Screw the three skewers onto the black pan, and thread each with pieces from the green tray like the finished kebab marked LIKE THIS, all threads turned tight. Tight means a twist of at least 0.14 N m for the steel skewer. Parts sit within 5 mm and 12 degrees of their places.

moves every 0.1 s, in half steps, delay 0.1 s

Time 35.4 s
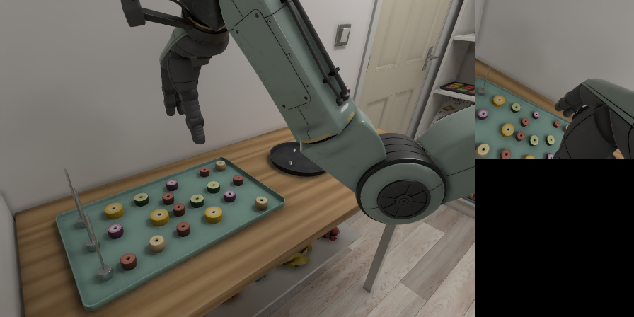C529 R479545367500600500455500590115t519487648i527625649m505626650r484626645e554551331

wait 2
Ri501500500m501500500r500488501
Ri502500500m502500500r500451492
Ri503500500m502500500r502430465
Rm502500500r503440438
Rr504471444
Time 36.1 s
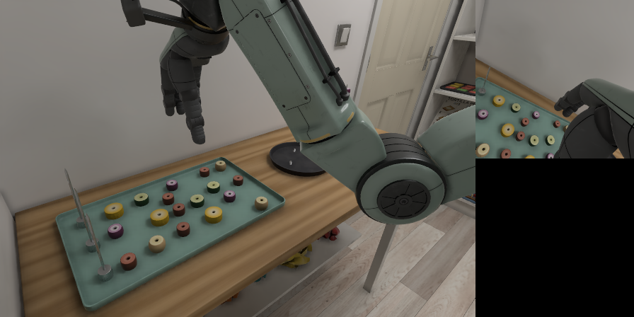C529 R479545367500600500455500590115t519487648i530625649m507626650r484563625e554551331

Rr501494469
hold
Rr500500498
hold
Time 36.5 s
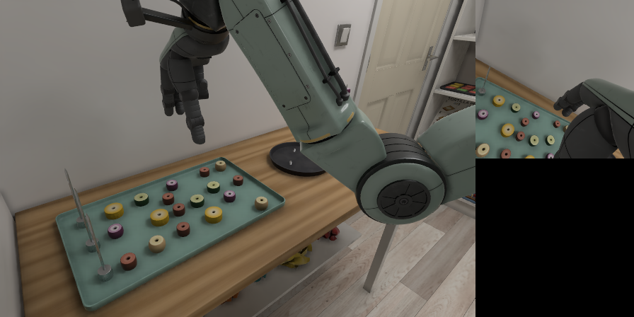C529 R479545367500600500455500590115t519487647i530625649m508626650r486548580e554551331

R500502500e504498500
Re510494498
Re512490497
Re514488497
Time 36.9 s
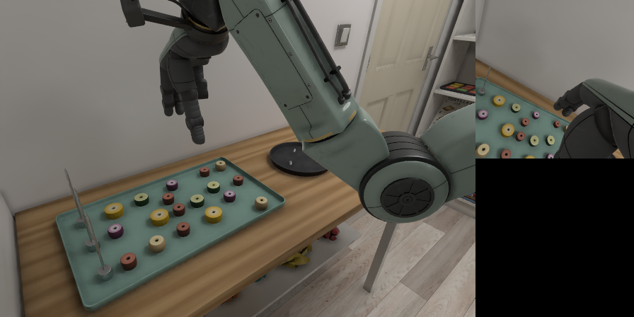C529 R479545367500600500455500590115t519487647i530625649m508626650r487548580e556549330

Re517486496
Re517484496
Re517484496
Re517482496
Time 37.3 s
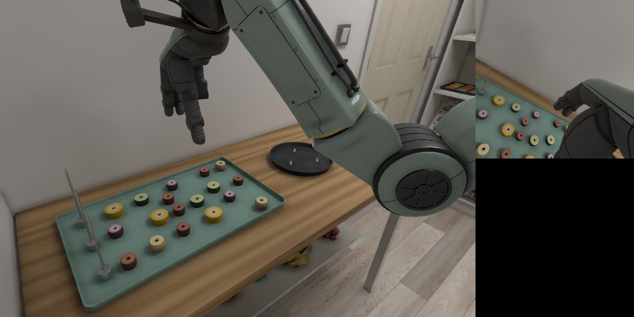C529 R479546367500600500455500590115t519487647i530625649m508626650r487548580e559546330

Re514484497
R500498500e512488498
Re507492499
hold
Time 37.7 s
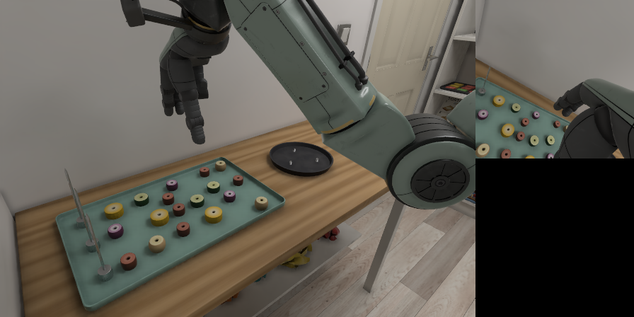C529 R479545367500600500455500589115t519487647i530625649m508626650r487548580e562543329

hold
hold
hold
R502498501
R503500503
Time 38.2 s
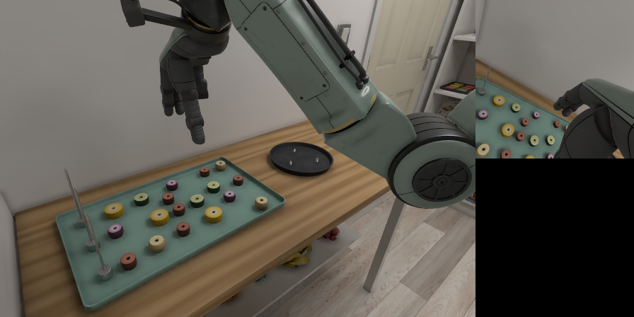C529 R479545367500600500455500590115t519487647i530625649m508626650r487548580e562543329

B500500502
R501500503 B500500504
R501498503 B500500505
R504498506500502500500 B500500506
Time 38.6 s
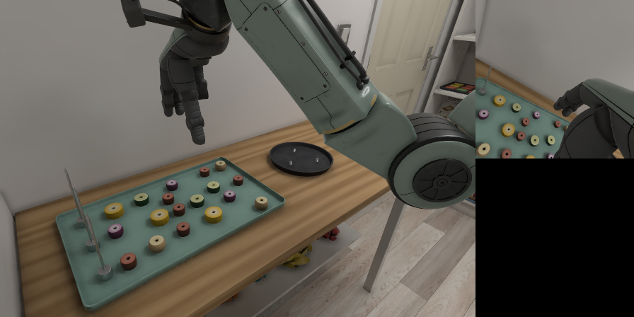C529 R479546367500600500455500589115t519487647i530625649m508626650r487548580e562543329

R504498510 B500500507
R505500513500502500500 B500500508
R508500517500504500500 B500500509
R509500519500504500500 B500500510
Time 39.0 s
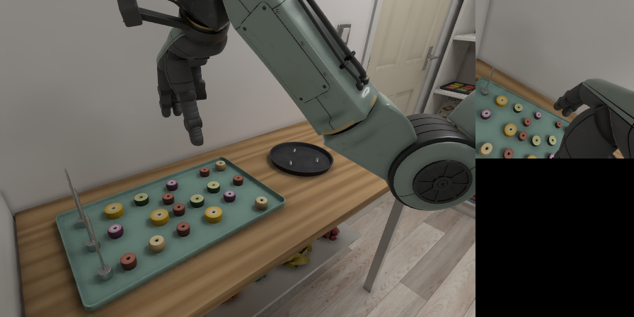C529 R478545366500600500454500589115t519487647i530625649m508626650r487548580e561543328

R508500521500504500500 B500500511
R510500524500504500500 B500500513
R511498526500504500500 B500500514
R512498529500504500500 B500500515
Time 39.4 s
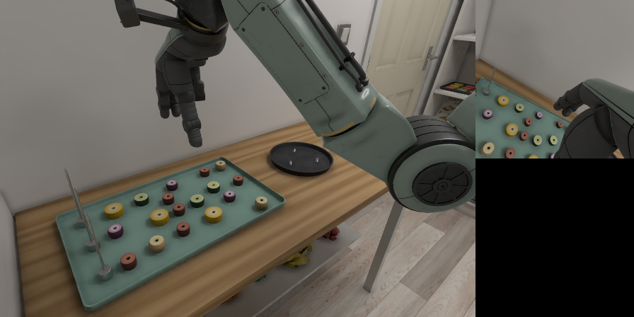C529 R478545364500600500454500589115t519487647i530625649m508626650r487548580e561543328

R515500532500506500500 B500500515
R516500533500506500500 B500500516
R517500538500506500500 B500500517
R517500538500506500500 B500500518
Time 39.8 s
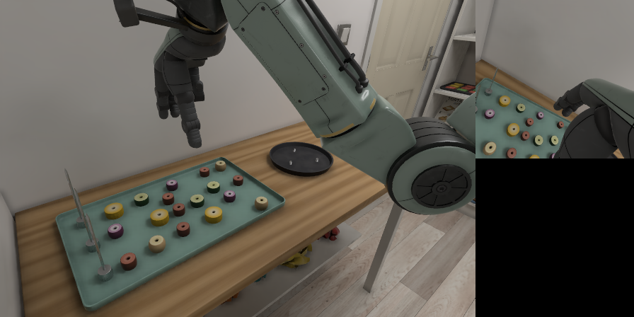C529 R478545364500600499453500588115t519487647i530625649m508626650r487548580e560544327

R516500539501508498500 B500500519
R517500542503508499500 B500500520
R519498543502508501500 B500500521
R520500545500508500500 B500500521
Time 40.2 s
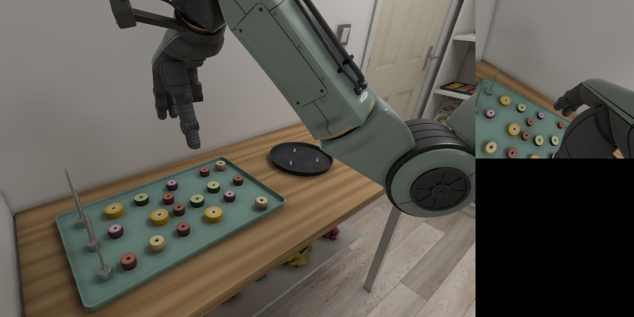C529 R477545363500600500453500588115t519487647i530625649m508626650r487548580e560544326

R519500547500508500500 B500500521
R520500550500508500500 B500500522
R522500551500508500500 B500500523
R522500551500510500500 B500500523
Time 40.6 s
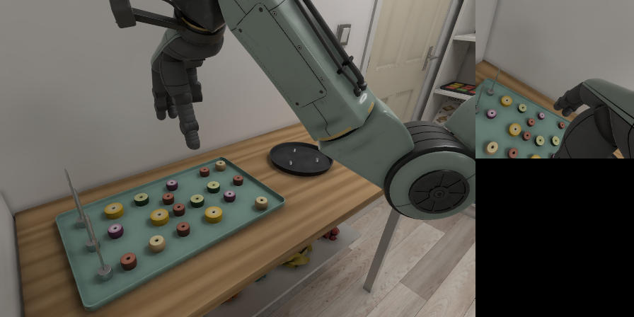C529 R477545362500600500452500588115t519487647i530625649m508626650r487548580e559544326

R521500552500510500500 B500500523
R523500553500510500500 B500500524
R523500553500510500500 B500500524
R522500555503510499500 B500500524
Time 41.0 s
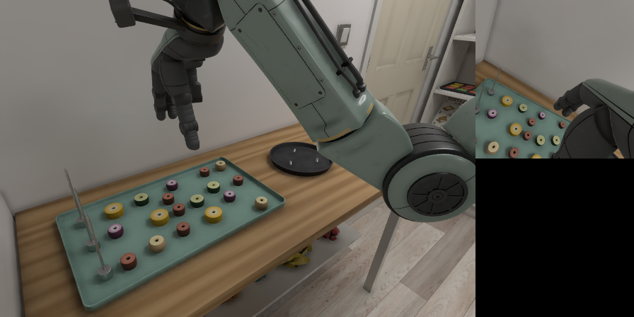C529 R477545362500600499453501588115t519487647i530625649m508626650r487548580e558545325

R524500556503510499500 B500500524
R524500556500510500500 B500500525
R524498556500508500500 B500500524
R523498558500508500500 B500500524
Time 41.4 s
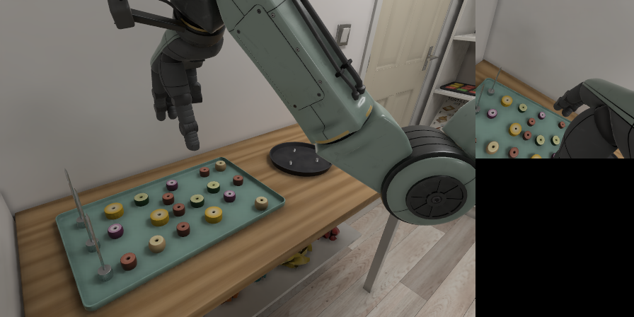C529 R477545362500600500452500588115t519487647i530625649m508626650r487548580e558545325

R523500558500510500500 B500500524
R524500556500510500500 B500500524
R523500553500510500500 B500500524
R522500555502510501500 B500500523
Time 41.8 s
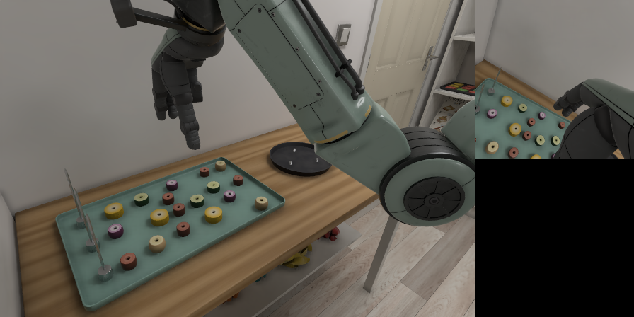C529 R477545362500600499452501588115t519487647i530625649m508626650r487548580e558546324

R522500555503510499500 B500500523
R523498553501510498500 B500500522
R523498553500510500500 B500500522
R521500552500510500500 B500500522
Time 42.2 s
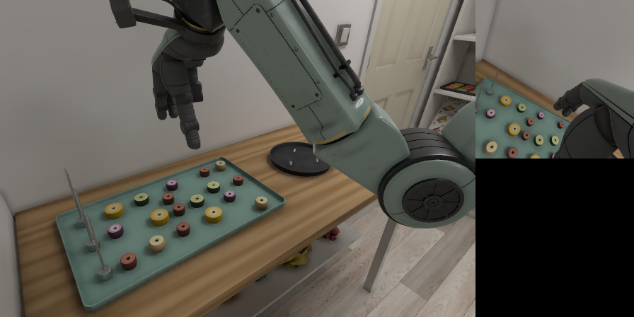C529 R477545363500600500453500588115t519487647i530625649m508626650r487548580e557546324

R522500551500508500500 B500500521
R520500550500508500500 B500500520
R520500550500508500500 B500500519
R521500548502508501500 B500500519
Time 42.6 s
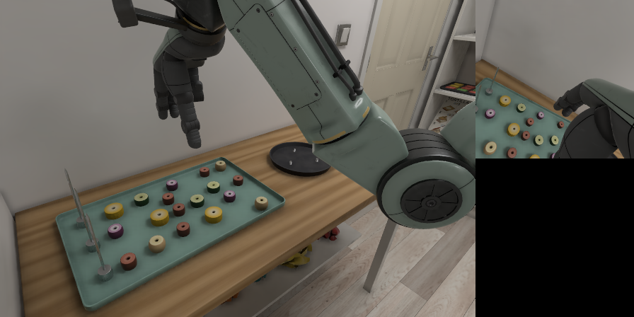C529 R477545364500600499453501588115t519487647i530625649m508626650r487548580e557546324

R520500545502508501500 B500500518
R519500543500508500500 B500500517
R518498540500508500500 B500500516
R518500540501508498500 B500500515
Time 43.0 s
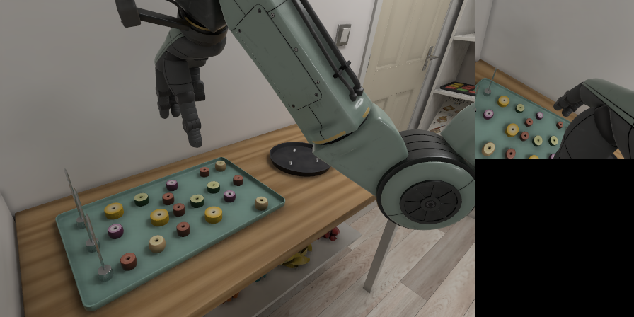C529 R478545365500600500454500589115t519487647i530625649m508626650r487548580e557546324

R517500538501506498500 B500500514
R516500535500506500500 B500500513
R515500532500506500500 B500500512
R513500531500506500500 B500500511
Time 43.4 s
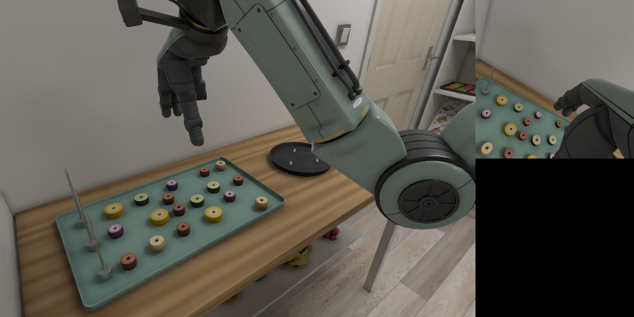C529 R479545366500600500455500589115t519487647i530625649m508626650r487548580e557546324

R512500529502506501500 B500500510
R511498524502504501500 B500500509
R510500522500504500500 B500500508
R508500521 B500500507
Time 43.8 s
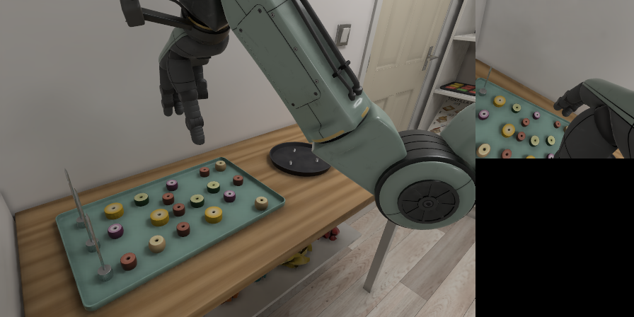C529 R479545367500600500455500589115t519487647i530625649m508626650r487548580e557546324

R507500518500502500500 B500500505
R506500516500504500500 B500500504
R505500513
R504500510 B500500502
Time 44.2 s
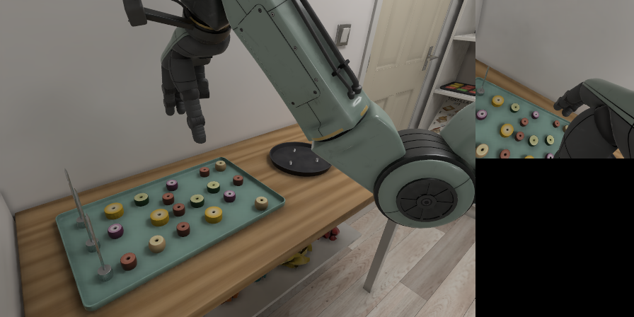C529 R479545369500600500456500590115t519487647i530625649m508626650r487548580e557546325

R504500506
R503500503500502500500
R502500505
hold
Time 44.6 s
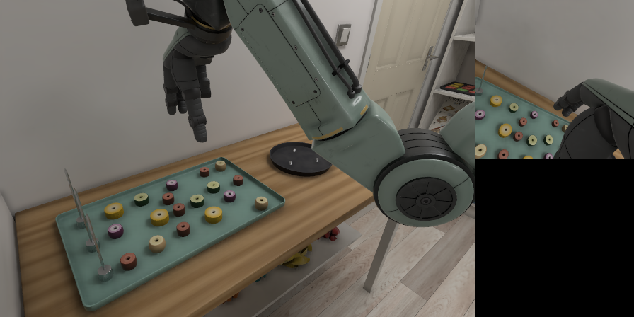C529 R480546370500600500457500590115t519487647i530625649m508626650r487548580e557546325

hold
R502498501
hold
R500500500
hold
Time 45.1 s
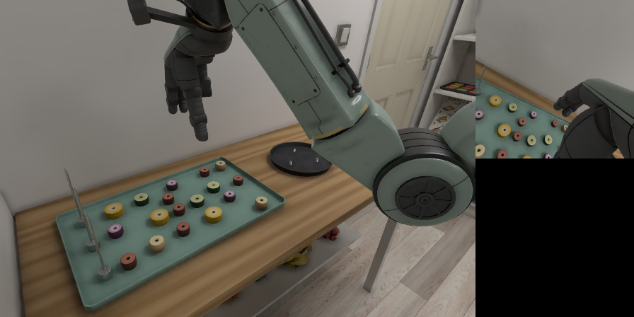C529 R480545370500600500457500590115t519487647i530625649m508626650r487548580e557546325

R499500497
R500500500 B502500500
B511500500
B524500499
B537500499
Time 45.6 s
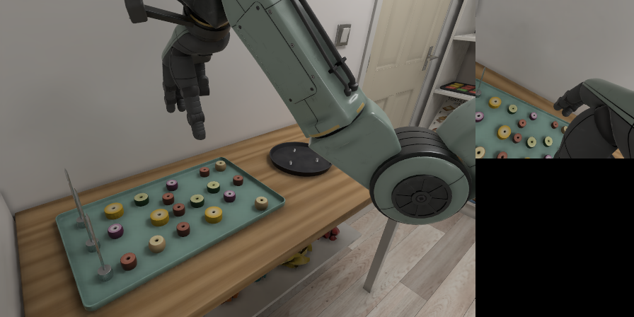C529 R477544371499600500457500590115t519487647i530625649m508626650r487548580e553546327

B545500499
B549500499
B548500498
B543500498
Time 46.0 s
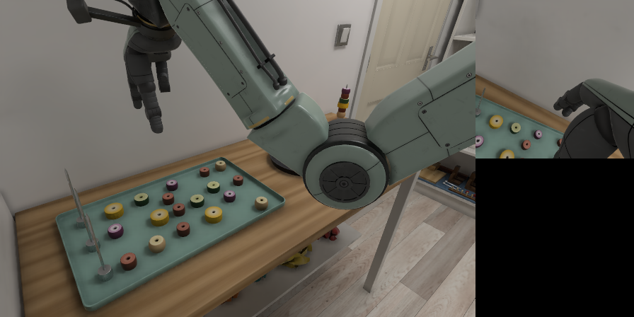C529 R456546380500600500457500590115t519487647i530625649m508626650r487548580e533546335

B534500499
B521500499
B508500500
hold
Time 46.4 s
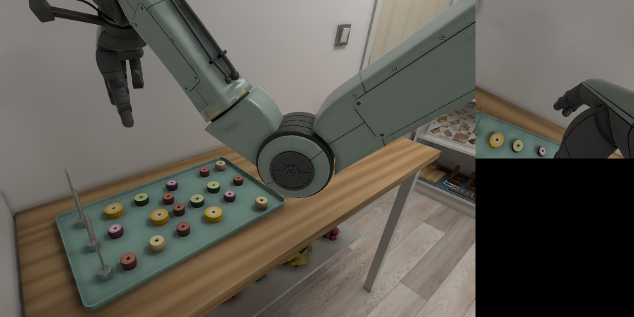C529 R446546385501600500457501590115t519487647i530625649m508626650r487548580e523546339

hold
hold
hold
hold
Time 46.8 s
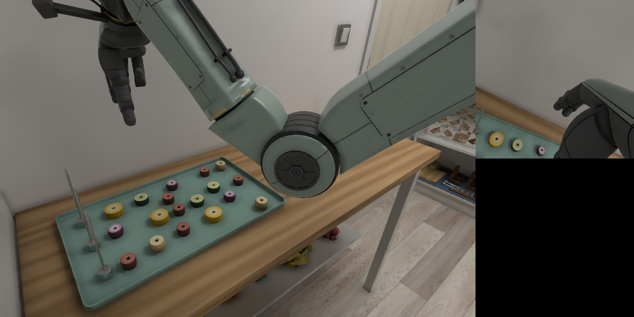C529 R447545384500600500457500590115t519487647i530625649m508626650r487548580e524546339

hold
hold
R503512488499500502500t500502501i500495501m500498500
R499532478498502506500t500505501i500492501m500494500
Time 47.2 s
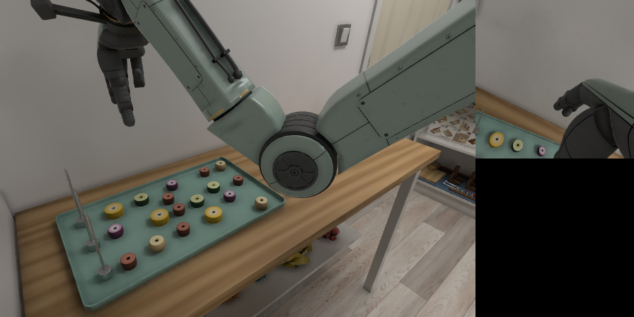C529 R447546383499600500457500590115t519487648i530624649m508625650r487548580e525547338

R496554464496502509500t500508501i500490500m500491500
R494566452495502511500t500511501i500490500m500490500
R497574446495502511500t500510501i500490500m500490500
R497578445495502513500i500490500m500489500
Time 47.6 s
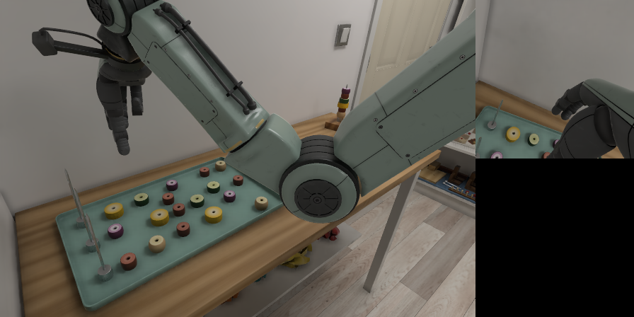C529 R446560373492600496459500591095t520498650i530610650m508614650r487548580e533556332

R497580445495504513500t500504499i500489500m500489500
R496580442495504513500t500503498i500489500m500489500
R496580442495502513500t500506499i500489500m500489500
R496580444495502513500t500508500i500489500m500489500
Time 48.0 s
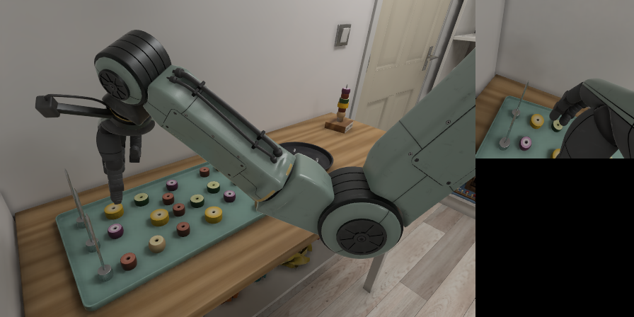C529 R444578360482598493461500592074t520505649i530596650m508600650r487548580e545564325

R496580444494502515500t500510500i500489500m500489500
R497580446494502515500t500511500i500495500m500489500
R498578454495502511500t500510500i500496500m500495500
R498572460496502509500t500510500m500496500
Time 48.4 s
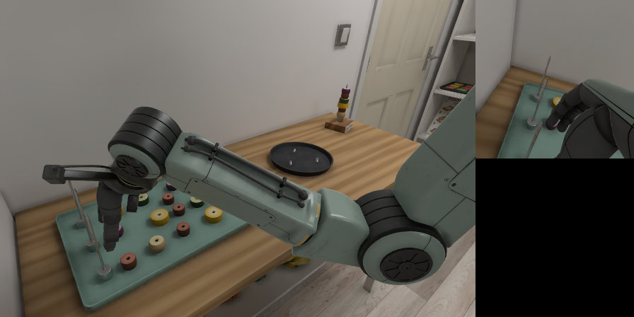C529 R443596348473596490463500593051t520517649i530587650m508587650r487548580e556568320

R498558475497502507500t500505500i500499500m500499500
R500540489t500507499i500495499m500495499r500500498
R500518496t500501500i501500500m501500500r500500499
Rt500503500
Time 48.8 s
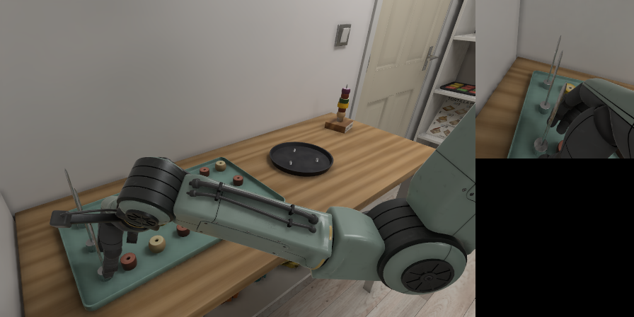C529 R443605344469595489464500593040t520525649i530583650m508584649r487548579e559570319

R500500500t500502500m500502500r500500501
Ri500501500
R499502502i500498500m500498500
R491512501t500504500i500497500m500497500
R486522498t500508499i499496499m500497499r500500499
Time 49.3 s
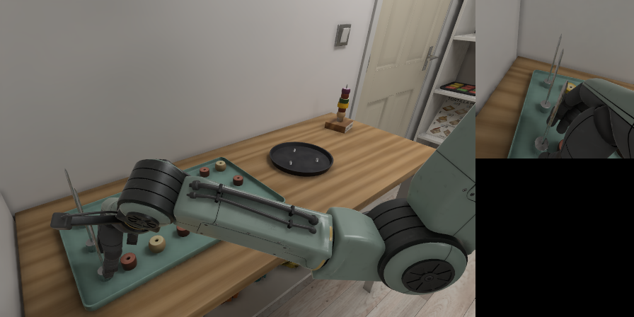C529 R442606345469595489464500593039t520526649i531585650m508585650r487548580e559569319

R486530496t500501500i500499500m500499500r500501500
R488532497t500501500i500499500r500501500
R494524499t500508498i500495499m500496499r500500498
R498516499t500500501i500499500m500499500r500499500
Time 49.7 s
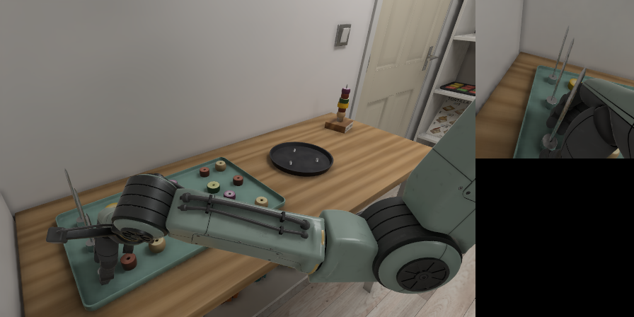C529 R439613344470595488464500593033t520530648i531582650m508583649r487549579e557569319

Rt500504500i500498500m500498500
R503506499t500496501i500503501m500501502
hold
hold
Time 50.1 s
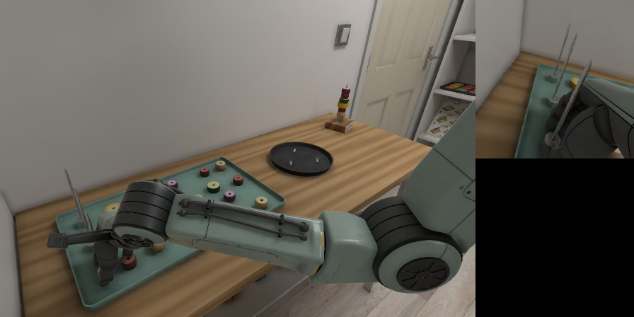C529 R439613344469594489464499593030t520532649i531581650m509581649r487548579e557569319

R501504498t500504500i500496500m500498501
R501500498t500506500i500495500m500496501
Ri500494500m500495500
R500502500498500499500t500505500i500495500m500494500
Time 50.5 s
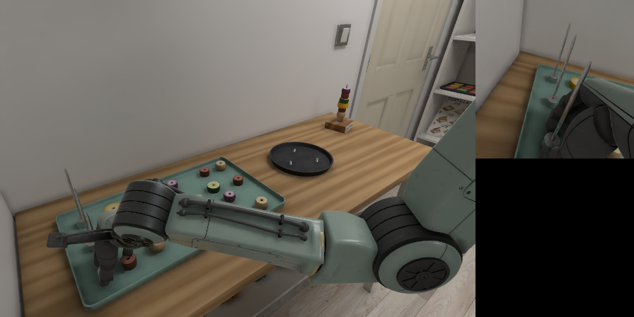C529 R439613344469595489464499593026t520534649i531578650m509580650r487548579e557569319

Rt500499500i500495500m500494500
Ri500494500m499494500
Ri500494500m499494500
Ri500494500m500493500
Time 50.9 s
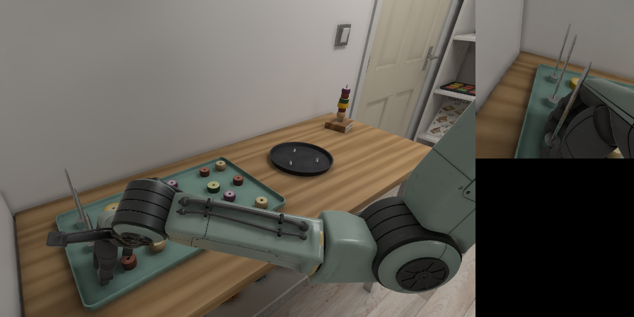C529 R439613344469594488464500593021t519533649i531572650m508574651r487548579e557569319

Ri500499499m500493499
Rt500503499i500498499m500498499
Rt501509498i499497499m499498498r500501499
R503500499t501513497i499494499m499496498r500500497
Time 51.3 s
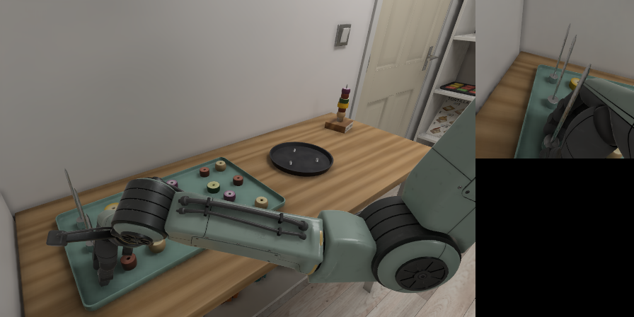C529 R439613344469594488464500593019t519532649i531569650m508571651r487548579e557569319

R503482499t501514497i499493498m499494497r500500496
R504460502t500511498i499494498m500495498
R512440512500504500500t501509498r500500497
R527438529500508500500t501509498r500500497
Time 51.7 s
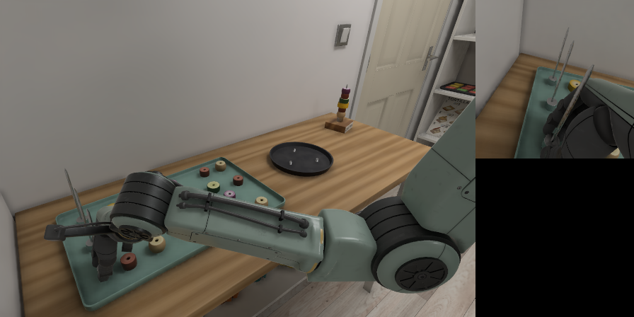C529 R440607344469595488464500593016t519534649i531568650m508571650r487548575e557569319

R548462551500512500500t501510497r500500497
R566488569500518500500t501512497m500495498r500501497
R574502577500520500500t501513497i498494498m500494498r500501497
R576502578500520500500r500501497
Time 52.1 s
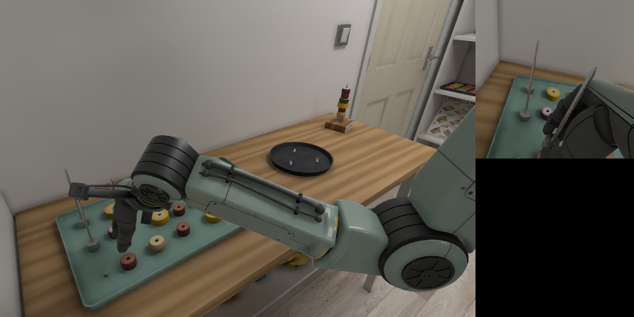C529 R452600357468594492475500597016t519534649i531568650m508571650r487549572e565571321

R574502577501520498500r500501497
R572502576501520498500
R574504577500520500500
R574504577500520500500r500502499
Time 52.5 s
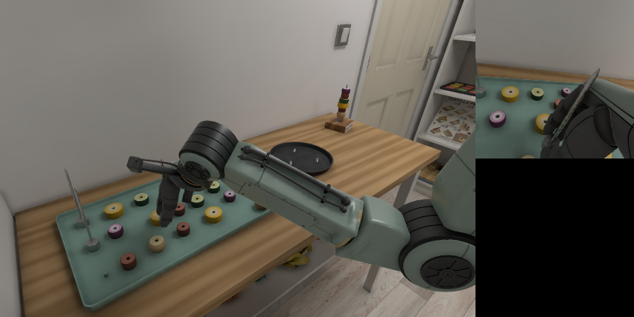C529 R468601374467594496490500599016t519534649i530568650m508571650r487550568e574573322

R575502575501522498500
R575502575501522498500
R572502576503520499500
R572502576503520499500
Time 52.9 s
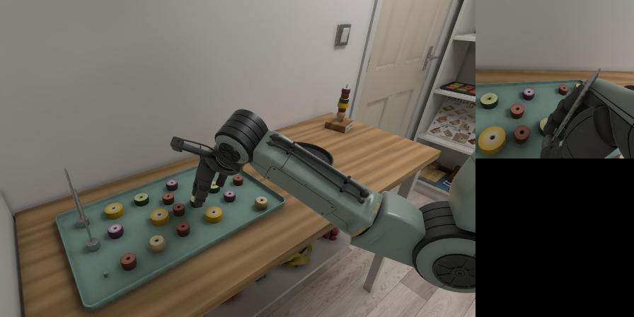C529 R485601391467594501505501600016t519534649i530568650m508571650r487552567e580574323

R574502577501520498500
R574502577501522498500
R572500576503522499500
R570502575503520499500
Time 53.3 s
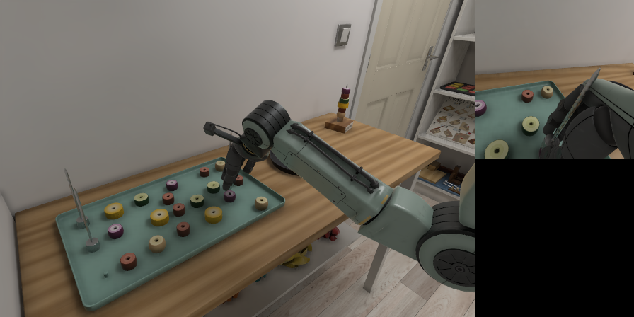C529 R501602409468595506521501598016t519534649i530568650m508571650r487552567e582574324

R572502576501520498500
R572500576500520500500
R572500576502522501500
R574502577503522499500
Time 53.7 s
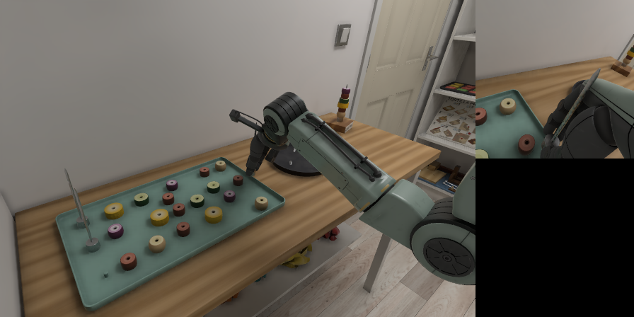C529 R518602426469594511535501593016t519534649i530568650m508571650r487552567e582574328

R572502576501520498500
R569500577501520498500
R572502576501520498500
R572502576503520499500
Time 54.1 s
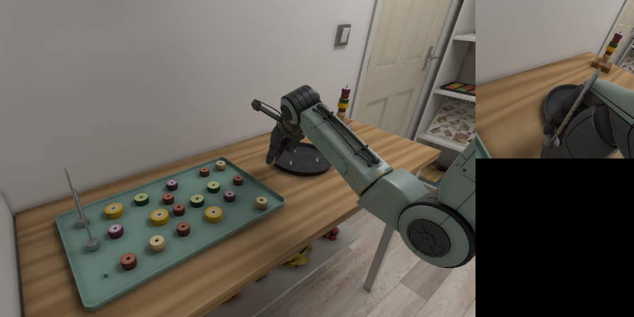C529 R534603443471594515549501587016t519534649i530568650m508571650r487552567e581572335

R571500578503522499500
R571500578501522498500
R568502575501520498500
R561506567501518498500
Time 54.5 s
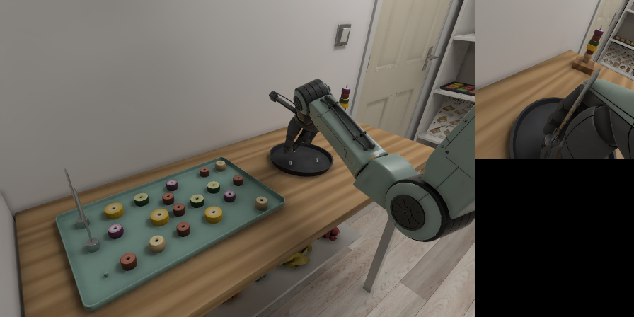C529 R551603461474595520563501578016t519534649i530568650m508571650r487552567e580570346

R545512547503514499500
R525516528503508499500
R511512511
hold
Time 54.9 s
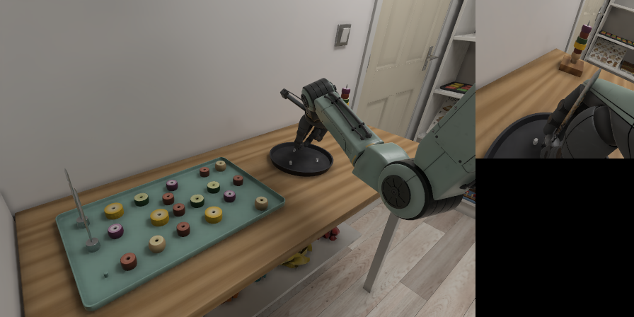C529 R559606470476595522569500573016t519534649i530568650m508571650r487552567e580568351

hold
hold
R489500511499500497500
R482502521495500496500
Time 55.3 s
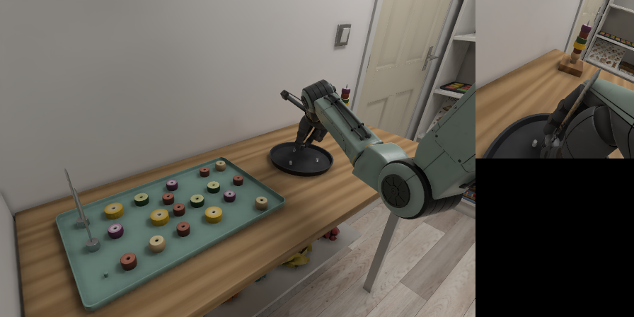C529 R559607470477595522569500572016t519534649i530568650m508571650r487552567e580568352

R481502524495500496500
R482506521495500496500
R489508511
R497508503
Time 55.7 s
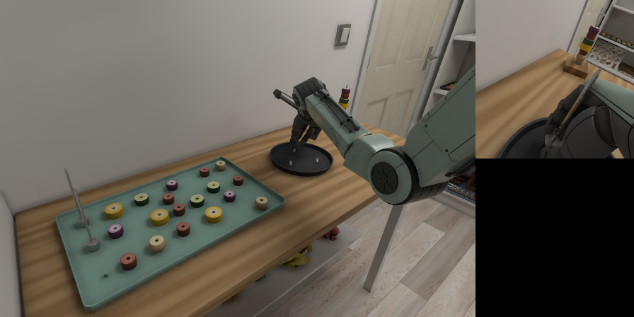C529 R555608475480596519569500572016t519534649i530568650m508571650r487552567e577565358

R501510498
R501508498
R501508498
hold
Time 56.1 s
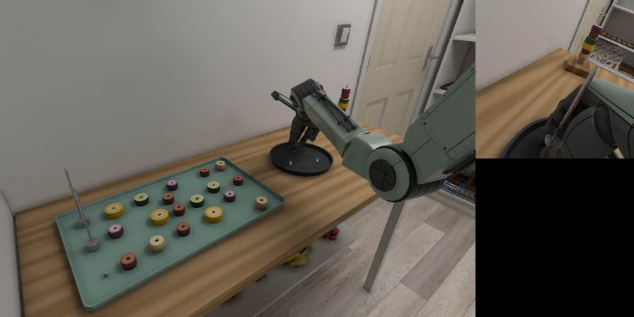C529 R555609475480596519569500572016t519534649i530569650m508571650r487552567e577565358

hold
R501500498502500501500
R502492496505500504500
R507486490504500506500
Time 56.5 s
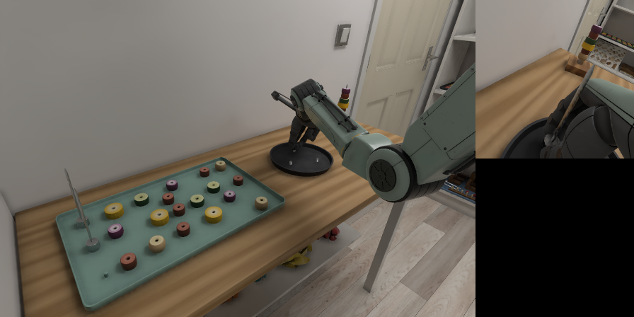C529 R555609475479596520569500572016t519534649i530569650m508571650r487552567e577566357

R512484483505500504500
R516490478t502513497i499494498m499494497
R516496478
R508498486
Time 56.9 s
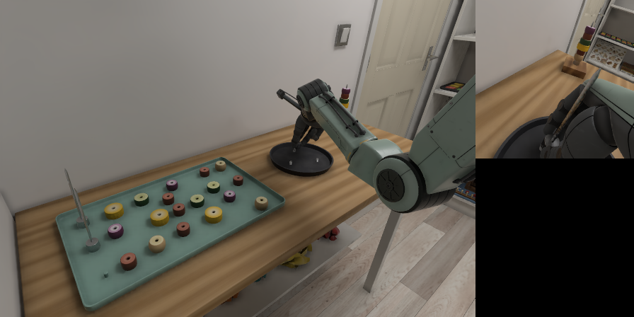C529 R558606471477594523569500572016t519534649i530569650m508571650r487552567e580568352

hold
hold
hold
R493500510498500499500
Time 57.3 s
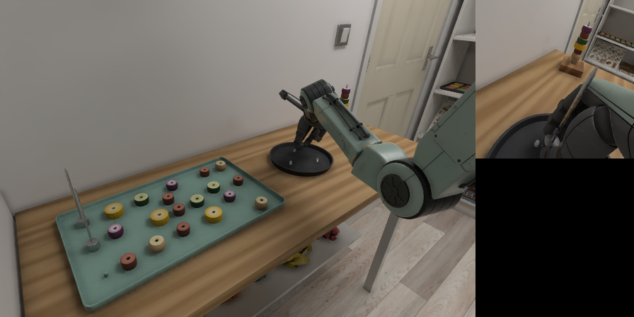C529 R559606470477595523569500572016t519534649i531569650m508571650r487552567e580568351

R488502519496500498500
R484506522495500496500
R488510519
R493508510
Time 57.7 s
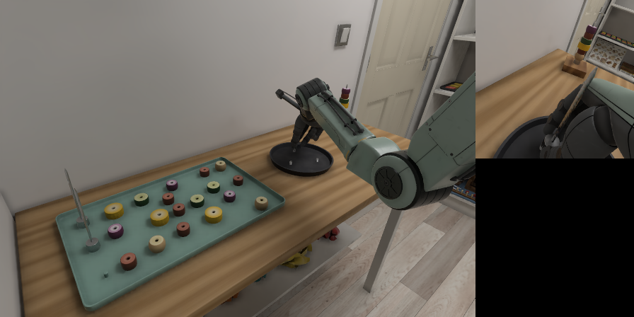C529 R556608474478596520569500572016t519534649i531569650m508571650r487552567e577566357

R499508502
R500506500
R500508500
R500508500m500496498
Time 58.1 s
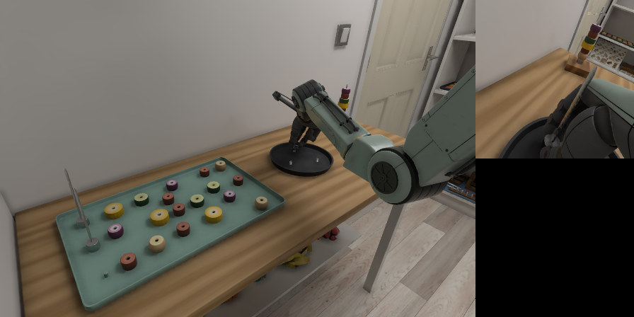C529 R556609475478596520569500572016t520534649i531569650m508571650r487552567e577565357

R500504500
hold
hold
R500500500
R500504500
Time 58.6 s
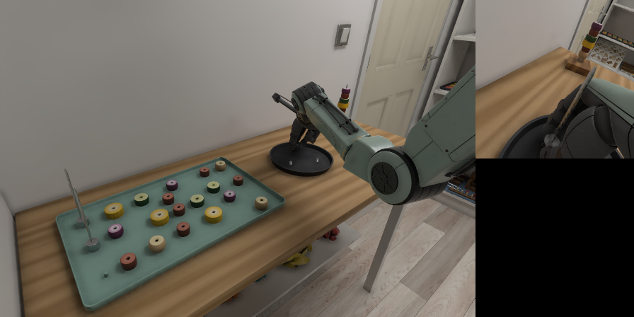C529 R555611475479596520569500572016t520534649i531569650m508571650r487552567e577566357

R500504500
R502504501
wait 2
Rt500507499i500497499m500498500
Rt500499500i500499500m500499500
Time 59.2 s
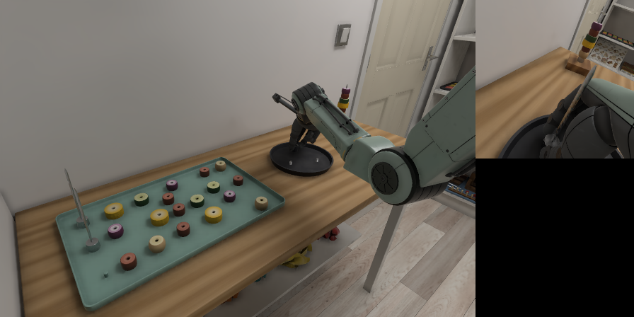C529 R556611475478595520569500572017t520533649i531569650m508571650r487552567e577566357

Ri500501500m500501500
R500504500
R498506495501500503500t500500499i500502500m500502500
R497506492505500504500m500502500
R499504493t500496500i499505500m500506500r500500501
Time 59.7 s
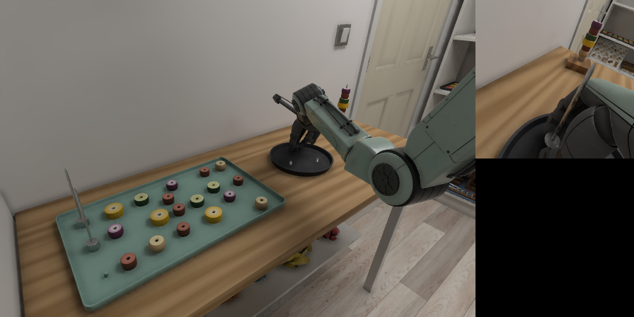C529 R555611474477595522569500572021t520532648i531571651m508573650r487552567e578566355

R498504495t500497500i499509499m500508499r500498505
Rt500499501i499510499m500507500r500497508
Rt500502500i500508499m500502500r500497508
Rt500503500i500501500r500499506
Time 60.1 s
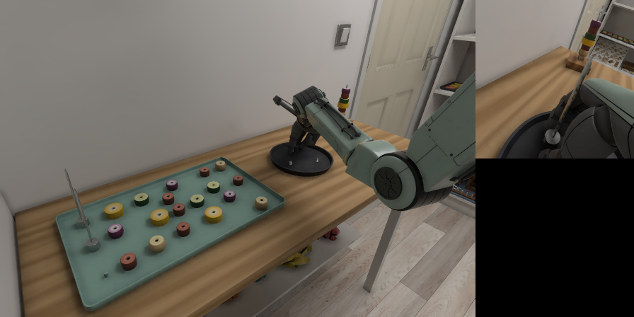C529 R555612473477595522569500572032t520530649i530582650m508581650r487549575e578567355

Ri501498500r500500504
Ri500497500r500500503
R495498491
R492500483i500499500
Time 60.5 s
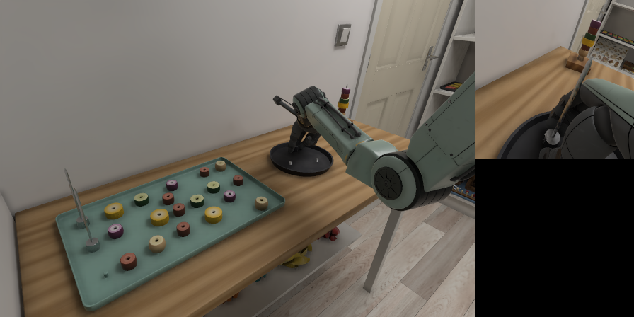C529 R555612473477595522569500572028t520532649i530580650m508580650r487548579e578567354

R498500484
R506500485
R511502485i499494499m500498500
R511502485
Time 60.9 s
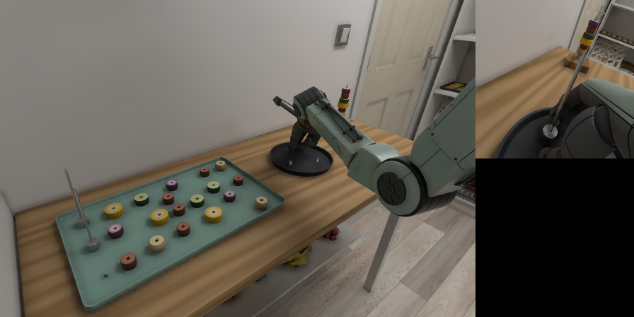C529 R556612470477595523569500572031t520532649i532585651m508580650r487548579e579568351

R508502482i498491499
R504502480i498490498
R498502480i498488498
Ri499488498
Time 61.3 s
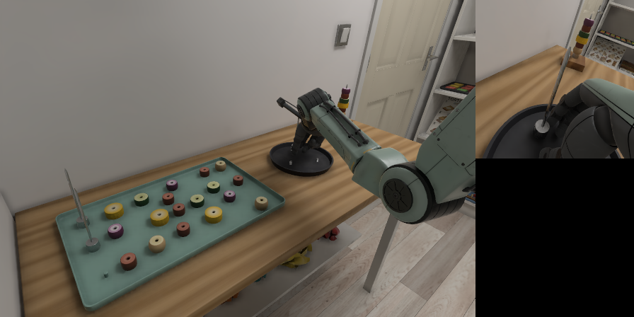C529 R557611467477595523569500572030t520532649i531584651m508579650r487548579e580569348

R508502523i499488498
R520502556i499489498
R515502547i500495498
Ri501503500
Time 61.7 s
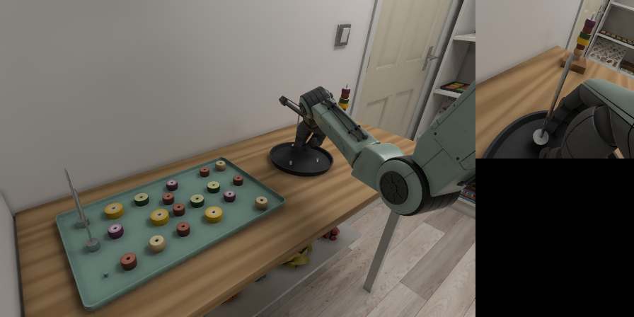C529 R560612474477595522569500572026t518530649i529571648m508579650r487548579e580567354

R496498505502500501500t502504500i501507501
R488498503i501507502
R483500508t503505499
R484500513t504504500
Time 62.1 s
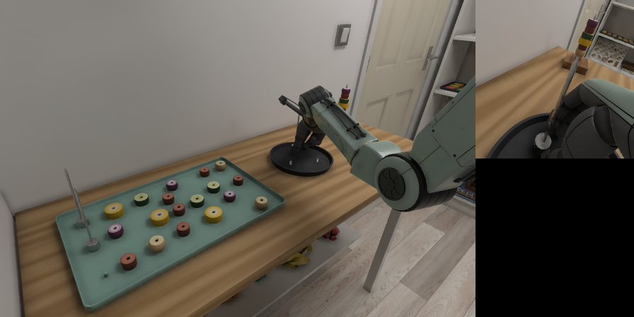C529 R558612474476595522569500573029t516531649i531578650m508579650r487548579e579567355

R486498513t505505499i500501500
R487498510t506507499
R487498490t506508499
R484498471t505508499
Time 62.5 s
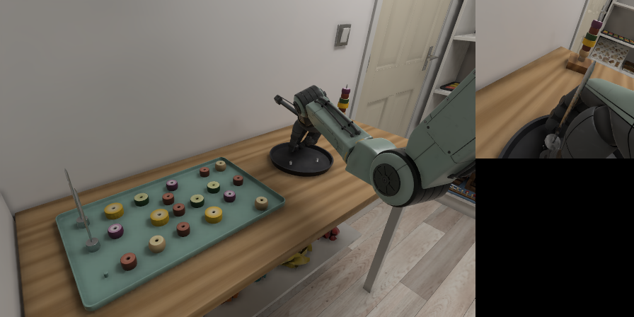C529 R555612474476595522569500572027t521533649i531579650m508579650r487548579e578566355

R489500476t502505499
R498500490t498499500
R503502493t497496500i499496499
R509502489t497496501i499495499m500497499
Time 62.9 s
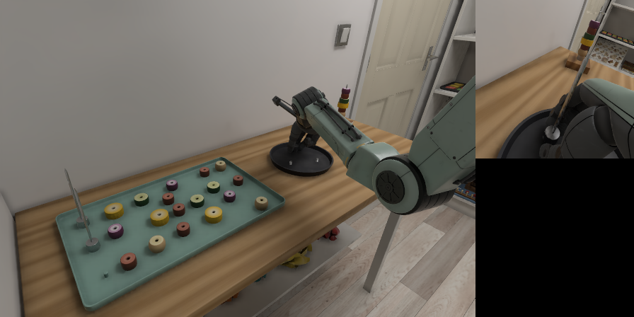C529 R554612472476594523569500572027t521536648i531583651m508581651r487548579e578567352

R511502485i499494499
R512502483i499492498
R508502482
R504502480i498489498m500501500
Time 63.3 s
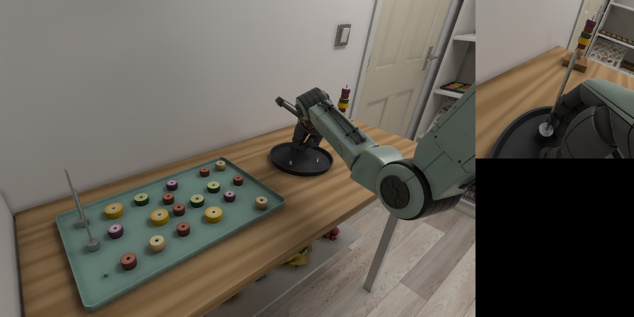C529 R557611469476594523569500572029t519533649i532585651m508579650r487548579e580569350

R498502480i498489498
Ri498488498
R506502522i499488498
R520502556i500489498
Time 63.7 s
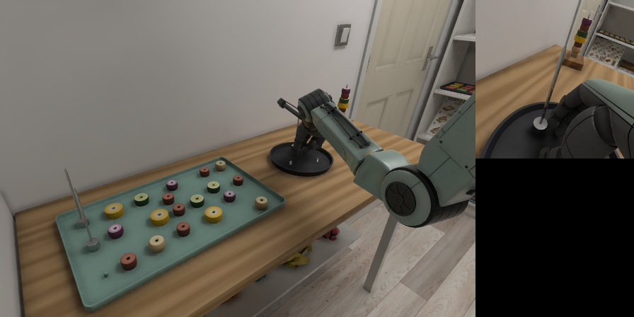C529 R558612468477594523570500572025t519533649i529576649m508580650r487548579e580569349

R516502548
R507502520i501502500
R496500505i501507501
R488498503t503505499i501508501
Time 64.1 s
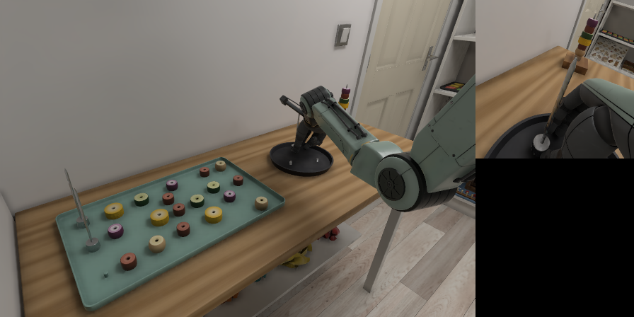C529 R560612474476595522569500573028t517530649i530574649m508579650r487548579e580567354

R483500508t504505499
R484500513
R487498514t505505499
R491498511t506507499
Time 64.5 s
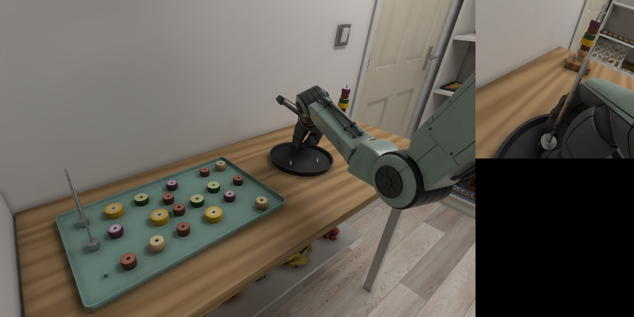C529 R557612475476595522569500573031t517529649i531579650m508579650r487548579e578566356

R491498501t506508499
R491498490t505509499
R496498490
Rt502505499
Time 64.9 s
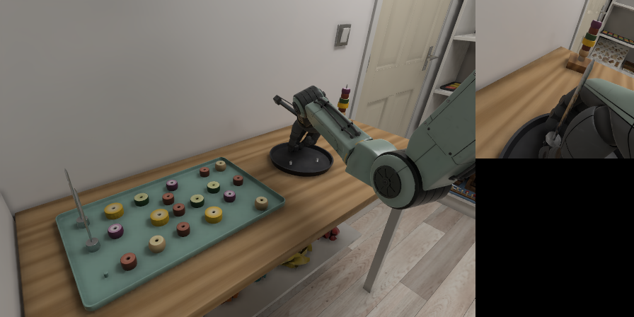C529 R555612474476594523569500572025t522536648i531579650m508579650r487548579e578567355

R500500500t500503499
Rt499502499
R500500500t499501500
R496500490t499500500
R493502480t498500500
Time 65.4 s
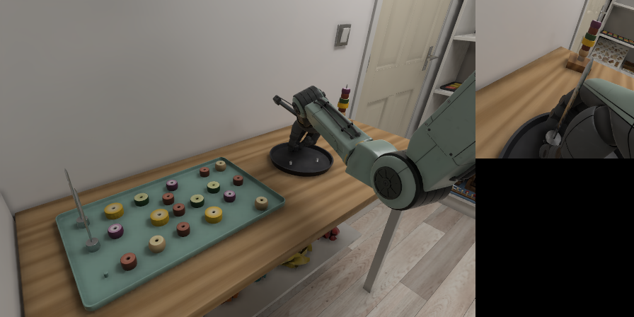C529 R555612473476595523569500572023t522537648i531579650m508580650r487548579e578567354

R499502482t498498500
R506502485t498497501m500498500
R511502485i499495500
R512502483i498493499
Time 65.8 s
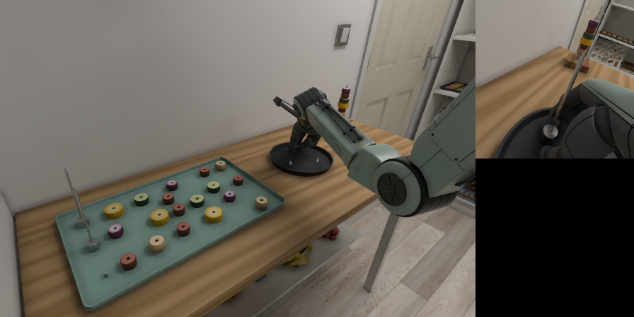C529 R555612470476594523569500572029t520534649i532585651m508579650r487548579e579568351

R508502482t500499500i498491499
R504504480i498490498
R498504480i498488498
hold
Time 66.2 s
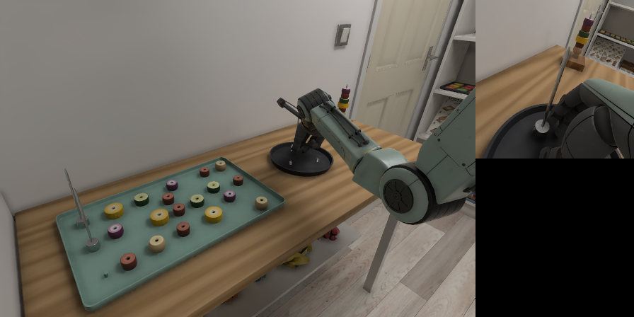C529 R557612467477594523569500572029t519533649i531584651m508579650r487548579e580569348

R506502522i498488497
R520502554i499489497
R516502548
Ri501502501
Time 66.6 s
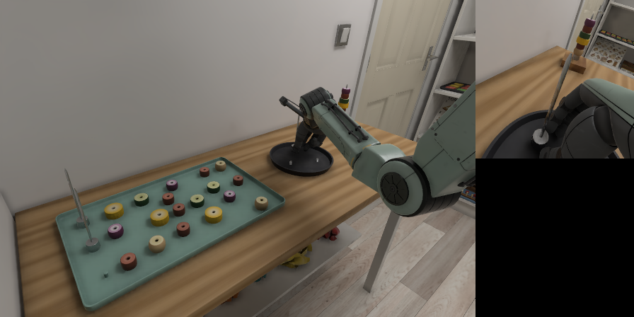C529 R560612474476595522569500572025t518531649i529572648m508578650r487548579e580567354

R494500504i501506502m500501500
R486500503t503504499i501507501m500502500
R482500507t503504500i501505501
R484500513t504504500
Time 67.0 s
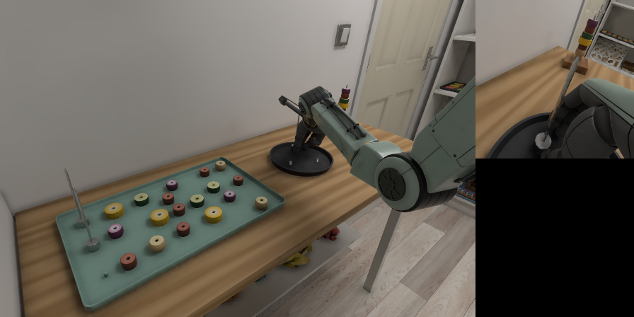C529 R558612474476595522569500573029t517531649i530578650m508579650r487548579e579567355

R486500513t505504500
R487500510t506506499
R487498490t506508499
R484498471
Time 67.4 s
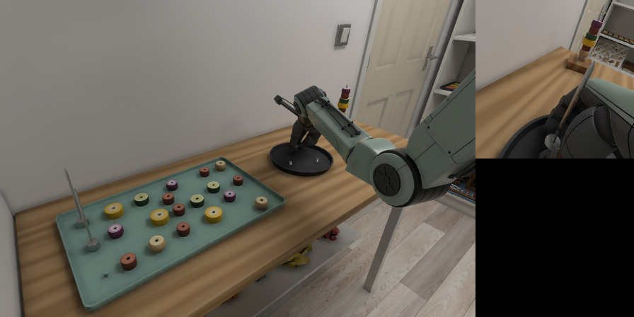C529 R555612474476595522569500572028t521533649i531580650m508580650r487548579e578566355

R489500476t501504499
R496500490t498498500m500499500
R503502493t497497500i499496499
R509502489i499495498m500496499
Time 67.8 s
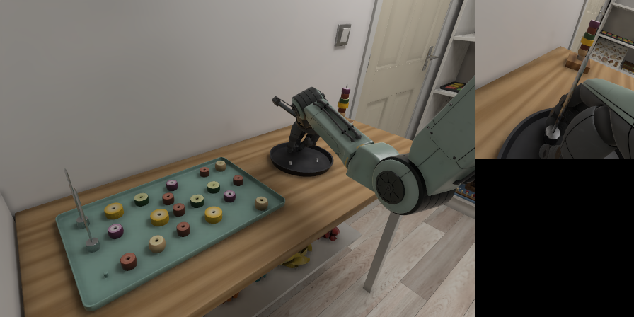C529 R554612471476594523569500572029t521535648i532583651m508582650r487548579e578567352

R511502485i499494498m500496499
R512502483i498492498m500499499
R508502482i498490498m500501500
R504502480i498489498
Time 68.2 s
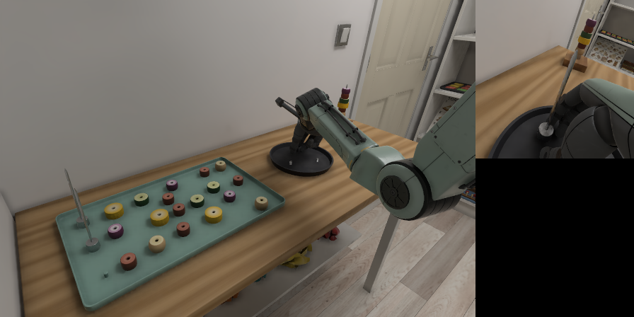C529 R557612469476594523569500572029t520534648i531585651m508579649r487548579e580569350

R498502480i499488498
R495502487i499487497
R508502523
R520502556i499489497
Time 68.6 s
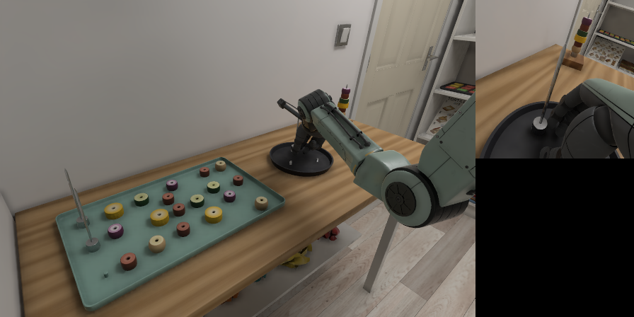C529 R558612468477595523570500572025t520534648i530575649m508579650r487548579e580569349

R515500547i500495499
R507502520i501502501
R496500505i501507502
R488498503t503504500i501508502
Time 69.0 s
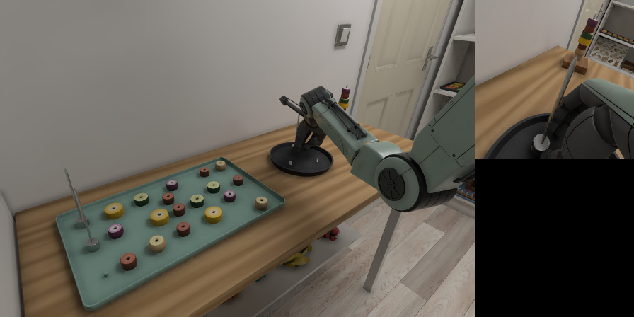C529 R560612474476595522569500573027t517531649i530574649m508579650r487548579e580567354

R483500508
R484500513t504503500
R486500513t505504500
R489500511t506506500
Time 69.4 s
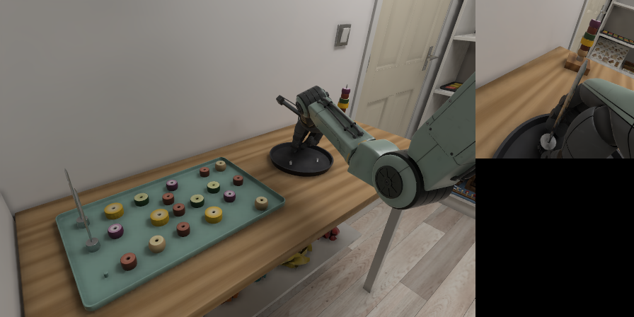C529 R557612475476595522569500573031t517529649i531579650m508579650r487548579e578566356

R491498501t506507499
R491498490t505508499
R496500490
hold
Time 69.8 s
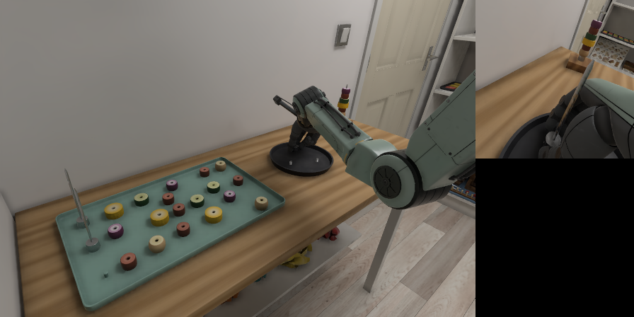C529 R555612474476594523569500572025t523536649i531579650m508579650r487548579e578567355

hold
Rt499501500
R500500500t498500500
R495498491t497500500
R493498482t497499499
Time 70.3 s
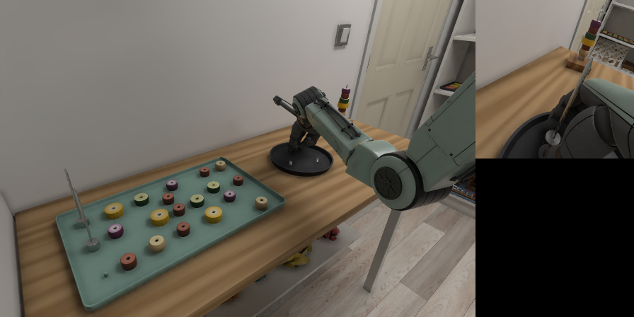C529 R555612473476594523569500572024t521536649i531579650m508579650r487548579e578567354

R499500482t498498500
R506500485t499497500
R511502485i499495499m500498499
R512502483i498493499m500499500
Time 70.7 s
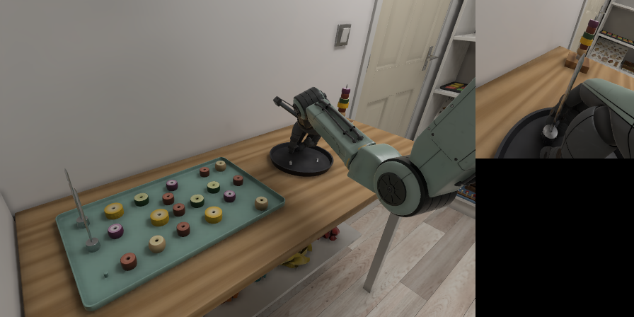C529 R555612470476594523569500572030t519534648i532585651m508580650r487548579e579568351

R508502482i498491498
R504502480i498490498
R498502480i499489498
R495502487i499489498
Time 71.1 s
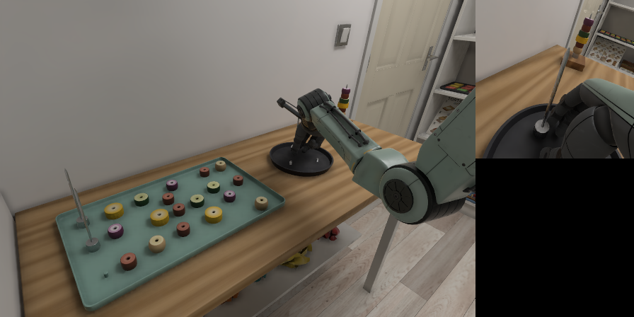C529 R557612467477594523569500572029t519533648i531583651m508579650r487548579e580569348

R508502523i499489498
R520502556i499489498
R515500547i500495499
Ri501502500
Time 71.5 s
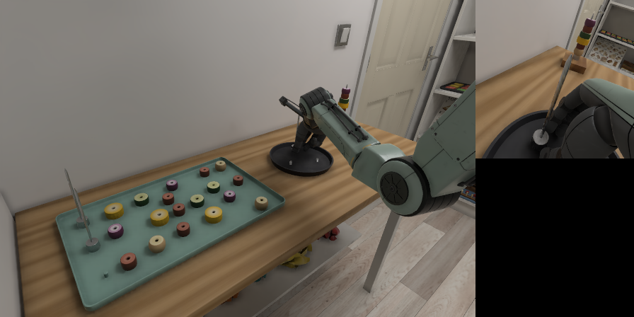C529 R560612474476595522569500572026t518530649i530572649m508579650r487548579e580567354

R495498502t502503500i501506501
R488500503t503505500i501507502
R483500508
R484500513t504504500
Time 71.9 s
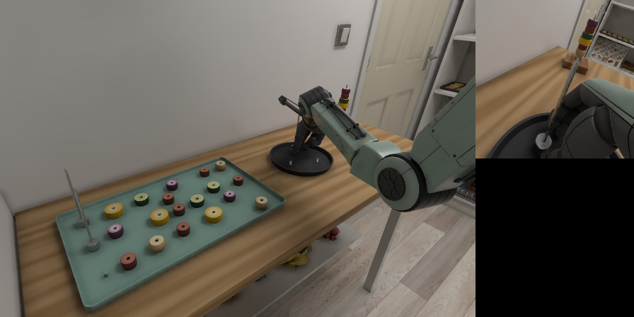C529 R558612474476595522569500573029t517531649i531578650m508579650r487548579e579567355

R487500514t505505500i500501500
R490498509t505506499
R487498490t505508499
R484498471t504508498
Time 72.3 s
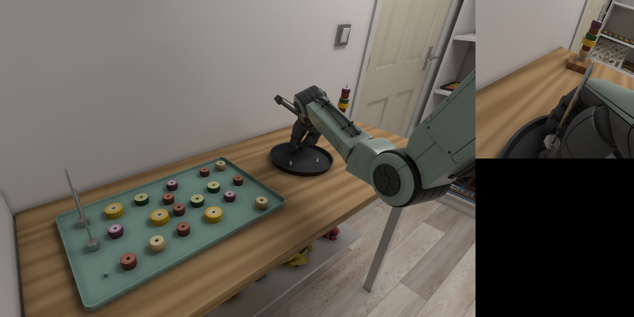C529 R555612474476595522569500572027t520533649i531579650m508579650r487548579e578566355

R489500476
R496500490t498499500
R503502493t497496501i499496499m500497499
R509502489i499495499
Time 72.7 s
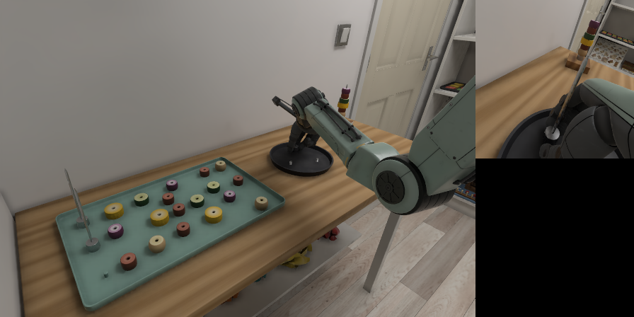C529 R554612471476594523569500572028t521535648i531583651m508581650r487548579e578567352

R511502485i499494498m500496499
R510502482i499492498m500499500
R508502482i498490498
R504502480i498489498m500501500
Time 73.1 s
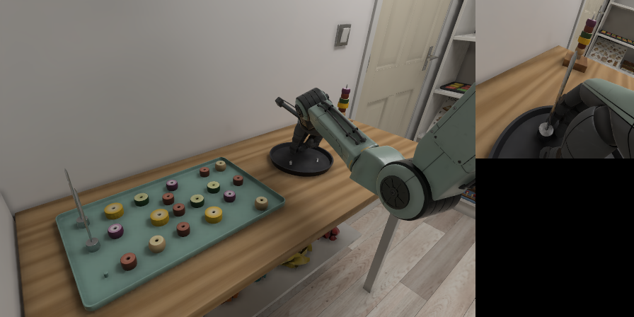C529 R557612469476594523569500572029t520533649i532585651m508578650r487548579e580569350

R498502480i498488497
R495502487i499487497
R508502523
R520500556i499488497
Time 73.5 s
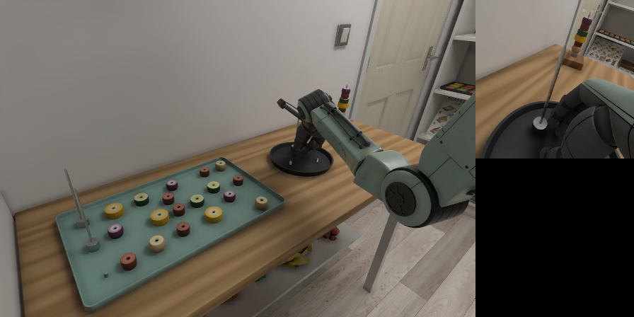C529 R558612468477595523570500572025t520533649i530576649m508579650r487548579e580569349

R516500550i500495499
Ri501502501
R494498504i501507502
R486498503t503504499i501507502
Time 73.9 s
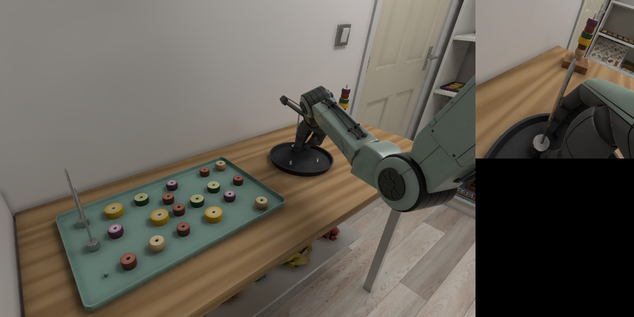C529 R560612474476595522569500573027t517530649i530574649m508579650r487548579e580567354

R483500508t504504499i500505501
R486500512t504504499
R487498514
R489498511t505506499
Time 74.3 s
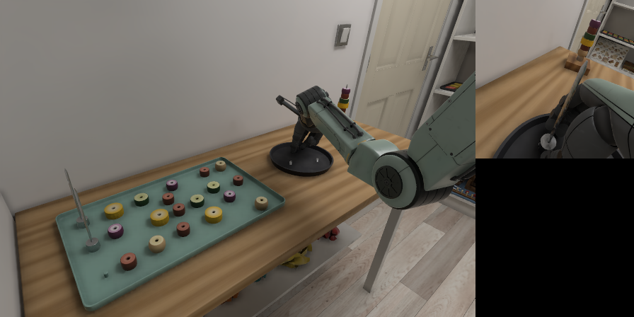C529 R557612475476595522569500573030t517529649i530579650m508579650r487548579e578566356

R491498501t505508499
R493500491t504508499
R496500490
hold
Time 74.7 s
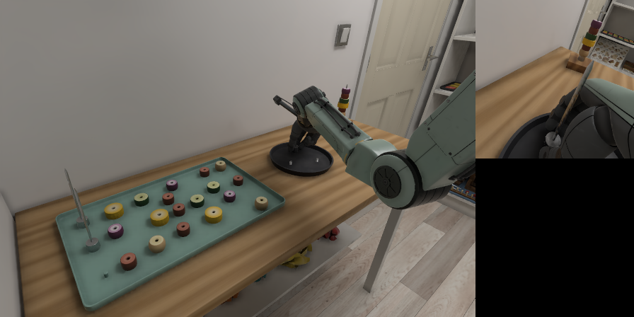C529 R555612474476594523569500572024t522535648i530579650m508579650r487548579e578567355

hold
Rt500501500
R500500500
R495498491t499500500
R493500482t498499500
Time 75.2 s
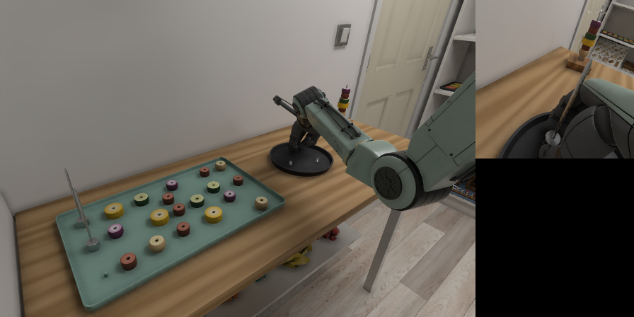C529 R555612473476594523569500572023t522536648i530579650m508579650r487548579e578567354

R499500482t498498500
R506500485t498497501i500498500
R511502485i500495499
R512502483
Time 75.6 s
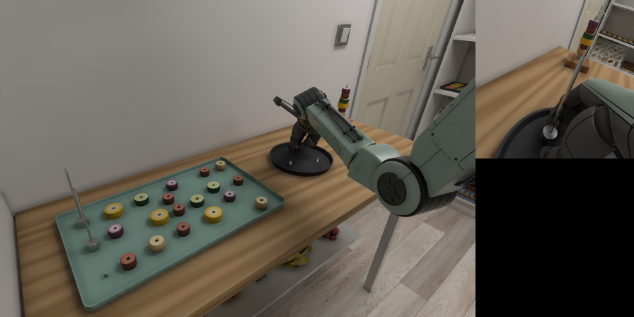C529 R555612470476594523569500572030t520533649i532585651m508579650r487548579e579568351

R508502482i499492498
R504502480i498490498
R498502480i498489498
Ri498488497
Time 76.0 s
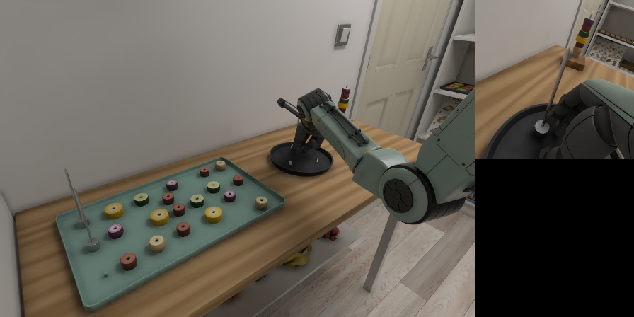C529 R557612467477594523569500572030t519533649i531584651m508579650r487548579e580569348

R506500522i498488497
R520502554i499489497
R516500548i500494499
Ri501502501
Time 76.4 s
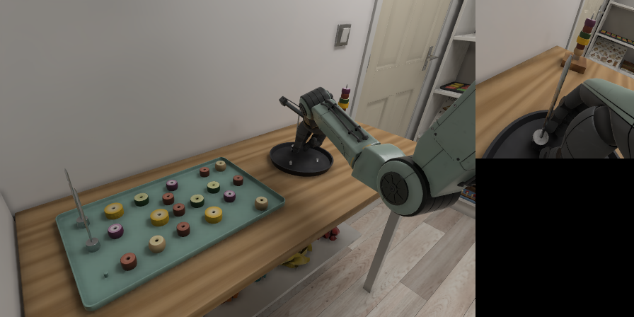C529 R560612474476595522569500572026t518530649i530572648m508579650r487548579e580567354

R494498504500500500500t502503499i501506502
R488498503t503505499i501507502
R483500508
R485500511t504504499
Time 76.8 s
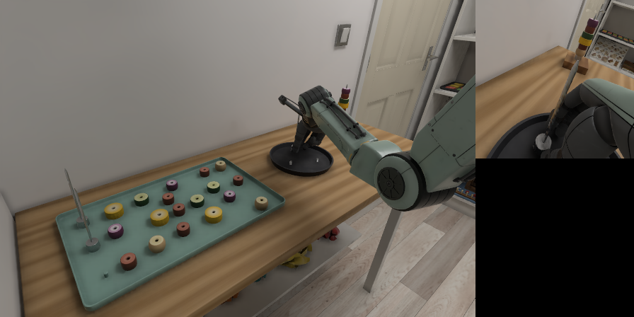C529 R558612474476595522569501572029t516531649i531578650m508579650r487548579e579567355

R488500512t505505499
R489500511t506506499
R484498491t506508499
R484498471t505508499
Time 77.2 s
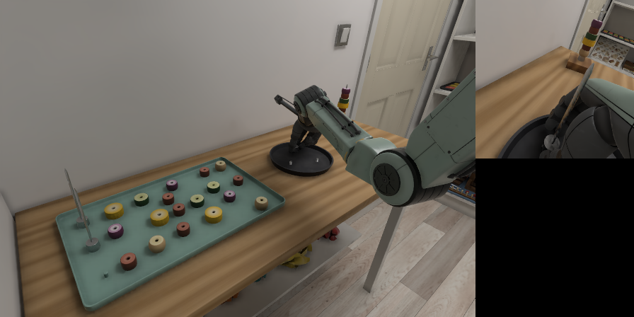C529 R555612474476595522569500572027t521533648i531579650m508579650r487548579e578566355

R489500476t502504500
R496500490t498498501
R503502493
R509502489t497497500i499495499m500496499
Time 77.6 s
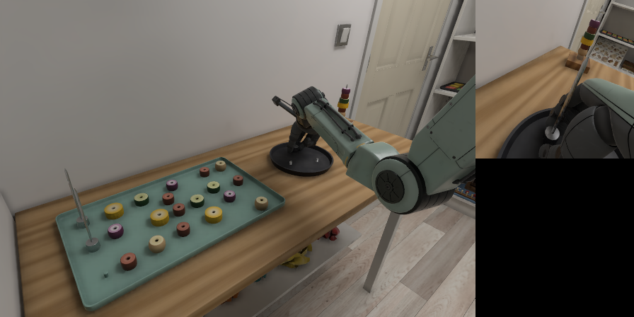C529 R554612471476595523569500572028t521535649i532583651m508581650r487548579e578567353

R511502485
R512500483i498493498
R508500482i498491498m500501500
R504502480i498489497m500501500
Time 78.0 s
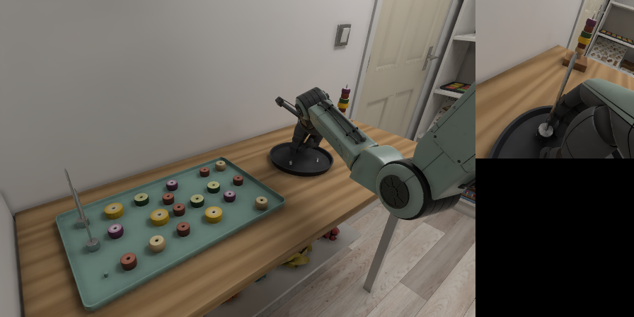C529 R557612469476595522569500572029t519533648i531585651m508578650r487548579e580569350

R498502480i498488497
Ri499488497
R507500525i499489497
R521500557i500489497
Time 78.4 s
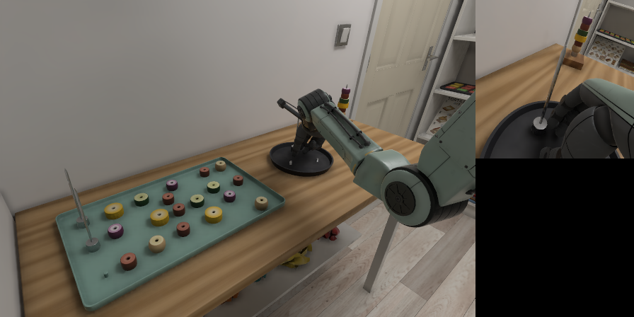C529 R558612468477595522570500572025t519533648i529576648m508579650r487548579e580569349

R516500548i500495499
R505502519i501503501
R494498504i501507502
R488498503t503503500i501507502
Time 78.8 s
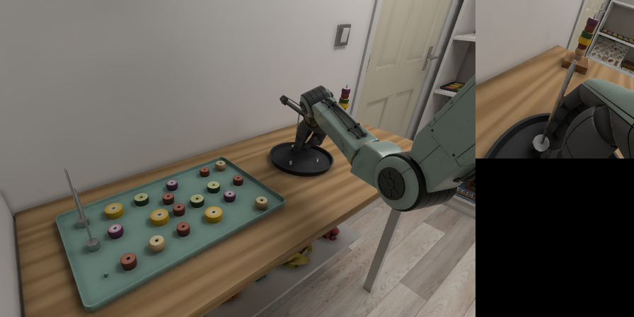C529 R560612474476595522569501572027t517531649i530575648m508579649r487548579e580567354

R483500508t504503500
R484500513t505503500
R486500513
R489500511t506506500
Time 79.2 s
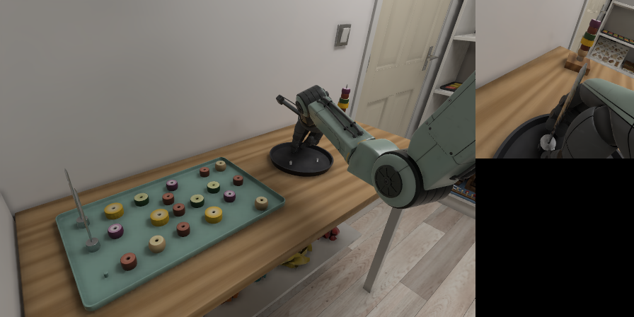C529 R557612475476595522569501573031t517529649i531579650m508579649r487548579e578566356

R491498501t506507499
R492498488t504508499
hold
R500500496
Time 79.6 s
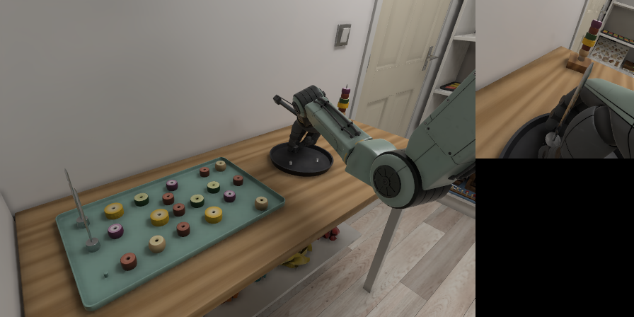C529 R555612474476595522569500572024t523536648i531579650m508579649r487548579e578566355

Rt498499500
Rt497498500
R499500497t497497500
R494500489
R493502482
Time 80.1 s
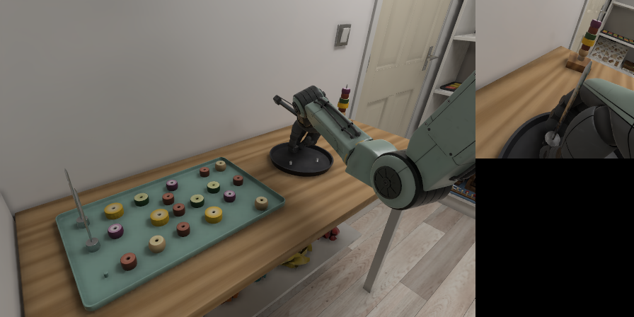C529 R555612473476595522569500572026t520534648i531579650m508579649r487548579e578567354

R499500482
R506502485
R511502485m500498500
R510502482i499493499
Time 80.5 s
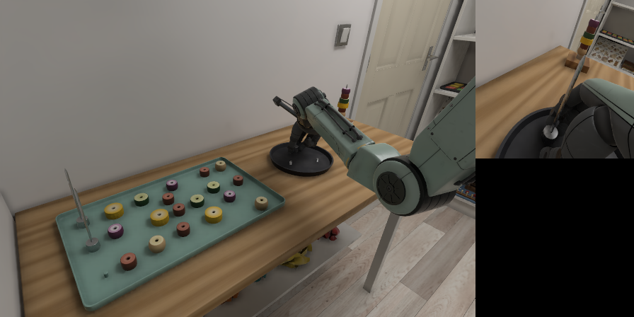C529 R555612471476595522569500572030t520533648i532585651m508580650r487548579e579568351

R508502482i498491499
R504502480i498489498
R498502480i498488498
Ri499488497
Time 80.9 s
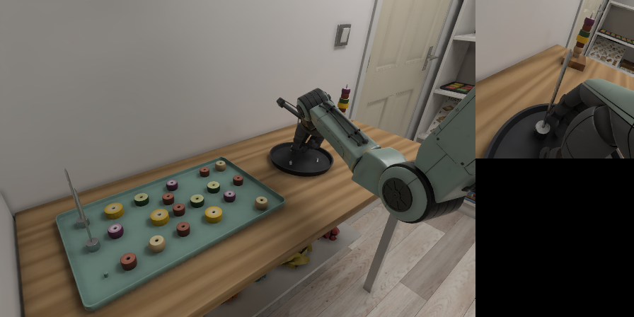C529 R557612467476595523569500572029t520533648i531584651m508579650r487548579e580569348

R508500523i499488497
R520500556i499489497
R516500548
R507500520i501502501
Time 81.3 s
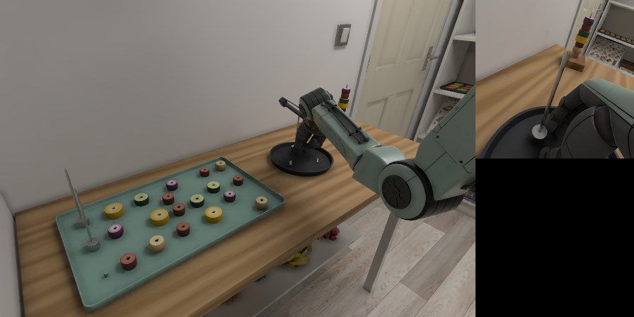C529 R560612473476595522569500572024t519533648i529572648m508579650r487548579e580567354

R494498504i501506502
R486500503t502504500i501507502m500501500
R484500506t503503500
R485500511t504503500
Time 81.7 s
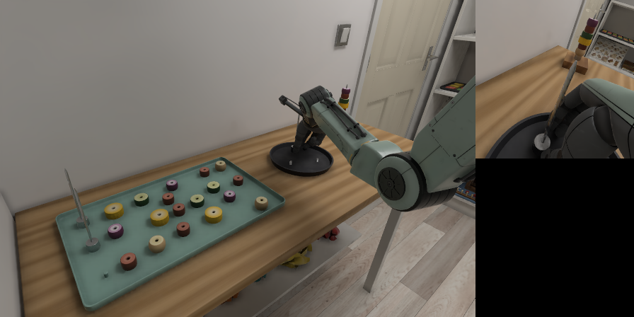C529 R559612474476595522569501572027t517532649i530578650m508579650r487548579e579567355

R486500513
R487500510t505505500
R487500490t506506500
R484498471t505506499
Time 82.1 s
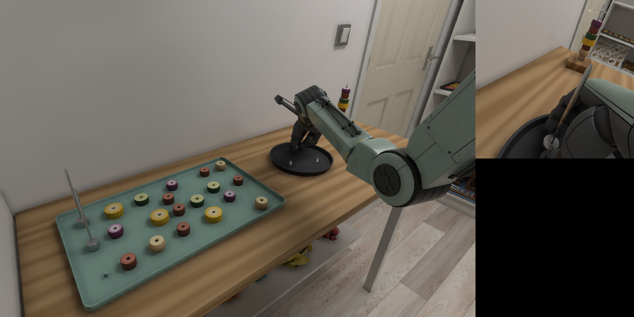C529 R556612475476595522569501572029t519531649i531579650m508579650r487548579e578566355

R489500476t501503499
R496500490t498499500
R501500492t497497500m500497499
R507502488i499494499m500496499
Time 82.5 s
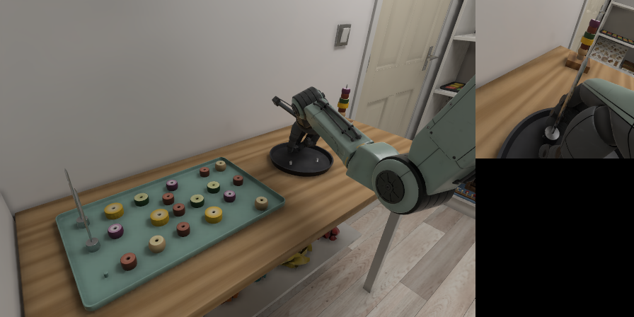C529 R554612471476595523569500572028t521535649i531584651m508582650r487548579e578567353

R511502485i499493498
R512500483i498491498
R508502482i498489497m500501500
R504502480i498488497m500501500
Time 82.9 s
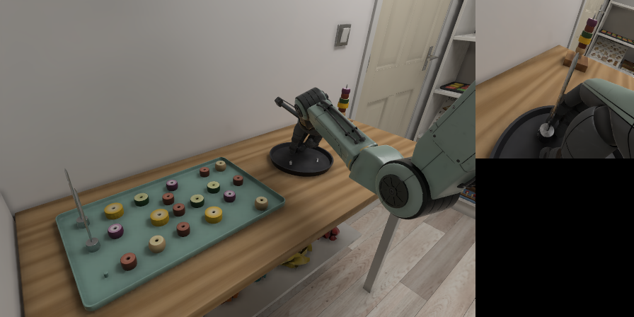C529 R556612469476595522569500572030t520533648i531585651m508578650r487548579e580569350

R498502480i499487497
R493500486i499487497
R503500523
R514500558i499489497
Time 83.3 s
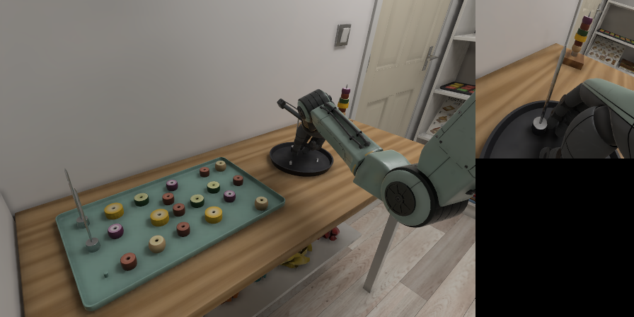C529 R557612466477595522570500572027t520533648i530579650m508579650r487548579e580569349

R511498550i500495499
Ri501501501
R497500503i501507502
R490500504t502503500i501508502
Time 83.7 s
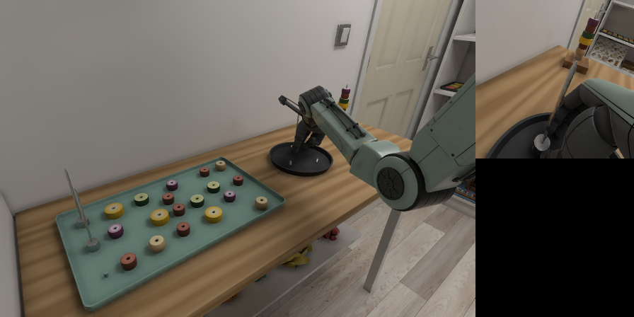C529 R559612474476595522569501572026t518530649i530572648m508579649r487548579e579567354

R488500508t502503500
R488500512t503503500
R488500512t504504500
R492502509t505506500
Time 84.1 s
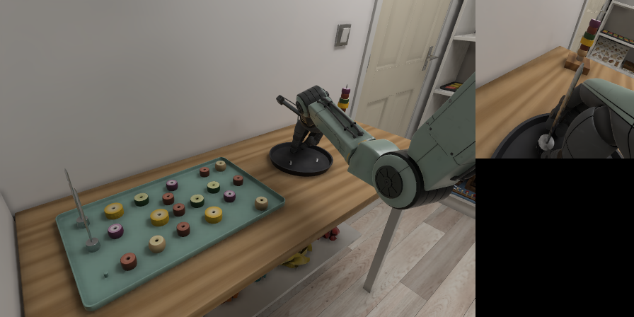C529 R557612475476595522569501573031t516529649i531579650m508579650r487548579e578566356

R492502499t506507499
R492500488t505508499
R496500490t504507499
hold
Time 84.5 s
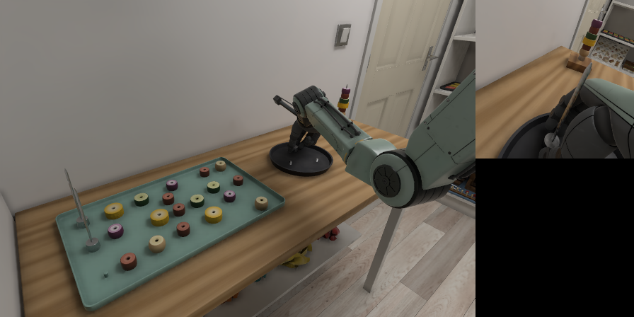C529 R555612474476595522569500572025t522535649i531579650m508579650r487548579e578567355

Rt500501500
Rt498500500
R500500500t498499500
R495498491t498499500
R490498483t498499500
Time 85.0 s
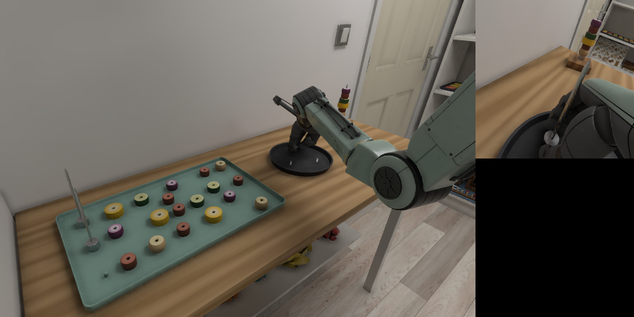C529 R555612473476595522569500572024t521535649i531579650m508579650r487548579e578567354

R496500483t498498500
R504500484t499498500
R509500484i499495499
R511502485i498493499
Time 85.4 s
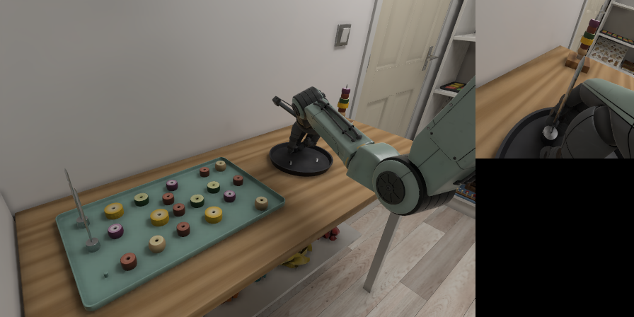C529 R555612470476595522569500572030t519534649i532585651m508580650r487548579e579568351

R508502482i498491498
R504500480i498489498
R498500480i499488498
Ri499488498
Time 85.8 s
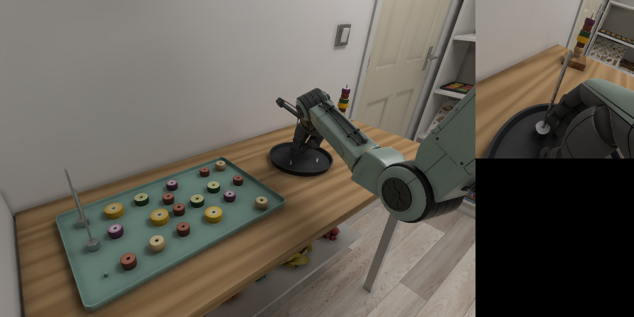C529 R557612467476595523569500572029t519533649i531584651m508579650r487548579e580569348

R504502521i499488497
R515500556i499489497
R510498548
R502500520i501500500
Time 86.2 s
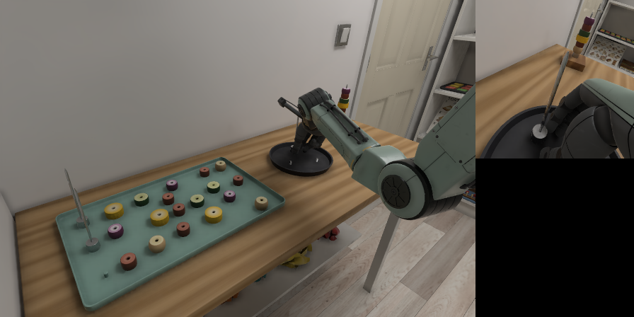C529 R559612473476595522569500572024t519533649i529572648m508579650r487548579e579567354

R496500505i501506502
R490500504i501507502
R488500508t503503500
R489502511
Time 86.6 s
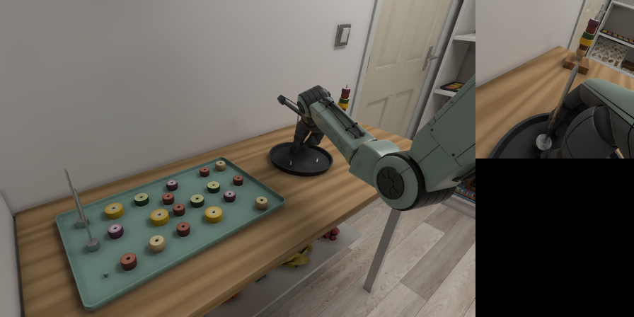C529 R557612474476595522569500573028t517531649i531577650m508579650r487548579e579566355

R489502511t504504500i500501500
R490500509t506505499
R491500501t506507499
R491500490t504507499
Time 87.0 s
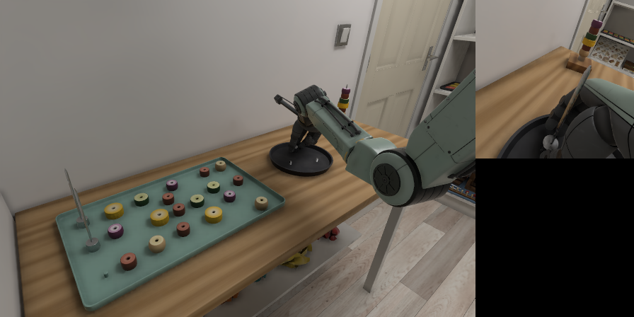C529 R555612475476595522569501572029t520531649i531579650m508579650r487548579e578566356

R496500490
Rt500503500
R501500498t498498500
Rt497497500
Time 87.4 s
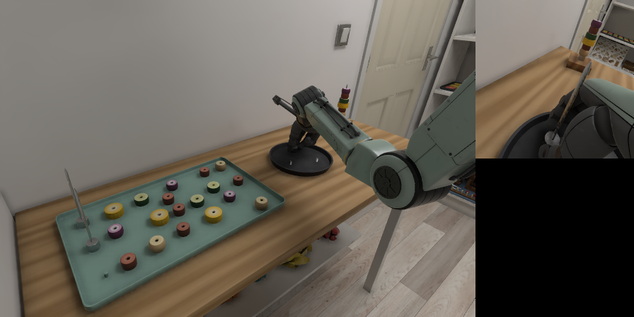C529 R555612474476595522569500572024t522536648i531579650m508579650r487548579e578566355

R499500497
R494500489
R491500481
R499500482
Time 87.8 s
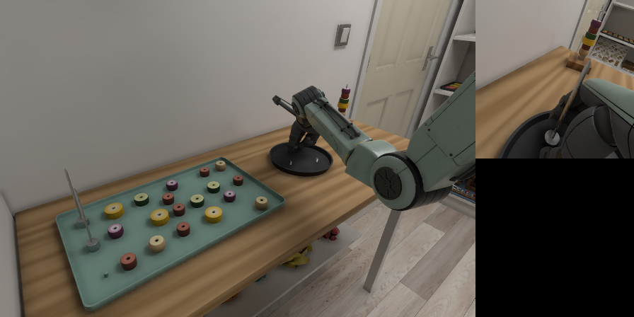C529 R554612472476595522569500572028t520533648i531581650m508580650r487548579e578567353

R506502485
R511502485i499494499
R512502483i498492499m500498500
R508500482i498490498m500499500
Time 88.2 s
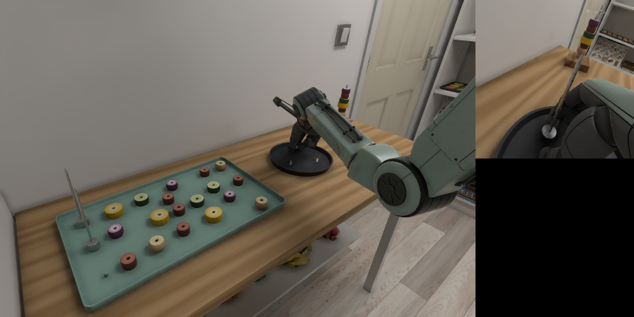C529 R555612470476595522569500572030t520533648i532586651m508580650r487548579e579568351

R504500480i498489498
R498502480i498487497
R493502486i499488497m500501500
R503500523i499488497
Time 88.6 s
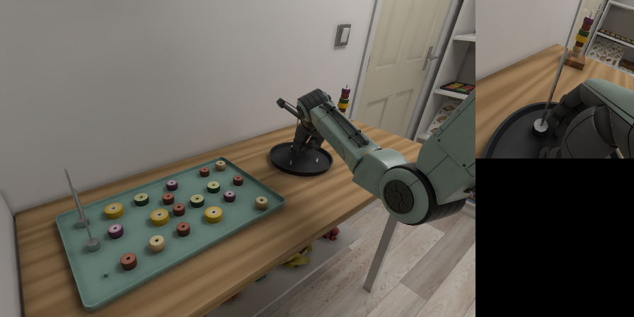C529 R557612466477595522569500572028t520533648i530582651m508579650r487548579e580569348

R515500556
R510498548
R502500520i501500500
R496500505i501506502
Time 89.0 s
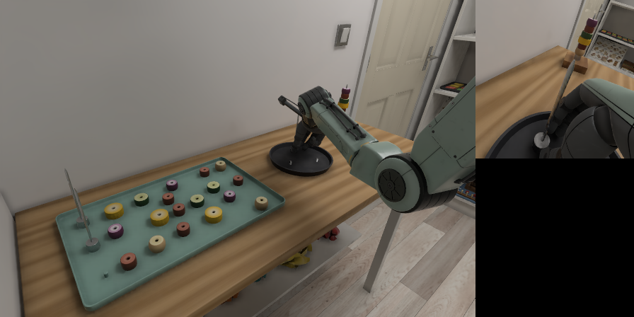C529 R559612474476595522569501572025t518531649i529571648m508579650r487548579e579567354

R490500504503500499500t502503500i501507502
R488500508i501506501
R489500511t503503500
R491500511t504504500i500501500
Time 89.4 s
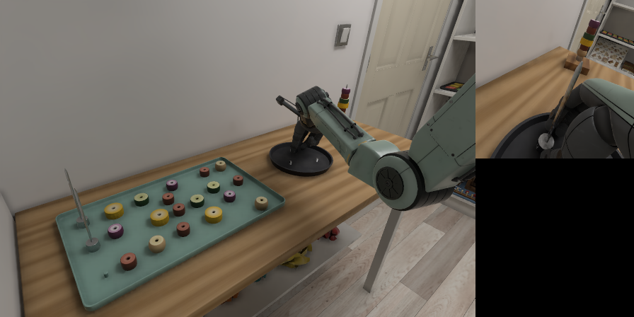C529 R557612474477595522569500572029t517530649i531578649m508580650r487548579e578566355

R492500509t505505500
R492500499t505507499
R492500488t503507499
R494500489t502506499
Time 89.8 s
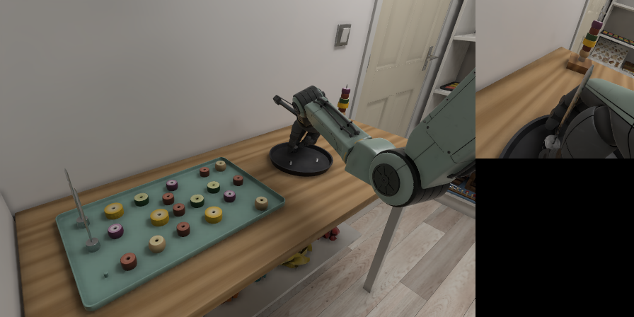C529 R555612475477595523569500572027t521533649i531579650m508580650r487548579e578566355

Rt500502499
Rt498498500
hold
Rt498499500m500498500
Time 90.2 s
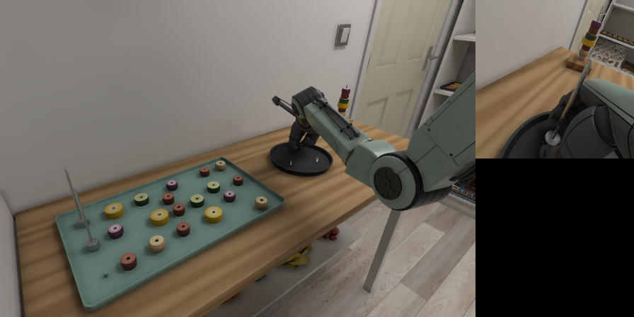C529 R554612474477595523569500572025t520535648i531579650m508580650r487548579e578567355

Rt499503500i500496500m500495500
hold
Rt500503500i500496500m500495500
Rt500498500i500496500m500500499
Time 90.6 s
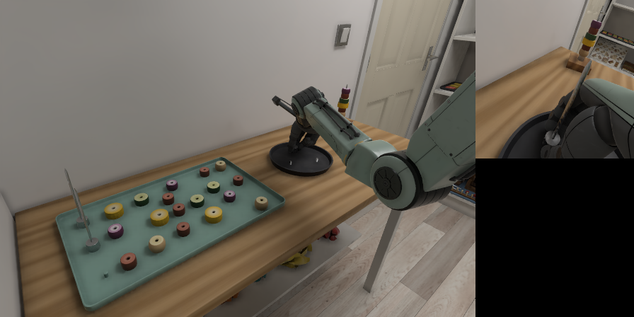C529 R554612474477595523569500572020t519536648i531574650m508576650r487548579e578567355

Ri500496500
Rt500506499i500498500m500496499
Rt502519495i499493497m499489497r500500497
Rt503528491i498488496m499486495r500500496
Rt502523492i498489496
R500500500500502500500t502523492i498488496m500487495r500500497
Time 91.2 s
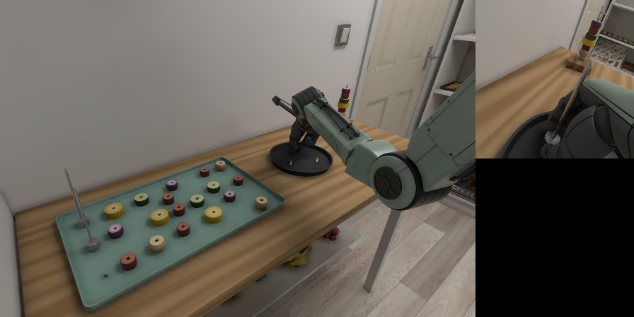C529 R554612474477595523569500572015t520539648i531573650m508574650r487548576e578567355

R500500500500514500500r500500497
R498500499500528500500r500500497
R497500501500534500500r500501497
R497500501500534500500i498489496r500501497
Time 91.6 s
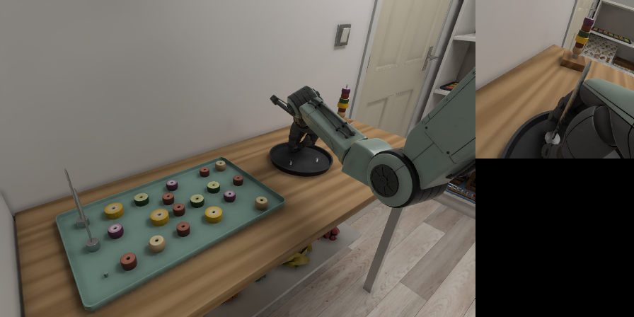C529 R554612474480595526579500562015t518539648i531573649m509575650r487549573e575565357

R497500501500532500500t505526490i497488496m498484493r500501497
R497500501500534500500t506530488i497487495m498482492r500501497
R497500501500534500500t507531488i497486495m498481491
R497500501498534499500t508533486i498485494m499480490r500501498
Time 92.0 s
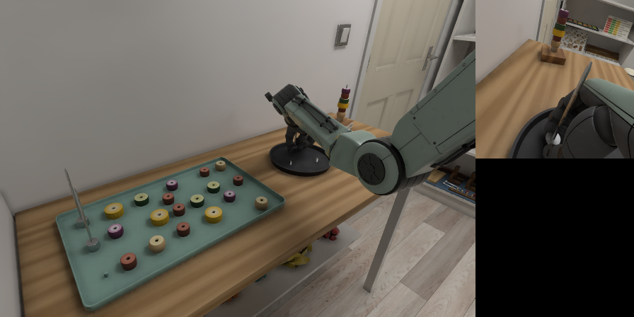C529 R554612474487594530592500539015t516540648i530572649m508575650r487550569e570561363

R499500502498534499500t509532487r499502499
R499502502500534500500
R499502502500534500500
R499502502500534500500t511532487m499479490
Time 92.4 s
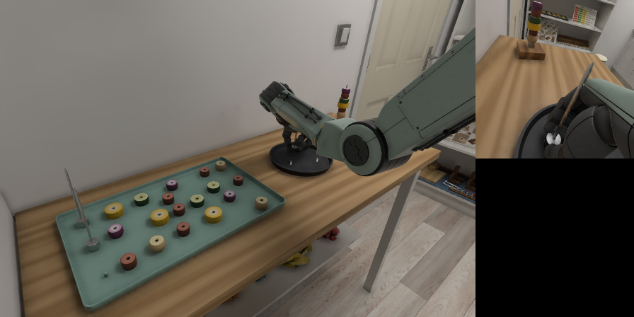C529 R554612474495595532599500515014t515540647i531571649m508576650r486552568e564555371

R499502502500534500500
R499502502500534500500t513532487
R501502503500534500500
R501502503498534499500
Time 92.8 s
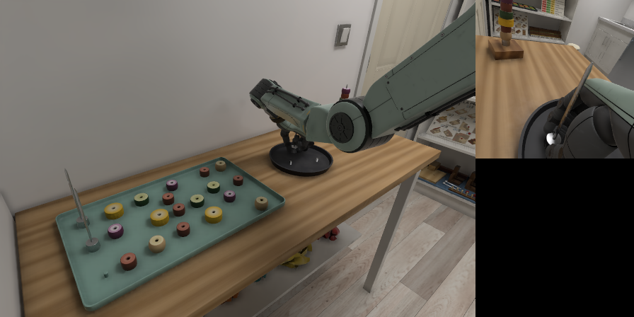C529 R554612474503594533599500490013t513541647i532570649m508576651r486552568e559546380

R501502503498532499500t516532487i496487495m499478489
R501504503500530500500
R502504501500524500500t518532487
hold
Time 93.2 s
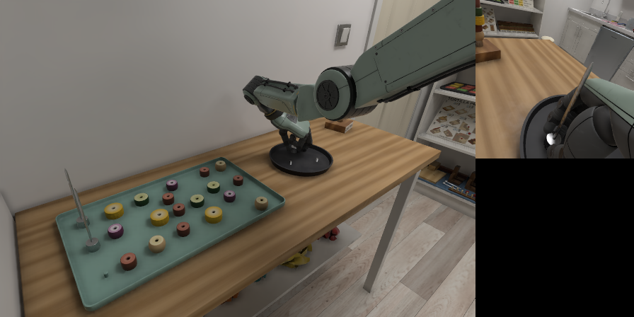C529 R554612474511594531595500468013t512541647i531571649m509576650r486552568e554533390

Rt519532486i497486494
hold
R504504502
Rt508517495i498493498m498488495
Rt498500500i500500501m500500501
Ri500501500m500501500
Rt499500500i500501500
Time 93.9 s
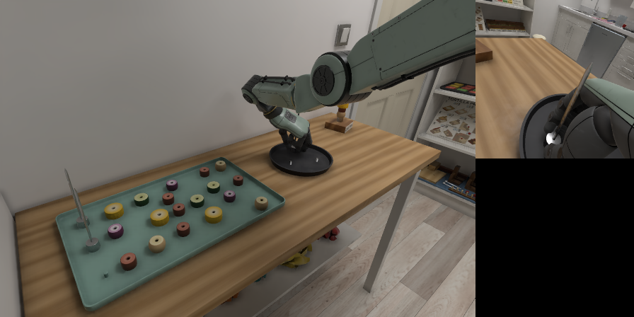C529 R554612474512595530594500465017t515538648i531572650m509576651r486552568e554532391

Rt500500499i500501499m500501499
Ri500502500m500501500
Rt501496500i500506500m501505500r500500501
R500500500t503492501i500509501m500508500r500498505
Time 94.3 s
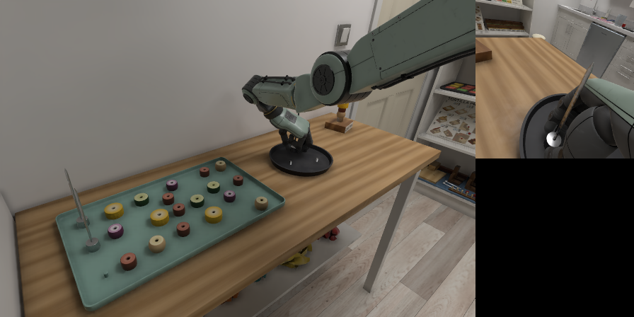C529 R554612474512595530594500465020t514536647i531574649m509578650r486552568e554532391

Rt505488501i500510501m499511500r500499506
Rt504492501m499506500r500499506
Rt502497501i500504500m499501500r501499506
Rt501500500r501498505
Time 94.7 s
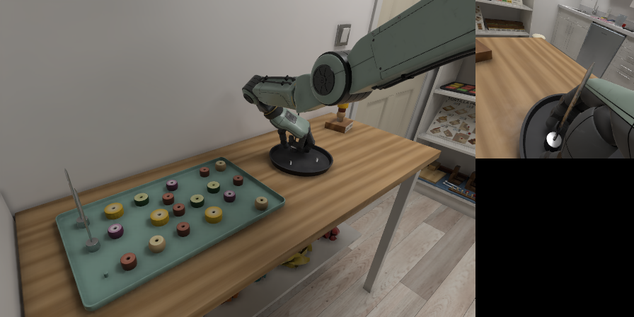C529 R554612474512595530594500465041t519526649i531584650m509587650r486551574e554532391

Rm500498500r501498504
Rr500499502
R499490497
R497472492
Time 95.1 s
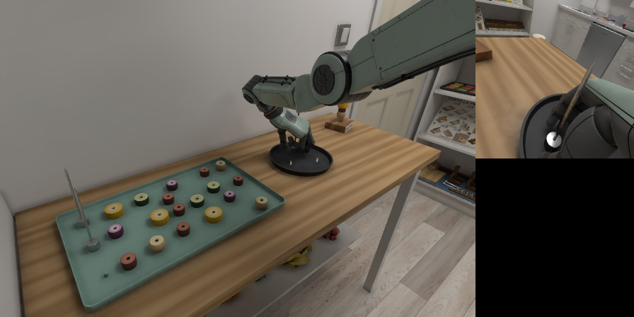C529 R554612474512595530594500465040t519526648i531585650m508586650r487548579e554533390

R492462479
R484464465500498500500
R480470455
R475472452500496500500
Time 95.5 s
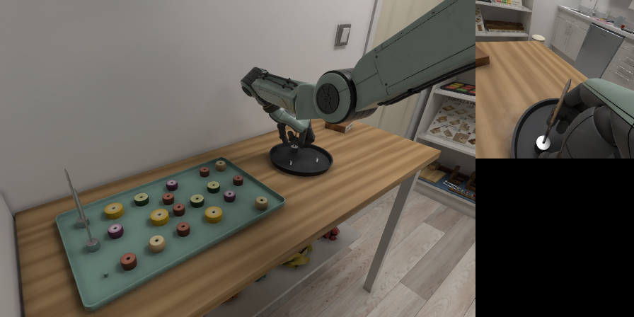C529 R552604469511595530594500466040t519526648i531585650m508585650r487548579e555543381

R457478447500484500500
R437486443501472498500
R428494443501466498500
R424498448500464500500
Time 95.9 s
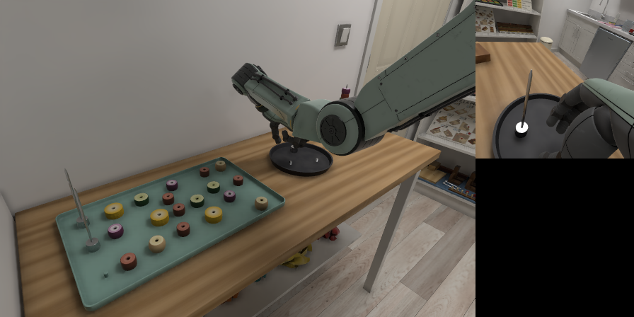C529 R541600457506594532598500480040t519526648i531585650m508585650r487548579e554553368

R426500453498464499500
R428502454498464499500
R428502454500464500500
R428500454500464500500
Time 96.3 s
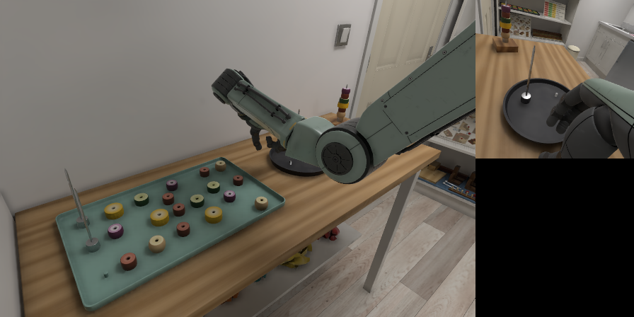C529 R524600447498595532600500508040t519526648i531585650m508585650r487548579e552558357

R428500454499462502500
R428500454499462502500
R428500454500464500500
R427502456500464500500
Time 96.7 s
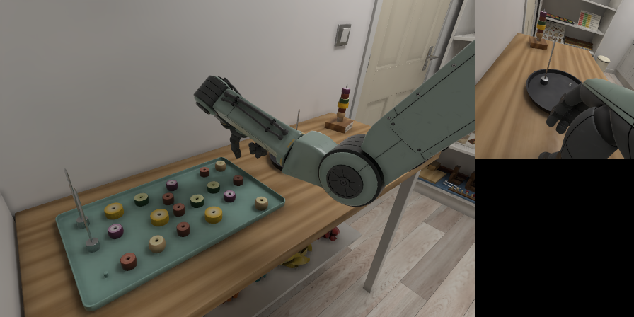C529 R507599436489595530593500537040t519526648i531585650m508585650r487548579e551561349

R427500456499464502500
R428500454499464502500
R428500454499464502500
R427500456499462502500
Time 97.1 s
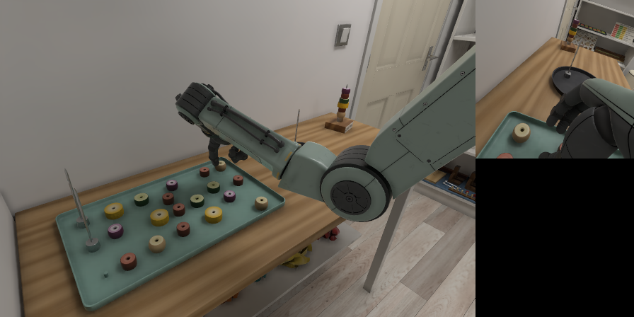C529 R490600426481595526579500561040t519526648i531585650m508585650r487548579e550563342

R427500456500462500500
R427500456500464500500
R427500456499464502500
R427500458501464503500
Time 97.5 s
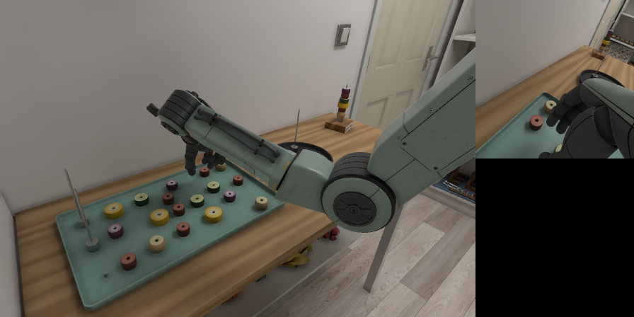C529 R474600416475595519559500581040t519526648i531585650m508585650r487548579e548563338

R427500458501464503500
R427498456499464502500
R427498456499462502500
R427500458499462502500
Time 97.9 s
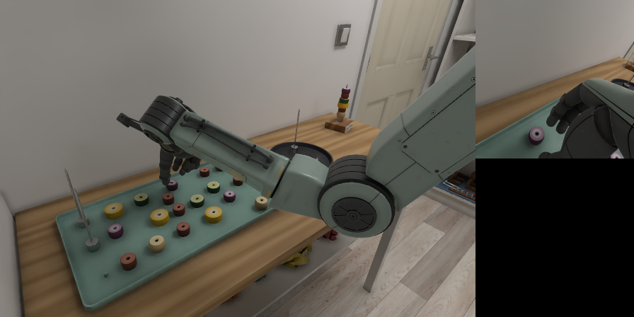C529 R457600406470595511534500594040t519526648i531585650m508585650r487548579e545562336

R427502458499464502500
R427500458500464500500
R425498457500464500500
R425500457499464502500
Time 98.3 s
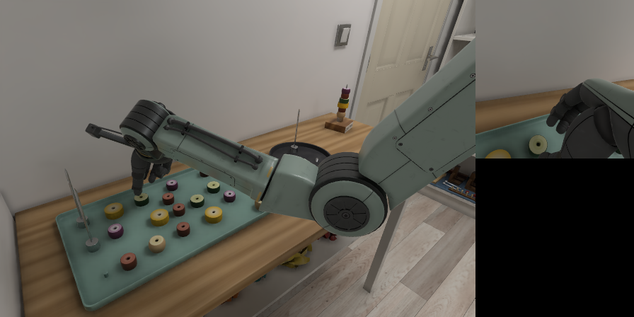C529 R440600395468595502506499600040t519526648i531585650m508585650r487548579e540559335

R425500457499462502500
R428502459499464502500
R428504459499466502500
R435512464499468502500
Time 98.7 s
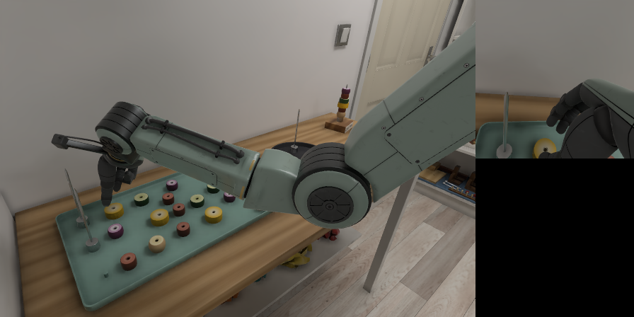C529 R423600385469595493478500598040t519526648i531585650m508585650r487548579e533555335

R456522475499478502500
R477530488499488502500
R493520497
hold
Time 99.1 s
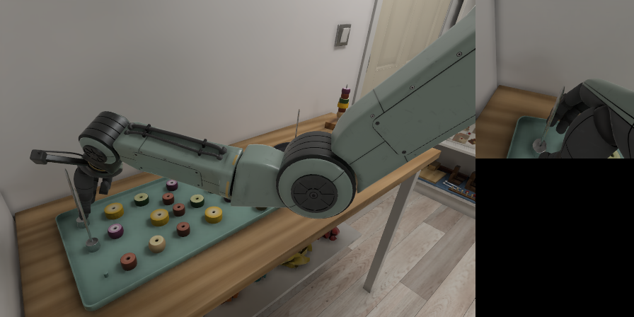C529 R415605380470595488464500593040t519526648i531585650m508585650r487548579e529552335

R502500501
hold
R500502500t500501500i500498500m500498500
R492512499t500500501i499500500m500499500
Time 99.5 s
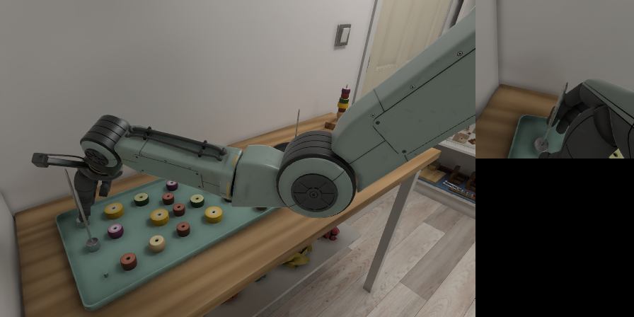C529 R415605380469594488464500593040t519526648i531585650m508585650r487548579e530552335

R486524496t500507499i499496499m500496499r500500499
R486530496t500501500i500498500m500498500r500500501
R491532496t500502500i500499500m500499500
R496524498500500500500t501509499i500497500m499496499r500500499
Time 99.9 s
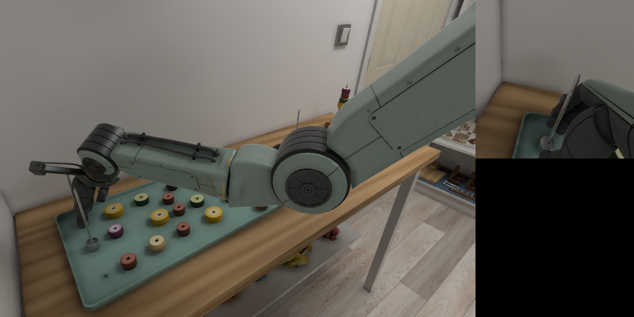C529 R412611379470595488464500593033t520530648i531582650m508582650r487548579e527550336

R500516500t500500501i500499500m499500500r499500500
Rt500499500r500500501
Rm500502501r500500501
Ri500501500
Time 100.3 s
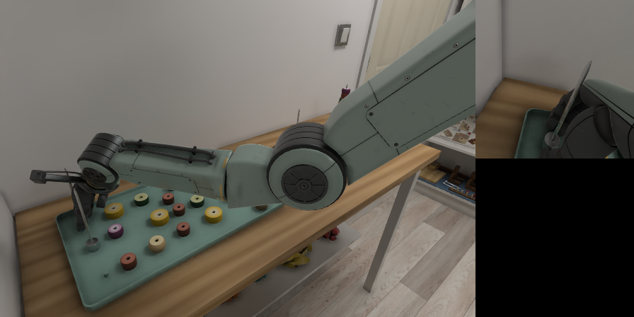C529 R412613379469594488464500593031t520531649i531581650m508581649r486548580e526549336

hold
Rt500502500i500499500m500500501
R503504499t500505500i500496500m500496501
R503500499
Rt500504500i500496500m500495500
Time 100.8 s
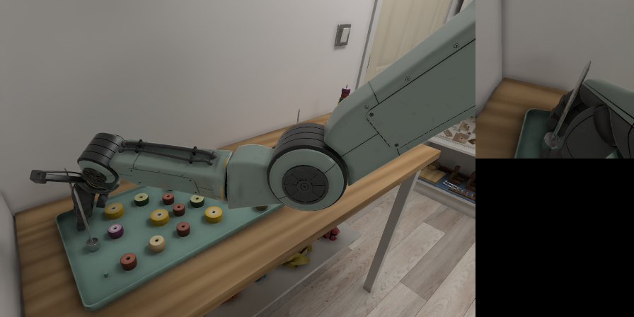C529 R412613380469594489464500593026t520534649i531579650m508579650r486548580e526550336

Rt500504500i500496500m500494499
Rt500499500i500496500m500494500
Ri500496500m500495500
Ri500496500m500501500
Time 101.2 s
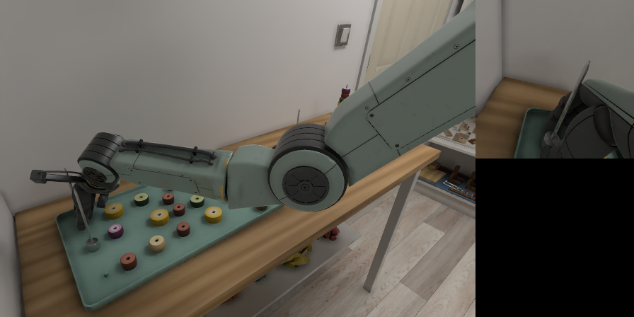C529 R412613379469594488464500593021t520534649i531574650m508574650r486548580e526550336

R498502499i500495500m500501500
Ri500495500
Rt500505499i500499499m500497499r500500499
Rt501510498i499499499m500495499r500500497
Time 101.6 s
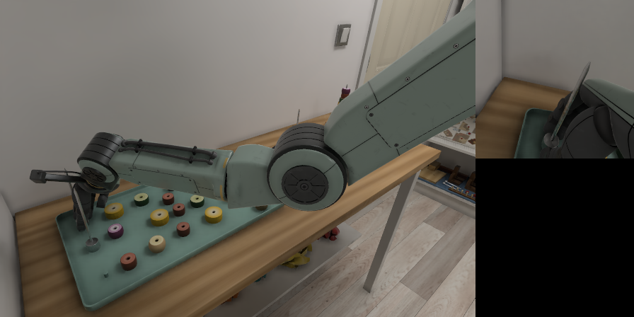C529 R412613379469594488464500593020t520533649i531571650m508574650r486548580e526549336

R500498500t501513497i499497498m500494498r500500496
R500480500t501509498m500496499
R504462502t500506499m500497499r500500497
R520450509i499497499r500500497
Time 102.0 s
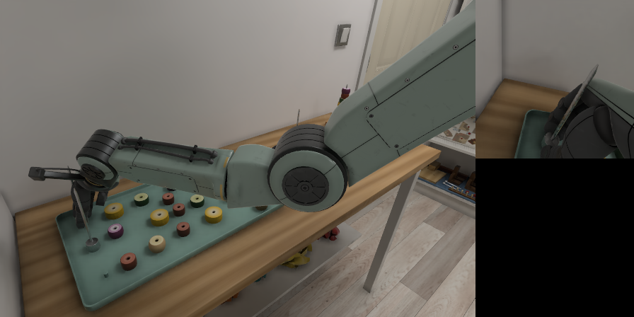C529 R412609379469594488464500593017t520536648i531572649m508573650r486549576e527550335

R542450518t500507498m500496498r500500497
R568464529t501509498i499497499r500501497
R588480538500502500500t501510497i500496499m499495498r500501497
R595494543498506499500r500501497
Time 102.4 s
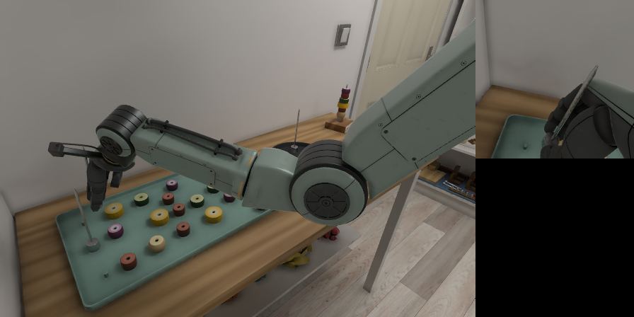C529 R426601385469594489465500593017t520536648i530572649m508572649r486549572e539558336

R594498544499510497500r500501497
R593500546501512498500r500501497
R594502549500512500500i499495498r500501498
R594504549500512500500
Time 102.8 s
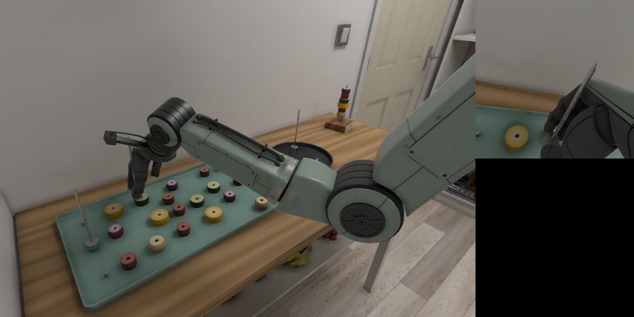C529 R447601395468594491472500596017t520536648i531572650m508572649r486551568e553566335

R593502548501514498500
R593502548501514498500
R593504548500512500500
R593504548500512500500
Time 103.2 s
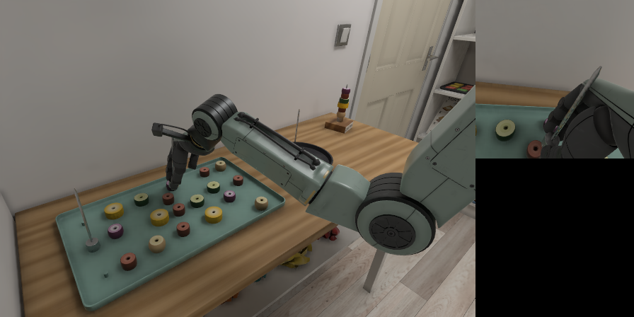C529 R468601406467594494482500598017t520536648i531571649m508572649r486551568e565570334

R593502548501514498500
R591502547499514497500
R592502545501514498500
R592502545501514498500
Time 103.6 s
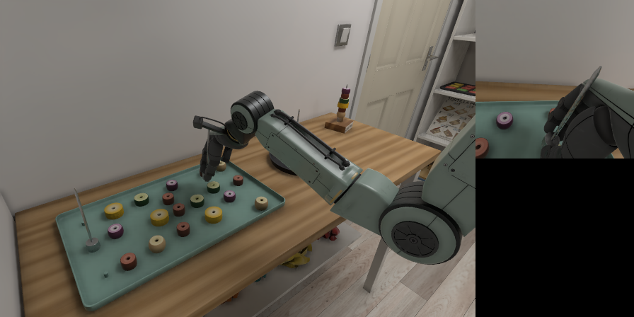C529 R488602417467594497492500600017t520536648i531571649m508572649r486551568e575572332

R592502545500514500500
R591502547500512500500
R591502547501512498500
R591502547501514498500
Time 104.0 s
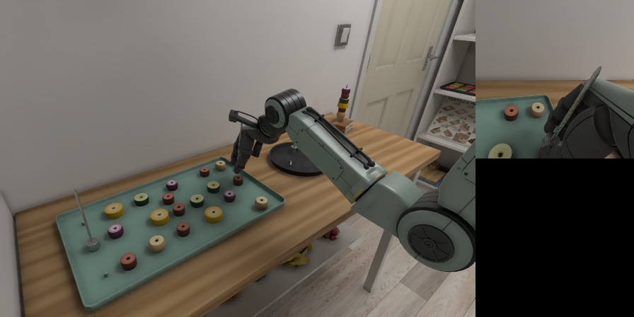C529 R509602427467594500502501600017t520536648i531571649m508572649r486551568e581573330

R592502545501514498500
R592502545501514498500
R591502547501514498500
R591502547500514500500
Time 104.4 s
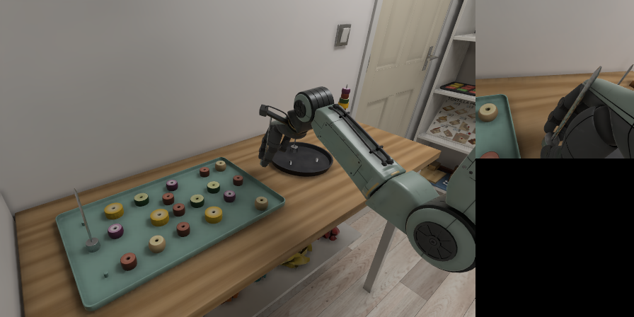C529 R529603438468595503512501599017t520536648i531571649m508572649r486551568e584574331

R591502547500514500500
R586502543501512498500
R579506540501512498500
R555512528501508498500
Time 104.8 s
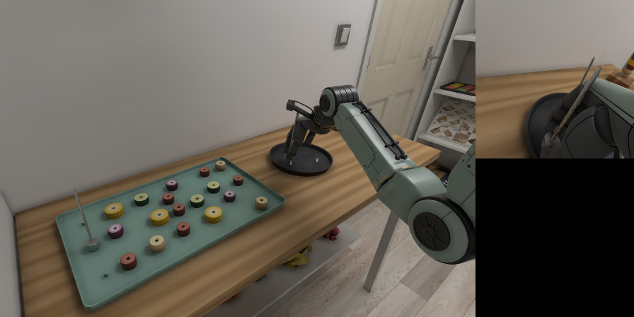C529 R549604448468594506521501598017t520536648i531571649m508572649r486551568e586573333

R532518516501504498500
R513512505
hold
R498500499501502498500
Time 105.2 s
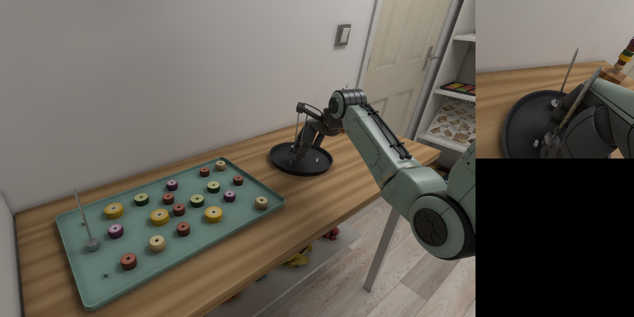C529 R553606450468595507523501597017t520536648i531571649m508572649r486551568e587573334

hold
hold
R490500504500500496500
R477502508499500493500
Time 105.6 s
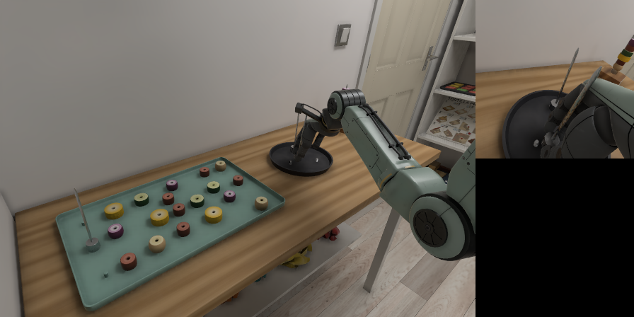C529 R552607450470595507524500597017t520536648i531571649m508572649r486551568e587573334

R473504508499500493500
R477506508499500493500
R488508503
R496508500
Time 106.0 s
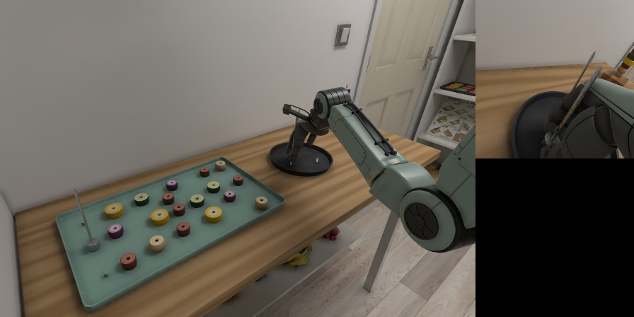C529 R548608452475597506524500597017t520536648i531571649m508572649r486551568e584572337

R503510499
R503508499
R500504500
hold
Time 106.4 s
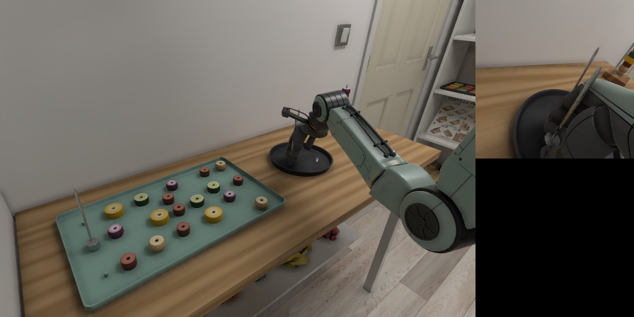C529 R548610452474596506524500597017t520536648i531571649m508572649r486551568e585572337

Rt500509498i499496499m500495498r500501499
hold
R500500500
R500504500
R500506500
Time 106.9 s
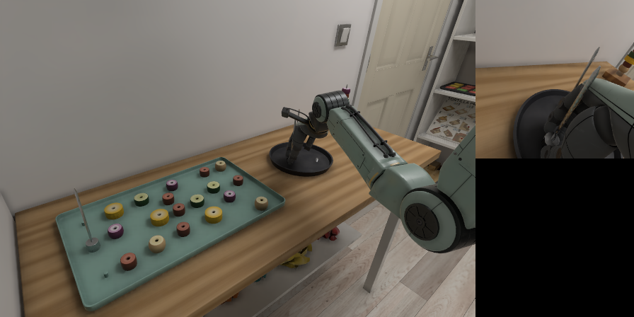C529 R548610452474596506524500597017t519536648i531571649m508572649r486552567e585572337

R500504500
hold
R500502500
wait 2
Rt500505499i500498500m500497499
R500500500t500499500i500499500m500499500
Ri500501500m500501500
Rt500499500
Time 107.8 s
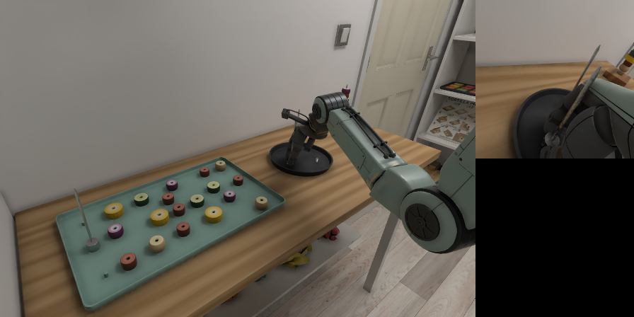C529 R548611452474596506524500597019t519534648i531572650m508573650r486552567e585572337

R501504498501500507500i500501500m500501500
R502508496503500512500t500499500i500502500m500502500
R502506496502500510500t500497500i500503500m500503500
Rm500503500
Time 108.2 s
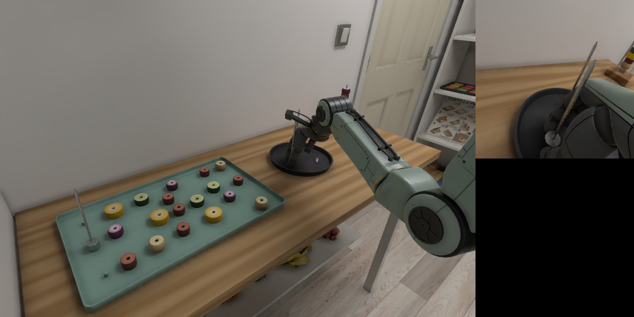C529 R548612451469595508524500597023t519533648i531574650m508575650r486552567e586573335

Rt500499500i500502500
Rt500502500
Ri500502500m500501500r500499502
Ri500502500m500502500r500497507
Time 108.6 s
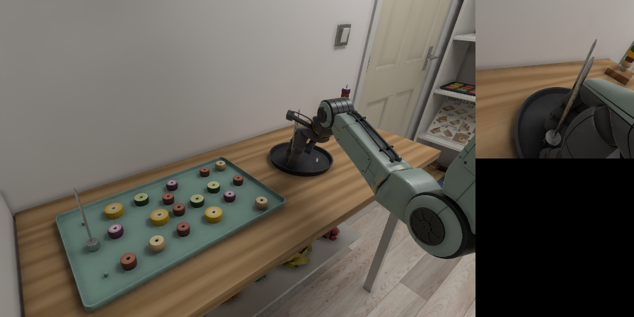C529 R548612451468595508524500597025t519533648i531576650m508577650r486552567e586573335

R499500497i500502500r500497508
R500500489r500498508
R502500481i500501500r500500506
R506500485r500500504
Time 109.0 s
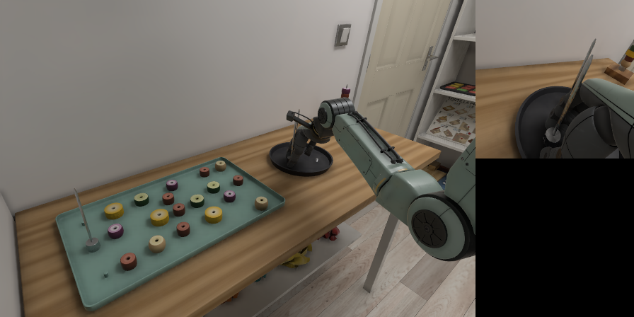C529 R548612449468595508524500597028t519533648i531581650m508580650r486548577e586573333

R513502490
R517502492i499495499
R517502490i498493499
R516502487i498492499
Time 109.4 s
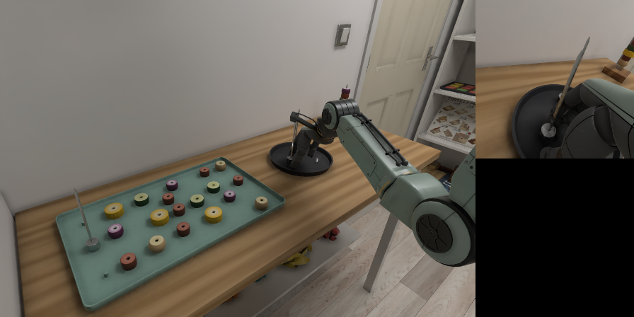C529 R551612448468594508524500597030t519533648i532585651m508579650r486549579e587574331

R513502484i498490498
R508502482i498489498
R502502486i498488497
R497502523i499487497
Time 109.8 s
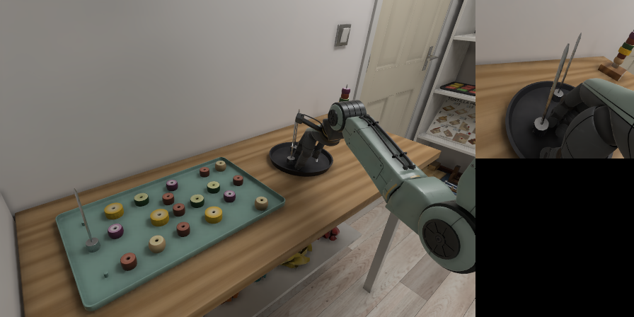C529 R553612446468595508525500597028t519533648i530583651m508579650r486549579e588574328

R490502559i500488497
R490500550500498500500
R496500520i501502501
R494498499i501507502
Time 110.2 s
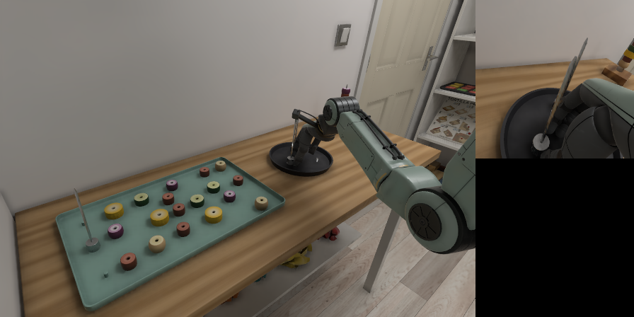C529 R552612454469595507524500597026t517530649i530571648m508578649r486549579e586573336

R486498496t504504500i501507502
R481500498t504504500
R481500503t506504500i500502500
R482500506i500501500
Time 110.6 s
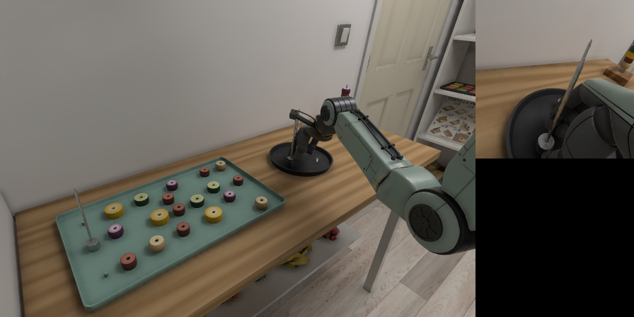C529 R550612453469595507524500597030t516529649i531578650m508579650r486549579e586573336

R484500502t507507499
R491500485t506508499
R501498468t505509498
R503500473
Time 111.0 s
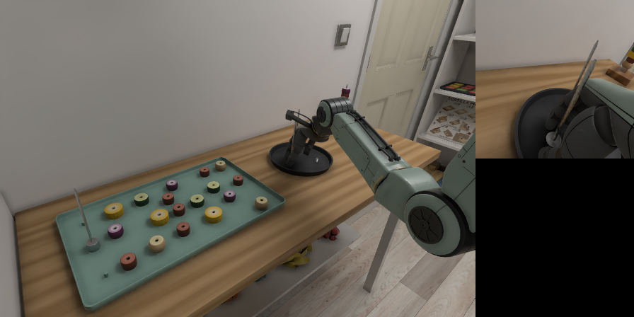C529 R548612450469595508524500597025t523536648i531579650m508579650r486549579e586573333

R503500488t498499500
R507502494t496496501
R513502495i499495499
R516502494i499494499m501497499
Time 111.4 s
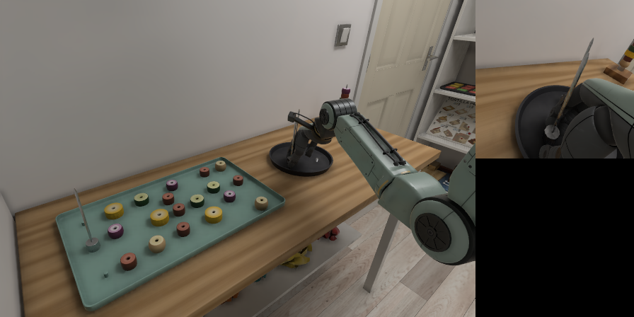C529 R549612449468595508524500597028t520534649i532584651m508580650r486549579e587573332

R517502490i498492499m500499500
R516502487i498491498
R513502484i498489498m500501500
R508502482i498488497
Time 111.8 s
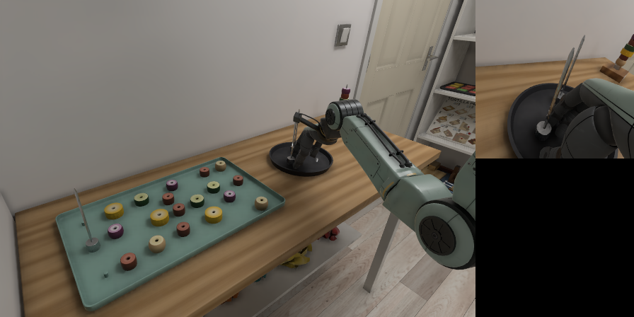C529 R553612447468595508524499597029t520533649i531584651m508579650r486549579e588574329

R502502486
R495502522i499488497
R490502559
R490500550
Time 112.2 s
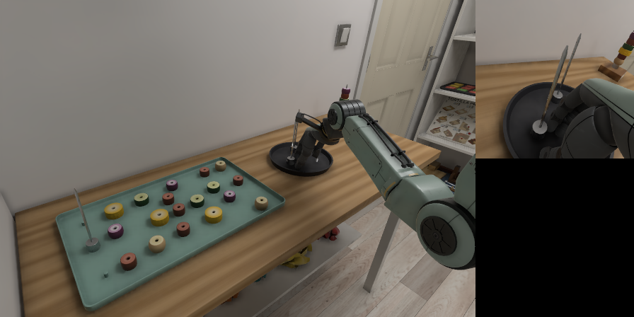C529 R553612452468594508524500597023t520533649i529572648m508579650r486549579e587573334

R496502520i501503501
R493500501i501506502
R486498496t503504499i501507501
R481500498t504504499i501504501
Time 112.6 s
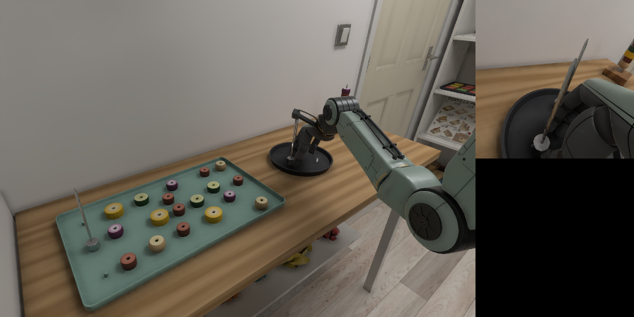C529 R551612453468595507523500597028t516531649i530577650m508579650r486549579e586573336

R480500502t506504499
R482500506
R485500505t507507500
R491498496t506509499
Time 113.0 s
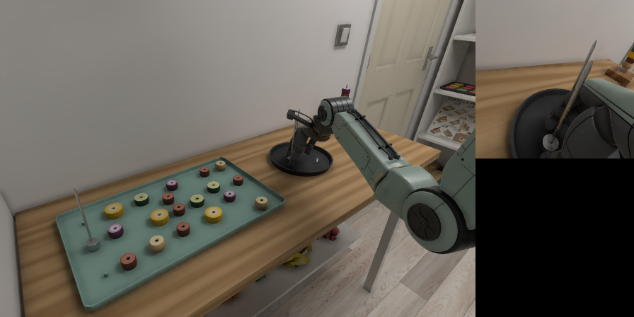C529 R548612453469595507523500597031t519529649i531579650m508579650r486549579e585573337

R499498487t505509499
R502498490t503508499
hold
R500500500t500503500
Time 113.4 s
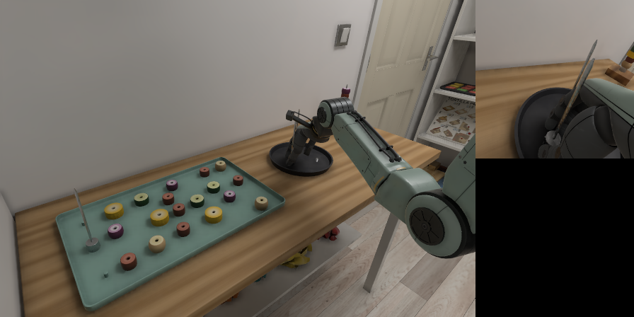C529 R548612451468595508524500597024t523536648i531579650m508579650r486549579e586573335

R500500500t499502500
R501500498t498502500
R501500487t498501499
R504500480t497500499
R509500484t498497500
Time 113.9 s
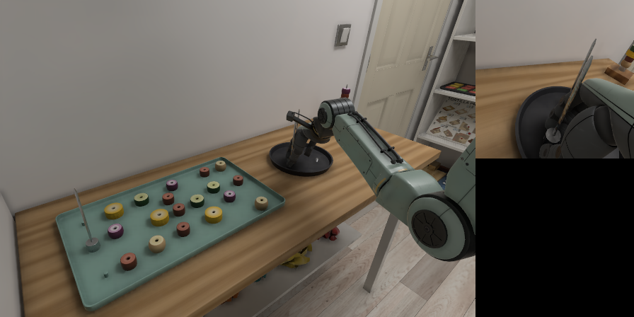C529 R548612449468595508524500597025t521537648i532581651m508581650r486549579e586573333

R513502490
R517502492t499497501i498495499m500498500
R517502492i498493498
R514502487i498492498
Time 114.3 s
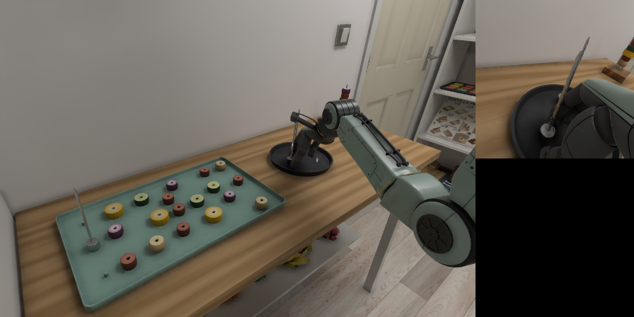C529 R551612448468595508524499597029t519533649i532585651m508579650r486549579e587574331

R513502484i498491498
R509504480i498489498
Ri498489498
R494502524i499489498
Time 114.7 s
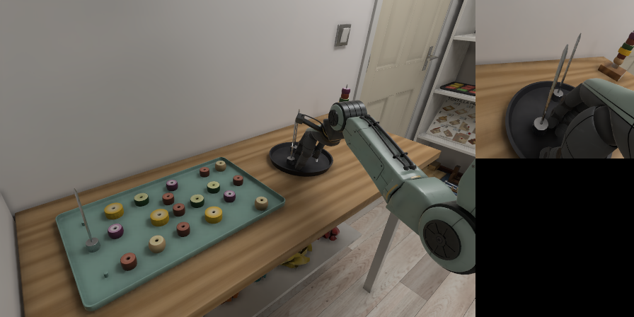C529 R554612446469595509524499597028t519533649i530581650m508579650r486549579e588574328

R489502561i500490498
R491502551i501496499
R496502520i501503501
R492500499t502503499i501506501
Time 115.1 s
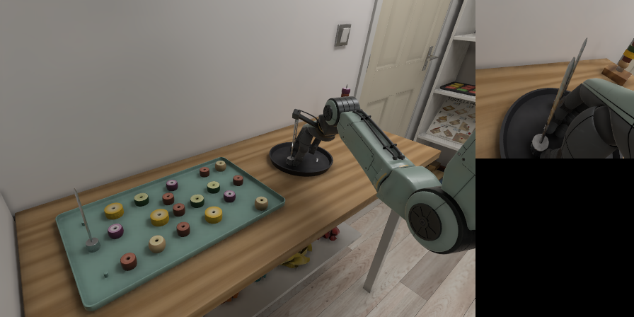C529 R552612454469595507524500597026t517530649i530572648m508578650r486549579e586573336

R485500494t504504499i501507501m500501500
R481500498t505504499
R481500503
R483500504t506505499
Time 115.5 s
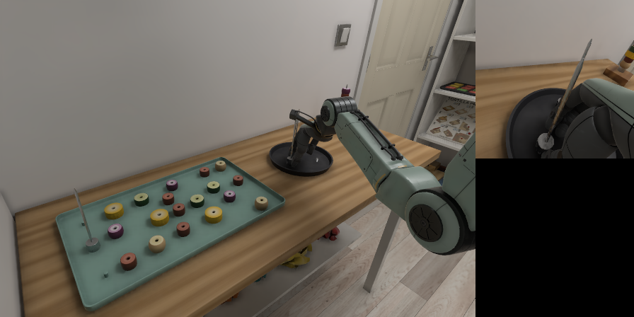C529 R550612453469595507524500597030t516529649i531579650m508579650r486549579e586573336

R484500502t507506499
R491498485t507508499
R499498467
R503500473t502505500
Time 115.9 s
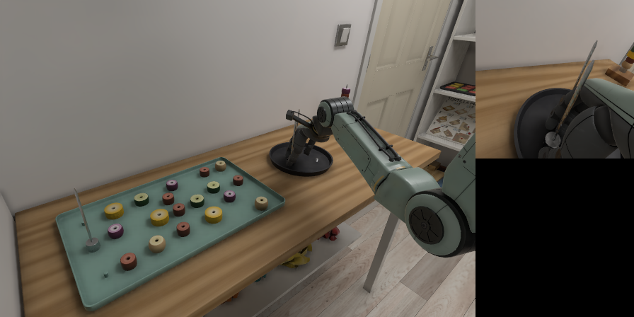C529 R548612450469595508524500597025t523535648i531580650m508580650r486549579e586573333

R502500490t497499501i500499500r500500501
R507502494t496497501i499496500
R511502494m500496499
R517502492i499494499
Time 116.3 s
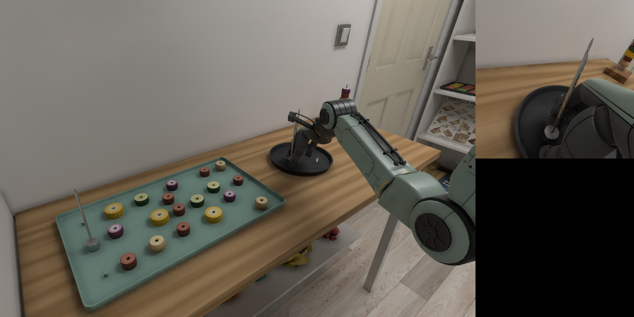C529 R549612449468594508524500597029t520534649i532584651m508580650r486549580e587573332

R517502490i498492499m500499500
R516504487t500499500i498490498
R513504486i498489498
R508504482i499488497m500501500
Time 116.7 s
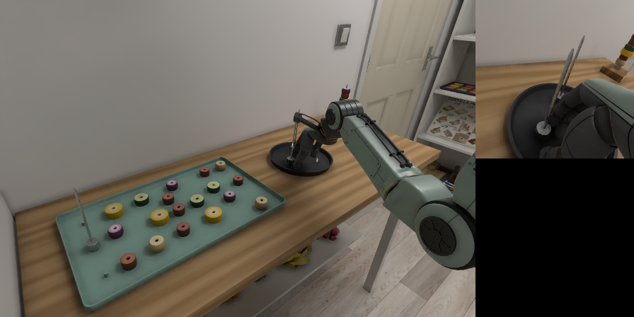C529 R553612447468594508524499597029t520533649i531584651m508579650r486549580e588574329

R503502484i499488497
R495502522i499488497
R490502559
R490502550
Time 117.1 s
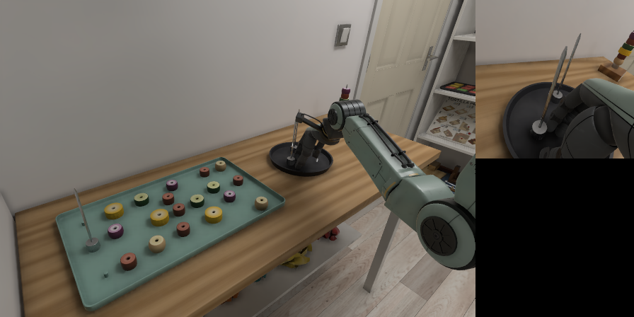C529 R553612452468594508524500597024t520533649i530572648m508579650r486549580e587573334

R494502519i501503501
R493500501i501506501
R486500496t503505499i501507501
R481500498i500505501
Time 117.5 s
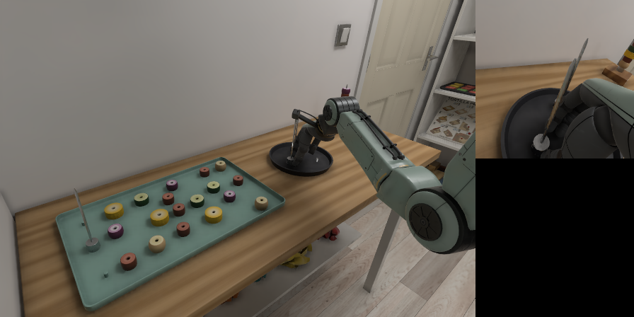C529 R551612453468595508523500597028t516531649i531577649m508579650r486549580e586573336

R480500502t505504500
R482500506t506505500
R485500505
R492500494t506508499
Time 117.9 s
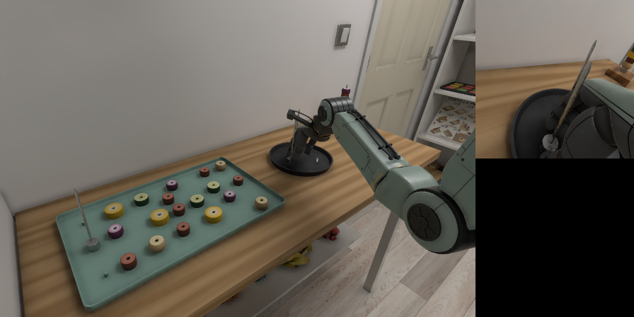C529 R548612453469595507523500597031t519529649i530579650m508579650r486549580e585573337

R499498487t505509498
R500498489
Rt501505499
hold
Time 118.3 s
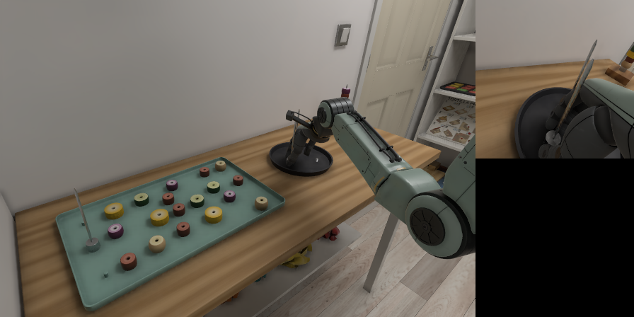C529 R548612451468595508524500597024t523536648i530579650m508580650r486549580e586573335

R502500501t499501500
Rt498500500
hold
R501500494t497500500
R502502486t497499500
R505502483t498498500
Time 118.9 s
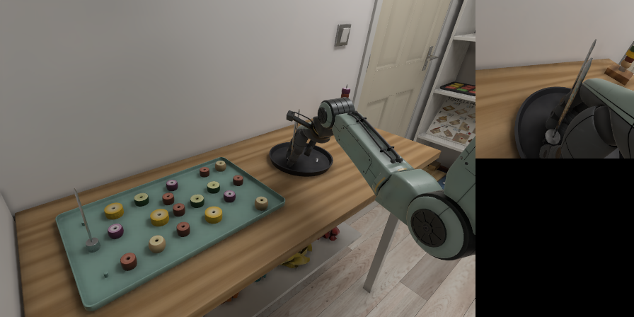C529 R548612450468595508524500597025t520536648i530580650m508580650r486549580e586573333

R511500489t499497501i500499500
R515502491
R517502492t500499500i499494499
R515502489
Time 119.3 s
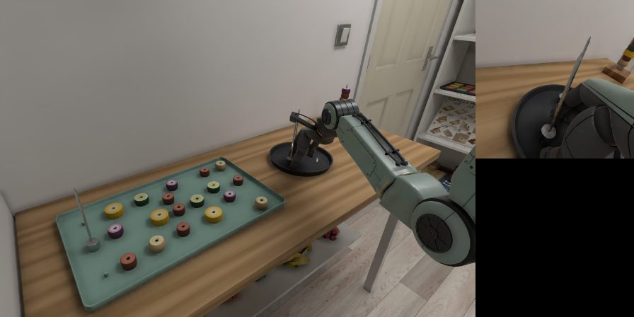C529 R551612448468595508524499597030t519533649i531584651m508580650r486549580e587574331

R514502487i499492498
R512502483i499491498
R505502478i499490498
R499502502i499490498
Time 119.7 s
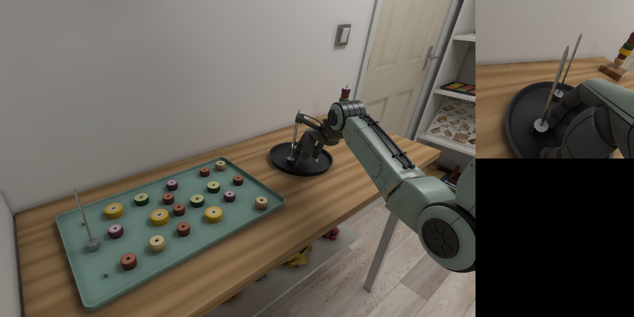C529 R554612446469595508524500597029t519533648i531583650m508580650r486549580e588574328

R493502547i499490498
R489502561i500492498
R493502536i500499500
R495500507i501505501
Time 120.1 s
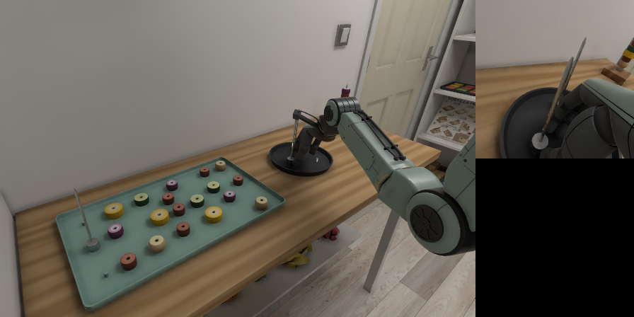C529 R552612454469595507524500597027t517530649i530572648m508578649r486549580e586573337

R489500495t503504500i501506502
R483500495t504504500
R480500500t505503500i500502500
R481500503t506504500i500501500
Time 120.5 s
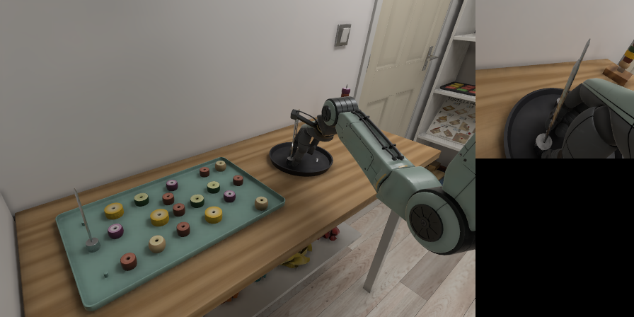C529 R550612453469595507524500597030t516530649i531578650m508579650r486549580e586573336

R482500506t507505500
R487500495t507507499
R496500474t506509499
R501500468t504508499
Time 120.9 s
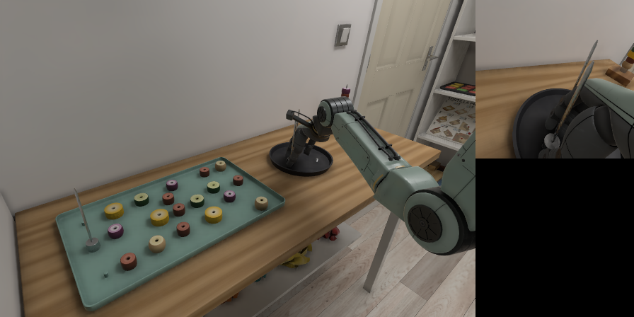C529 R548612451469595508524500597026t522534649i531579650m508579650r486549580e586573334

R502500481t500501500
R503502493t497497500
R510502496i499496499m499497499
R516502494t497497500i498495499
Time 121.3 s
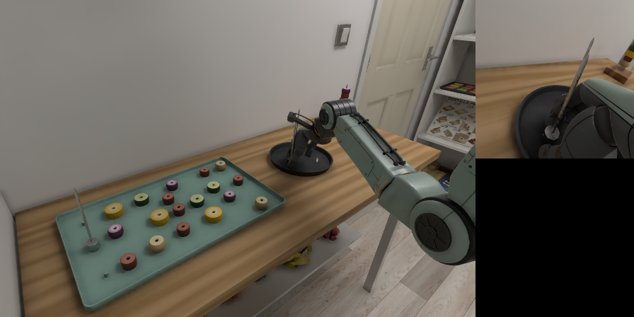C529 R549612449468595508524500597028t521534648i532583651m508580650r486549580e587573332

R517500492i498494498
R515500489i498492498
R514502487i499491498
R512502483i499490498m501500500
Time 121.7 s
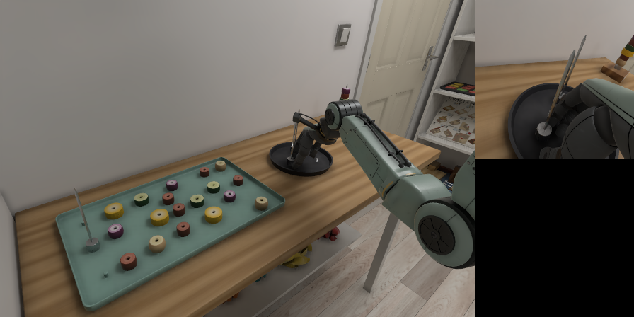C529 R552612448468595508524500597029t520533648i531583650m508579650r486549580e588574330

R505502478i499490498
R499502502i499490498
R493502547i499490498
R489502561i500493498
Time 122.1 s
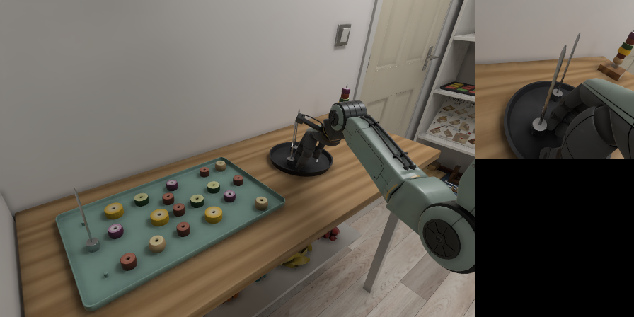C529 R553612450468595508524500597024t519533648i529574649m509579650r486549580e587573332

R493500536i501499500
R495500507i501505501
R489498495t503504500i501507502
R484500496t503505500
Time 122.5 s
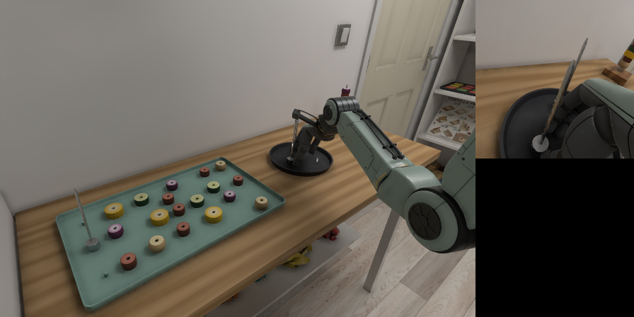C529 R552612454468595507524500597027t516531649i531576649m509579649r486549580e586573336

R482502501t505504500
R481500505
R482500506t507506499
R487500501
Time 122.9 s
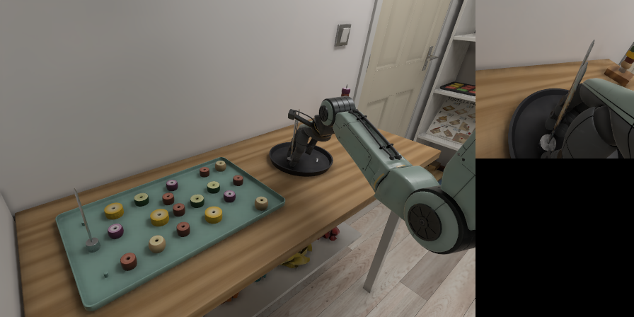C529 R549612453469595507523500597031t517529649i531579650m509579649r486549580e586573337

R493500491t507509499
R498498488t505509499
R501498492t503507499
Rt501504499
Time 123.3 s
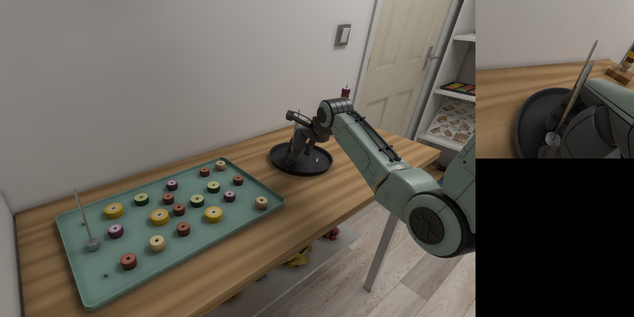C529 R548612451468595508524500597024t523536649i531579650m509579649r486549580e586573335

Rt499503499
Rt498501499
Rt497501500
Rt497500500
R502500490t497500500
R503500482
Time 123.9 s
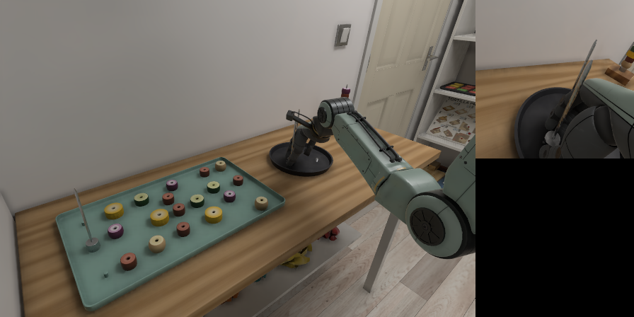C529 R548612451468595508524500597024t520536648i531579650m509579649r486549580e586573334

R507500483t499498500
R513502490
R516502494i499496499m499499500
R517502492t500499500i498494498
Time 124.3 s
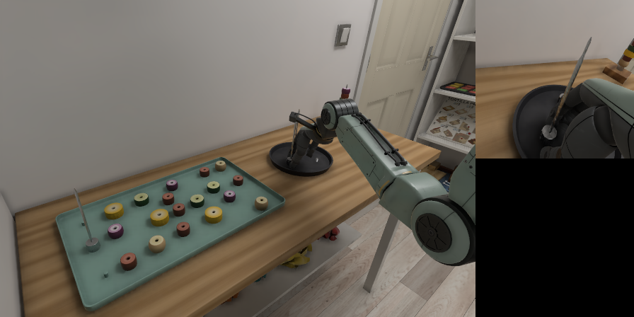C529 R550612449468595508524500597028t519534648i532584651m508579650r486549580e587574331

R514502488i498493498
R511502485i498492498
R508502482i499491498
R504502484
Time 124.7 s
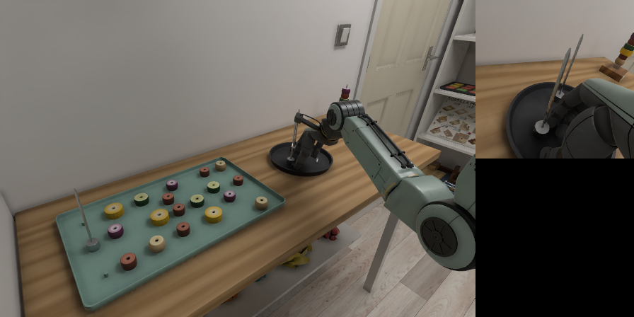C529 R553612446468595508524500597028t519534648i530583650m508579650r486549580e588574329

R497502523i500490498
R492502560
R491500551
R494500519i500503501
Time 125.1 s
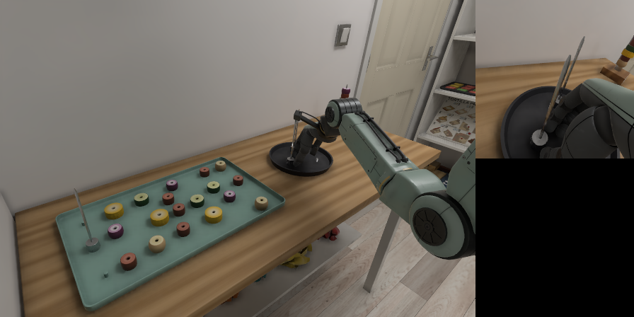C529 R552612454468595507524500597026t517530649i530573648m508578650r486549580e586573336

R492500499t502503500i500505501m501501500
R486500496t503504500i500505501
R481500498t504504500
R480502502t505504500
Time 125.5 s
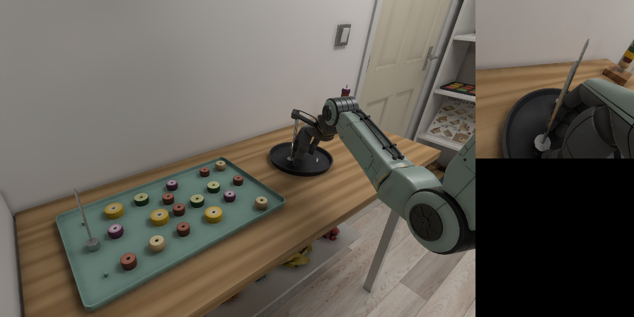C529 R551612453469595507524500597029t515531649i530578649m509579650r486549580e586573336

R481502505t507505500
R484500502
R491500485t508508499
R498498469t506509499
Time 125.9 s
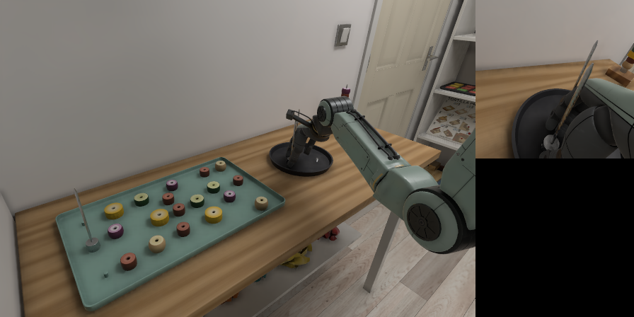C529 R548612452469595508524500597028t521532649i530579649m509579649r486549580e586573335

R503500473t503506499
R503500488t498499500
R507502494t496497500i500497500m499498500
R513502495m499497500
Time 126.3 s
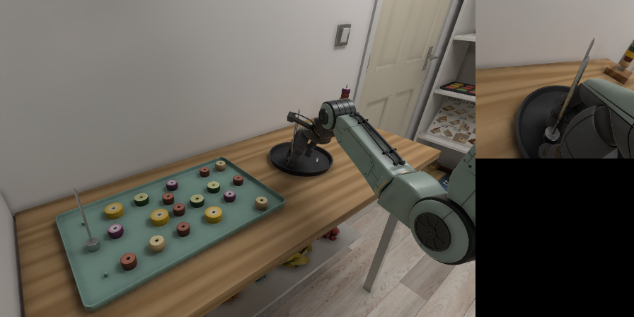C529 R548612449468595508524500597027t522535649i531583650m509581650r486549580e587573332

R516502494t498498500i500495499
R517502492i499494499
R516502487i498492498
R513502484i498491498
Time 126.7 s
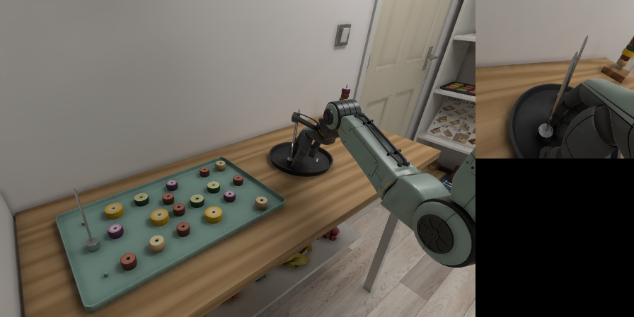C529 R552612448468595508524500597029t520534648i532584651m508579650r486549580e587574330

R508502482i498490498
R504502486i499490498
R497502523i499489498
R490502559m500501500
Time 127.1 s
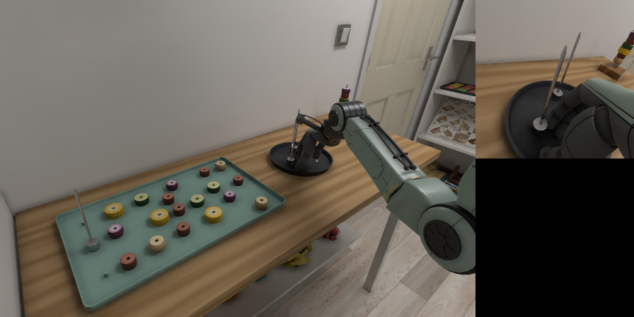C529 R553612448469595508524500597024t520534648i530576649m508578650r486549580e588574331

R491500551
R496500520i501503500
R494500499i501506501
R486500496t503506499m501501500
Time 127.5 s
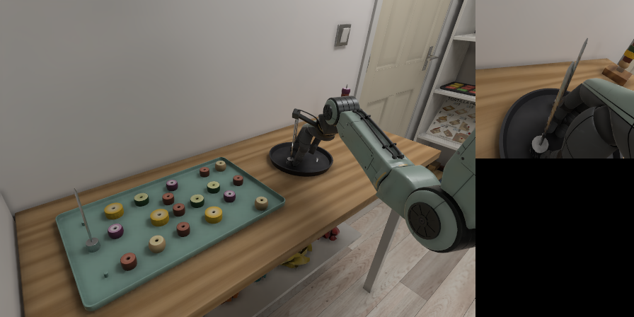C529 R552612454468595507524500597029t517530649i530576649m508579650r486549580e586573336

R481500498t504505500
R480502502t505505500
R482500506t507506500i500501500
R485500505t507508499
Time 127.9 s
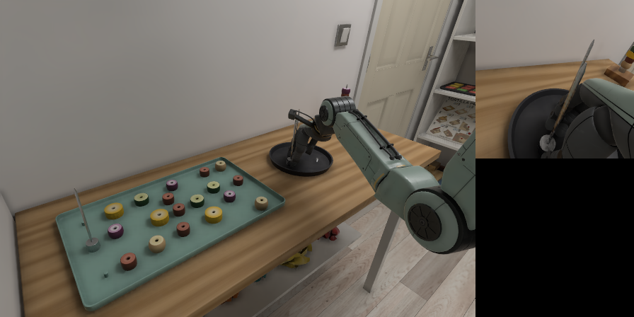C529 R549612453469595507523500597032t516528649i531578650m509579650r486549580e586573337

R491500496t507509499
R498500488t506510498m499500500
R500500489t504509498
hold
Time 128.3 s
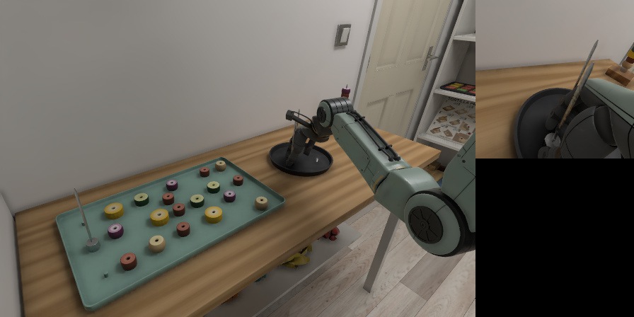C529 R548612452468595508524500597025t523535648i531579650m508580650r486549580e586573335

R501500498t500504499
Rt499503499
Rt498502500
R502500490t497501500
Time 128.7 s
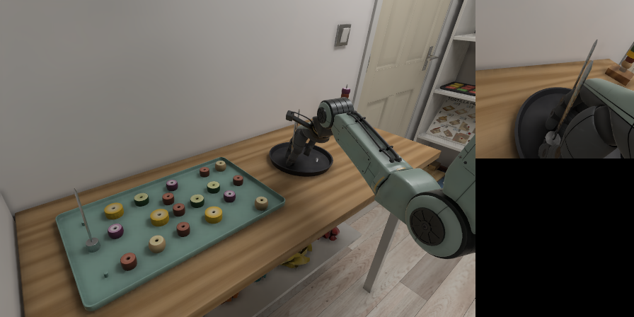C529 R548612451468595508524500597024t523536648i531579650m508579650r486549580e586573335

R504498480t497500500
R510498482t497498500
R513502490t498496501
R516502494i499495500
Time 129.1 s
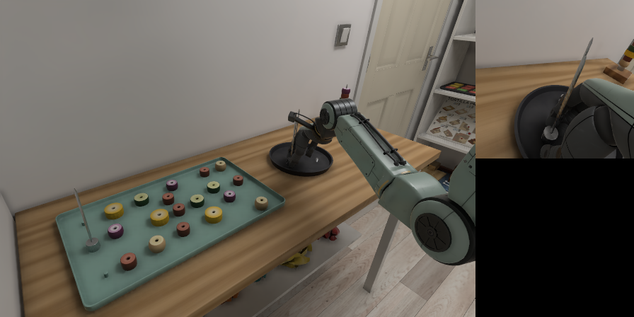C529 R549612449468595508524500597027t520536648i532584651m508580650r486549580e587573332

R517500492i499493499
R515500489t500499500i499492499
R513502486i498491498
R508502482i498490498
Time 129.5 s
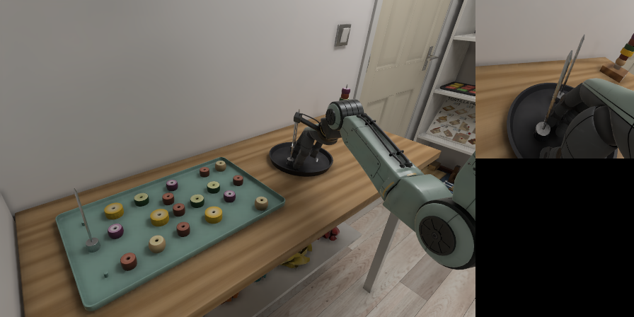C529 R553612447468595508524500597029t519533649i531584651m508580650r486549580e588574329

Ri498490498
R493500521i499490498
R487500557i500491498
R488500549
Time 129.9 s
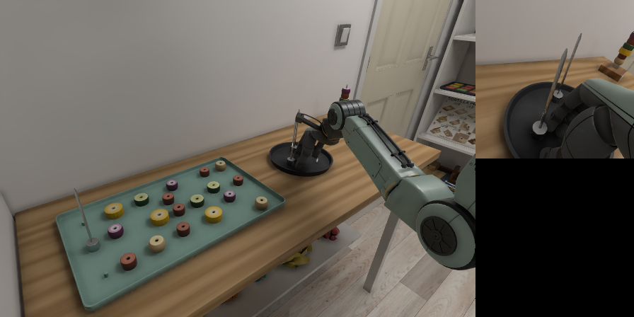C529 R552612451468595508524500597024t519533649i529574649m508580650r486549580e587573334

R494502519i501502500
R493500501i501505501
R488500497t503505499i501506501
R485502500
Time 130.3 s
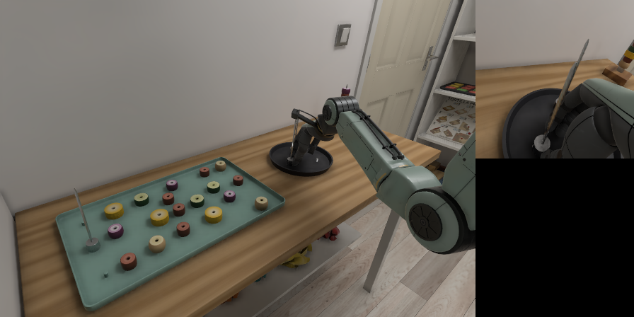C529 R551612453468595508524500597028t517531649i531577650m508580650r486549580e586573336

R483502504t504505500
R484502506t505505500
R486500503t506507500
R492500483t506509499
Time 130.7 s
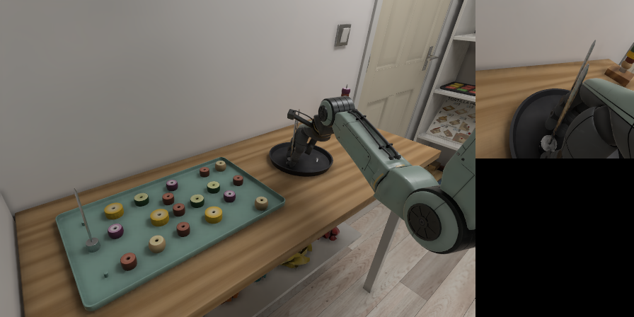C529 R548612453469595507523500597031t518529649i531579650m508579650r486549580e586573337

R498500469t506509499
R502500475t503506499
R503500488t499498500
R507502494t497496501
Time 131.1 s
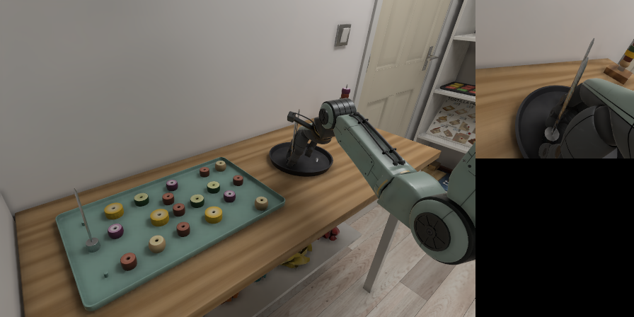C529 R548612449468595508524500597025t523537648i532583651m508581650r486549580e587573332

R513502495t497496500i499495499
R516500494i498494499m501498500
R517500492t499499500i498493499
R516502487i498491498
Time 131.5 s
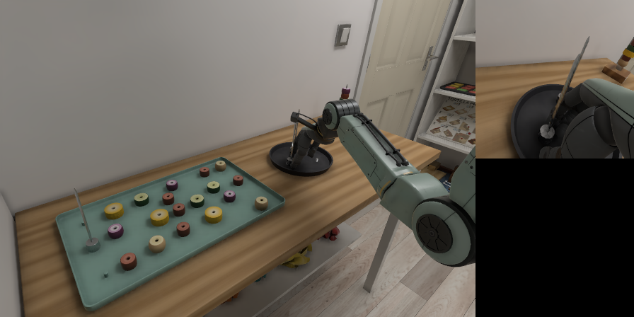C529 R551612448468595508524500597029t520534648i531584651m508579650r486549580e587574331

R513502484i498490498m500501500
R508500482i498490498
Ri499490498
R492502523i500491498
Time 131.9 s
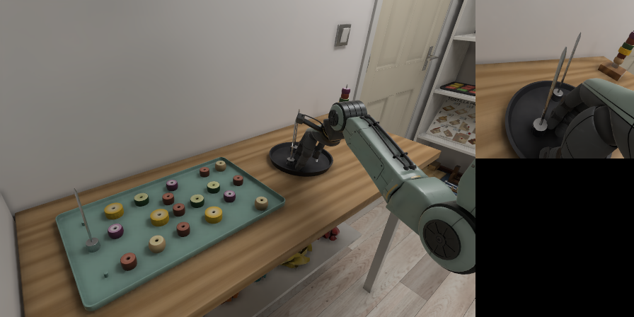C529 R554612446468595508524500597028t520533649i530581650m509580650r486549580e588574328

R487502557i500490498
R489500547
R494500519i501501500
R493500501i501506501
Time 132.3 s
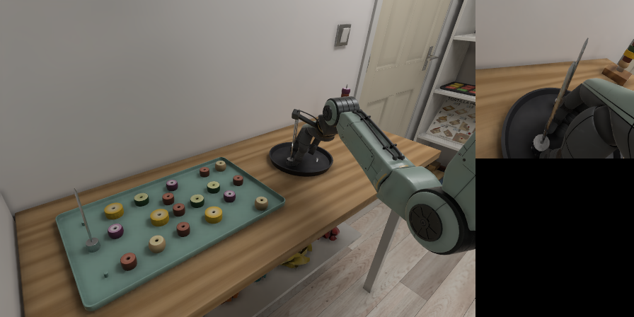C529 R552612454468595507524500597027t518529649i530572648m509580650r486549580e586573336

R487500499t502504499i501507501
R485502500t503504499
R483502504t504504499i500502501
R484502506t506505500
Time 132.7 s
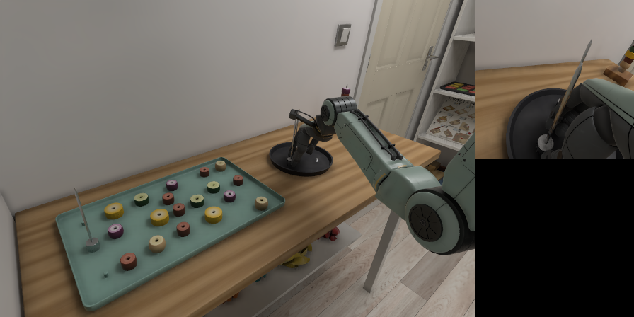C529 R550612453469595507524500597031t516530649i531579650m509580650r486549580e586573336

R485500505t507507499
R491500496
R497500488t507509499
R500500489t504508499
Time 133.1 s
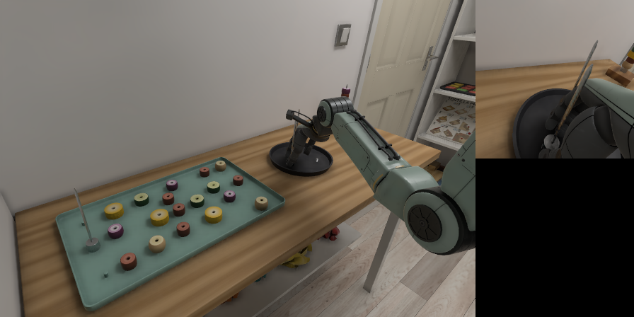C529 R548612452469595508524500597027t522533648i531579650m508580650r486549580e586573335

Rm500499500
Rt500503500
Rt499502500
R501500498t498501500
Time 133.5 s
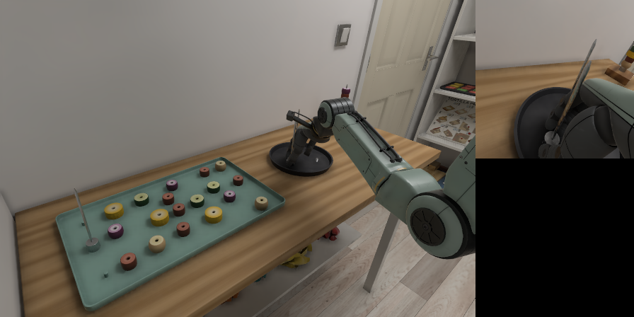C529 R548612451468595508524500597024t523536649i531579650m508579650r486549580e586573335

R500500489t498500500
R502500481t498500500
R507500483t498497500
R513500490
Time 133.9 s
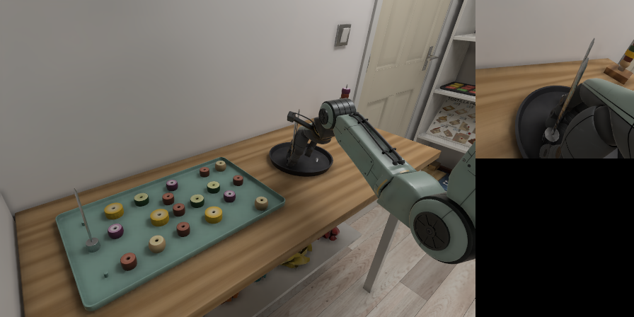C529 R548612449468594508524500597027t521536648i531583651m509581650r486549580e587573332

R517502492t499497500
R517502492i499493498
R515500489i498492498
R513500484i498491497
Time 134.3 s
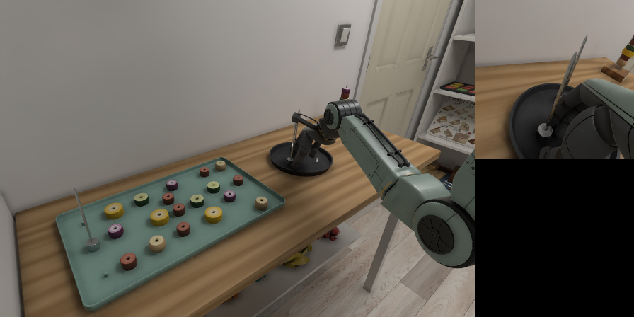C529 R552612448468595508524500597029t520533648i531584651m508579650r486549580e588574330

R509502480i498490497
Ri499490498
R492500523
R487500557i500490498
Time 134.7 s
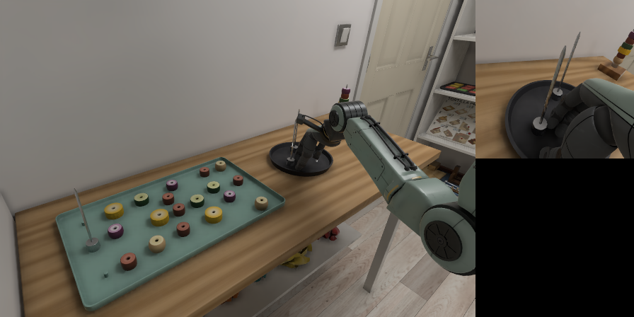C529 R553612448469595508524500597025t520533648i529576649m508579650r486549580e588574330

R486500548
Ri501501501
R494500499i501505502
R488502497t503504500i501506502
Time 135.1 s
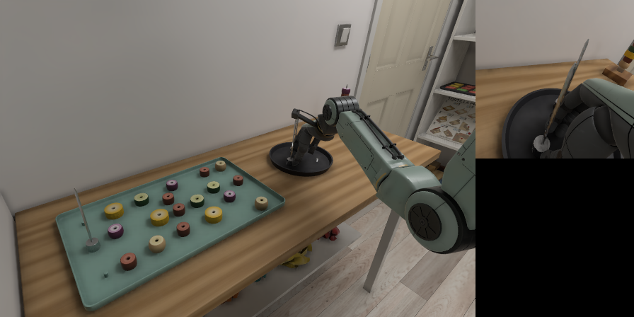C529 R551612453468595507524500597027t517530649i530575649m508579650r486549580e586573336

R484502502t503504500
R485502505t504504500
R485502505t505506500
R486502503
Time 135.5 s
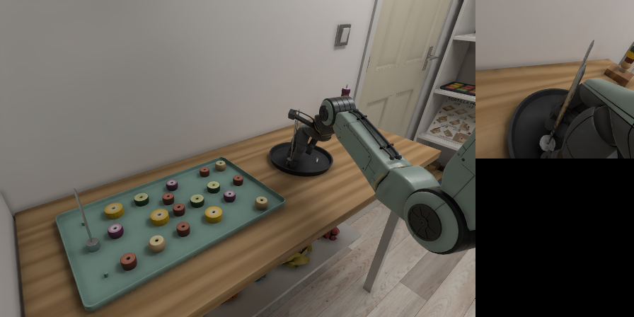C529 R549612453469595507524500597031t516529649i531579650m508579650r486549580e586573336

R491500496t507508499
R497500488t506509499
R500500489t503508498
hold
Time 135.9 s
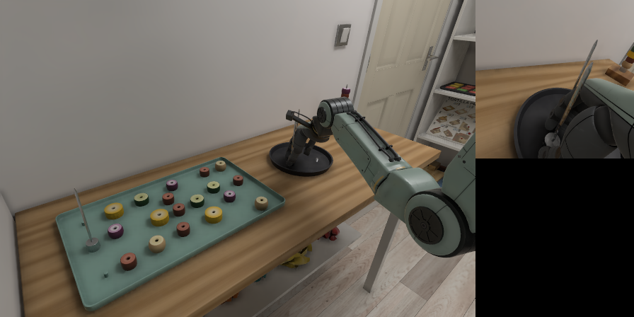C529 R548612451468595508524500597024t523535649i531579650m509579650r486549580e586573335

R501500498t500503499
Rt499502500
Rt498499500i500497500m500498500
Rt497498500i500494500m500495500
Rt497497500i500494500m500495500
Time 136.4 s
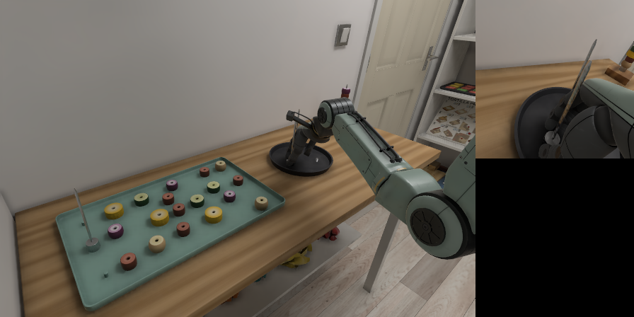C529 R548612451468595508524500597023t522536648i531577650m509578650r486549580e586573334

Ri500494500m500495500
R500500500i500498500m500494500
Rt501512497i499493497m499494497r500500498
Rt502526492i497487495m499489494r500500496
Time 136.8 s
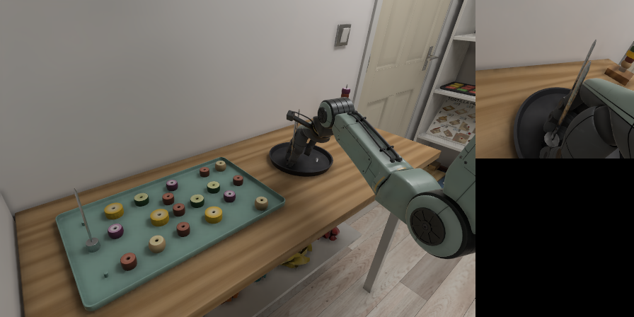C529 R548612452468595508524500597020t520534648i531572651m509573651r486549580e586573335

Rt504535486i497482492m499484491
R499500497500502500500t503533487r500500496
R499500497500514500500i497482493r500500497
R496500498500526500500m498483492r500500497
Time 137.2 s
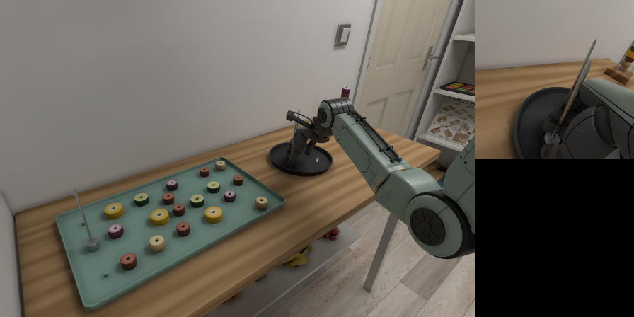C529 R548612451469595508526500597015t520538648i532571650m509573649r486549575e586573334

R496500498500532500500r500501497
R496500498500534500500
R498500499500534500500t507531488m499482491r500501497
R498500499500534500500
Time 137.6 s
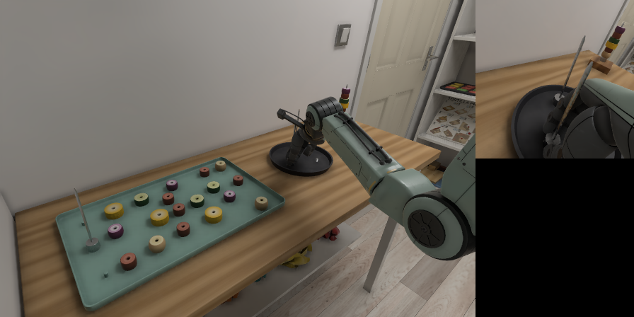C529 R547612451472595516549500587014t516539647i532570649m508574650r486550572e584573335

R498500499500534500500t509531488r500501497
R496500498500532500500
R496500500500534500500
R497500501500534500500t510531488m499481491r500501499
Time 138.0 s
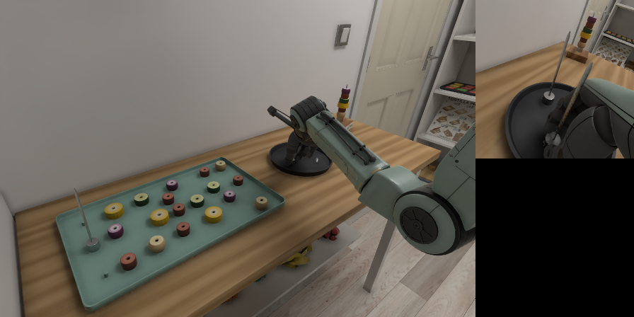C529 R547612451476595522569500572014t515539647i532570649m508574650r486551568e580572338

R497500501500534500500
R497502501500534500500t512531488r500501499
R497502503500534500500
R497502503500534500500t514531488m498480490
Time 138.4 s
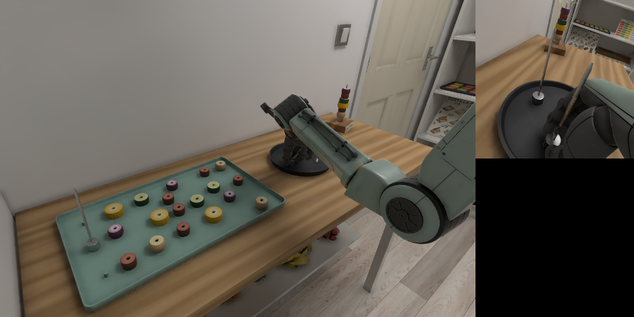C529 R547612451483595528586500552013t514539647i532569649m508575650r486552568e575570343

R497502503501534498500
R497502503500534500500t516531488
R498502504500534500500
R499502502498532499500t519530488i495484493
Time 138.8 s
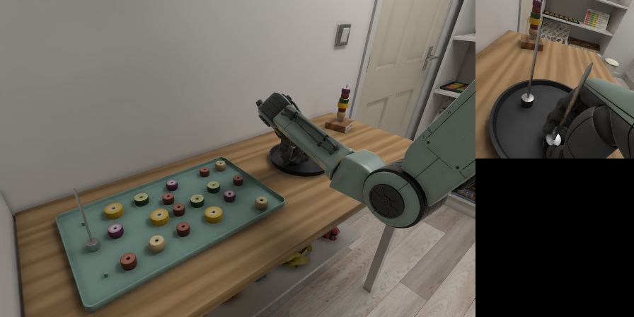C529 R547612451490594531596500529012t511540646i532568649m506574650r486552567e570567350

R499502502498522499500
hold
Rt508531487i497484494m501478490
Rt493522491i498488495m501482493
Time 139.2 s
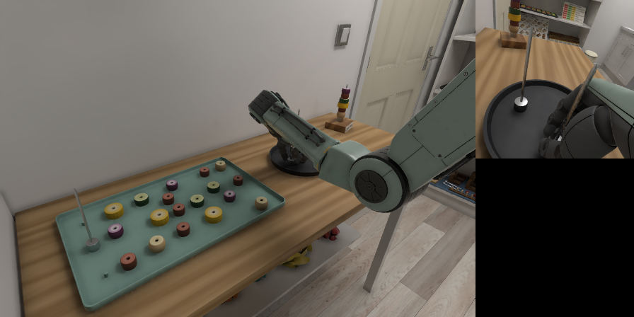C529 R548612453495595532599499516000t533552643i529565648m506572648r486552567e567565353

Rt495517493
Rt494509497i498493497m500490495r500499503
Rt491492503i500505500m501501499r500497507
Rt490481505i501512501m501508500r500498508
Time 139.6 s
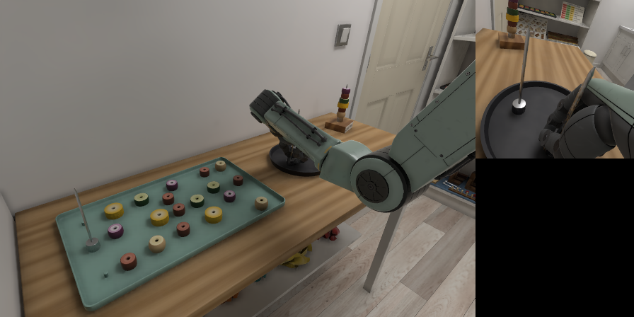C529 R548612452495595532599499516000t533553643i530566649m507571649r486551569e567565353

Rt488478505i501512501m501508500r500499507
Rt486475505m501507500r500499506
Rt485483503m501503501
Rt495496501m500500501
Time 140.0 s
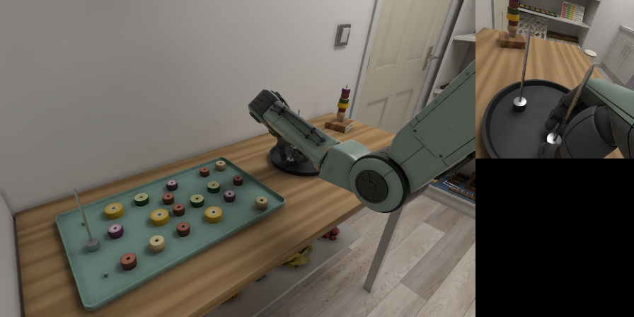C529 R547612452495595532599500516029t521531649i531579650m508580649r486549578e567565353

Rt500504500m500499500
R502500496t503506499
R501500492
hold
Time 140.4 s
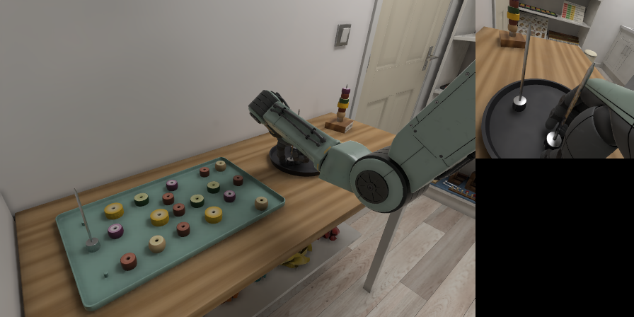C529 R547612451495595532599500516028t518532649i531579650m508579650r486548579e568566352

Rt501501500
hold
hold
R501480494t500496500i500504500m500504500
R503460482t500494500i500507500m500507500
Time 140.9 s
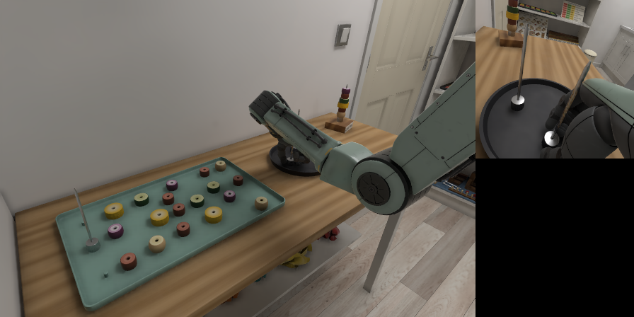C529 R547612451495595532599500516027t519533649i531579650m508579650r486548579e568566351

R502450455502498501500t500494500m500506500
R496452429500494500500
R470464422500482500500
R443482430500472500500
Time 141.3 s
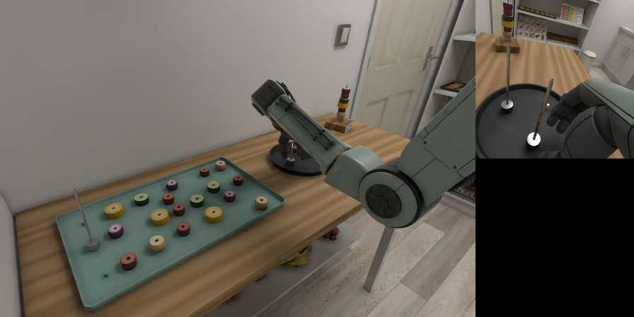C529 R546601439493594532598500520040t519527649i531586650m508586650r486548579e571570342

R426494440500466500500
R420500449498464499500
R419502450498462499500
R420500449499462502500
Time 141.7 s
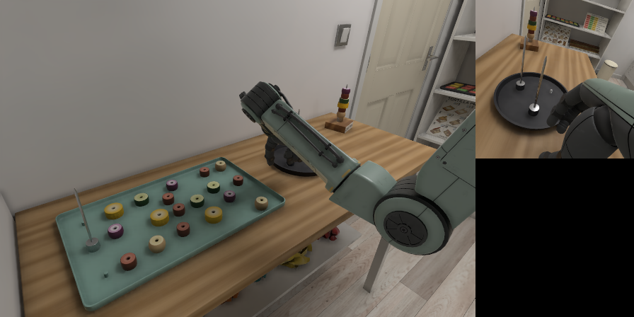C529 R530599426486595529589500545040t519527649i531586650m508586650r486548579e572571334

R420500449499462502500
R420500449500464500500
R419502450499464502500
R417502450499462502500
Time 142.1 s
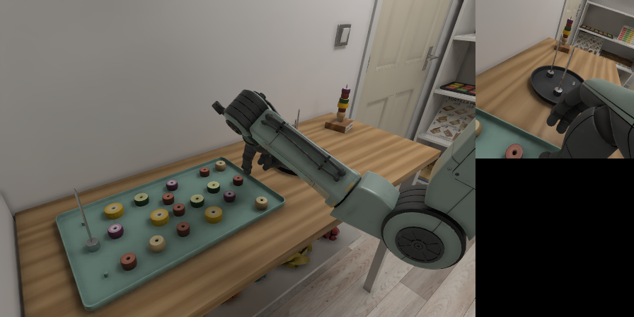C529 R511599414479595524573499568040t519527649i531586650m508586650r486548579e572572330

R419500450499462502500
R419500450499462502500
R419500450499464502500
R419500450499464502500
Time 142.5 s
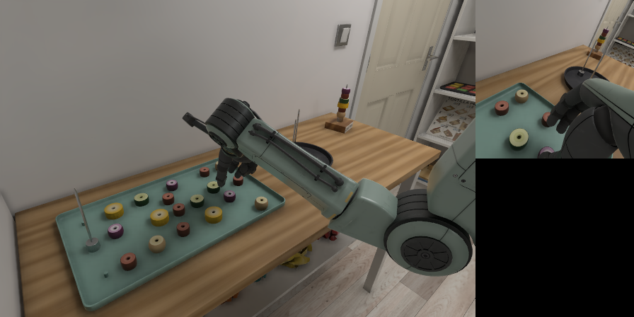C529 R493600403472595517551500586040t519527649i531586650m508586650r486548579e570572327

R418500452499462502500
R418500452499462502500
R419500450499462502500
R419500450500464500500
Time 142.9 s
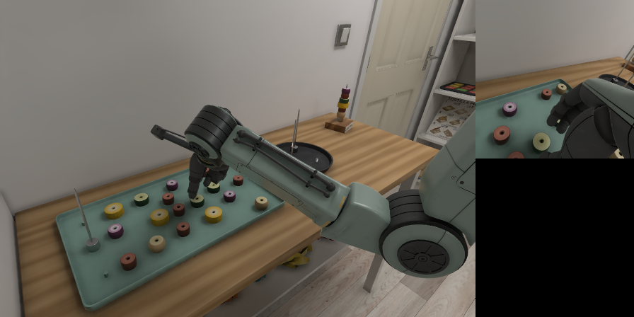C529 R475600391469595508525500597040t519527649i531586650m508586650r486548579e566571326

R416498451499464502500
R416500451499462502500
R418500452499464502500
R419500450499464502500
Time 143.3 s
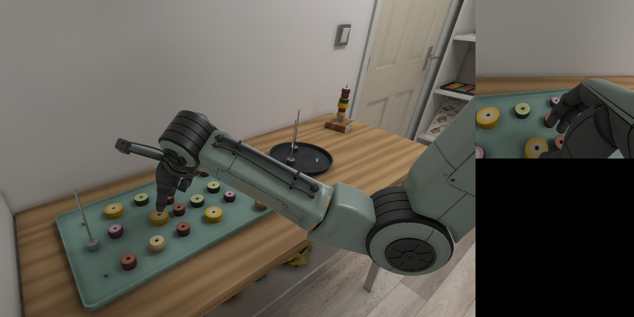C529 R456600380468595499497500600040t519527649i531586650m508586650r486548579e558569326

R418498452499464502500
R418500452500462500500
R419506455500464500500
R427512458499468502500
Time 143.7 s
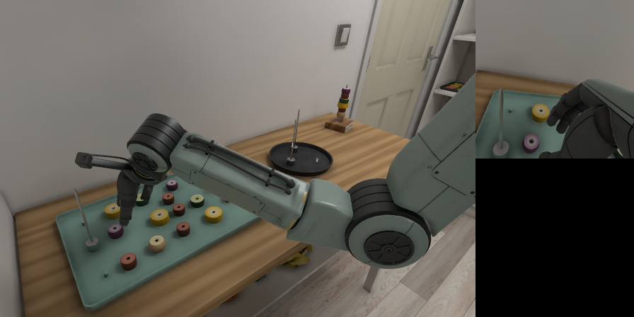C529 R438600369470595490469500595040t519527649i531586650m508586650r486548579e549565327

R451522473499478502500
R475528487499490502500
R492520494
hold
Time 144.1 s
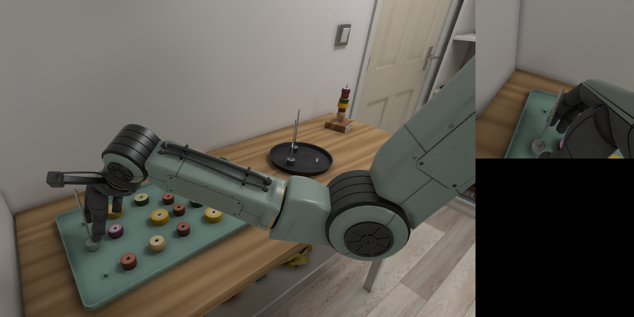C529 R428605363471595486456500590040t519527649i531586650m508586650r486548579e545563327

hold
hold
R494512499t500503500i500499500m500499500
R486526496498498499500t500501500m499500500
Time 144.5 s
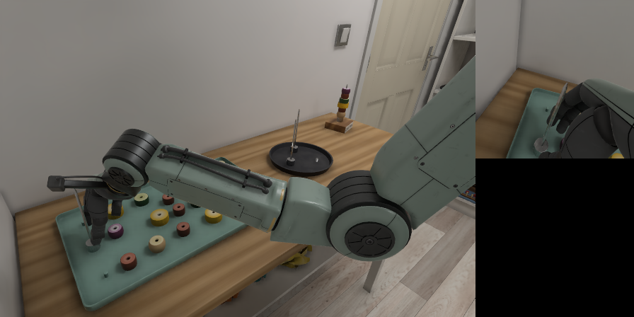C529 R428605363471595486456500590040t519527649i531586650m508586650r486548579e545563327

R487532495t501508499i499497500m500497500r500500499
R491532496t500501500i499500500m500499500r500500501
R494524498m501500500
R498514499t500507499i500496500m500496499r500500499
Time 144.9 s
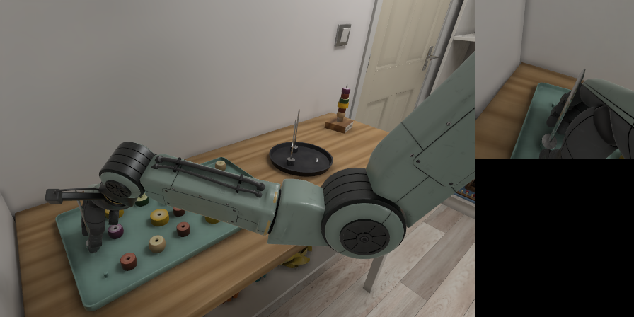C529 R426613362471595485455501589034t520531648i530584650m508584650r486548580e544562327

R500506500t500499500i500499500m500499500r500501500
Rt500501500
R500506500500500500500t500496501i501500500m500499501r500500501
Ri500499500
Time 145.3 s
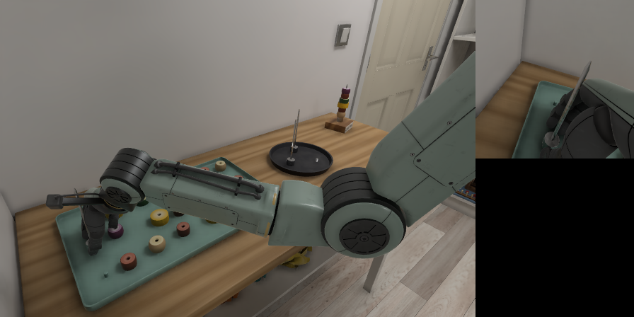C529 R425613362471594485455500589032t520532648i530583650m508583649r486549580e544562327

Ri500499500
R503504499t500502500
R501502498t500506500i500496501m500496501
R501500498i500496500
Rt500505500i500495500m500495500
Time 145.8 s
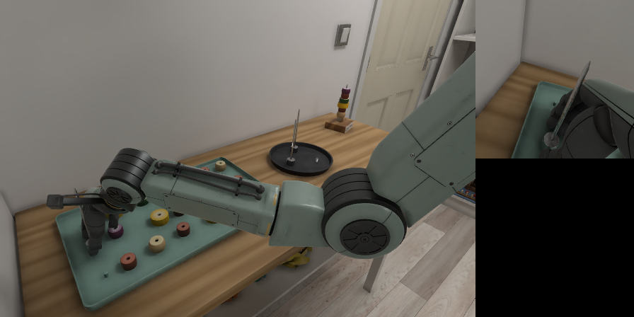C529 R425613362471594486455500589028t520533649i531581650m509581650r486548580e544563327

Rt500500499i500494500m500494500
Ri500495500m500494500
Rt500499500i500494500m499494500
Rt500499500i500494499m499494499
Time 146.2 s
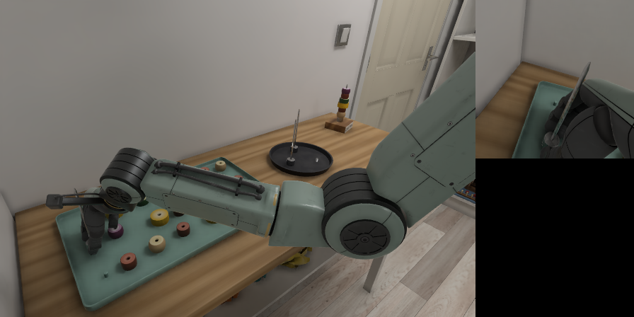C529 R426613362471594485455500589021t520534648i531574650m509575650r486548580e544563327

Ri500494500m500493499
Ri500499500
Rt500505499i500499499m500499499r500500499
Rt501510498i499498498m499498498r500500497
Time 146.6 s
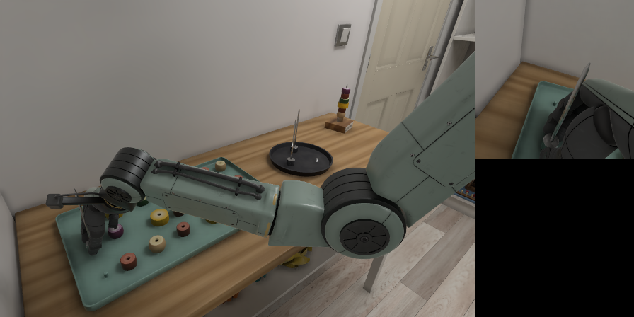C529 R426613362471594485455500589019t520533649i531571650m509571650r486548580e544563327

R501498498t501514497i499495498m499496498r500500496
R500482500t501511498i499496499m500496498
R503462503t500507499r500500497
R519448510r500500497
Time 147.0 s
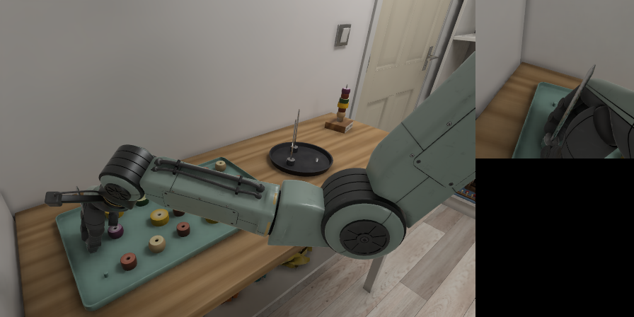C529 R426609362471595485455500589017t520535649i531571650m508572650r486549576e544563327

R542450520r500500497
R567464533500502500500t501509498r500501497
R587482541t501511497r500501497
R596494539500506500500t501512497i499495499r500501497
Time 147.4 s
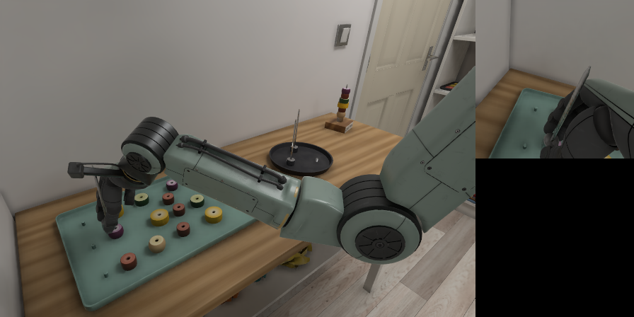C529 R440601368470594486456500590017t519535649i531570650m509572649r486549572e554567328

R598498535500510500500m499495498r500501497
R600500531500510500500i499494498r500501497
R600502530499512497500r500501498
R600504530499514497500
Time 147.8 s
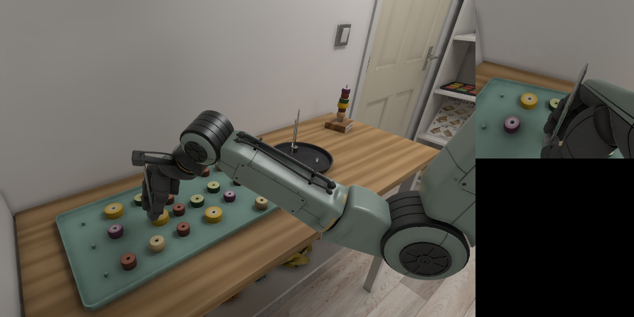C529 R462601376469594488464500593017t519535649i531570650m508572649r486551568e571572325

R600504531501512498500
R601502532501512498500
R600502531500514500500
R598504531500514500500
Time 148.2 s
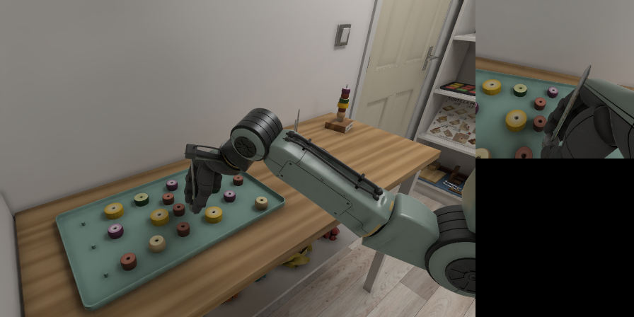C529 R484601383468594491473500596017t519535649i531570650m508572649r486551568e586574320

R599504533501512498500
R596502539501512498500
R595502543501514498500
R593504546501514498500
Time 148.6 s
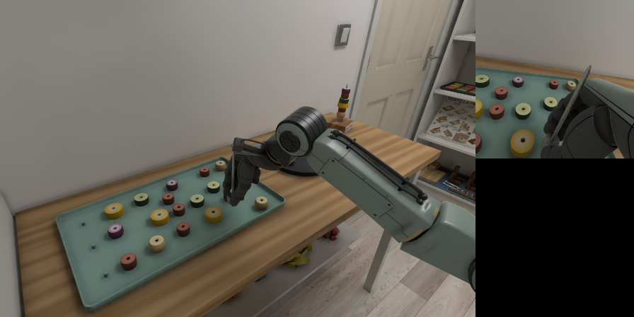C529 R506602391468594494482500598017t519535649i531570650m508572649r486551568e596574312

R590504549500514500500
R588502555501514498500
R586502558501514498500
R582502563501514498500
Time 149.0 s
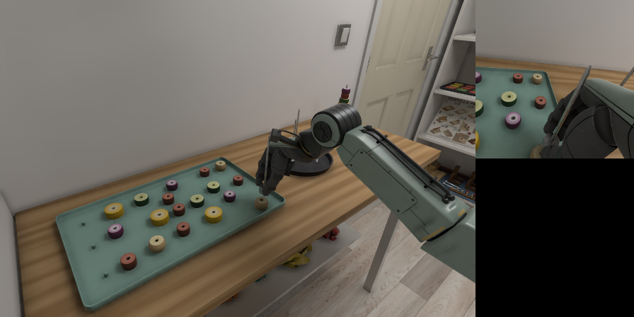C529 R526602403467594497492501600017t519535649i531570650m508572649r486551568e598574307

R580502567501514498500
R577502570501514498500
R573502573503514499500
R570502575501512498500
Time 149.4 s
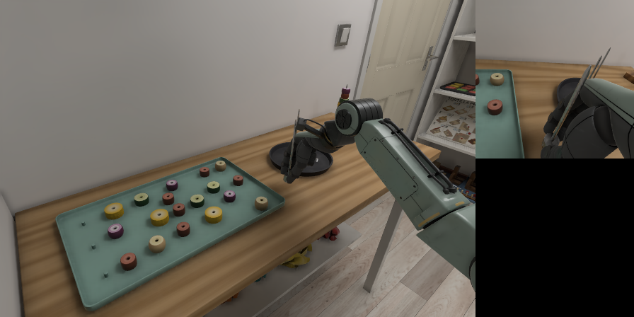C529 R543603418467594500503501600017t519535649i531570650m508572649r486551568e593574310

R569502577501512498500
R569502577501514498500
R569502577501514498500
R567502576501514498500
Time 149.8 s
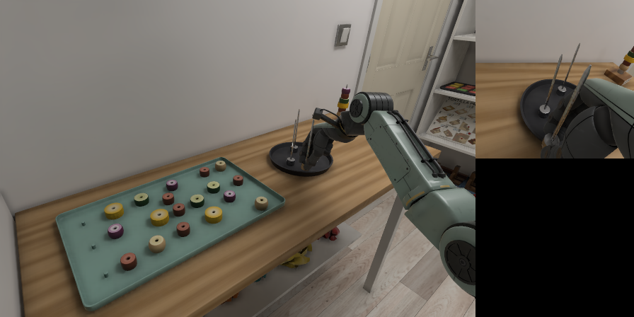C529 R559603436467594503512501599017t519535649i531570650m508572649r486551568e590575322

R567502576501514498500
R565502573503512499500
R559504566503512499500
R541512548501508498500
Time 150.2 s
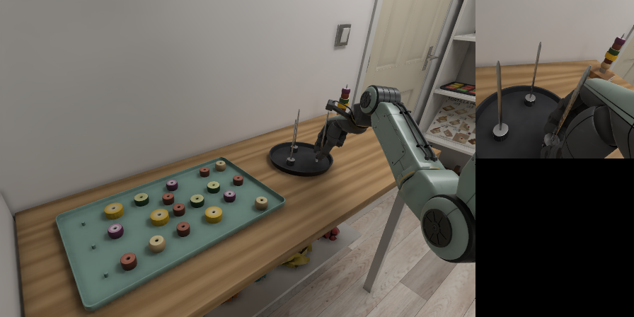C529 R573604452467594506521501598017t519535649i531570650m508572649r486551568e591573334

R523518527501506498500
R509512510
hold
hold
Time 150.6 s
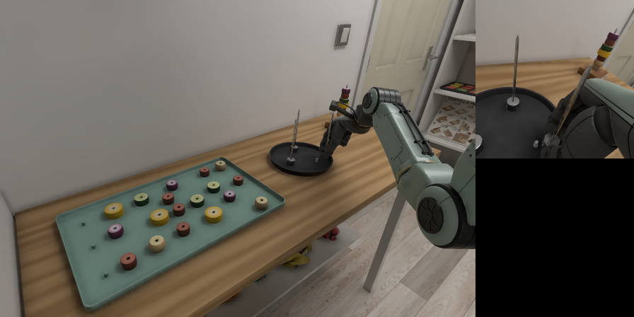C529 R576607456468594507524501597017t519535649i531570650m508572649r486551568e591573337

hold
R499500502
R494500504t502511497m500496499r500501499
R482500506
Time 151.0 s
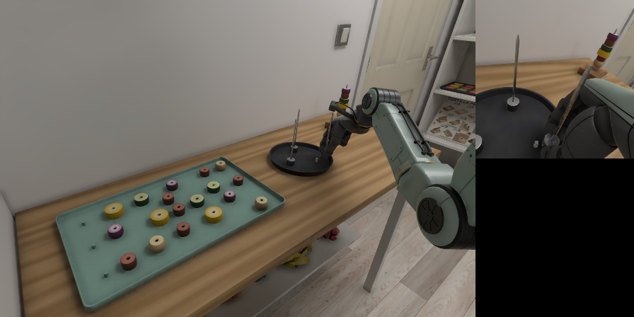C529 R576607456468594507524500597017t519535649i531570650m508572650r486551568e591573337

R476502505
R476506505501500498500
R485508505
R493508501
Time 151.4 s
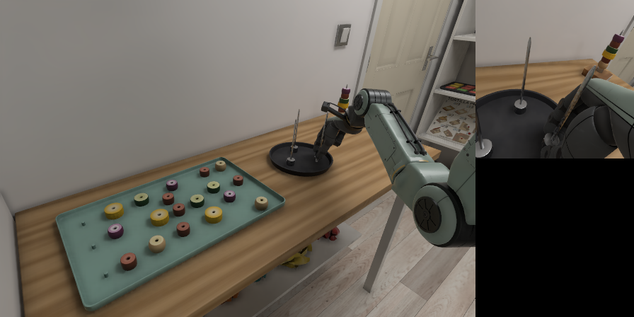C529 R571608457469595508524500597017t519536648i531571650m508572650r486552567e590572338

R500508500
R500510500
R500508500
hold
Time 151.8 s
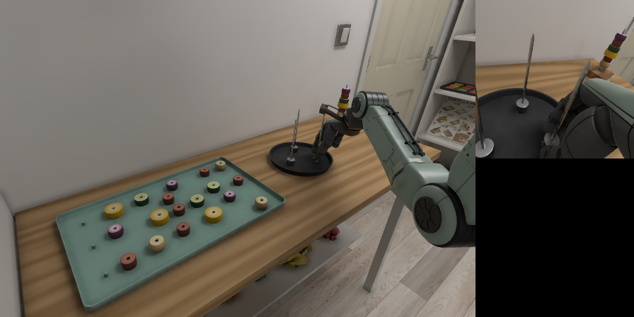C529 R571609457469595508524499597016t520536648i531571650m508572650r486552567e590572338

hold
R501498498
R503488499
R510486496
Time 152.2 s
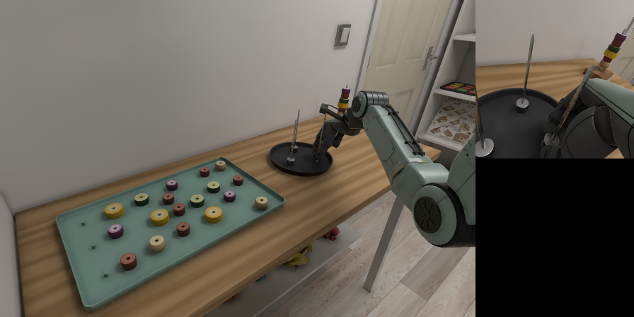C529 R571608457469595508524500597017t520536648i531571650m508572650r486552567e590572338

R518486493
R524492490499500502500
R523494492
hold
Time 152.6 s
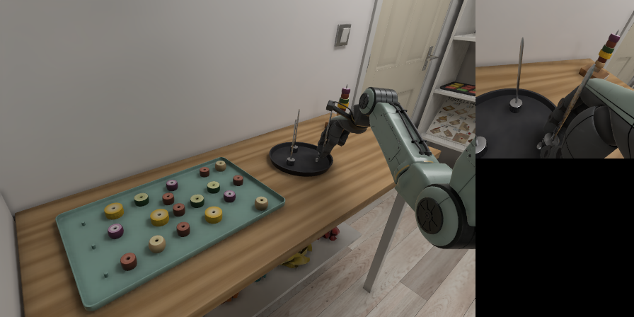C529 R576606456468594508524500597017t520536648i531571650m508572650r486552567e591573337

R503500499
hold
hold
R490502504499500497500
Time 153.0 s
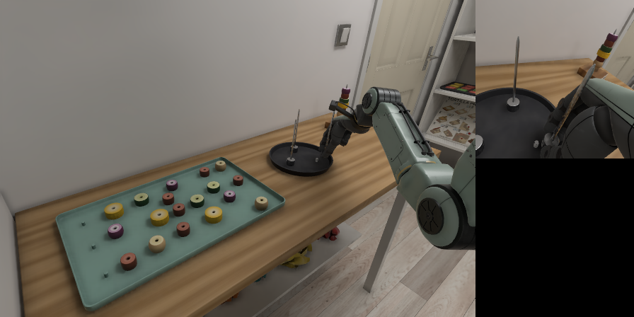C529 R576606456468594508524500597017t520536648i531571650m508572650r486552567e591573337

R478504506
R475504507500500496500
R480506507
R488508503
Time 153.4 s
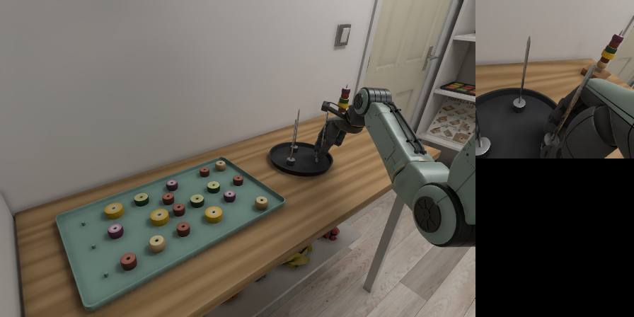C529 R572608457471595507524500597017t520536648i531571650m508572650r486552567e590572338

R497510501
R500510500
R501508498
hold
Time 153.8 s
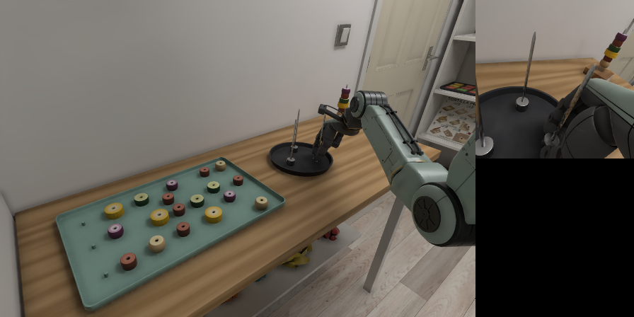C529 R571610457471595507524500597017t520536648i531571650m508572650r486552567e590572338

R500500500
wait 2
R500504500
R500506500
R500506500
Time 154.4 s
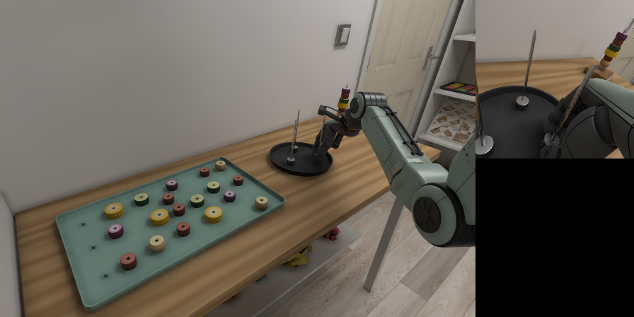C529 R571611457471595507524500597017t520535648i531571650m508572650r486552567e590572338

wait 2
Rt500508498i499495498
R500502500t500503500i500498500m500499500
Rt500499500i500501500m500501500
hold
R499506497501500503500i500501500m500501500
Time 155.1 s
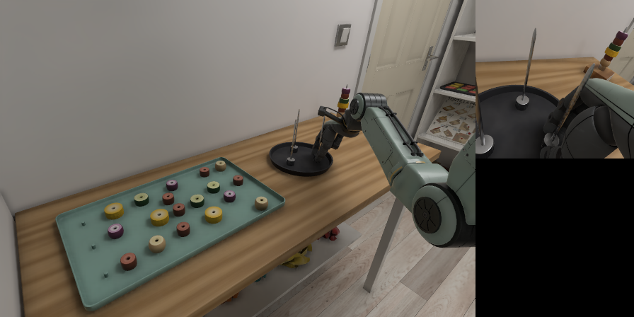C529 R571611457471595507524500597019t519534649i531571650m508572650r486552567e590572338

R500508496500500504500t500499500i500501500m500502500
R500506496t500497500i500503500m500504500
Ri500504500m500504500
Rt500498500
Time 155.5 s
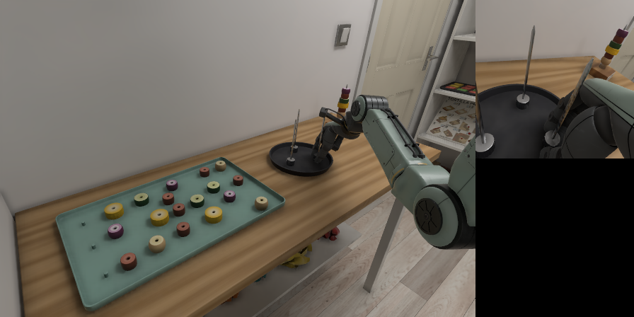C529 R571612457469595507524500597024t519532649i531575650m508576650r486552567e590573337

Rt500501500
Rt500502500m500501500
Ri500499500
R501500498m500499500
R502500490502500501500m500499500
R503500482i500502500m500501500r500499503
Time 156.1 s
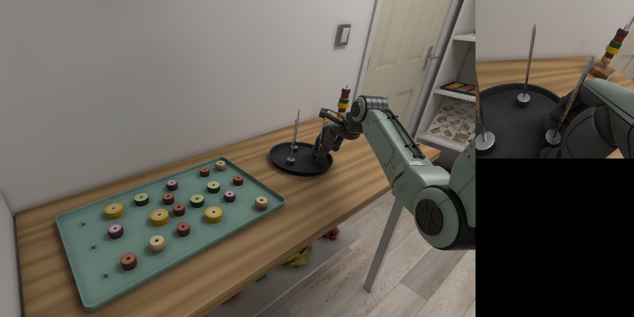C529 R571612456469595508524500597025t519533649i531577651m508577650r486552567e590573336

R506500485
R511500489
R515502491i498495498
R517502492i497492498
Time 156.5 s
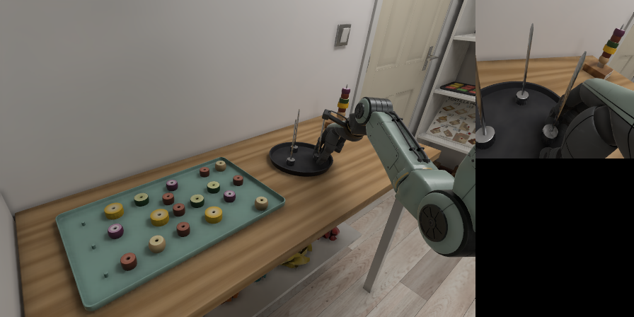C529 R573612454468594508524499597030t519533649i532585651m508579650r486551570e590573334

R515500489i497490497
R512500492i498489497
R505502519i499488497
R498502545i499488497
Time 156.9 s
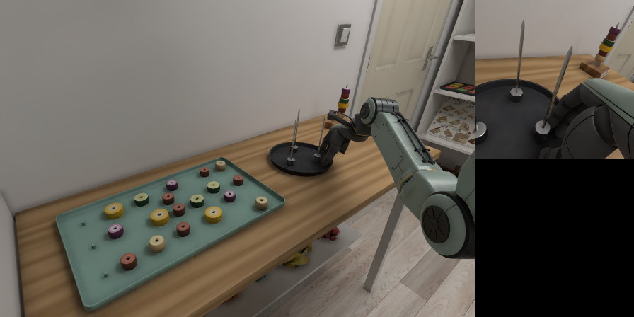C529 R576612455468594508524500597026t519533649i530577649m508578650r486551570e591573335

R497498538
Ri501504501m500501500r500499503
R494500499t502504499i501507502
R486500496t503506499i501507502
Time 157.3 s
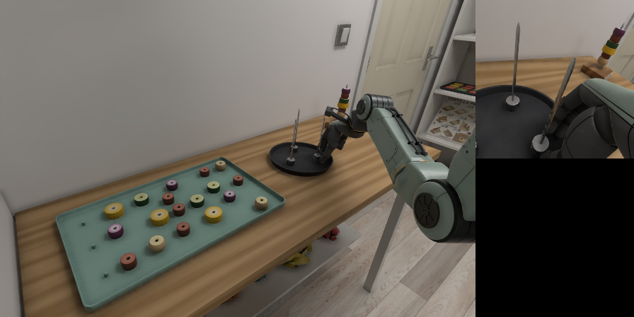C529 R575612459468595508524500597029t517529649i530576649m508579650r486550572e591572339

R484500497t504506499
R482500501t506506500
R482500506
R484500502t507508499
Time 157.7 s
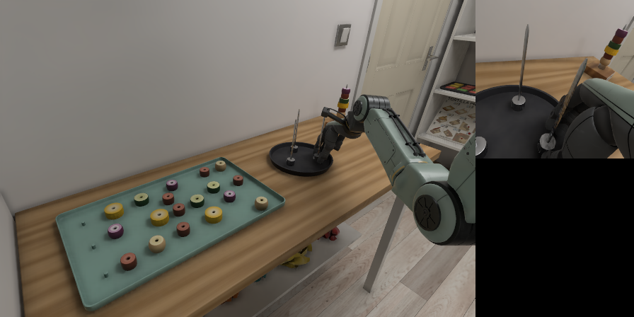C529 R572612459469595508524500597031t516528649i531579650m508579650r486550573e590572339

R492500483t507510499
R499500467t506510498
R500498474
R503500488t498498500r500499501
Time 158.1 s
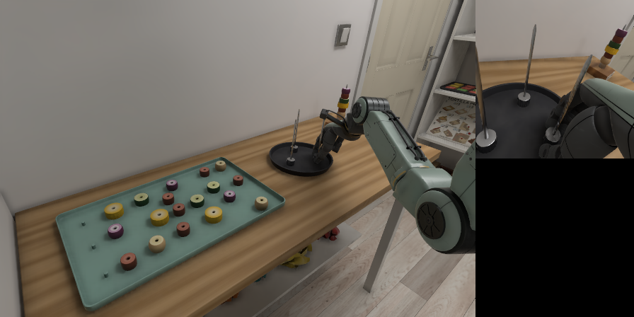C529 R571612454468595508524499597025t524538648i531582650m508581651r486550573e590573334

R507502494t496495501
R511502494i499495499m500497499
R516502494i499494499
R517502492i499492499
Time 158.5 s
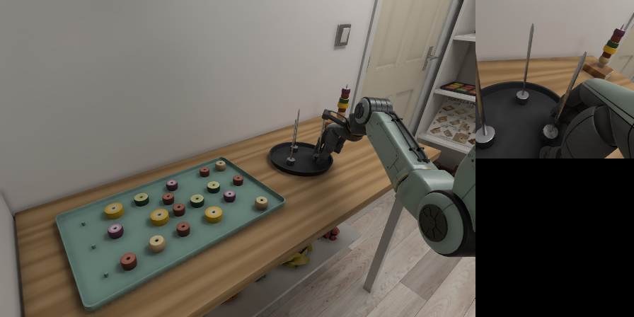C529 R573612454468594508524499597029t520534648i532584651m508579650r486549574e590573334

R515502489i499491498
R515502491i498490498
R506502518i498489498
R498502545i498490498
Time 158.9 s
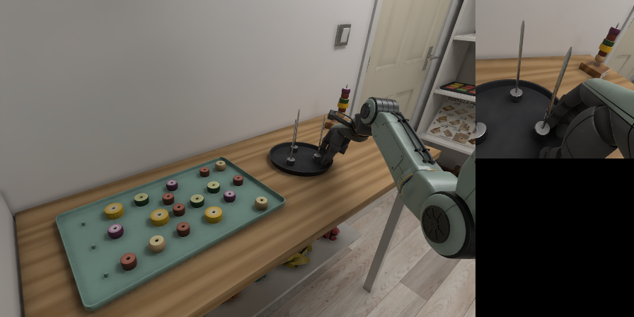C529 R576612455468594508524500597026t520533649i530578650m508579650r486549574e591573335

R497500538i499494499m500501500
Ri501503500r500500502
R494500499500500500500i501506501
R486500496t503506499
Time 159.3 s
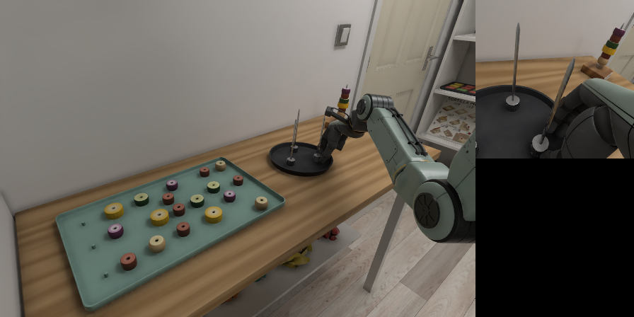C529 R575612459468595507523500597030t517529649i530576649m508580650r486549575e591572340

R484500497t504506499
R482502501t505506499
R483502504t506506499
R485500505t507508499
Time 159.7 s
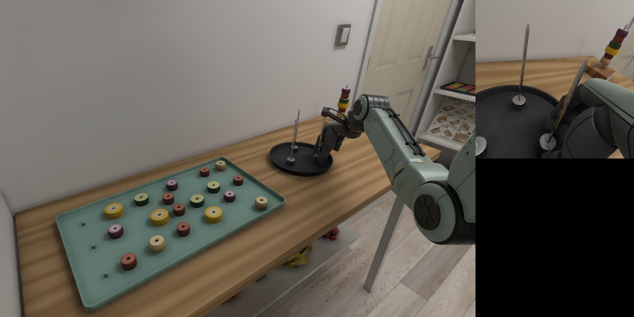C529 R572612459468595507523500597031t516529649i531579650m508580650r486549576e590572339

R491500496t507509499
R497500488t506510499
R500498489t504509499
Rm500499500
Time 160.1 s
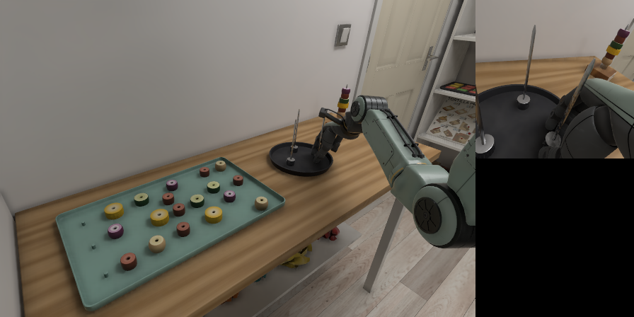C529 R571612457468595508523500597025t522535648i531579650m508580650r486549576e590573337

hold
R500500500t500503499
R501500498t499502499
R502500490
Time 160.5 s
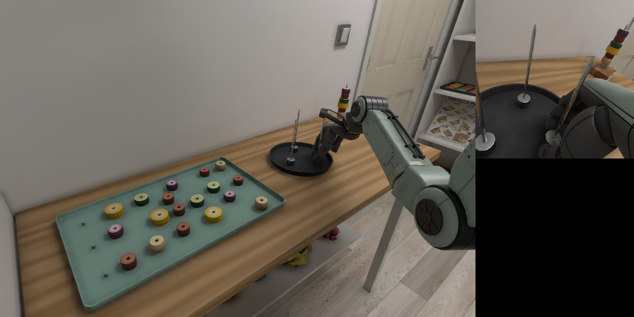C529 R571612456468595508524500597024t523536648i531579650m508579650r486549576e590573337

R503500482t498501500
R507500483t498498500
R513502490t498496501
R514502493
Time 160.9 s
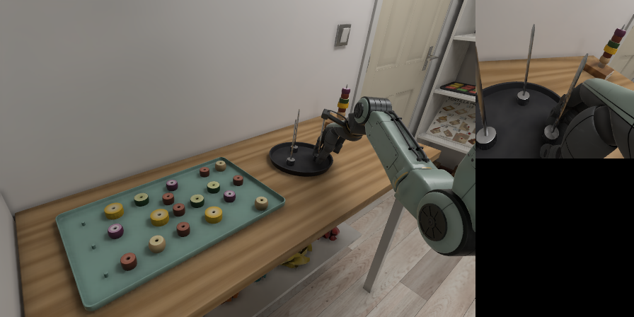C529 R572612454468594508524500597027t521536648i532584651m508580650r486549576e590573334

R517502492i499493499
R515502489t499499500i499492499
R512504492i498491498
R506504518i498490498
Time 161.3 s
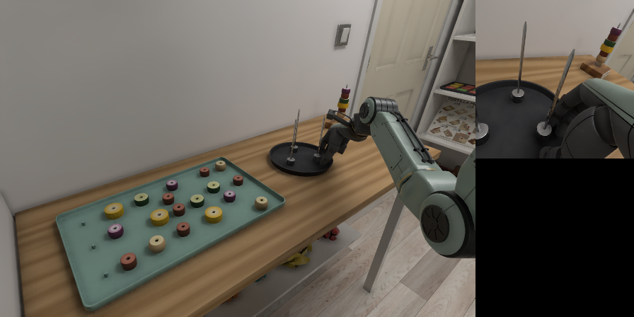C529 R575612453468594508524500597029t520534649i531583651m508580650r486549576e591573333

R501502544i498490498
R499500539
R498500514i501502500r500500502
R492500499i501505501
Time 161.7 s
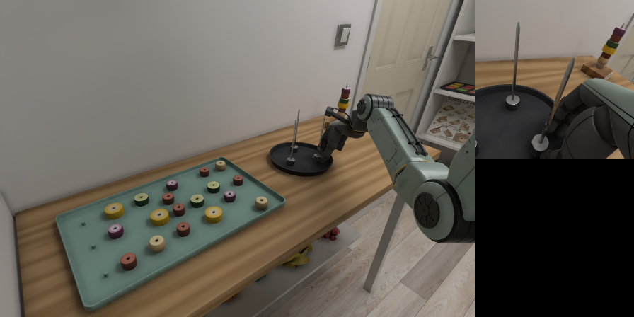C529 R576612460468595507523501597028t517529649i530574649m508579650r486549576e591572340

R486500496t503505500
R484500497t504505500
R480502500t506504500
R481502503t507505499
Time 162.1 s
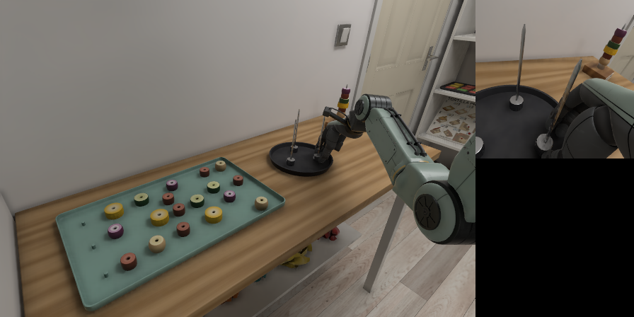C529 R573612459468595507523500597030t515530649i531579650m508579650r486549577e590572339

R484500502t508507499
R491500485t507508499
R499500467t506509499
R503500473t503506499
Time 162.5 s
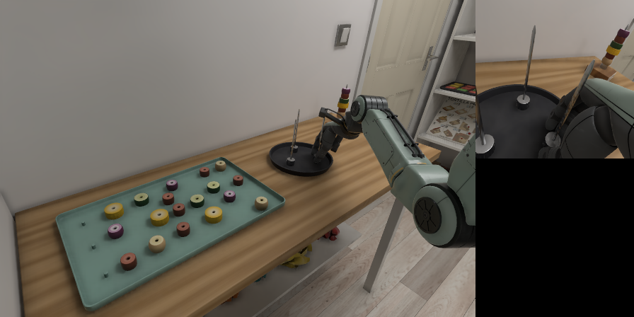C529 R571612455468595508524500597025t523536648i531579650m508579650r486549578e590573335

R503500488t498499500
R507502494t496496500
R511502494i499495499m500497499
R516502494m500497499
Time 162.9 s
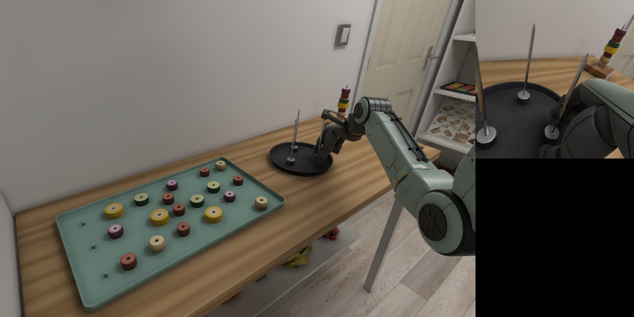C529 R572612454468594508523500597029t521534648i532584651m508580650r486549578e590573334

R517502492i499493499m500499500
R516502487i499491498
R515502491m500501500
R507502518i498489497
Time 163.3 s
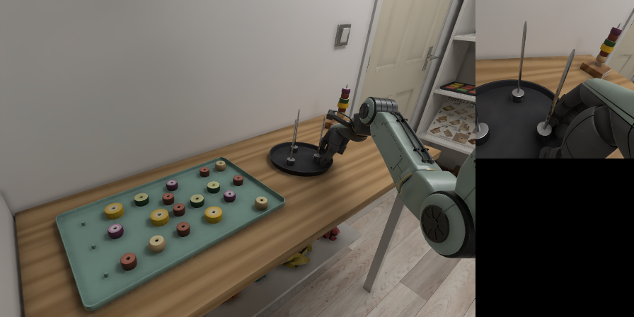C529 R576612453468594508524500597028t520533648i532583651m508579650r486549578e591573333

R498502545i498490497
R497500538i499495499
R498500514i500503501r500500501
R494500499i501505502
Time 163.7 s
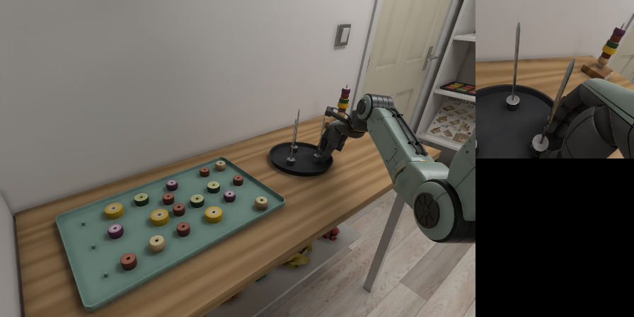C529 R576612459468595507523501597029t518528649i530574649m508579650r486549578e591572340

R486500496t502506500i501505501
R482500497t503506500
R482502501t504506500
R483502504t506507499
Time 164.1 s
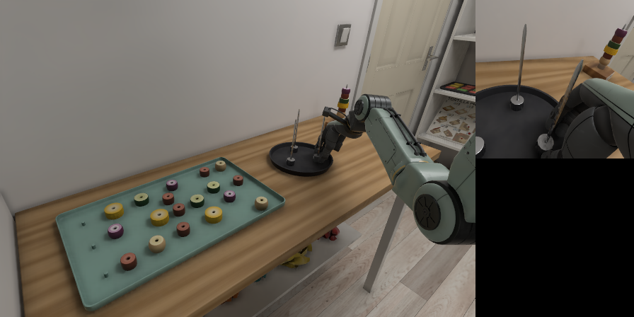C529 R573612459468595507523500597031t516529649i531579650m508579650r486549578e590572339

R485500505
R491500496t507509499
R497500486t506510498
R501500487t504509498
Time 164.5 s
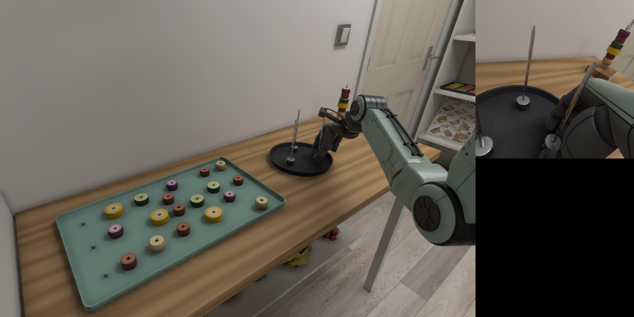C529 R571612457468595507523500597027t521533649i531579650m508580650r486549578e590573337

hold
Rm500499500
Rt500503500
R500498500t499502500
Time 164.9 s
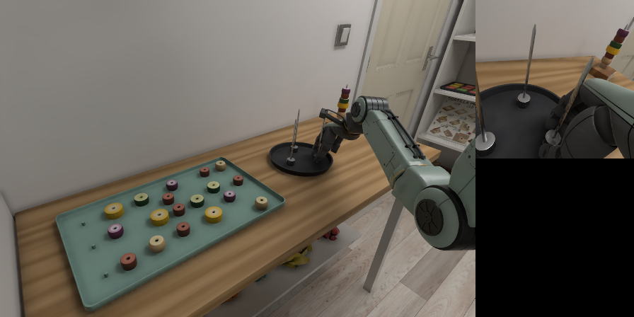C529 R571612457468595508524500597024t523536648i531579650m508579650r486549578e590573337

R500498489t498501500
R503498482t498501500
R509500484t498498500
R512502492t498496501
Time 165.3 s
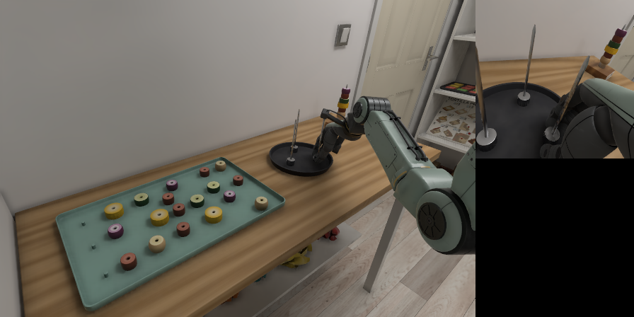C529 R572612454468595508524500597025t521537648i532583650m508580650r486549578e590573334

R514502493
R517502492i499494499
R515502489t500499500i498492499
R512502492i498491499
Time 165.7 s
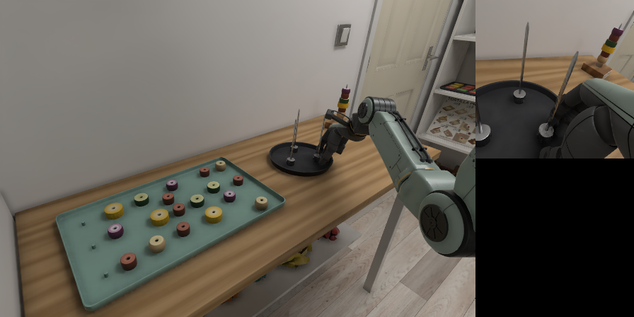C529 R575612453468594508524500597029t519533649i532584651m508579650r486549578e591573333

R507502518i498490499
R500502546i499491498
R497500538
Ri501503500r500500501
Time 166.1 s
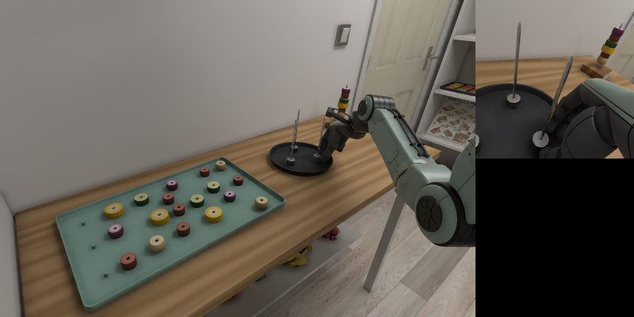C529 R575612459468595507523500597028t518529649i530574649m508579650r486549578e591572340

R494500499i501505501
R486500496t503506499
R482502497t503506499
R482502501t505506499
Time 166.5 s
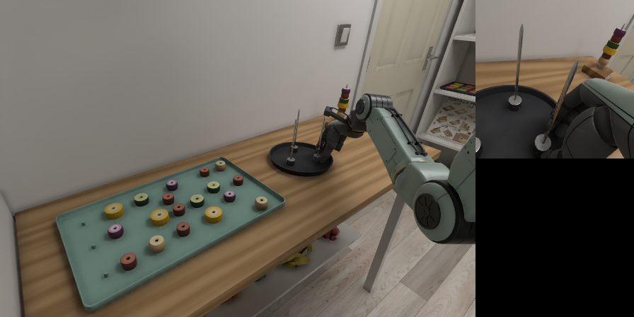C529 R574612459468595507523500597030t516530649i531579650m508579650r486549579e590572339

R483500504t506506499
R484500502t507508499
R491500485t507509499
R499500467t506510499
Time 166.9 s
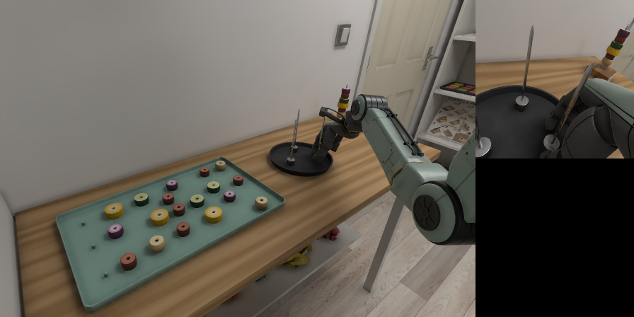C529 R571612457468595507523500597027t520533649i531579650m508579650r486549579e590573338

R503500473
Rt498498500
R507500494t497495500
R511500494t497495501i499495499m500497499
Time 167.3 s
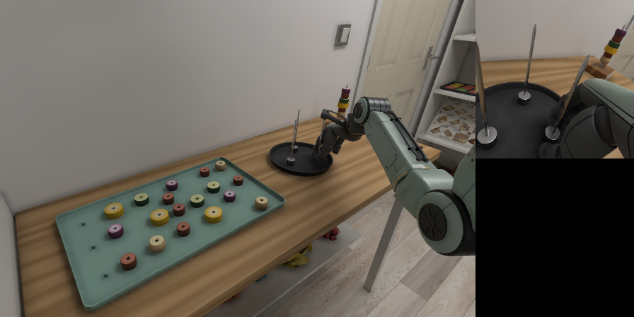C529 R572612454468595508524500597027t521536648i532583651m508581650r486549579e590573334

R516502494
R517502492i498493499
R515502489t499500500i498492498
R515502491i498490498
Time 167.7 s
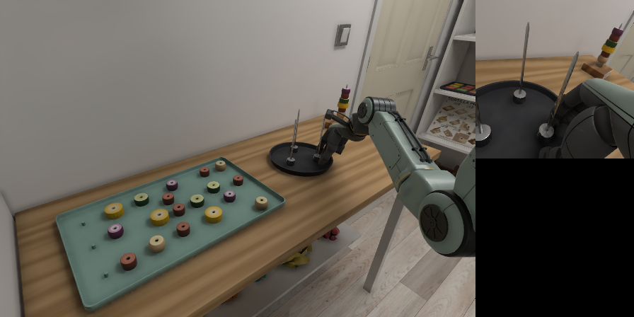C529 R575612453468594508524500597029t520533649i531584651m508579649r486549579e591573333

R507502518i498490497
R498502545i499490498
R497500538i500496499m500501500
Ri501503501
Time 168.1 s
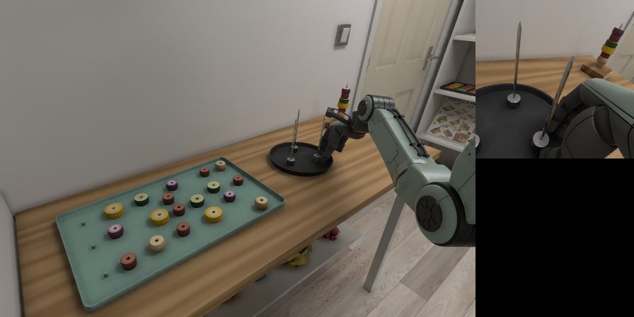C529 R575612459468595507523500597028t518529649i530573649m508579649r486549579e591572340

R494500499i501505501
R486500496t503506499i501505501
R484500497t504506499
R482500501t506506499
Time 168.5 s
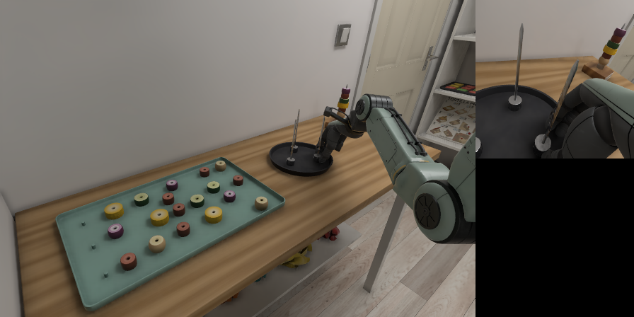C529 R574612459468595507523500597030t515530649i531579650m508580649r486549579e591572339

R481500503
R483500504t507508499
R491500496t507509499
R499498487t506510498
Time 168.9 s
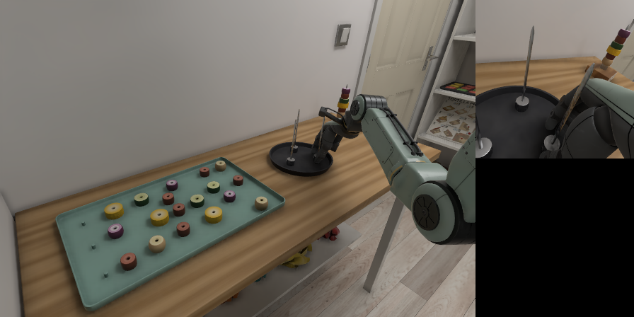C529 R571612458468595507523500597030t520531649i531579650m508580649r486549579e590572339

R503498488t504509498
Rt502506499
hold
R500500500t499502500
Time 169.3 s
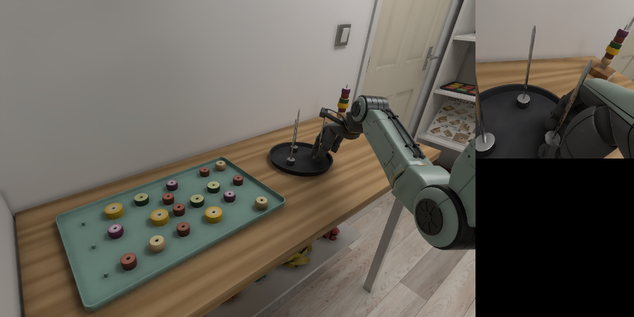C529 R571612457468595508524500597024t524537648i531579650m508580649r486549579e590573337

R501500498t498502500
R500502489t497501500
R502502481t497500500
R507502483t498498500
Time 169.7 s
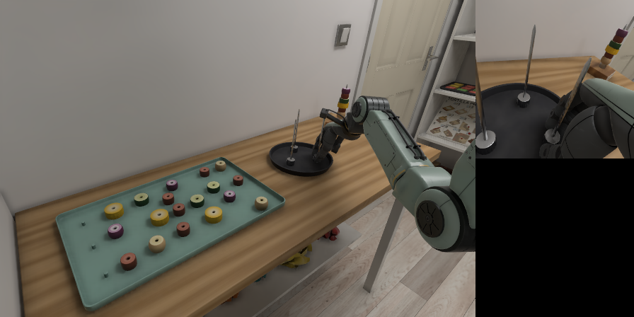C529 R571612455468595508524500597024t521537648i531581650m508580650r486549579e590573335

R513502490t499496500m500499500
R516502494i499495499
R517502492i498494499
R515502489i498492499
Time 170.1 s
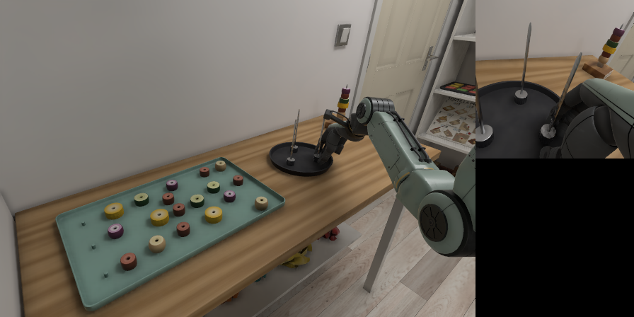C529 R574612454468594508524500597029t520534648i532584651m508579650r486549579e591573334

R512502492i498491498
R506502518i498490498
R500502546i499491498
R499500539i499495499
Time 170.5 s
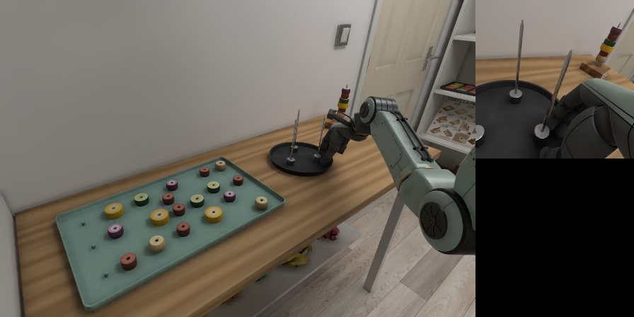C529 R576612458468595508524500597025t520534648i530575649m508579650r486549579e591572338

R498500514i501502500
R494500499t501504500i501504501
R486500496t502505500
R482502497t503506500i500503501
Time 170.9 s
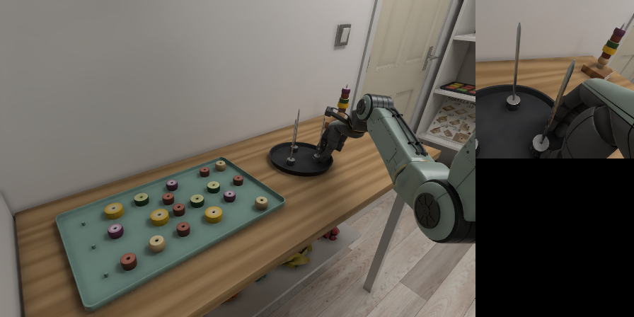C529 R575612459468595507523500597029t516531649i531578650m508579650r486549579e591572339

R480502500t505505500
R483500504t506506500i500501500
R486500503t507507499
R491500485t507509499
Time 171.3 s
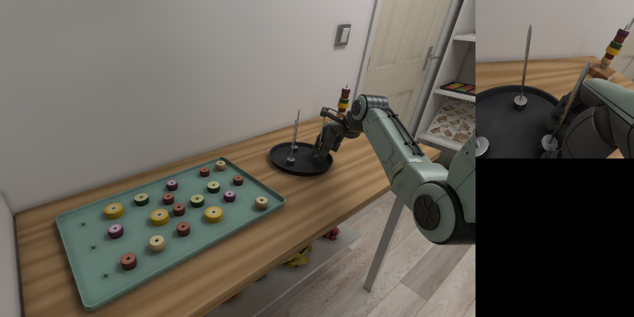C529 R571612459468595507523500597031t518529650i531579650m508579650r486549579e590572339

R499500467t506510498
R503500473
R503500488t498498500
R507502494t496496501i499496500
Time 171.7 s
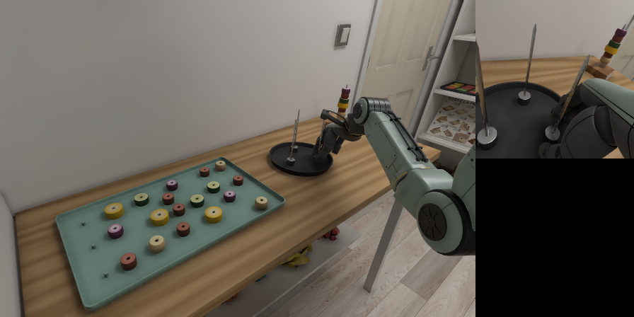C529 R571612454468595508524500597025t523538648i531583651m508582650r486549579e590573334

R511502494t496495501i499495499m500497499
R514500493i499494499
R517502492i499493498
R517502490i499491498
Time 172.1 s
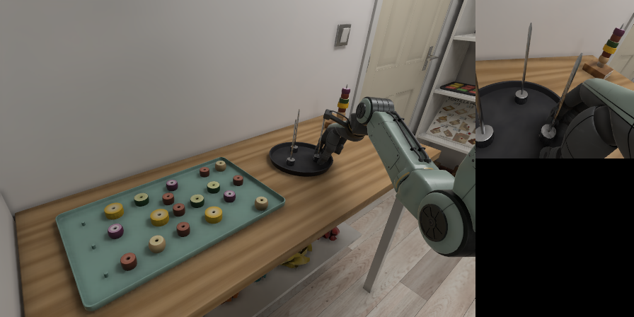C529 R574612454468594508524500597029t519533649i532584651m508579649r486549579e591573334

R515502491i498490498
R506502518i498490498
R498502545i499490498
R497500538
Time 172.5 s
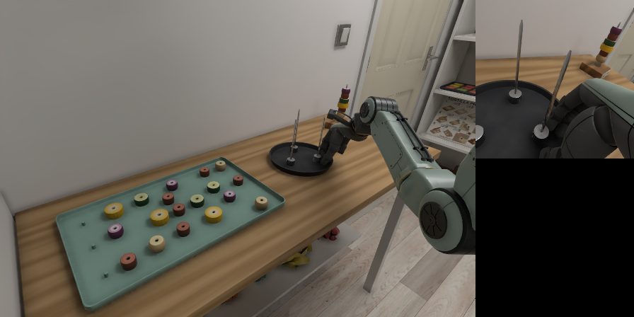C529 R576612458468595508524500597025t519533649i530574649m508579649r486549579e591572338

Ri501503501
R494500499t502504499i501506501
R487500495t503505499m500501500
R484500497t504506499
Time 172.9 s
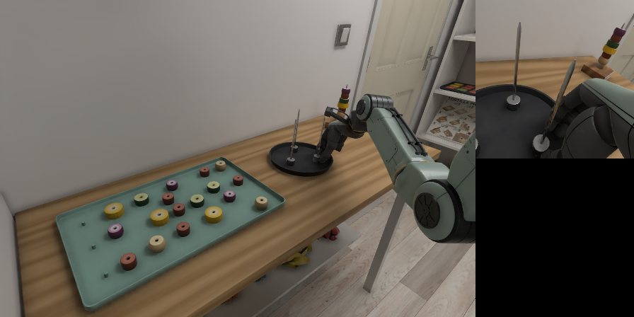C529 R575612459468595507523500597028t516531649i531578650m509579649r486549579e591572339

R482500501
R481500503t506506499
R483500504t507507499
R491500496t507508499
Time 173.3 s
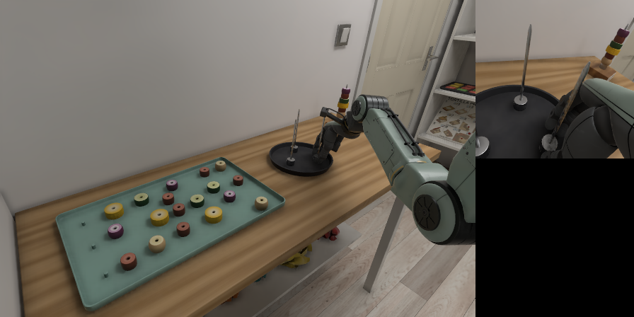C529 R571612459468595507523500597031t518529649i531579650m509580649r486549579e590572339

R499498487t506509499
R503498488t504508499
hold
Rt500503499
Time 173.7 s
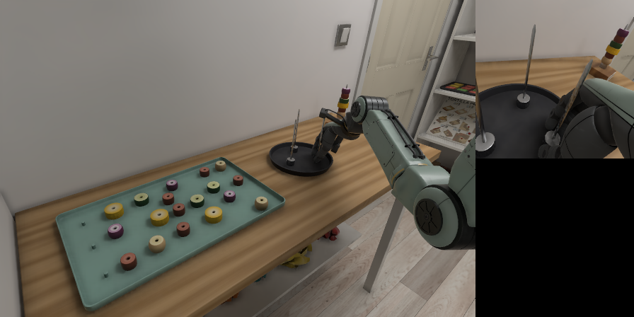C529 R571612457468595508524500597024t524536648i531579650m509580649r486549579e590573337

Rt499502500
R498500499t498501500
R500500489t497501500
R502500479t497500500
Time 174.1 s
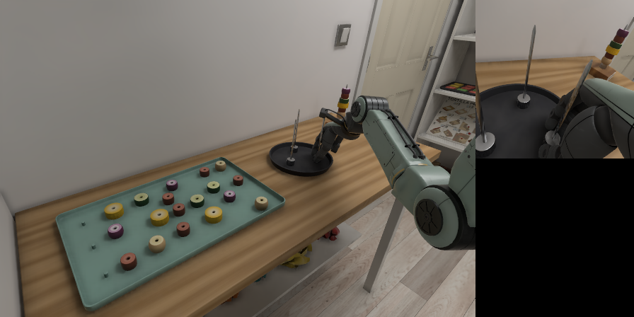C529 R571612456468595508524500597024t522537648i531579650m509580649r486549579e590573336

R507502483t498498500
R512502492t499497500i499498500
R514502493t499497500i498495499m499498500
R517502492i498494499
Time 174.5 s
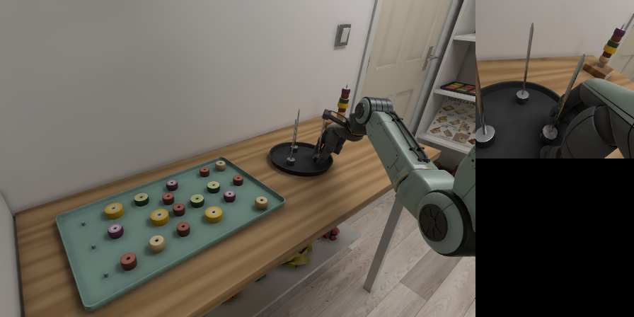C529 R573612454468594508523500597029t520534648i532585651m508580650r486549579e590573334

R515502489i498492498m500499500
R514502493i498491498
R507502520i499490498
R498502545i499490498
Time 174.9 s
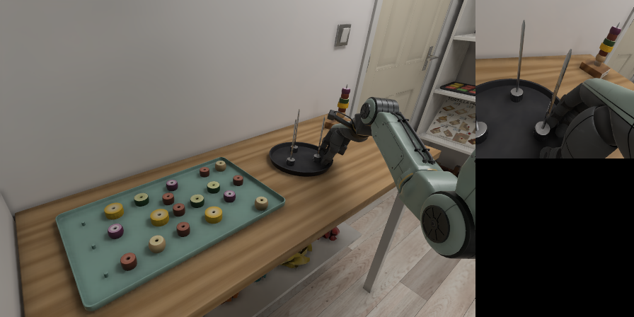C529 R576612455468595508524500597026t519533648i530578649m508579650r486549579e591573335

R498500536i500496499
R499500513i501503501
R494500499t502504500i501505501
R486500496t502505500
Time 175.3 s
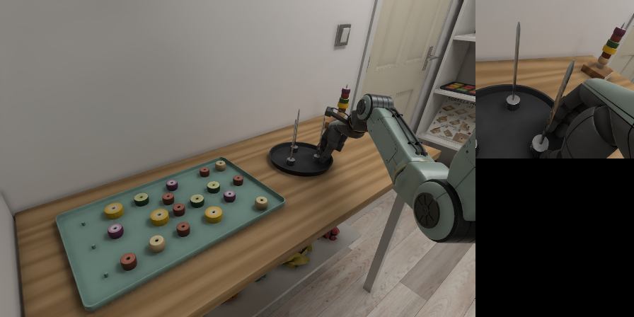C529 R575612459468595507523500597029t517530649i531577650m508579650r486549579e591572339

R483500499t503506499
R482500501
R483500504t506506499
R484500502t507507499
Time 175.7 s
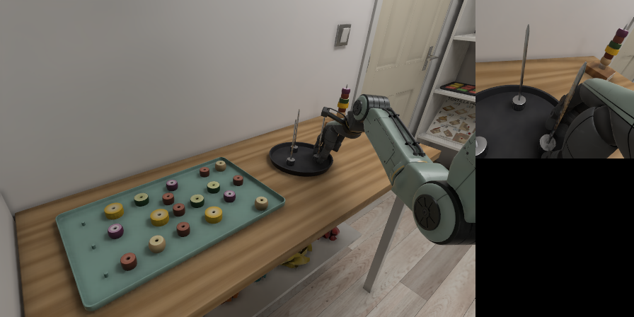C529 R572612459469595507523500597031t516529649i531579650m508579650r486549579e590572339

R492500483t507509499
R499500467t506509499
R503500473
R503500488t498498500
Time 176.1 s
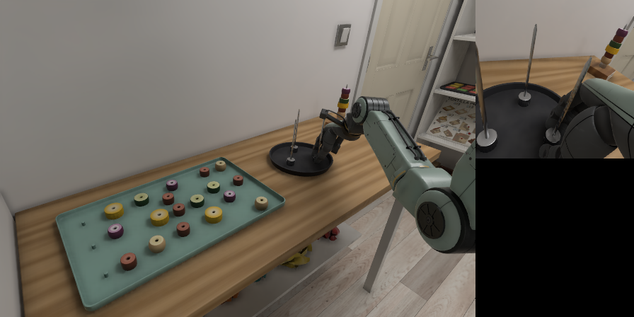C529 R571612454468595508524500597025t523537648i531582650m508582650r486549579e590573334

R507502494t497496501
R511502494i499495499
R514502493t498498500m500497499
R517502492t499499500i498493499
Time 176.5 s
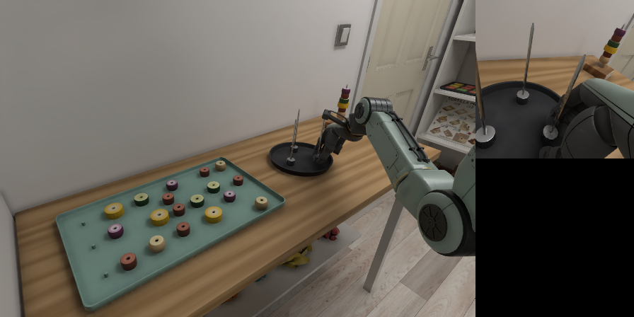C529 R573612454468594508523500597029t520534649i532584651m508579650r486549579e590573334

R518502488i498491499m500500501
R515502491m500501500
R506502518i499489498m500501500
R498502545i499490498
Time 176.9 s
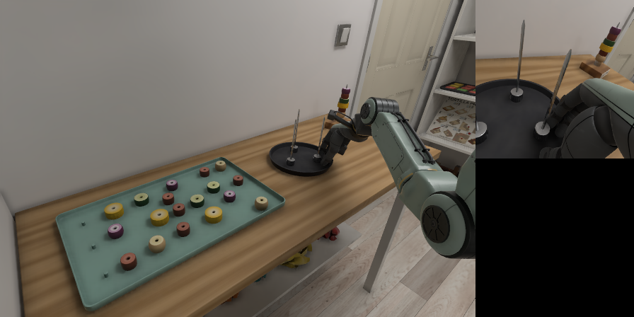C529 R576612455468594508524500597027t520533649i530578650m508579650r486549579e591573335

R497500538
Ri500503500
R494500499t502505500i501505501
R486500496t502506499i501505501
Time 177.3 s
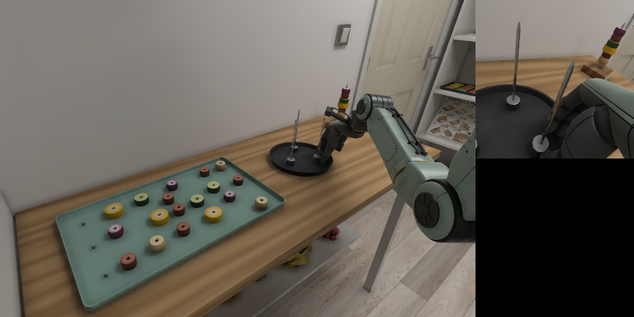C529 R575612459468595507523500597030t517529649i530576649m508579650r486549579e591572339

R484500497t503506499
R482502501t505506499
R483500504t506506499i500501500
R485500505t507508499
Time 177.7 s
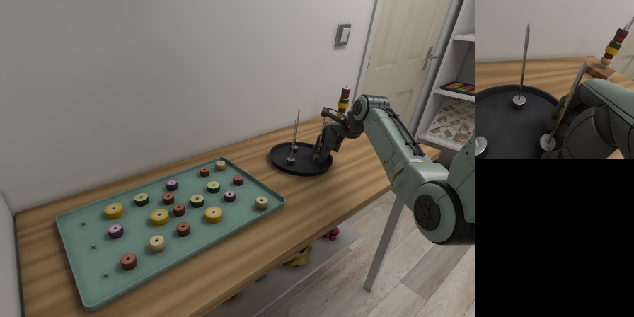C529 R572612459469595507523500597031t516529649i531579650m508579650r486549579e590572339

R491500496t507509499
R497498486t506510499
R501500487t503509499
hold
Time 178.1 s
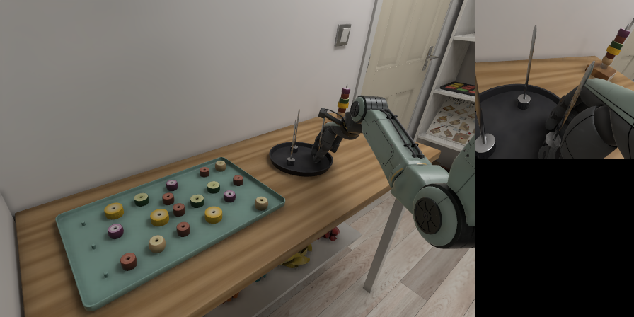C529 R571612457468595508524500597024t523536648i531579650m508579650r486549579e590573337

Rt500503499
Rt499501499
Rt498500499
R502498490t498500500
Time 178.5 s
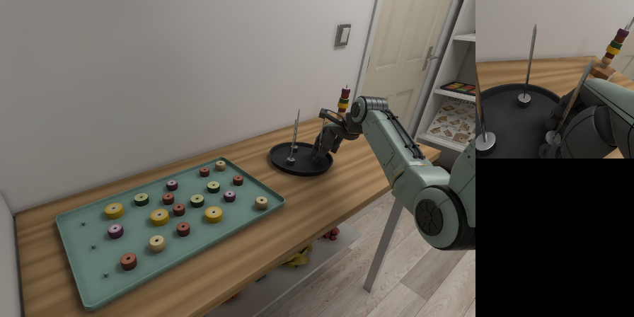C529 R571612457468595508524500597024t522536648i531579650m508579649r486549579e590573337

R506498481t497500500
R509500484t498498501
R512500492t499497500
R516502494t499497500i499495499
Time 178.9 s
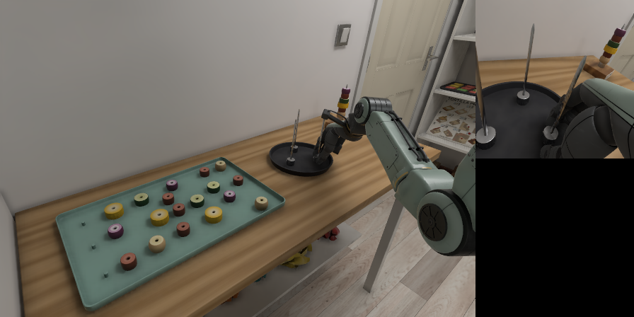C529 R572612454468595508524500597028t520535648i532584651m508580650r486549579e590573334

R516502494i499493499
R515500489
R512500492i498492498
R505502519i498491497
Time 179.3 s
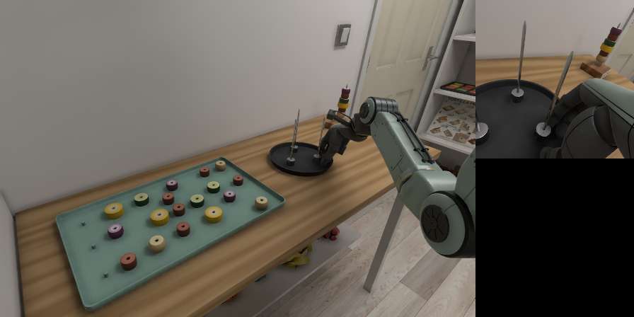C529 R576612453468595508524500597029t519533648i531583651m508580650r486549579e591573333

R500502546i499491497
R499500539i500496499
R498500514i501502501
R492500499t502504500i501504502
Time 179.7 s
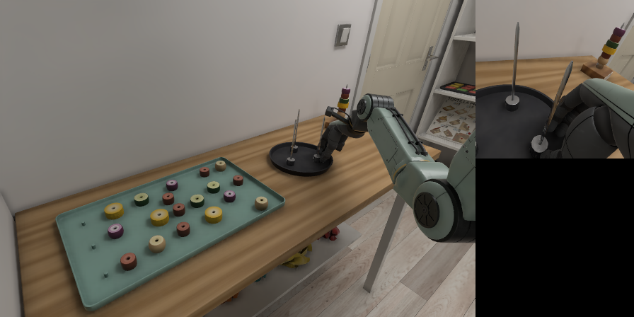C529 R576612460468595507523501597029t517529649i530575649m508579650r486549579e591572340

R487500495t503505500
R484500497t504505500
R480500500t506504500i500501500
R481502505t507505500
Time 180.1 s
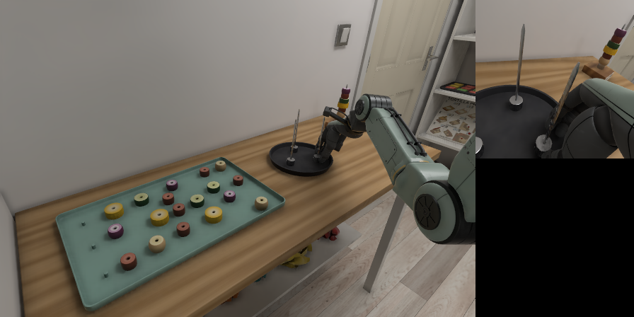C529 R573612459468595507523500597030t515530649i531578650m508579650r486549579e590572339

R484502502t508506500
R492500483t508508499
R499500467t506509498
R500500474t502506499
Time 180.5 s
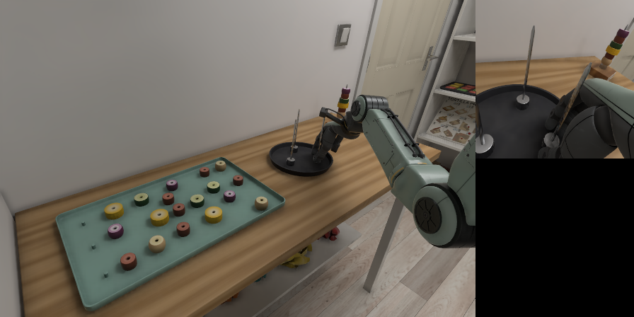C529 R571612455468595508524500597025t523536648i531579650m508579650r486549579e590573335

R501500487t497499500
R507502494t496496501
R512502497i499495499m499497499
R516500494i498494499m499497500
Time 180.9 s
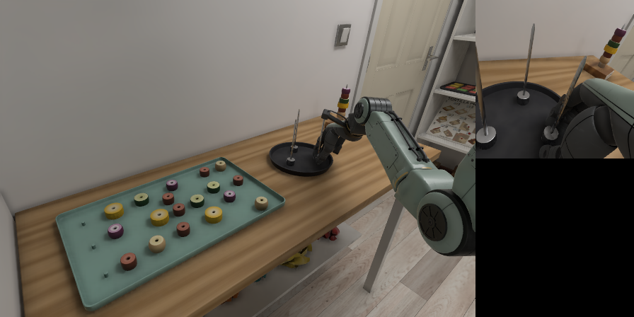C529 R572612454468595508523500597028t520534649i532583651m508580650r486549579e590573334

R517500492t499499500i498493499m500499500
R515502489i498492498
R512502492i499491498
R507502518i499490498
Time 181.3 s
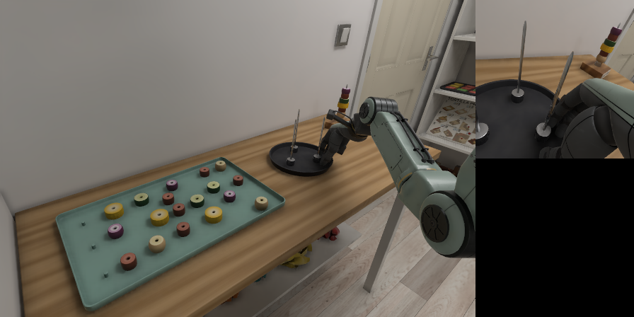C529 R576612453468594508524500597028t520533649i531582650m508579650r486549579e591573333

R500502546i499491498
R497500538i500497499
Ri501503501
R494498499t502504499i501505501
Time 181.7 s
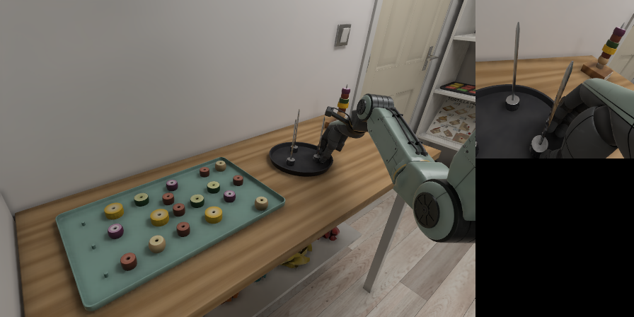C529 R576612460468595507523501597029t517529649i530575649m508579650r486549579e591572340

R486498496t503506499m500501500
R484500497
R482500501t505505499
R481500503t506506499
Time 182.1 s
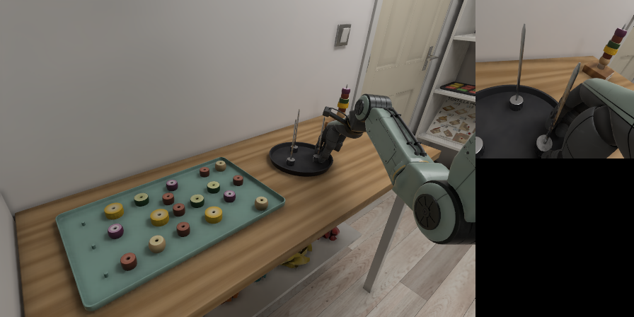C529 R573612459468595507523500597030t515530649i531579650m508579650r486549579e590572339

R483500504t507507499
R491500496t508509499
R499500487t507510499
R501500487t504509499
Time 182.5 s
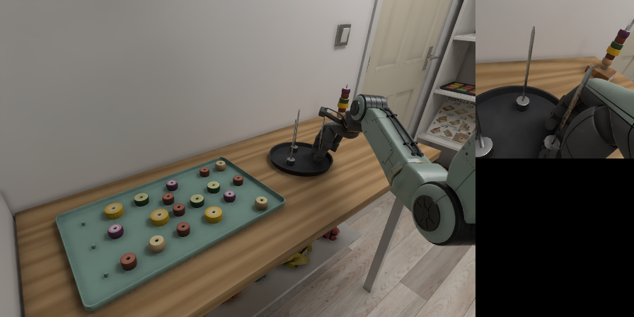C529 R571612457468595507523500597026t522533648i531579650m508579650r486549579e590573338

hold
hold
Rt499502499
R500500500t499501500
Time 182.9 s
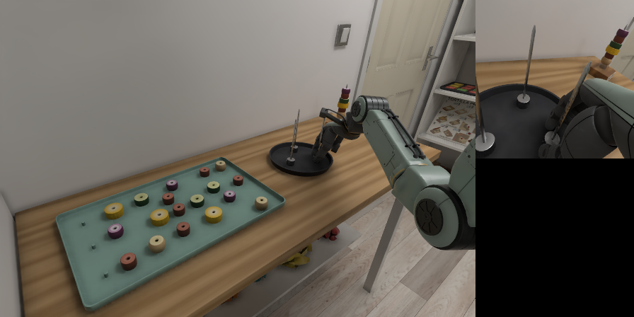C529 R571612457468595508524500597024t523536648i531579650m508579650r486549579e590573337

R500500489t498501500
R502500479t498500500
R507502483t498498500
R512502492t498496500m500499500
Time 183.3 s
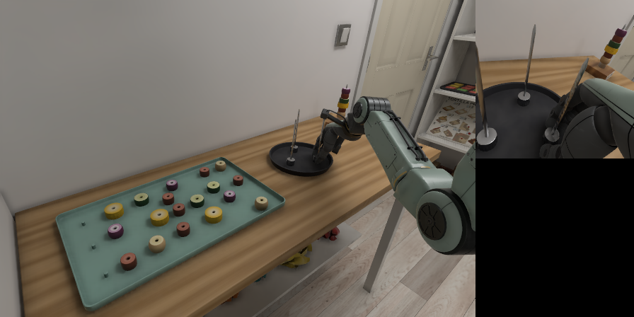C529 R572612454468594508524500597026t521536648i532583650m508581650r486549579e590573334

R516502494m500498500
R517502492i498494499
R515502489i498493499
R514502493i498491499
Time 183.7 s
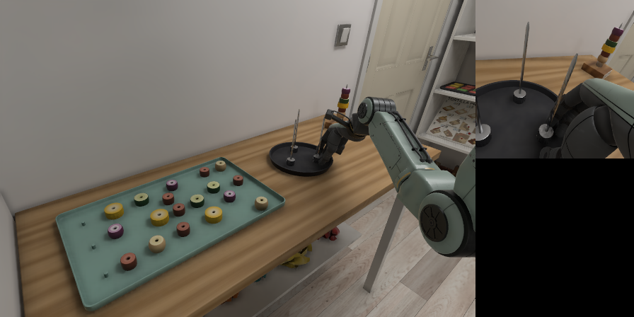C529 R575612453468594508524500597029t520533648i531584651m508579650r486549579e591573333

R504502517
R495502542i499491498
R494500534
R496500514i501502500
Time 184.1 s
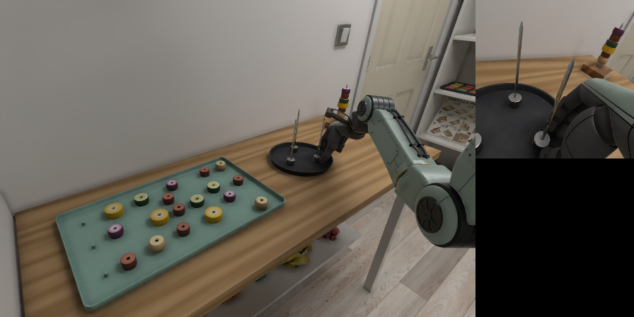C529 R575612459468595507523500597028t518530649i530574649m508579650r486549579e591572339

R493500501i501504501
R487502499t502505500i501504501
R487502501t503505500
R486502503t505506500i500501500
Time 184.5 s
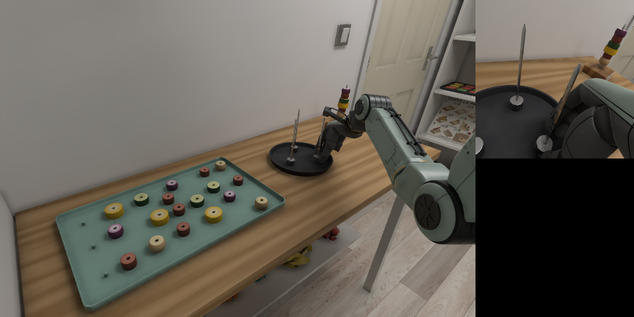C529 R573612459468595507523500597030t516529649i531578650m508579650r486549579e590572339

R485502505t506507500
R487502501t507508500
R492502483t507510499
R499502467t506510498
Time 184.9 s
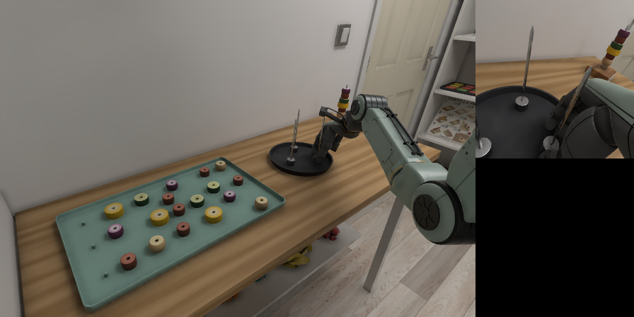C529 R571612457468595507523500597027t521533649i531579650m508579650r486549579e590572338

R503500473
R503500488t498498500
R507502494t496495501
R513502495i499496499
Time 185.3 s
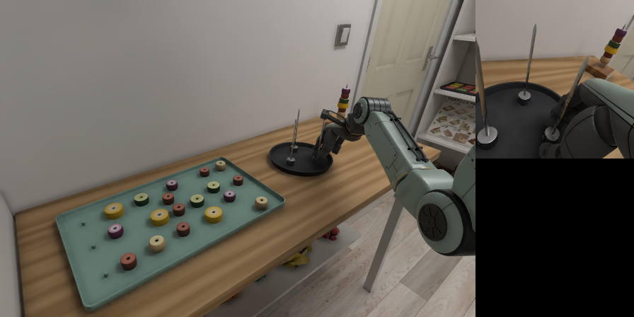C529 R572612454468595508524500597027t521536648i531583651m508581651r486549579e590573334

R516500494i499495499m500497499
R517500492i499493499
R515502489m499500500
R514502493i498490498m500501500
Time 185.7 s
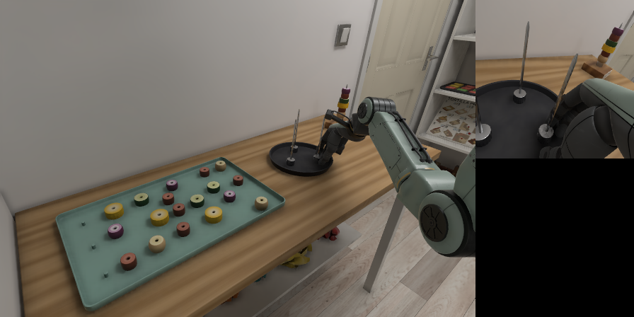C529 R575612453468594508524500597029t520534649i532584651m508578650r486549579e591573333

R506502518
R495500542i498490497
R494498534
R496500514i501502501
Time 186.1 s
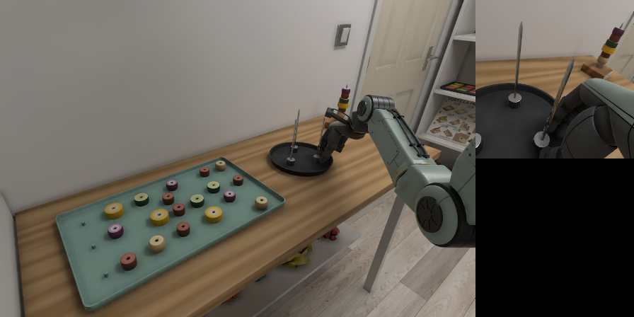C529 R575612459468595507523500597028t518530649i529573648m508579650r486549579e591572339

R493502501i501505501
R487502499t503505499i501505501
R485502500t504506499
R484502502i500501501
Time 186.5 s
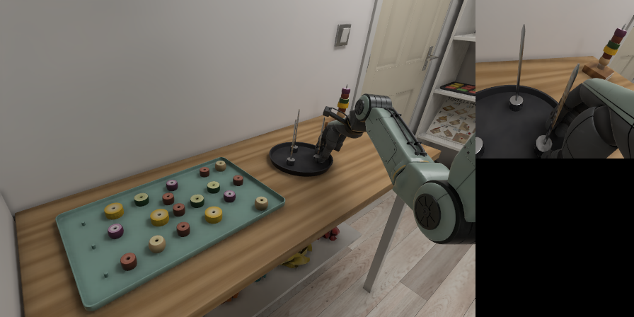C529 R573612459468595507523500597030t515530649i531579649m508579650r486549579e590572339

R485502505t507507499
R488502503
R492500494t508509499
R495500487t509510499
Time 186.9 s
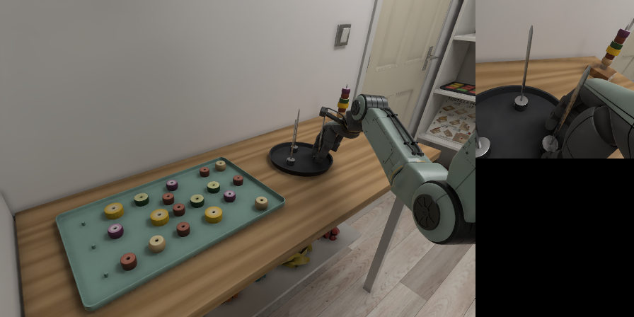C529 R571612458468595507523500597029t519531649i530579650m508579650r486549579e590572339

R500502489
R502500496t503505499
Rt501503499
Rt499502499
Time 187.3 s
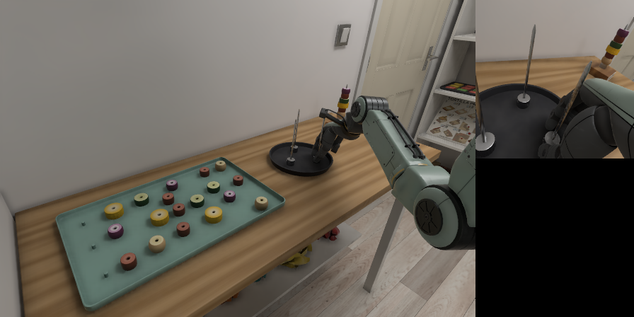C529 R571612457468595508524500597023t524537648i530579650m508579650r486549579e590573337

R501500498t498501500
R500498489t497500500
R502498481
R507500483t497497500
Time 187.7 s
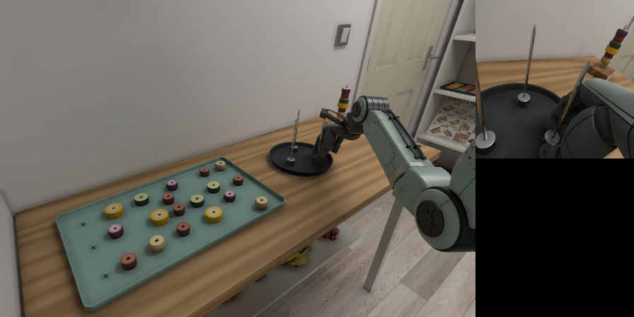C529 R571612455468595508524500597024t521537648i531581651m508580650r486549579e590573335

R513502490i500498499
R516502494t499497501
R517502492i499494498
R515502489i498492498
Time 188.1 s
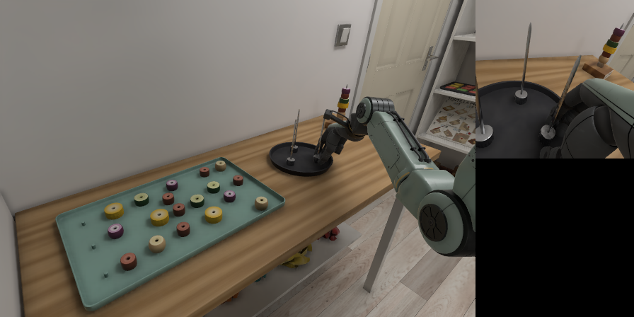C529 R574612454468595508524500597030t520533649i532585651m508580650r486549579e591573334

R512500492i498491498
R504502517i498490498
R495502543i499490498
R493500536
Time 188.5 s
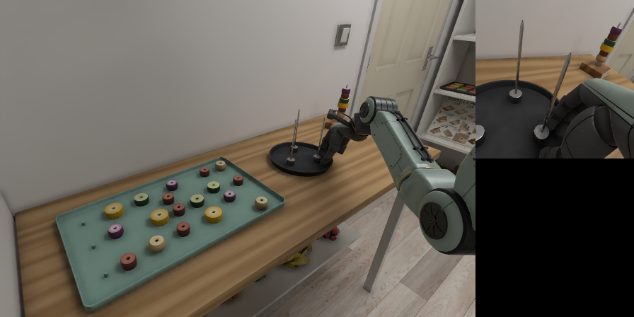C529 R575612458468594508524500597025t520533649i530575649m508580650r486549579e591572338

Ri501502501
R494500499t502504499i501505501
R487500499t502506499i501505501
R485502500
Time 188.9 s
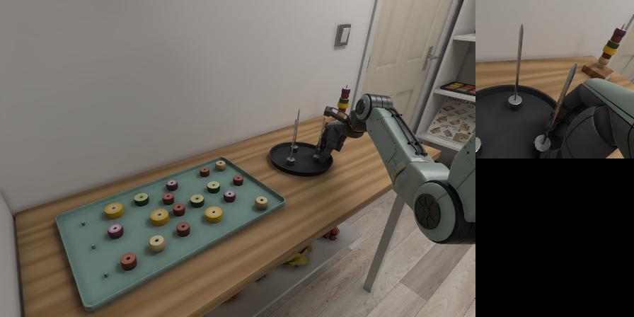C529 R574612459468595507523500597029t516530649i531578650m508580650r486549579e591572339

R486502503t505505499
R485502505t507506499
R485502505t508507499
R492500494t508508499
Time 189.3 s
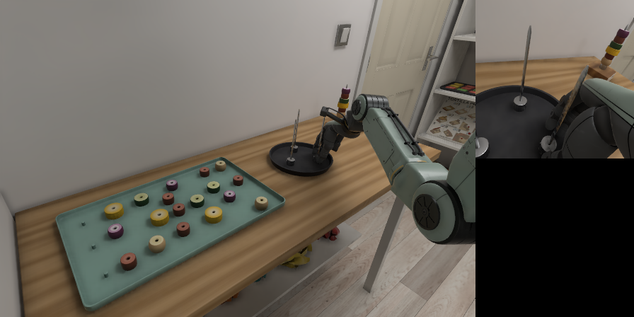C529 R572612459469595507523500597031t515529649i531579650m508580650r486549579e590572339

R497500486t509509499
R500502489t505508499
hold
hold
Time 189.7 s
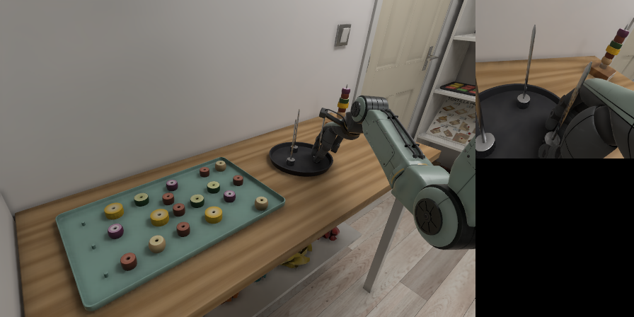C529 R571612457468595508524500597024t524536648i531579650m508580650r486549579e590573337

R501500498t497498500i500497500m500497500
R499500497t496497500i500496500m500495500
R499500497t496497500i500496500m500495500
Ri500496500m500495500
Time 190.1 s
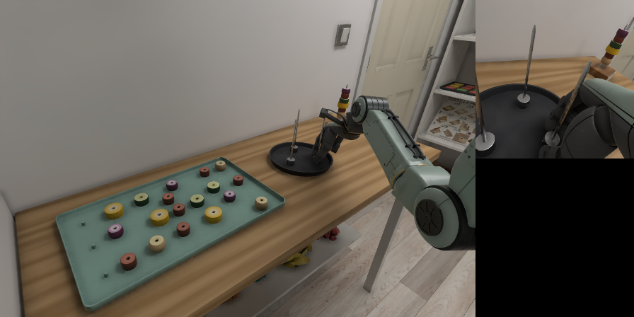C529 R571612456468595508524500597023t520534648i531575650m508576650r486549579e590573337

Ri500496500m500500499
Rt500503500i500499500m500498499
Rt501514497i499494498m499493497r500500498
Rt502526492i498488496m499487495r500500496
Rt503532487i497484493m499483492
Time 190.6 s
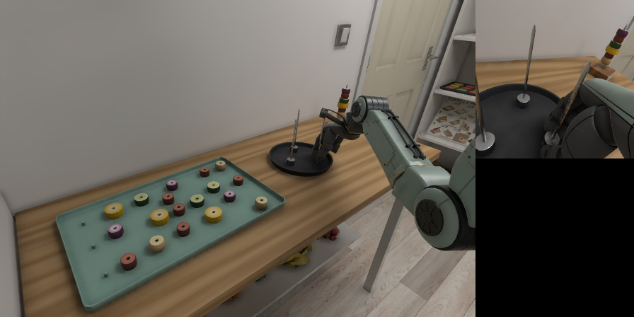C529 R571612456468595508524500597016t520538648i531573650m508574649r486549577e590573337

Ri497484494r500500497
Rt503531487i497483493m499482492r500500497
Rt502528489i497484494m499483493r500500497
Rt501521493i498488496m499486495r500501497
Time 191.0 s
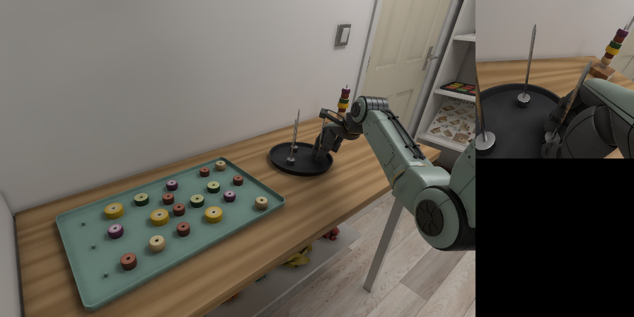C529 R571612456469595508524500597015t520539647i531573649m508574649r486549573e590573336

Rt501520493r500501497
Rt502524491i498486495m500485493r500501497
R501500498500502500500t502528489i497485494m500483492r500501497
R499500497500514500500t503531488i497483494m499482492r500501497
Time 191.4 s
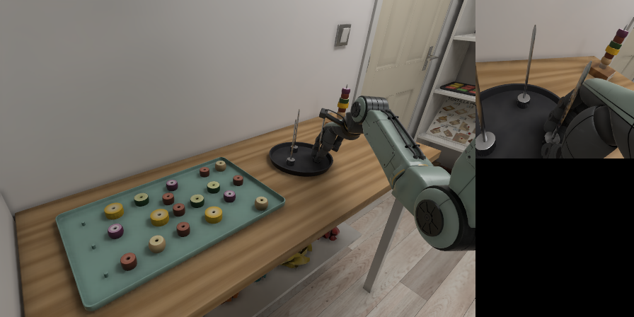C529 R571612456469595508524500597015t520539648i532573649m508574650r486550570e590573336

R497500497499526502500r500501498
R497500497499532502500
R499500497500534500500i496484494m499481491
R498502499500534500500
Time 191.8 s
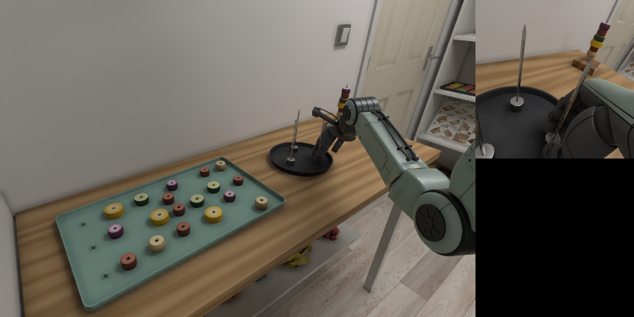C529 R571612456471594515546500589014t517540647i532572649m507574650r486551568e589573334

R498502499500534500500
R498500499500534500500
R498500499500534500500t508530488m500480490
R498502499500534500500
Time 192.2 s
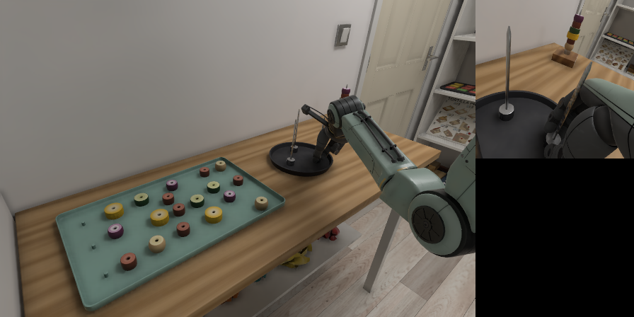C529 R570612456476594522567500574014t515540647i531571649m507575650r486551568e586573335

R498502499500534500500
R498500499500534500500t511530488
R497502501500534500500
R497502501498534499500
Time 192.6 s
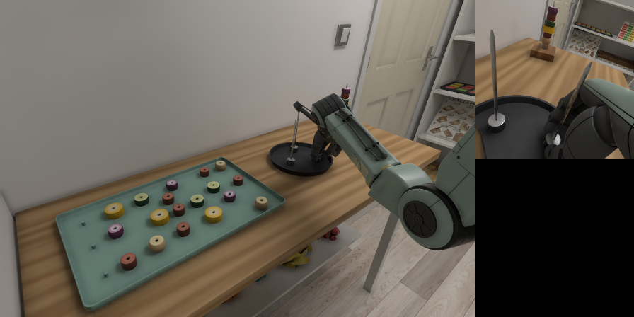C529 R570612456482594528584500555014t514540647i531571649m509575650r486551568e584572339

R497500501498536499500t513530488m498479490
R497502501500536500500
R500502500500534500500
R500502500500534500500t517530488m498477488
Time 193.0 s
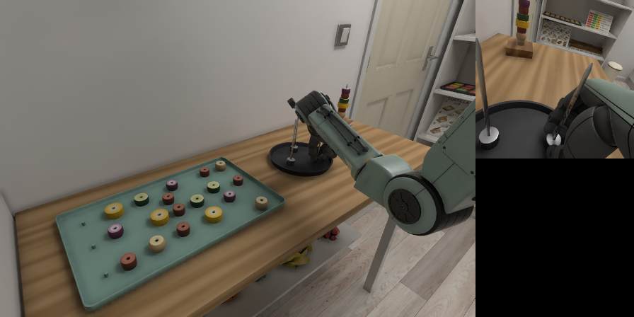C529 R570612457490594531595500532013t512541646i531570649m508575650r486551568e580570346

R499502502500532500500
R499502502500522500500t519530488m499479490
hold
Rt521531487m498480490
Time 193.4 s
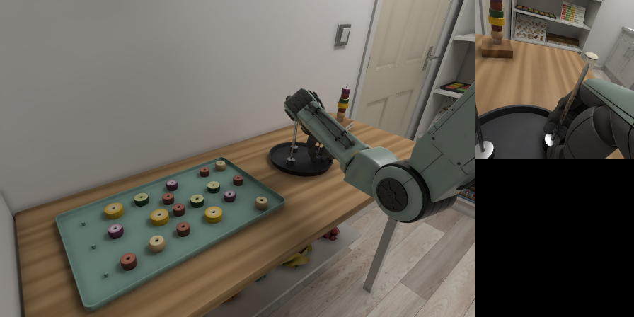C529 R571612456495594533599499516013t512540647i531571649m509573650r486551568e577568350

hold
Rt515524492i497488496m498485493
Rt506508498i499496499m501495498
R498504506499500502500t499500500i500500499m502501501
Rt500499500i500500499m502502501
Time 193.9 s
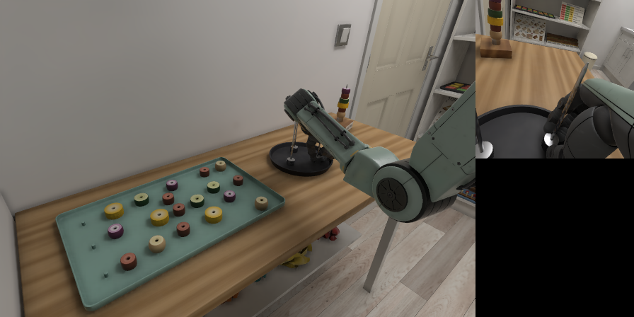C529 R571611456495594533599499516013t512540647i531572650m507573649r486551568e577568350

Ri500501500m501502500
Rt502499500
Rt502497500i500503500m501503499
Rt504493501i499507500m501507500r500499503
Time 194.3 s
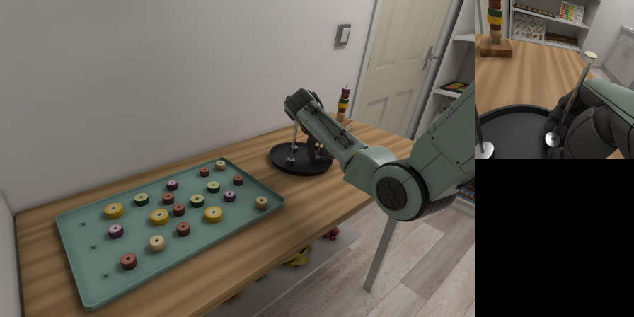C529 R570612456495594532599500516018t511538647i532573650m509576650r486551568e577568350

Rt507490501i499510500m500509500r500498507
Rt506494501i499507500m499506500r500497508
Rt504497501i500503500m499501500r500498508
Rt502500501
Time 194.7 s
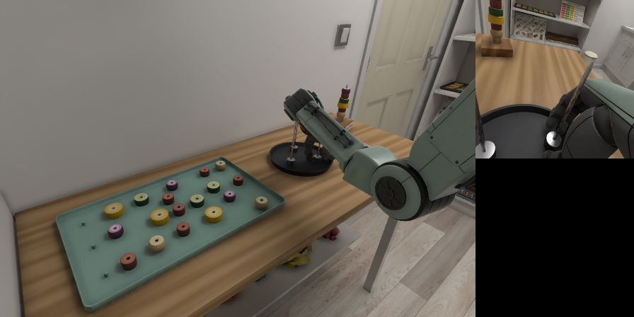C529 R570612457495594532599500516035t517529648i531583649m509584650r486549575e577568350

Rr500500503
Rt501501500
R500496500r500500501
R502482501500494500500
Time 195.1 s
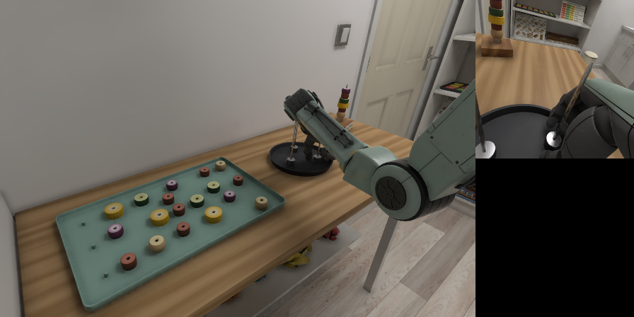C529 R570612457494594532599500516034t519530648i531583649m508583650r486548579e577568350

R502464501500486500500
R503440499500480500500
R503420499500474500500
R502410501500468500500
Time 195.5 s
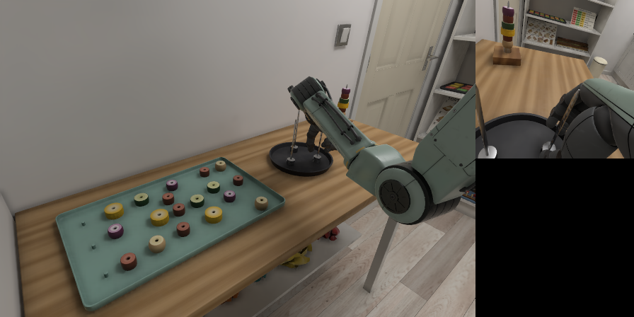C529 R570599457490594531595500531034t519530648i531583649m508583650r486548579e579569348

R502406501500466500500
R502404501500468500500
R500404500500468500500
R493412497500468500500
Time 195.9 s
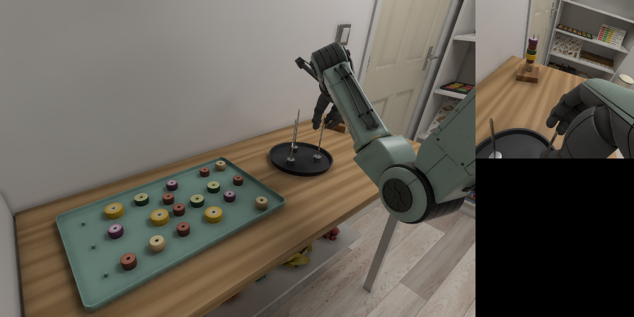C529 R570577457482594528584500554034t519530648i531583649m508583650r486548579e580568350

R481422490500468500500
R457446473500468500500
R433470458500470500500
R421486451500472500500
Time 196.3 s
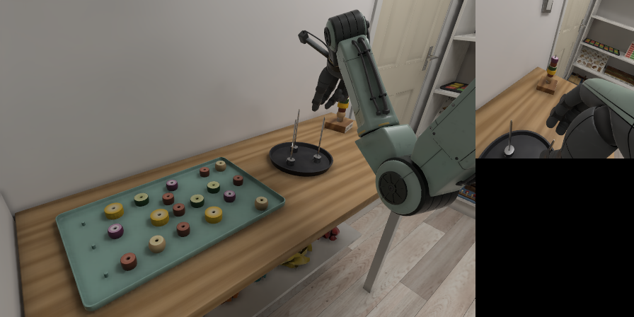C529 R561565451476594523568500573034t519530648i531583649m508583650r486548579e579568351

R419490450500474500500
R424494453500476500500
R431496458497478501500
R446496468497482501500
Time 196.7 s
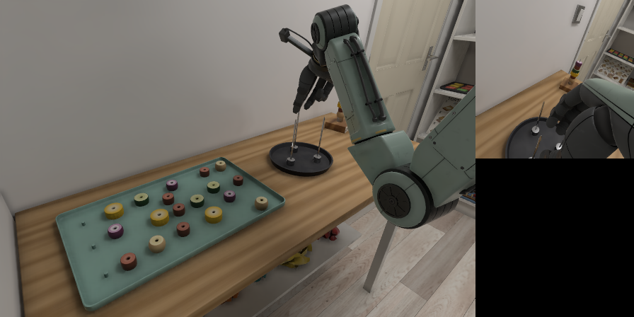C529 R544563440473595518553499584034t519530648i531583649m508583650r486548579e576569346

R466496479499488502500
R483498488499494502500
hold
hold
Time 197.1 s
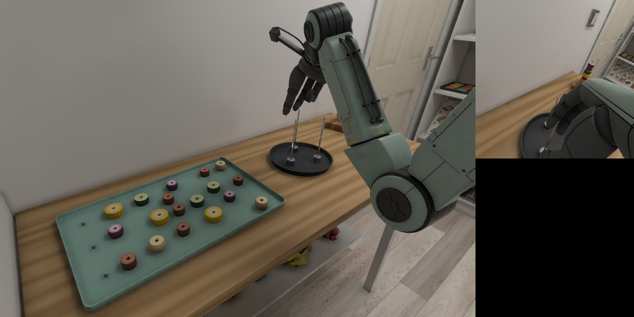C529 R539562437472595516549500587034t519530648i531583649m508583650r486548579e575569345

hold
Rt500498501i499502501m500499500
Rt500490502i498513503m499491496
Rt500475503i496524503m498474474
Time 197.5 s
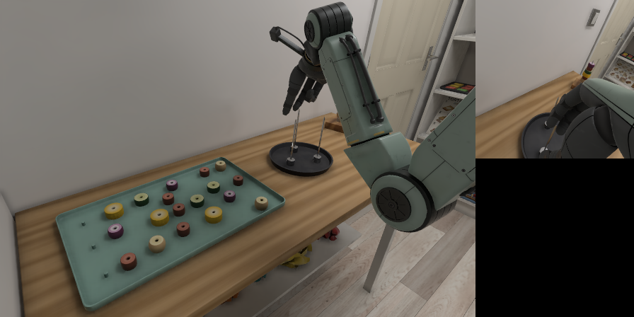C529 R539562437471594516549500587038t519527649i530587651m508581649r486548579e575569345

Rt501465500i493531500m499473454
Rt501469497i492528497m501483453
Rt501481496i493518496m501497470
Ri496509497m501498488
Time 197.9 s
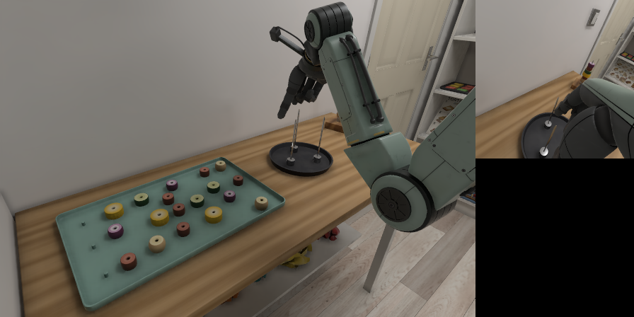C529 R539562437471594516549500587078t520490649i522622650m507554597r486548579e575569345

Rm500499493
hold
R492504492500498500500t500504501i500497501
R478512480500494500500t500508501i500493502
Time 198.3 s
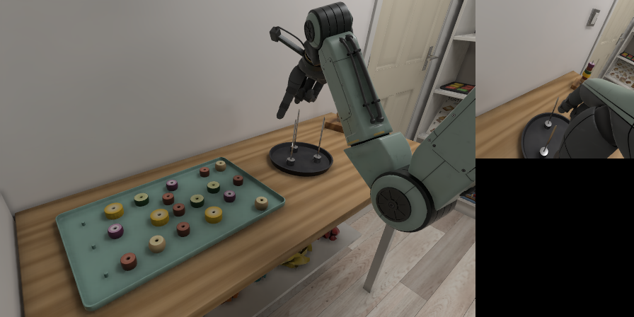C529 R538563437471594516548500588082t520488648i520625649m507553590r486548579e575569345

R462520462500492500500t500510501i500490502
R445528444502488501500t500510500i500490500
R435532433501484503500t499510500i499490500
R430536429499482502500t499511500i499490500
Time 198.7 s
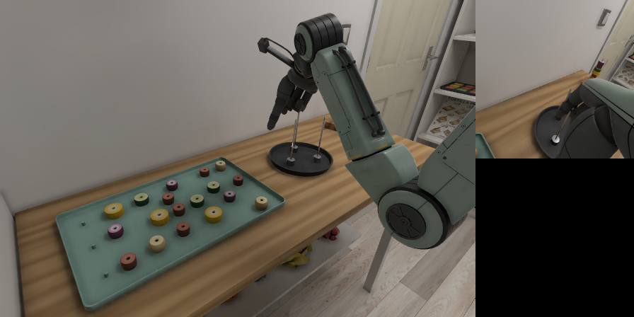C529 R527569425470594514540500592062t520501649i520611650m507553590r486548579e576572336

R429536431499482502500t500511500i500490500
R429536431499482502500t500511500i500490500
R428536428501482503500t500510500i500491500
R428538428499484502500t500510500i500490500
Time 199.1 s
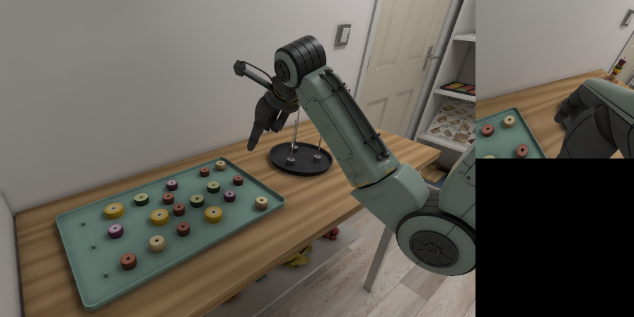C529 R511577409467594510527499596042t519514649i519599650m507553590r486548579e579573327

R430536429498484504500t500498500i500499500
R429536431498482504500t501507499i501491499m500499498r500500499
R429536431498482504500t500499500i500498500m500499500r500500501
R428536430499482502500t500504500i500495500
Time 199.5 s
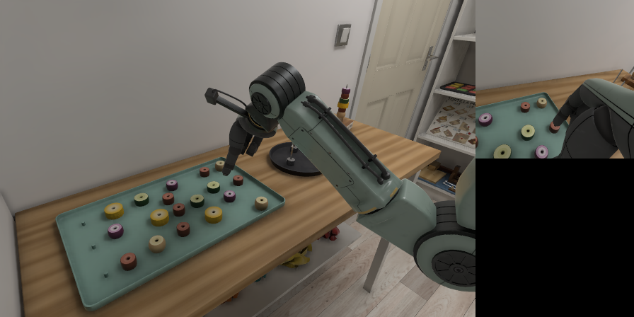C529 R495585393465594506515500599032t520520648i520591650m508552589r486548579e580574323

R428536428499482502500t500504500i500495500r500500501
R428536428498482504500t501517497i502483497m500500497r500501497
R428536430498482504500t500501500i499500500m500501500r500500499
R429536431499482502500t500498500i499505500
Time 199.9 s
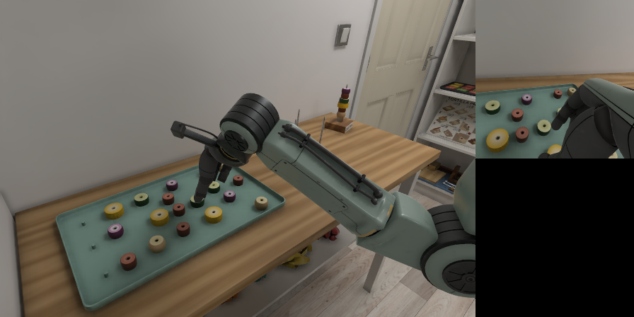C529 R479593377464593501502499600018t520530647i521581649m508552588r486549578e579574321

R430538434499484502500t499493501r500500502
R435542438498484504500r500500501
R449544452498488504500
R472540473499492502500
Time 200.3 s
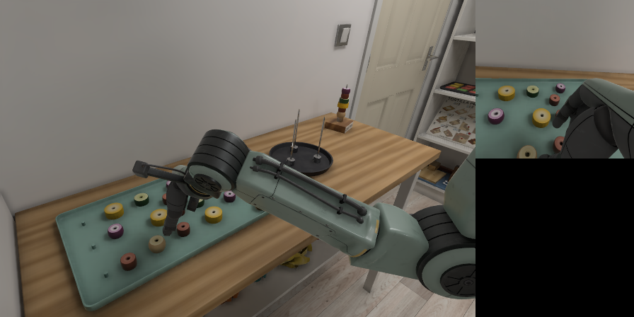C529 R465602363463593497491499600029t519523648i520590650m508553589r486548580e575573320

R489528491
R496512498
R500502500
hold
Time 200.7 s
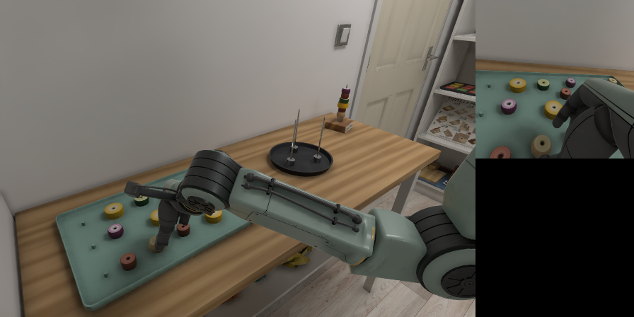C529 R464606362463593496489500599029t519523648i520590650m508553589r486548580e575573320

hold
R489514500
R482528497
R484534497
R490530498
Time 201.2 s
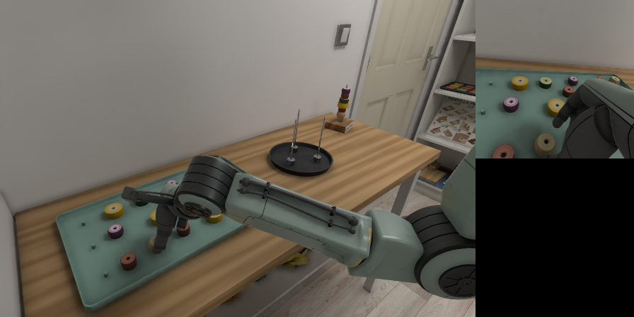C529 R461610361463593496489500599029t519523648i520590650m508553589r486548580e573573320

R498518499
hold
hold
hold
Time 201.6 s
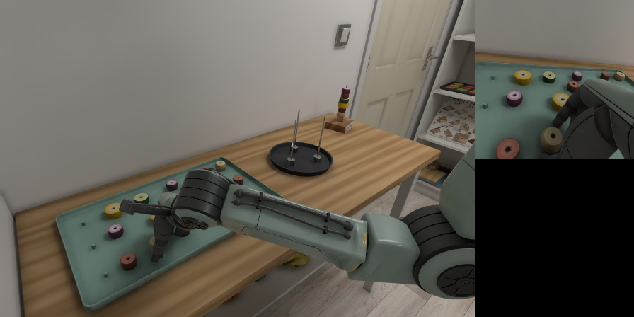C529 R461614361463593496489500599029t519523648i520590650m508553589r486548580e574573320

Rt500502500i500499500
Rt500505500i500496500
hold
Rt500504500i500496500
Rt500503500i500496500
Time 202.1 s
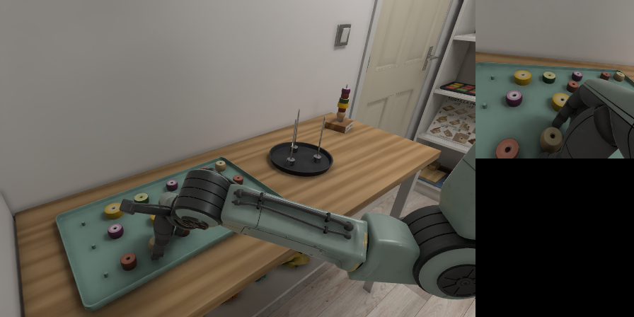C529 R461614361463593496489500599023t520528648i520587650m508553589r486548580e574573320

Rt500503500i500496500
Rt500503500i500496500
Rt500503500i500496500
Rt500503500i500496500
Rt500503500i500501500
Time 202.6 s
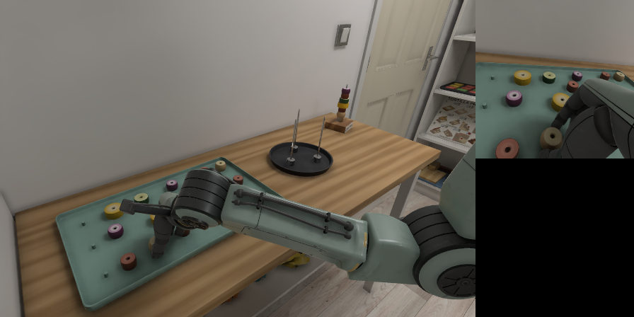C529 R460614361463593496489500599017t520531649i520582650m508553589r486548580e574573320

Rt500502499i500498499r500500499
Rt500505499i500494499m500500496r500500497
R500496500t500504499r500500496
R500480500498500499500
R501462503t501506499i501494499m500500496r500500497
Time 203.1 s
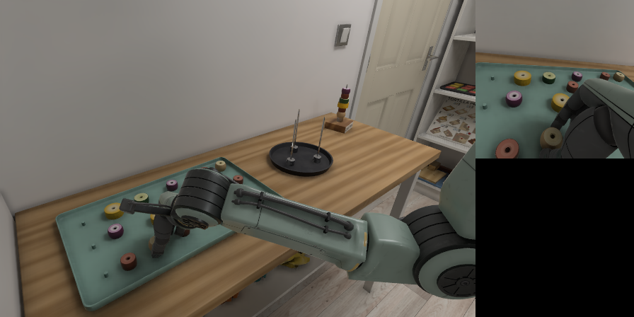C529 R460612361463593496489500599016t520531648i520581650m508553586r486548576e573573320

R514444513r500500497
R530434526500498500500m500500496r500500497
R551446543500496500500t500506499m500500496r500501497
R569462558500496500500
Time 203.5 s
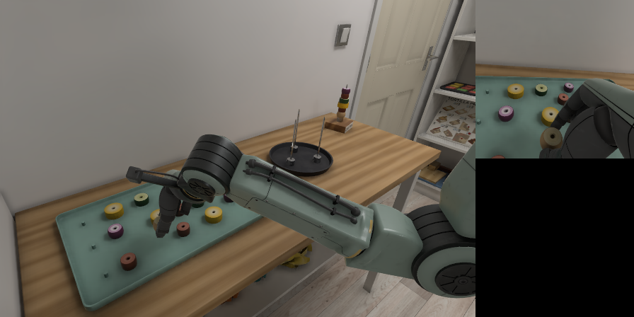C529 R467599367463593495487500599016t520532648i520581650m508553581r486549572e576573321

R575472564500496500500m500501497r500501497
R575474564500494500500
R574474562
R574474562501496498500t501506499r500501499
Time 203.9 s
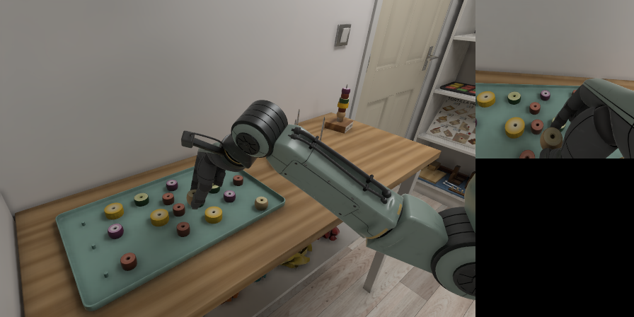C529 R484593381463593493484501599017t519532648i520581650m508554578r486550570e585574320

R573474564501496498500
R575474564502496501500
R575474564502496501500
R575474564501496498500
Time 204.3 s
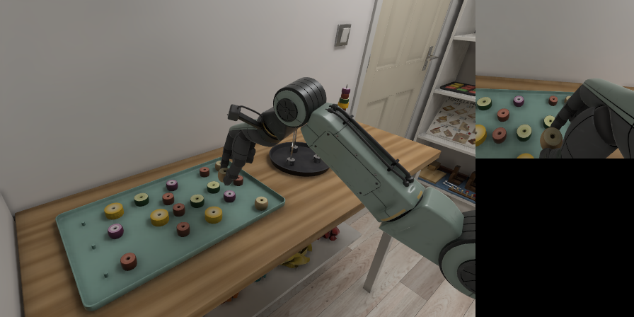C529 R501587395463592492480500598017t520532648i520581650m508554578r486551569e589575319

R573472564501496498500
R574472562501496498500
R576474563500496500500
R575474564500496500500
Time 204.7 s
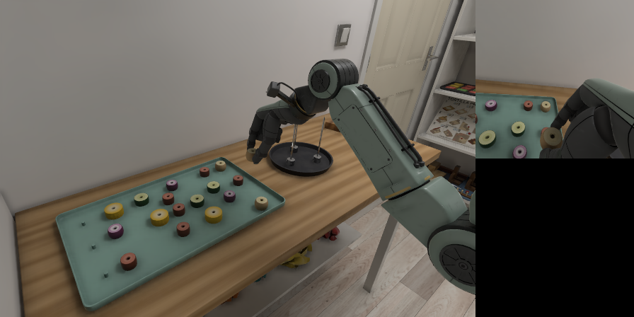C529 R518581410463592490476500597017t520532648i520581650m508554578r486551569e587574323

R575476564501496498500
R575476564501496498500
R575478564501496498500
R575480564501496498500
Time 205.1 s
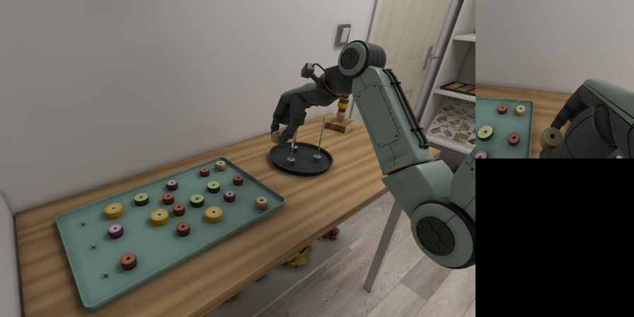C529 R535575424464593489472500596017t520532648i520581650m508554578r486551569e586573334

R575482564500496500500
R575484564500496500500
R577486565501496498500
R577486565501496498500
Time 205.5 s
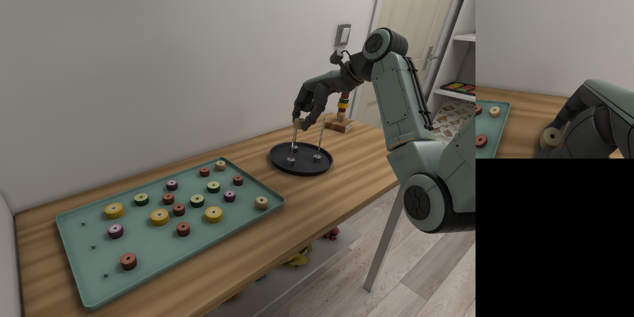C529 R552572439464592488469500595017t520532648i520581650m508554578r486551569e589570348

R577490565501496498500
R577492565501496498500
R574494562500496500500
R567496557500496500500
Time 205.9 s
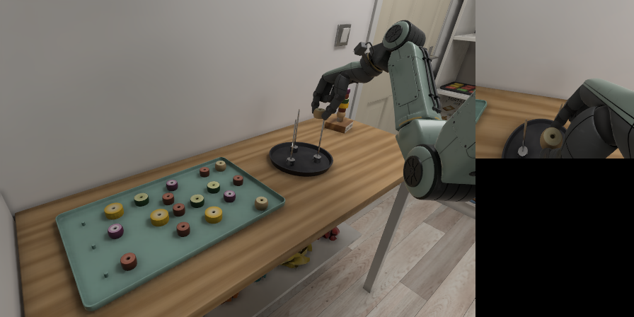C529 R569570453464592486465500594017t520532648i520581650m508554578r486551569e596564362

R551498543
R532500527501498498500
R515500511
hold
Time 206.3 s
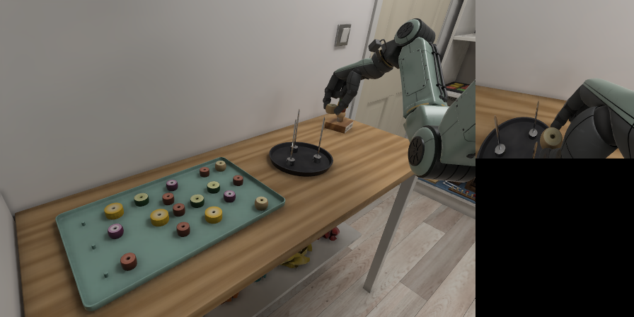C529 R577570460465592485463501593017t520532648i520581650m508554578r486551569e600561368

hold
hold
R487500495
R474502489
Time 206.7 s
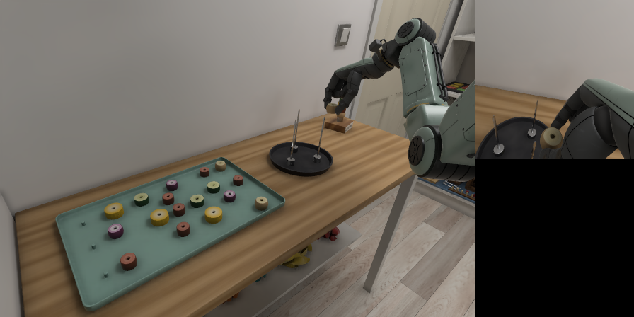C529 R576570459465593486463501593017t520532648i520581650m508554578r486551569e599561367

R472506488
R476510490502500501500
R487516495
R496522498
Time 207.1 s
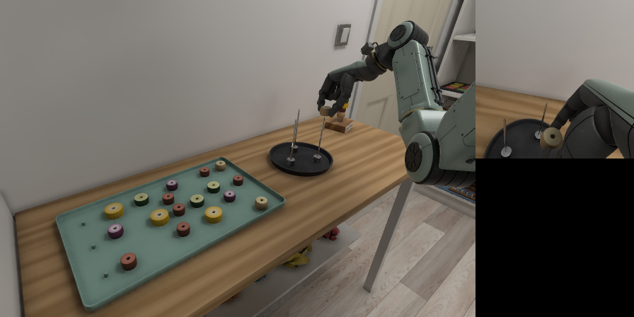C529 R571572457465593486464500593017t520532648i520581650m508554578r486551569e597563364

R500526500
R500536500
R500554500
R500572500
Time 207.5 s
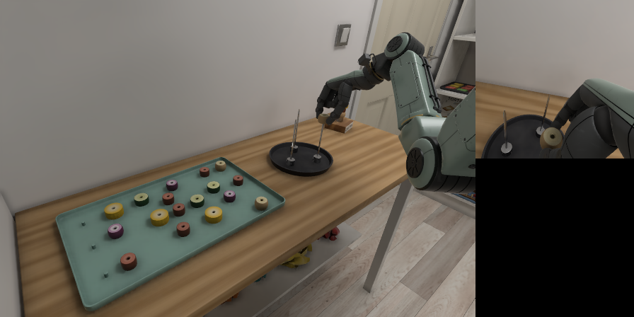C529 R571581457465593486463500593017t520532648i520581650m508554578r486551569e597565361

R500582500
R500586500
R500580500
R501572498
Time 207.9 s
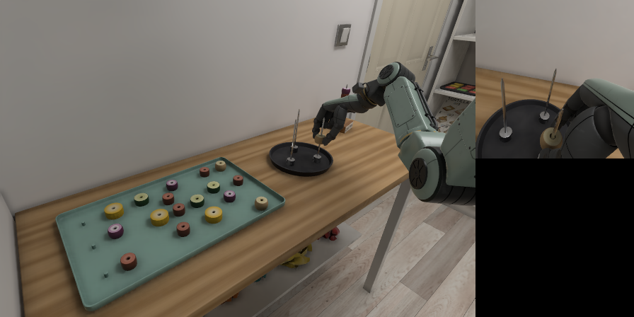C529 R571599457465592486463500593017t520532649i520581650m508554578r486551569e596567356

R501552498
R498532499
R498514499
R500504500
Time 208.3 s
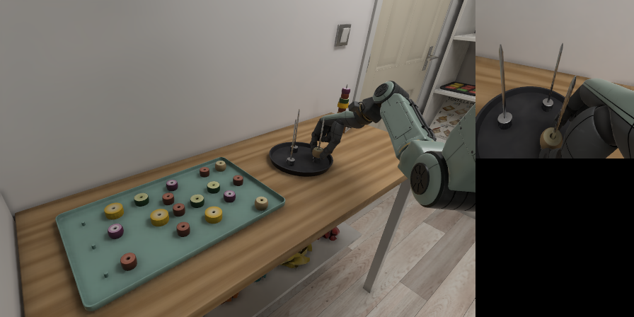C529 R571608457465593486463500593017t520531649i520581650m508554578r486551569e596568354

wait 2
Rt501505499i500496499
Rt500502500i500499500
Rt500499500i500501500
hold
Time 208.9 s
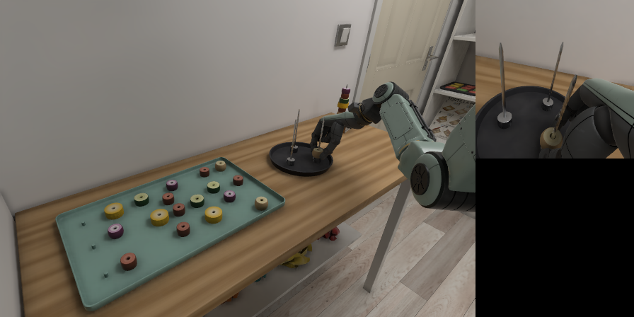C529 R571608457465593486464500593018t520530649i520582650m508554578r486551569e596568354

Rt500499500i500501500
Rt500499500i500501500
Rt500497500i500503500
Rt500493500i499506500m500499503r500499503
R500498500i499506500m500499506r500499506
Rm500500507r500498507
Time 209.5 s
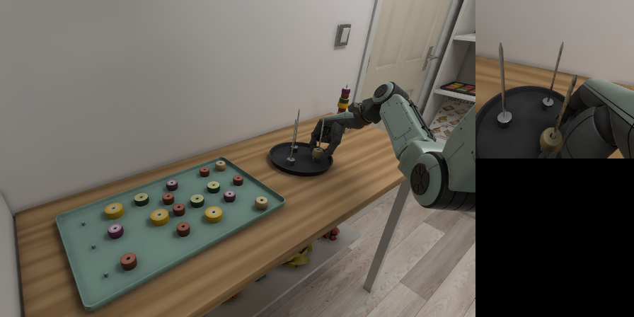C529 R571608457465593486464500593027t520524649i520588650m508553581r486550572e596568354

Rm500500507r500499506
Rm500499504r500499505
Rm500499504r500500503
Rm500500502
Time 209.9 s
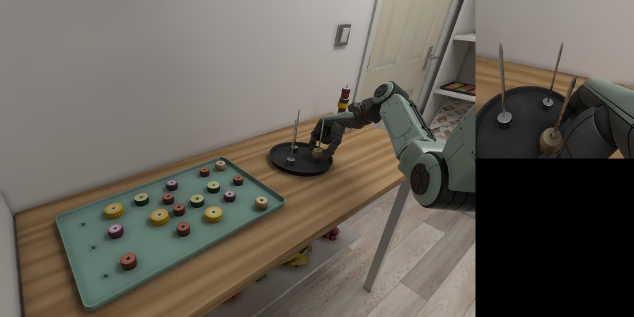C529 R571608457465593486464500593029t519523649i519590650m508552588r487548579e596568354

R500496500
R500480500m500501501
R500458500
R500430500
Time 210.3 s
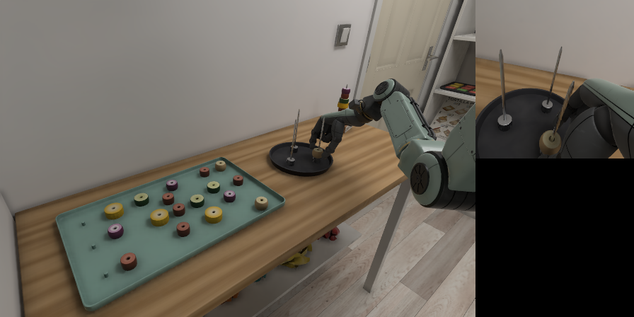C529 R571603457465593487464500593029t519523649i519590650m508552589r486548579e596567355

R500408500
R500396500
R498394499
R488398497498500499500
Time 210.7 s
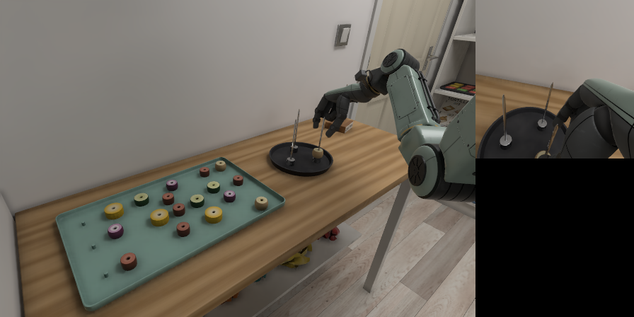C529 R571581457465593487464499593029t520523649i519590650m508553589r486548579e596565360

R474408495498502499500
R439446489500508500500
R409490485499512502500
R395518481499512502500
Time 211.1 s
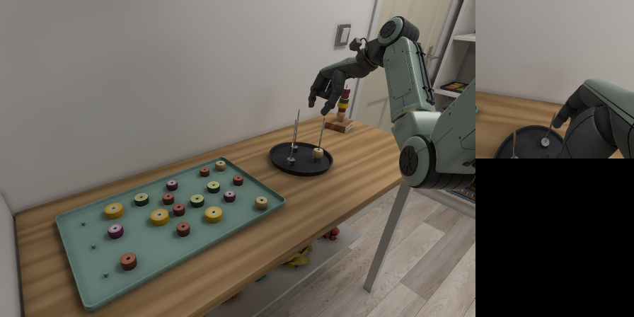C529 R559569455464593489469500595029t520523649i519590650m508553589r486548579e592564362

R398528480500512500500
R402538480500512500500
R406542482500512500500
R406546482500512500500
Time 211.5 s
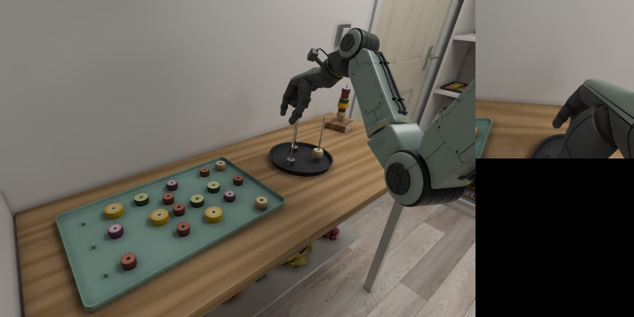C529 R536577451464593491478501598029t520523649i519590650m508553589r486548579e583567354

R405548483501512503500
R408552482501512503500
R409552483502512501500
R409554483502512501500
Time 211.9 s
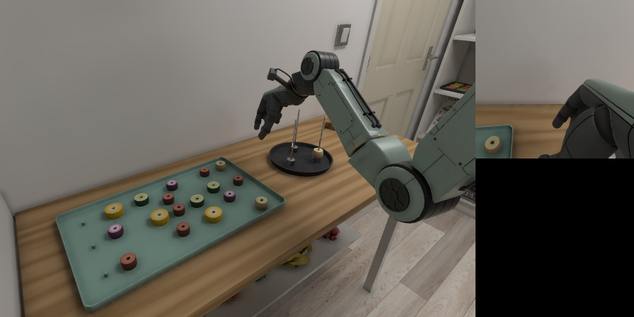C529 R515588448463593495488500599029t520523649i519590650m508553589r486548579e577569348

R411556484500512500500
R417558484500512500500
R427556487502510501500
R452550490502506501500
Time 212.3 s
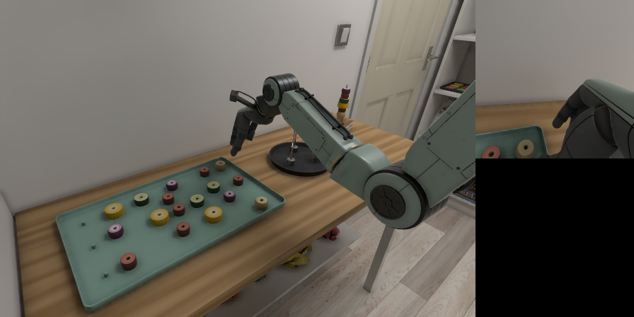C529 R497601444463593498496500600029t520523649i519590650m508553589r486548579e571568346

R478540495
R494522499499502502500
R500506500
hold
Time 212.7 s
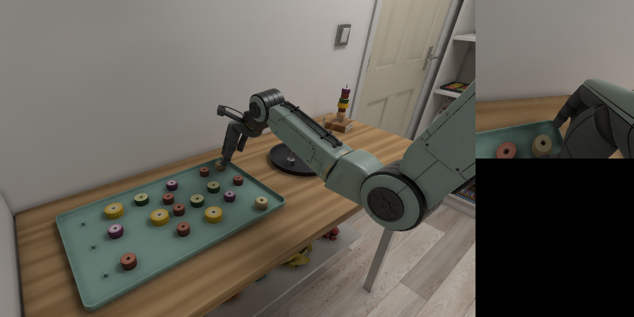C529 R494606444462593499498500600029t520523649i519590650m508553589r486548579e570568346

hold
R492514499
R485530500
R485534500
R492530499
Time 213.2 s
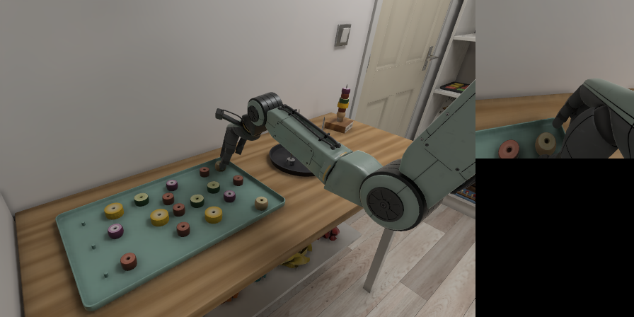C529 R492610444463593499498500600029t520523649i519590650m508553589r486548579e569568346

R498518499
hold
hold
Rt500502500i500497500
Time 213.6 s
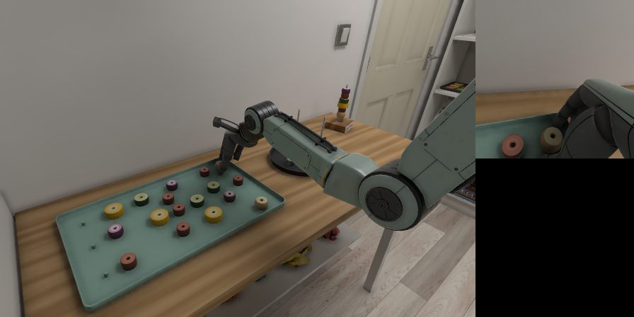C529 R491614444462593499498500600029t520523649i519590650m508553589r486548579e569568346

Rt500505500i500494500
hold
Rt500505500i501494500
Rt500504500i501494500
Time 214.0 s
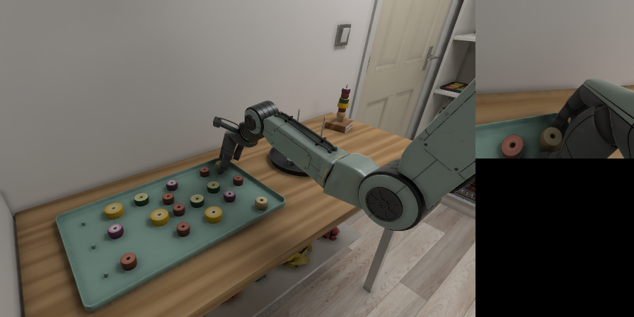C529 R491614444462593499498500600022t520528649i520584650m508553589r486548579e569568346

Rt500504500i501494500
Rt499504500i500494500
Rt500501499i500498499
Rt500505499i500495499m500500498r500500499
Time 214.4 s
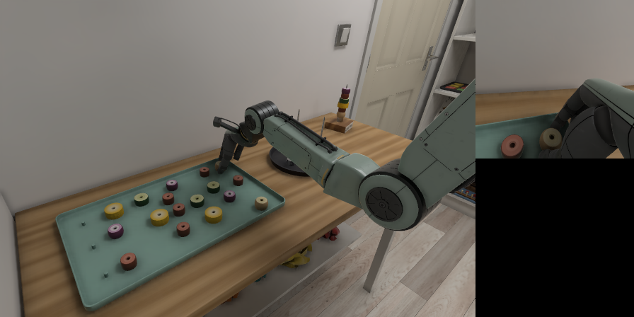C529 R491614444462593499498500600018t519530649i520580651m508553589r486548579e569568346

Rt501506498i501494498m500500496r500500496
R500496500t501507499i501493499
R500480500m500500496r500500496
R502462501m500500496r500500497
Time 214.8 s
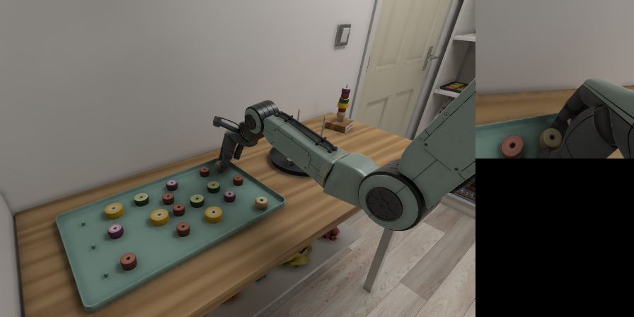C529 R491612444462593499498500600017t520530648i521579650m508553585r487548575e569568346

R513440505500498500500m500500496r500500497
R527426514500494500500m500500496r500501497
R548430525501490498500
R570442534500488500500m500500497r500501498
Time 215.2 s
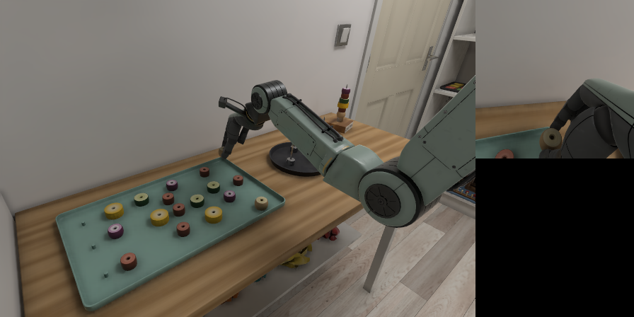C529 R497597447463593498494500600017t520530649i521579650m508553580r486549572e570568348

R579448538500486500500
R579448540500486500500r500501498
R577450539500486500500
R577450539498486499500
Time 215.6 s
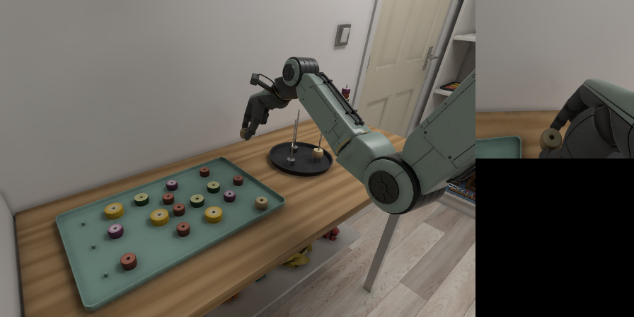C529 R515586455463593494483499599017t520530649i521579650m508553579r486550569e575566355

R579452538498486499500
R580454541500486500500
R580458541500486500500
R582460542501486498500
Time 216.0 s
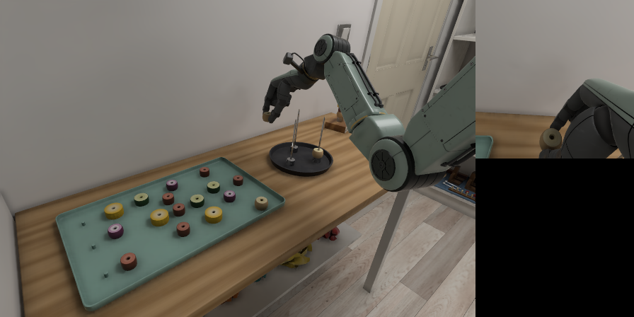C529 R533576464464593490472500596017t520530649i521579650m508553579r486550569e581562366

R584466542501484498500
R585472540498484499500
R583480540498486499500
R577490539500488500500
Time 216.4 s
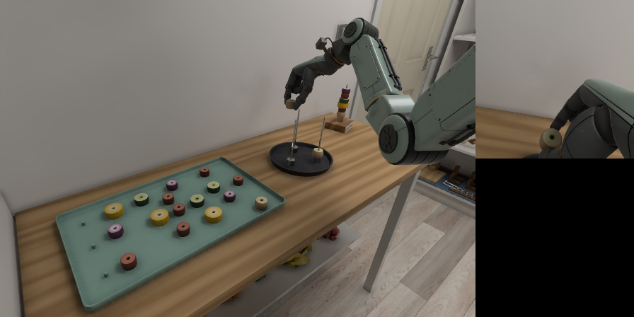C529 R552569473466593485461500592017t520530649i521579650m508553579r486550569e589555377

R557496529500490500500
R538500518501494498500
R518502508501498498500
hold
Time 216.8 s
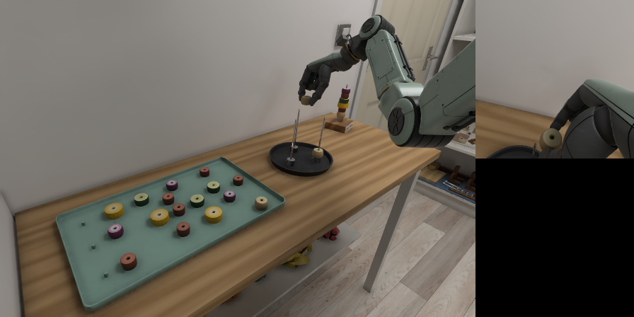C529 R561569477467593484456500590017t520530649i521579650m508553579r486550569e594551382

R498500499
hold
hold
hold
R487502495
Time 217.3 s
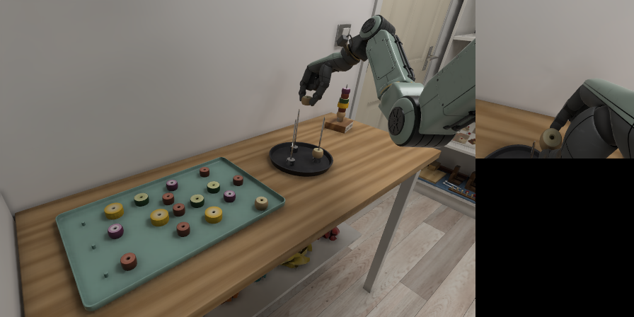C529 R561569477467593484456500590017t520530649i521579650m508553579r486550569e594551382

R473504491
R472508490
R475510492499498502500
R487516495
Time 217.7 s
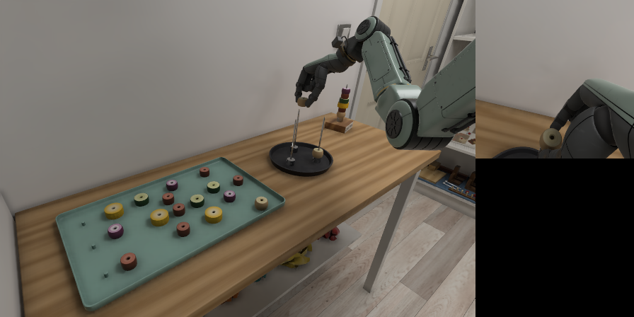C529 R556571476467593484456500590017t520530649i521579650m508553579r486550569e591553380

R496522498
R500526500
R500534500
R500552500
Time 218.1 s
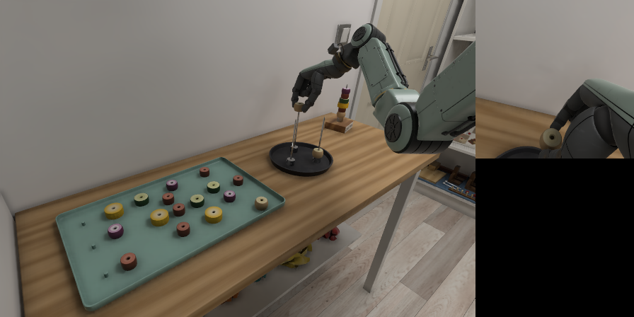C529 R555576475466593483455500590017t520530649i521579650m508553579r486550569e591554379

R501572498
R500582500
R500586500
R500582500
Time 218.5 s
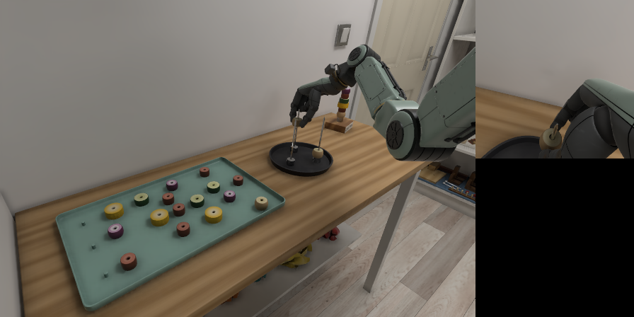C529 R555592475466592483455500589017t520530649i521579650m508553579r486550569e591556375

R500572500
R500552500
R501532498
R501514498
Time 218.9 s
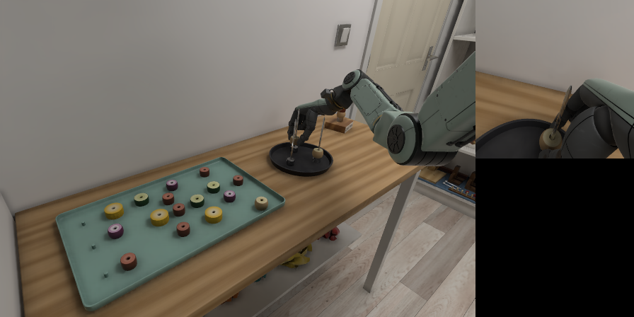C529 R555607475466592483455500589017t520530649i521579650m508553579r486550569e591557374

R500504500
hold
hold
Rt501505499i500495499
Rt500502500i500498500
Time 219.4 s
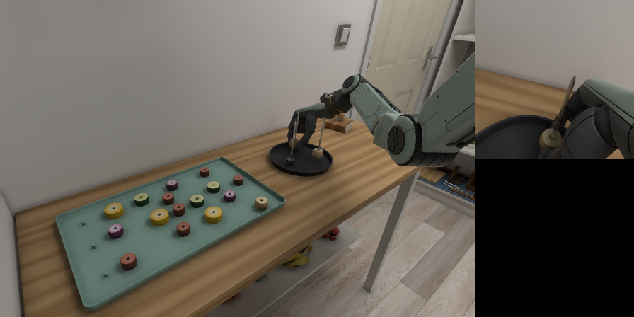C529 R555608475466593483456500590017t520530649i521579650m508553579r486550569e591557374

Rt500499500i500501500
hold
Rt500499500i500501500
Rt500499500i500501500
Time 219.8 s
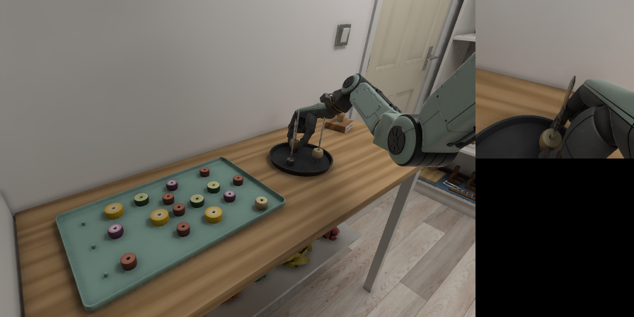C529 R555608475466593483456500590020t520528649i520581651m508553579r486550569e591557374

Rt500497500i500503500
Rt500494500i499508500m500500502r500499503
Rt500493500i499509500m500499507r500499506
Rt500496500i499506499m500500507r500499507
Rt500499500m500500507r500499506
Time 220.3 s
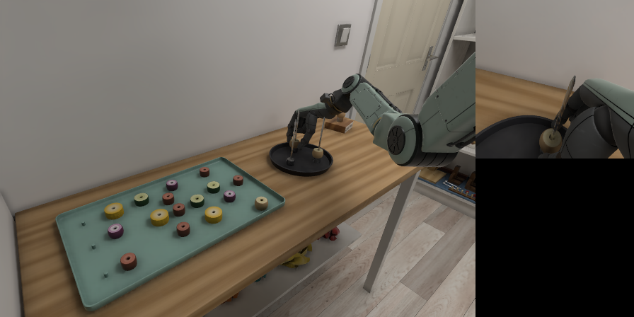C529 R555608475466593483456500590029t519522649i520589651m508552583r487549573e591557374

Rm500500505r500499504
Rt500501500m500500503r500499503
Rm500500502r500500502
R500496500500502500500
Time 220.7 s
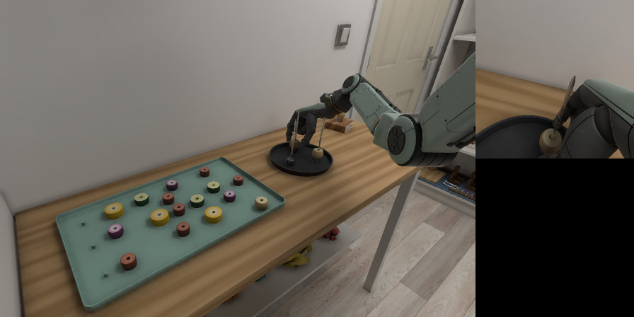C529 R555608475466593483456500590030t519522649i519590650m508552589r487548579e591557374

R501482498500506500500
R499466497500514500500
R499444497500522500500
R500426496500528500500
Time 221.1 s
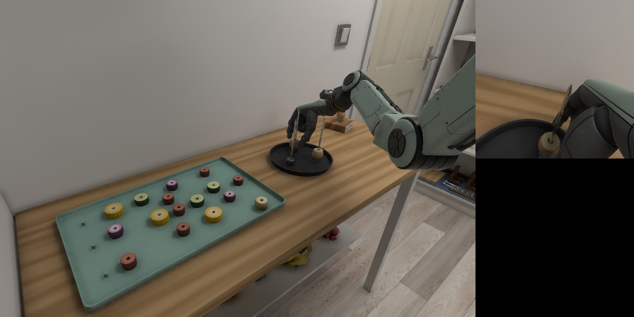C529 R555602475465593486463500593029t519523649i519590650m508552589r487548580e591560370

R500414496500532500500
R500412496500534500500
R501412498500534500500
R498414495498532499500
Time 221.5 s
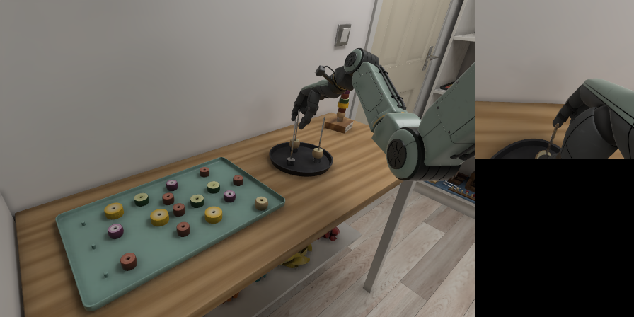C529 R555583475462593496488499599029t519523649i519590650m508552589r487549580e588562367

R492426477498532499500
R482444455500532500500
R471470431500528500500
R461492412498524499500
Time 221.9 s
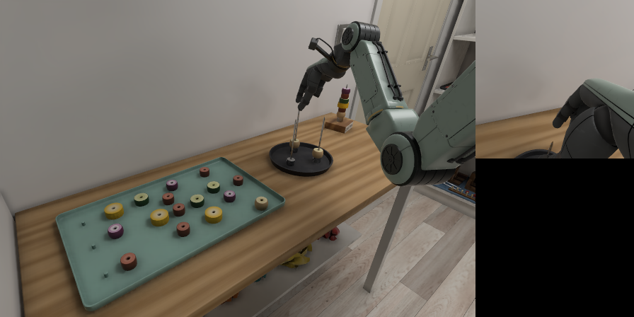C529 R552568468462592506513499599029t519523649i519590650m508552589r487549580e584565361

R459508402498522499500
R459514402498522499500
R460520405498522499500
R461524407498520499500
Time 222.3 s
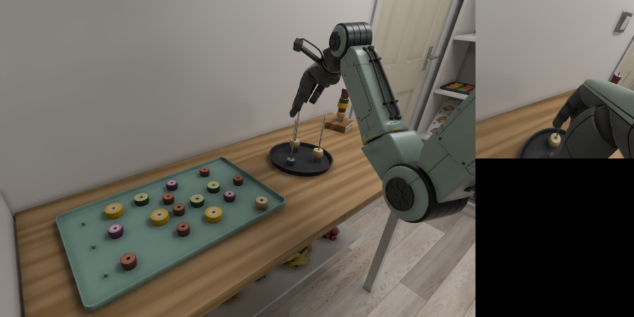C529 R544569447464592513531499595029t519523649i519590650m508552589r487549580e581571343

R461530407497520501500
R461536407497520501500
R462544410496520498500
R462550414496520498500
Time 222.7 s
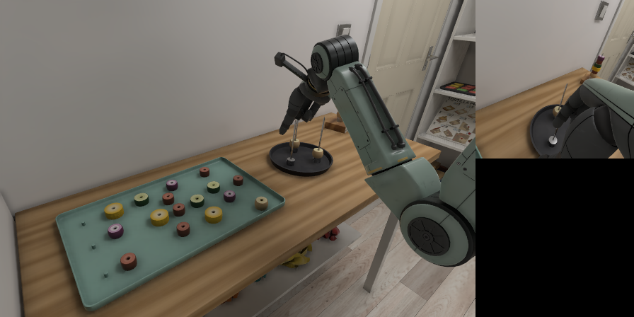C529 R536576427466592518546499589029t519523649i519590650m508552589r487549580e584574327

R463556419498518499500
R466562421498518499500
R468564421497518501500
R469564426497516501500
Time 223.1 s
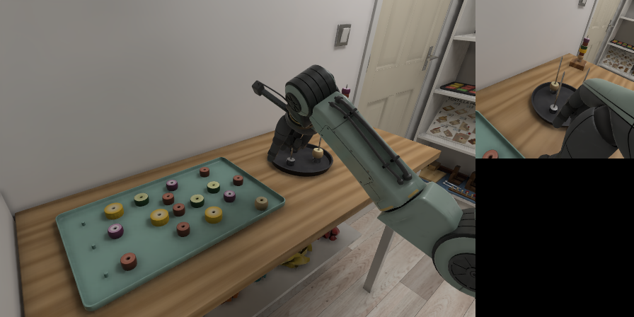C529 R528588409470592523560499580029t519523649i519590650m508552589r487549580e590575318

R470566433498514499500
R474566443498512499500
R483556462497508501500
R493540482497504501500
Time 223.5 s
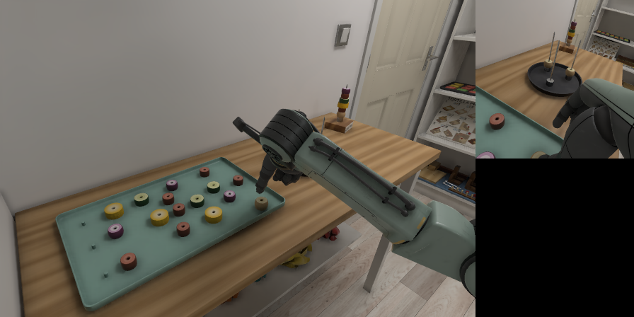C529 R522602396473592527568499573029t519523649i519590650m508552589r487549580e593575316

R498520495
R500506500
hold
hold
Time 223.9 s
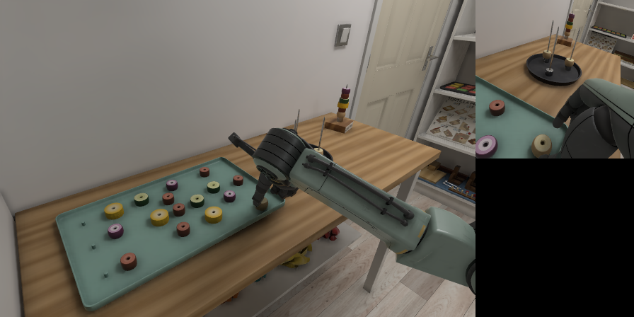C529 R522606394473593526569500572029t519523649i519590650m508552589r487549580e593575316

R493514506
R486528512
R487534510
R493532506
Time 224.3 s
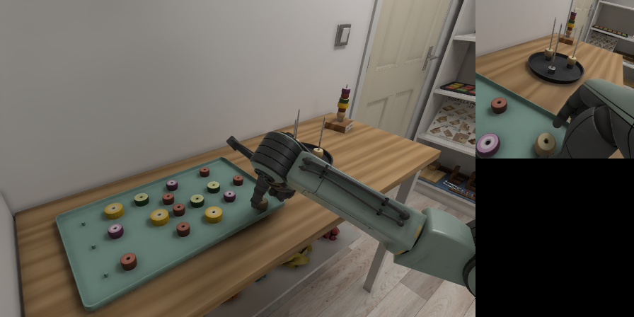C529 R520610396473593526569500572029t519523649i519590650m508552589r487549580e592575316

R497518501
hold
hold
hold
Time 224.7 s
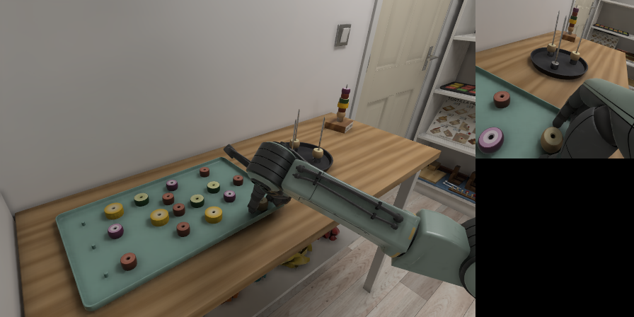C529 R519613396473593526569500572029t519523649i519590650m508552589r487549580e592575316

Rt500502500i500499500
Rt500505500i500496500
Rt500505500
Rt500505500i500496500
Rt500504500i500496500
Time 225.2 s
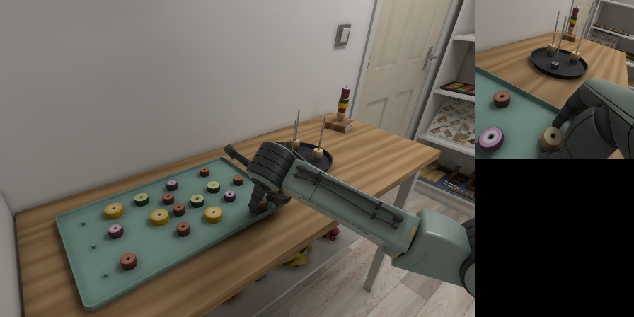C529 R519613396473593526569500572023t520527649i519587650m508552589r487549580e592575316

Rt500504500i501496500
Rt500504500i501496500
Rt500504500i501496500
Rt500505500i500496500
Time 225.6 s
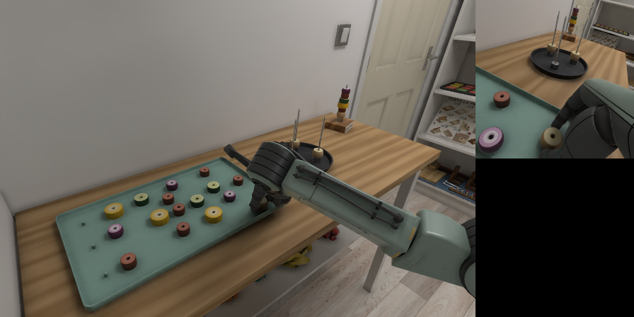C529 R519613396473593526569500572017t520531649i520583650m508552589r487549580e592575316

Rt500503499i500498499
Rt500506498i500495499m500500497r500500497
Rm500499496r500500496
R500498500t500506499i500494499
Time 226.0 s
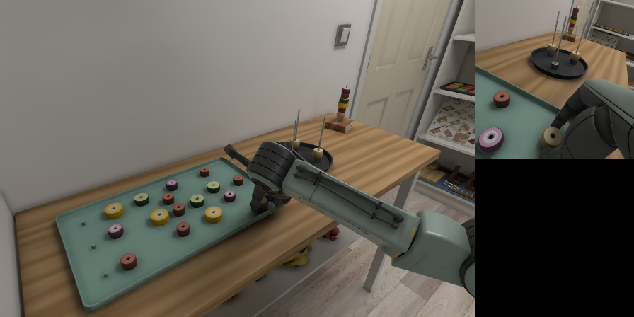C529 R519613396473593526569500572015t520533648i520583650m508552587r487549577e592575316

R500480500i501493499m500500496r500500497
R503458503m500500496r500500497
R512438518500498500500i501494499m500500496r500500497
R522426535499496497500m500500496r500501497
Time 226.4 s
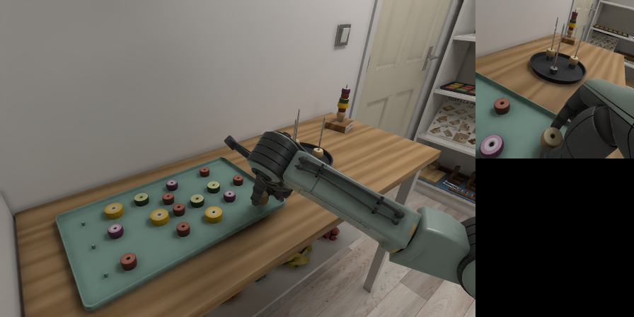C529 R520605398472593526568500573015t520532649i520582650m508552582r487549573e591575317

R537432555499496497500
R547444572500494500500m500501497r500501497
R553450579502492501500
R553450579503492499500
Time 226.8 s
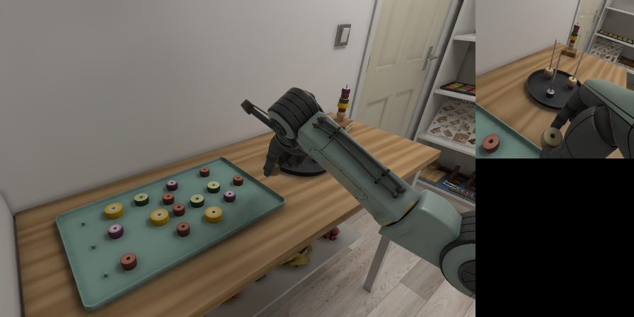C529 R530591413471593523564501576016t520532649i520582650m508553578r487550570e588575320

R551450578503494499500
R551450580502494501500
R553452581500492500500
R553452579501492498500
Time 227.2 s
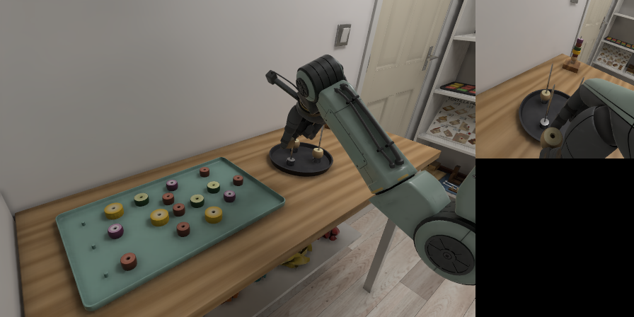C529 R542580430470593521559501580016t520532649i520582650m508553578r487550570e583574329

R550452576503494499500
R545456569503496499500
R536466552501496498500
R525478534
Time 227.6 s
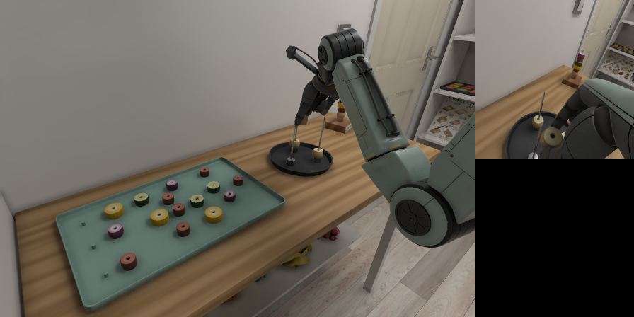C529 R552571445469593520556501583016t520532649i520582650m508553578r487550570e581571342

R510488517502500501500
R503496503502500501500
hold
hold
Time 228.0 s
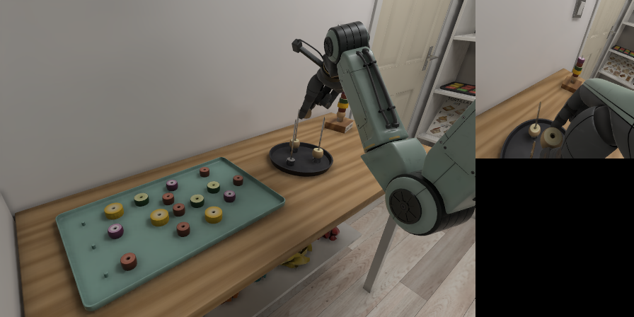C529 R553570447469593520555500583016t520532649i520582650m508553578r487550570e581570344

R486502507
R474504515
R474506515
R481510514
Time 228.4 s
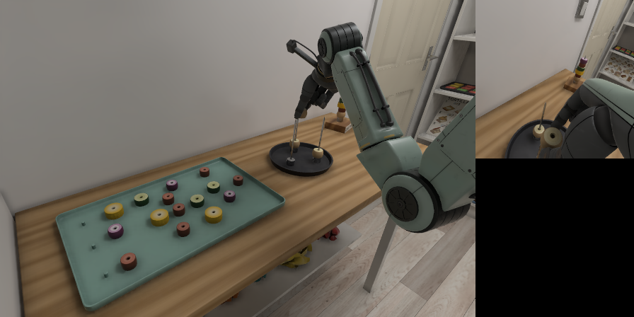C529 R549571450469593520555500583016t520532649i520582650m508553578r487550570e579570346

R489516506
R497522501
R501528498
R500534500
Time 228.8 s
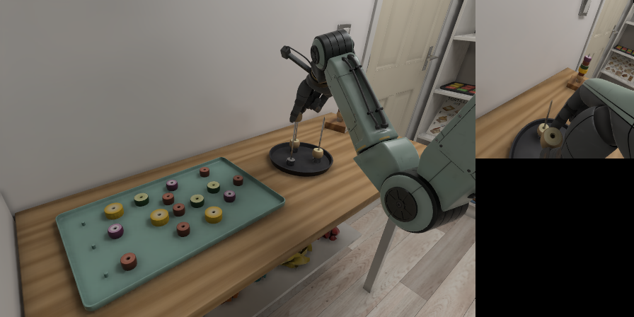C529 R548575451469593521555500583016t520532649i520582650m508553578r487550570e580570344

R500552500
R500572500
R500584500
R501586498
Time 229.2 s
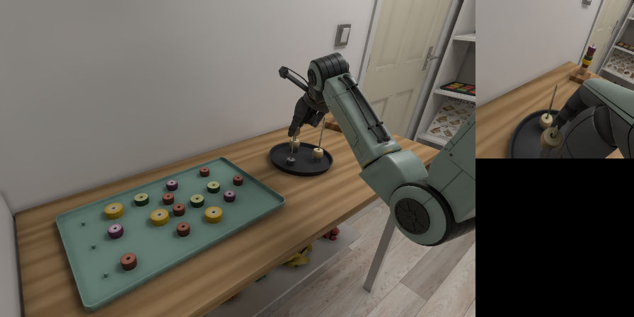C529 R548590451469593520555500583016t520532649i520582650m508553578r487550570e582572338

R501580498
R501570498
R500552500
R500534500
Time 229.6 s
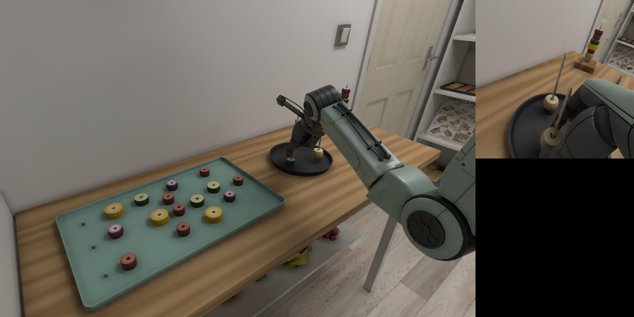C529 R548606451469593520555500583016t520532649i520582650m508553578r487550570e584573334

R500514500
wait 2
R500500500
Rt500505499i500496499m500501500r500501500
Rt500502500i500499500m500501500
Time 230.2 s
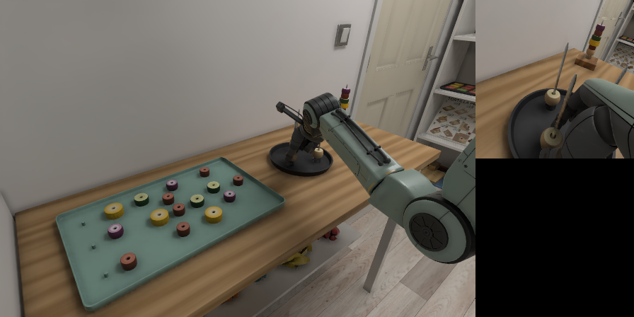C529 R548608451469593521555500583016t520532649i520582650m508553578r487550570e584573333

Rt500499500i500501500m500499500r500499500
Rm500499500r500499500
Rt500499500i500501500
Rt500499500i500501500
Rt500497500i500503500
Rt500494500i500505500m500500503r500500503
Ri500503500m500500507r500499506
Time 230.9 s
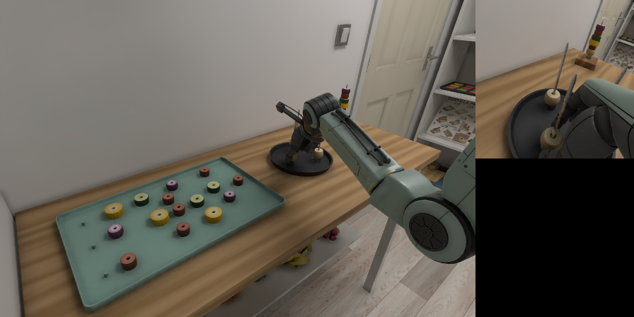C529 R548608451469593521555500583022t519528649i520586650m508552579r487549570e584573333

Rm500500507r500499507
Rm499500507r500499506
Rm499500505r500500504
R500496500m500500503
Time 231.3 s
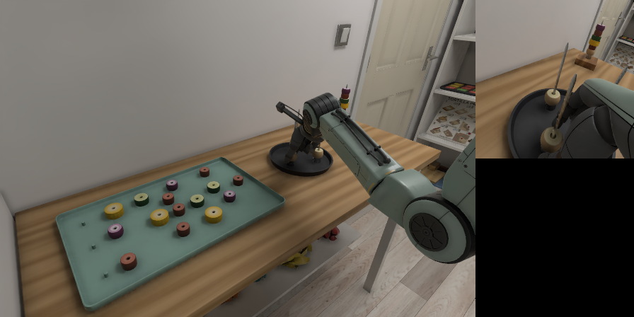C529 R548608451469593521555500583026t519525649i520588650m508552588r487548578e584573333

R505482498m500501502
R513464490r500500501
R528452471
R535450449500498500500
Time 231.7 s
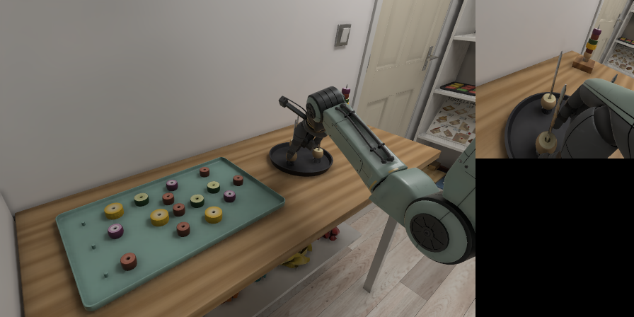C529 R551601448469593521555500583026t519525649i520588650m508553589r487548579e585573331

R498468434500496500500
R452488430500494500500
R423500435498494499500
R411506443498494499500
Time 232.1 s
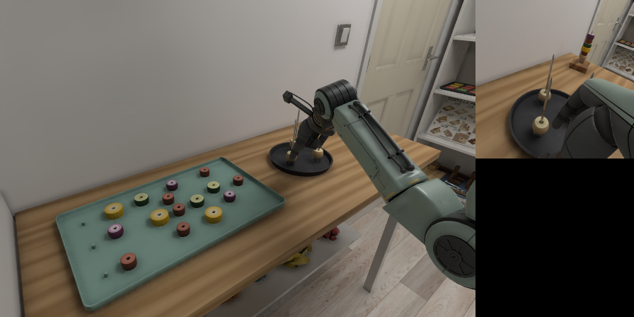C529 R544596433468593520553499585026t519525649i520588650m508553589r487548580e588574323

R408510450500492500500
R405510457499492502500
R400508469497492501500
R397508482497492501500
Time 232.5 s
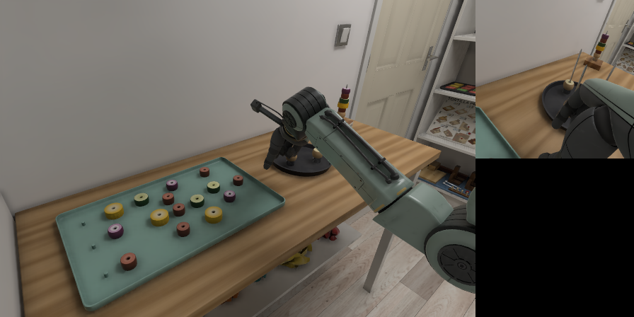C529 R523598424468593518548499588026t519525649i520588650m508553589r487548580e584574324

R396508499499494502500
R399506513499494502500
R399506527500492500500
R405508535500492500500
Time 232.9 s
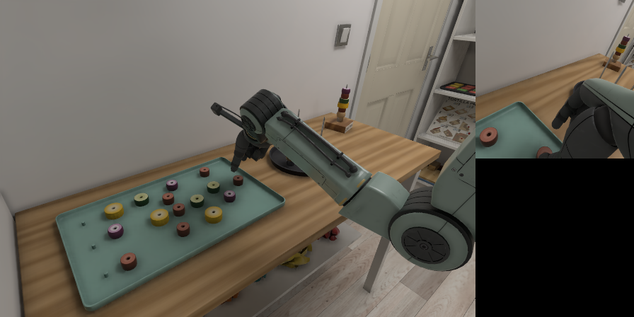C529 R500600426467593517544499590026t519525649i520588650m508553589r487548580e572571333

R410512538499494502500
R420518535499496502500
R446526525499496502500
R474528511
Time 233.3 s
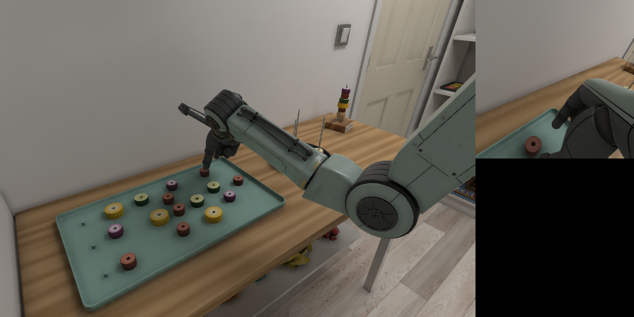C529 R482604433466593515540500591026t519525649i520588650m508553589r487548580e559566342

R494518504
R502504501502500501500
R502500501
hold
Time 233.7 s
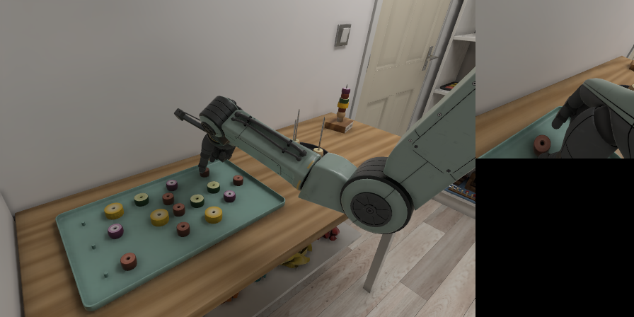C529 R481606434466593515540500592026t519525649i520588650m508553589r487548580e559566342

R499504502
R491514505
R484526506
R487532505
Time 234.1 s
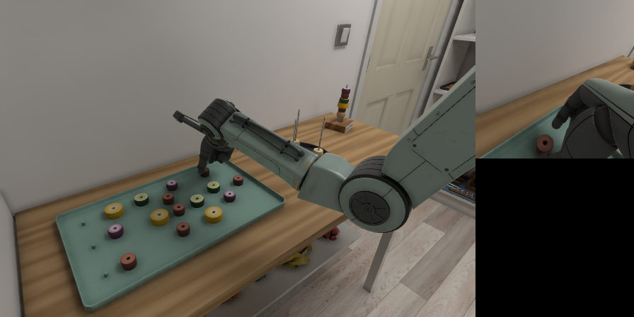C529 R480610434466593515540500592026t519525649i520588650m508553589r487548580e558566343

R491530505
R497518503
hold
hold
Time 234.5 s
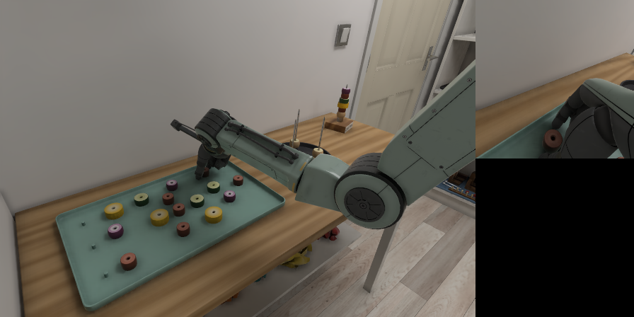C529 R478614435466593515540500592026t519525649i520588650m508553589r487548580e557565344

hold
Rt500503500i499498500
Rt500506500i500495500
hold
Rt500505500i501494500
Rt499505500i500495500
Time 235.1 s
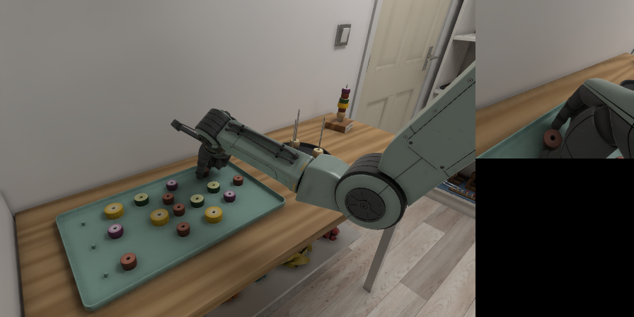C529 R479614435466593515540500592019t520530649i520584650m508553589r487548580e557565344

Rt499505500i500495500
Rt499505500i500495500
Rt500506500i501494500
Rt500504499i500497499
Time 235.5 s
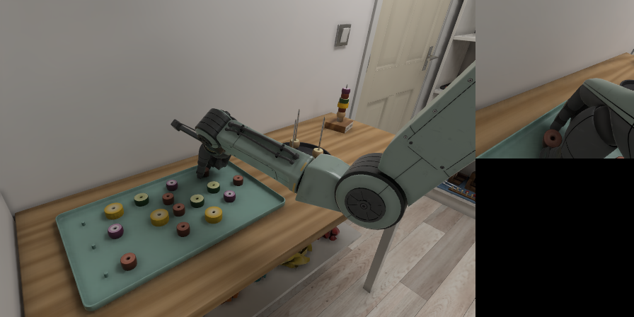C529 R479614435466593515540500592014t520533649i520579651m508553589r487548580e557565344

Rt501508498i501494498m500500496r500500497
R500498500r500500496
R500482500t500507498
R502460501t500505499m500500496r500500497
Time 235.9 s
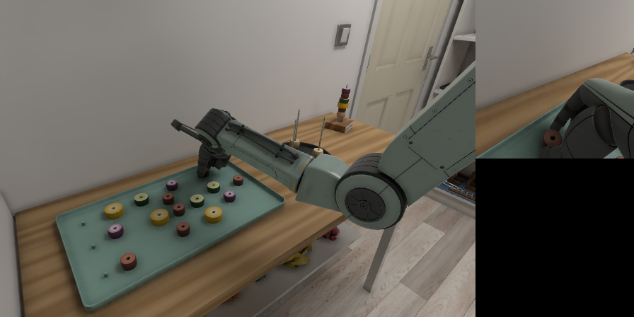C529 R479613435466593515540500592012t520535649i521578650m508553586r487548577e557565344

R514438504500496500500r500501497
R529424508500492500500m500500497
R553428514500488500500i500495499
R573436518500484500500
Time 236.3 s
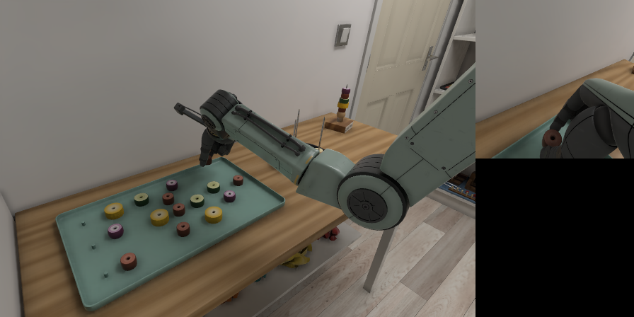C529 R483599436465593514536500593012t520534649i521578650m508553582r487549573e561566344

R580442521498482499500t500506498i500494499
R582444522498482499500t501507498m500500499r500500499
R582448522500480500500t501508498i501493498m500500498r500501498
R584448523500480500500i501492498m500500497
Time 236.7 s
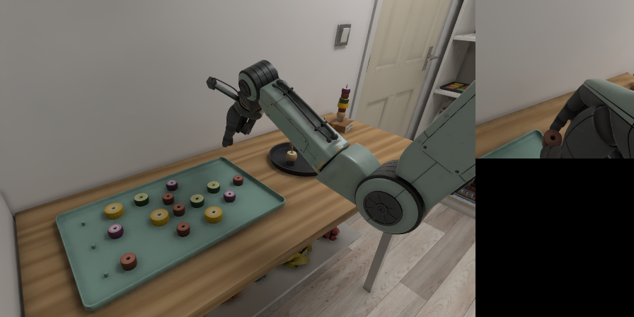C529 R501586441464593508523500597011t520535649i520578650m508553582r487549573e570569344

R586452522500480500500r500501498
R588456522500480500500m500500498
R592462524500480500500r500500498
R591466526500480500500
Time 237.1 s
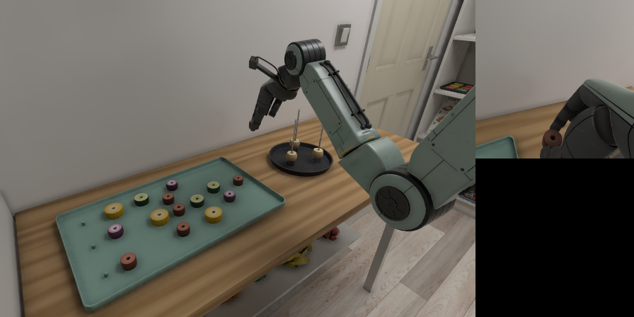C529 R521575445462593503507500600011t520535649i520578650m508553579r487551570e577569348

R594474525501478498500
R596478525501478498500
R596484525498478499500
R596490525498478499500
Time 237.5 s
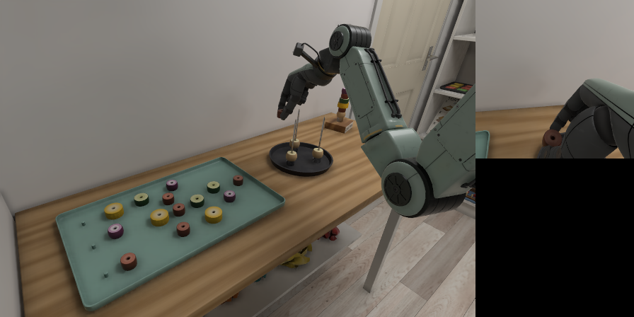C529 R542570451463593497490500600011t520535649i520578650m508553578r487550569e585567355

R598496526500478500500
R598500526500478500500
R592504524498480499500
R585504521499482497500
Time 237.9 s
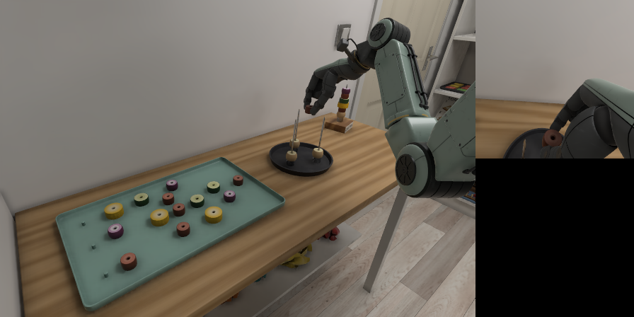C529 R564569456464593490473500596011t520535649i520578650m508553578r487550569e594564363

R565502517501486498500
R541502511500492500500
R520502504500496500500
R504500502501498498500t501507499i501493499
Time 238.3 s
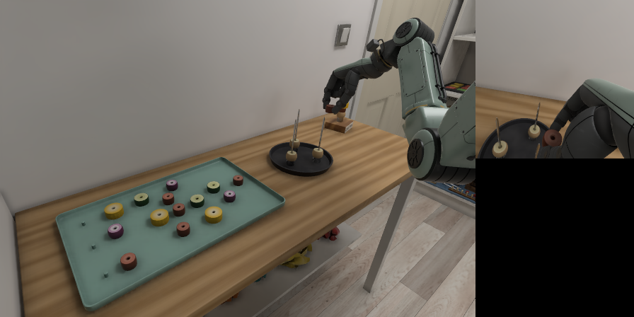C529 R577570459465593486464500593011t520535649i520578650m508553578r487550569e600561367

Rt501505499i501495499m500500501r500500501
Rm500500502r500500502
R498498499t500505499m500500503r500499503
R487500495
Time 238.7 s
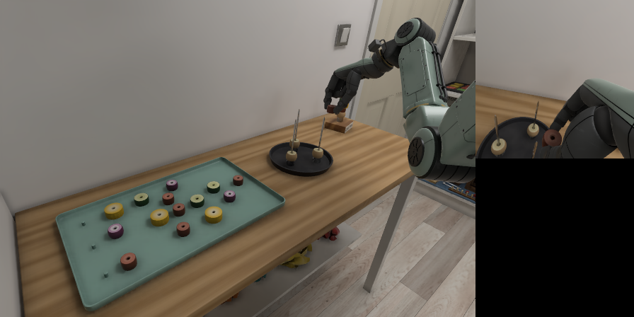C529 R576570459466593486463500593012t520535649i521578650m508553580r487550571e599561367

R474502489
R472508490
R477514492
R489520495499500502500
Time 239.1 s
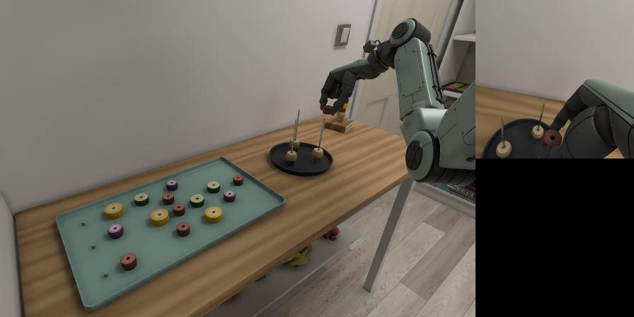C529 R572571457466593486463500593012t520535649i521578650m508553581r487549572e597563365

R498522499
R502532501
R501546498
R499566497
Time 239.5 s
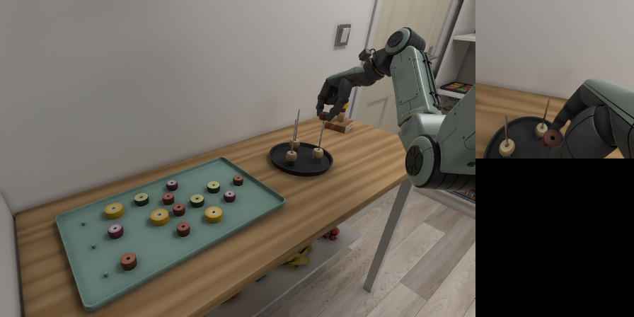C529 R571577457465593486463500593012t520535649i521578650m508553581r487549572e597564361

R500580500
R500584500
R500576500
R500558500t501506499i500494499
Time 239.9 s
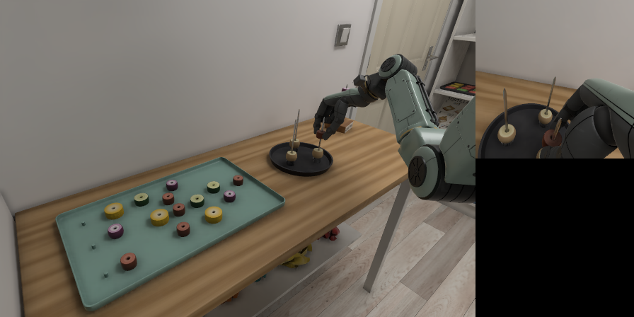C529 R571595457465592486463501593012t519535649i521578650m508553581r487549572e596567356

R500536500t501507499
R501516498i501493498m500500499r500501499
Rt501505499i500495499
Ri501495499m500500501r500501500
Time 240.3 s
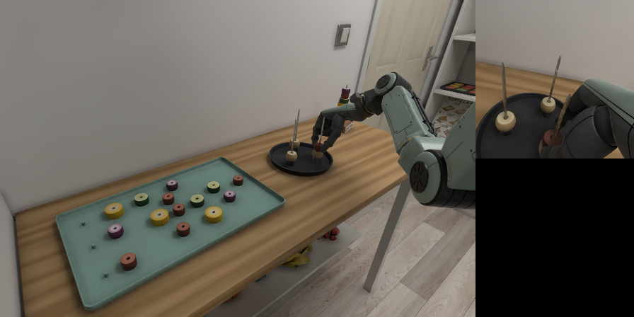C529 R571602457465593486463500593011t520535649i521578650m508553581r487550572e596567355

Rm500500501r500499501
Rt501504499i501496499r500499501
Rt500501500i500498500m500500499r500500499
Rt500499500i499500500r500501499
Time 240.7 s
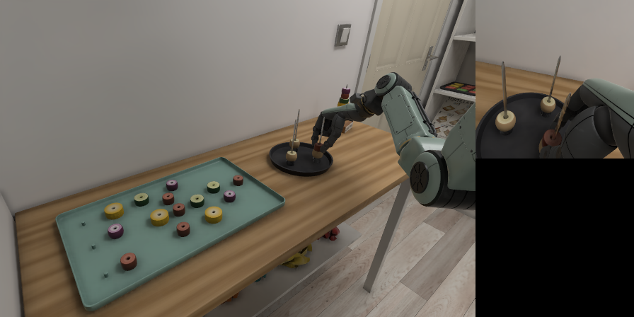C529 R571602457465593486463500593012t520535649i521578650m508553581r487550572e596567355

Ri500501500
Rt500499500
Rt500499500i500501500
Rt500497500i499503500
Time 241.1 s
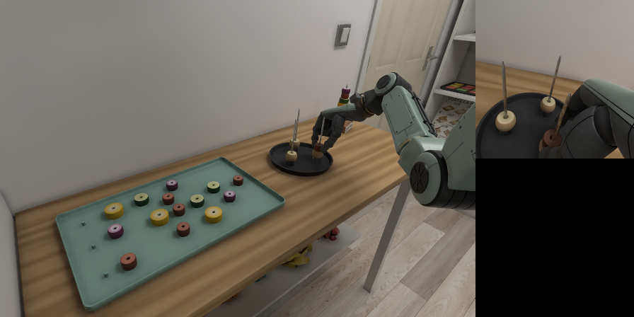C529 R571602457465593486463500593014t520533649i521580651m508553581r487551571e596567355

Rt500494499i499506499m500500502r500499502
Rt500492499i499507499m500501504r500498505
Rt500494500m500501505r500499506
Rt500497500r500499505
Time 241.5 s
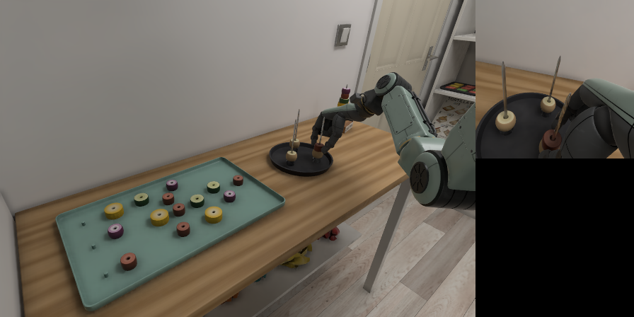C529 R571602457465593486463500593024t520526648i520586650m508553583r487549575e596567355

Rm500500503r500500503
Rr500500502
Rm500500502
R500496500m500500502r500500501
R500478500
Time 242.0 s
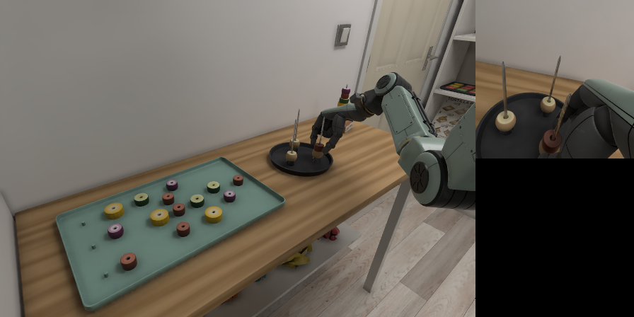C529 R571602457465593486463500593027t520525649i519588650m508553587r487549579e596567355

R500456500
R499428502m499499501
R500408500
R500396500
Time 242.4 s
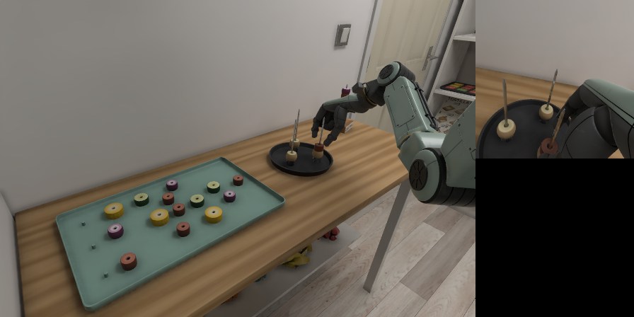C529 R571589457465593487464500593026t520525649i519588650m508553589r487549580e596566358

R494398498
R468420484
R435450468
R414482457
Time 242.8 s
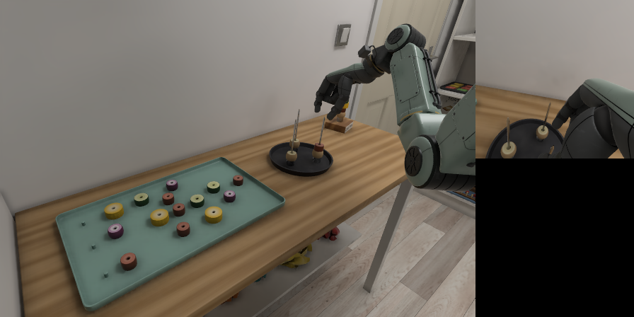C529 R566570455465593487464500593026t520525649i520588650m508552589r487549580e594564362

R405504453
R405516453
R408524455
R410536455
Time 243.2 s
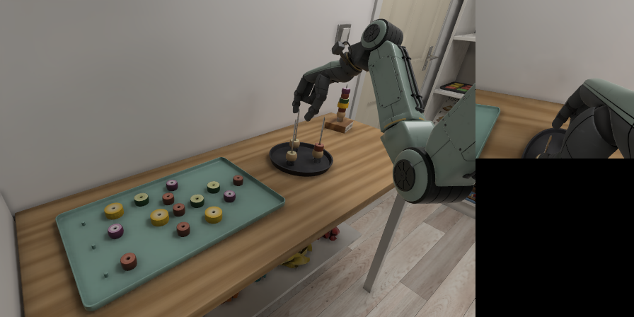C529 R545571444466593486464500593026t520525649i520588650m508552589r487549580e586568353

R412546456
R418554458
R421562460
R427568462
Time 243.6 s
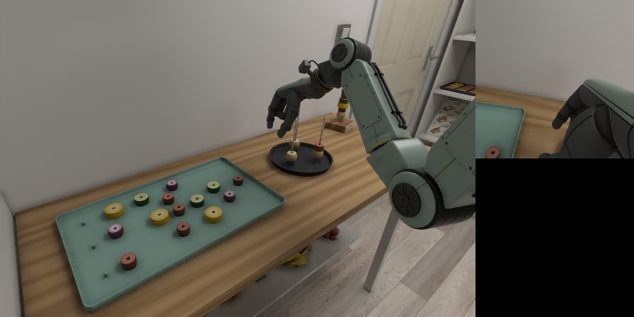C529 R526582435466593486463500593026t520525649i520588650m508552589r487549580e583571342

R431572464
R437574469
R446572473
R464560483
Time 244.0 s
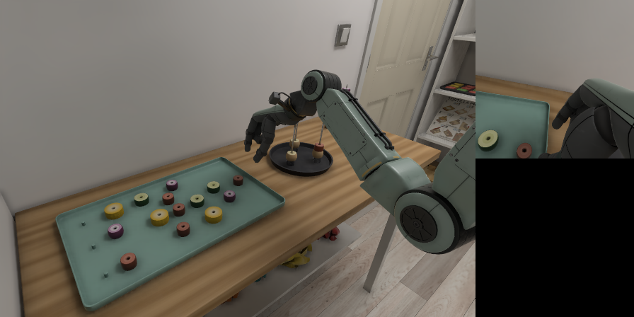C529 R511598427466593486463501593026t520525649i520588650m508552589r487549580e582573335

R483544493
R496524498
hold
hold
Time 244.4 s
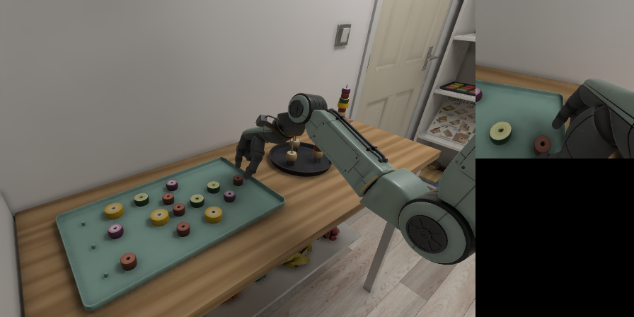C529 R507606426465593486463500593026t520525649i520588650m508552589r487549580e582573333

hold
R491514496
R483530495
R486536496
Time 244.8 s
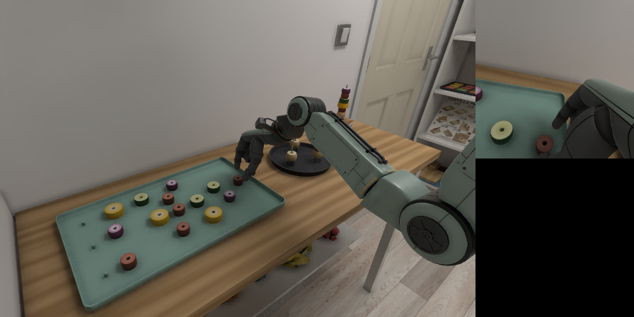C529 R506609425465593486463500593026t520525649i520588650m508552589r487549580e582573333

R493530497
R497518497
R500506500
hold
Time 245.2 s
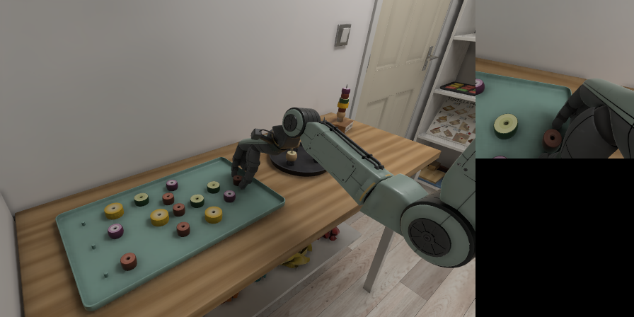C529 R505614425465593486463500593026t520525649i520588650m508552589r487549580e582573332

hold
Rt500502500i500499500
Rt500505500i500496500
hold
Rt500504500i500496500
Rt500504500i500496500
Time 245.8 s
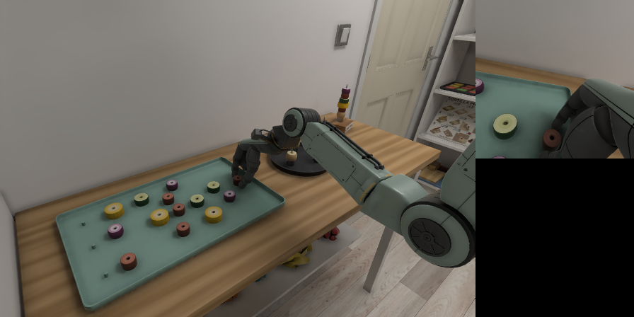C529 R505614425465593486463500593020t520529649i520585650m508552589r487549580e582573332

Ri500496500
Rt499504500i500496500
Rt499504500i500496500
Rt500504500i501495500
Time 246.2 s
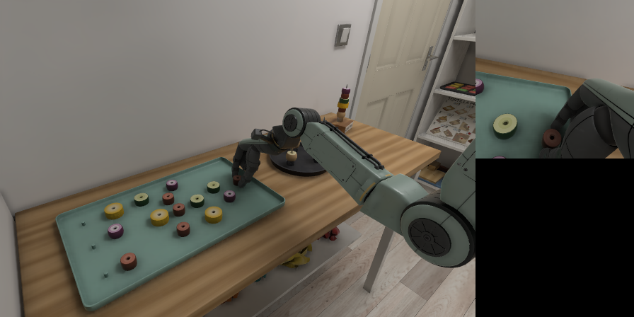C529 R505614425465593486463500593015t519533649i520581650m508552589r487549580e582573332

Rt500501499i500497499
Rt501505498i501494498m500500497r500500497
Rm501500496r500500496
R500496500t501507499
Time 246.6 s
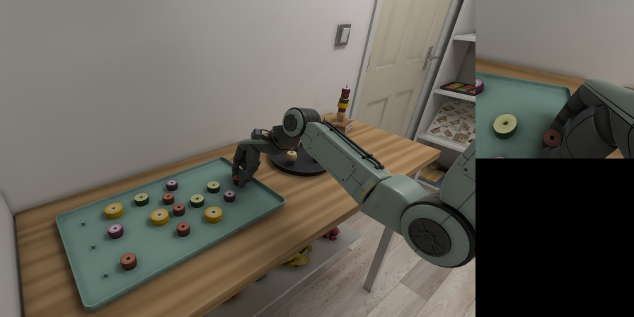C529 R505614425465593486463500593013t519533648i521579650m508552587r487549578e582573332

R500480500t501506499m500500496r500500497
R502462501m500500496r500500497
R508440508m500500496r500500497
R519424517m500500496r500501497
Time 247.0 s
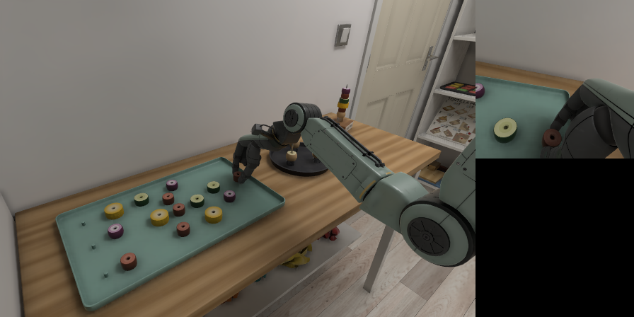C529 R505608425465593486464500593012t520534648i521579649m508552582r487549574e582573333

R534424532
R550432547m500501497r500501497
R557436555500500500500
R559442555
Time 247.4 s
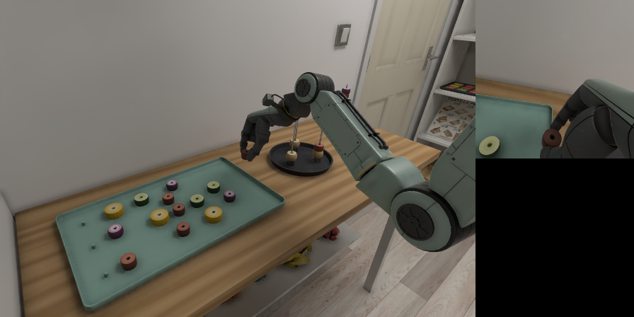C529 R514591433465593487464500593013t520534648i521579649m508553578r487550570e581571342

R560446558
R562450559
R566454560
R567458561
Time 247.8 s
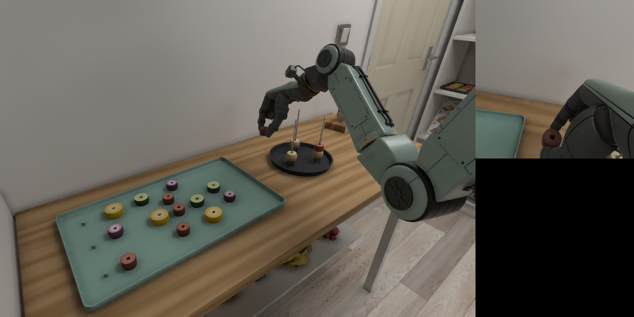C529 R528579446465593487464500593013t520534648i521579649m508553578r487550570e582567355

R567464563
R568470566
R570476566
R570482565
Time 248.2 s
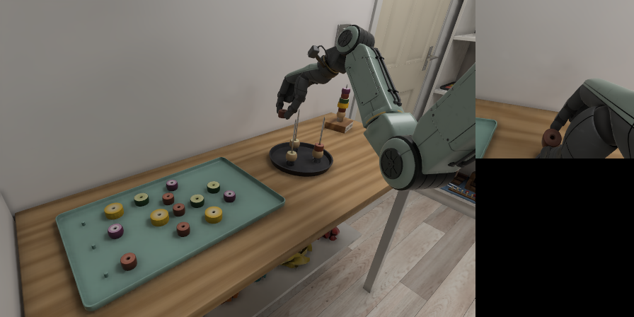C529 R543572461465593486464500593013t520534648i521579649m508553578r487550570e587561368

R568488564
R562492559
R547496544
R531498529
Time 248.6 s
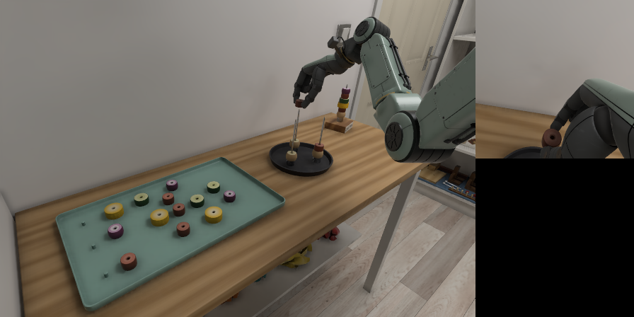C529 R557569474465592486463500593013t520534648i521579649m508553578r487550570e592554378

R514498513
R503498503
hold
hold
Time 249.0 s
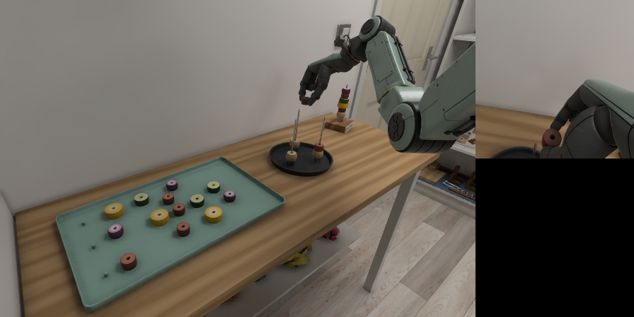C529 R560569477465593486464500593013t520534648i521579649m508553578r487550570e593553380

R488502493
R475506487
R472510488
R480514491
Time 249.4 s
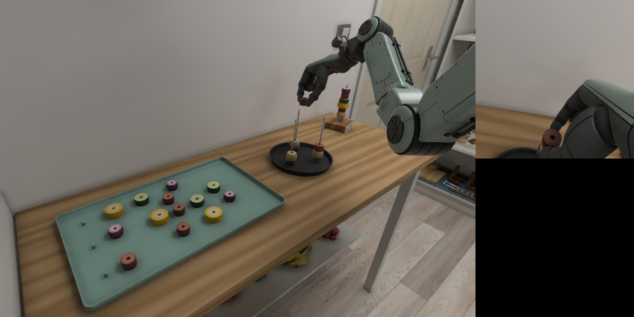C529 R557570475465593487464500593013t520534648i521579649m508553578r487550570e591555378

R491520496
R498526499
R500534500
R500546500
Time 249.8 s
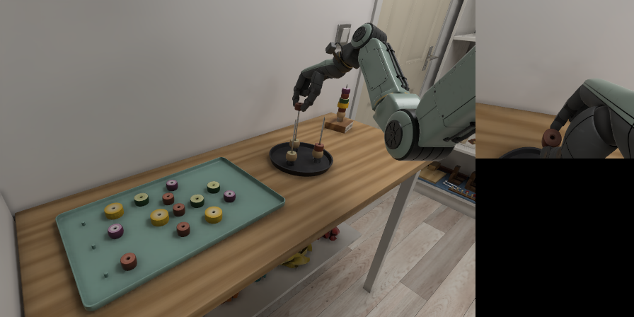C529 R555575475465593486464500593013t520534648i521579649m508553578r487550570e591556375

R500564500
R501580498
R501584498
R500576500
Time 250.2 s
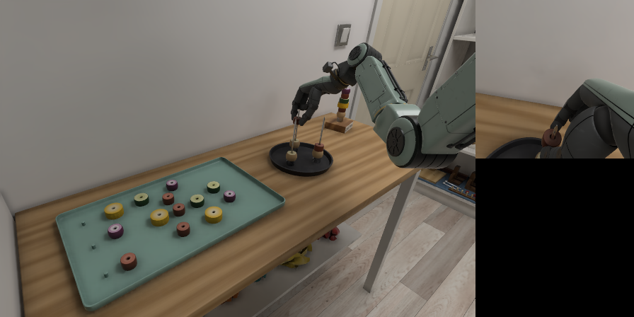C529 R555591474465593486464500593013t520534648i521579649m508553578r487550570e591559372

R500556500
R500534500
R500514500
hold
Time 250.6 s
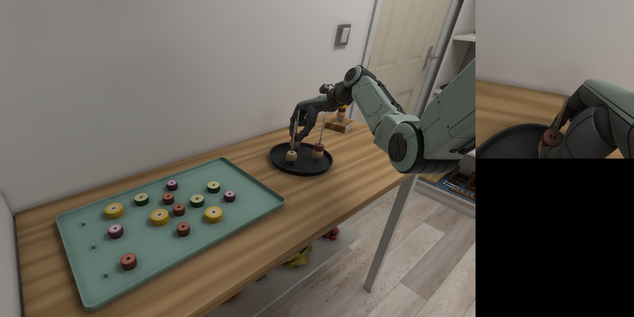C529 R555602474465593486464500593013t520534648i521579649m508553578r487550570e591560370

R500500500
hold
Rt501504499i500496499r500501500
Rt500501500i500499500r500501500
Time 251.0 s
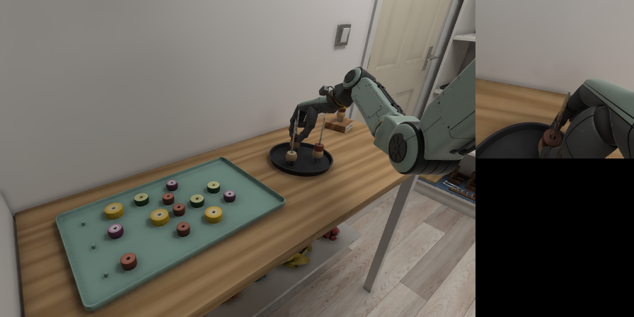C529 R555602475465593487464500593013t520534648i521579649m508553578r487550570e591560370

Rt500499500i500501500r500499500
Rr500499500
Rt500499500i500501500
Rt500499500i500501500
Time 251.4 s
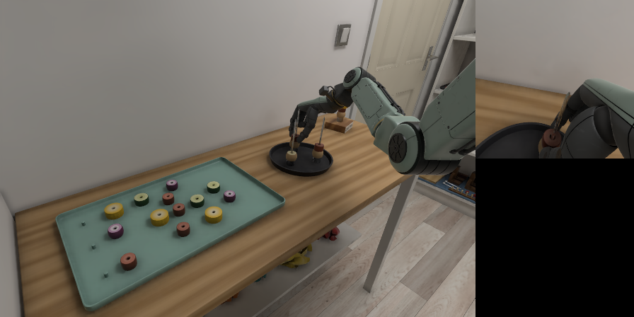C529 R555602475465593487464500593015t520533648i520581650m508553578r487550570e591560370

Rt500497500i500503500
Rt500493500i500505500m500499503r500500503
Ri499505500m500500507r500499506
Ri499503500m500500507r500499507
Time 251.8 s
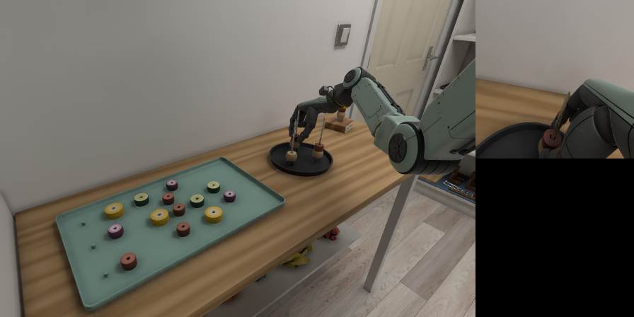C529 R555602475465593487464500593021t520528648i520585650m508553579r487550571e591560370

Rm500500507r500499506
Rm500500503r500500504
R501496498m500500503
R501480498m500500503r500500502
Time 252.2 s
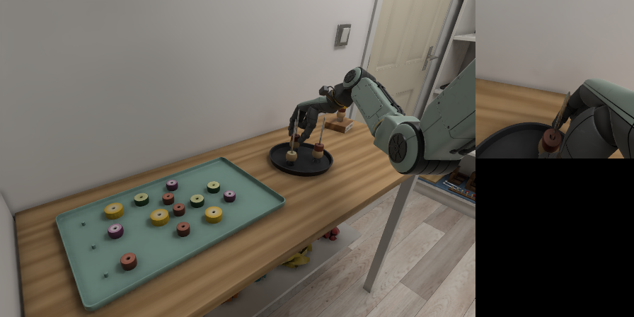C529 R555602475465593487464500593025t520526648i520587650m508553587r487549578e591560370

R500458500
R499432502
R500412500
R498400499
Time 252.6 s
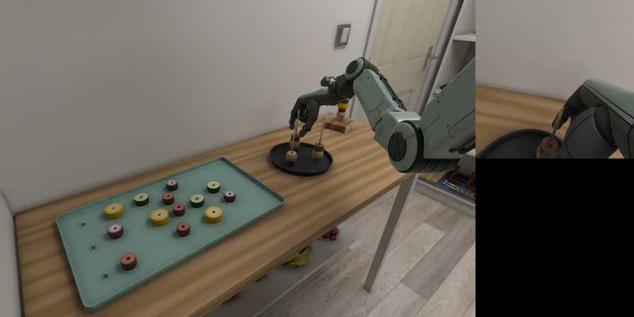C529 R555590475465593487464499593025t520526648i520587650m508552589r487548580e591558372

R495402496498500499500
R476426481498506499500
R453458463500512500500
R434492446500516500500
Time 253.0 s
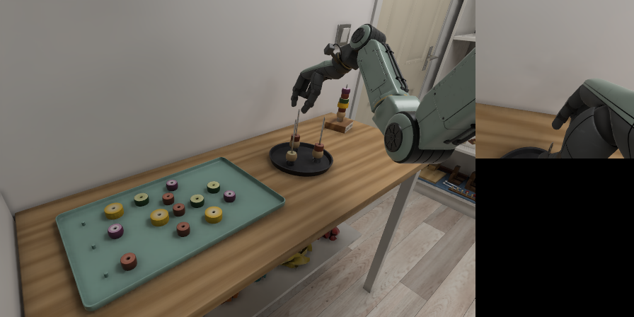C529 R552572472465593488467500595025t520526648i520587650m508552589r487548580e588558372

R424516437500518500500
R421528436499520502500
R421530436497520501500
R421528436498520499500
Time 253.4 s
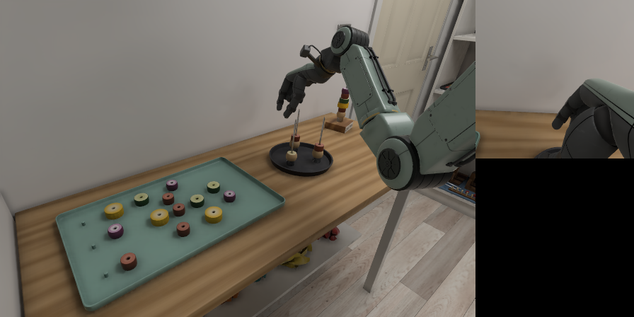C529 R535575458463593494482500598025t520526648i520587650m508552589r487548580e581566358

R421528436500520500500
R421528436500520500500
R421528436500520500500
R421528436500520500500
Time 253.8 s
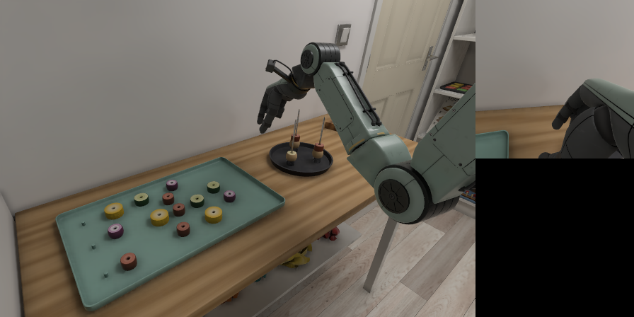C529 R517581444463593499498500600025t520526648i520587650m508552589r487548580e576570345

R423528437499522502500
R422526439499522502500
R421528436500520500500
R421528436500520500500
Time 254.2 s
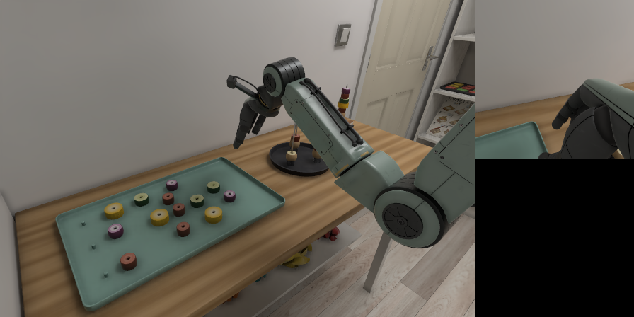C529 R499587430463593506515500599025t520526648i520587650m508552589r487548580e572571337

R420528438499520502500
R420526438499520502500
R421528436498520499500
R420526438498520499500
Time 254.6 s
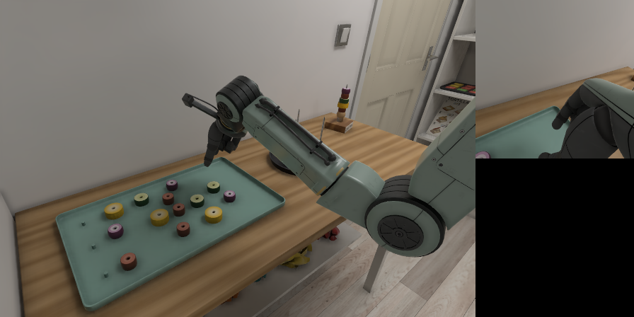C529 R481594416464593512531499595025t520526648i520587650m508552589r487548580e563569334

R422528439500520500500
R427532441499518502500
R435538448499516502500
R458536467500510500500
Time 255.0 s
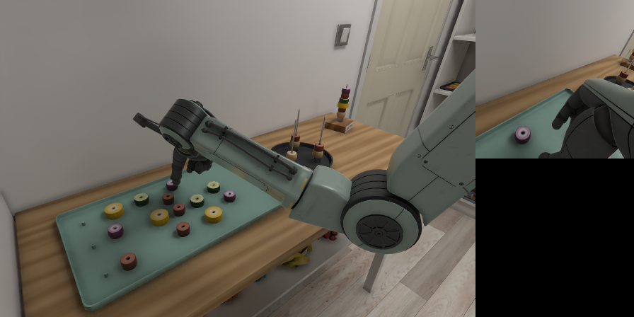C529 R465601403467593517545499589025t520526648i520587650m508552589r487548580e551565332

R481532483498504499500
R495520496
hold
hold
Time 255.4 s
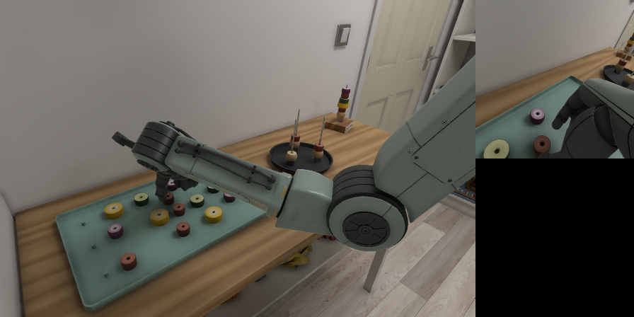C529 R460607400468593518548499588025t520526648i520587650m508552589r487548580e548564332

hold
R490514504
R483526508
R487530505
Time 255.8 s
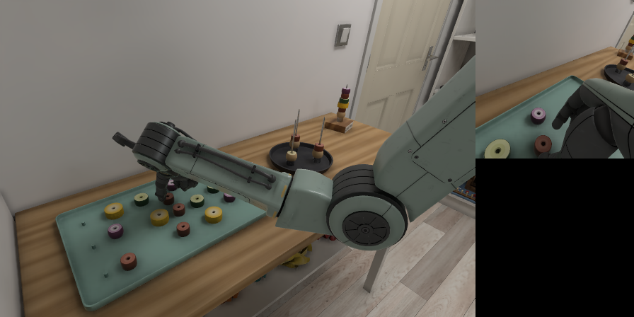C529 R459609400468593518548500588025t520526648i520587650m508552589r487548580e547563333

R493530501
R497518501499500502500
hold
hold
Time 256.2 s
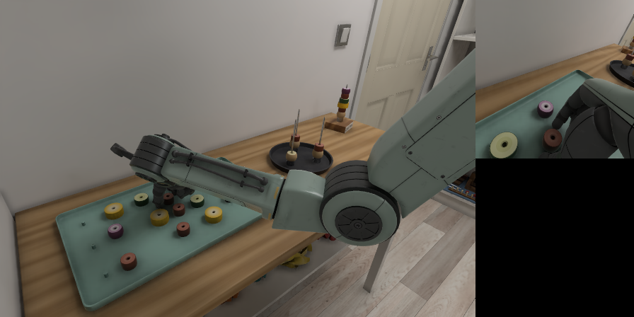C529 R458614401467593518548500588025t520526648i520587650m508552589r487548580e546563333

hold
Rt500501500
Rt500504500i500496500
hold
Rt500504500
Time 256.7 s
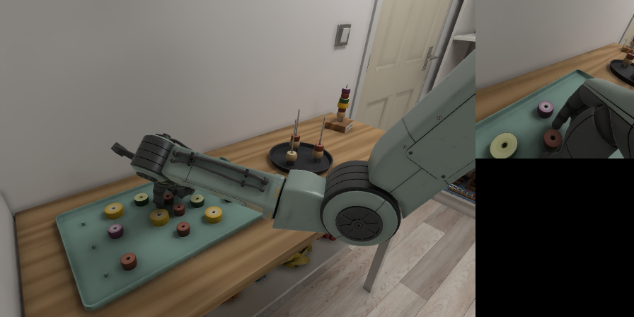C529 R458613401467593518548500588022t520528648i520585650m508552589r487548580e546563333

Rt500503500i501496500
Rt500503500
Rt499503500i500497500
Rt500503500i500497500
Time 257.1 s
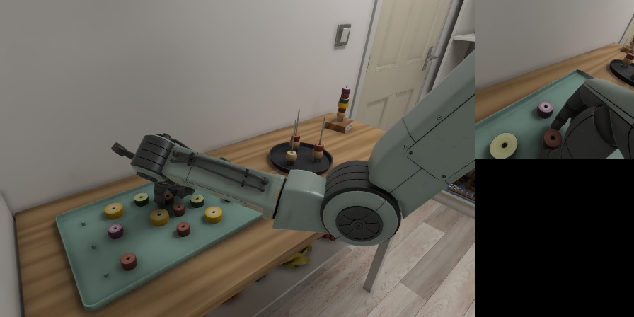C529 R458613401467593518548500588016t520532648i521581650m508552590r487548580e546563333

Rt500503500i500497500
Rt500504500i500496500
Rt500502500i500498500r500500499
Rt500505499i500495499m500500497r500500497
R500498500m500499496r500500496
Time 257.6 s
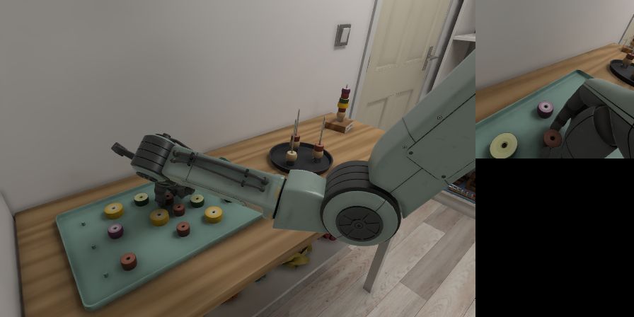C529 R458613401467593518548500588013t520534649i520579650m508552589r487548579e546563333

R500482500t500507498i501493498
R502460501m500500496r500500496
R517440507i501494499m500500496
R536430517m500500496r500500497
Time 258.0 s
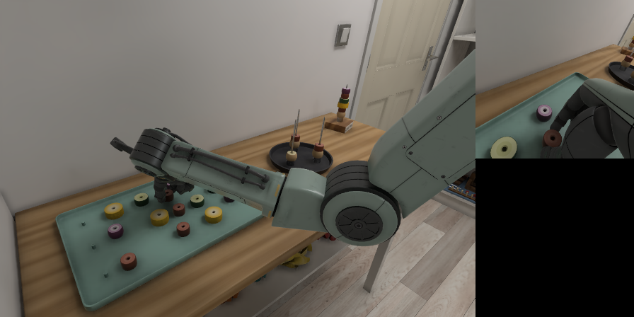C529 R458607401467593518548500588011t519535648i520578650m508552584r487549575e547563333

R559440529500502500500m500500496r500501497
R578456537
R586462543501504498500
R586462543m500501498r500501498
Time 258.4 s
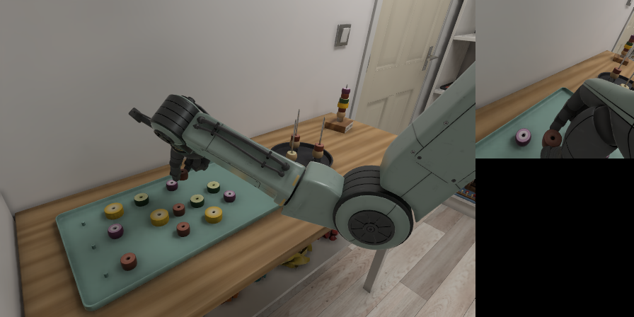C529 R472595408467593518549501587011t519535648i521578650m509552580r487549571e556567334

R584462542
R585464540500502500500
R586462543500504500500
R584464542501504498500
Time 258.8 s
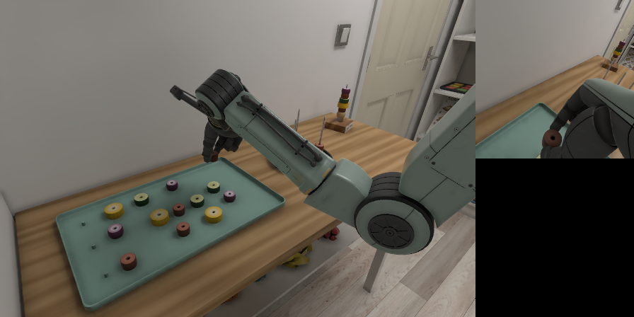C529 R492586417467593518550501586012t519535648i521578650m509553578r487550570e565570335

R585464540
R587466541503504499500
R586468543
R586470543500502500500
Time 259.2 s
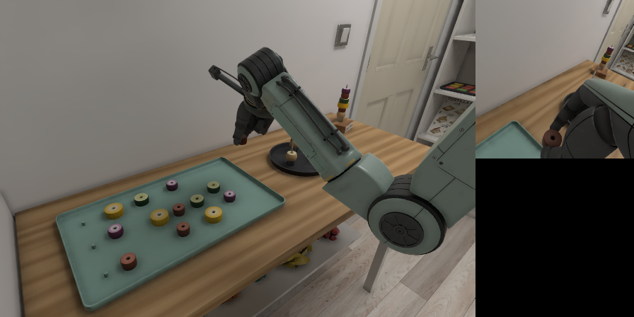C529 R511578427468593520552500585012t519535648i521578650m509553578r487550569e571571337

R588472544500504500500
R589474542
R589478542501502498500
R588480544501504498500
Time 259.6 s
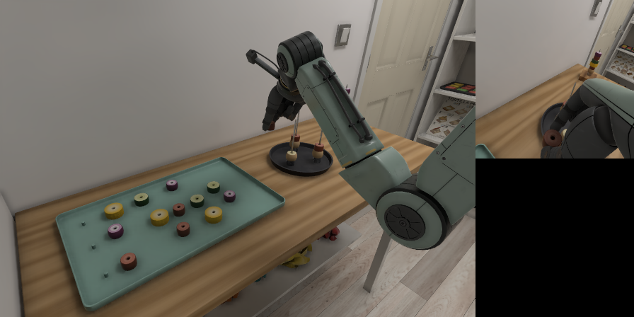C529 R531572437468592520553500585012t519535648i521578650m509553578r487550569e576571340

R586486543
R579492538
R560496528501502498500t501505499r500501500
R540498519
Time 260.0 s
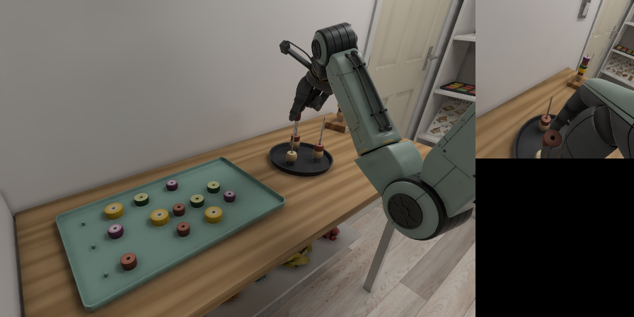C529 R549570446468593520555500584012t519535648i521578650m509553578r487550569e580571343

R518500510
R504500502500502500500
hold
hold
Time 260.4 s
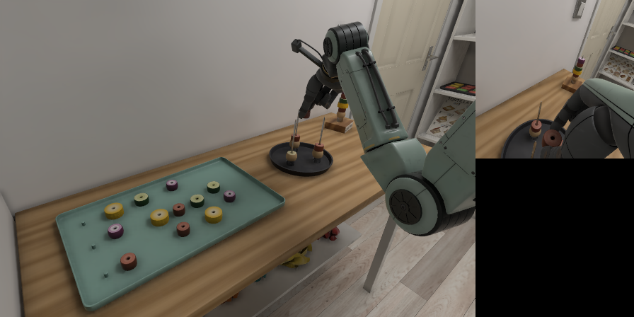C529 R553570447469593521556500583012t520535648i521578650m509553578r487551569e581570344

R488502508
R476504516
R475508518
R481512514
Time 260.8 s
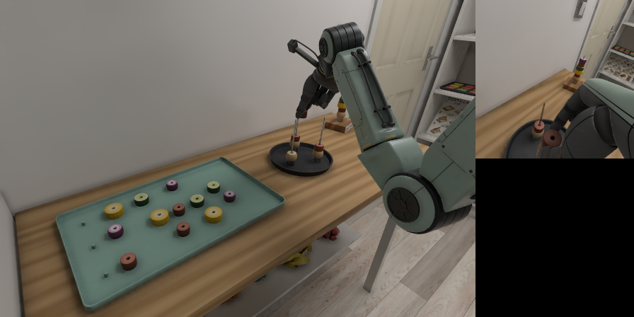C529 R549570450469593521556500583012t520535648i521578650m509553578r487551569e579570346

R491518507
R497522501
R501532498
R500544500
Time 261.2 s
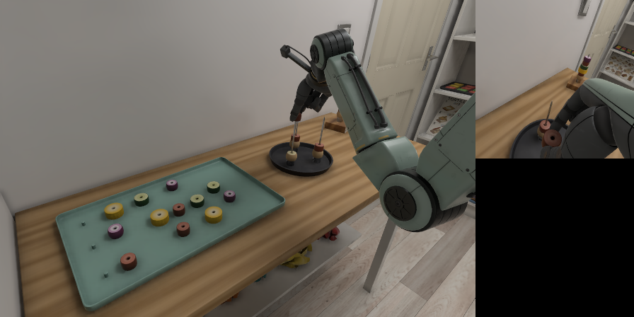C529 R548575451469593521556500583012t520535648i521578650m509553578r487551569e580570344

R500564500
R500582500
R500584500
R501578498
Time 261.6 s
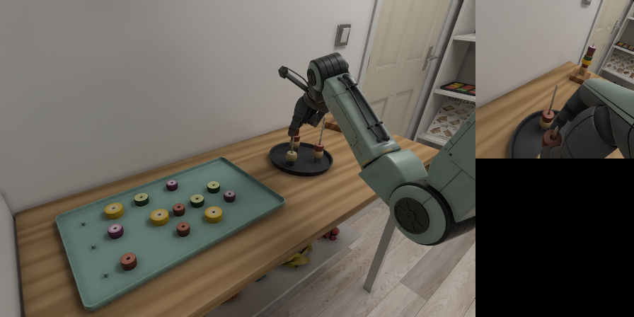C529 R548590451469593520556500583012t520535648i521578650m509553578r487551569e582572338

R501558498
R500536500
R502516501
hold
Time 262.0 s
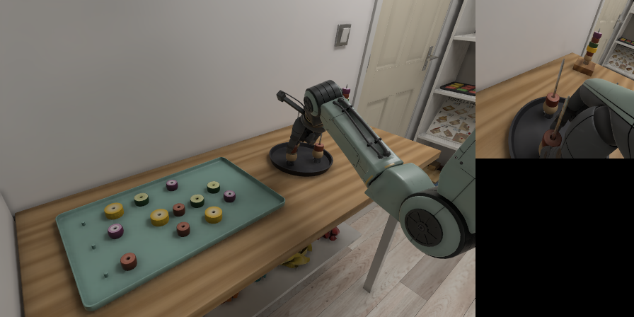C529 R548602451469593521556500583012t520535648i521578650m509553578r487551569e584573335

hold
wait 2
Rt500503499i500497499
Rt500501500i500499500
Rt500499500i500501500
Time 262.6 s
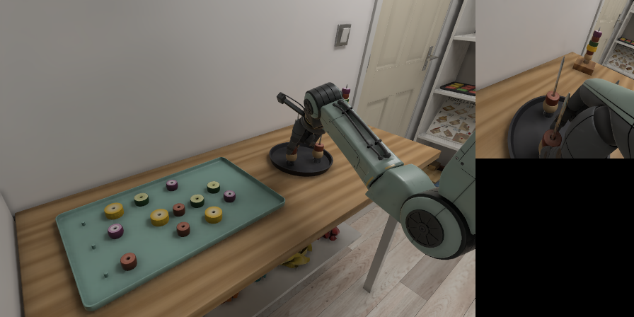C529 R548602451469593521556500583012t520534648i520578650m509553578r487551569e584573335

Ri500501500
Rt500499500i500501500
Rt500499500i500501500
Rt500495500i499505500m500500501
Rt500491500i499508500m500499505r500498505
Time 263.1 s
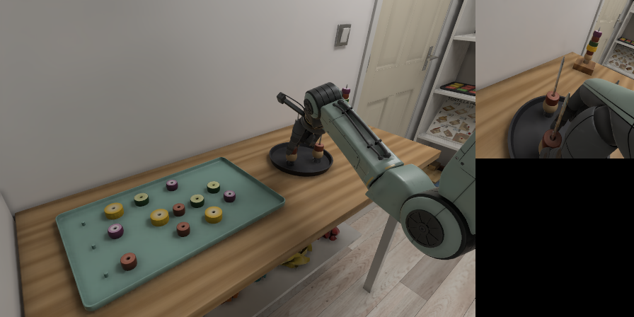C529 R548602451469593521556500583016t520532648i520581650m509553578r487551569e584573335

Rt500489500i499511500m499500507r500499506
Rt500490500i500509500m499500507r500499507
Rm500500506r500499505
Rm500500504r500499504
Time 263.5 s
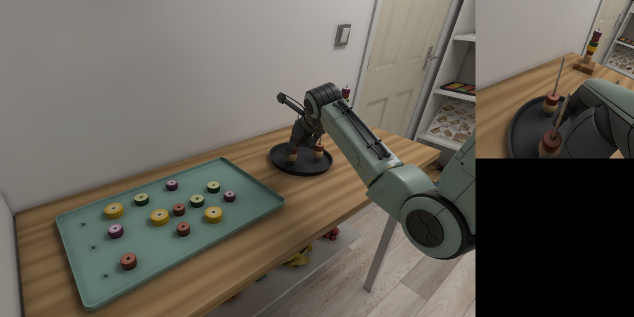C529 R548602451469593521556500583034t519520648i520593650m508552587r487549577e584573335

Rm500500503
hold
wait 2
R501490498
R507472494
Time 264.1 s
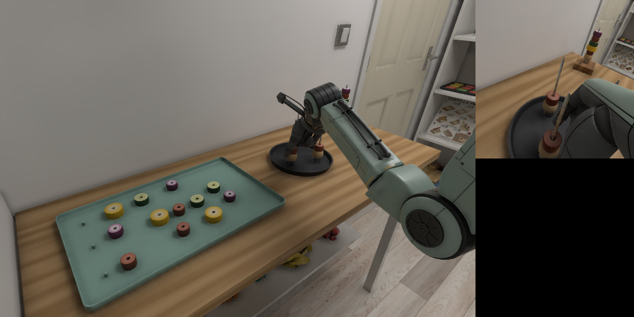C529 R548601451469593521556500583035t519519648i520593650m508552589r487549579e584573335

R521456481
R540450458500498500500
R527460436500492500500
R491480418500488500500
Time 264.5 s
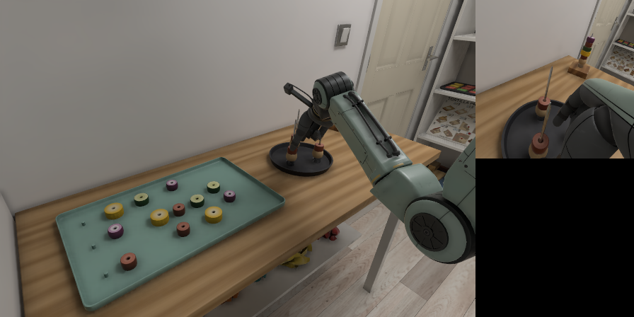C529 R553592445469593521555500584035t519519648i520593650m508552589r487549579e587574328

R457496412500484500500
R439506413500482500500
R433512417498482499500
R432512419498482499500
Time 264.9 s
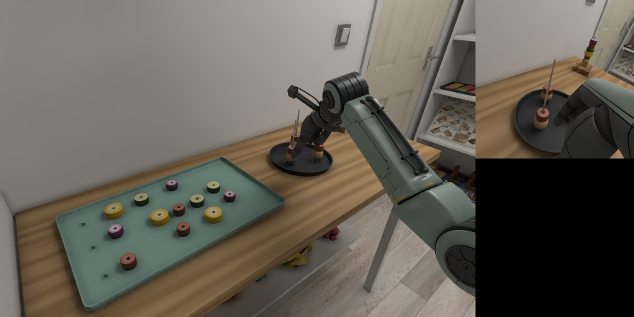C529 R544591425467593518544499590035t519519648i520593650m508552589r487549579e591575316

R430512420499482502500
R425512425499480502500
R419512429497480501500
R414512435497480501500
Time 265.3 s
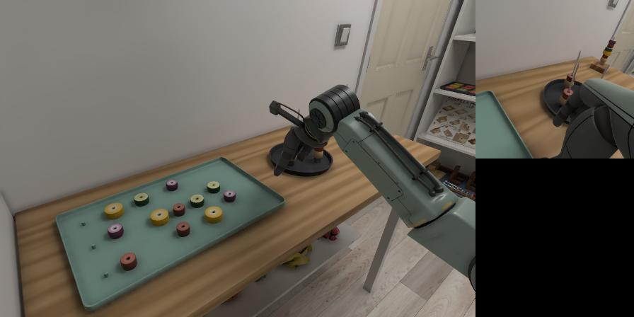C529 R528594408465593513532499595035t519519648i520593650m508552589r487549579e596574311

R409512442497480501500
R407512447499480502500
R403512452499480502500
R399510461497480501500
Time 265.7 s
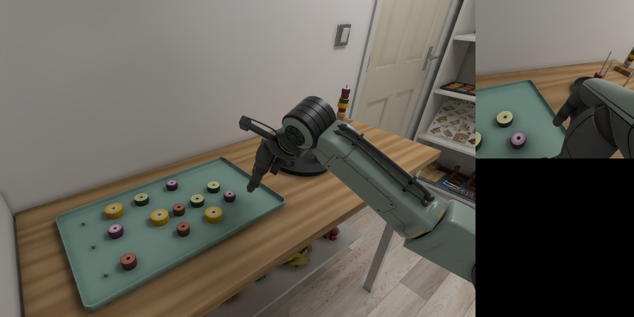C529 R508596395464593508518499598035t519519648i520593650m508552589r487549579e593575315

R396510469497480501500
R393512476499482502500
R393512481500482500500
R392510482500482500500
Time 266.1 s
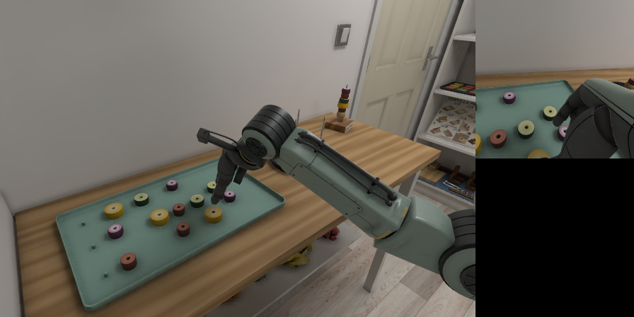C529 R486599389463593502504500600035t519519648i520593650m508552589r487549579e581574322

R395512481499482502500
R401518482499484502500
R423526487499486502500
R453530493
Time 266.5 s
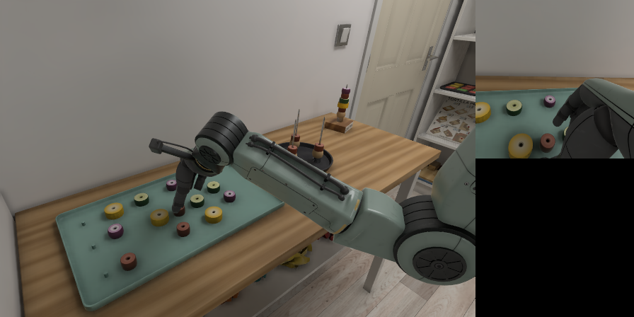C529 R464602385463593497492500600035t519519648i520593650m508552589r487549579e568572326

R479526498499496502500
R494512498
R498502499
hold
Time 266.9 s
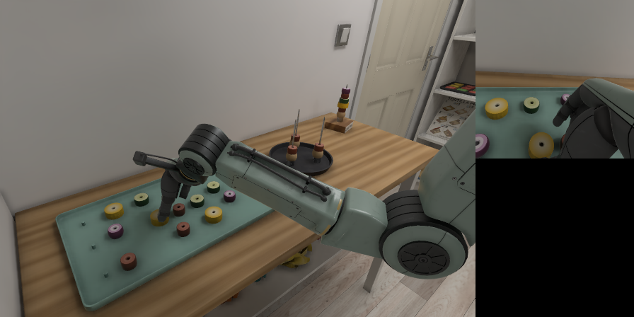C529 R460606384463593496489500599035t519519648i520593650m508552589r487549579e567571326

hold
R490514498
R482528497
R484532496
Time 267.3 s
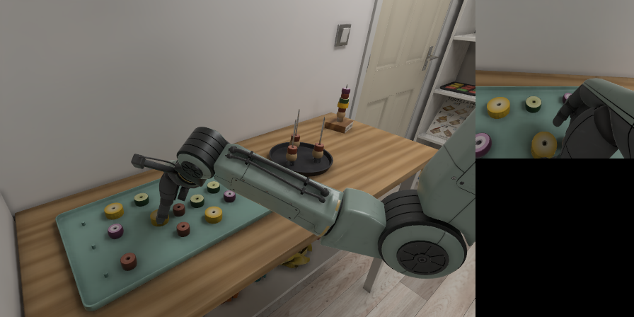C529 R458609384463593496489500599035t519519648i520593650m508552589r487549579e566571326

R490530498
R496518498
hold
R502500501
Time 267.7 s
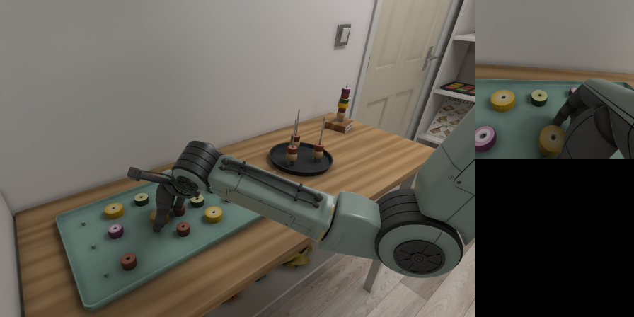C529 R456614383463593496489500599035t519519648i520593650m508552589r487549579e565571326

hold
Rt500502500i500498500
Rt500505500i500495500
Ri500495500
Rt500504500i500494500
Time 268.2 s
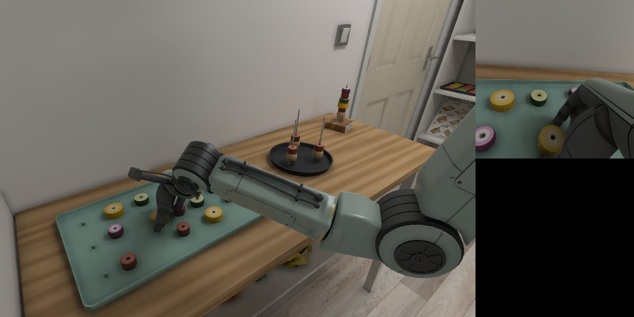C529 R456614383463593496489500599031t519521648i520591650m508552589r487549579e565571326

Rt500504500i500494500
Ri500494500
Rt500503500i500494500
Rt500504500i500497500
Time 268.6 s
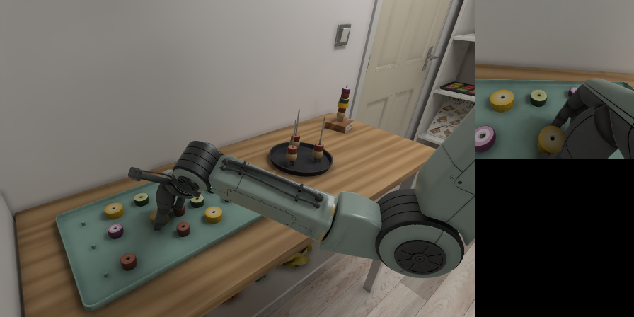C529 R456614383463593496489500599024t520525649i520584650m508552589r487549579e565571326

Rt500502500i500496499
Rt501506499i501493498m500500497r500500497
R500496500t500505499m500500496
R500480500t500508499i501492499r500500496
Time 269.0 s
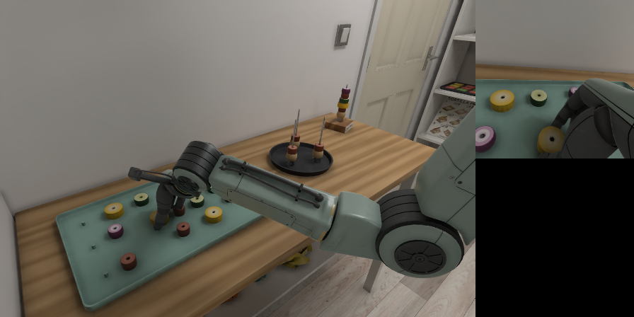C529 R456613383463593496489500599023t520525649i520582650m508553587r487549577e565571326

R502460501502500501500m500500496r500500497
R518442510i501493499m500500496r500500497
R536432522500498500500t501507499m500500496r500500497
R558442538498496499500m500500496r500501497
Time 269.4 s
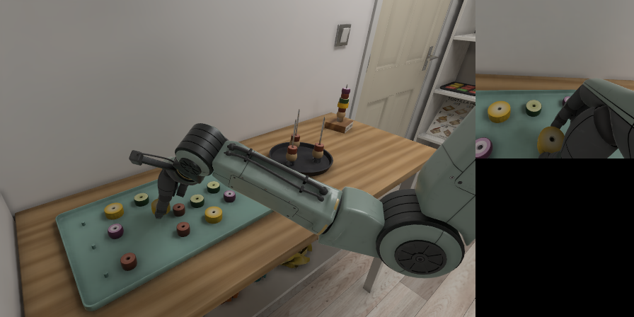C529 R460601386462593496489499599022t519526649i520582650m508553582r487549573e567571327

R577460550500494500500
R584470553500494500500m500501497r500501497
R584470553500496500500
R582468552500496500500
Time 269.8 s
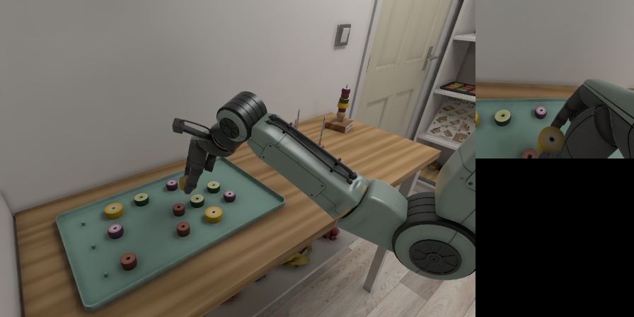C529 R478593397462592494484500599023t520526649i520582650m508553578r487550570e576573327

R584470553501494498500
R584470553501494498500
R585470551
R582468552500496500500
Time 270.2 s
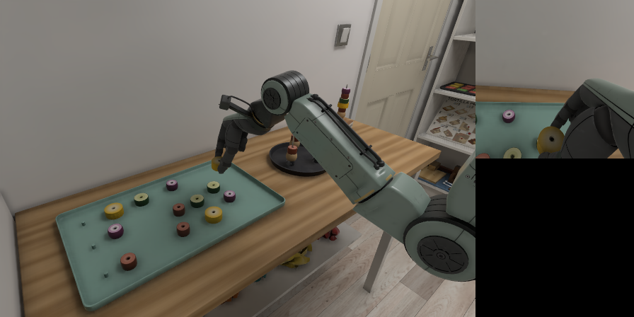C529 R497586409463593493481500598023t520526649i520582650m508554578r487550569e581574327

R582468552500494500500
R582468552501496498500
R584468553501496498500
R584470553501496498500
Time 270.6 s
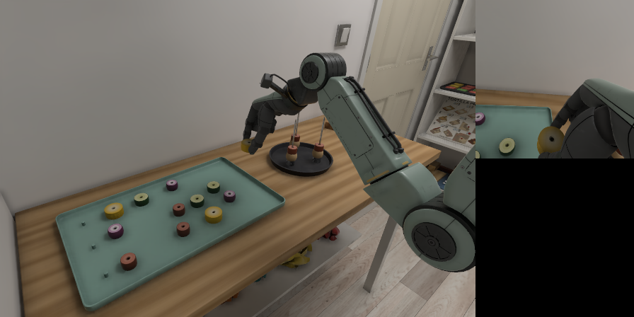C529 R516579420463593492476499597023t520526649i520582650m508554578r487550569e583573332

R584472553501496498500
R584474553498494499500
R583476555498494499500
R585480556501496498500
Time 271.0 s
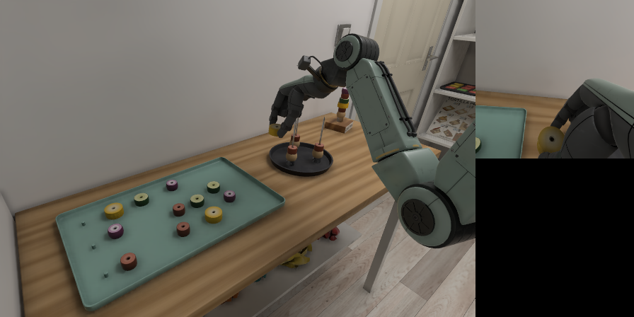C529 R535573432463592490472500596023t520526649i520582650m508554578r487550569e585571342

R588482555501496498500
R586484554500496500500
R586486554500494500500
R587492556501494498500
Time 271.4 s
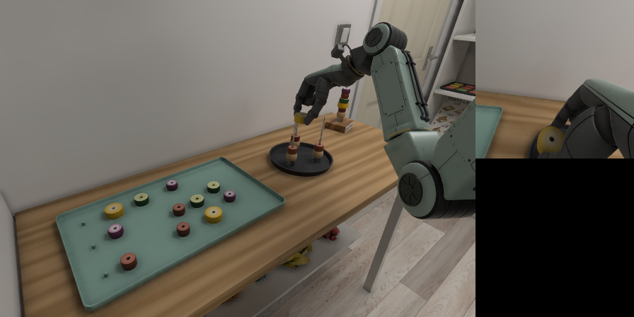C529 R554570444464592488468499595023t520526649i520582650m508554578r487550569e590568353

R587496556501496498500
R582498552501496498500
R576500547501496498500
R559502536
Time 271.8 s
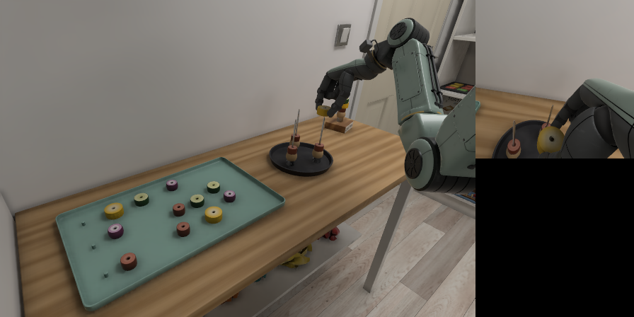C529 R573569456465593487464500593023t520526649i520582650m508554578r487550569e598563364

R538502523500498500500
R518500510
hold
R500500500
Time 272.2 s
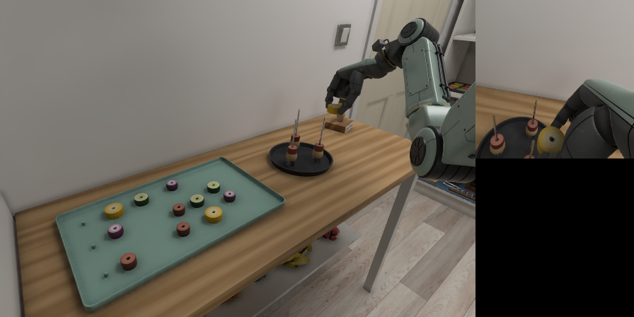C529 R578569459465593486463500593023t520526649i520582650m508554578r487550569e600561367

hold
R498500499
R484500497
R472502495
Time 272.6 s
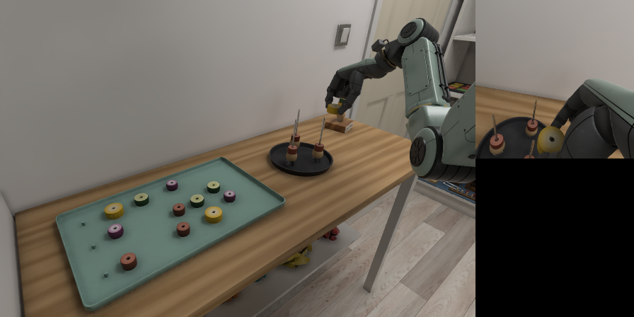C529 R577570459465593487464500593023t520526649i520582650m508554578r487550569e600561367

R466506492
R468508493
R480514496
R494520498
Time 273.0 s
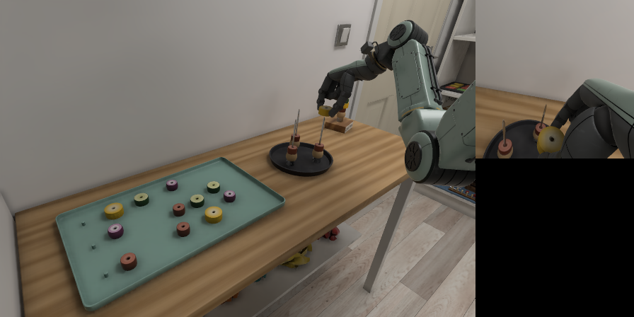C529 R571572458465593487464500593023t520526649i520582650m508554578r487550569e597563365

R500526500
R500532500
R500548500
R500568500
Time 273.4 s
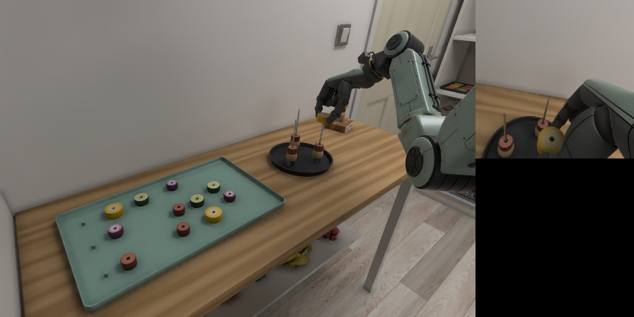C529 R571580458465593486464500593023t520525649i520582650m508554578r487550569e597564362

R500576500
R500572500
R500554500
R500534500
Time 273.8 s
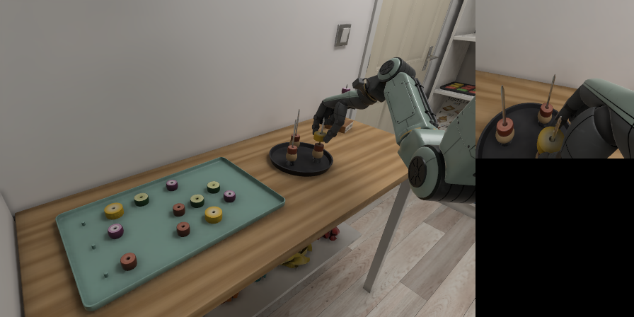C529 R571595458465592486463500593023t520525649i520582650m508554578r487550569e596566357

R500518500
hold
hold
Rt500506499i500496499r500501500
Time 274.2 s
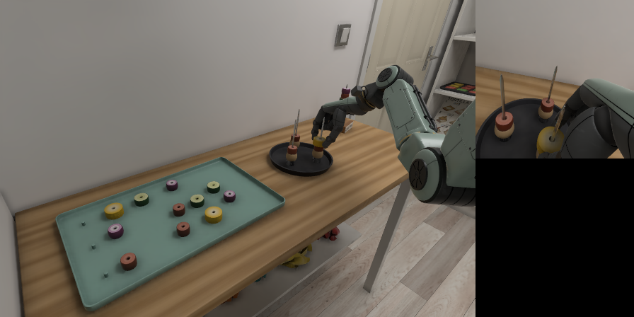C529 R571597458465593487464500593023t520525649i520582650m508554578r487550569e596567356

Rt500502500i500499500r500501500
Rt500499500i500501500r500499500
Rr500499500
Rt500499500i500501500
Rt500499500i500501500
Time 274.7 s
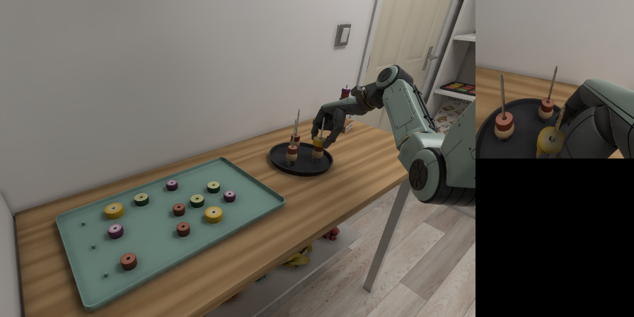C529 R571597458465593487464500593026t520524649i520584650m508554578r487550569e596567356

Rt500497500i500503500
Rt500493500i500508500m500499503r500499503
Rt500493500i500509500m500499506r500499506
Rt500496500m500499508r500499507
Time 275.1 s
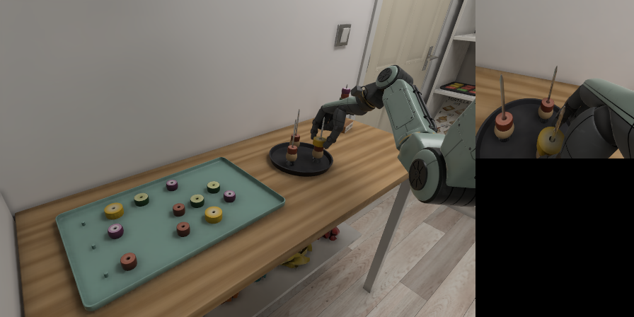C529 R571597458465593487464500593034t520518649i520591650m508553581r487549572e596567356

Rt500500499m500500507r500500506
Rt500502500m500500505r500500504
Ri499500500m500500503r500500503
hold
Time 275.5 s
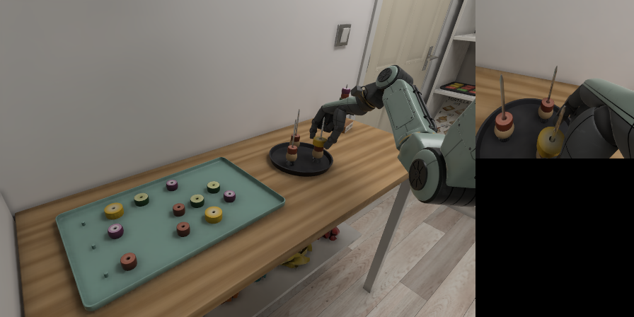C529 R571597458465593487464500593035t520519649i520593650m508552589r487549579e596567356

R500496500m500500501
R500478500
R500456500
R500428500
R499408497
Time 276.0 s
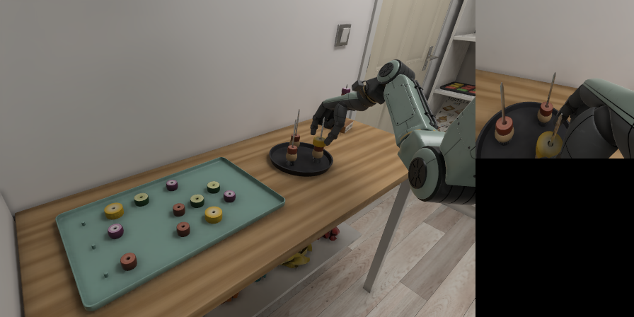C529 R571590458465593487464499593035t520519649i519593650m508552589r487549579e596566359

R491400496
R476410490
R446454475
R417498460
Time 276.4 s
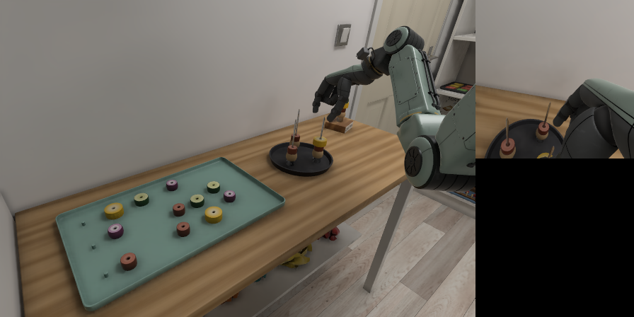C529 R567570456465593488464499593035t520519649i519593650m508552589r487549579e594564363

R403518452
R403522452
R404522455500500500500
R406522456
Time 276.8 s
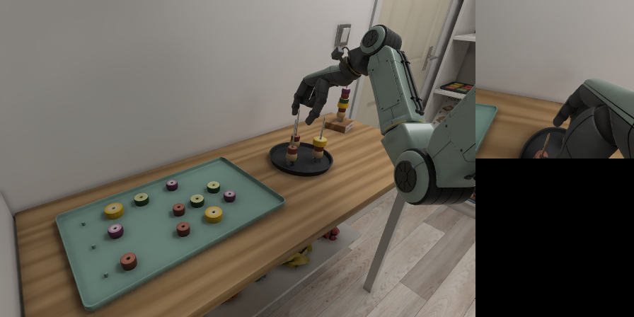C529 R546574446465593487464500593035t520519649i519593650m508552589r487549579e587568353

R406522456
R407522454
R407522454
R407522454
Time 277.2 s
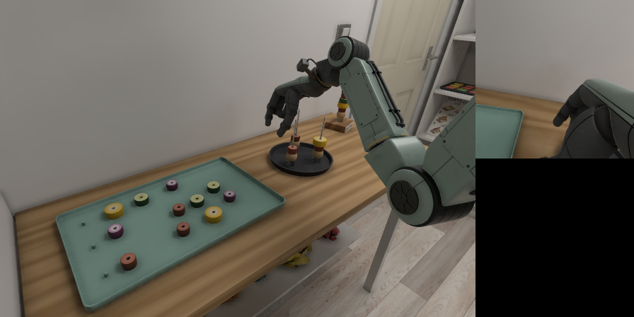C529 R525579436466593487464500593035t520519649i519593650m508552589r487549579e581570345

R406522456
R406522456
R404522455
R404520455
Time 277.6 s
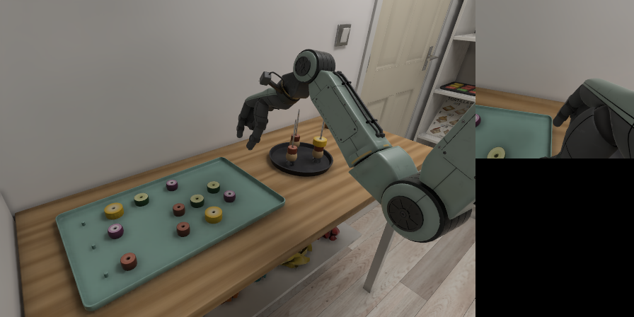C529 R503584426466593487464500593035t520519649i519593650m508552589r487549579e576571340

R406520456
R406520456
R407522454
R407522454
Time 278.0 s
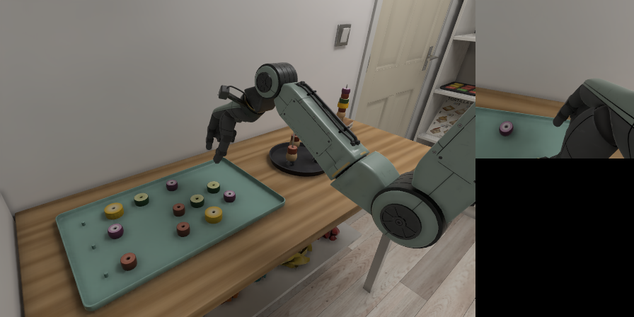C529 R482589416466593487464500593035t520519649i519593650m508552589r487549579e570570338

R406520456
R406520456
R406522456
R406522456
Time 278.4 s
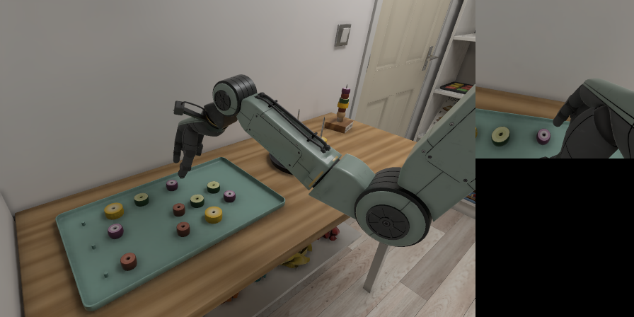C529 R460594405466593487464500593035t520519649i519593650m508552589r487549579e560568338

R406520456
R406522456
R413528459
R422532463
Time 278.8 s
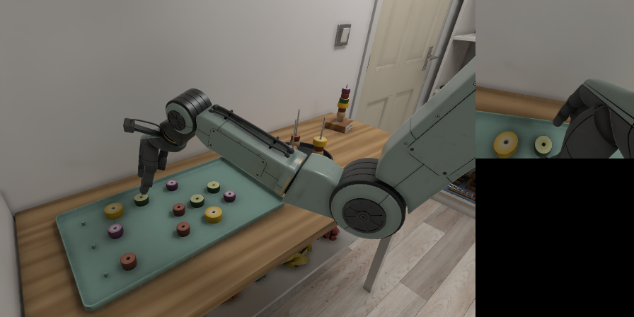C529 R439599395466593487464500593035t520519649i519593650m508552589r487549579e548563338

R447534475
R476532490
R494520498
R500506500
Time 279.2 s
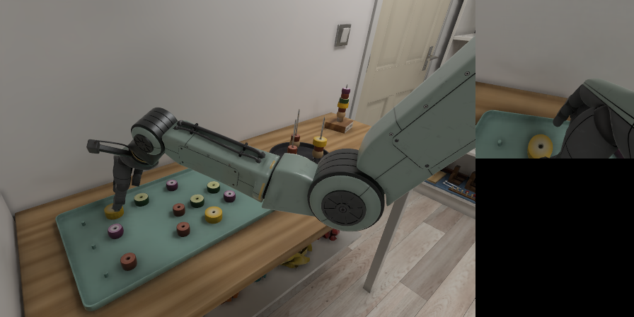C529 R429606391466593487464500593035t520519649i519593650m508552589r487549579e543560338

hold
hold
R493514497
R486526492
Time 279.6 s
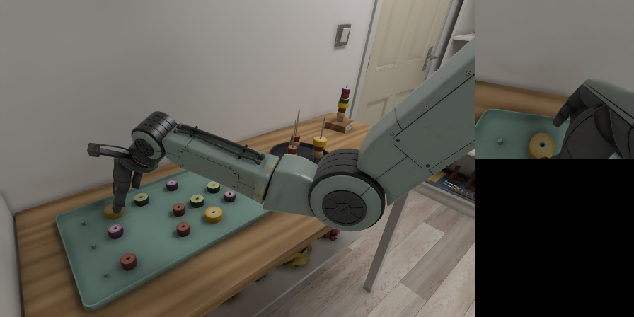C529 R429607391465593487464500593035t520519649i519593650m508552589r487549579e543560338

R488532493
R493530495
R496518498
hold
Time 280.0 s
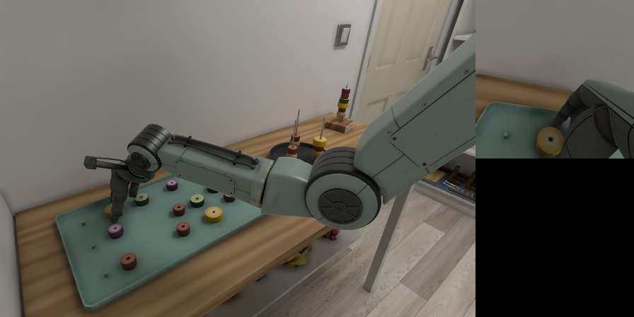C529 R427614389465593487464500593035t520519649i519593650m508552589r487549579e541559337

R502500501
hold
Rt499502500i500497500
Rt499505500i500494500
Ri500494500
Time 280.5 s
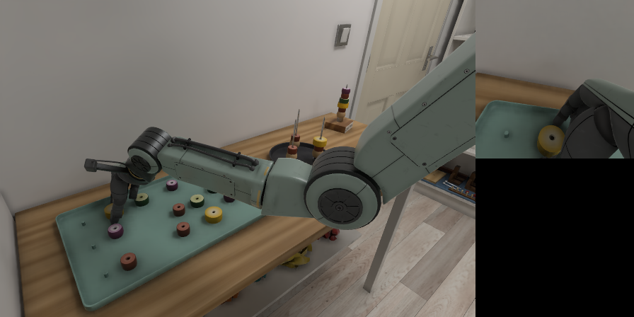C529 R427614389465593487464500593034t520519649i519592650m508552589r487549579e541559337

Rt500505500i500493500
Rt500505500i500493500
Rt500505500i501493500
Rt500505500i501493500
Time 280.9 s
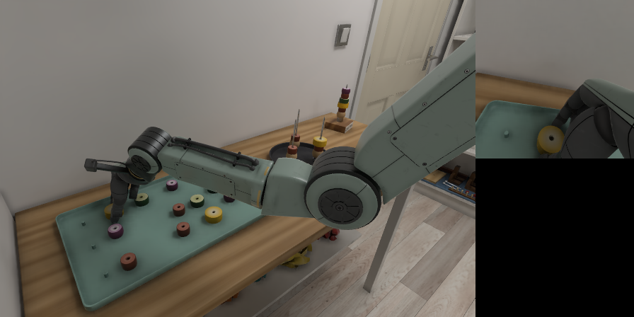C529 R427614389465593487464500593025t519524649i520584651m508552589r487549579e541559337

Rt500504499i501495499
Rt501507498i501492498m500500497r500500497
Rm500500496r500500496
R500496500t501510498i501492498
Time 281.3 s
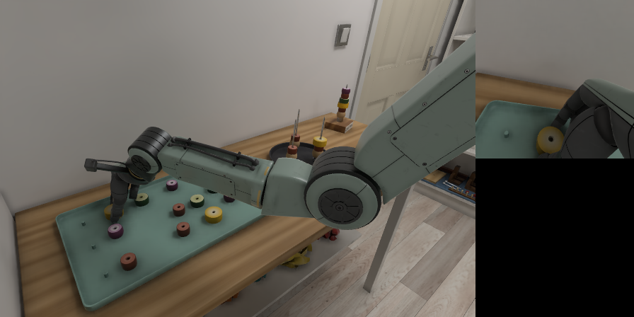C529 R427614389465593487464500593024t520524649i520582650m508552588r487549578e541559337

R500478500t500508499m500500496r500500497
R504458502t500506499i500495499m500500496r500500497
R519440512r500501497
R539434525
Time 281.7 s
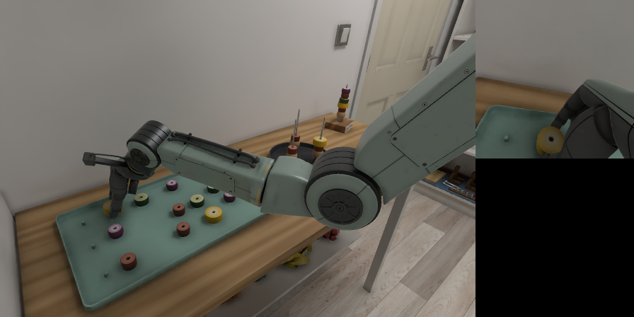C529 R428607390465593487464500593024t519525649i520582650m508552583r487549574e543560337

R563446542i501494499
R581464554t501507499
R587472556t501508499i501493499
R587474556m500501499
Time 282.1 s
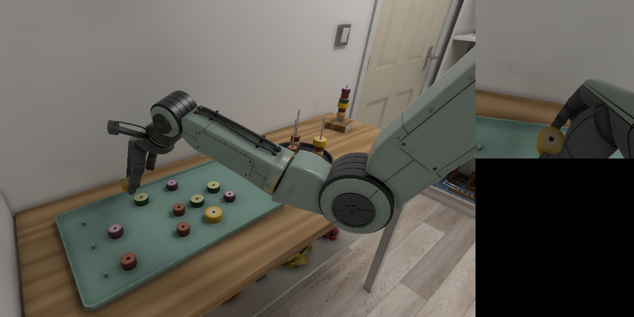C529 R443596400465593487464499593023t519525648i520582650m508552582r487550572e552564340

R587474556t502509499i501492498m500501498r500501499
R587474556i501491498m500501497r500501498
R587474556r500501498
R587476556t501508499m500500498r500500498
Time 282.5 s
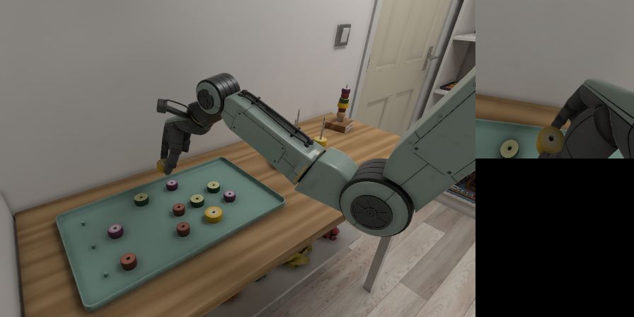C529 R462590412465593487464500593024t520525649i520582650m508554580r487551571e561567342

R585474556
R585472556
R587472556
R587474556i501492499
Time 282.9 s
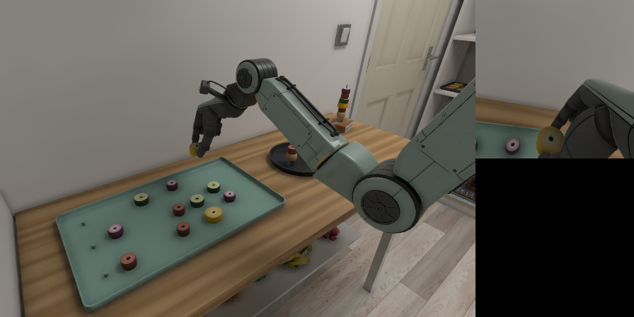C529 R481584425465593487464500593024t520525649i520582650m508553578r487550570e568568346

R584474558
R584474558
R587474556i501491498
R587476556
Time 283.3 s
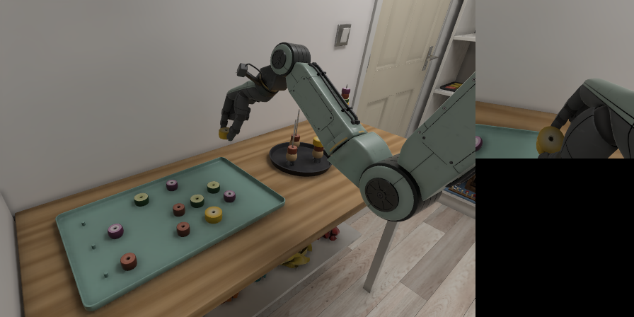C529 R501578437465593487464500593024t520525649i520582651m508553578r487550569e573567352

R587478556
R587480556
R586480558
R588482559
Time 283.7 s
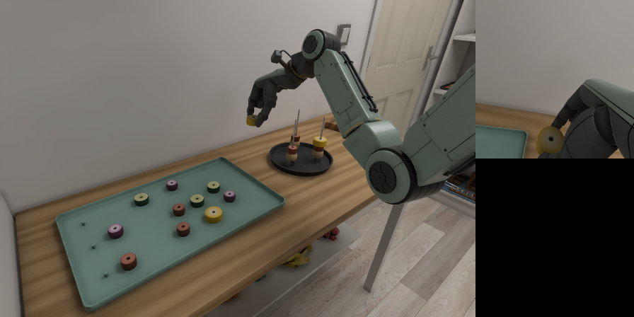C529 R520573450465593487464500593024t520525649i520582650m508553578r487550569e579564361

R589486557
R589488557
R589490557
R589492557
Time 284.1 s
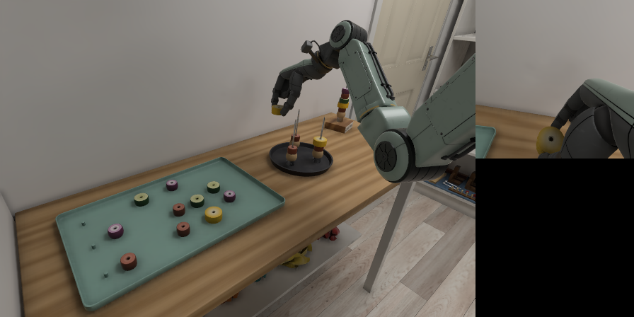C529 R540570463465593486464500593024t520525649i520582650m508553578r487550569e586559370

R585494556
R577496550
R560498538
R539500525
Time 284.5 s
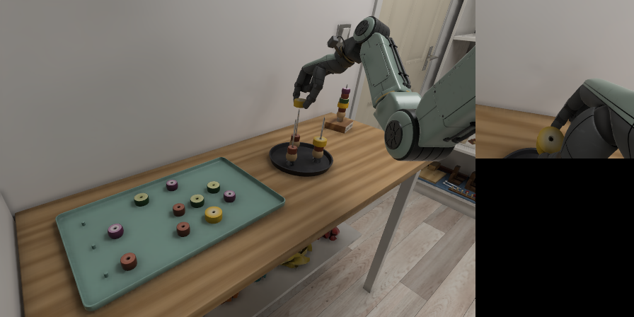C529 R558569475465593486464500593024t520525649i520582650m508553578r487550569e593554379

R519500512
Rt500508499i501493499
Rt500506499i501495499m500500501r500500501
Rm500500502r500500502
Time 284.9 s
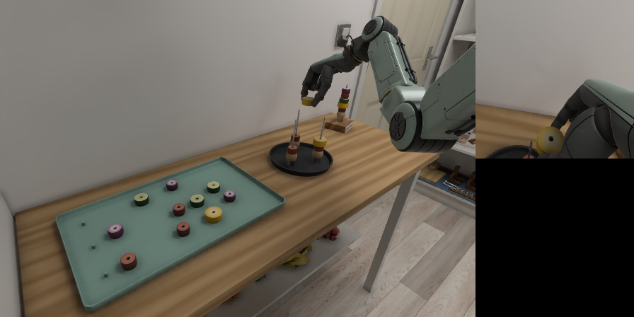C529 R562569477465593487464500593024t520525649i520582651m508553578r487550569e594553380

R496500498i501494499m500499503
R486500496r500499502
R473502493
R465504490
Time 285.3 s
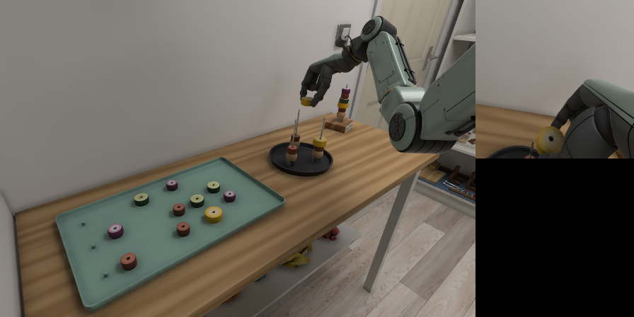C529 R560570477465593487464500593023t520525649i520583651m508552581r487550572e592554379

R467506490
R481512494
R494520498
R500526500
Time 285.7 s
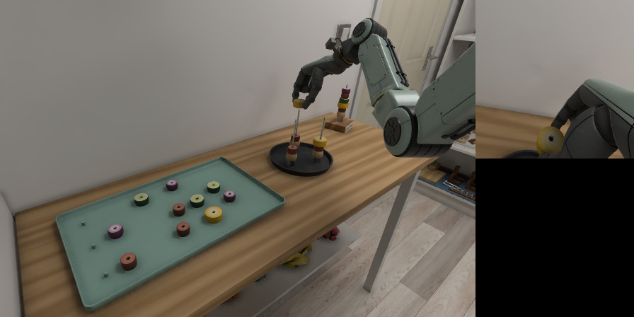C529 R555572475465593487464500593023t520525649i520583651m508552581r487549572e590555377

R500532500
R500548500
R500566500
R500574500
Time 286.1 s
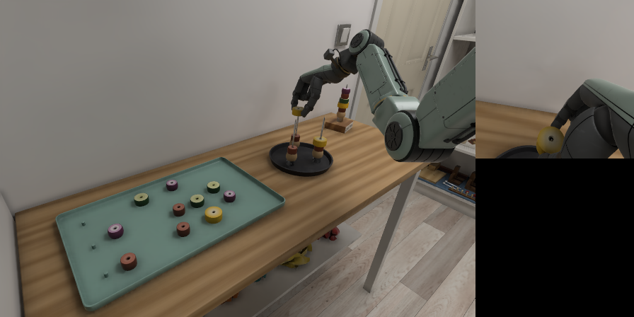C529 R555581475465593486464500593023t519525649i520582651m508552581r487549572e591557374

R500574500
R500556500
R500534500t501507499m500500501
R500516500
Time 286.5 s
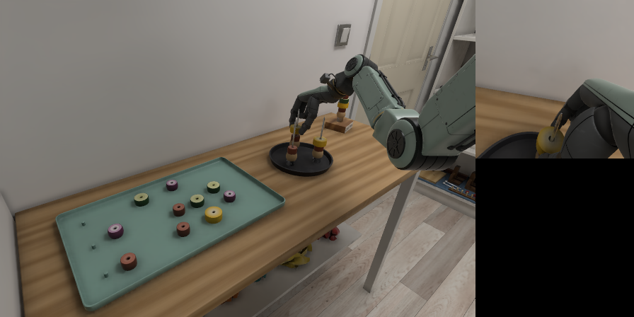C529 R555595475465593486464500593024t519525649i520582651m508552581r487549572e591559372

hold
hold
Rr500500501
Rt501505500i500495499
Rt500502500i500498500r500501500
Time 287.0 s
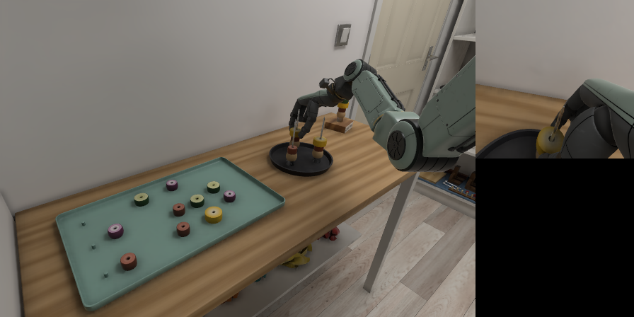C529 R555597475465593487464500593024t519525649i520582651m508552582r487549573e591559371

Rt500499500i500501500r500500499
hold
Rt500499500i500501500
Rt500499500i500501500
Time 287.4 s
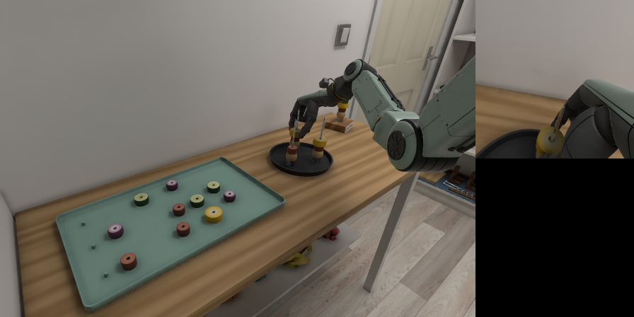C529 R555597475465593487464500593026t519523649i520584651m508552582r487550572e591559371

Rt500497500i499503500
Rt500494500i499508500m500500502r500499503
Rt500493500i499510500m500500503r500499505
Rt500496500i500507499m500500506r500499506
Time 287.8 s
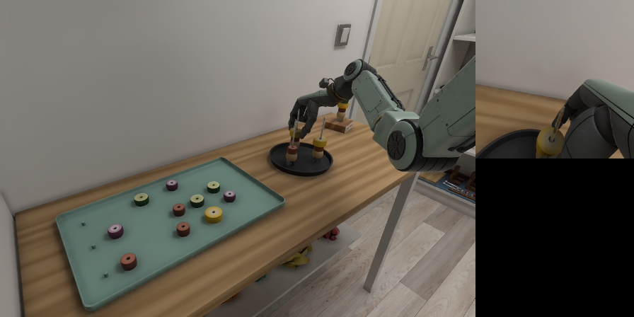C529 R555597475465593487464500593035t519518649i519591651m508552584r487549575e591559371

Rt500499500
Rt500502500m500500504r500500503
hold
hold
R501496498
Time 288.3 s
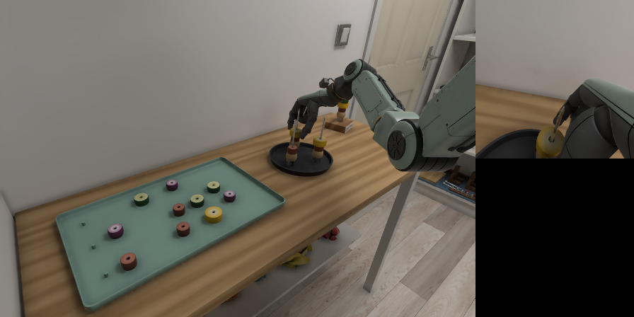C529 R555597475465593487464500593036t519518649i519594650m508552589r487548579e591559371

R501480498
R500460500
R500432500
R498412499
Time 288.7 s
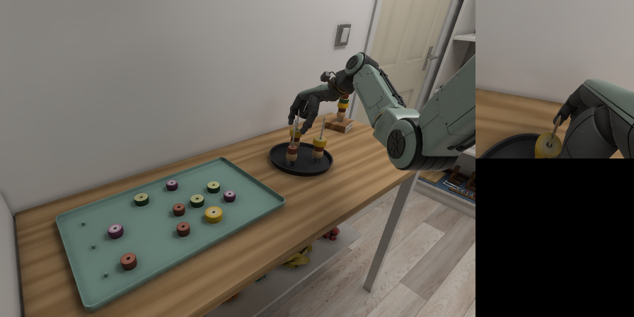C529 R555588475465593487464499593036t519518649i519594650m508552589r487548580e591558373

R497402497
R492406488498502499500
R472438460498510499500
R452474430499518502500
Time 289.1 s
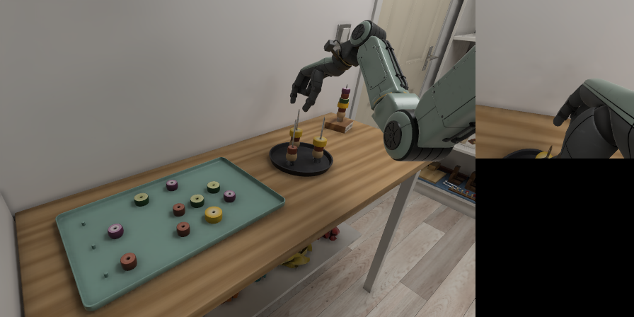C529 R552569471465593488468500595036t519518649i519594650m508552589r487548580e589557374

R443500415499522502500
R440510411500522500500
R442518412498522499500
R443524415497522501500
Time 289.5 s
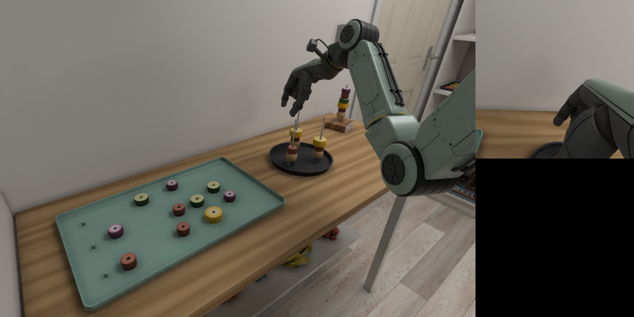C529 R539571452463593495485499599036t519518649i519594650m508552589r487548580e583567356

R442528417499522502500
R442530417500522500500
R444532417498522499500
R444534417498520499500
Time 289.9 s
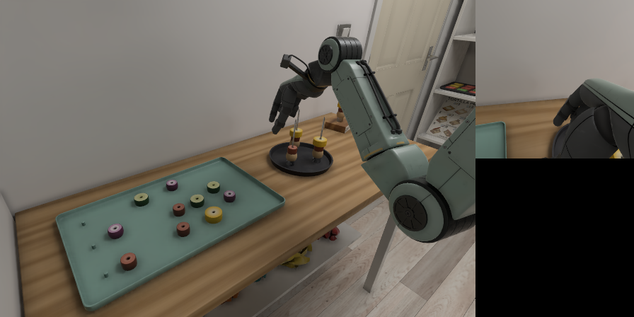C529 R526577434463593502503500600036t519518649i519594650m508552589r487548580e581572337

R445536420499520502500
R445538420499522502500
R446538418498522499500
R445538420498520499500
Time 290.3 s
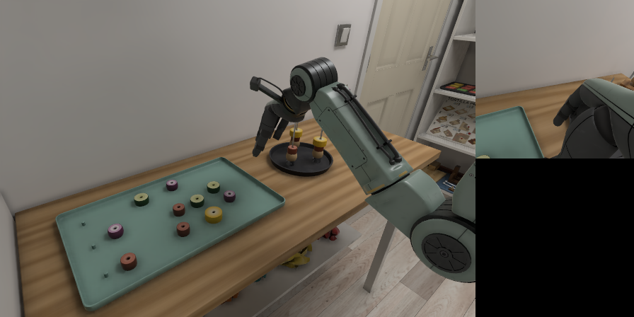C529 R514585416464593508520499598036t519518649i519594650m508552589r487548580e584574325

R445538420499520502500
R445540420499520502500
R443538419497520501500
R444540422497522501500
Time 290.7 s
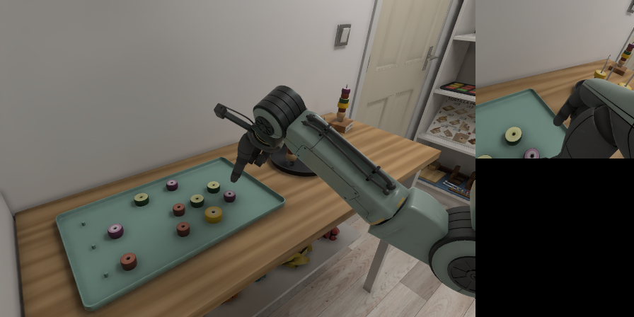C529 R502594398465593514536499593036t519518649i519594650m508552589r487548580e584574321

R448542428498520499500
R455546437498516499500
R472544460497510501500
R486536481497504501500
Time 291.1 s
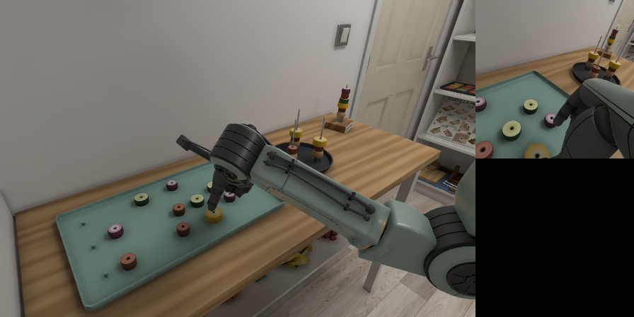C529 R492604385467593519548499588036t519518649i519594650m508552589r487548580e580574320

R496518494
R500504500
hold
hold
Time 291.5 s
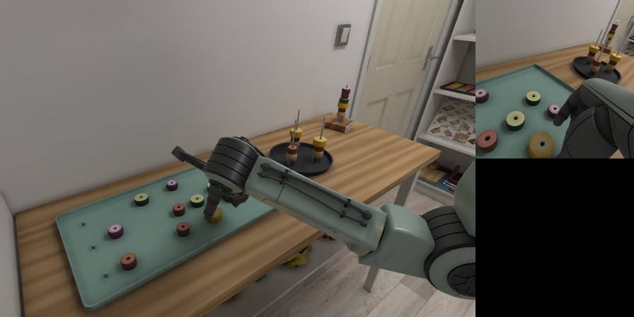C529 R492606384467593518548500588036t519518649i519594650m508552589r487548580e580574320

R491514505
R483530508
R486536507
R492532503
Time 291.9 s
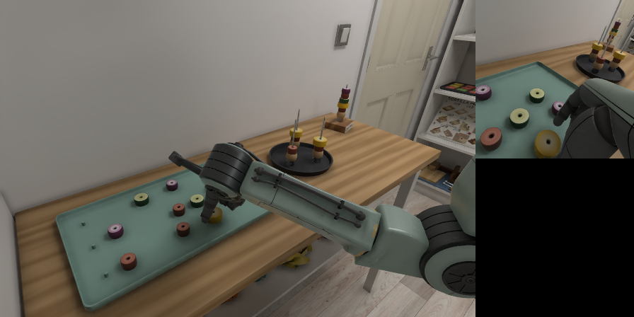C529 R489611385467593518548500588036t519518649i519594650m508552589r487548580e578574321

R497518501
hold
hold
hold
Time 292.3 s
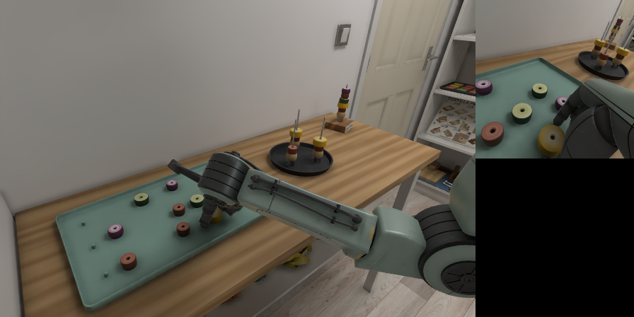C529 R489614386467593518548500588036t519518649i519594650m508552589r487548580e578574321

Rt500502500i500498500
Rt500505500i500495500
hold
Rt500505500i500495500
Rt500504500i500495500
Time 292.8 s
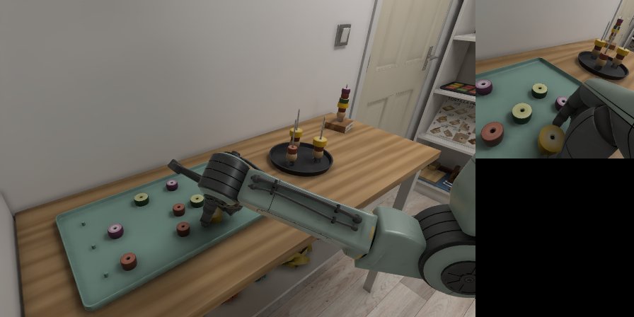C529 R489614386467593518548500588029t519523649i519589650m508552589r487548580e578574321

Rt500504500i500495500
Rt500504500i500495500
Rt500505500i500499500
Rt500503499i500498499
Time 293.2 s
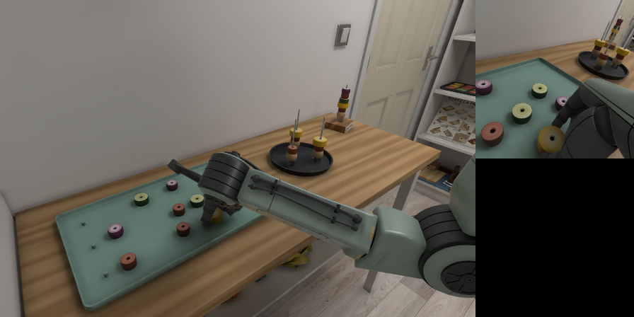C529 R489614386467593518548500588024t519526649i519586650m508552589r487548580e578574321

Rt501506499i501494499m500500497r500500497
R500496500i501493499m500500496r500500496
R500478500i501493499
R503458503t501506499m500500496r500500496
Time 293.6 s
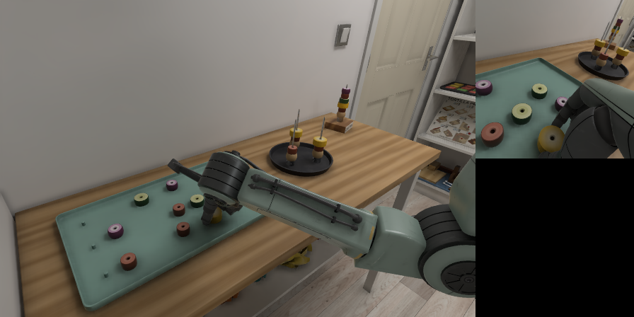C529 R489612386467593518548500588023t519527649i520585650m508552586r487548576e578574321

R517440516m500500496
R534430532500502500500m500500496r500500497
R554440551t500506499m500500496r500501497
R568456564500504500500
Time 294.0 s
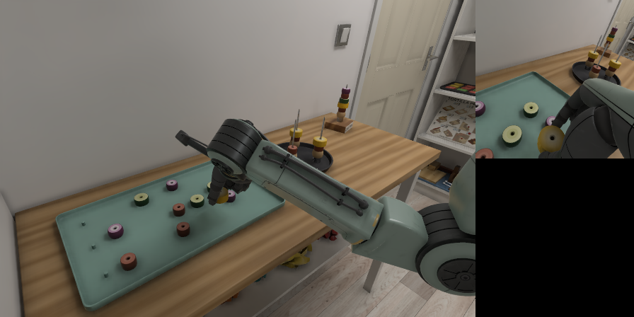C529 R496598393467593518548500588023t520527649i520585650m508552581r487549572e579574322

R575464569
R574464571501504498500m500501498r500501498
R572464570
R573464568502504501500
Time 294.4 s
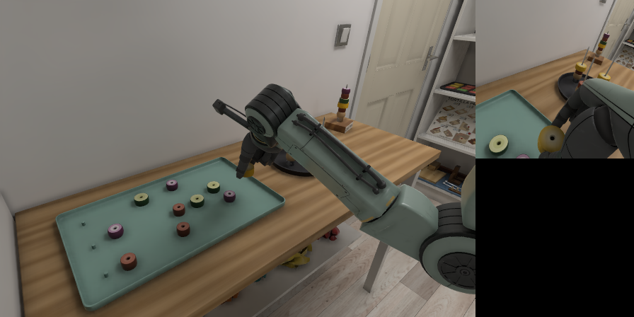C529 R513590408468593518550501586023t519527649i520585650m508553578r487550570e582574323

R575464569502504501500
R575464569501504498500
R574462571501504498500
R572462570503504499500
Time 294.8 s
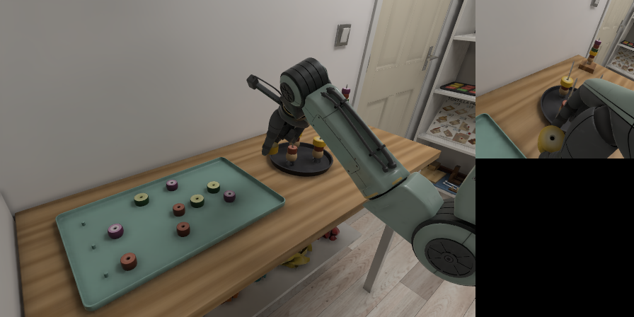C529 R530581424468593519552501585023t519527649i520585650m508553578r487550569e582574327

R573464568503504499500
R573464568503504499500
R571466567501504498500
R565468562501504498500
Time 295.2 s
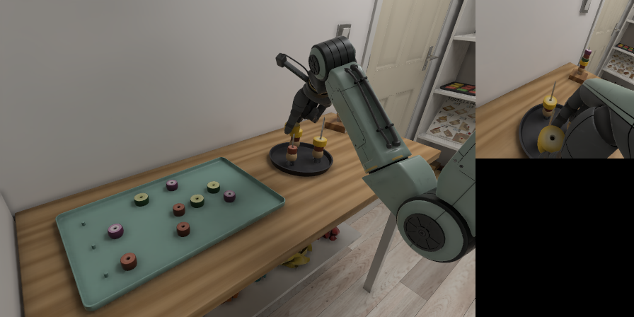C529 R546574439468593520554501584023t519527649i520585650m508553578r487550569e581572337

R550474547
R533484529
R516492513
hold
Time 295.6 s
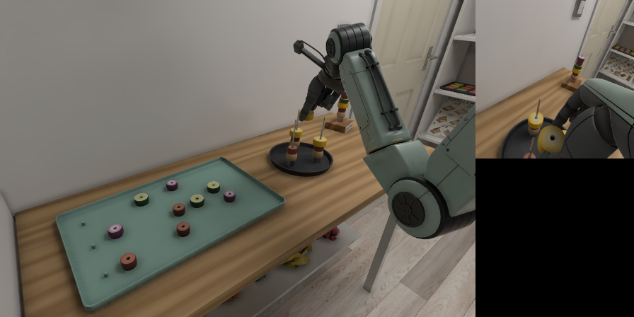C529 R554570447469593520555500584023t519527649i520585650m508553578r487550569e582571343

hold
R500500500500502500500
hold
R497500501
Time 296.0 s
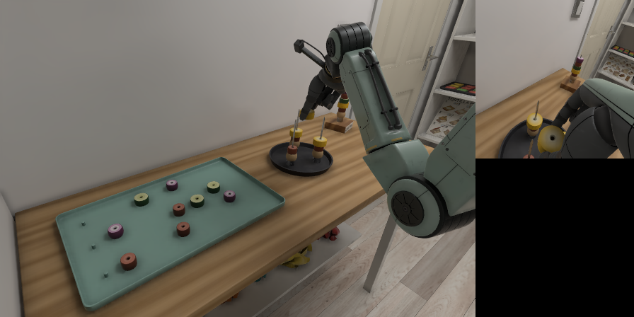C529 R554570447469593521556500583023t519527649i520585650m508553578r487550569e582571343

R488500508t502506499r500501500
R478500517
R472504521
R472506519
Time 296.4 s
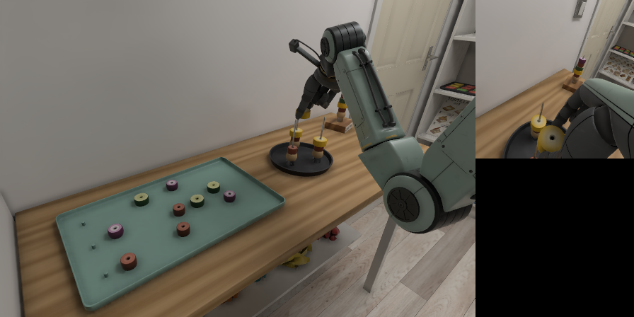C529 R550570450469593521556500583023t520527649i520585650m508553578r487551569e579570346

R485514511
R495520502
R500524500
R500530500
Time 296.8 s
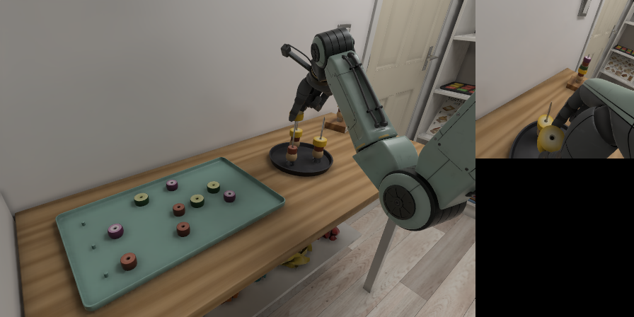C529 R548574451469593520556500583023t520527649i520585650m508553578r487551569e579570345

R500548500
R500566500
R501576498
R501574498502500501500
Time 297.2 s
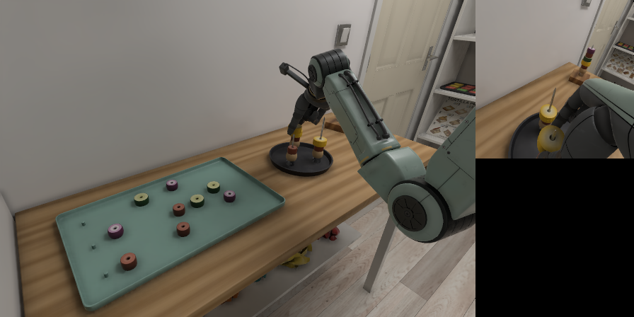C529 R548588451469593520555500583023t520527649i520585650m508553578r487551569e582572339

R501556498
R500534500
R500516500
hold
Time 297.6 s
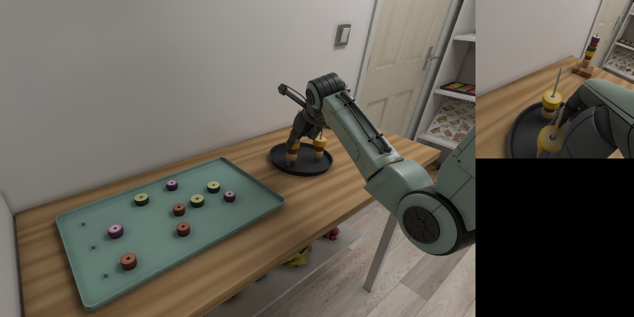C529 R548597451469593521556500583023t520527649i520585650m508553578r487551569e583573336

hold
Rt500506499
Rt500505499i501495499
Rt500502500i500498500
Rt500499500i500501500
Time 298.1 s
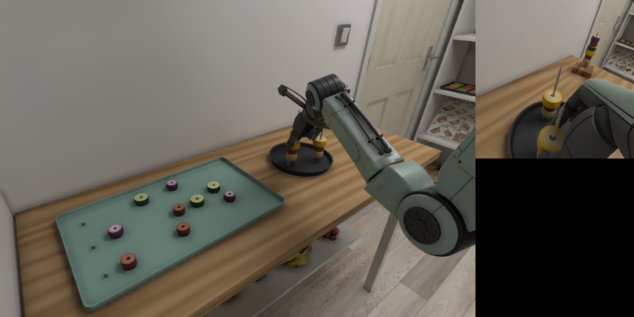C529 R548597451469593521556500583023t520527649i520585650m508553578r487551569e583573336

hold
Rt500499500i500501500
Ri500501500
Rt501497500i500503500
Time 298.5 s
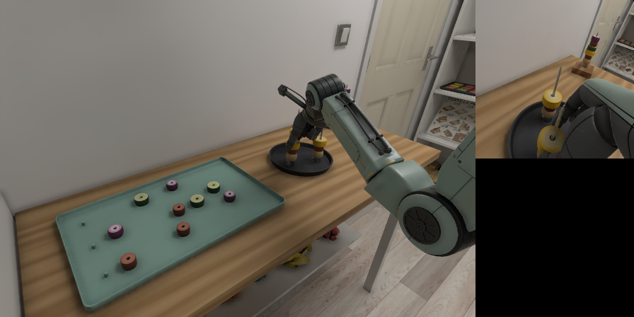C529 R548597451469593521556500583026t520525649i520587650m508553578r487551569e583573336

Rt500496500i500504500
Rt500496500i500503500m500499504r500499503
Rm500500507r500499506
Rm500499508r500499507
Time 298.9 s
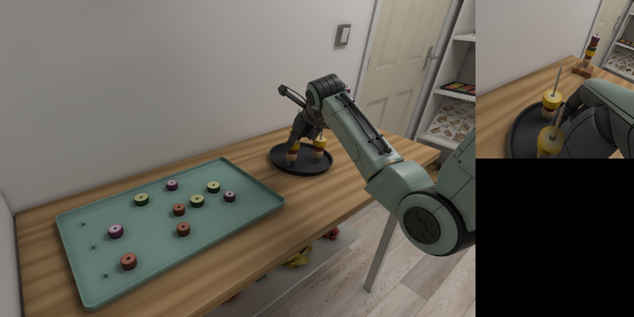C529 R548597451469593521556500583031t520521649i520590650m508552581r487550572e583573336

Rm499500507r500499506
R500496500i500501500m499500505r500499504
R500482500r500499503
R500462500
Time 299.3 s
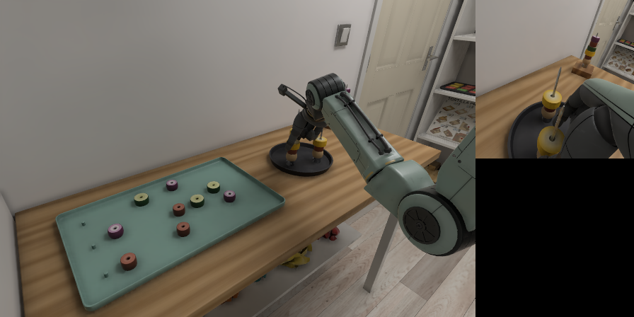C529 R548595451469593521556500583032t520521649i520591650m508552589r487549579e583572336

R500438500m500500501
R500418500
R498408499
R491412496
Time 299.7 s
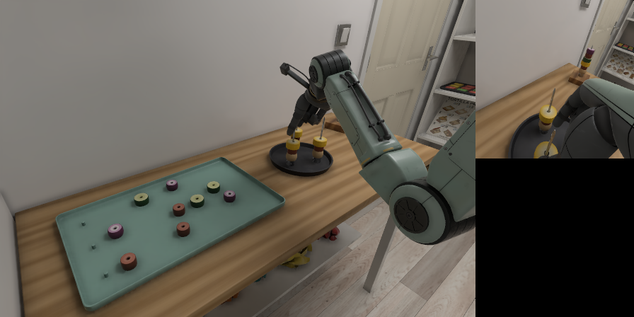C529 R548578451468592521556500583032t520521649i520592650m508552589r487549579e580571343

R466452479498498499500
R438498461498496499500
R425528451
R423538450500496500500
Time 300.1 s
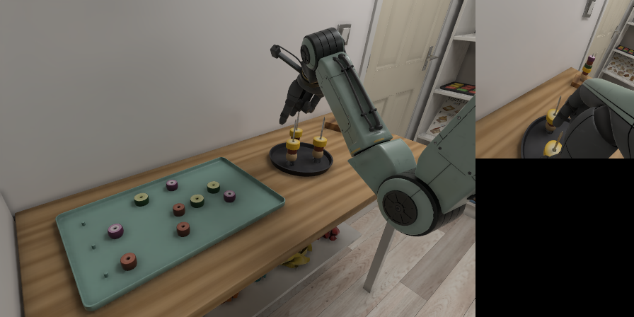C529 R536575444469593520554500584032t520521649i520592650m508552589r487549579e577571342

R424542453
R426542453499496502500
R424542453
R425542451500496500500
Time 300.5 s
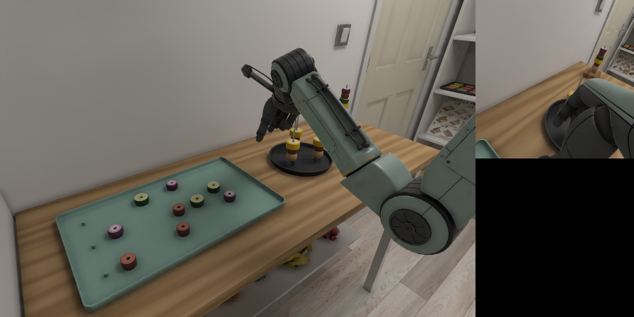C529 R519584433468593520552500585032t520521649i520592650m508552589r487549579e575572335

R425542451500496500500
R424542453499496502500
R424542453499496502500
R426542453
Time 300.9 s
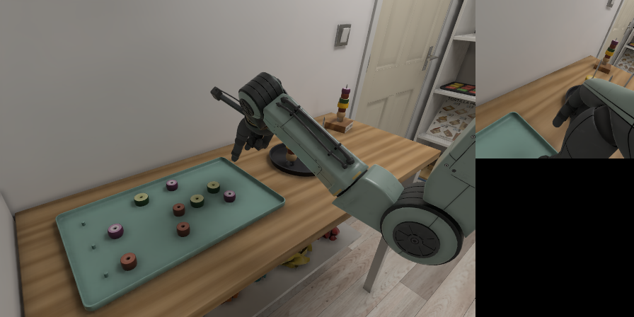C529 R502593422468593519550500587032t520521649i520592650m508552589r487549579e572572332

R434546457500496500500
R444548463
R466542477497498501500
R485534489
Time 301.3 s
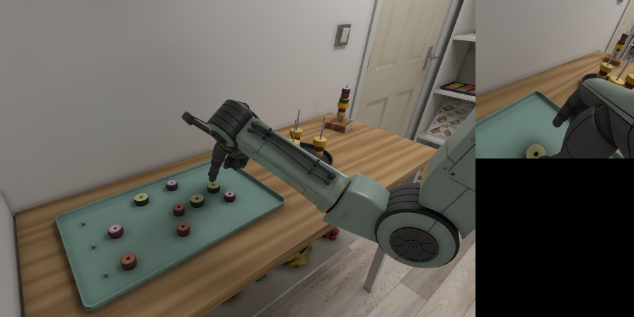C529 R490604414468593518549500587032t520521649i520592650m508552589r487549579e569571331

R494518498
hold
R500500500
hold
R500502500
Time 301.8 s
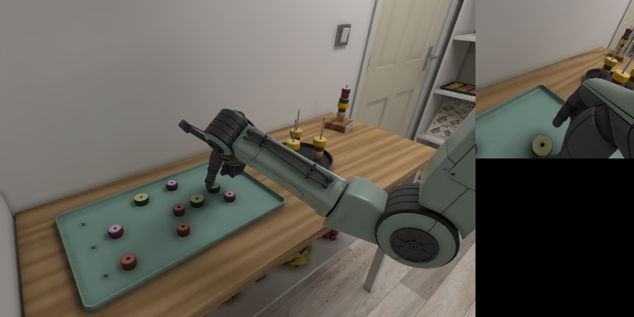C529 R489606414467593518548500588032t520521649i520592650m508552589r487549579e569571331

R492514503
R484528506
R486534507
R492532503
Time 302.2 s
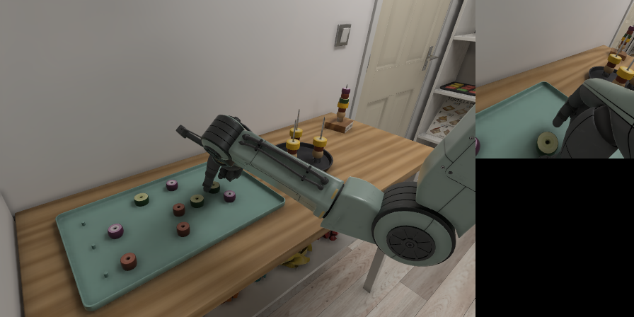C529 R487611415467593518548500588032t520521649i520592650m508552589r487549579e567571331

R497518501502500501500
hold
hold
hold
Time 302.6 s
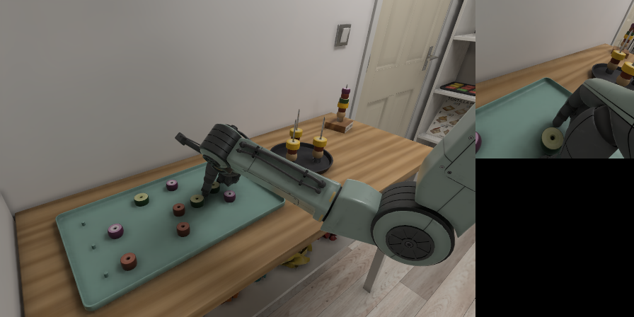C529 R487614415467593518548500588032t520521649i520592650m508552589r487549579e567571331

R500500500t500502500i500499500
Rt500505500i500495500
hold
Rt500505500i500495500
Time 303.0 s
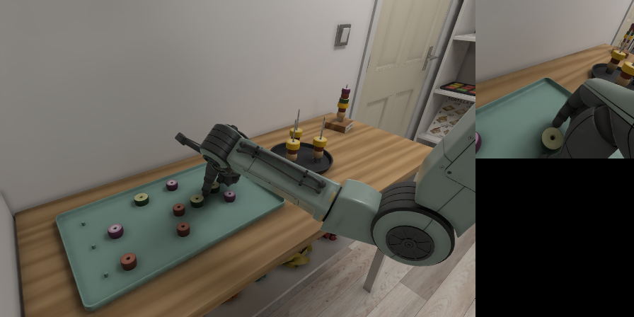C529 R487614415467593518548500588027t520524649i520588650m508552589r487549579e567571331

Rt500504500i500496500
Rt499504500i500496500
Rt499504500i500495500
Rt499505500i500495500
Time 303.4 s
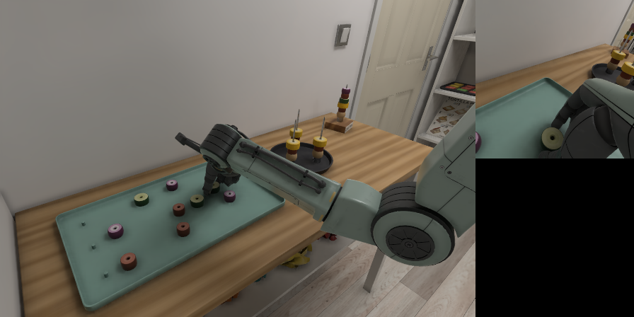C529 R487614415467593518548500588020t520529649i520584650m508552589r487549579e567571331

Rt500505500i500495500
Rt500502499i500498499
Rt500505499i500495499m500500498r500500498
Rt501506498i501494498m500500496r500500496
R500496500t501507499i501494499
R500480500i501494499m500500496r500500496
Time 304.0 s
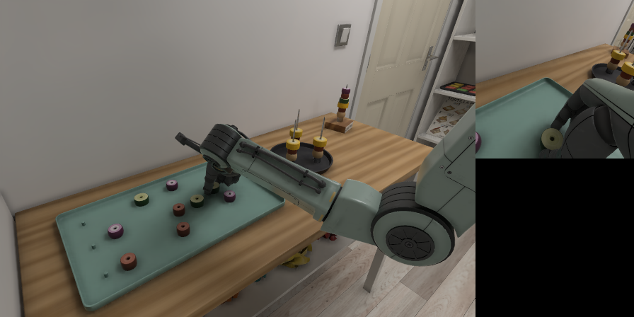C529 R487614415467593518548500588017t520531649i520581650m508552587r487549577e567571331

R502462501500498500500t500507499m500500496r500500497
R512440507500496500500m500500496r500500497
R527424514498494499500m500500496r500501497
R549428523498486499500
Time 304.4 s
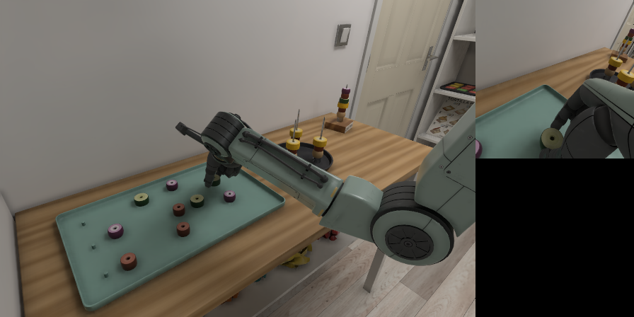C529 R489603416467593518546500589017t520531649i520582650m508552582r487549573e568571332

R568438533500480500500m500501497r500501498
R575442538502480501500r500501498
R575444538500480500500
R577446539500480500500
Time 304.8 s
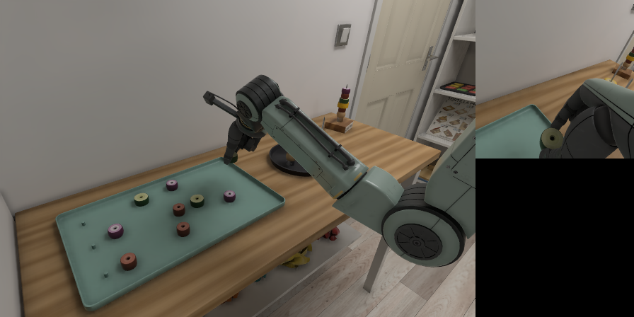C529 R503589423464593512533500594017t520531649i520582650m508553578r487550570e575572332

R579448540501480498500
R579452540501478498500
R582456542500478500500
R584462542500478500500
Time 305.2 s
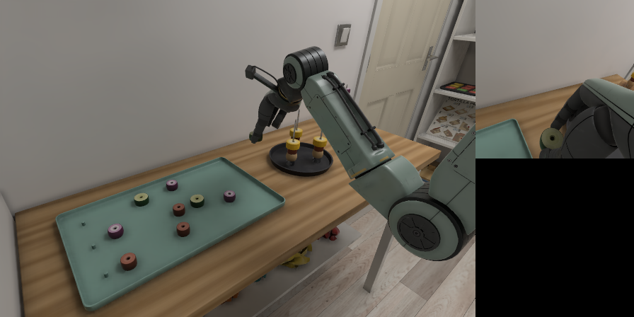C529 R521577432463593506517500599017t520531649i520582650m508553578r487551569e580572337

R586466543501478498500
R586472543501476498500
R587478546500476500500
R589484546500476500500
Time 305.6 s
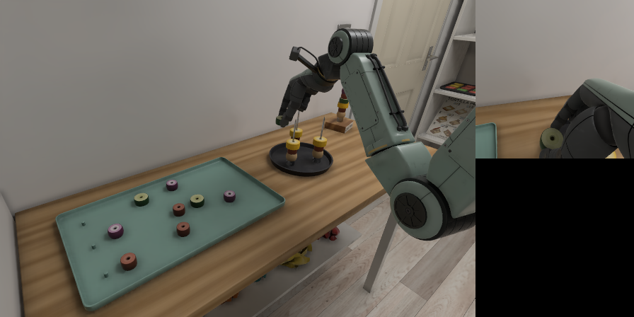C529 R540571441463593499498500600017t520531649i520582650m508553578r487551569e585570346

R591490547501476498500
R592498545501476498500
R590502545500476500500
R584502542500476500500
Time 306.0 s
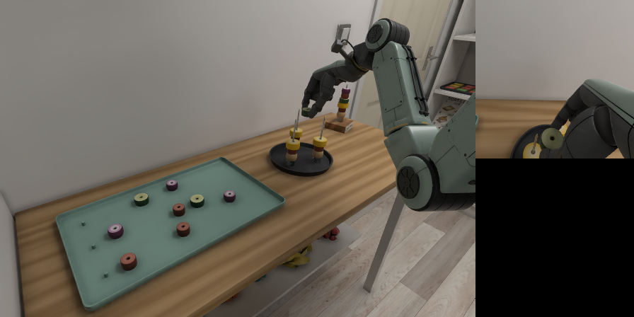C529 R561569451463593492479500598017t520531649i520582650m508553578r487551569e593566358

R579502540500478500500
R559504529501484498500
R537502520501490498500
R518500510
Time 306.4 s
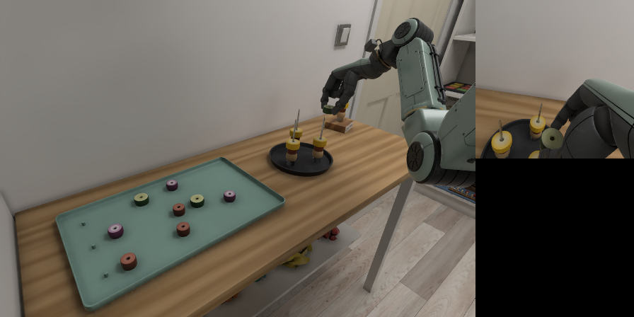C529 R576570459465593487465500594017t520531649i520582650m508553578r487551569e599561367

hold
hold
hold
hold
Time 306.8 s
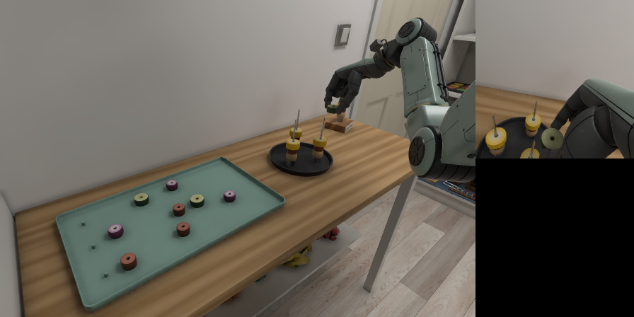C529 R577570460465593487464500593017t520531649i520582650m508553578r487551569e600561367

R485500494
R471502487
R469508487
R474512489
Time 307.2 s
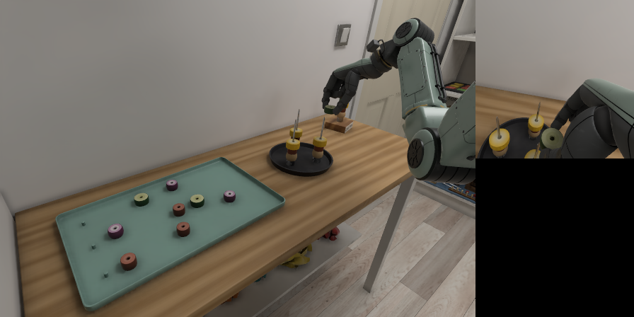C529 R574570458465593487464500593017t520531649i520582650m508553578r487551569e598562365

R487518495499500502500
R498524499
R500534500
R500544500
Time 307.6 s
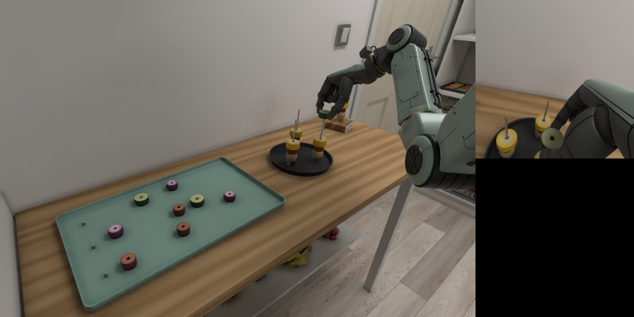C529 R571575457465593486464500593017t519531649i520582650m508553578r487551569e597564362

R498558499
R500570500
R500560500
R500538500
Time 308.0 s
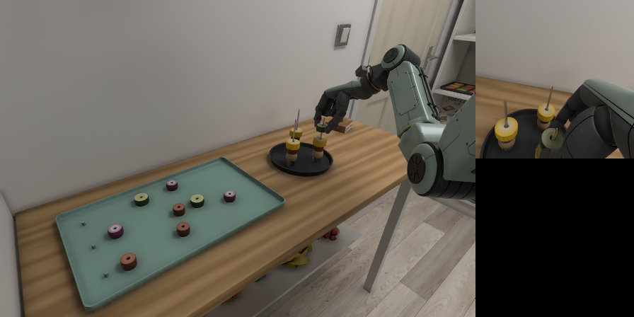C529 R571588457465592486464500593017t519531649i520582650m508553578r487551569e596566358

R500516500
hold
hold
Rt501504499i500495499
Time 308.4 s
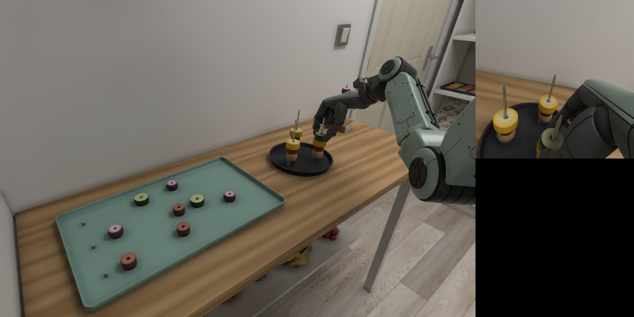C529 R571592457465593486464500593017t519531649i520582650m508553578r487551569e596566357

Rt500501500i500498500
Rt500499500i500501500
hold
Rt500499500i500501500
Ri500501500
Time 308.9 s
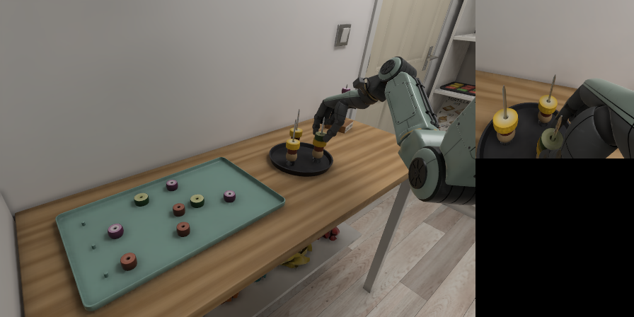C529 R571592457465593486464500593020t519529649i520583650m508553578r487551569e596566357

Rt500497500i500503500
Rt500493500i500506500m500499503r500499503
Rt500492500i499507500m500499507r500499506
Ri499504500m500499508r500499507
Rt500498500m500500507r500499506
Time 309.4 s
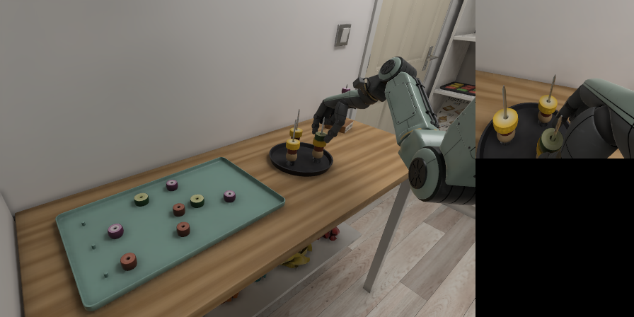C529 R571592457465593486464500593029t519523649i520590650m508552583r487549574e596566357

Rr500499504
Rm500500503r500499503
hold
R500496500
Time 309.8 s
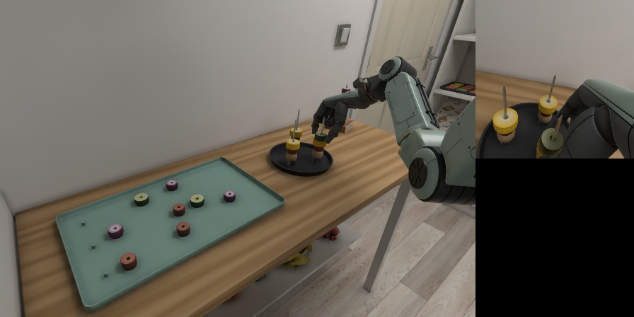C529 R571592457465593486464500593030t519522649i519590650m508552589r487548579e596566357

R500480500
R500458500
R500432500
R497414497
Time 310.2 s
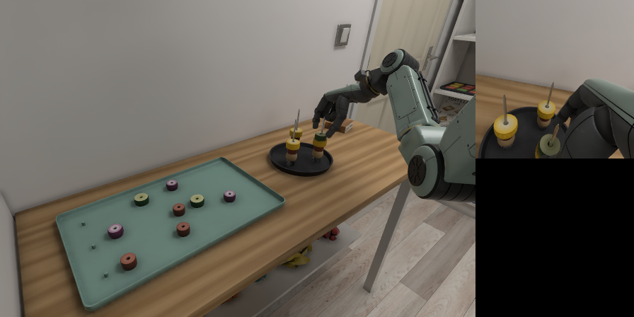C529 R571583457465593487464500593030t519522649i519590650m508552589r487548580e596565360

R478416486
R455432472
R433466458
R417498450
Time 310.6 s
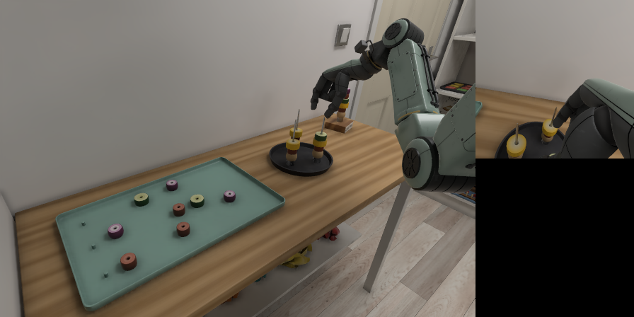C529 R562568451465593487464500593030t519522649i519590650m508552589r487548580e593565361

R411514445
R411520445
R413526448
R416528447
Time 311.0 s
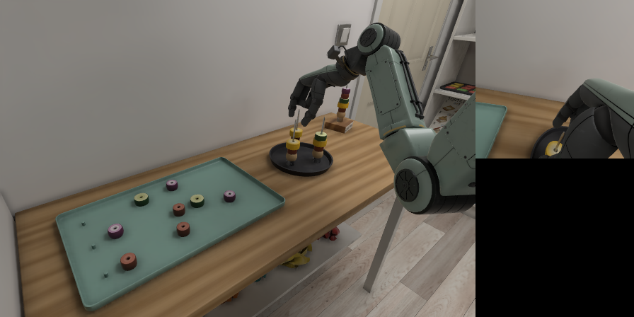C529 R542573439465593487464500593030t519522649i519590650m508552589r487548580e587569350

R414530446
R415534449
R416536447
R418536448
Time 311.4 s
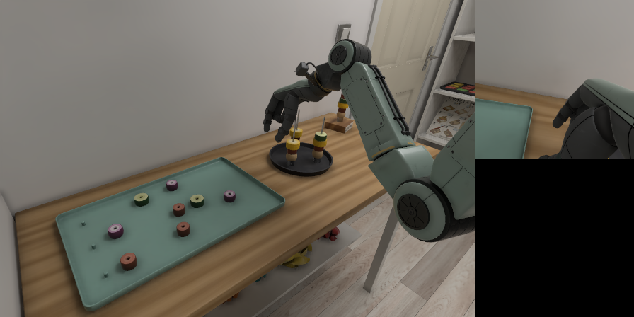C529 R523580427465593486464500593030t519522649i519590650m508552589r487548580e583572339

R417538450
R417540450
R417538450
R418538448
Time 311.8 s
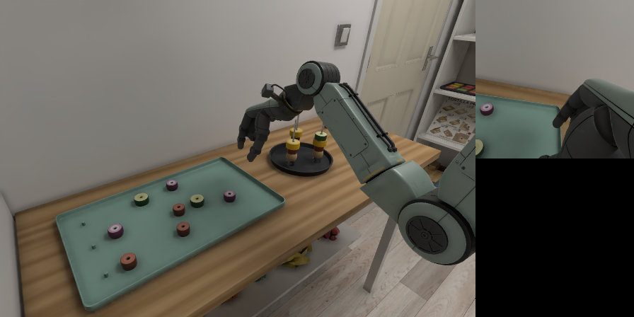C529 R504589416465593486464500593030t519522649i519590650m508552589r487548580e581573332

R417538450
R419542450
R424546453
R435546459
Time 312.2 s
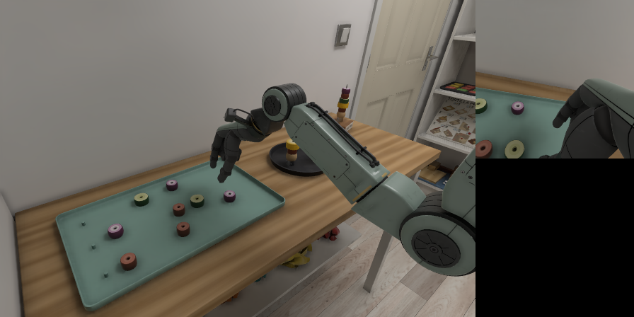C529 R486598405465593486464500593030t519522649i519590650m508552589r487548580e579573328

R457542473
R479536487
R495520496
R500506500
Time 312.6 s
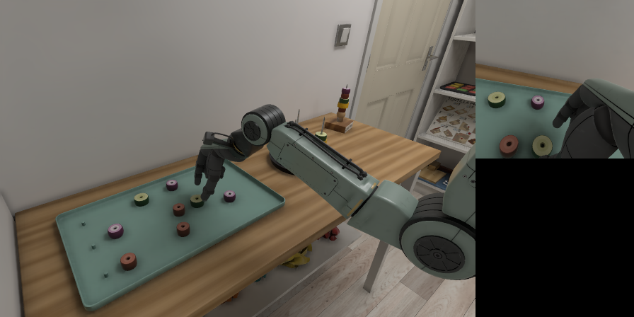C529 R480606401465593486464500593030t519522649i519590650m508552589r487548580e579573327

hold
hold
R492514499
R484528496
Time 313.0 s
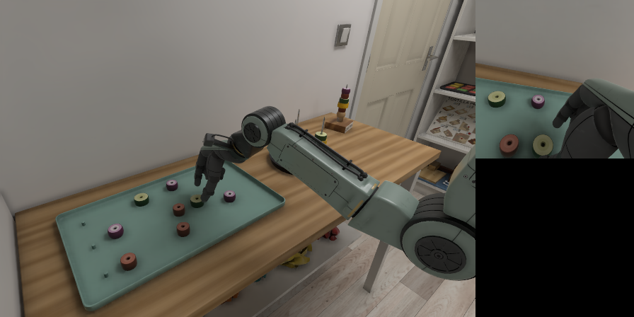C529 R479607401465593486464500593030t519522649i519590650m508552589r487548580e578573327

R487534495500498500500
R494532498
R498518499
R500504500
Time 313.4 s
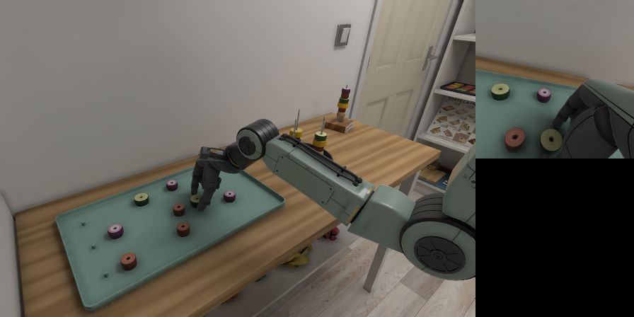C529 R477613400465593486463500593030t519522649i519590650m508552589r487548580e578573327

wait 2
Rt500505500i500496500
Rt500506500i500494500
Rt500506500
Rt500505500i500494500
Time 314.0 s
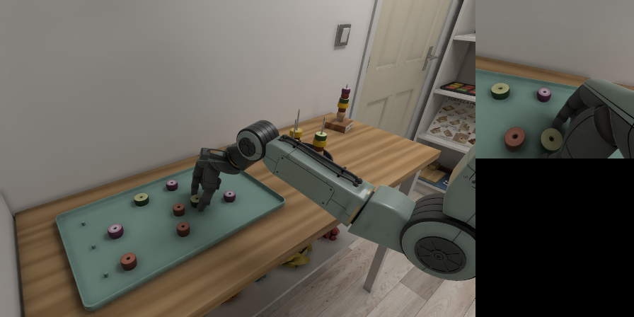C529 R477613400465593486463500593024t519526649i519587650m508552589r487548580e578573327

Rt500505500i501494500
Rt500505500i501494500
Rt500502499i500497499
Rt501505498i501494498m500501498r500501498
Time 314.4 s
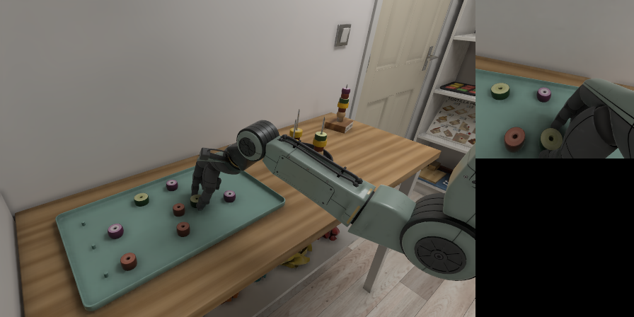C529 R477613400465593486463500593018t519530649i520583651m508552589r487548580e578573327

Rt501507498i501493498m500500496r500500496
hold
R500488500m500500496r500500496
R500468500m500500496r500500497
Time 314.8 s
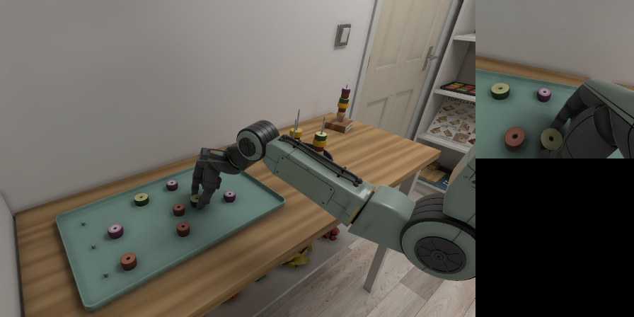C529 R477613400465593486463500593018t519530648i520581650m508552586r487548576e578573327

R509448508m500500496r500500497
R525432524m500500496r500501497
R546432541
R563446557m500501497r500501498
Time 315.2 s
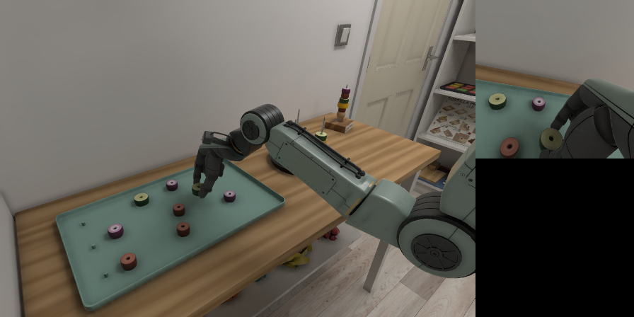C529 R481601404465593486463500593018t519530648i520582650m508552580r487549572e578573330

R571456567r500501498
R573458568
R573460568
R573460568
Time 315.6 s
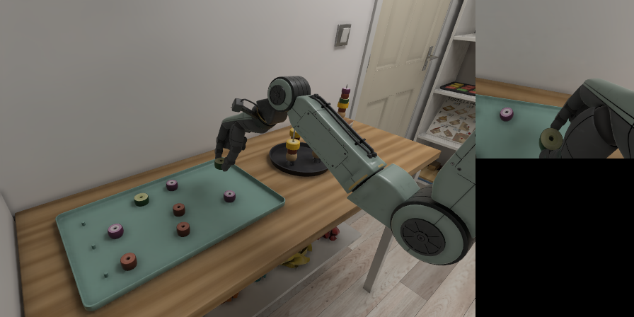C529 R497591418465592486463500593018t519530648i520581650m508553578r487550570e578572336

R573460568
R573460568
R575462569
R575462569
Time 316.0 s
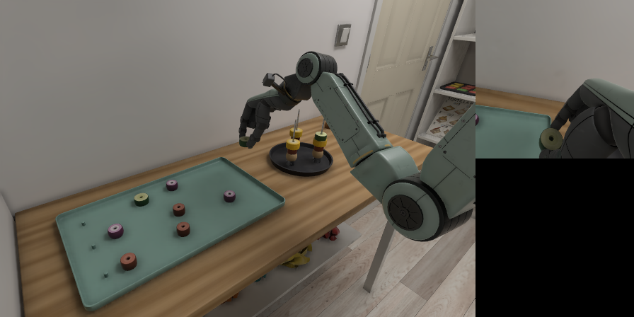C529 R514582434465592486463500593018t519530648i520582650m508553578r487550570e579570346

R573464568
R575468569
R577470570
R577474570501502498500
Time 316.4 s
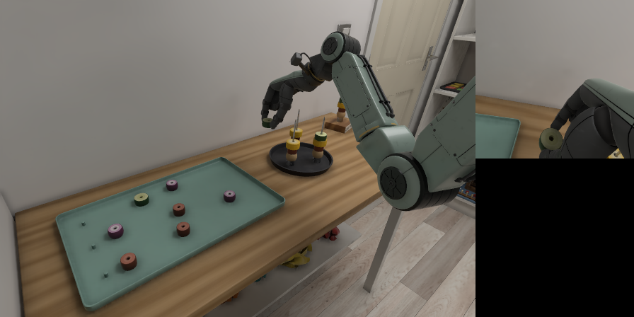C529 R531574449465592486463500593018t519530648i520582650m508553578r487550570e583565360

R576478571
R578482572
R578488572
R575494569
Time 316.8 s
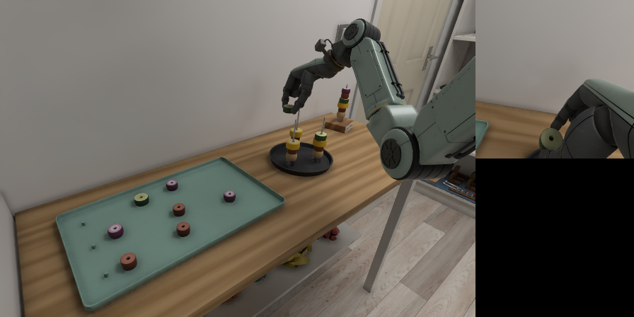C529 R548570465465593486463500593018t519530648i520582650m508553578r487550570e589558373

R563500557
R546502541
R526502522
hold
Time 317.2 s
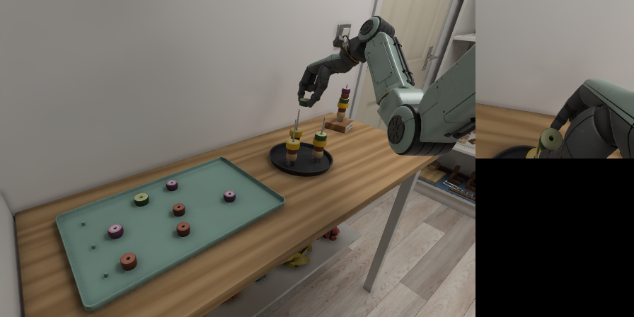C529 R561570477465593486463500593018t519530648i520582650m508553578r487550570e593553380

R500500500
hold
R500500500
R493500497t502506499i500495499r499501500
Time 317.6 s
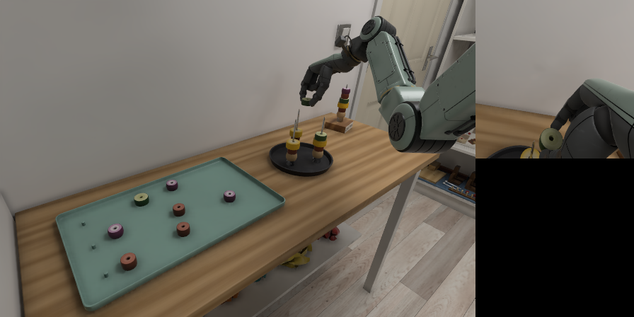C529 R561570477465593486464500593018t519530648i520582650m508553578r487550570e593553380

R480500491
R471504487
R471510487
R482516492
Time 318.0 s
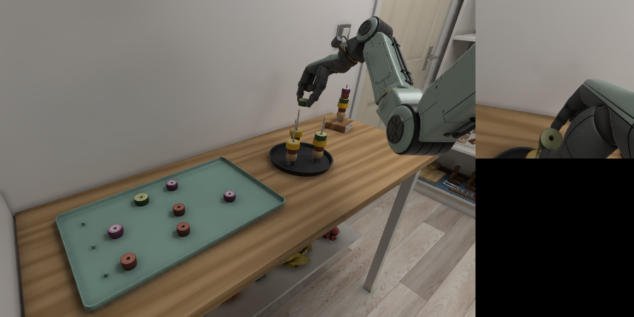C529 R557570475465593486464500593018t520530648i520582650m508553578r486551569e591555378

R493520497
R498528499
R500538500
R501552498
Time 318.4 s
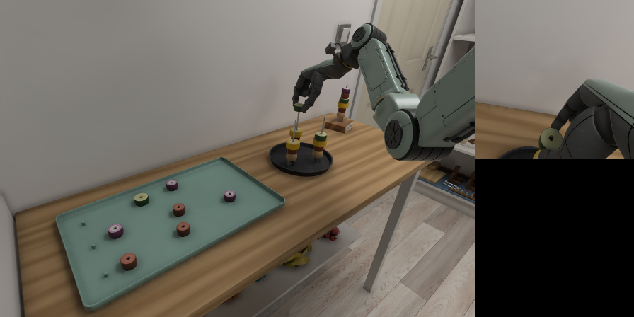C529 R555576475465593486464500593018t520530648i520582650m508553578r486551570e591556375

R500566500
R500566500
R500548500
R500526500
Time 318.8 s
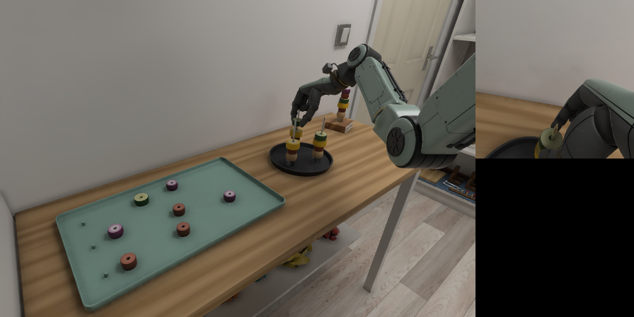C529 R555590475465593486464500593018t521530648i520582650m508553578r486551570e591558372

R501510498
hold
hold
hold
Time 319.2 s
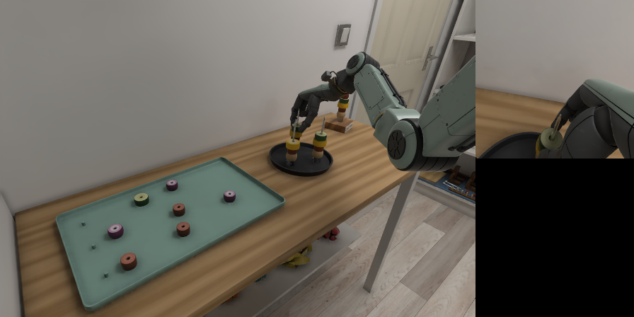C529 R555592475465593486464500593018t521530648i520582650m508553578r486551570e591559372

Rt500503500i500497500
Rt500501500i500500501
Rt500499500i500501500
hold
Rt500499500i500501499
Rt500499500
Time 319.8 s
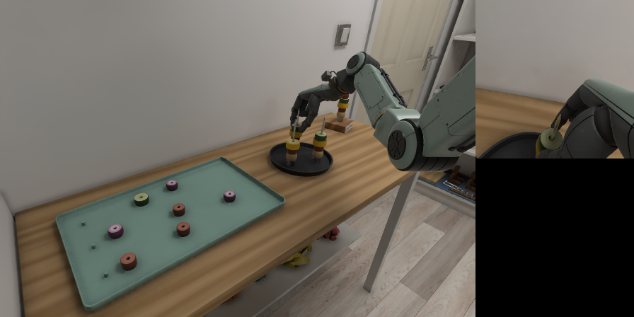C529 R555592474465593486464500593021t520529649i520583650m508553578r486551570e591559372

Rt500495500i499505500m500500501
Rt500493500i500506500m500499505r500498505
Rm500500507r500499506
Rt499497500i500503500m500500507r500499507
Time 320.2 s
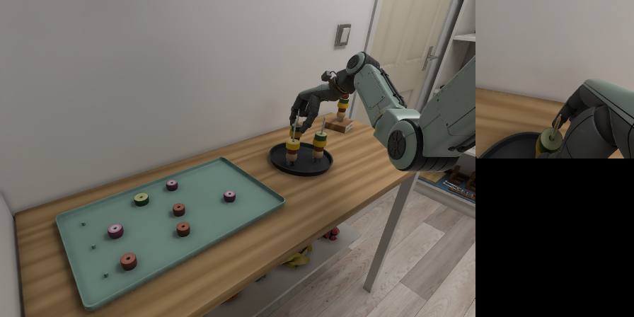C529 R555592474465593486464500593029t520523649i520589650m508552583r486550573e591559372

Rm500500506r501499505
Rm500500504r501499504
Rm500500503
hold
R500488500
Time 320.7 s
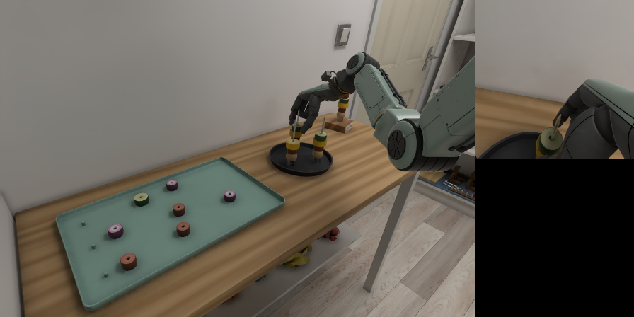C529 R555592474465593486464500593031t519522649i519591650m508553589r487549579e591559372

R500470500
R500444500
R500418500
R488416493
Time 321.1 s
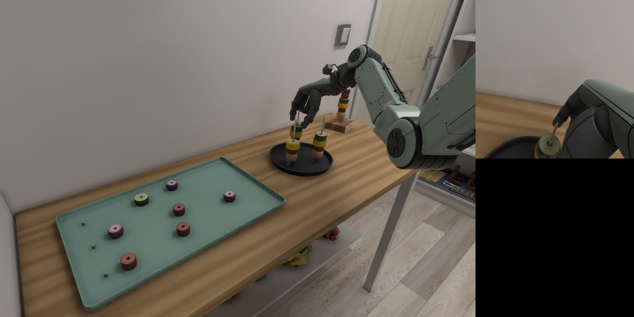C529 R555583474465593487464500593031t519522649i519591650m508553589r487549579e591557374

R466432477
R442464462
R423498452
R415522444
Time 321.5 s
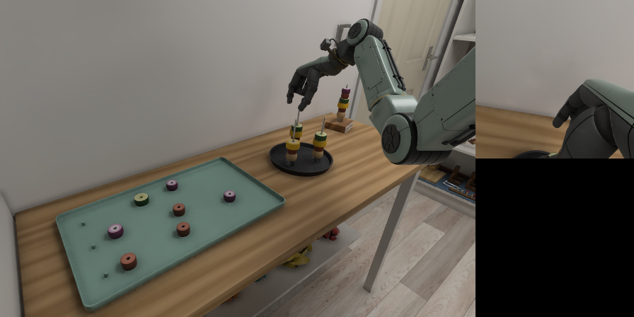C529 R546571469465593487464500593031t519522649i519591650m508553589r487549579e586559372

R413526444
R415524444
R415524444
R415526444
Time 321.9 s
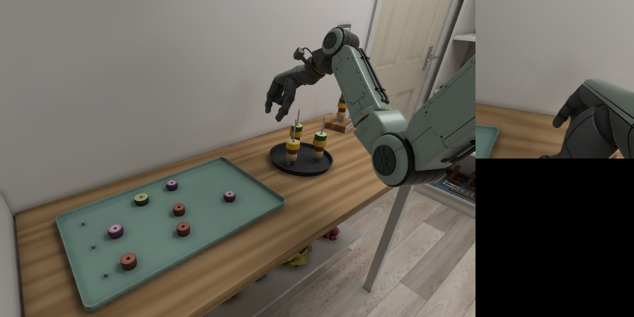C529 R527576456466593487464500593031t519522649i519591650m508553589r487549579e579564361

R415526444
R412524445
R413524444
R415524444
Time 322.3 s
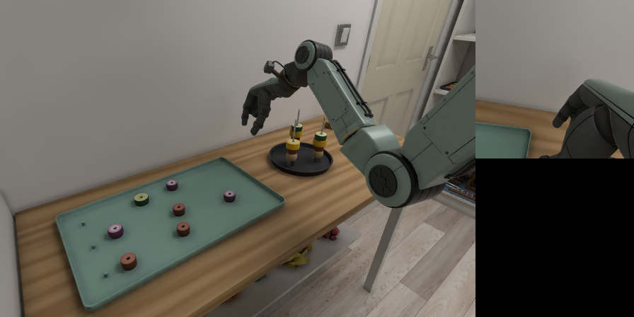C529 R507582444466593487464500593031t519522649i519591650m508553589r487549579e574567353

R415526444
R415526444
R415526444
R415524444
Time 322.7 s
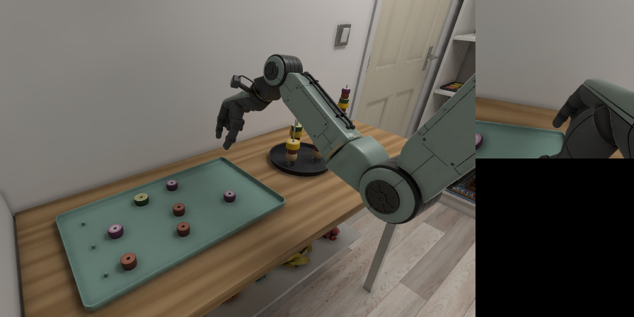C529 R488588431466593486464500593031t519522649i519591650m508553589r487549579e569568347

R415524444
R412524445
R414524446
R415524444
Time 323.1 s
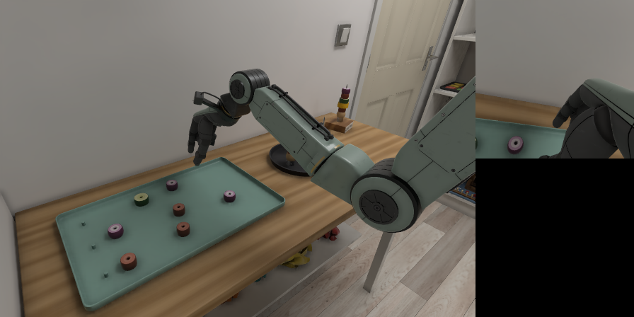C529 R469593419466593486464500593031t519522649i519591650m508553589r487549579e562567343

R415524444
R419528446
R423534450
R440534462
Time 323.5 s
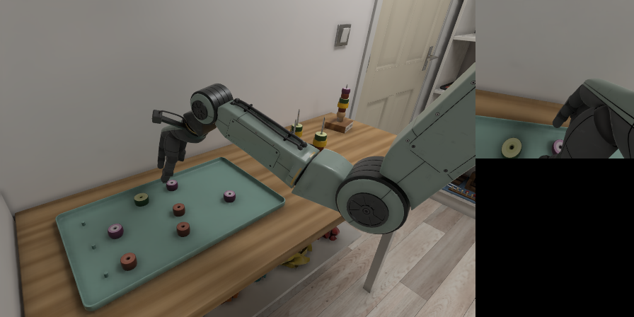C529 R450600407466593486464500593031t519522649i519591650m508553589r487549579e554565341

R468534478
R488526493
hold
R500502500
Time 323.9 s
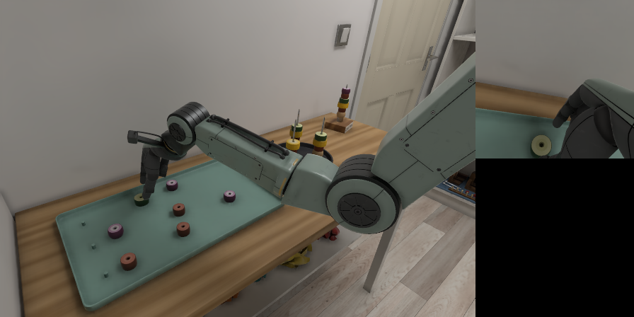C529 R443606402466593486464500593031t519522649i519591650m508553589r487549579e552564340

hold
hold
R493512497
R483526493
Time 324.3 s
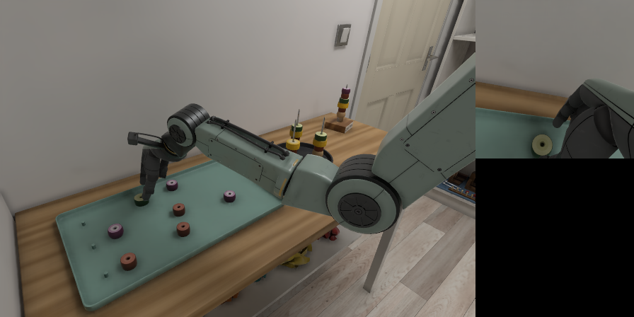C529 R443607402465593487464500593031t519522649i519591650m508553589r487549579e551564340

R486534492
R493532495
R498518499
hold
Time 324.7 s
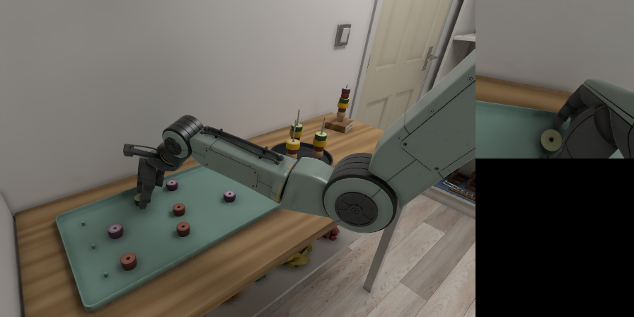C529 R440614401466593486464500593031t519522649i519591650m508553589r487549579e550563340

hold
hold
Rt500502500i500499500
Rt500505500i500495500
Rt500505500
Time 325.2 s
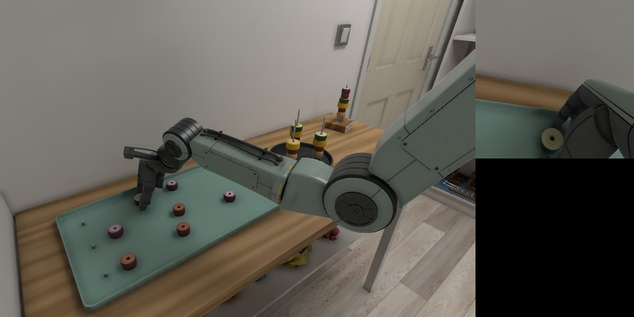C529 R440613401465593486464500593028t519523649i520589650m508553589r487549579e550563340

Rt500505500i500495500
Rt500504500i500496500
Rt500504500i500496500
Rt500504500i500496500
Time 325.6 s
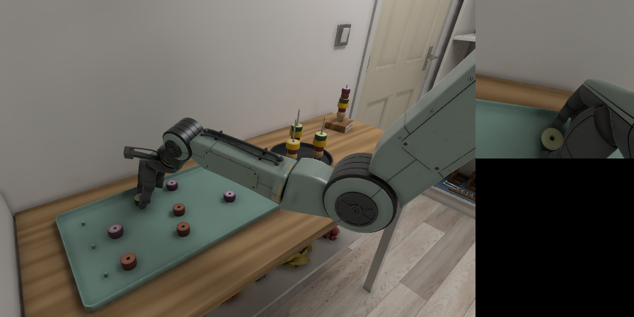C529 R440613401465593486464500593020t520529649i520584650m508553589r487549579e550563340

Rt500504500i501495500
Rt500501500i500499500
Rt500504499i500496499m500500499r500500499
R500498500t500506498i500494498m500500496r500500496
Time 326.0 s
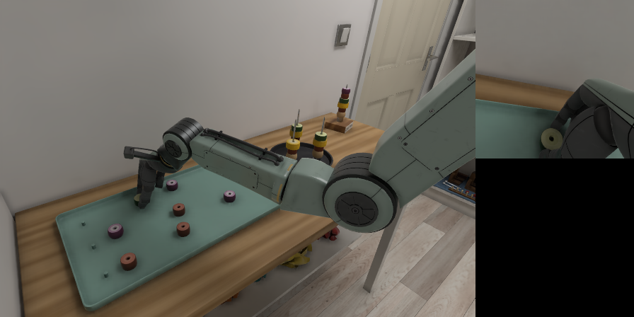C529 R440613401465593486464500593018t520530649i520582650m508553589r487549579e550563340

R500480500i501494499
R504458502t501507499i501494499m500500496r500500496
R522440509m500500496r500500497
R545432521m500500496r500500497
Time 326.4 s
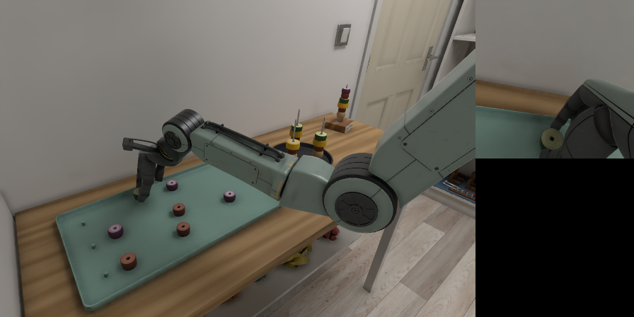C529 R442605402465593487464500593017t520531649i520582650m508553584r487549574e551564340

R569442532t500506499m500500496r500500497
R585458540
R592466544m500500497r500501498
R592466544
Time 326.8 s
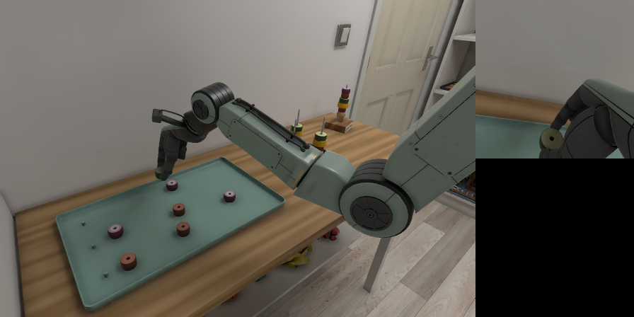C529 R460594410465593487464500593017t520531649i520582650m508553580r487549571e560567341

R592466544
R594468544m500501499r499501498
R594466544
R592466544
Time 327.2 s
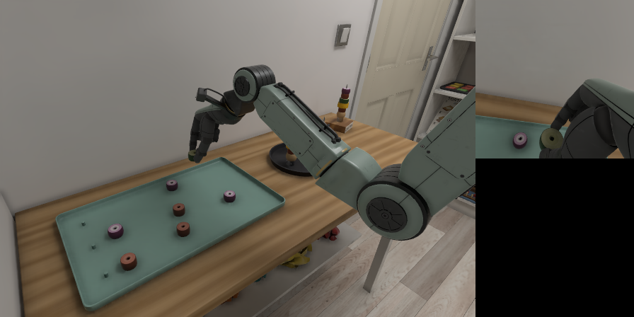C529 R480587420465593487464500593017t520531649i520582650m508554578r486551569e569569342

R592466545
R592468545
R594470544
R594470544
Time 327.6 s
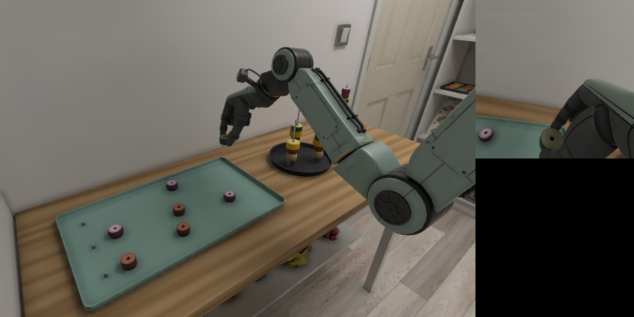C529 R501579430465593487464500593017t520531649i520582650m508554578r486551569e574569345

R594470544500500500500
R594474544
R594478544
R593480546
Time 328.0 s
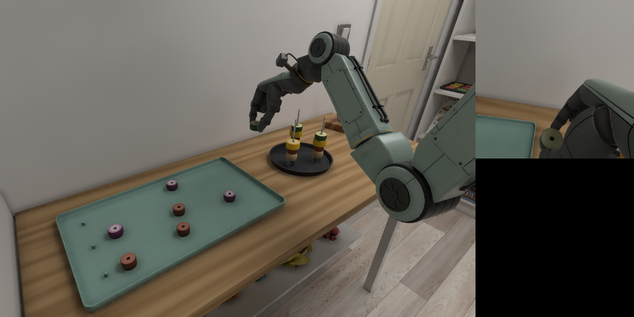C529 R522573439464592487464499593017t520531649i520582650m508554578r486551569e580568351

R593482546
R596486545
R592492544
R585494540
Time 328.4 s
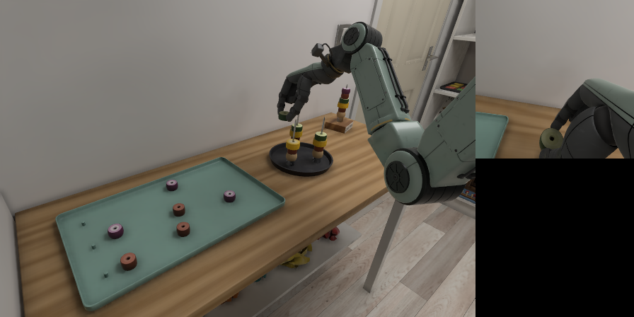C529 R544570450464592487464500593017t520531649i520582650m508554578r486551569e587566359

R565496530
R544498519
R520500509
hold
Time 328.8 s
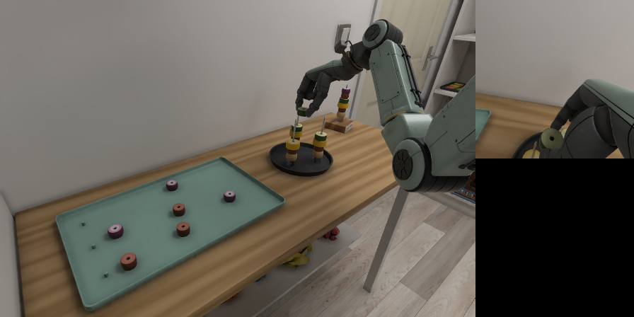C529 R554570454464592486464500593017t520531649i520582650m508554578r486551569e591564362

hold
hold
hold
R484500496
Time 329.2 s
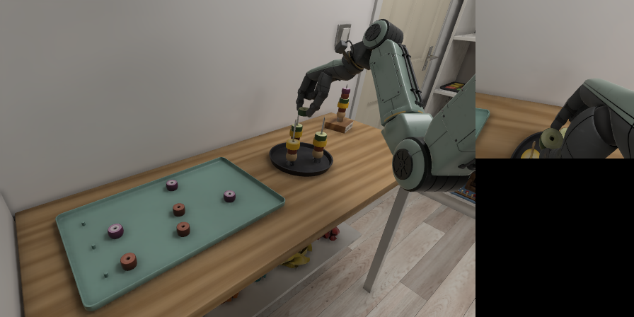C529 R554570454465593487464500593017t520531649i520582650m508554578r486551569e590564362

R472500490
R471506487
R474510489
R485516494
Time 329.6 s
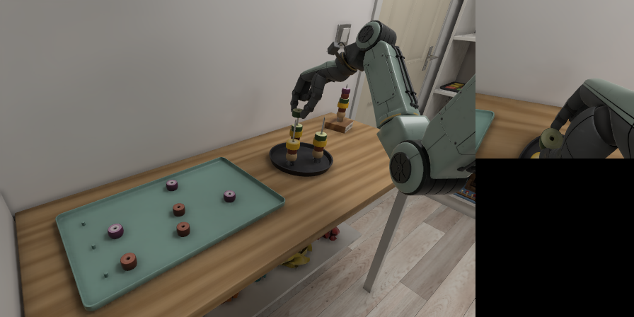C529 R548571452465593487464500593017t520531649i520582650m508554578r486551569e588565360

R498524499
R502534501
R500544500
R498560499
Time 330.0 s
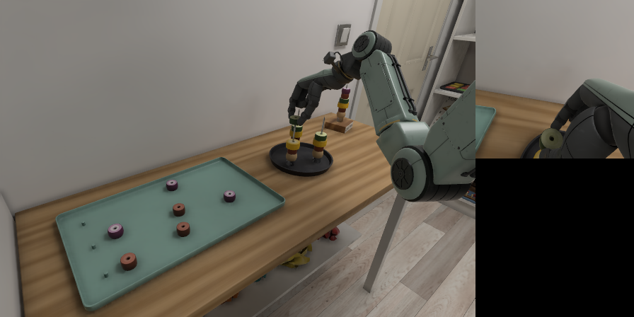C529 R548579452465593486464500593017t520531649i520581650m508554578r486551569e588566357

R498570499
R500558500t501506499
R500538500
R500518500
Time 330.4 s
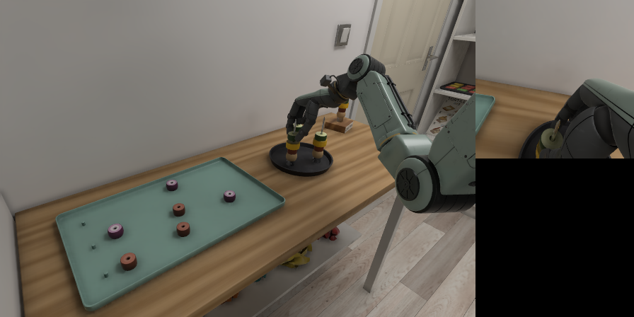C529 R548591452465593486464500593017t520531649i520581650m508554578r486551569e589568352

hold
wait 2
Rt500503499i500497499
Rt500501500i500500501
Rt500499500i500501500
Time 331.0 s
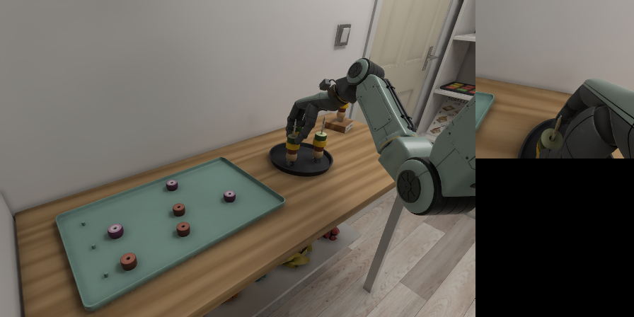C529 R548592452465593487464500593018t520531649i520582650m508554578r486551569e589568352

hold
Rt500499500i500501499
Rt500499500i500501500
Rt500495500i499505500m500500501r500500501
Rt500494500m500499506r500499505
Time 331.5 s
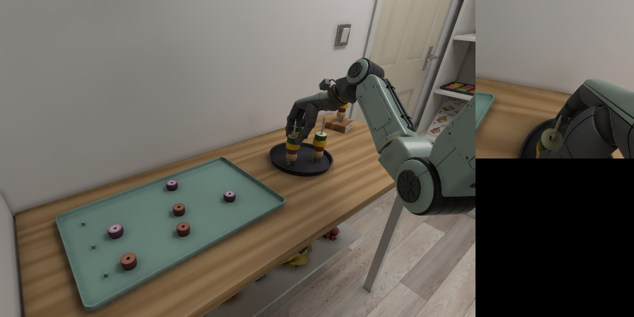C529 R548592452465593487464500593021t520529649i520584650m508554578r486551569e589568352

Rt500496500m500499508r500499506
Ri500501500m500499508r500499507
Rm500500506r501499506
Rm500500503
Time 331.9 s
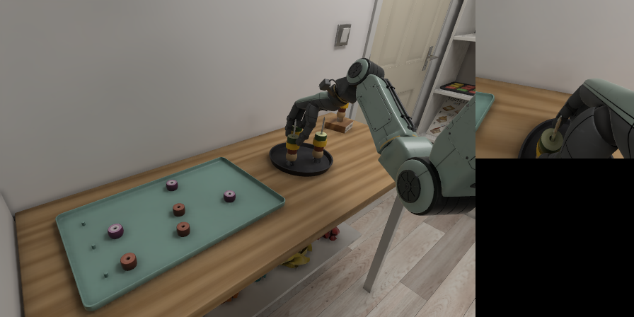C529 R548592452465593487464500593027t519524649i519588650m508552586r486549576e589568352

Rm499500502r500499503
hold
R500490500r500500501
R500472500
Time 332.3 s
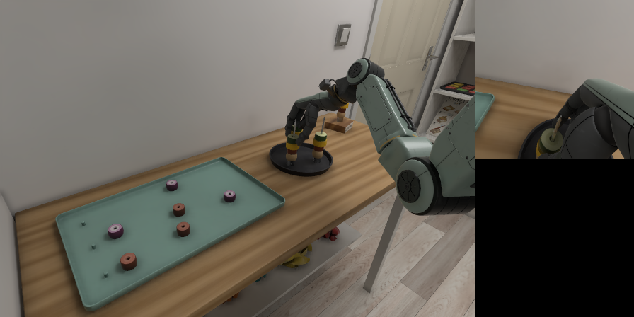C529 R548591452465593487464500593027t519524649i520588650m508552589r486548580e589568352

R500446500
R500424500
R491418492
R475428476
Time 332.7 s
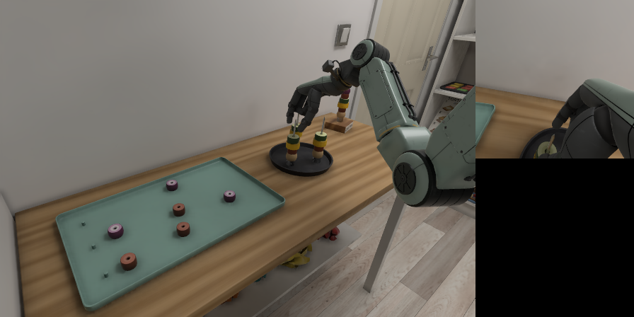C529 R547576451465593487464499593027t519524649i520588650m508552589r487548580e588566357

R460456457
R443494439
R432518430
R429524426
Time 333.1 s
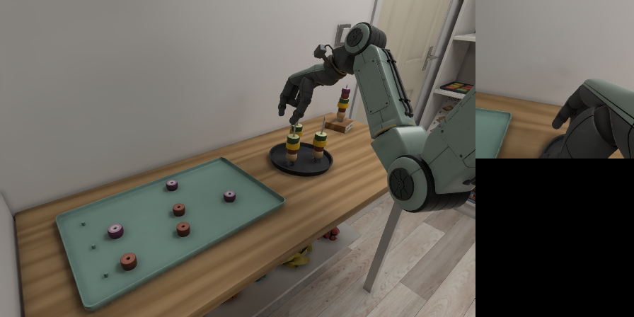C529 R535572439465593487464500593027t519524649i520588650m508552589r487548580e584569350

R431524427
R433524428
R432524430
R431524427
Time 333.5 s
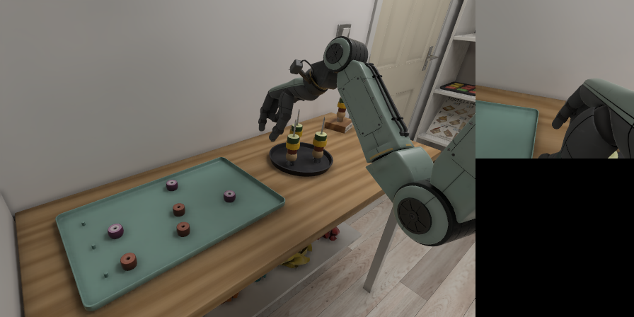C529 R520577423465593487464500593027t519524649i520588650m508552589r487548580e583572337

R431524427
R432522430
R432522430
R433522428
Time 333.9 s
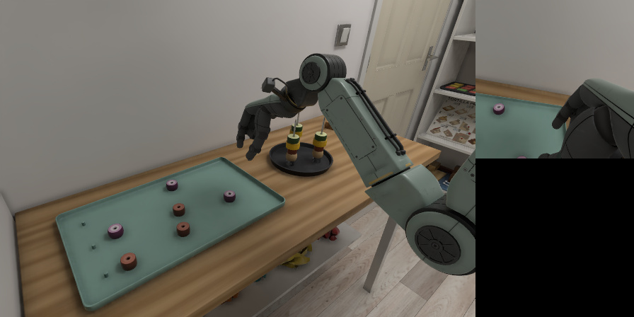C529 R504583407465593487464500593027t519524649i520588650m508552589r487548580e583574327

R433522428
R433524428
R432524430
R432522430
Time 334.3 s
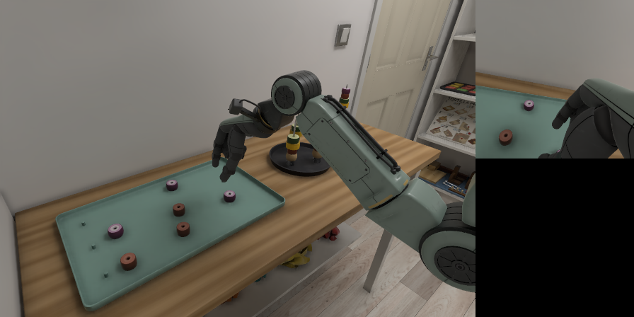C529 R489588391465593487464500593027t519524649i520588650m508552589r487548580e584574323

R433522428
R430522429
R430522429
R433524428
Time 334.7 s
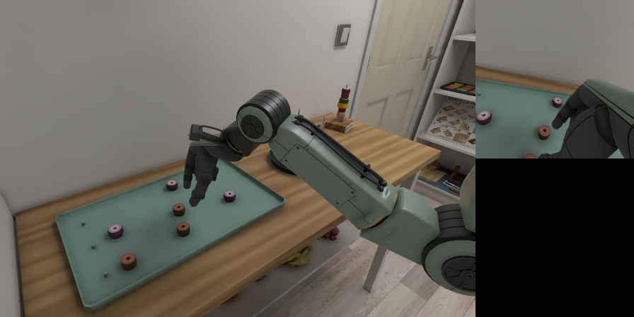C529 R473593375465593487464500593027t520524649i520588650m508552589r487548580e580574322

R433524428
R432522430
R435526433
R440532437
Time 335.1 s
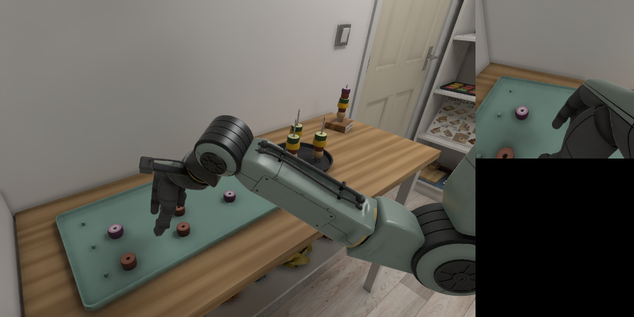C529 R458599359465593487464499593027t520524649i520588650m508552589r487548580e573573321

R454534450
R475534472
R491524490
R499510497
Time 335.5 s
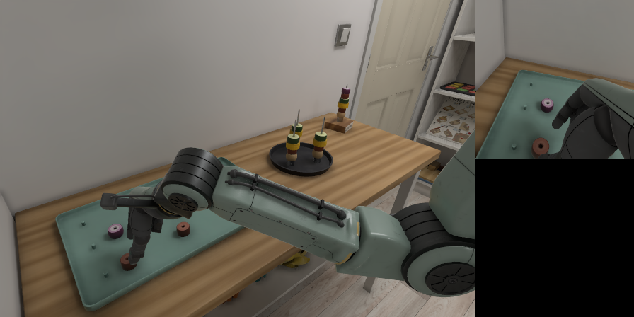C529 R451606351465593487464500593027t520524649i520588650m508552589r487548580e570572320

hold
hold
hold
R491514496
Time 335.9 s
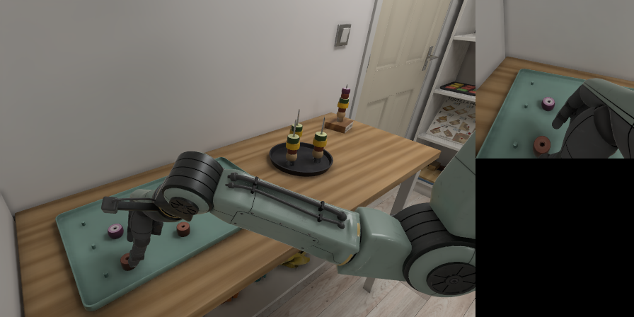C529 R452606351465593487464500593027t520524649i520588650m508552589r487548580e570572320

R483528493
R485534494
R493532497
R498520499
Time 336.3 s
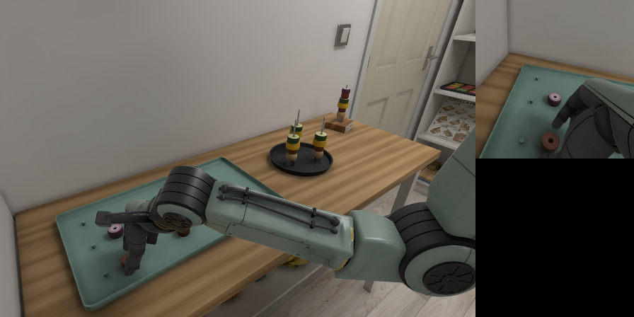C529 R449613350465593487464500593027t520524649i520588650m508552589r487548580e568572320

hold
hold
Rt500502500i500498500
Rt500506500i500495500
hold
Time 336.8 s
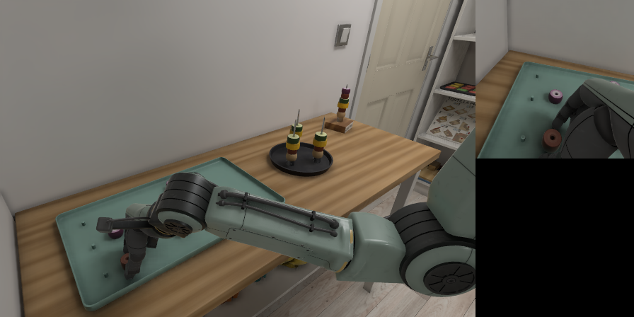C529 R449614350465593487464500593026t520525649i520587650m508552589r487548580e568572320

Rt500505500i500495500
Rt500504500i501495500
Rt500504500i501495500
Rt500504500i501495500
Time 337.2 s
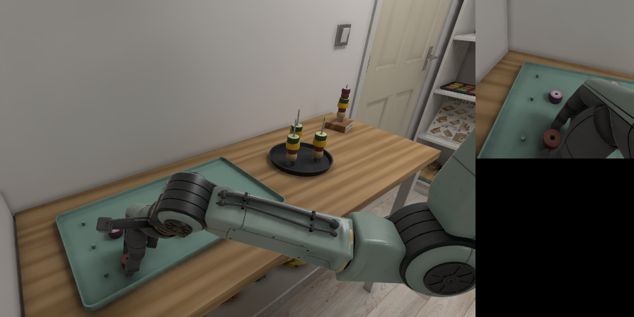C529 R449614350465593487464500593016t520531649i520581650m508552589r487548580e568572320

Rt500505500i500495500
Rt500502499i500497499
Rt500506498i500494498m500500497r500500497
R500496500m501500496r500500496
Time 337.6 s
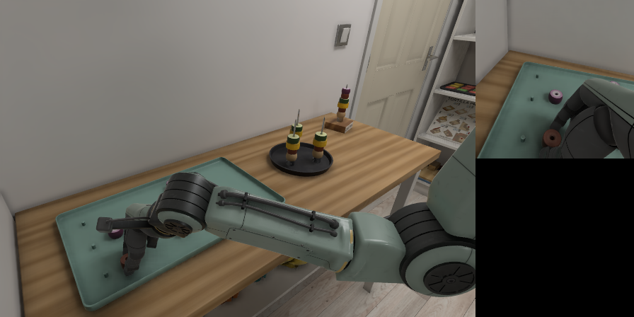C529 R449614350465593487464500593014t520533649i521579650m508552589r487548580e568572320

R500480500t500507499i500494499
R501460503t500507499i501494499m500500496r500500496
R516442513m500500496
R533434529m500500496r500500497
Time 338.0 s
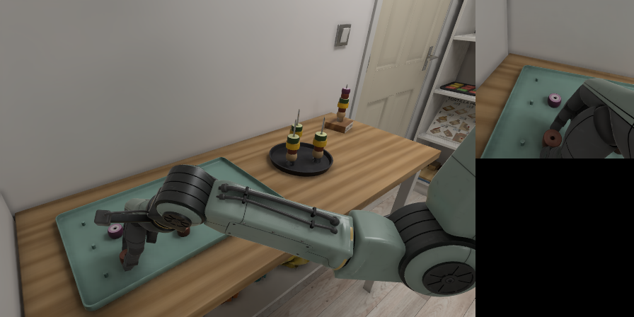C529 R449607351465593487464500593012t520534649i521578650m508552584r487549575e569572320

R554448547m500500496r500501497
R570466560
R575474564m500501497r500501497
R577474565
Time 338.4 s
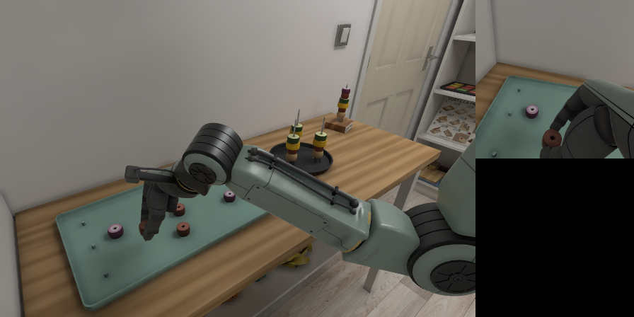C529 R462597362465593486464500593012t520534649i521579650m508552579r487549571e577574321

R577476565r500501498
R577476565
R574476566
R575476564
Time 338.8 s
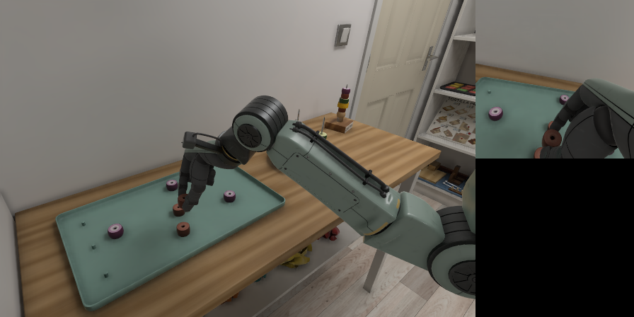C529 R479591377464592486464500593013t520534649i521579650m508553578r487550569e585574320

R577476565
R577474565501500498500
R575474564
R574474566
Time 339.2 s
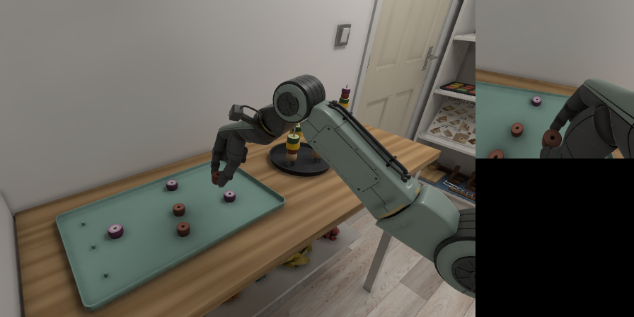C529 R497585391465592486463500593013t520534649i521579650m508553578r487551569e587574321

R576476567
R576476567
R575476564
R577476565
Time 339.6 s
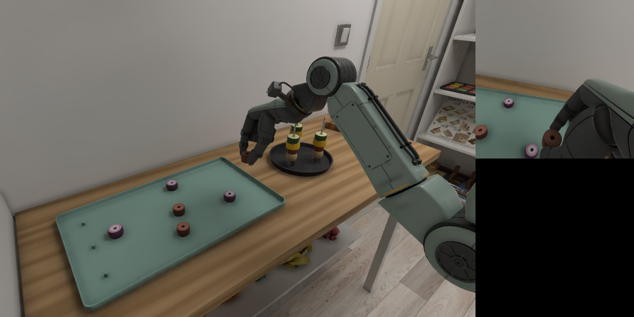C529 R514580406465592486463500593013t520534649i521579650m508553578r487551569e586574326

R577478565
R576478567
R577480565
R577482565
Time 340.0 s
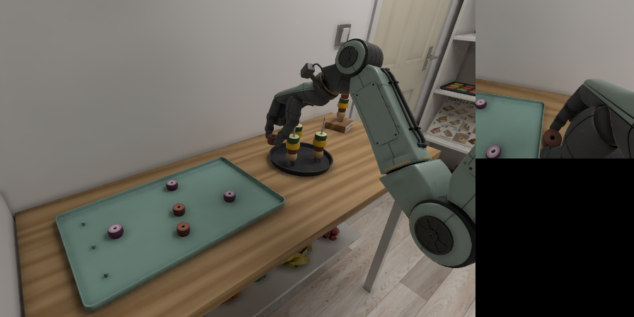C529 R531575421464592486463500593013t520534649i521579650m508553578r487551569e586573336

R576484567
R576486567
R578488566
R578490566
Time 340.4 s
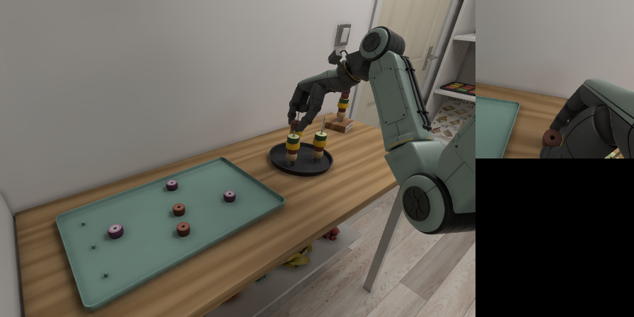C529 R548571435465592486463500593013t520534649i521579650m508553578r487551569e589570349

R578492566
R577494565
R573496564
R568496559
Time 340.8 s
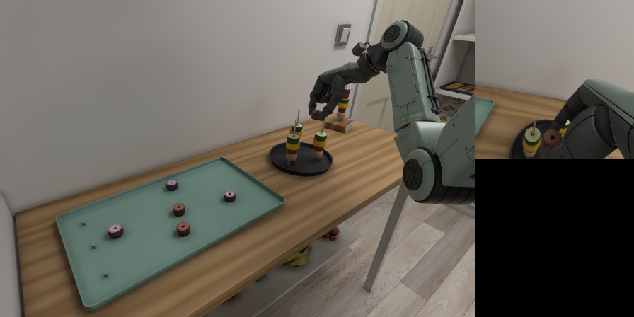C529 R566570450465592486463500593013t520534649i521579650m508553578r487551569e596564361

R553498544
R533500529
R516500513
hold
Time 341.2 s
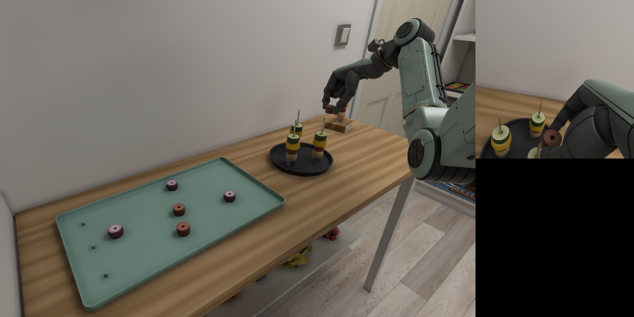C529 R576570459465592486463500593013t520534649i521579650m508553578r487551569e600561367

hold
hold
R487500495
R476502490
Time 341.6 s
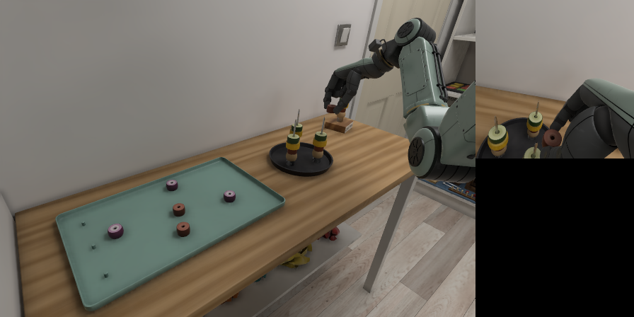C529 R576570459465593486463500593013t520534649i521579650m508553578r487551569e599561367

R474508489
R478512491
R487518495
R498520499
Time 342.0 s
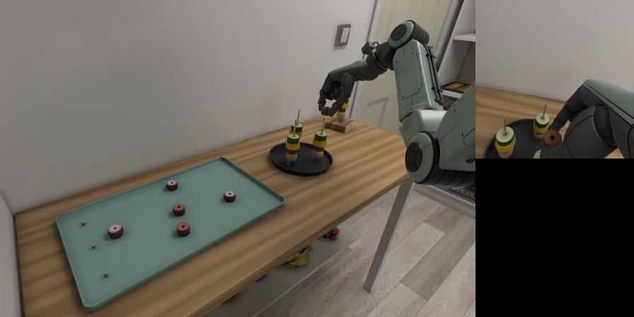C529 R571572457465593486463500593013t520534649i521579650m508553578r487551569e597563364

R500526500
R500534500
R500544500
R501552498
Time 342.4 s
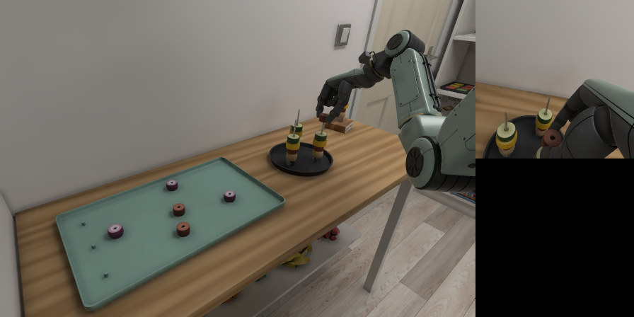C529 R571578457465593486463500593013t520534649i521578650m508553578r487551569e597564361

R501544498
R500532500
R500514500
hold
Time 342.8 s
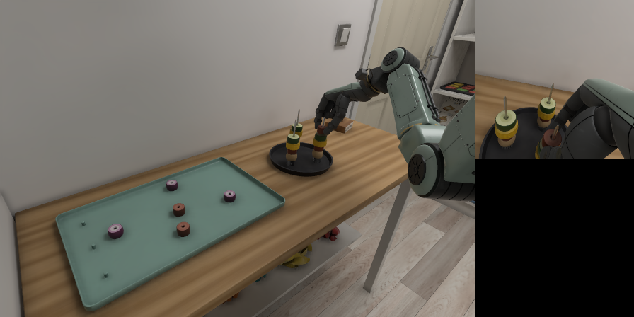C529 R571587457465593486463500593013t520534649i521578650m508553578r487551569e596566358

hold
R500500500
Rt501504499i501495499
Rt500501500i500498500
Rt500499500i500501500
hold
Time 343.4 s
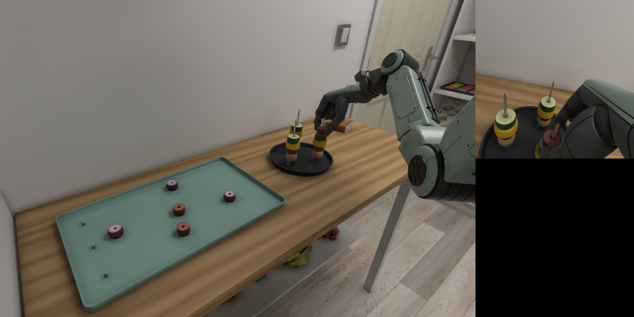C529 R571587457465593486463500593014t520533649i521579650m508553578r487551569e596566358

Rt500499500i500501500
Rt500499500i500501500
Rt500497500i499503500
Rt500493500i499506500m500499503r500499503
Ri499506500m500499507r500499506
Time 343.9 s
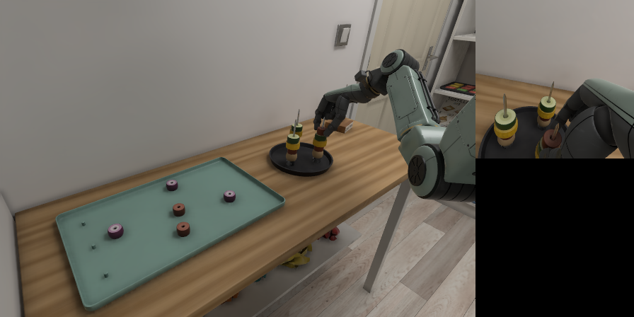C529 R571587457465593486463500593020t519529649i520583650m508553578r487550570e596566358

Rm500500507r500498507
Rm500500507r500499506
Rm500499504r500499505
Rm500500503
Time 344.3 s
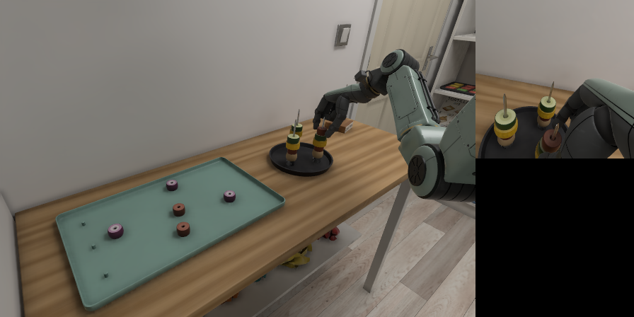C529 R571587457465593486463500593025t519525649i520587650m508552587r487548578e596566358

Rm499500502
R500496500
R500480500
R500460500
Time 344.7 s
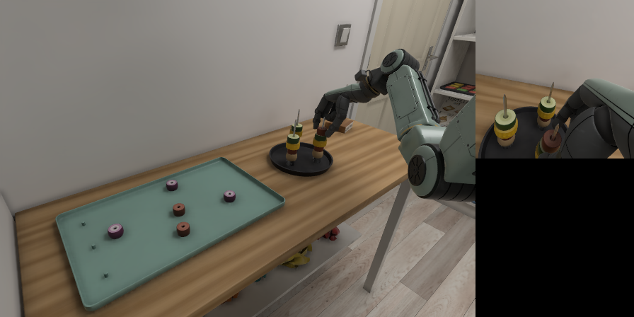C529 R571585457465593486463500593025t519525649i520587650m508552589r487548579e596565359

R498434499
R493418495
R466432479
R437460460
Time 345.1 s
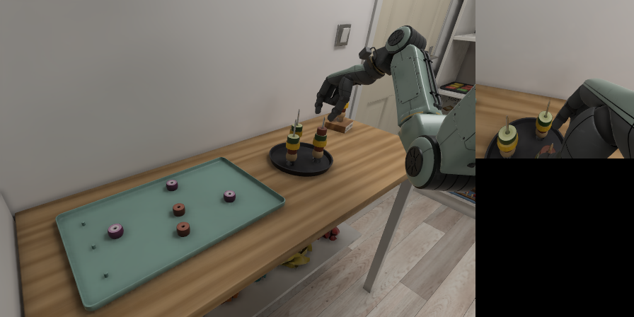C529 R568570455465593487464499593025t519525649i520587650m508552589r487548579e596564363

R418488448
R413506444
R413516444
R415518444
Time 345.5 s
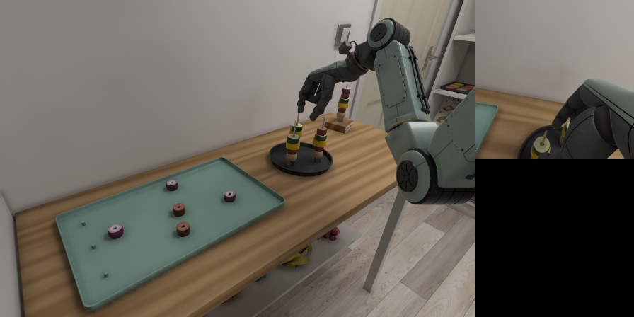C529 R549570443466593487464500593025t519525649i520587650m508552589r487548579e589568354

R417520445
R417524445
R416526447
R416528447
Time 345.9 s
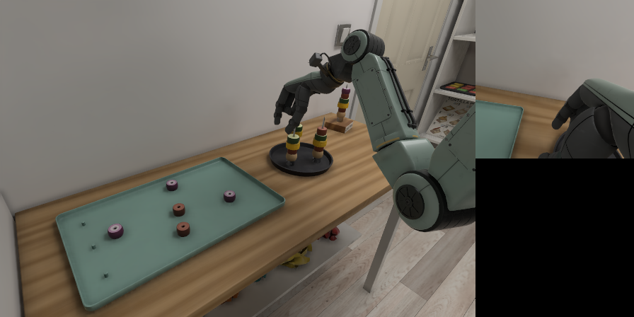C529 R530575431466593487464500593025t519525649i520587650m508552589r487548579e584571343

R419532446
R419532446
R418532448
R418534448
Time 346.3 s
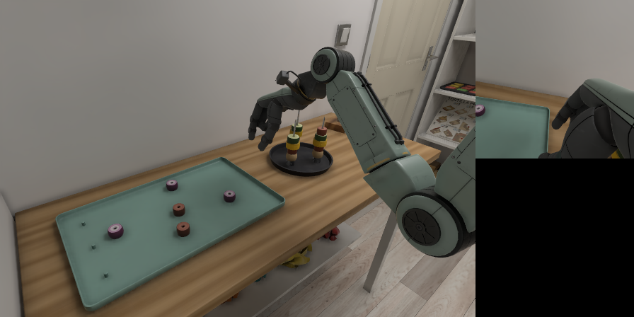C529 R512582419466593487464500593025t519525649i520587650m508552589r487548579e582573334

R421536447
R421536447
R420534449
R421534447
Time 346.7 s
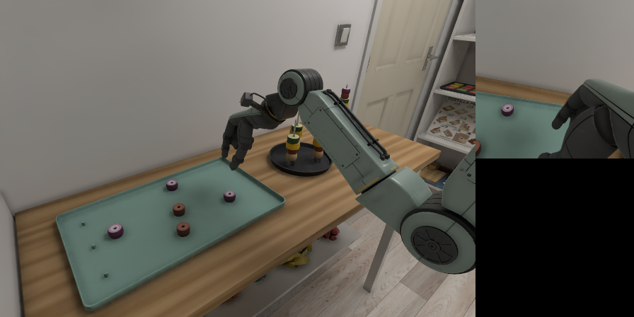C529 R494590407466593487464500593025t519525649i520587650m508552589r487548579e580573329

R419534446
R420536449
R426540453
R435542459
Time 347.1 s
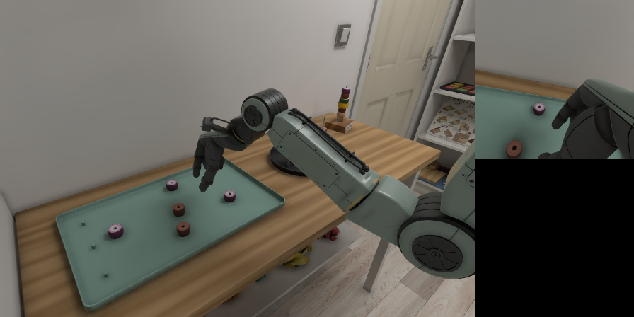C529 R476599396466593487464500593025t519525649i520587650m508552589r487548579e576573328

R457540473
R479534487
R495520496
hold
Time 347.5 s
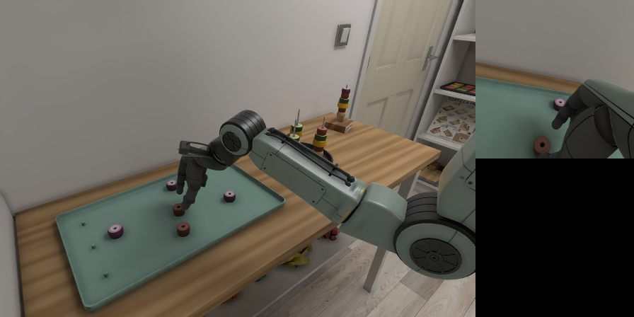C529 R470606392465593487463500593025t520525649i520587650m508552589r487548579e575573327

hold
hold
R493514497
R483528495
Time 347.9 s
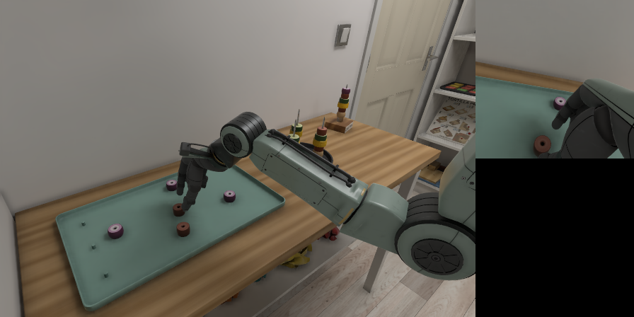C529 R469607392465593486463500593025t520525649i520587650m508552589r487548579e575573327

R484532496
R493530497
R499518497
hold
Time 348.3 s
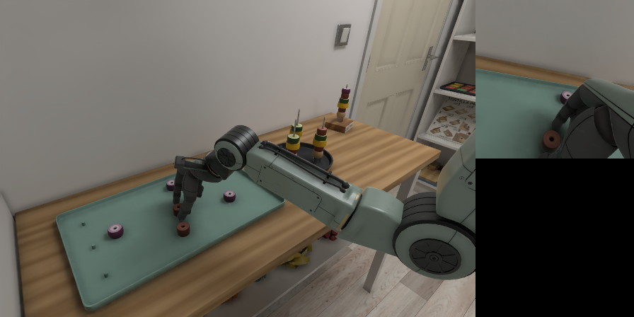C529 R467613391465593486463500593025t520525649i520587650m508552589r487548579e575573327

hold
Rt500504500i500495500
Rt500506500i500494500
Ri500493500
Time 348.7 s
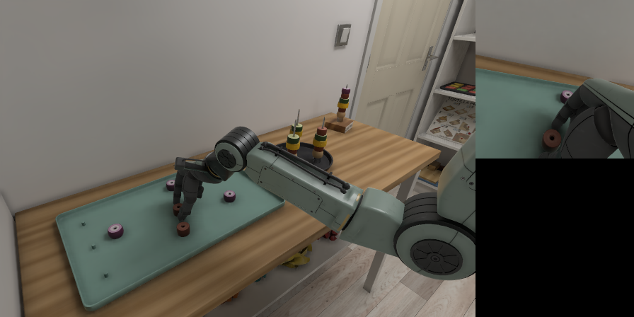C529 R467613391465593486464500593021t520528649i520584650m508552589r487548579e575573327

Rt500505500i501493500
Rt500505500i501493500
Rt500505500i501493500
Rt500501499i500497499
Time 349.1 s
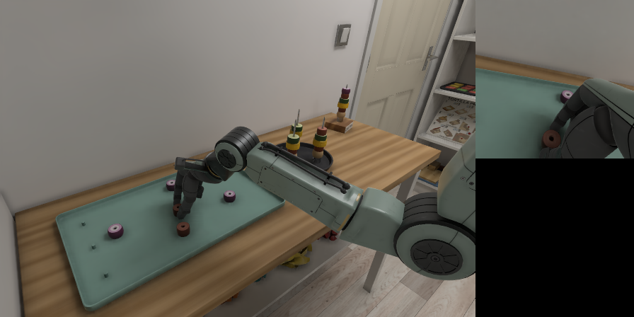C529 R467613391465593486464500593013t520533649i521578651m507552589r487548579e575573327

Rt500505498i500494498m500501499r500501499
R500502500t501507498i501493498m501500496r500500496
hold
R500488500m500500496r500500496
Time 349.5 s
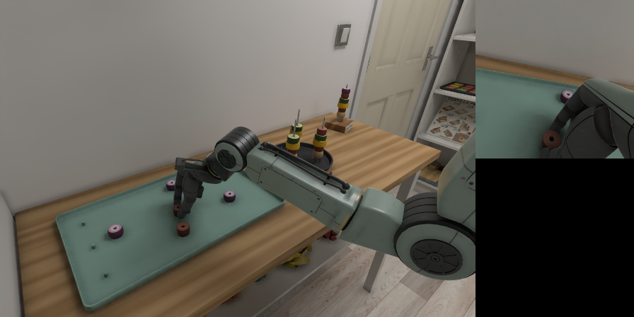C529 R467614391465593486464500593012t520533648i521577650m508552586r487548576e575573327

R500468500m500500496r500500497
R509448510m500500496r500500497
R526432526m500500496r500501497
R547436544498500499500
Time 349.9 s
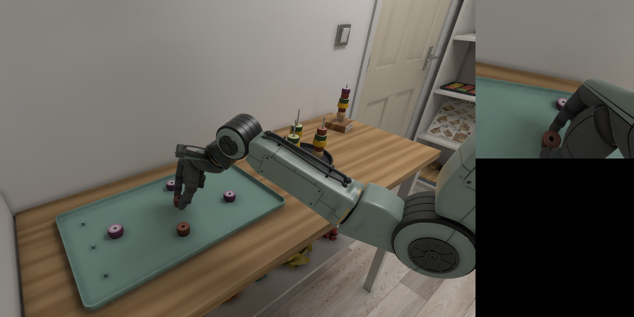C529 R470603393465593487464500593012t520533648i521577650m508552581r487549572e574573328

R564450560m500501497r500501498
R573462568r500501498
R576466571
R575466569
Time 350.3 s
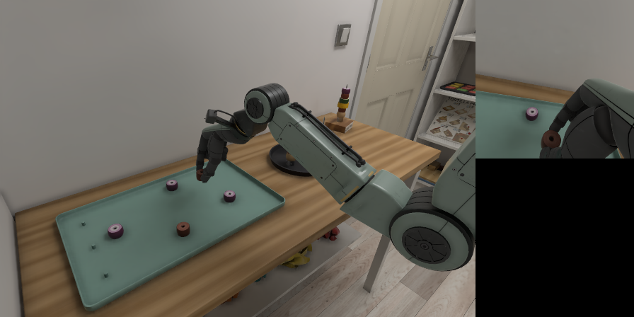C529 R485593408465593486463500593013t520533648i521577650m508553578r487550570e576573332

R573466568
R575466569
R577466570
R574466571
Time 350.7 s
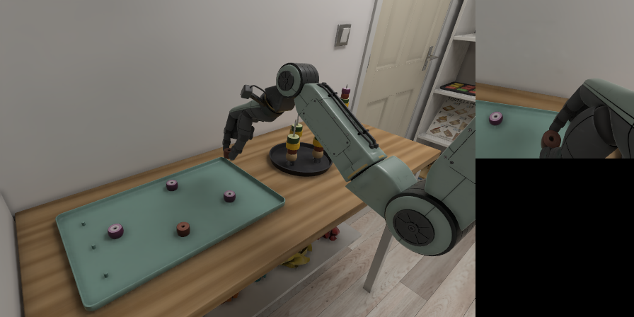C529 R502586423465593486463501593013t520533648i521577650m508553578r487550570e578571338

R574466571
R575468569
R575470569
R577470570
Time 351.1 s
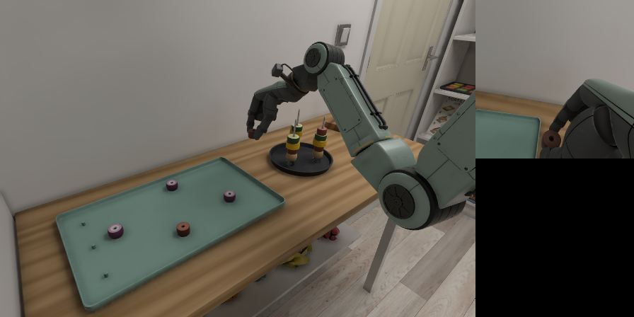C529 R519578439465593486463500593013t520533648i521577650m508553578r487550570e579569350

R576472571
R576476571
R576478571
R578480572
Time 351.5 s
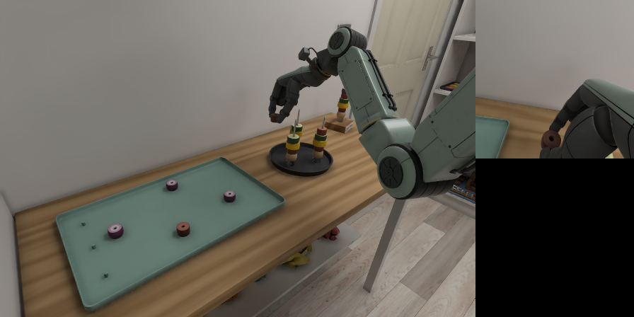C529 R537573455465593486463501593013t520533648i521577650m508553578r487550570e584564363

R579484570
R577488570
R573492568
R563494557
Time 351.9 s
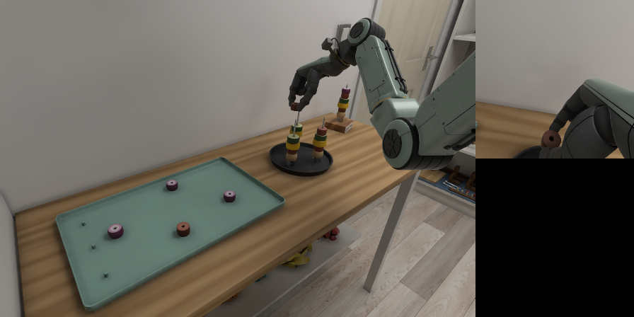C529 R554570471465593485463501593013t520533648i521577650m508553578r487550570e590556375

R546498541
R527500524
R509498508
hold
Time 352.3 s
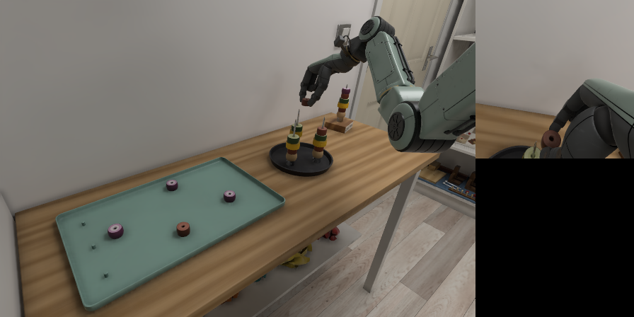C529 R561570477465593486463501593013t520533648i521577650m508553578r487550570e593553380

hold
hold
R487502495
R473502491
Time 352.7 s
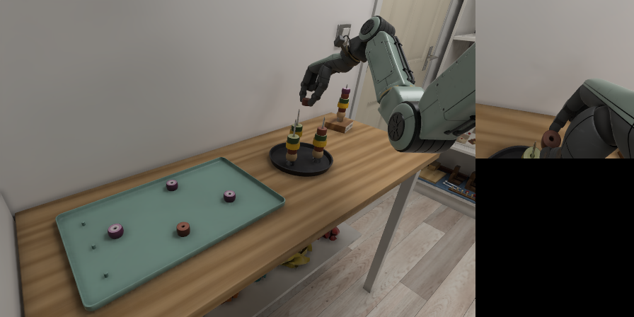C529 R560570476465593486464501593013t520533648i521577650m508553578r487550570e593553379

R472506490
R478510491
R489516495
R496522498
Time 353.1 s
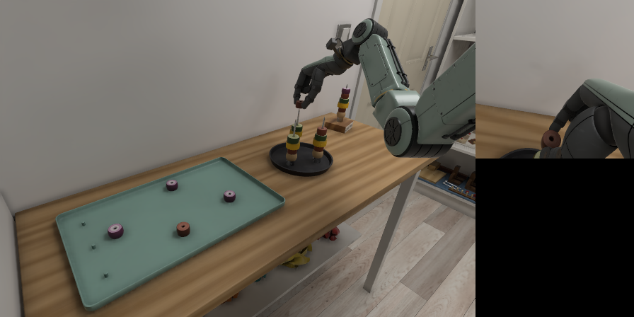C529 R555572475465593486464500593013t520533648i521577650m508553578r487550570e591555377

R500528500
R500532500
R499544497
R501552498
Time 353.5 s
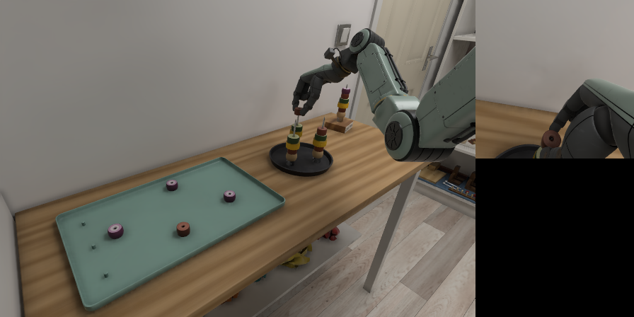C529 R555580475465593486463501593013t520533648i521577650m508553578r487550570e591557375

R500544500
R500532500
R500516500
hold
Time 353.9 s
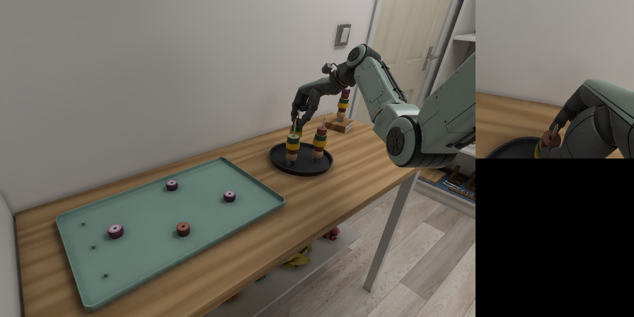C529 R555587475465593486463501593012t520533648i521577650m508553578r487550570e591558373

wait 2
Rt501505499i500495499
Rt500502500i500498500
Rt500499500i500501500
hold
Rt500499500i500501500
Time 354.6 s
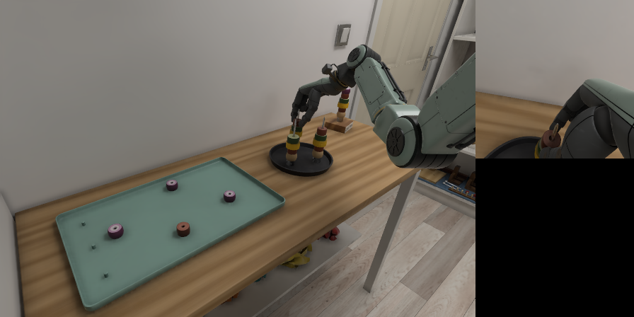C529 R555587475465593486464500593015t520532649i521578651m508553578r487550570e591558373

Rt500499500i500501500
Rt500497500i500503500
Rt500493500i499508499m500500502r500499503
Rt500493500i499508499m500498505r500499506
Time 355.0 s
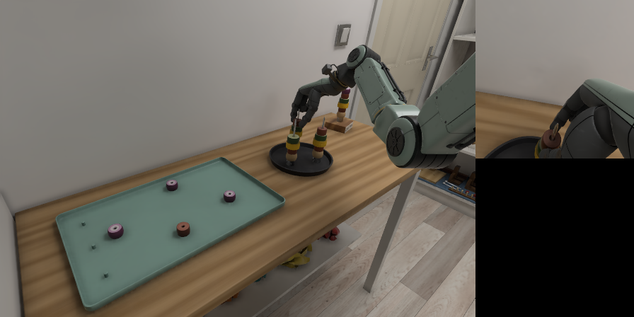C529 R555587475465593486464501593019t520529649i521581650m508553578r487550570e591558373

Rt500496500m500499509r500499507
Rm500500507r500499506
Rm500501506r500499504
hold
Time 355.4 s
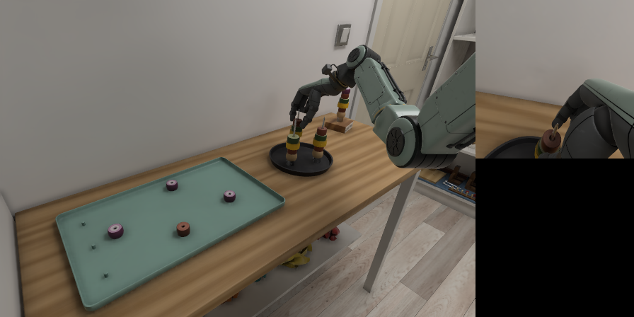C529 R555587475465593486464500593026t520525649i520587650m508552587r487548578e591558373

hold
R500494500r500500501
R500478500
R498456499
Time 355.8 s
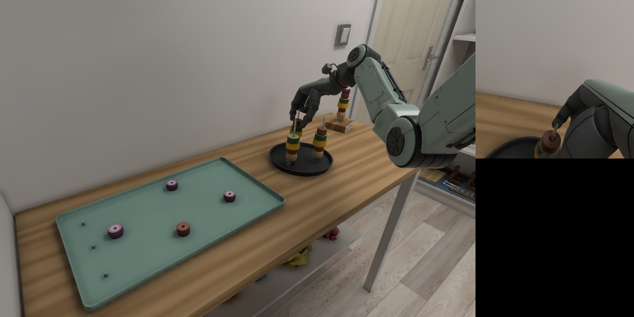C529 R555585475465593486464500593026t520525649i520587650m508553589r487548579e591558374

R497430497
R493414491
R472436464
R448468434
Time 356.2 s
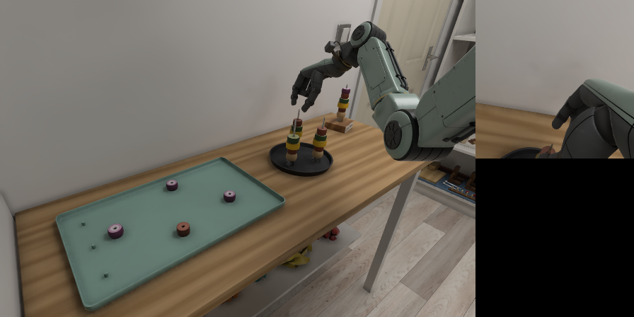C529 R552570471465593487464500593026t520525649i520587650m508553589r487548580e589556375

R435494418
R432506415
R432514415
R434520415
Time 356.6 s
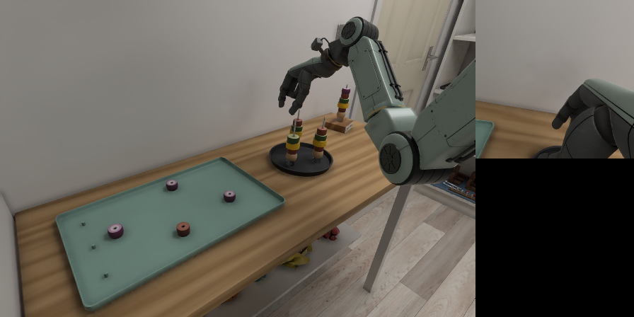C529 R537570453466593487464500593026t520525649i520587650m508553589r487548580e584564362

R433522417
R435524418
R435526418
R435528418
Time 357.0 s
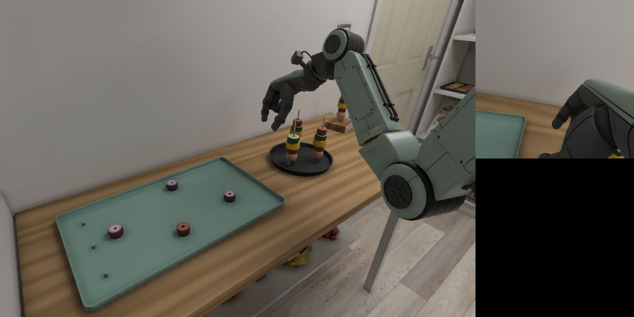C529 R523575434466593486464500593026t520525649i520587650m508553589r487548580e581570347

R436532421
R436534421
R436532421
R437534419
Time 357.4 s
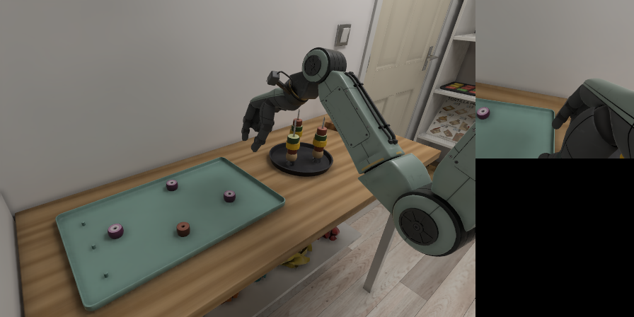C529 R508583416466593486464500593026t520525649i520587650m508553589r487548580e581573333

R439534420
R438534421
R438534421
R436536421
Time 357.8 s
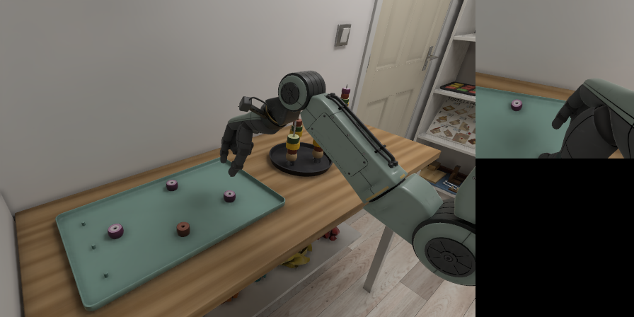C529 R494590398466593486464500593026t520525649i520587650m508553589r487548580e584574324

R436534421
R438534421
R442538427
R449544435
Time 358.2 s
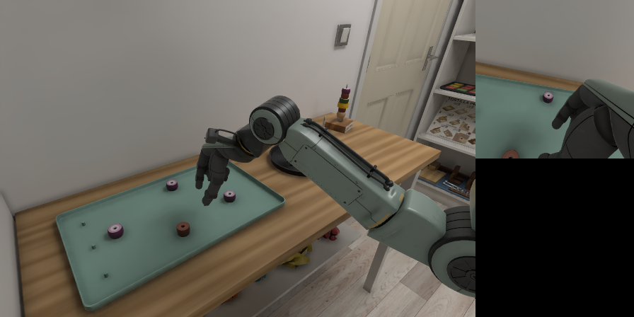C529 R480599381466593486464500593026t520525649i520587650m508553589r487548580e585574321

R466542457
R483536478
R495520491
R500506500
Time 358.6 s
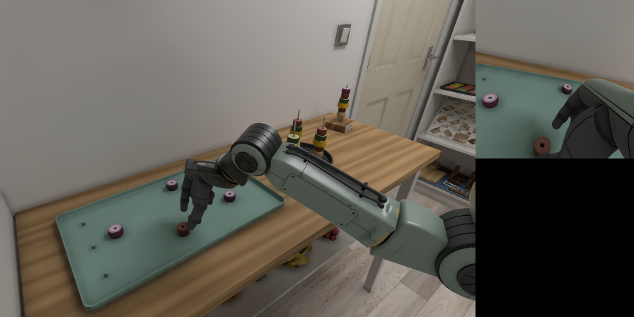C529 R475606374466593486464500593026t520525649i520587650m508553589r487548580e585574320

hold
hold
R493514497
R487528495
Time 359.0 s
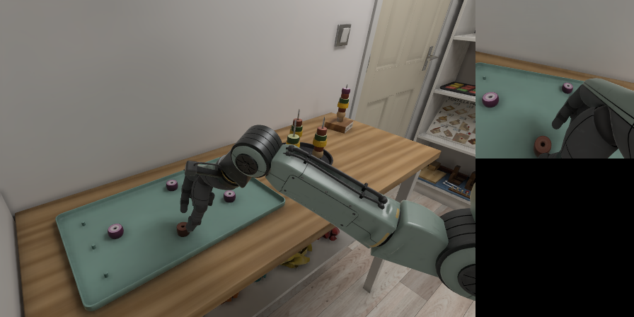C529 R474607374465593486464501593026t520525649i520587650m508553589r487548580e585574320

R489534495
R493530497
R496518498
hold
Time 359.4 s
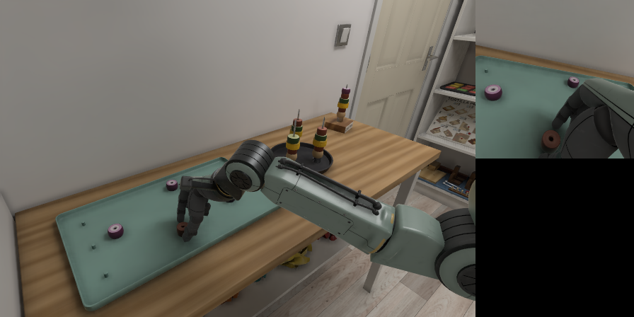C529 R473614374466593486464501593026t520525649i520587650m508553589r487548580e585574320

hold
Rt500502500
Rt500505500i500497500
Rt500505500
Rt500505500i500497500
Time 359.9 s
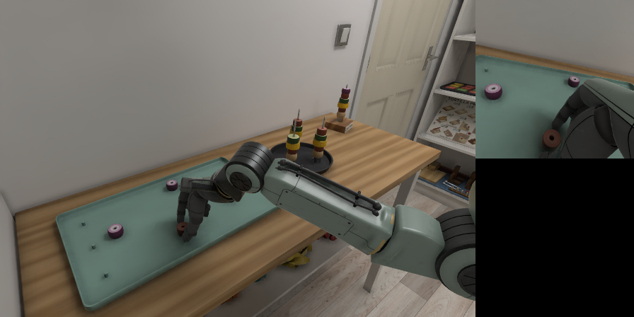C529 R473614374465593486464501593021t520529649i520585650m508553589r487548580e585574320

Rt500504500i500497500
Rt500504500i500497500
Rt500504500i500497500
Rt500504500i500497500
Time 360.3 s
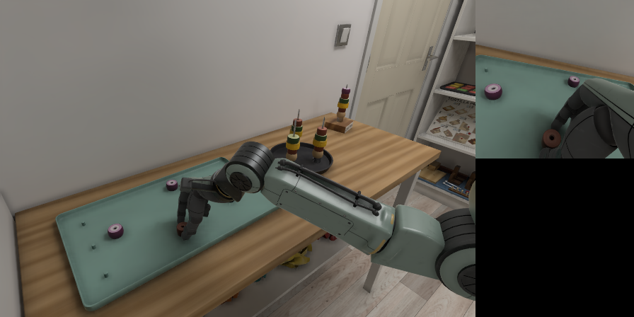C529 R473614374465593486464501593015t520533649i520582650m508553589r487548580e585574320

Rt499504500i500496500
Rt499501500
Rt500502499i500498499
Rt501506498i501495499m500500497r500500497
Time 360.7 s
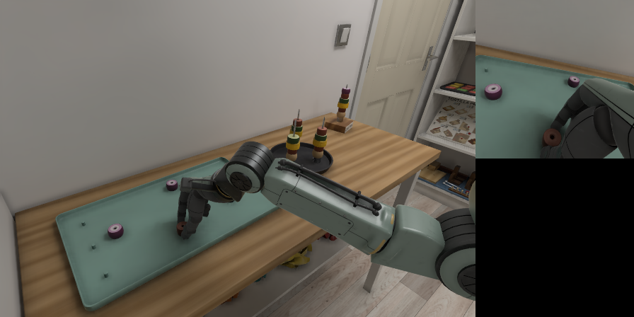C529 R473613374465593486464500593013t519535649i520581650m508553589r487548580e585574320

R500496500m500500496r500500496
R500478500502500501500
R503458503m500500496r500500496
R517440516i500495499m500500496
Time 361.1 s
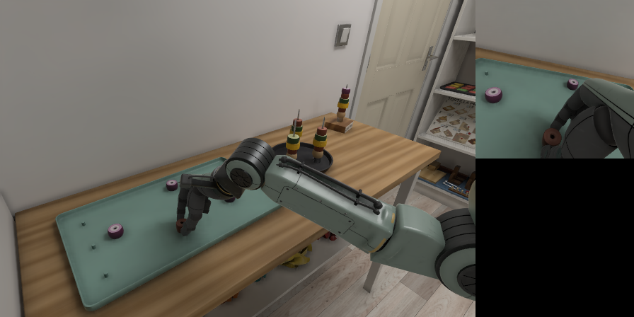C529 R473609374465593487464500593011t520536648i521580650m508553585r487548575e585574320

R533430534m500500496r500500497
R552440552m500500496r500501497
R566454565
R572462570m500501497r500501498
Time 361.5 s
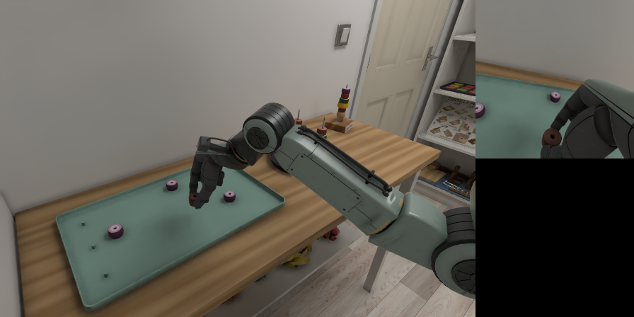C529 R484595385465593487464500593011t520536648i520580650m509553580r487549571e586574321

R572464572r500501498
R570464571
R570462571
R572462572
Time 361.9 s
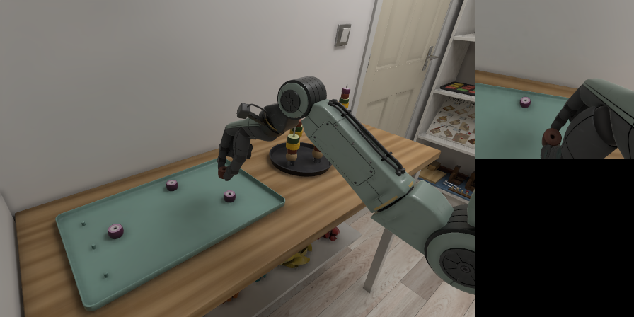C529 R500587401465593486463500593011t520536648i520580650m509554578r487550569e585574323

R572462572
R572464572
R572466572
R572468572
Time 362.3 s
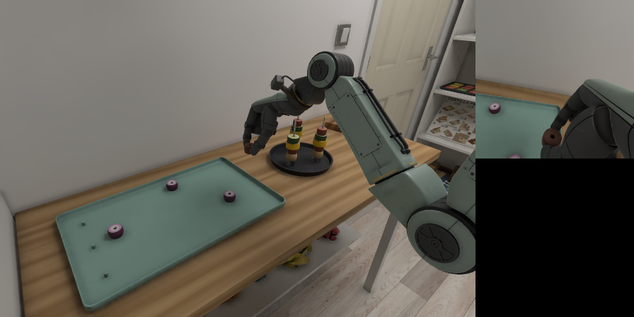C529 R516579417465593487463500593011t520536648i520580650m509554578r487550569e583573332

R573470573
R573472573
R575476575
R575478575
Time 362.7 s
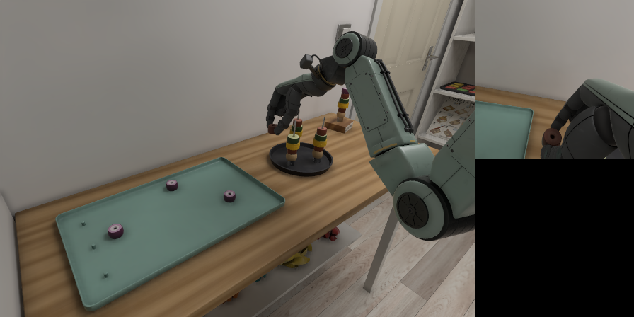C529 R533573433465593486463500593011t520536648i520580650m509554578r487550569e584570346

R575482575
R572488572
R568492566
R552494551
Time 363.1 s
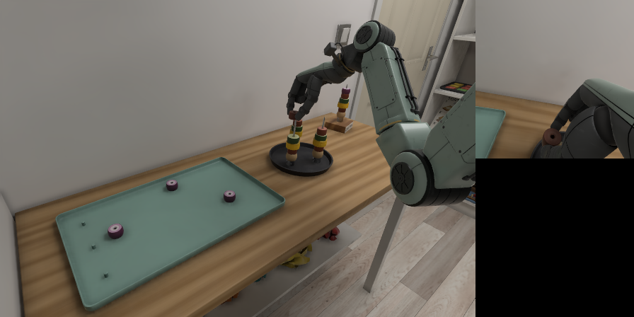C529 R549570449465593486463500593011t520536648i520580650m509554578r487550569e589566359

R533498534
R515500515
hold
hold
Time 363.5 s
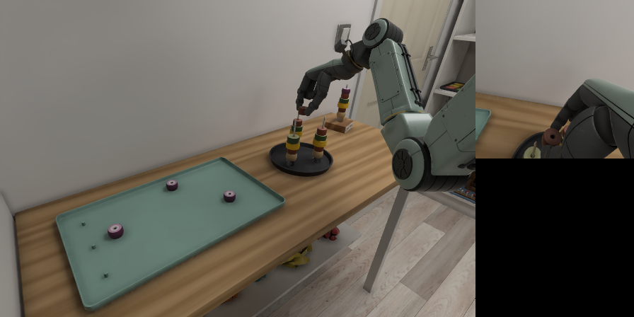C529 R554569454465593486463500593011t520536648i520580650m509554578r487550569e590564362

hold
hold
R487502495
R476504490
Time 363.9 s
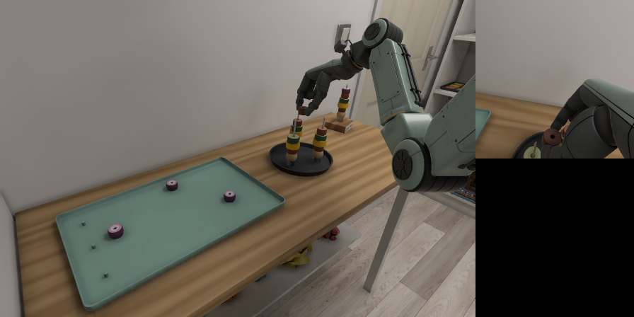C529 R553570453465593487463500593011t520536648i520580650m509554578r487550569e590564362

R474506489
R478510491
R488518493
R497522497
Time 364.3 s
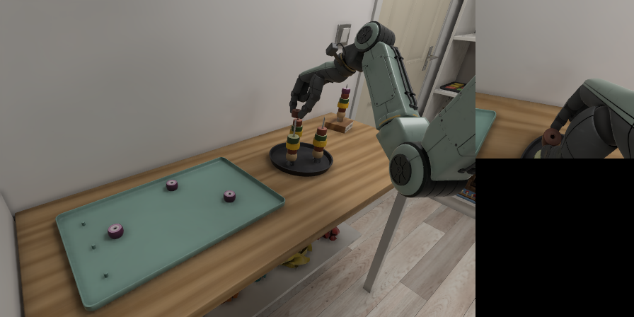C529 R548572451465593487464500593011t520536648i520580650m509554578r487550569e588565359

R500526500
R500532500
R500544500
R500554500
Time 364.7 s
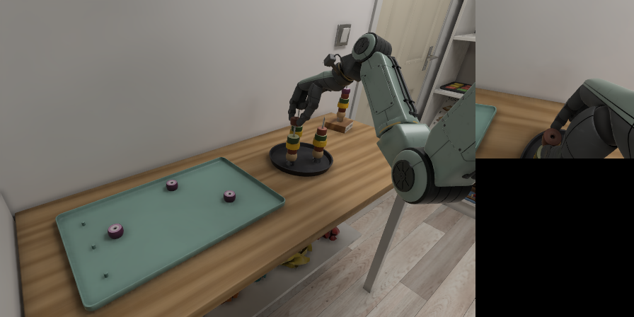C529 R548580451465593486463500593011t520536648i520580650m509554578r487550569e588567356

R500546500
R500530500
R500514500
hold
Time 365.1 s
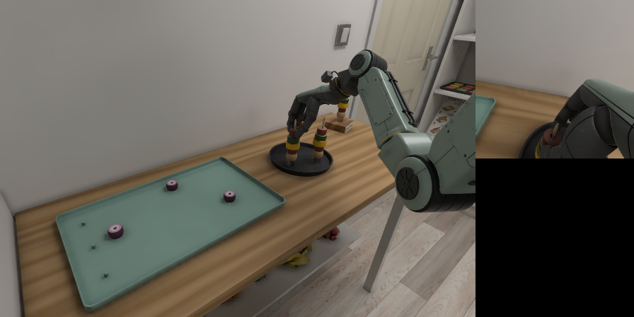C529 R548587451465593487463500593011t520536648i520580650m509554578r487550569e589568353

hold
Rt501503500r500501500
Rt500501500i500499500r500501500
Rt500499500i500501500r500499500
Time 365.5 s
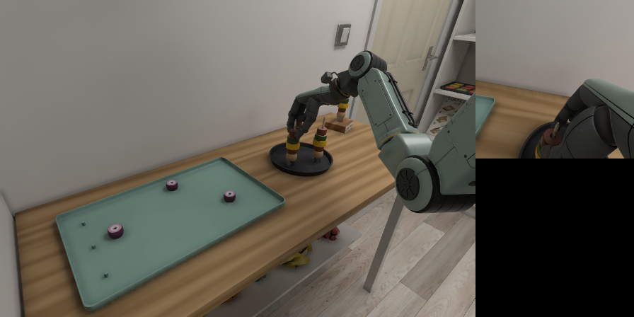C529 R548587451465593487464500593012t520536649i520580650m509554578r487551569e589568353

Rr500499500
Ri500501500
Rt500499500i500501500
Rt500497500i500503500
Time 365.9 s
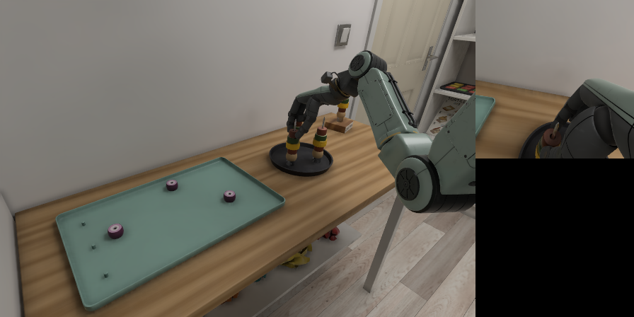C529 R548587451465593487464500593014t520534648i520582650m509554578r487550569e589568353

Rt500491500i500507500m500499503r500499503
Rt500490500m500499506r500499506
Rm499500507r500499507
Rm499500507r500500506
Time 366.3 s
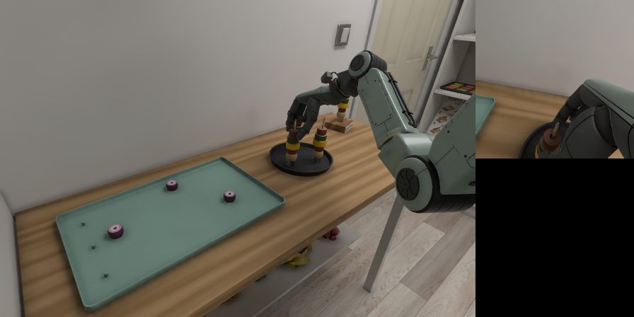C529 R548587451465593487464500593026t520525648i520588650m508553583r487549575e589568353

Rm500500506r500500504
Ri499500500m500500503r500500503
Rm500500502
R500496500
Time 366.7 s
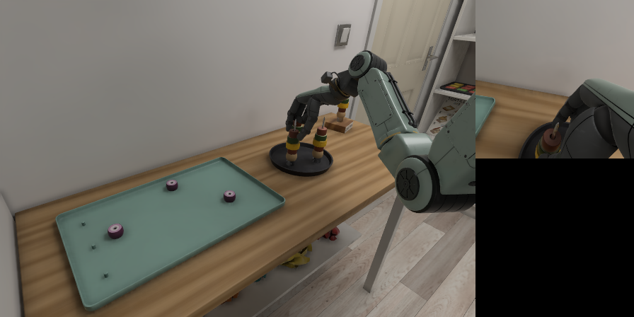C529 R548587451465593487464500593028t520524648i519589650m508553588r487548579e589568353

R500480500
R500460500
R498434499
R492418494
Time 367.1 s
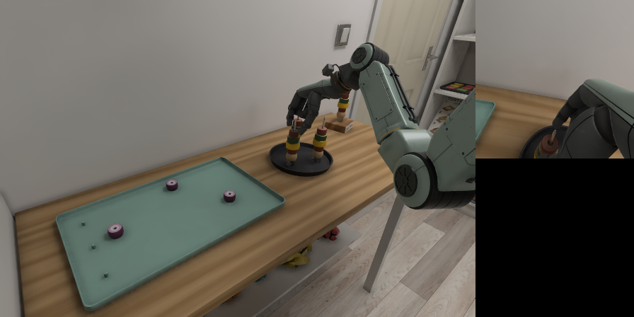C529 R548578451465593487464499593028t520524648i519589650m508553589r487548579e588567356

R465442474
R435480453
R420508442
R417520441
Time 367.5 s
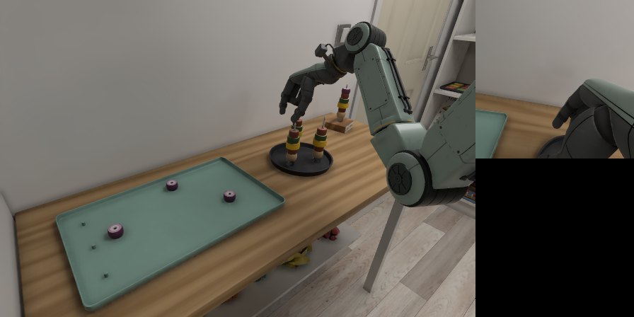C529 R536572443465593487464500593028t520524648i519589650m508553589r487548579e584568353

R417524441
R418524441
R418526441
R417524441
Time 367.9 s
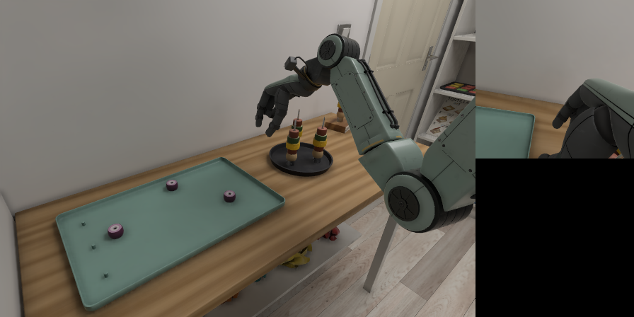C529 R517577430465593487464500593028t520524648i519589650m508553589r487548579e580571343

R417524441
R418524441
R418524441
R418524443
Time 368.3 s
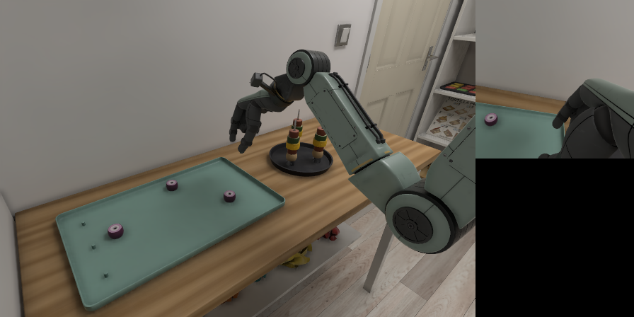C529 R499583416466593487464500593028t520524648i519589650m508553589r487548579e577572336

R418524441
R418524441
R418524441
R417524441
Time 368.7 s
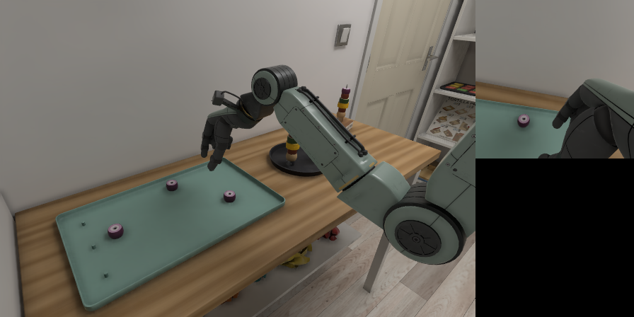C529 R480588403466593487464500593028t520524648i519589650m508553589r487548579e573572332

R418524441
R418522441
R418522441
R417524441
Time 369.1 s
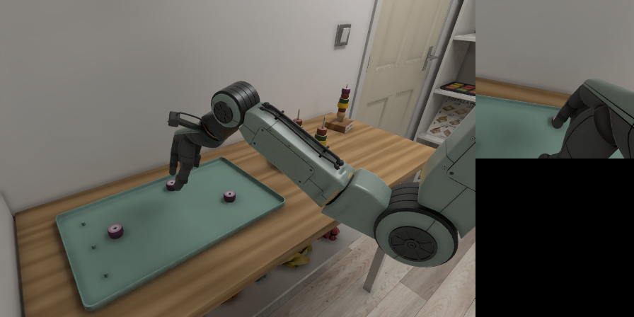C529 R461594390466593487464500593028t520524648i519589650m508553589r487548579e567571331

R418524441
R419524444
R423530446
R433534452
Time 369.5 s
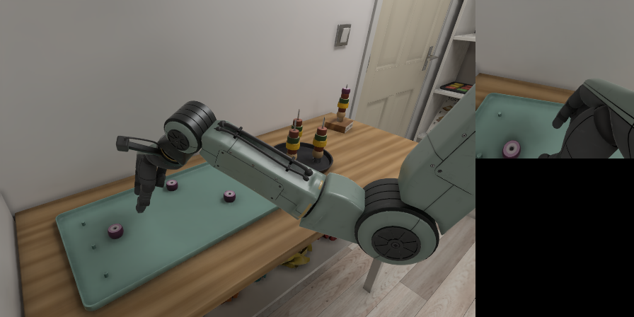C529 R443600377466593487464500593028t520524648i519589650m508553589r487548579e557568329

R457536469
R480532485
R493518495
hold
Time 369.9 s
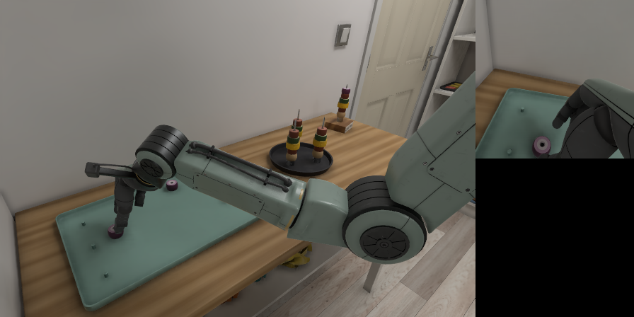C529 R437606373465593487464500593028t520524648i519589650m508553589r487548579e553567328

hold
hold
hold
R493514497
R485528494
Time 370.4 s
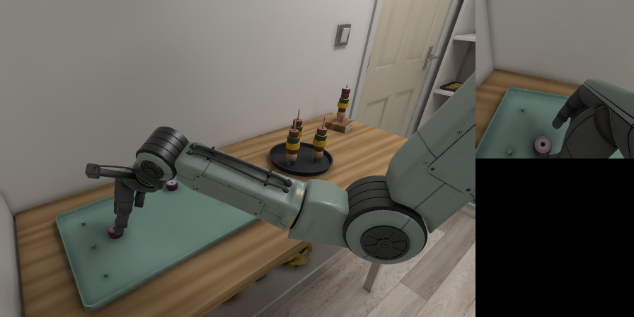C529 R437607373465593487464500593028t520524648i519589650m508553589r487548579e553567328

R487534495
R494532498
R498518499
hold
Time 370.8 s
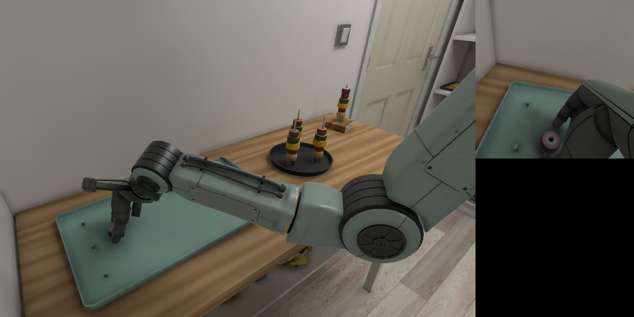C529 R434614372465593487464500593028t520524648i519589650m508553589r487548579e552566328

hold
hold
Rt500501500i500498500
Rt500504500i501495500
hold
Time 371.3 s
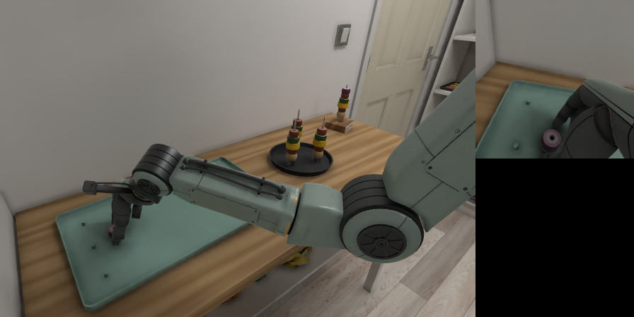C529 R434614372465593487464500593027t520524648i519588650m508553589r487548579e552566328

Rt499504500i500495500
Rt500503500i500495500
Rt500503500i500495500
Rt500503500i500495500
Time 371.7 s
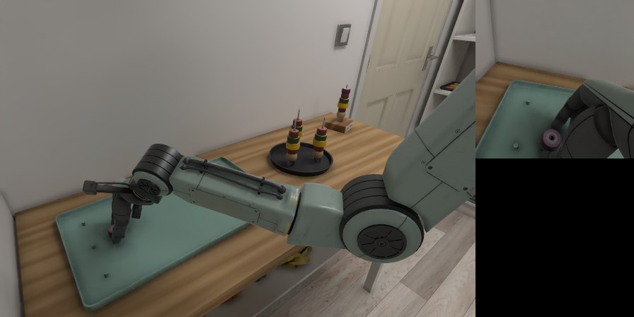C529 R434614372465593487464500593019t519529648i520582650m508553589r487548579e552566328

Rt500503500i500495500
Rt500504500i501495500
Rt500502500i500497499
Rt501505499i501494498m500500497r500500497
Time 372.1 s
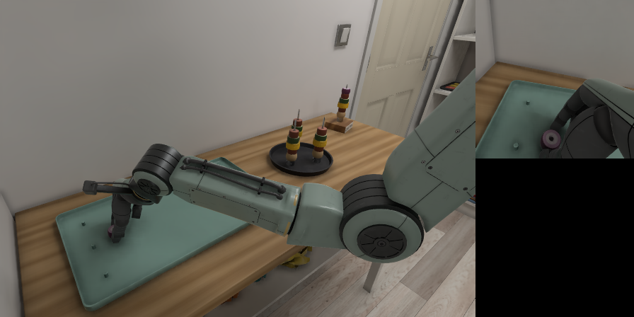C529 R434614372465593487464500593016t520531649i521579651m508553589r487548579e552566328

Rm500500496r500500496
R500498500t500507499i501493499
R500480500m500500496r500500497
R504460502m500500496r500500497
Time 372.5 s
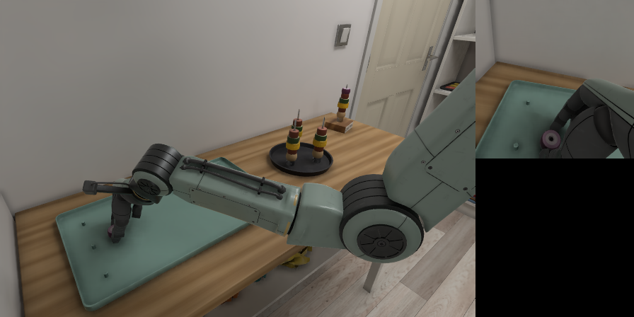C529 R434613372465593487464500593015t520531649i521578650m508553585r487548576e552566328

R519442512498500499500m500500496r500500497
R537436525m500500496r500500497
R560448538
R577466548t501507498m500501497r500501498
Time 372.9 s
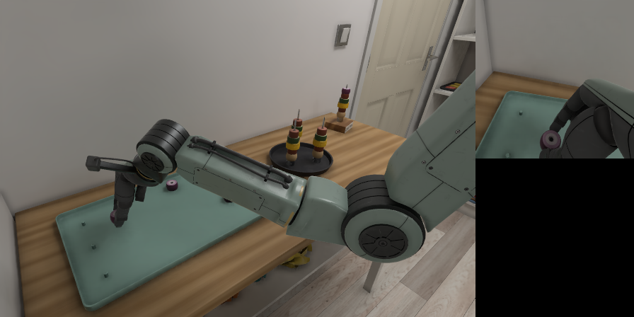C529 R440600375465593486464500593015t519531649i521577650m508553580r487549572e556568329

R587474552
R588474553500500500500
R586476554r500502499
R586476554
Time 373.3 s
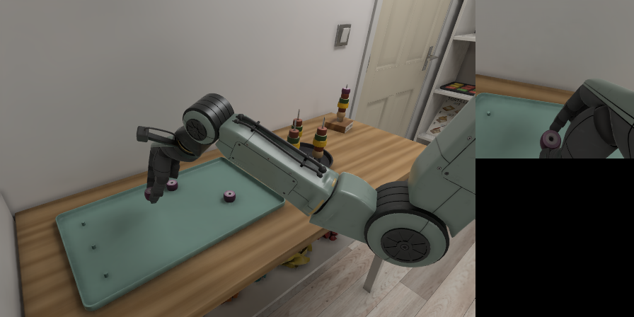C529 R459594387465593486464500593015t519531648i521578650m508554578r487550570e567571330

R584476553
R584476553
R584474553
R584476553
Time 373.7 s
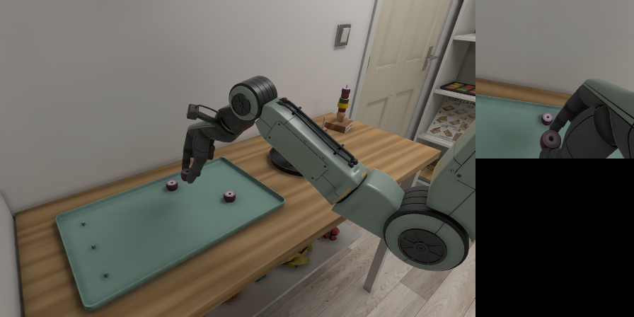C529 R478589399465593486464500593015t520531648i521578650m508554578r487551570e575572331

R586476554
R584474553
R584474553
R585476551
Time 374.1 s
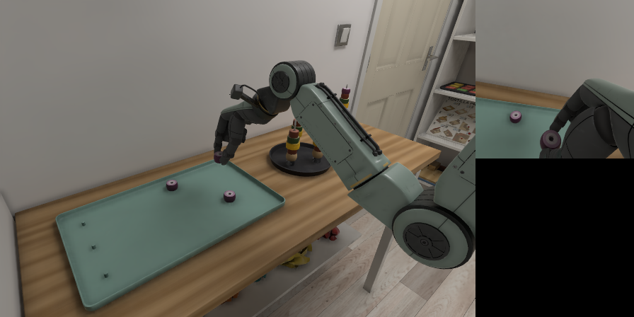C529 R497583411465592486463500593015t520531648i521578650m508554578r487551570e579573333

R585476551
R586476554
R586478554
R584480553
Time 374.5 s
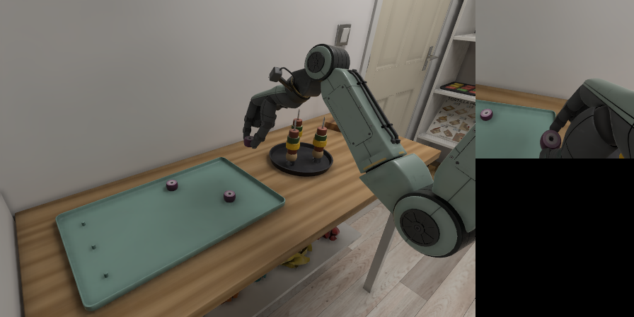C529 R517577422465592486464500593015t520531648i521578650m508554578r487551570e582572338

R584482553
R586482554
R588484555
R588486555
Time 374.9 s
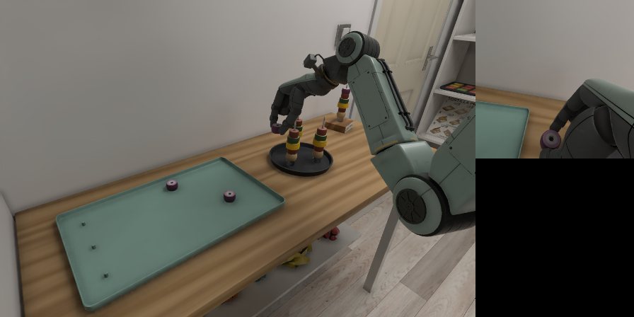C529 R536573434465592486464500593015t520531648i521578650m508554578r487551570e586570347

R586488554
R586490554
R588492553
R587494552
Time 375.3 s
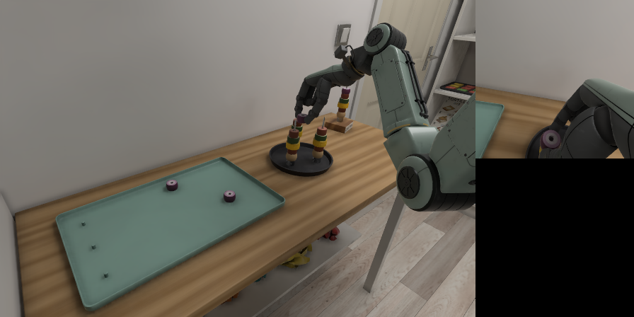C529 R556571446465592486463500593015t520531648i521578650m508554578r487551570e592566358

R583496550
R576496547
R559498536
R538500523
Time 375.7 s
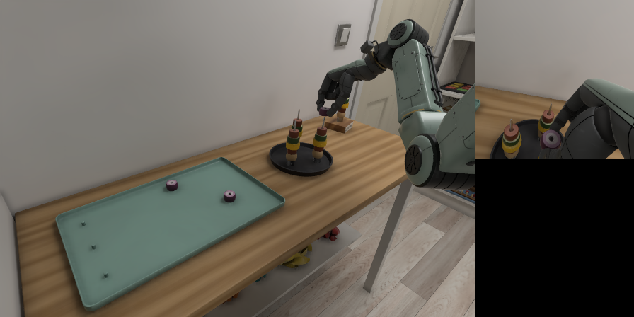C529 R573570457465592486463500593015t520531648i521578650m508554578r487551570e599562366

R517500512
R505498504
hold
hold
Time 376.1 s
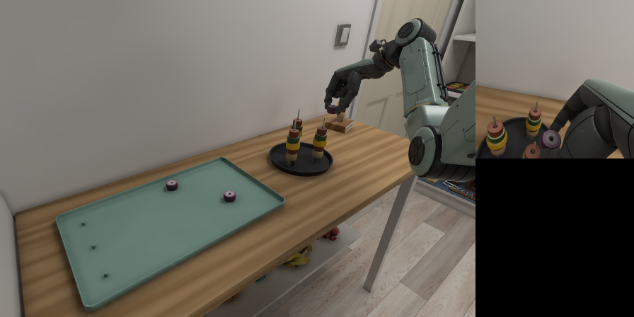C529 R577570460465593486463500593015t520531648i521578650m508554578r487551570e600561367

R485500494
R472502490t502506499
R472508490
R477512492
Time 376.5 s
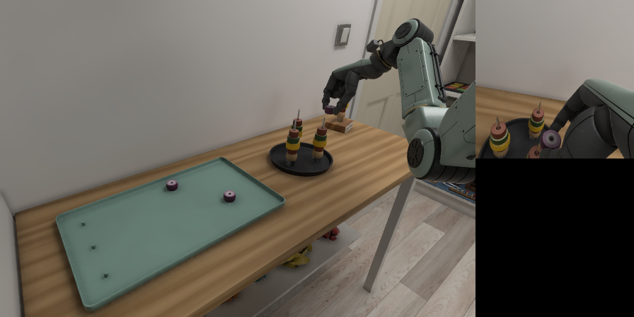C529 R573570458465593486464500593015t520531648i521578650m508554578r487551570e598562366

R488516497
R498522499
R500532500
R500538500
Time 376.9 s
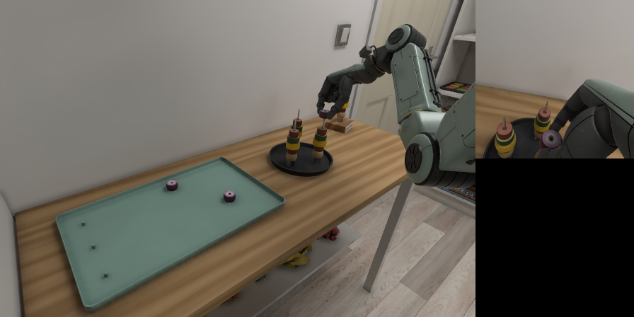C529 R571575458465593486464500593015t521531648i521578650m508554578r487551570e597563363

R498536499
R501530498
R500516500
R500504500
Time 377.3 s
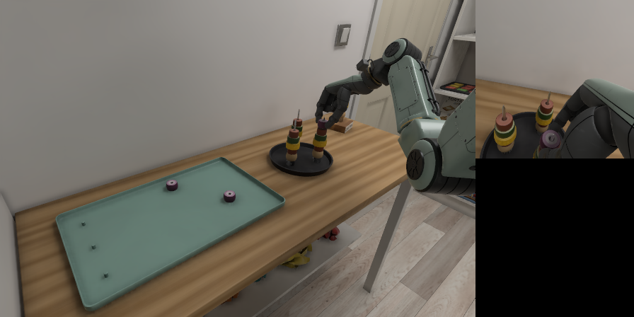C529 R571582458465593486463500593015t521531648i521577650m508554578r487551570e597565361

hold
hold
Rt500503499i500497499
Rt499500500i500499500
Rt500499500i500501500
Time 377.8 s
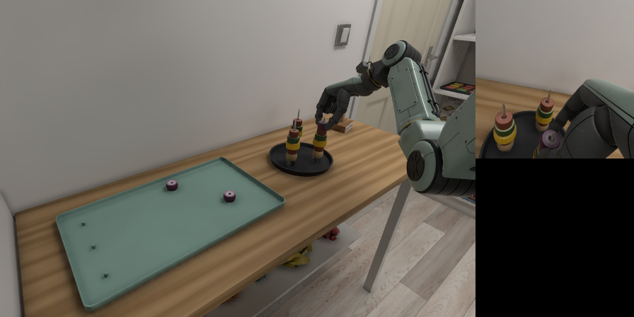C529 R571582458465593486464500593016t521530648i520578650m508554578r487551570e597565361

hold
Rt501499500i500501500
Ri500501500
Rt500495500i499505500m500500501
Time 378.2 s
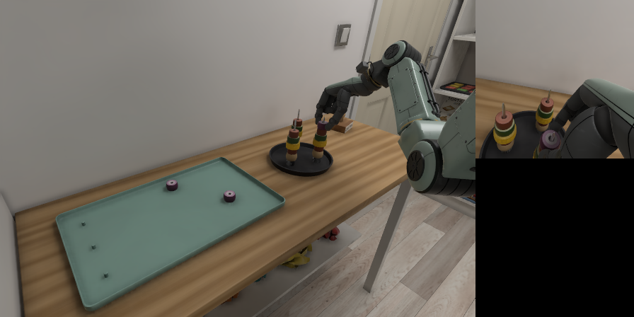C529 R571582458465593486464500593019t521529649i521579651m508554578r487551570e596565361

Rt499492500i499510499m500499505r500498505
Rt499493500m500500505r500499506
Rt499497500i499505500m500501505r500499506
Rt500501500i500501500m500500506r500499505
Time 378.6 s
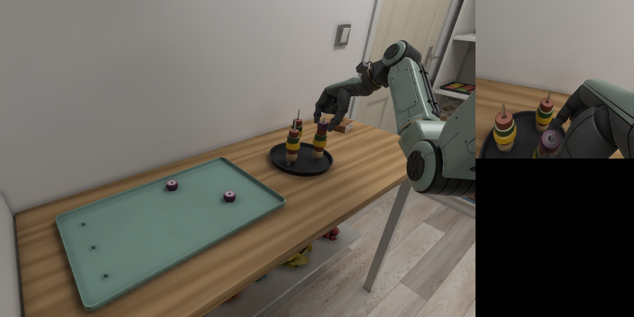C529 R571582458465593486464500593030t520522649i519589650m508554583r487550575e597565361

Rm500499506r500499504
Rt499501500r500499503
hold
R500490500m500500501
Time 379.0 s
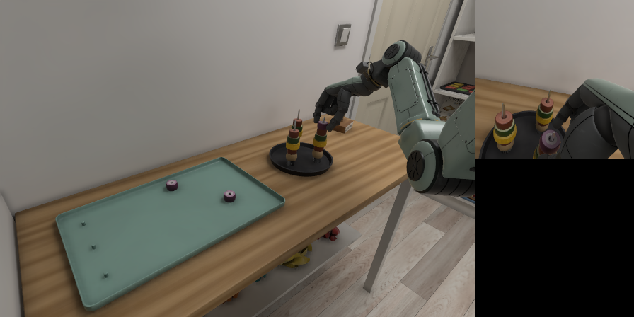C529 R571582458465593486464500593028t519523649i520589650m508553589r487549579e597565361

R500472500
R493450495
R480430485500498500500
R459436469500496500500
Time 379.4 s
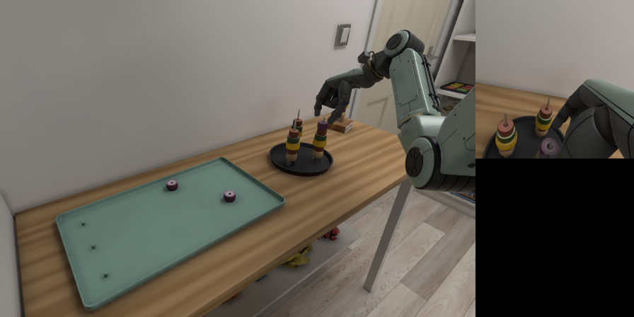C529 R569572456465593486463500593028t519523649i520589650m508553589r487548580e596563364

R435466453500494500500
R422496443498494499500
R420518442498494499500
R422532443499494502500
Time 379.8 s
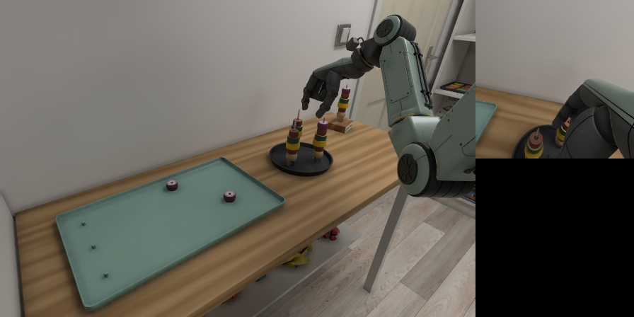C529 R553569445467593485460500592028t519523649i520589650m508553589r487548580e590566357

R423538446499494502500
R425540446499494502500
R426542445499494502500
R426544445500494500500
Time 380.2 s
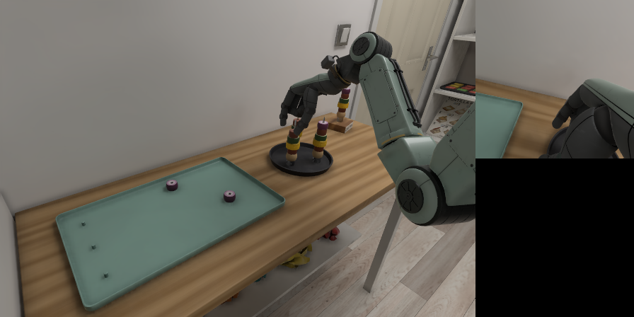C529 R536578432467593483456500590028t519523649i520589650m508553589r487548580e586571344

R427544447
R429546448501496503500
R427546447499494502500
R427546447500494500500
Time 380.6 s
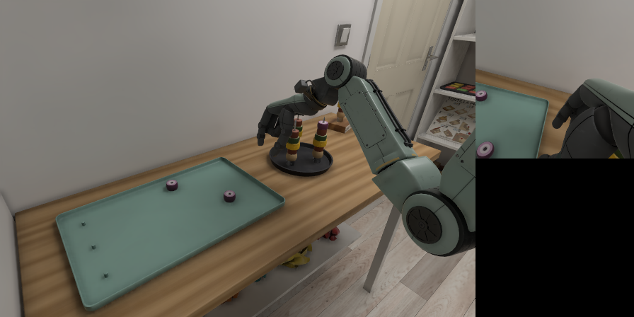C529 R520588420468593482452501588028t519523649i520589650m508553589r487548580e585573334

R429548448500494500500
R432550450
R438552456501496503500
R453550467
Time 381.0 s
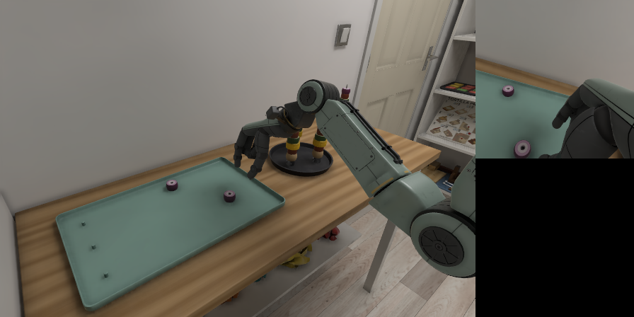C529 R505600409469593481449500586028t519523649i520589650m508553589r487548580e585574327

R476542481499498502500
R490528493
R498512499
hold
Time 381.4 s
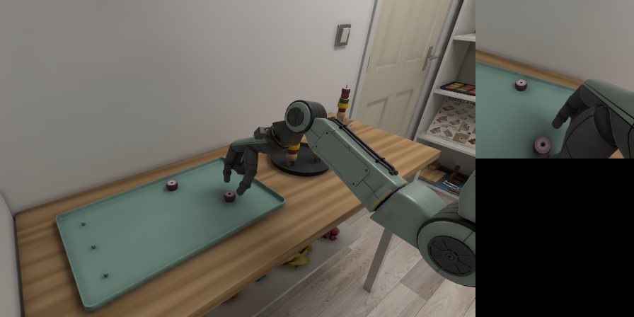C529 R501606407468593480448500585028t519523649i520589650m508553589r487548580e585574325

hold
hold
R493514495
R486530492
R488536493
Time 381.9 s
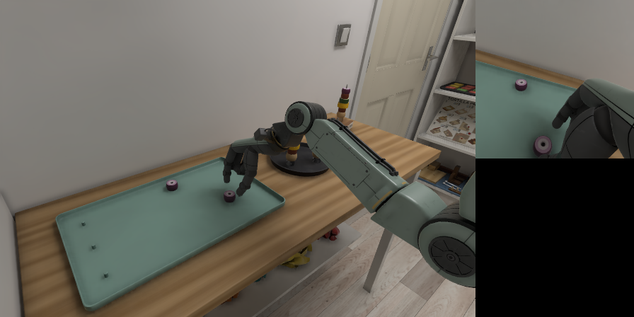C529 R500608406468593480448500585028t519523649i520589650m508553589r487548580e586574324

R492532494
R496518498
R500504500
hold
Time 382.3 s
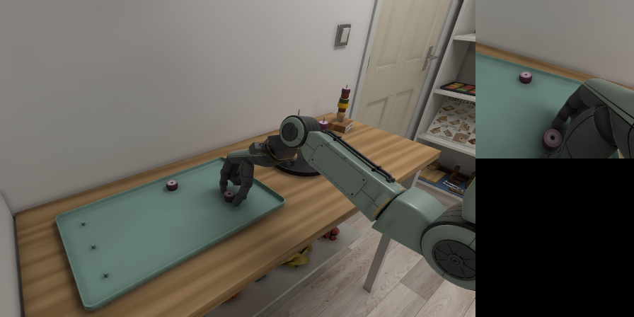C529 R499614405468593480448500585028t519523649i520589650m508553589r487548580e586574324

hold
Rt501502500i500499500
Rt500505500i500496500
hold
Rt500504500i500496500
Rt500504500i500496500
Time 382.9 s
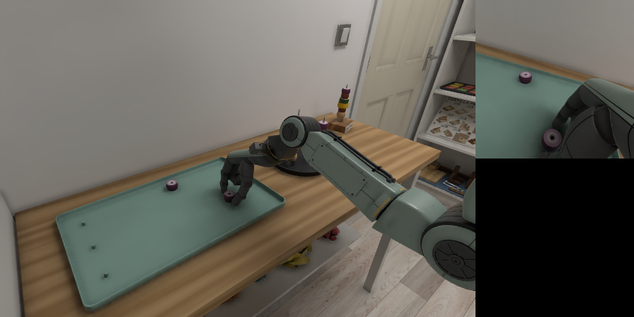C529 R499614405468593480448500585022t519528649i520586650m508553589r487548580e586574324

Rt500504500i500496500
Rt500504500i500496500
Rt500504500i500496500
Rt500504500i500496500
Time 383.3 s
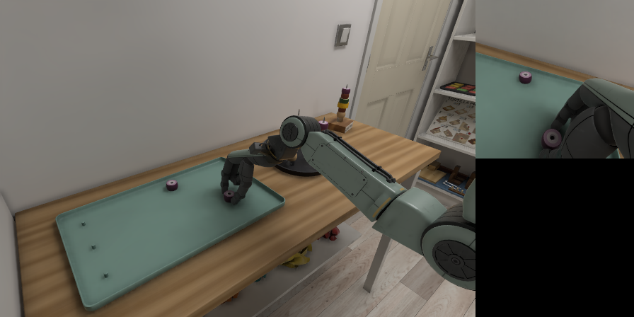C529 R499614405468593480448500585016t520532649i520581650m508553589r487548580e586574324

Rt500501500i500498500
Rt500505499i501495499m500500498r500500498
Ri501494498m500500496r500500496
R500498500t500507498i501492498
R500480500i501493499m500500496r500500496
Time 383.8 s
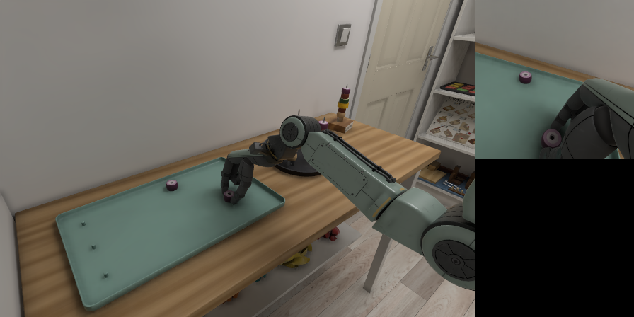C529 R499614405468593480448500585014t519533649i521580650m508553586r487549577e586574324

R501458503t501507498m500500496r500500497
R510434513t501507499m500500496r500500497
R524420525500502500500m500500496r500500497
R538424544500504500500
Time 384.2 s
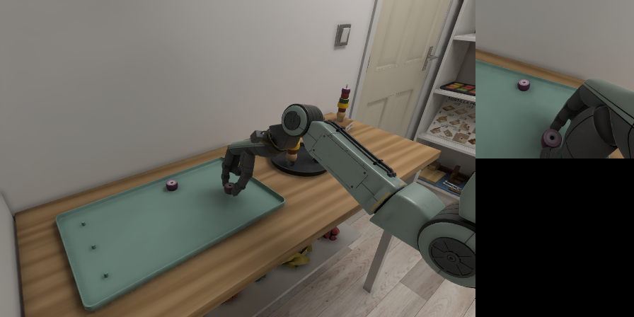C529 R500602407468593481448500586014t519533648i521579650m508553582r487549573e584574327

R551432559m500500497r500501498
R557438565501504498500
R558442568501504498500
R558446568500504500500m500501499r499501499
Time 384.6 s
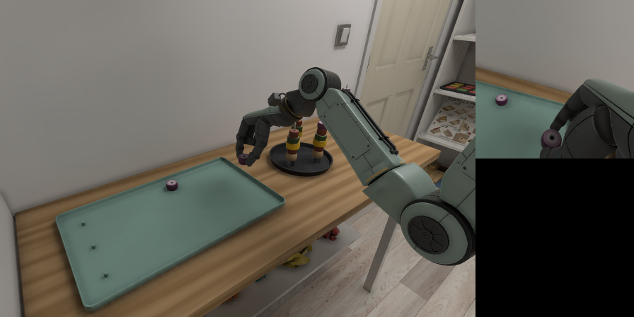C529 R512588420467593482451499587014t519533649i521580650m508553578r487549571e582572337

R560448569500506500500
R561452572
R565458573499504497500
R566466576499506497500
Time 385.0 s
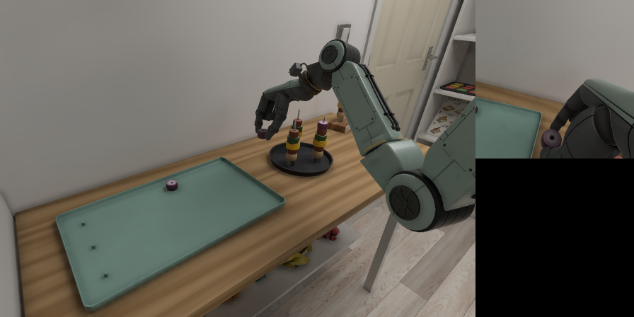C529 R525576436466593483454500589014t519533649i521580650m508554578r486550570e582568351

R566470576500506500500
R566476576500506500500
R567480576503506499500
R569488577503506499500
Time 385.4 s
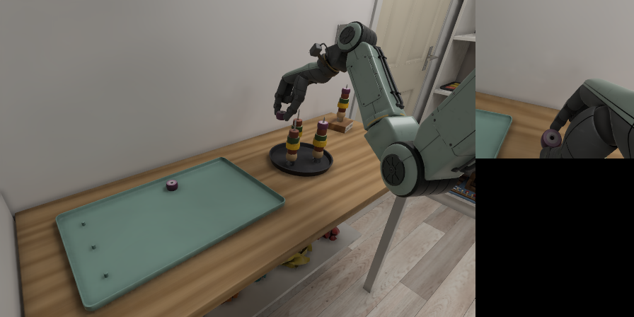C529 R540570453466593484458500591014t519533649i521580650m508554578r486550570e586562365

R569492579500506500500
R566496576500506500500
R562500570503506499500
R547502553503506499500
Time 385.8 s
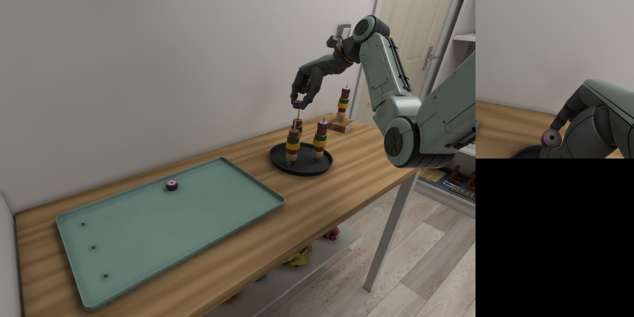C529 R555569470465592485462500592014t519533649i521580650m508554578r486550570e592555377

R531502535
R513502516
hold
hold
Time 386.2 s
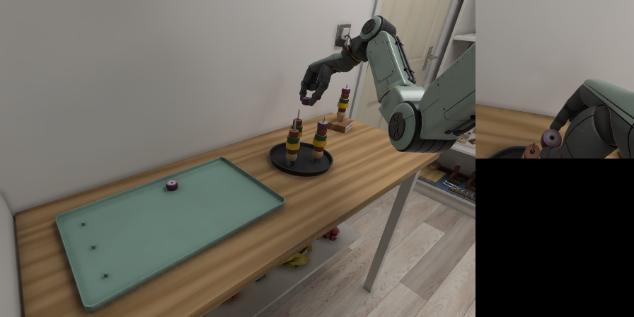C529 R561569477465593486463500593014t519533649i521580650m508554578r486550570e593553380

hold
R485500494
R472502488
R471508487
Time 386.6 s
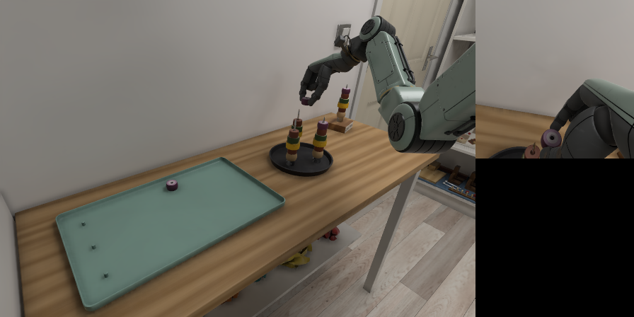C529 R559569476465593487464500593014t519533649i521580650m508554578r486550570e592554379

R476514490
R487518495
R496522498t502506499r500501499
R500532500
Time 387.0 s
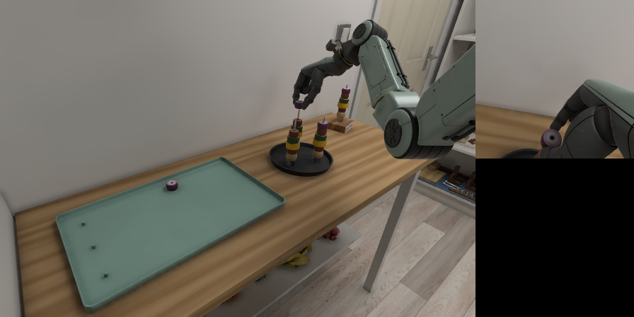C529 R555573475465593487464500593014t519533649i521580650m508554578r486550570e591556376

R501538498
R501536498
R500530500
R500518500
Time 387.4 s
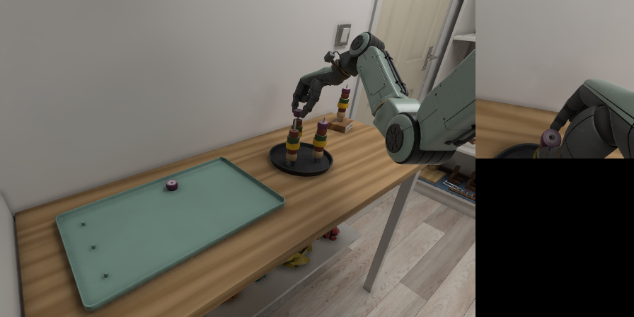C529 R555581475465593487463500593014t521533649i521579650m508554578r486551569e591557374

hold
hold
hold
Rt500503499i500497499
Rt501500500i500499500
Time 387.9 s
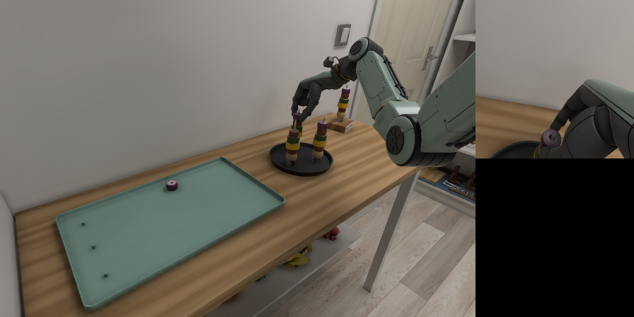C529 R555582475465593487464500593015t521533649i521579650m508554578r486551569e591557374

Rt500499500i500501500
hold
Rt500499500i500501500
Rt500499500i500501500
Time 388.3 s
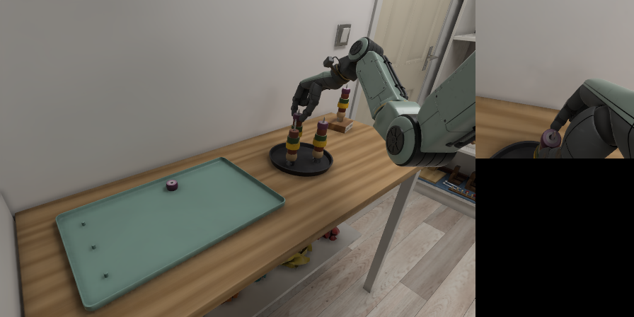C529 R555582475465593487464500593018t521531649i520582650m508554578r486551569e591557374

Rt500495500i500505500m500500501r500500501
Rt499492500i499508500m500499506r500498505
Ri499506500m500499508r500499506
Rt499496500m500499508r500499506
Rm499500506r501499506
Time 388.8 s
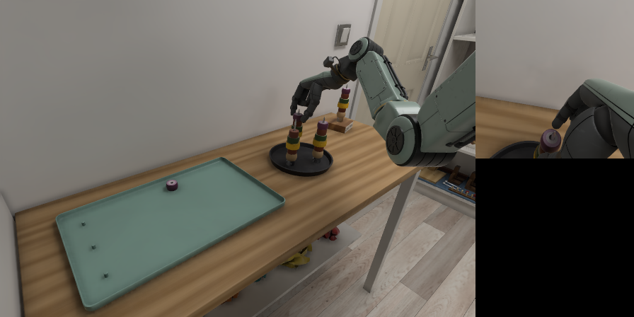C529 R555582475465593487464500593028t520524649i520589650m508552585r486550575e591557374

Rm499500503
Rm500500502
Rr500500501
Rm500500501
hold
R500490500m500500501
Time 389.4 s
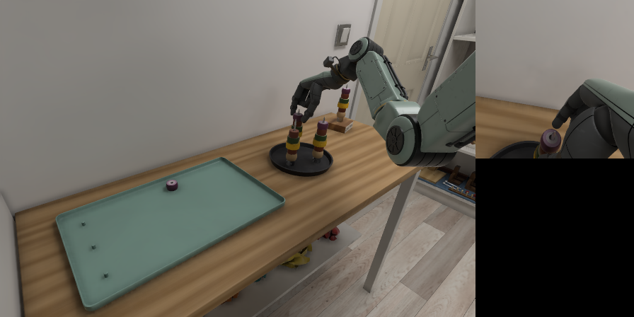C529 R555582475465593487464500593028t520523649i520589650m508552589r487549579e591557374

R500472500
R493452495
R483436488498502499500
R462452477498504499500
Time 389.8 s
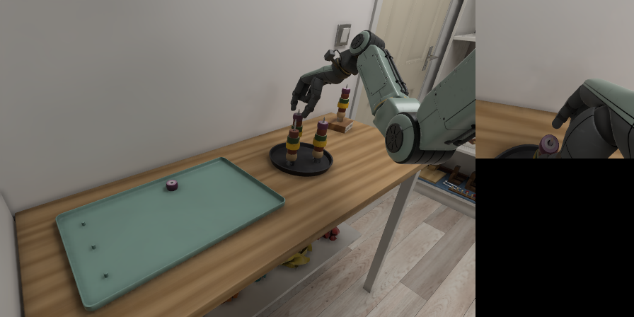C529 R554574474465593487464500593028t520523649i520589650m508552589r487549579e590556376

R436492462500506500500
R419522450500508500500
R416528447500508500500
R417528450500508500500
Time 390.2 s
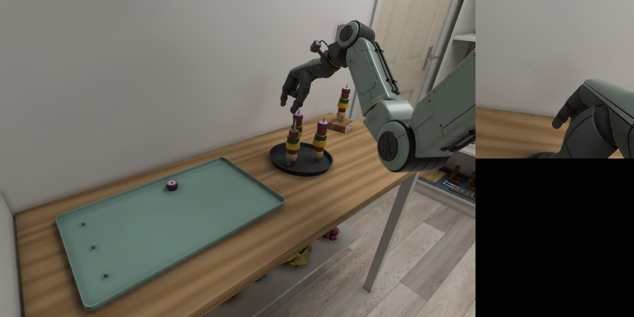C529 R539573465465593489469500595028t520523649i520589650m508552589r487549579e583561367

R419530450499510502500
R419530450499508502500
R418528448500508500500
R418528448500508500500
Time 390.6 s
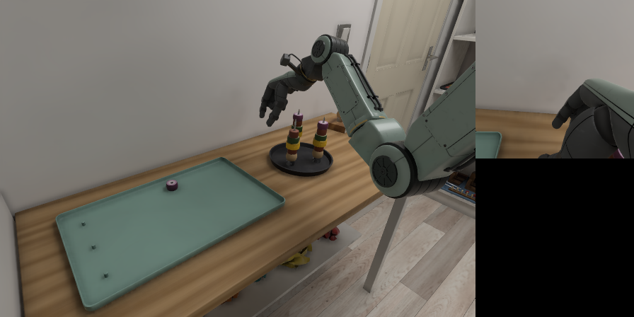C529 R521580454464593491476500597028t520523649i520589650m508552589r487549579e577566356

R419528450500508500500
R419528450500508500500
R417528450499508502500
R418530448499510502500
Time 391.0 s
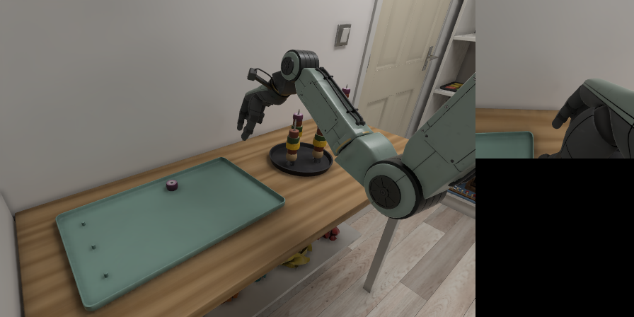C529 R503586443464593493482500598028t520523649i520589650m508552589r487549579e572568348

R419528450500510500500
R419526450502508501500
R417528450502508501500
R419528450500508500500
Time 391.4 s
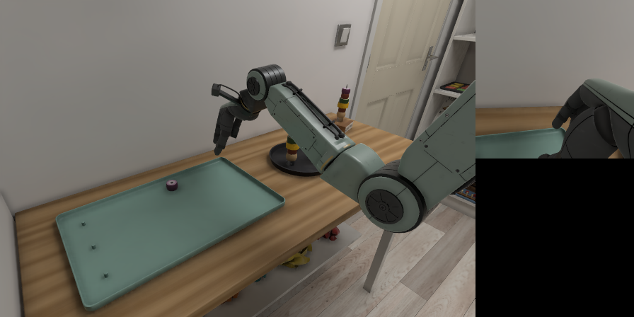C529 R484592432463593496489500599028t520523649i520589650m508552590r487549579e566568343

R419528450499508502500
R423532452499508502500
R430538455500506500500
R447538467500504500500
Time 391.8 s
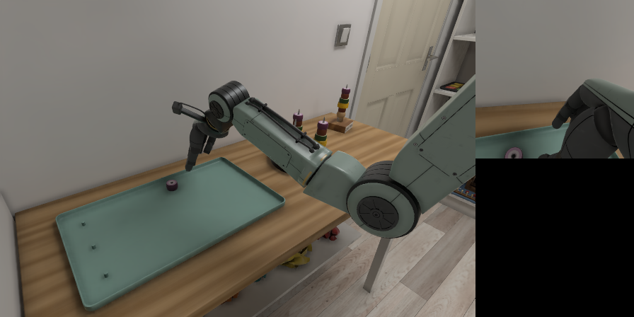C529 R466600421463593498496500600028t520523649i520589650m508552590r487549579e559567340

R470534483
R490524493500502500500
R499510497
hold
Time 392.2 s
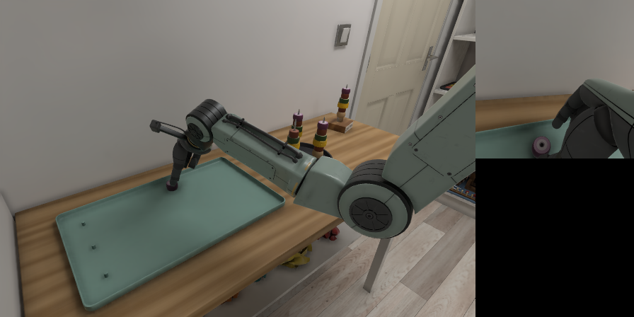C529 R460606417463593499498500600028t520523649i520589650m508552590r487549579e557566340

hold
R489514500
R481530498
R486534498499500502500
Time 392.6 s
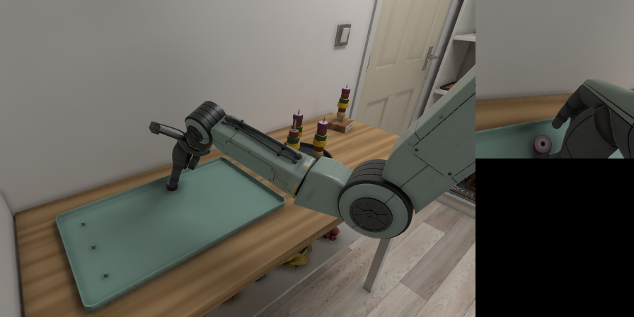C529 R459608417463593499498500600028t520523649i520589650m508552590r487549579e556566340

R492530499
R497518501
hold
hold
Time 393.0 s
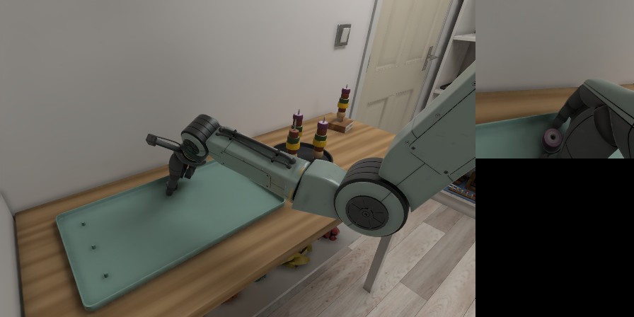C529 R457614417462593499498500600028t520523649i520589650m508552590r487549579e555565340

hold
Rt500505500i500495500
Rt500506500i501493500
Rt500506500i501493500
Rt500505500i501493500
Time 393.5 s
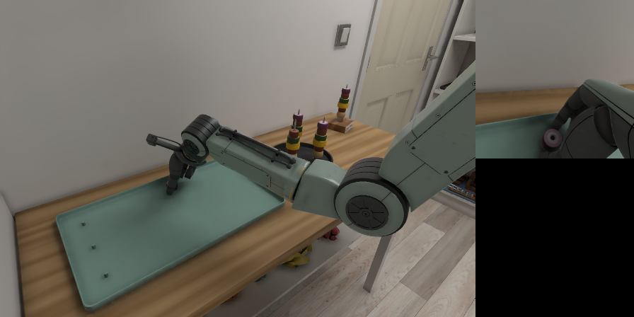C529 R457614417462593499498500600020t520528649i520583651m508552590r487549579e555565340

Rt499505500i500493500
Rt499505500i500493500
Rt500503499i500496499
Rt501507498i501493498m500500497r500500497
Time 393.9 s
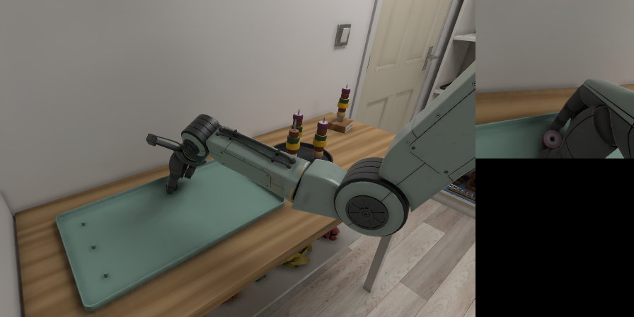C529 R457613417462593499498500600016t519530649i520579651m508552590r487549579e555565340

R500492500m500499496
R500472500t501510498i501491498r500500496
R508450501m500500496r500500497
R523432508500498500500m500500496r500500497
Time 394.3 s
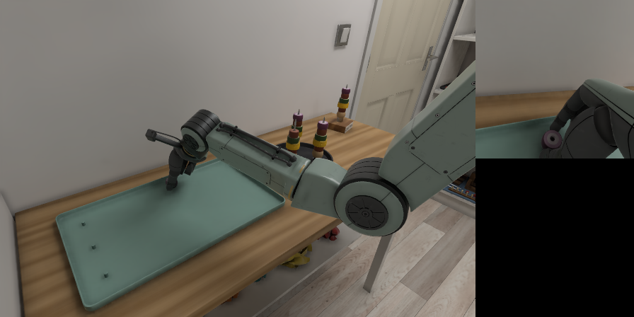C529 R458608417462593499498500600015t519531649i520578650m508551585r487549575e556566340

R547432518501494498500m500500496r500500497
R569446527501492498500m500500496r500501497
R584460533500492500500
R587462535500490500500m500501497r500501497
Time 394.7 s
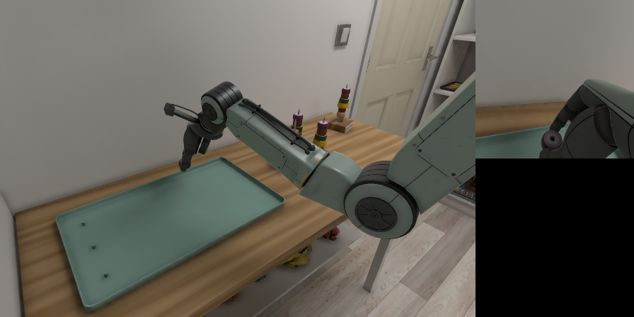C529 R472595423463593498493499600015t520531649i520578651m508552580r487550571e563568341

R587462535498490499500
R587462535498492499500
R585464534500490500500
R585462534500490500500
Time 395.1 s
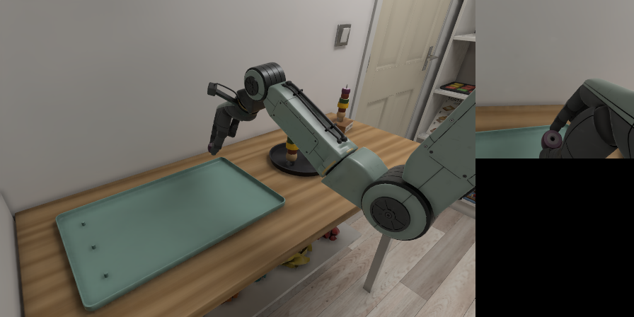C529 R491586430463593495485500599015t520531649i520578651m508553578r487550569e571569342

R587462535500492500500
R587464535501492498500
R587468535499490497500
R587468535498490499500
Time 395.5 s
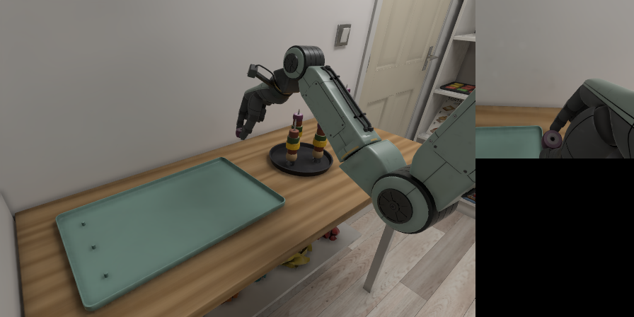C529 R511578438463593492478500598015t520531649i520578651m508553578r487550569e576569346

R587470535500492500500
R590472534500492500500
R592476535499490497500
R591480536499490497500
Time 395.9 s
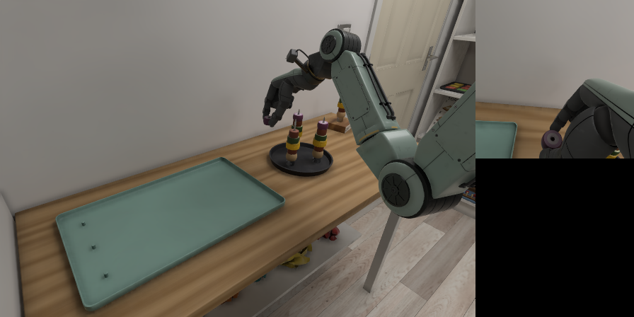C529 R531572445464593489471500596015t520531649i520578651m508553578r487550569e582567354

R589484536500492500500
R584490533500492500500
R571494528500492500500
R550496521
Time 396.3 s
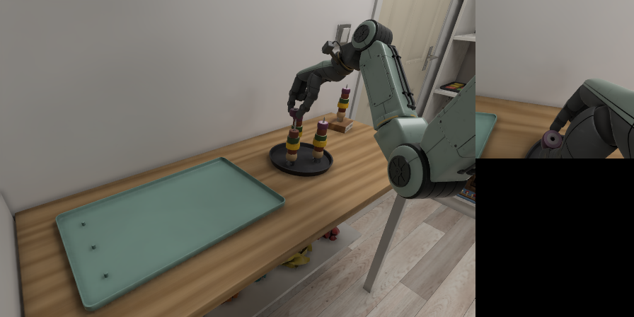C529 R550569453464593487465499593015t520531649i520578651m508553578r487550569e589565361

R528500512499498497500
R509500504
hold
hold
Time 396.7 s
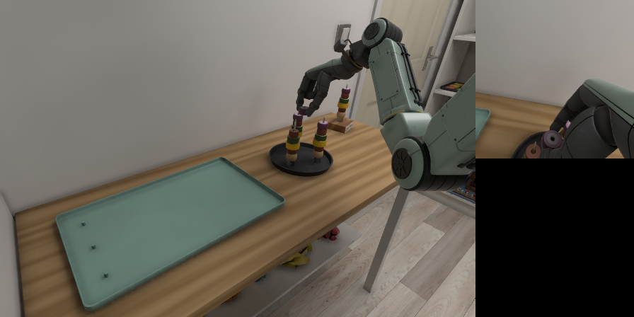C529 R554569454465593486464500593015t520531649i520578651m508553578r487550569e590564363

R487502495
R473504491
R472508490
R477512492
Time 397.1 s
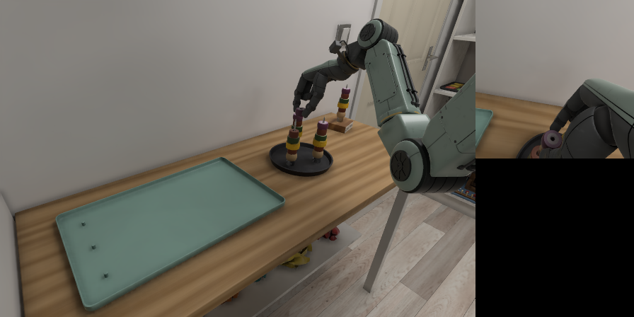C529 R549571453466593486464500593015t520531649i520578651m508553578r487550569e588565361

R489518495502500501500
R496524498
R500532500
R500536500
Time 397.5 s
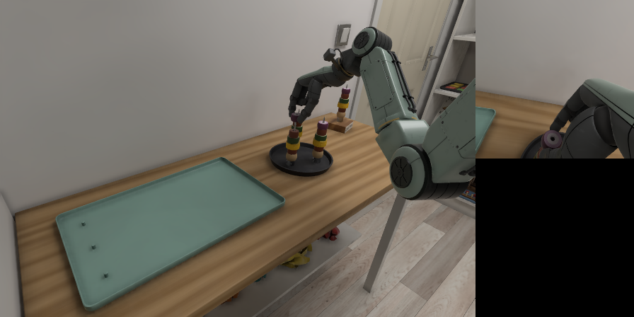C529 R548576452465593487464500593015t520531649i520578651m508553578r487550569e588566358

R500536500
R500530500
R500516500
R500504500
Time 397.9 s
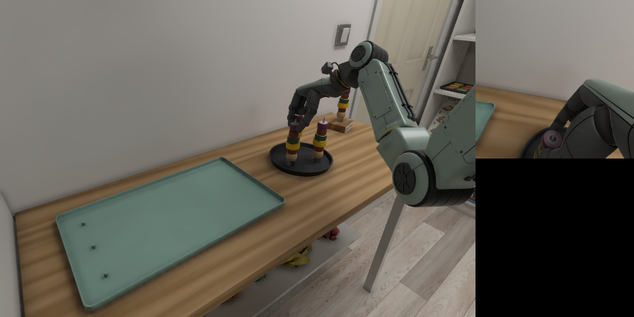C529 R548582452465593487464500593015t520531649i520578651m508553578r487550569e588567355

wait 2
Rt500504499i500496499
Rt501500500i500499500
Rt500499500i500501500
hold
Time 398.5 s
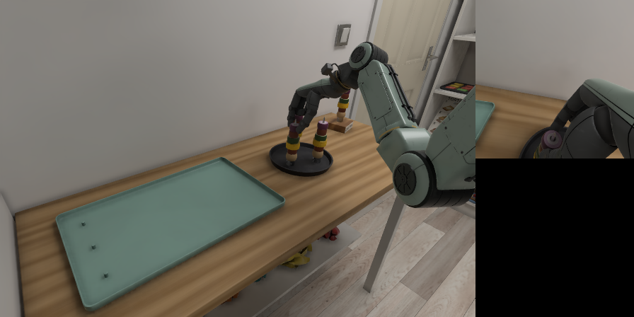C529 R548582452465593487464500593017t520530649i520579651m508553578r487550569e588567355

Rt500499500i500501500
Ri500501500
Rt500495500i499505500m500500501r500500501
Rt500493500i499508499m500500505r500499505
Rt500495500i499506499m500500506r500499507
Rt500499500m500500504r500499507
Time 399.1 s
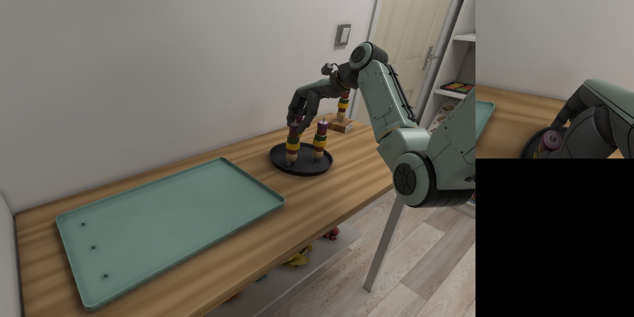C529 R548582452465593487464500593026t520524649i519586650m508552581r487549572e588567355

Rm499500506r500499505
Rt500502500m500500503r500499503
Rm500500503r500500502
Rm500500503
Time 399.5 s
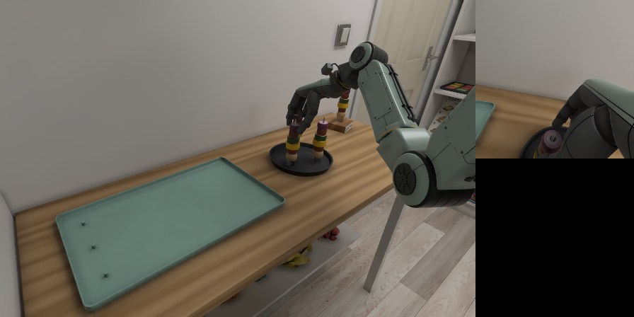C529 R548582452465593487464500593026t520525649i519588650m508552587r487548579e588567355

R500488500
R500470500
R493450495
R480432485
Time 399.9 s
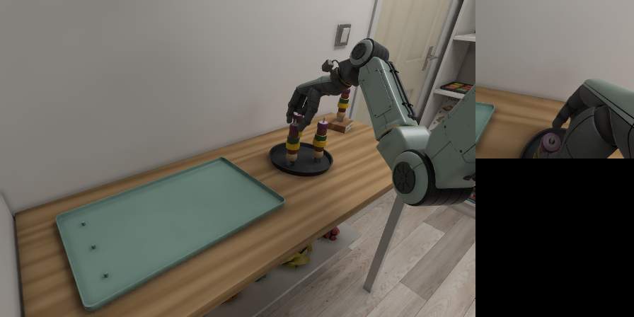C529 R548578452465593487464500593026t520525649i519588650m508552590r487549579e588566358

R461434470
R439454454
R422474443
R417486439
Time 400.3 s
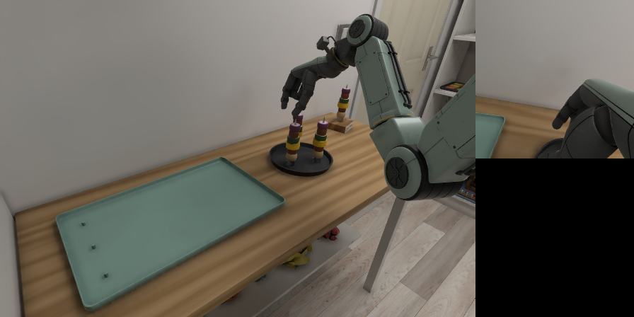C529 R537566444465593487464499593026t520525649i519588650m508552590r487549579e583566357

R417490439
R419492440
R419492440499500502500
R418490441
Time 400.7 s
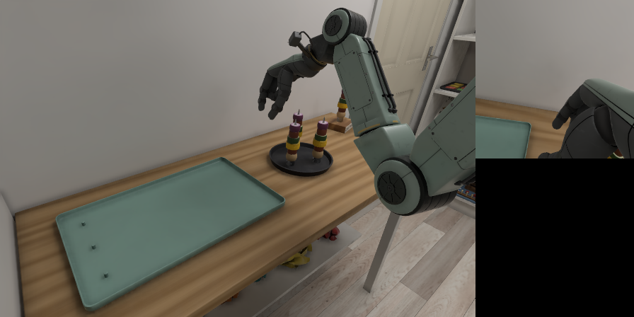C529 R519563431466593487464500593026t520525649i519588650m508552590r487549579e577568350

R417490441
R417490439
R420490442
R425490446500502500500
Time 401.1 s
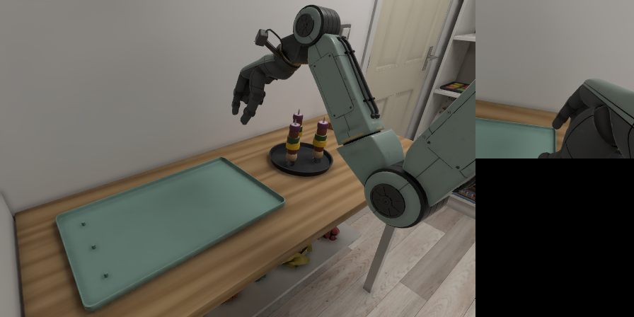C529 R500561417465593487464499593026t520525649i519588650m508552590r487549579e570568346

R437492454
R456494466
R476498481
R490500493
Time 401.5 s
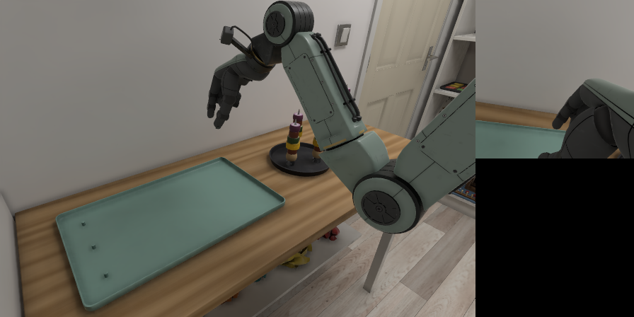C529 R488560408465593488465499594026t520525649i519588650m508552590r487549579e565568344

R498500499
hold
hold
hold
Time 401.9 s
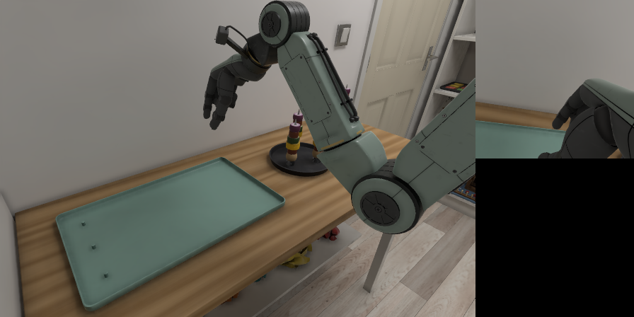C529 R487560408465593488465500594026t520525649i519588650m508552590r487549579e565568344

hold
hold
hold
hold
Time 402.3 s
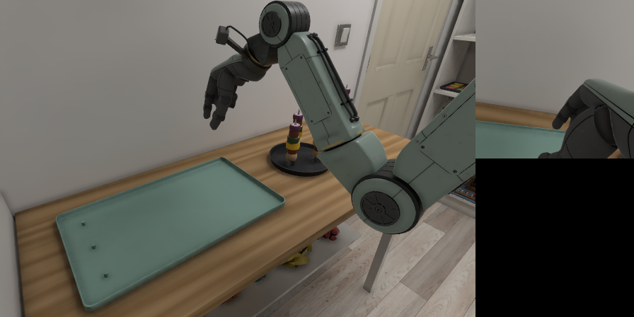C529 R487560408465593487465500594026t520525649i519588650m508552590r487549579e565568344

hold
hold
hold
hold
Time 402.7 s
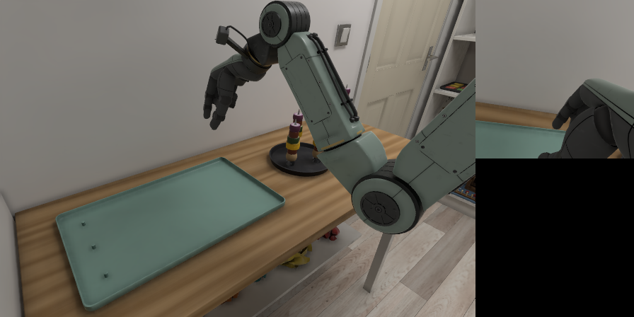C529 R487560408465593487465500594026t520525649i519588650m508552590r487549579e565568344

done
